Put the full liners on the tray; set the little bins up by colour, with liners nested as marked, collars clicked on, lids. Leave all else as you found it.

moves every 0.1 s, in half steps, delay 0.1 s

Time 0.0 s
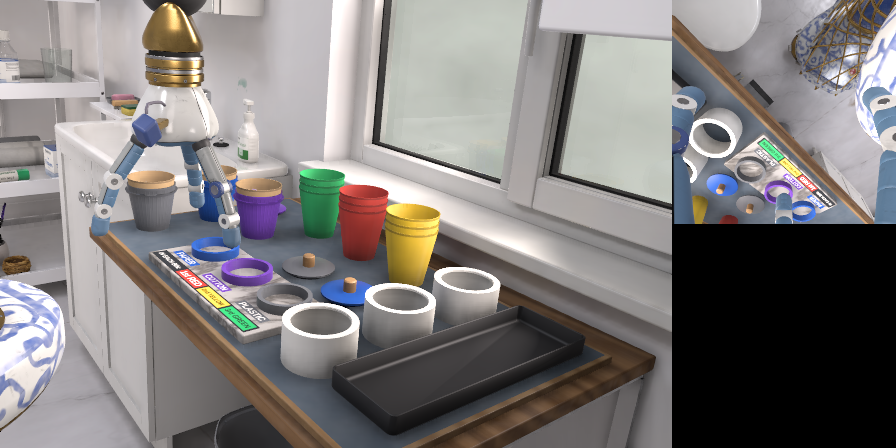C519 R461560421499600499417500556142t500418647i571541647m429541647e384473411

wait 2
Re503492501
R500502500e506484504
Re507476508
Re510472509
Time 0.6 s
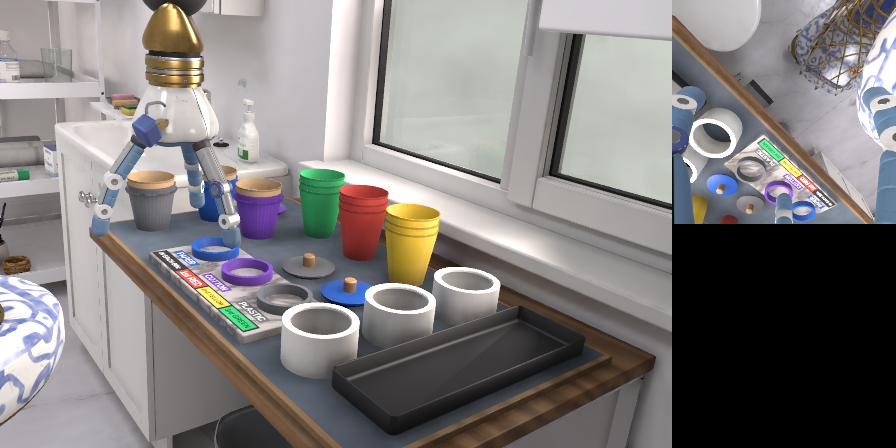C519 R461560421499600499417500556142t500418647i571541647m429541647e385470412

Re512466510
Re515462511
Re516460513
Re518458515
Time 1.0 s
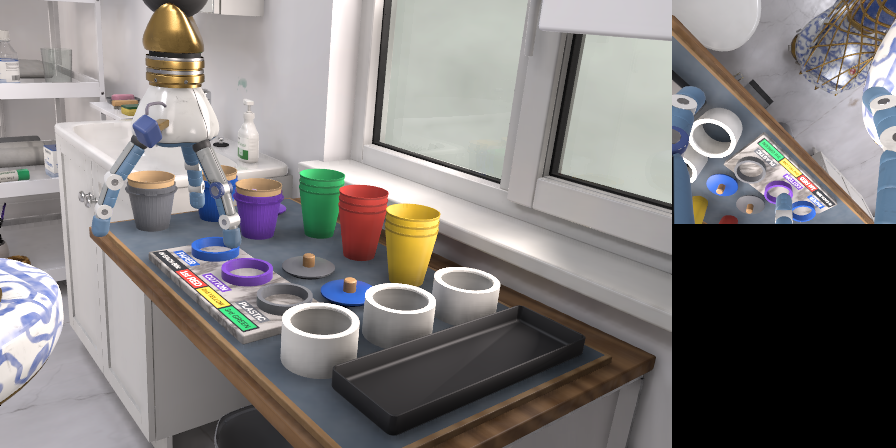C519 R461560421499600499417500556142t500418647i571541647m429541647e387465414

Re522456518
Re522458519
Re520462518
Re520466518
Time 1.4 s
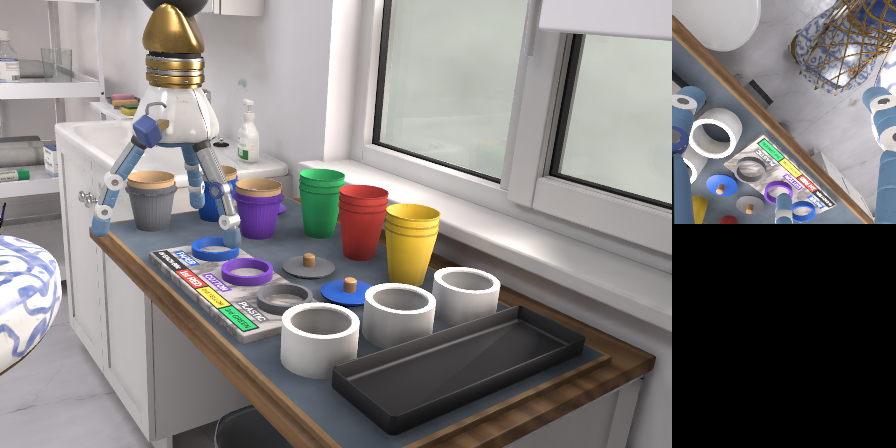C519 R461560421499600499417499556142t500418647i571541647m429541647e393454418

R502498499e519470516
Re516474513
R500498500e510482509
Re506488504
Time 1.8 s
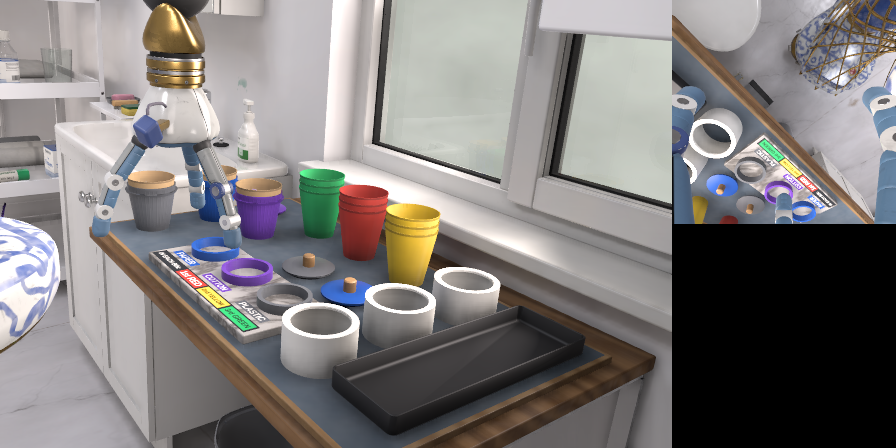C519 R461560421499600499417500556142t500418647i571541647m429541647e396449421

hold
hold
hold
hold
B502499500
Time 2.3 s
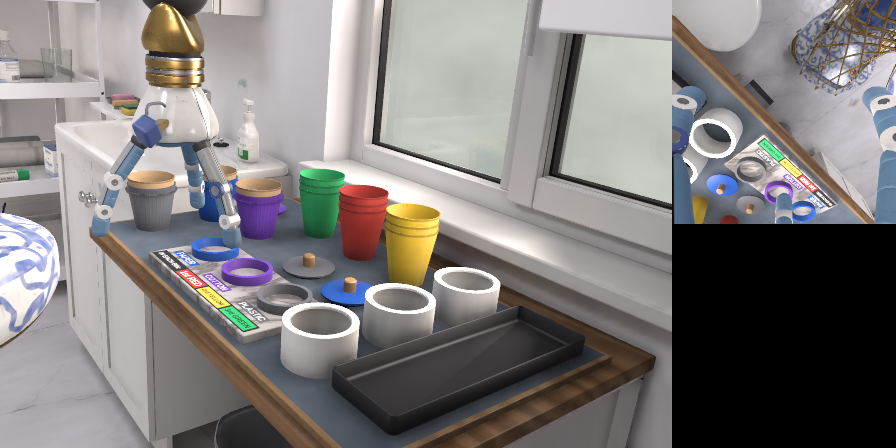C519 R461560421499600499417500556142t500418647i571541647m429541647e396448422

B509498500
B519495500
B529492500
B536490500
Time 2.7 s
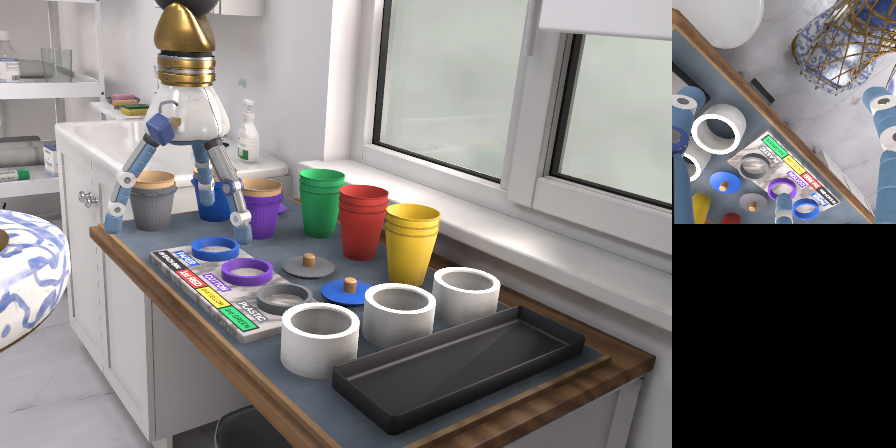C519 R465560425500600500417500556142t500418647i571541647m429541647e399448424

B540489500
B541488500
B538489500
B532491500
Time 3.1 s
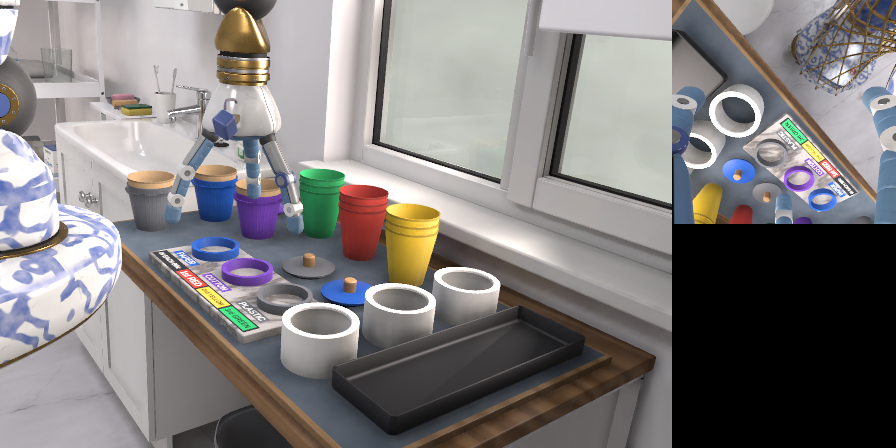C519 R479560436499600499417500556142t500418647i571541647m429541647e412448435

B523494500
B513497500
hold
hold
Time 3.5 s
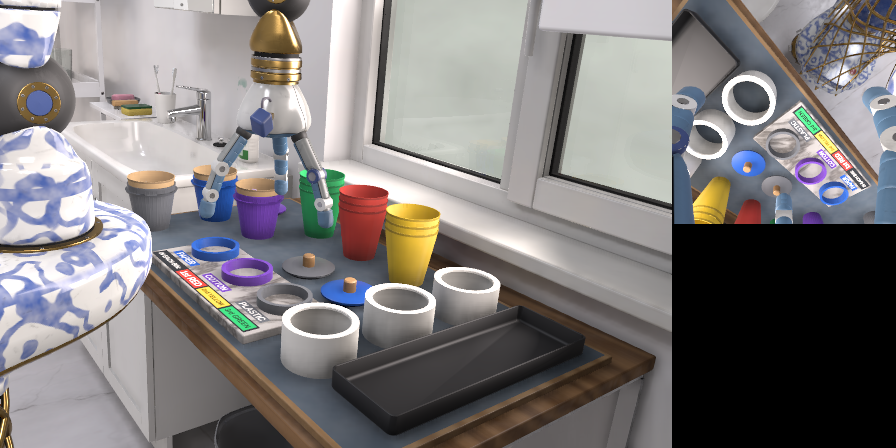C519 R485560442499600499417500556142t500418647i571541647m429541647e421448443

hold
hold
hold
hold
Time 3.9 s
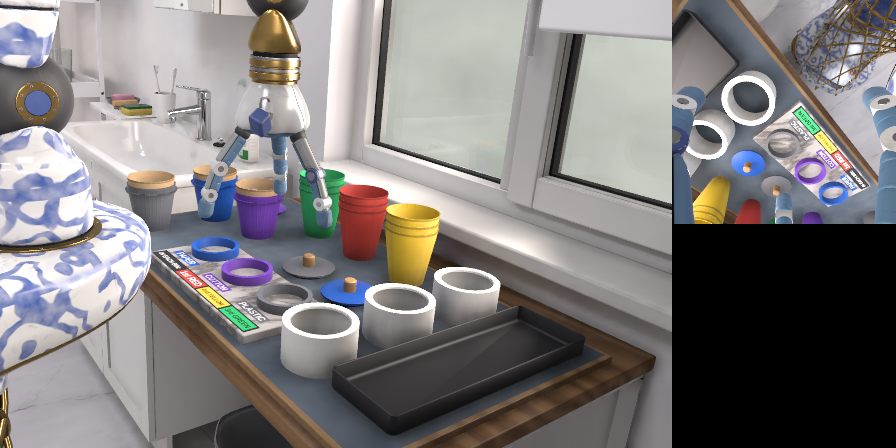C519 R485560442499600499417500556142t500418647i571541647m429541647e421448443

R488502519t500503500i498499500m502499500
R476504543t500508500i493496500m507496500
R460504570t500512500i490494500m510494500
R451504587t500510500i491495500m509495500
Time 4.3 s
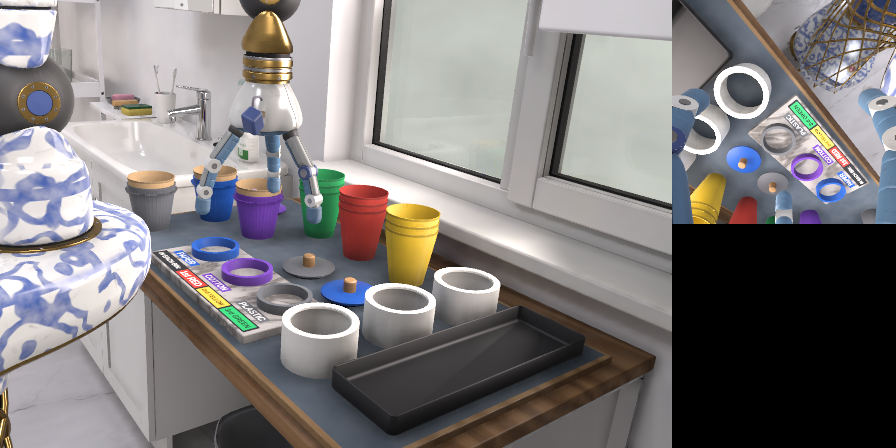C519 R481560448499600499417500556136t500424647i566538647m434538647e419447442

R448506594t500508500i491495500m509495500
R447506597t500506500i497498500m503498500
R444506596t500505500i497498500m503498500
R444506596503500501500t500499500i495497500m505497500
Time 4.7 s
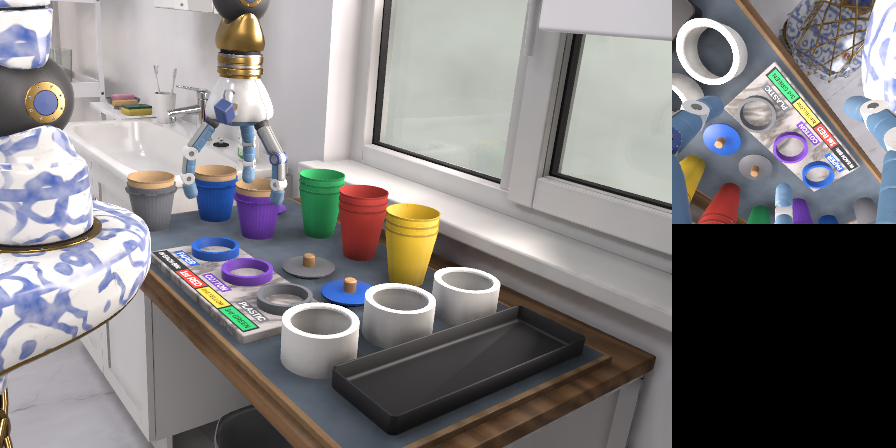C519 R470562468500600498417501556115t500435647i557533647m443533647e415447440

R444508596t500514501i473485499m527485499
R445508598t500500499i499499500m501499500
R447506597t500511500i489494500m511494500
R445506598t500494499i512507499m488507499
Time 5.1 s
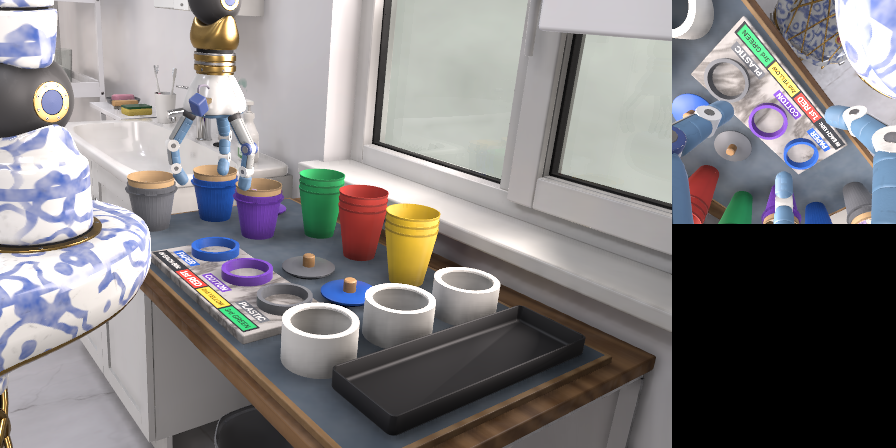C519 R459563488500600498417501556092t500441647i545526648m455526648e415447444

R445506598
R446508595
R446508595
R445508598i502501500m498501500
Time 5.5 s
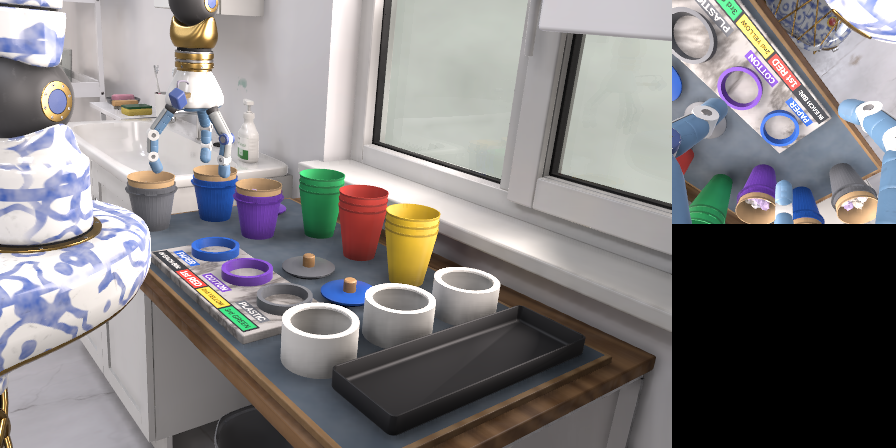C519 R447565509501600498417501556107t500437647i553531647m447531647e417448454

R445508598
R445508598
R447510597
R447512597
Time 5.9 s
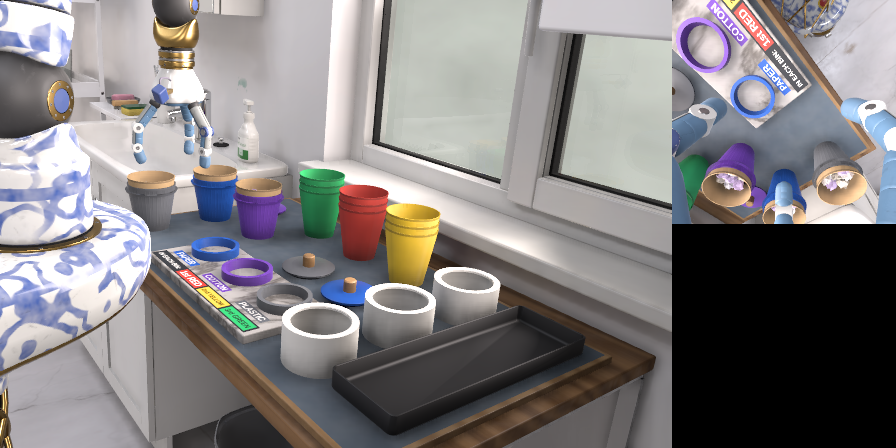C519 R436567529501600498417501556110t500437647i555531647m445531647e418451468

R447514597
R447516597
R446518595503500501500
R448522594e479544570
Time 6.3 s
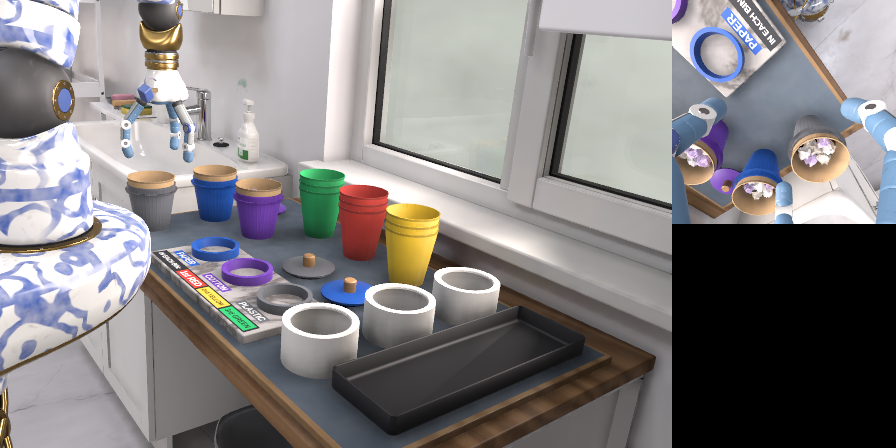C519 R424570550501600498417501556110t500437647i555532647m445531647e417458483

R449528592e475550571
R452536588
R465540566
R479540540
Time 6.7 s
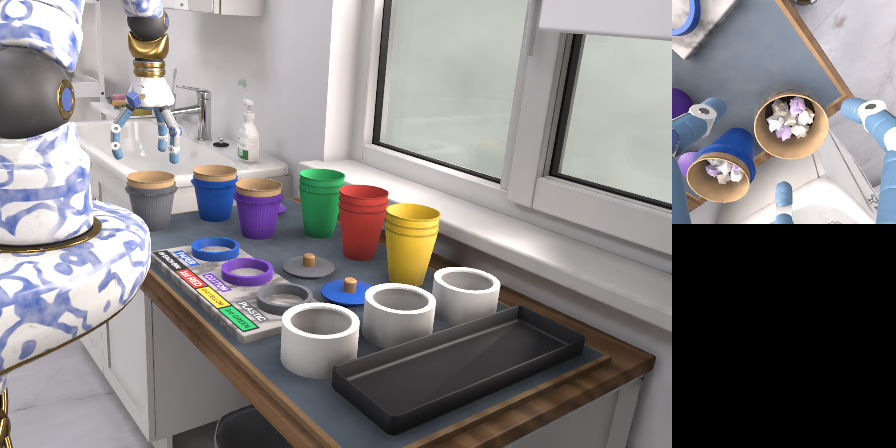C519 R413578570500600499417501556110t500437647i555532647m445531647e411471501

R492526518
hold
R501500502
hold
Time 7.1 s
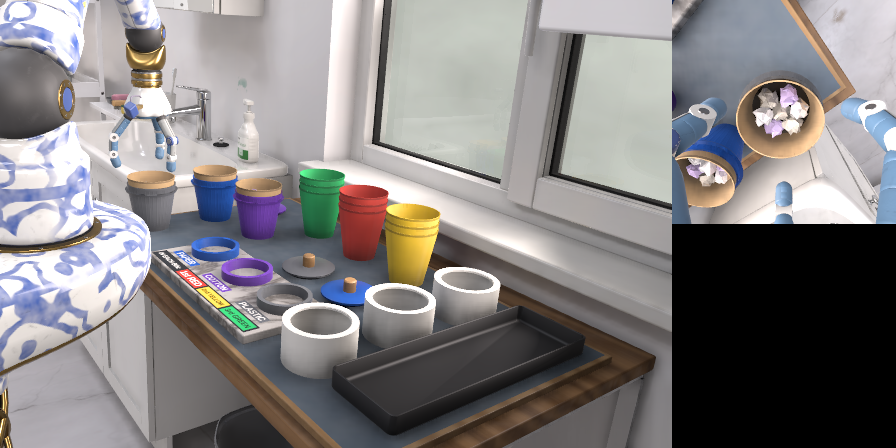C519 R412581572500600499417501556110t500437647i555532647m445531647e411474504

R500502500
R503512497
R505522496
R504532499
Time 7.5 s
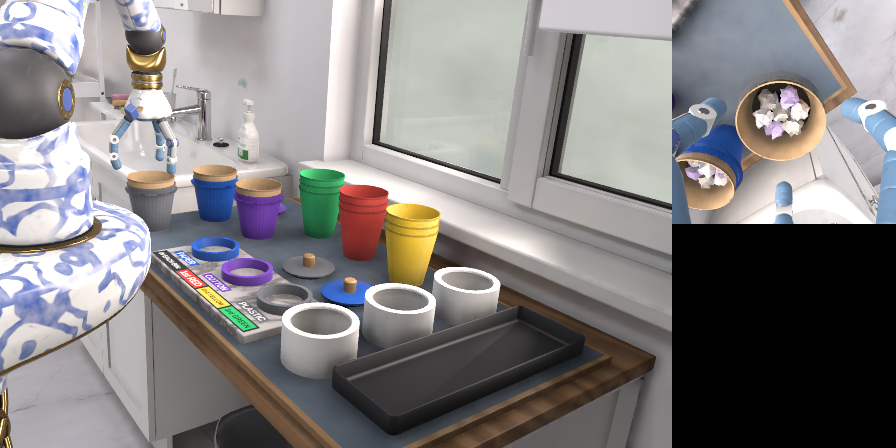C519 R412584572500600499417500556110t500437647i555532647m445531647e411474505

R502538499t500504500i498499500m502499500
R502528499t500510500i493496500m507496500
R500514500t500511500i490494500m510494500
Rt500502500i497498500m503498500
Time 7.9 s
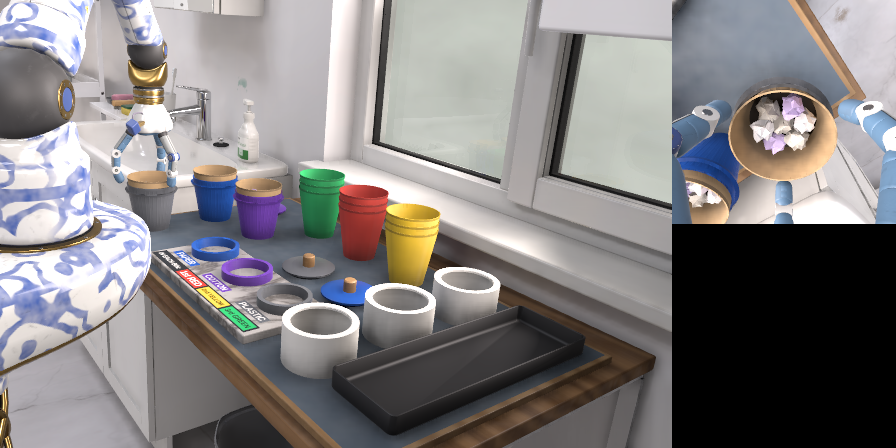C519 R412589572500600500417500556100t500443647i551529647m449529647e411477507

Rt500495500i499500500m501500500
Rt500493500i497498500m503498500
Rt500499500i494497500m506497500
Rt500503500i499499500m501499500
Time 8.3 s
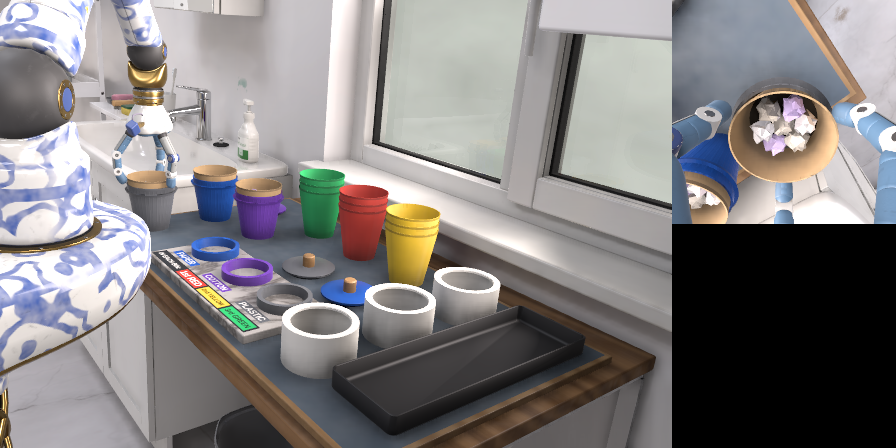C519 R412590572500600500417500556094t500440647i546526647m454526647e411477507

Rt500507500
Rt500506500m499501500
R500492500t500501500i497498500m503498500
R500472500t500503500i491495499m509495499
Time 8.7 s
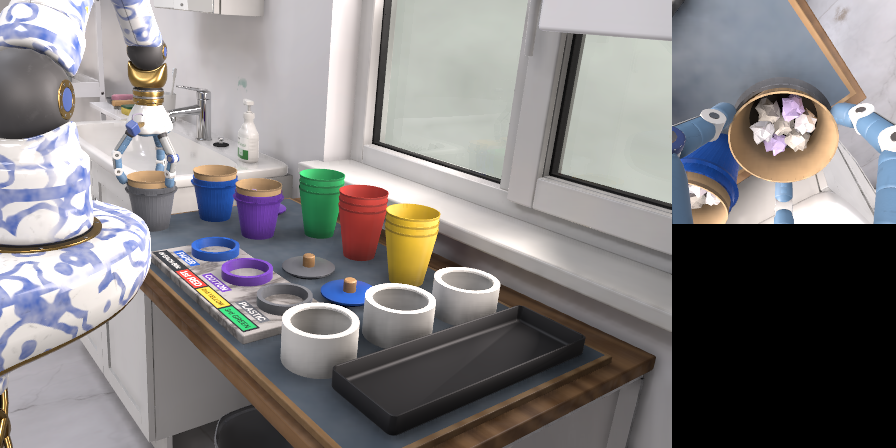C519 R412589572500600500417500556092t500446647i547527647m454527647e411477507

R500444500t500505500i488494499m512493499
R502414499m511495499
R501396497
R504390494i490496499m510496499
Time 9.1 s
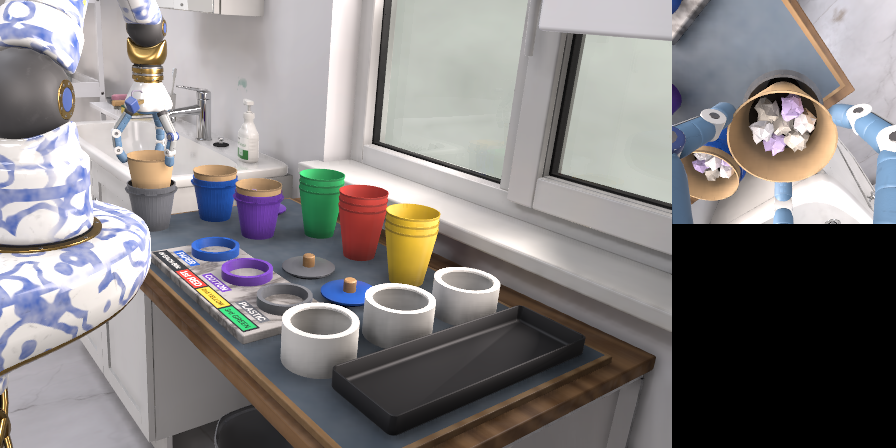C519 R412575572500600500417500556089t500445647i545525646m455525646e412472503

R511396485
R529410463m510497499
R545432443
R558456427500502500500
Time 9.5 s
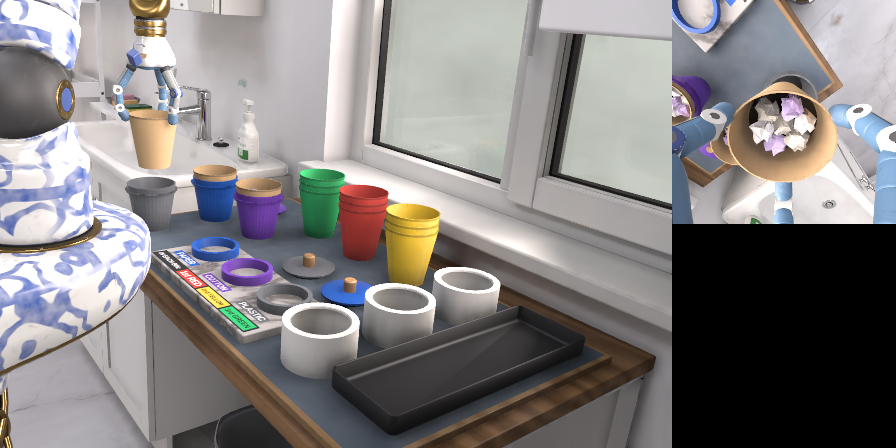C519 R416555566500600500417500556089t500445647i545525646m455525646e413463492

R565478418
R568496413
R570506412
R568510415497502499500i490497500
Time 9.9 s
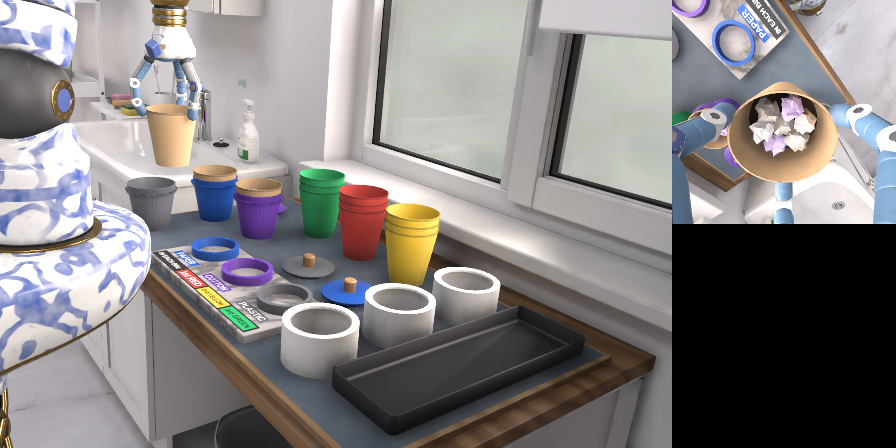C519 R432551546500600501418499557089t500445647i545525646m455526646e417453473

R568510415
R568510415
R568508413498502501500
R568508413
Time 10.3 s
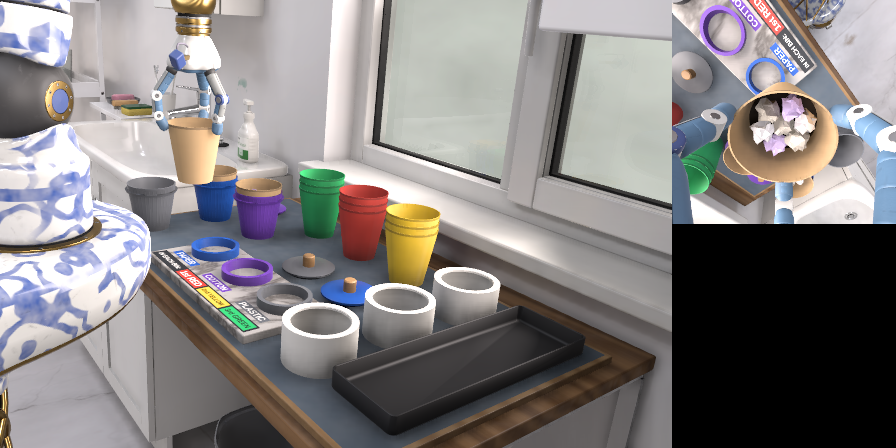C519 R445553530500600501418499558089t500446647i545526647m456526646e418451465

R568510415
R568510415499502498500
R568510415
R570508414
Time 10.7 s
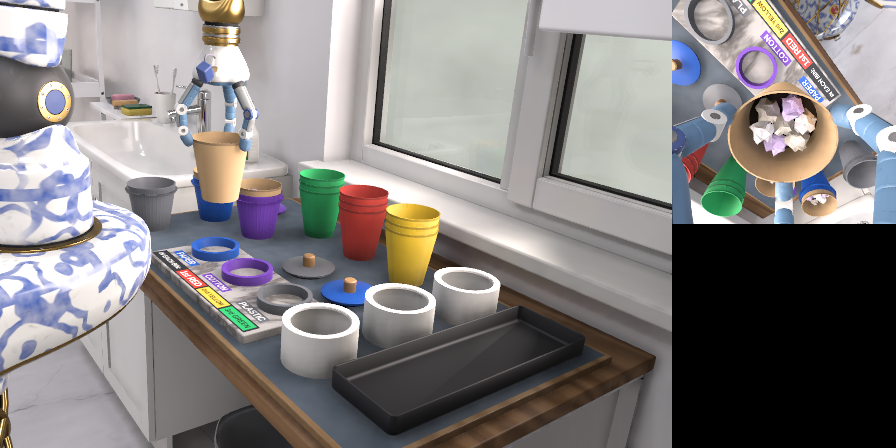C519 R459555511499600501419499559089t500446647i545526647m456526646e419449456

R570508414497502499500
R568510415
R568510413i489497499
R568510413499502498500
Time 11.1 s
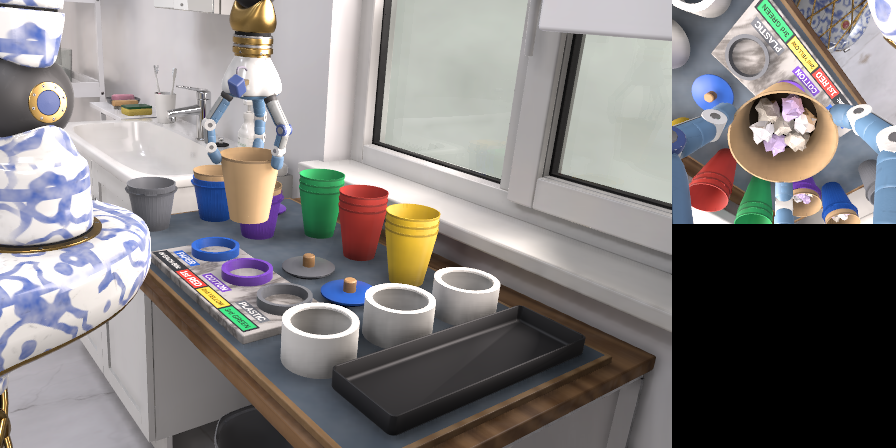C519 R476558490499600501419499559089t500446647i545526647m456526646e421448451

R568512415
R568512415
R570514414497502499500
R570514414m510497500
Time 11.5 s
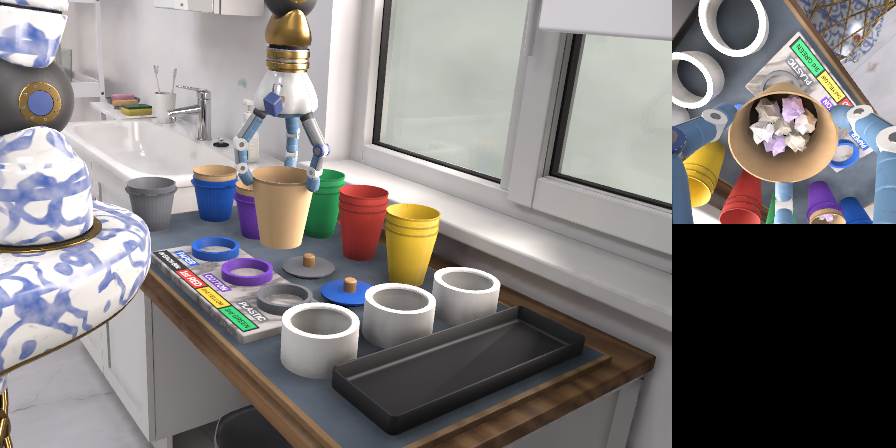C519 R488560474499600501420499560089t500446647i544526647m455526646e425449452

R568516415e548514518
R568516415
R569518416499502496500m512497499
R568520415
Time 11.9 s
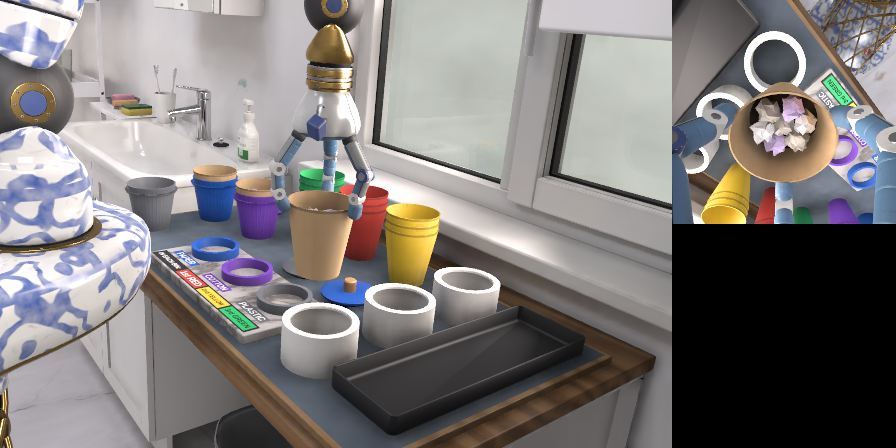C519 R505564453499600501421499561089t500446647i544527647m455526647e439453455

R566524415497502499500
R567528417
R566534420499502498500i490496499m510497499
R562542421499502498500
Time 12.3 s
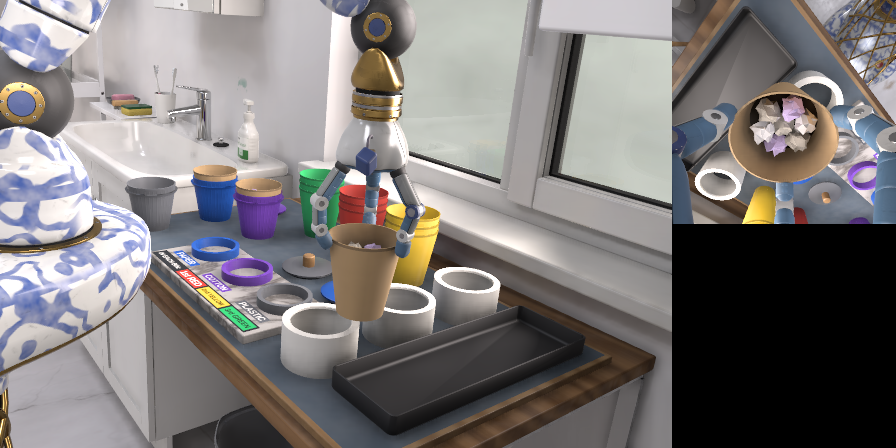C519 R519570435499600501422499562089t500446647i544527647m455527647e455460453

R553548431e566540458
R538550454499502498500e549532454
R522544474e532524465
R508524493
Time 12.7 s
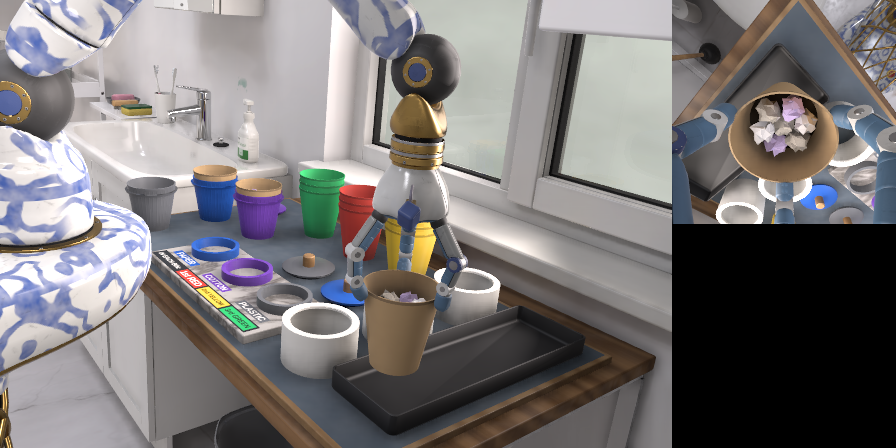C519 R527579424499600500422499563089t500446647i545527647m455527647e465467447

hold
hold
R501500502
R503506501
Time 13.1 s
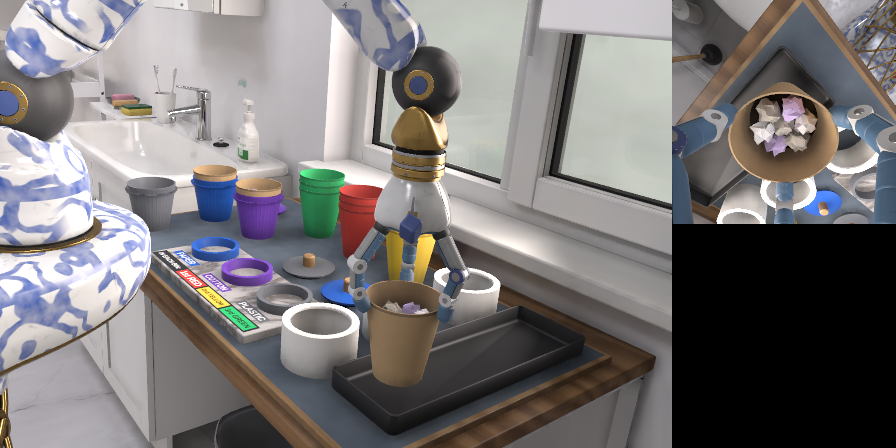C519 R527581424500600500422500563089t500446647i545527647m455527647e467468445

R503520501e508508488
R500532500e514512480
R500536500e515512477
R500532500t500502500i493498500m507498500e514512480
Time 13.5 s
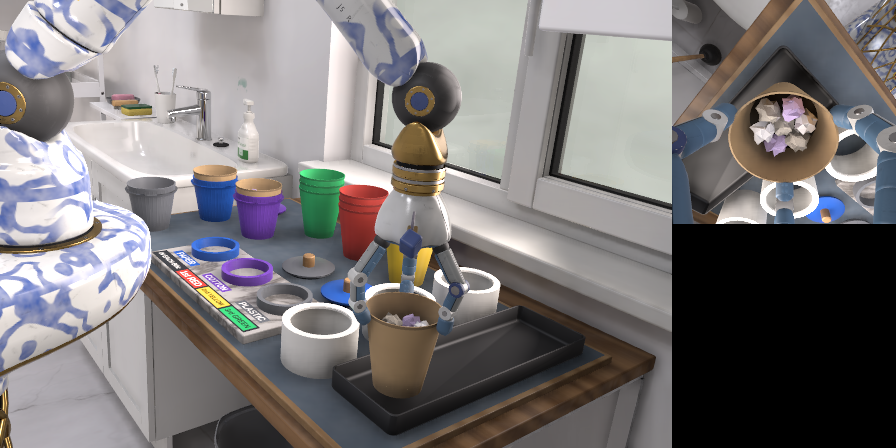C519 R528586424500600500422500563089t500446647i545527647m455527647e468470443

R500522500t500501500i498500500m502500500
R500510500t500499500i501500500m499500500
Rt500498500i501501500m499501500
Rt500498500i502501500m498501500
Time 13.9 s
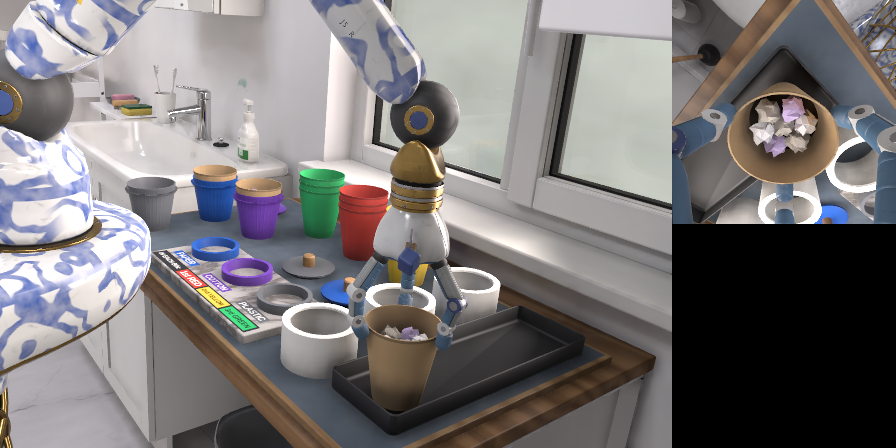C519 R528590424500600500422500563091t500445647i546527647m454527647e471472440

Rt500497500i502501500m498501500
Rt500493500i507503500m493504500
Ri508504500m492504500
hold
hold
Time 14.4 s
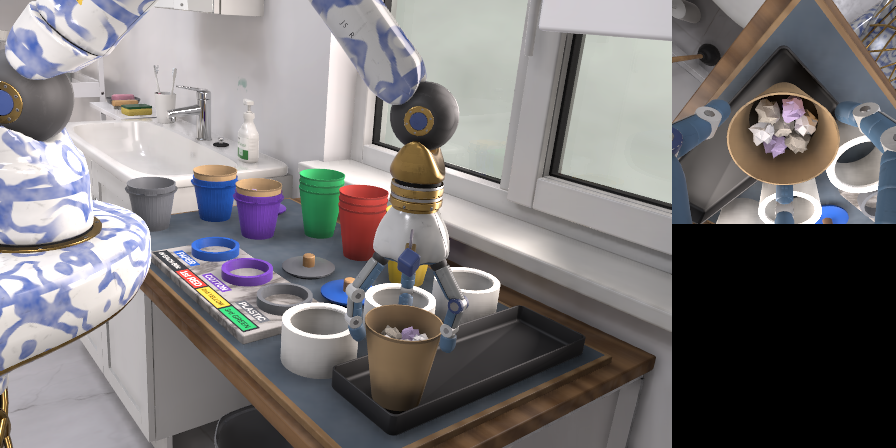C519 R528590424500600500422500563106t500438647i552531647m447531647e471472440

hold
R498476501
R498450505
R488430524
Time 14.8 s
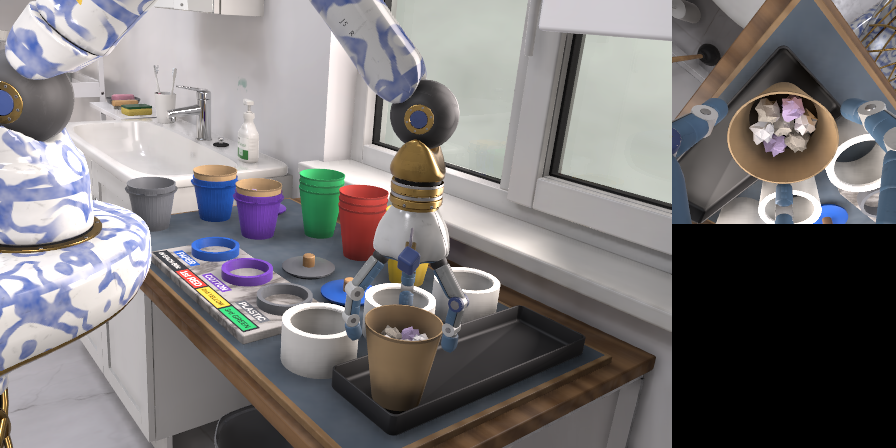C519 R528587424500600500422500563109t500438647i554532647m446532647e468469440

R475428548
R462446574
R453470590
R451488597
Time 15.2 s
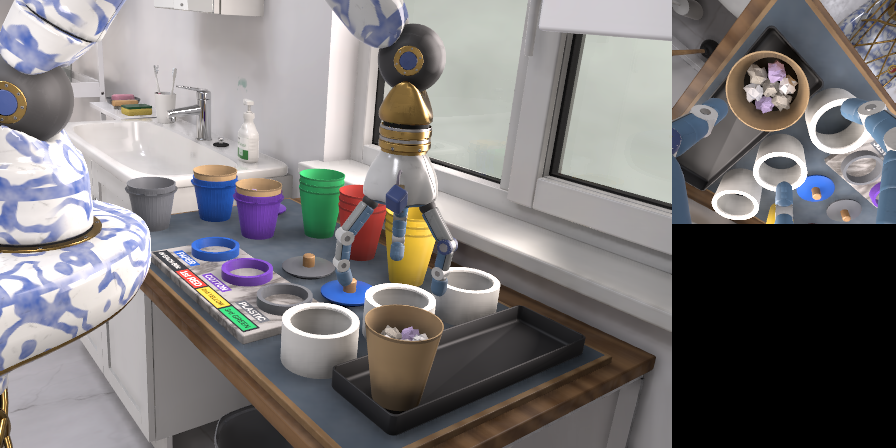C519 R522574436501600500422501563109t500438647i554532647m446532647e456460447

R450496600
R450498600
R449496598
R450496600
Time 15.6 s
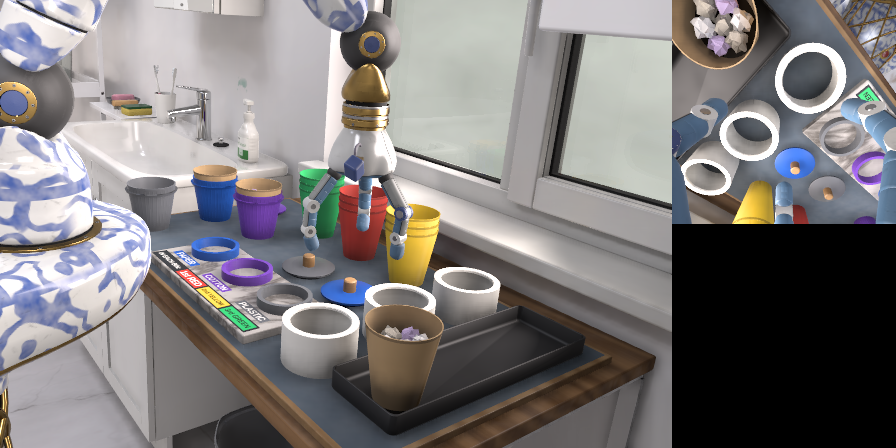C519 R512573455501600500422501563109t500438647i554532647m446532647e450457452

R450496600
R449498598
R449498598
R449498598
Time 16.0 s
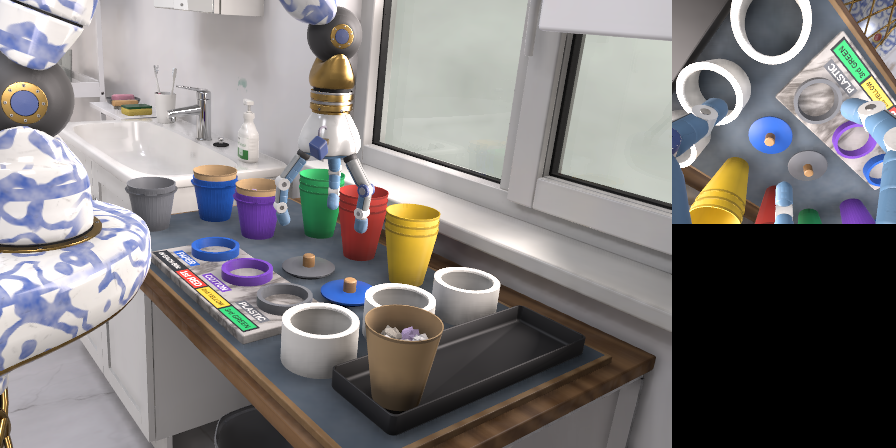C519 R501573476501600499422501563109t500438647i554532647m446532647e443455458

R450496600
R448496601503500501500
R449496598
R449498598
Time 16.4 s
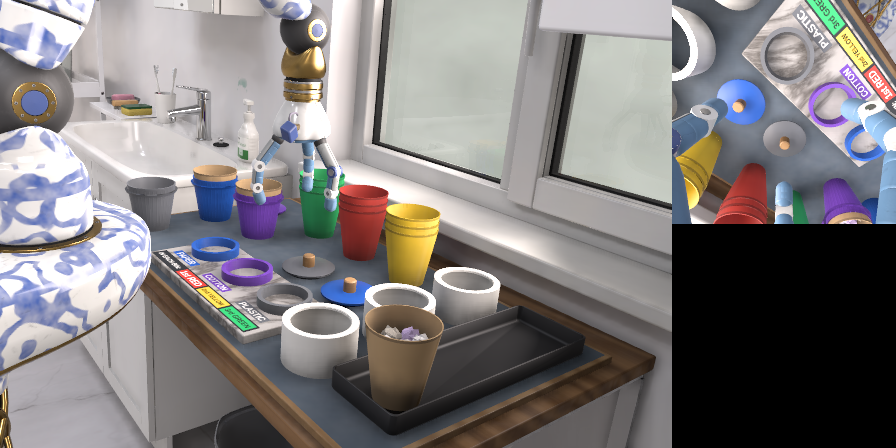C519 R491572497501600500422501563109t500438647i554532647m446532647e439455464

R450498600
R449498598e485512544
R449498598
R448498601
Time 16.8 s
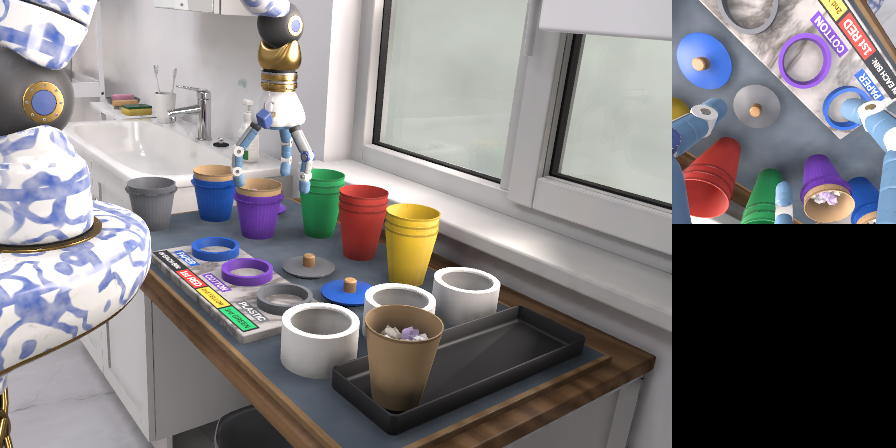C519 R478572521501600500422501563109t500438647i554532647m446532647e435458475

R449498598501500502500
R449500598
R451500597
R449500598
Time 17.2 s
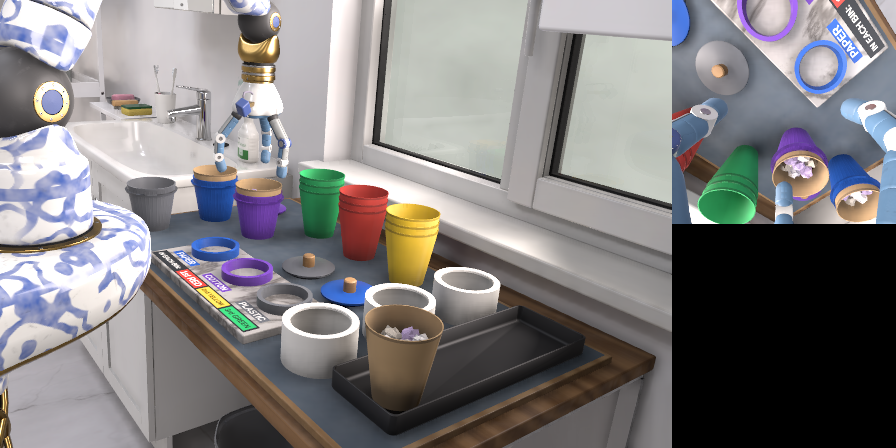C519 R467571543500600499422501563109t500438647i554532647m446532647e434463486

R449502598
R449504598
R451506597
R451508597
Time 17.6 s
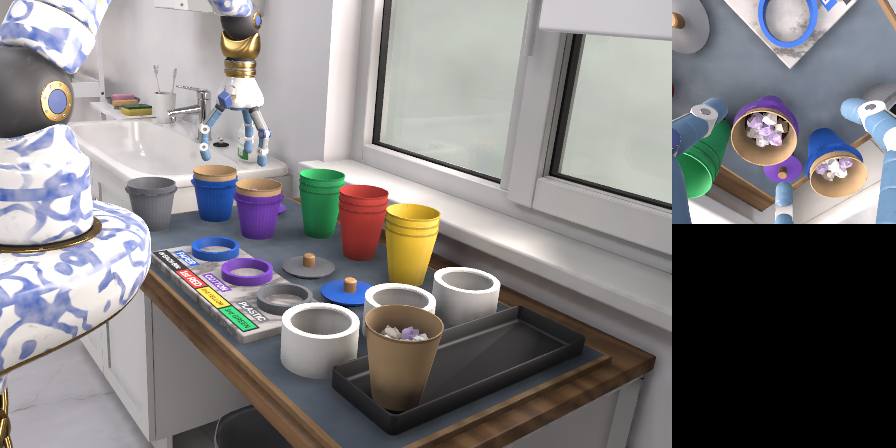C519 R457572564500600499422501563109t500438647i554532647m446532647e431472499

R449512598
R450518596
R453524590
R465530571503500501500
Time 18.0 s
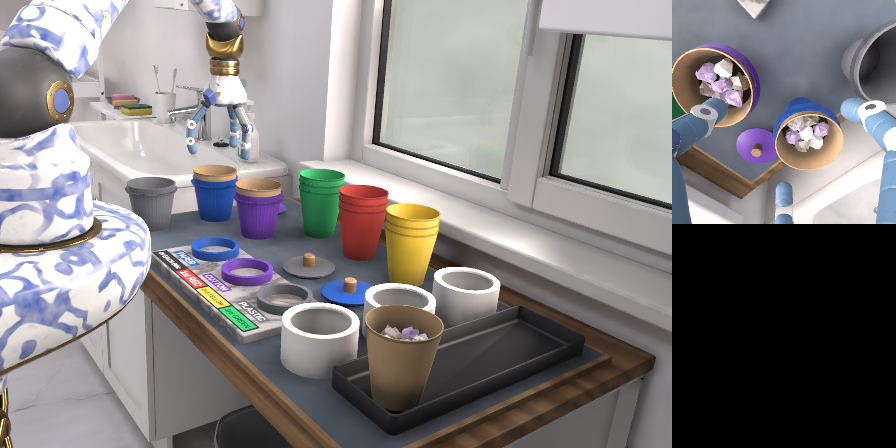C519 R447574582500600499422501563109t500438647i554532647m446532647e428482509

R478534544
R491522521
hold
hold
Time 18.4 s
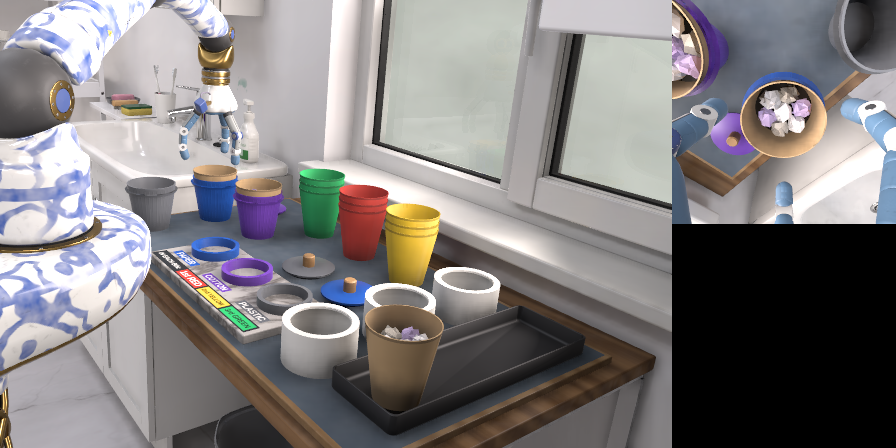C519 R441581593500600499422500563109t500438647i554532647m446532647e426494517

hold
hold
R501510497
R501524497
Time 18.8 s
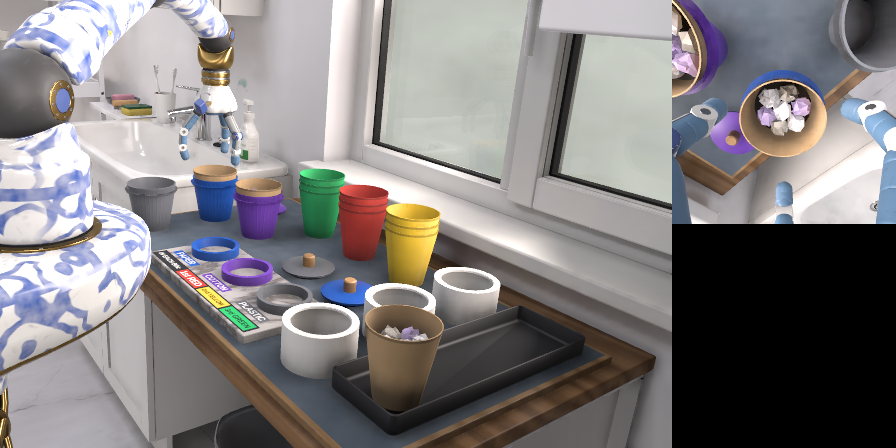C519 R442581593500600500422500563109t500438647i554532647m446532647e426494517

R500538500
R500542500t500505500i498499500m502498500
R499530498t500507500i493496500m507496500
R500512500i490494500m510494500
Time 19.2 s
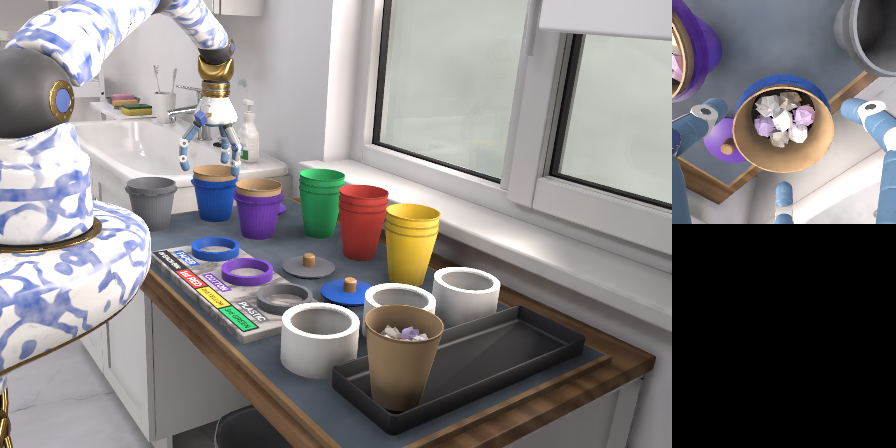C519 R442588593500600500422500563108t500438647i554532647m446531647e427497518

R500504500t500504500i498498500m501500500
Rt500501500i497498500m503498500
Rt500497500m502499500
Rt500501500i496498500m504498500
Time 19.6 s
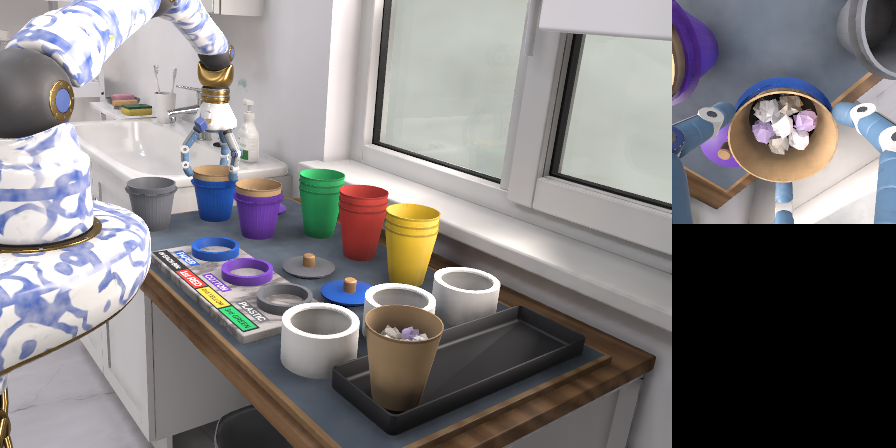C519 R442590593500600500422500563094t500444647i547527647m453527647e427498518

Rt500504500m503498500
Ri500500499m501500500
R500496500t500500499i499499500m501499500
R500476500t500503500i494496500m506496500
R500450500t500506499i489494499m510494499
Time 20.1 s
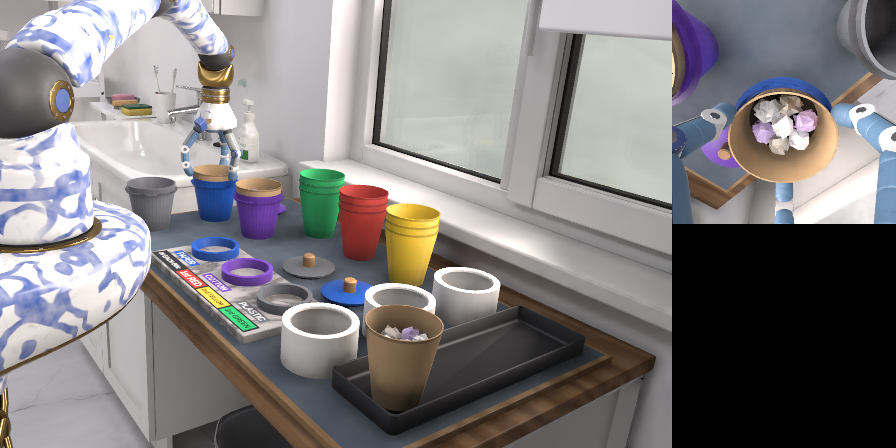C519 R442589593500600500422500563091t500445646i546527646m454527647e427497518

R499420498t500507500
R501398497i491495499
R504390494
R508392488i492496500e492462479
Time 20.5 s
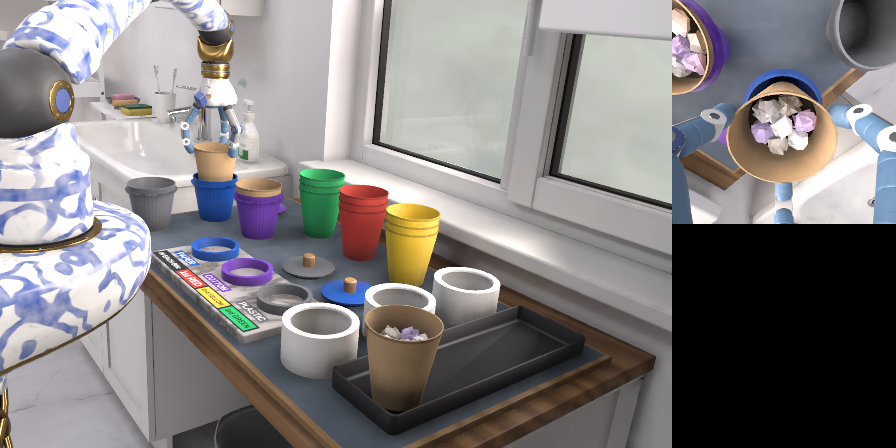C519 R442571593500600500422500563088t500446646i544526646m455526647e426489514

R522408466500502500500e498448467
R537424445500506500500
R553450425498508501500
R560474415498508501500
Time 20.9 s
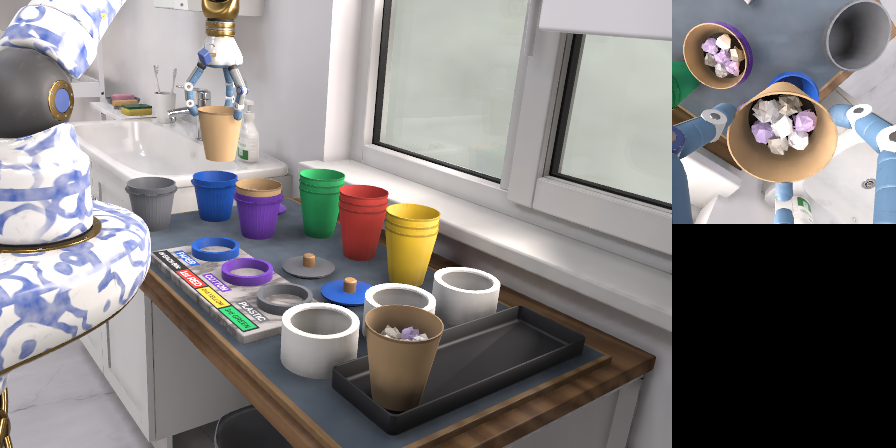C519 R448552584500600501424499565089t500446646i545526647m455526646e427476504

R563494412498508501500
R564502410500508500500
R563506410499508498500
R563508410497508499500
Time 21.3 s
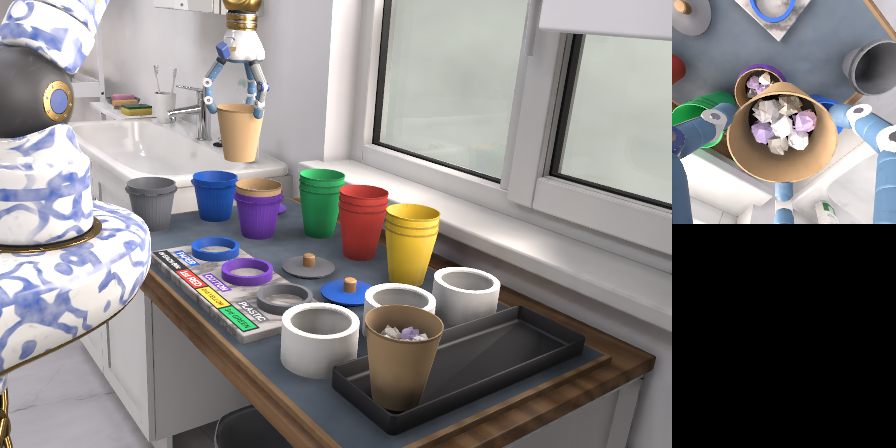C519 R461551565500600501428499570089t500446647i545526647m455526646e431465491

R563510410498508501500
R564510410498508501500
R564508410497508499500
R563508412499510498500
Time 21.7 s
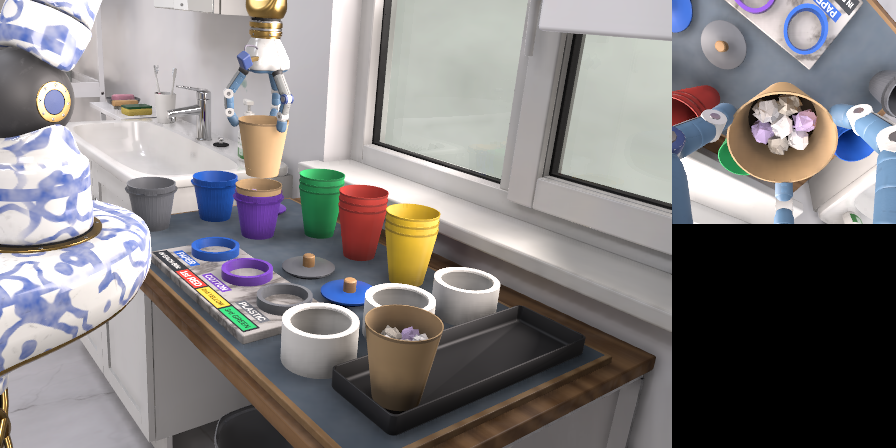C519 R473553548500600501432499573089t500446647i545526647m455526646e433461483

R563508410500510500500
R564508410498508501500
R565508412497508499500
R563510412499508498500
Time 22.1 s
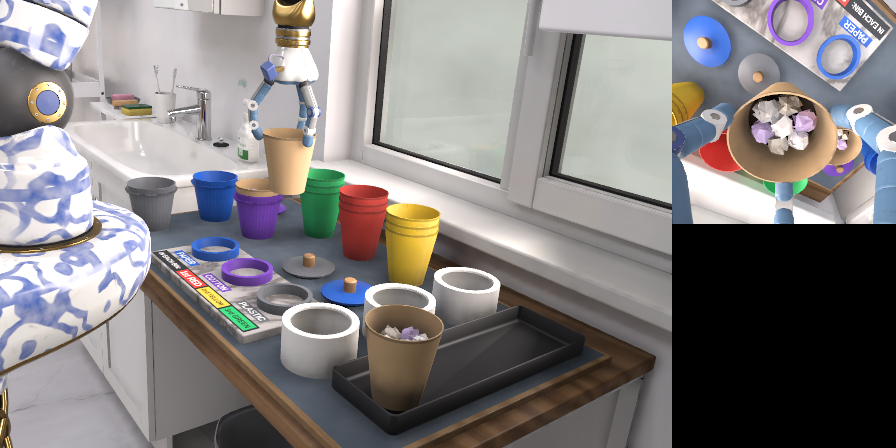C519 R487555529500600501437499578089t500446647i545526647m455526646e436458474

R563510410500508500500
R563508410498508501500
R564510410497508499500e520502484
R563510410499508498500e523504487
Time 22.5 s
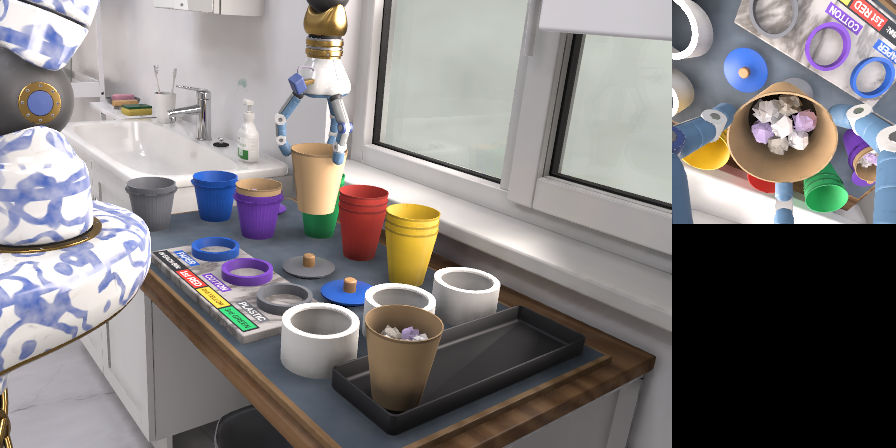C519 R502558507499600500442499582089t500446647i545526647m455526646e442457468

R563512410499508498500
R564512410499508498500
R565514412500510500500
R563514412500510500500
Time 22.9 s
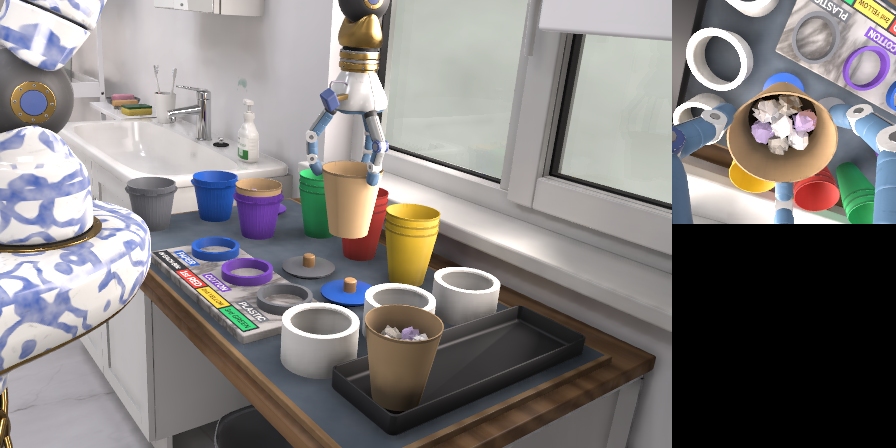C519 R516560488500600501447499585089t500446647i545526647m455526646e449459464

R561516411497508499500
R561518411497508499500
R563520412499508498500
R563522412499508498500
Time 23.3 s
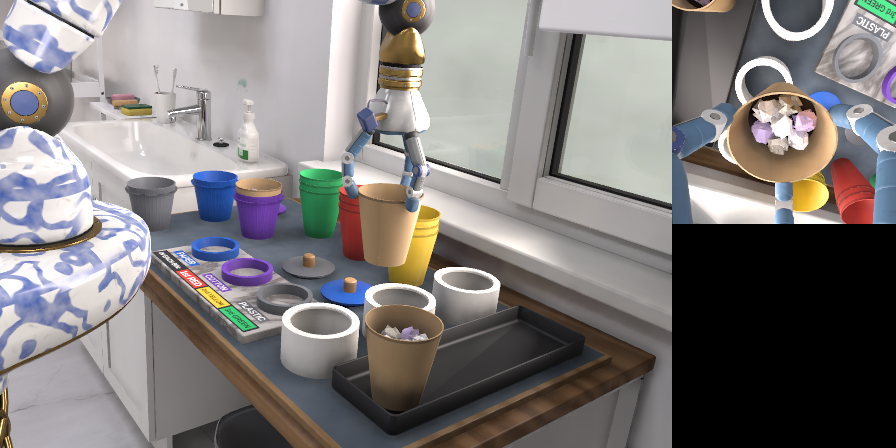C519 R529564469500600500453500588088t500446647i545526647m455526646e459464460

R561526413499508498500
R560532415499508498500
R559540418499508498500
R553548425500508500500
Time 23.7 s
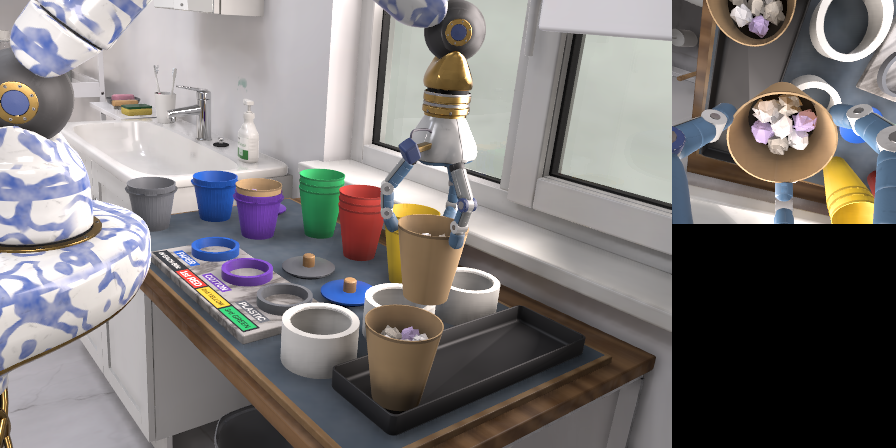C519 R540570453500600500458500591088t500446647i545526647m455526646e468470455

R537550445500508500500
R522546468499508498500
R508526488
R501508497499502498500i491496499
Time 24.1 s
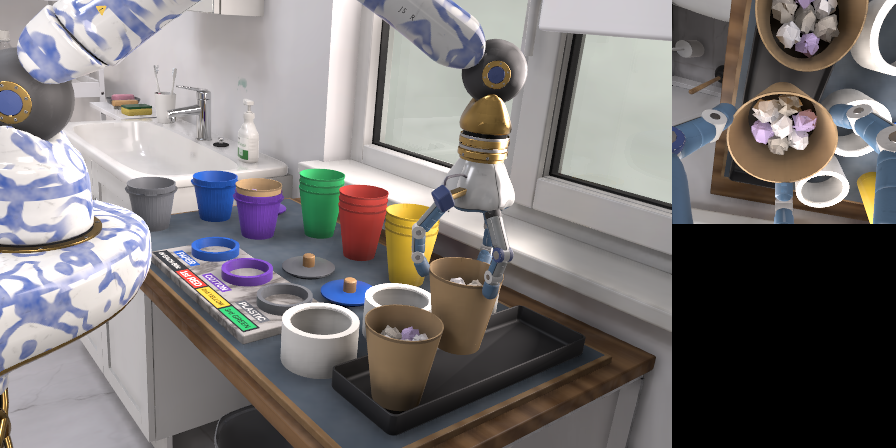C519 R549581440499600500463499593088t500446647i545526647m455526646e478480450

hold
hold
hold
hold
R498516501
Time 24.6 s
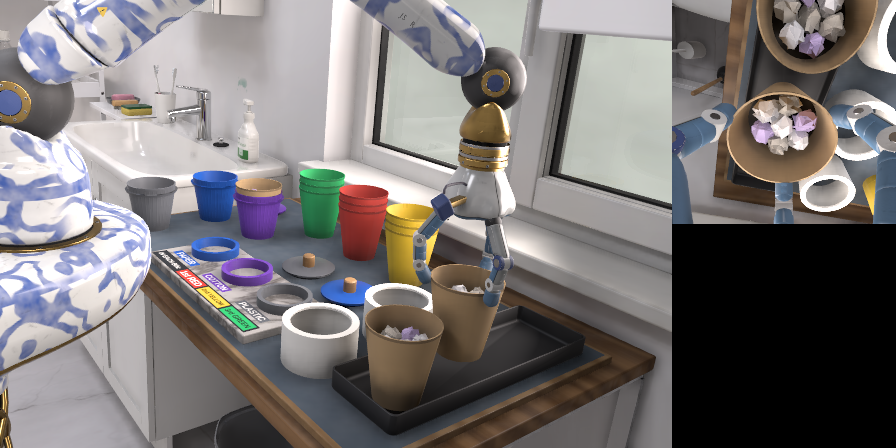C519 R549581440500600500464500593088t500446647i544526647m455526646e478480450

R498534501
R500542500e512520508
R500538500t500504500i493497500m507497500
R498524501t500501500i498499500m502499500
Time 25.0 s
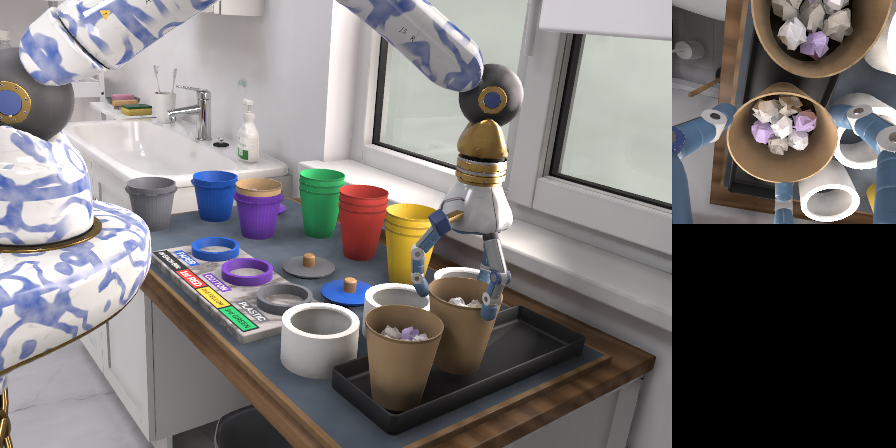C519 R549587440500600500464500593088t500446647i544526647m455526646e479483450

R498512501t500499500i501500500m499500500
Rt500499500i501501500m499501500
R501502502t500498500i502501500m499501500
Rt500498500i502502500m498501500
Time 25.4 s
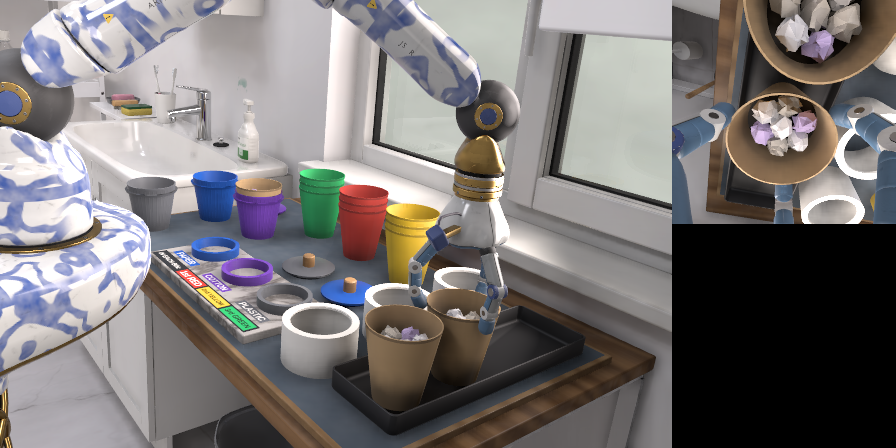C519 R549590440500600500464500593091t500445647i545526647m454526647e480484451

Rt500495500i506503500m494503500
Rt500493500i508505500m492505500
Rt500495500
Ri504502500
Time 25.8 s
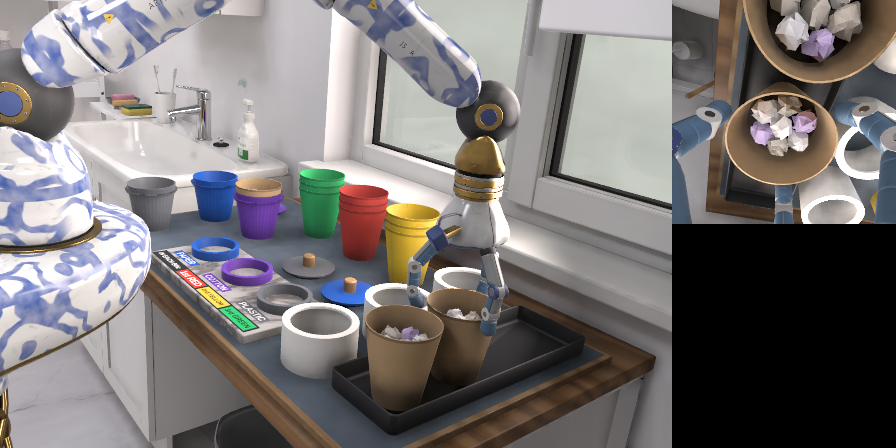C519 R549591440500600500464500593102t500440647i551529647m449529647e481484451

hold
R500492500
R500472500
R494448507
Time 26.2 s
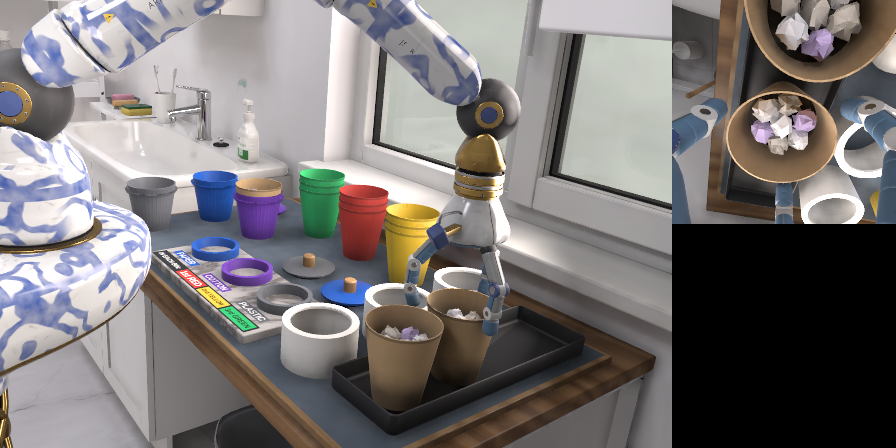C519 R549589440500600500464500593109t500437647i554531647m446532647e480484451

R482430526
R468428551
R453448573
R445472587
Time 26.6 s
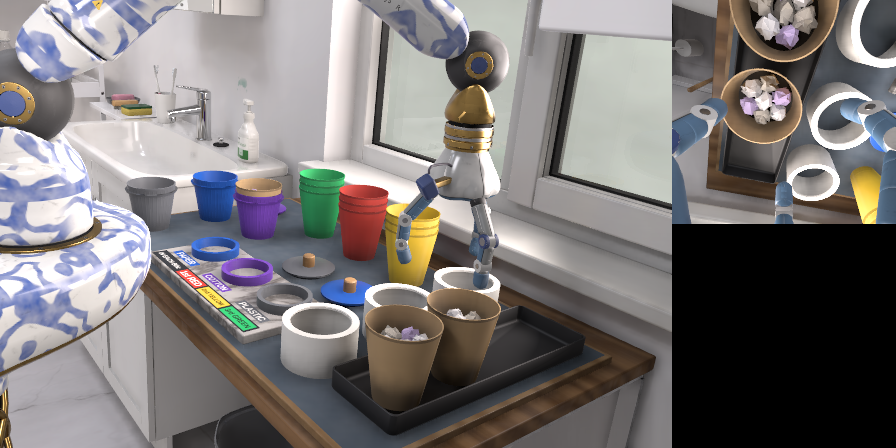C519 R544575448501600500464500593109t500437647i554531647m446532647e473476453

R443488594
R441494595
R441496595
R441494593
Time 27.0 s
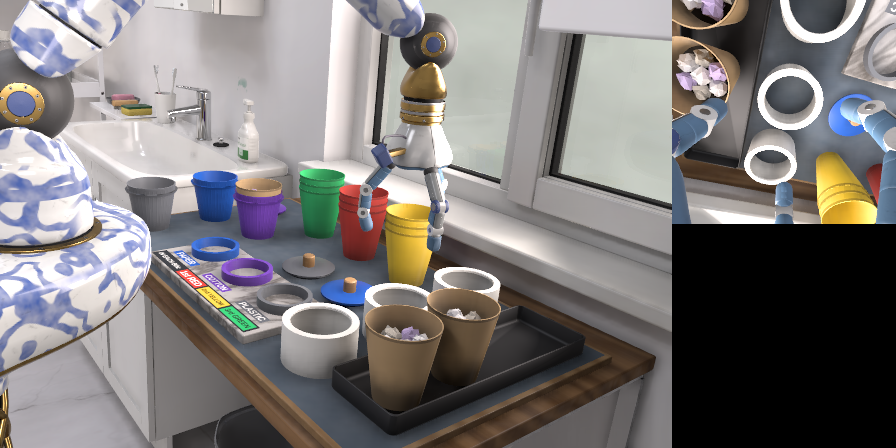C519 R532573468501600500464500593109t500437647i554531647m446532647e463468461

R441494593
R441494595e463486537
R441496595e465490537
R441494595e465492532
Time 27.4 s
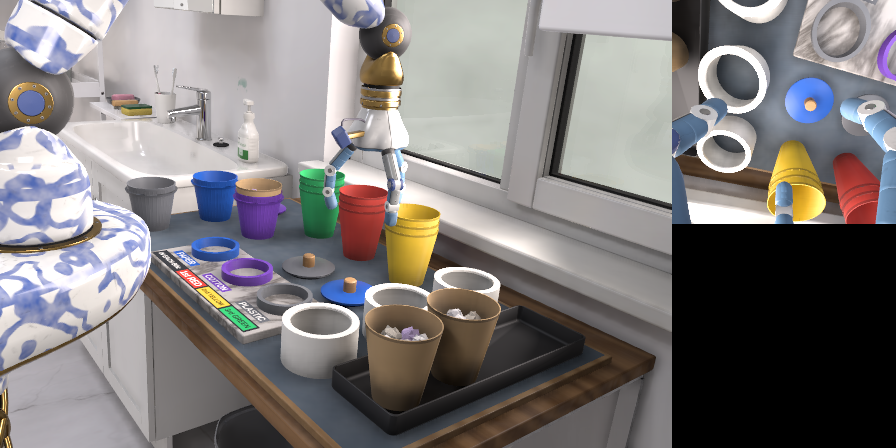C519 R517572491501600500464501593109t500437647i554531647m446532647e452463470

R441494593e466496530
R441494593e469498531
R441496595
R441496595
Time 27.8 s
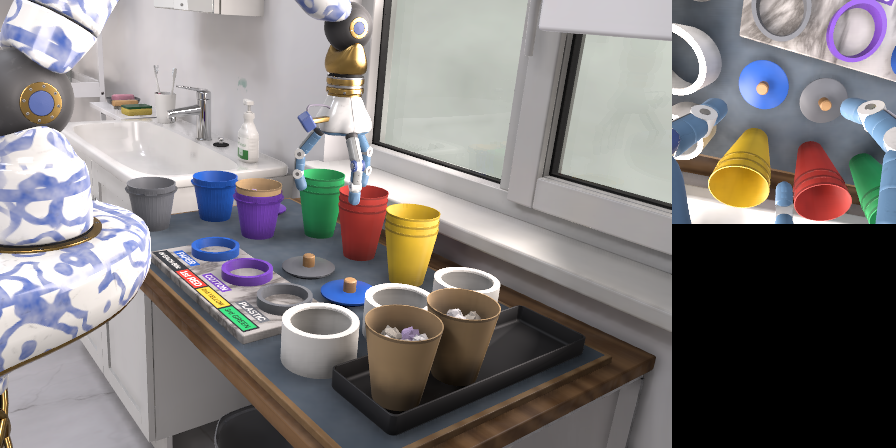C519 R505570511501600499464501593109t500437647i554531647m446532647e445463477

R441496595
R441498593
R441500593503500501500
R441502593
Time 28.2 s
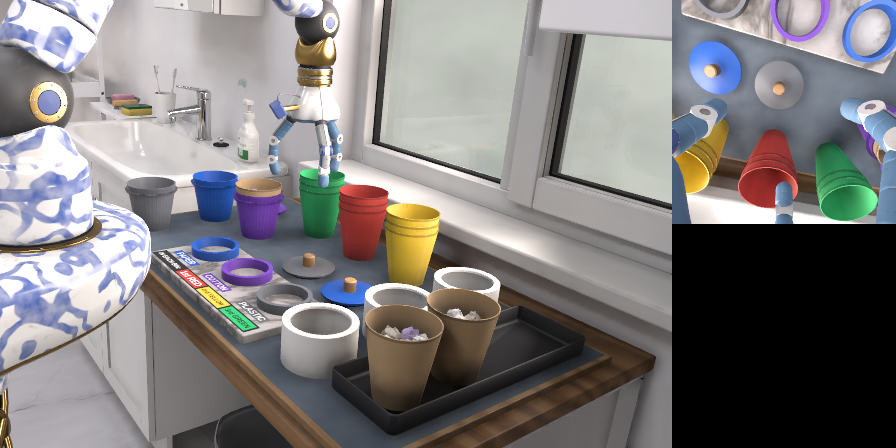C519 R492570531501600500464501593109t500437647i554531647m446532647e440464485

R441502593501500502500
R441504595
R441510595
R443516592
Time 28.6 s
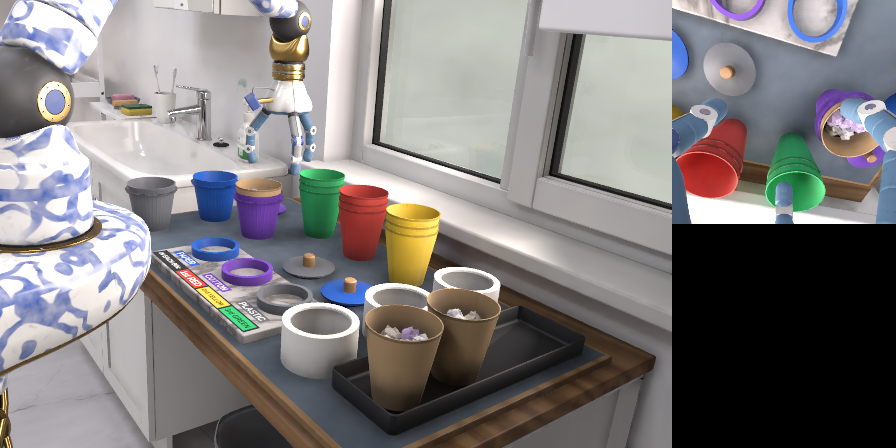C519 R479571551500600499464501593109t500437647i554531647m446532647e436470494

R444524589
R451532580e480542550
R463540556e486538542
R480538531e495528526
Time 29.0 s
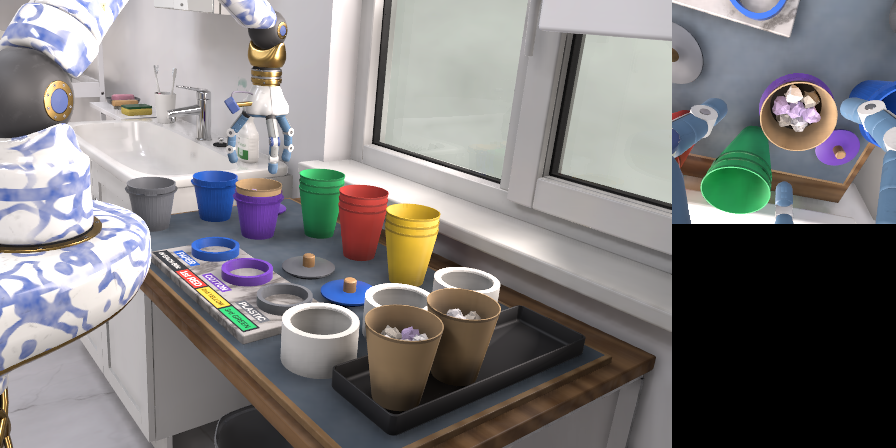C519 R470577567500600499464501593109t500437647i554531647m446532647e433477503

R493522511
R499506503
hold
hold
hold
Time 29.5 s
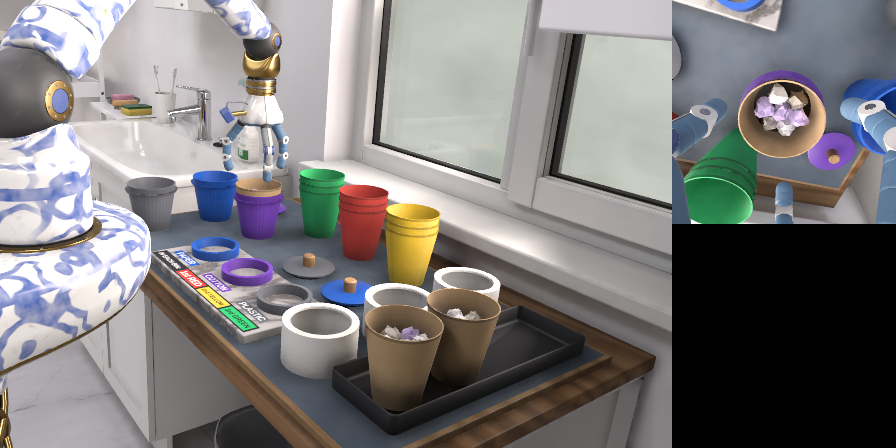C519 R468581570500600500464500593109t500437647i554531647m446532647e433481506

R501510497
R501524497
R499536498
R499540498t500506500i498499500m502498500
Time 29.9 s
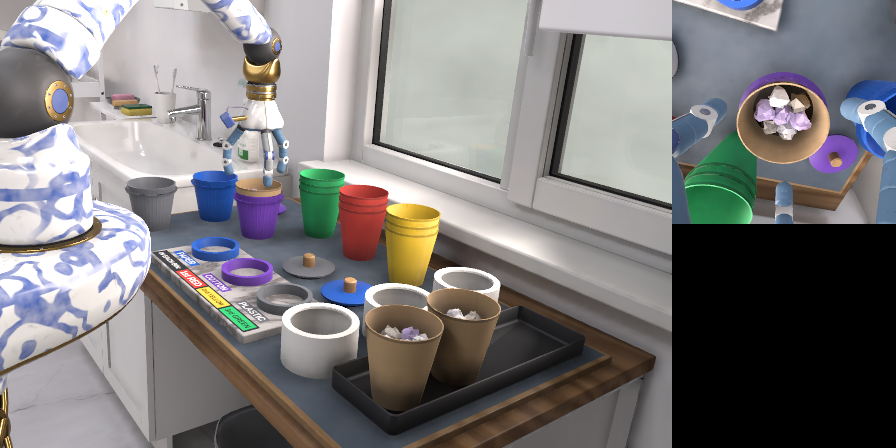C519 R468585569500600500464500593109t500437647i554531647m446532647e433482507

R500530500t500508500i493496500m507496500
R500514500t500506500i490494500m510494500
R500504500t500505500i496498500m504498500
Rt500505500i496498500m504497500
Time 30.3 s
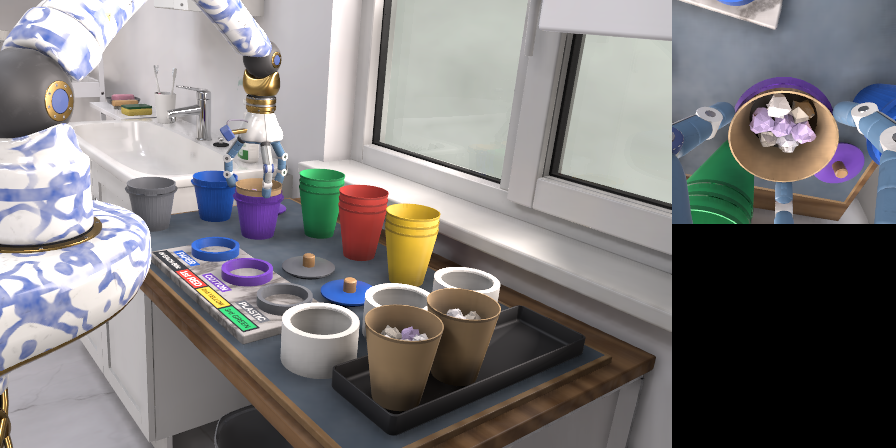C519 R468590569500600500464500593093t500445647i547527647m453527647e434484509

Rt500497500m503498500
Rt500500501i492495499m508495499
Rt500502500i491494499m509495499
Rt500507500i489494499m511494499
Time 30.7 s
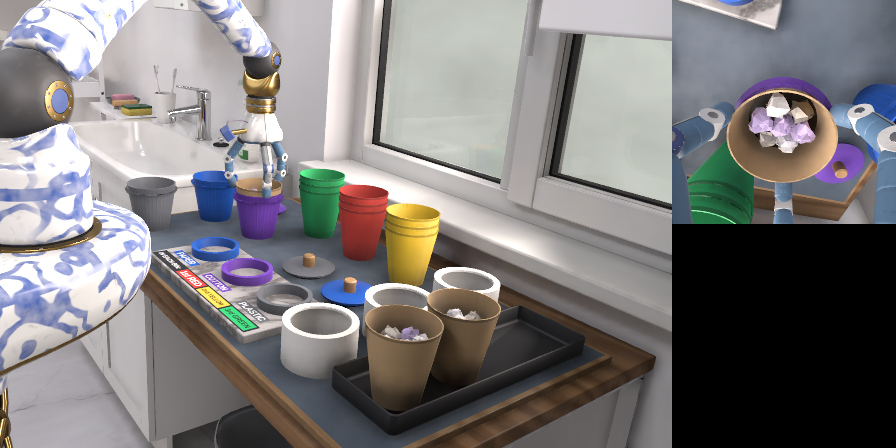C519 R468590569500600500464500593089t500444647i545525646m455525646e434484509

R500494500
R500474500
R500448500
R500418500
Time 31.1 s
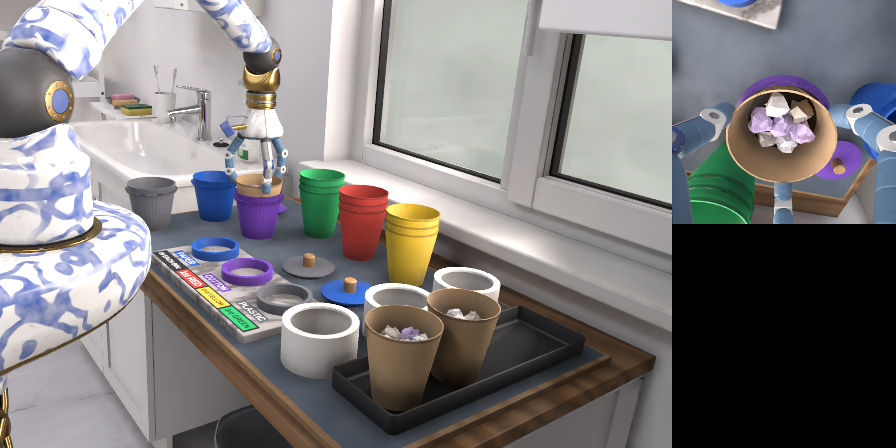C519 R468586569500600500464500593088t500445647i544525646m456525646e434483508

R499396498
R504388494
R511392485
R532406465
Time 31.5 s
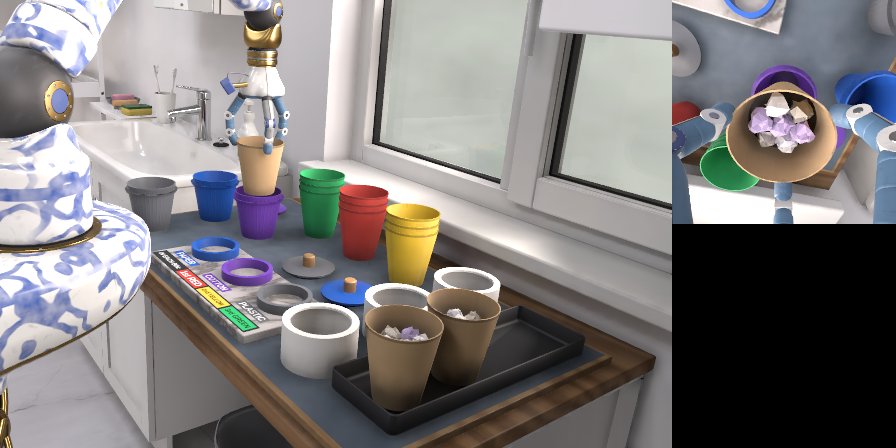C519 R469564568500600500464500593088t500445647i544525646m456525646e432475502

R550426445
R565452429
R570476420e516476462
R575492416
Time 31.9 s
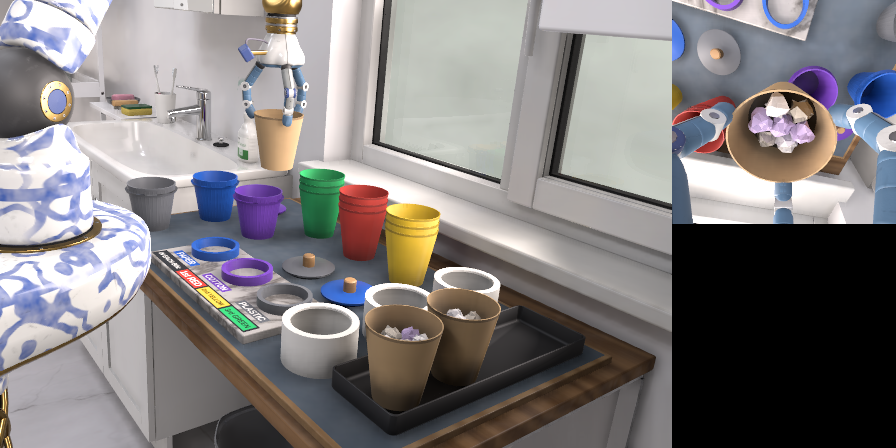C519 R480551556500600500464500593088t500445647i544525646m456525646e434467492

R575500416
R577504415
R577506415
R575506416
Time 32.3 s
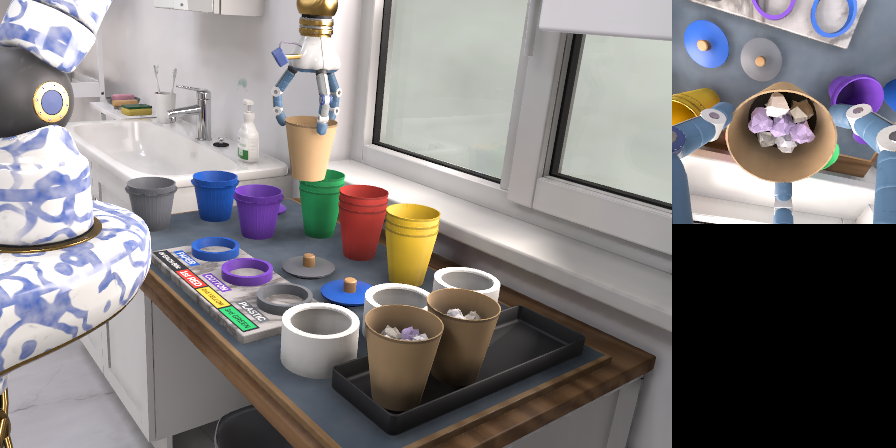C519 R498551536500600500464500593088t500445647i544525646m456525646e440464483

R574506417
R575506416
R575506416
R575506416
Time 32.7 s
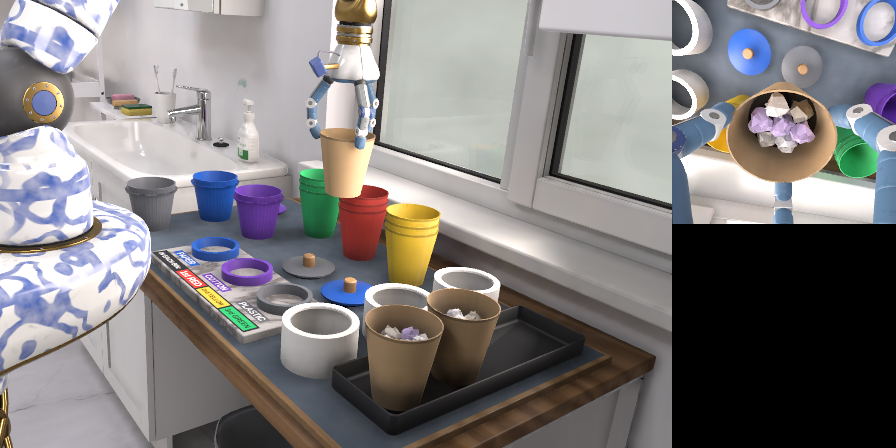C519 R514552518499600500464499593088t500445647i544525646m456525646e448464478

R575506416
R577508415499500498500
R575510416
R574512417e545524483
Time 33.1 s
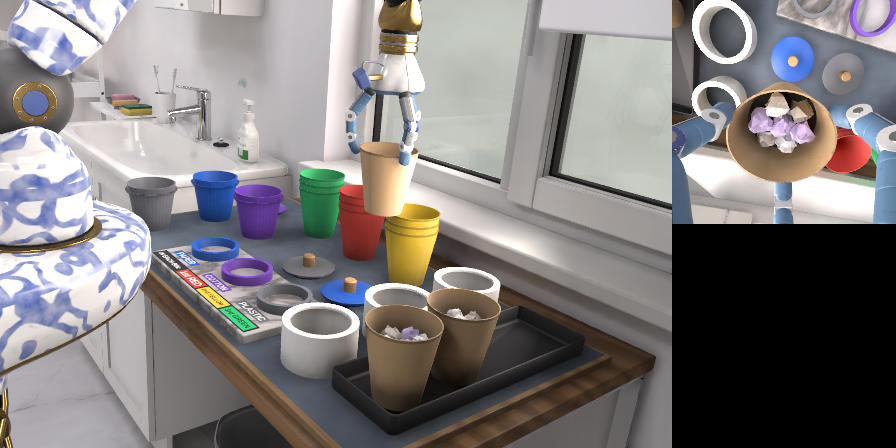C519 R529554502499600500464500593088t500445647i544525646m456525646e455467474

R574514417
R576516418
R575518416
R574524417
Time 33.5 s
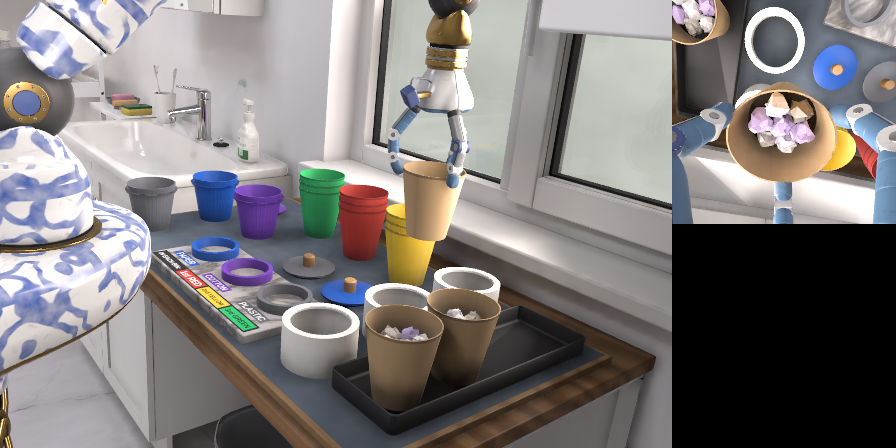C519 R545557484499600500464500593088t500445647i544525646m456525646e466473469

R572528419
R572536419
R569544423
R562560432
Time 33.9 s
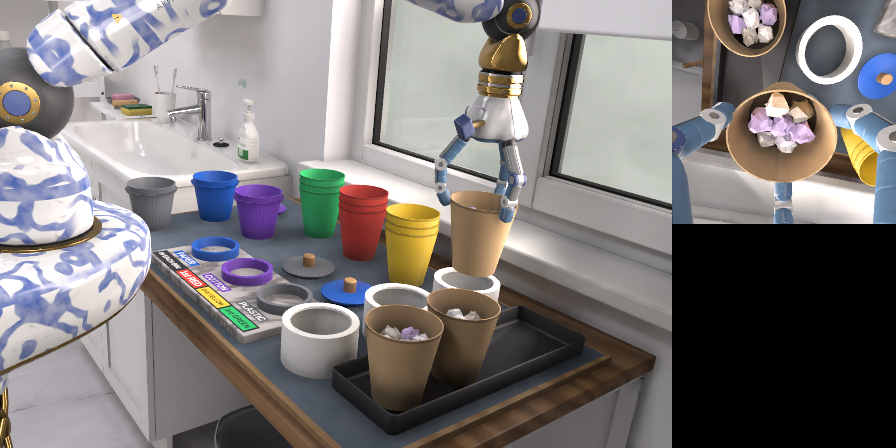C519 R562565464499600500464499593088t500445647i544525646m456525646e482489459

R553570442
R535570461
R517558483
R505532496
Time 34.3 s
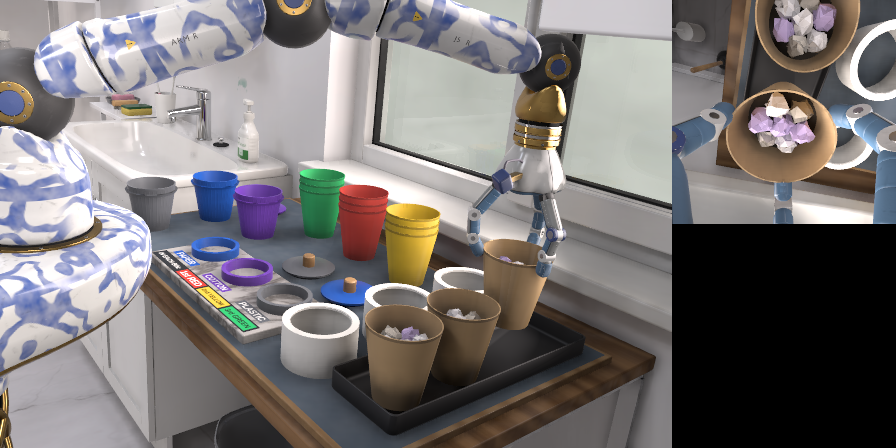C519 R570580456499600500464499593088t500445647i544525646m456525646e490503454

R502510499
hold
hold
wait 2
R501516502
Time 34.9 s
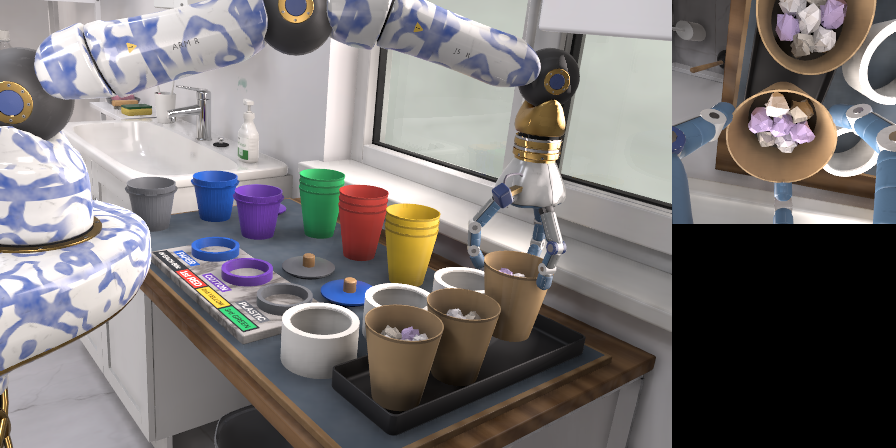C519 R570581455500600500464500593088t500445647i544525646m456525646e490503454

R501534504
R501542502
R500538500t500505500i493497500m507496500
R500526500t500502500i497499500m502499500
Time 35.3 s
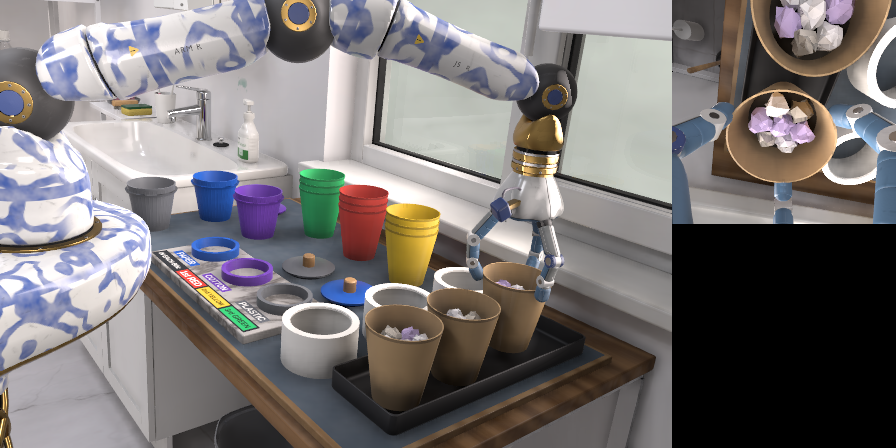C519 R570588456500600500464500593088t500445647i544525646m456525646e491507454

R500514500t500499500i501500500m499500500
Rt500498500i501500500m499501500
Rt500498500i502501500m499501500
Rt500497500i502501500m498501500
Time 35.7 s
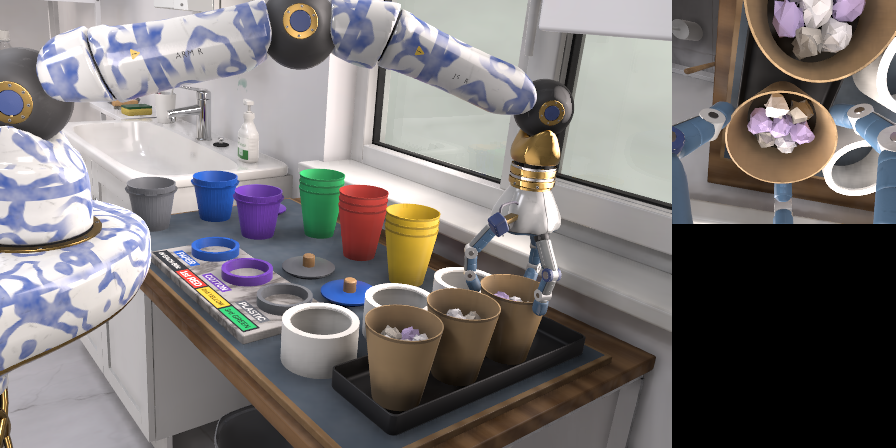C519 R570591456500600500464500593092t500443647i546526646m454525646e491508454

Rt500495500i506504500m494503500
Rt500493500i508505500m491505500
Rt500496500m493505500
hold
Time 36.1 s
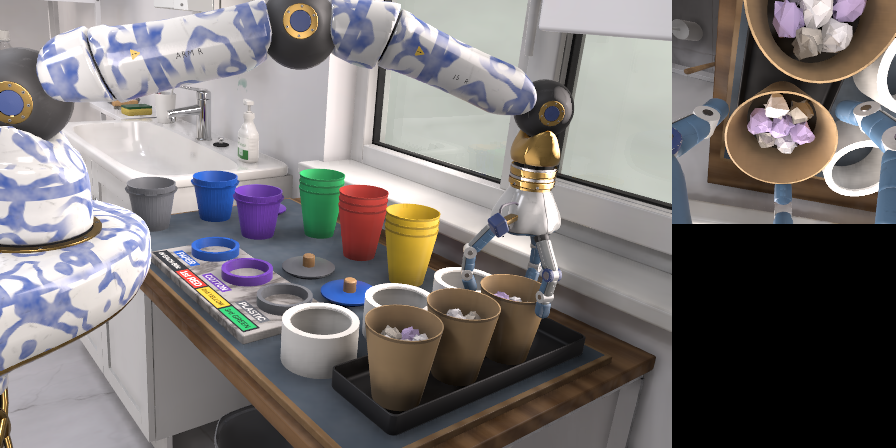C519 R570591456500600500464500593108t500437647i553530647m447530646e491508454

hold
R500484500
R499466503
R494444507
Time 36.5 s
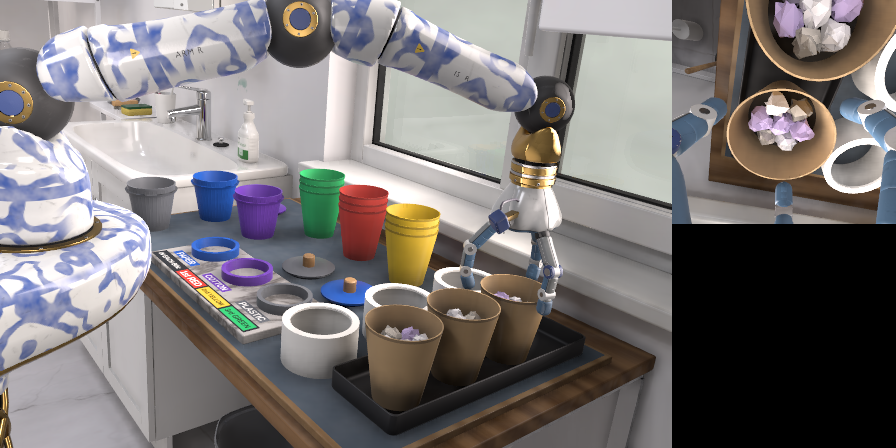C519 R570587456500600500464500593109t500437647i554531646m446531646e491506454

R488434513
R472456528e474450527
R460488543
R466510540
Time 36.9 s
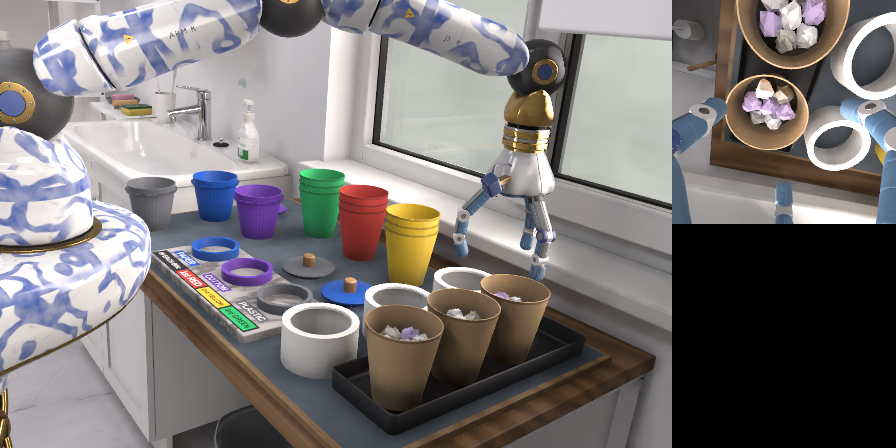C519 R565579462500600500464500593109t500437647i554531646m446531646e486496459

R478516526
R489512511
R495504504
hold
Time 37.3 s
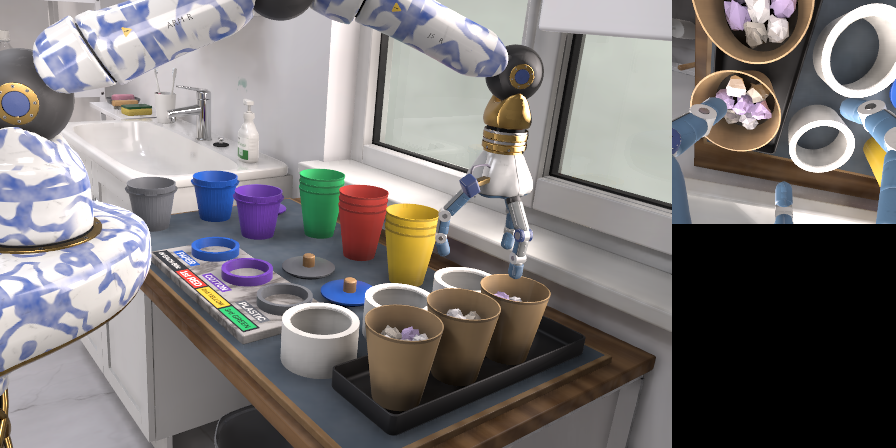C519 R562581465500600500464500593109t500437647i554531646m446531646e484494461

hold
B500501500
B503508500
B507519500
B510526500
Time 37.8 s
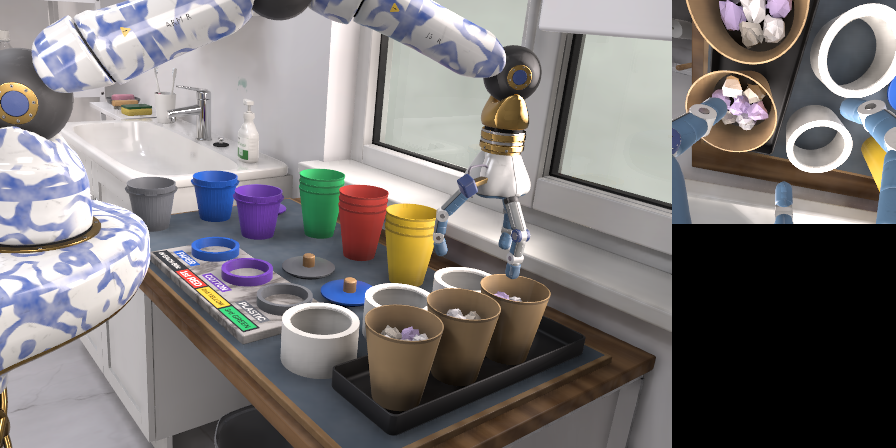C519 R560581468500600500464499593109t500437647i554531646m446531646e482494464

B509522501
hold
hold
hold
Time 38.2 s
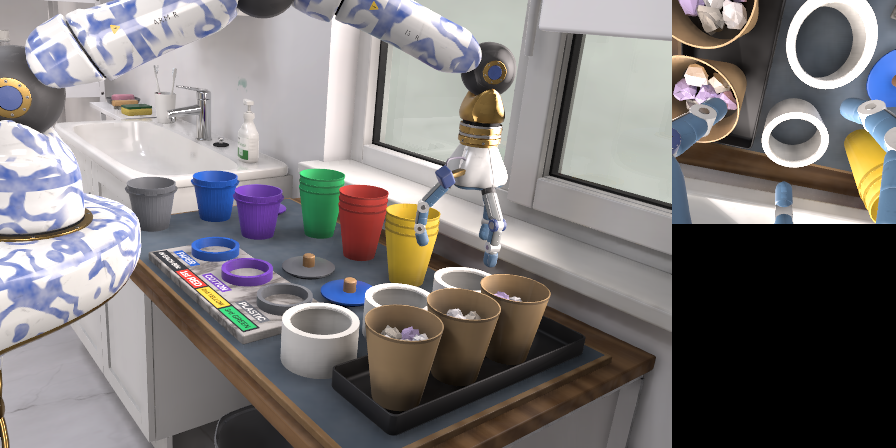C519 R556581474500600500464500593109t500437647i554531646m446531646e478494470

hold
hold
hold
R491482510
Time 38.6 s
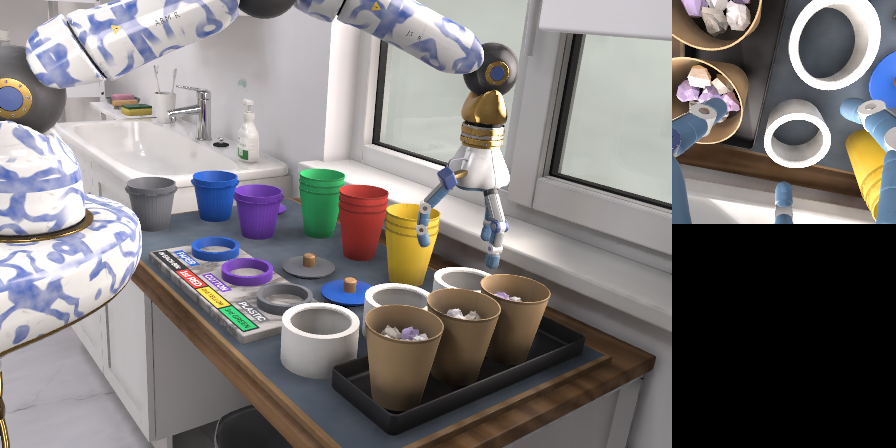C519 R556581473500600500464500593109t500437647i554531646m446531646e478494470

R478464526t500499499i502501500m499501500
R456458547
R437464566t500499500
R427472579
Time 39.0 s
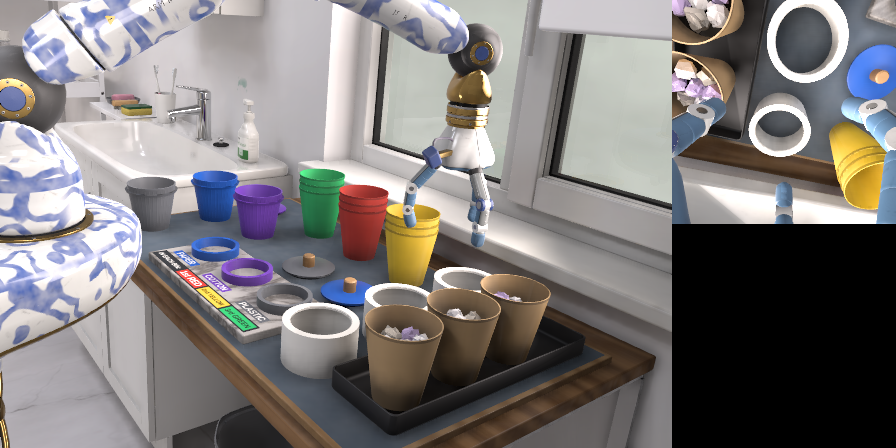C519 R547574483500600500464500593112t500436646i556532647m445532646e471484474

R424480582
R424486582m499500500
R425490579
R426492581
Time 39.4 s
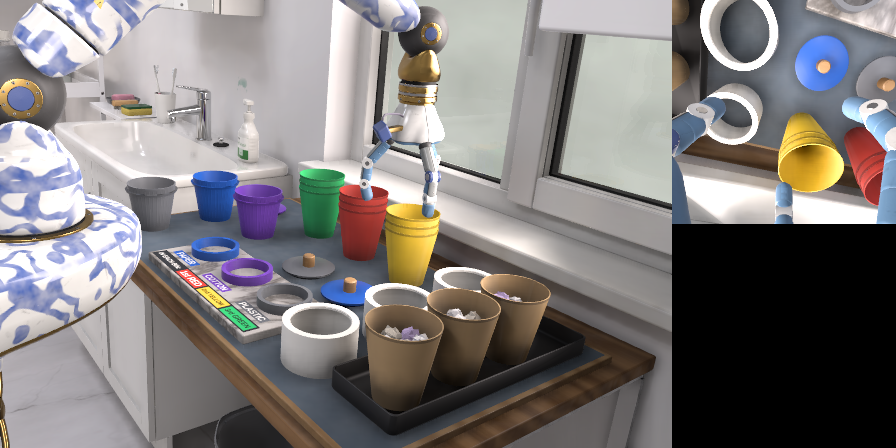C519 R531570500501600500464500593112t500435647i556532647m444532646e459474481

R424492582
R424494582e452482533
R424498582e455486534
R424498582e458488531
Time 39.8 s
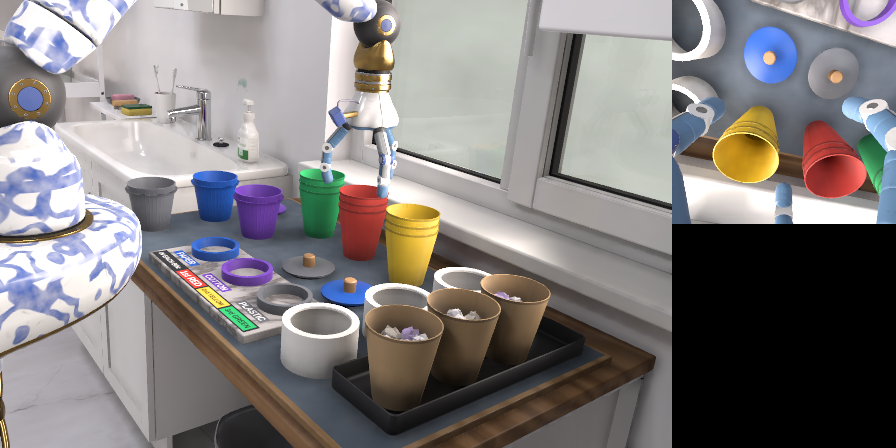C519 R515569518501600500464500593112t500435647i556532647m444532646e448469488

R424498582e461490527
R426498581501500502500e463494527
R426498581e464498529
R426498581
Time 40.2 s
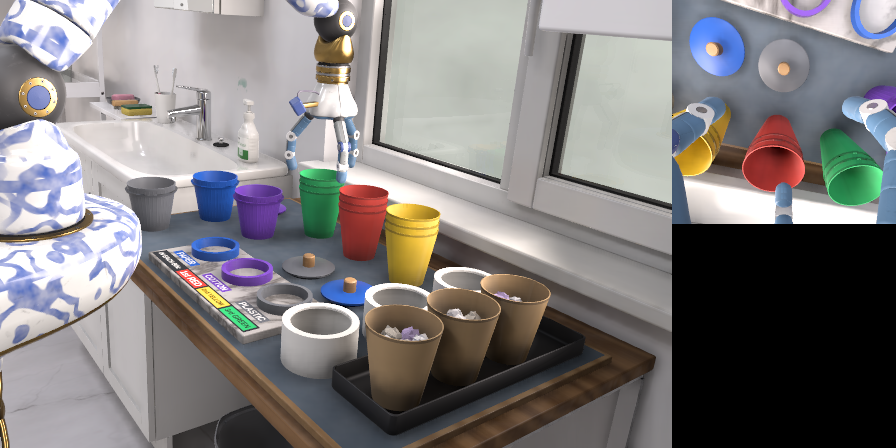C519 R499569535500600500464500593112t500435647i556532647m444532646e440468494

R424498582
R424500582
R423500580
R424502582
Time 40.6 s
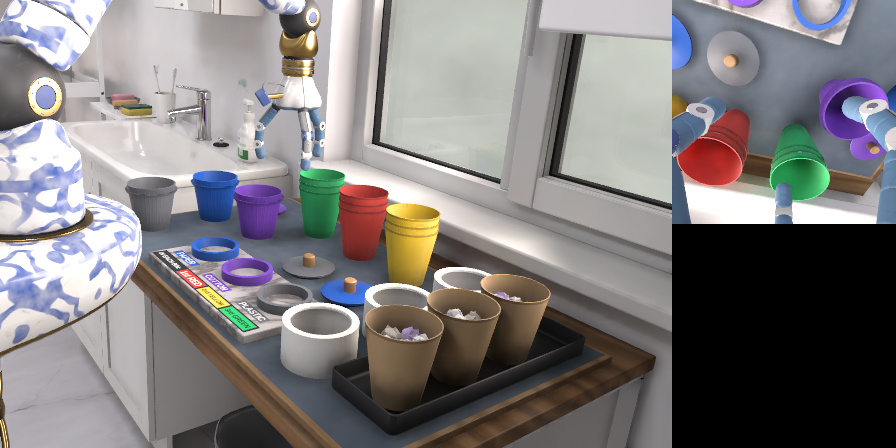C519 R483569553500600500464501593112t500435647i556532647m444532646e432469500

R427512579
R438540568
R451564552
R474568529
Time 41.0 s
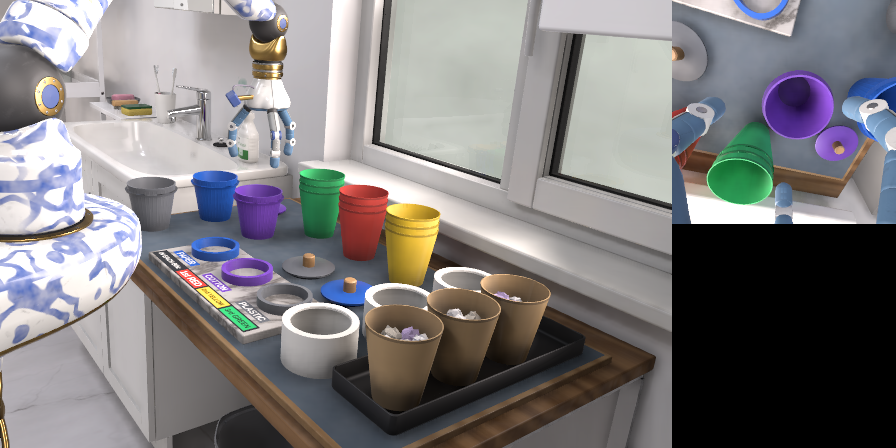C519 R469577568500600499464501593112t500435647i556532647m444532646e428475509

R491558510
R500534500
hold
hold
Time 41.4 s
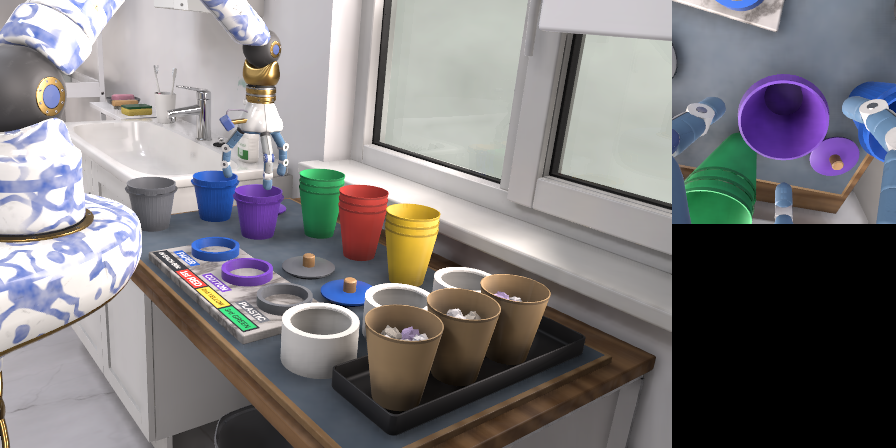C519 R468585569500600500464500593112t500435647i556532647m444532646e429478512

hold
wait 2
R500510500
R500524500
R500536500
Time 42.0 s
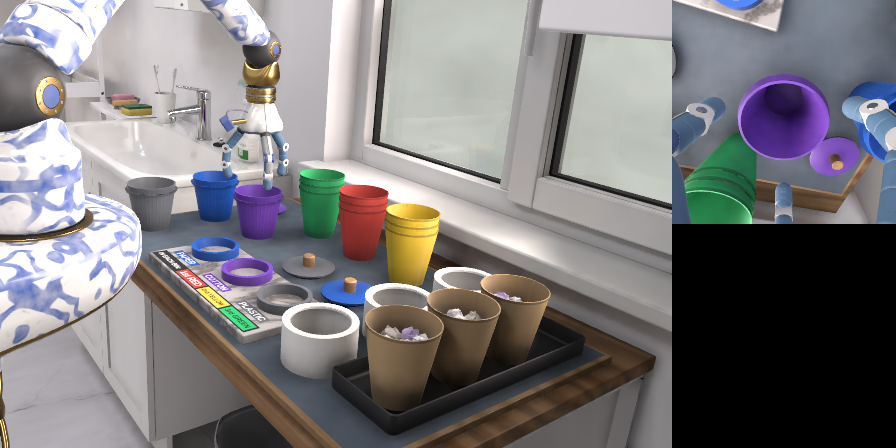C519 R468585569500600500464500593112t500435647i556532647m444532646e429479512

R500540500t500503500i497499500m503499500e501520515
R500530500t500509500i492496500m508496500e498516511
R498514501t500512500i489494500m511494500
R499504498i490494500m510494500
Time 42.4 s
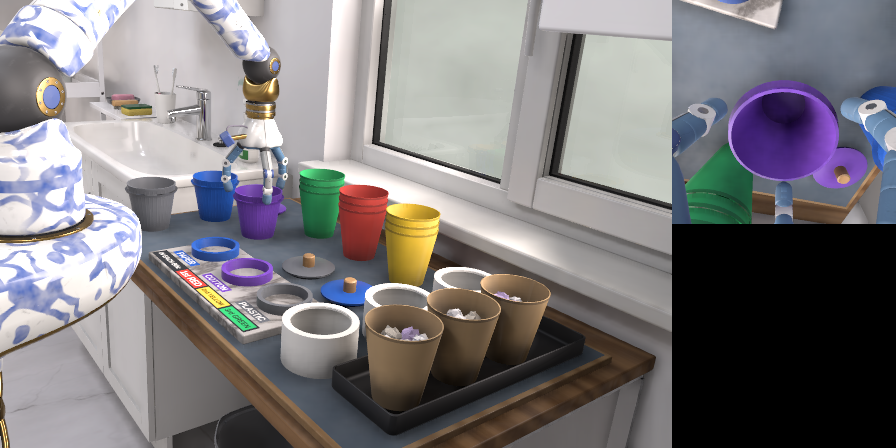C519 R468593569500600500464500593102t500441647i551530647m449530646e430483515

Rt500506500i495497500m505497500
Rt500494500i498499500m502498500
Rt500498500i494496500m507496500
Rt500503500i489494499m511493499
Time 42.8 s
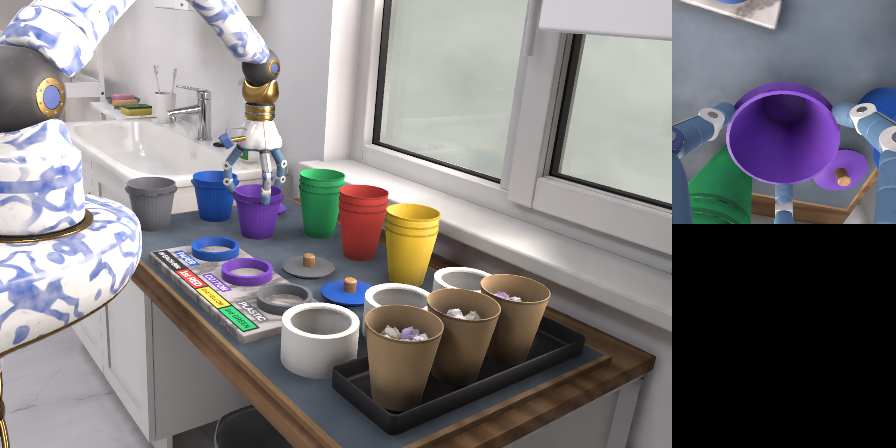C519 R468593569500600500464500593095t500443647i547527646m452527646e430483515

Rt500506500i487493499m513493499
R502496499
R502480499
R500456500t500505500
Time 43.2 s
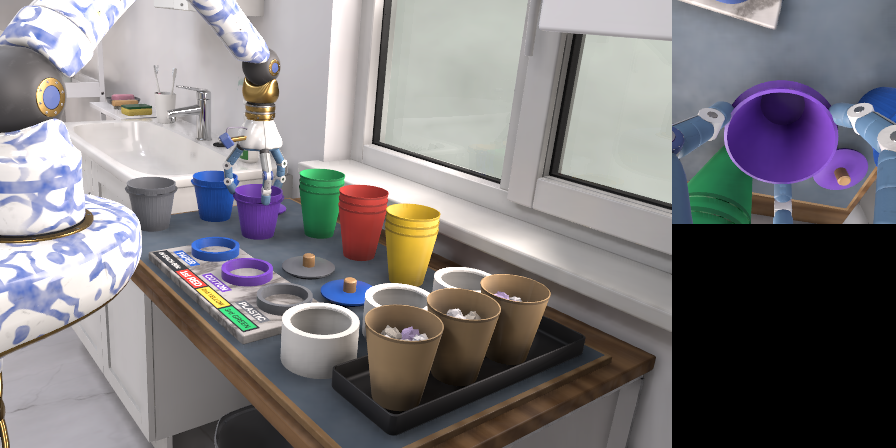C519 R468593569500600500464500593092t500443647i546525646m454525646e430482515

R499430496
R500412489
R503412467
R504424443
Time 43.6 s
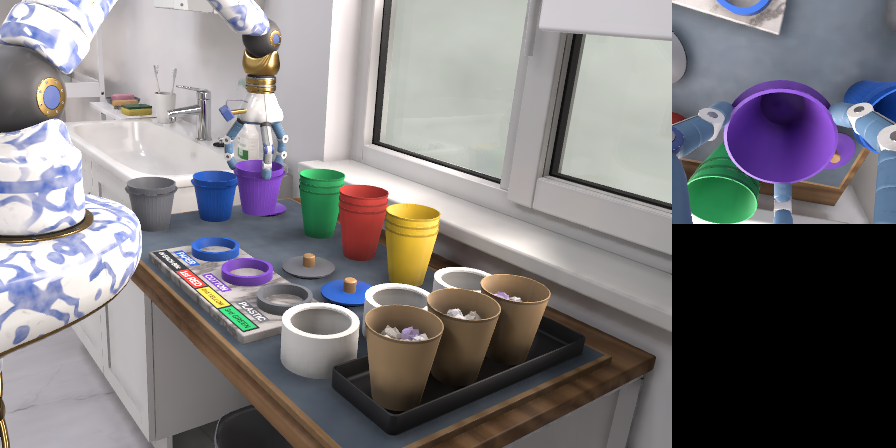C519 R468577567500600500464500593092t500443647i546525646m454525646e428476510

R506450419
R507474405
R508492401
R507504399
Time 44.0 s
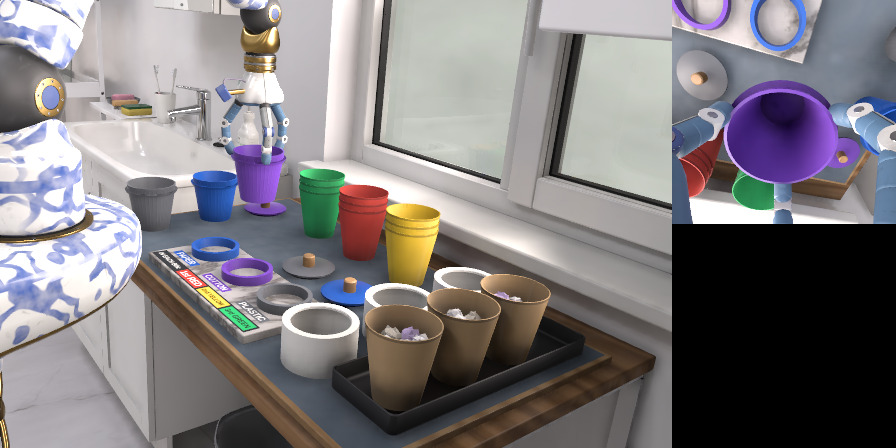C519 R469568550500600501464499593092t500443647i546525646m454525646e425464496

R507512399
R508516401
R508520401
R507524404
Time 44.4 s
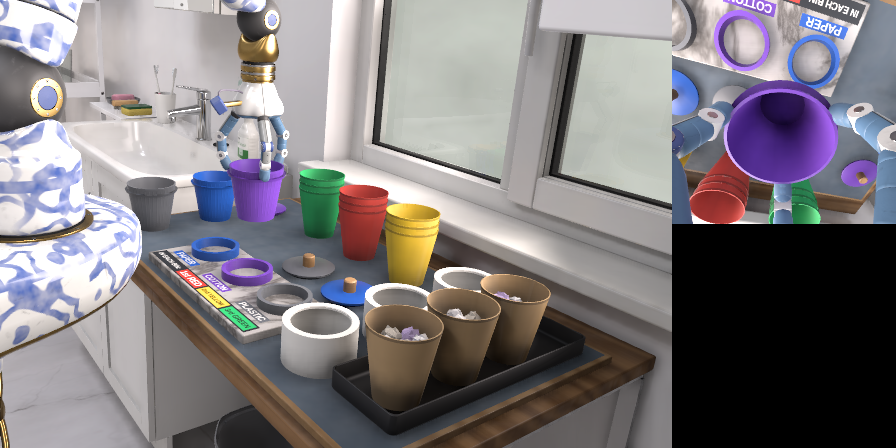C519 R471571525500600501464499593092t500443647i546525646m454525646e425456482

R507530405
R506538414
R505542438
R504538464e514508514
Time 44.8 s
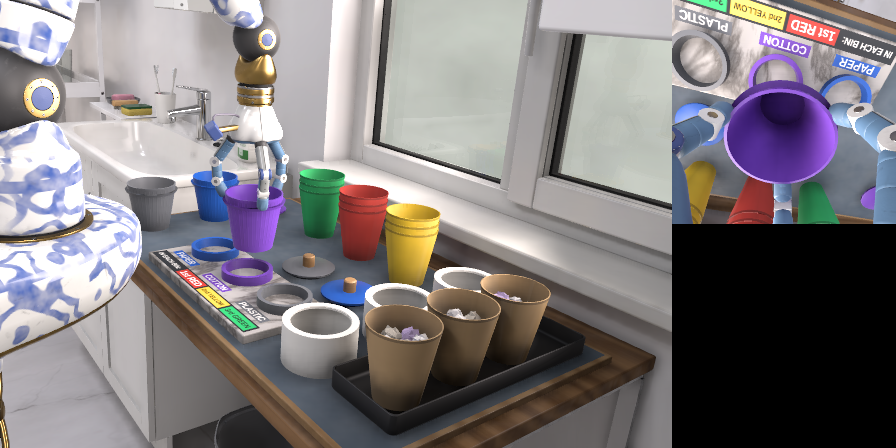C519 R472578509500600501464499593092t500443647i546525646m454525646e426455478

R501522485
R499508496
hold
hold
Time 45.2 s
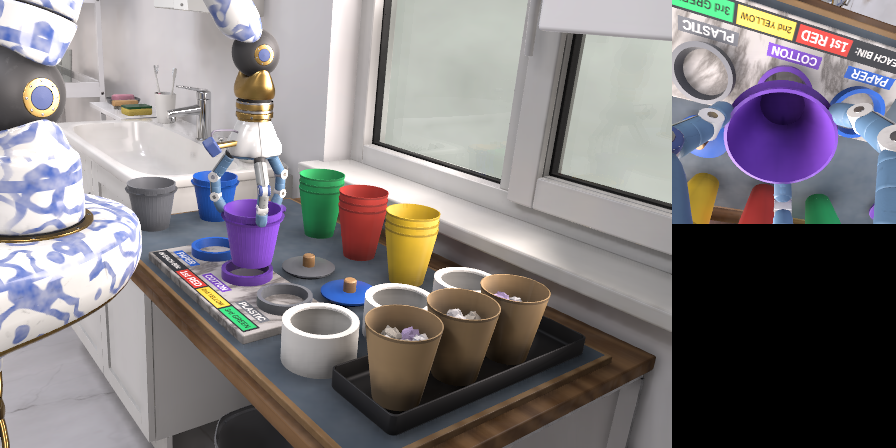C519 R472582506500600500464500593092t500443647i546525646m454525646e428456480

R492502496
R485508493
R490516495
R497522499
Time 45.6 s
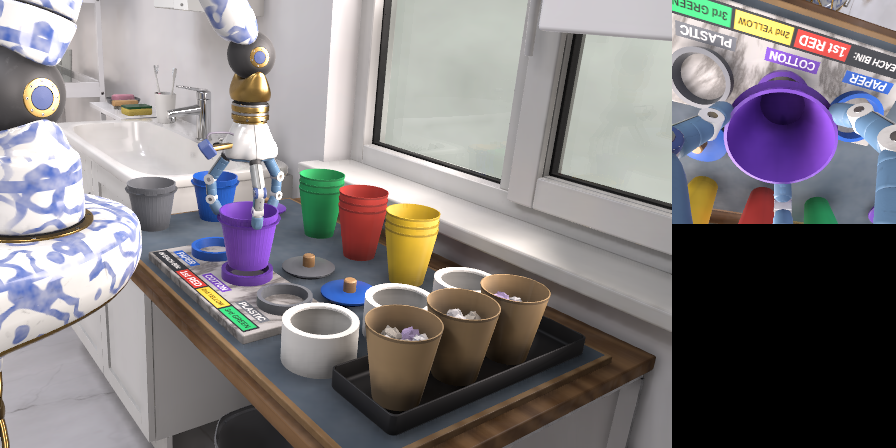C519 R470584505500600500464500593092t500443647i546525646m454525646e428456479

R500524500
R500520500t500504500i491497500m509497500
R500514500t500501500i497499500m503499500
R500508500t500499500i501500500m499500500
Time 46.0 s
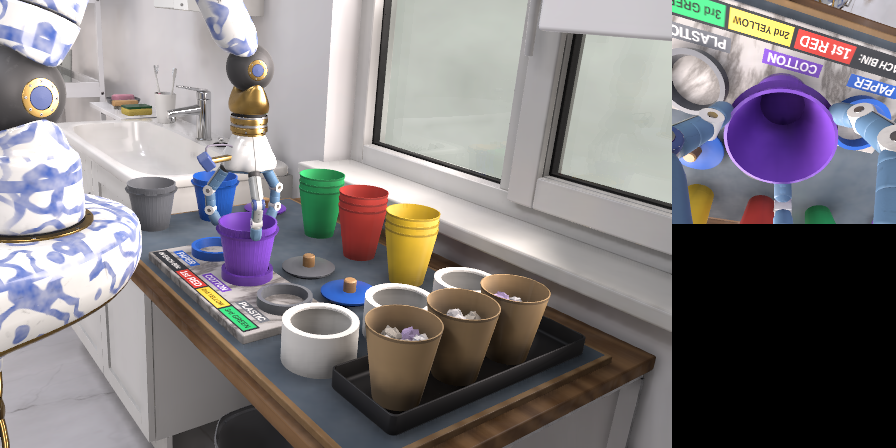C519 R470589505500600500464500593092t500443647i546525646m453526646e431458483

R500504500t500498500i501501500m499501500
Rt500498500i502501500m498501500
Rt500497500i502501500m498501500
Rt500494500i507504500m494504500
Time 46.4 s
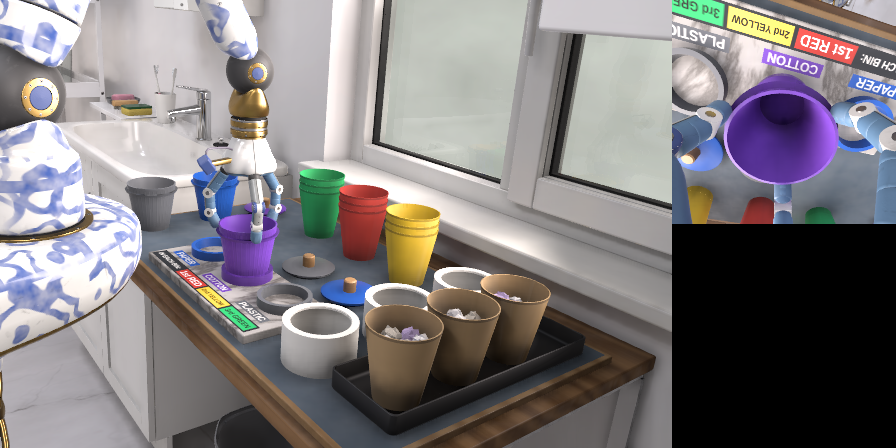C519 R470589505500600500464500593096t500441647i548526646m451527646e431458483

Rt500491500i511507500m492506500
Rt500495500i509506500m494505500
Rt500499500i503503500
Rt500502500
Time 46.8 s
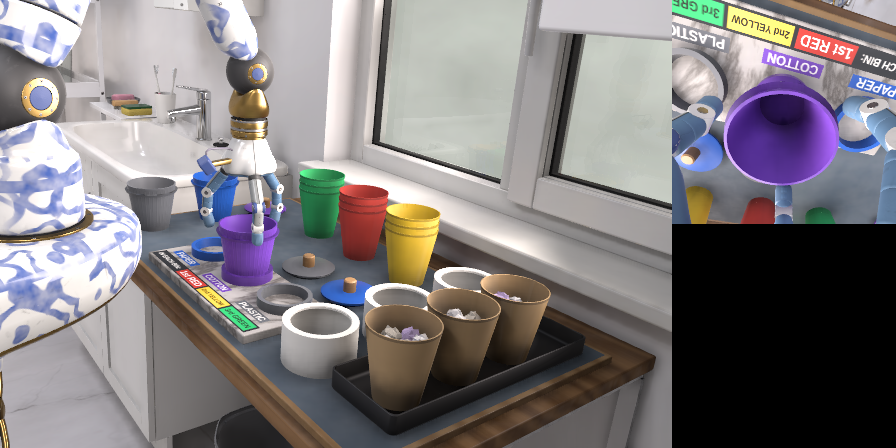C519 R470589505500600500464500593114t500434647i557533647m444532646e432458483

R500494500
R500472500
R498448507
R490432529
R481430556
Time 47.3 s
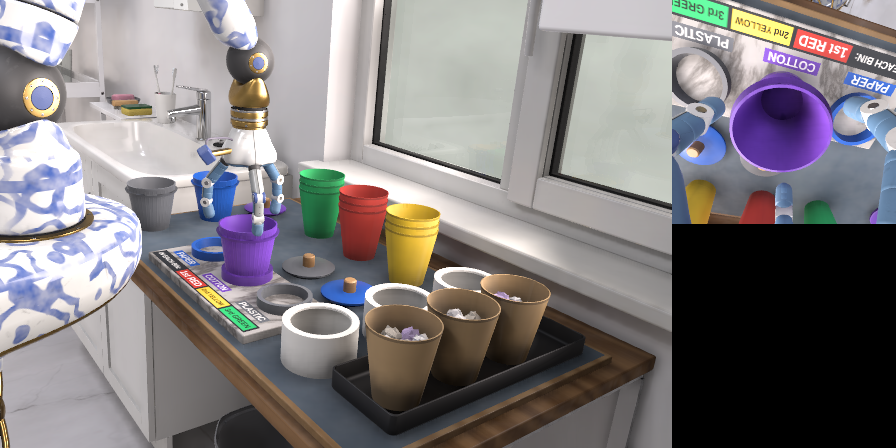C519 R470584506500600500464500593113t500435647i557533647m444532646e428456480

R473450581
R468474597
R465490607
R465496607
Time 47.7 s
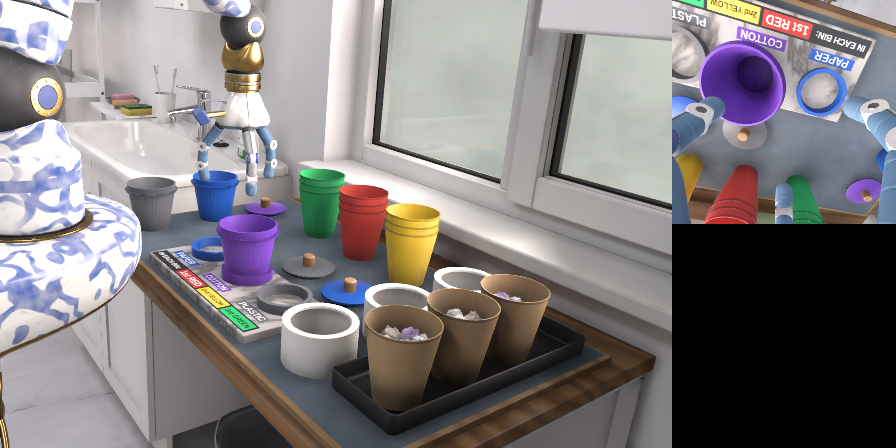C519 R465573521500600500464500593113t500435647i557533647m444532646e422454480

R465498605
R463498608
R463498608
R465498607
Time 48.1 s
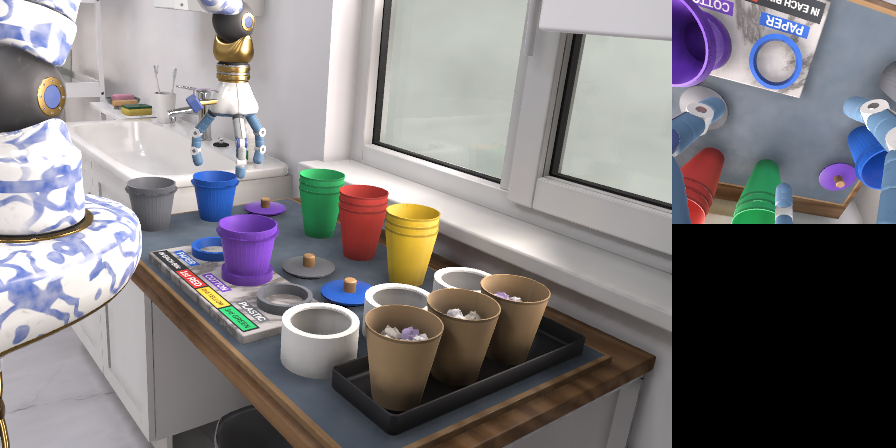C519 R457572544500600499464501593113t500435647i557533647m444532646e420459492

R467502604e486540561
R465506607
R465510607
R466516603
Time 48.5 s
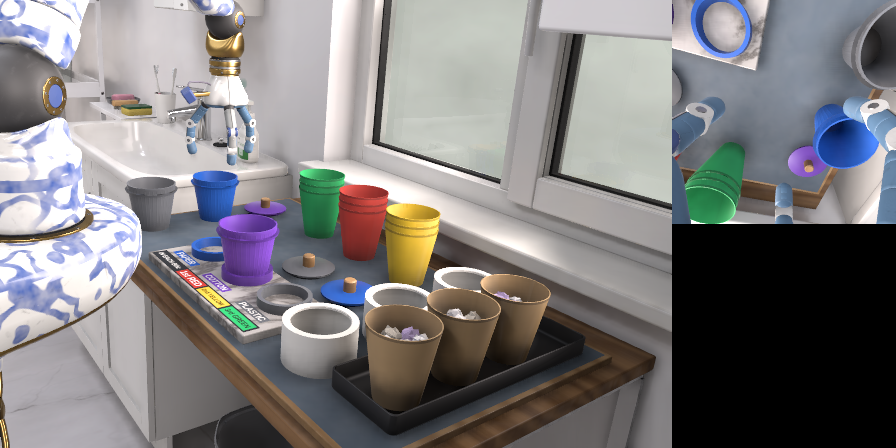C519 R450572567500600499464501593113t500435647i556533647m444532646e418468505

R467528600503500501500
R472540590
R483550562
R491548533
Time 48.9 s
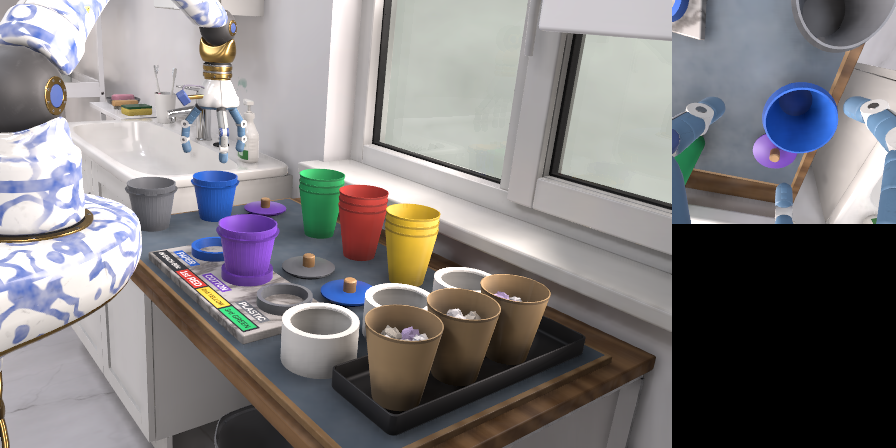C519 R442580590500600499464501593113t500435647i556533647m444532646e417487521

R498528511
hold
hold
hold
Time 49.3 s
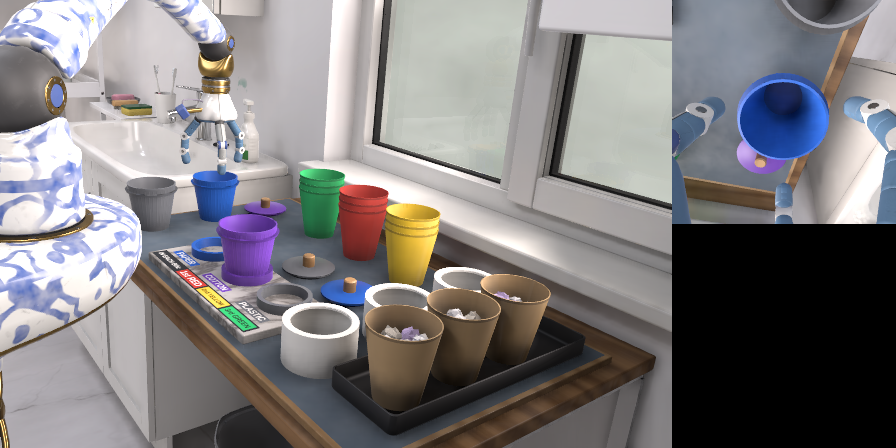C519 R442585593500600500464500593113t500435647i556533647m444532646e417489522

hold
R500502500
R499510498
R497522499
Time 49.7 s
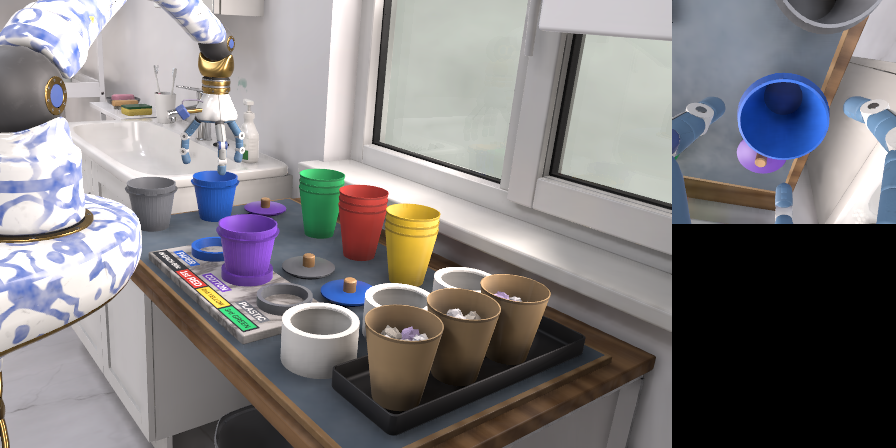C519 R442586593500600500464500593113t500435647i556533647m444532646e417489523

R499534498
R500540500t500503500i497499500m503498500
R500530500t500508500i493496500m508495500
R500514500t500511500i489494500m511494500
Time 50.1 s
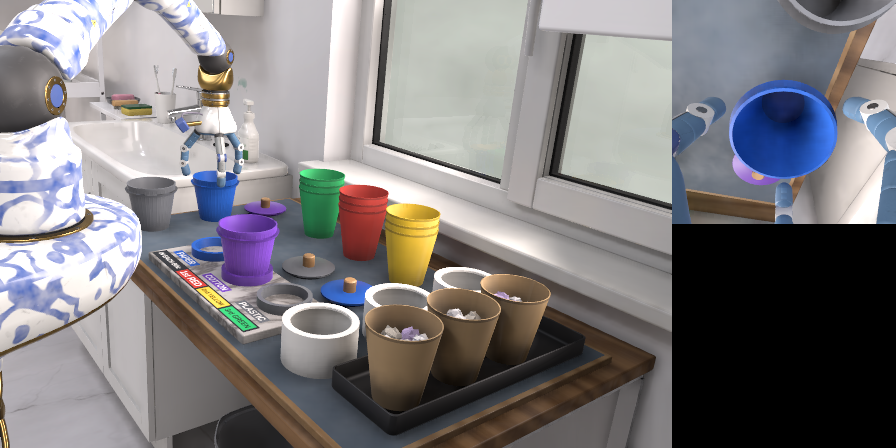C519 R441593593500600500464500593107t500438647i554531647m447531646e418492524

Rt500509500i490494500m510494500
Rt500506500i496497500m505497500
Rt500494500i499499500m501499500
Rt500497500i494497500m506496500
Rt500502500i489494500m511494500
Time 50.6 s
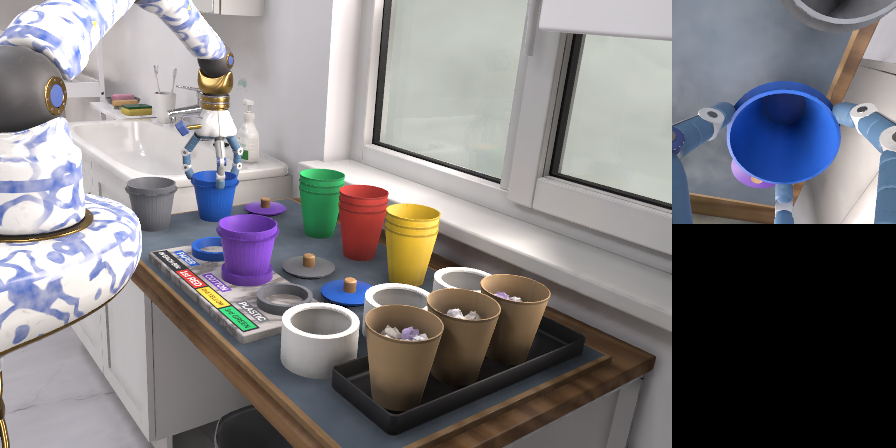C519 R442593593500600500464500593094t500444647i548527646m453527646e418493524

Rt500507500i487493499m513493499
R500498500
R500480500
R501456497
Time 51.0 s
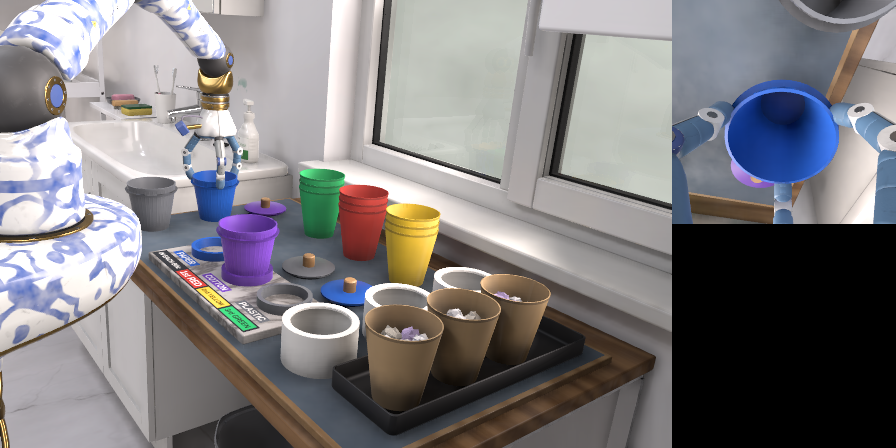C519 R441593593500600500464500593092t500443647i546525647m454525646e418492524

R502428493
R503414484
R508422459498504501500
R515440430498508501500
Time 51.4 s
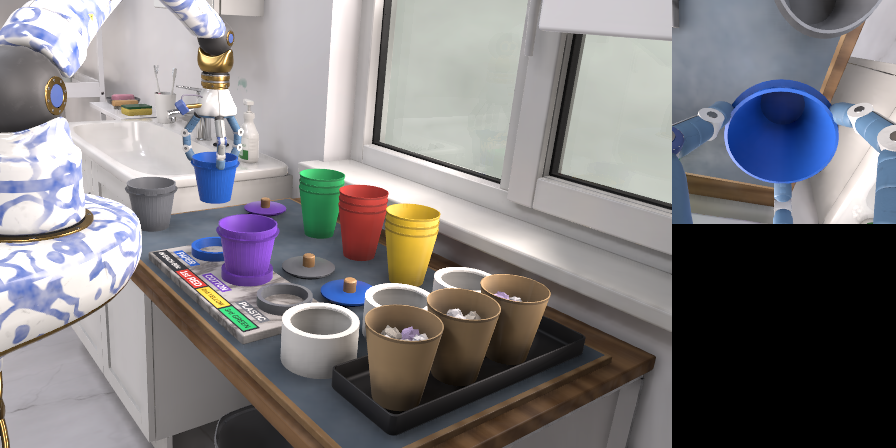C519 R442580591500600500464500593092t500443647i546525647m454525646e417485520

R519462409500510500500e488430440
R521480402500510500500e490436440
R518490401498510501500
R522494400497510499500
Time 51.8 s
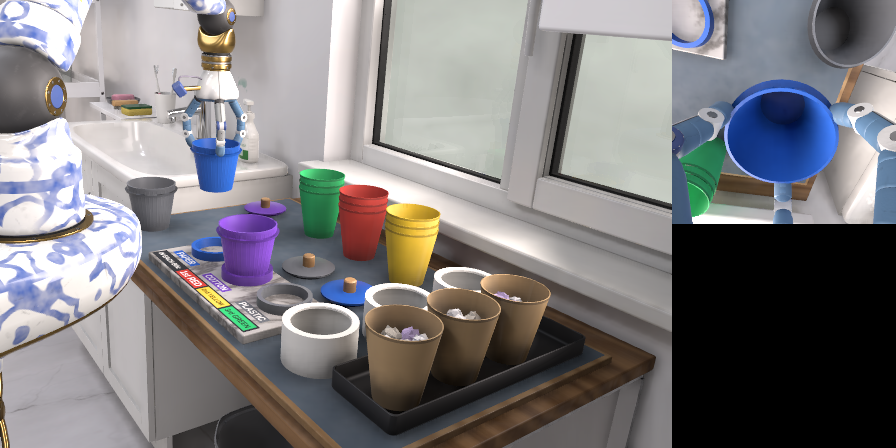C519 R446571571500600501471499596092t500443647i546525647m454525646e415467504

R522496400497510499500
R520498401498510501500
R520504401498510501500
R521512402498510501500
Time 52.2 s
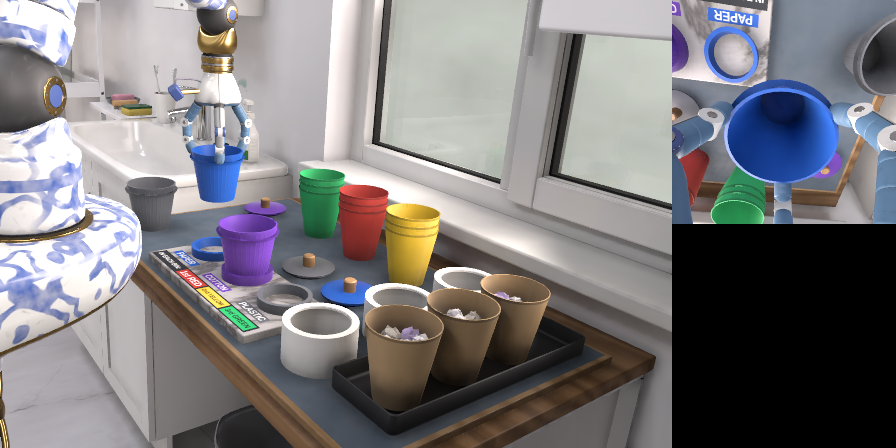C519 R450570553500600501477499597092t500443647i546525647m454525646e416460494

R519528409498510501500
R517544421498510501500
R511550449497510499500
R504546475497510499500i487496499m513495499
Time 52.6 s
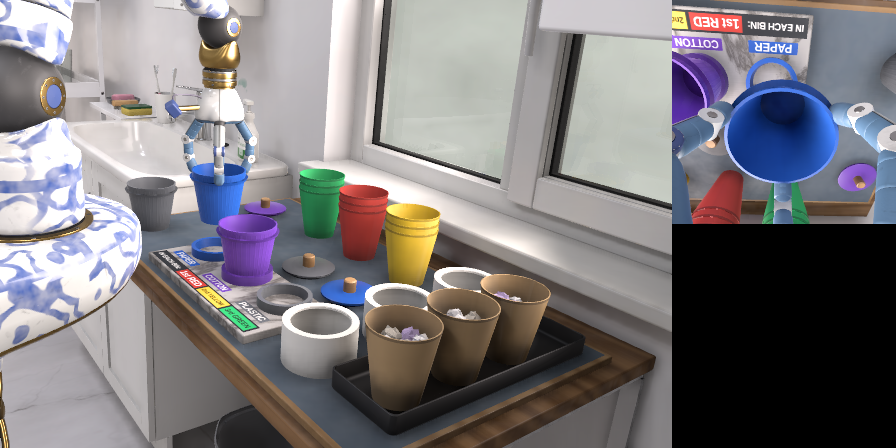C519 R454576533500600501485499599092t500443647i546525647m454525646e418456487

R502526493
R501508497
hold
hold
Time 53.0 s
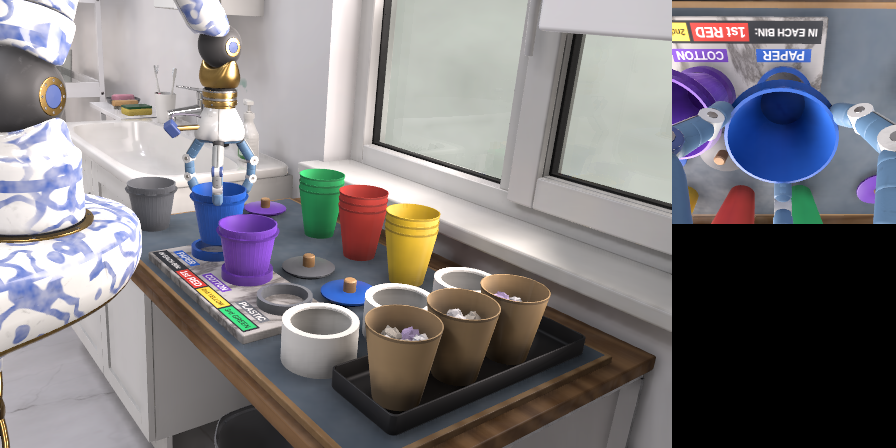C519 R454582530500600500489500599092t500443647i546525647m454525646e419458489

R493504498
R489510498
R490516497
R496522500
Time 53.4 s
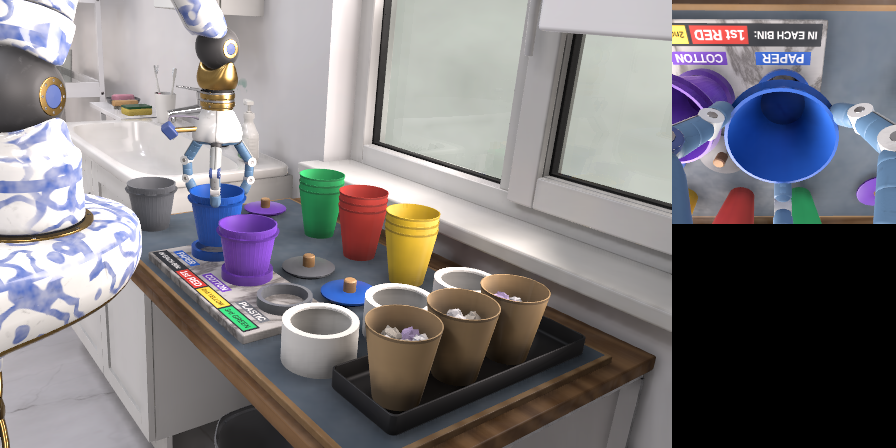C519 R453584530500600500489500599092t500443647i546525647m454525646e419458490

R500524500
R500522500t500504500i491497499m510497499
R500516500t500501500i497499500m503499500
R499510498t500499500i501500500m499500500
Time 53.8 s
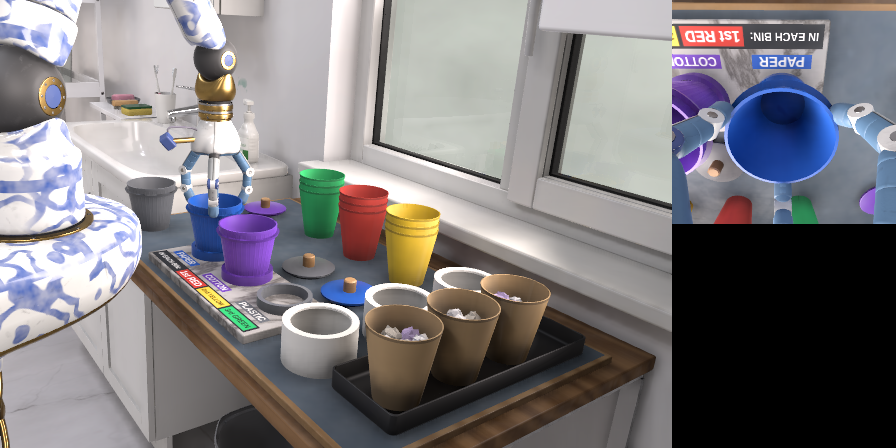C519 R453588530500600500489500599092t500443647i546525647m454525646e420460493

Rt500499500i501501500m499501500
Rt500498500i502501500m499501500
Rt500497500i502501500m498501500
Rt500494500i507504500m494504500
Rt500491500i510506500m490506500
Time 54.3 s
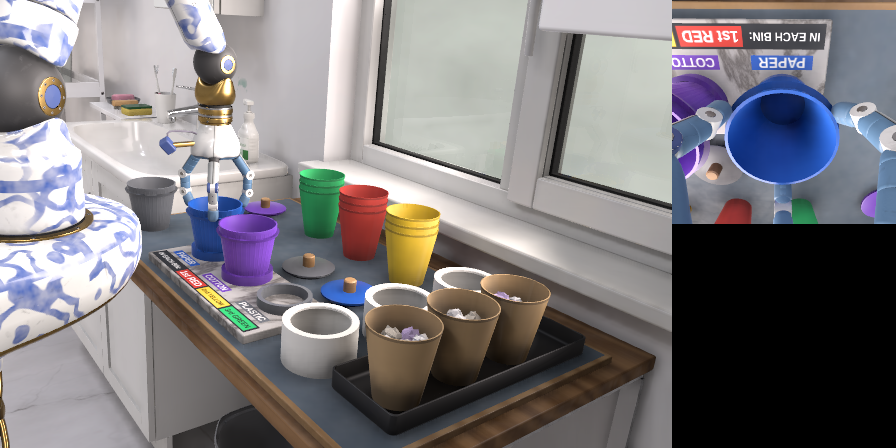C519 R453589530500600500489500599097t500441647i548527646m452527646e421461493

Rt500495500m492506500
Rt500499500i503503500m497503500
Rt500502500i500501500
R500496500
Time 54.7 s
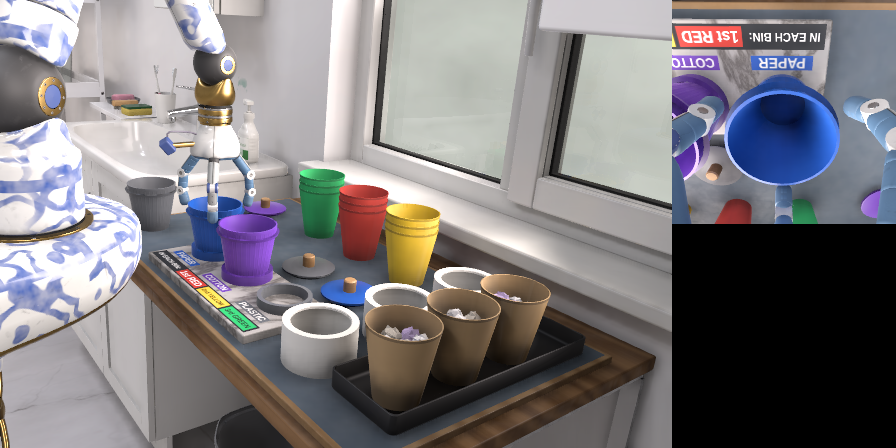C519 R453589530500600500489500599115t500435647i557532647m443533646e421461493

R500478500
R499458503
R486438514
R471430530
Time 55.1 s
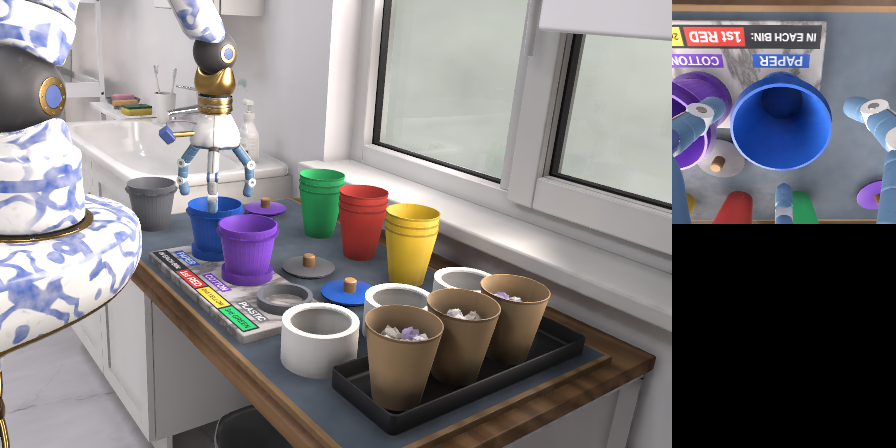C519 R451581531500600500489500599114t500436647i557533647m443533646e418457488

R454444549
R440464563
R430482571
R427492574501500502500e468514533
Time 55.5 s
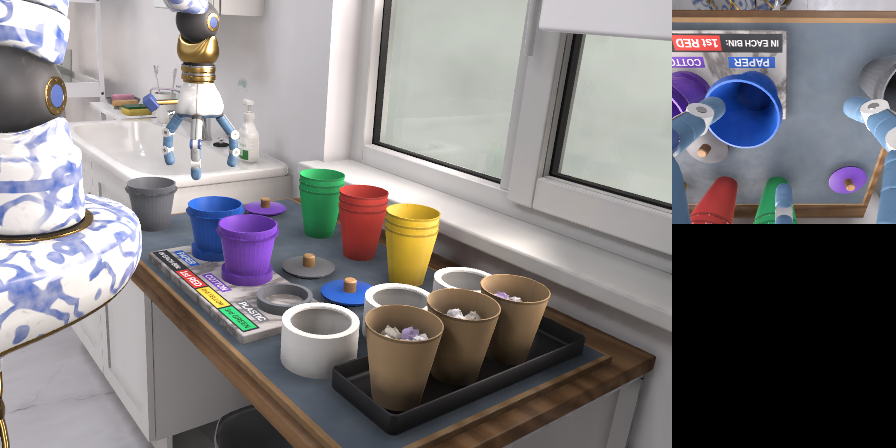C519 R440572543501600500489501599114t500436647i557533647m443533646e411456488

R429496574
R429500574
R430506571
R430514571
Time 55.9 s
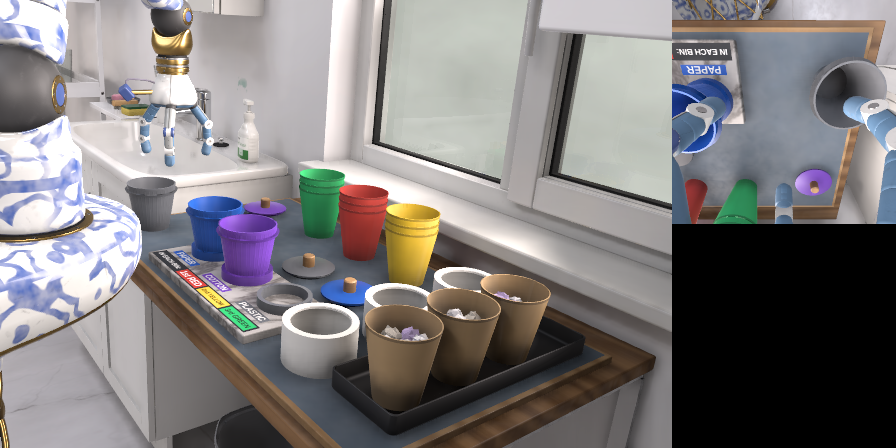C519 R425572559500600499489501599114t500436647i557533647m443533646e405461497

R435530567
R445546557
R465550537
R485546516
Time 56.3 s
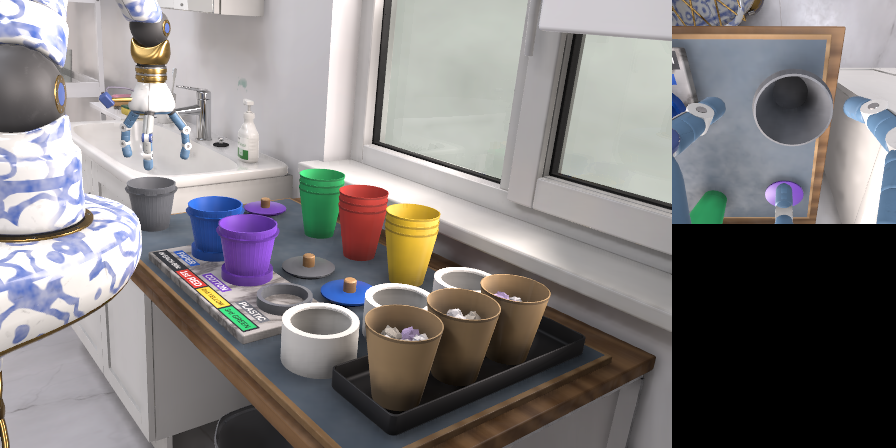C519 R413581571500600499489501599114t500436647i557533647m443533646e400469507

R496526506
hold
R500500500
hold
R501502497
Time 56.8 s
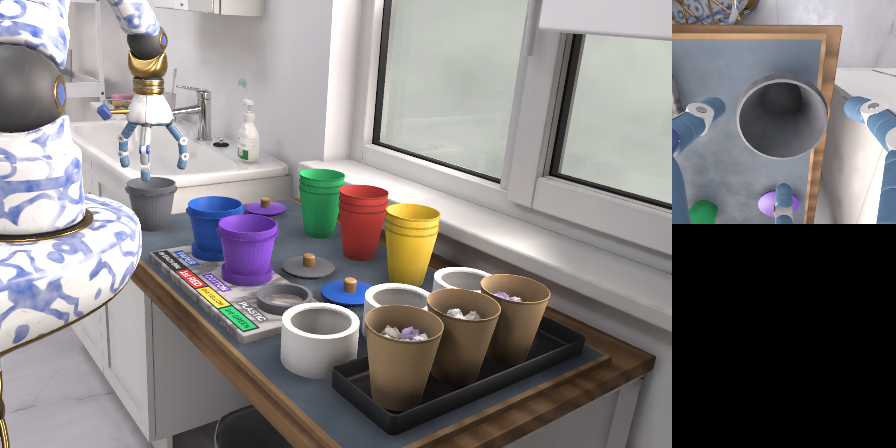C519 R412585572500600500489500599114t500436647i557533647m443533646e400471509

R501510497
R501522497
R501534497
R499540498t500502500i497498500m503498500
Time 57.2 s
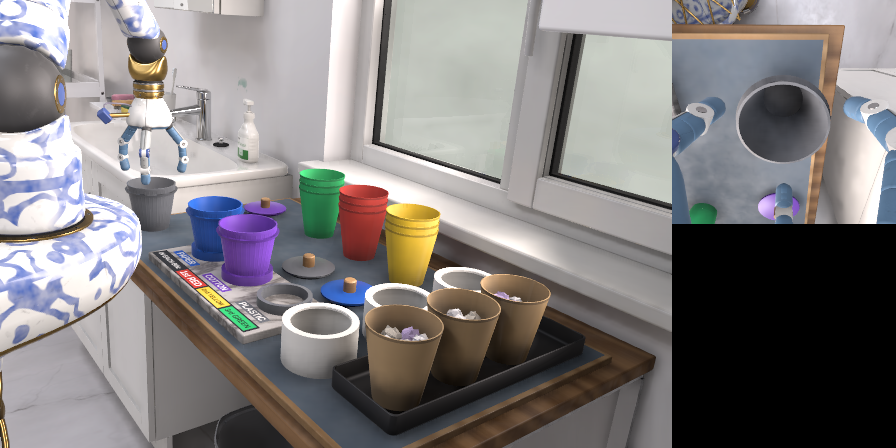C519 R412587571500600500489500599114t500436647i557533647m443533646e400472510

R500528500t500508500i493496500m508495500
R500514500t500511500i489494500m511494500
R500504500t500509500i490494500m510494500
Rt500506500i496497500m505497500
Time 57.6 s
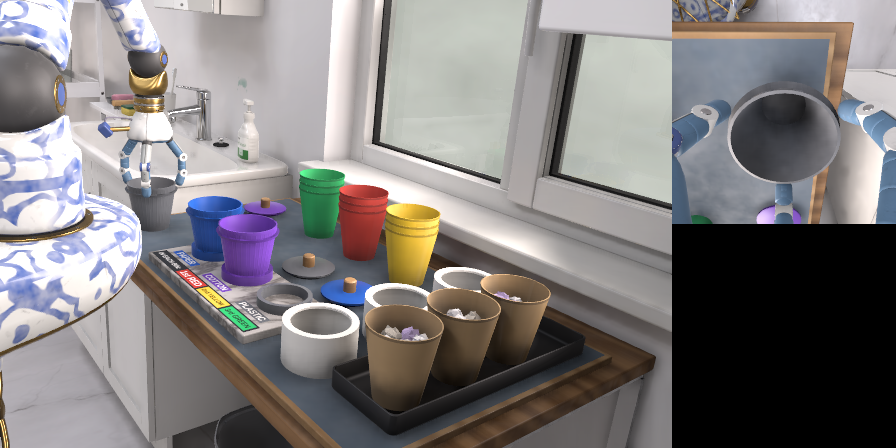C519 R412593571500600500489500599096t500444647i549528647m452528646e401475513

Rt500494500m502499500
Rt500497500i494497500m507496500
Rt500502500i489494500m511494500
Rt500506500i487493499m513493499
R499496498t500508500i484492499m516492499
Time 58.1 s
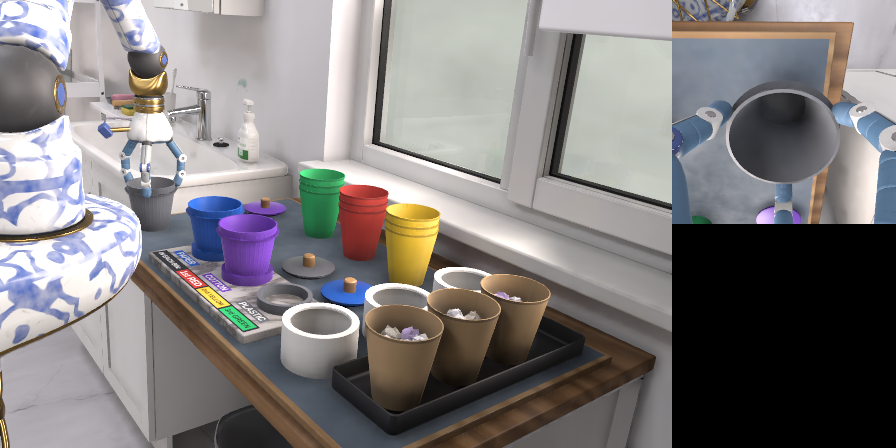C519 R412593571500600500489500599094t500442647i547526647m453526646e401475513

R499476498t500508500
R502450499
R504420494t500509500
R512400487
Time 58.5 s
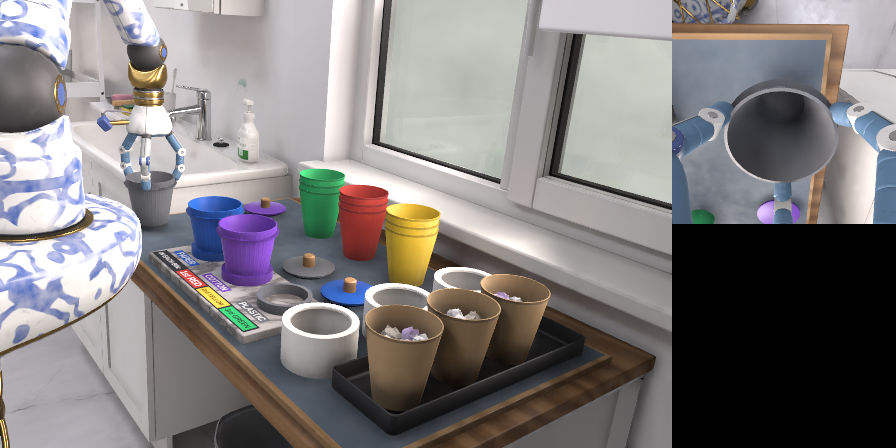C519 R412588571500600500489500599091t500443647i546525647m454525647e401472510

R529404468e505452440
R545418449
R558440433
R567460422
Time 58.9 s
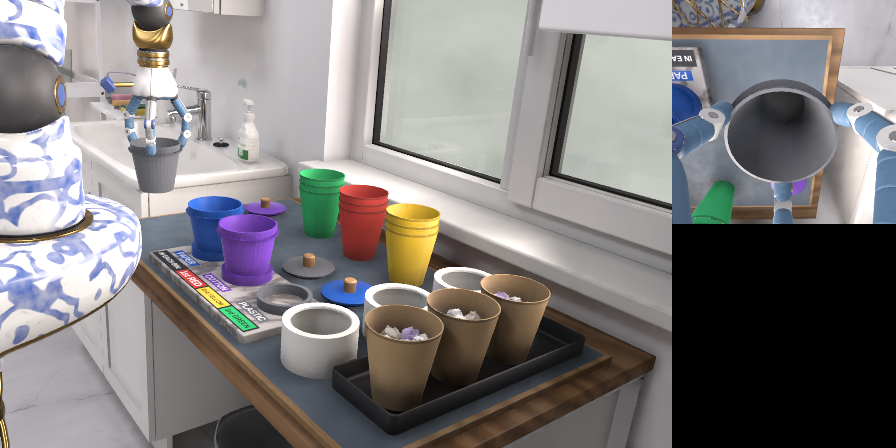C519 R419567563500600501489499599091t500444647i546525647m454525647e404459494

R572476418
R574486417
R575490414
R575492414
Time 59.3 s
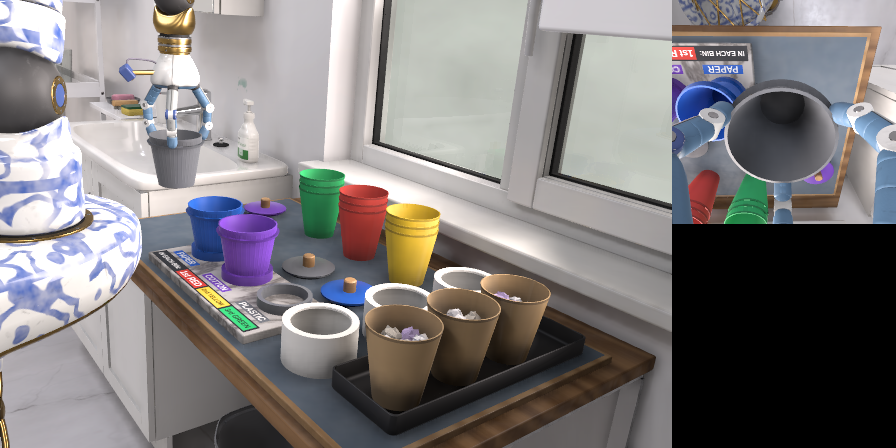C519 R433562548500600501489499599091t500444647i546525647m454525647e408454484

R575492414
R575492414
R575492414
R575492416
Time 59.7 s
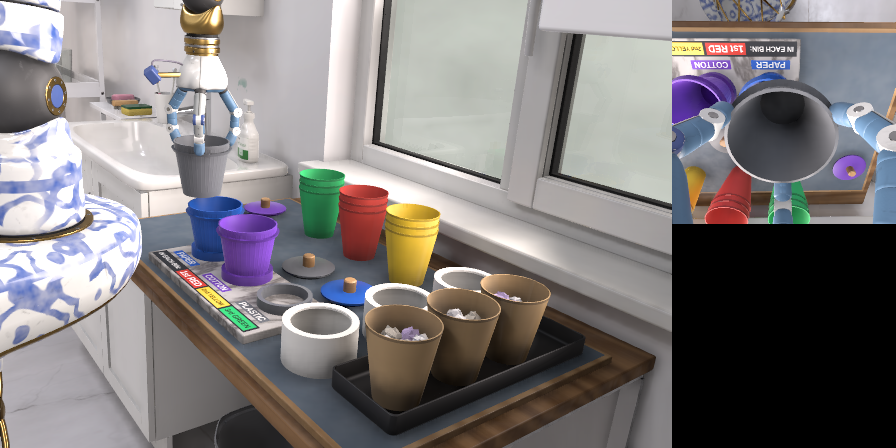C519 R448560529499600501489499599091t500444647i546525647m454525647e412451473

R574492417
R573492415
R575492414
R575492416
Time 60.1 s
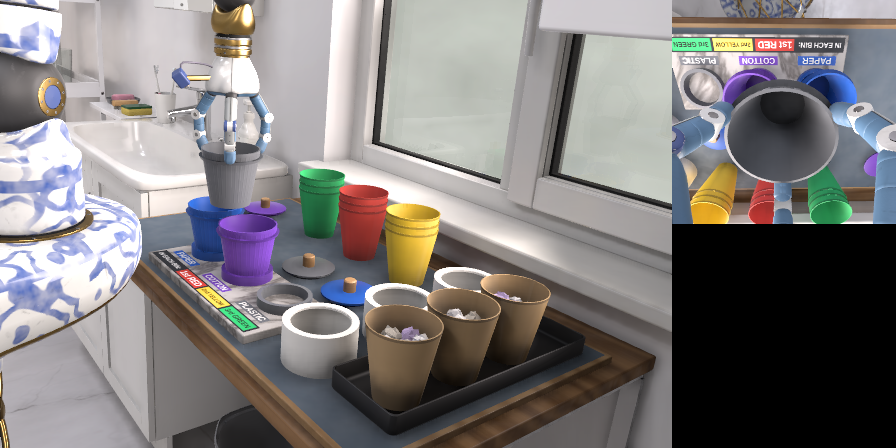C519 R466559509499600501489499599091t500444647i546525647m454525647e416449465

R575498416
R574508417
R570526420
R564548427e544516539
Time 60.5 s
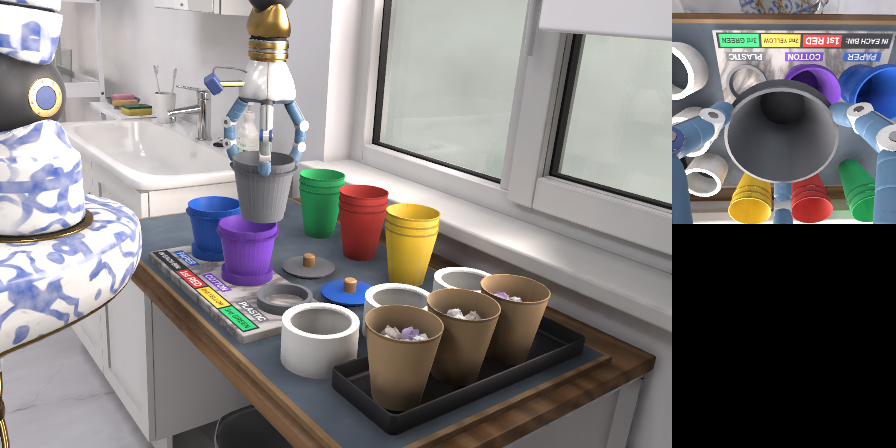C519 R481559491499600501489499599091t500444647i546525647m454525647e421450466

R547574448497500497500
R527592471
R512584487
R503566497
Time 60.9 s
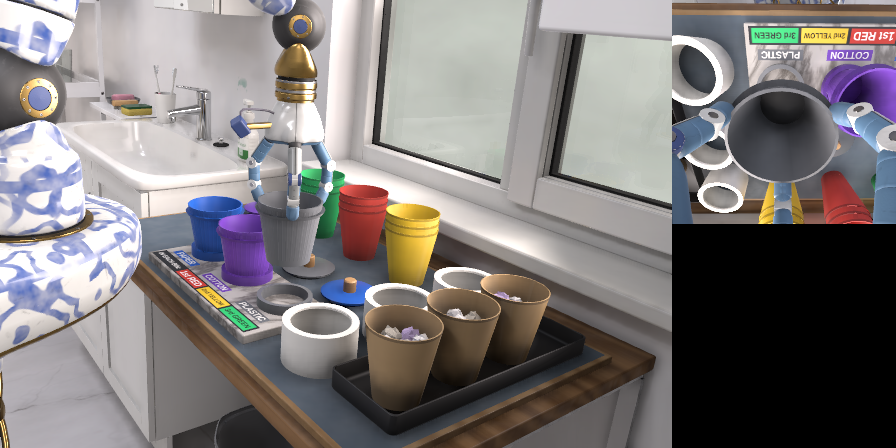C519 R490573481499600500489500599091t500444647i546525647m454525647e431455474

R498536501
Ri485494498m515494498
hold
hold
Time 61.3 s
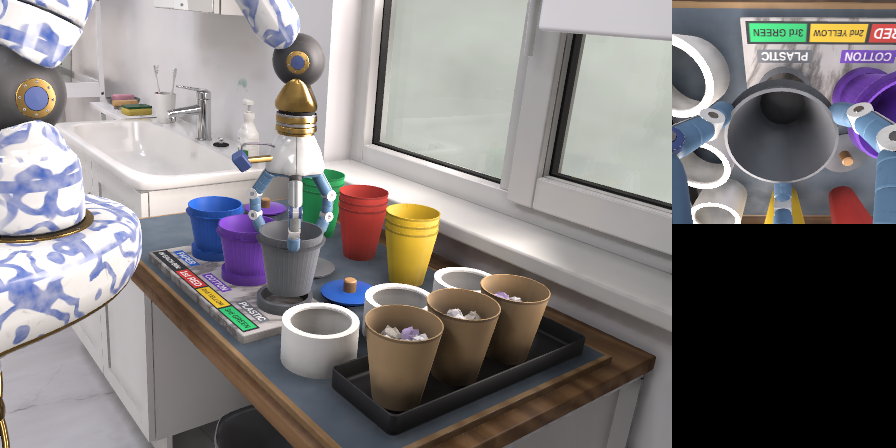C519 R490582481500600499489500599091t500444647i546525647m454525647e436458478

R493504498
R488510496
R490516497
R496520500
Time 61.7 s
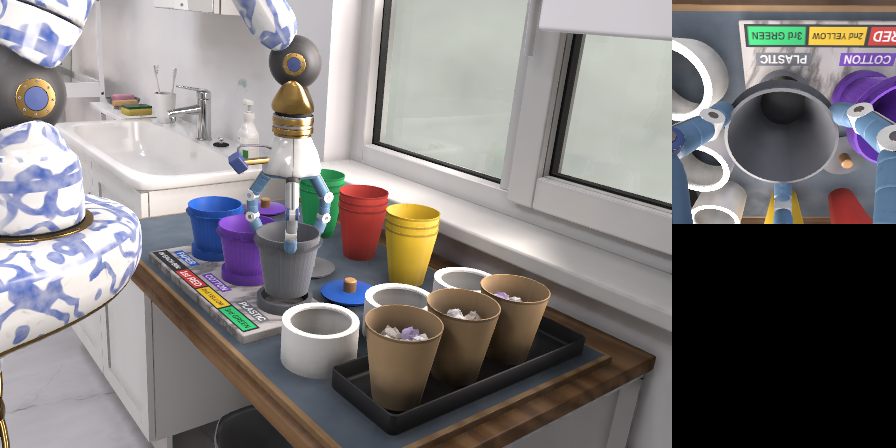C519 R489583480500600500489500599091t500444647i546525647m454525647e436458477

R500524500
R500522500t500506500i488496499m512495499
R500514500t500502500i496499500m504498500
R500508500t500499500i501500500m499500500
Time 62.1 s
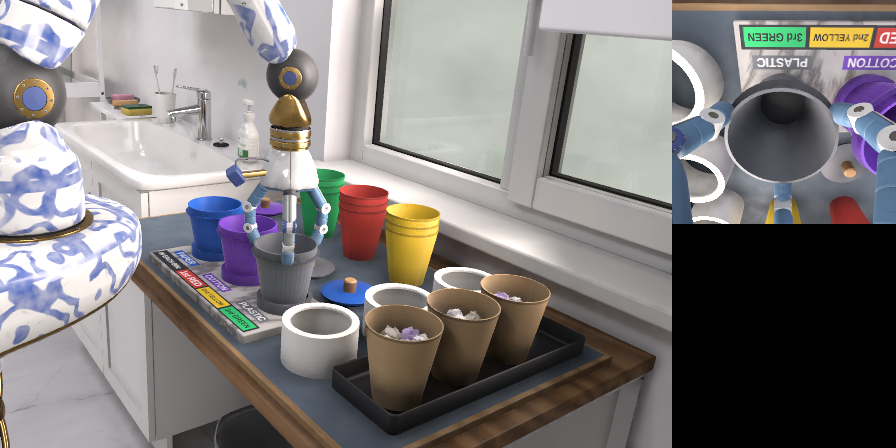C519 R488588481500600500489500599091t500444647i546525647m454525647e439460479

Ri501500500m499501500
Rt500498500i502501500m499501500
Rt500497500i502501500m498501500
Rt500494500i506504500m494504500
Rt500491500i509506500m491506500
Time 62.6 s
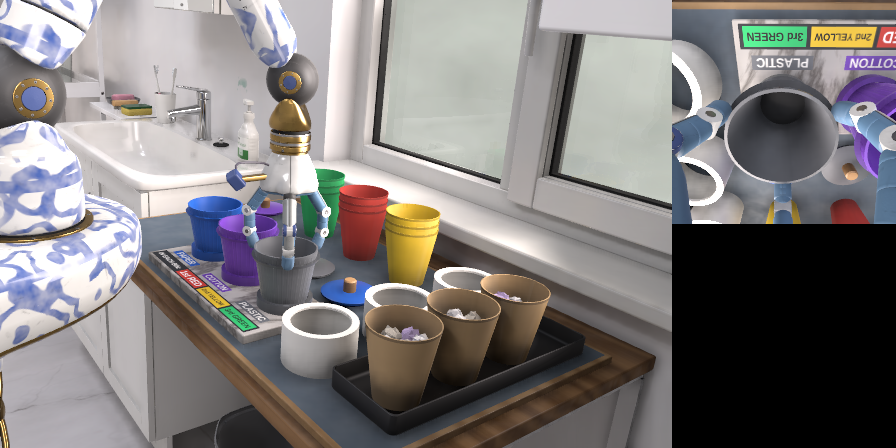C519 R488589480500600500489500599097t500440647i549526647m451527647e440460479

Rt500495500i507505500m494505500
R500500500t500499500i503503500m497503500
hold
R500494500t500503500i499500500m501500500
R500474500
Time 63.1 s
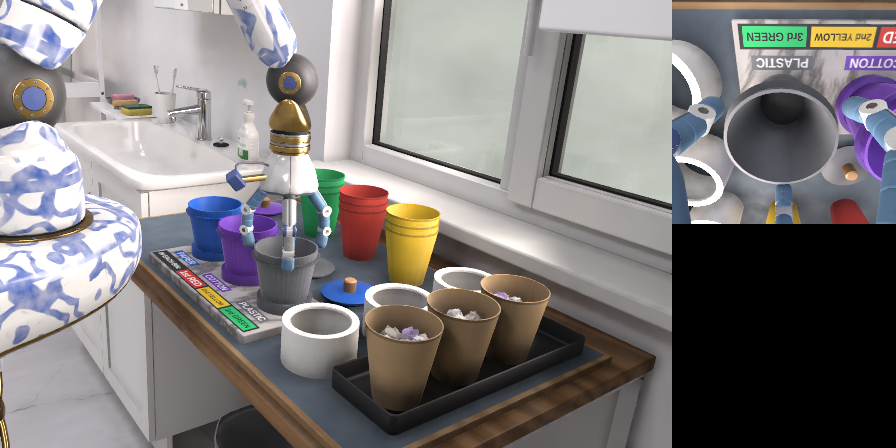C519 R488589481500600500489500599113t500435647i556532647m444532647e440460479

R502452506
R510432522
R522428543i499500500
R533446565
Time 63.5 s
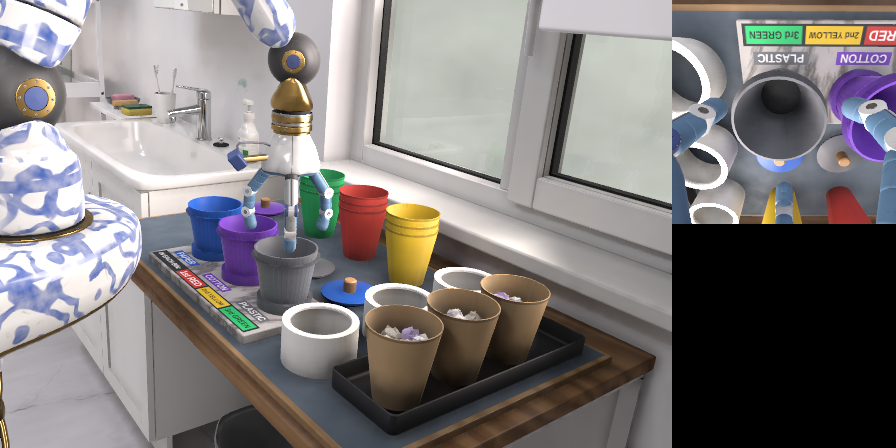C519 R490578484500600500489500599110t500437647i555532647m445532647e433456477

R540466583e504516539
R543480593e515526550
R544488595502500499500e522532552
R546490594
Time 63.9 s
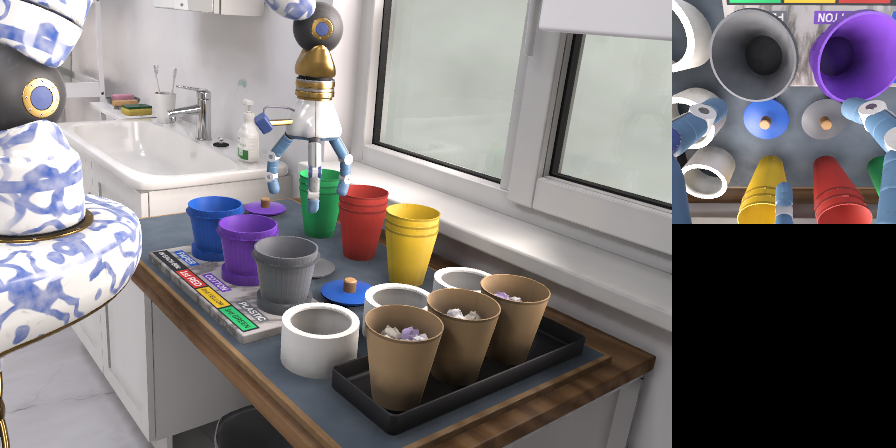C519 R498571501500600499489501599110t500437647i555532647m445532647e435461486

R546490594
R546492594
R546494594
R546498594
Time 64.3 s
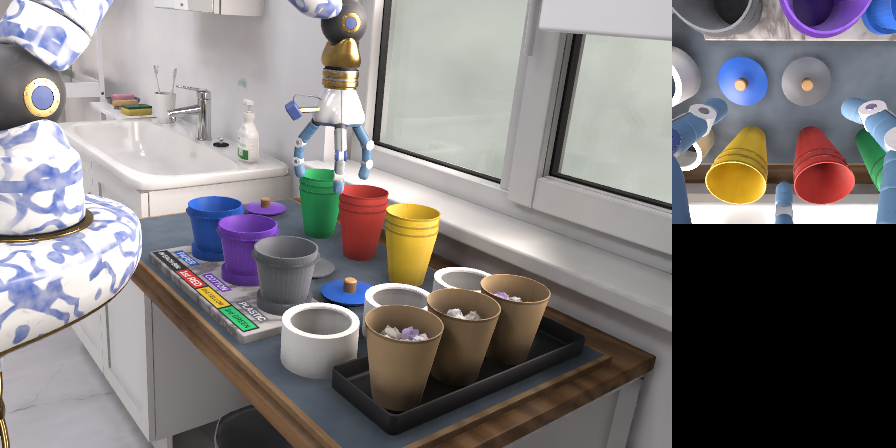C519 R507569519500600499489501599110t500437647i555532647m445532647e440468494

R545502592
R544510590
R542518583
R531530559
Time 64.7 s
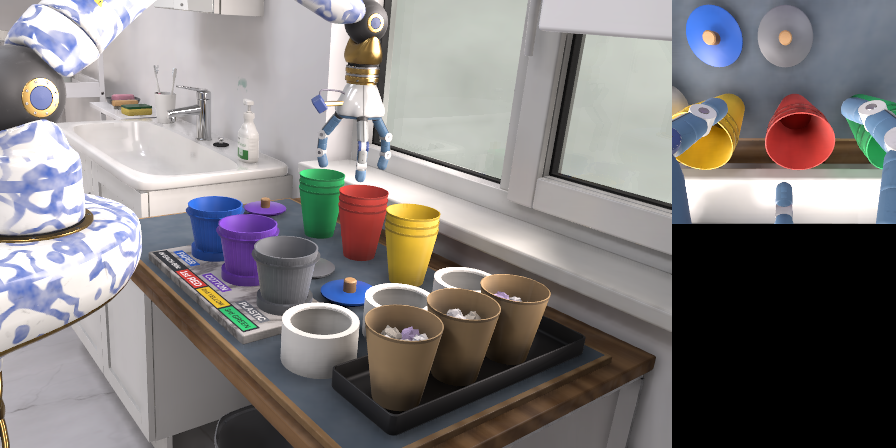C519 R518570541500600499489501599110t500437647i555532647m445532647e450485505

R516532532
R507518512
hold
hold
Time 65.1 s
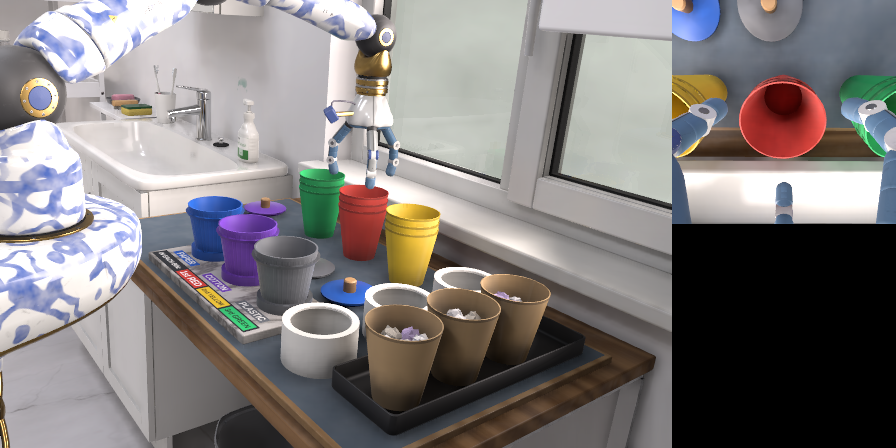C519 R521575548500600499489501599110t500437647i555532647m445532647e453491507

hold
hold
R499512498
R499524498e501510508
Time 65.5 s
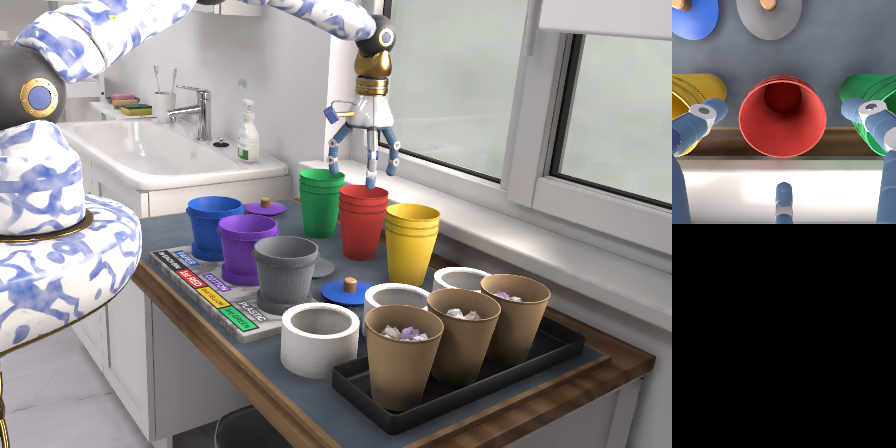C519 R521575548500600500489500599110t500437647i555532647m445532647e453491507

R502536499e502516510
R500540500t500502500i498499500m502499500e505518509
R499530498t500508500i493496500m507496500e504512505
R500514500t500511500i490494500m510494500e503506501
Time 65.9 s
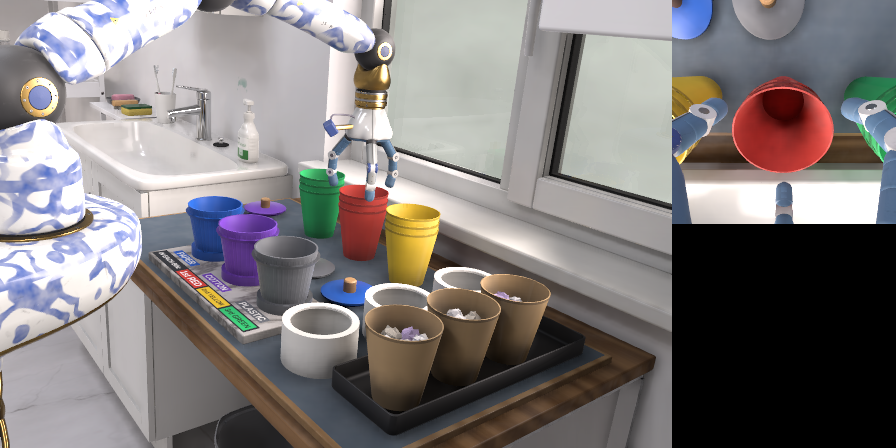C519 R521582547500600500489500599109t500438647i554532647m445532647e454494509

R500504500t500501500i499499500m501499500e501502502
Rt500501500i496497500m504497500
Rt500495500i498499500m502499500
Rt500502500i496498500m504498500
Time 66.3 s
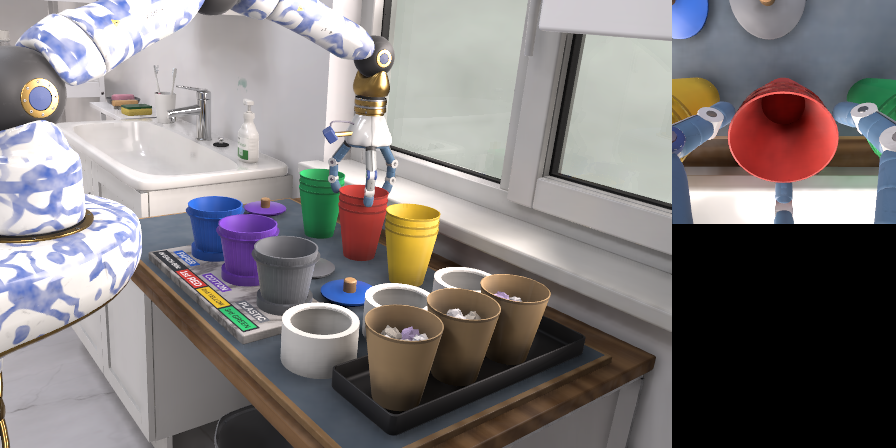C519 R521584547500600500489500599095t500444647i548527647m452527647e454495509

Rt500504500
Ri498499500m502499500
R500496500t500501500
R500478500t500503500i493496500m507496500
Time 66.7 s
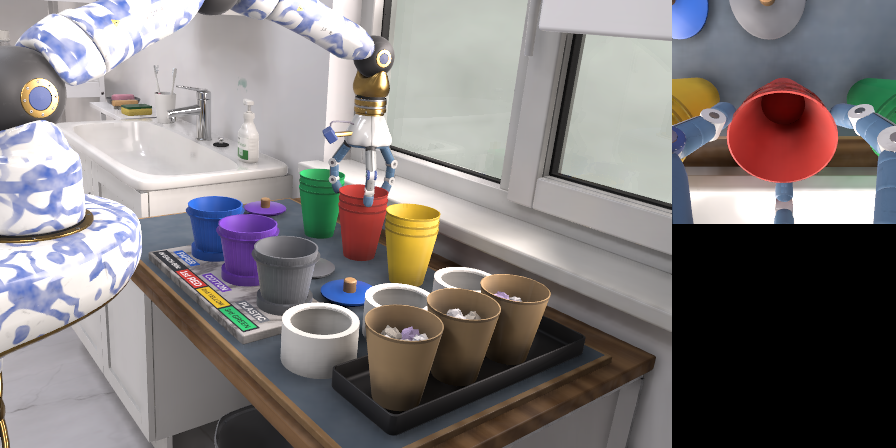C519 R521584547500600500489500599091t500445647i546527647m454527647e454495509

R500454500t500505499i492495499m508495499
R499424498t500506499i492495499m508495499
R499404498501500502500
R497396497
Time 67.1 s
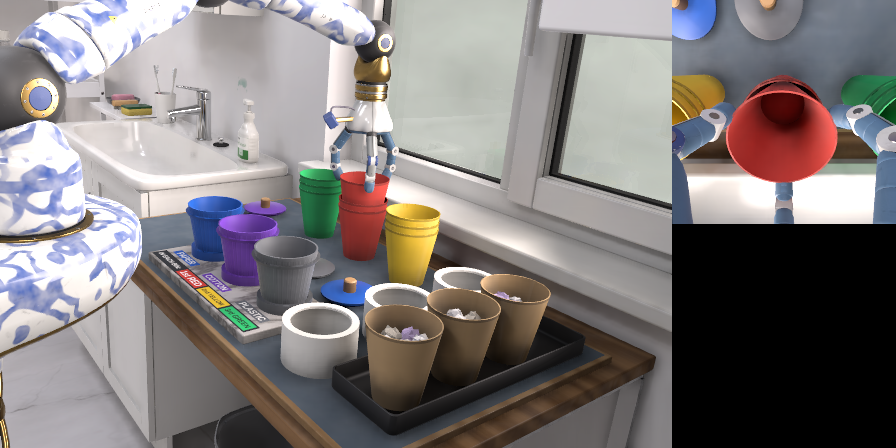C519 R521572547500600500489500599088t500445646i544526647m456526646e452489506

R485402495
R457420488
R429442482
R408468477e418424480
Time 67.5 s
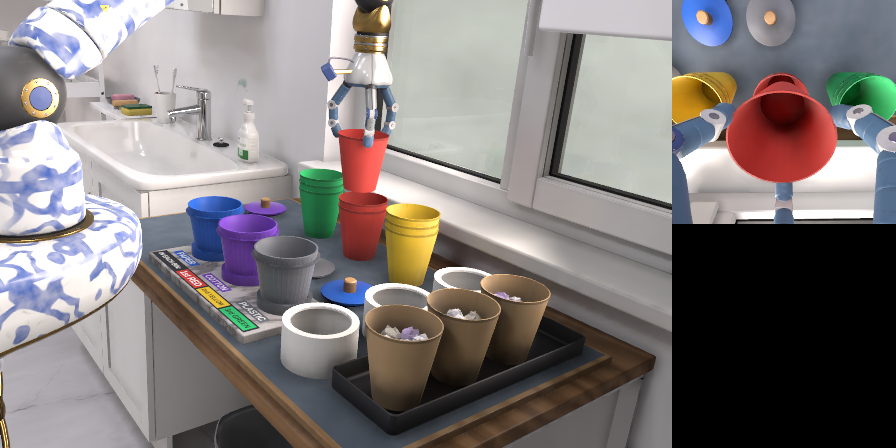C519 R517555546500600500489500599088t500445646i544526646m456526646e448481503

R398490474
R397500475
R398502474
R396502473
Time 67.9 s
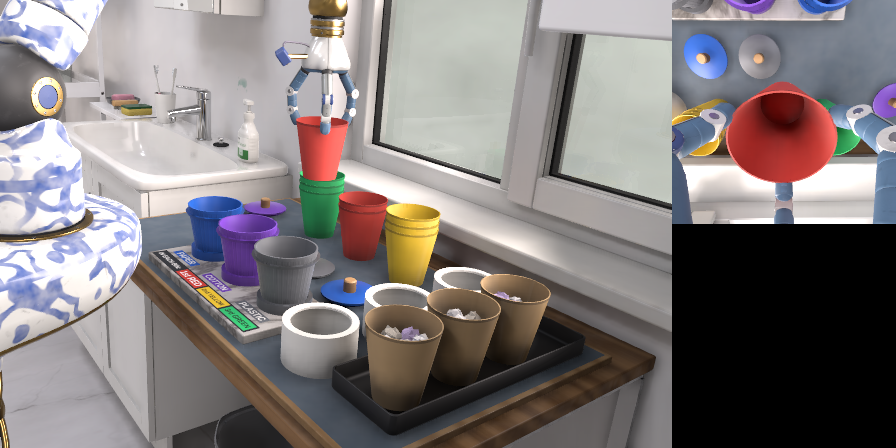C519 R494550540500600501489499599088t500445646i544526646m456526646e427463494

R396504473
R398508474
R398512474
R401520475
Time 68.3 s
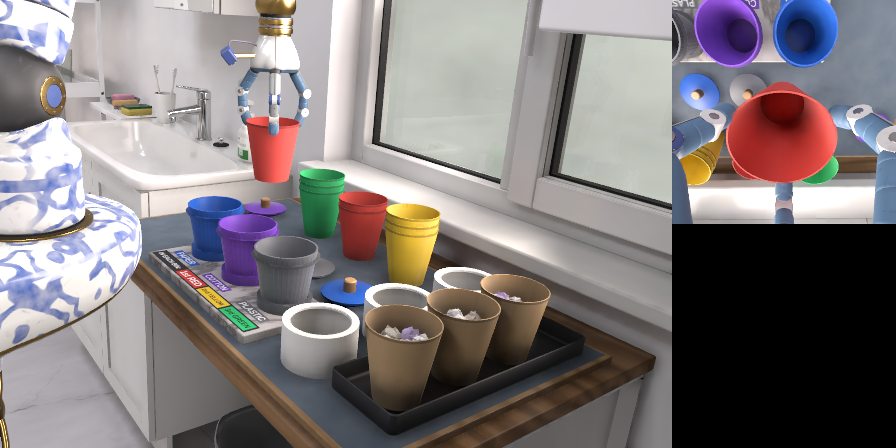C519 R472552535500600501489499599088t500445646i544526646m456526646e416454482

R408528477
R432534483
R460534489
R483522496
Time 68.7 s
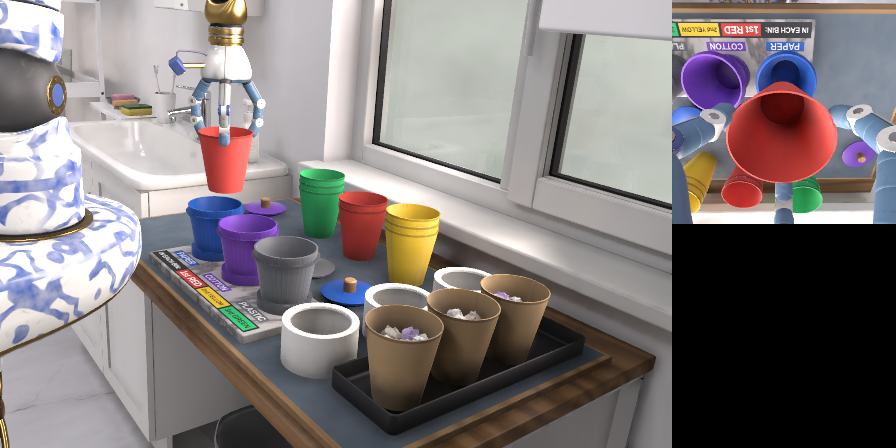C519 R455558530500600500489500599088t500445646i544526646m456526646e412451476

hold
hold
R500500500
R500504500
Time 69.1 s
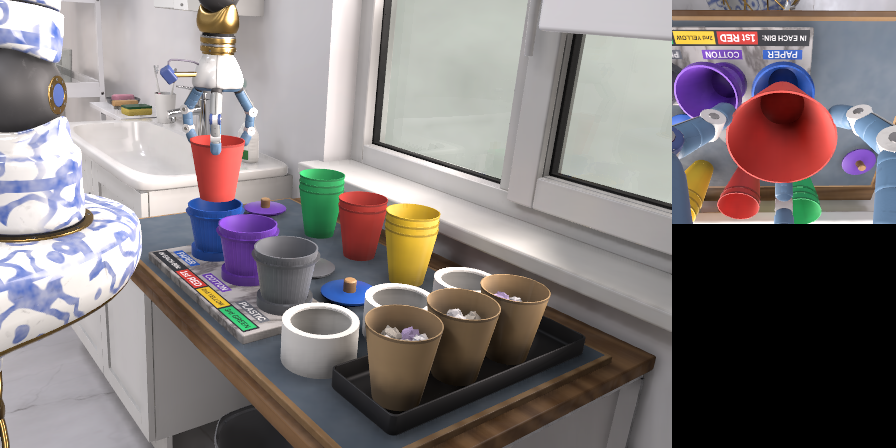C519 R454560530500600500489500599088t500445646i544526646m456526646e412452477

R496518500
R493534498
R495554498
R497568499
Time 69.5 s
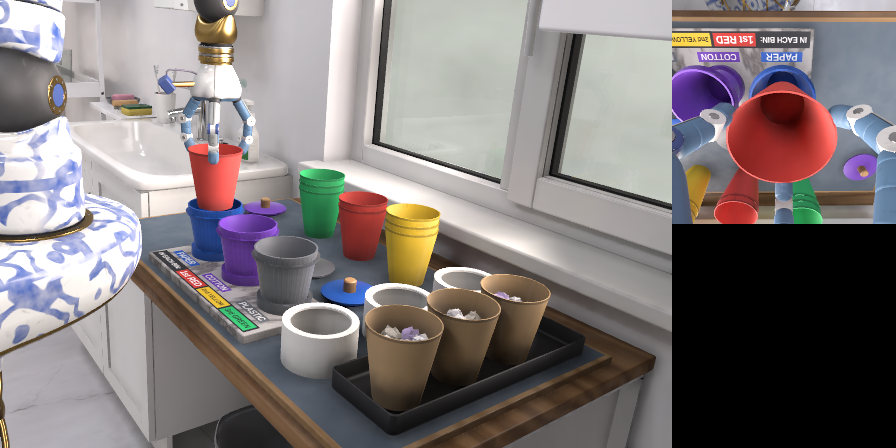C519 R452567530500600500489500599088t500445646i544526646m456526646e412453481

R500576500
R500574500e509526552
R500560500
R500540500t500504500i495497500m506497500
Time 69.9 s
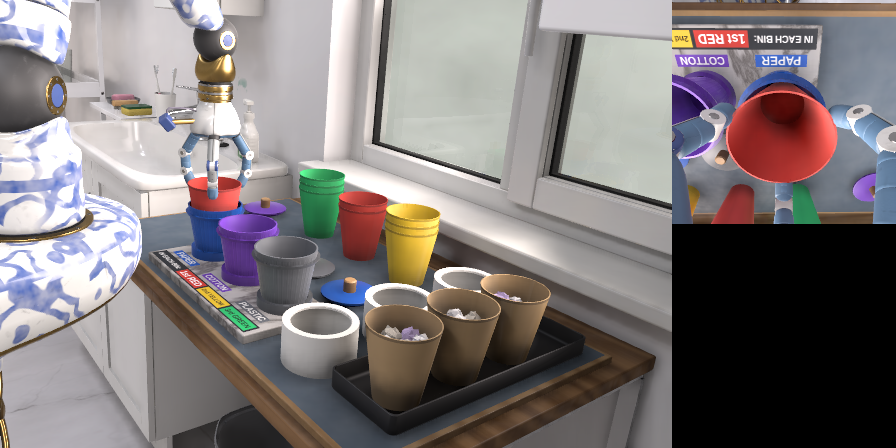C519 R452582530500600500489500599088t500445646i544526646m456526646e414458491

R501522497t500501500i498499500m502499500
R500512500t500499500i501500500m499500500
R500504500t500499500i501501500m499501500
Rt500498500i502501500m498501500
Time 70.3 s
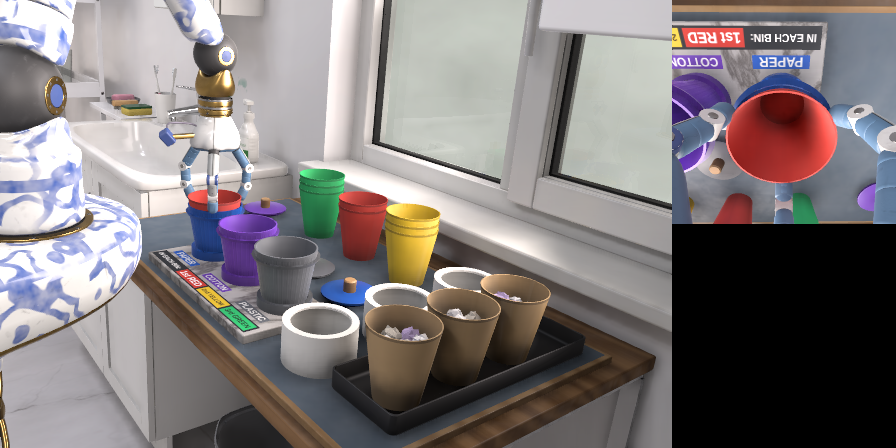C519 R452586530500600500489500599091t500444646i545526647m455526646e416460493

Rt500498500i502501500m498501500
Rt500495500i506503500m494503500
Rt500493500i508505500m492505500
Rt500495500i507504500
Rt500498500
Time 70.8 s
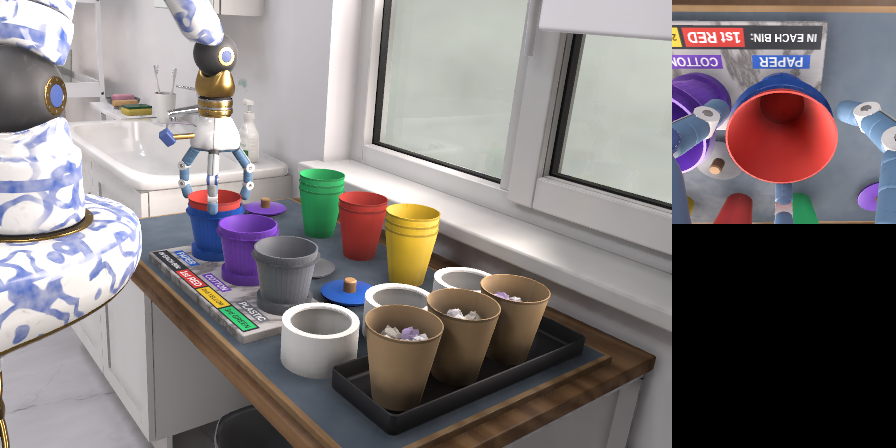C519 R452586530500600500489500599107t500437646i553531647m447531647e416460493

hold
R500494500
R500474500
R507450502
R528434507
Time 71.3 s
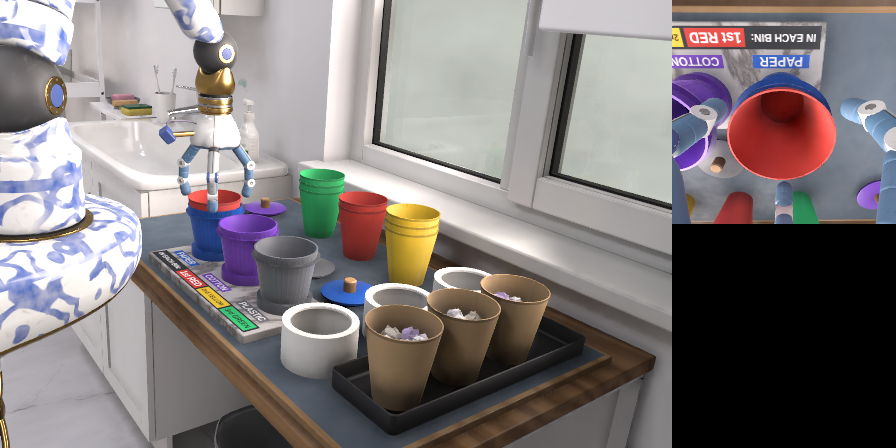C519 R453582530500600500489500599109t500437646i554531647m446532647e414458490

R556432513
R583454522
R602480526
R609498528
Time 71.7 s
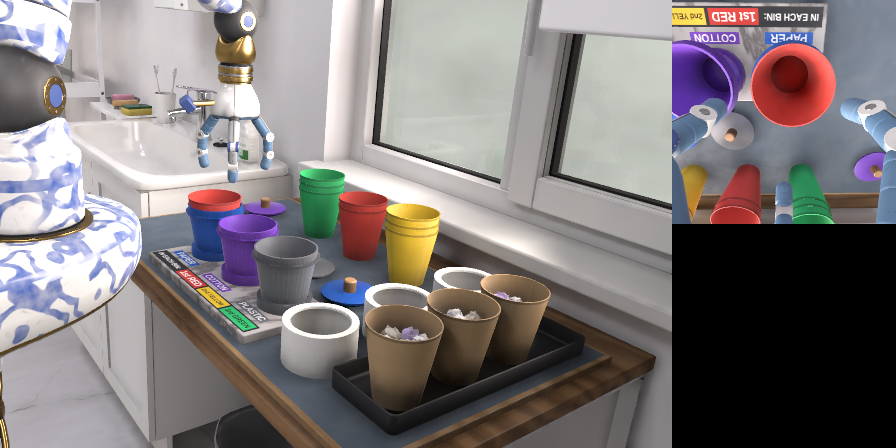C519 R466570533500600500489500599109t500437646i554531647m446532647e420459491

R609504528
R607506528
R607506528e559554542
R607508528
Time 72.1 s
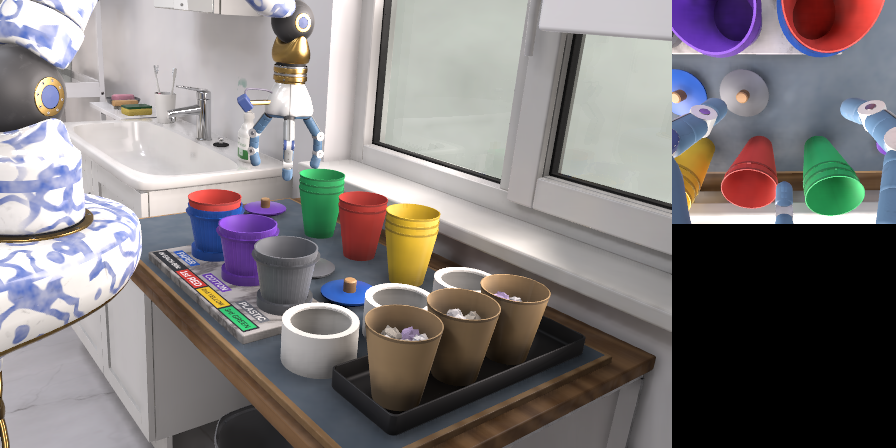C519 R489571539499600500489500599109t500437646i554531647m446532647e433470501

R607510528
R607516528
R600524527
R574530519
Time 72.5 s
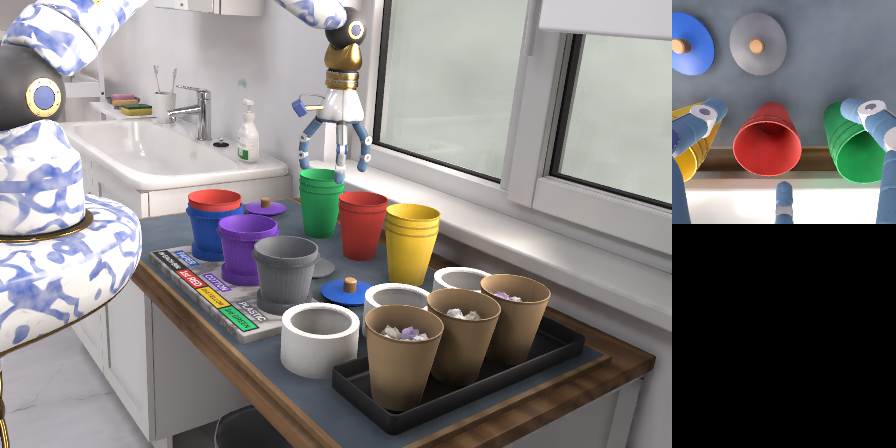C519 R512574545499600499489501599109t500437646i554531647m446532647e449486506

R547530512
R522520507
hold
hold
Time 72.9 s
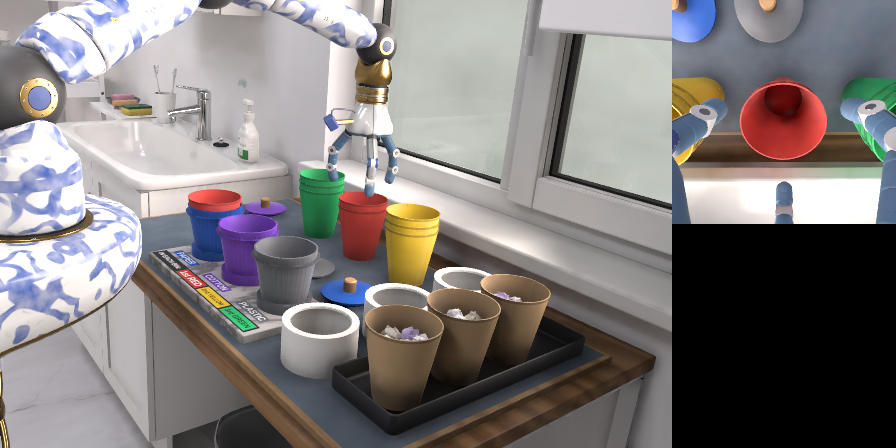C519 R521579547499600500489500599109t500437646i554531647m446532647e454492507

hold
R501510502
R501524504
R501534502
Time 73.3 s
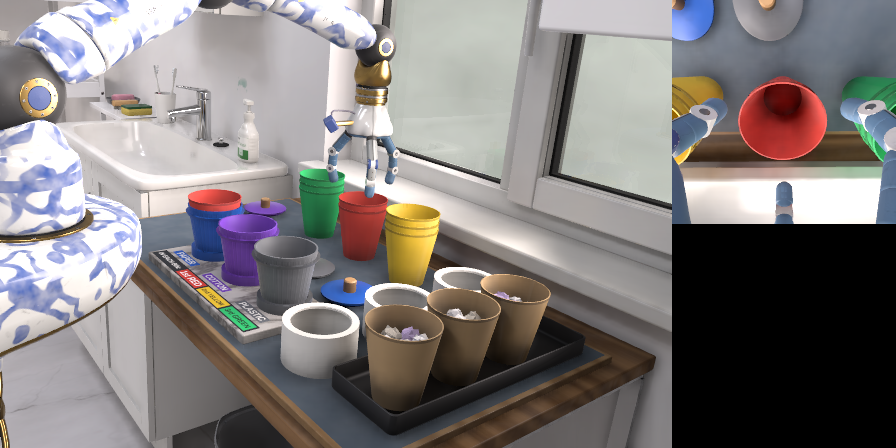C519 R521580547499600500489500599109t500437646i554531647m446532647e454493508

R500536500t500506500i498499500m502498500
R500526500t500508500i493496500m507496500
R500514500t500506500i490494500m510494500
Rt500505500i496498500m504497500
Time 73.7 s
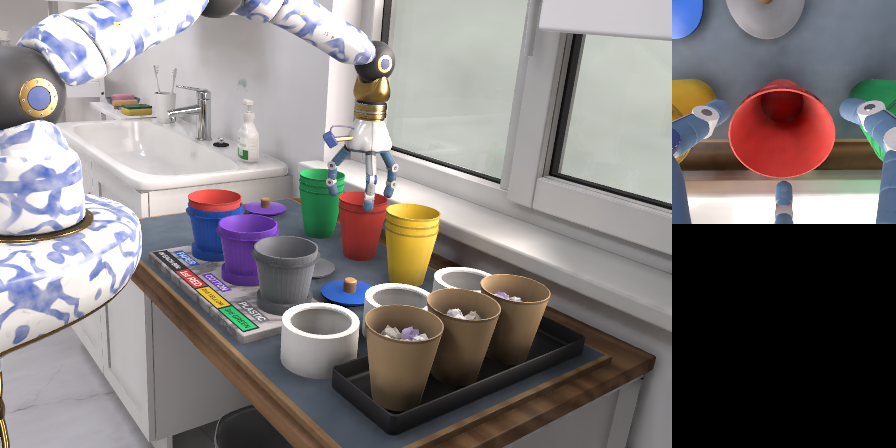C519 R521587548499600500489500599099t500443646i551529647m450529647e455496508

Rt500505500i496498500m504497500
R500500500t500498500i497498500m503498500
Rt500500501i492495500m508495500
hold
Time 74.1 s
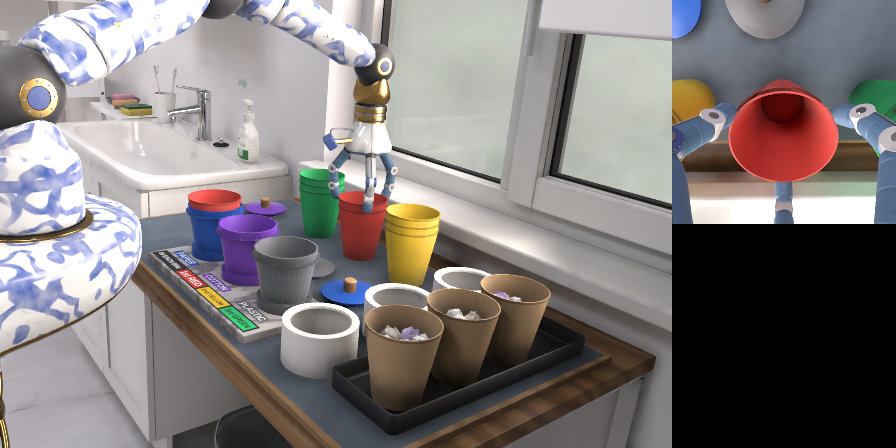C519 R521587548500600500489500599092t500444647i546526647m454526647e455496508

Rt500506500i491495499m509495499
R500496500i492496499
R500478500
R499454498
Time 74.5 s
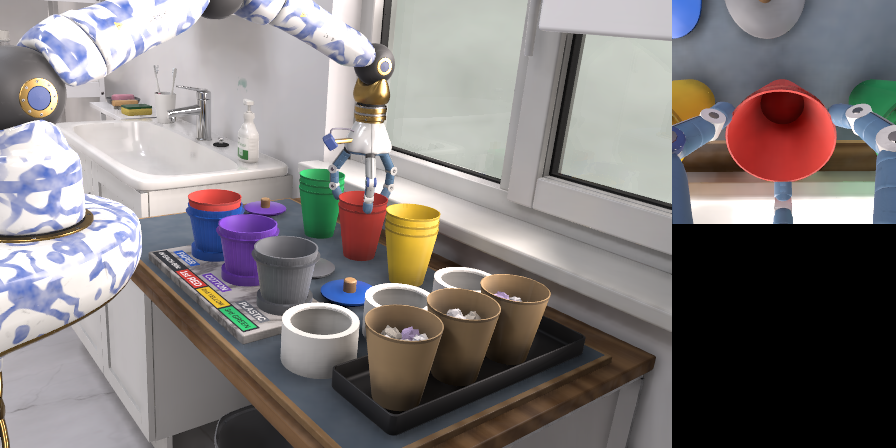C519 R521587548499600500489500599089t500445647i545525647m455525646e455495508

R497428499
R497406499
R496398495
R489400489e478460487
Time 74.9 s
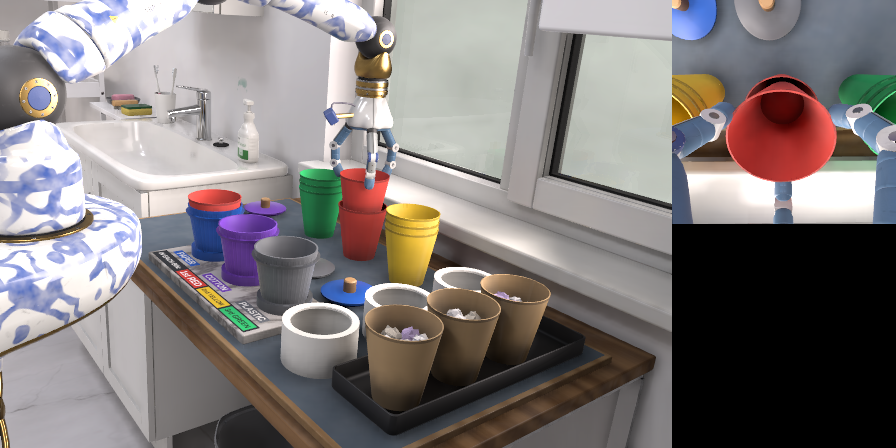C519 R520570547500600500489500599089t500445647i545525647m455525646e453488505

R472410476e461444482
R451424461e446428471
R437446445
R427466437
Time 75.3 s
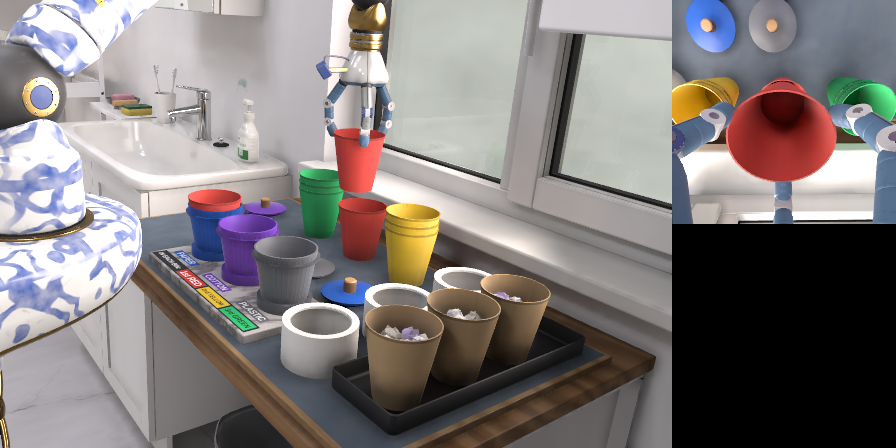C519 R515553543500600501489499599089t500445647i545525647m455525646e445477501

R422482433
R421492431498500501500
R421500431
R421504431
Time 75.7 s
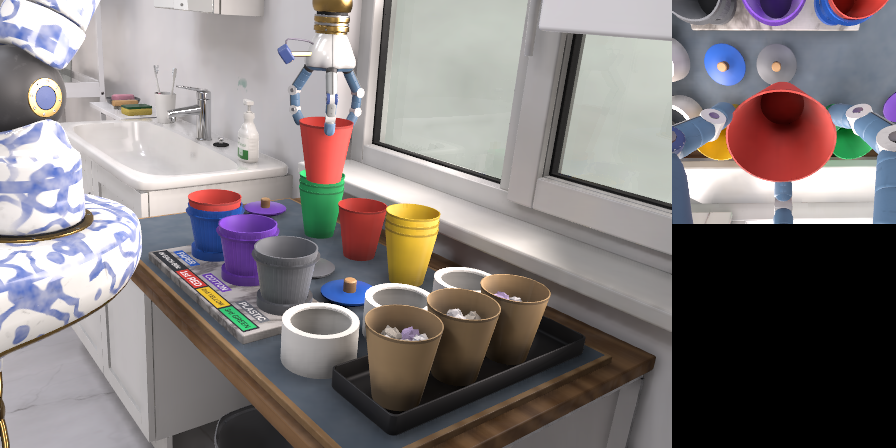C519 R497548527500600501489499599089t500445647i545525647m455525646e428459486

R419510432
R421516431
R424528434
R431538441
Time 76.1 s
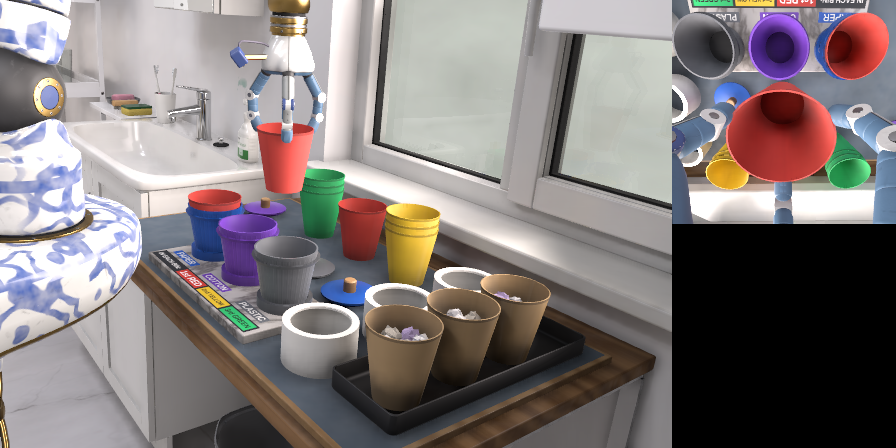C519 R480551513500600501489499599089t500445647i545525647m455525646e418451470

R453544460
R475542479
R491526493
R497508497
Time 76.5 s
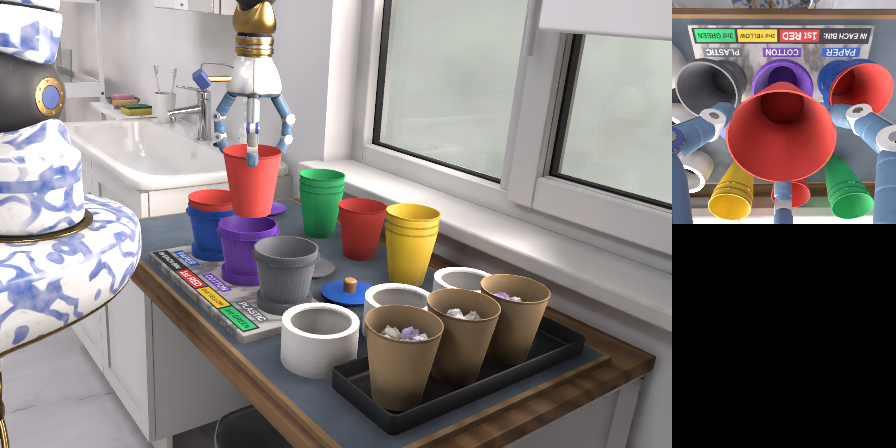C519 R471560505500600500489500599089t500445647i545525647m455525646e417450467

hold
hold
R498518501
R496538501
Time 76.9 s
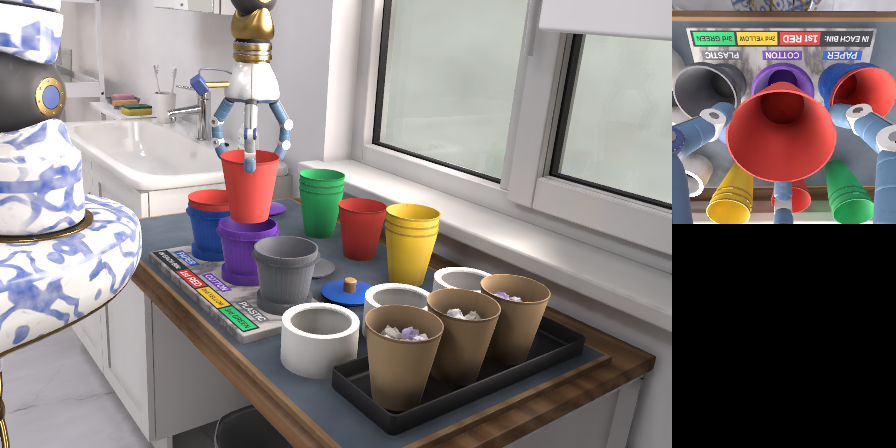C519 R471560505500600500489500599089t500445647i545525647m455525646e417450468

R498554501
R500566500
R500574500
R500574500e527524554
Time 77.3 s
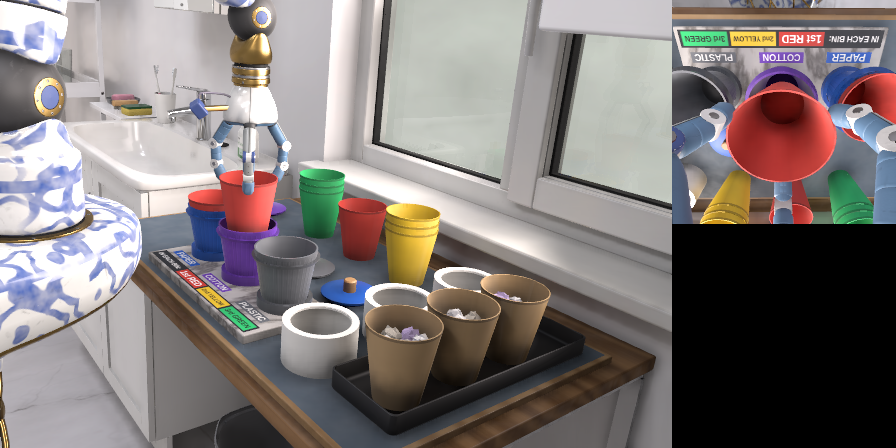C519 R471573505500600500489500599089t500445647i545525647m455525646e422453477

R500558500
R500540500t500504500i494497500m506497500
R499522498t500501500i498499500m502499500
R500510500t500499500i501500500m499500500
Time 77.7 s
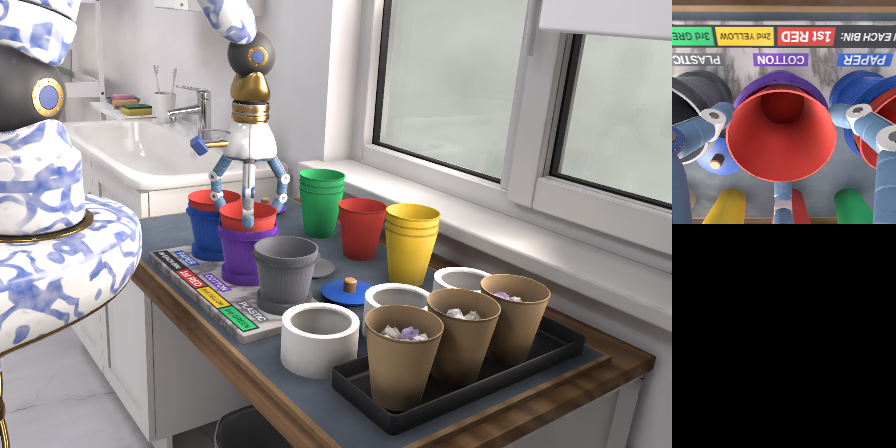C519 R470585505500600500489500599089t500445647i545525647m455525646e426457484

Rt500499500i501501500m499501500
Rt500498500i502501500m498501500
Rt500497500i502501500m498501500
Rt500494500i506504500m494504500
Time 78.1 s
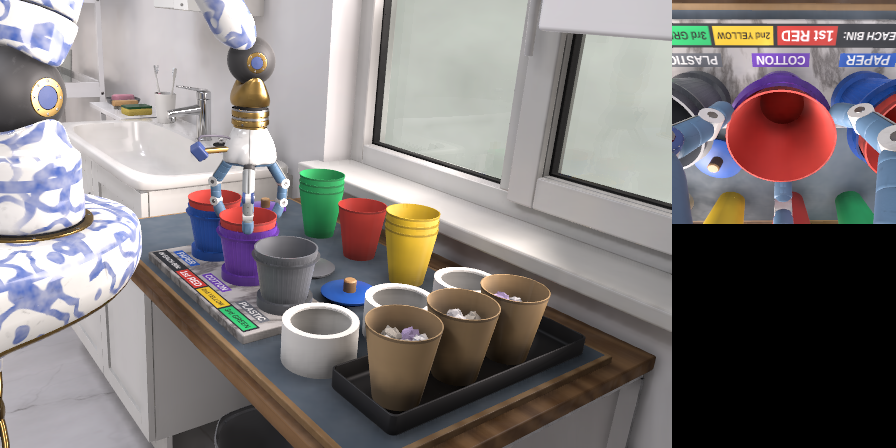C519 R471585506500600500489500599093t500442647i547526647m453526646e426457484

Rt500494500i508505500m492505500
Rt500497500
hold
hold
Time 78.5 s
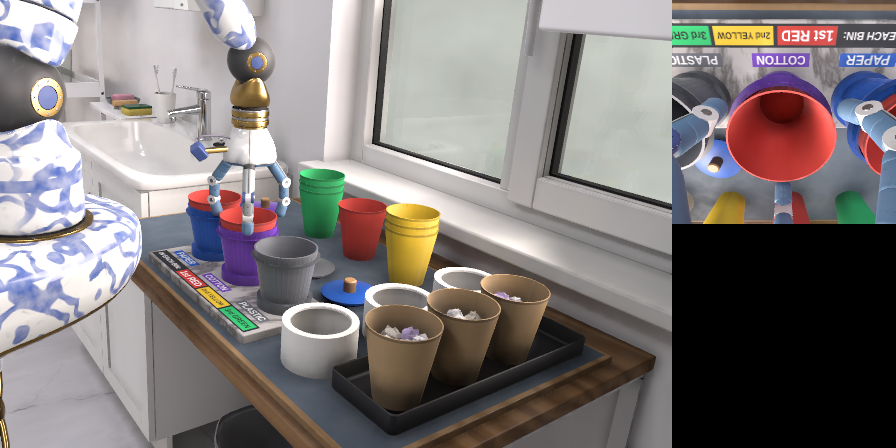C519 R471585506500600500489500599108t500437647i553530647m447530647e426457484

R500478500
R503454501m500501500
R518436515
R540432532
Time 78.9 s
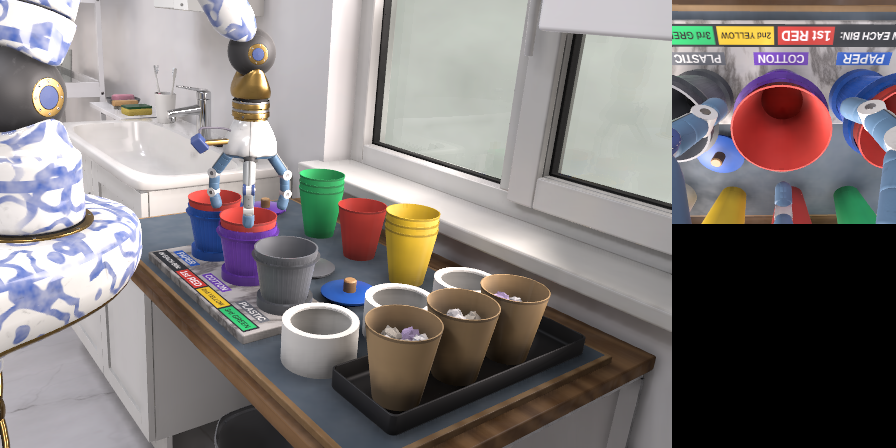C519 R471581506500600500489500599109t500437647i554531647m445531647e424455481

R560452552
R575478564
R581498568
R582504570
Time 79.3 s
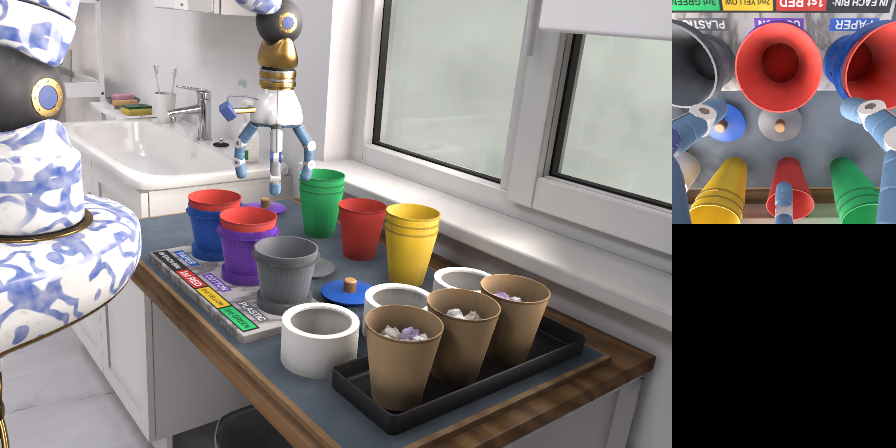C519 R485570517499600500489500599109t500437647i555531647m446531647e429460488

R582506570e548554561
R582508570
R582512570
R581518568
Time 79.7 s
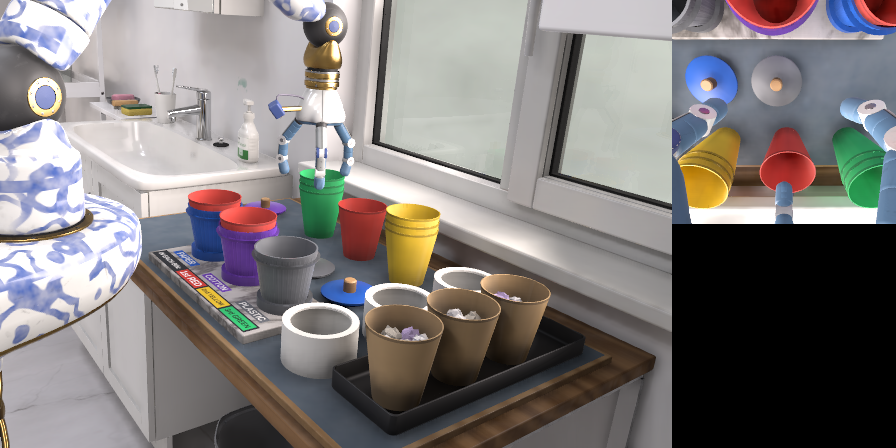C519 R502572532499600499489501599109t500437647i555531647m446532647e440473500

R580526566
R574534562
R554540546
R531540527
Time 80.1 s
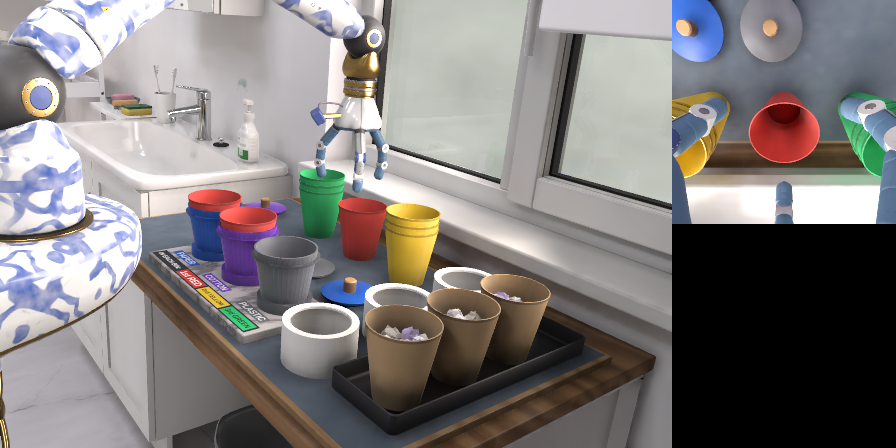C519 R517576544499600499489501599109t500437647i555531647m446532647e451486506

R515526511
hold
hold
hold
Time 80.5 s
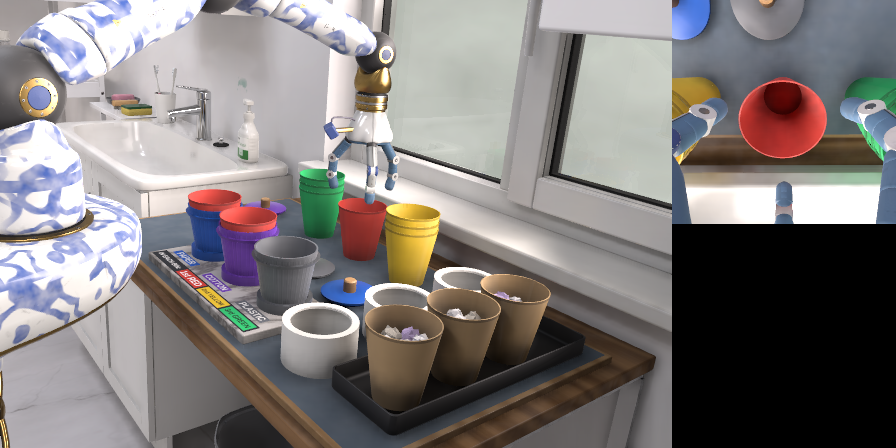C519 R521582547500600500489500599109t500437647i555531647m446532647e455494507

R500510500
R498524501
R500536500
R499540498t500503500i497499500m502498500
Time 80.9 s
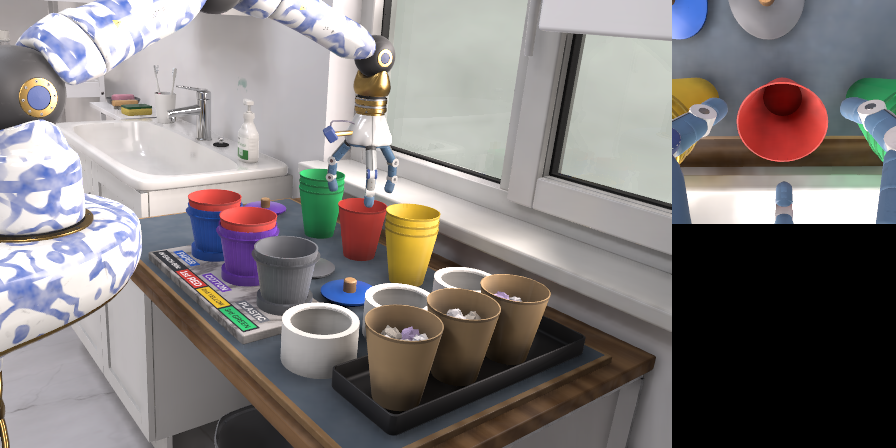C519 R521585548500600500489500599109t500437647i555531647m446532647e455495508

R499530498t500508500i493496500m507496500
R500512500t500503500i499500500m501499500
R500504500t500504500i495497500m506497500
Rt500498500i498499500m502499500
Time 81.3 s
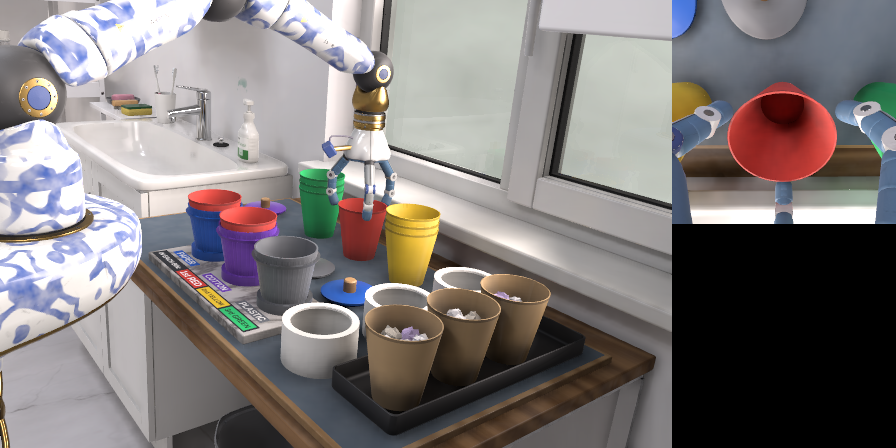C519 R521591547500600500489500599099t500443647i550529647m450529647e456497509

Rt500504500i496498500m504498500
Rt500502500i496498500m504497500
Rt500504500i496498500m504498500
Rt500503500
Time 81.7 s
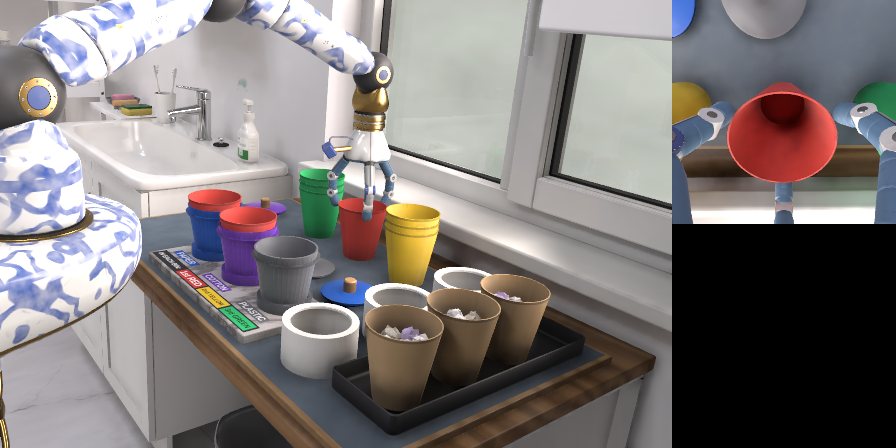C519 R521591547500600500489500599093t500445647i547527647m453527647e456497509

R500494500t500499500i499500500m501500500
R500476500t500502500i494497500m506496500
R499452496t500504500i492495500m508495500
R493424486e477456489
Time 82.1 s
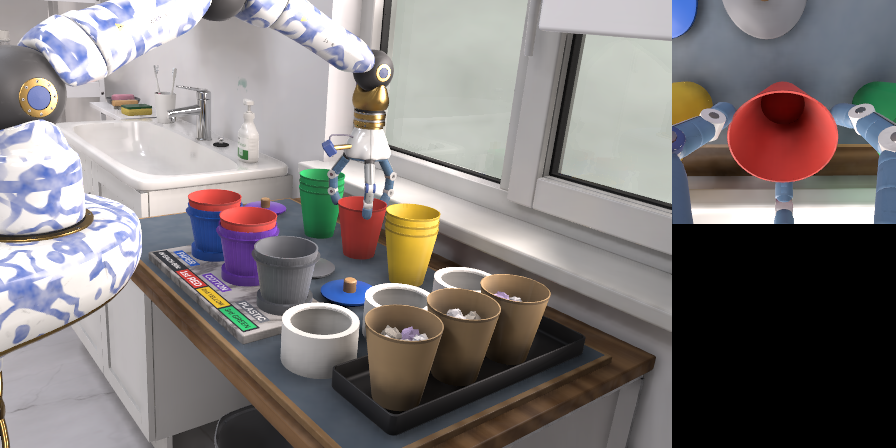C519 R521589548500600500489500599091t500445647i546526647m454526647e456496508

R485408471t500506499i492496499m508496499
R475412452
R468424433
R461442419
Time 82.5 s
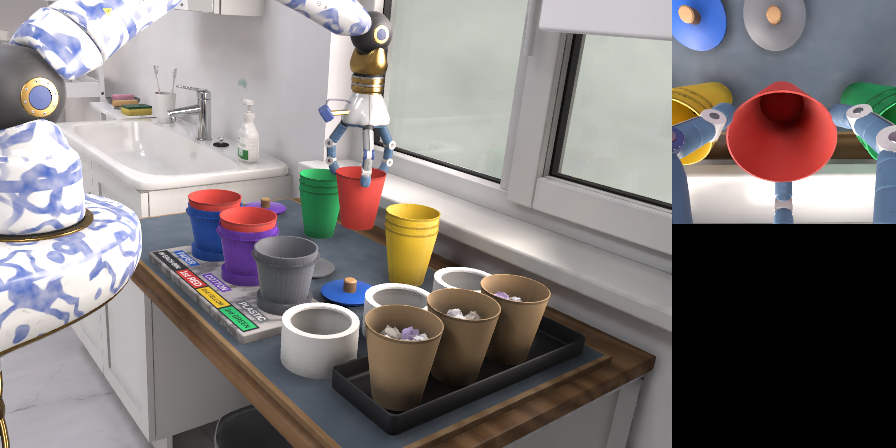C519 R517570540500600501489499599089t500446646i545526647m455525646e447479501

R456456412
R456466405498500501500
R455474402
R454478400
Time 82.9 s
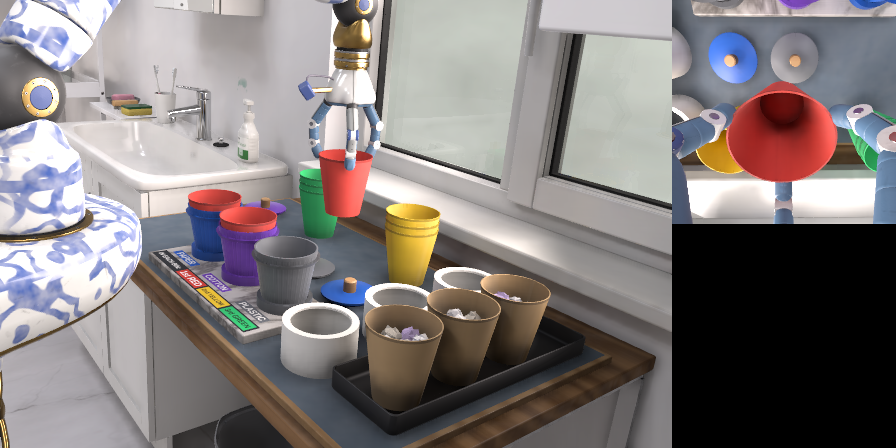C519 R508560521501600501489499599089t500446646i545526646m455525646e438464489

R454478400
R454482400
R452486401
R453494402
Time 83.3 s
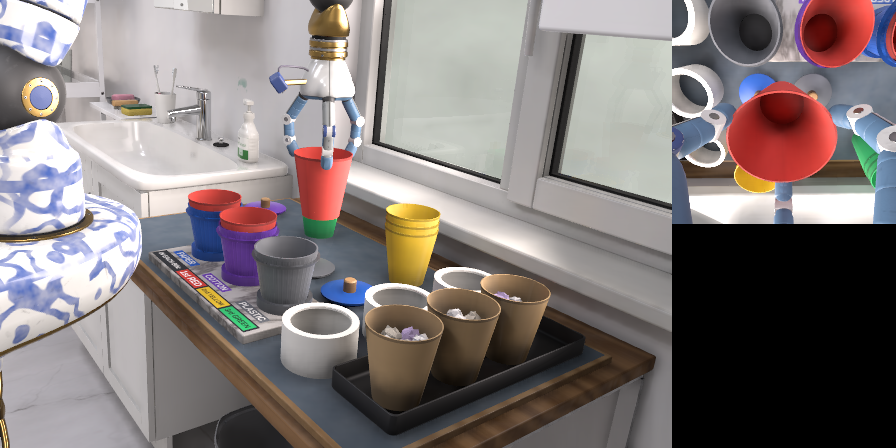C519 R499557502501600501489499599089t500446646i545526646m455525646e431456478

R456502405
R467516429
R479528455
R492522479
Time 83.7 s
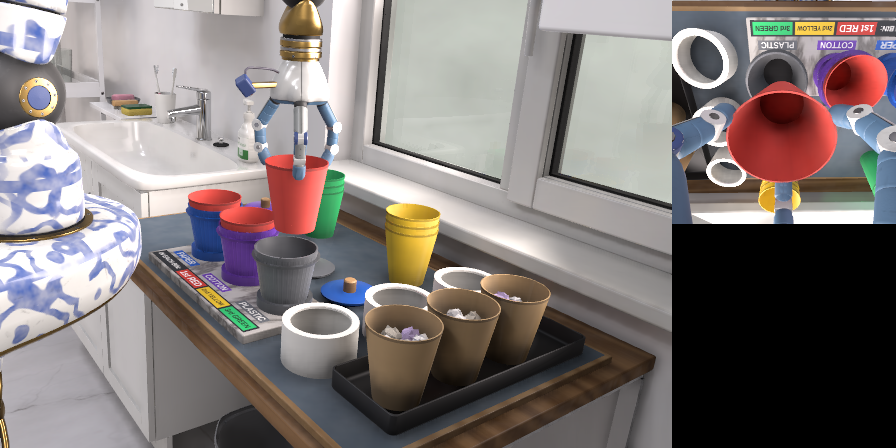C519 R490558483500600501489499599089t500446646i545526646m455525646e424450465

hold
R499500498
hold
R500502500
R497516497
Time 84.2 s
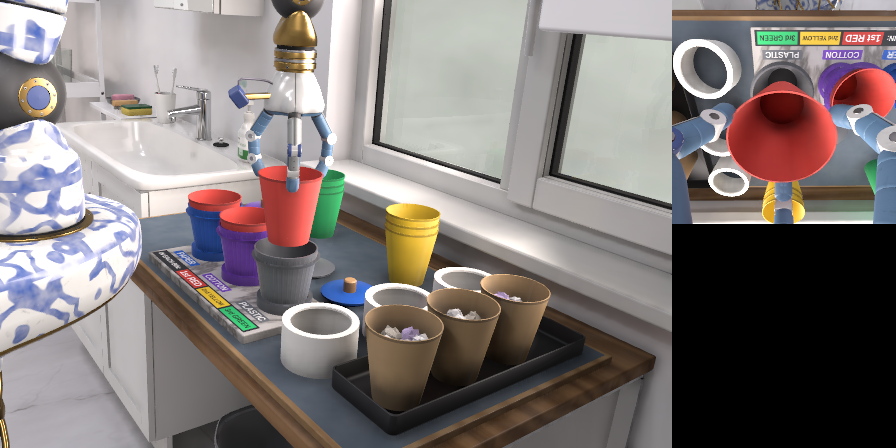C519 R489560481500600500489500599089t500446646i545526646m455525646e424451465

R494536496e509506518
R495554498e520512531
R497568499499500498500
R501574497i493495500m508497500
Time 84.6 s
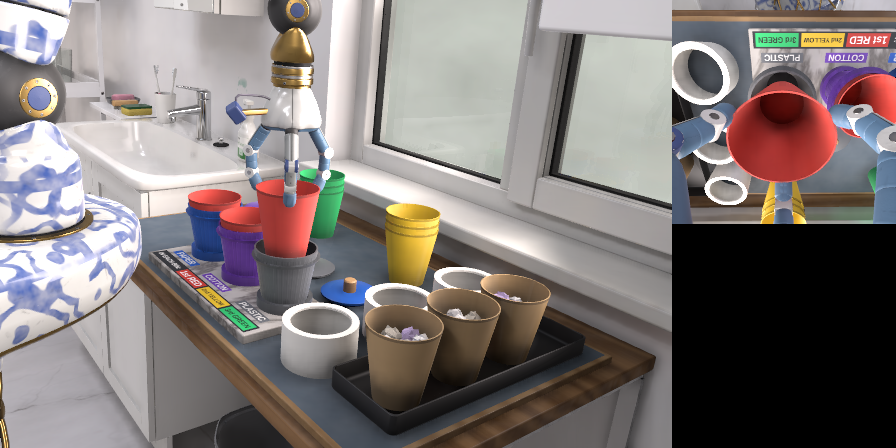C519 R488567480500600500489500599089t500446646i545526646m455525646e426452469

R502574499
R500558500
R500540500t500504501i494497500m506497500
R499522498t500501500i498499500m502499500
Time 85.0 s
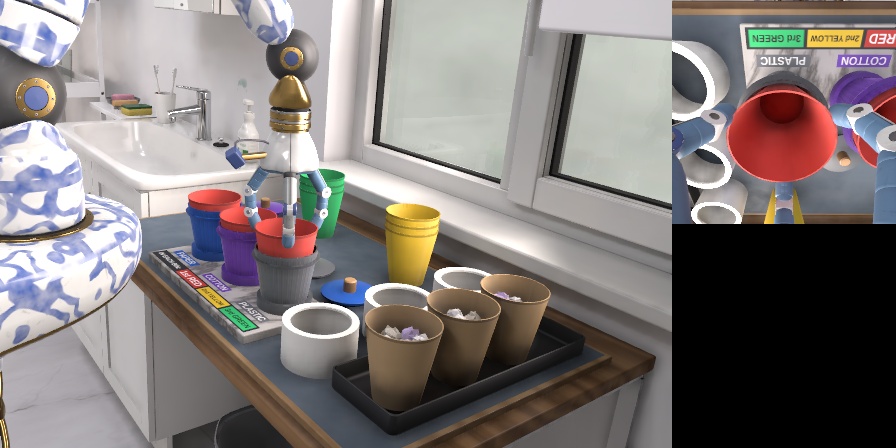C519 R488582480500600500489500599089t500446646i545525647m456526647e435457476

R500510500t500499500i500501500m499500500
R498504501i501501500m498500500
Rt500498500i501501500m498501500
Rt500498500i502501500m498501500
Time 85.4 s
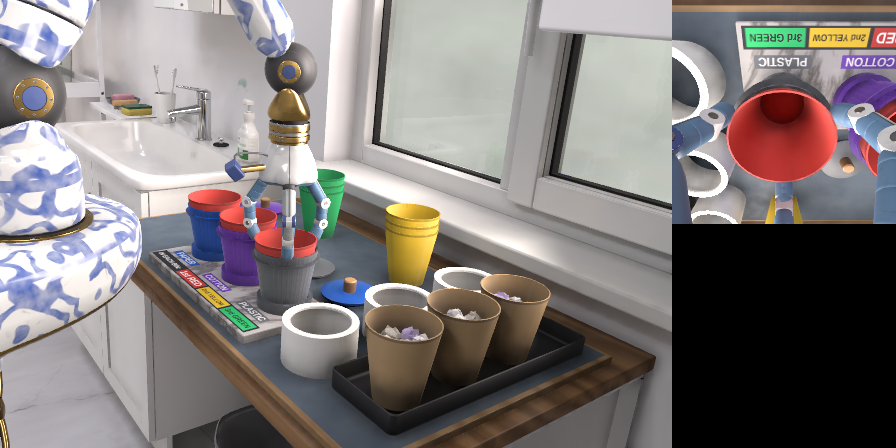C519 R488585480500600500489500599092t500444646i546526647m454526647e438458477

Rt500494500i506503500m495503500
Rt500493500i508505500m492505500
Rt500495500
hold
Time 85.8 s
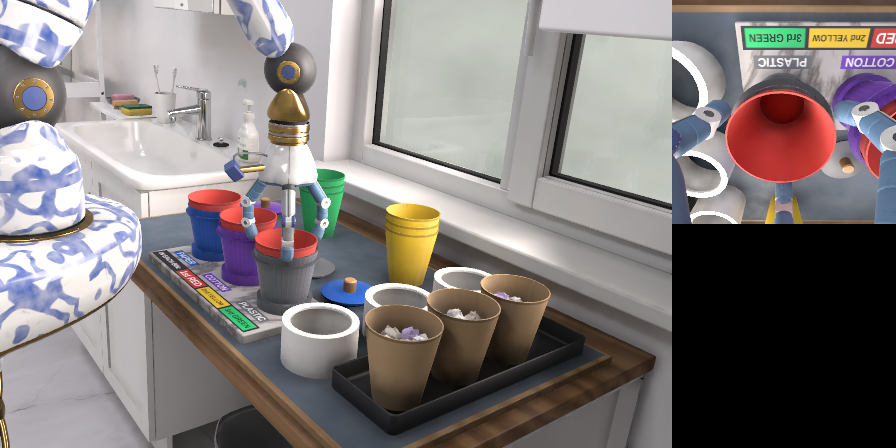C519 R488585480500600500489500599103t500439646i551529647m449529647e438458477

hold
R502478499
R505452502
R518430515
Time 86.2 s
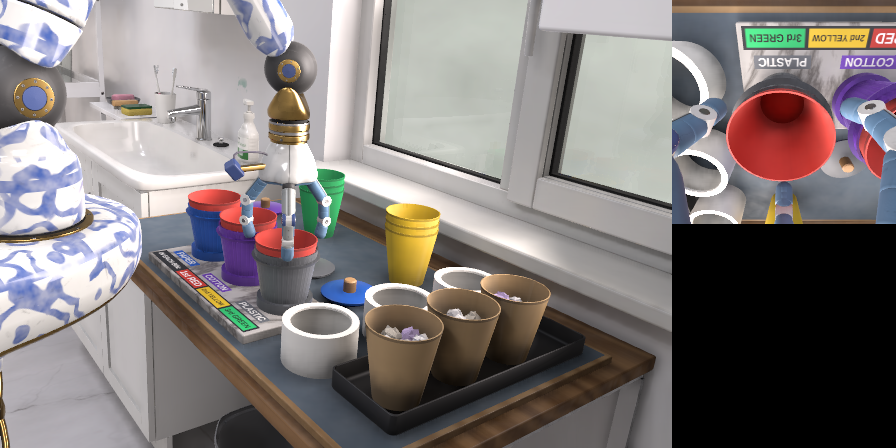C519 R488582480501600500489500599110t500437646i554531647m445531647e434456475

R536422527
R557436543
R574456554
R583478563e544536550
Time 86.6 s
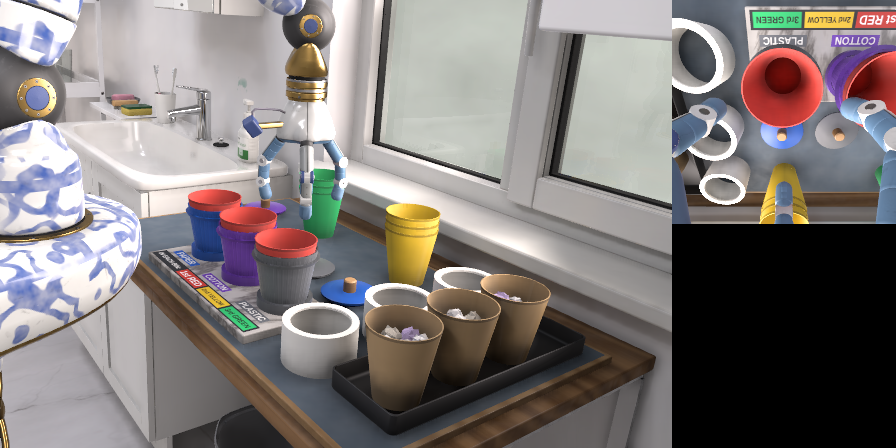C519 R497568487501600500489500599110t500437646i555531647m445532647e434457477

R586492564e552546553
R585502562
R585508562
R586512564
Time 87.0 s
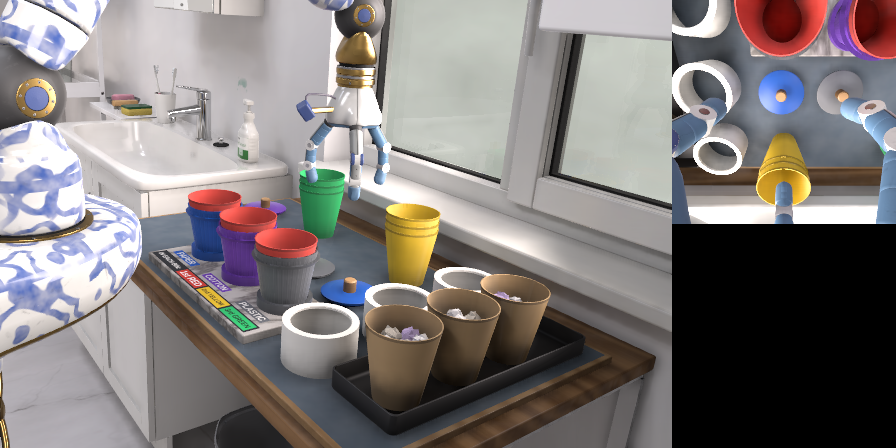C519 R516566500500600499489501599110t500437646i555531647m445532647e446468487

R586514564
R586518564
R580524560
R561532543
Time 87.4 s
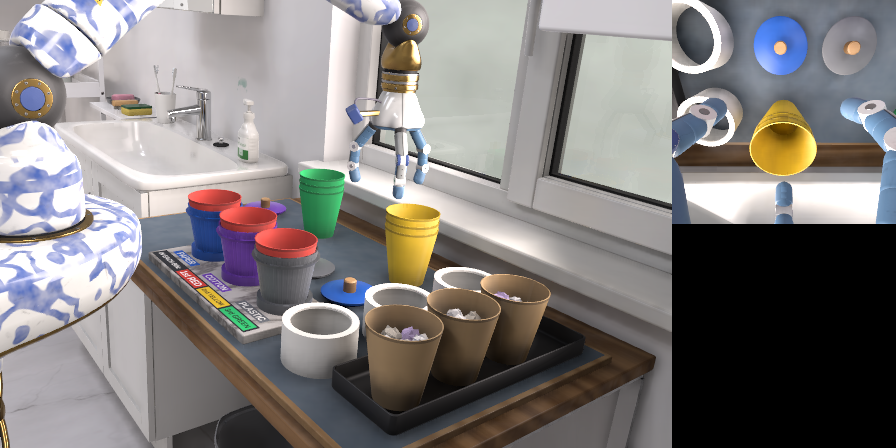C519 R534569514500600499489501599110t500437646i555531647m445532647e461485494

R540534528
R520522514
R506508504502500499500
hold
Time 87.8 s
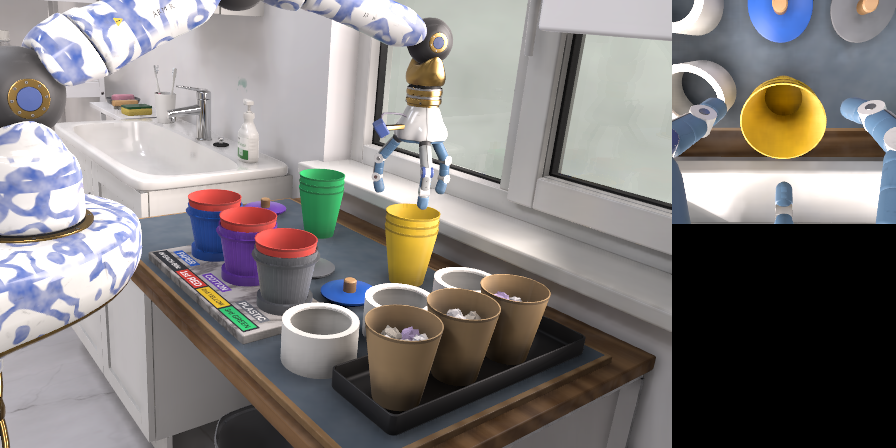C519 R541575519500600499489501599110t500437646i555531647m445532647e466493495

hold
R501512502
R501524502
R500536500
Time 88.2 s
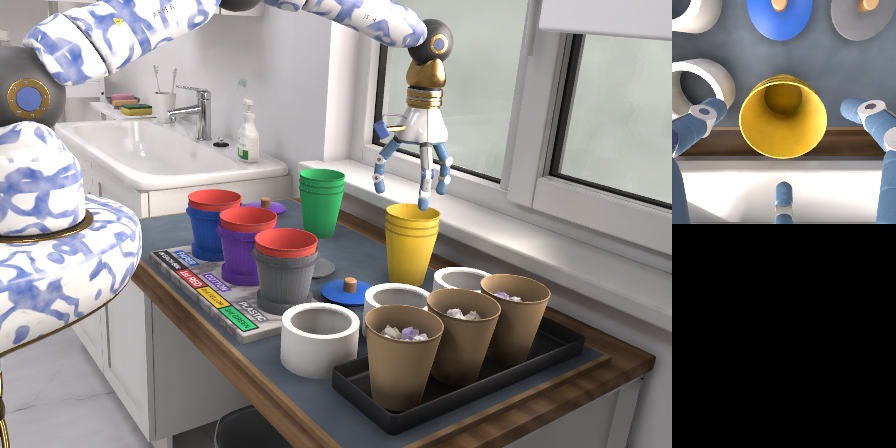C519 R541576519500600500489500599110t500437646i555531647m445532647e466493495

R500540500t500506500i498499500m502499500
R500530500t500508500i493496500m507496500
R502516499i490494500m510494500
Rt500506500i496498500m504498500
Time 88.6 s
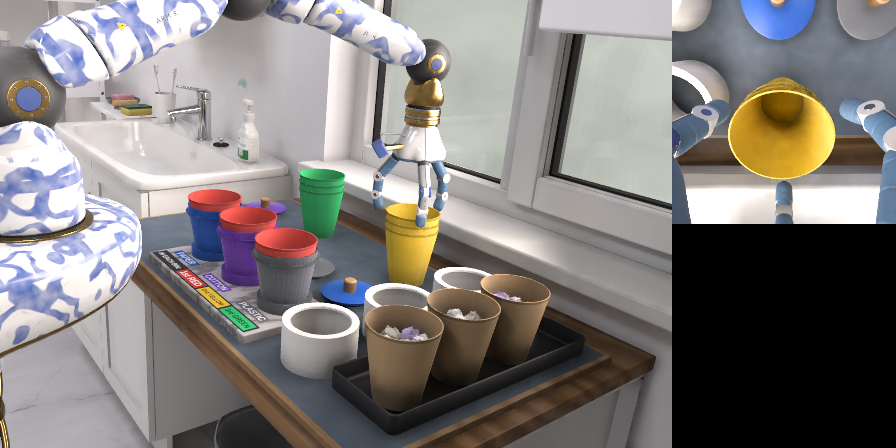C519 R541584519500600500489500599100t500443646i551529647m449529647e467496495

Rt500505500i496498500m504498500
Rt500497500i497498500m503498500
Rt500500501i492495500m508495500
hold
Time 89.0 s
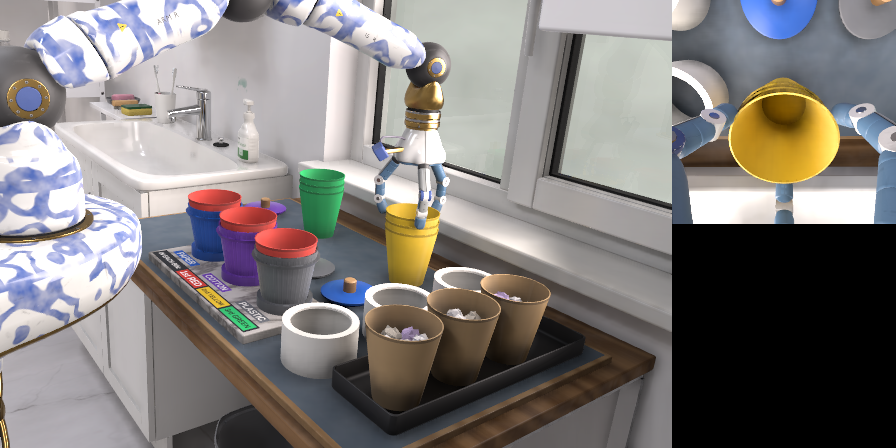C519 R541584519500600500489500599092t500445647i546526647m454527647e467496495

Rt500506500i491495499m509495499
R500496500i492496499
R500476500e493492503
R498450501e489482500
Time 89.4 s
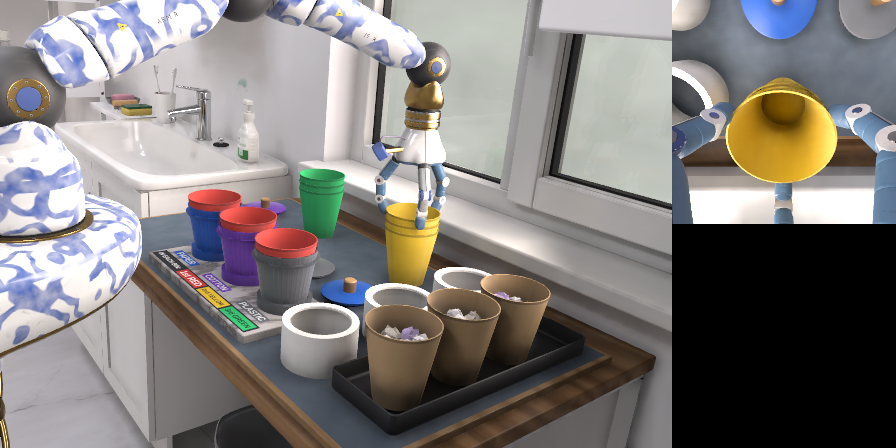C519 R541584519500600500489500599089t500445647i544525647m455525647e467496495

R498420501e487472494
R497400499
R493392498
R486394497
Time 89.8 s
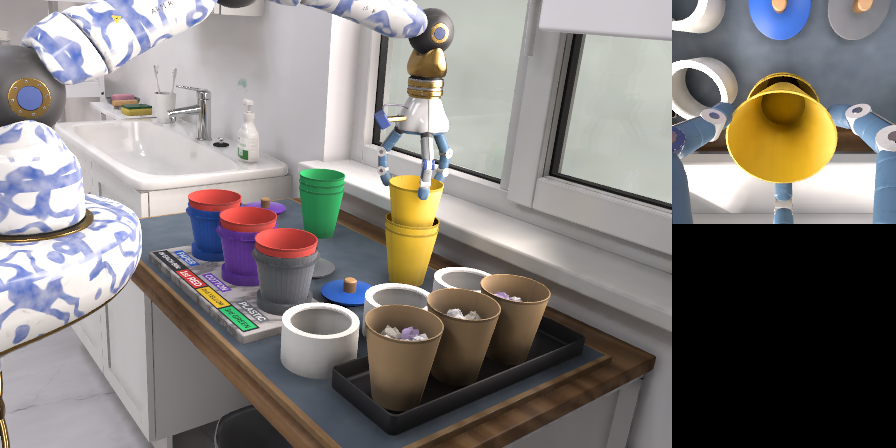C519 R541568519500600500490500599088t500445647i544525647m455525646e465490494

R460406491
R433424487
R410448482
R399472480
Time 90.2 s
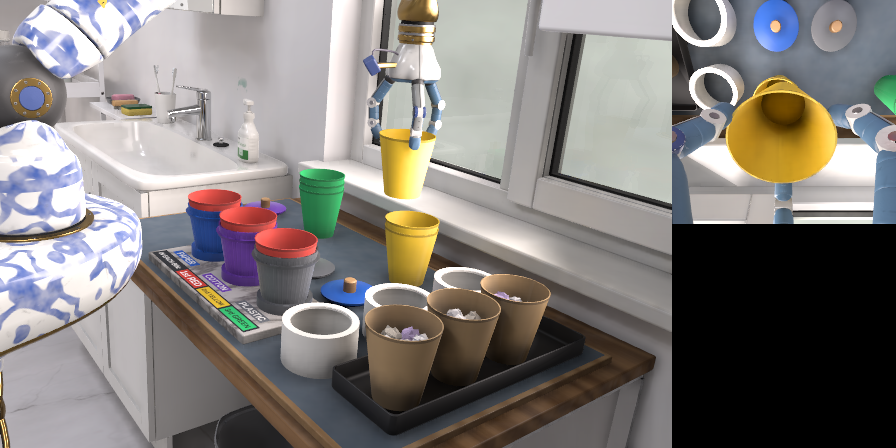C519 R533548518501600500490500599088t500445647i544525647m455525646e456477491

R393492478
R391502477
R391508477
R390512479
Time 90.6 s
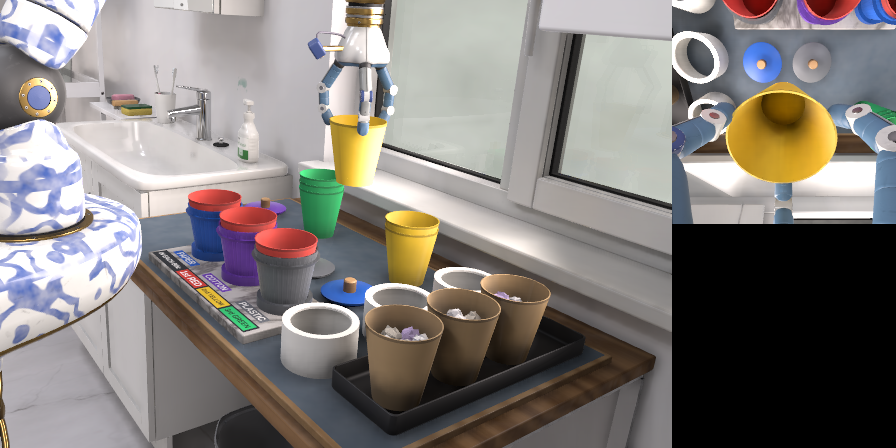C519 R508545513501600501490500599088t500445647i544525647m455525646e432458482

R390514479
R392518479
R393526478
R401534482
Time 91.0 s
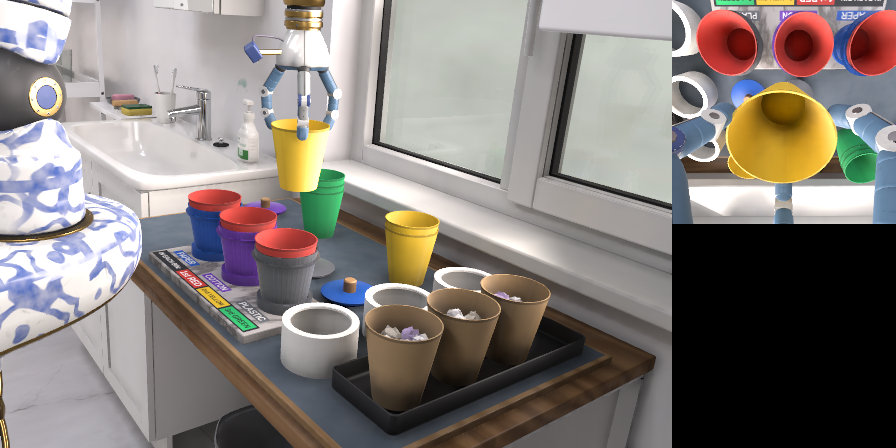C519 R485548508501600500489500599088t500445647i544525647m455525646e419450469

R427540487
R456540491
R482524496
R494508500
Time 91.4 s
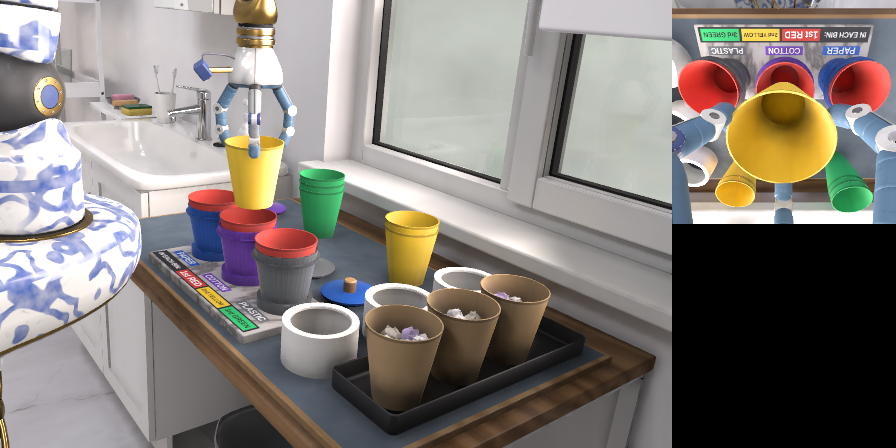C519 R472555505501600500489500599088t500445647i544525647m455525646e416449464

hold
hold
R499516498
R497536497
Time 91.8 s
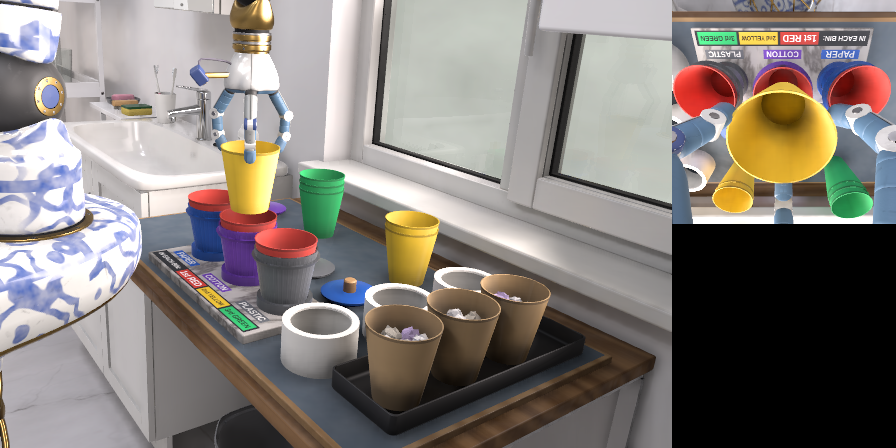C519 R471556505500600500489500599088t500445647i544525647m455525646e416449465

R497556499
R498568501e516516549
R500574500
R500572500
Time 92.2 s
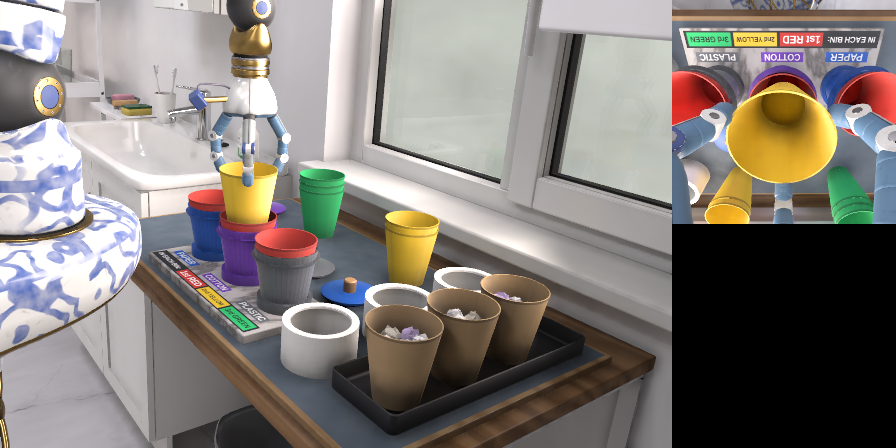C519 R470570505500600500489500599088t500445647i544525647m455525646e420452475

R502560499
R500542500t500504500i494497500m506497500
R500522500t500501500i498499500m502499500
R499510498t500499500i501500500m499500500
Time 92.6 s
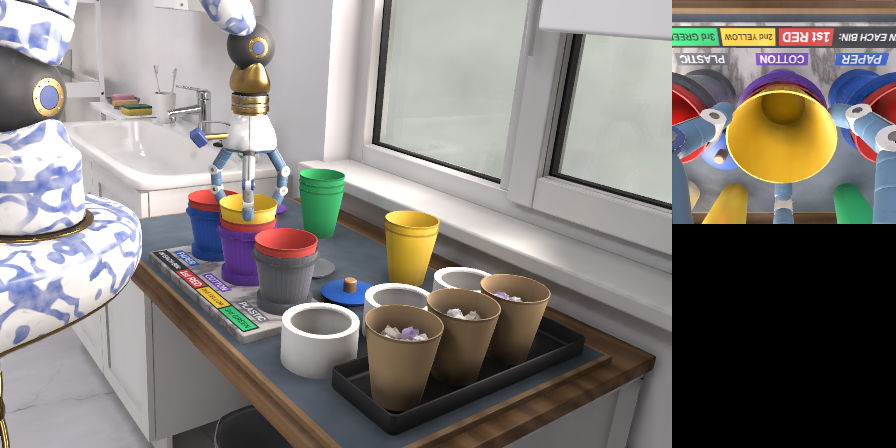C519 R470581505500600500489500599089t500445647i545525647m455525647e424456482

Rt500499500i501501500m499501500
Rt500498500i502501500m498501500
Rt500497500i502501500m498501500
Rt500494500i506504500m494503500
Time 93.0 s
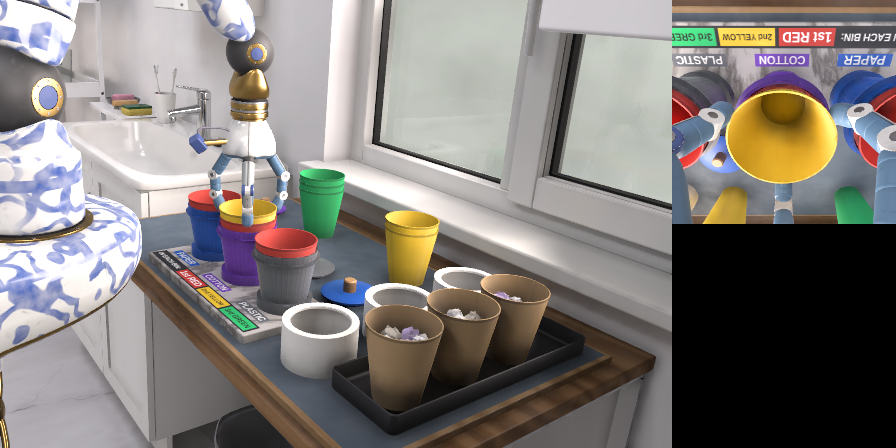C519 R470582505500600500489500599093t500443647i546526647m453526647e425456482

Rt500493500i508505500m492505500
Rt500496500
Rt500499500i504503500
hold
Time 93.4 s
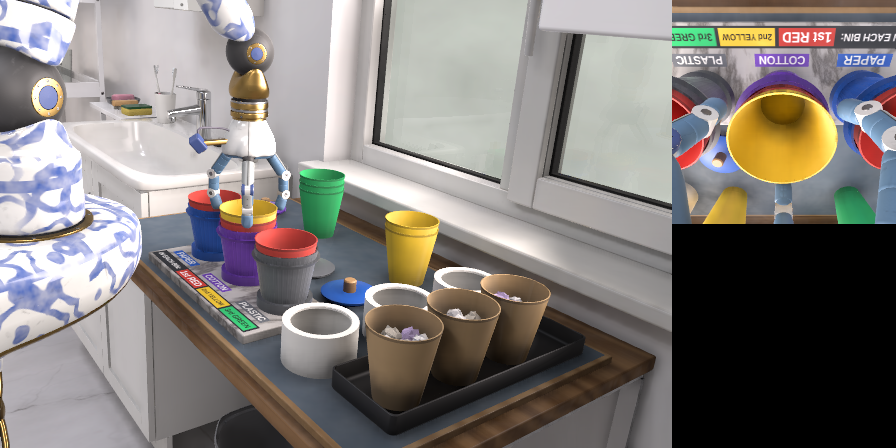C519 R470582505500600500489500599109t500437647i554531647m446531647e424456482

R500494500
R500476500
R507454502
R525436504
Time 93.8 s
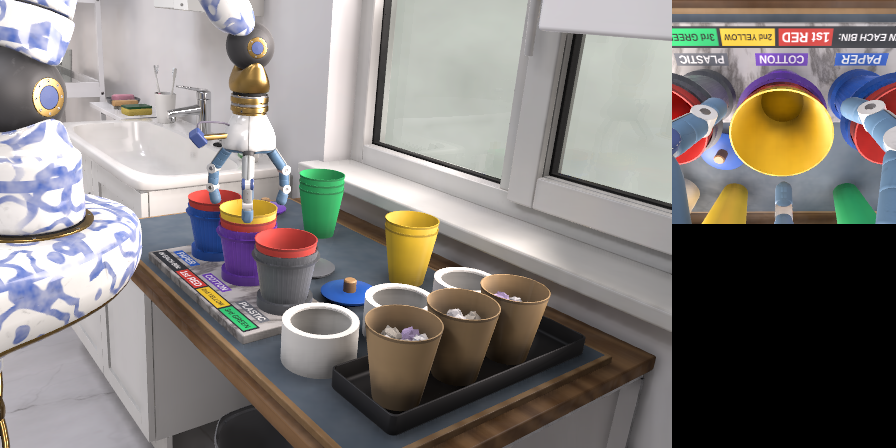C519 R471577505500600500489500599110t500437647i555531647m445531647e422454479

R547434510
R572454516
R592478519
R601496520
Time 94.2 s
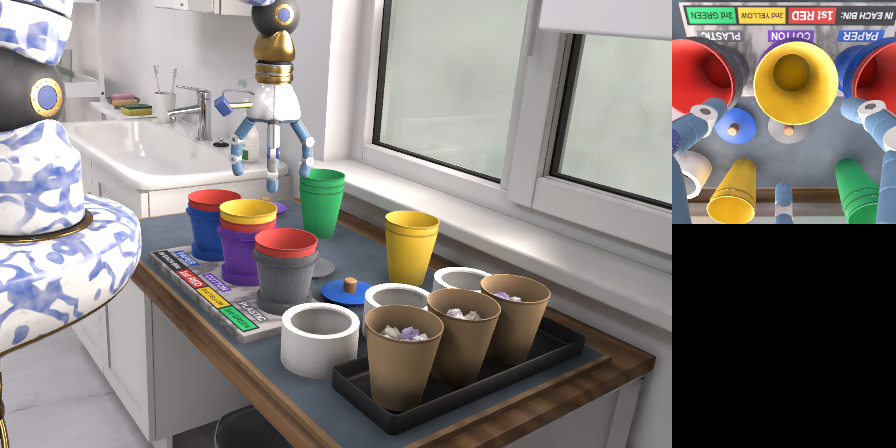C519 R485567508500600500489500599110t500437647i555531647m445531647e426455480

R601504520
R599506518
R599506520
R601506520e565554536
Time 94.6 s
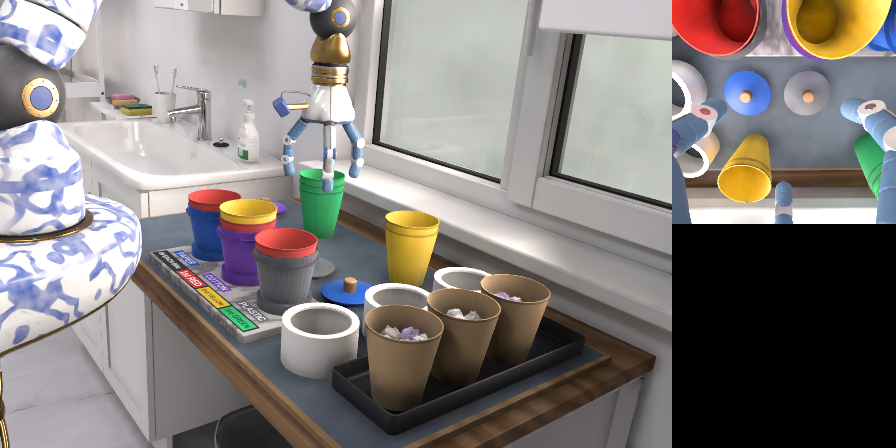C519 R504568512499600499489500599110t500437647i555531647m445531647e436462487

R599510520
R599514520
R599518518
R596524517
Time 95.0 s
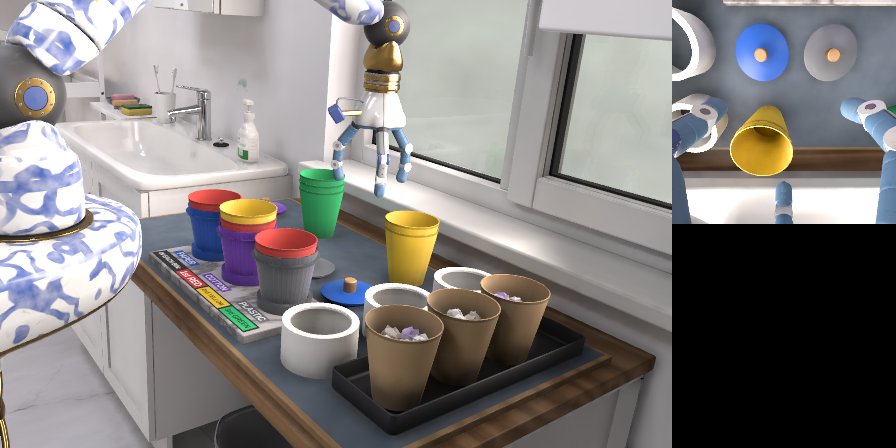C519 R525570516499600499489501599110t500437647i555531647m445531647e451475493

R585532517
R560538512
R533536507
R512520504
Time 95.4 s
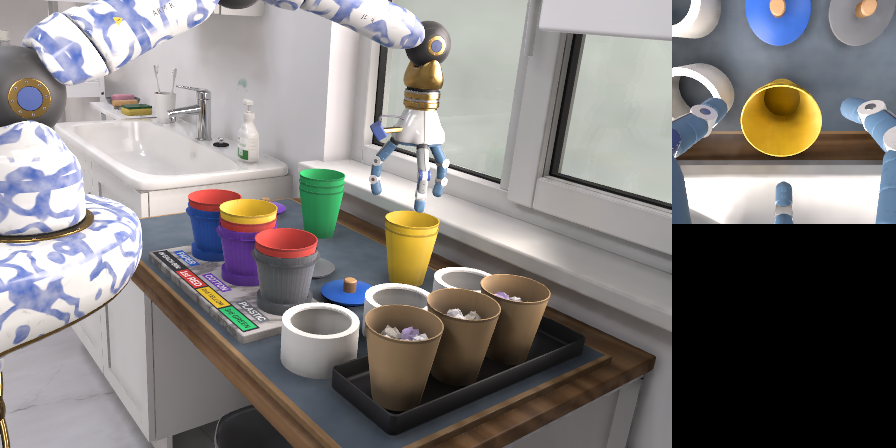C519 R541578519499600499489500599110t500437647i555531647m445531647e466493495

hold
R500500500
R500500500
R500504500
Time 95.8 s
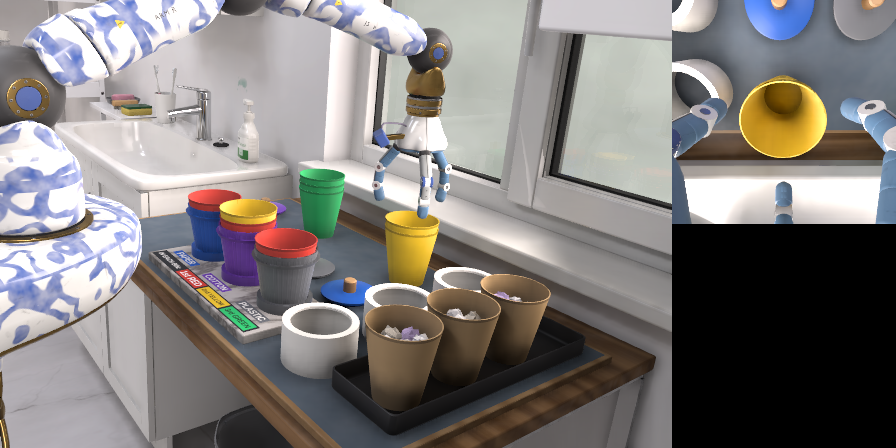C519 R541578519500600500489500599110t500437647i555531647m445531647e467494495

R500514500
R500526500
R500536500
R500540500t500506500i497499500m504498500
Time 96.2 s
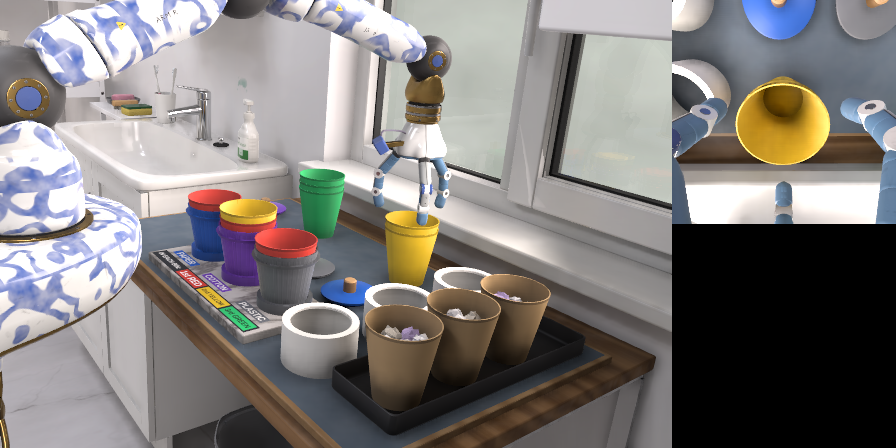C519 R541582519500600500489500599110t500437647i555531647m445531647e467495495

R500528500t500508500i493496500m508495500
R500512500t500506500i490494500m510495500
Rt500507500i496498500m505498500
Ri496498500m504498500
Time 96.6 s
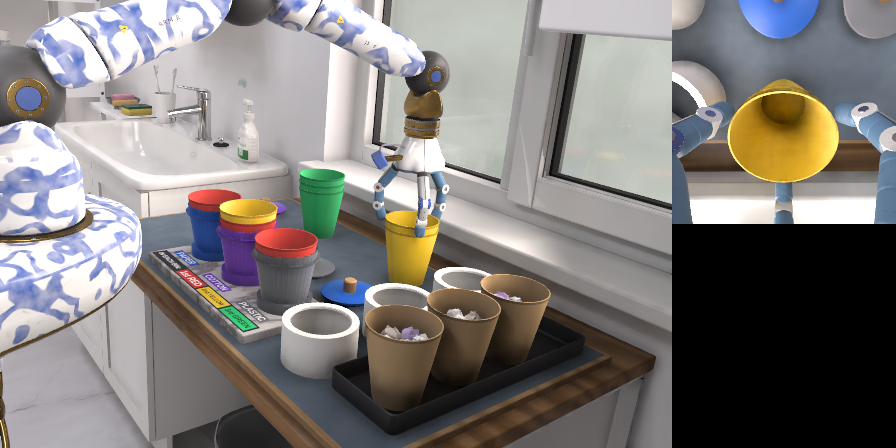C519 R541588519500600500489500599092t500445647i547527647m454527647e468497496

Rt500497500m503498500
Rt500499500i492495500m508495500
hold
Rt500505500i491495499m509495499
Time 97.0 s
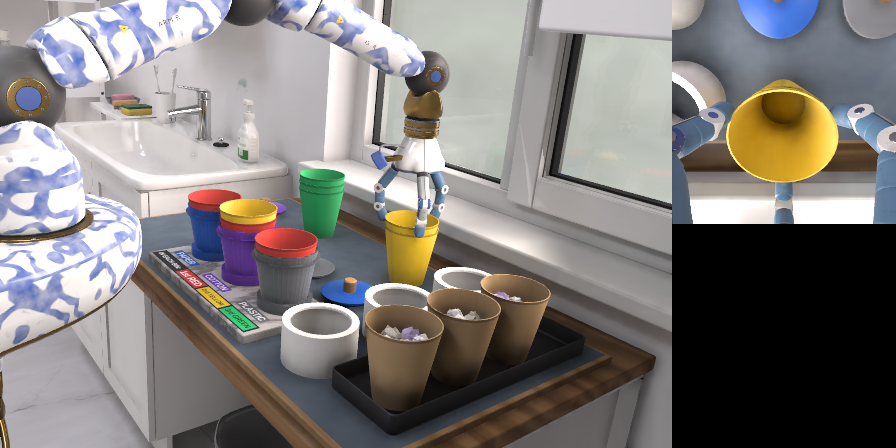C519 R541587519500600500489500599090t500444647i545526647m456525647e468497496

R500492500t500506500
R500474500
R500448500
R500420500
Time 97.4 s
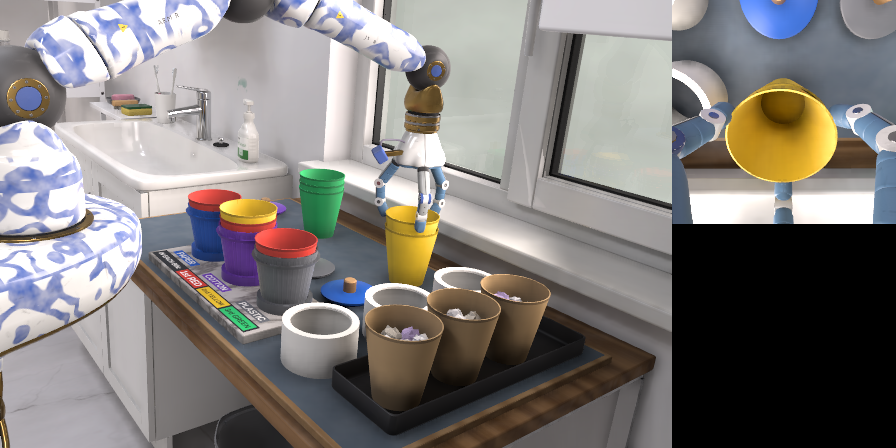C519 R541582519500600500489500599088t500444647i545525647m456524647e467495495

R497402499
R495396498e484468491
R489398493e480464493
R473408480
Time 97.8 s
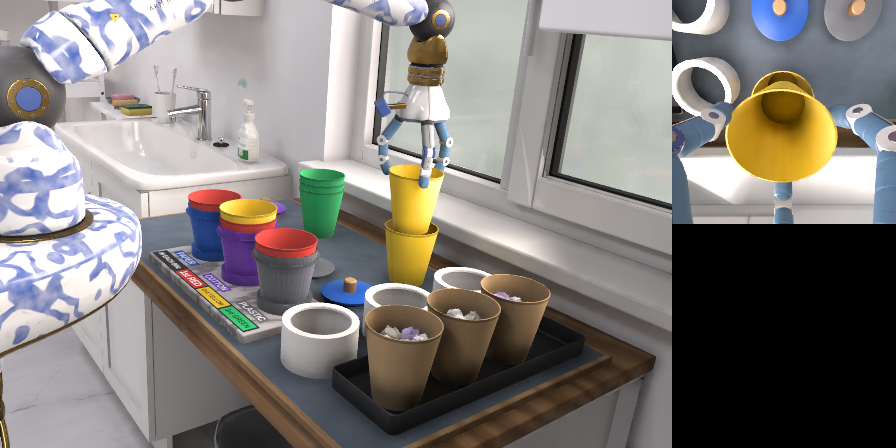C519 R541563519500600500489500599088t500444647i545525647m456524646e465489493

R454422464
R435444452
R424464445
R417480439
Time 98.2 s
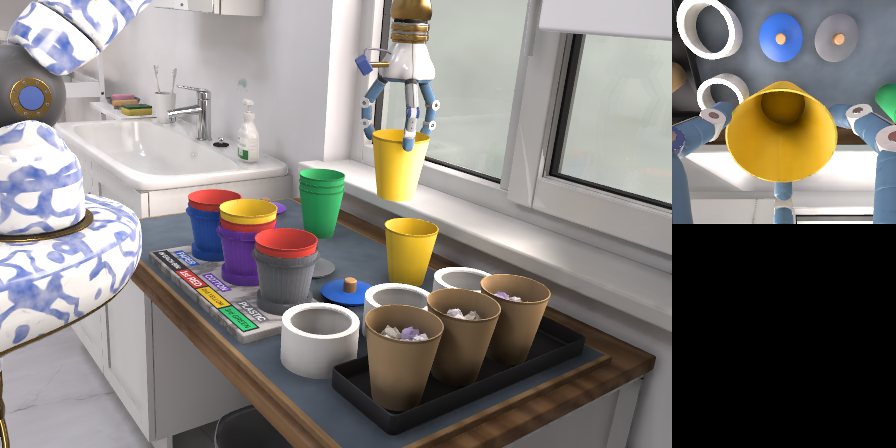C519 R528548509501600501490500599088t500444647i545525647m456524646e450470487

R416492435
R414500436
R415506438
R415510438
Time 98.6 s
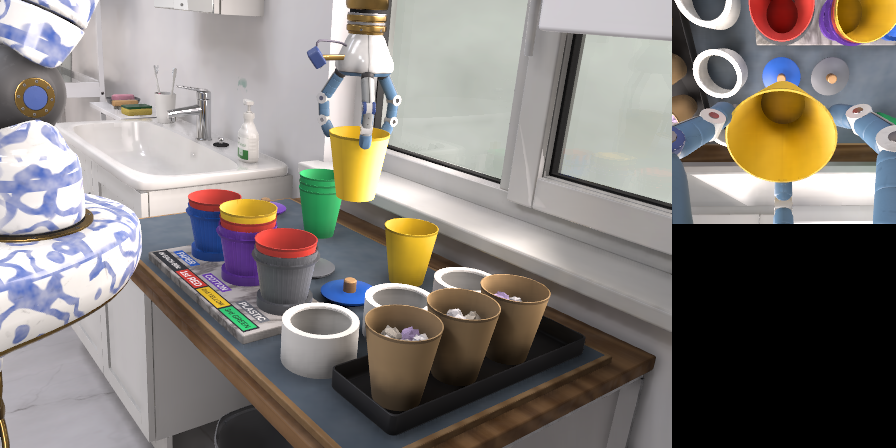C519 R510547496501600501489499599088t500444647i545525647m456524646e435457476

R417514437
R419522438
R428532446
R450538463
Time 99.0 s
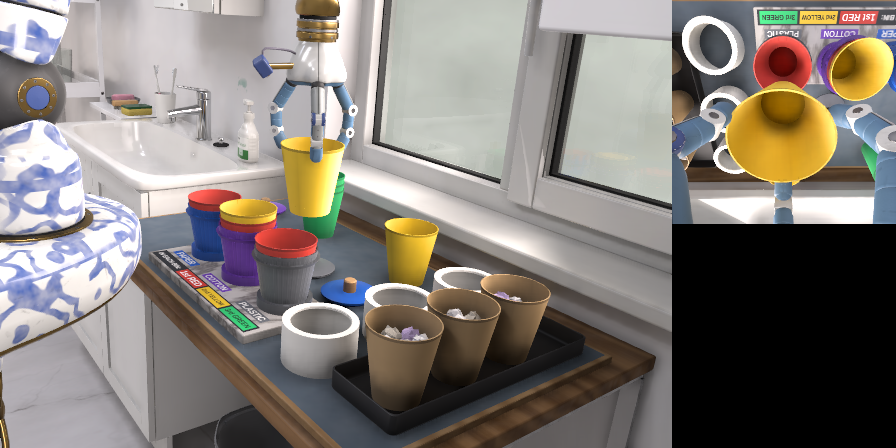C519 R493552483501600501489499599088t500444647i545525647m456524646e423450464

R471534481
R489520493
hold
hold
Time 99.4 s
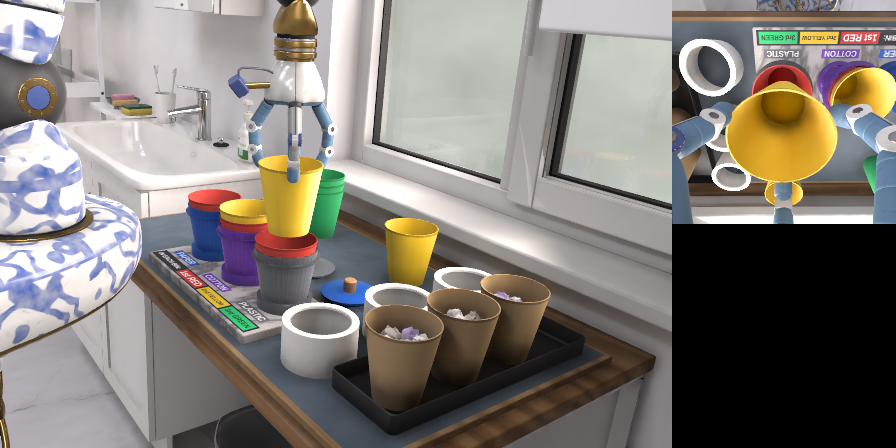C519 R489556481500600500489500599088t500444647i545525647m456524646e422450463

R497516499
R495536498
R497556499
R500570500m507495500
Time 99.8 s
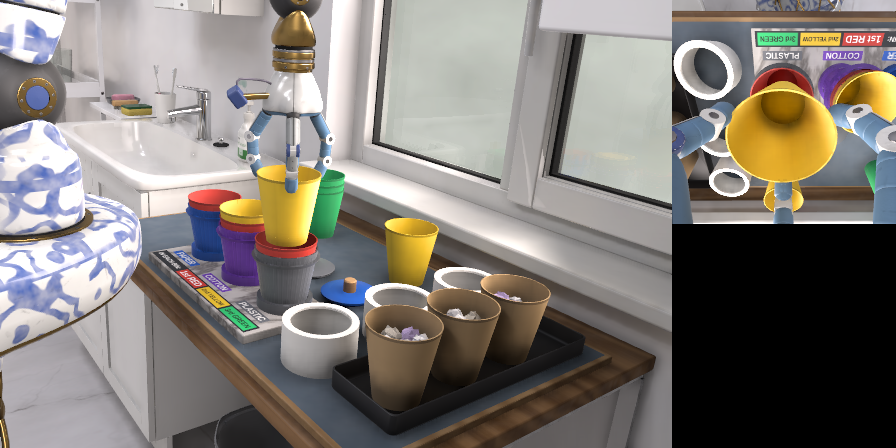C519 R488563481500600500489500599088t500444647i545525647m456524646e425451466

R500576500e538522544
R500574500
R500558500
R499542498t500504500i495497500m506497500
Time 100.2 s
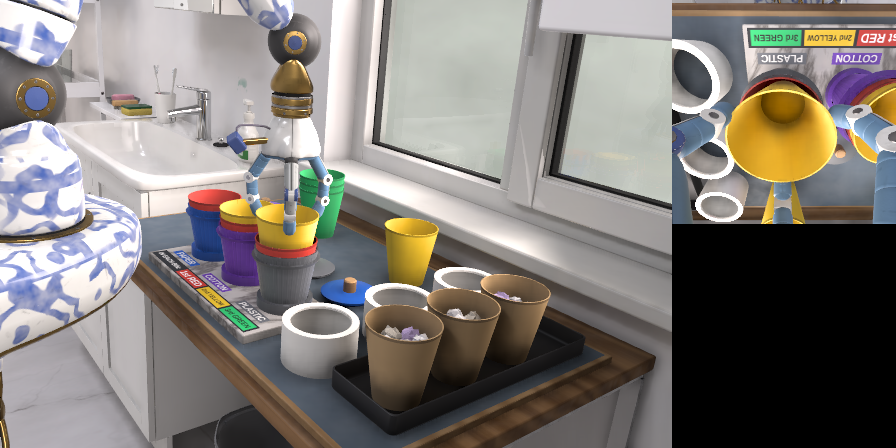C519 R488577481500600500489500599088t500444647i544525647m456524647e432455473

R500524500t500501500i498499500m502499500
R500510500t500499500i501500500m499500500
R500502500t500499500i501501500m499501500
Rt500498500i502501500m498501500
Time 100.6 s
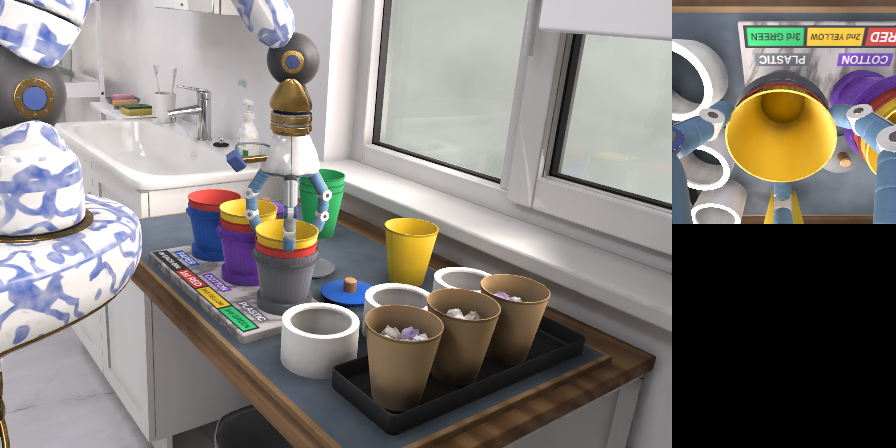C519 R488582480500600500489500599091t500443647i545526647m454525647e436457476

Rt500497500i502501500m498501500
Rt500494500i506503500m494504500
R500500500t500494500i508505500m492506500
Rt500497500
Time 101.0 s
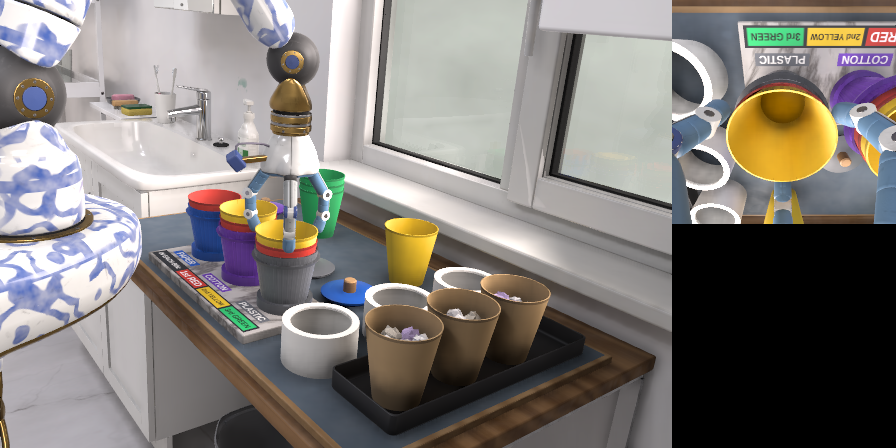C519 R488582481500600500489500599103t500437647i551529647m449528647e436457476

hold
hold
R500476500
R503452503
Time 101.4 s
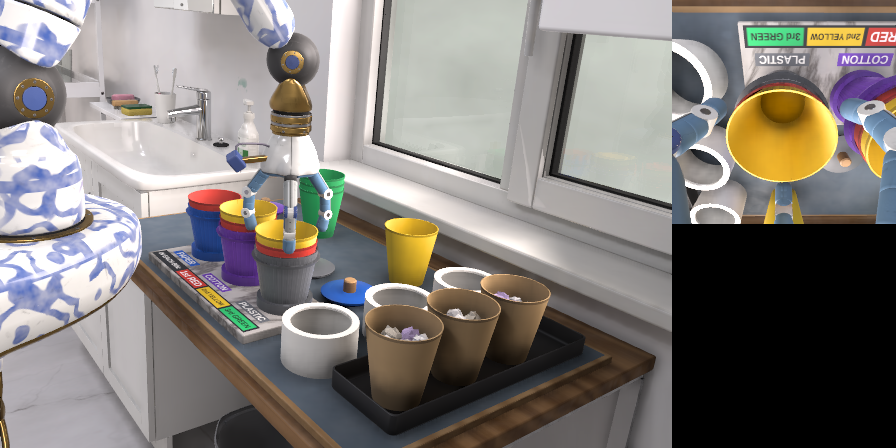C519 R488582481500600500489500599109t500437647i554531647m446531647e436457476

R521432516
R544430533
R568452549
R582478559
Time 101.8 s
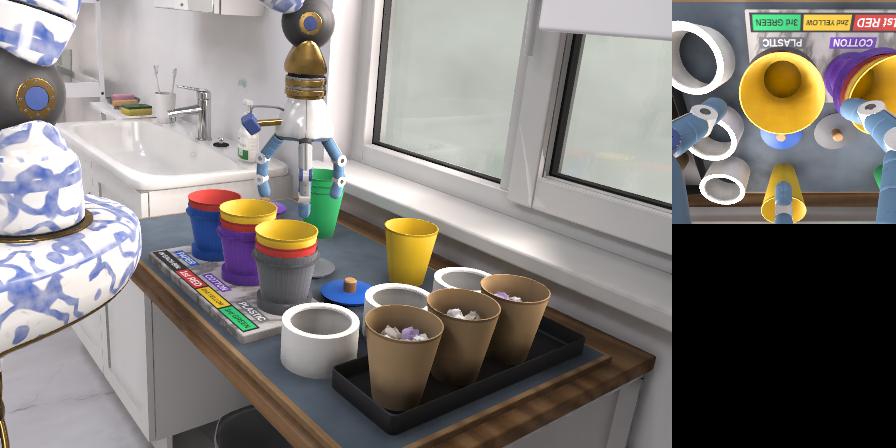C519 R495568485500600500489500599109t500437647i554531647m446531647e431454473

R588496565
R589502567
R588506565e559556550
R588508565e561564548
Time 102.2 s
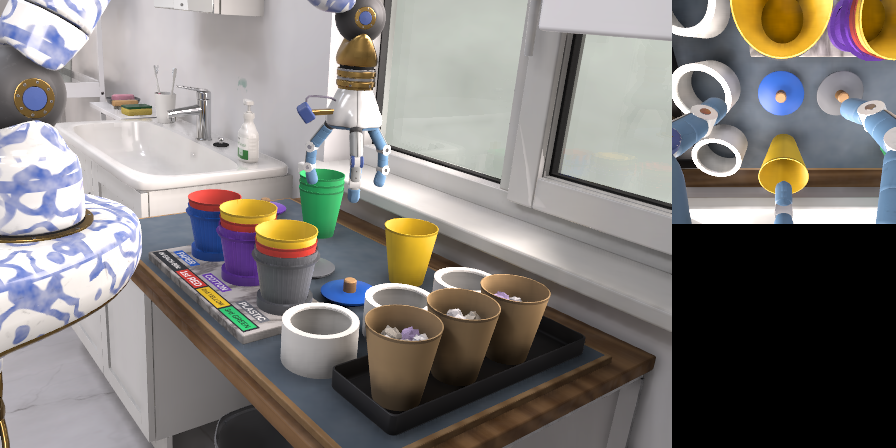C519 R513567499499600499489501599109t500437647i554531647m446531647e442463483

R588514565
R588522563
R582538559
R574552554
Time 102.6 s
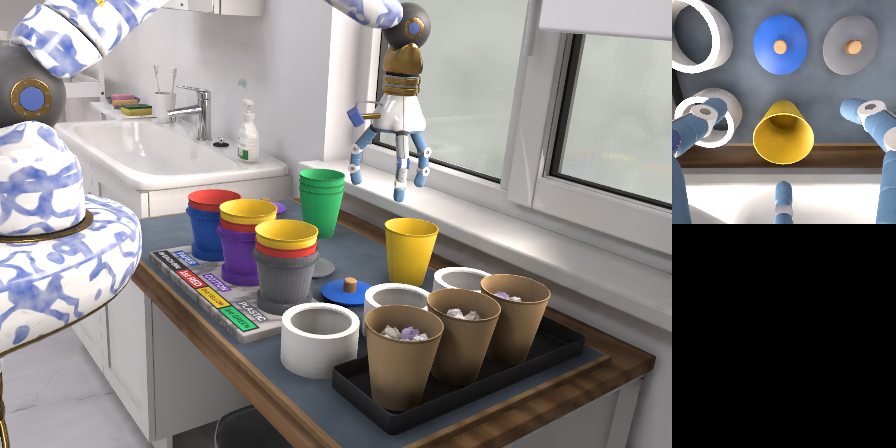C519 R534572514499600499489501599109t500437647i554531647m446531647e460483493

R550556537
R526552518
R511532507
hold
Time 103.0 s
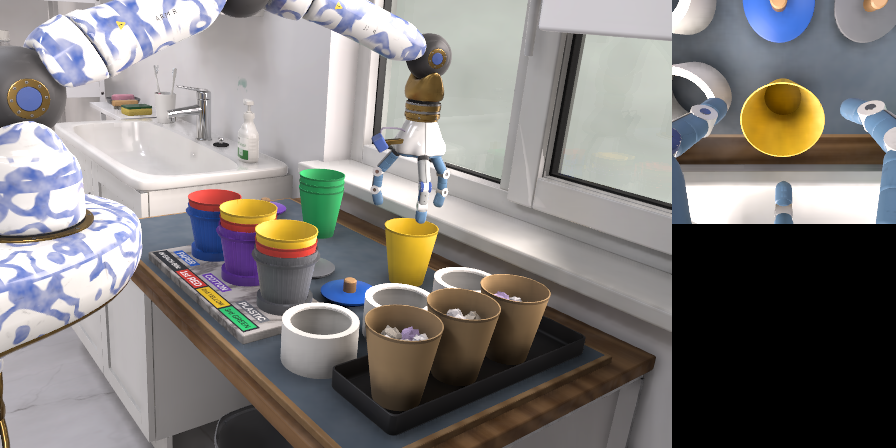C519 R541582519500600499489500599109t500437647i554531647m446531647e467495495

hold
hold
R498510501
R498524501
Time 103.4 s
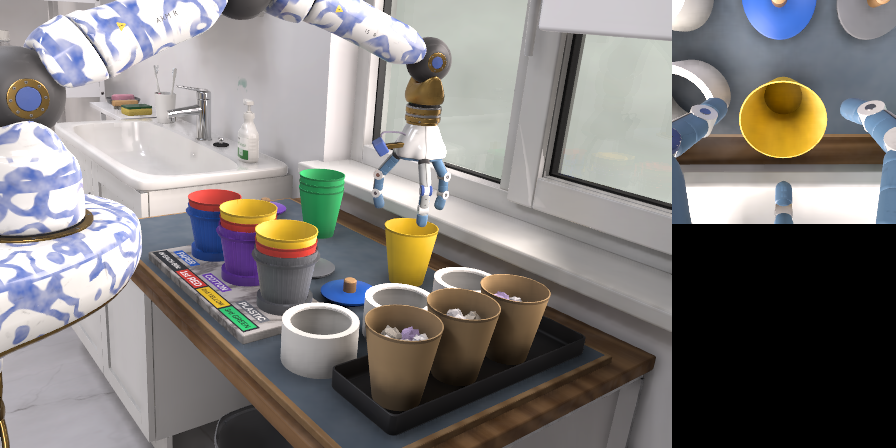C519 R541582519500600500489500599109t500437647i554531647m446531647e467495495

R498536501
R500540500t500505500i498499500m502499500
R500528500t500508500i493496500m507497500
R500514500t500506500i490494500m510495500
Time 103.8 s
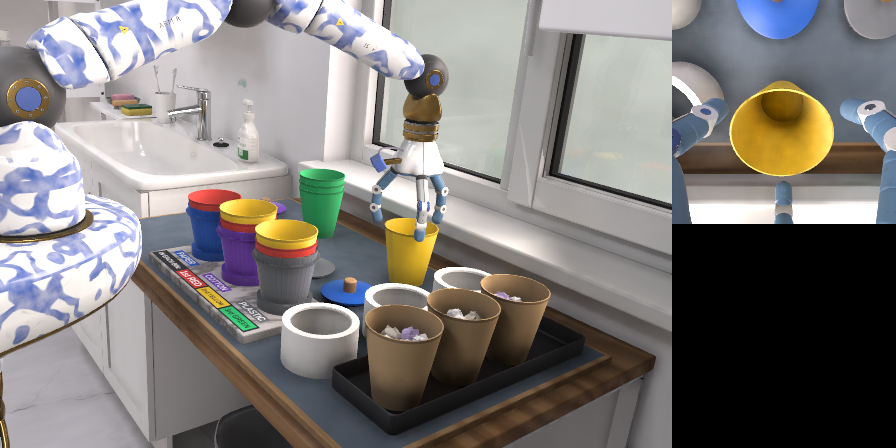C519 R541590519500600500489500599106t500439647i553531647m446531647e468498496

Rt500508500i496498500
Ri496497500m504498500
Rt500497500
R500500500t500499500i492495500m506495500
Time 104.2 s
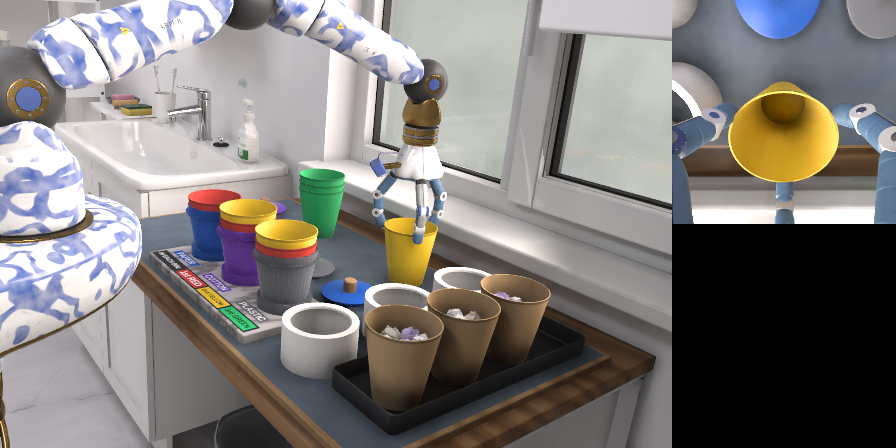C519 R541591519500600500489500599091t500446647i547527647m454527647e468499496

Rm507495500
Rt500506499i491495499m509495499
R499496498
R499476498t500506500
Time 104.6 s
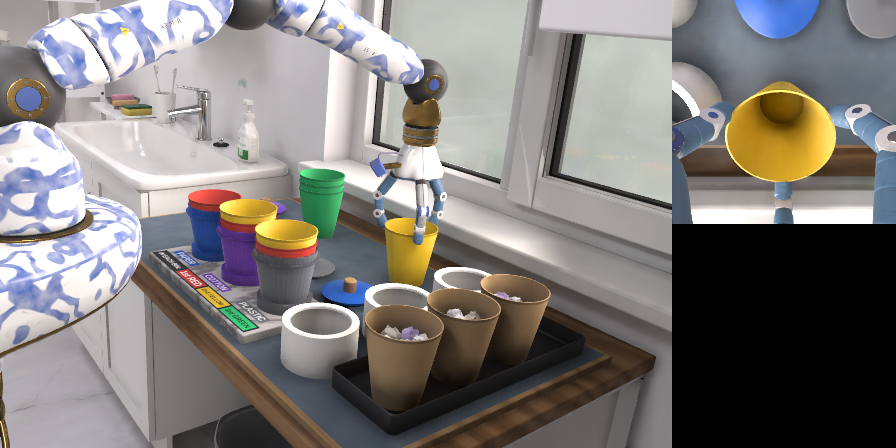C519 R541591519500600500489500599089t500444646i544525647m455525647e468498496

R497448499
R484422502
R467408504e460440500
R443410507e441426503
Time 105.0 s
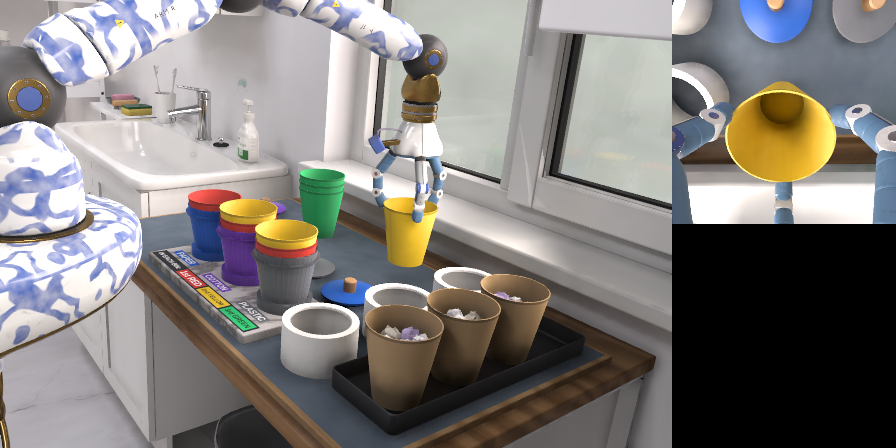C519 R538576520501600500489500599089t500444647i544525647m456525647e463489495

R423424510e430422501
R406442512
R398456513
R392466515
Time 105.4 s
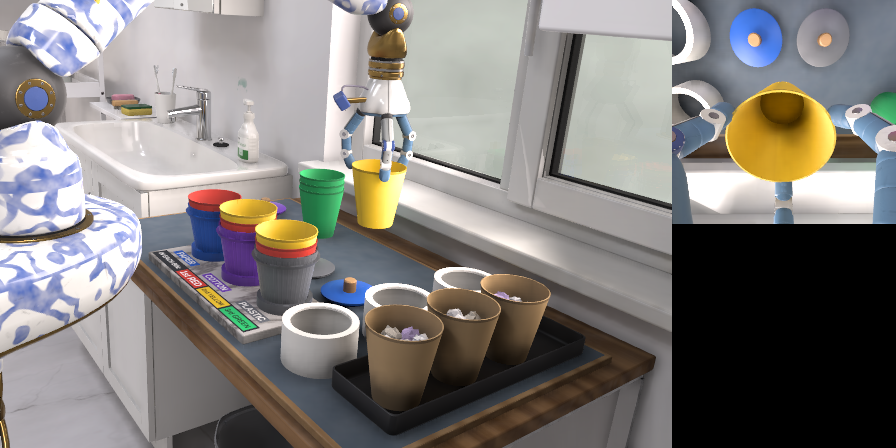C519 R522563522501600500489500599089t500445647i544525647m456525647e451476495

R390472514
R389476512
R389478512
R390478514
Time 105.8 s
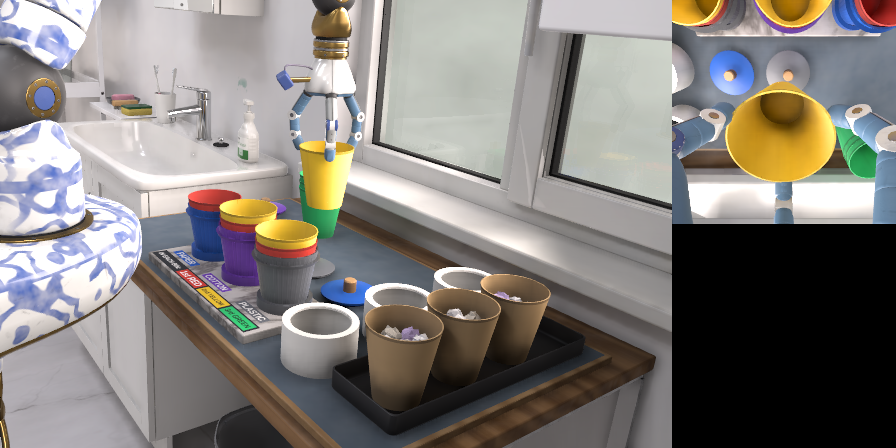C519 R499558524501600500489500599089t500445647i544525647m456525647e434463490

R388480514
R388482514
R388484514
R388492514
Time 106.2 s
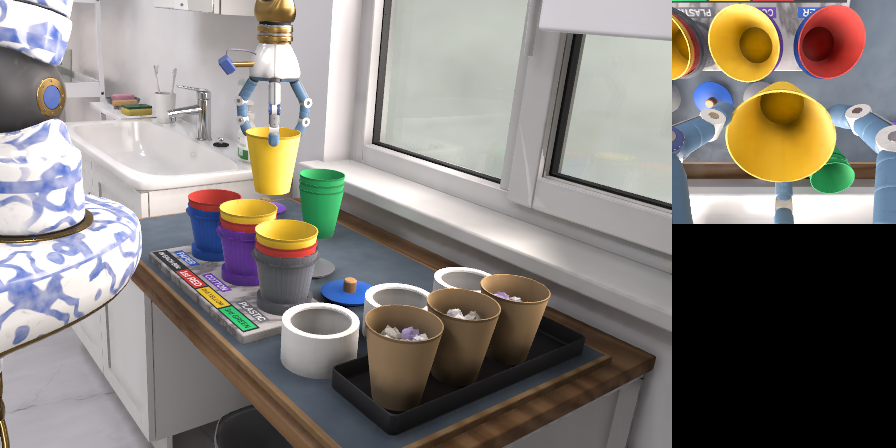C519 R475553527501600500490500599089t500445647i544525647m456525647e420454481

R393500512
R418514509500500504500
R447524507
R476520505
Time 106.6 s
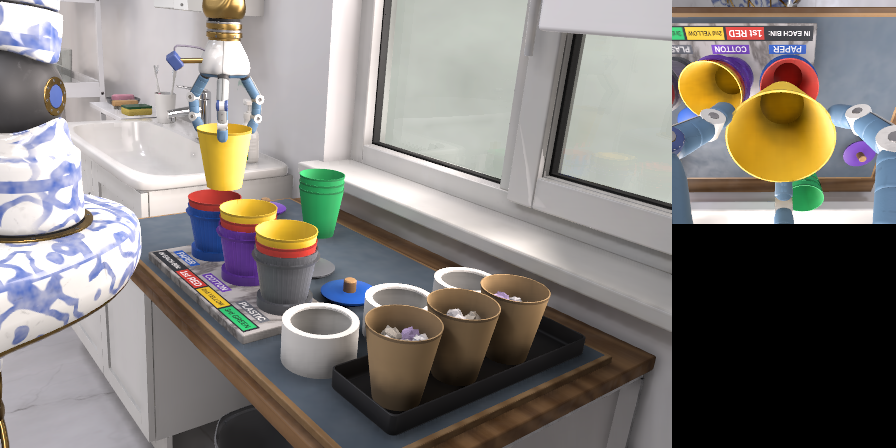C519 R454555530500600500490500599089t500445647i544525647m456525647e413451473

R492508501
hold
hold
R498516501
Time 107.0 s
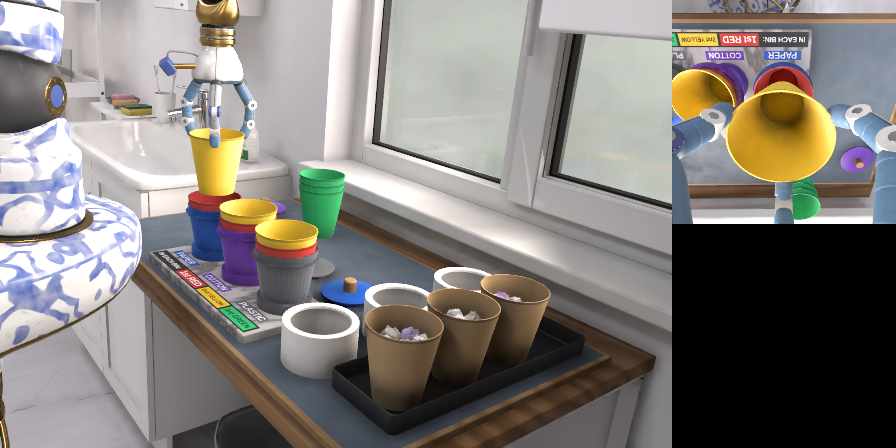C519 R453557530500600500489500599089t500445647i544525647m456525647e412451474

R496536501
R496556501e499510537
R498568501
R500574500
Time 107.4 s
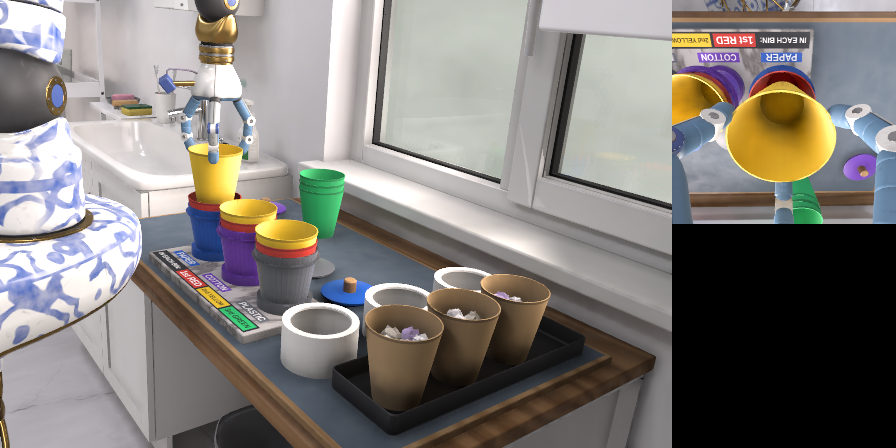C519 R453566530499600500489500599088t500445647i544525647m456525647e413452478

R502572499i493495499
R500558500
R500540500t500504500i494496500m506497500
R500522500t500501500i498499500m502499500
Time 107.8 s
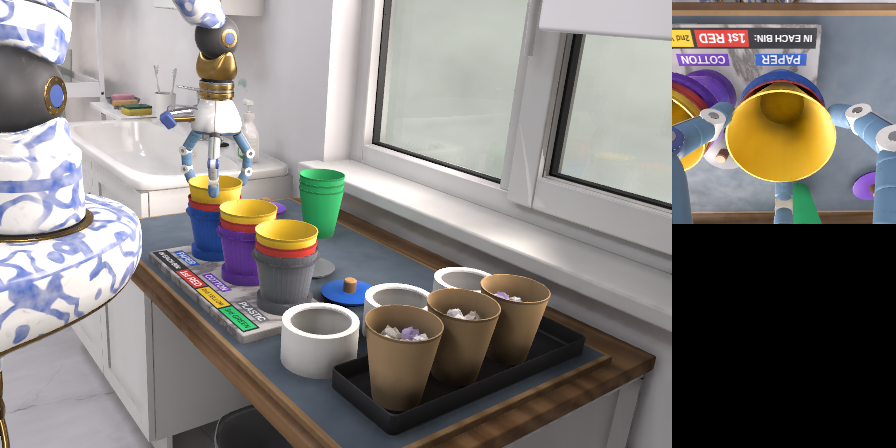C519 R453580530499600500489500599089t500444647i544524646m456525647e416457489

R500510500t500499500i500501500m499500500
Rt500499500i501501500m499501500
R499500498t500498500i501501500m498501500
Rt500498500i502501500m498501500
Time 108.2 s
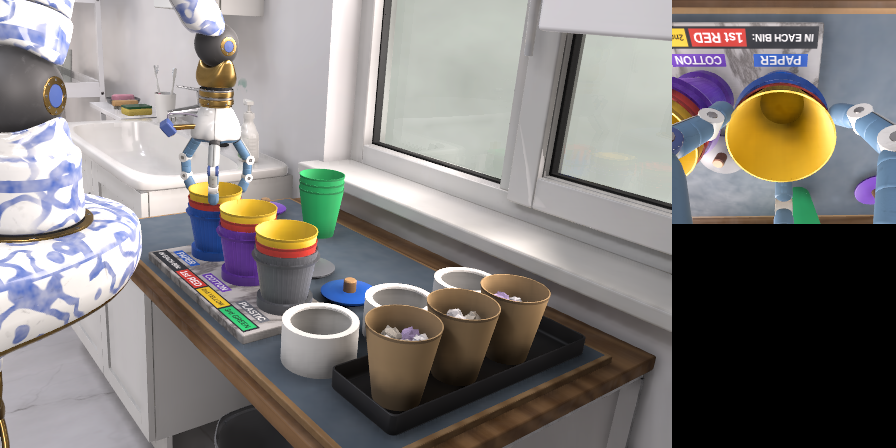C519 R453582530499600500489500599092t500443647i546525647m454526647e416458490

R500500500t500495500i506504500m494503500
Rt500493500i509506500m492505500
Rt500496500i507505500
hold
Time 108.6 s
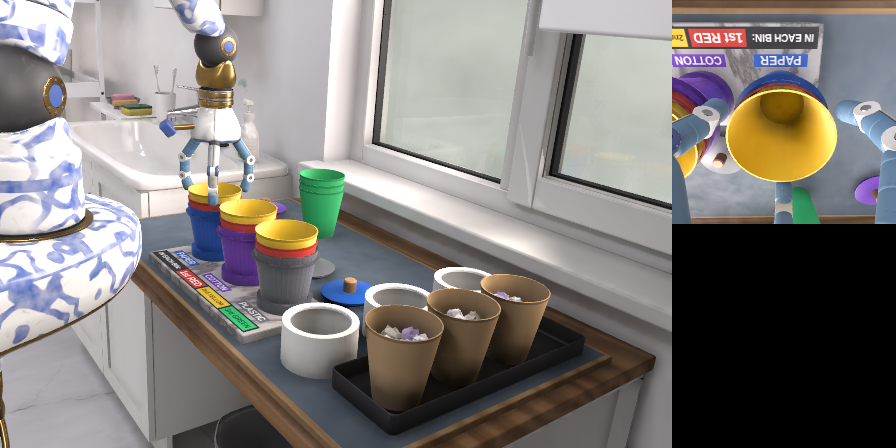C519 R453582530499600500489500599108t500436647i553530647m447531647e416458490

hold
R500476500
R503452503
R516434515
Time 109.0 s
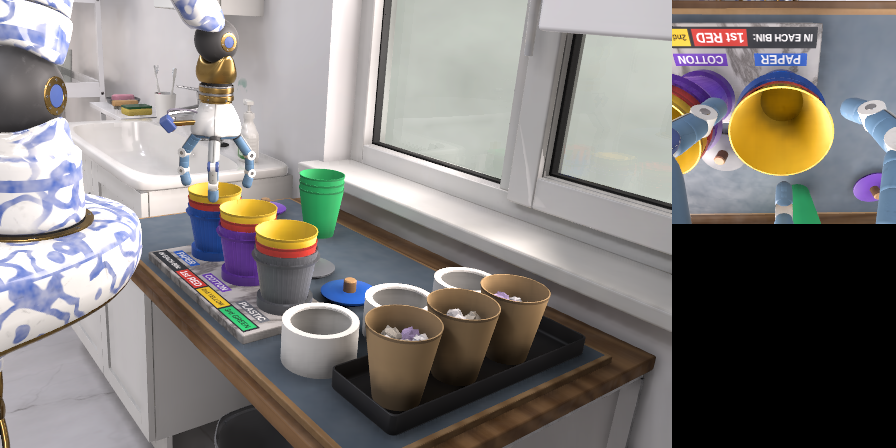C519 R453577530500600500489500599109t500437647i554531647m446531647e415456487

R536430533
R556448554
R570474568
R577492576
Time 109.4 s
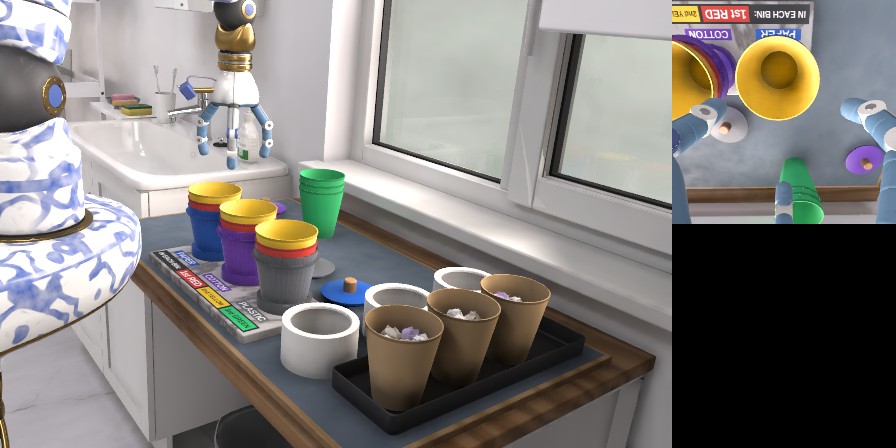C519 R462566538499600500490500599109t500437647i554531647m446531647e416456487

R577498576
R577502574e539556564
R577504574
R577508576
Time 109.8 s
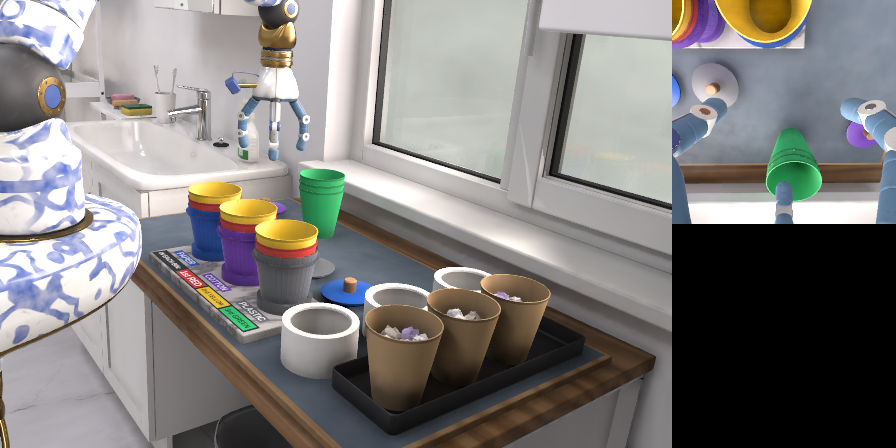C519 R480566556499600499489501599109t500437647i554531647m446531647e427471504

R577510576
R577518574
R571528570
R553538551
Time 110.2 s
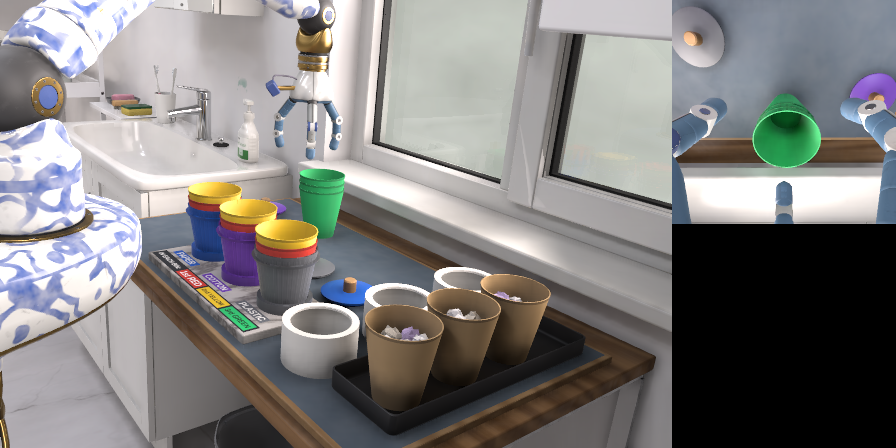C519 R496569572499600499489501599109t500437647i554531647m446531647e441491515

R530540529
R513526512
hold
hold
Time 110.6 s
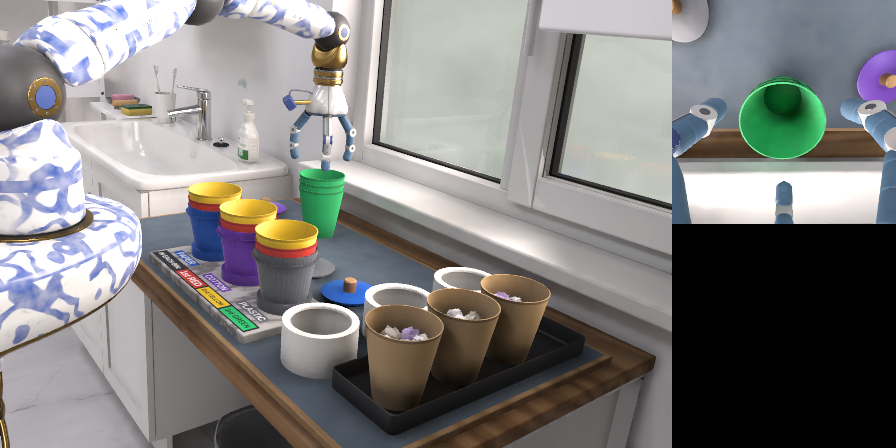C519 R500575576499600500490500599109t500437647i554531647m446531647e446499517

hold
hold
R500510500
R502524499
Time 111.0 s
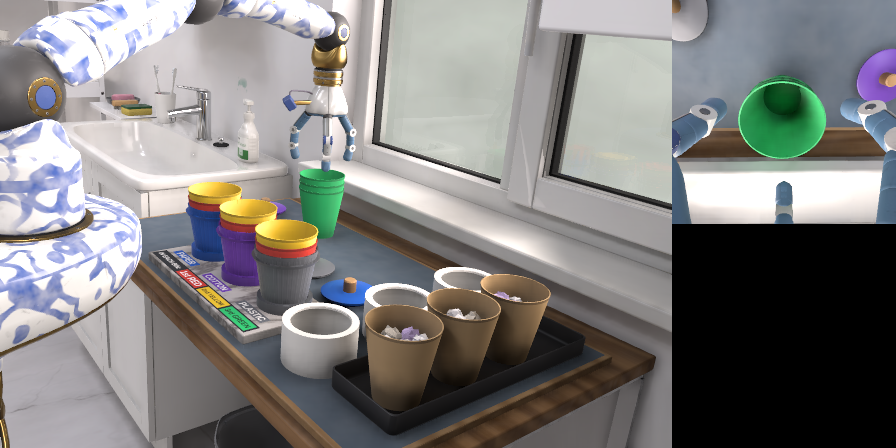C519 R500575576499600500490500599109t500437647i554531647m446531647e446499517

R503536501
R500540500t500506500i498499500m502499500
R500530500t500508500i493496500m507496500
R500514500t500506500i490494500m510494500
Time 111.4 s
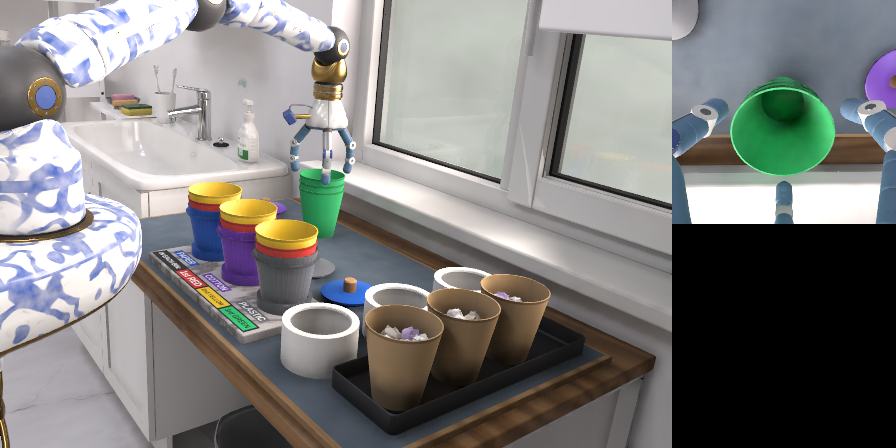C519 R500583576499600500490500599106t500440647i554531647m447531647e446501518

R500504500t500507500i496498500m504498500
Ri496498500m504498500
Rt500498500i497498500m503498500
Rt500499500i492495500m508495500
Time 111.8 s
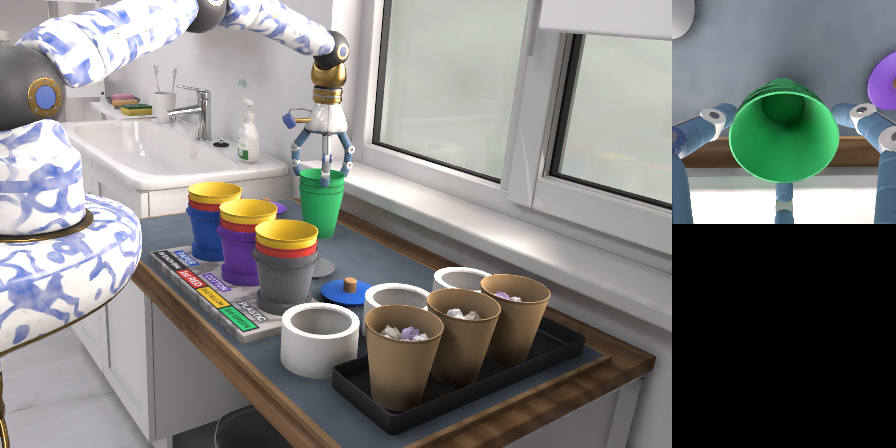C519 R500584576499600500489500599092t500447647i547527647m453527647e446502518

hold
Rt500505500i491495499m509495499
R500496500t500506500
R500478500i492497499
R500454500
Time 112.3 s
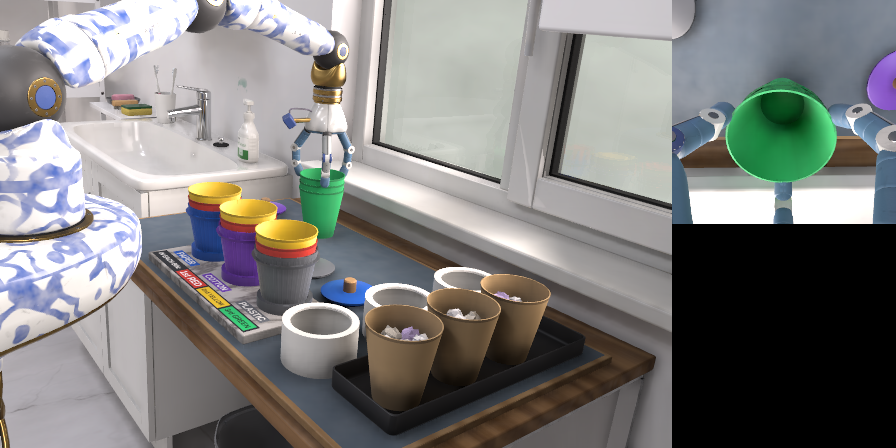C519 R500584576499600500489500599089t500444647i545525647m455525647e446502518

R499426498
R497406499i492496500
R494396496
R489400487
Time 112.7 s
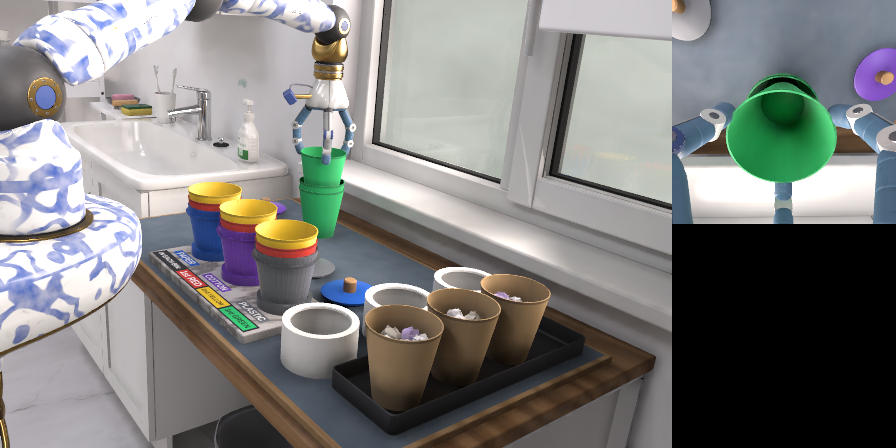C519 R500566576500600500490500599089t500445647i545525647m455525647e445495515

R474410471
R456422457e443414468
R440442443
R431460436499500498500
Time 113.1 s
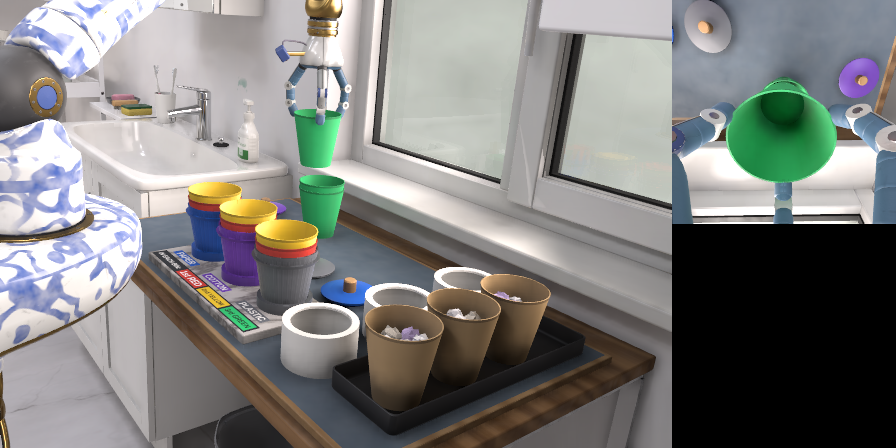C519 R495550570500600500489500599089t500445647i545525647m455525647e439483511

R428476429
R425486426498500501500
R425494426
R425498426
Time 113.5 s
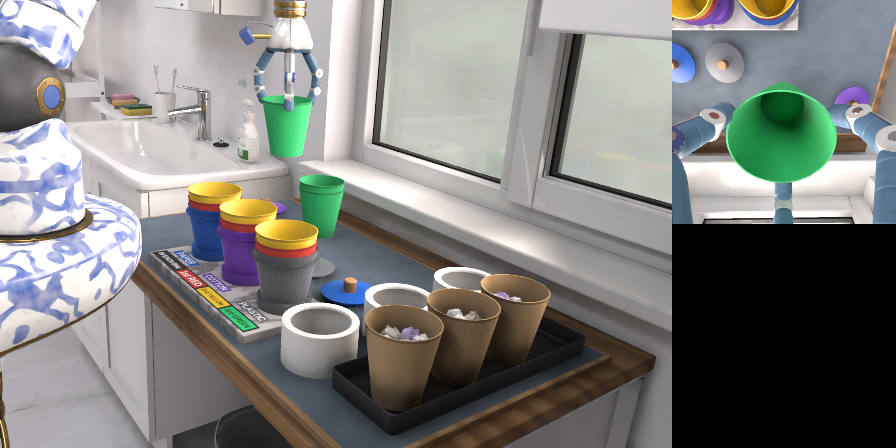C519 R478543554501600501489499599089t500445647i545525647m455525647e422461493

R425504426
R426510427
R429522430
R433532435
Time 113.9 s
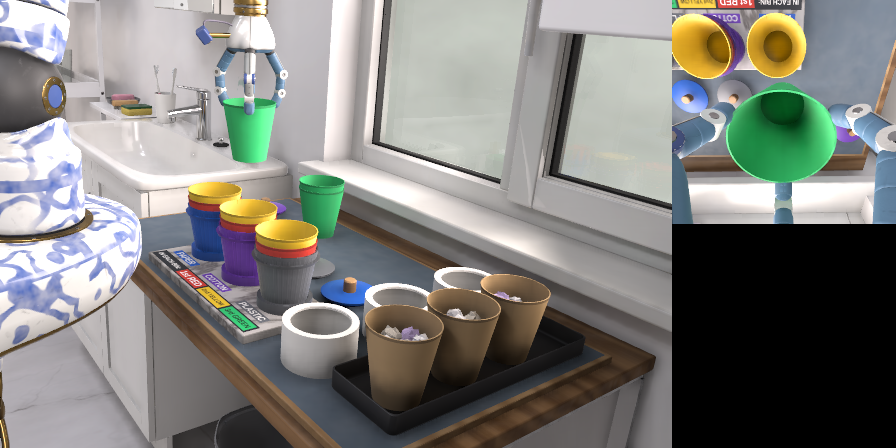C519 R464544540501600501489499599089t500445647i545525647m455525647e415453480

R453540456
R476540475
R490526491
hold
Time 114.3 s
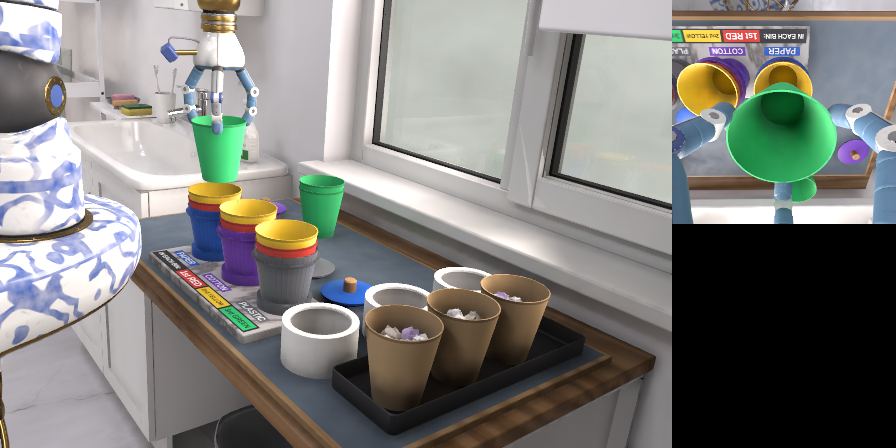C519 R454552530501600500489500599089t500445647i545525647m455525647e412450471

hold
R500500500
R500504500
R498518501
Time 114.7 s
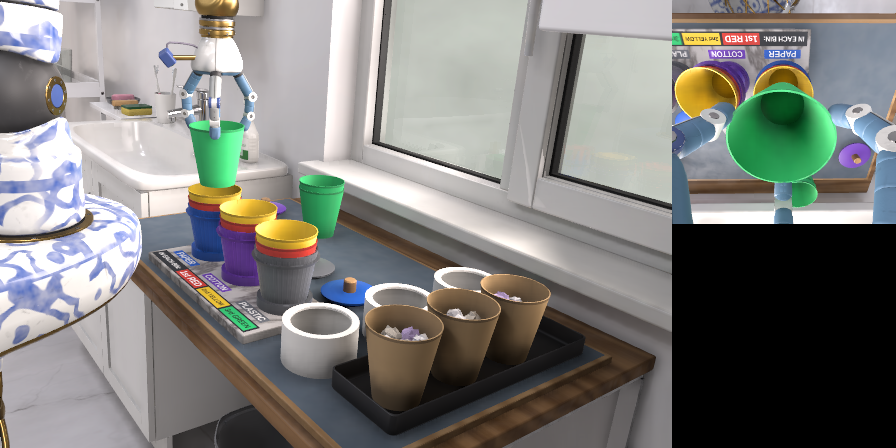C519 R453553530500600500489500599089t500445647i545525647m455525647e412450472

R496536501
R496554501
R498566501
R500574500
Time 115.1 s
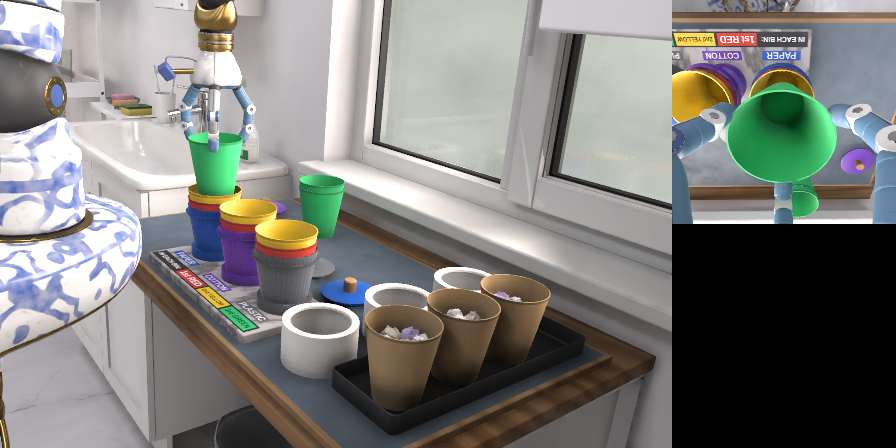C519 R453562530500600500489500599089t500445647i545525647m455525647e413452478

R502574499i493495500m507496500
R502558499e505518541
R499540498t500504500i494496500m506497500
R497522499t500501500i498499500m502499500
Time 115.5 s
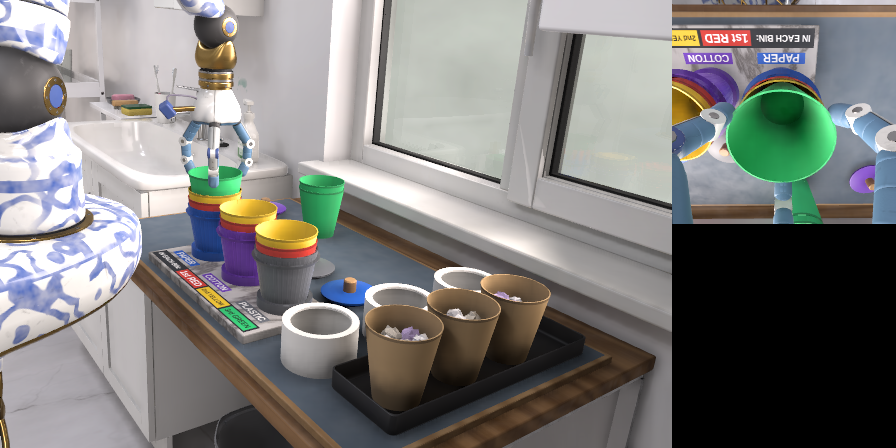C519 R453575530500600500489500599089t500445647i545524647m455525647e415455486

R500510500t500499500i500501500m499500500
Rt500499500i501501500m499501500
Rt500498500i502501500m498501500
R500500500t500497500i502501500m498501500
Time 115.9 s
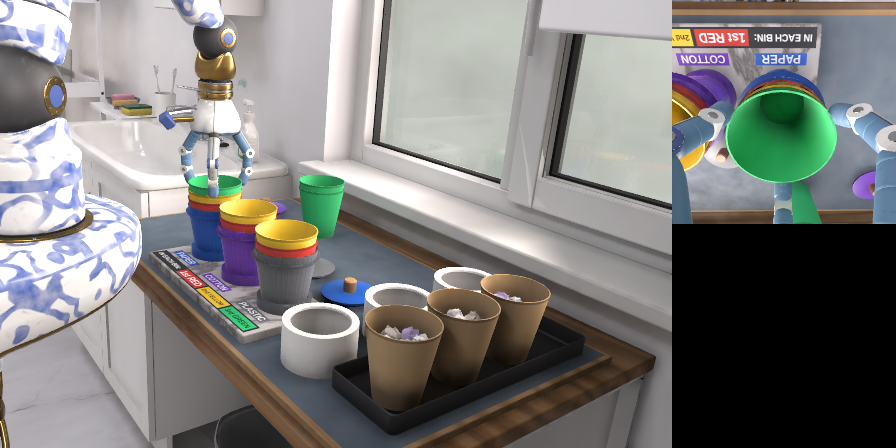C519 R453579530500600500489500599092t500443647i546526647m454526647e415457488

Rt500494500i506504500m494504500
Rt500494500i508505500m492505500
Rt500497500
hold
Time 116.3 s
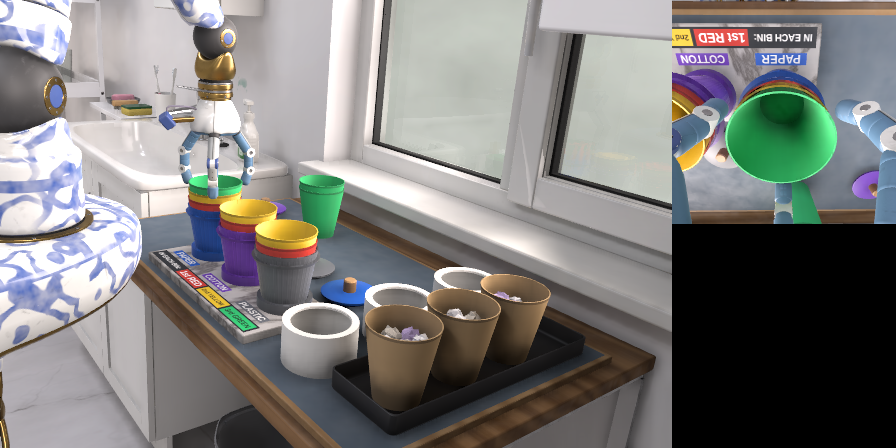C519 R453579530500600500489500599106t500437647i552529647m448530647e415457488

hold
R500478500
R503454503
R519436516
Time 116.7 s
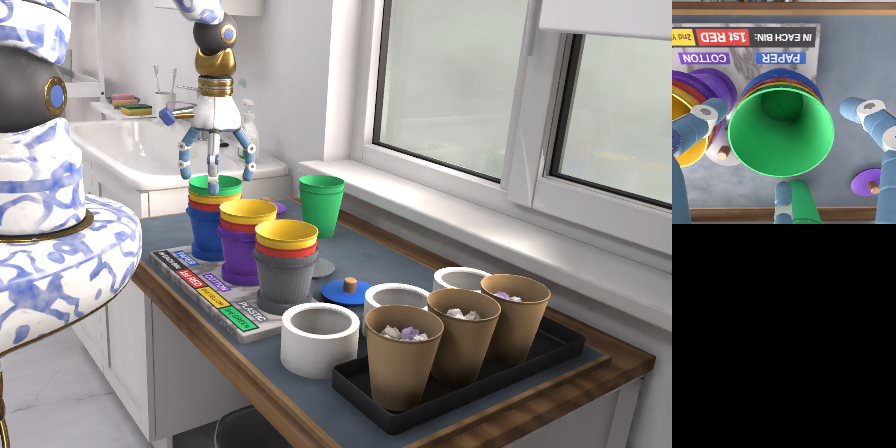C519 R453576530500600500489500599109t500437647i554531647m445531647e415456487

R539432537
R560456557
R571484570
R577504574
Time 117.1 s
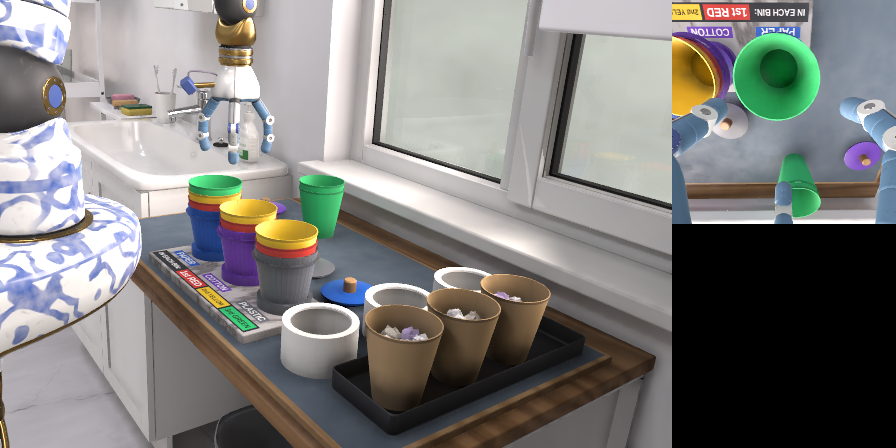C519 R464564541500600500489500599109t500437647i555531647m445531647e418458490

R577512574i500501500
R577514576
R577514576
R579518573
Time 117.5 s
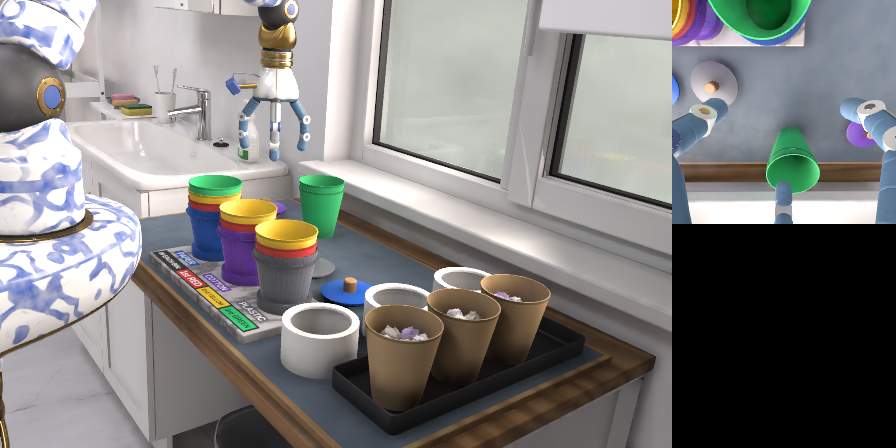C519 R478566555500600499489501599109t500437647i554531647m445531647e425467501

R577522574
R574532573
R570540568
R552544549
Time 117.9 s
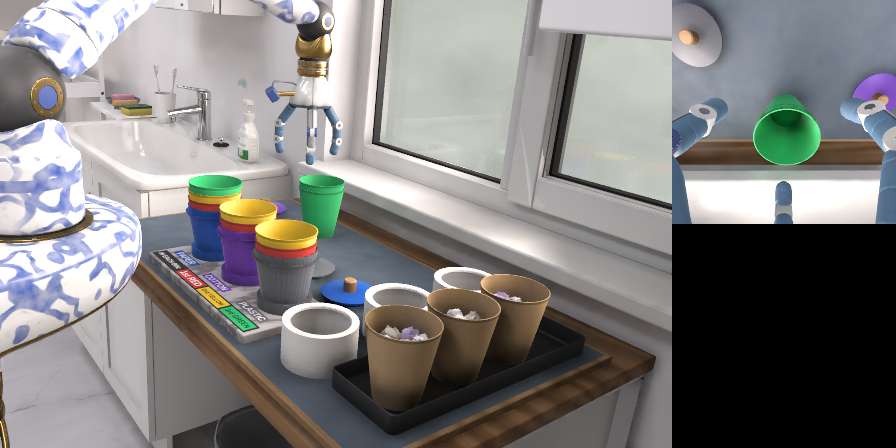C519 R496573572500600499489501599109t500437647i554531647m445531647e442491515

R530544529
R514528514
R504510505
hold
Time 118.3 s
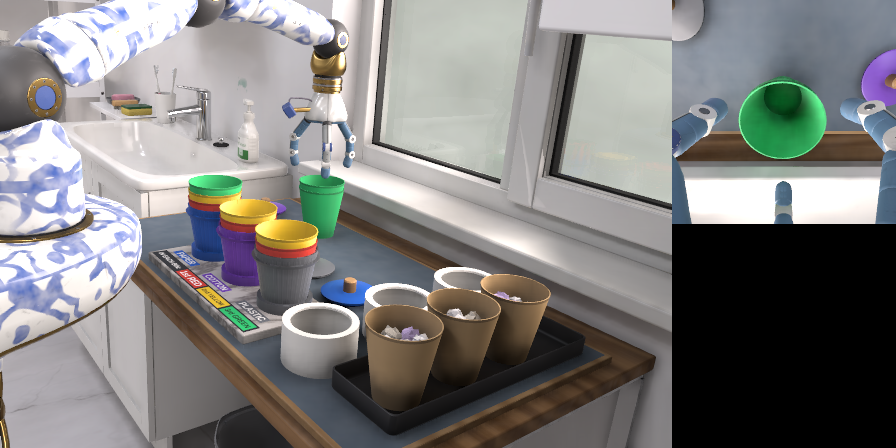C519 R500579576500600500489500599109t500437647i554531647m445531647e446500517

hold
R500512500
R500524500
R500534500
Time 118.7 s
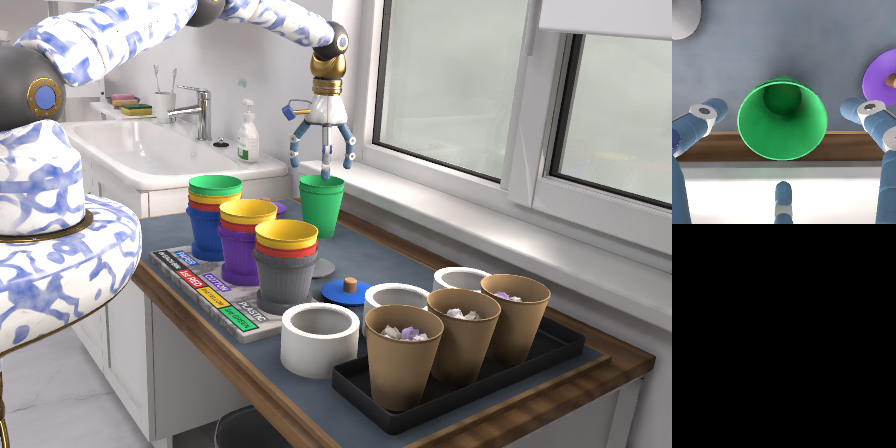C519 R500581576500600500489500599109t500437647i554531647m445531647e446500517

R500538500t500503500i499499500m502499500e497518510
R499530498t500508500i494496500m507497500
R500514500t500511500i491495500m510495500
R500504500t500503500i501500500m501500500
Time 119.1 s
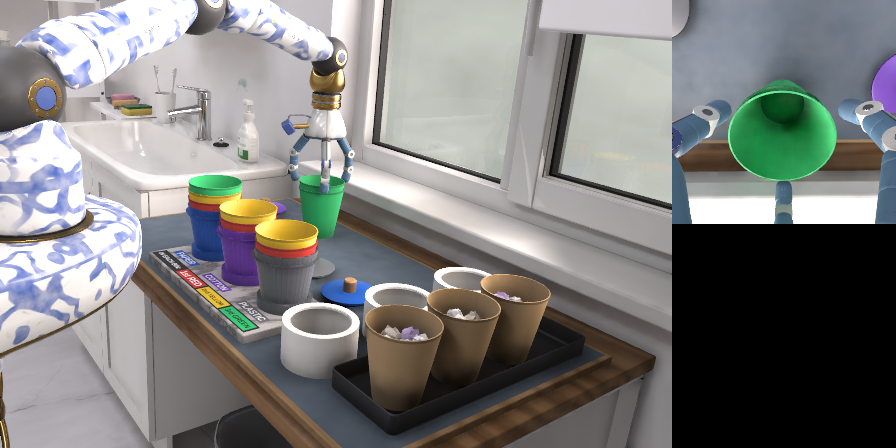C519 R500587576500600500490500599097t500445647i550528647m451528647e446503519

Rt500501500i497498500m504498500
Rt500502500i494497500m506497500
Rm507496500
Rt500505500i493496500m507496500
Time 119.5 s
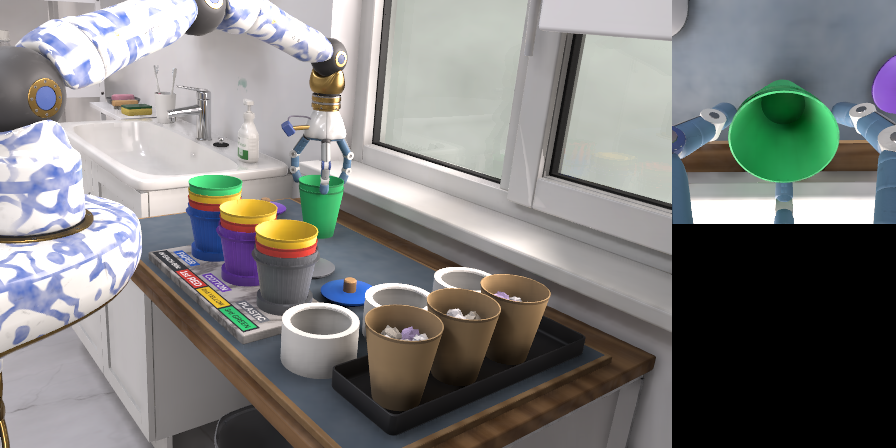C519 R500587576500600500489500599090t500446647i546526647m455526647e446503519

Rt500506499
R500496500i494497499
R500478500m506496499
R500454500i494496499
R499426498t500504500
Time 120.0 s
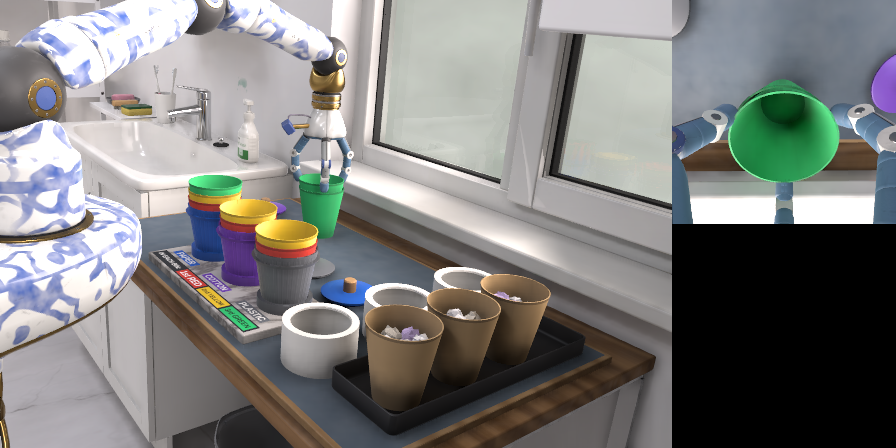C519 R500584576500600500489500599089t500447646i546527647m455526647e446501518

R499406498
R495396493
R493398486
R485408465
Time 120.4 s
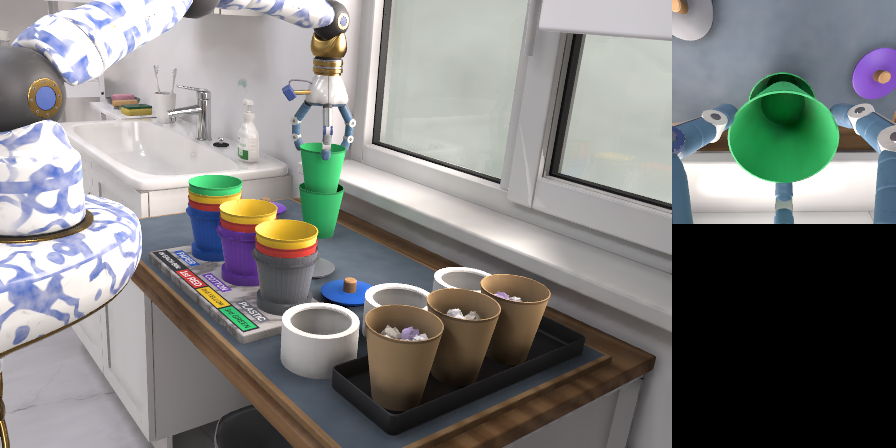C519 R500567575500600500489500599089t500447646i546526647m455526646e445495515

R477420445
R470440426
R466456415
R463472407e446418441
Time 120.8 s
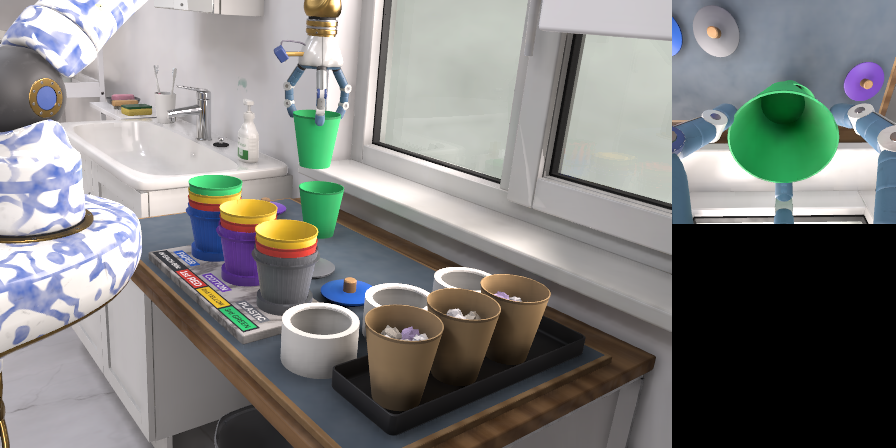C519 R495549562500600501490499599089t500447646i546526647m455526646e435473503

R462482403
R461488401
R461490401
R460492404
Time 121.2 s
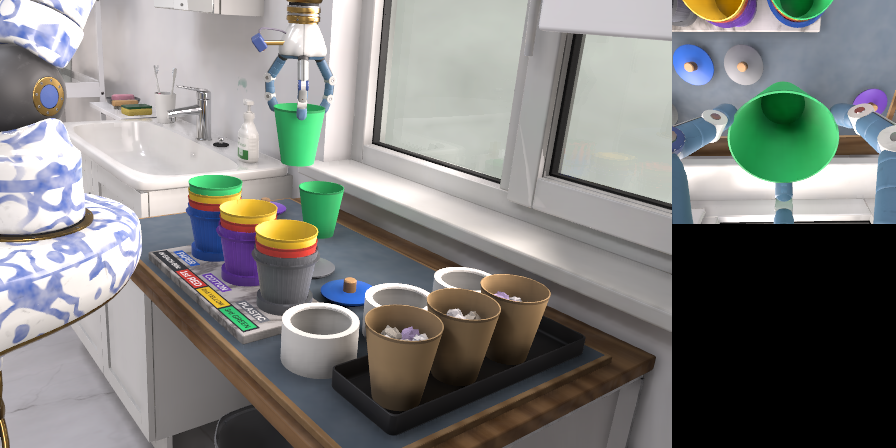C519 R486545542500600501490499599089t500447646i546526647m455526646e425459488

R460492404
R461496401
R461502401
R462516405
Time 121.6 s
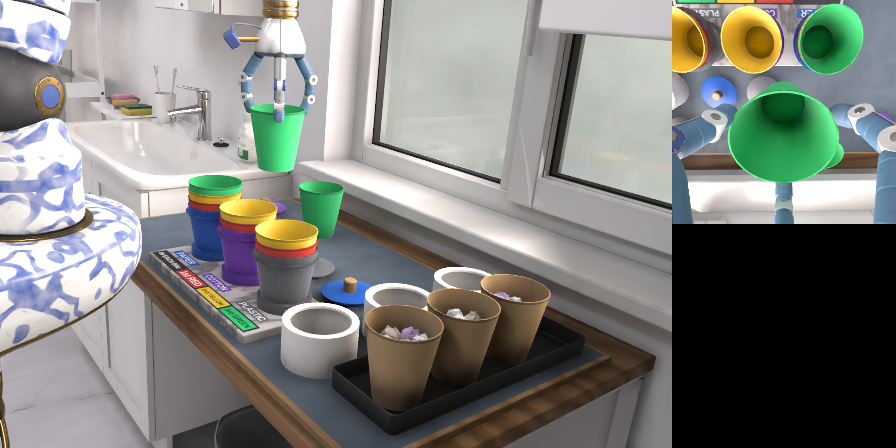C519 R478544521500600501489499599089t500447646i546526647m455526646e418450471

R466530415
R478540440
R488542468
R496528489
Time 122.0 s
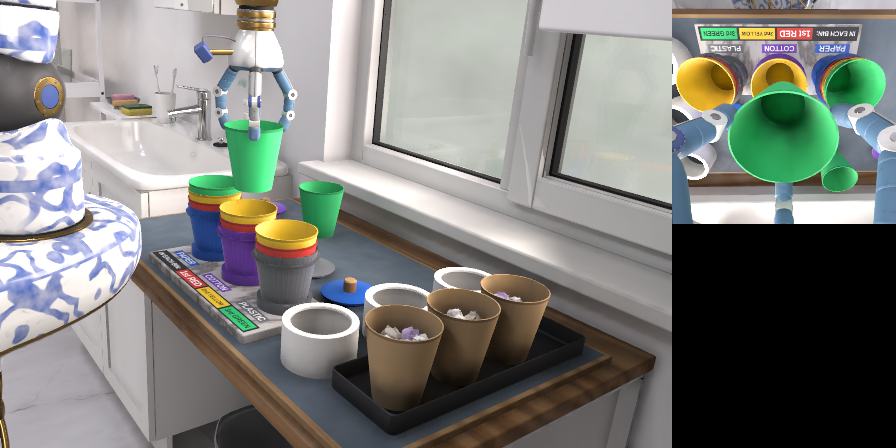C519 R472550506500600501489499599089t500447646i546526647m455526646e415448462

hold
hold
hold
R497518499
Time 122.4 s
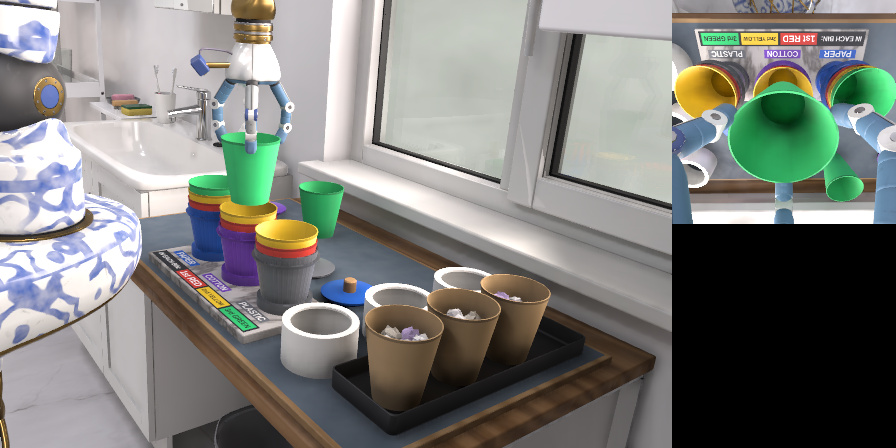C519 R471553505500600500489500599089t500447646i546526647m455526646e415449463

R495538498
R497556499
R499568498
R502574499
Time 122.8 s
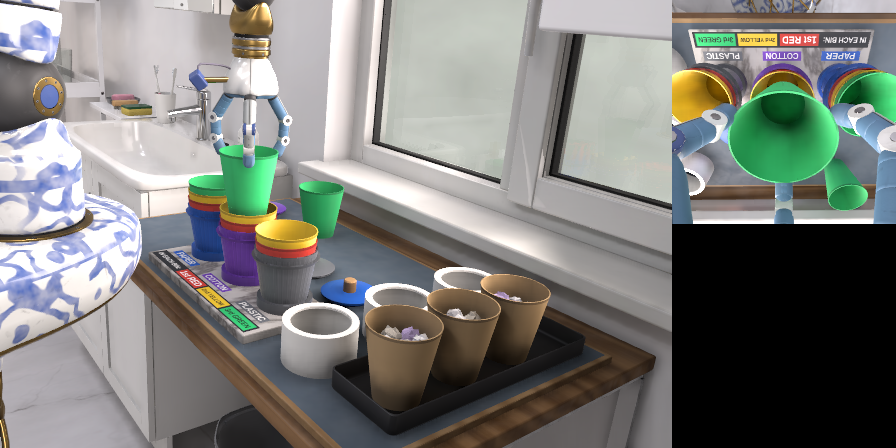C519 R471562505500600500489500599089t500447646i546526647m455526646e418450469

R500574500
R500560500
R499542498t500504500i496497500m505498500
R500522500t500501500i499499500m502499500
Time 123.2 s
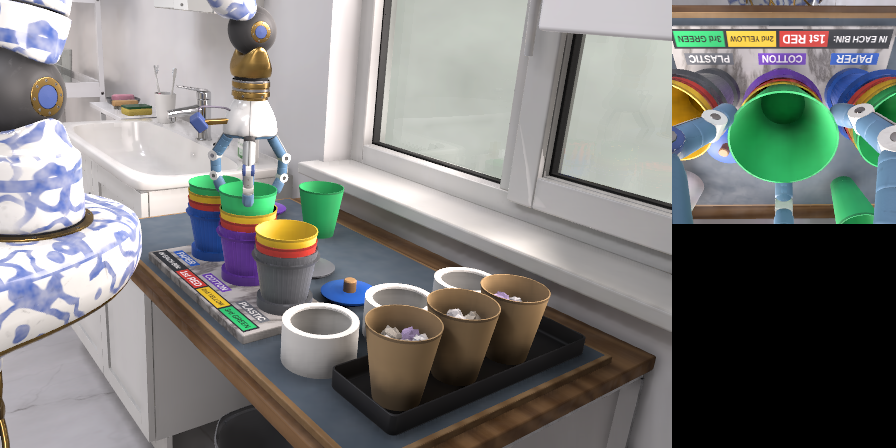C519 R471576505500600500489500599089t500447646i546526647m455526646e423454478

R500510500t500499500i501500500m499500500
Rt500499500i501501500m499500500
Rt500498500i501501500m498501500
Rt500498500i502501500m498501500
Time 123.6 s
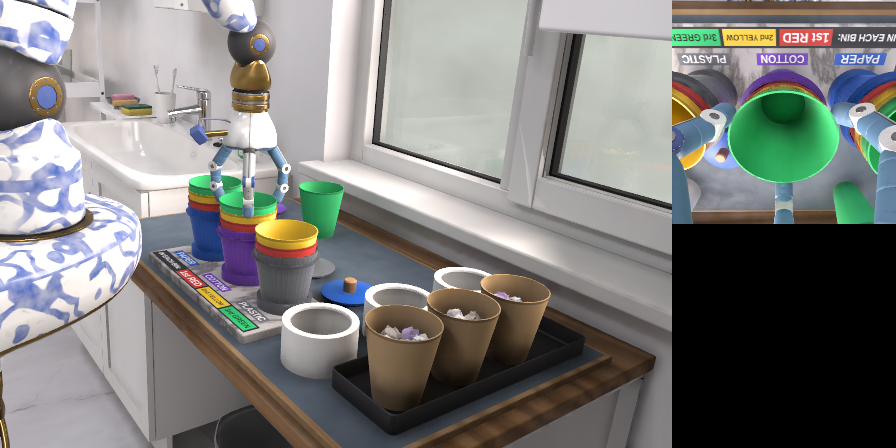C519 R471579505500600500489500599093t500445646i547527647m453527647e424454479

R500500500t500494500i505503500m494503500
Rt500492500i507504500m492505500
Rt500494500
hold
Ri501501500
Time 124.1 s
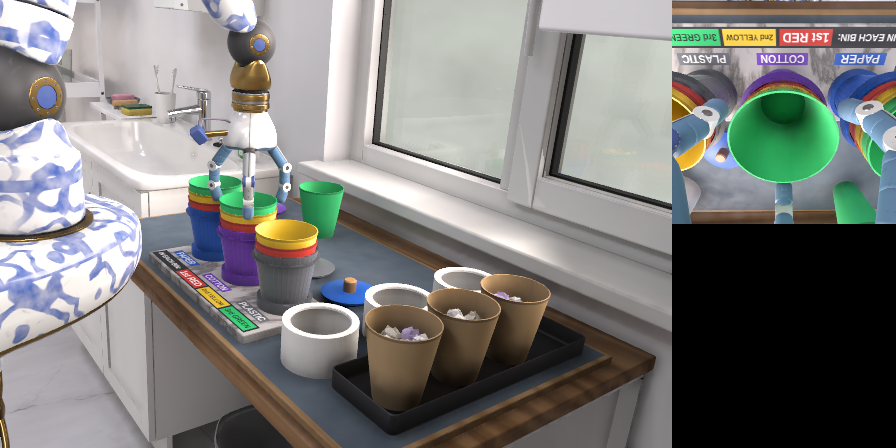C519 R471579505500600500489500599109t500437646i554531647m446531647e424454479

R500496500
R500476500
R501454504
R509438524
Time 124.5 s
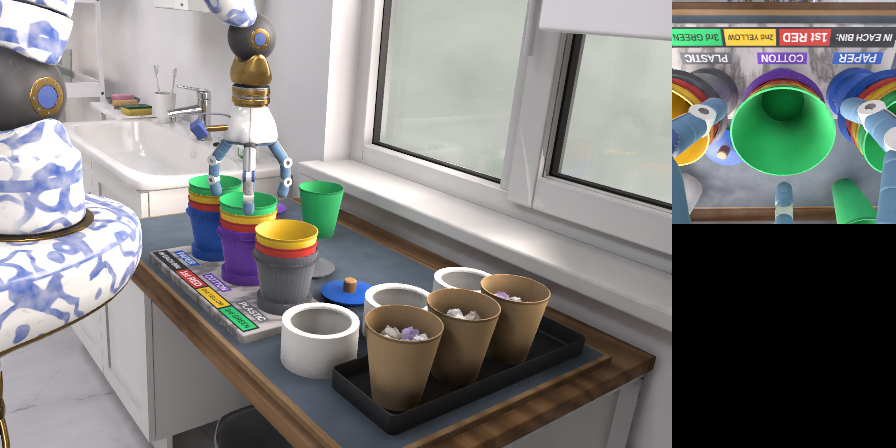C519 R471574505500600500489500599110t500437646i554531647m445532647e422453475

R521434550
R531458576e501514538
R539484592
R543504603
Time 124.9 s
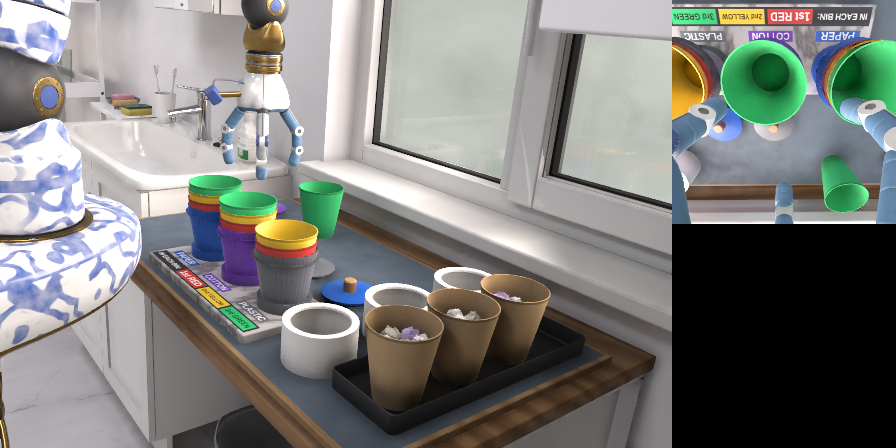C519 R476564517500600500489500599110t500437646i554531647m445532647e421453477

R542510602
R540512600
R540512600
R542514600
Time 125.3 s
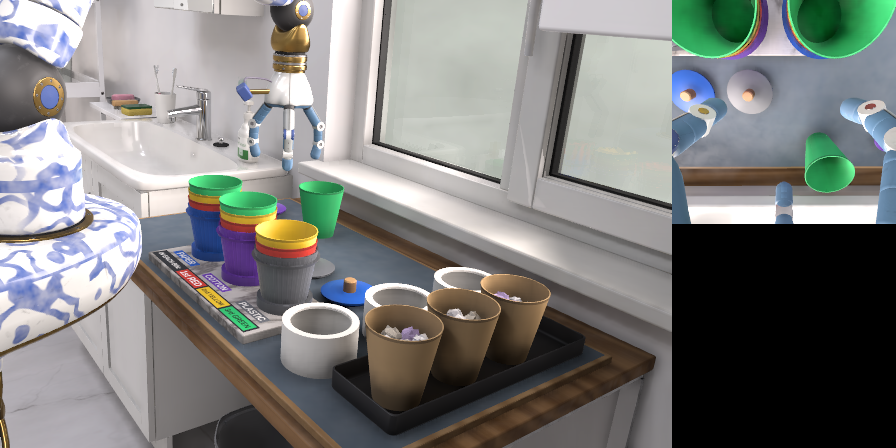C519 R486566541500600499489501599110t500437646i554531647m445532647e429465497

R542516602
R542518600
R543524597
R540538594
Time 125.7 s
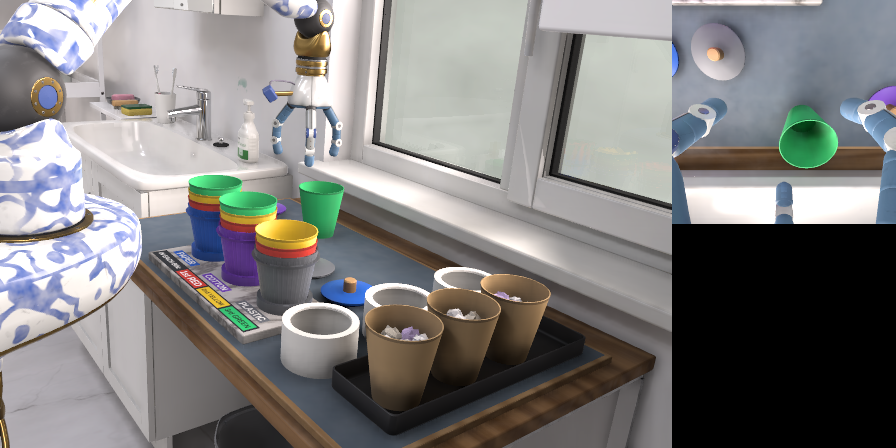C519 R493569560500600499489501599110t500437646i554531647m445532647e436477507

R536550585
R526554557
R515550529
R507530512
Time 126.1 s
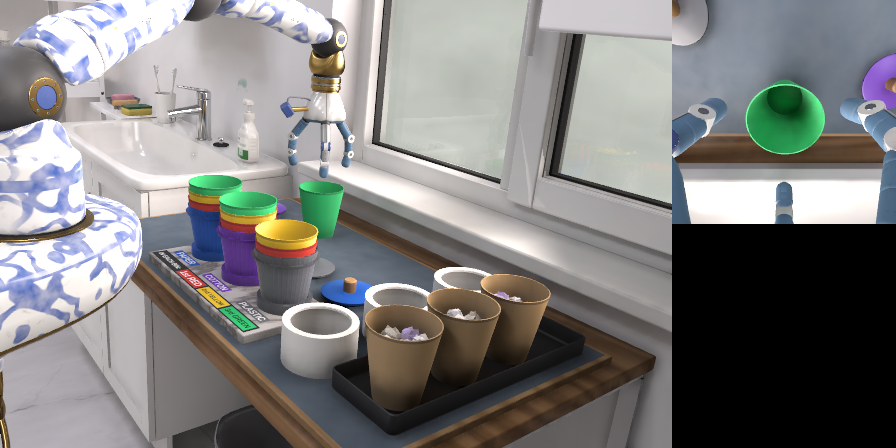C519 R500579575500600499489501599110t500437646i554531647m445532647e445497517

R502512506
hold
hold
R501510497
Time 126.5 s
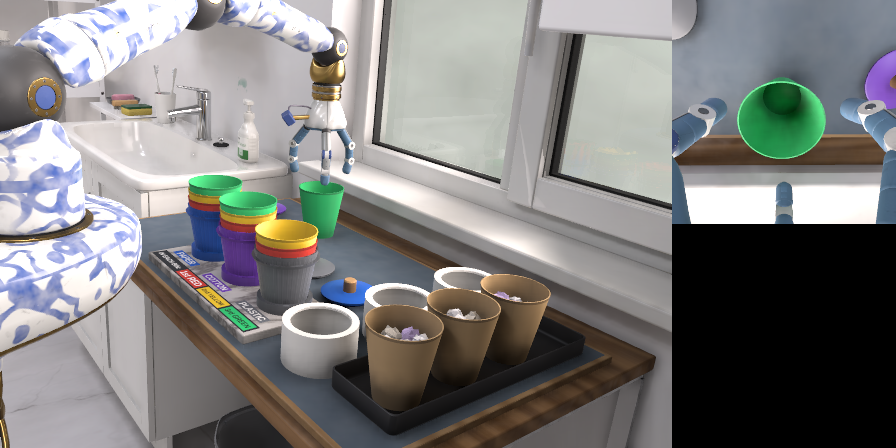C519 R500582576500600500489500599110t500437646i554531647m445532647e446501518

R501524497
R501536497
R502538499t500504500i498499500m502498500
R500528500t500510500i493496500m507496500
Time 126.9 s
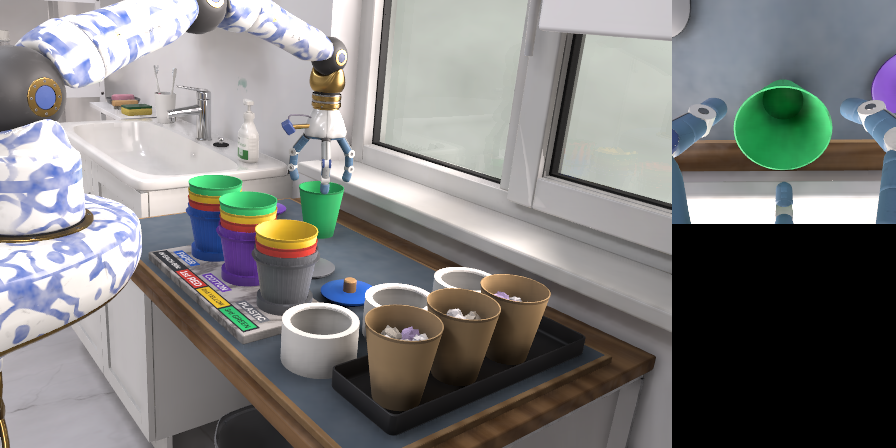C519 R500588576500600500489500599109t500437646i554531647m445532647e446502518

R500514500t500505500i499500500m501499500
Rt500503500i495497500m505497500
Rt500497500i498499500m502499500
Rt500503500i496498500m504498500
Rt500502500i496498500m505497500
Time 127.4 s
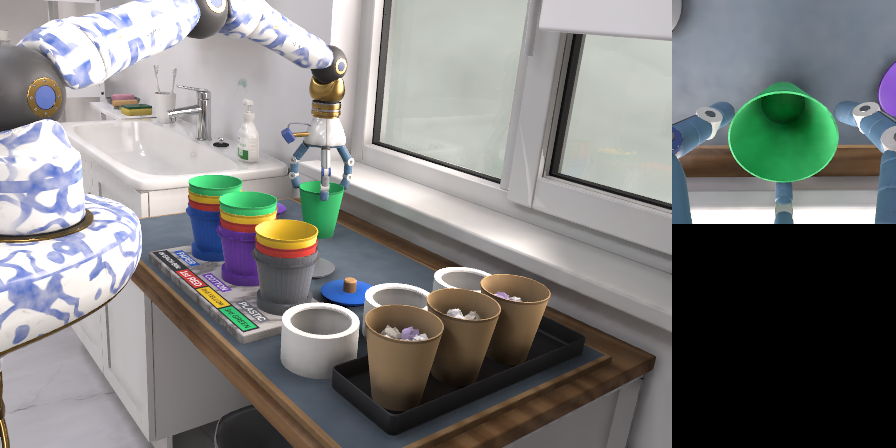C519 R500591576500600500489500599097t500443647i549528647m451528647e447504519

Rt500504500i496498500
Ri497498500
R500496500t500499500i499499500m501500500
R499476498t500502500i495497500m506497500
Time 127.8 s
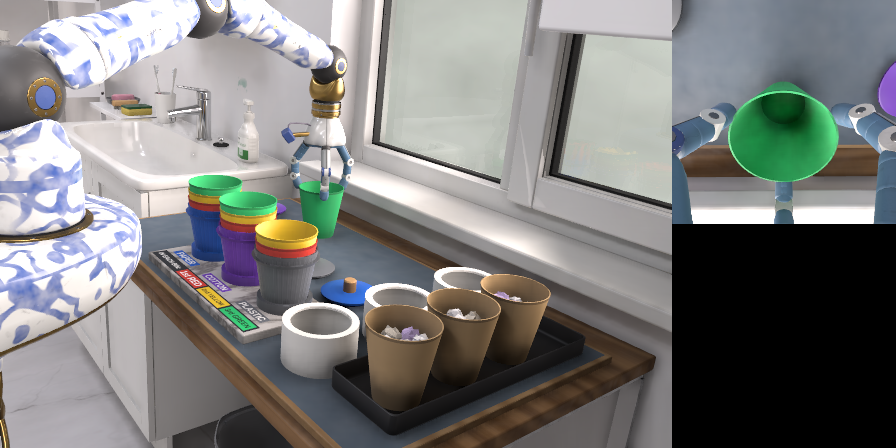C519 R500591576500600500489500599091t500445647i546527647m454527647e447504519

R498450494t500505500i492496500m508495500e488474496
R496424484
R495408470t500506500i492496499m508496499
R496404448
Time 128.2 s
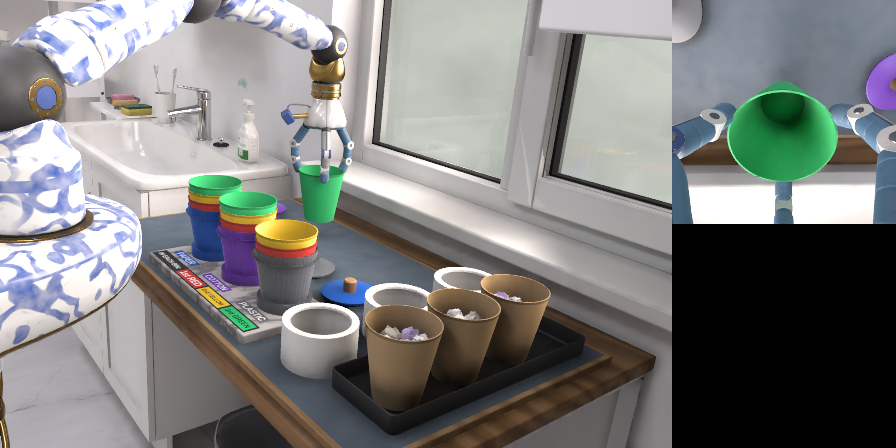C519 R500579574500600500489500599089t500446647i545526647m455526647e445498517

R492414433
R489426421
R490440410
R489452402
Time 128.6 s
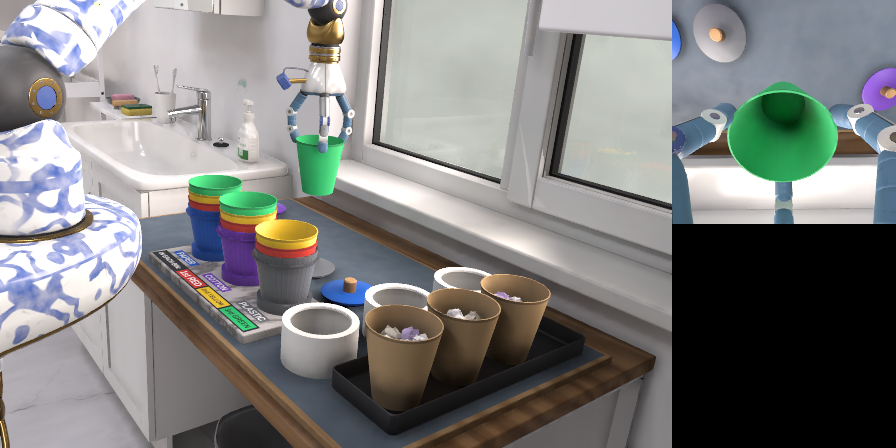C519 R498560556500600501489499599089t500446647i545526646m455526646e438475504

R489460397
R488468393
R487476392e469450441
R487480392
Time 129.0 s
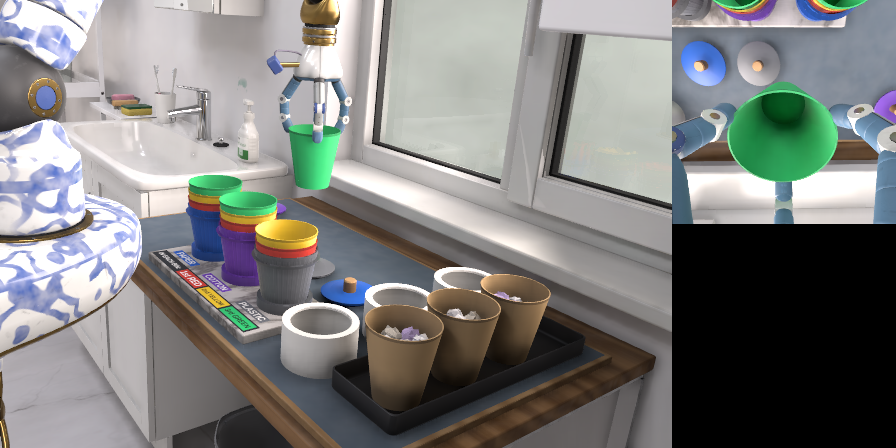C519 R495553534500600501489499599089t500446647i545526646m455526646e431462490

R487482392
R488484389
R489486391
R489490391
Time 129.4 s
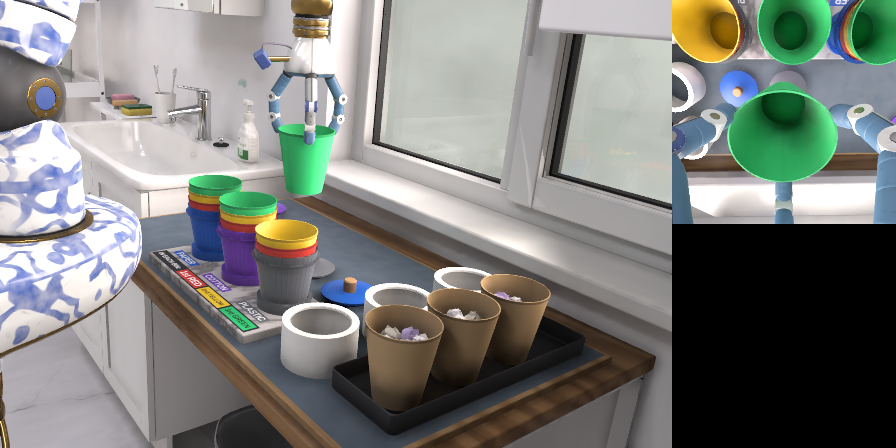C519 R493550514500600501489499599089t500446647i545526646m455526646e427455480

R488494389
R488500389
R489506397i493496500m507495500
R491518420
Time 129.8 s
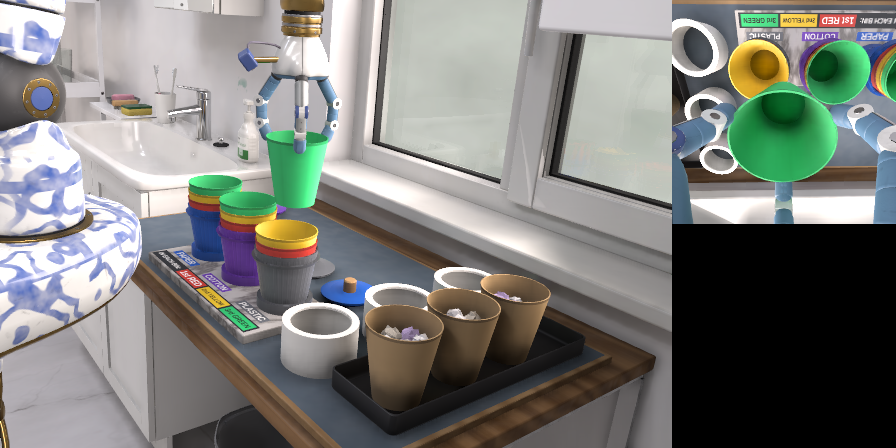C519 R490549490500600501489499599089t500446647i545526646m455526646e422450466

R496526448
R497520475
R499508492497500499500
hold
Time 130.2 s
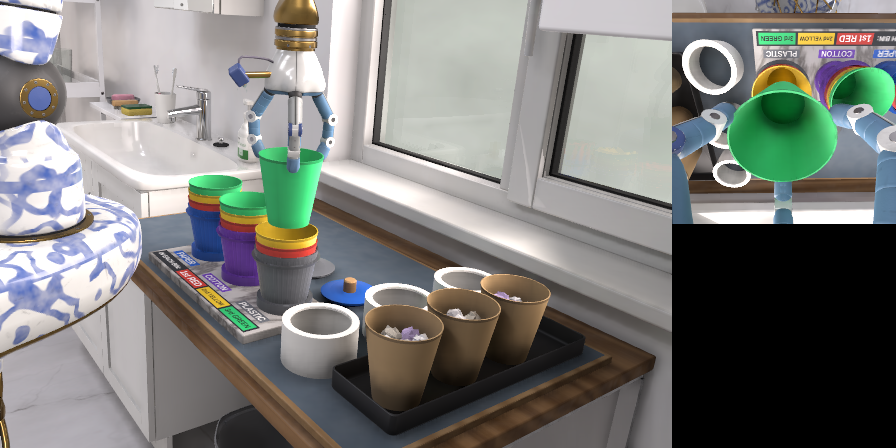C519 R489553481500600501489499599089t500446647i545526647m455525647e421449462

hold
R499516498
R497536497
R497556499
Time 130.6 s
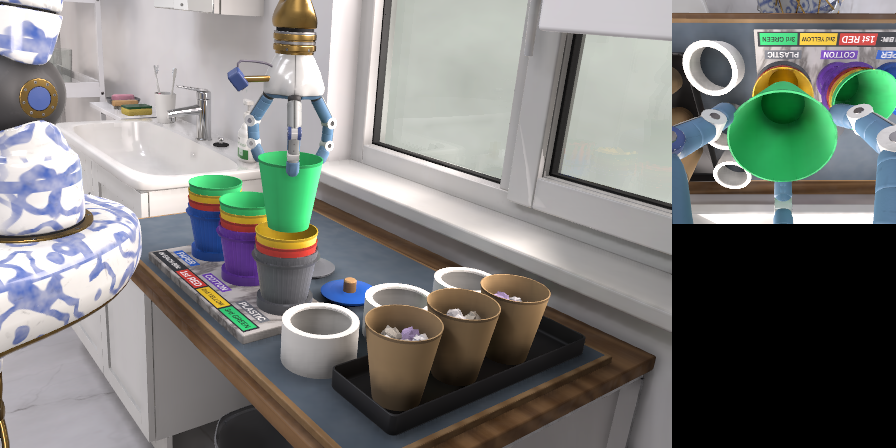C519 R488557480500600500489500599089t500446647i545526647m455525647e422450463

R500568500
R499574498
R499572498
R500558500
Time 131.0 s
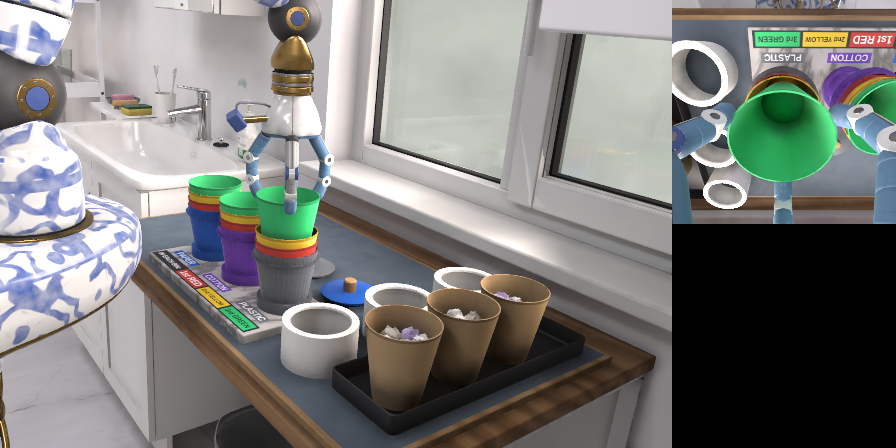C519 R488572480500600500489500599089t500446647i545526647m455525647e430453470

R500540500t500504500i495496500m506497500
R499522498t500501500i498499500m502499500
R500510500t500499500i501500500m499500500
R501504502t500499500i501501500m499501500
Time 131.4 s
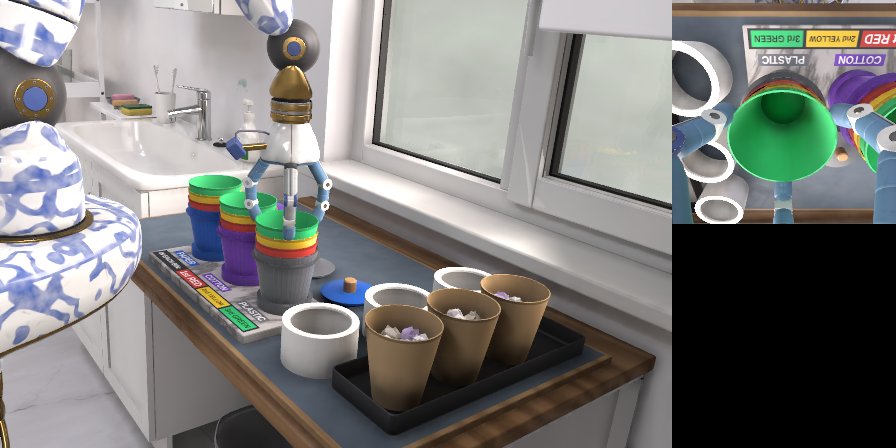C519 R488578480500600500489500599090t500445647i546526647m454526647e433455473

Rt500498500i502501500m498501500
Rt500498500i502501500m498501500
Rt500495500i505503500m494503500
Rt500493500i507505500m493505500
Rt500495500
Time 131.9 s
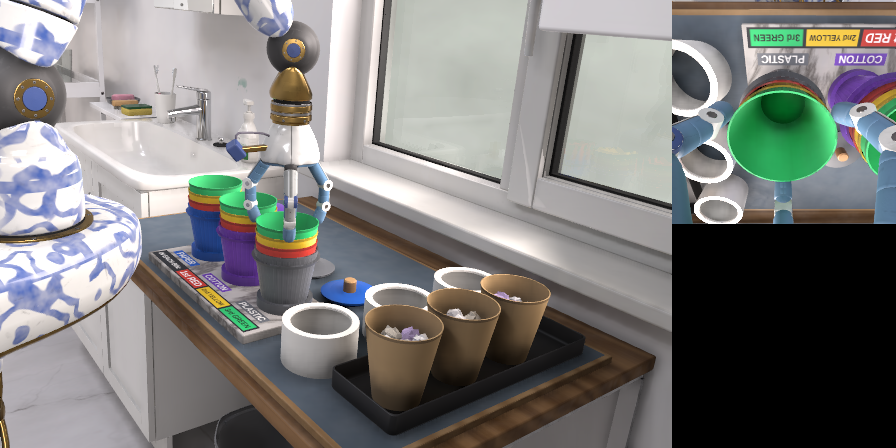C519 R488578480500600500489500599100t500441647i550528647m450528647e433455473

hold
hold
R500478500i501501500m499501500
R504454499t500494500i506503500m494503500
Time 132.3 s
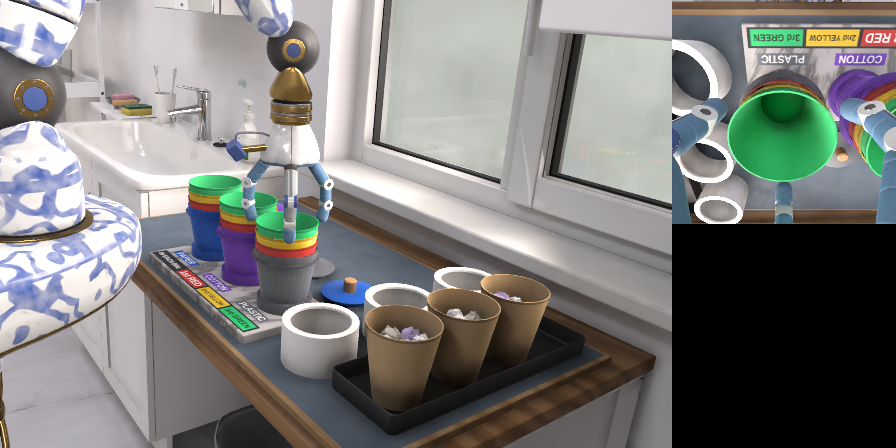C519 R488578480500600500489500599109t500437647i554531647m446531647e433455473

R521434492e475486484
R544428486
R570452482
R591482474
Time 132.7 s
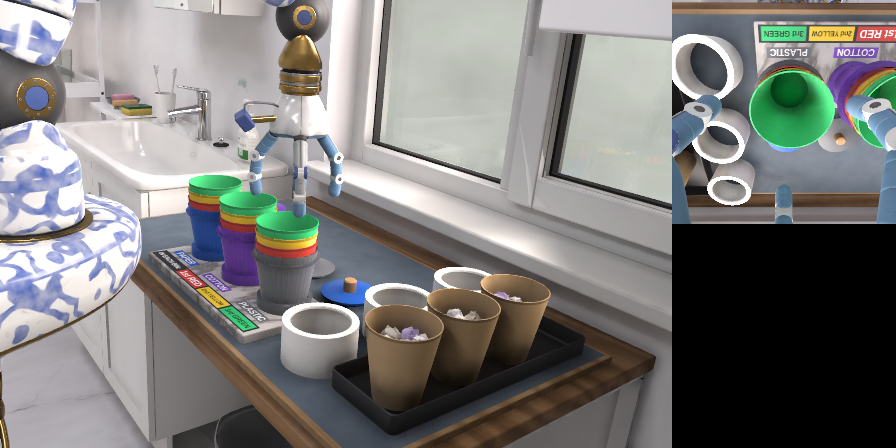C519 R495564478500600500489500599121t500431647i559534647m441534647e431454470

R599510474
R598526472
R596536471
R593544474
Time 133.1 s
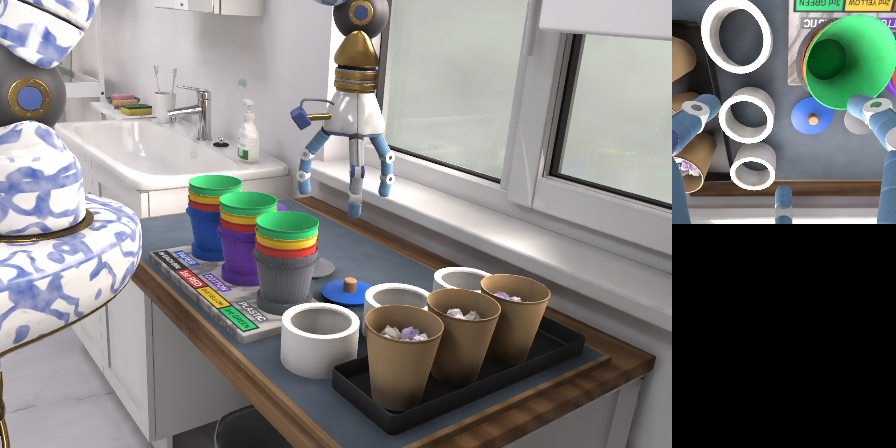C519 R515567473499600500489500599121t500431647i559534647m440534647e448463475

R581560478
R566576482
R540590487
R517596494e543550512
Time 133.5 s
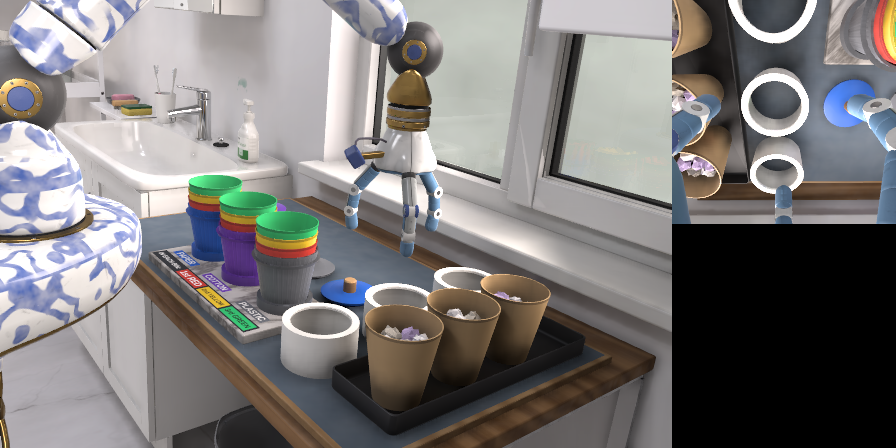C519 R530578469499600500489500599121t500431647i559534647m440534647e461473476

R504582499e530542512
R500560500e521528505
R498532501
hold
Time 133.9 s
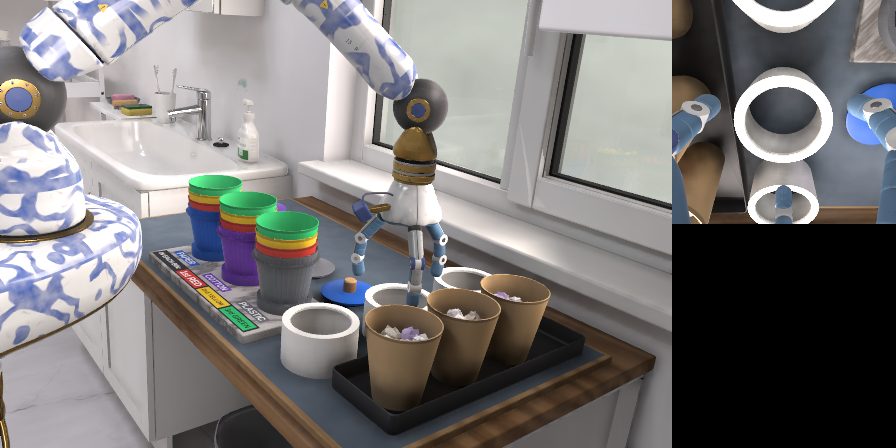C519 R532596468500600500489500599121t500431647i559534647m440534647e469483477

hold
R500500500
R500502500
R500512500
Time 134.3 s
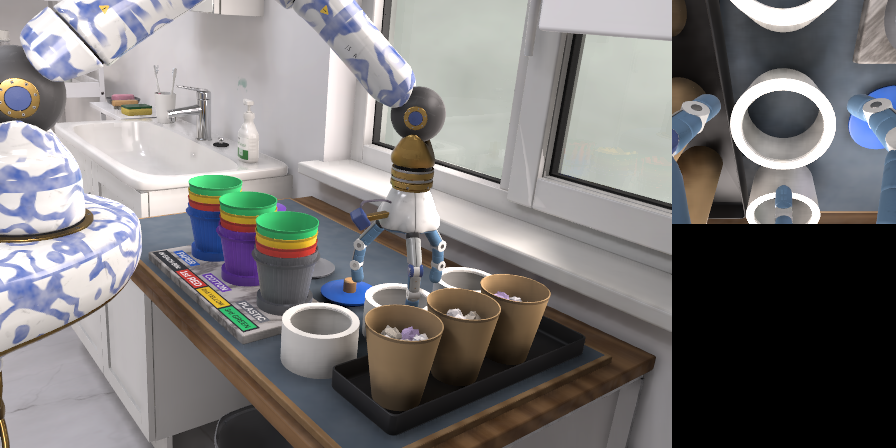C519 R532597468500600500489500599121t500431647i559534647m440534647e469483477

R500522500
R500534500
R500540500t500504500i498499500m502499500
R500530500t500510500i493496500m507496500
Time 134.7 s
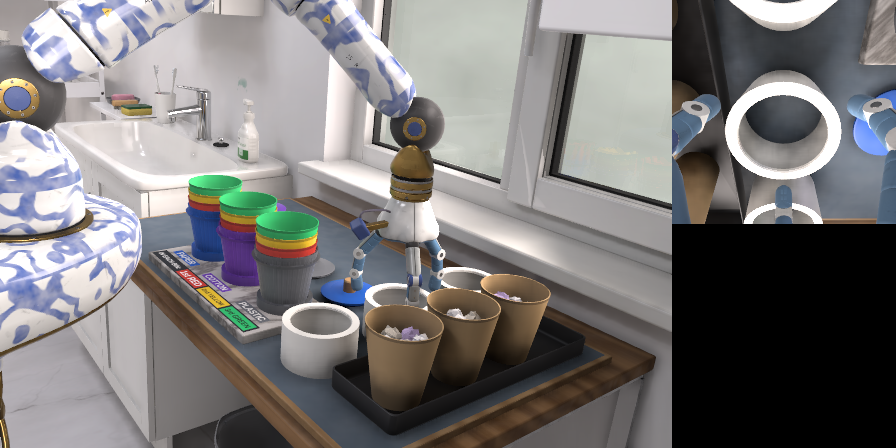C519 R532601468500600500489500599121t500431647i559534647m440534647e471485477

R500514500t500512500i490494500m510495500
Ri490494500m510495500
Rt500501500i497498500m503498500
Rt500503501i489494501m512493501
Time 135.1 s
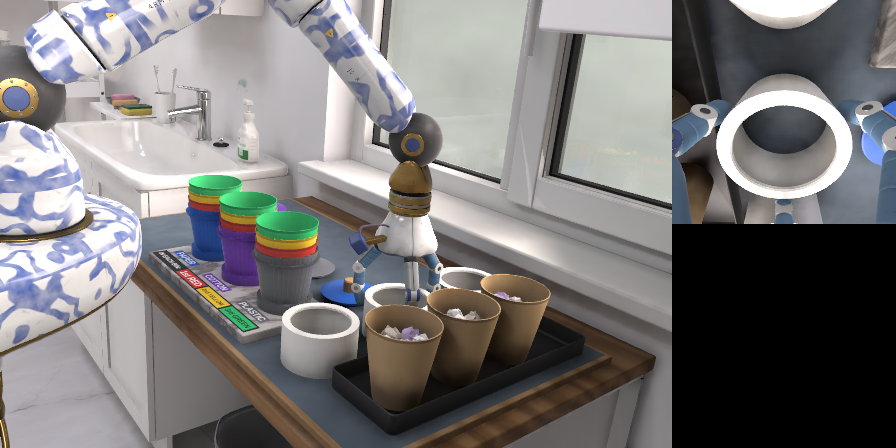C519 R532605468500600500489500599102t500441647i551529647m448530647e472488477

Rt500519499i470483496m530483496
Rt500534495i455474487m545474487
Rt500535494i455475486m545475486
R500496500
R498478501t500534495m544475487
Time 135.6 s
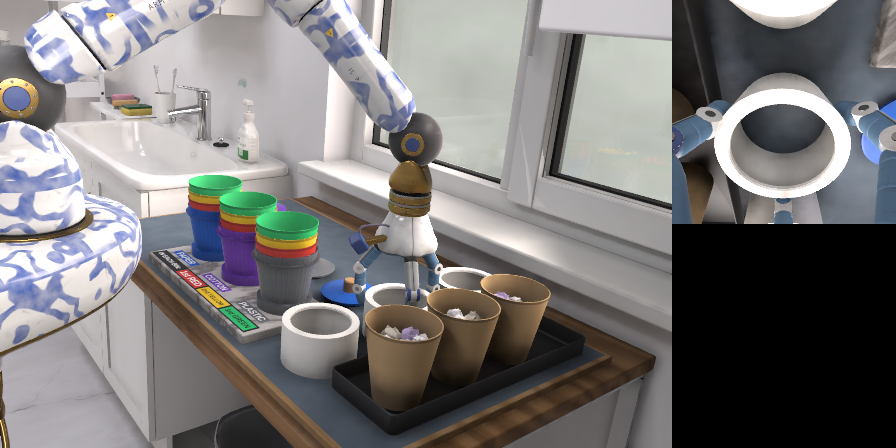C519 R532605468500600500489500599098t500442647i549527647m450528647e472488477

R498452501
R498422501
R494402502
R484394508
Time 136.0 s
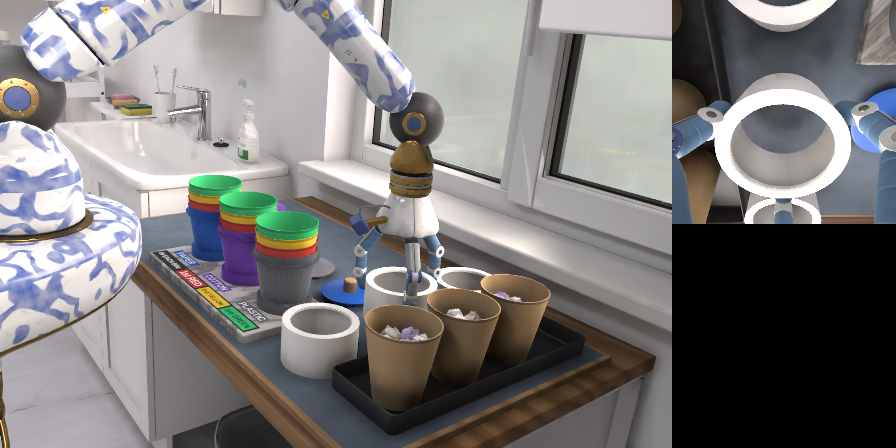C519 R532596468500600500489500599098t500442647i549528647m450528647e469482477

R474398516e443446507
R459408526
R443418536
R431432543
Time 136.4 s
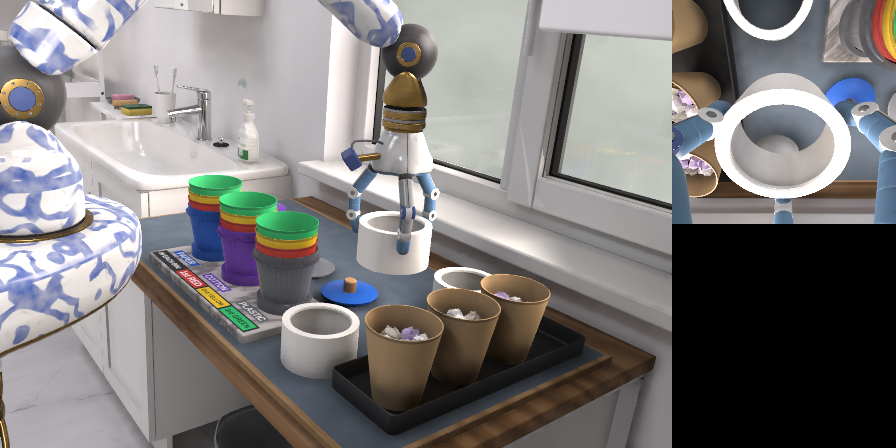C519 R527574471501600500489500599098t500442647i549528647m450528647e456470477

R422446548
R415460553
R410470555
R408480556i457474487m544474487
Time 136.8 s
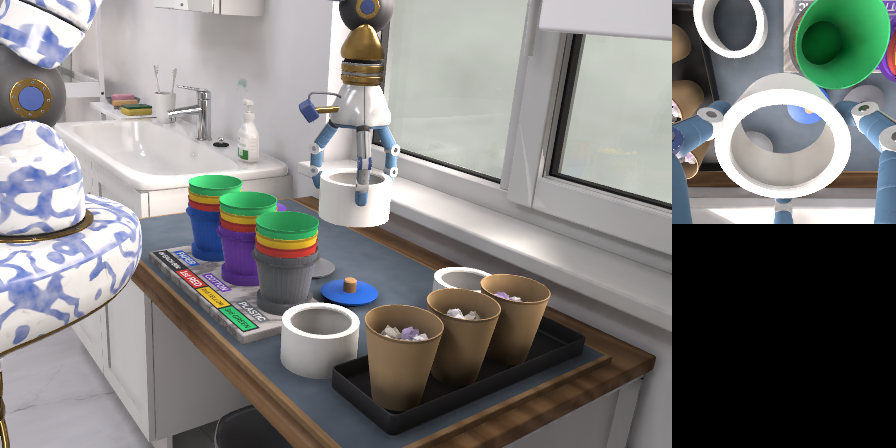C519 R508561483501600500489500599098t500442647i549528647m450528647e435457475

R407488559
R407492559
R407496559
R407504559
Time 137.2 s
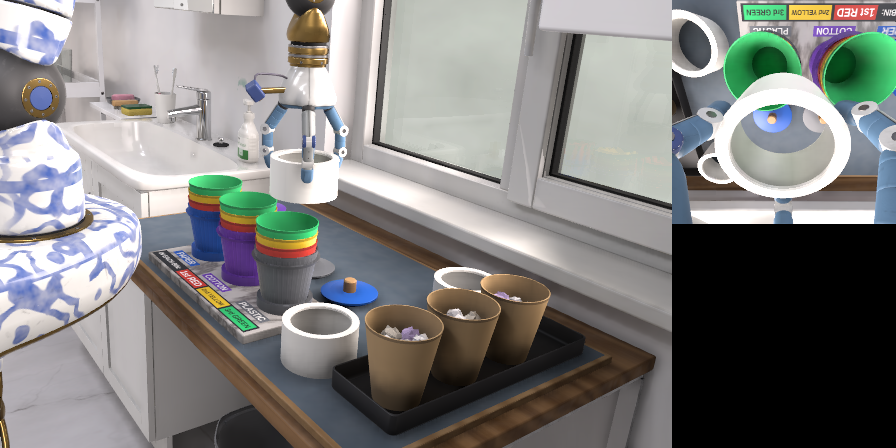C519 R489559495501600500489500599098t500442647i550527647m451528647e422451470

R413512554
R436524539
R460532524
R483522511
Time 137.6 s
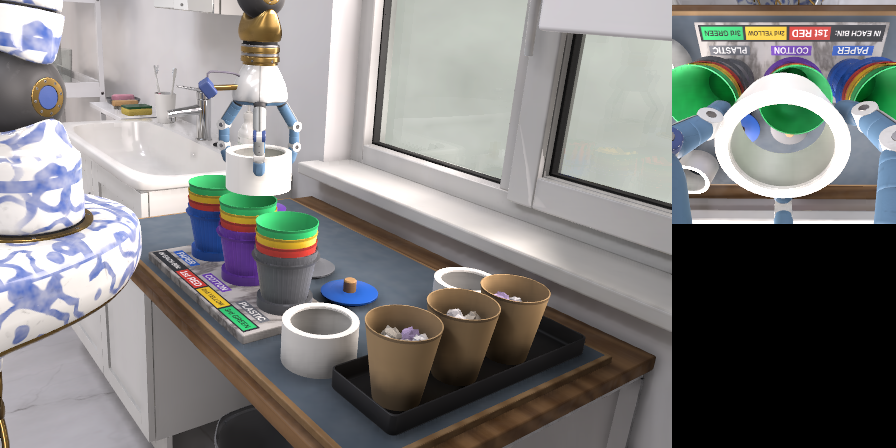C519 R473562504501600500489501599098t500442647i550527647m451528647e418450469

R494508502501500502500
R499500498
hold
hold
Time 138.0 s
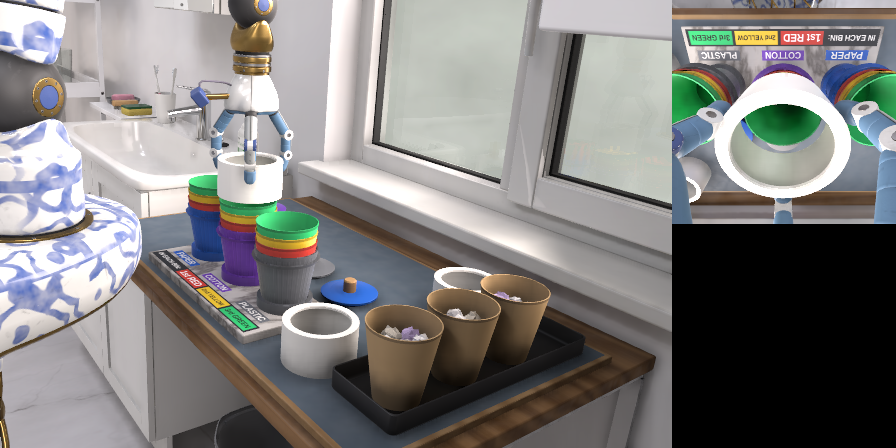C519 R471564505500600500489500599098t500442647i550527647m451528647e418451470

Ri457474487m543473487
R497502499
R497506497
R497512499
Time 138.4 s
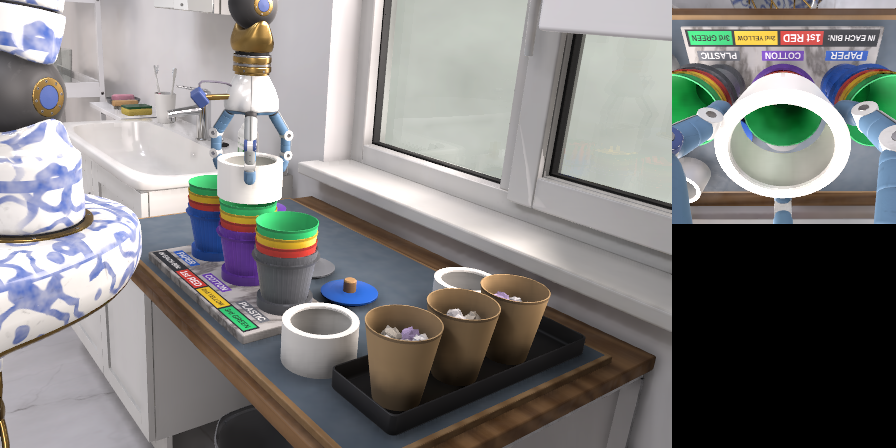C519 R471565505500600500489500599098t500442647i550527647m450527647e418451470

R498520501
R500534500
R500548500e515514539
R500554500
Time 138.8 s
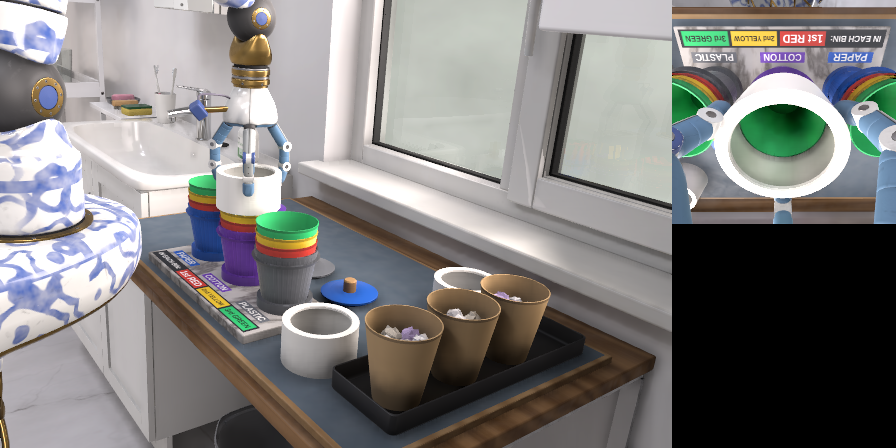C519 R471572505500600500489500599098t500442647i549527647m450527647e421452475

R500548500
R501532497
R499514498
hold
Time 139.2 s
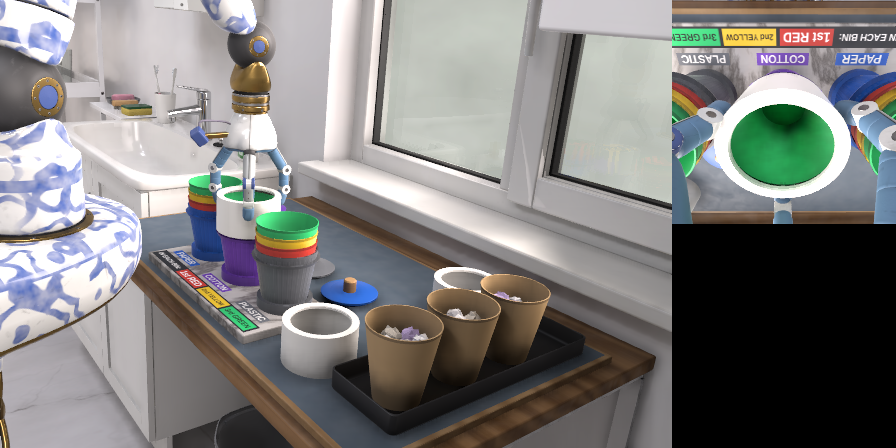C519 R471580505500600500489500599098t500442647i549527647m450527647e424455480

hold
hold
R500508500
R500516500i457473487
R500524500
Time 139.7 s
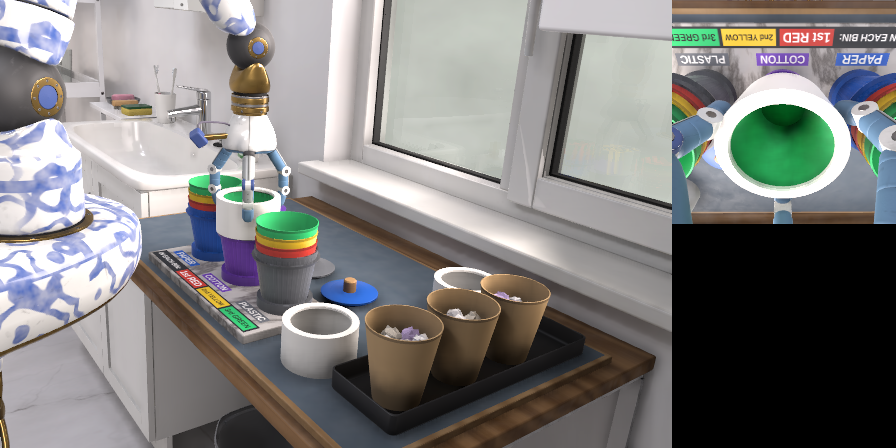C519 R471580505500600500489500599098t500442647i550527647m450527647e424455480

R500532500i455475486m545475486
R500530500
hold
hold
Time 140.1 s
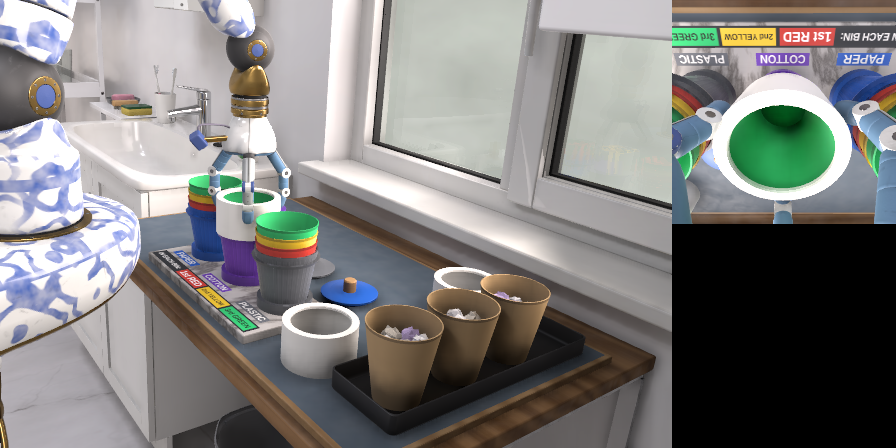C519 R471581505501600500489500599098t500441646i549527646m451527646e425455481

R500514500
R500500500
R499490498
R499484498
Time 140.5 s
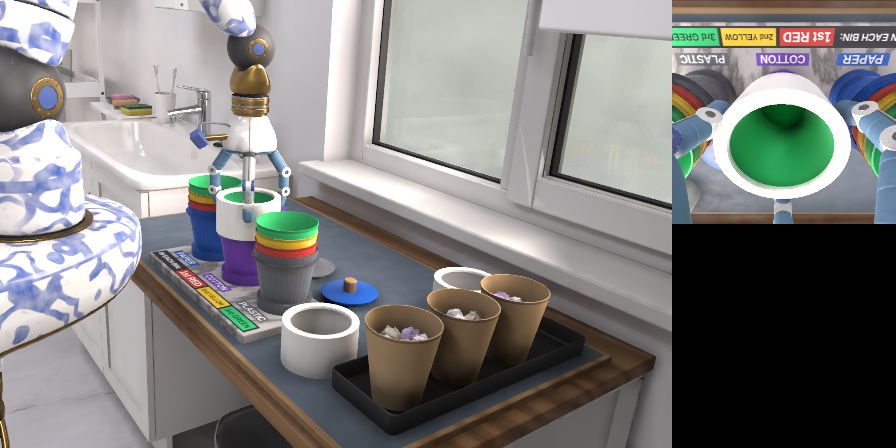C519 R471580505500600500489500599098t500441647i549527646m451527647e424455481

R500484500
hold
hold
hold
R500504500
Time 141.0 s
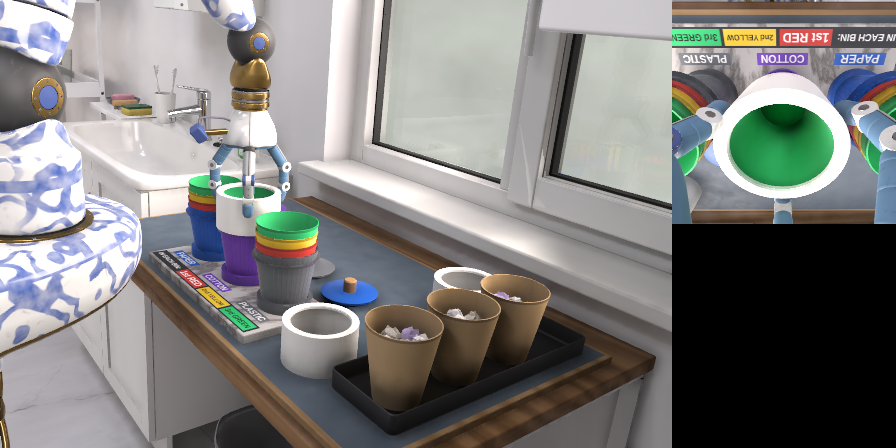C519 R471578505500600500489500599098t500441647i549527646m451527647e423454479

R500510500t500526498i465481493m535481493
R500510500t500509500i488493500m512493500
R499508498t500499500i501500500m499500500
Rt500499500i501500500m499500500
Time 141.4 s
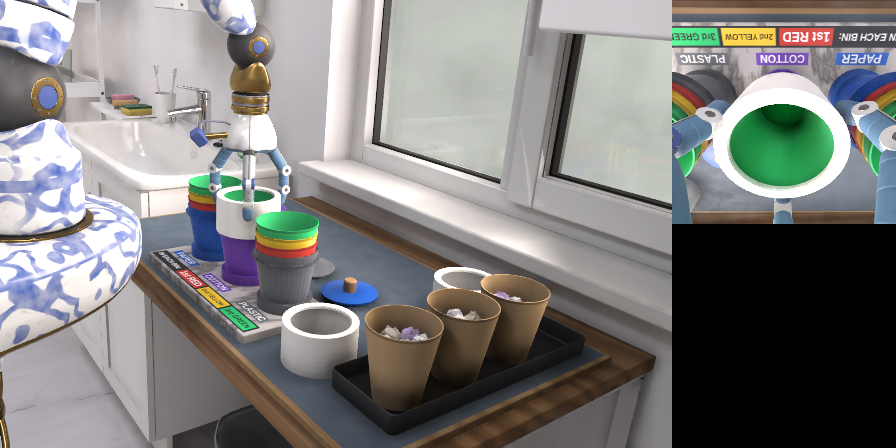C519 R471580505500600500489500599100t500440647i550527647m450527647e424455480

Rt500498500i501501500m499501500
R500502500t500498500i501501500m499501500
Rt500495500i504503500m496503500
Rt500492500i509506500m490506500
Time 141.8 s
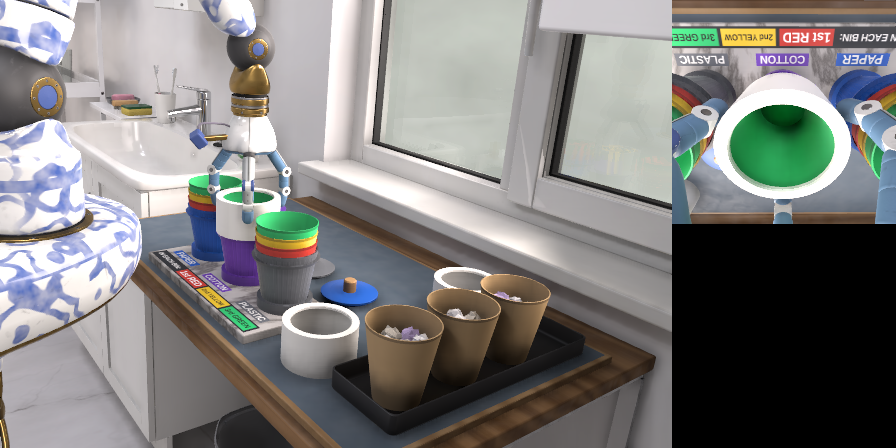C519 R471580505500600500489500599106t500437647i553529647m447529647e424455480

Ri507505500m493505500
Rt500497500
hold
R500494500
R500476500
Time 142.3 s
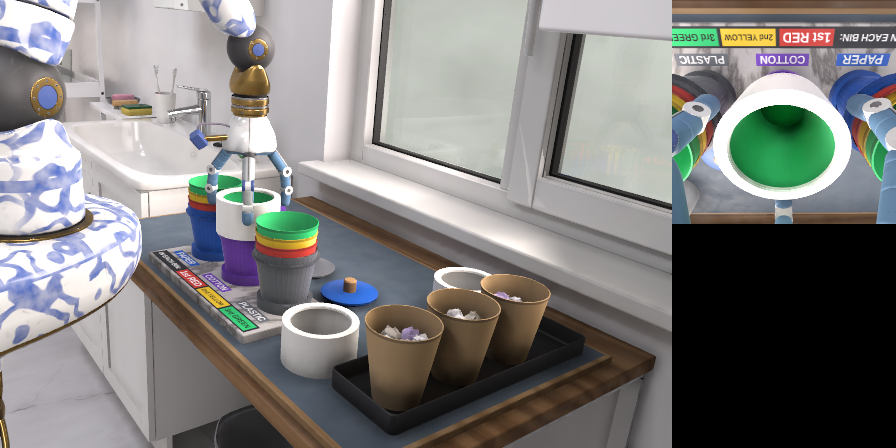C519 R471580505500600500489500599121t500431647i559534647m440534647e424455480

R501452497
R504426492
R509412479
R524420457
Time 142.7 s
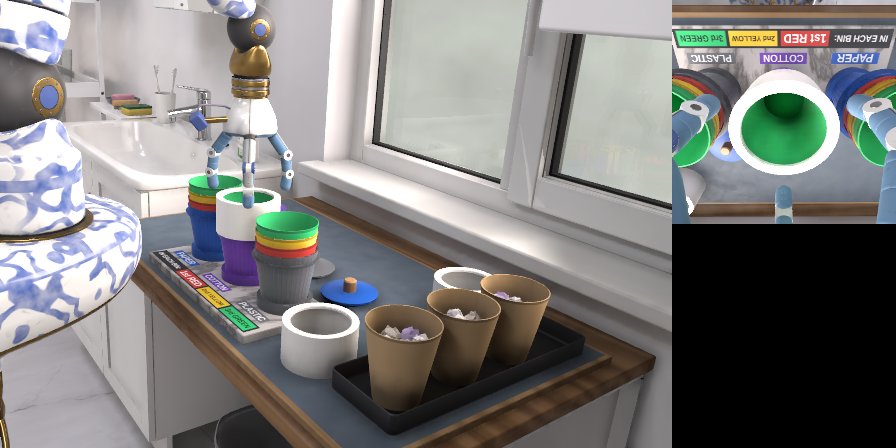C519 R471571504500600500489500599121t500431647i560534647m440534647e420452474

R537438435
R547462420
R550482411
R551496408
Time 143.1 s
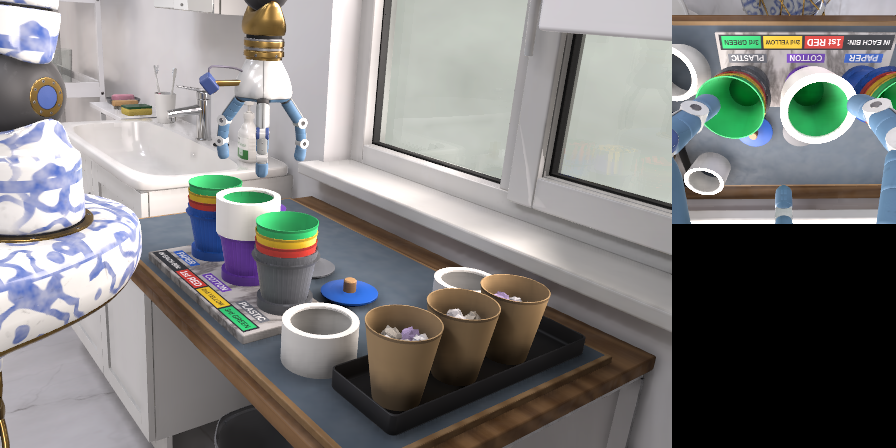C519 R479557489500600501489499599121t500431647i560534647m440534647e418449461

R551504408
R551510408
R551514408
R550520411
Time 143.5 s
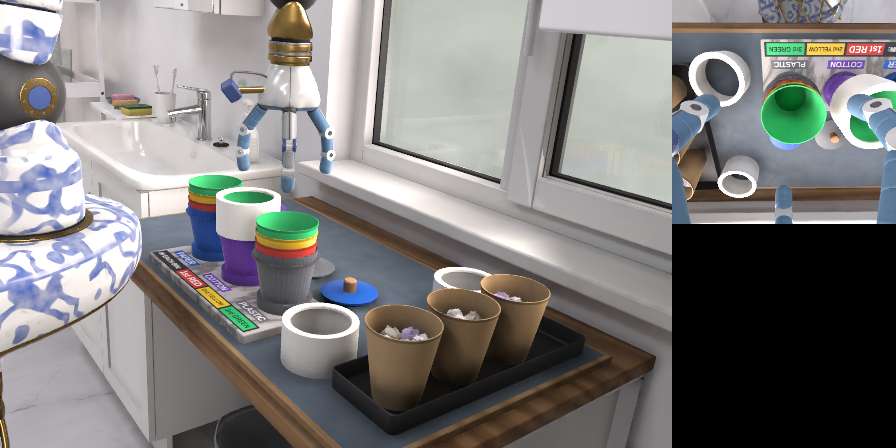C519 R489558472499600501489499599121t500431647i560534647m440534647e422450462

R547530414
R545546421e567526524
R539562432
R527580453
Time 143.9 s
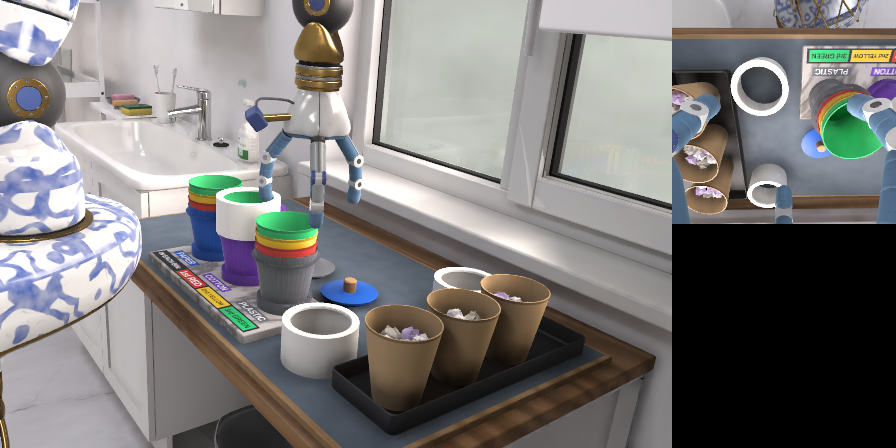C519 R499564454499600501489499599121t500431647i560534647m440534647e434454466

R515594471
R506602487
R501598497
R499580503
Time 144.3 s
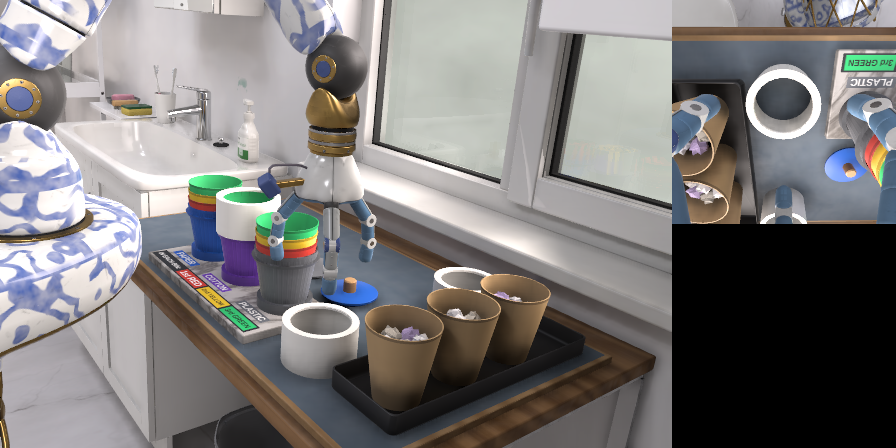C519 R503584446499600501489499599121t500431647i560534647m440534647e451462468

R499558503
R499528503499500498500
hold
hold
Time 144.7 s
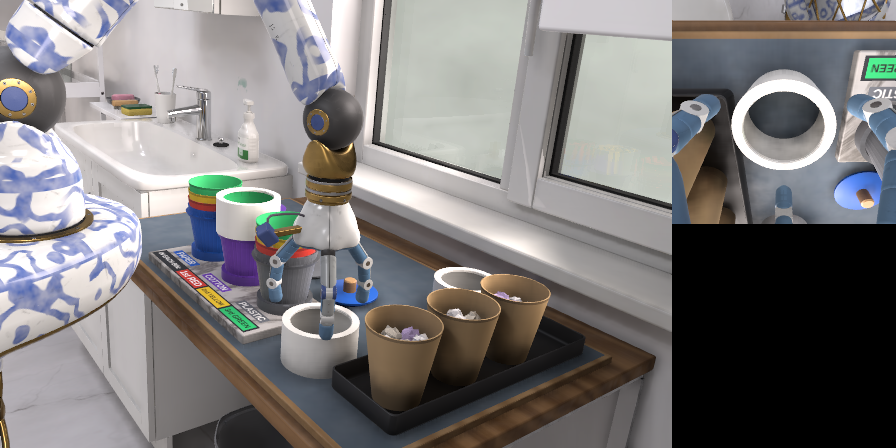C519 R503596446500600500489500599121t500431647i560534647m440534647e459468467

hold
R500512500
R500524500
R501536502
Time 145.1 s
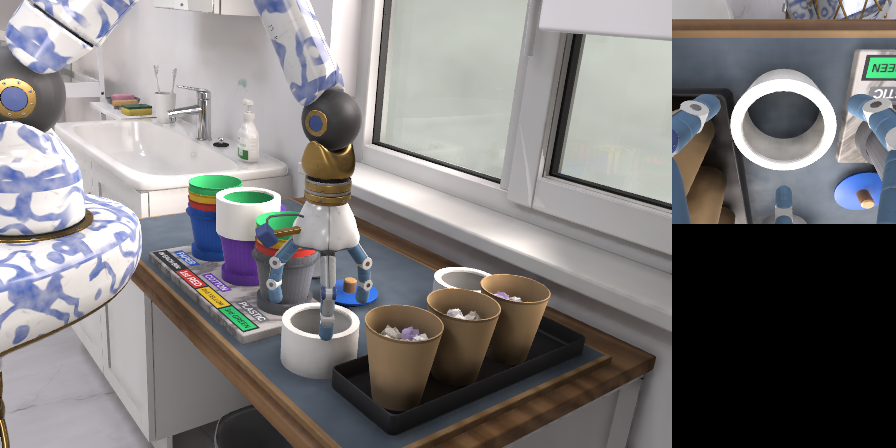C519 R503598446500600500489500599121t500431647i560534647m440534647e460470467

R500540500t500504500i498499500m502499500
R500528500t500509500i493496500m507496500
R500514500t500512500i490495500m510494500
Rt500509500i490495500m510494500
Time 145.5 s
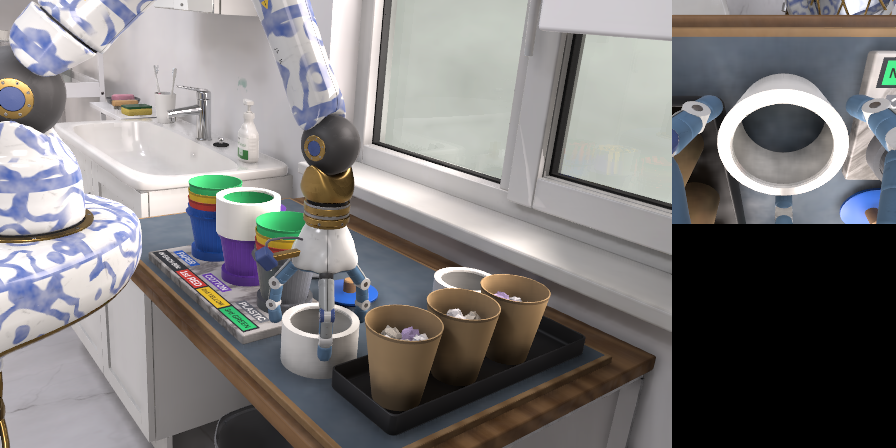C519 R503605447500600500489500599111t500437647i556532647m444532647e464473466

Rt500506500i491495500m509495500
Rt500503501i489494500m511494500
Rt500518500i471483496m529483496
Rt500533496i456475488m545474488
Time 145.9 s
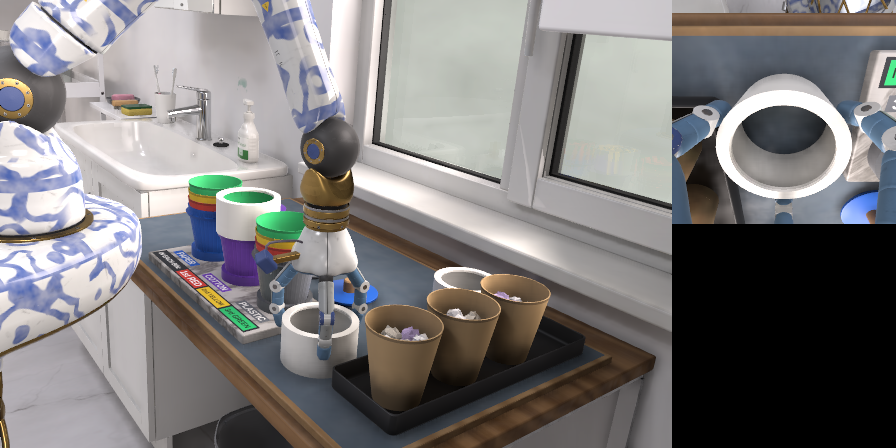C519 R503605447500600500489500599101t500441647i550529647m449529647e464473466

Rt500535494i455475486m546474486
R499498498
R499480498e487490511
R500456500e471478515
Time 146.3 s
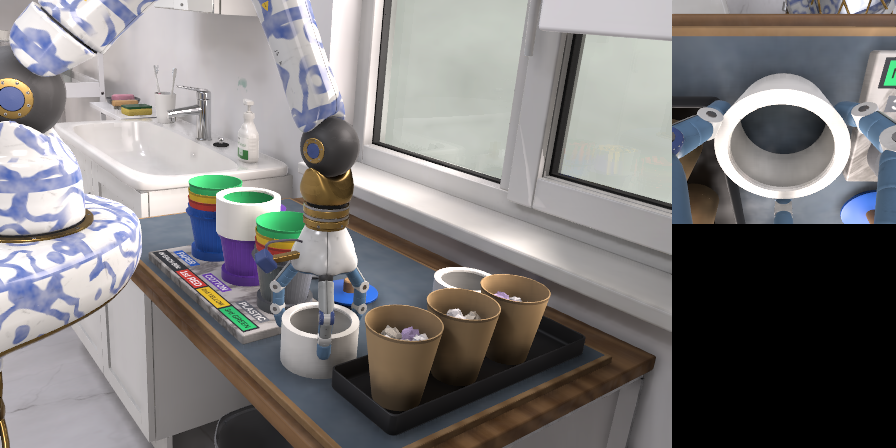C519 R503605446500600500489500599098t500442647i549528647m450528647e464473466

R500430504i456474486
R498410505
R495400508500498500500
R494400513
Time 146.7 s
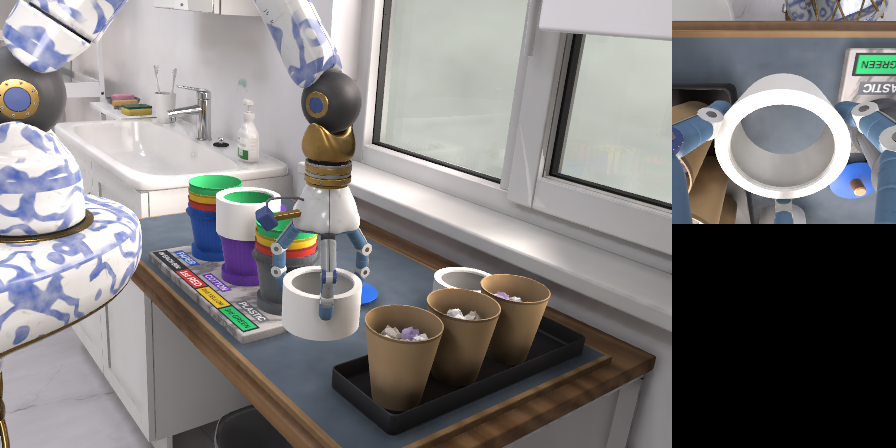C519 R502588447500600500489500599098t500442647i549528647m450528647e455466468

R491400521498496501500
R490404529499496503500
R482412543501496502500
R479424557500496500500
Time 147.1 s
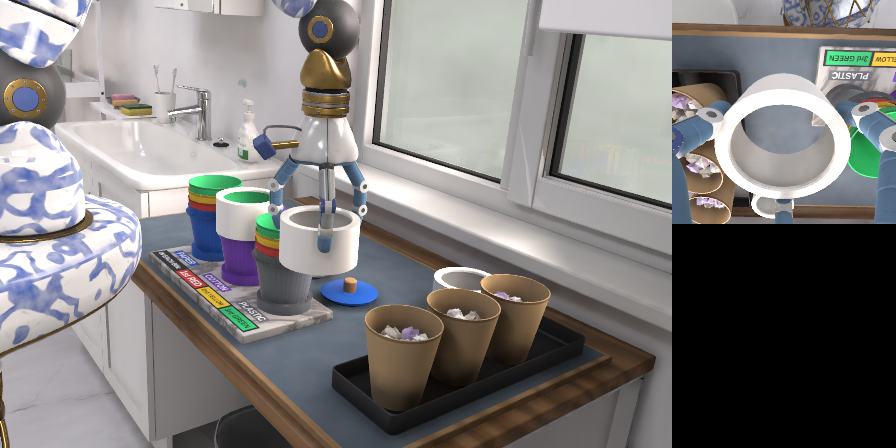C519 R500566454500600500486500599098t500442647i549528647m450528647e435454466

R470450573500496500500m544473486
R467476587501496502500
R466498592501496502500
R465512588501496502500
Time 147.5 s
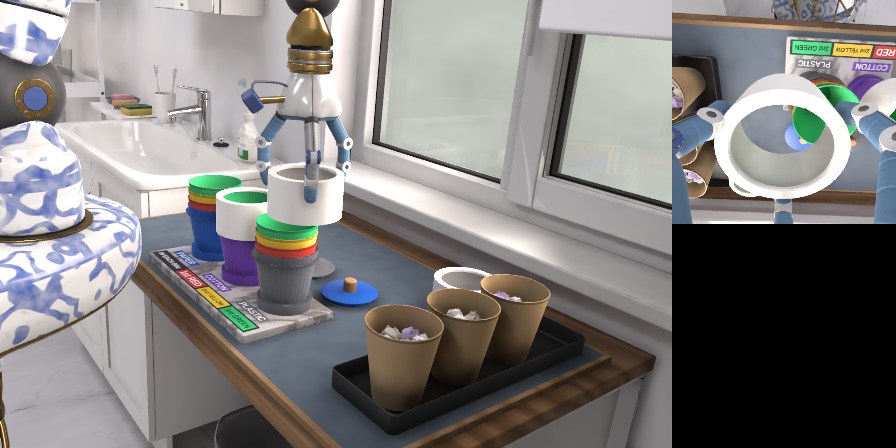C519 R494559469501600499484501599098t500442647i549528647m450528647e426451464

R473526564501496502500e496504525
R484530538502496499500e506506528
R495520515502496499500e506504515
R499506503
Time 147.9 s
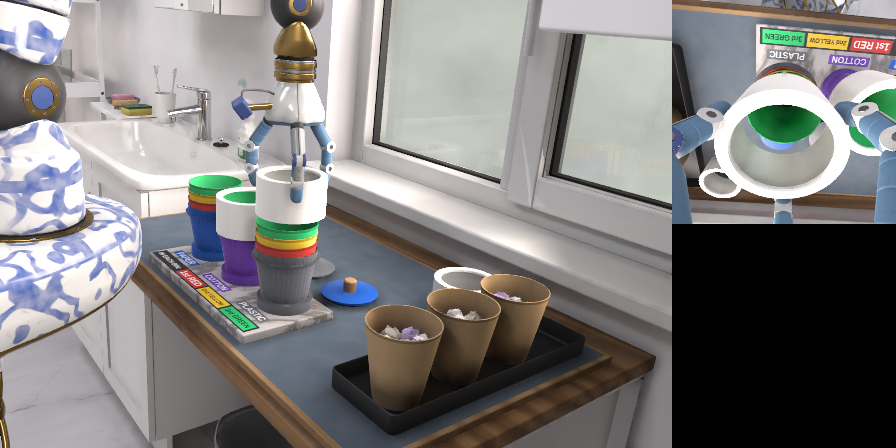C519 R489564481500600500481501598098t500442647i549528647m450528647e425452470

Rt500534495i457473486
hold
R499500498
R497504497
R494508496
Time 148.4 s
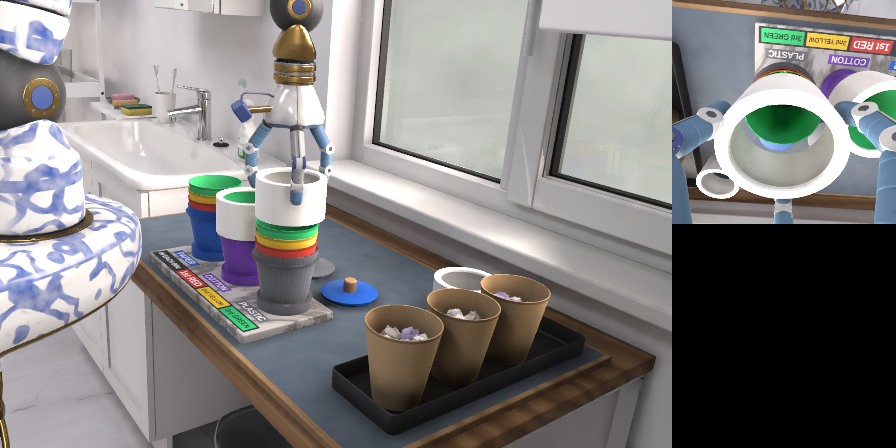C519 R489565481500600500480500598098t500442647i549528647m450528647e425452469

R495516498
R497526499
R499542498
R499554498
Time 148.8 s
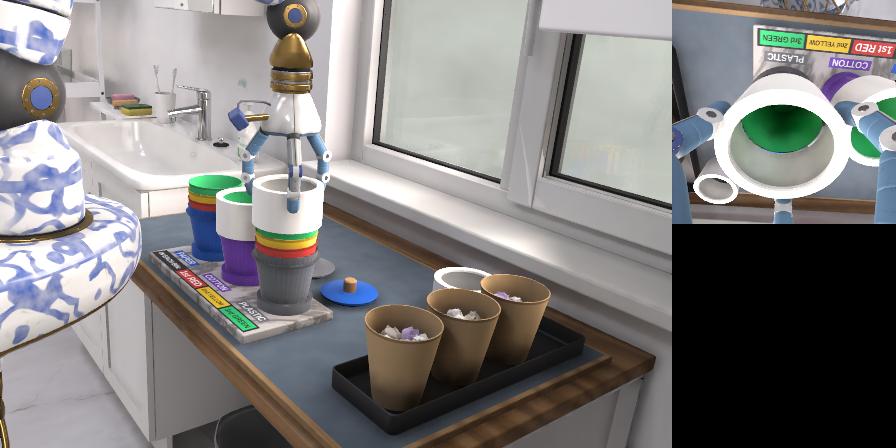C519 R488569480500600500480500598098t500442647i549528647m450528647e428453472

R500552500
R500542500m544472486
R500524500
hold
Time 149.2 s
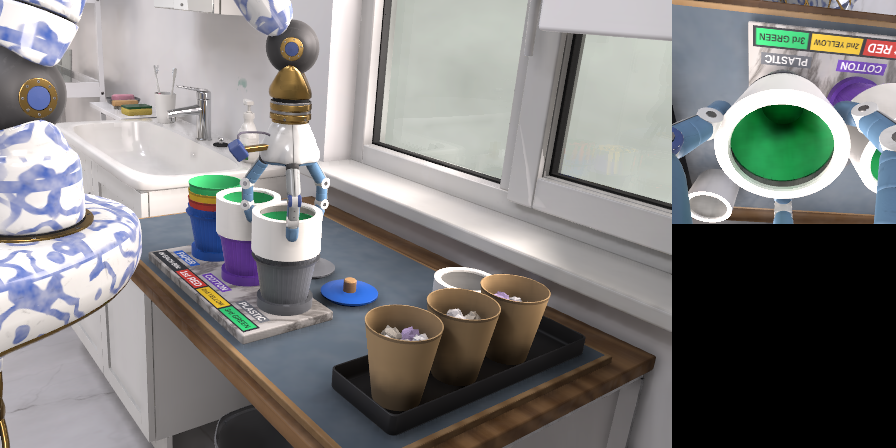C519 R488579480500600500480500598098t500442647i549528647m450528647e433456476

hold
R500508500
R500516500
R500524500
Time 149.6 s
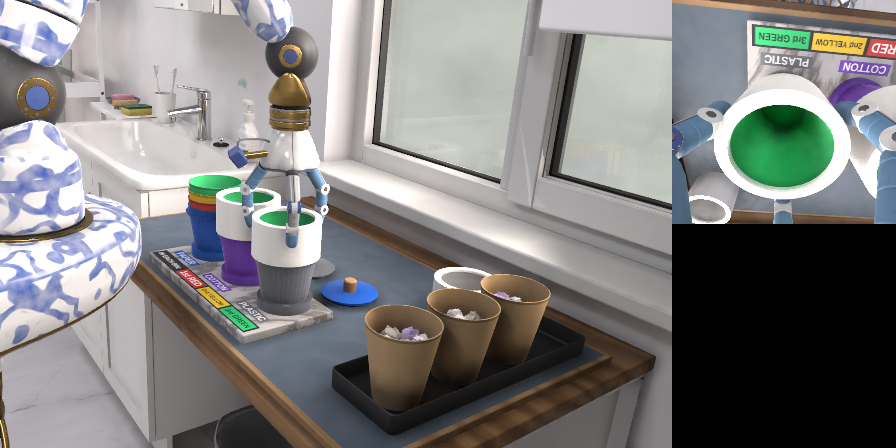C519 R488580480500600500480500598098t500442647i549527647m450527647e434456476

R500530500t500534495i456475486m546475486
R499530498
hold
hold
R500514500
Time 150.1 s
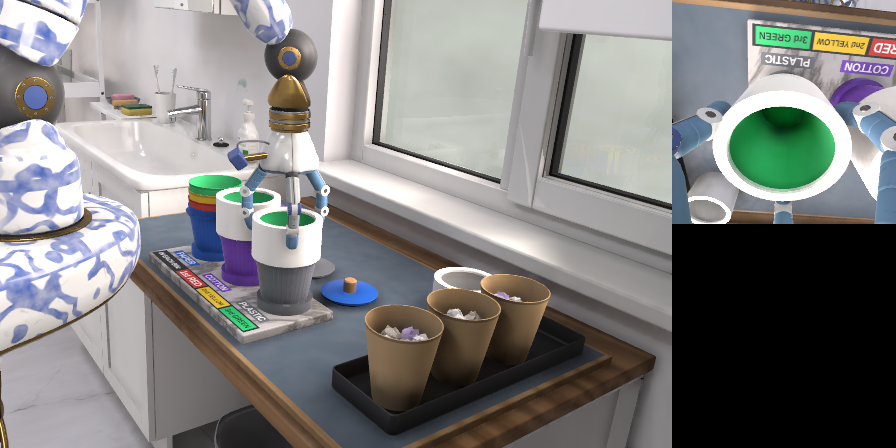C519 R488581480501600500480500598098t500442646i549528646m450528646e434457477

R500498500
R500490500
R497484499
R499484498
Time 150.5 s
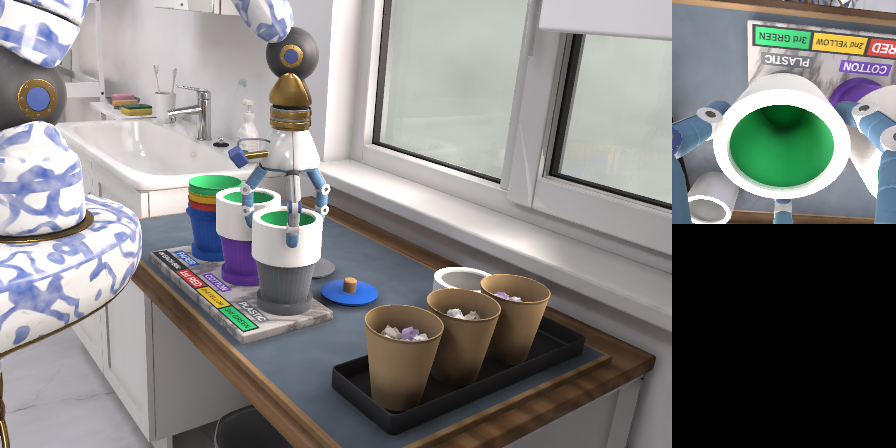C519 R488580480500600500480500598098t500441646i549527646m450528646e433456476

R500492500
hold
hold
hold
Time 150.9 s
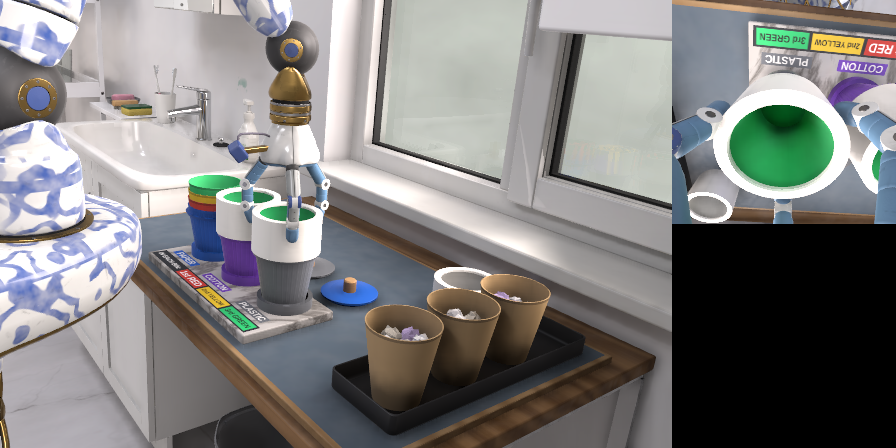C519 R488578480500600500480500598098t500441646i549527646m450528646e432456475

R500504500
R500510500t500525498i465481493m535480493
R500512500t500509500i488493500m512493500
R500508500t500499500i501500500m500501500
R500504500t500499500i501500500m499501500
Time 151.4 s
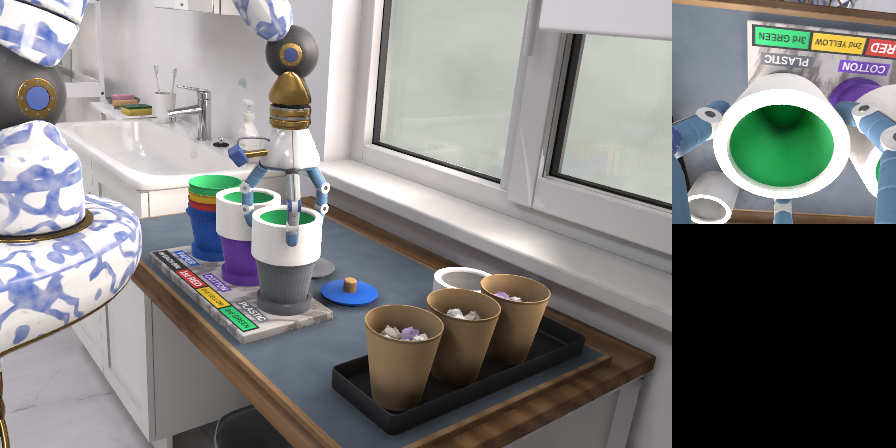C519 R488580480500600500480500598099t500441647i549528646m450528647e434456476

Rt500498500i501501500m499501500
Rt500498500i501501500m499501500
Rt500495500i505503500m496502500
Rt500491500i510506500m490506500
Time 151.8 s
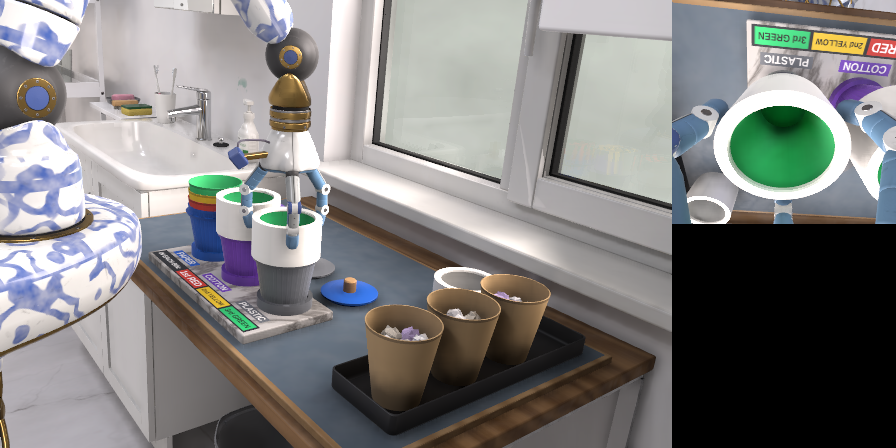C519 R488580480500600500480500598106t500437647i552530646m447530647e434457476

Rt500493500i508505500m493505500
Rt500497500m496503500
Ri501501500
hold
R500492500
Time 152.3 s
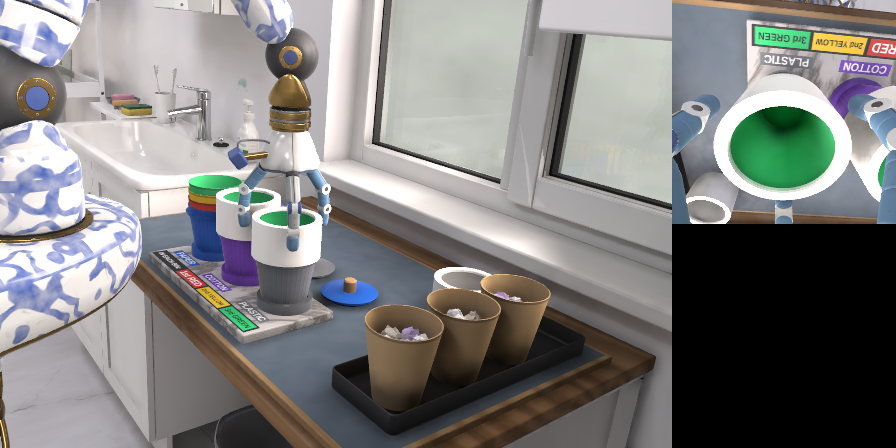C519 R488581480500600500480500598122t500431647i560535647m440534647e434457476

R500470500
R502444499
R507418502
R525408504498502501500
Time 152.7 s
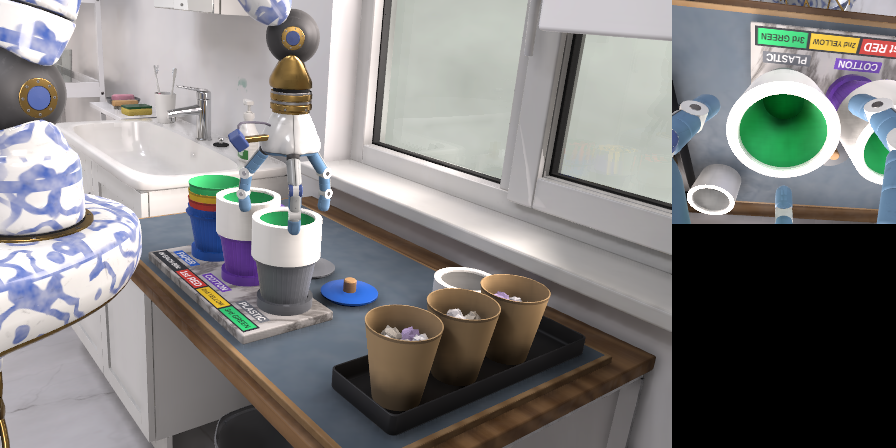C519 R489569480501600500480500598122t500431647i560535647m440534647e428453471

R558428506499506503500
R588458512501508502500e542524538
R606494514500510500500
R608518515500510500500
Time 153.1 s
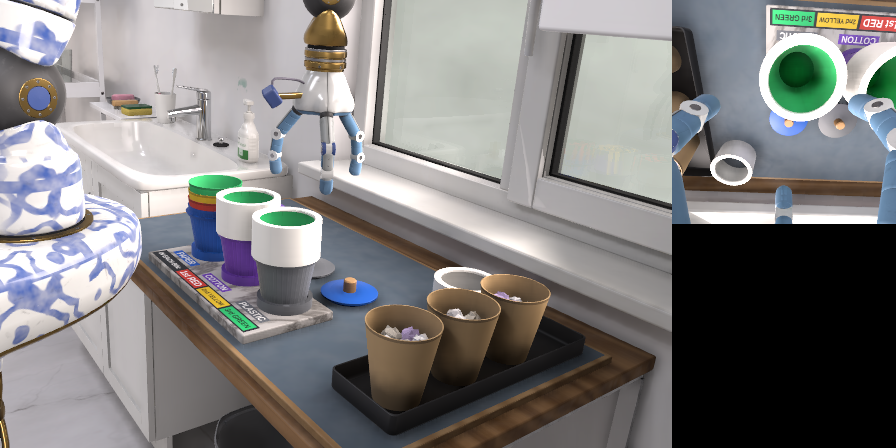C519 R505559482500600500486500599122t500431647i560535647m440534647e434457476

R607534513500510500500
R607542511501510497500
R607544511501510497500
R605542512501510497500
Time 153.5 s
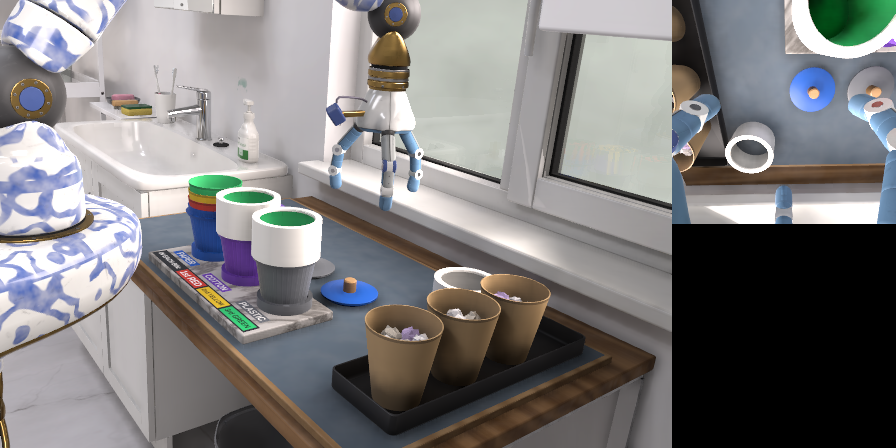C519 R527567485499600499493501600122t500431647i560535647m440534647e454471484

R606542514501510497500
R605544512501510497500
R603550513501510497500
R596562511501510497500
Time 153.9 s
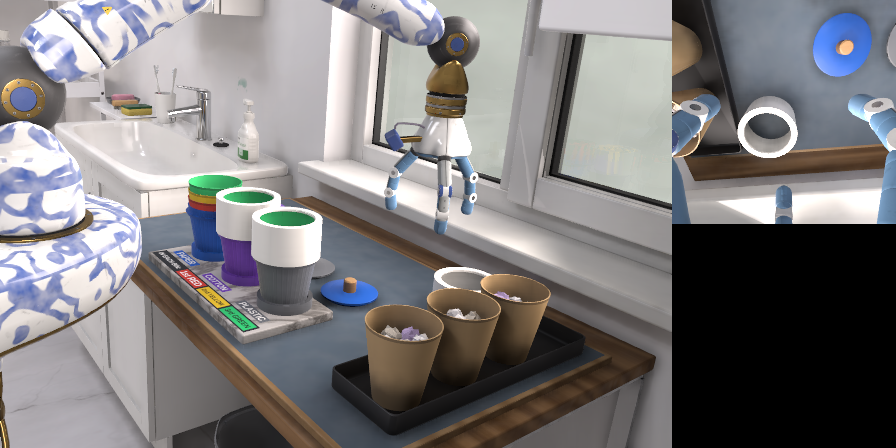C519 R547575487499600499500501600122t500431647i560535647m440534647e467485485

R576580508501510497500
R551588506503510497500
R529580504
R511560502
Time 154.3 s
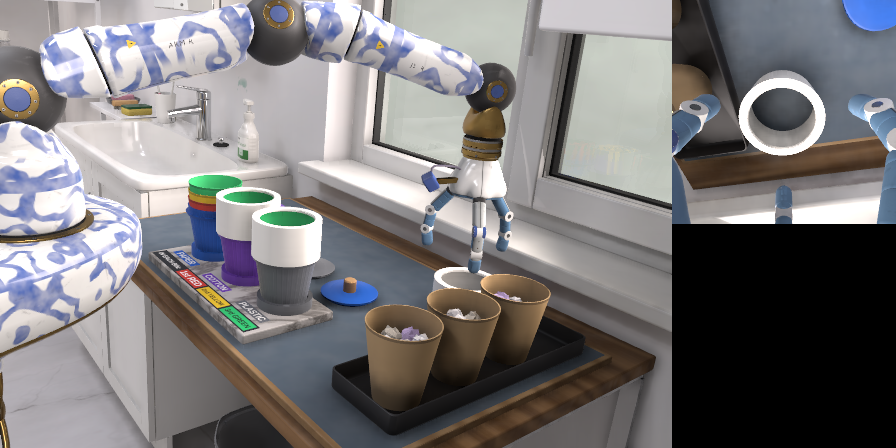C519 R561592489499600499507501600122t500431647i560535647m440534647e482512480

R502534499
hold
R500500500500500500500
hold
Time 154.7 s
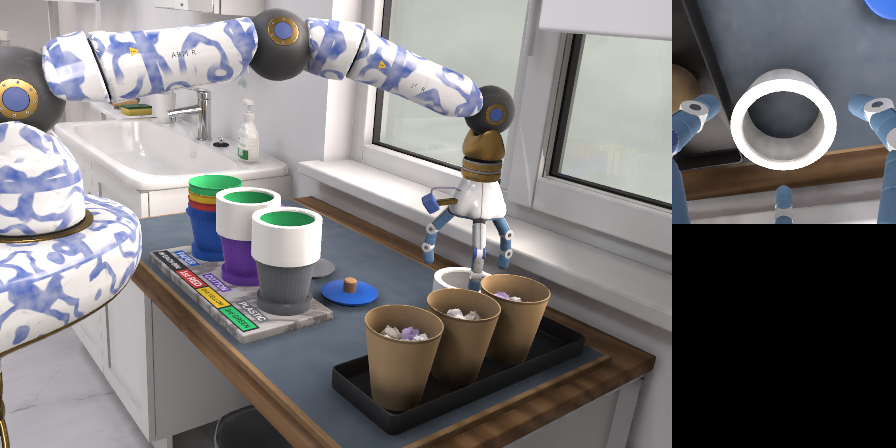C519 R561597489500600500507500600122t500431647i560535647m440534647e483514480

hold
R500512500
R500524500
R500536500
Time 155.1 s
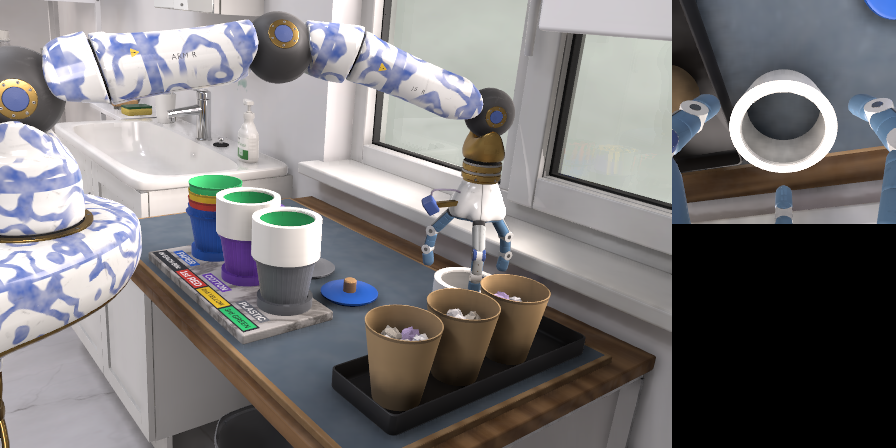C519 R561598489500600500507500600122t500431647i560535647m440534647e483515480

R500540500t500503500i497498500m502499500
R500530500t500509500i492496500m507496500
R500514500t500512500i489494500m510494500
R500504500i489494500m510494500
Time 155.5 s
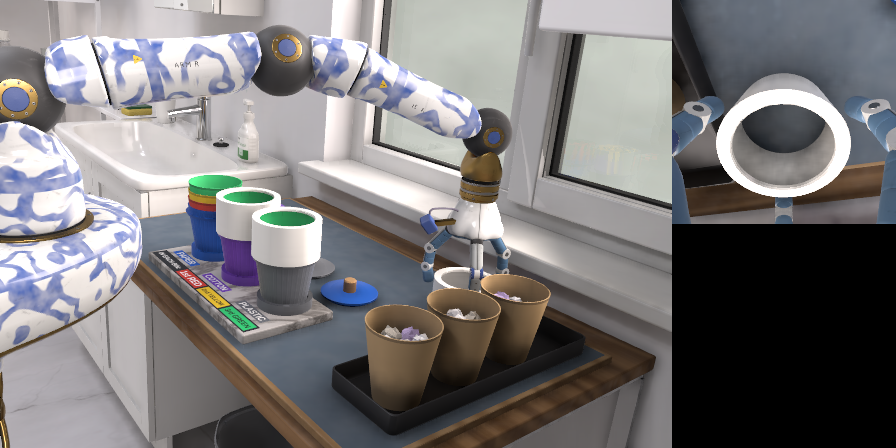C519 R562605489500600500507500600112t500437647i555532647m444532647e484520480

Rt500506500i496497500m509495500
Rt500499501i492495501
Rt500514500i474485497m525486497
Rt500529497i457476489m541476490
Rt500536495i453474485m547475486
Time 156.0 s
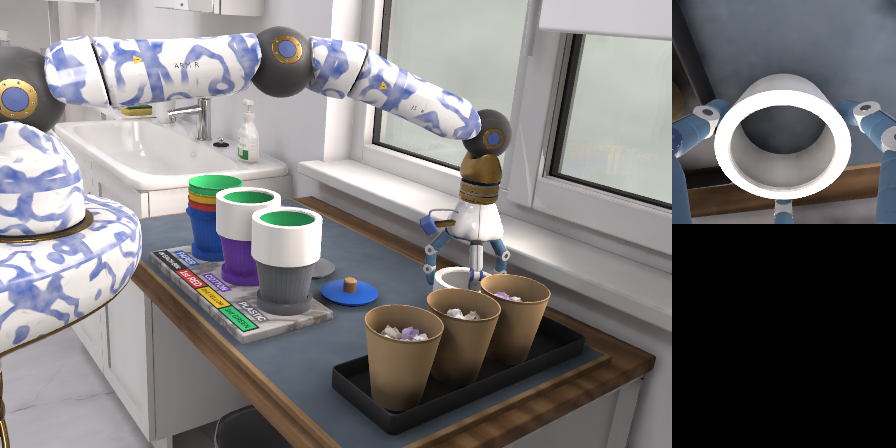C519 R562606489500600500507500600099t500441647i549527647m450527646e484520480

R500496500i454475485
R500476500
R498452501e491472510
R491422504m546475486
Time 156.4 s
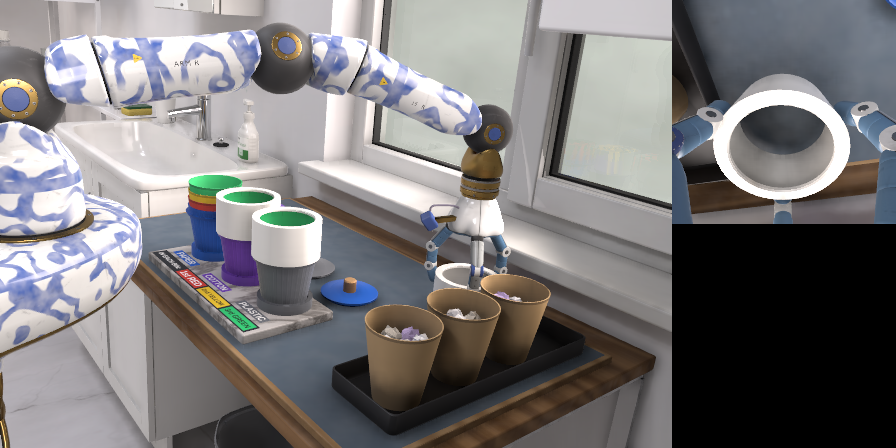C519 R562602489500600500507500600098t500441647i549527647m450527646e484519480

R479404508
R458404514
R438416523
R422432531
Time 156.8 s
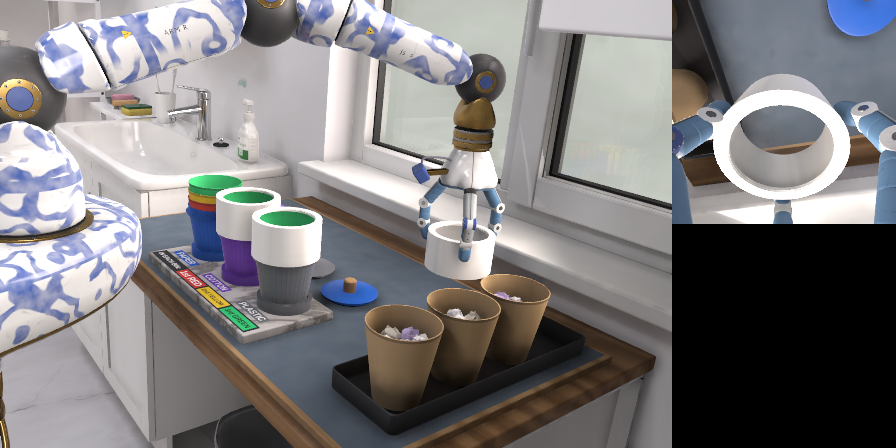C519 R555584491500600500507500600098t500441647i549527647m450527646e478503484

R412446533
R404458536
R401466537
R399472538e420438521
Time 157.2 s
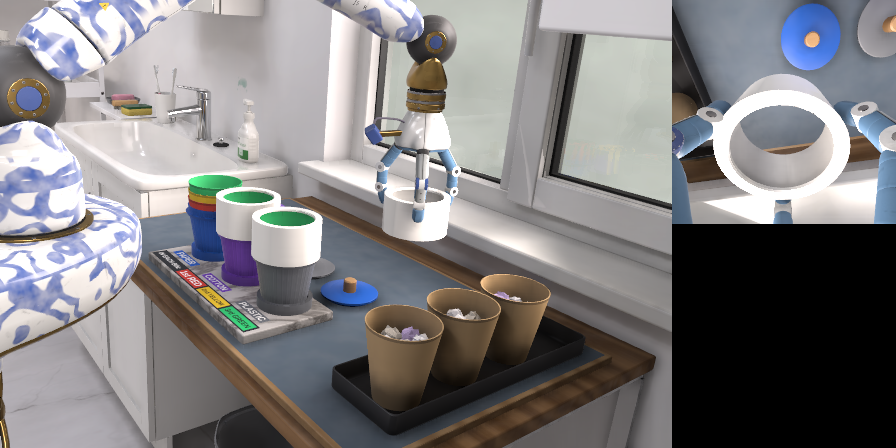C519 R534572500501600500507500600098t500441647i549527647m450527646e458479491

R399474538e419444518
R399474538
R399474538
R399474538
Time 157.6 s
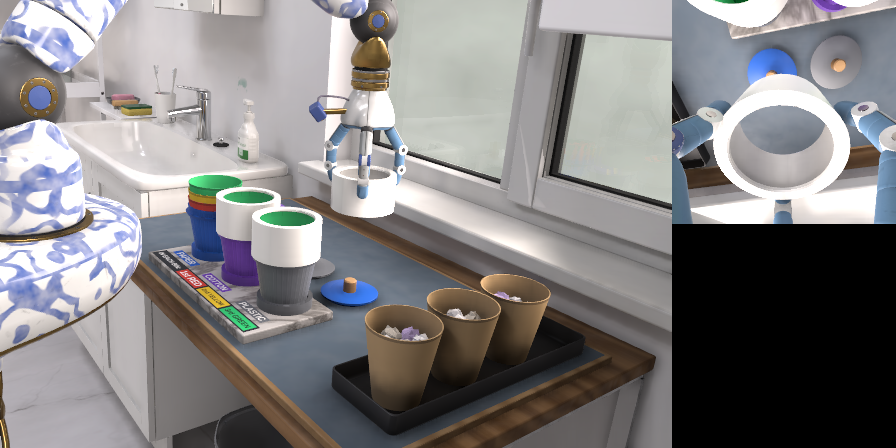C519 R512566508501600500507500600098t500441647i549527647m450527646e440467492

R400474540
R400472540
R399474538
R399476538i455475485m545474486e437472474
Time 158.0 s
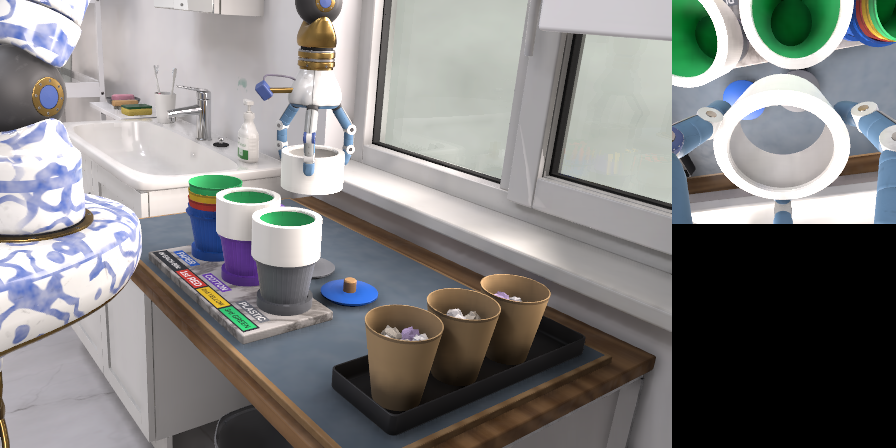C519 R491561516501600500507500600098t500441647i549527647m450527646e425458487

R400478540e441476473
R398484540
R397490539
R399502538501500502500
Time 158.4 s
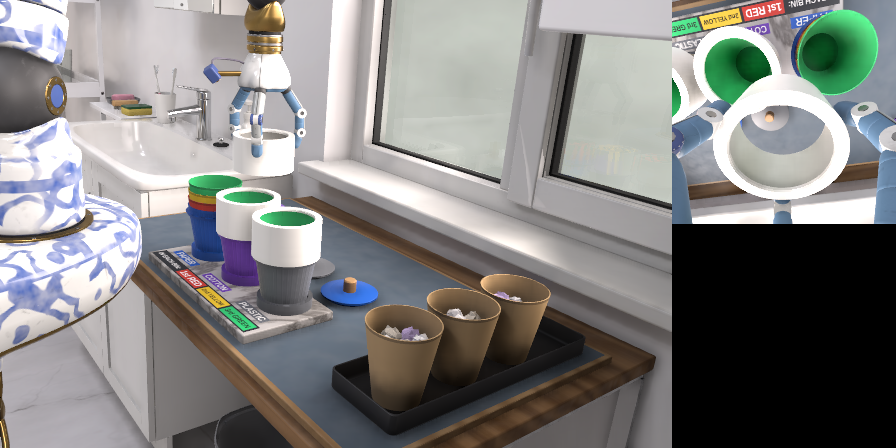C519 R472557523501600500507500600098t500441647i549527647m450527646e416454482

R406516535
R434532525
R464540513
R487528505
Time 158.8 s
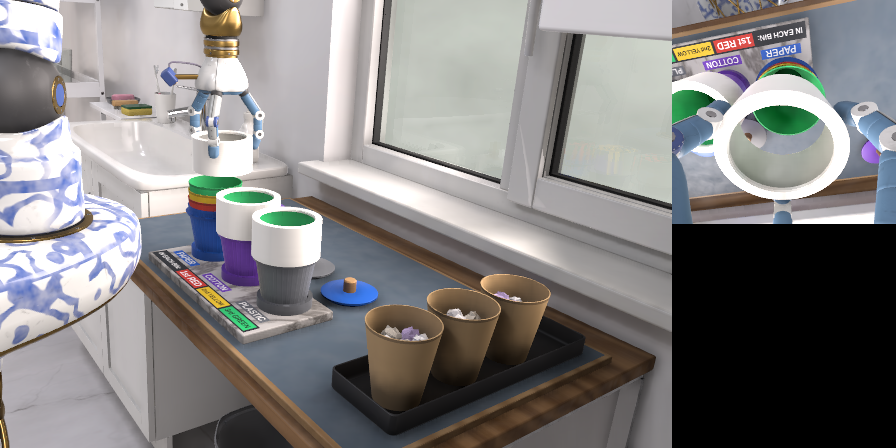C519 R454563530501600500507500600098t500441647i549527647m450527646e410453480

hold
hold
hold
R494504500
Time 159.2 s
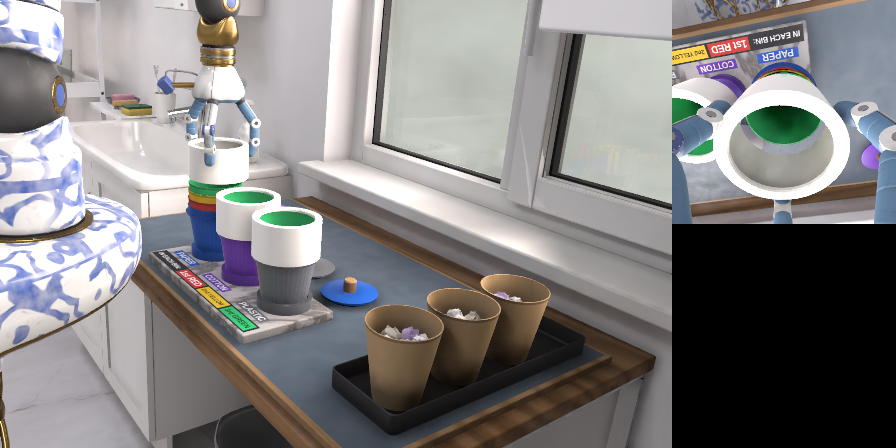C519 R454564530500600500507500600098t500441647i549527647m450527646e410453481

R489508500
R493516498
R498528501
R500544500i456474485m546474486
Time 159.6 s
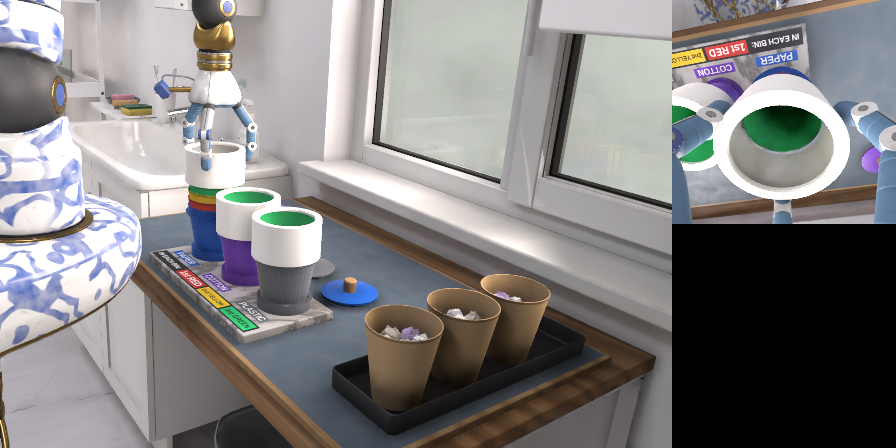C519 R452567530500600500507500600098t500441647i549527647m450527646e409453482

R500554500
R501552497
R500542500e504518533
R500524500
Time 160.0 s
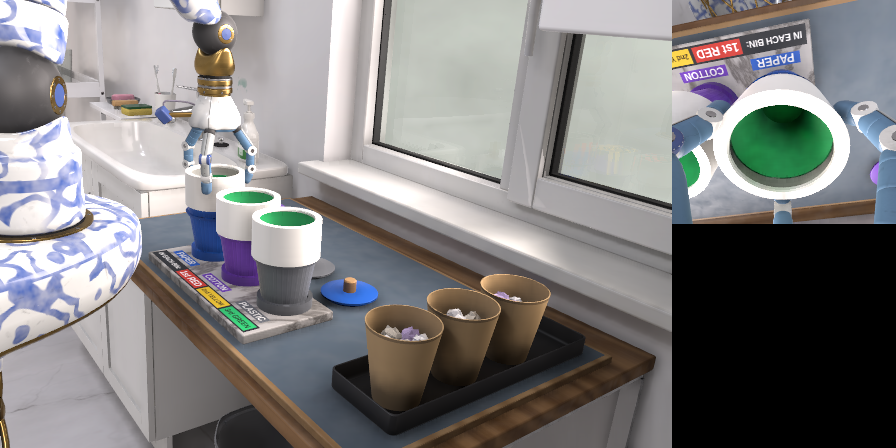C519 R453579530500600500507500600098t500441647i549527647m450527646e411458491

hold
hold
hold
R500508500
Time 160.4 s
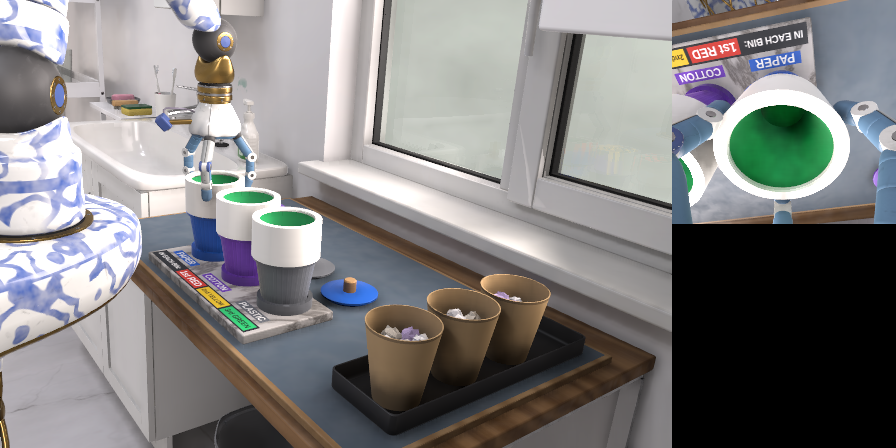C519 R452580530500600500507500600098t500441647i549527647m450527646e411458491

R500518500
R500524500
R500530500t500534495i454475485m546475486
R500530500
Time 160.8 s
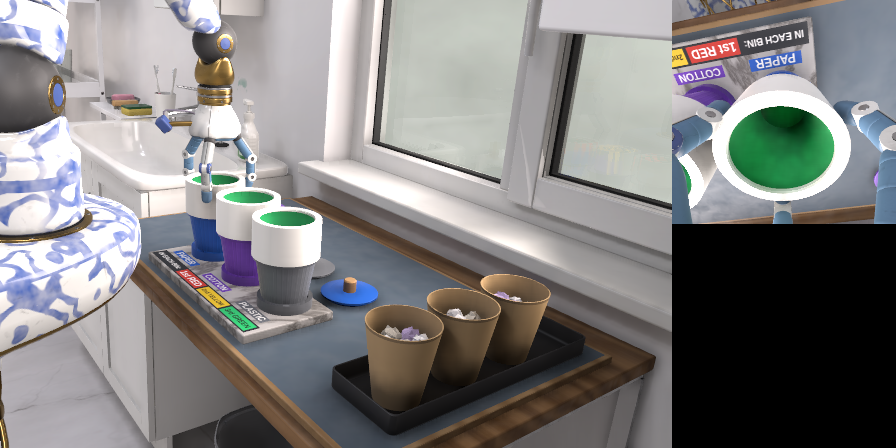C519 R453581530501600500507500600098t500441647i549527646m450527646e411458492

hold
hold
R498514501
R498500501
R500490500
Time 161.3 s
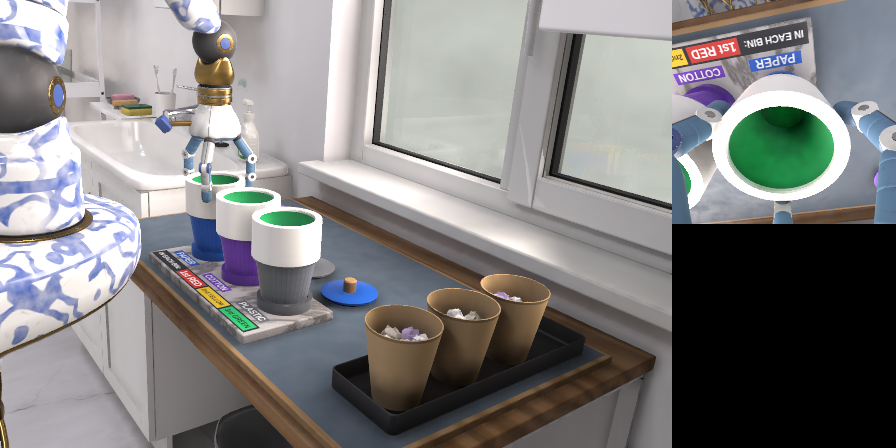C519 R453581530500600500507500600098t500441646i549527646m450527646e411459492

R500484500
R500484500
hold
R500498500
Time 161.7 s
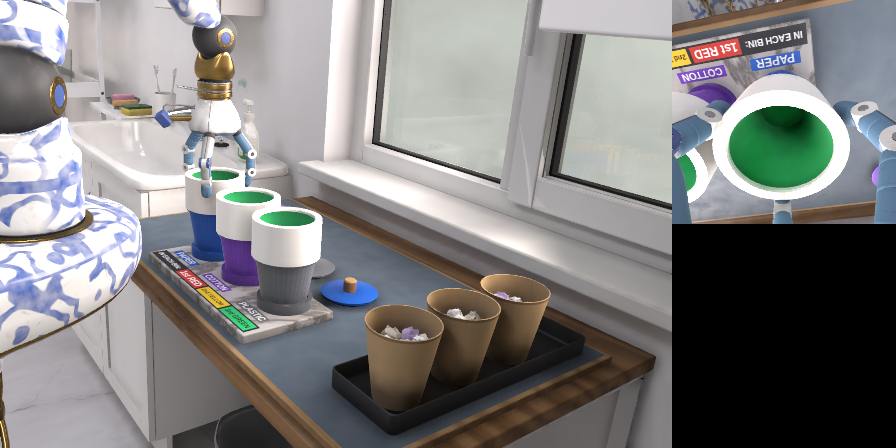C519 R452578530500600500507500600098t500441647i549527646m450527646e411457490

hold
hold
R500504500
R500510500t500526498i464480491m536481492
R500510500t500509501i487493500m513493500
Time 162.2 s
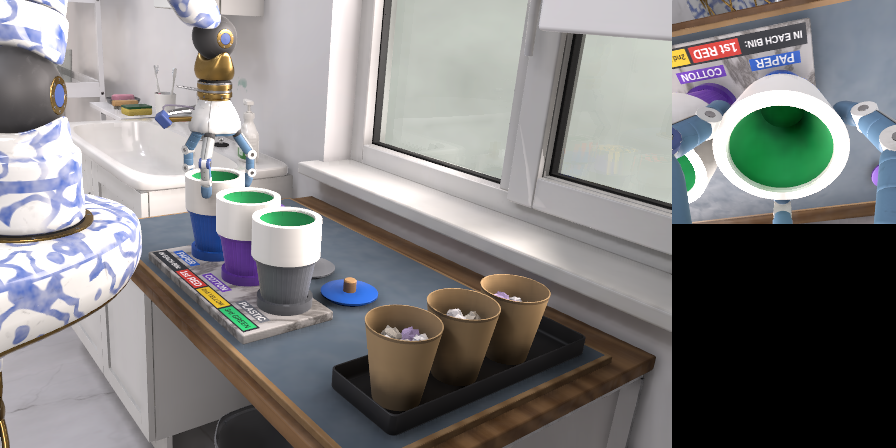C519 R452579530500600500507500600098t500441647i549527646m450527646e411458490

R500508500t500499500i501500500m499500500
Rt500499500i501501500m499501500
Rt500499500i501501500m499501500
Rt500498500i501501500m499501500
Rt500496500i505503500m496503500
Rt500491500i510507500m491507500
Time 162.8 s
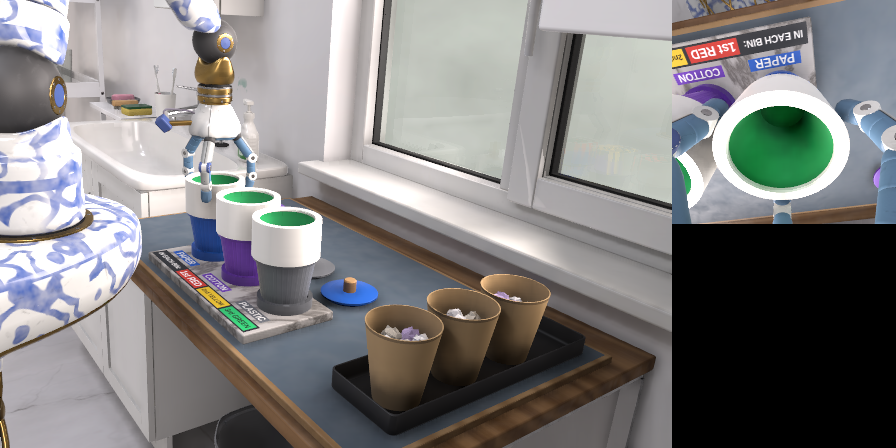C519 R452580530500600500507500600105t500437647i551528647m447528646e411458491

Rt500493500i508506500m493506500
Rt500497500
Ri501501500m500501500
R500496500
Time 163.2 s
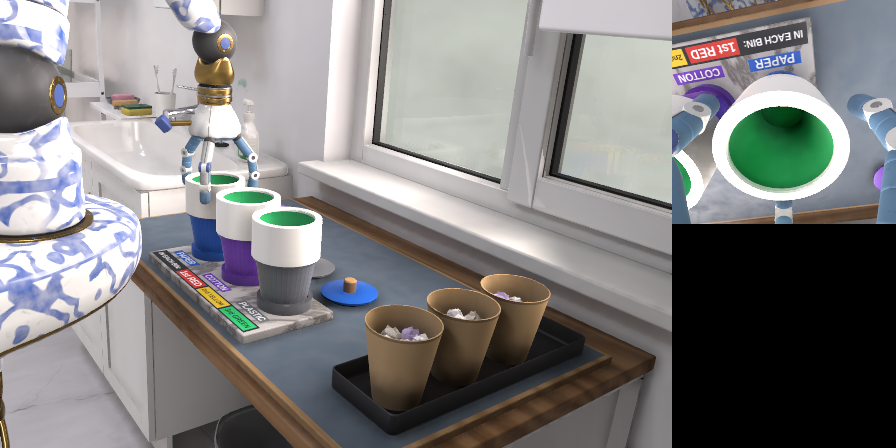C519 R452581530500600500507500600122t500431647i560534647m440534647e411458492

R500480500
R500458500
R501434502
R502430512
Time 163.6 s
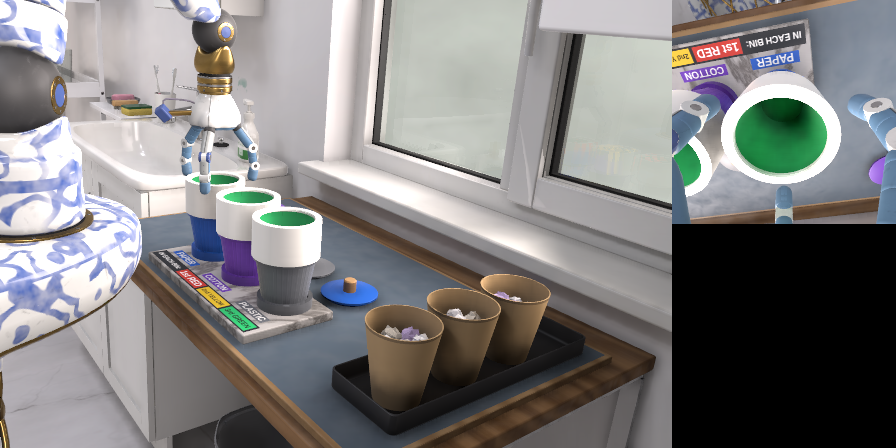C519 R452574530500600500507500600122t500431647i560534647m440535647e410456488

R508456538
R512486560
R510510556e499526554
R508518538
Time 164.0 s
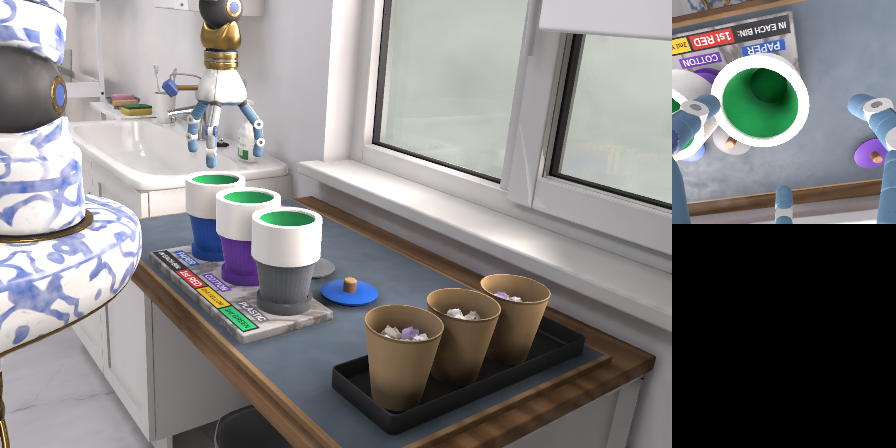C519 R454567539500600500507500600122t500431647i560534647m440535647e410456487

hold
R501504504
hold
hold
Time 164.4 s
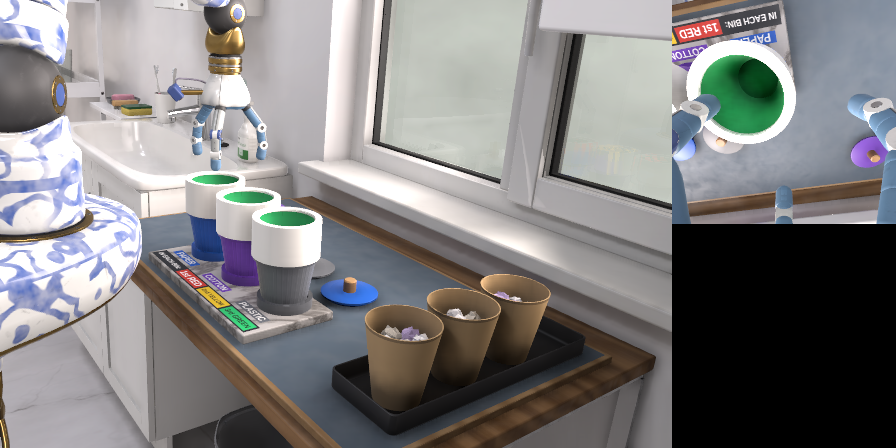C519 R455569542500600500507500600122t500431647i560534647m440535647e409459493

B501502500
B504511500
B510526500
B515539499
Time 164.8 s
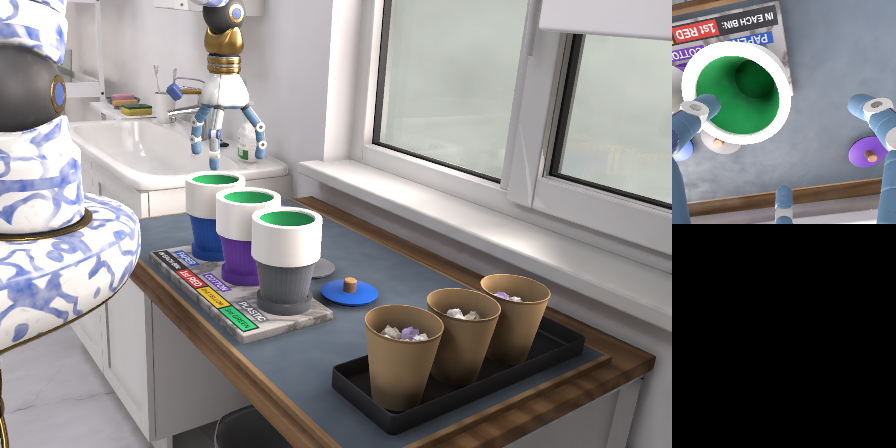C519 R452569545500600500507500600122t500431647i560534647m440535647e406459497

B517545499
B516542500
B512532500
B506517500
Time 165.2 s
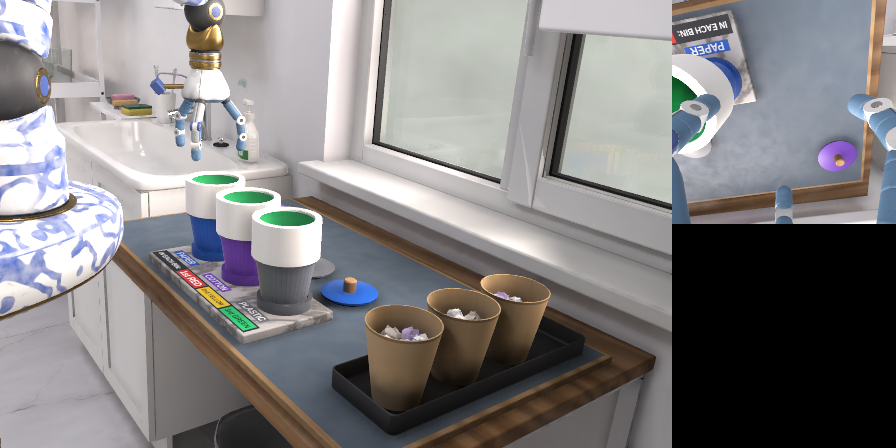C519 R441569562501600500507500600122t500431647i560534647m440535647e396459512

R503498497501500502500
hold
hold
hold
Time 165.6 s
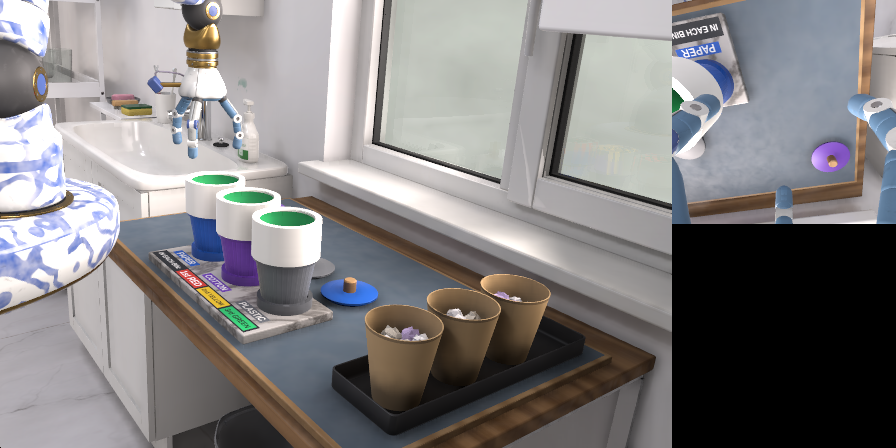C519 R441569562500600500507500600122t500431647i560534647m440535647e395459513

hold
hold
R509488514t500504500i497498500m503498500
R518480532t500510500i492496500m508495500
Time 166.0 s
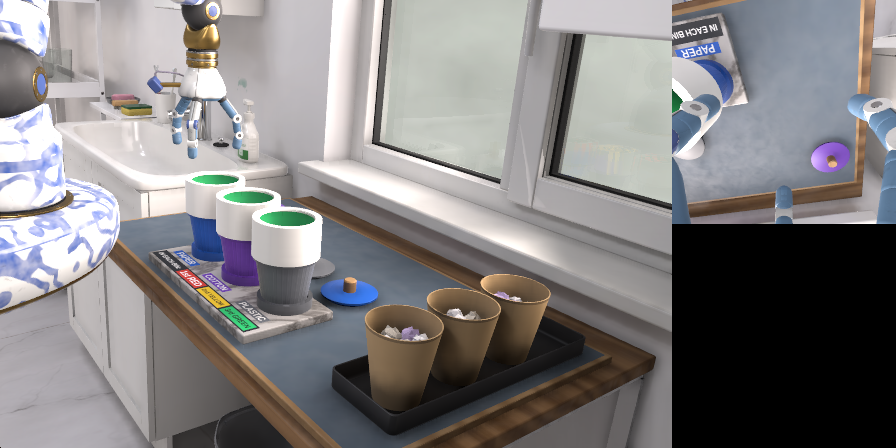C519 R441568563500600500507500600121t500432647i560534647m441534647e395459514

R534496556t500512500i490494500m510494500
R546520577i490494500m510494500
R551540585t500505500i490494500m510494500
R551548585t500503500i490494500m510494500
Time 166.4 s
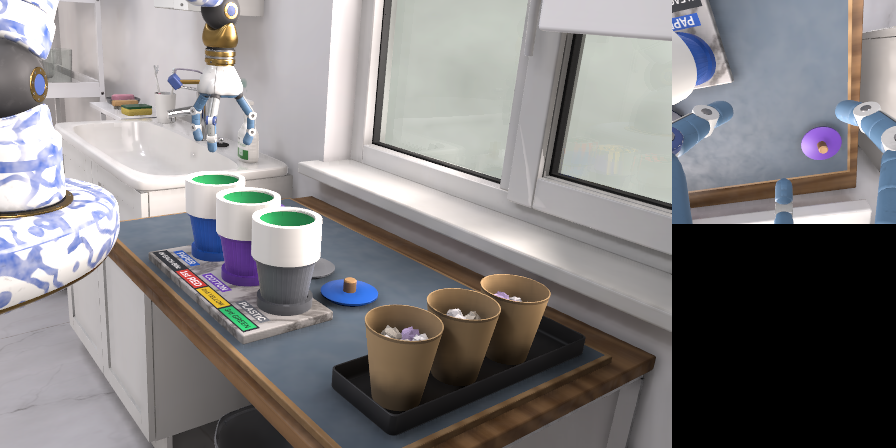C519 R448569575500600499507501600097t500443647i549528647m451528647e399465522

R549552584t500505500i490494500m510494500
R548556582t500507500i490494500m510494500
R547560579t500508500i490494500m510494500
R545564575t500509500i489494500m511494500e542600550
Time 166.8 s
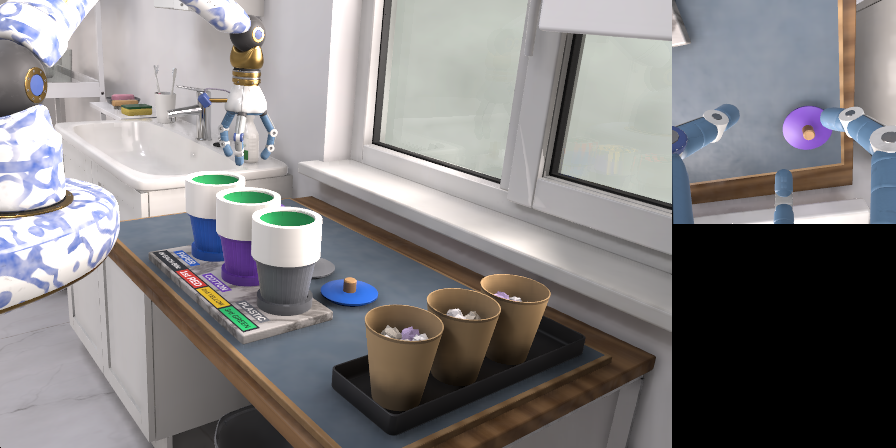C519 R460582595499600499507501600072t500451647i536520647m464520647e411487540

R541572570t500512500i490494500m510494500
R537578563t500512500i495498500m505498500
R526572541t500512500i496498500m504498500
R515558522t500504499i494497498m506497498
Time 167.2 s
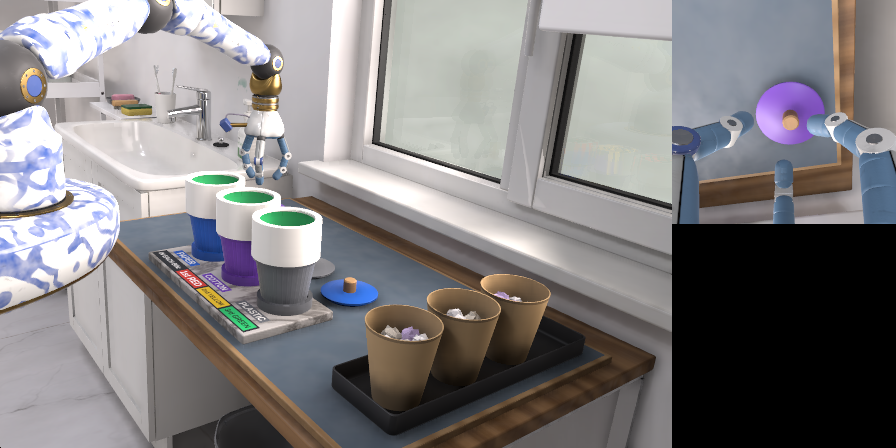C519 R468598607499600499507501600049t500465647i527516647m473516647e420509547

R504532511t500513496i480489492m519489492
Rt500504500i499500500m500500501
Rt500511497i490494496m509494496
Rt500497502i510505504m491505504
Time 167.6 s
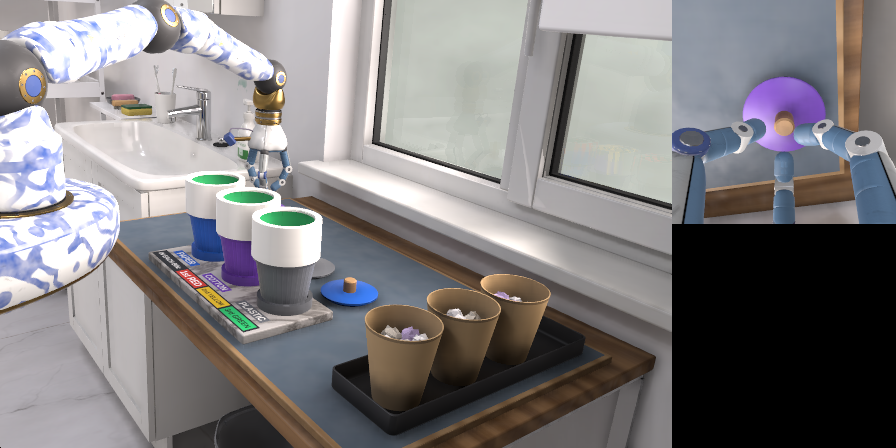C519 R468602609500600500507500600030t500473645i518511644m482511644e421513547

R500502500m493504502
R500512500i509505503
R499522498
R499534498
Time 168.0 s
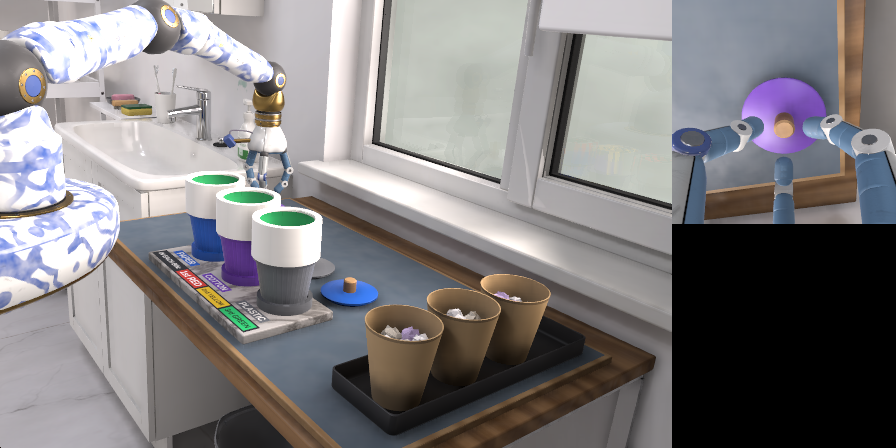C519 R468605609500600500507500600042t500471647i525514647m475514646e421514548

R498540501t500503500i497499500m502499500
R500530500t500508500i492496500m507496500
R500514500t500512500i490494500m510494500
Rt500512500i490494500m510494500
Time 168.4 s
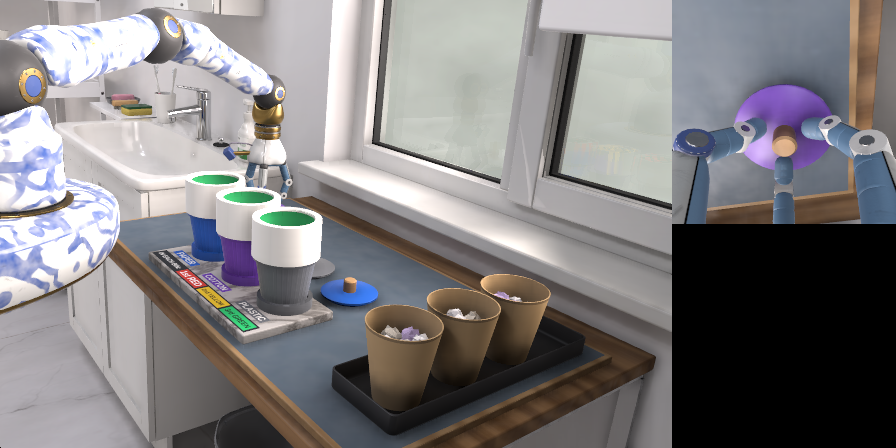C519 R468611609500600500507500600029t500478647i519511647m480511647e422518548

Rt500502499i497498499m503499499
Rt500508497i489494495m510494495
Rt500513493i483490490m517490490
Rt500516492i480489488m520489488
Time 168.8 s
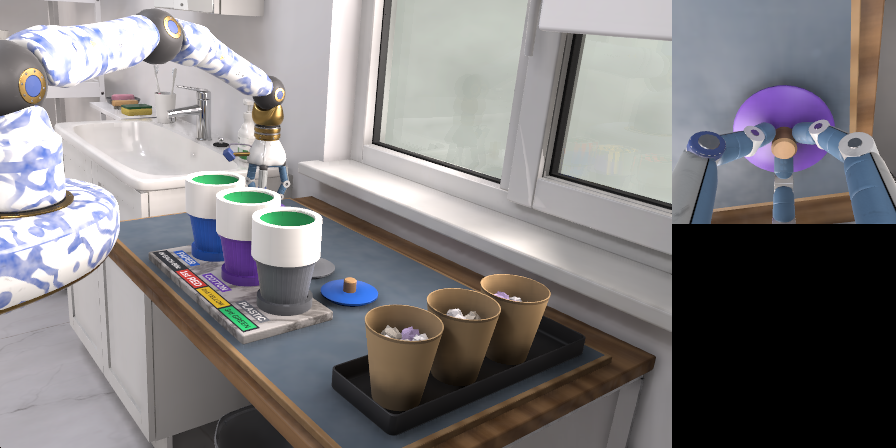C519 R468611609500600500507500600017t500483646i514508646m485508646e422518548

Rt500514493m519489489
hold
hold
R500474500
R499448498
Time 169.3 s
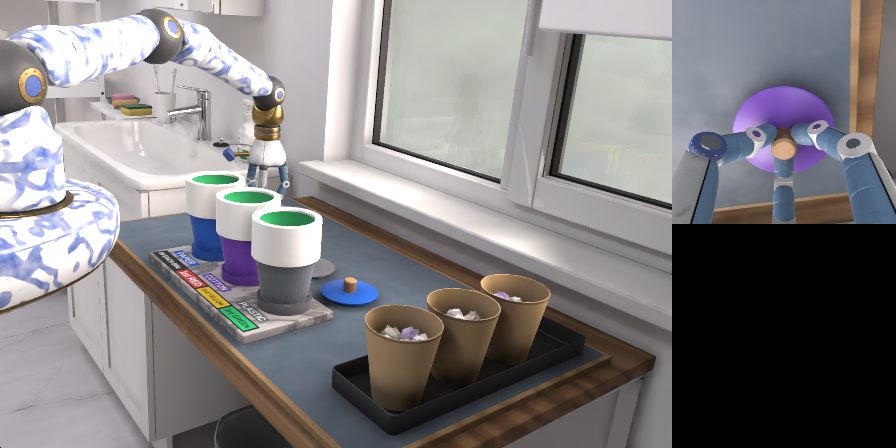C519 R468610609500600500507500600016t500484645i514508646m486508645e422517548

R500422489
R500404478
R501402457
R504412437500504500500e472406470
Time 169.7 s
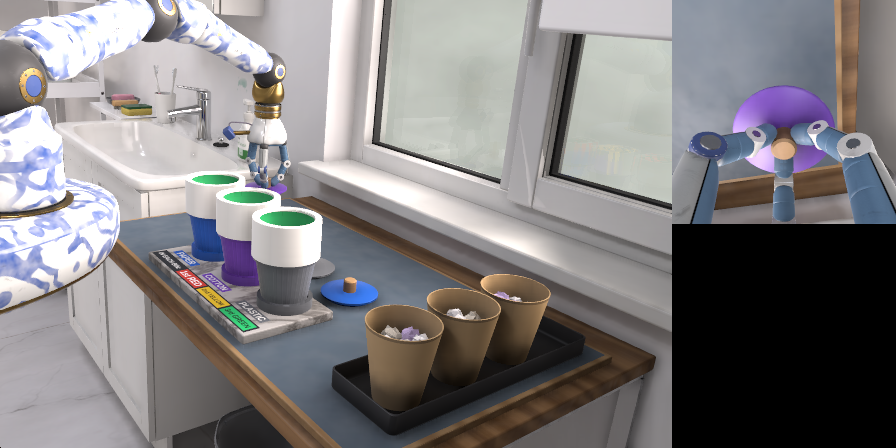C519 R468593606500600501507499600016t500484645i514508646m486508645e419501544

R506428419498506501500
R505442406498504501500
R505454400498504501500
R507460395498506501500
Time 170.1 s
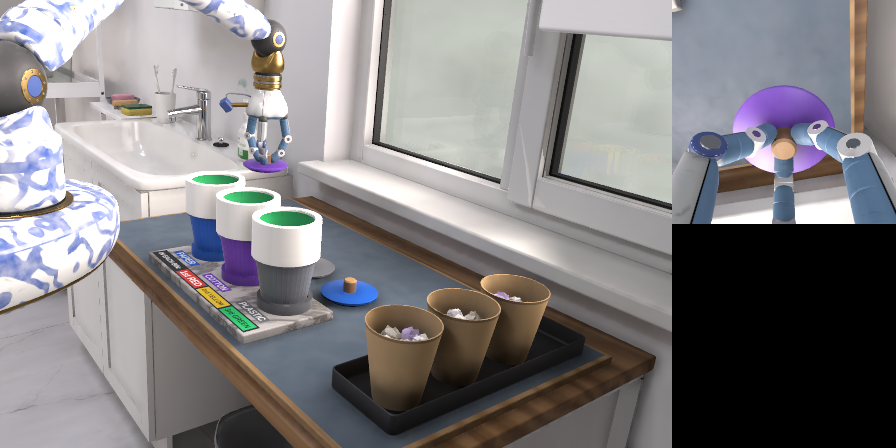C519 R469580591500600501510499600016t500484645i514508646m486508645e414486538

R507464393
R507468393498504501500
R507468393497504499500
R509468392497506499500
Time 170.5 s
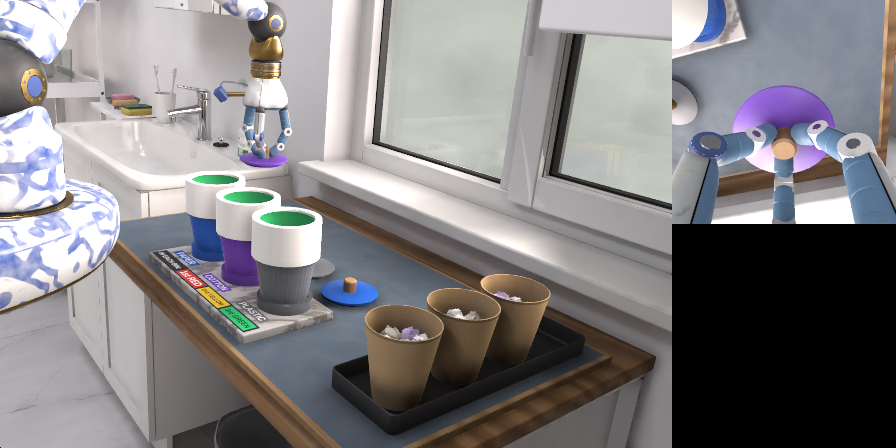C519 R470571565500600501513499599016t500484645i514508646m486508645e411468522

R509468392498506501500e488456445
R509470392
R507472393496504501500
R508474390496506500500
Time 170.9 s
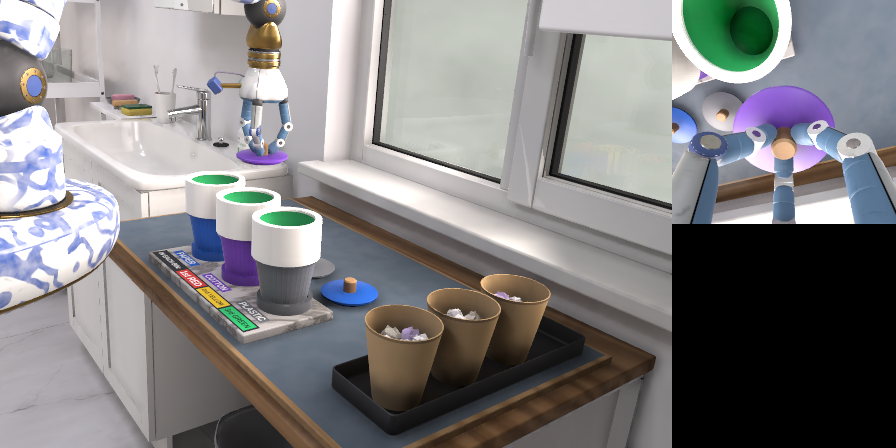C519 R471564543500600501516499599016t500484645i514508646m486508645e409458508

R508478390497506499500
R510482390498506501500
R510494390498504501500
R508508397498504501500
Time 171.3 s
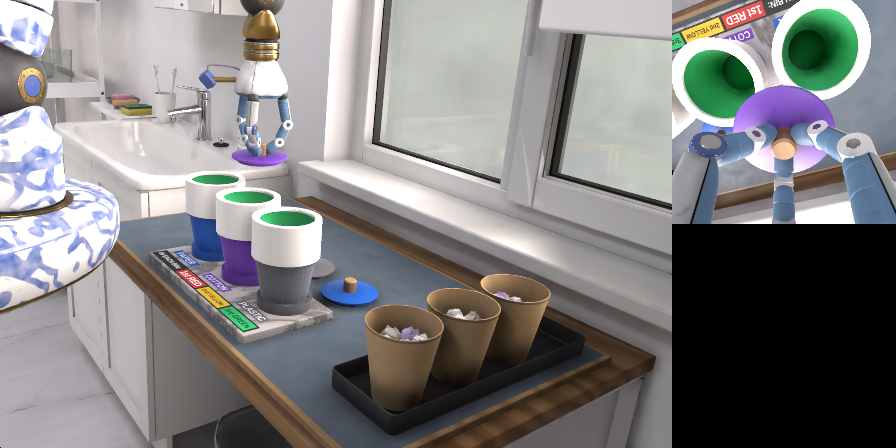C519 R473560522500600501520499598016t500484645i514508646m486508645e408454498

R505526423498506501500
R503536456
R502526482497502499500
hold
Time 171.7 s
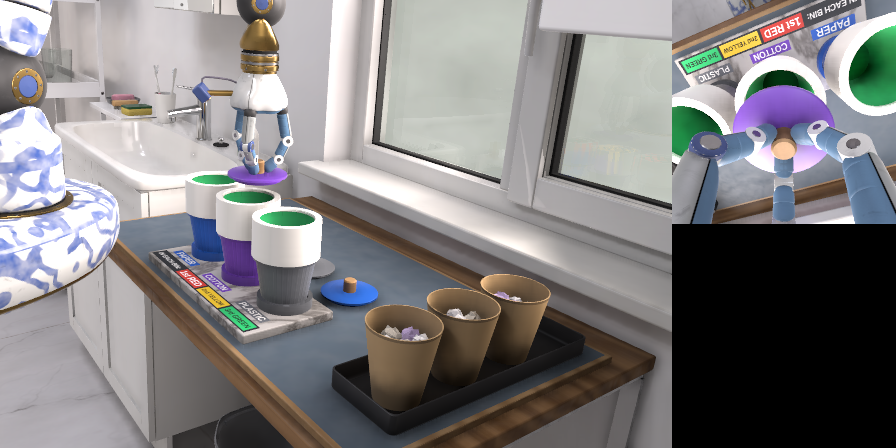C519 R474566505499600501523500597016t500484645i514508646m486508645e410453494

hold
hold
hold
hold
R491504499
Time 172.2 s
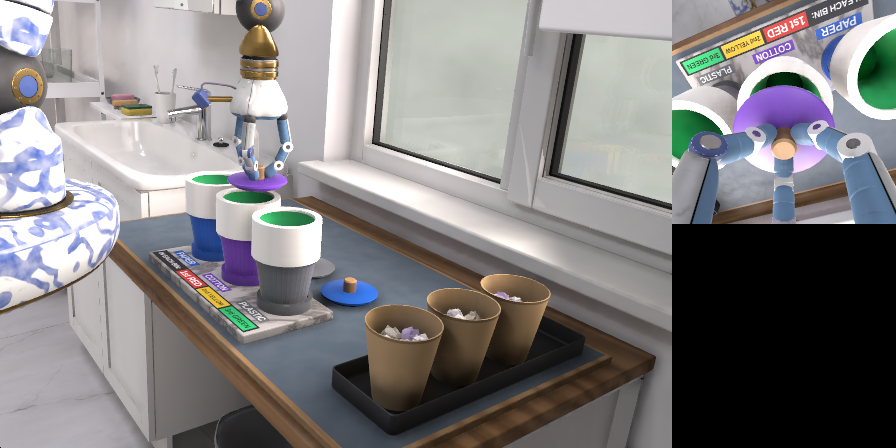C519 R474566505500600500524500597016t500484645i514508646m486508645e410453494

R484510497
R484512497
R487514499
R493516498
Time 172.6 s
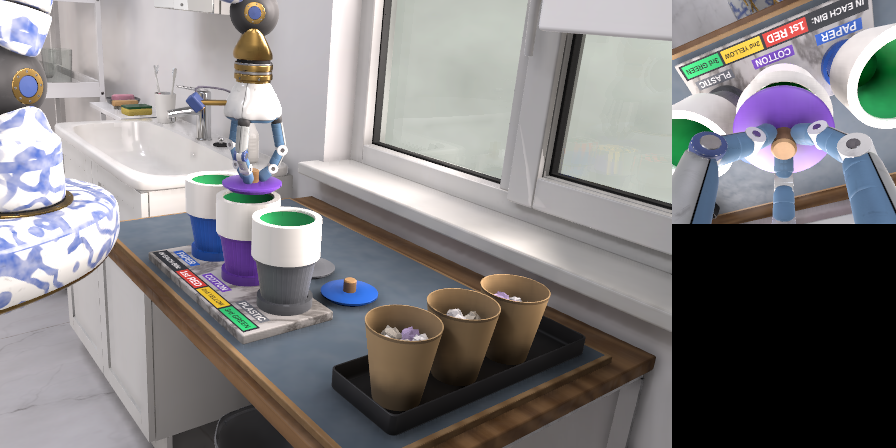C519 R471568505500600500524500597016t500484645i514508646m486508645e410453494

R497516499
R500514500
R500512500t500511495i486493492m514492492
R500510500t500504499i495497498m505497498
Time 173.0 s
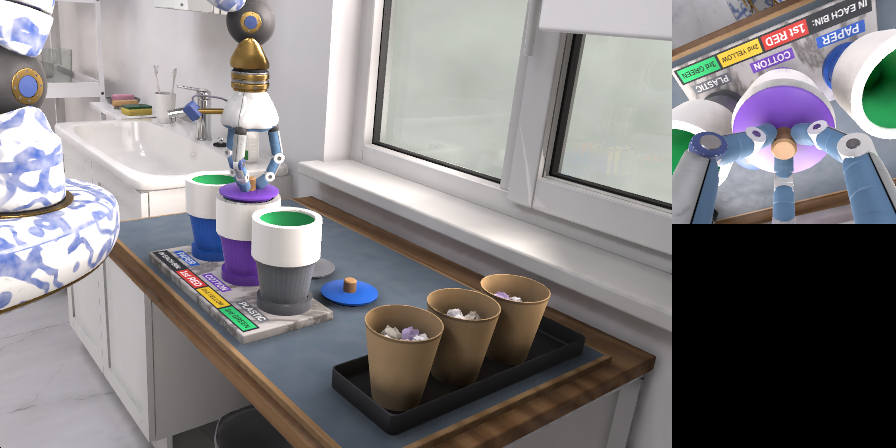C519 R470571505500600500524500597016t500484645i514508646m486508645e411453495

R500508500t500499500i501500500m499500500
R500504500t500499500i501501500m499501500
Rt500498500i501501500m499501500
Rt500497500i502501500m498501500
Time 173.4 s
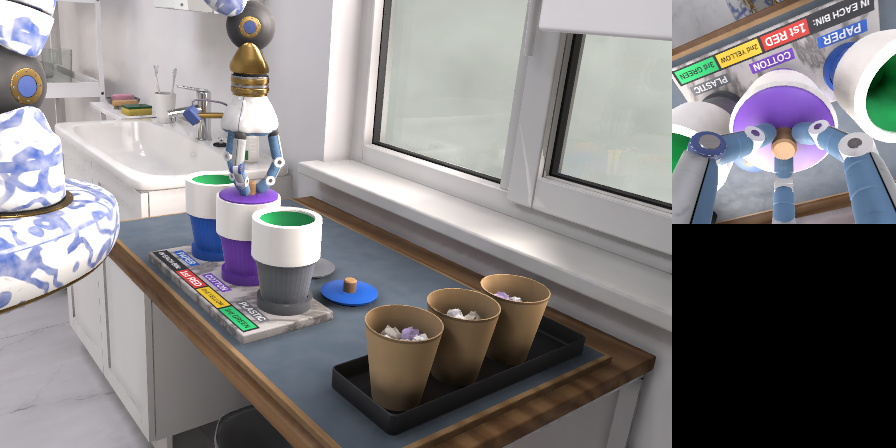C519 R470573505500600500524500597019t500483645i515509646m484509646e412454496

Rt500493500i506503500m495503500
Rt500488501i510506501m491505501
Rt500487501i511507501m490506501
Rt500489501i510506501m490506501
R500498500t500490501i510506501m491505501
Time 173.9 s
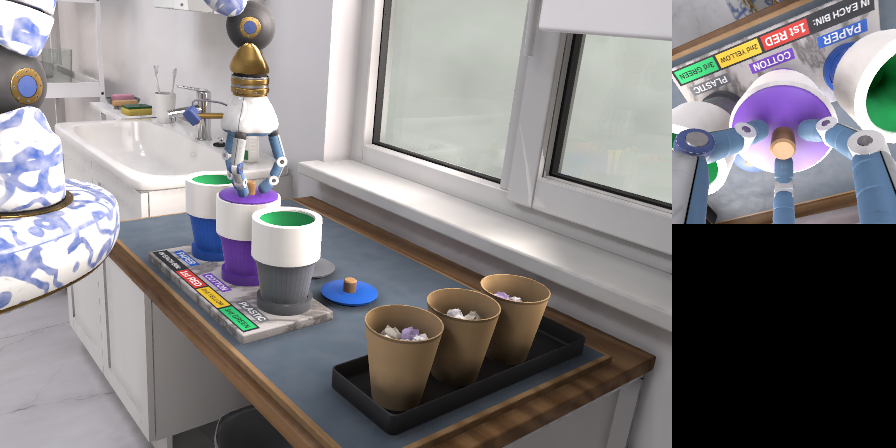C519 R470573505500600500524500597038t500472645i523513646m477513646e412454496

R500484500t500493502m493504501
R500462500t500499500i499500500m501499500
R503436501t500510497i487493496m513493496e470484471
R512426508500504500500t500503500i498499500m502499500
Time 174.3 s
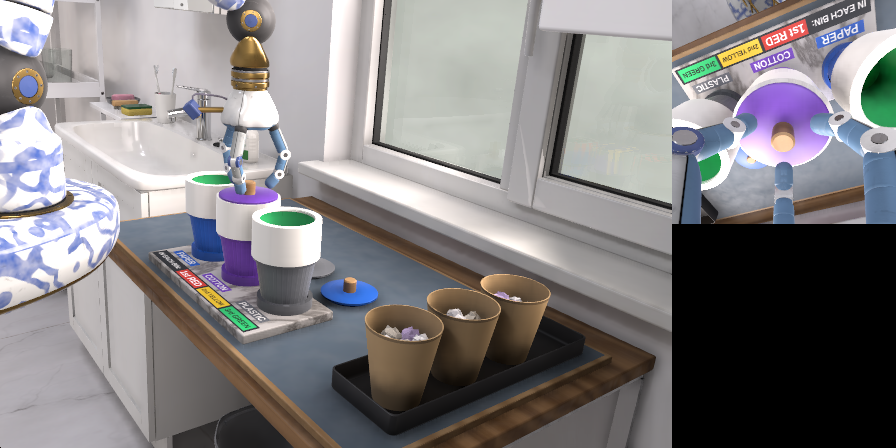C519 R470567505500600500524500597051t500466646i529517646m471516646e408452492

R535446525501514502500i500500501m501500500
R559476542501524502500t500505499i494496498m506496498
R570510551498528501500t500501500i501500501m499501501
R568534549500530500500t500505499i495497499m505497499
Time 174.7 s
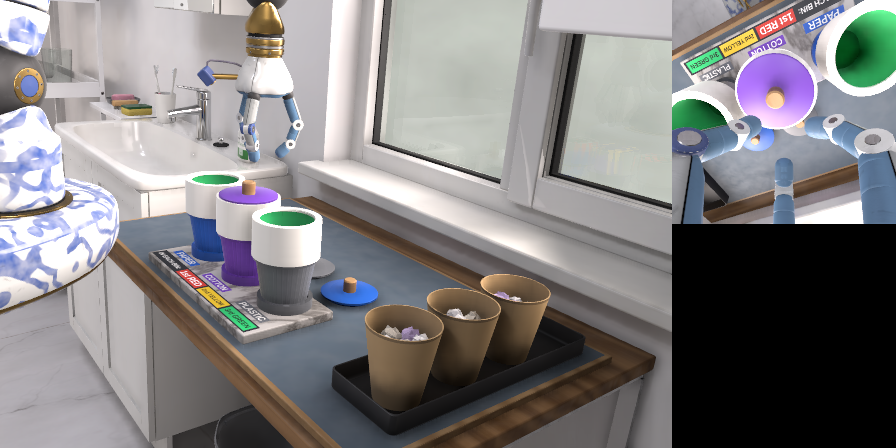C519 R479558511500600500535500594036t500472645i522513645m478512645e412455500

R562550545502530499500t500498501i504502502m495503502
R557562538502528499500
R547574534501528497500m496502501
R535582525501528497500
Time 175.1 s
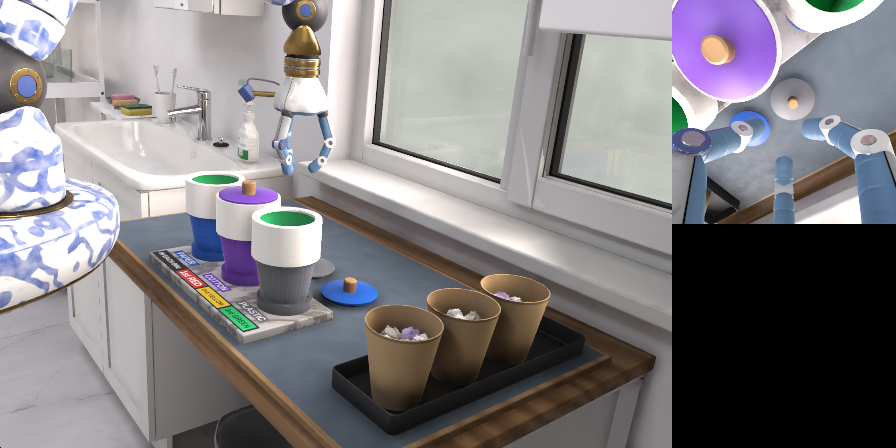C519 R491567519499600500552501585039t500472646i524514646m476514646e421464510

R523588515e541552540
R514592508502506499500
R505592502
R502586499
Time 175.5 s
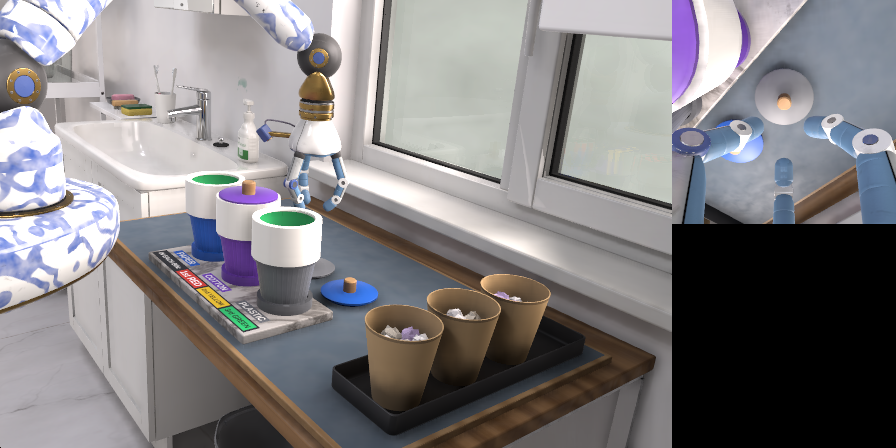C519 R496586523499600500563501578042t500471646i525514647m475515646e431475519

R499568498
R500546500499500498500
R498522501
R500506500
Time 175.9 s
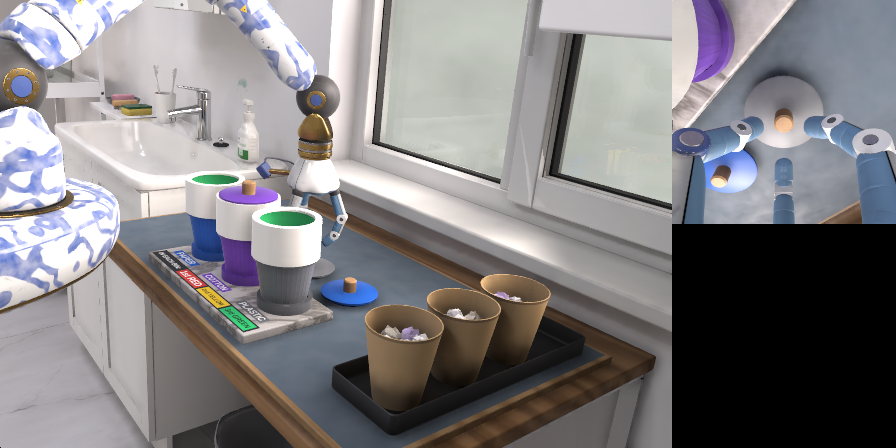C519 R496601523499600500563500578042t500471646i525514647m475515646e437482522

hold
hold
R497512499
R497524499
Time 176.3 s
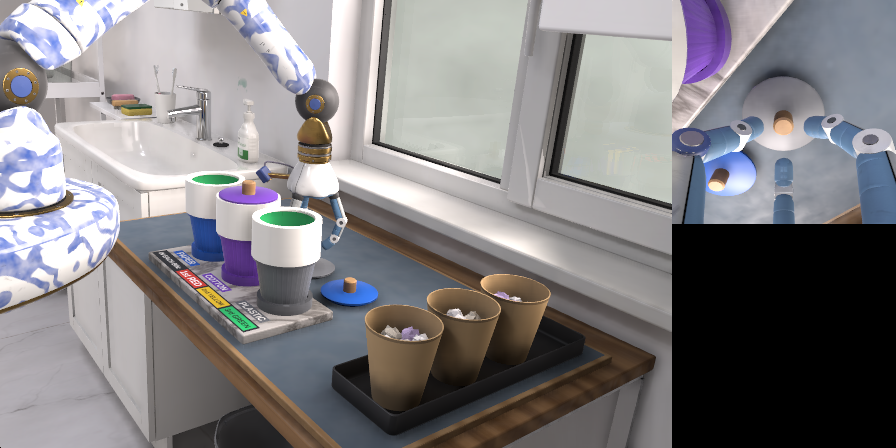C519 R496603523500600500563500578042t500471646i525514647m475515646e438483522

R498536501
R500538500t500502500i498499500m502499500
R500528500t500507500i493496500m507496500
R500514500t500511500i490494500m510494500
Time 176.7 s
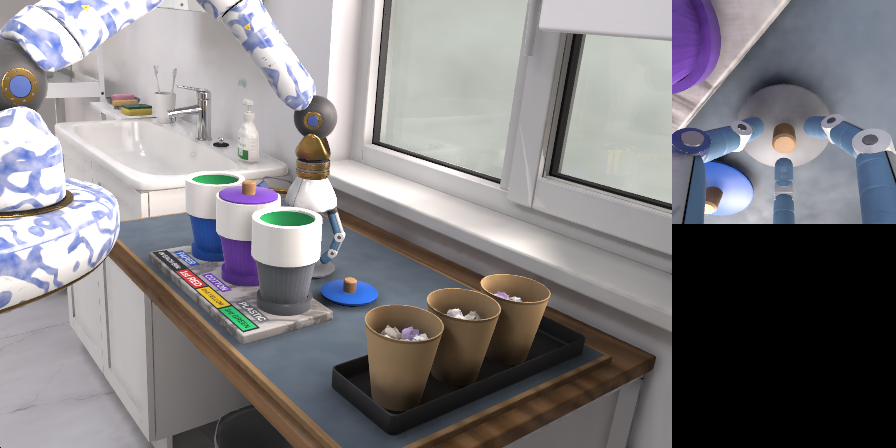C519 R496610523500600500563500578040t500472646i524514647m475514646e440487523

Rt500511500i489494500m510494500
Rt500503500i498499499m502499499
Rt500504498i493496497m507496497
Rt500508496i488493493m512493493
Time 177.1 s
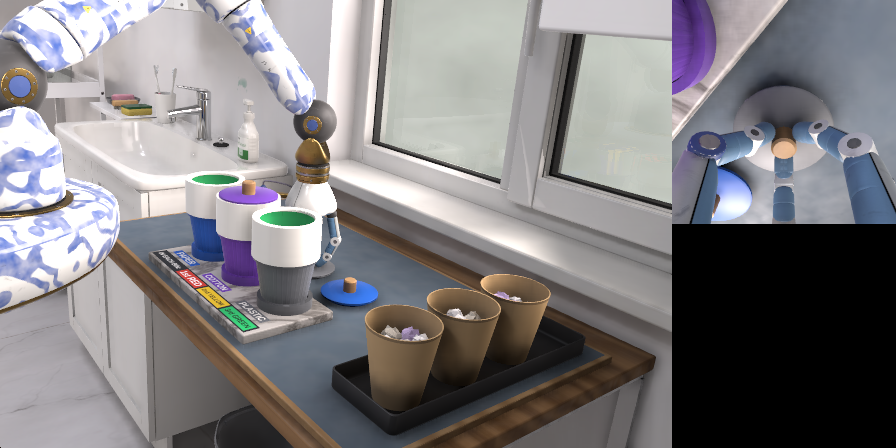C519 R496611523500600500563500578020t500482646i515509646m484509646e441488523

Rt500513494i483490491m517490491
Rt500509496i487493493m513493493
Ri488494494m512494494
hold
R500496500
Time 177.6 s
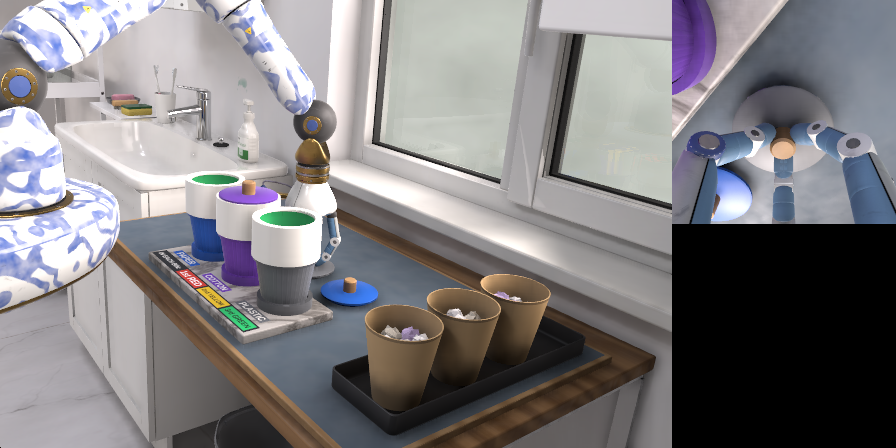C519 R496611523500600500563500578016t500483645i513507645m485508645e441488523

R500478500
R500456500e478476500
R500428500e468462495
R498408501e461452487
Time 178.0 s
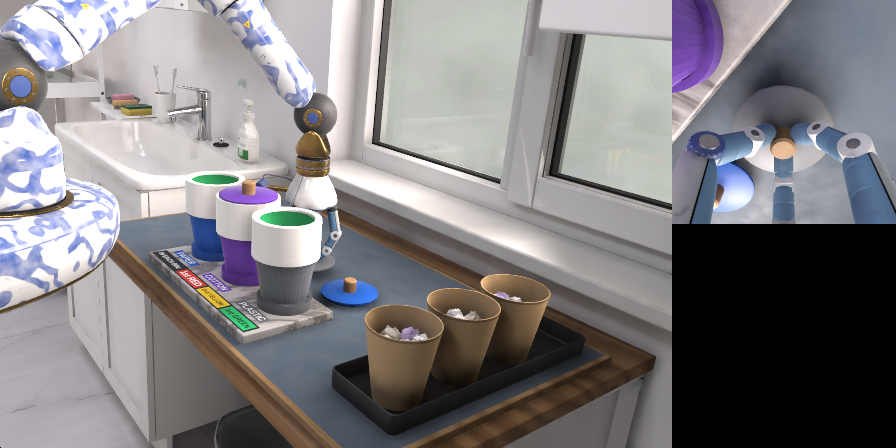C519 R496604523500600500563500578016t500483645i513507645m485508645e437483522

R497398499t500509496i487493493m513493493e459448481
R499398496t500511495i486492492m515492492e460452479
R500400487t500513494i484491490m517490490e464454473
R498404473i483490490e467454468
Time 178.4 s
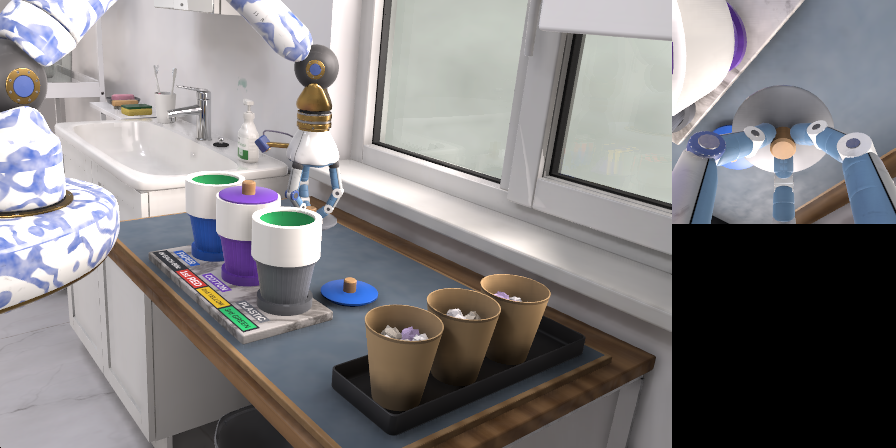C519 R496583523500600500563500578016t500483645i513507645m485508645e428471517

R495414453e470456460
R493428434e476460453
R491442420e482464451
R492454409e486468452
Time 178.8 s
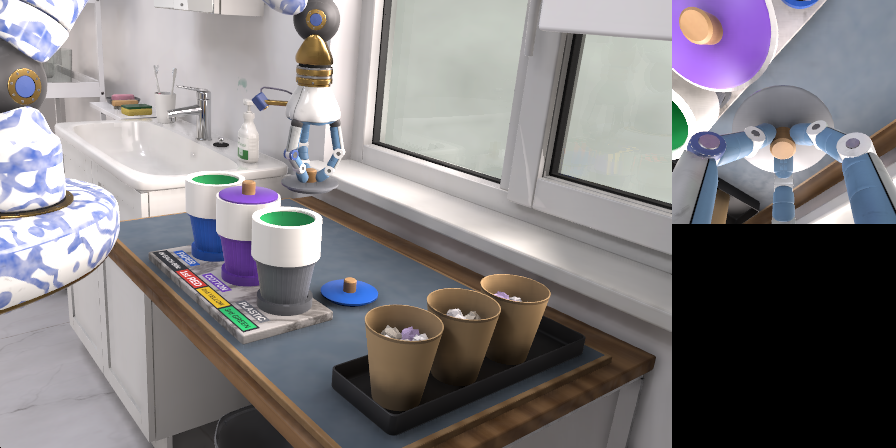C519 R495567514500600500563500578016t500483645i513507645m485508645e423464510

R491468403e491474454
R491480401e495480459
R491496401
R492514409t500512494i485492491m515491491
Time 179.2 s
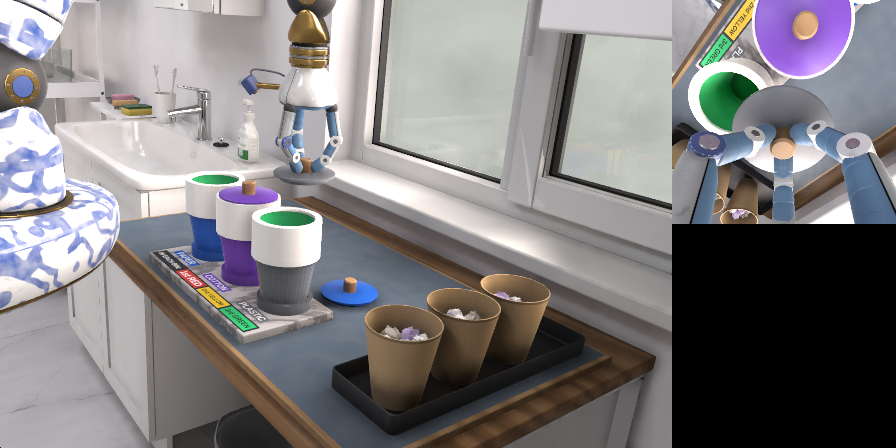C519 R493559491500600501563499578016t500483645i513507645m485508645e421458498

R496532437t500510495i487493493m513492493
R497538469t500512494i485492491m515491491
R498526490t500513494i483491490m517490490
hold
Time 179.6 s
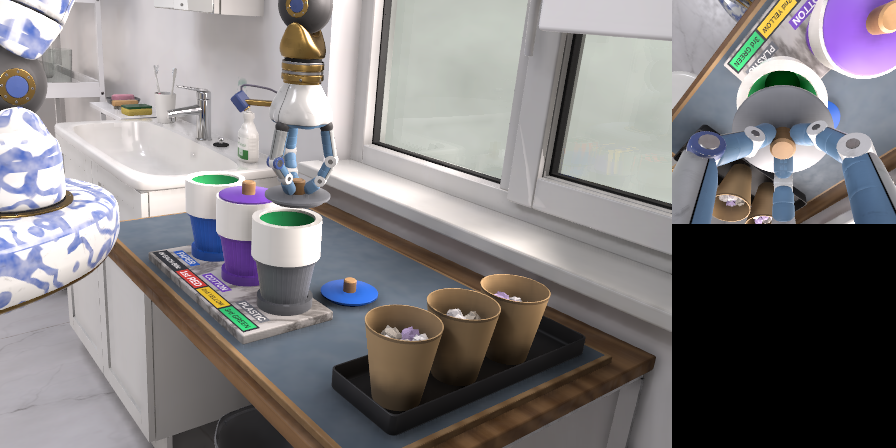C519 R491565479500600500563500578016t500483645i513507645m485508645e425458496

Rt500508496i489494494m512493494
hold
R500500500
R493504503t500509496
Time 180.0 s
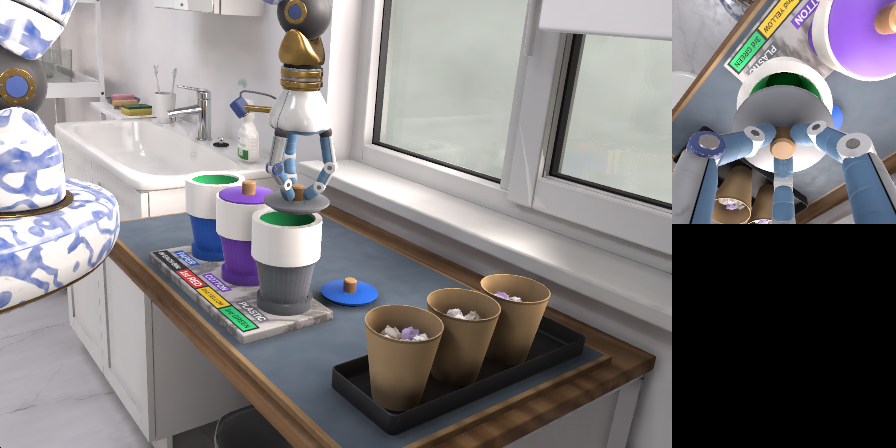C519 R491566479500600500563500578016t500483645i513507645m485508645e425459496

R485510506
R483512506
R486514503
R494514502
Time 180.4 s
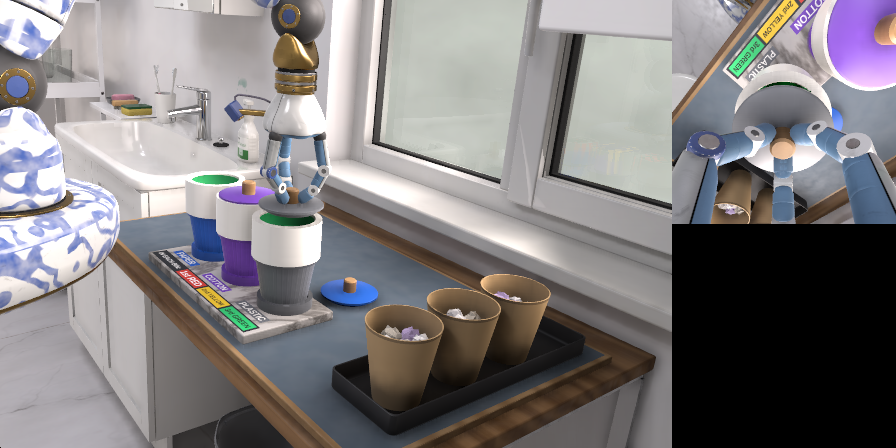C519 R489568480500600500563500578016t500483645i513507645m485508645e424458496

R498514501
R500514500
R500514500t500507497i492495496m509495496
R500512500t500502499i497498499m503498499
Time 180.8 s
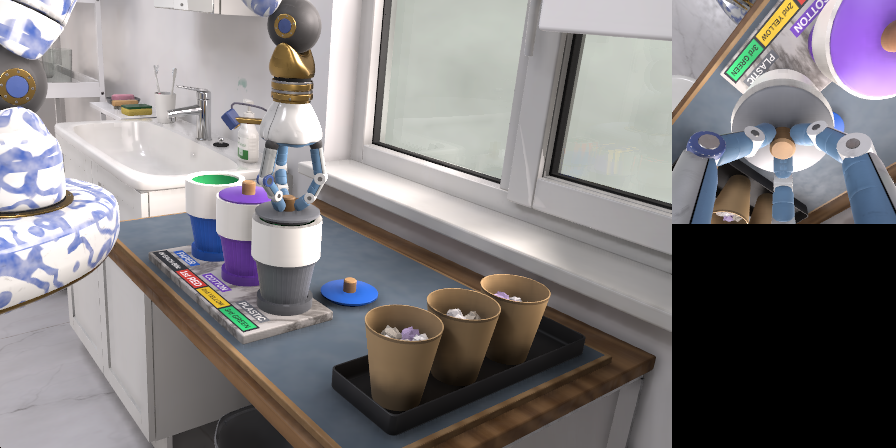C519 R488571480500600500563500578016t500483645i513507645m485508645e425459497

R500508500t500499500i501500500m499500500
Rt500499500i501501500m499501500
Rt500498500i501501500m498501500
Rt500497500i502501500m498501500
Rt500493500i507504500m495503500
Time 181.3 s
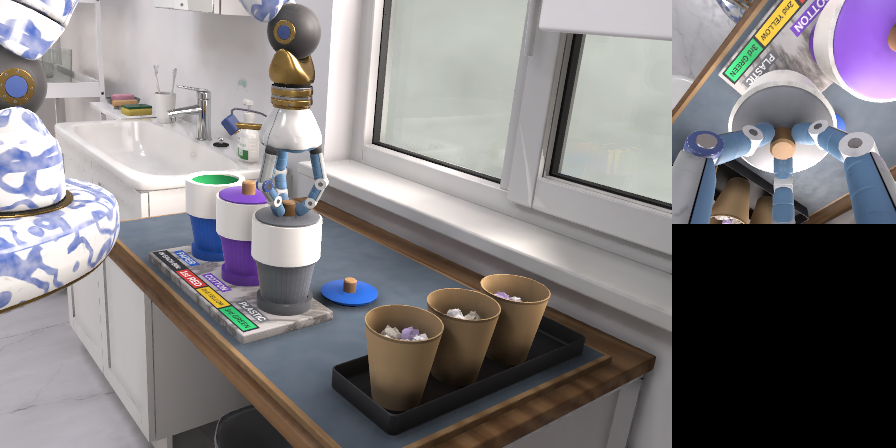C519 R488573480500600500563500578020t500481645i515508646m483509646e426459497

Rt500489501i510506501m492506501
Rt500489501i511507501m490507501
Rt500490502i510506501m491506501
R500496500t500491502i509506501m492506501
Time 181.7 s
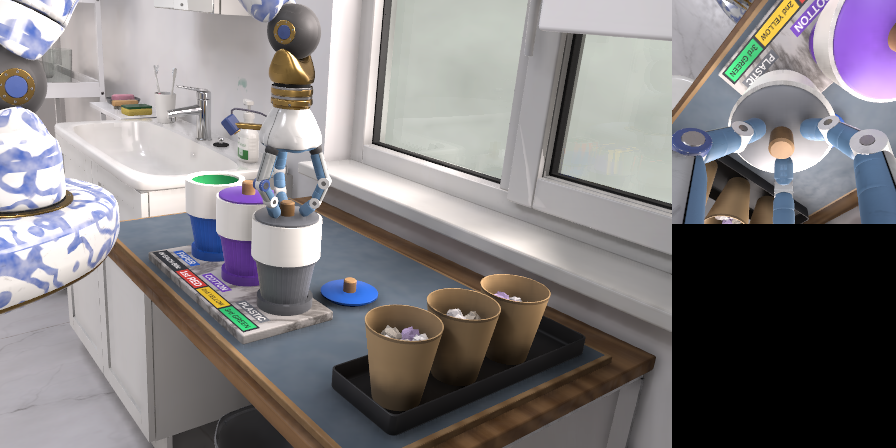C519 R488573480500600500563500578041t500471646i524514646m475514646e426459497

R500476500m494504501
R503452501t500503499i496498499m504498499
R509426507t500513496i485491495m514491495
R523424517t500504499i498499500m502499500e478490500
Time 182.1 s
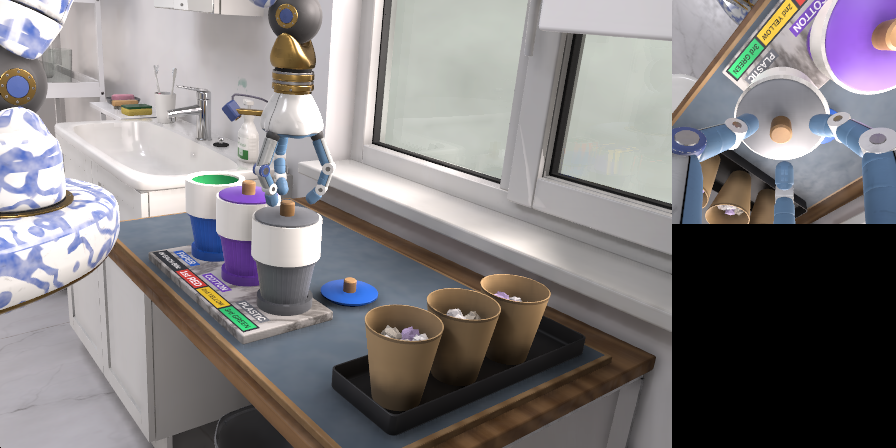C519 R488565480500600500563500578047t500468646i527516646m473516646e423458495

R551460534t500501500i499499500m501499500
R575504551t500496502i505503503m495503503
R582536555
R572554550i502501501m498501501
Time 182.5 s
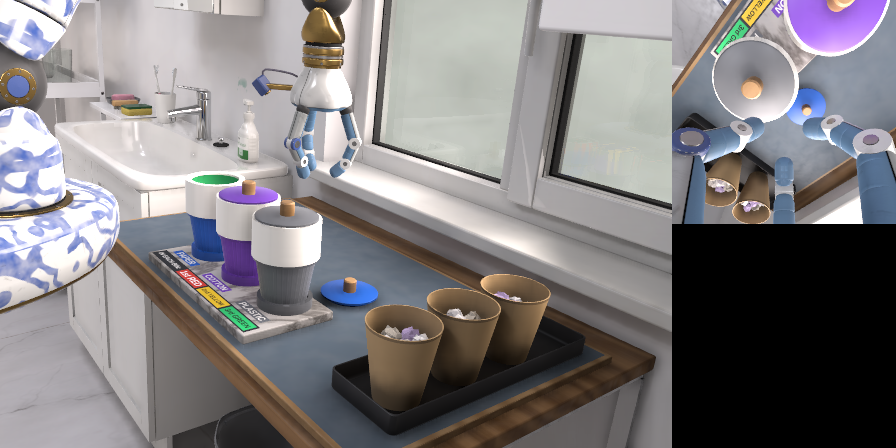C519 R500560489499600500563501578041t500471646i524514646m476514646e426460499

R561570543
R551586534
R536596523e550560526
R520602514
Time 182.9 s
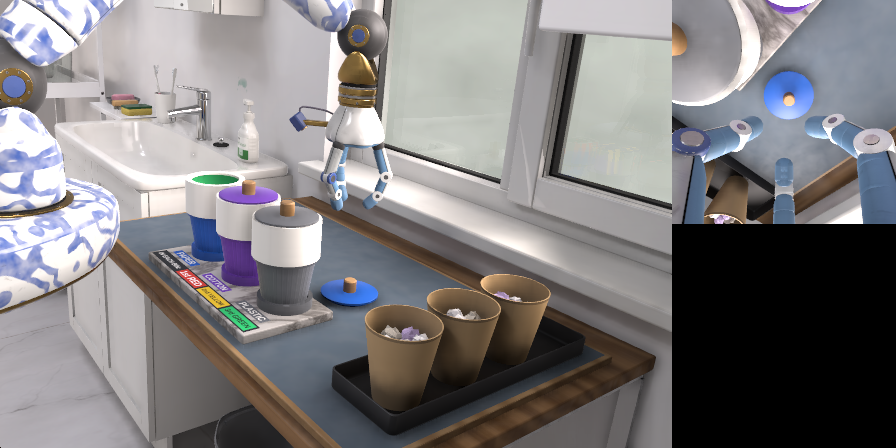C519 R513578497499600500563501578043t500470647i526515647m474515647e443476508

R509604507
R503600501501500497500
R500580500
R500554500
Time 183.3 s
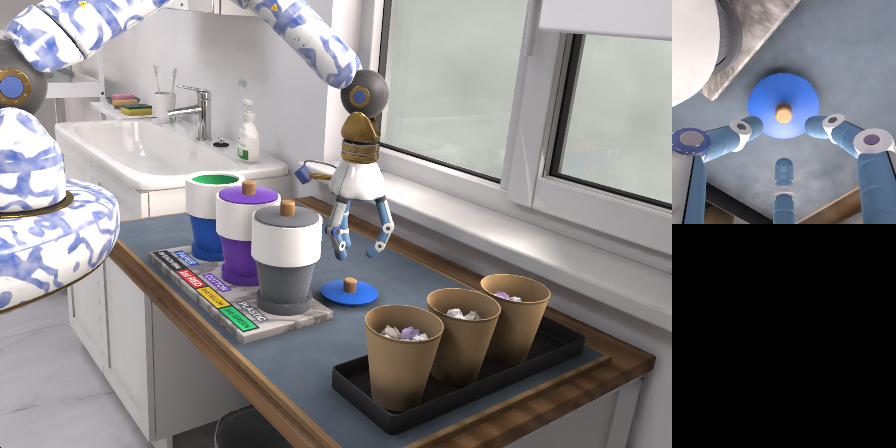C519 R515597498499600500563501578043t500470647i526515647m474515647e449485510

R500526500
hold
hold
hold
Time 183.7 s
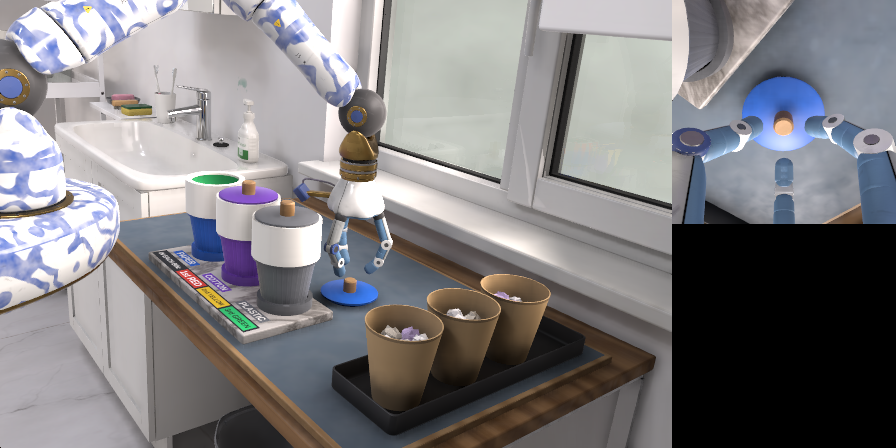C519 R515602498500600500563500578043t500470647i526515647m474515647e452488510

R499512498
R497524499
R498536501
R500540500t500503500i498499500m502499500
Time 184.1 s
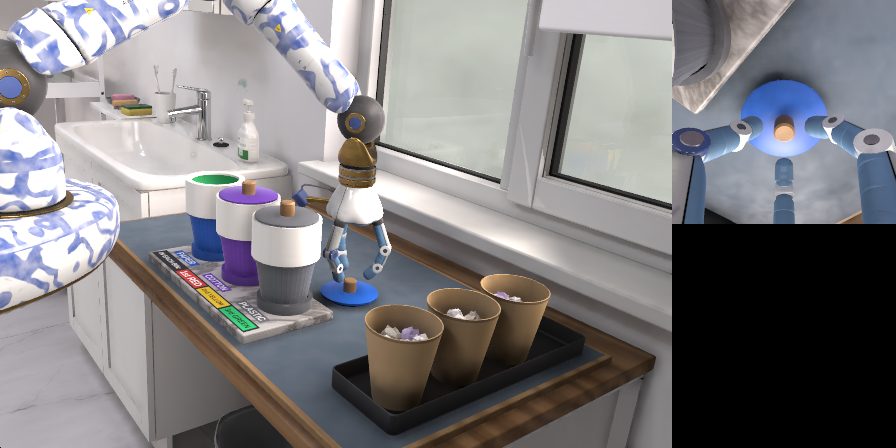C519 R514605498500600500563500578043t500470647i526515647m474515647e453489510

R500530500t500508500i493496500m507496500
R500514500t500512500i490494500m510494500
Rt500512500i490494500m510494500
R500500500t500502499i497498499m503498499
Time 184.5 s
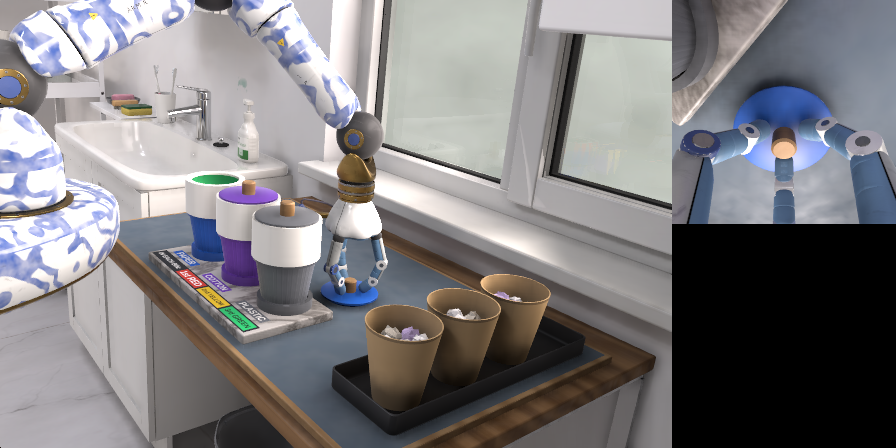C519 R514611498500600500563500578026t500480647i519511647m481511647e455493510

Rt500508497i489494495m511494495
Rt500511495i486492492m515491492
Rt500509496i489494494m512493494
Rt500510495i488493493m513492493
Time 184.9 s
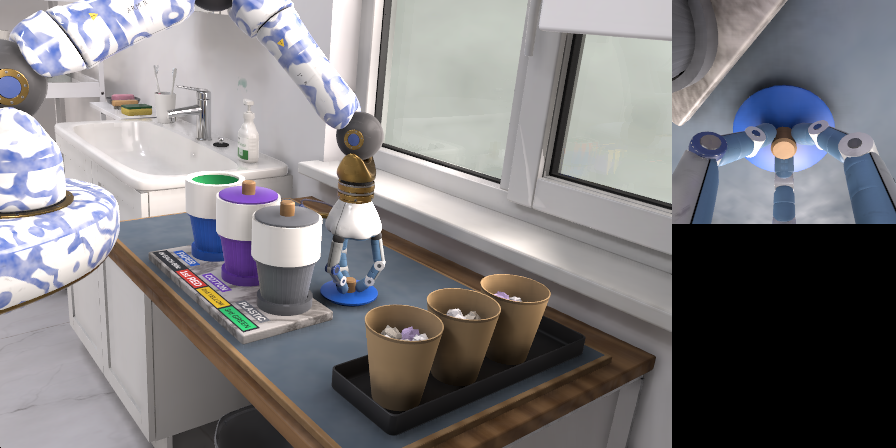C519 R514611498500600500563500578017t500484646i514508645m486509646e455493510

hold
Ri487493493
R500496500t500511495m514492492
R500476500i487492493e489488506
R499450498i486492493m515491492e481474505
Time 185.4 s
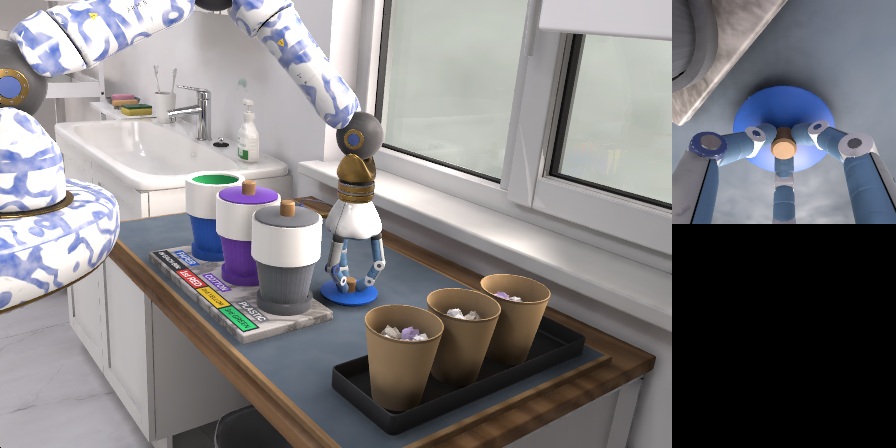C519 R514610498500600500563500578016t500484646i514508645m486509646e455493510

R499420498i486492492
R500398500t500512494i485491491m516490490
R498390501t500514493i483490490m518489489
R494390502
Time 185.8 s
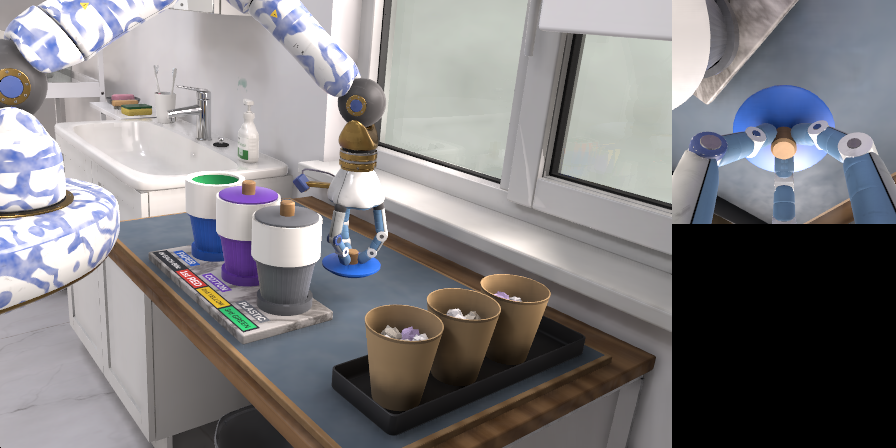C519 R514595498500600500563500578016t500484646i514508645m486508646e449484510

R482394509e450450497
R467402519
R442420533
R423438540
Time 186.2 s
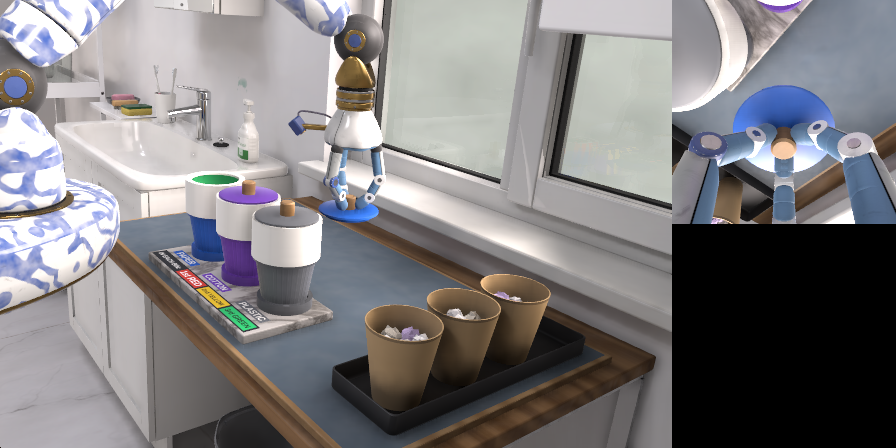C519 R509570501501600500563499578016t500484646i514508645m486508646e434469508

R411456546
R405472548
R403482549
R400488552e423466484
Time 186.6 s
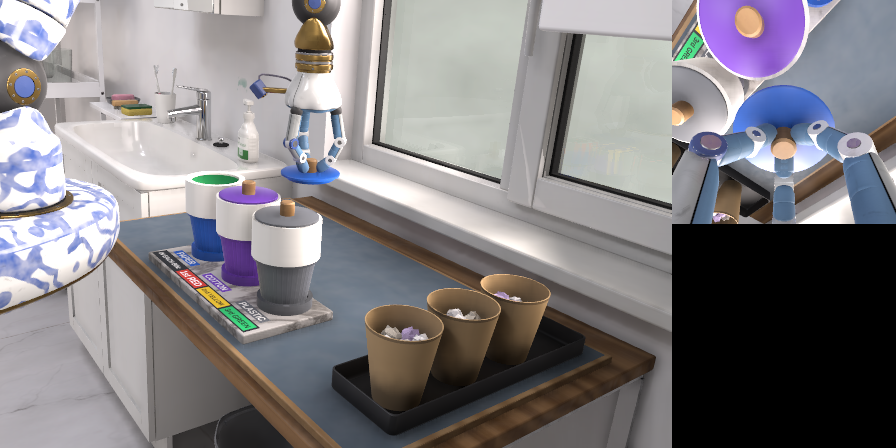C519 R493562509501600500563499578016t500484646i514508645m486508646e420461506

R402492552e431472481
R400498552e438474472
R401504550e448480470
R407514548
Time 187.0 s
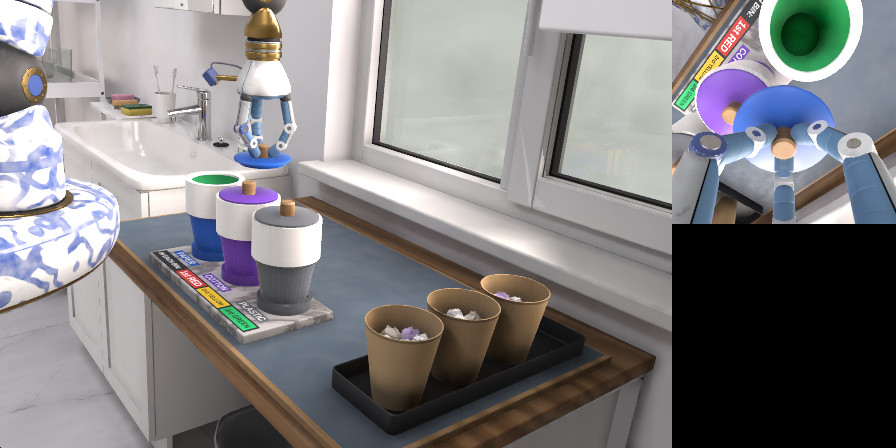C519 R469560521501600500563499578016t500484646i514508645m486508646e402453499

R430526537
R457532522
R482522509
R494508502501500502500
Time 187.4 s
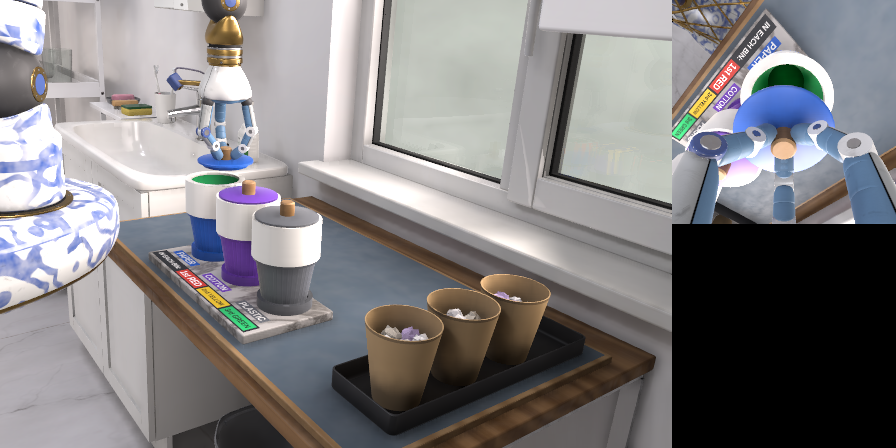C519 R456566528501600499563500578016t500484646i514508645m486508646e398452499

hold
hold
R493504503
R485508506
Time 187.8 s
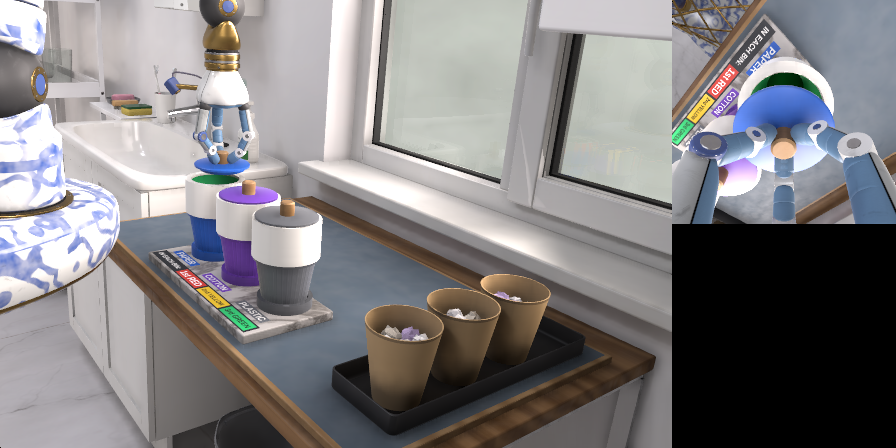C519 R456566528500600500563500578016t500484646i514508645m486508646e399452499

R485512506
R489514504
R494516502
R498514501
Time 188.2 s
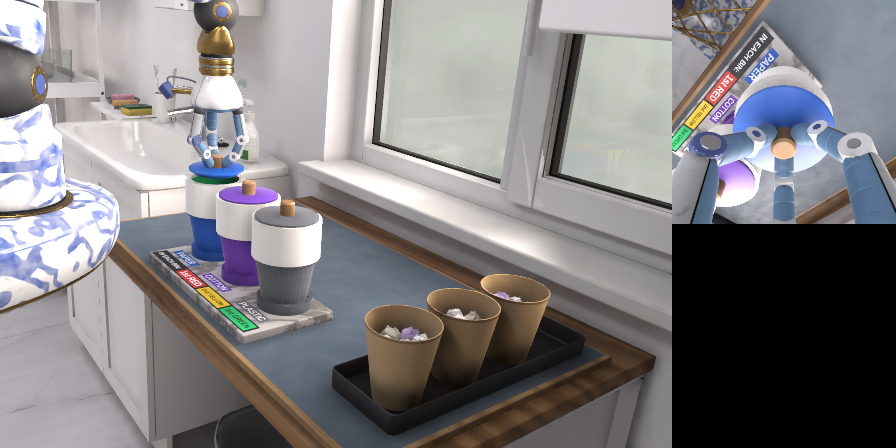C519 R453569529500600500563500578016t500484646i514508645m486508646e398453500

R500514500
R502514499t500511495i487493493m514492493
R500512500t500504498i495498498m505497498
R500508500t500499500i501500500m499500500
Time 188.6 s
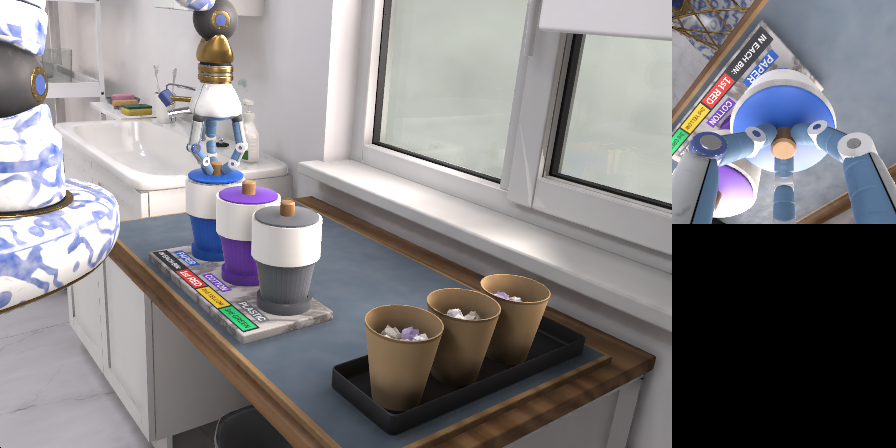C519 R453572529500600500563500578016t500484646i514508645m486508646e399454503

Rt500498500i501500500m499500500
Rt500498500i501501500m498501500
Rt500497500i502501500m498501500
Rt500493500i505503500m495503500
Rt500489501i510506501m491505501
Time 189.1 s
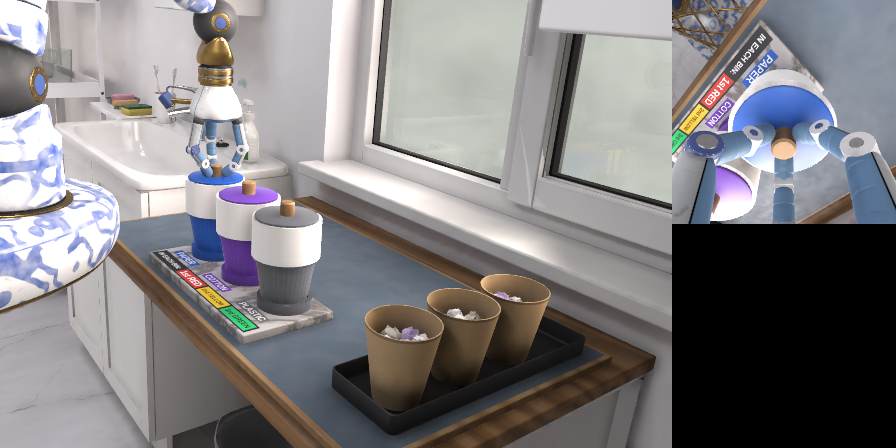C519 R453573529500600500563500578020t500482645i516509645m484509645e399454503

Rt500488502i511506501m489506501
Rt500489502i510506501m490506501
R500498500t500491502i508505501m492505501
R499482498t500498500i500501500m500501500
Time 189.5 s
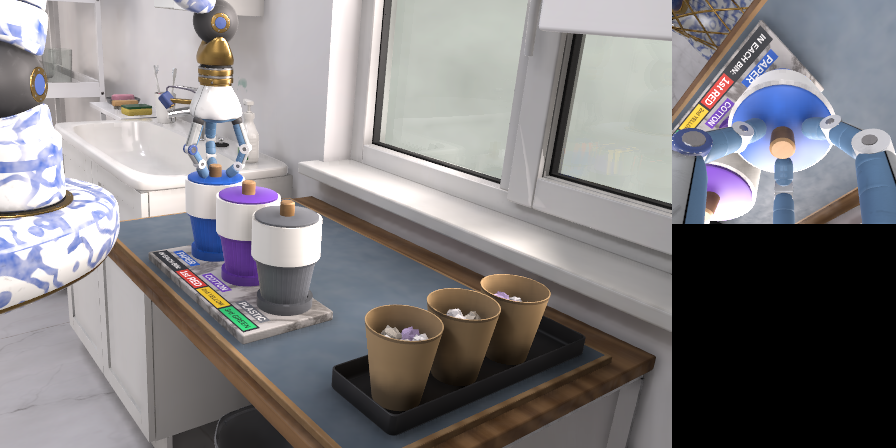C519 R453572529500600500563500578042t500471646i526515646m474515646e399454503

R497460497t500501500i497498500m503498500
R493434494t500493501i505503501m495503501
R489418489t500476502i520512502m480511502
R480416480t500469500i528516500m472516500
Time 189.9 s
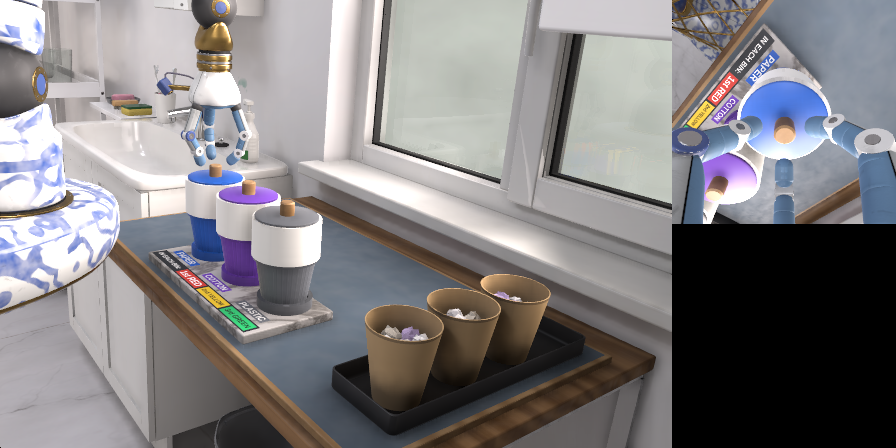C519 R452562529500600500563500578051t500465647i528517647m472517647e397450490

R471426474
R471448473
R476470477
R487488488m498501500
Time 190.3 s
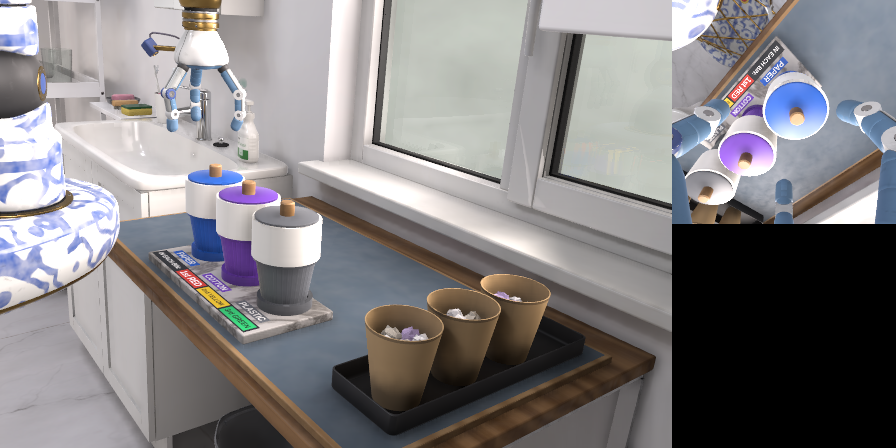C519 R446549523501600500563499578107t500438647i553531647m447531646e399448468

hold
hold
hold
hold
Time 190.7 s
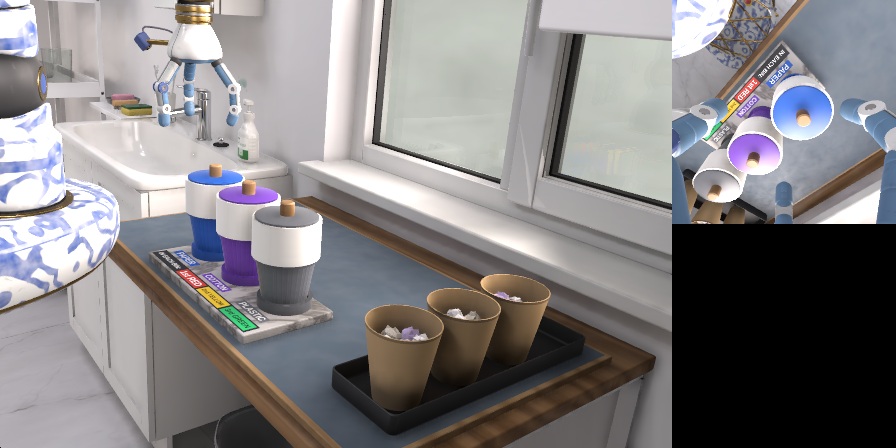C519 R445548522500600500563500578109t500438647i554531646m446531647e399448467

hold
hold
hold
hold
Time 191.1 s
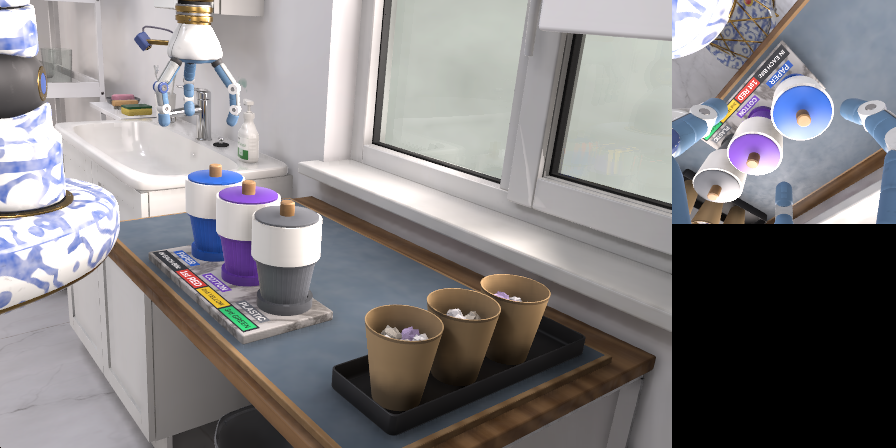C519 R445548522500600500563500578109t500438647i554531646m446531647e399448467

hold
hold
hold
hold
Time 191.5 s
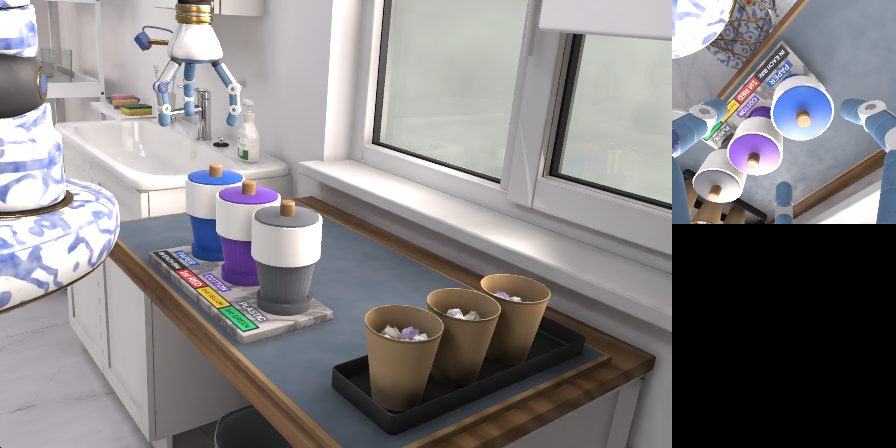C519 R445548522500600500563500578109t500438647i554531646m446531647e399448467

done
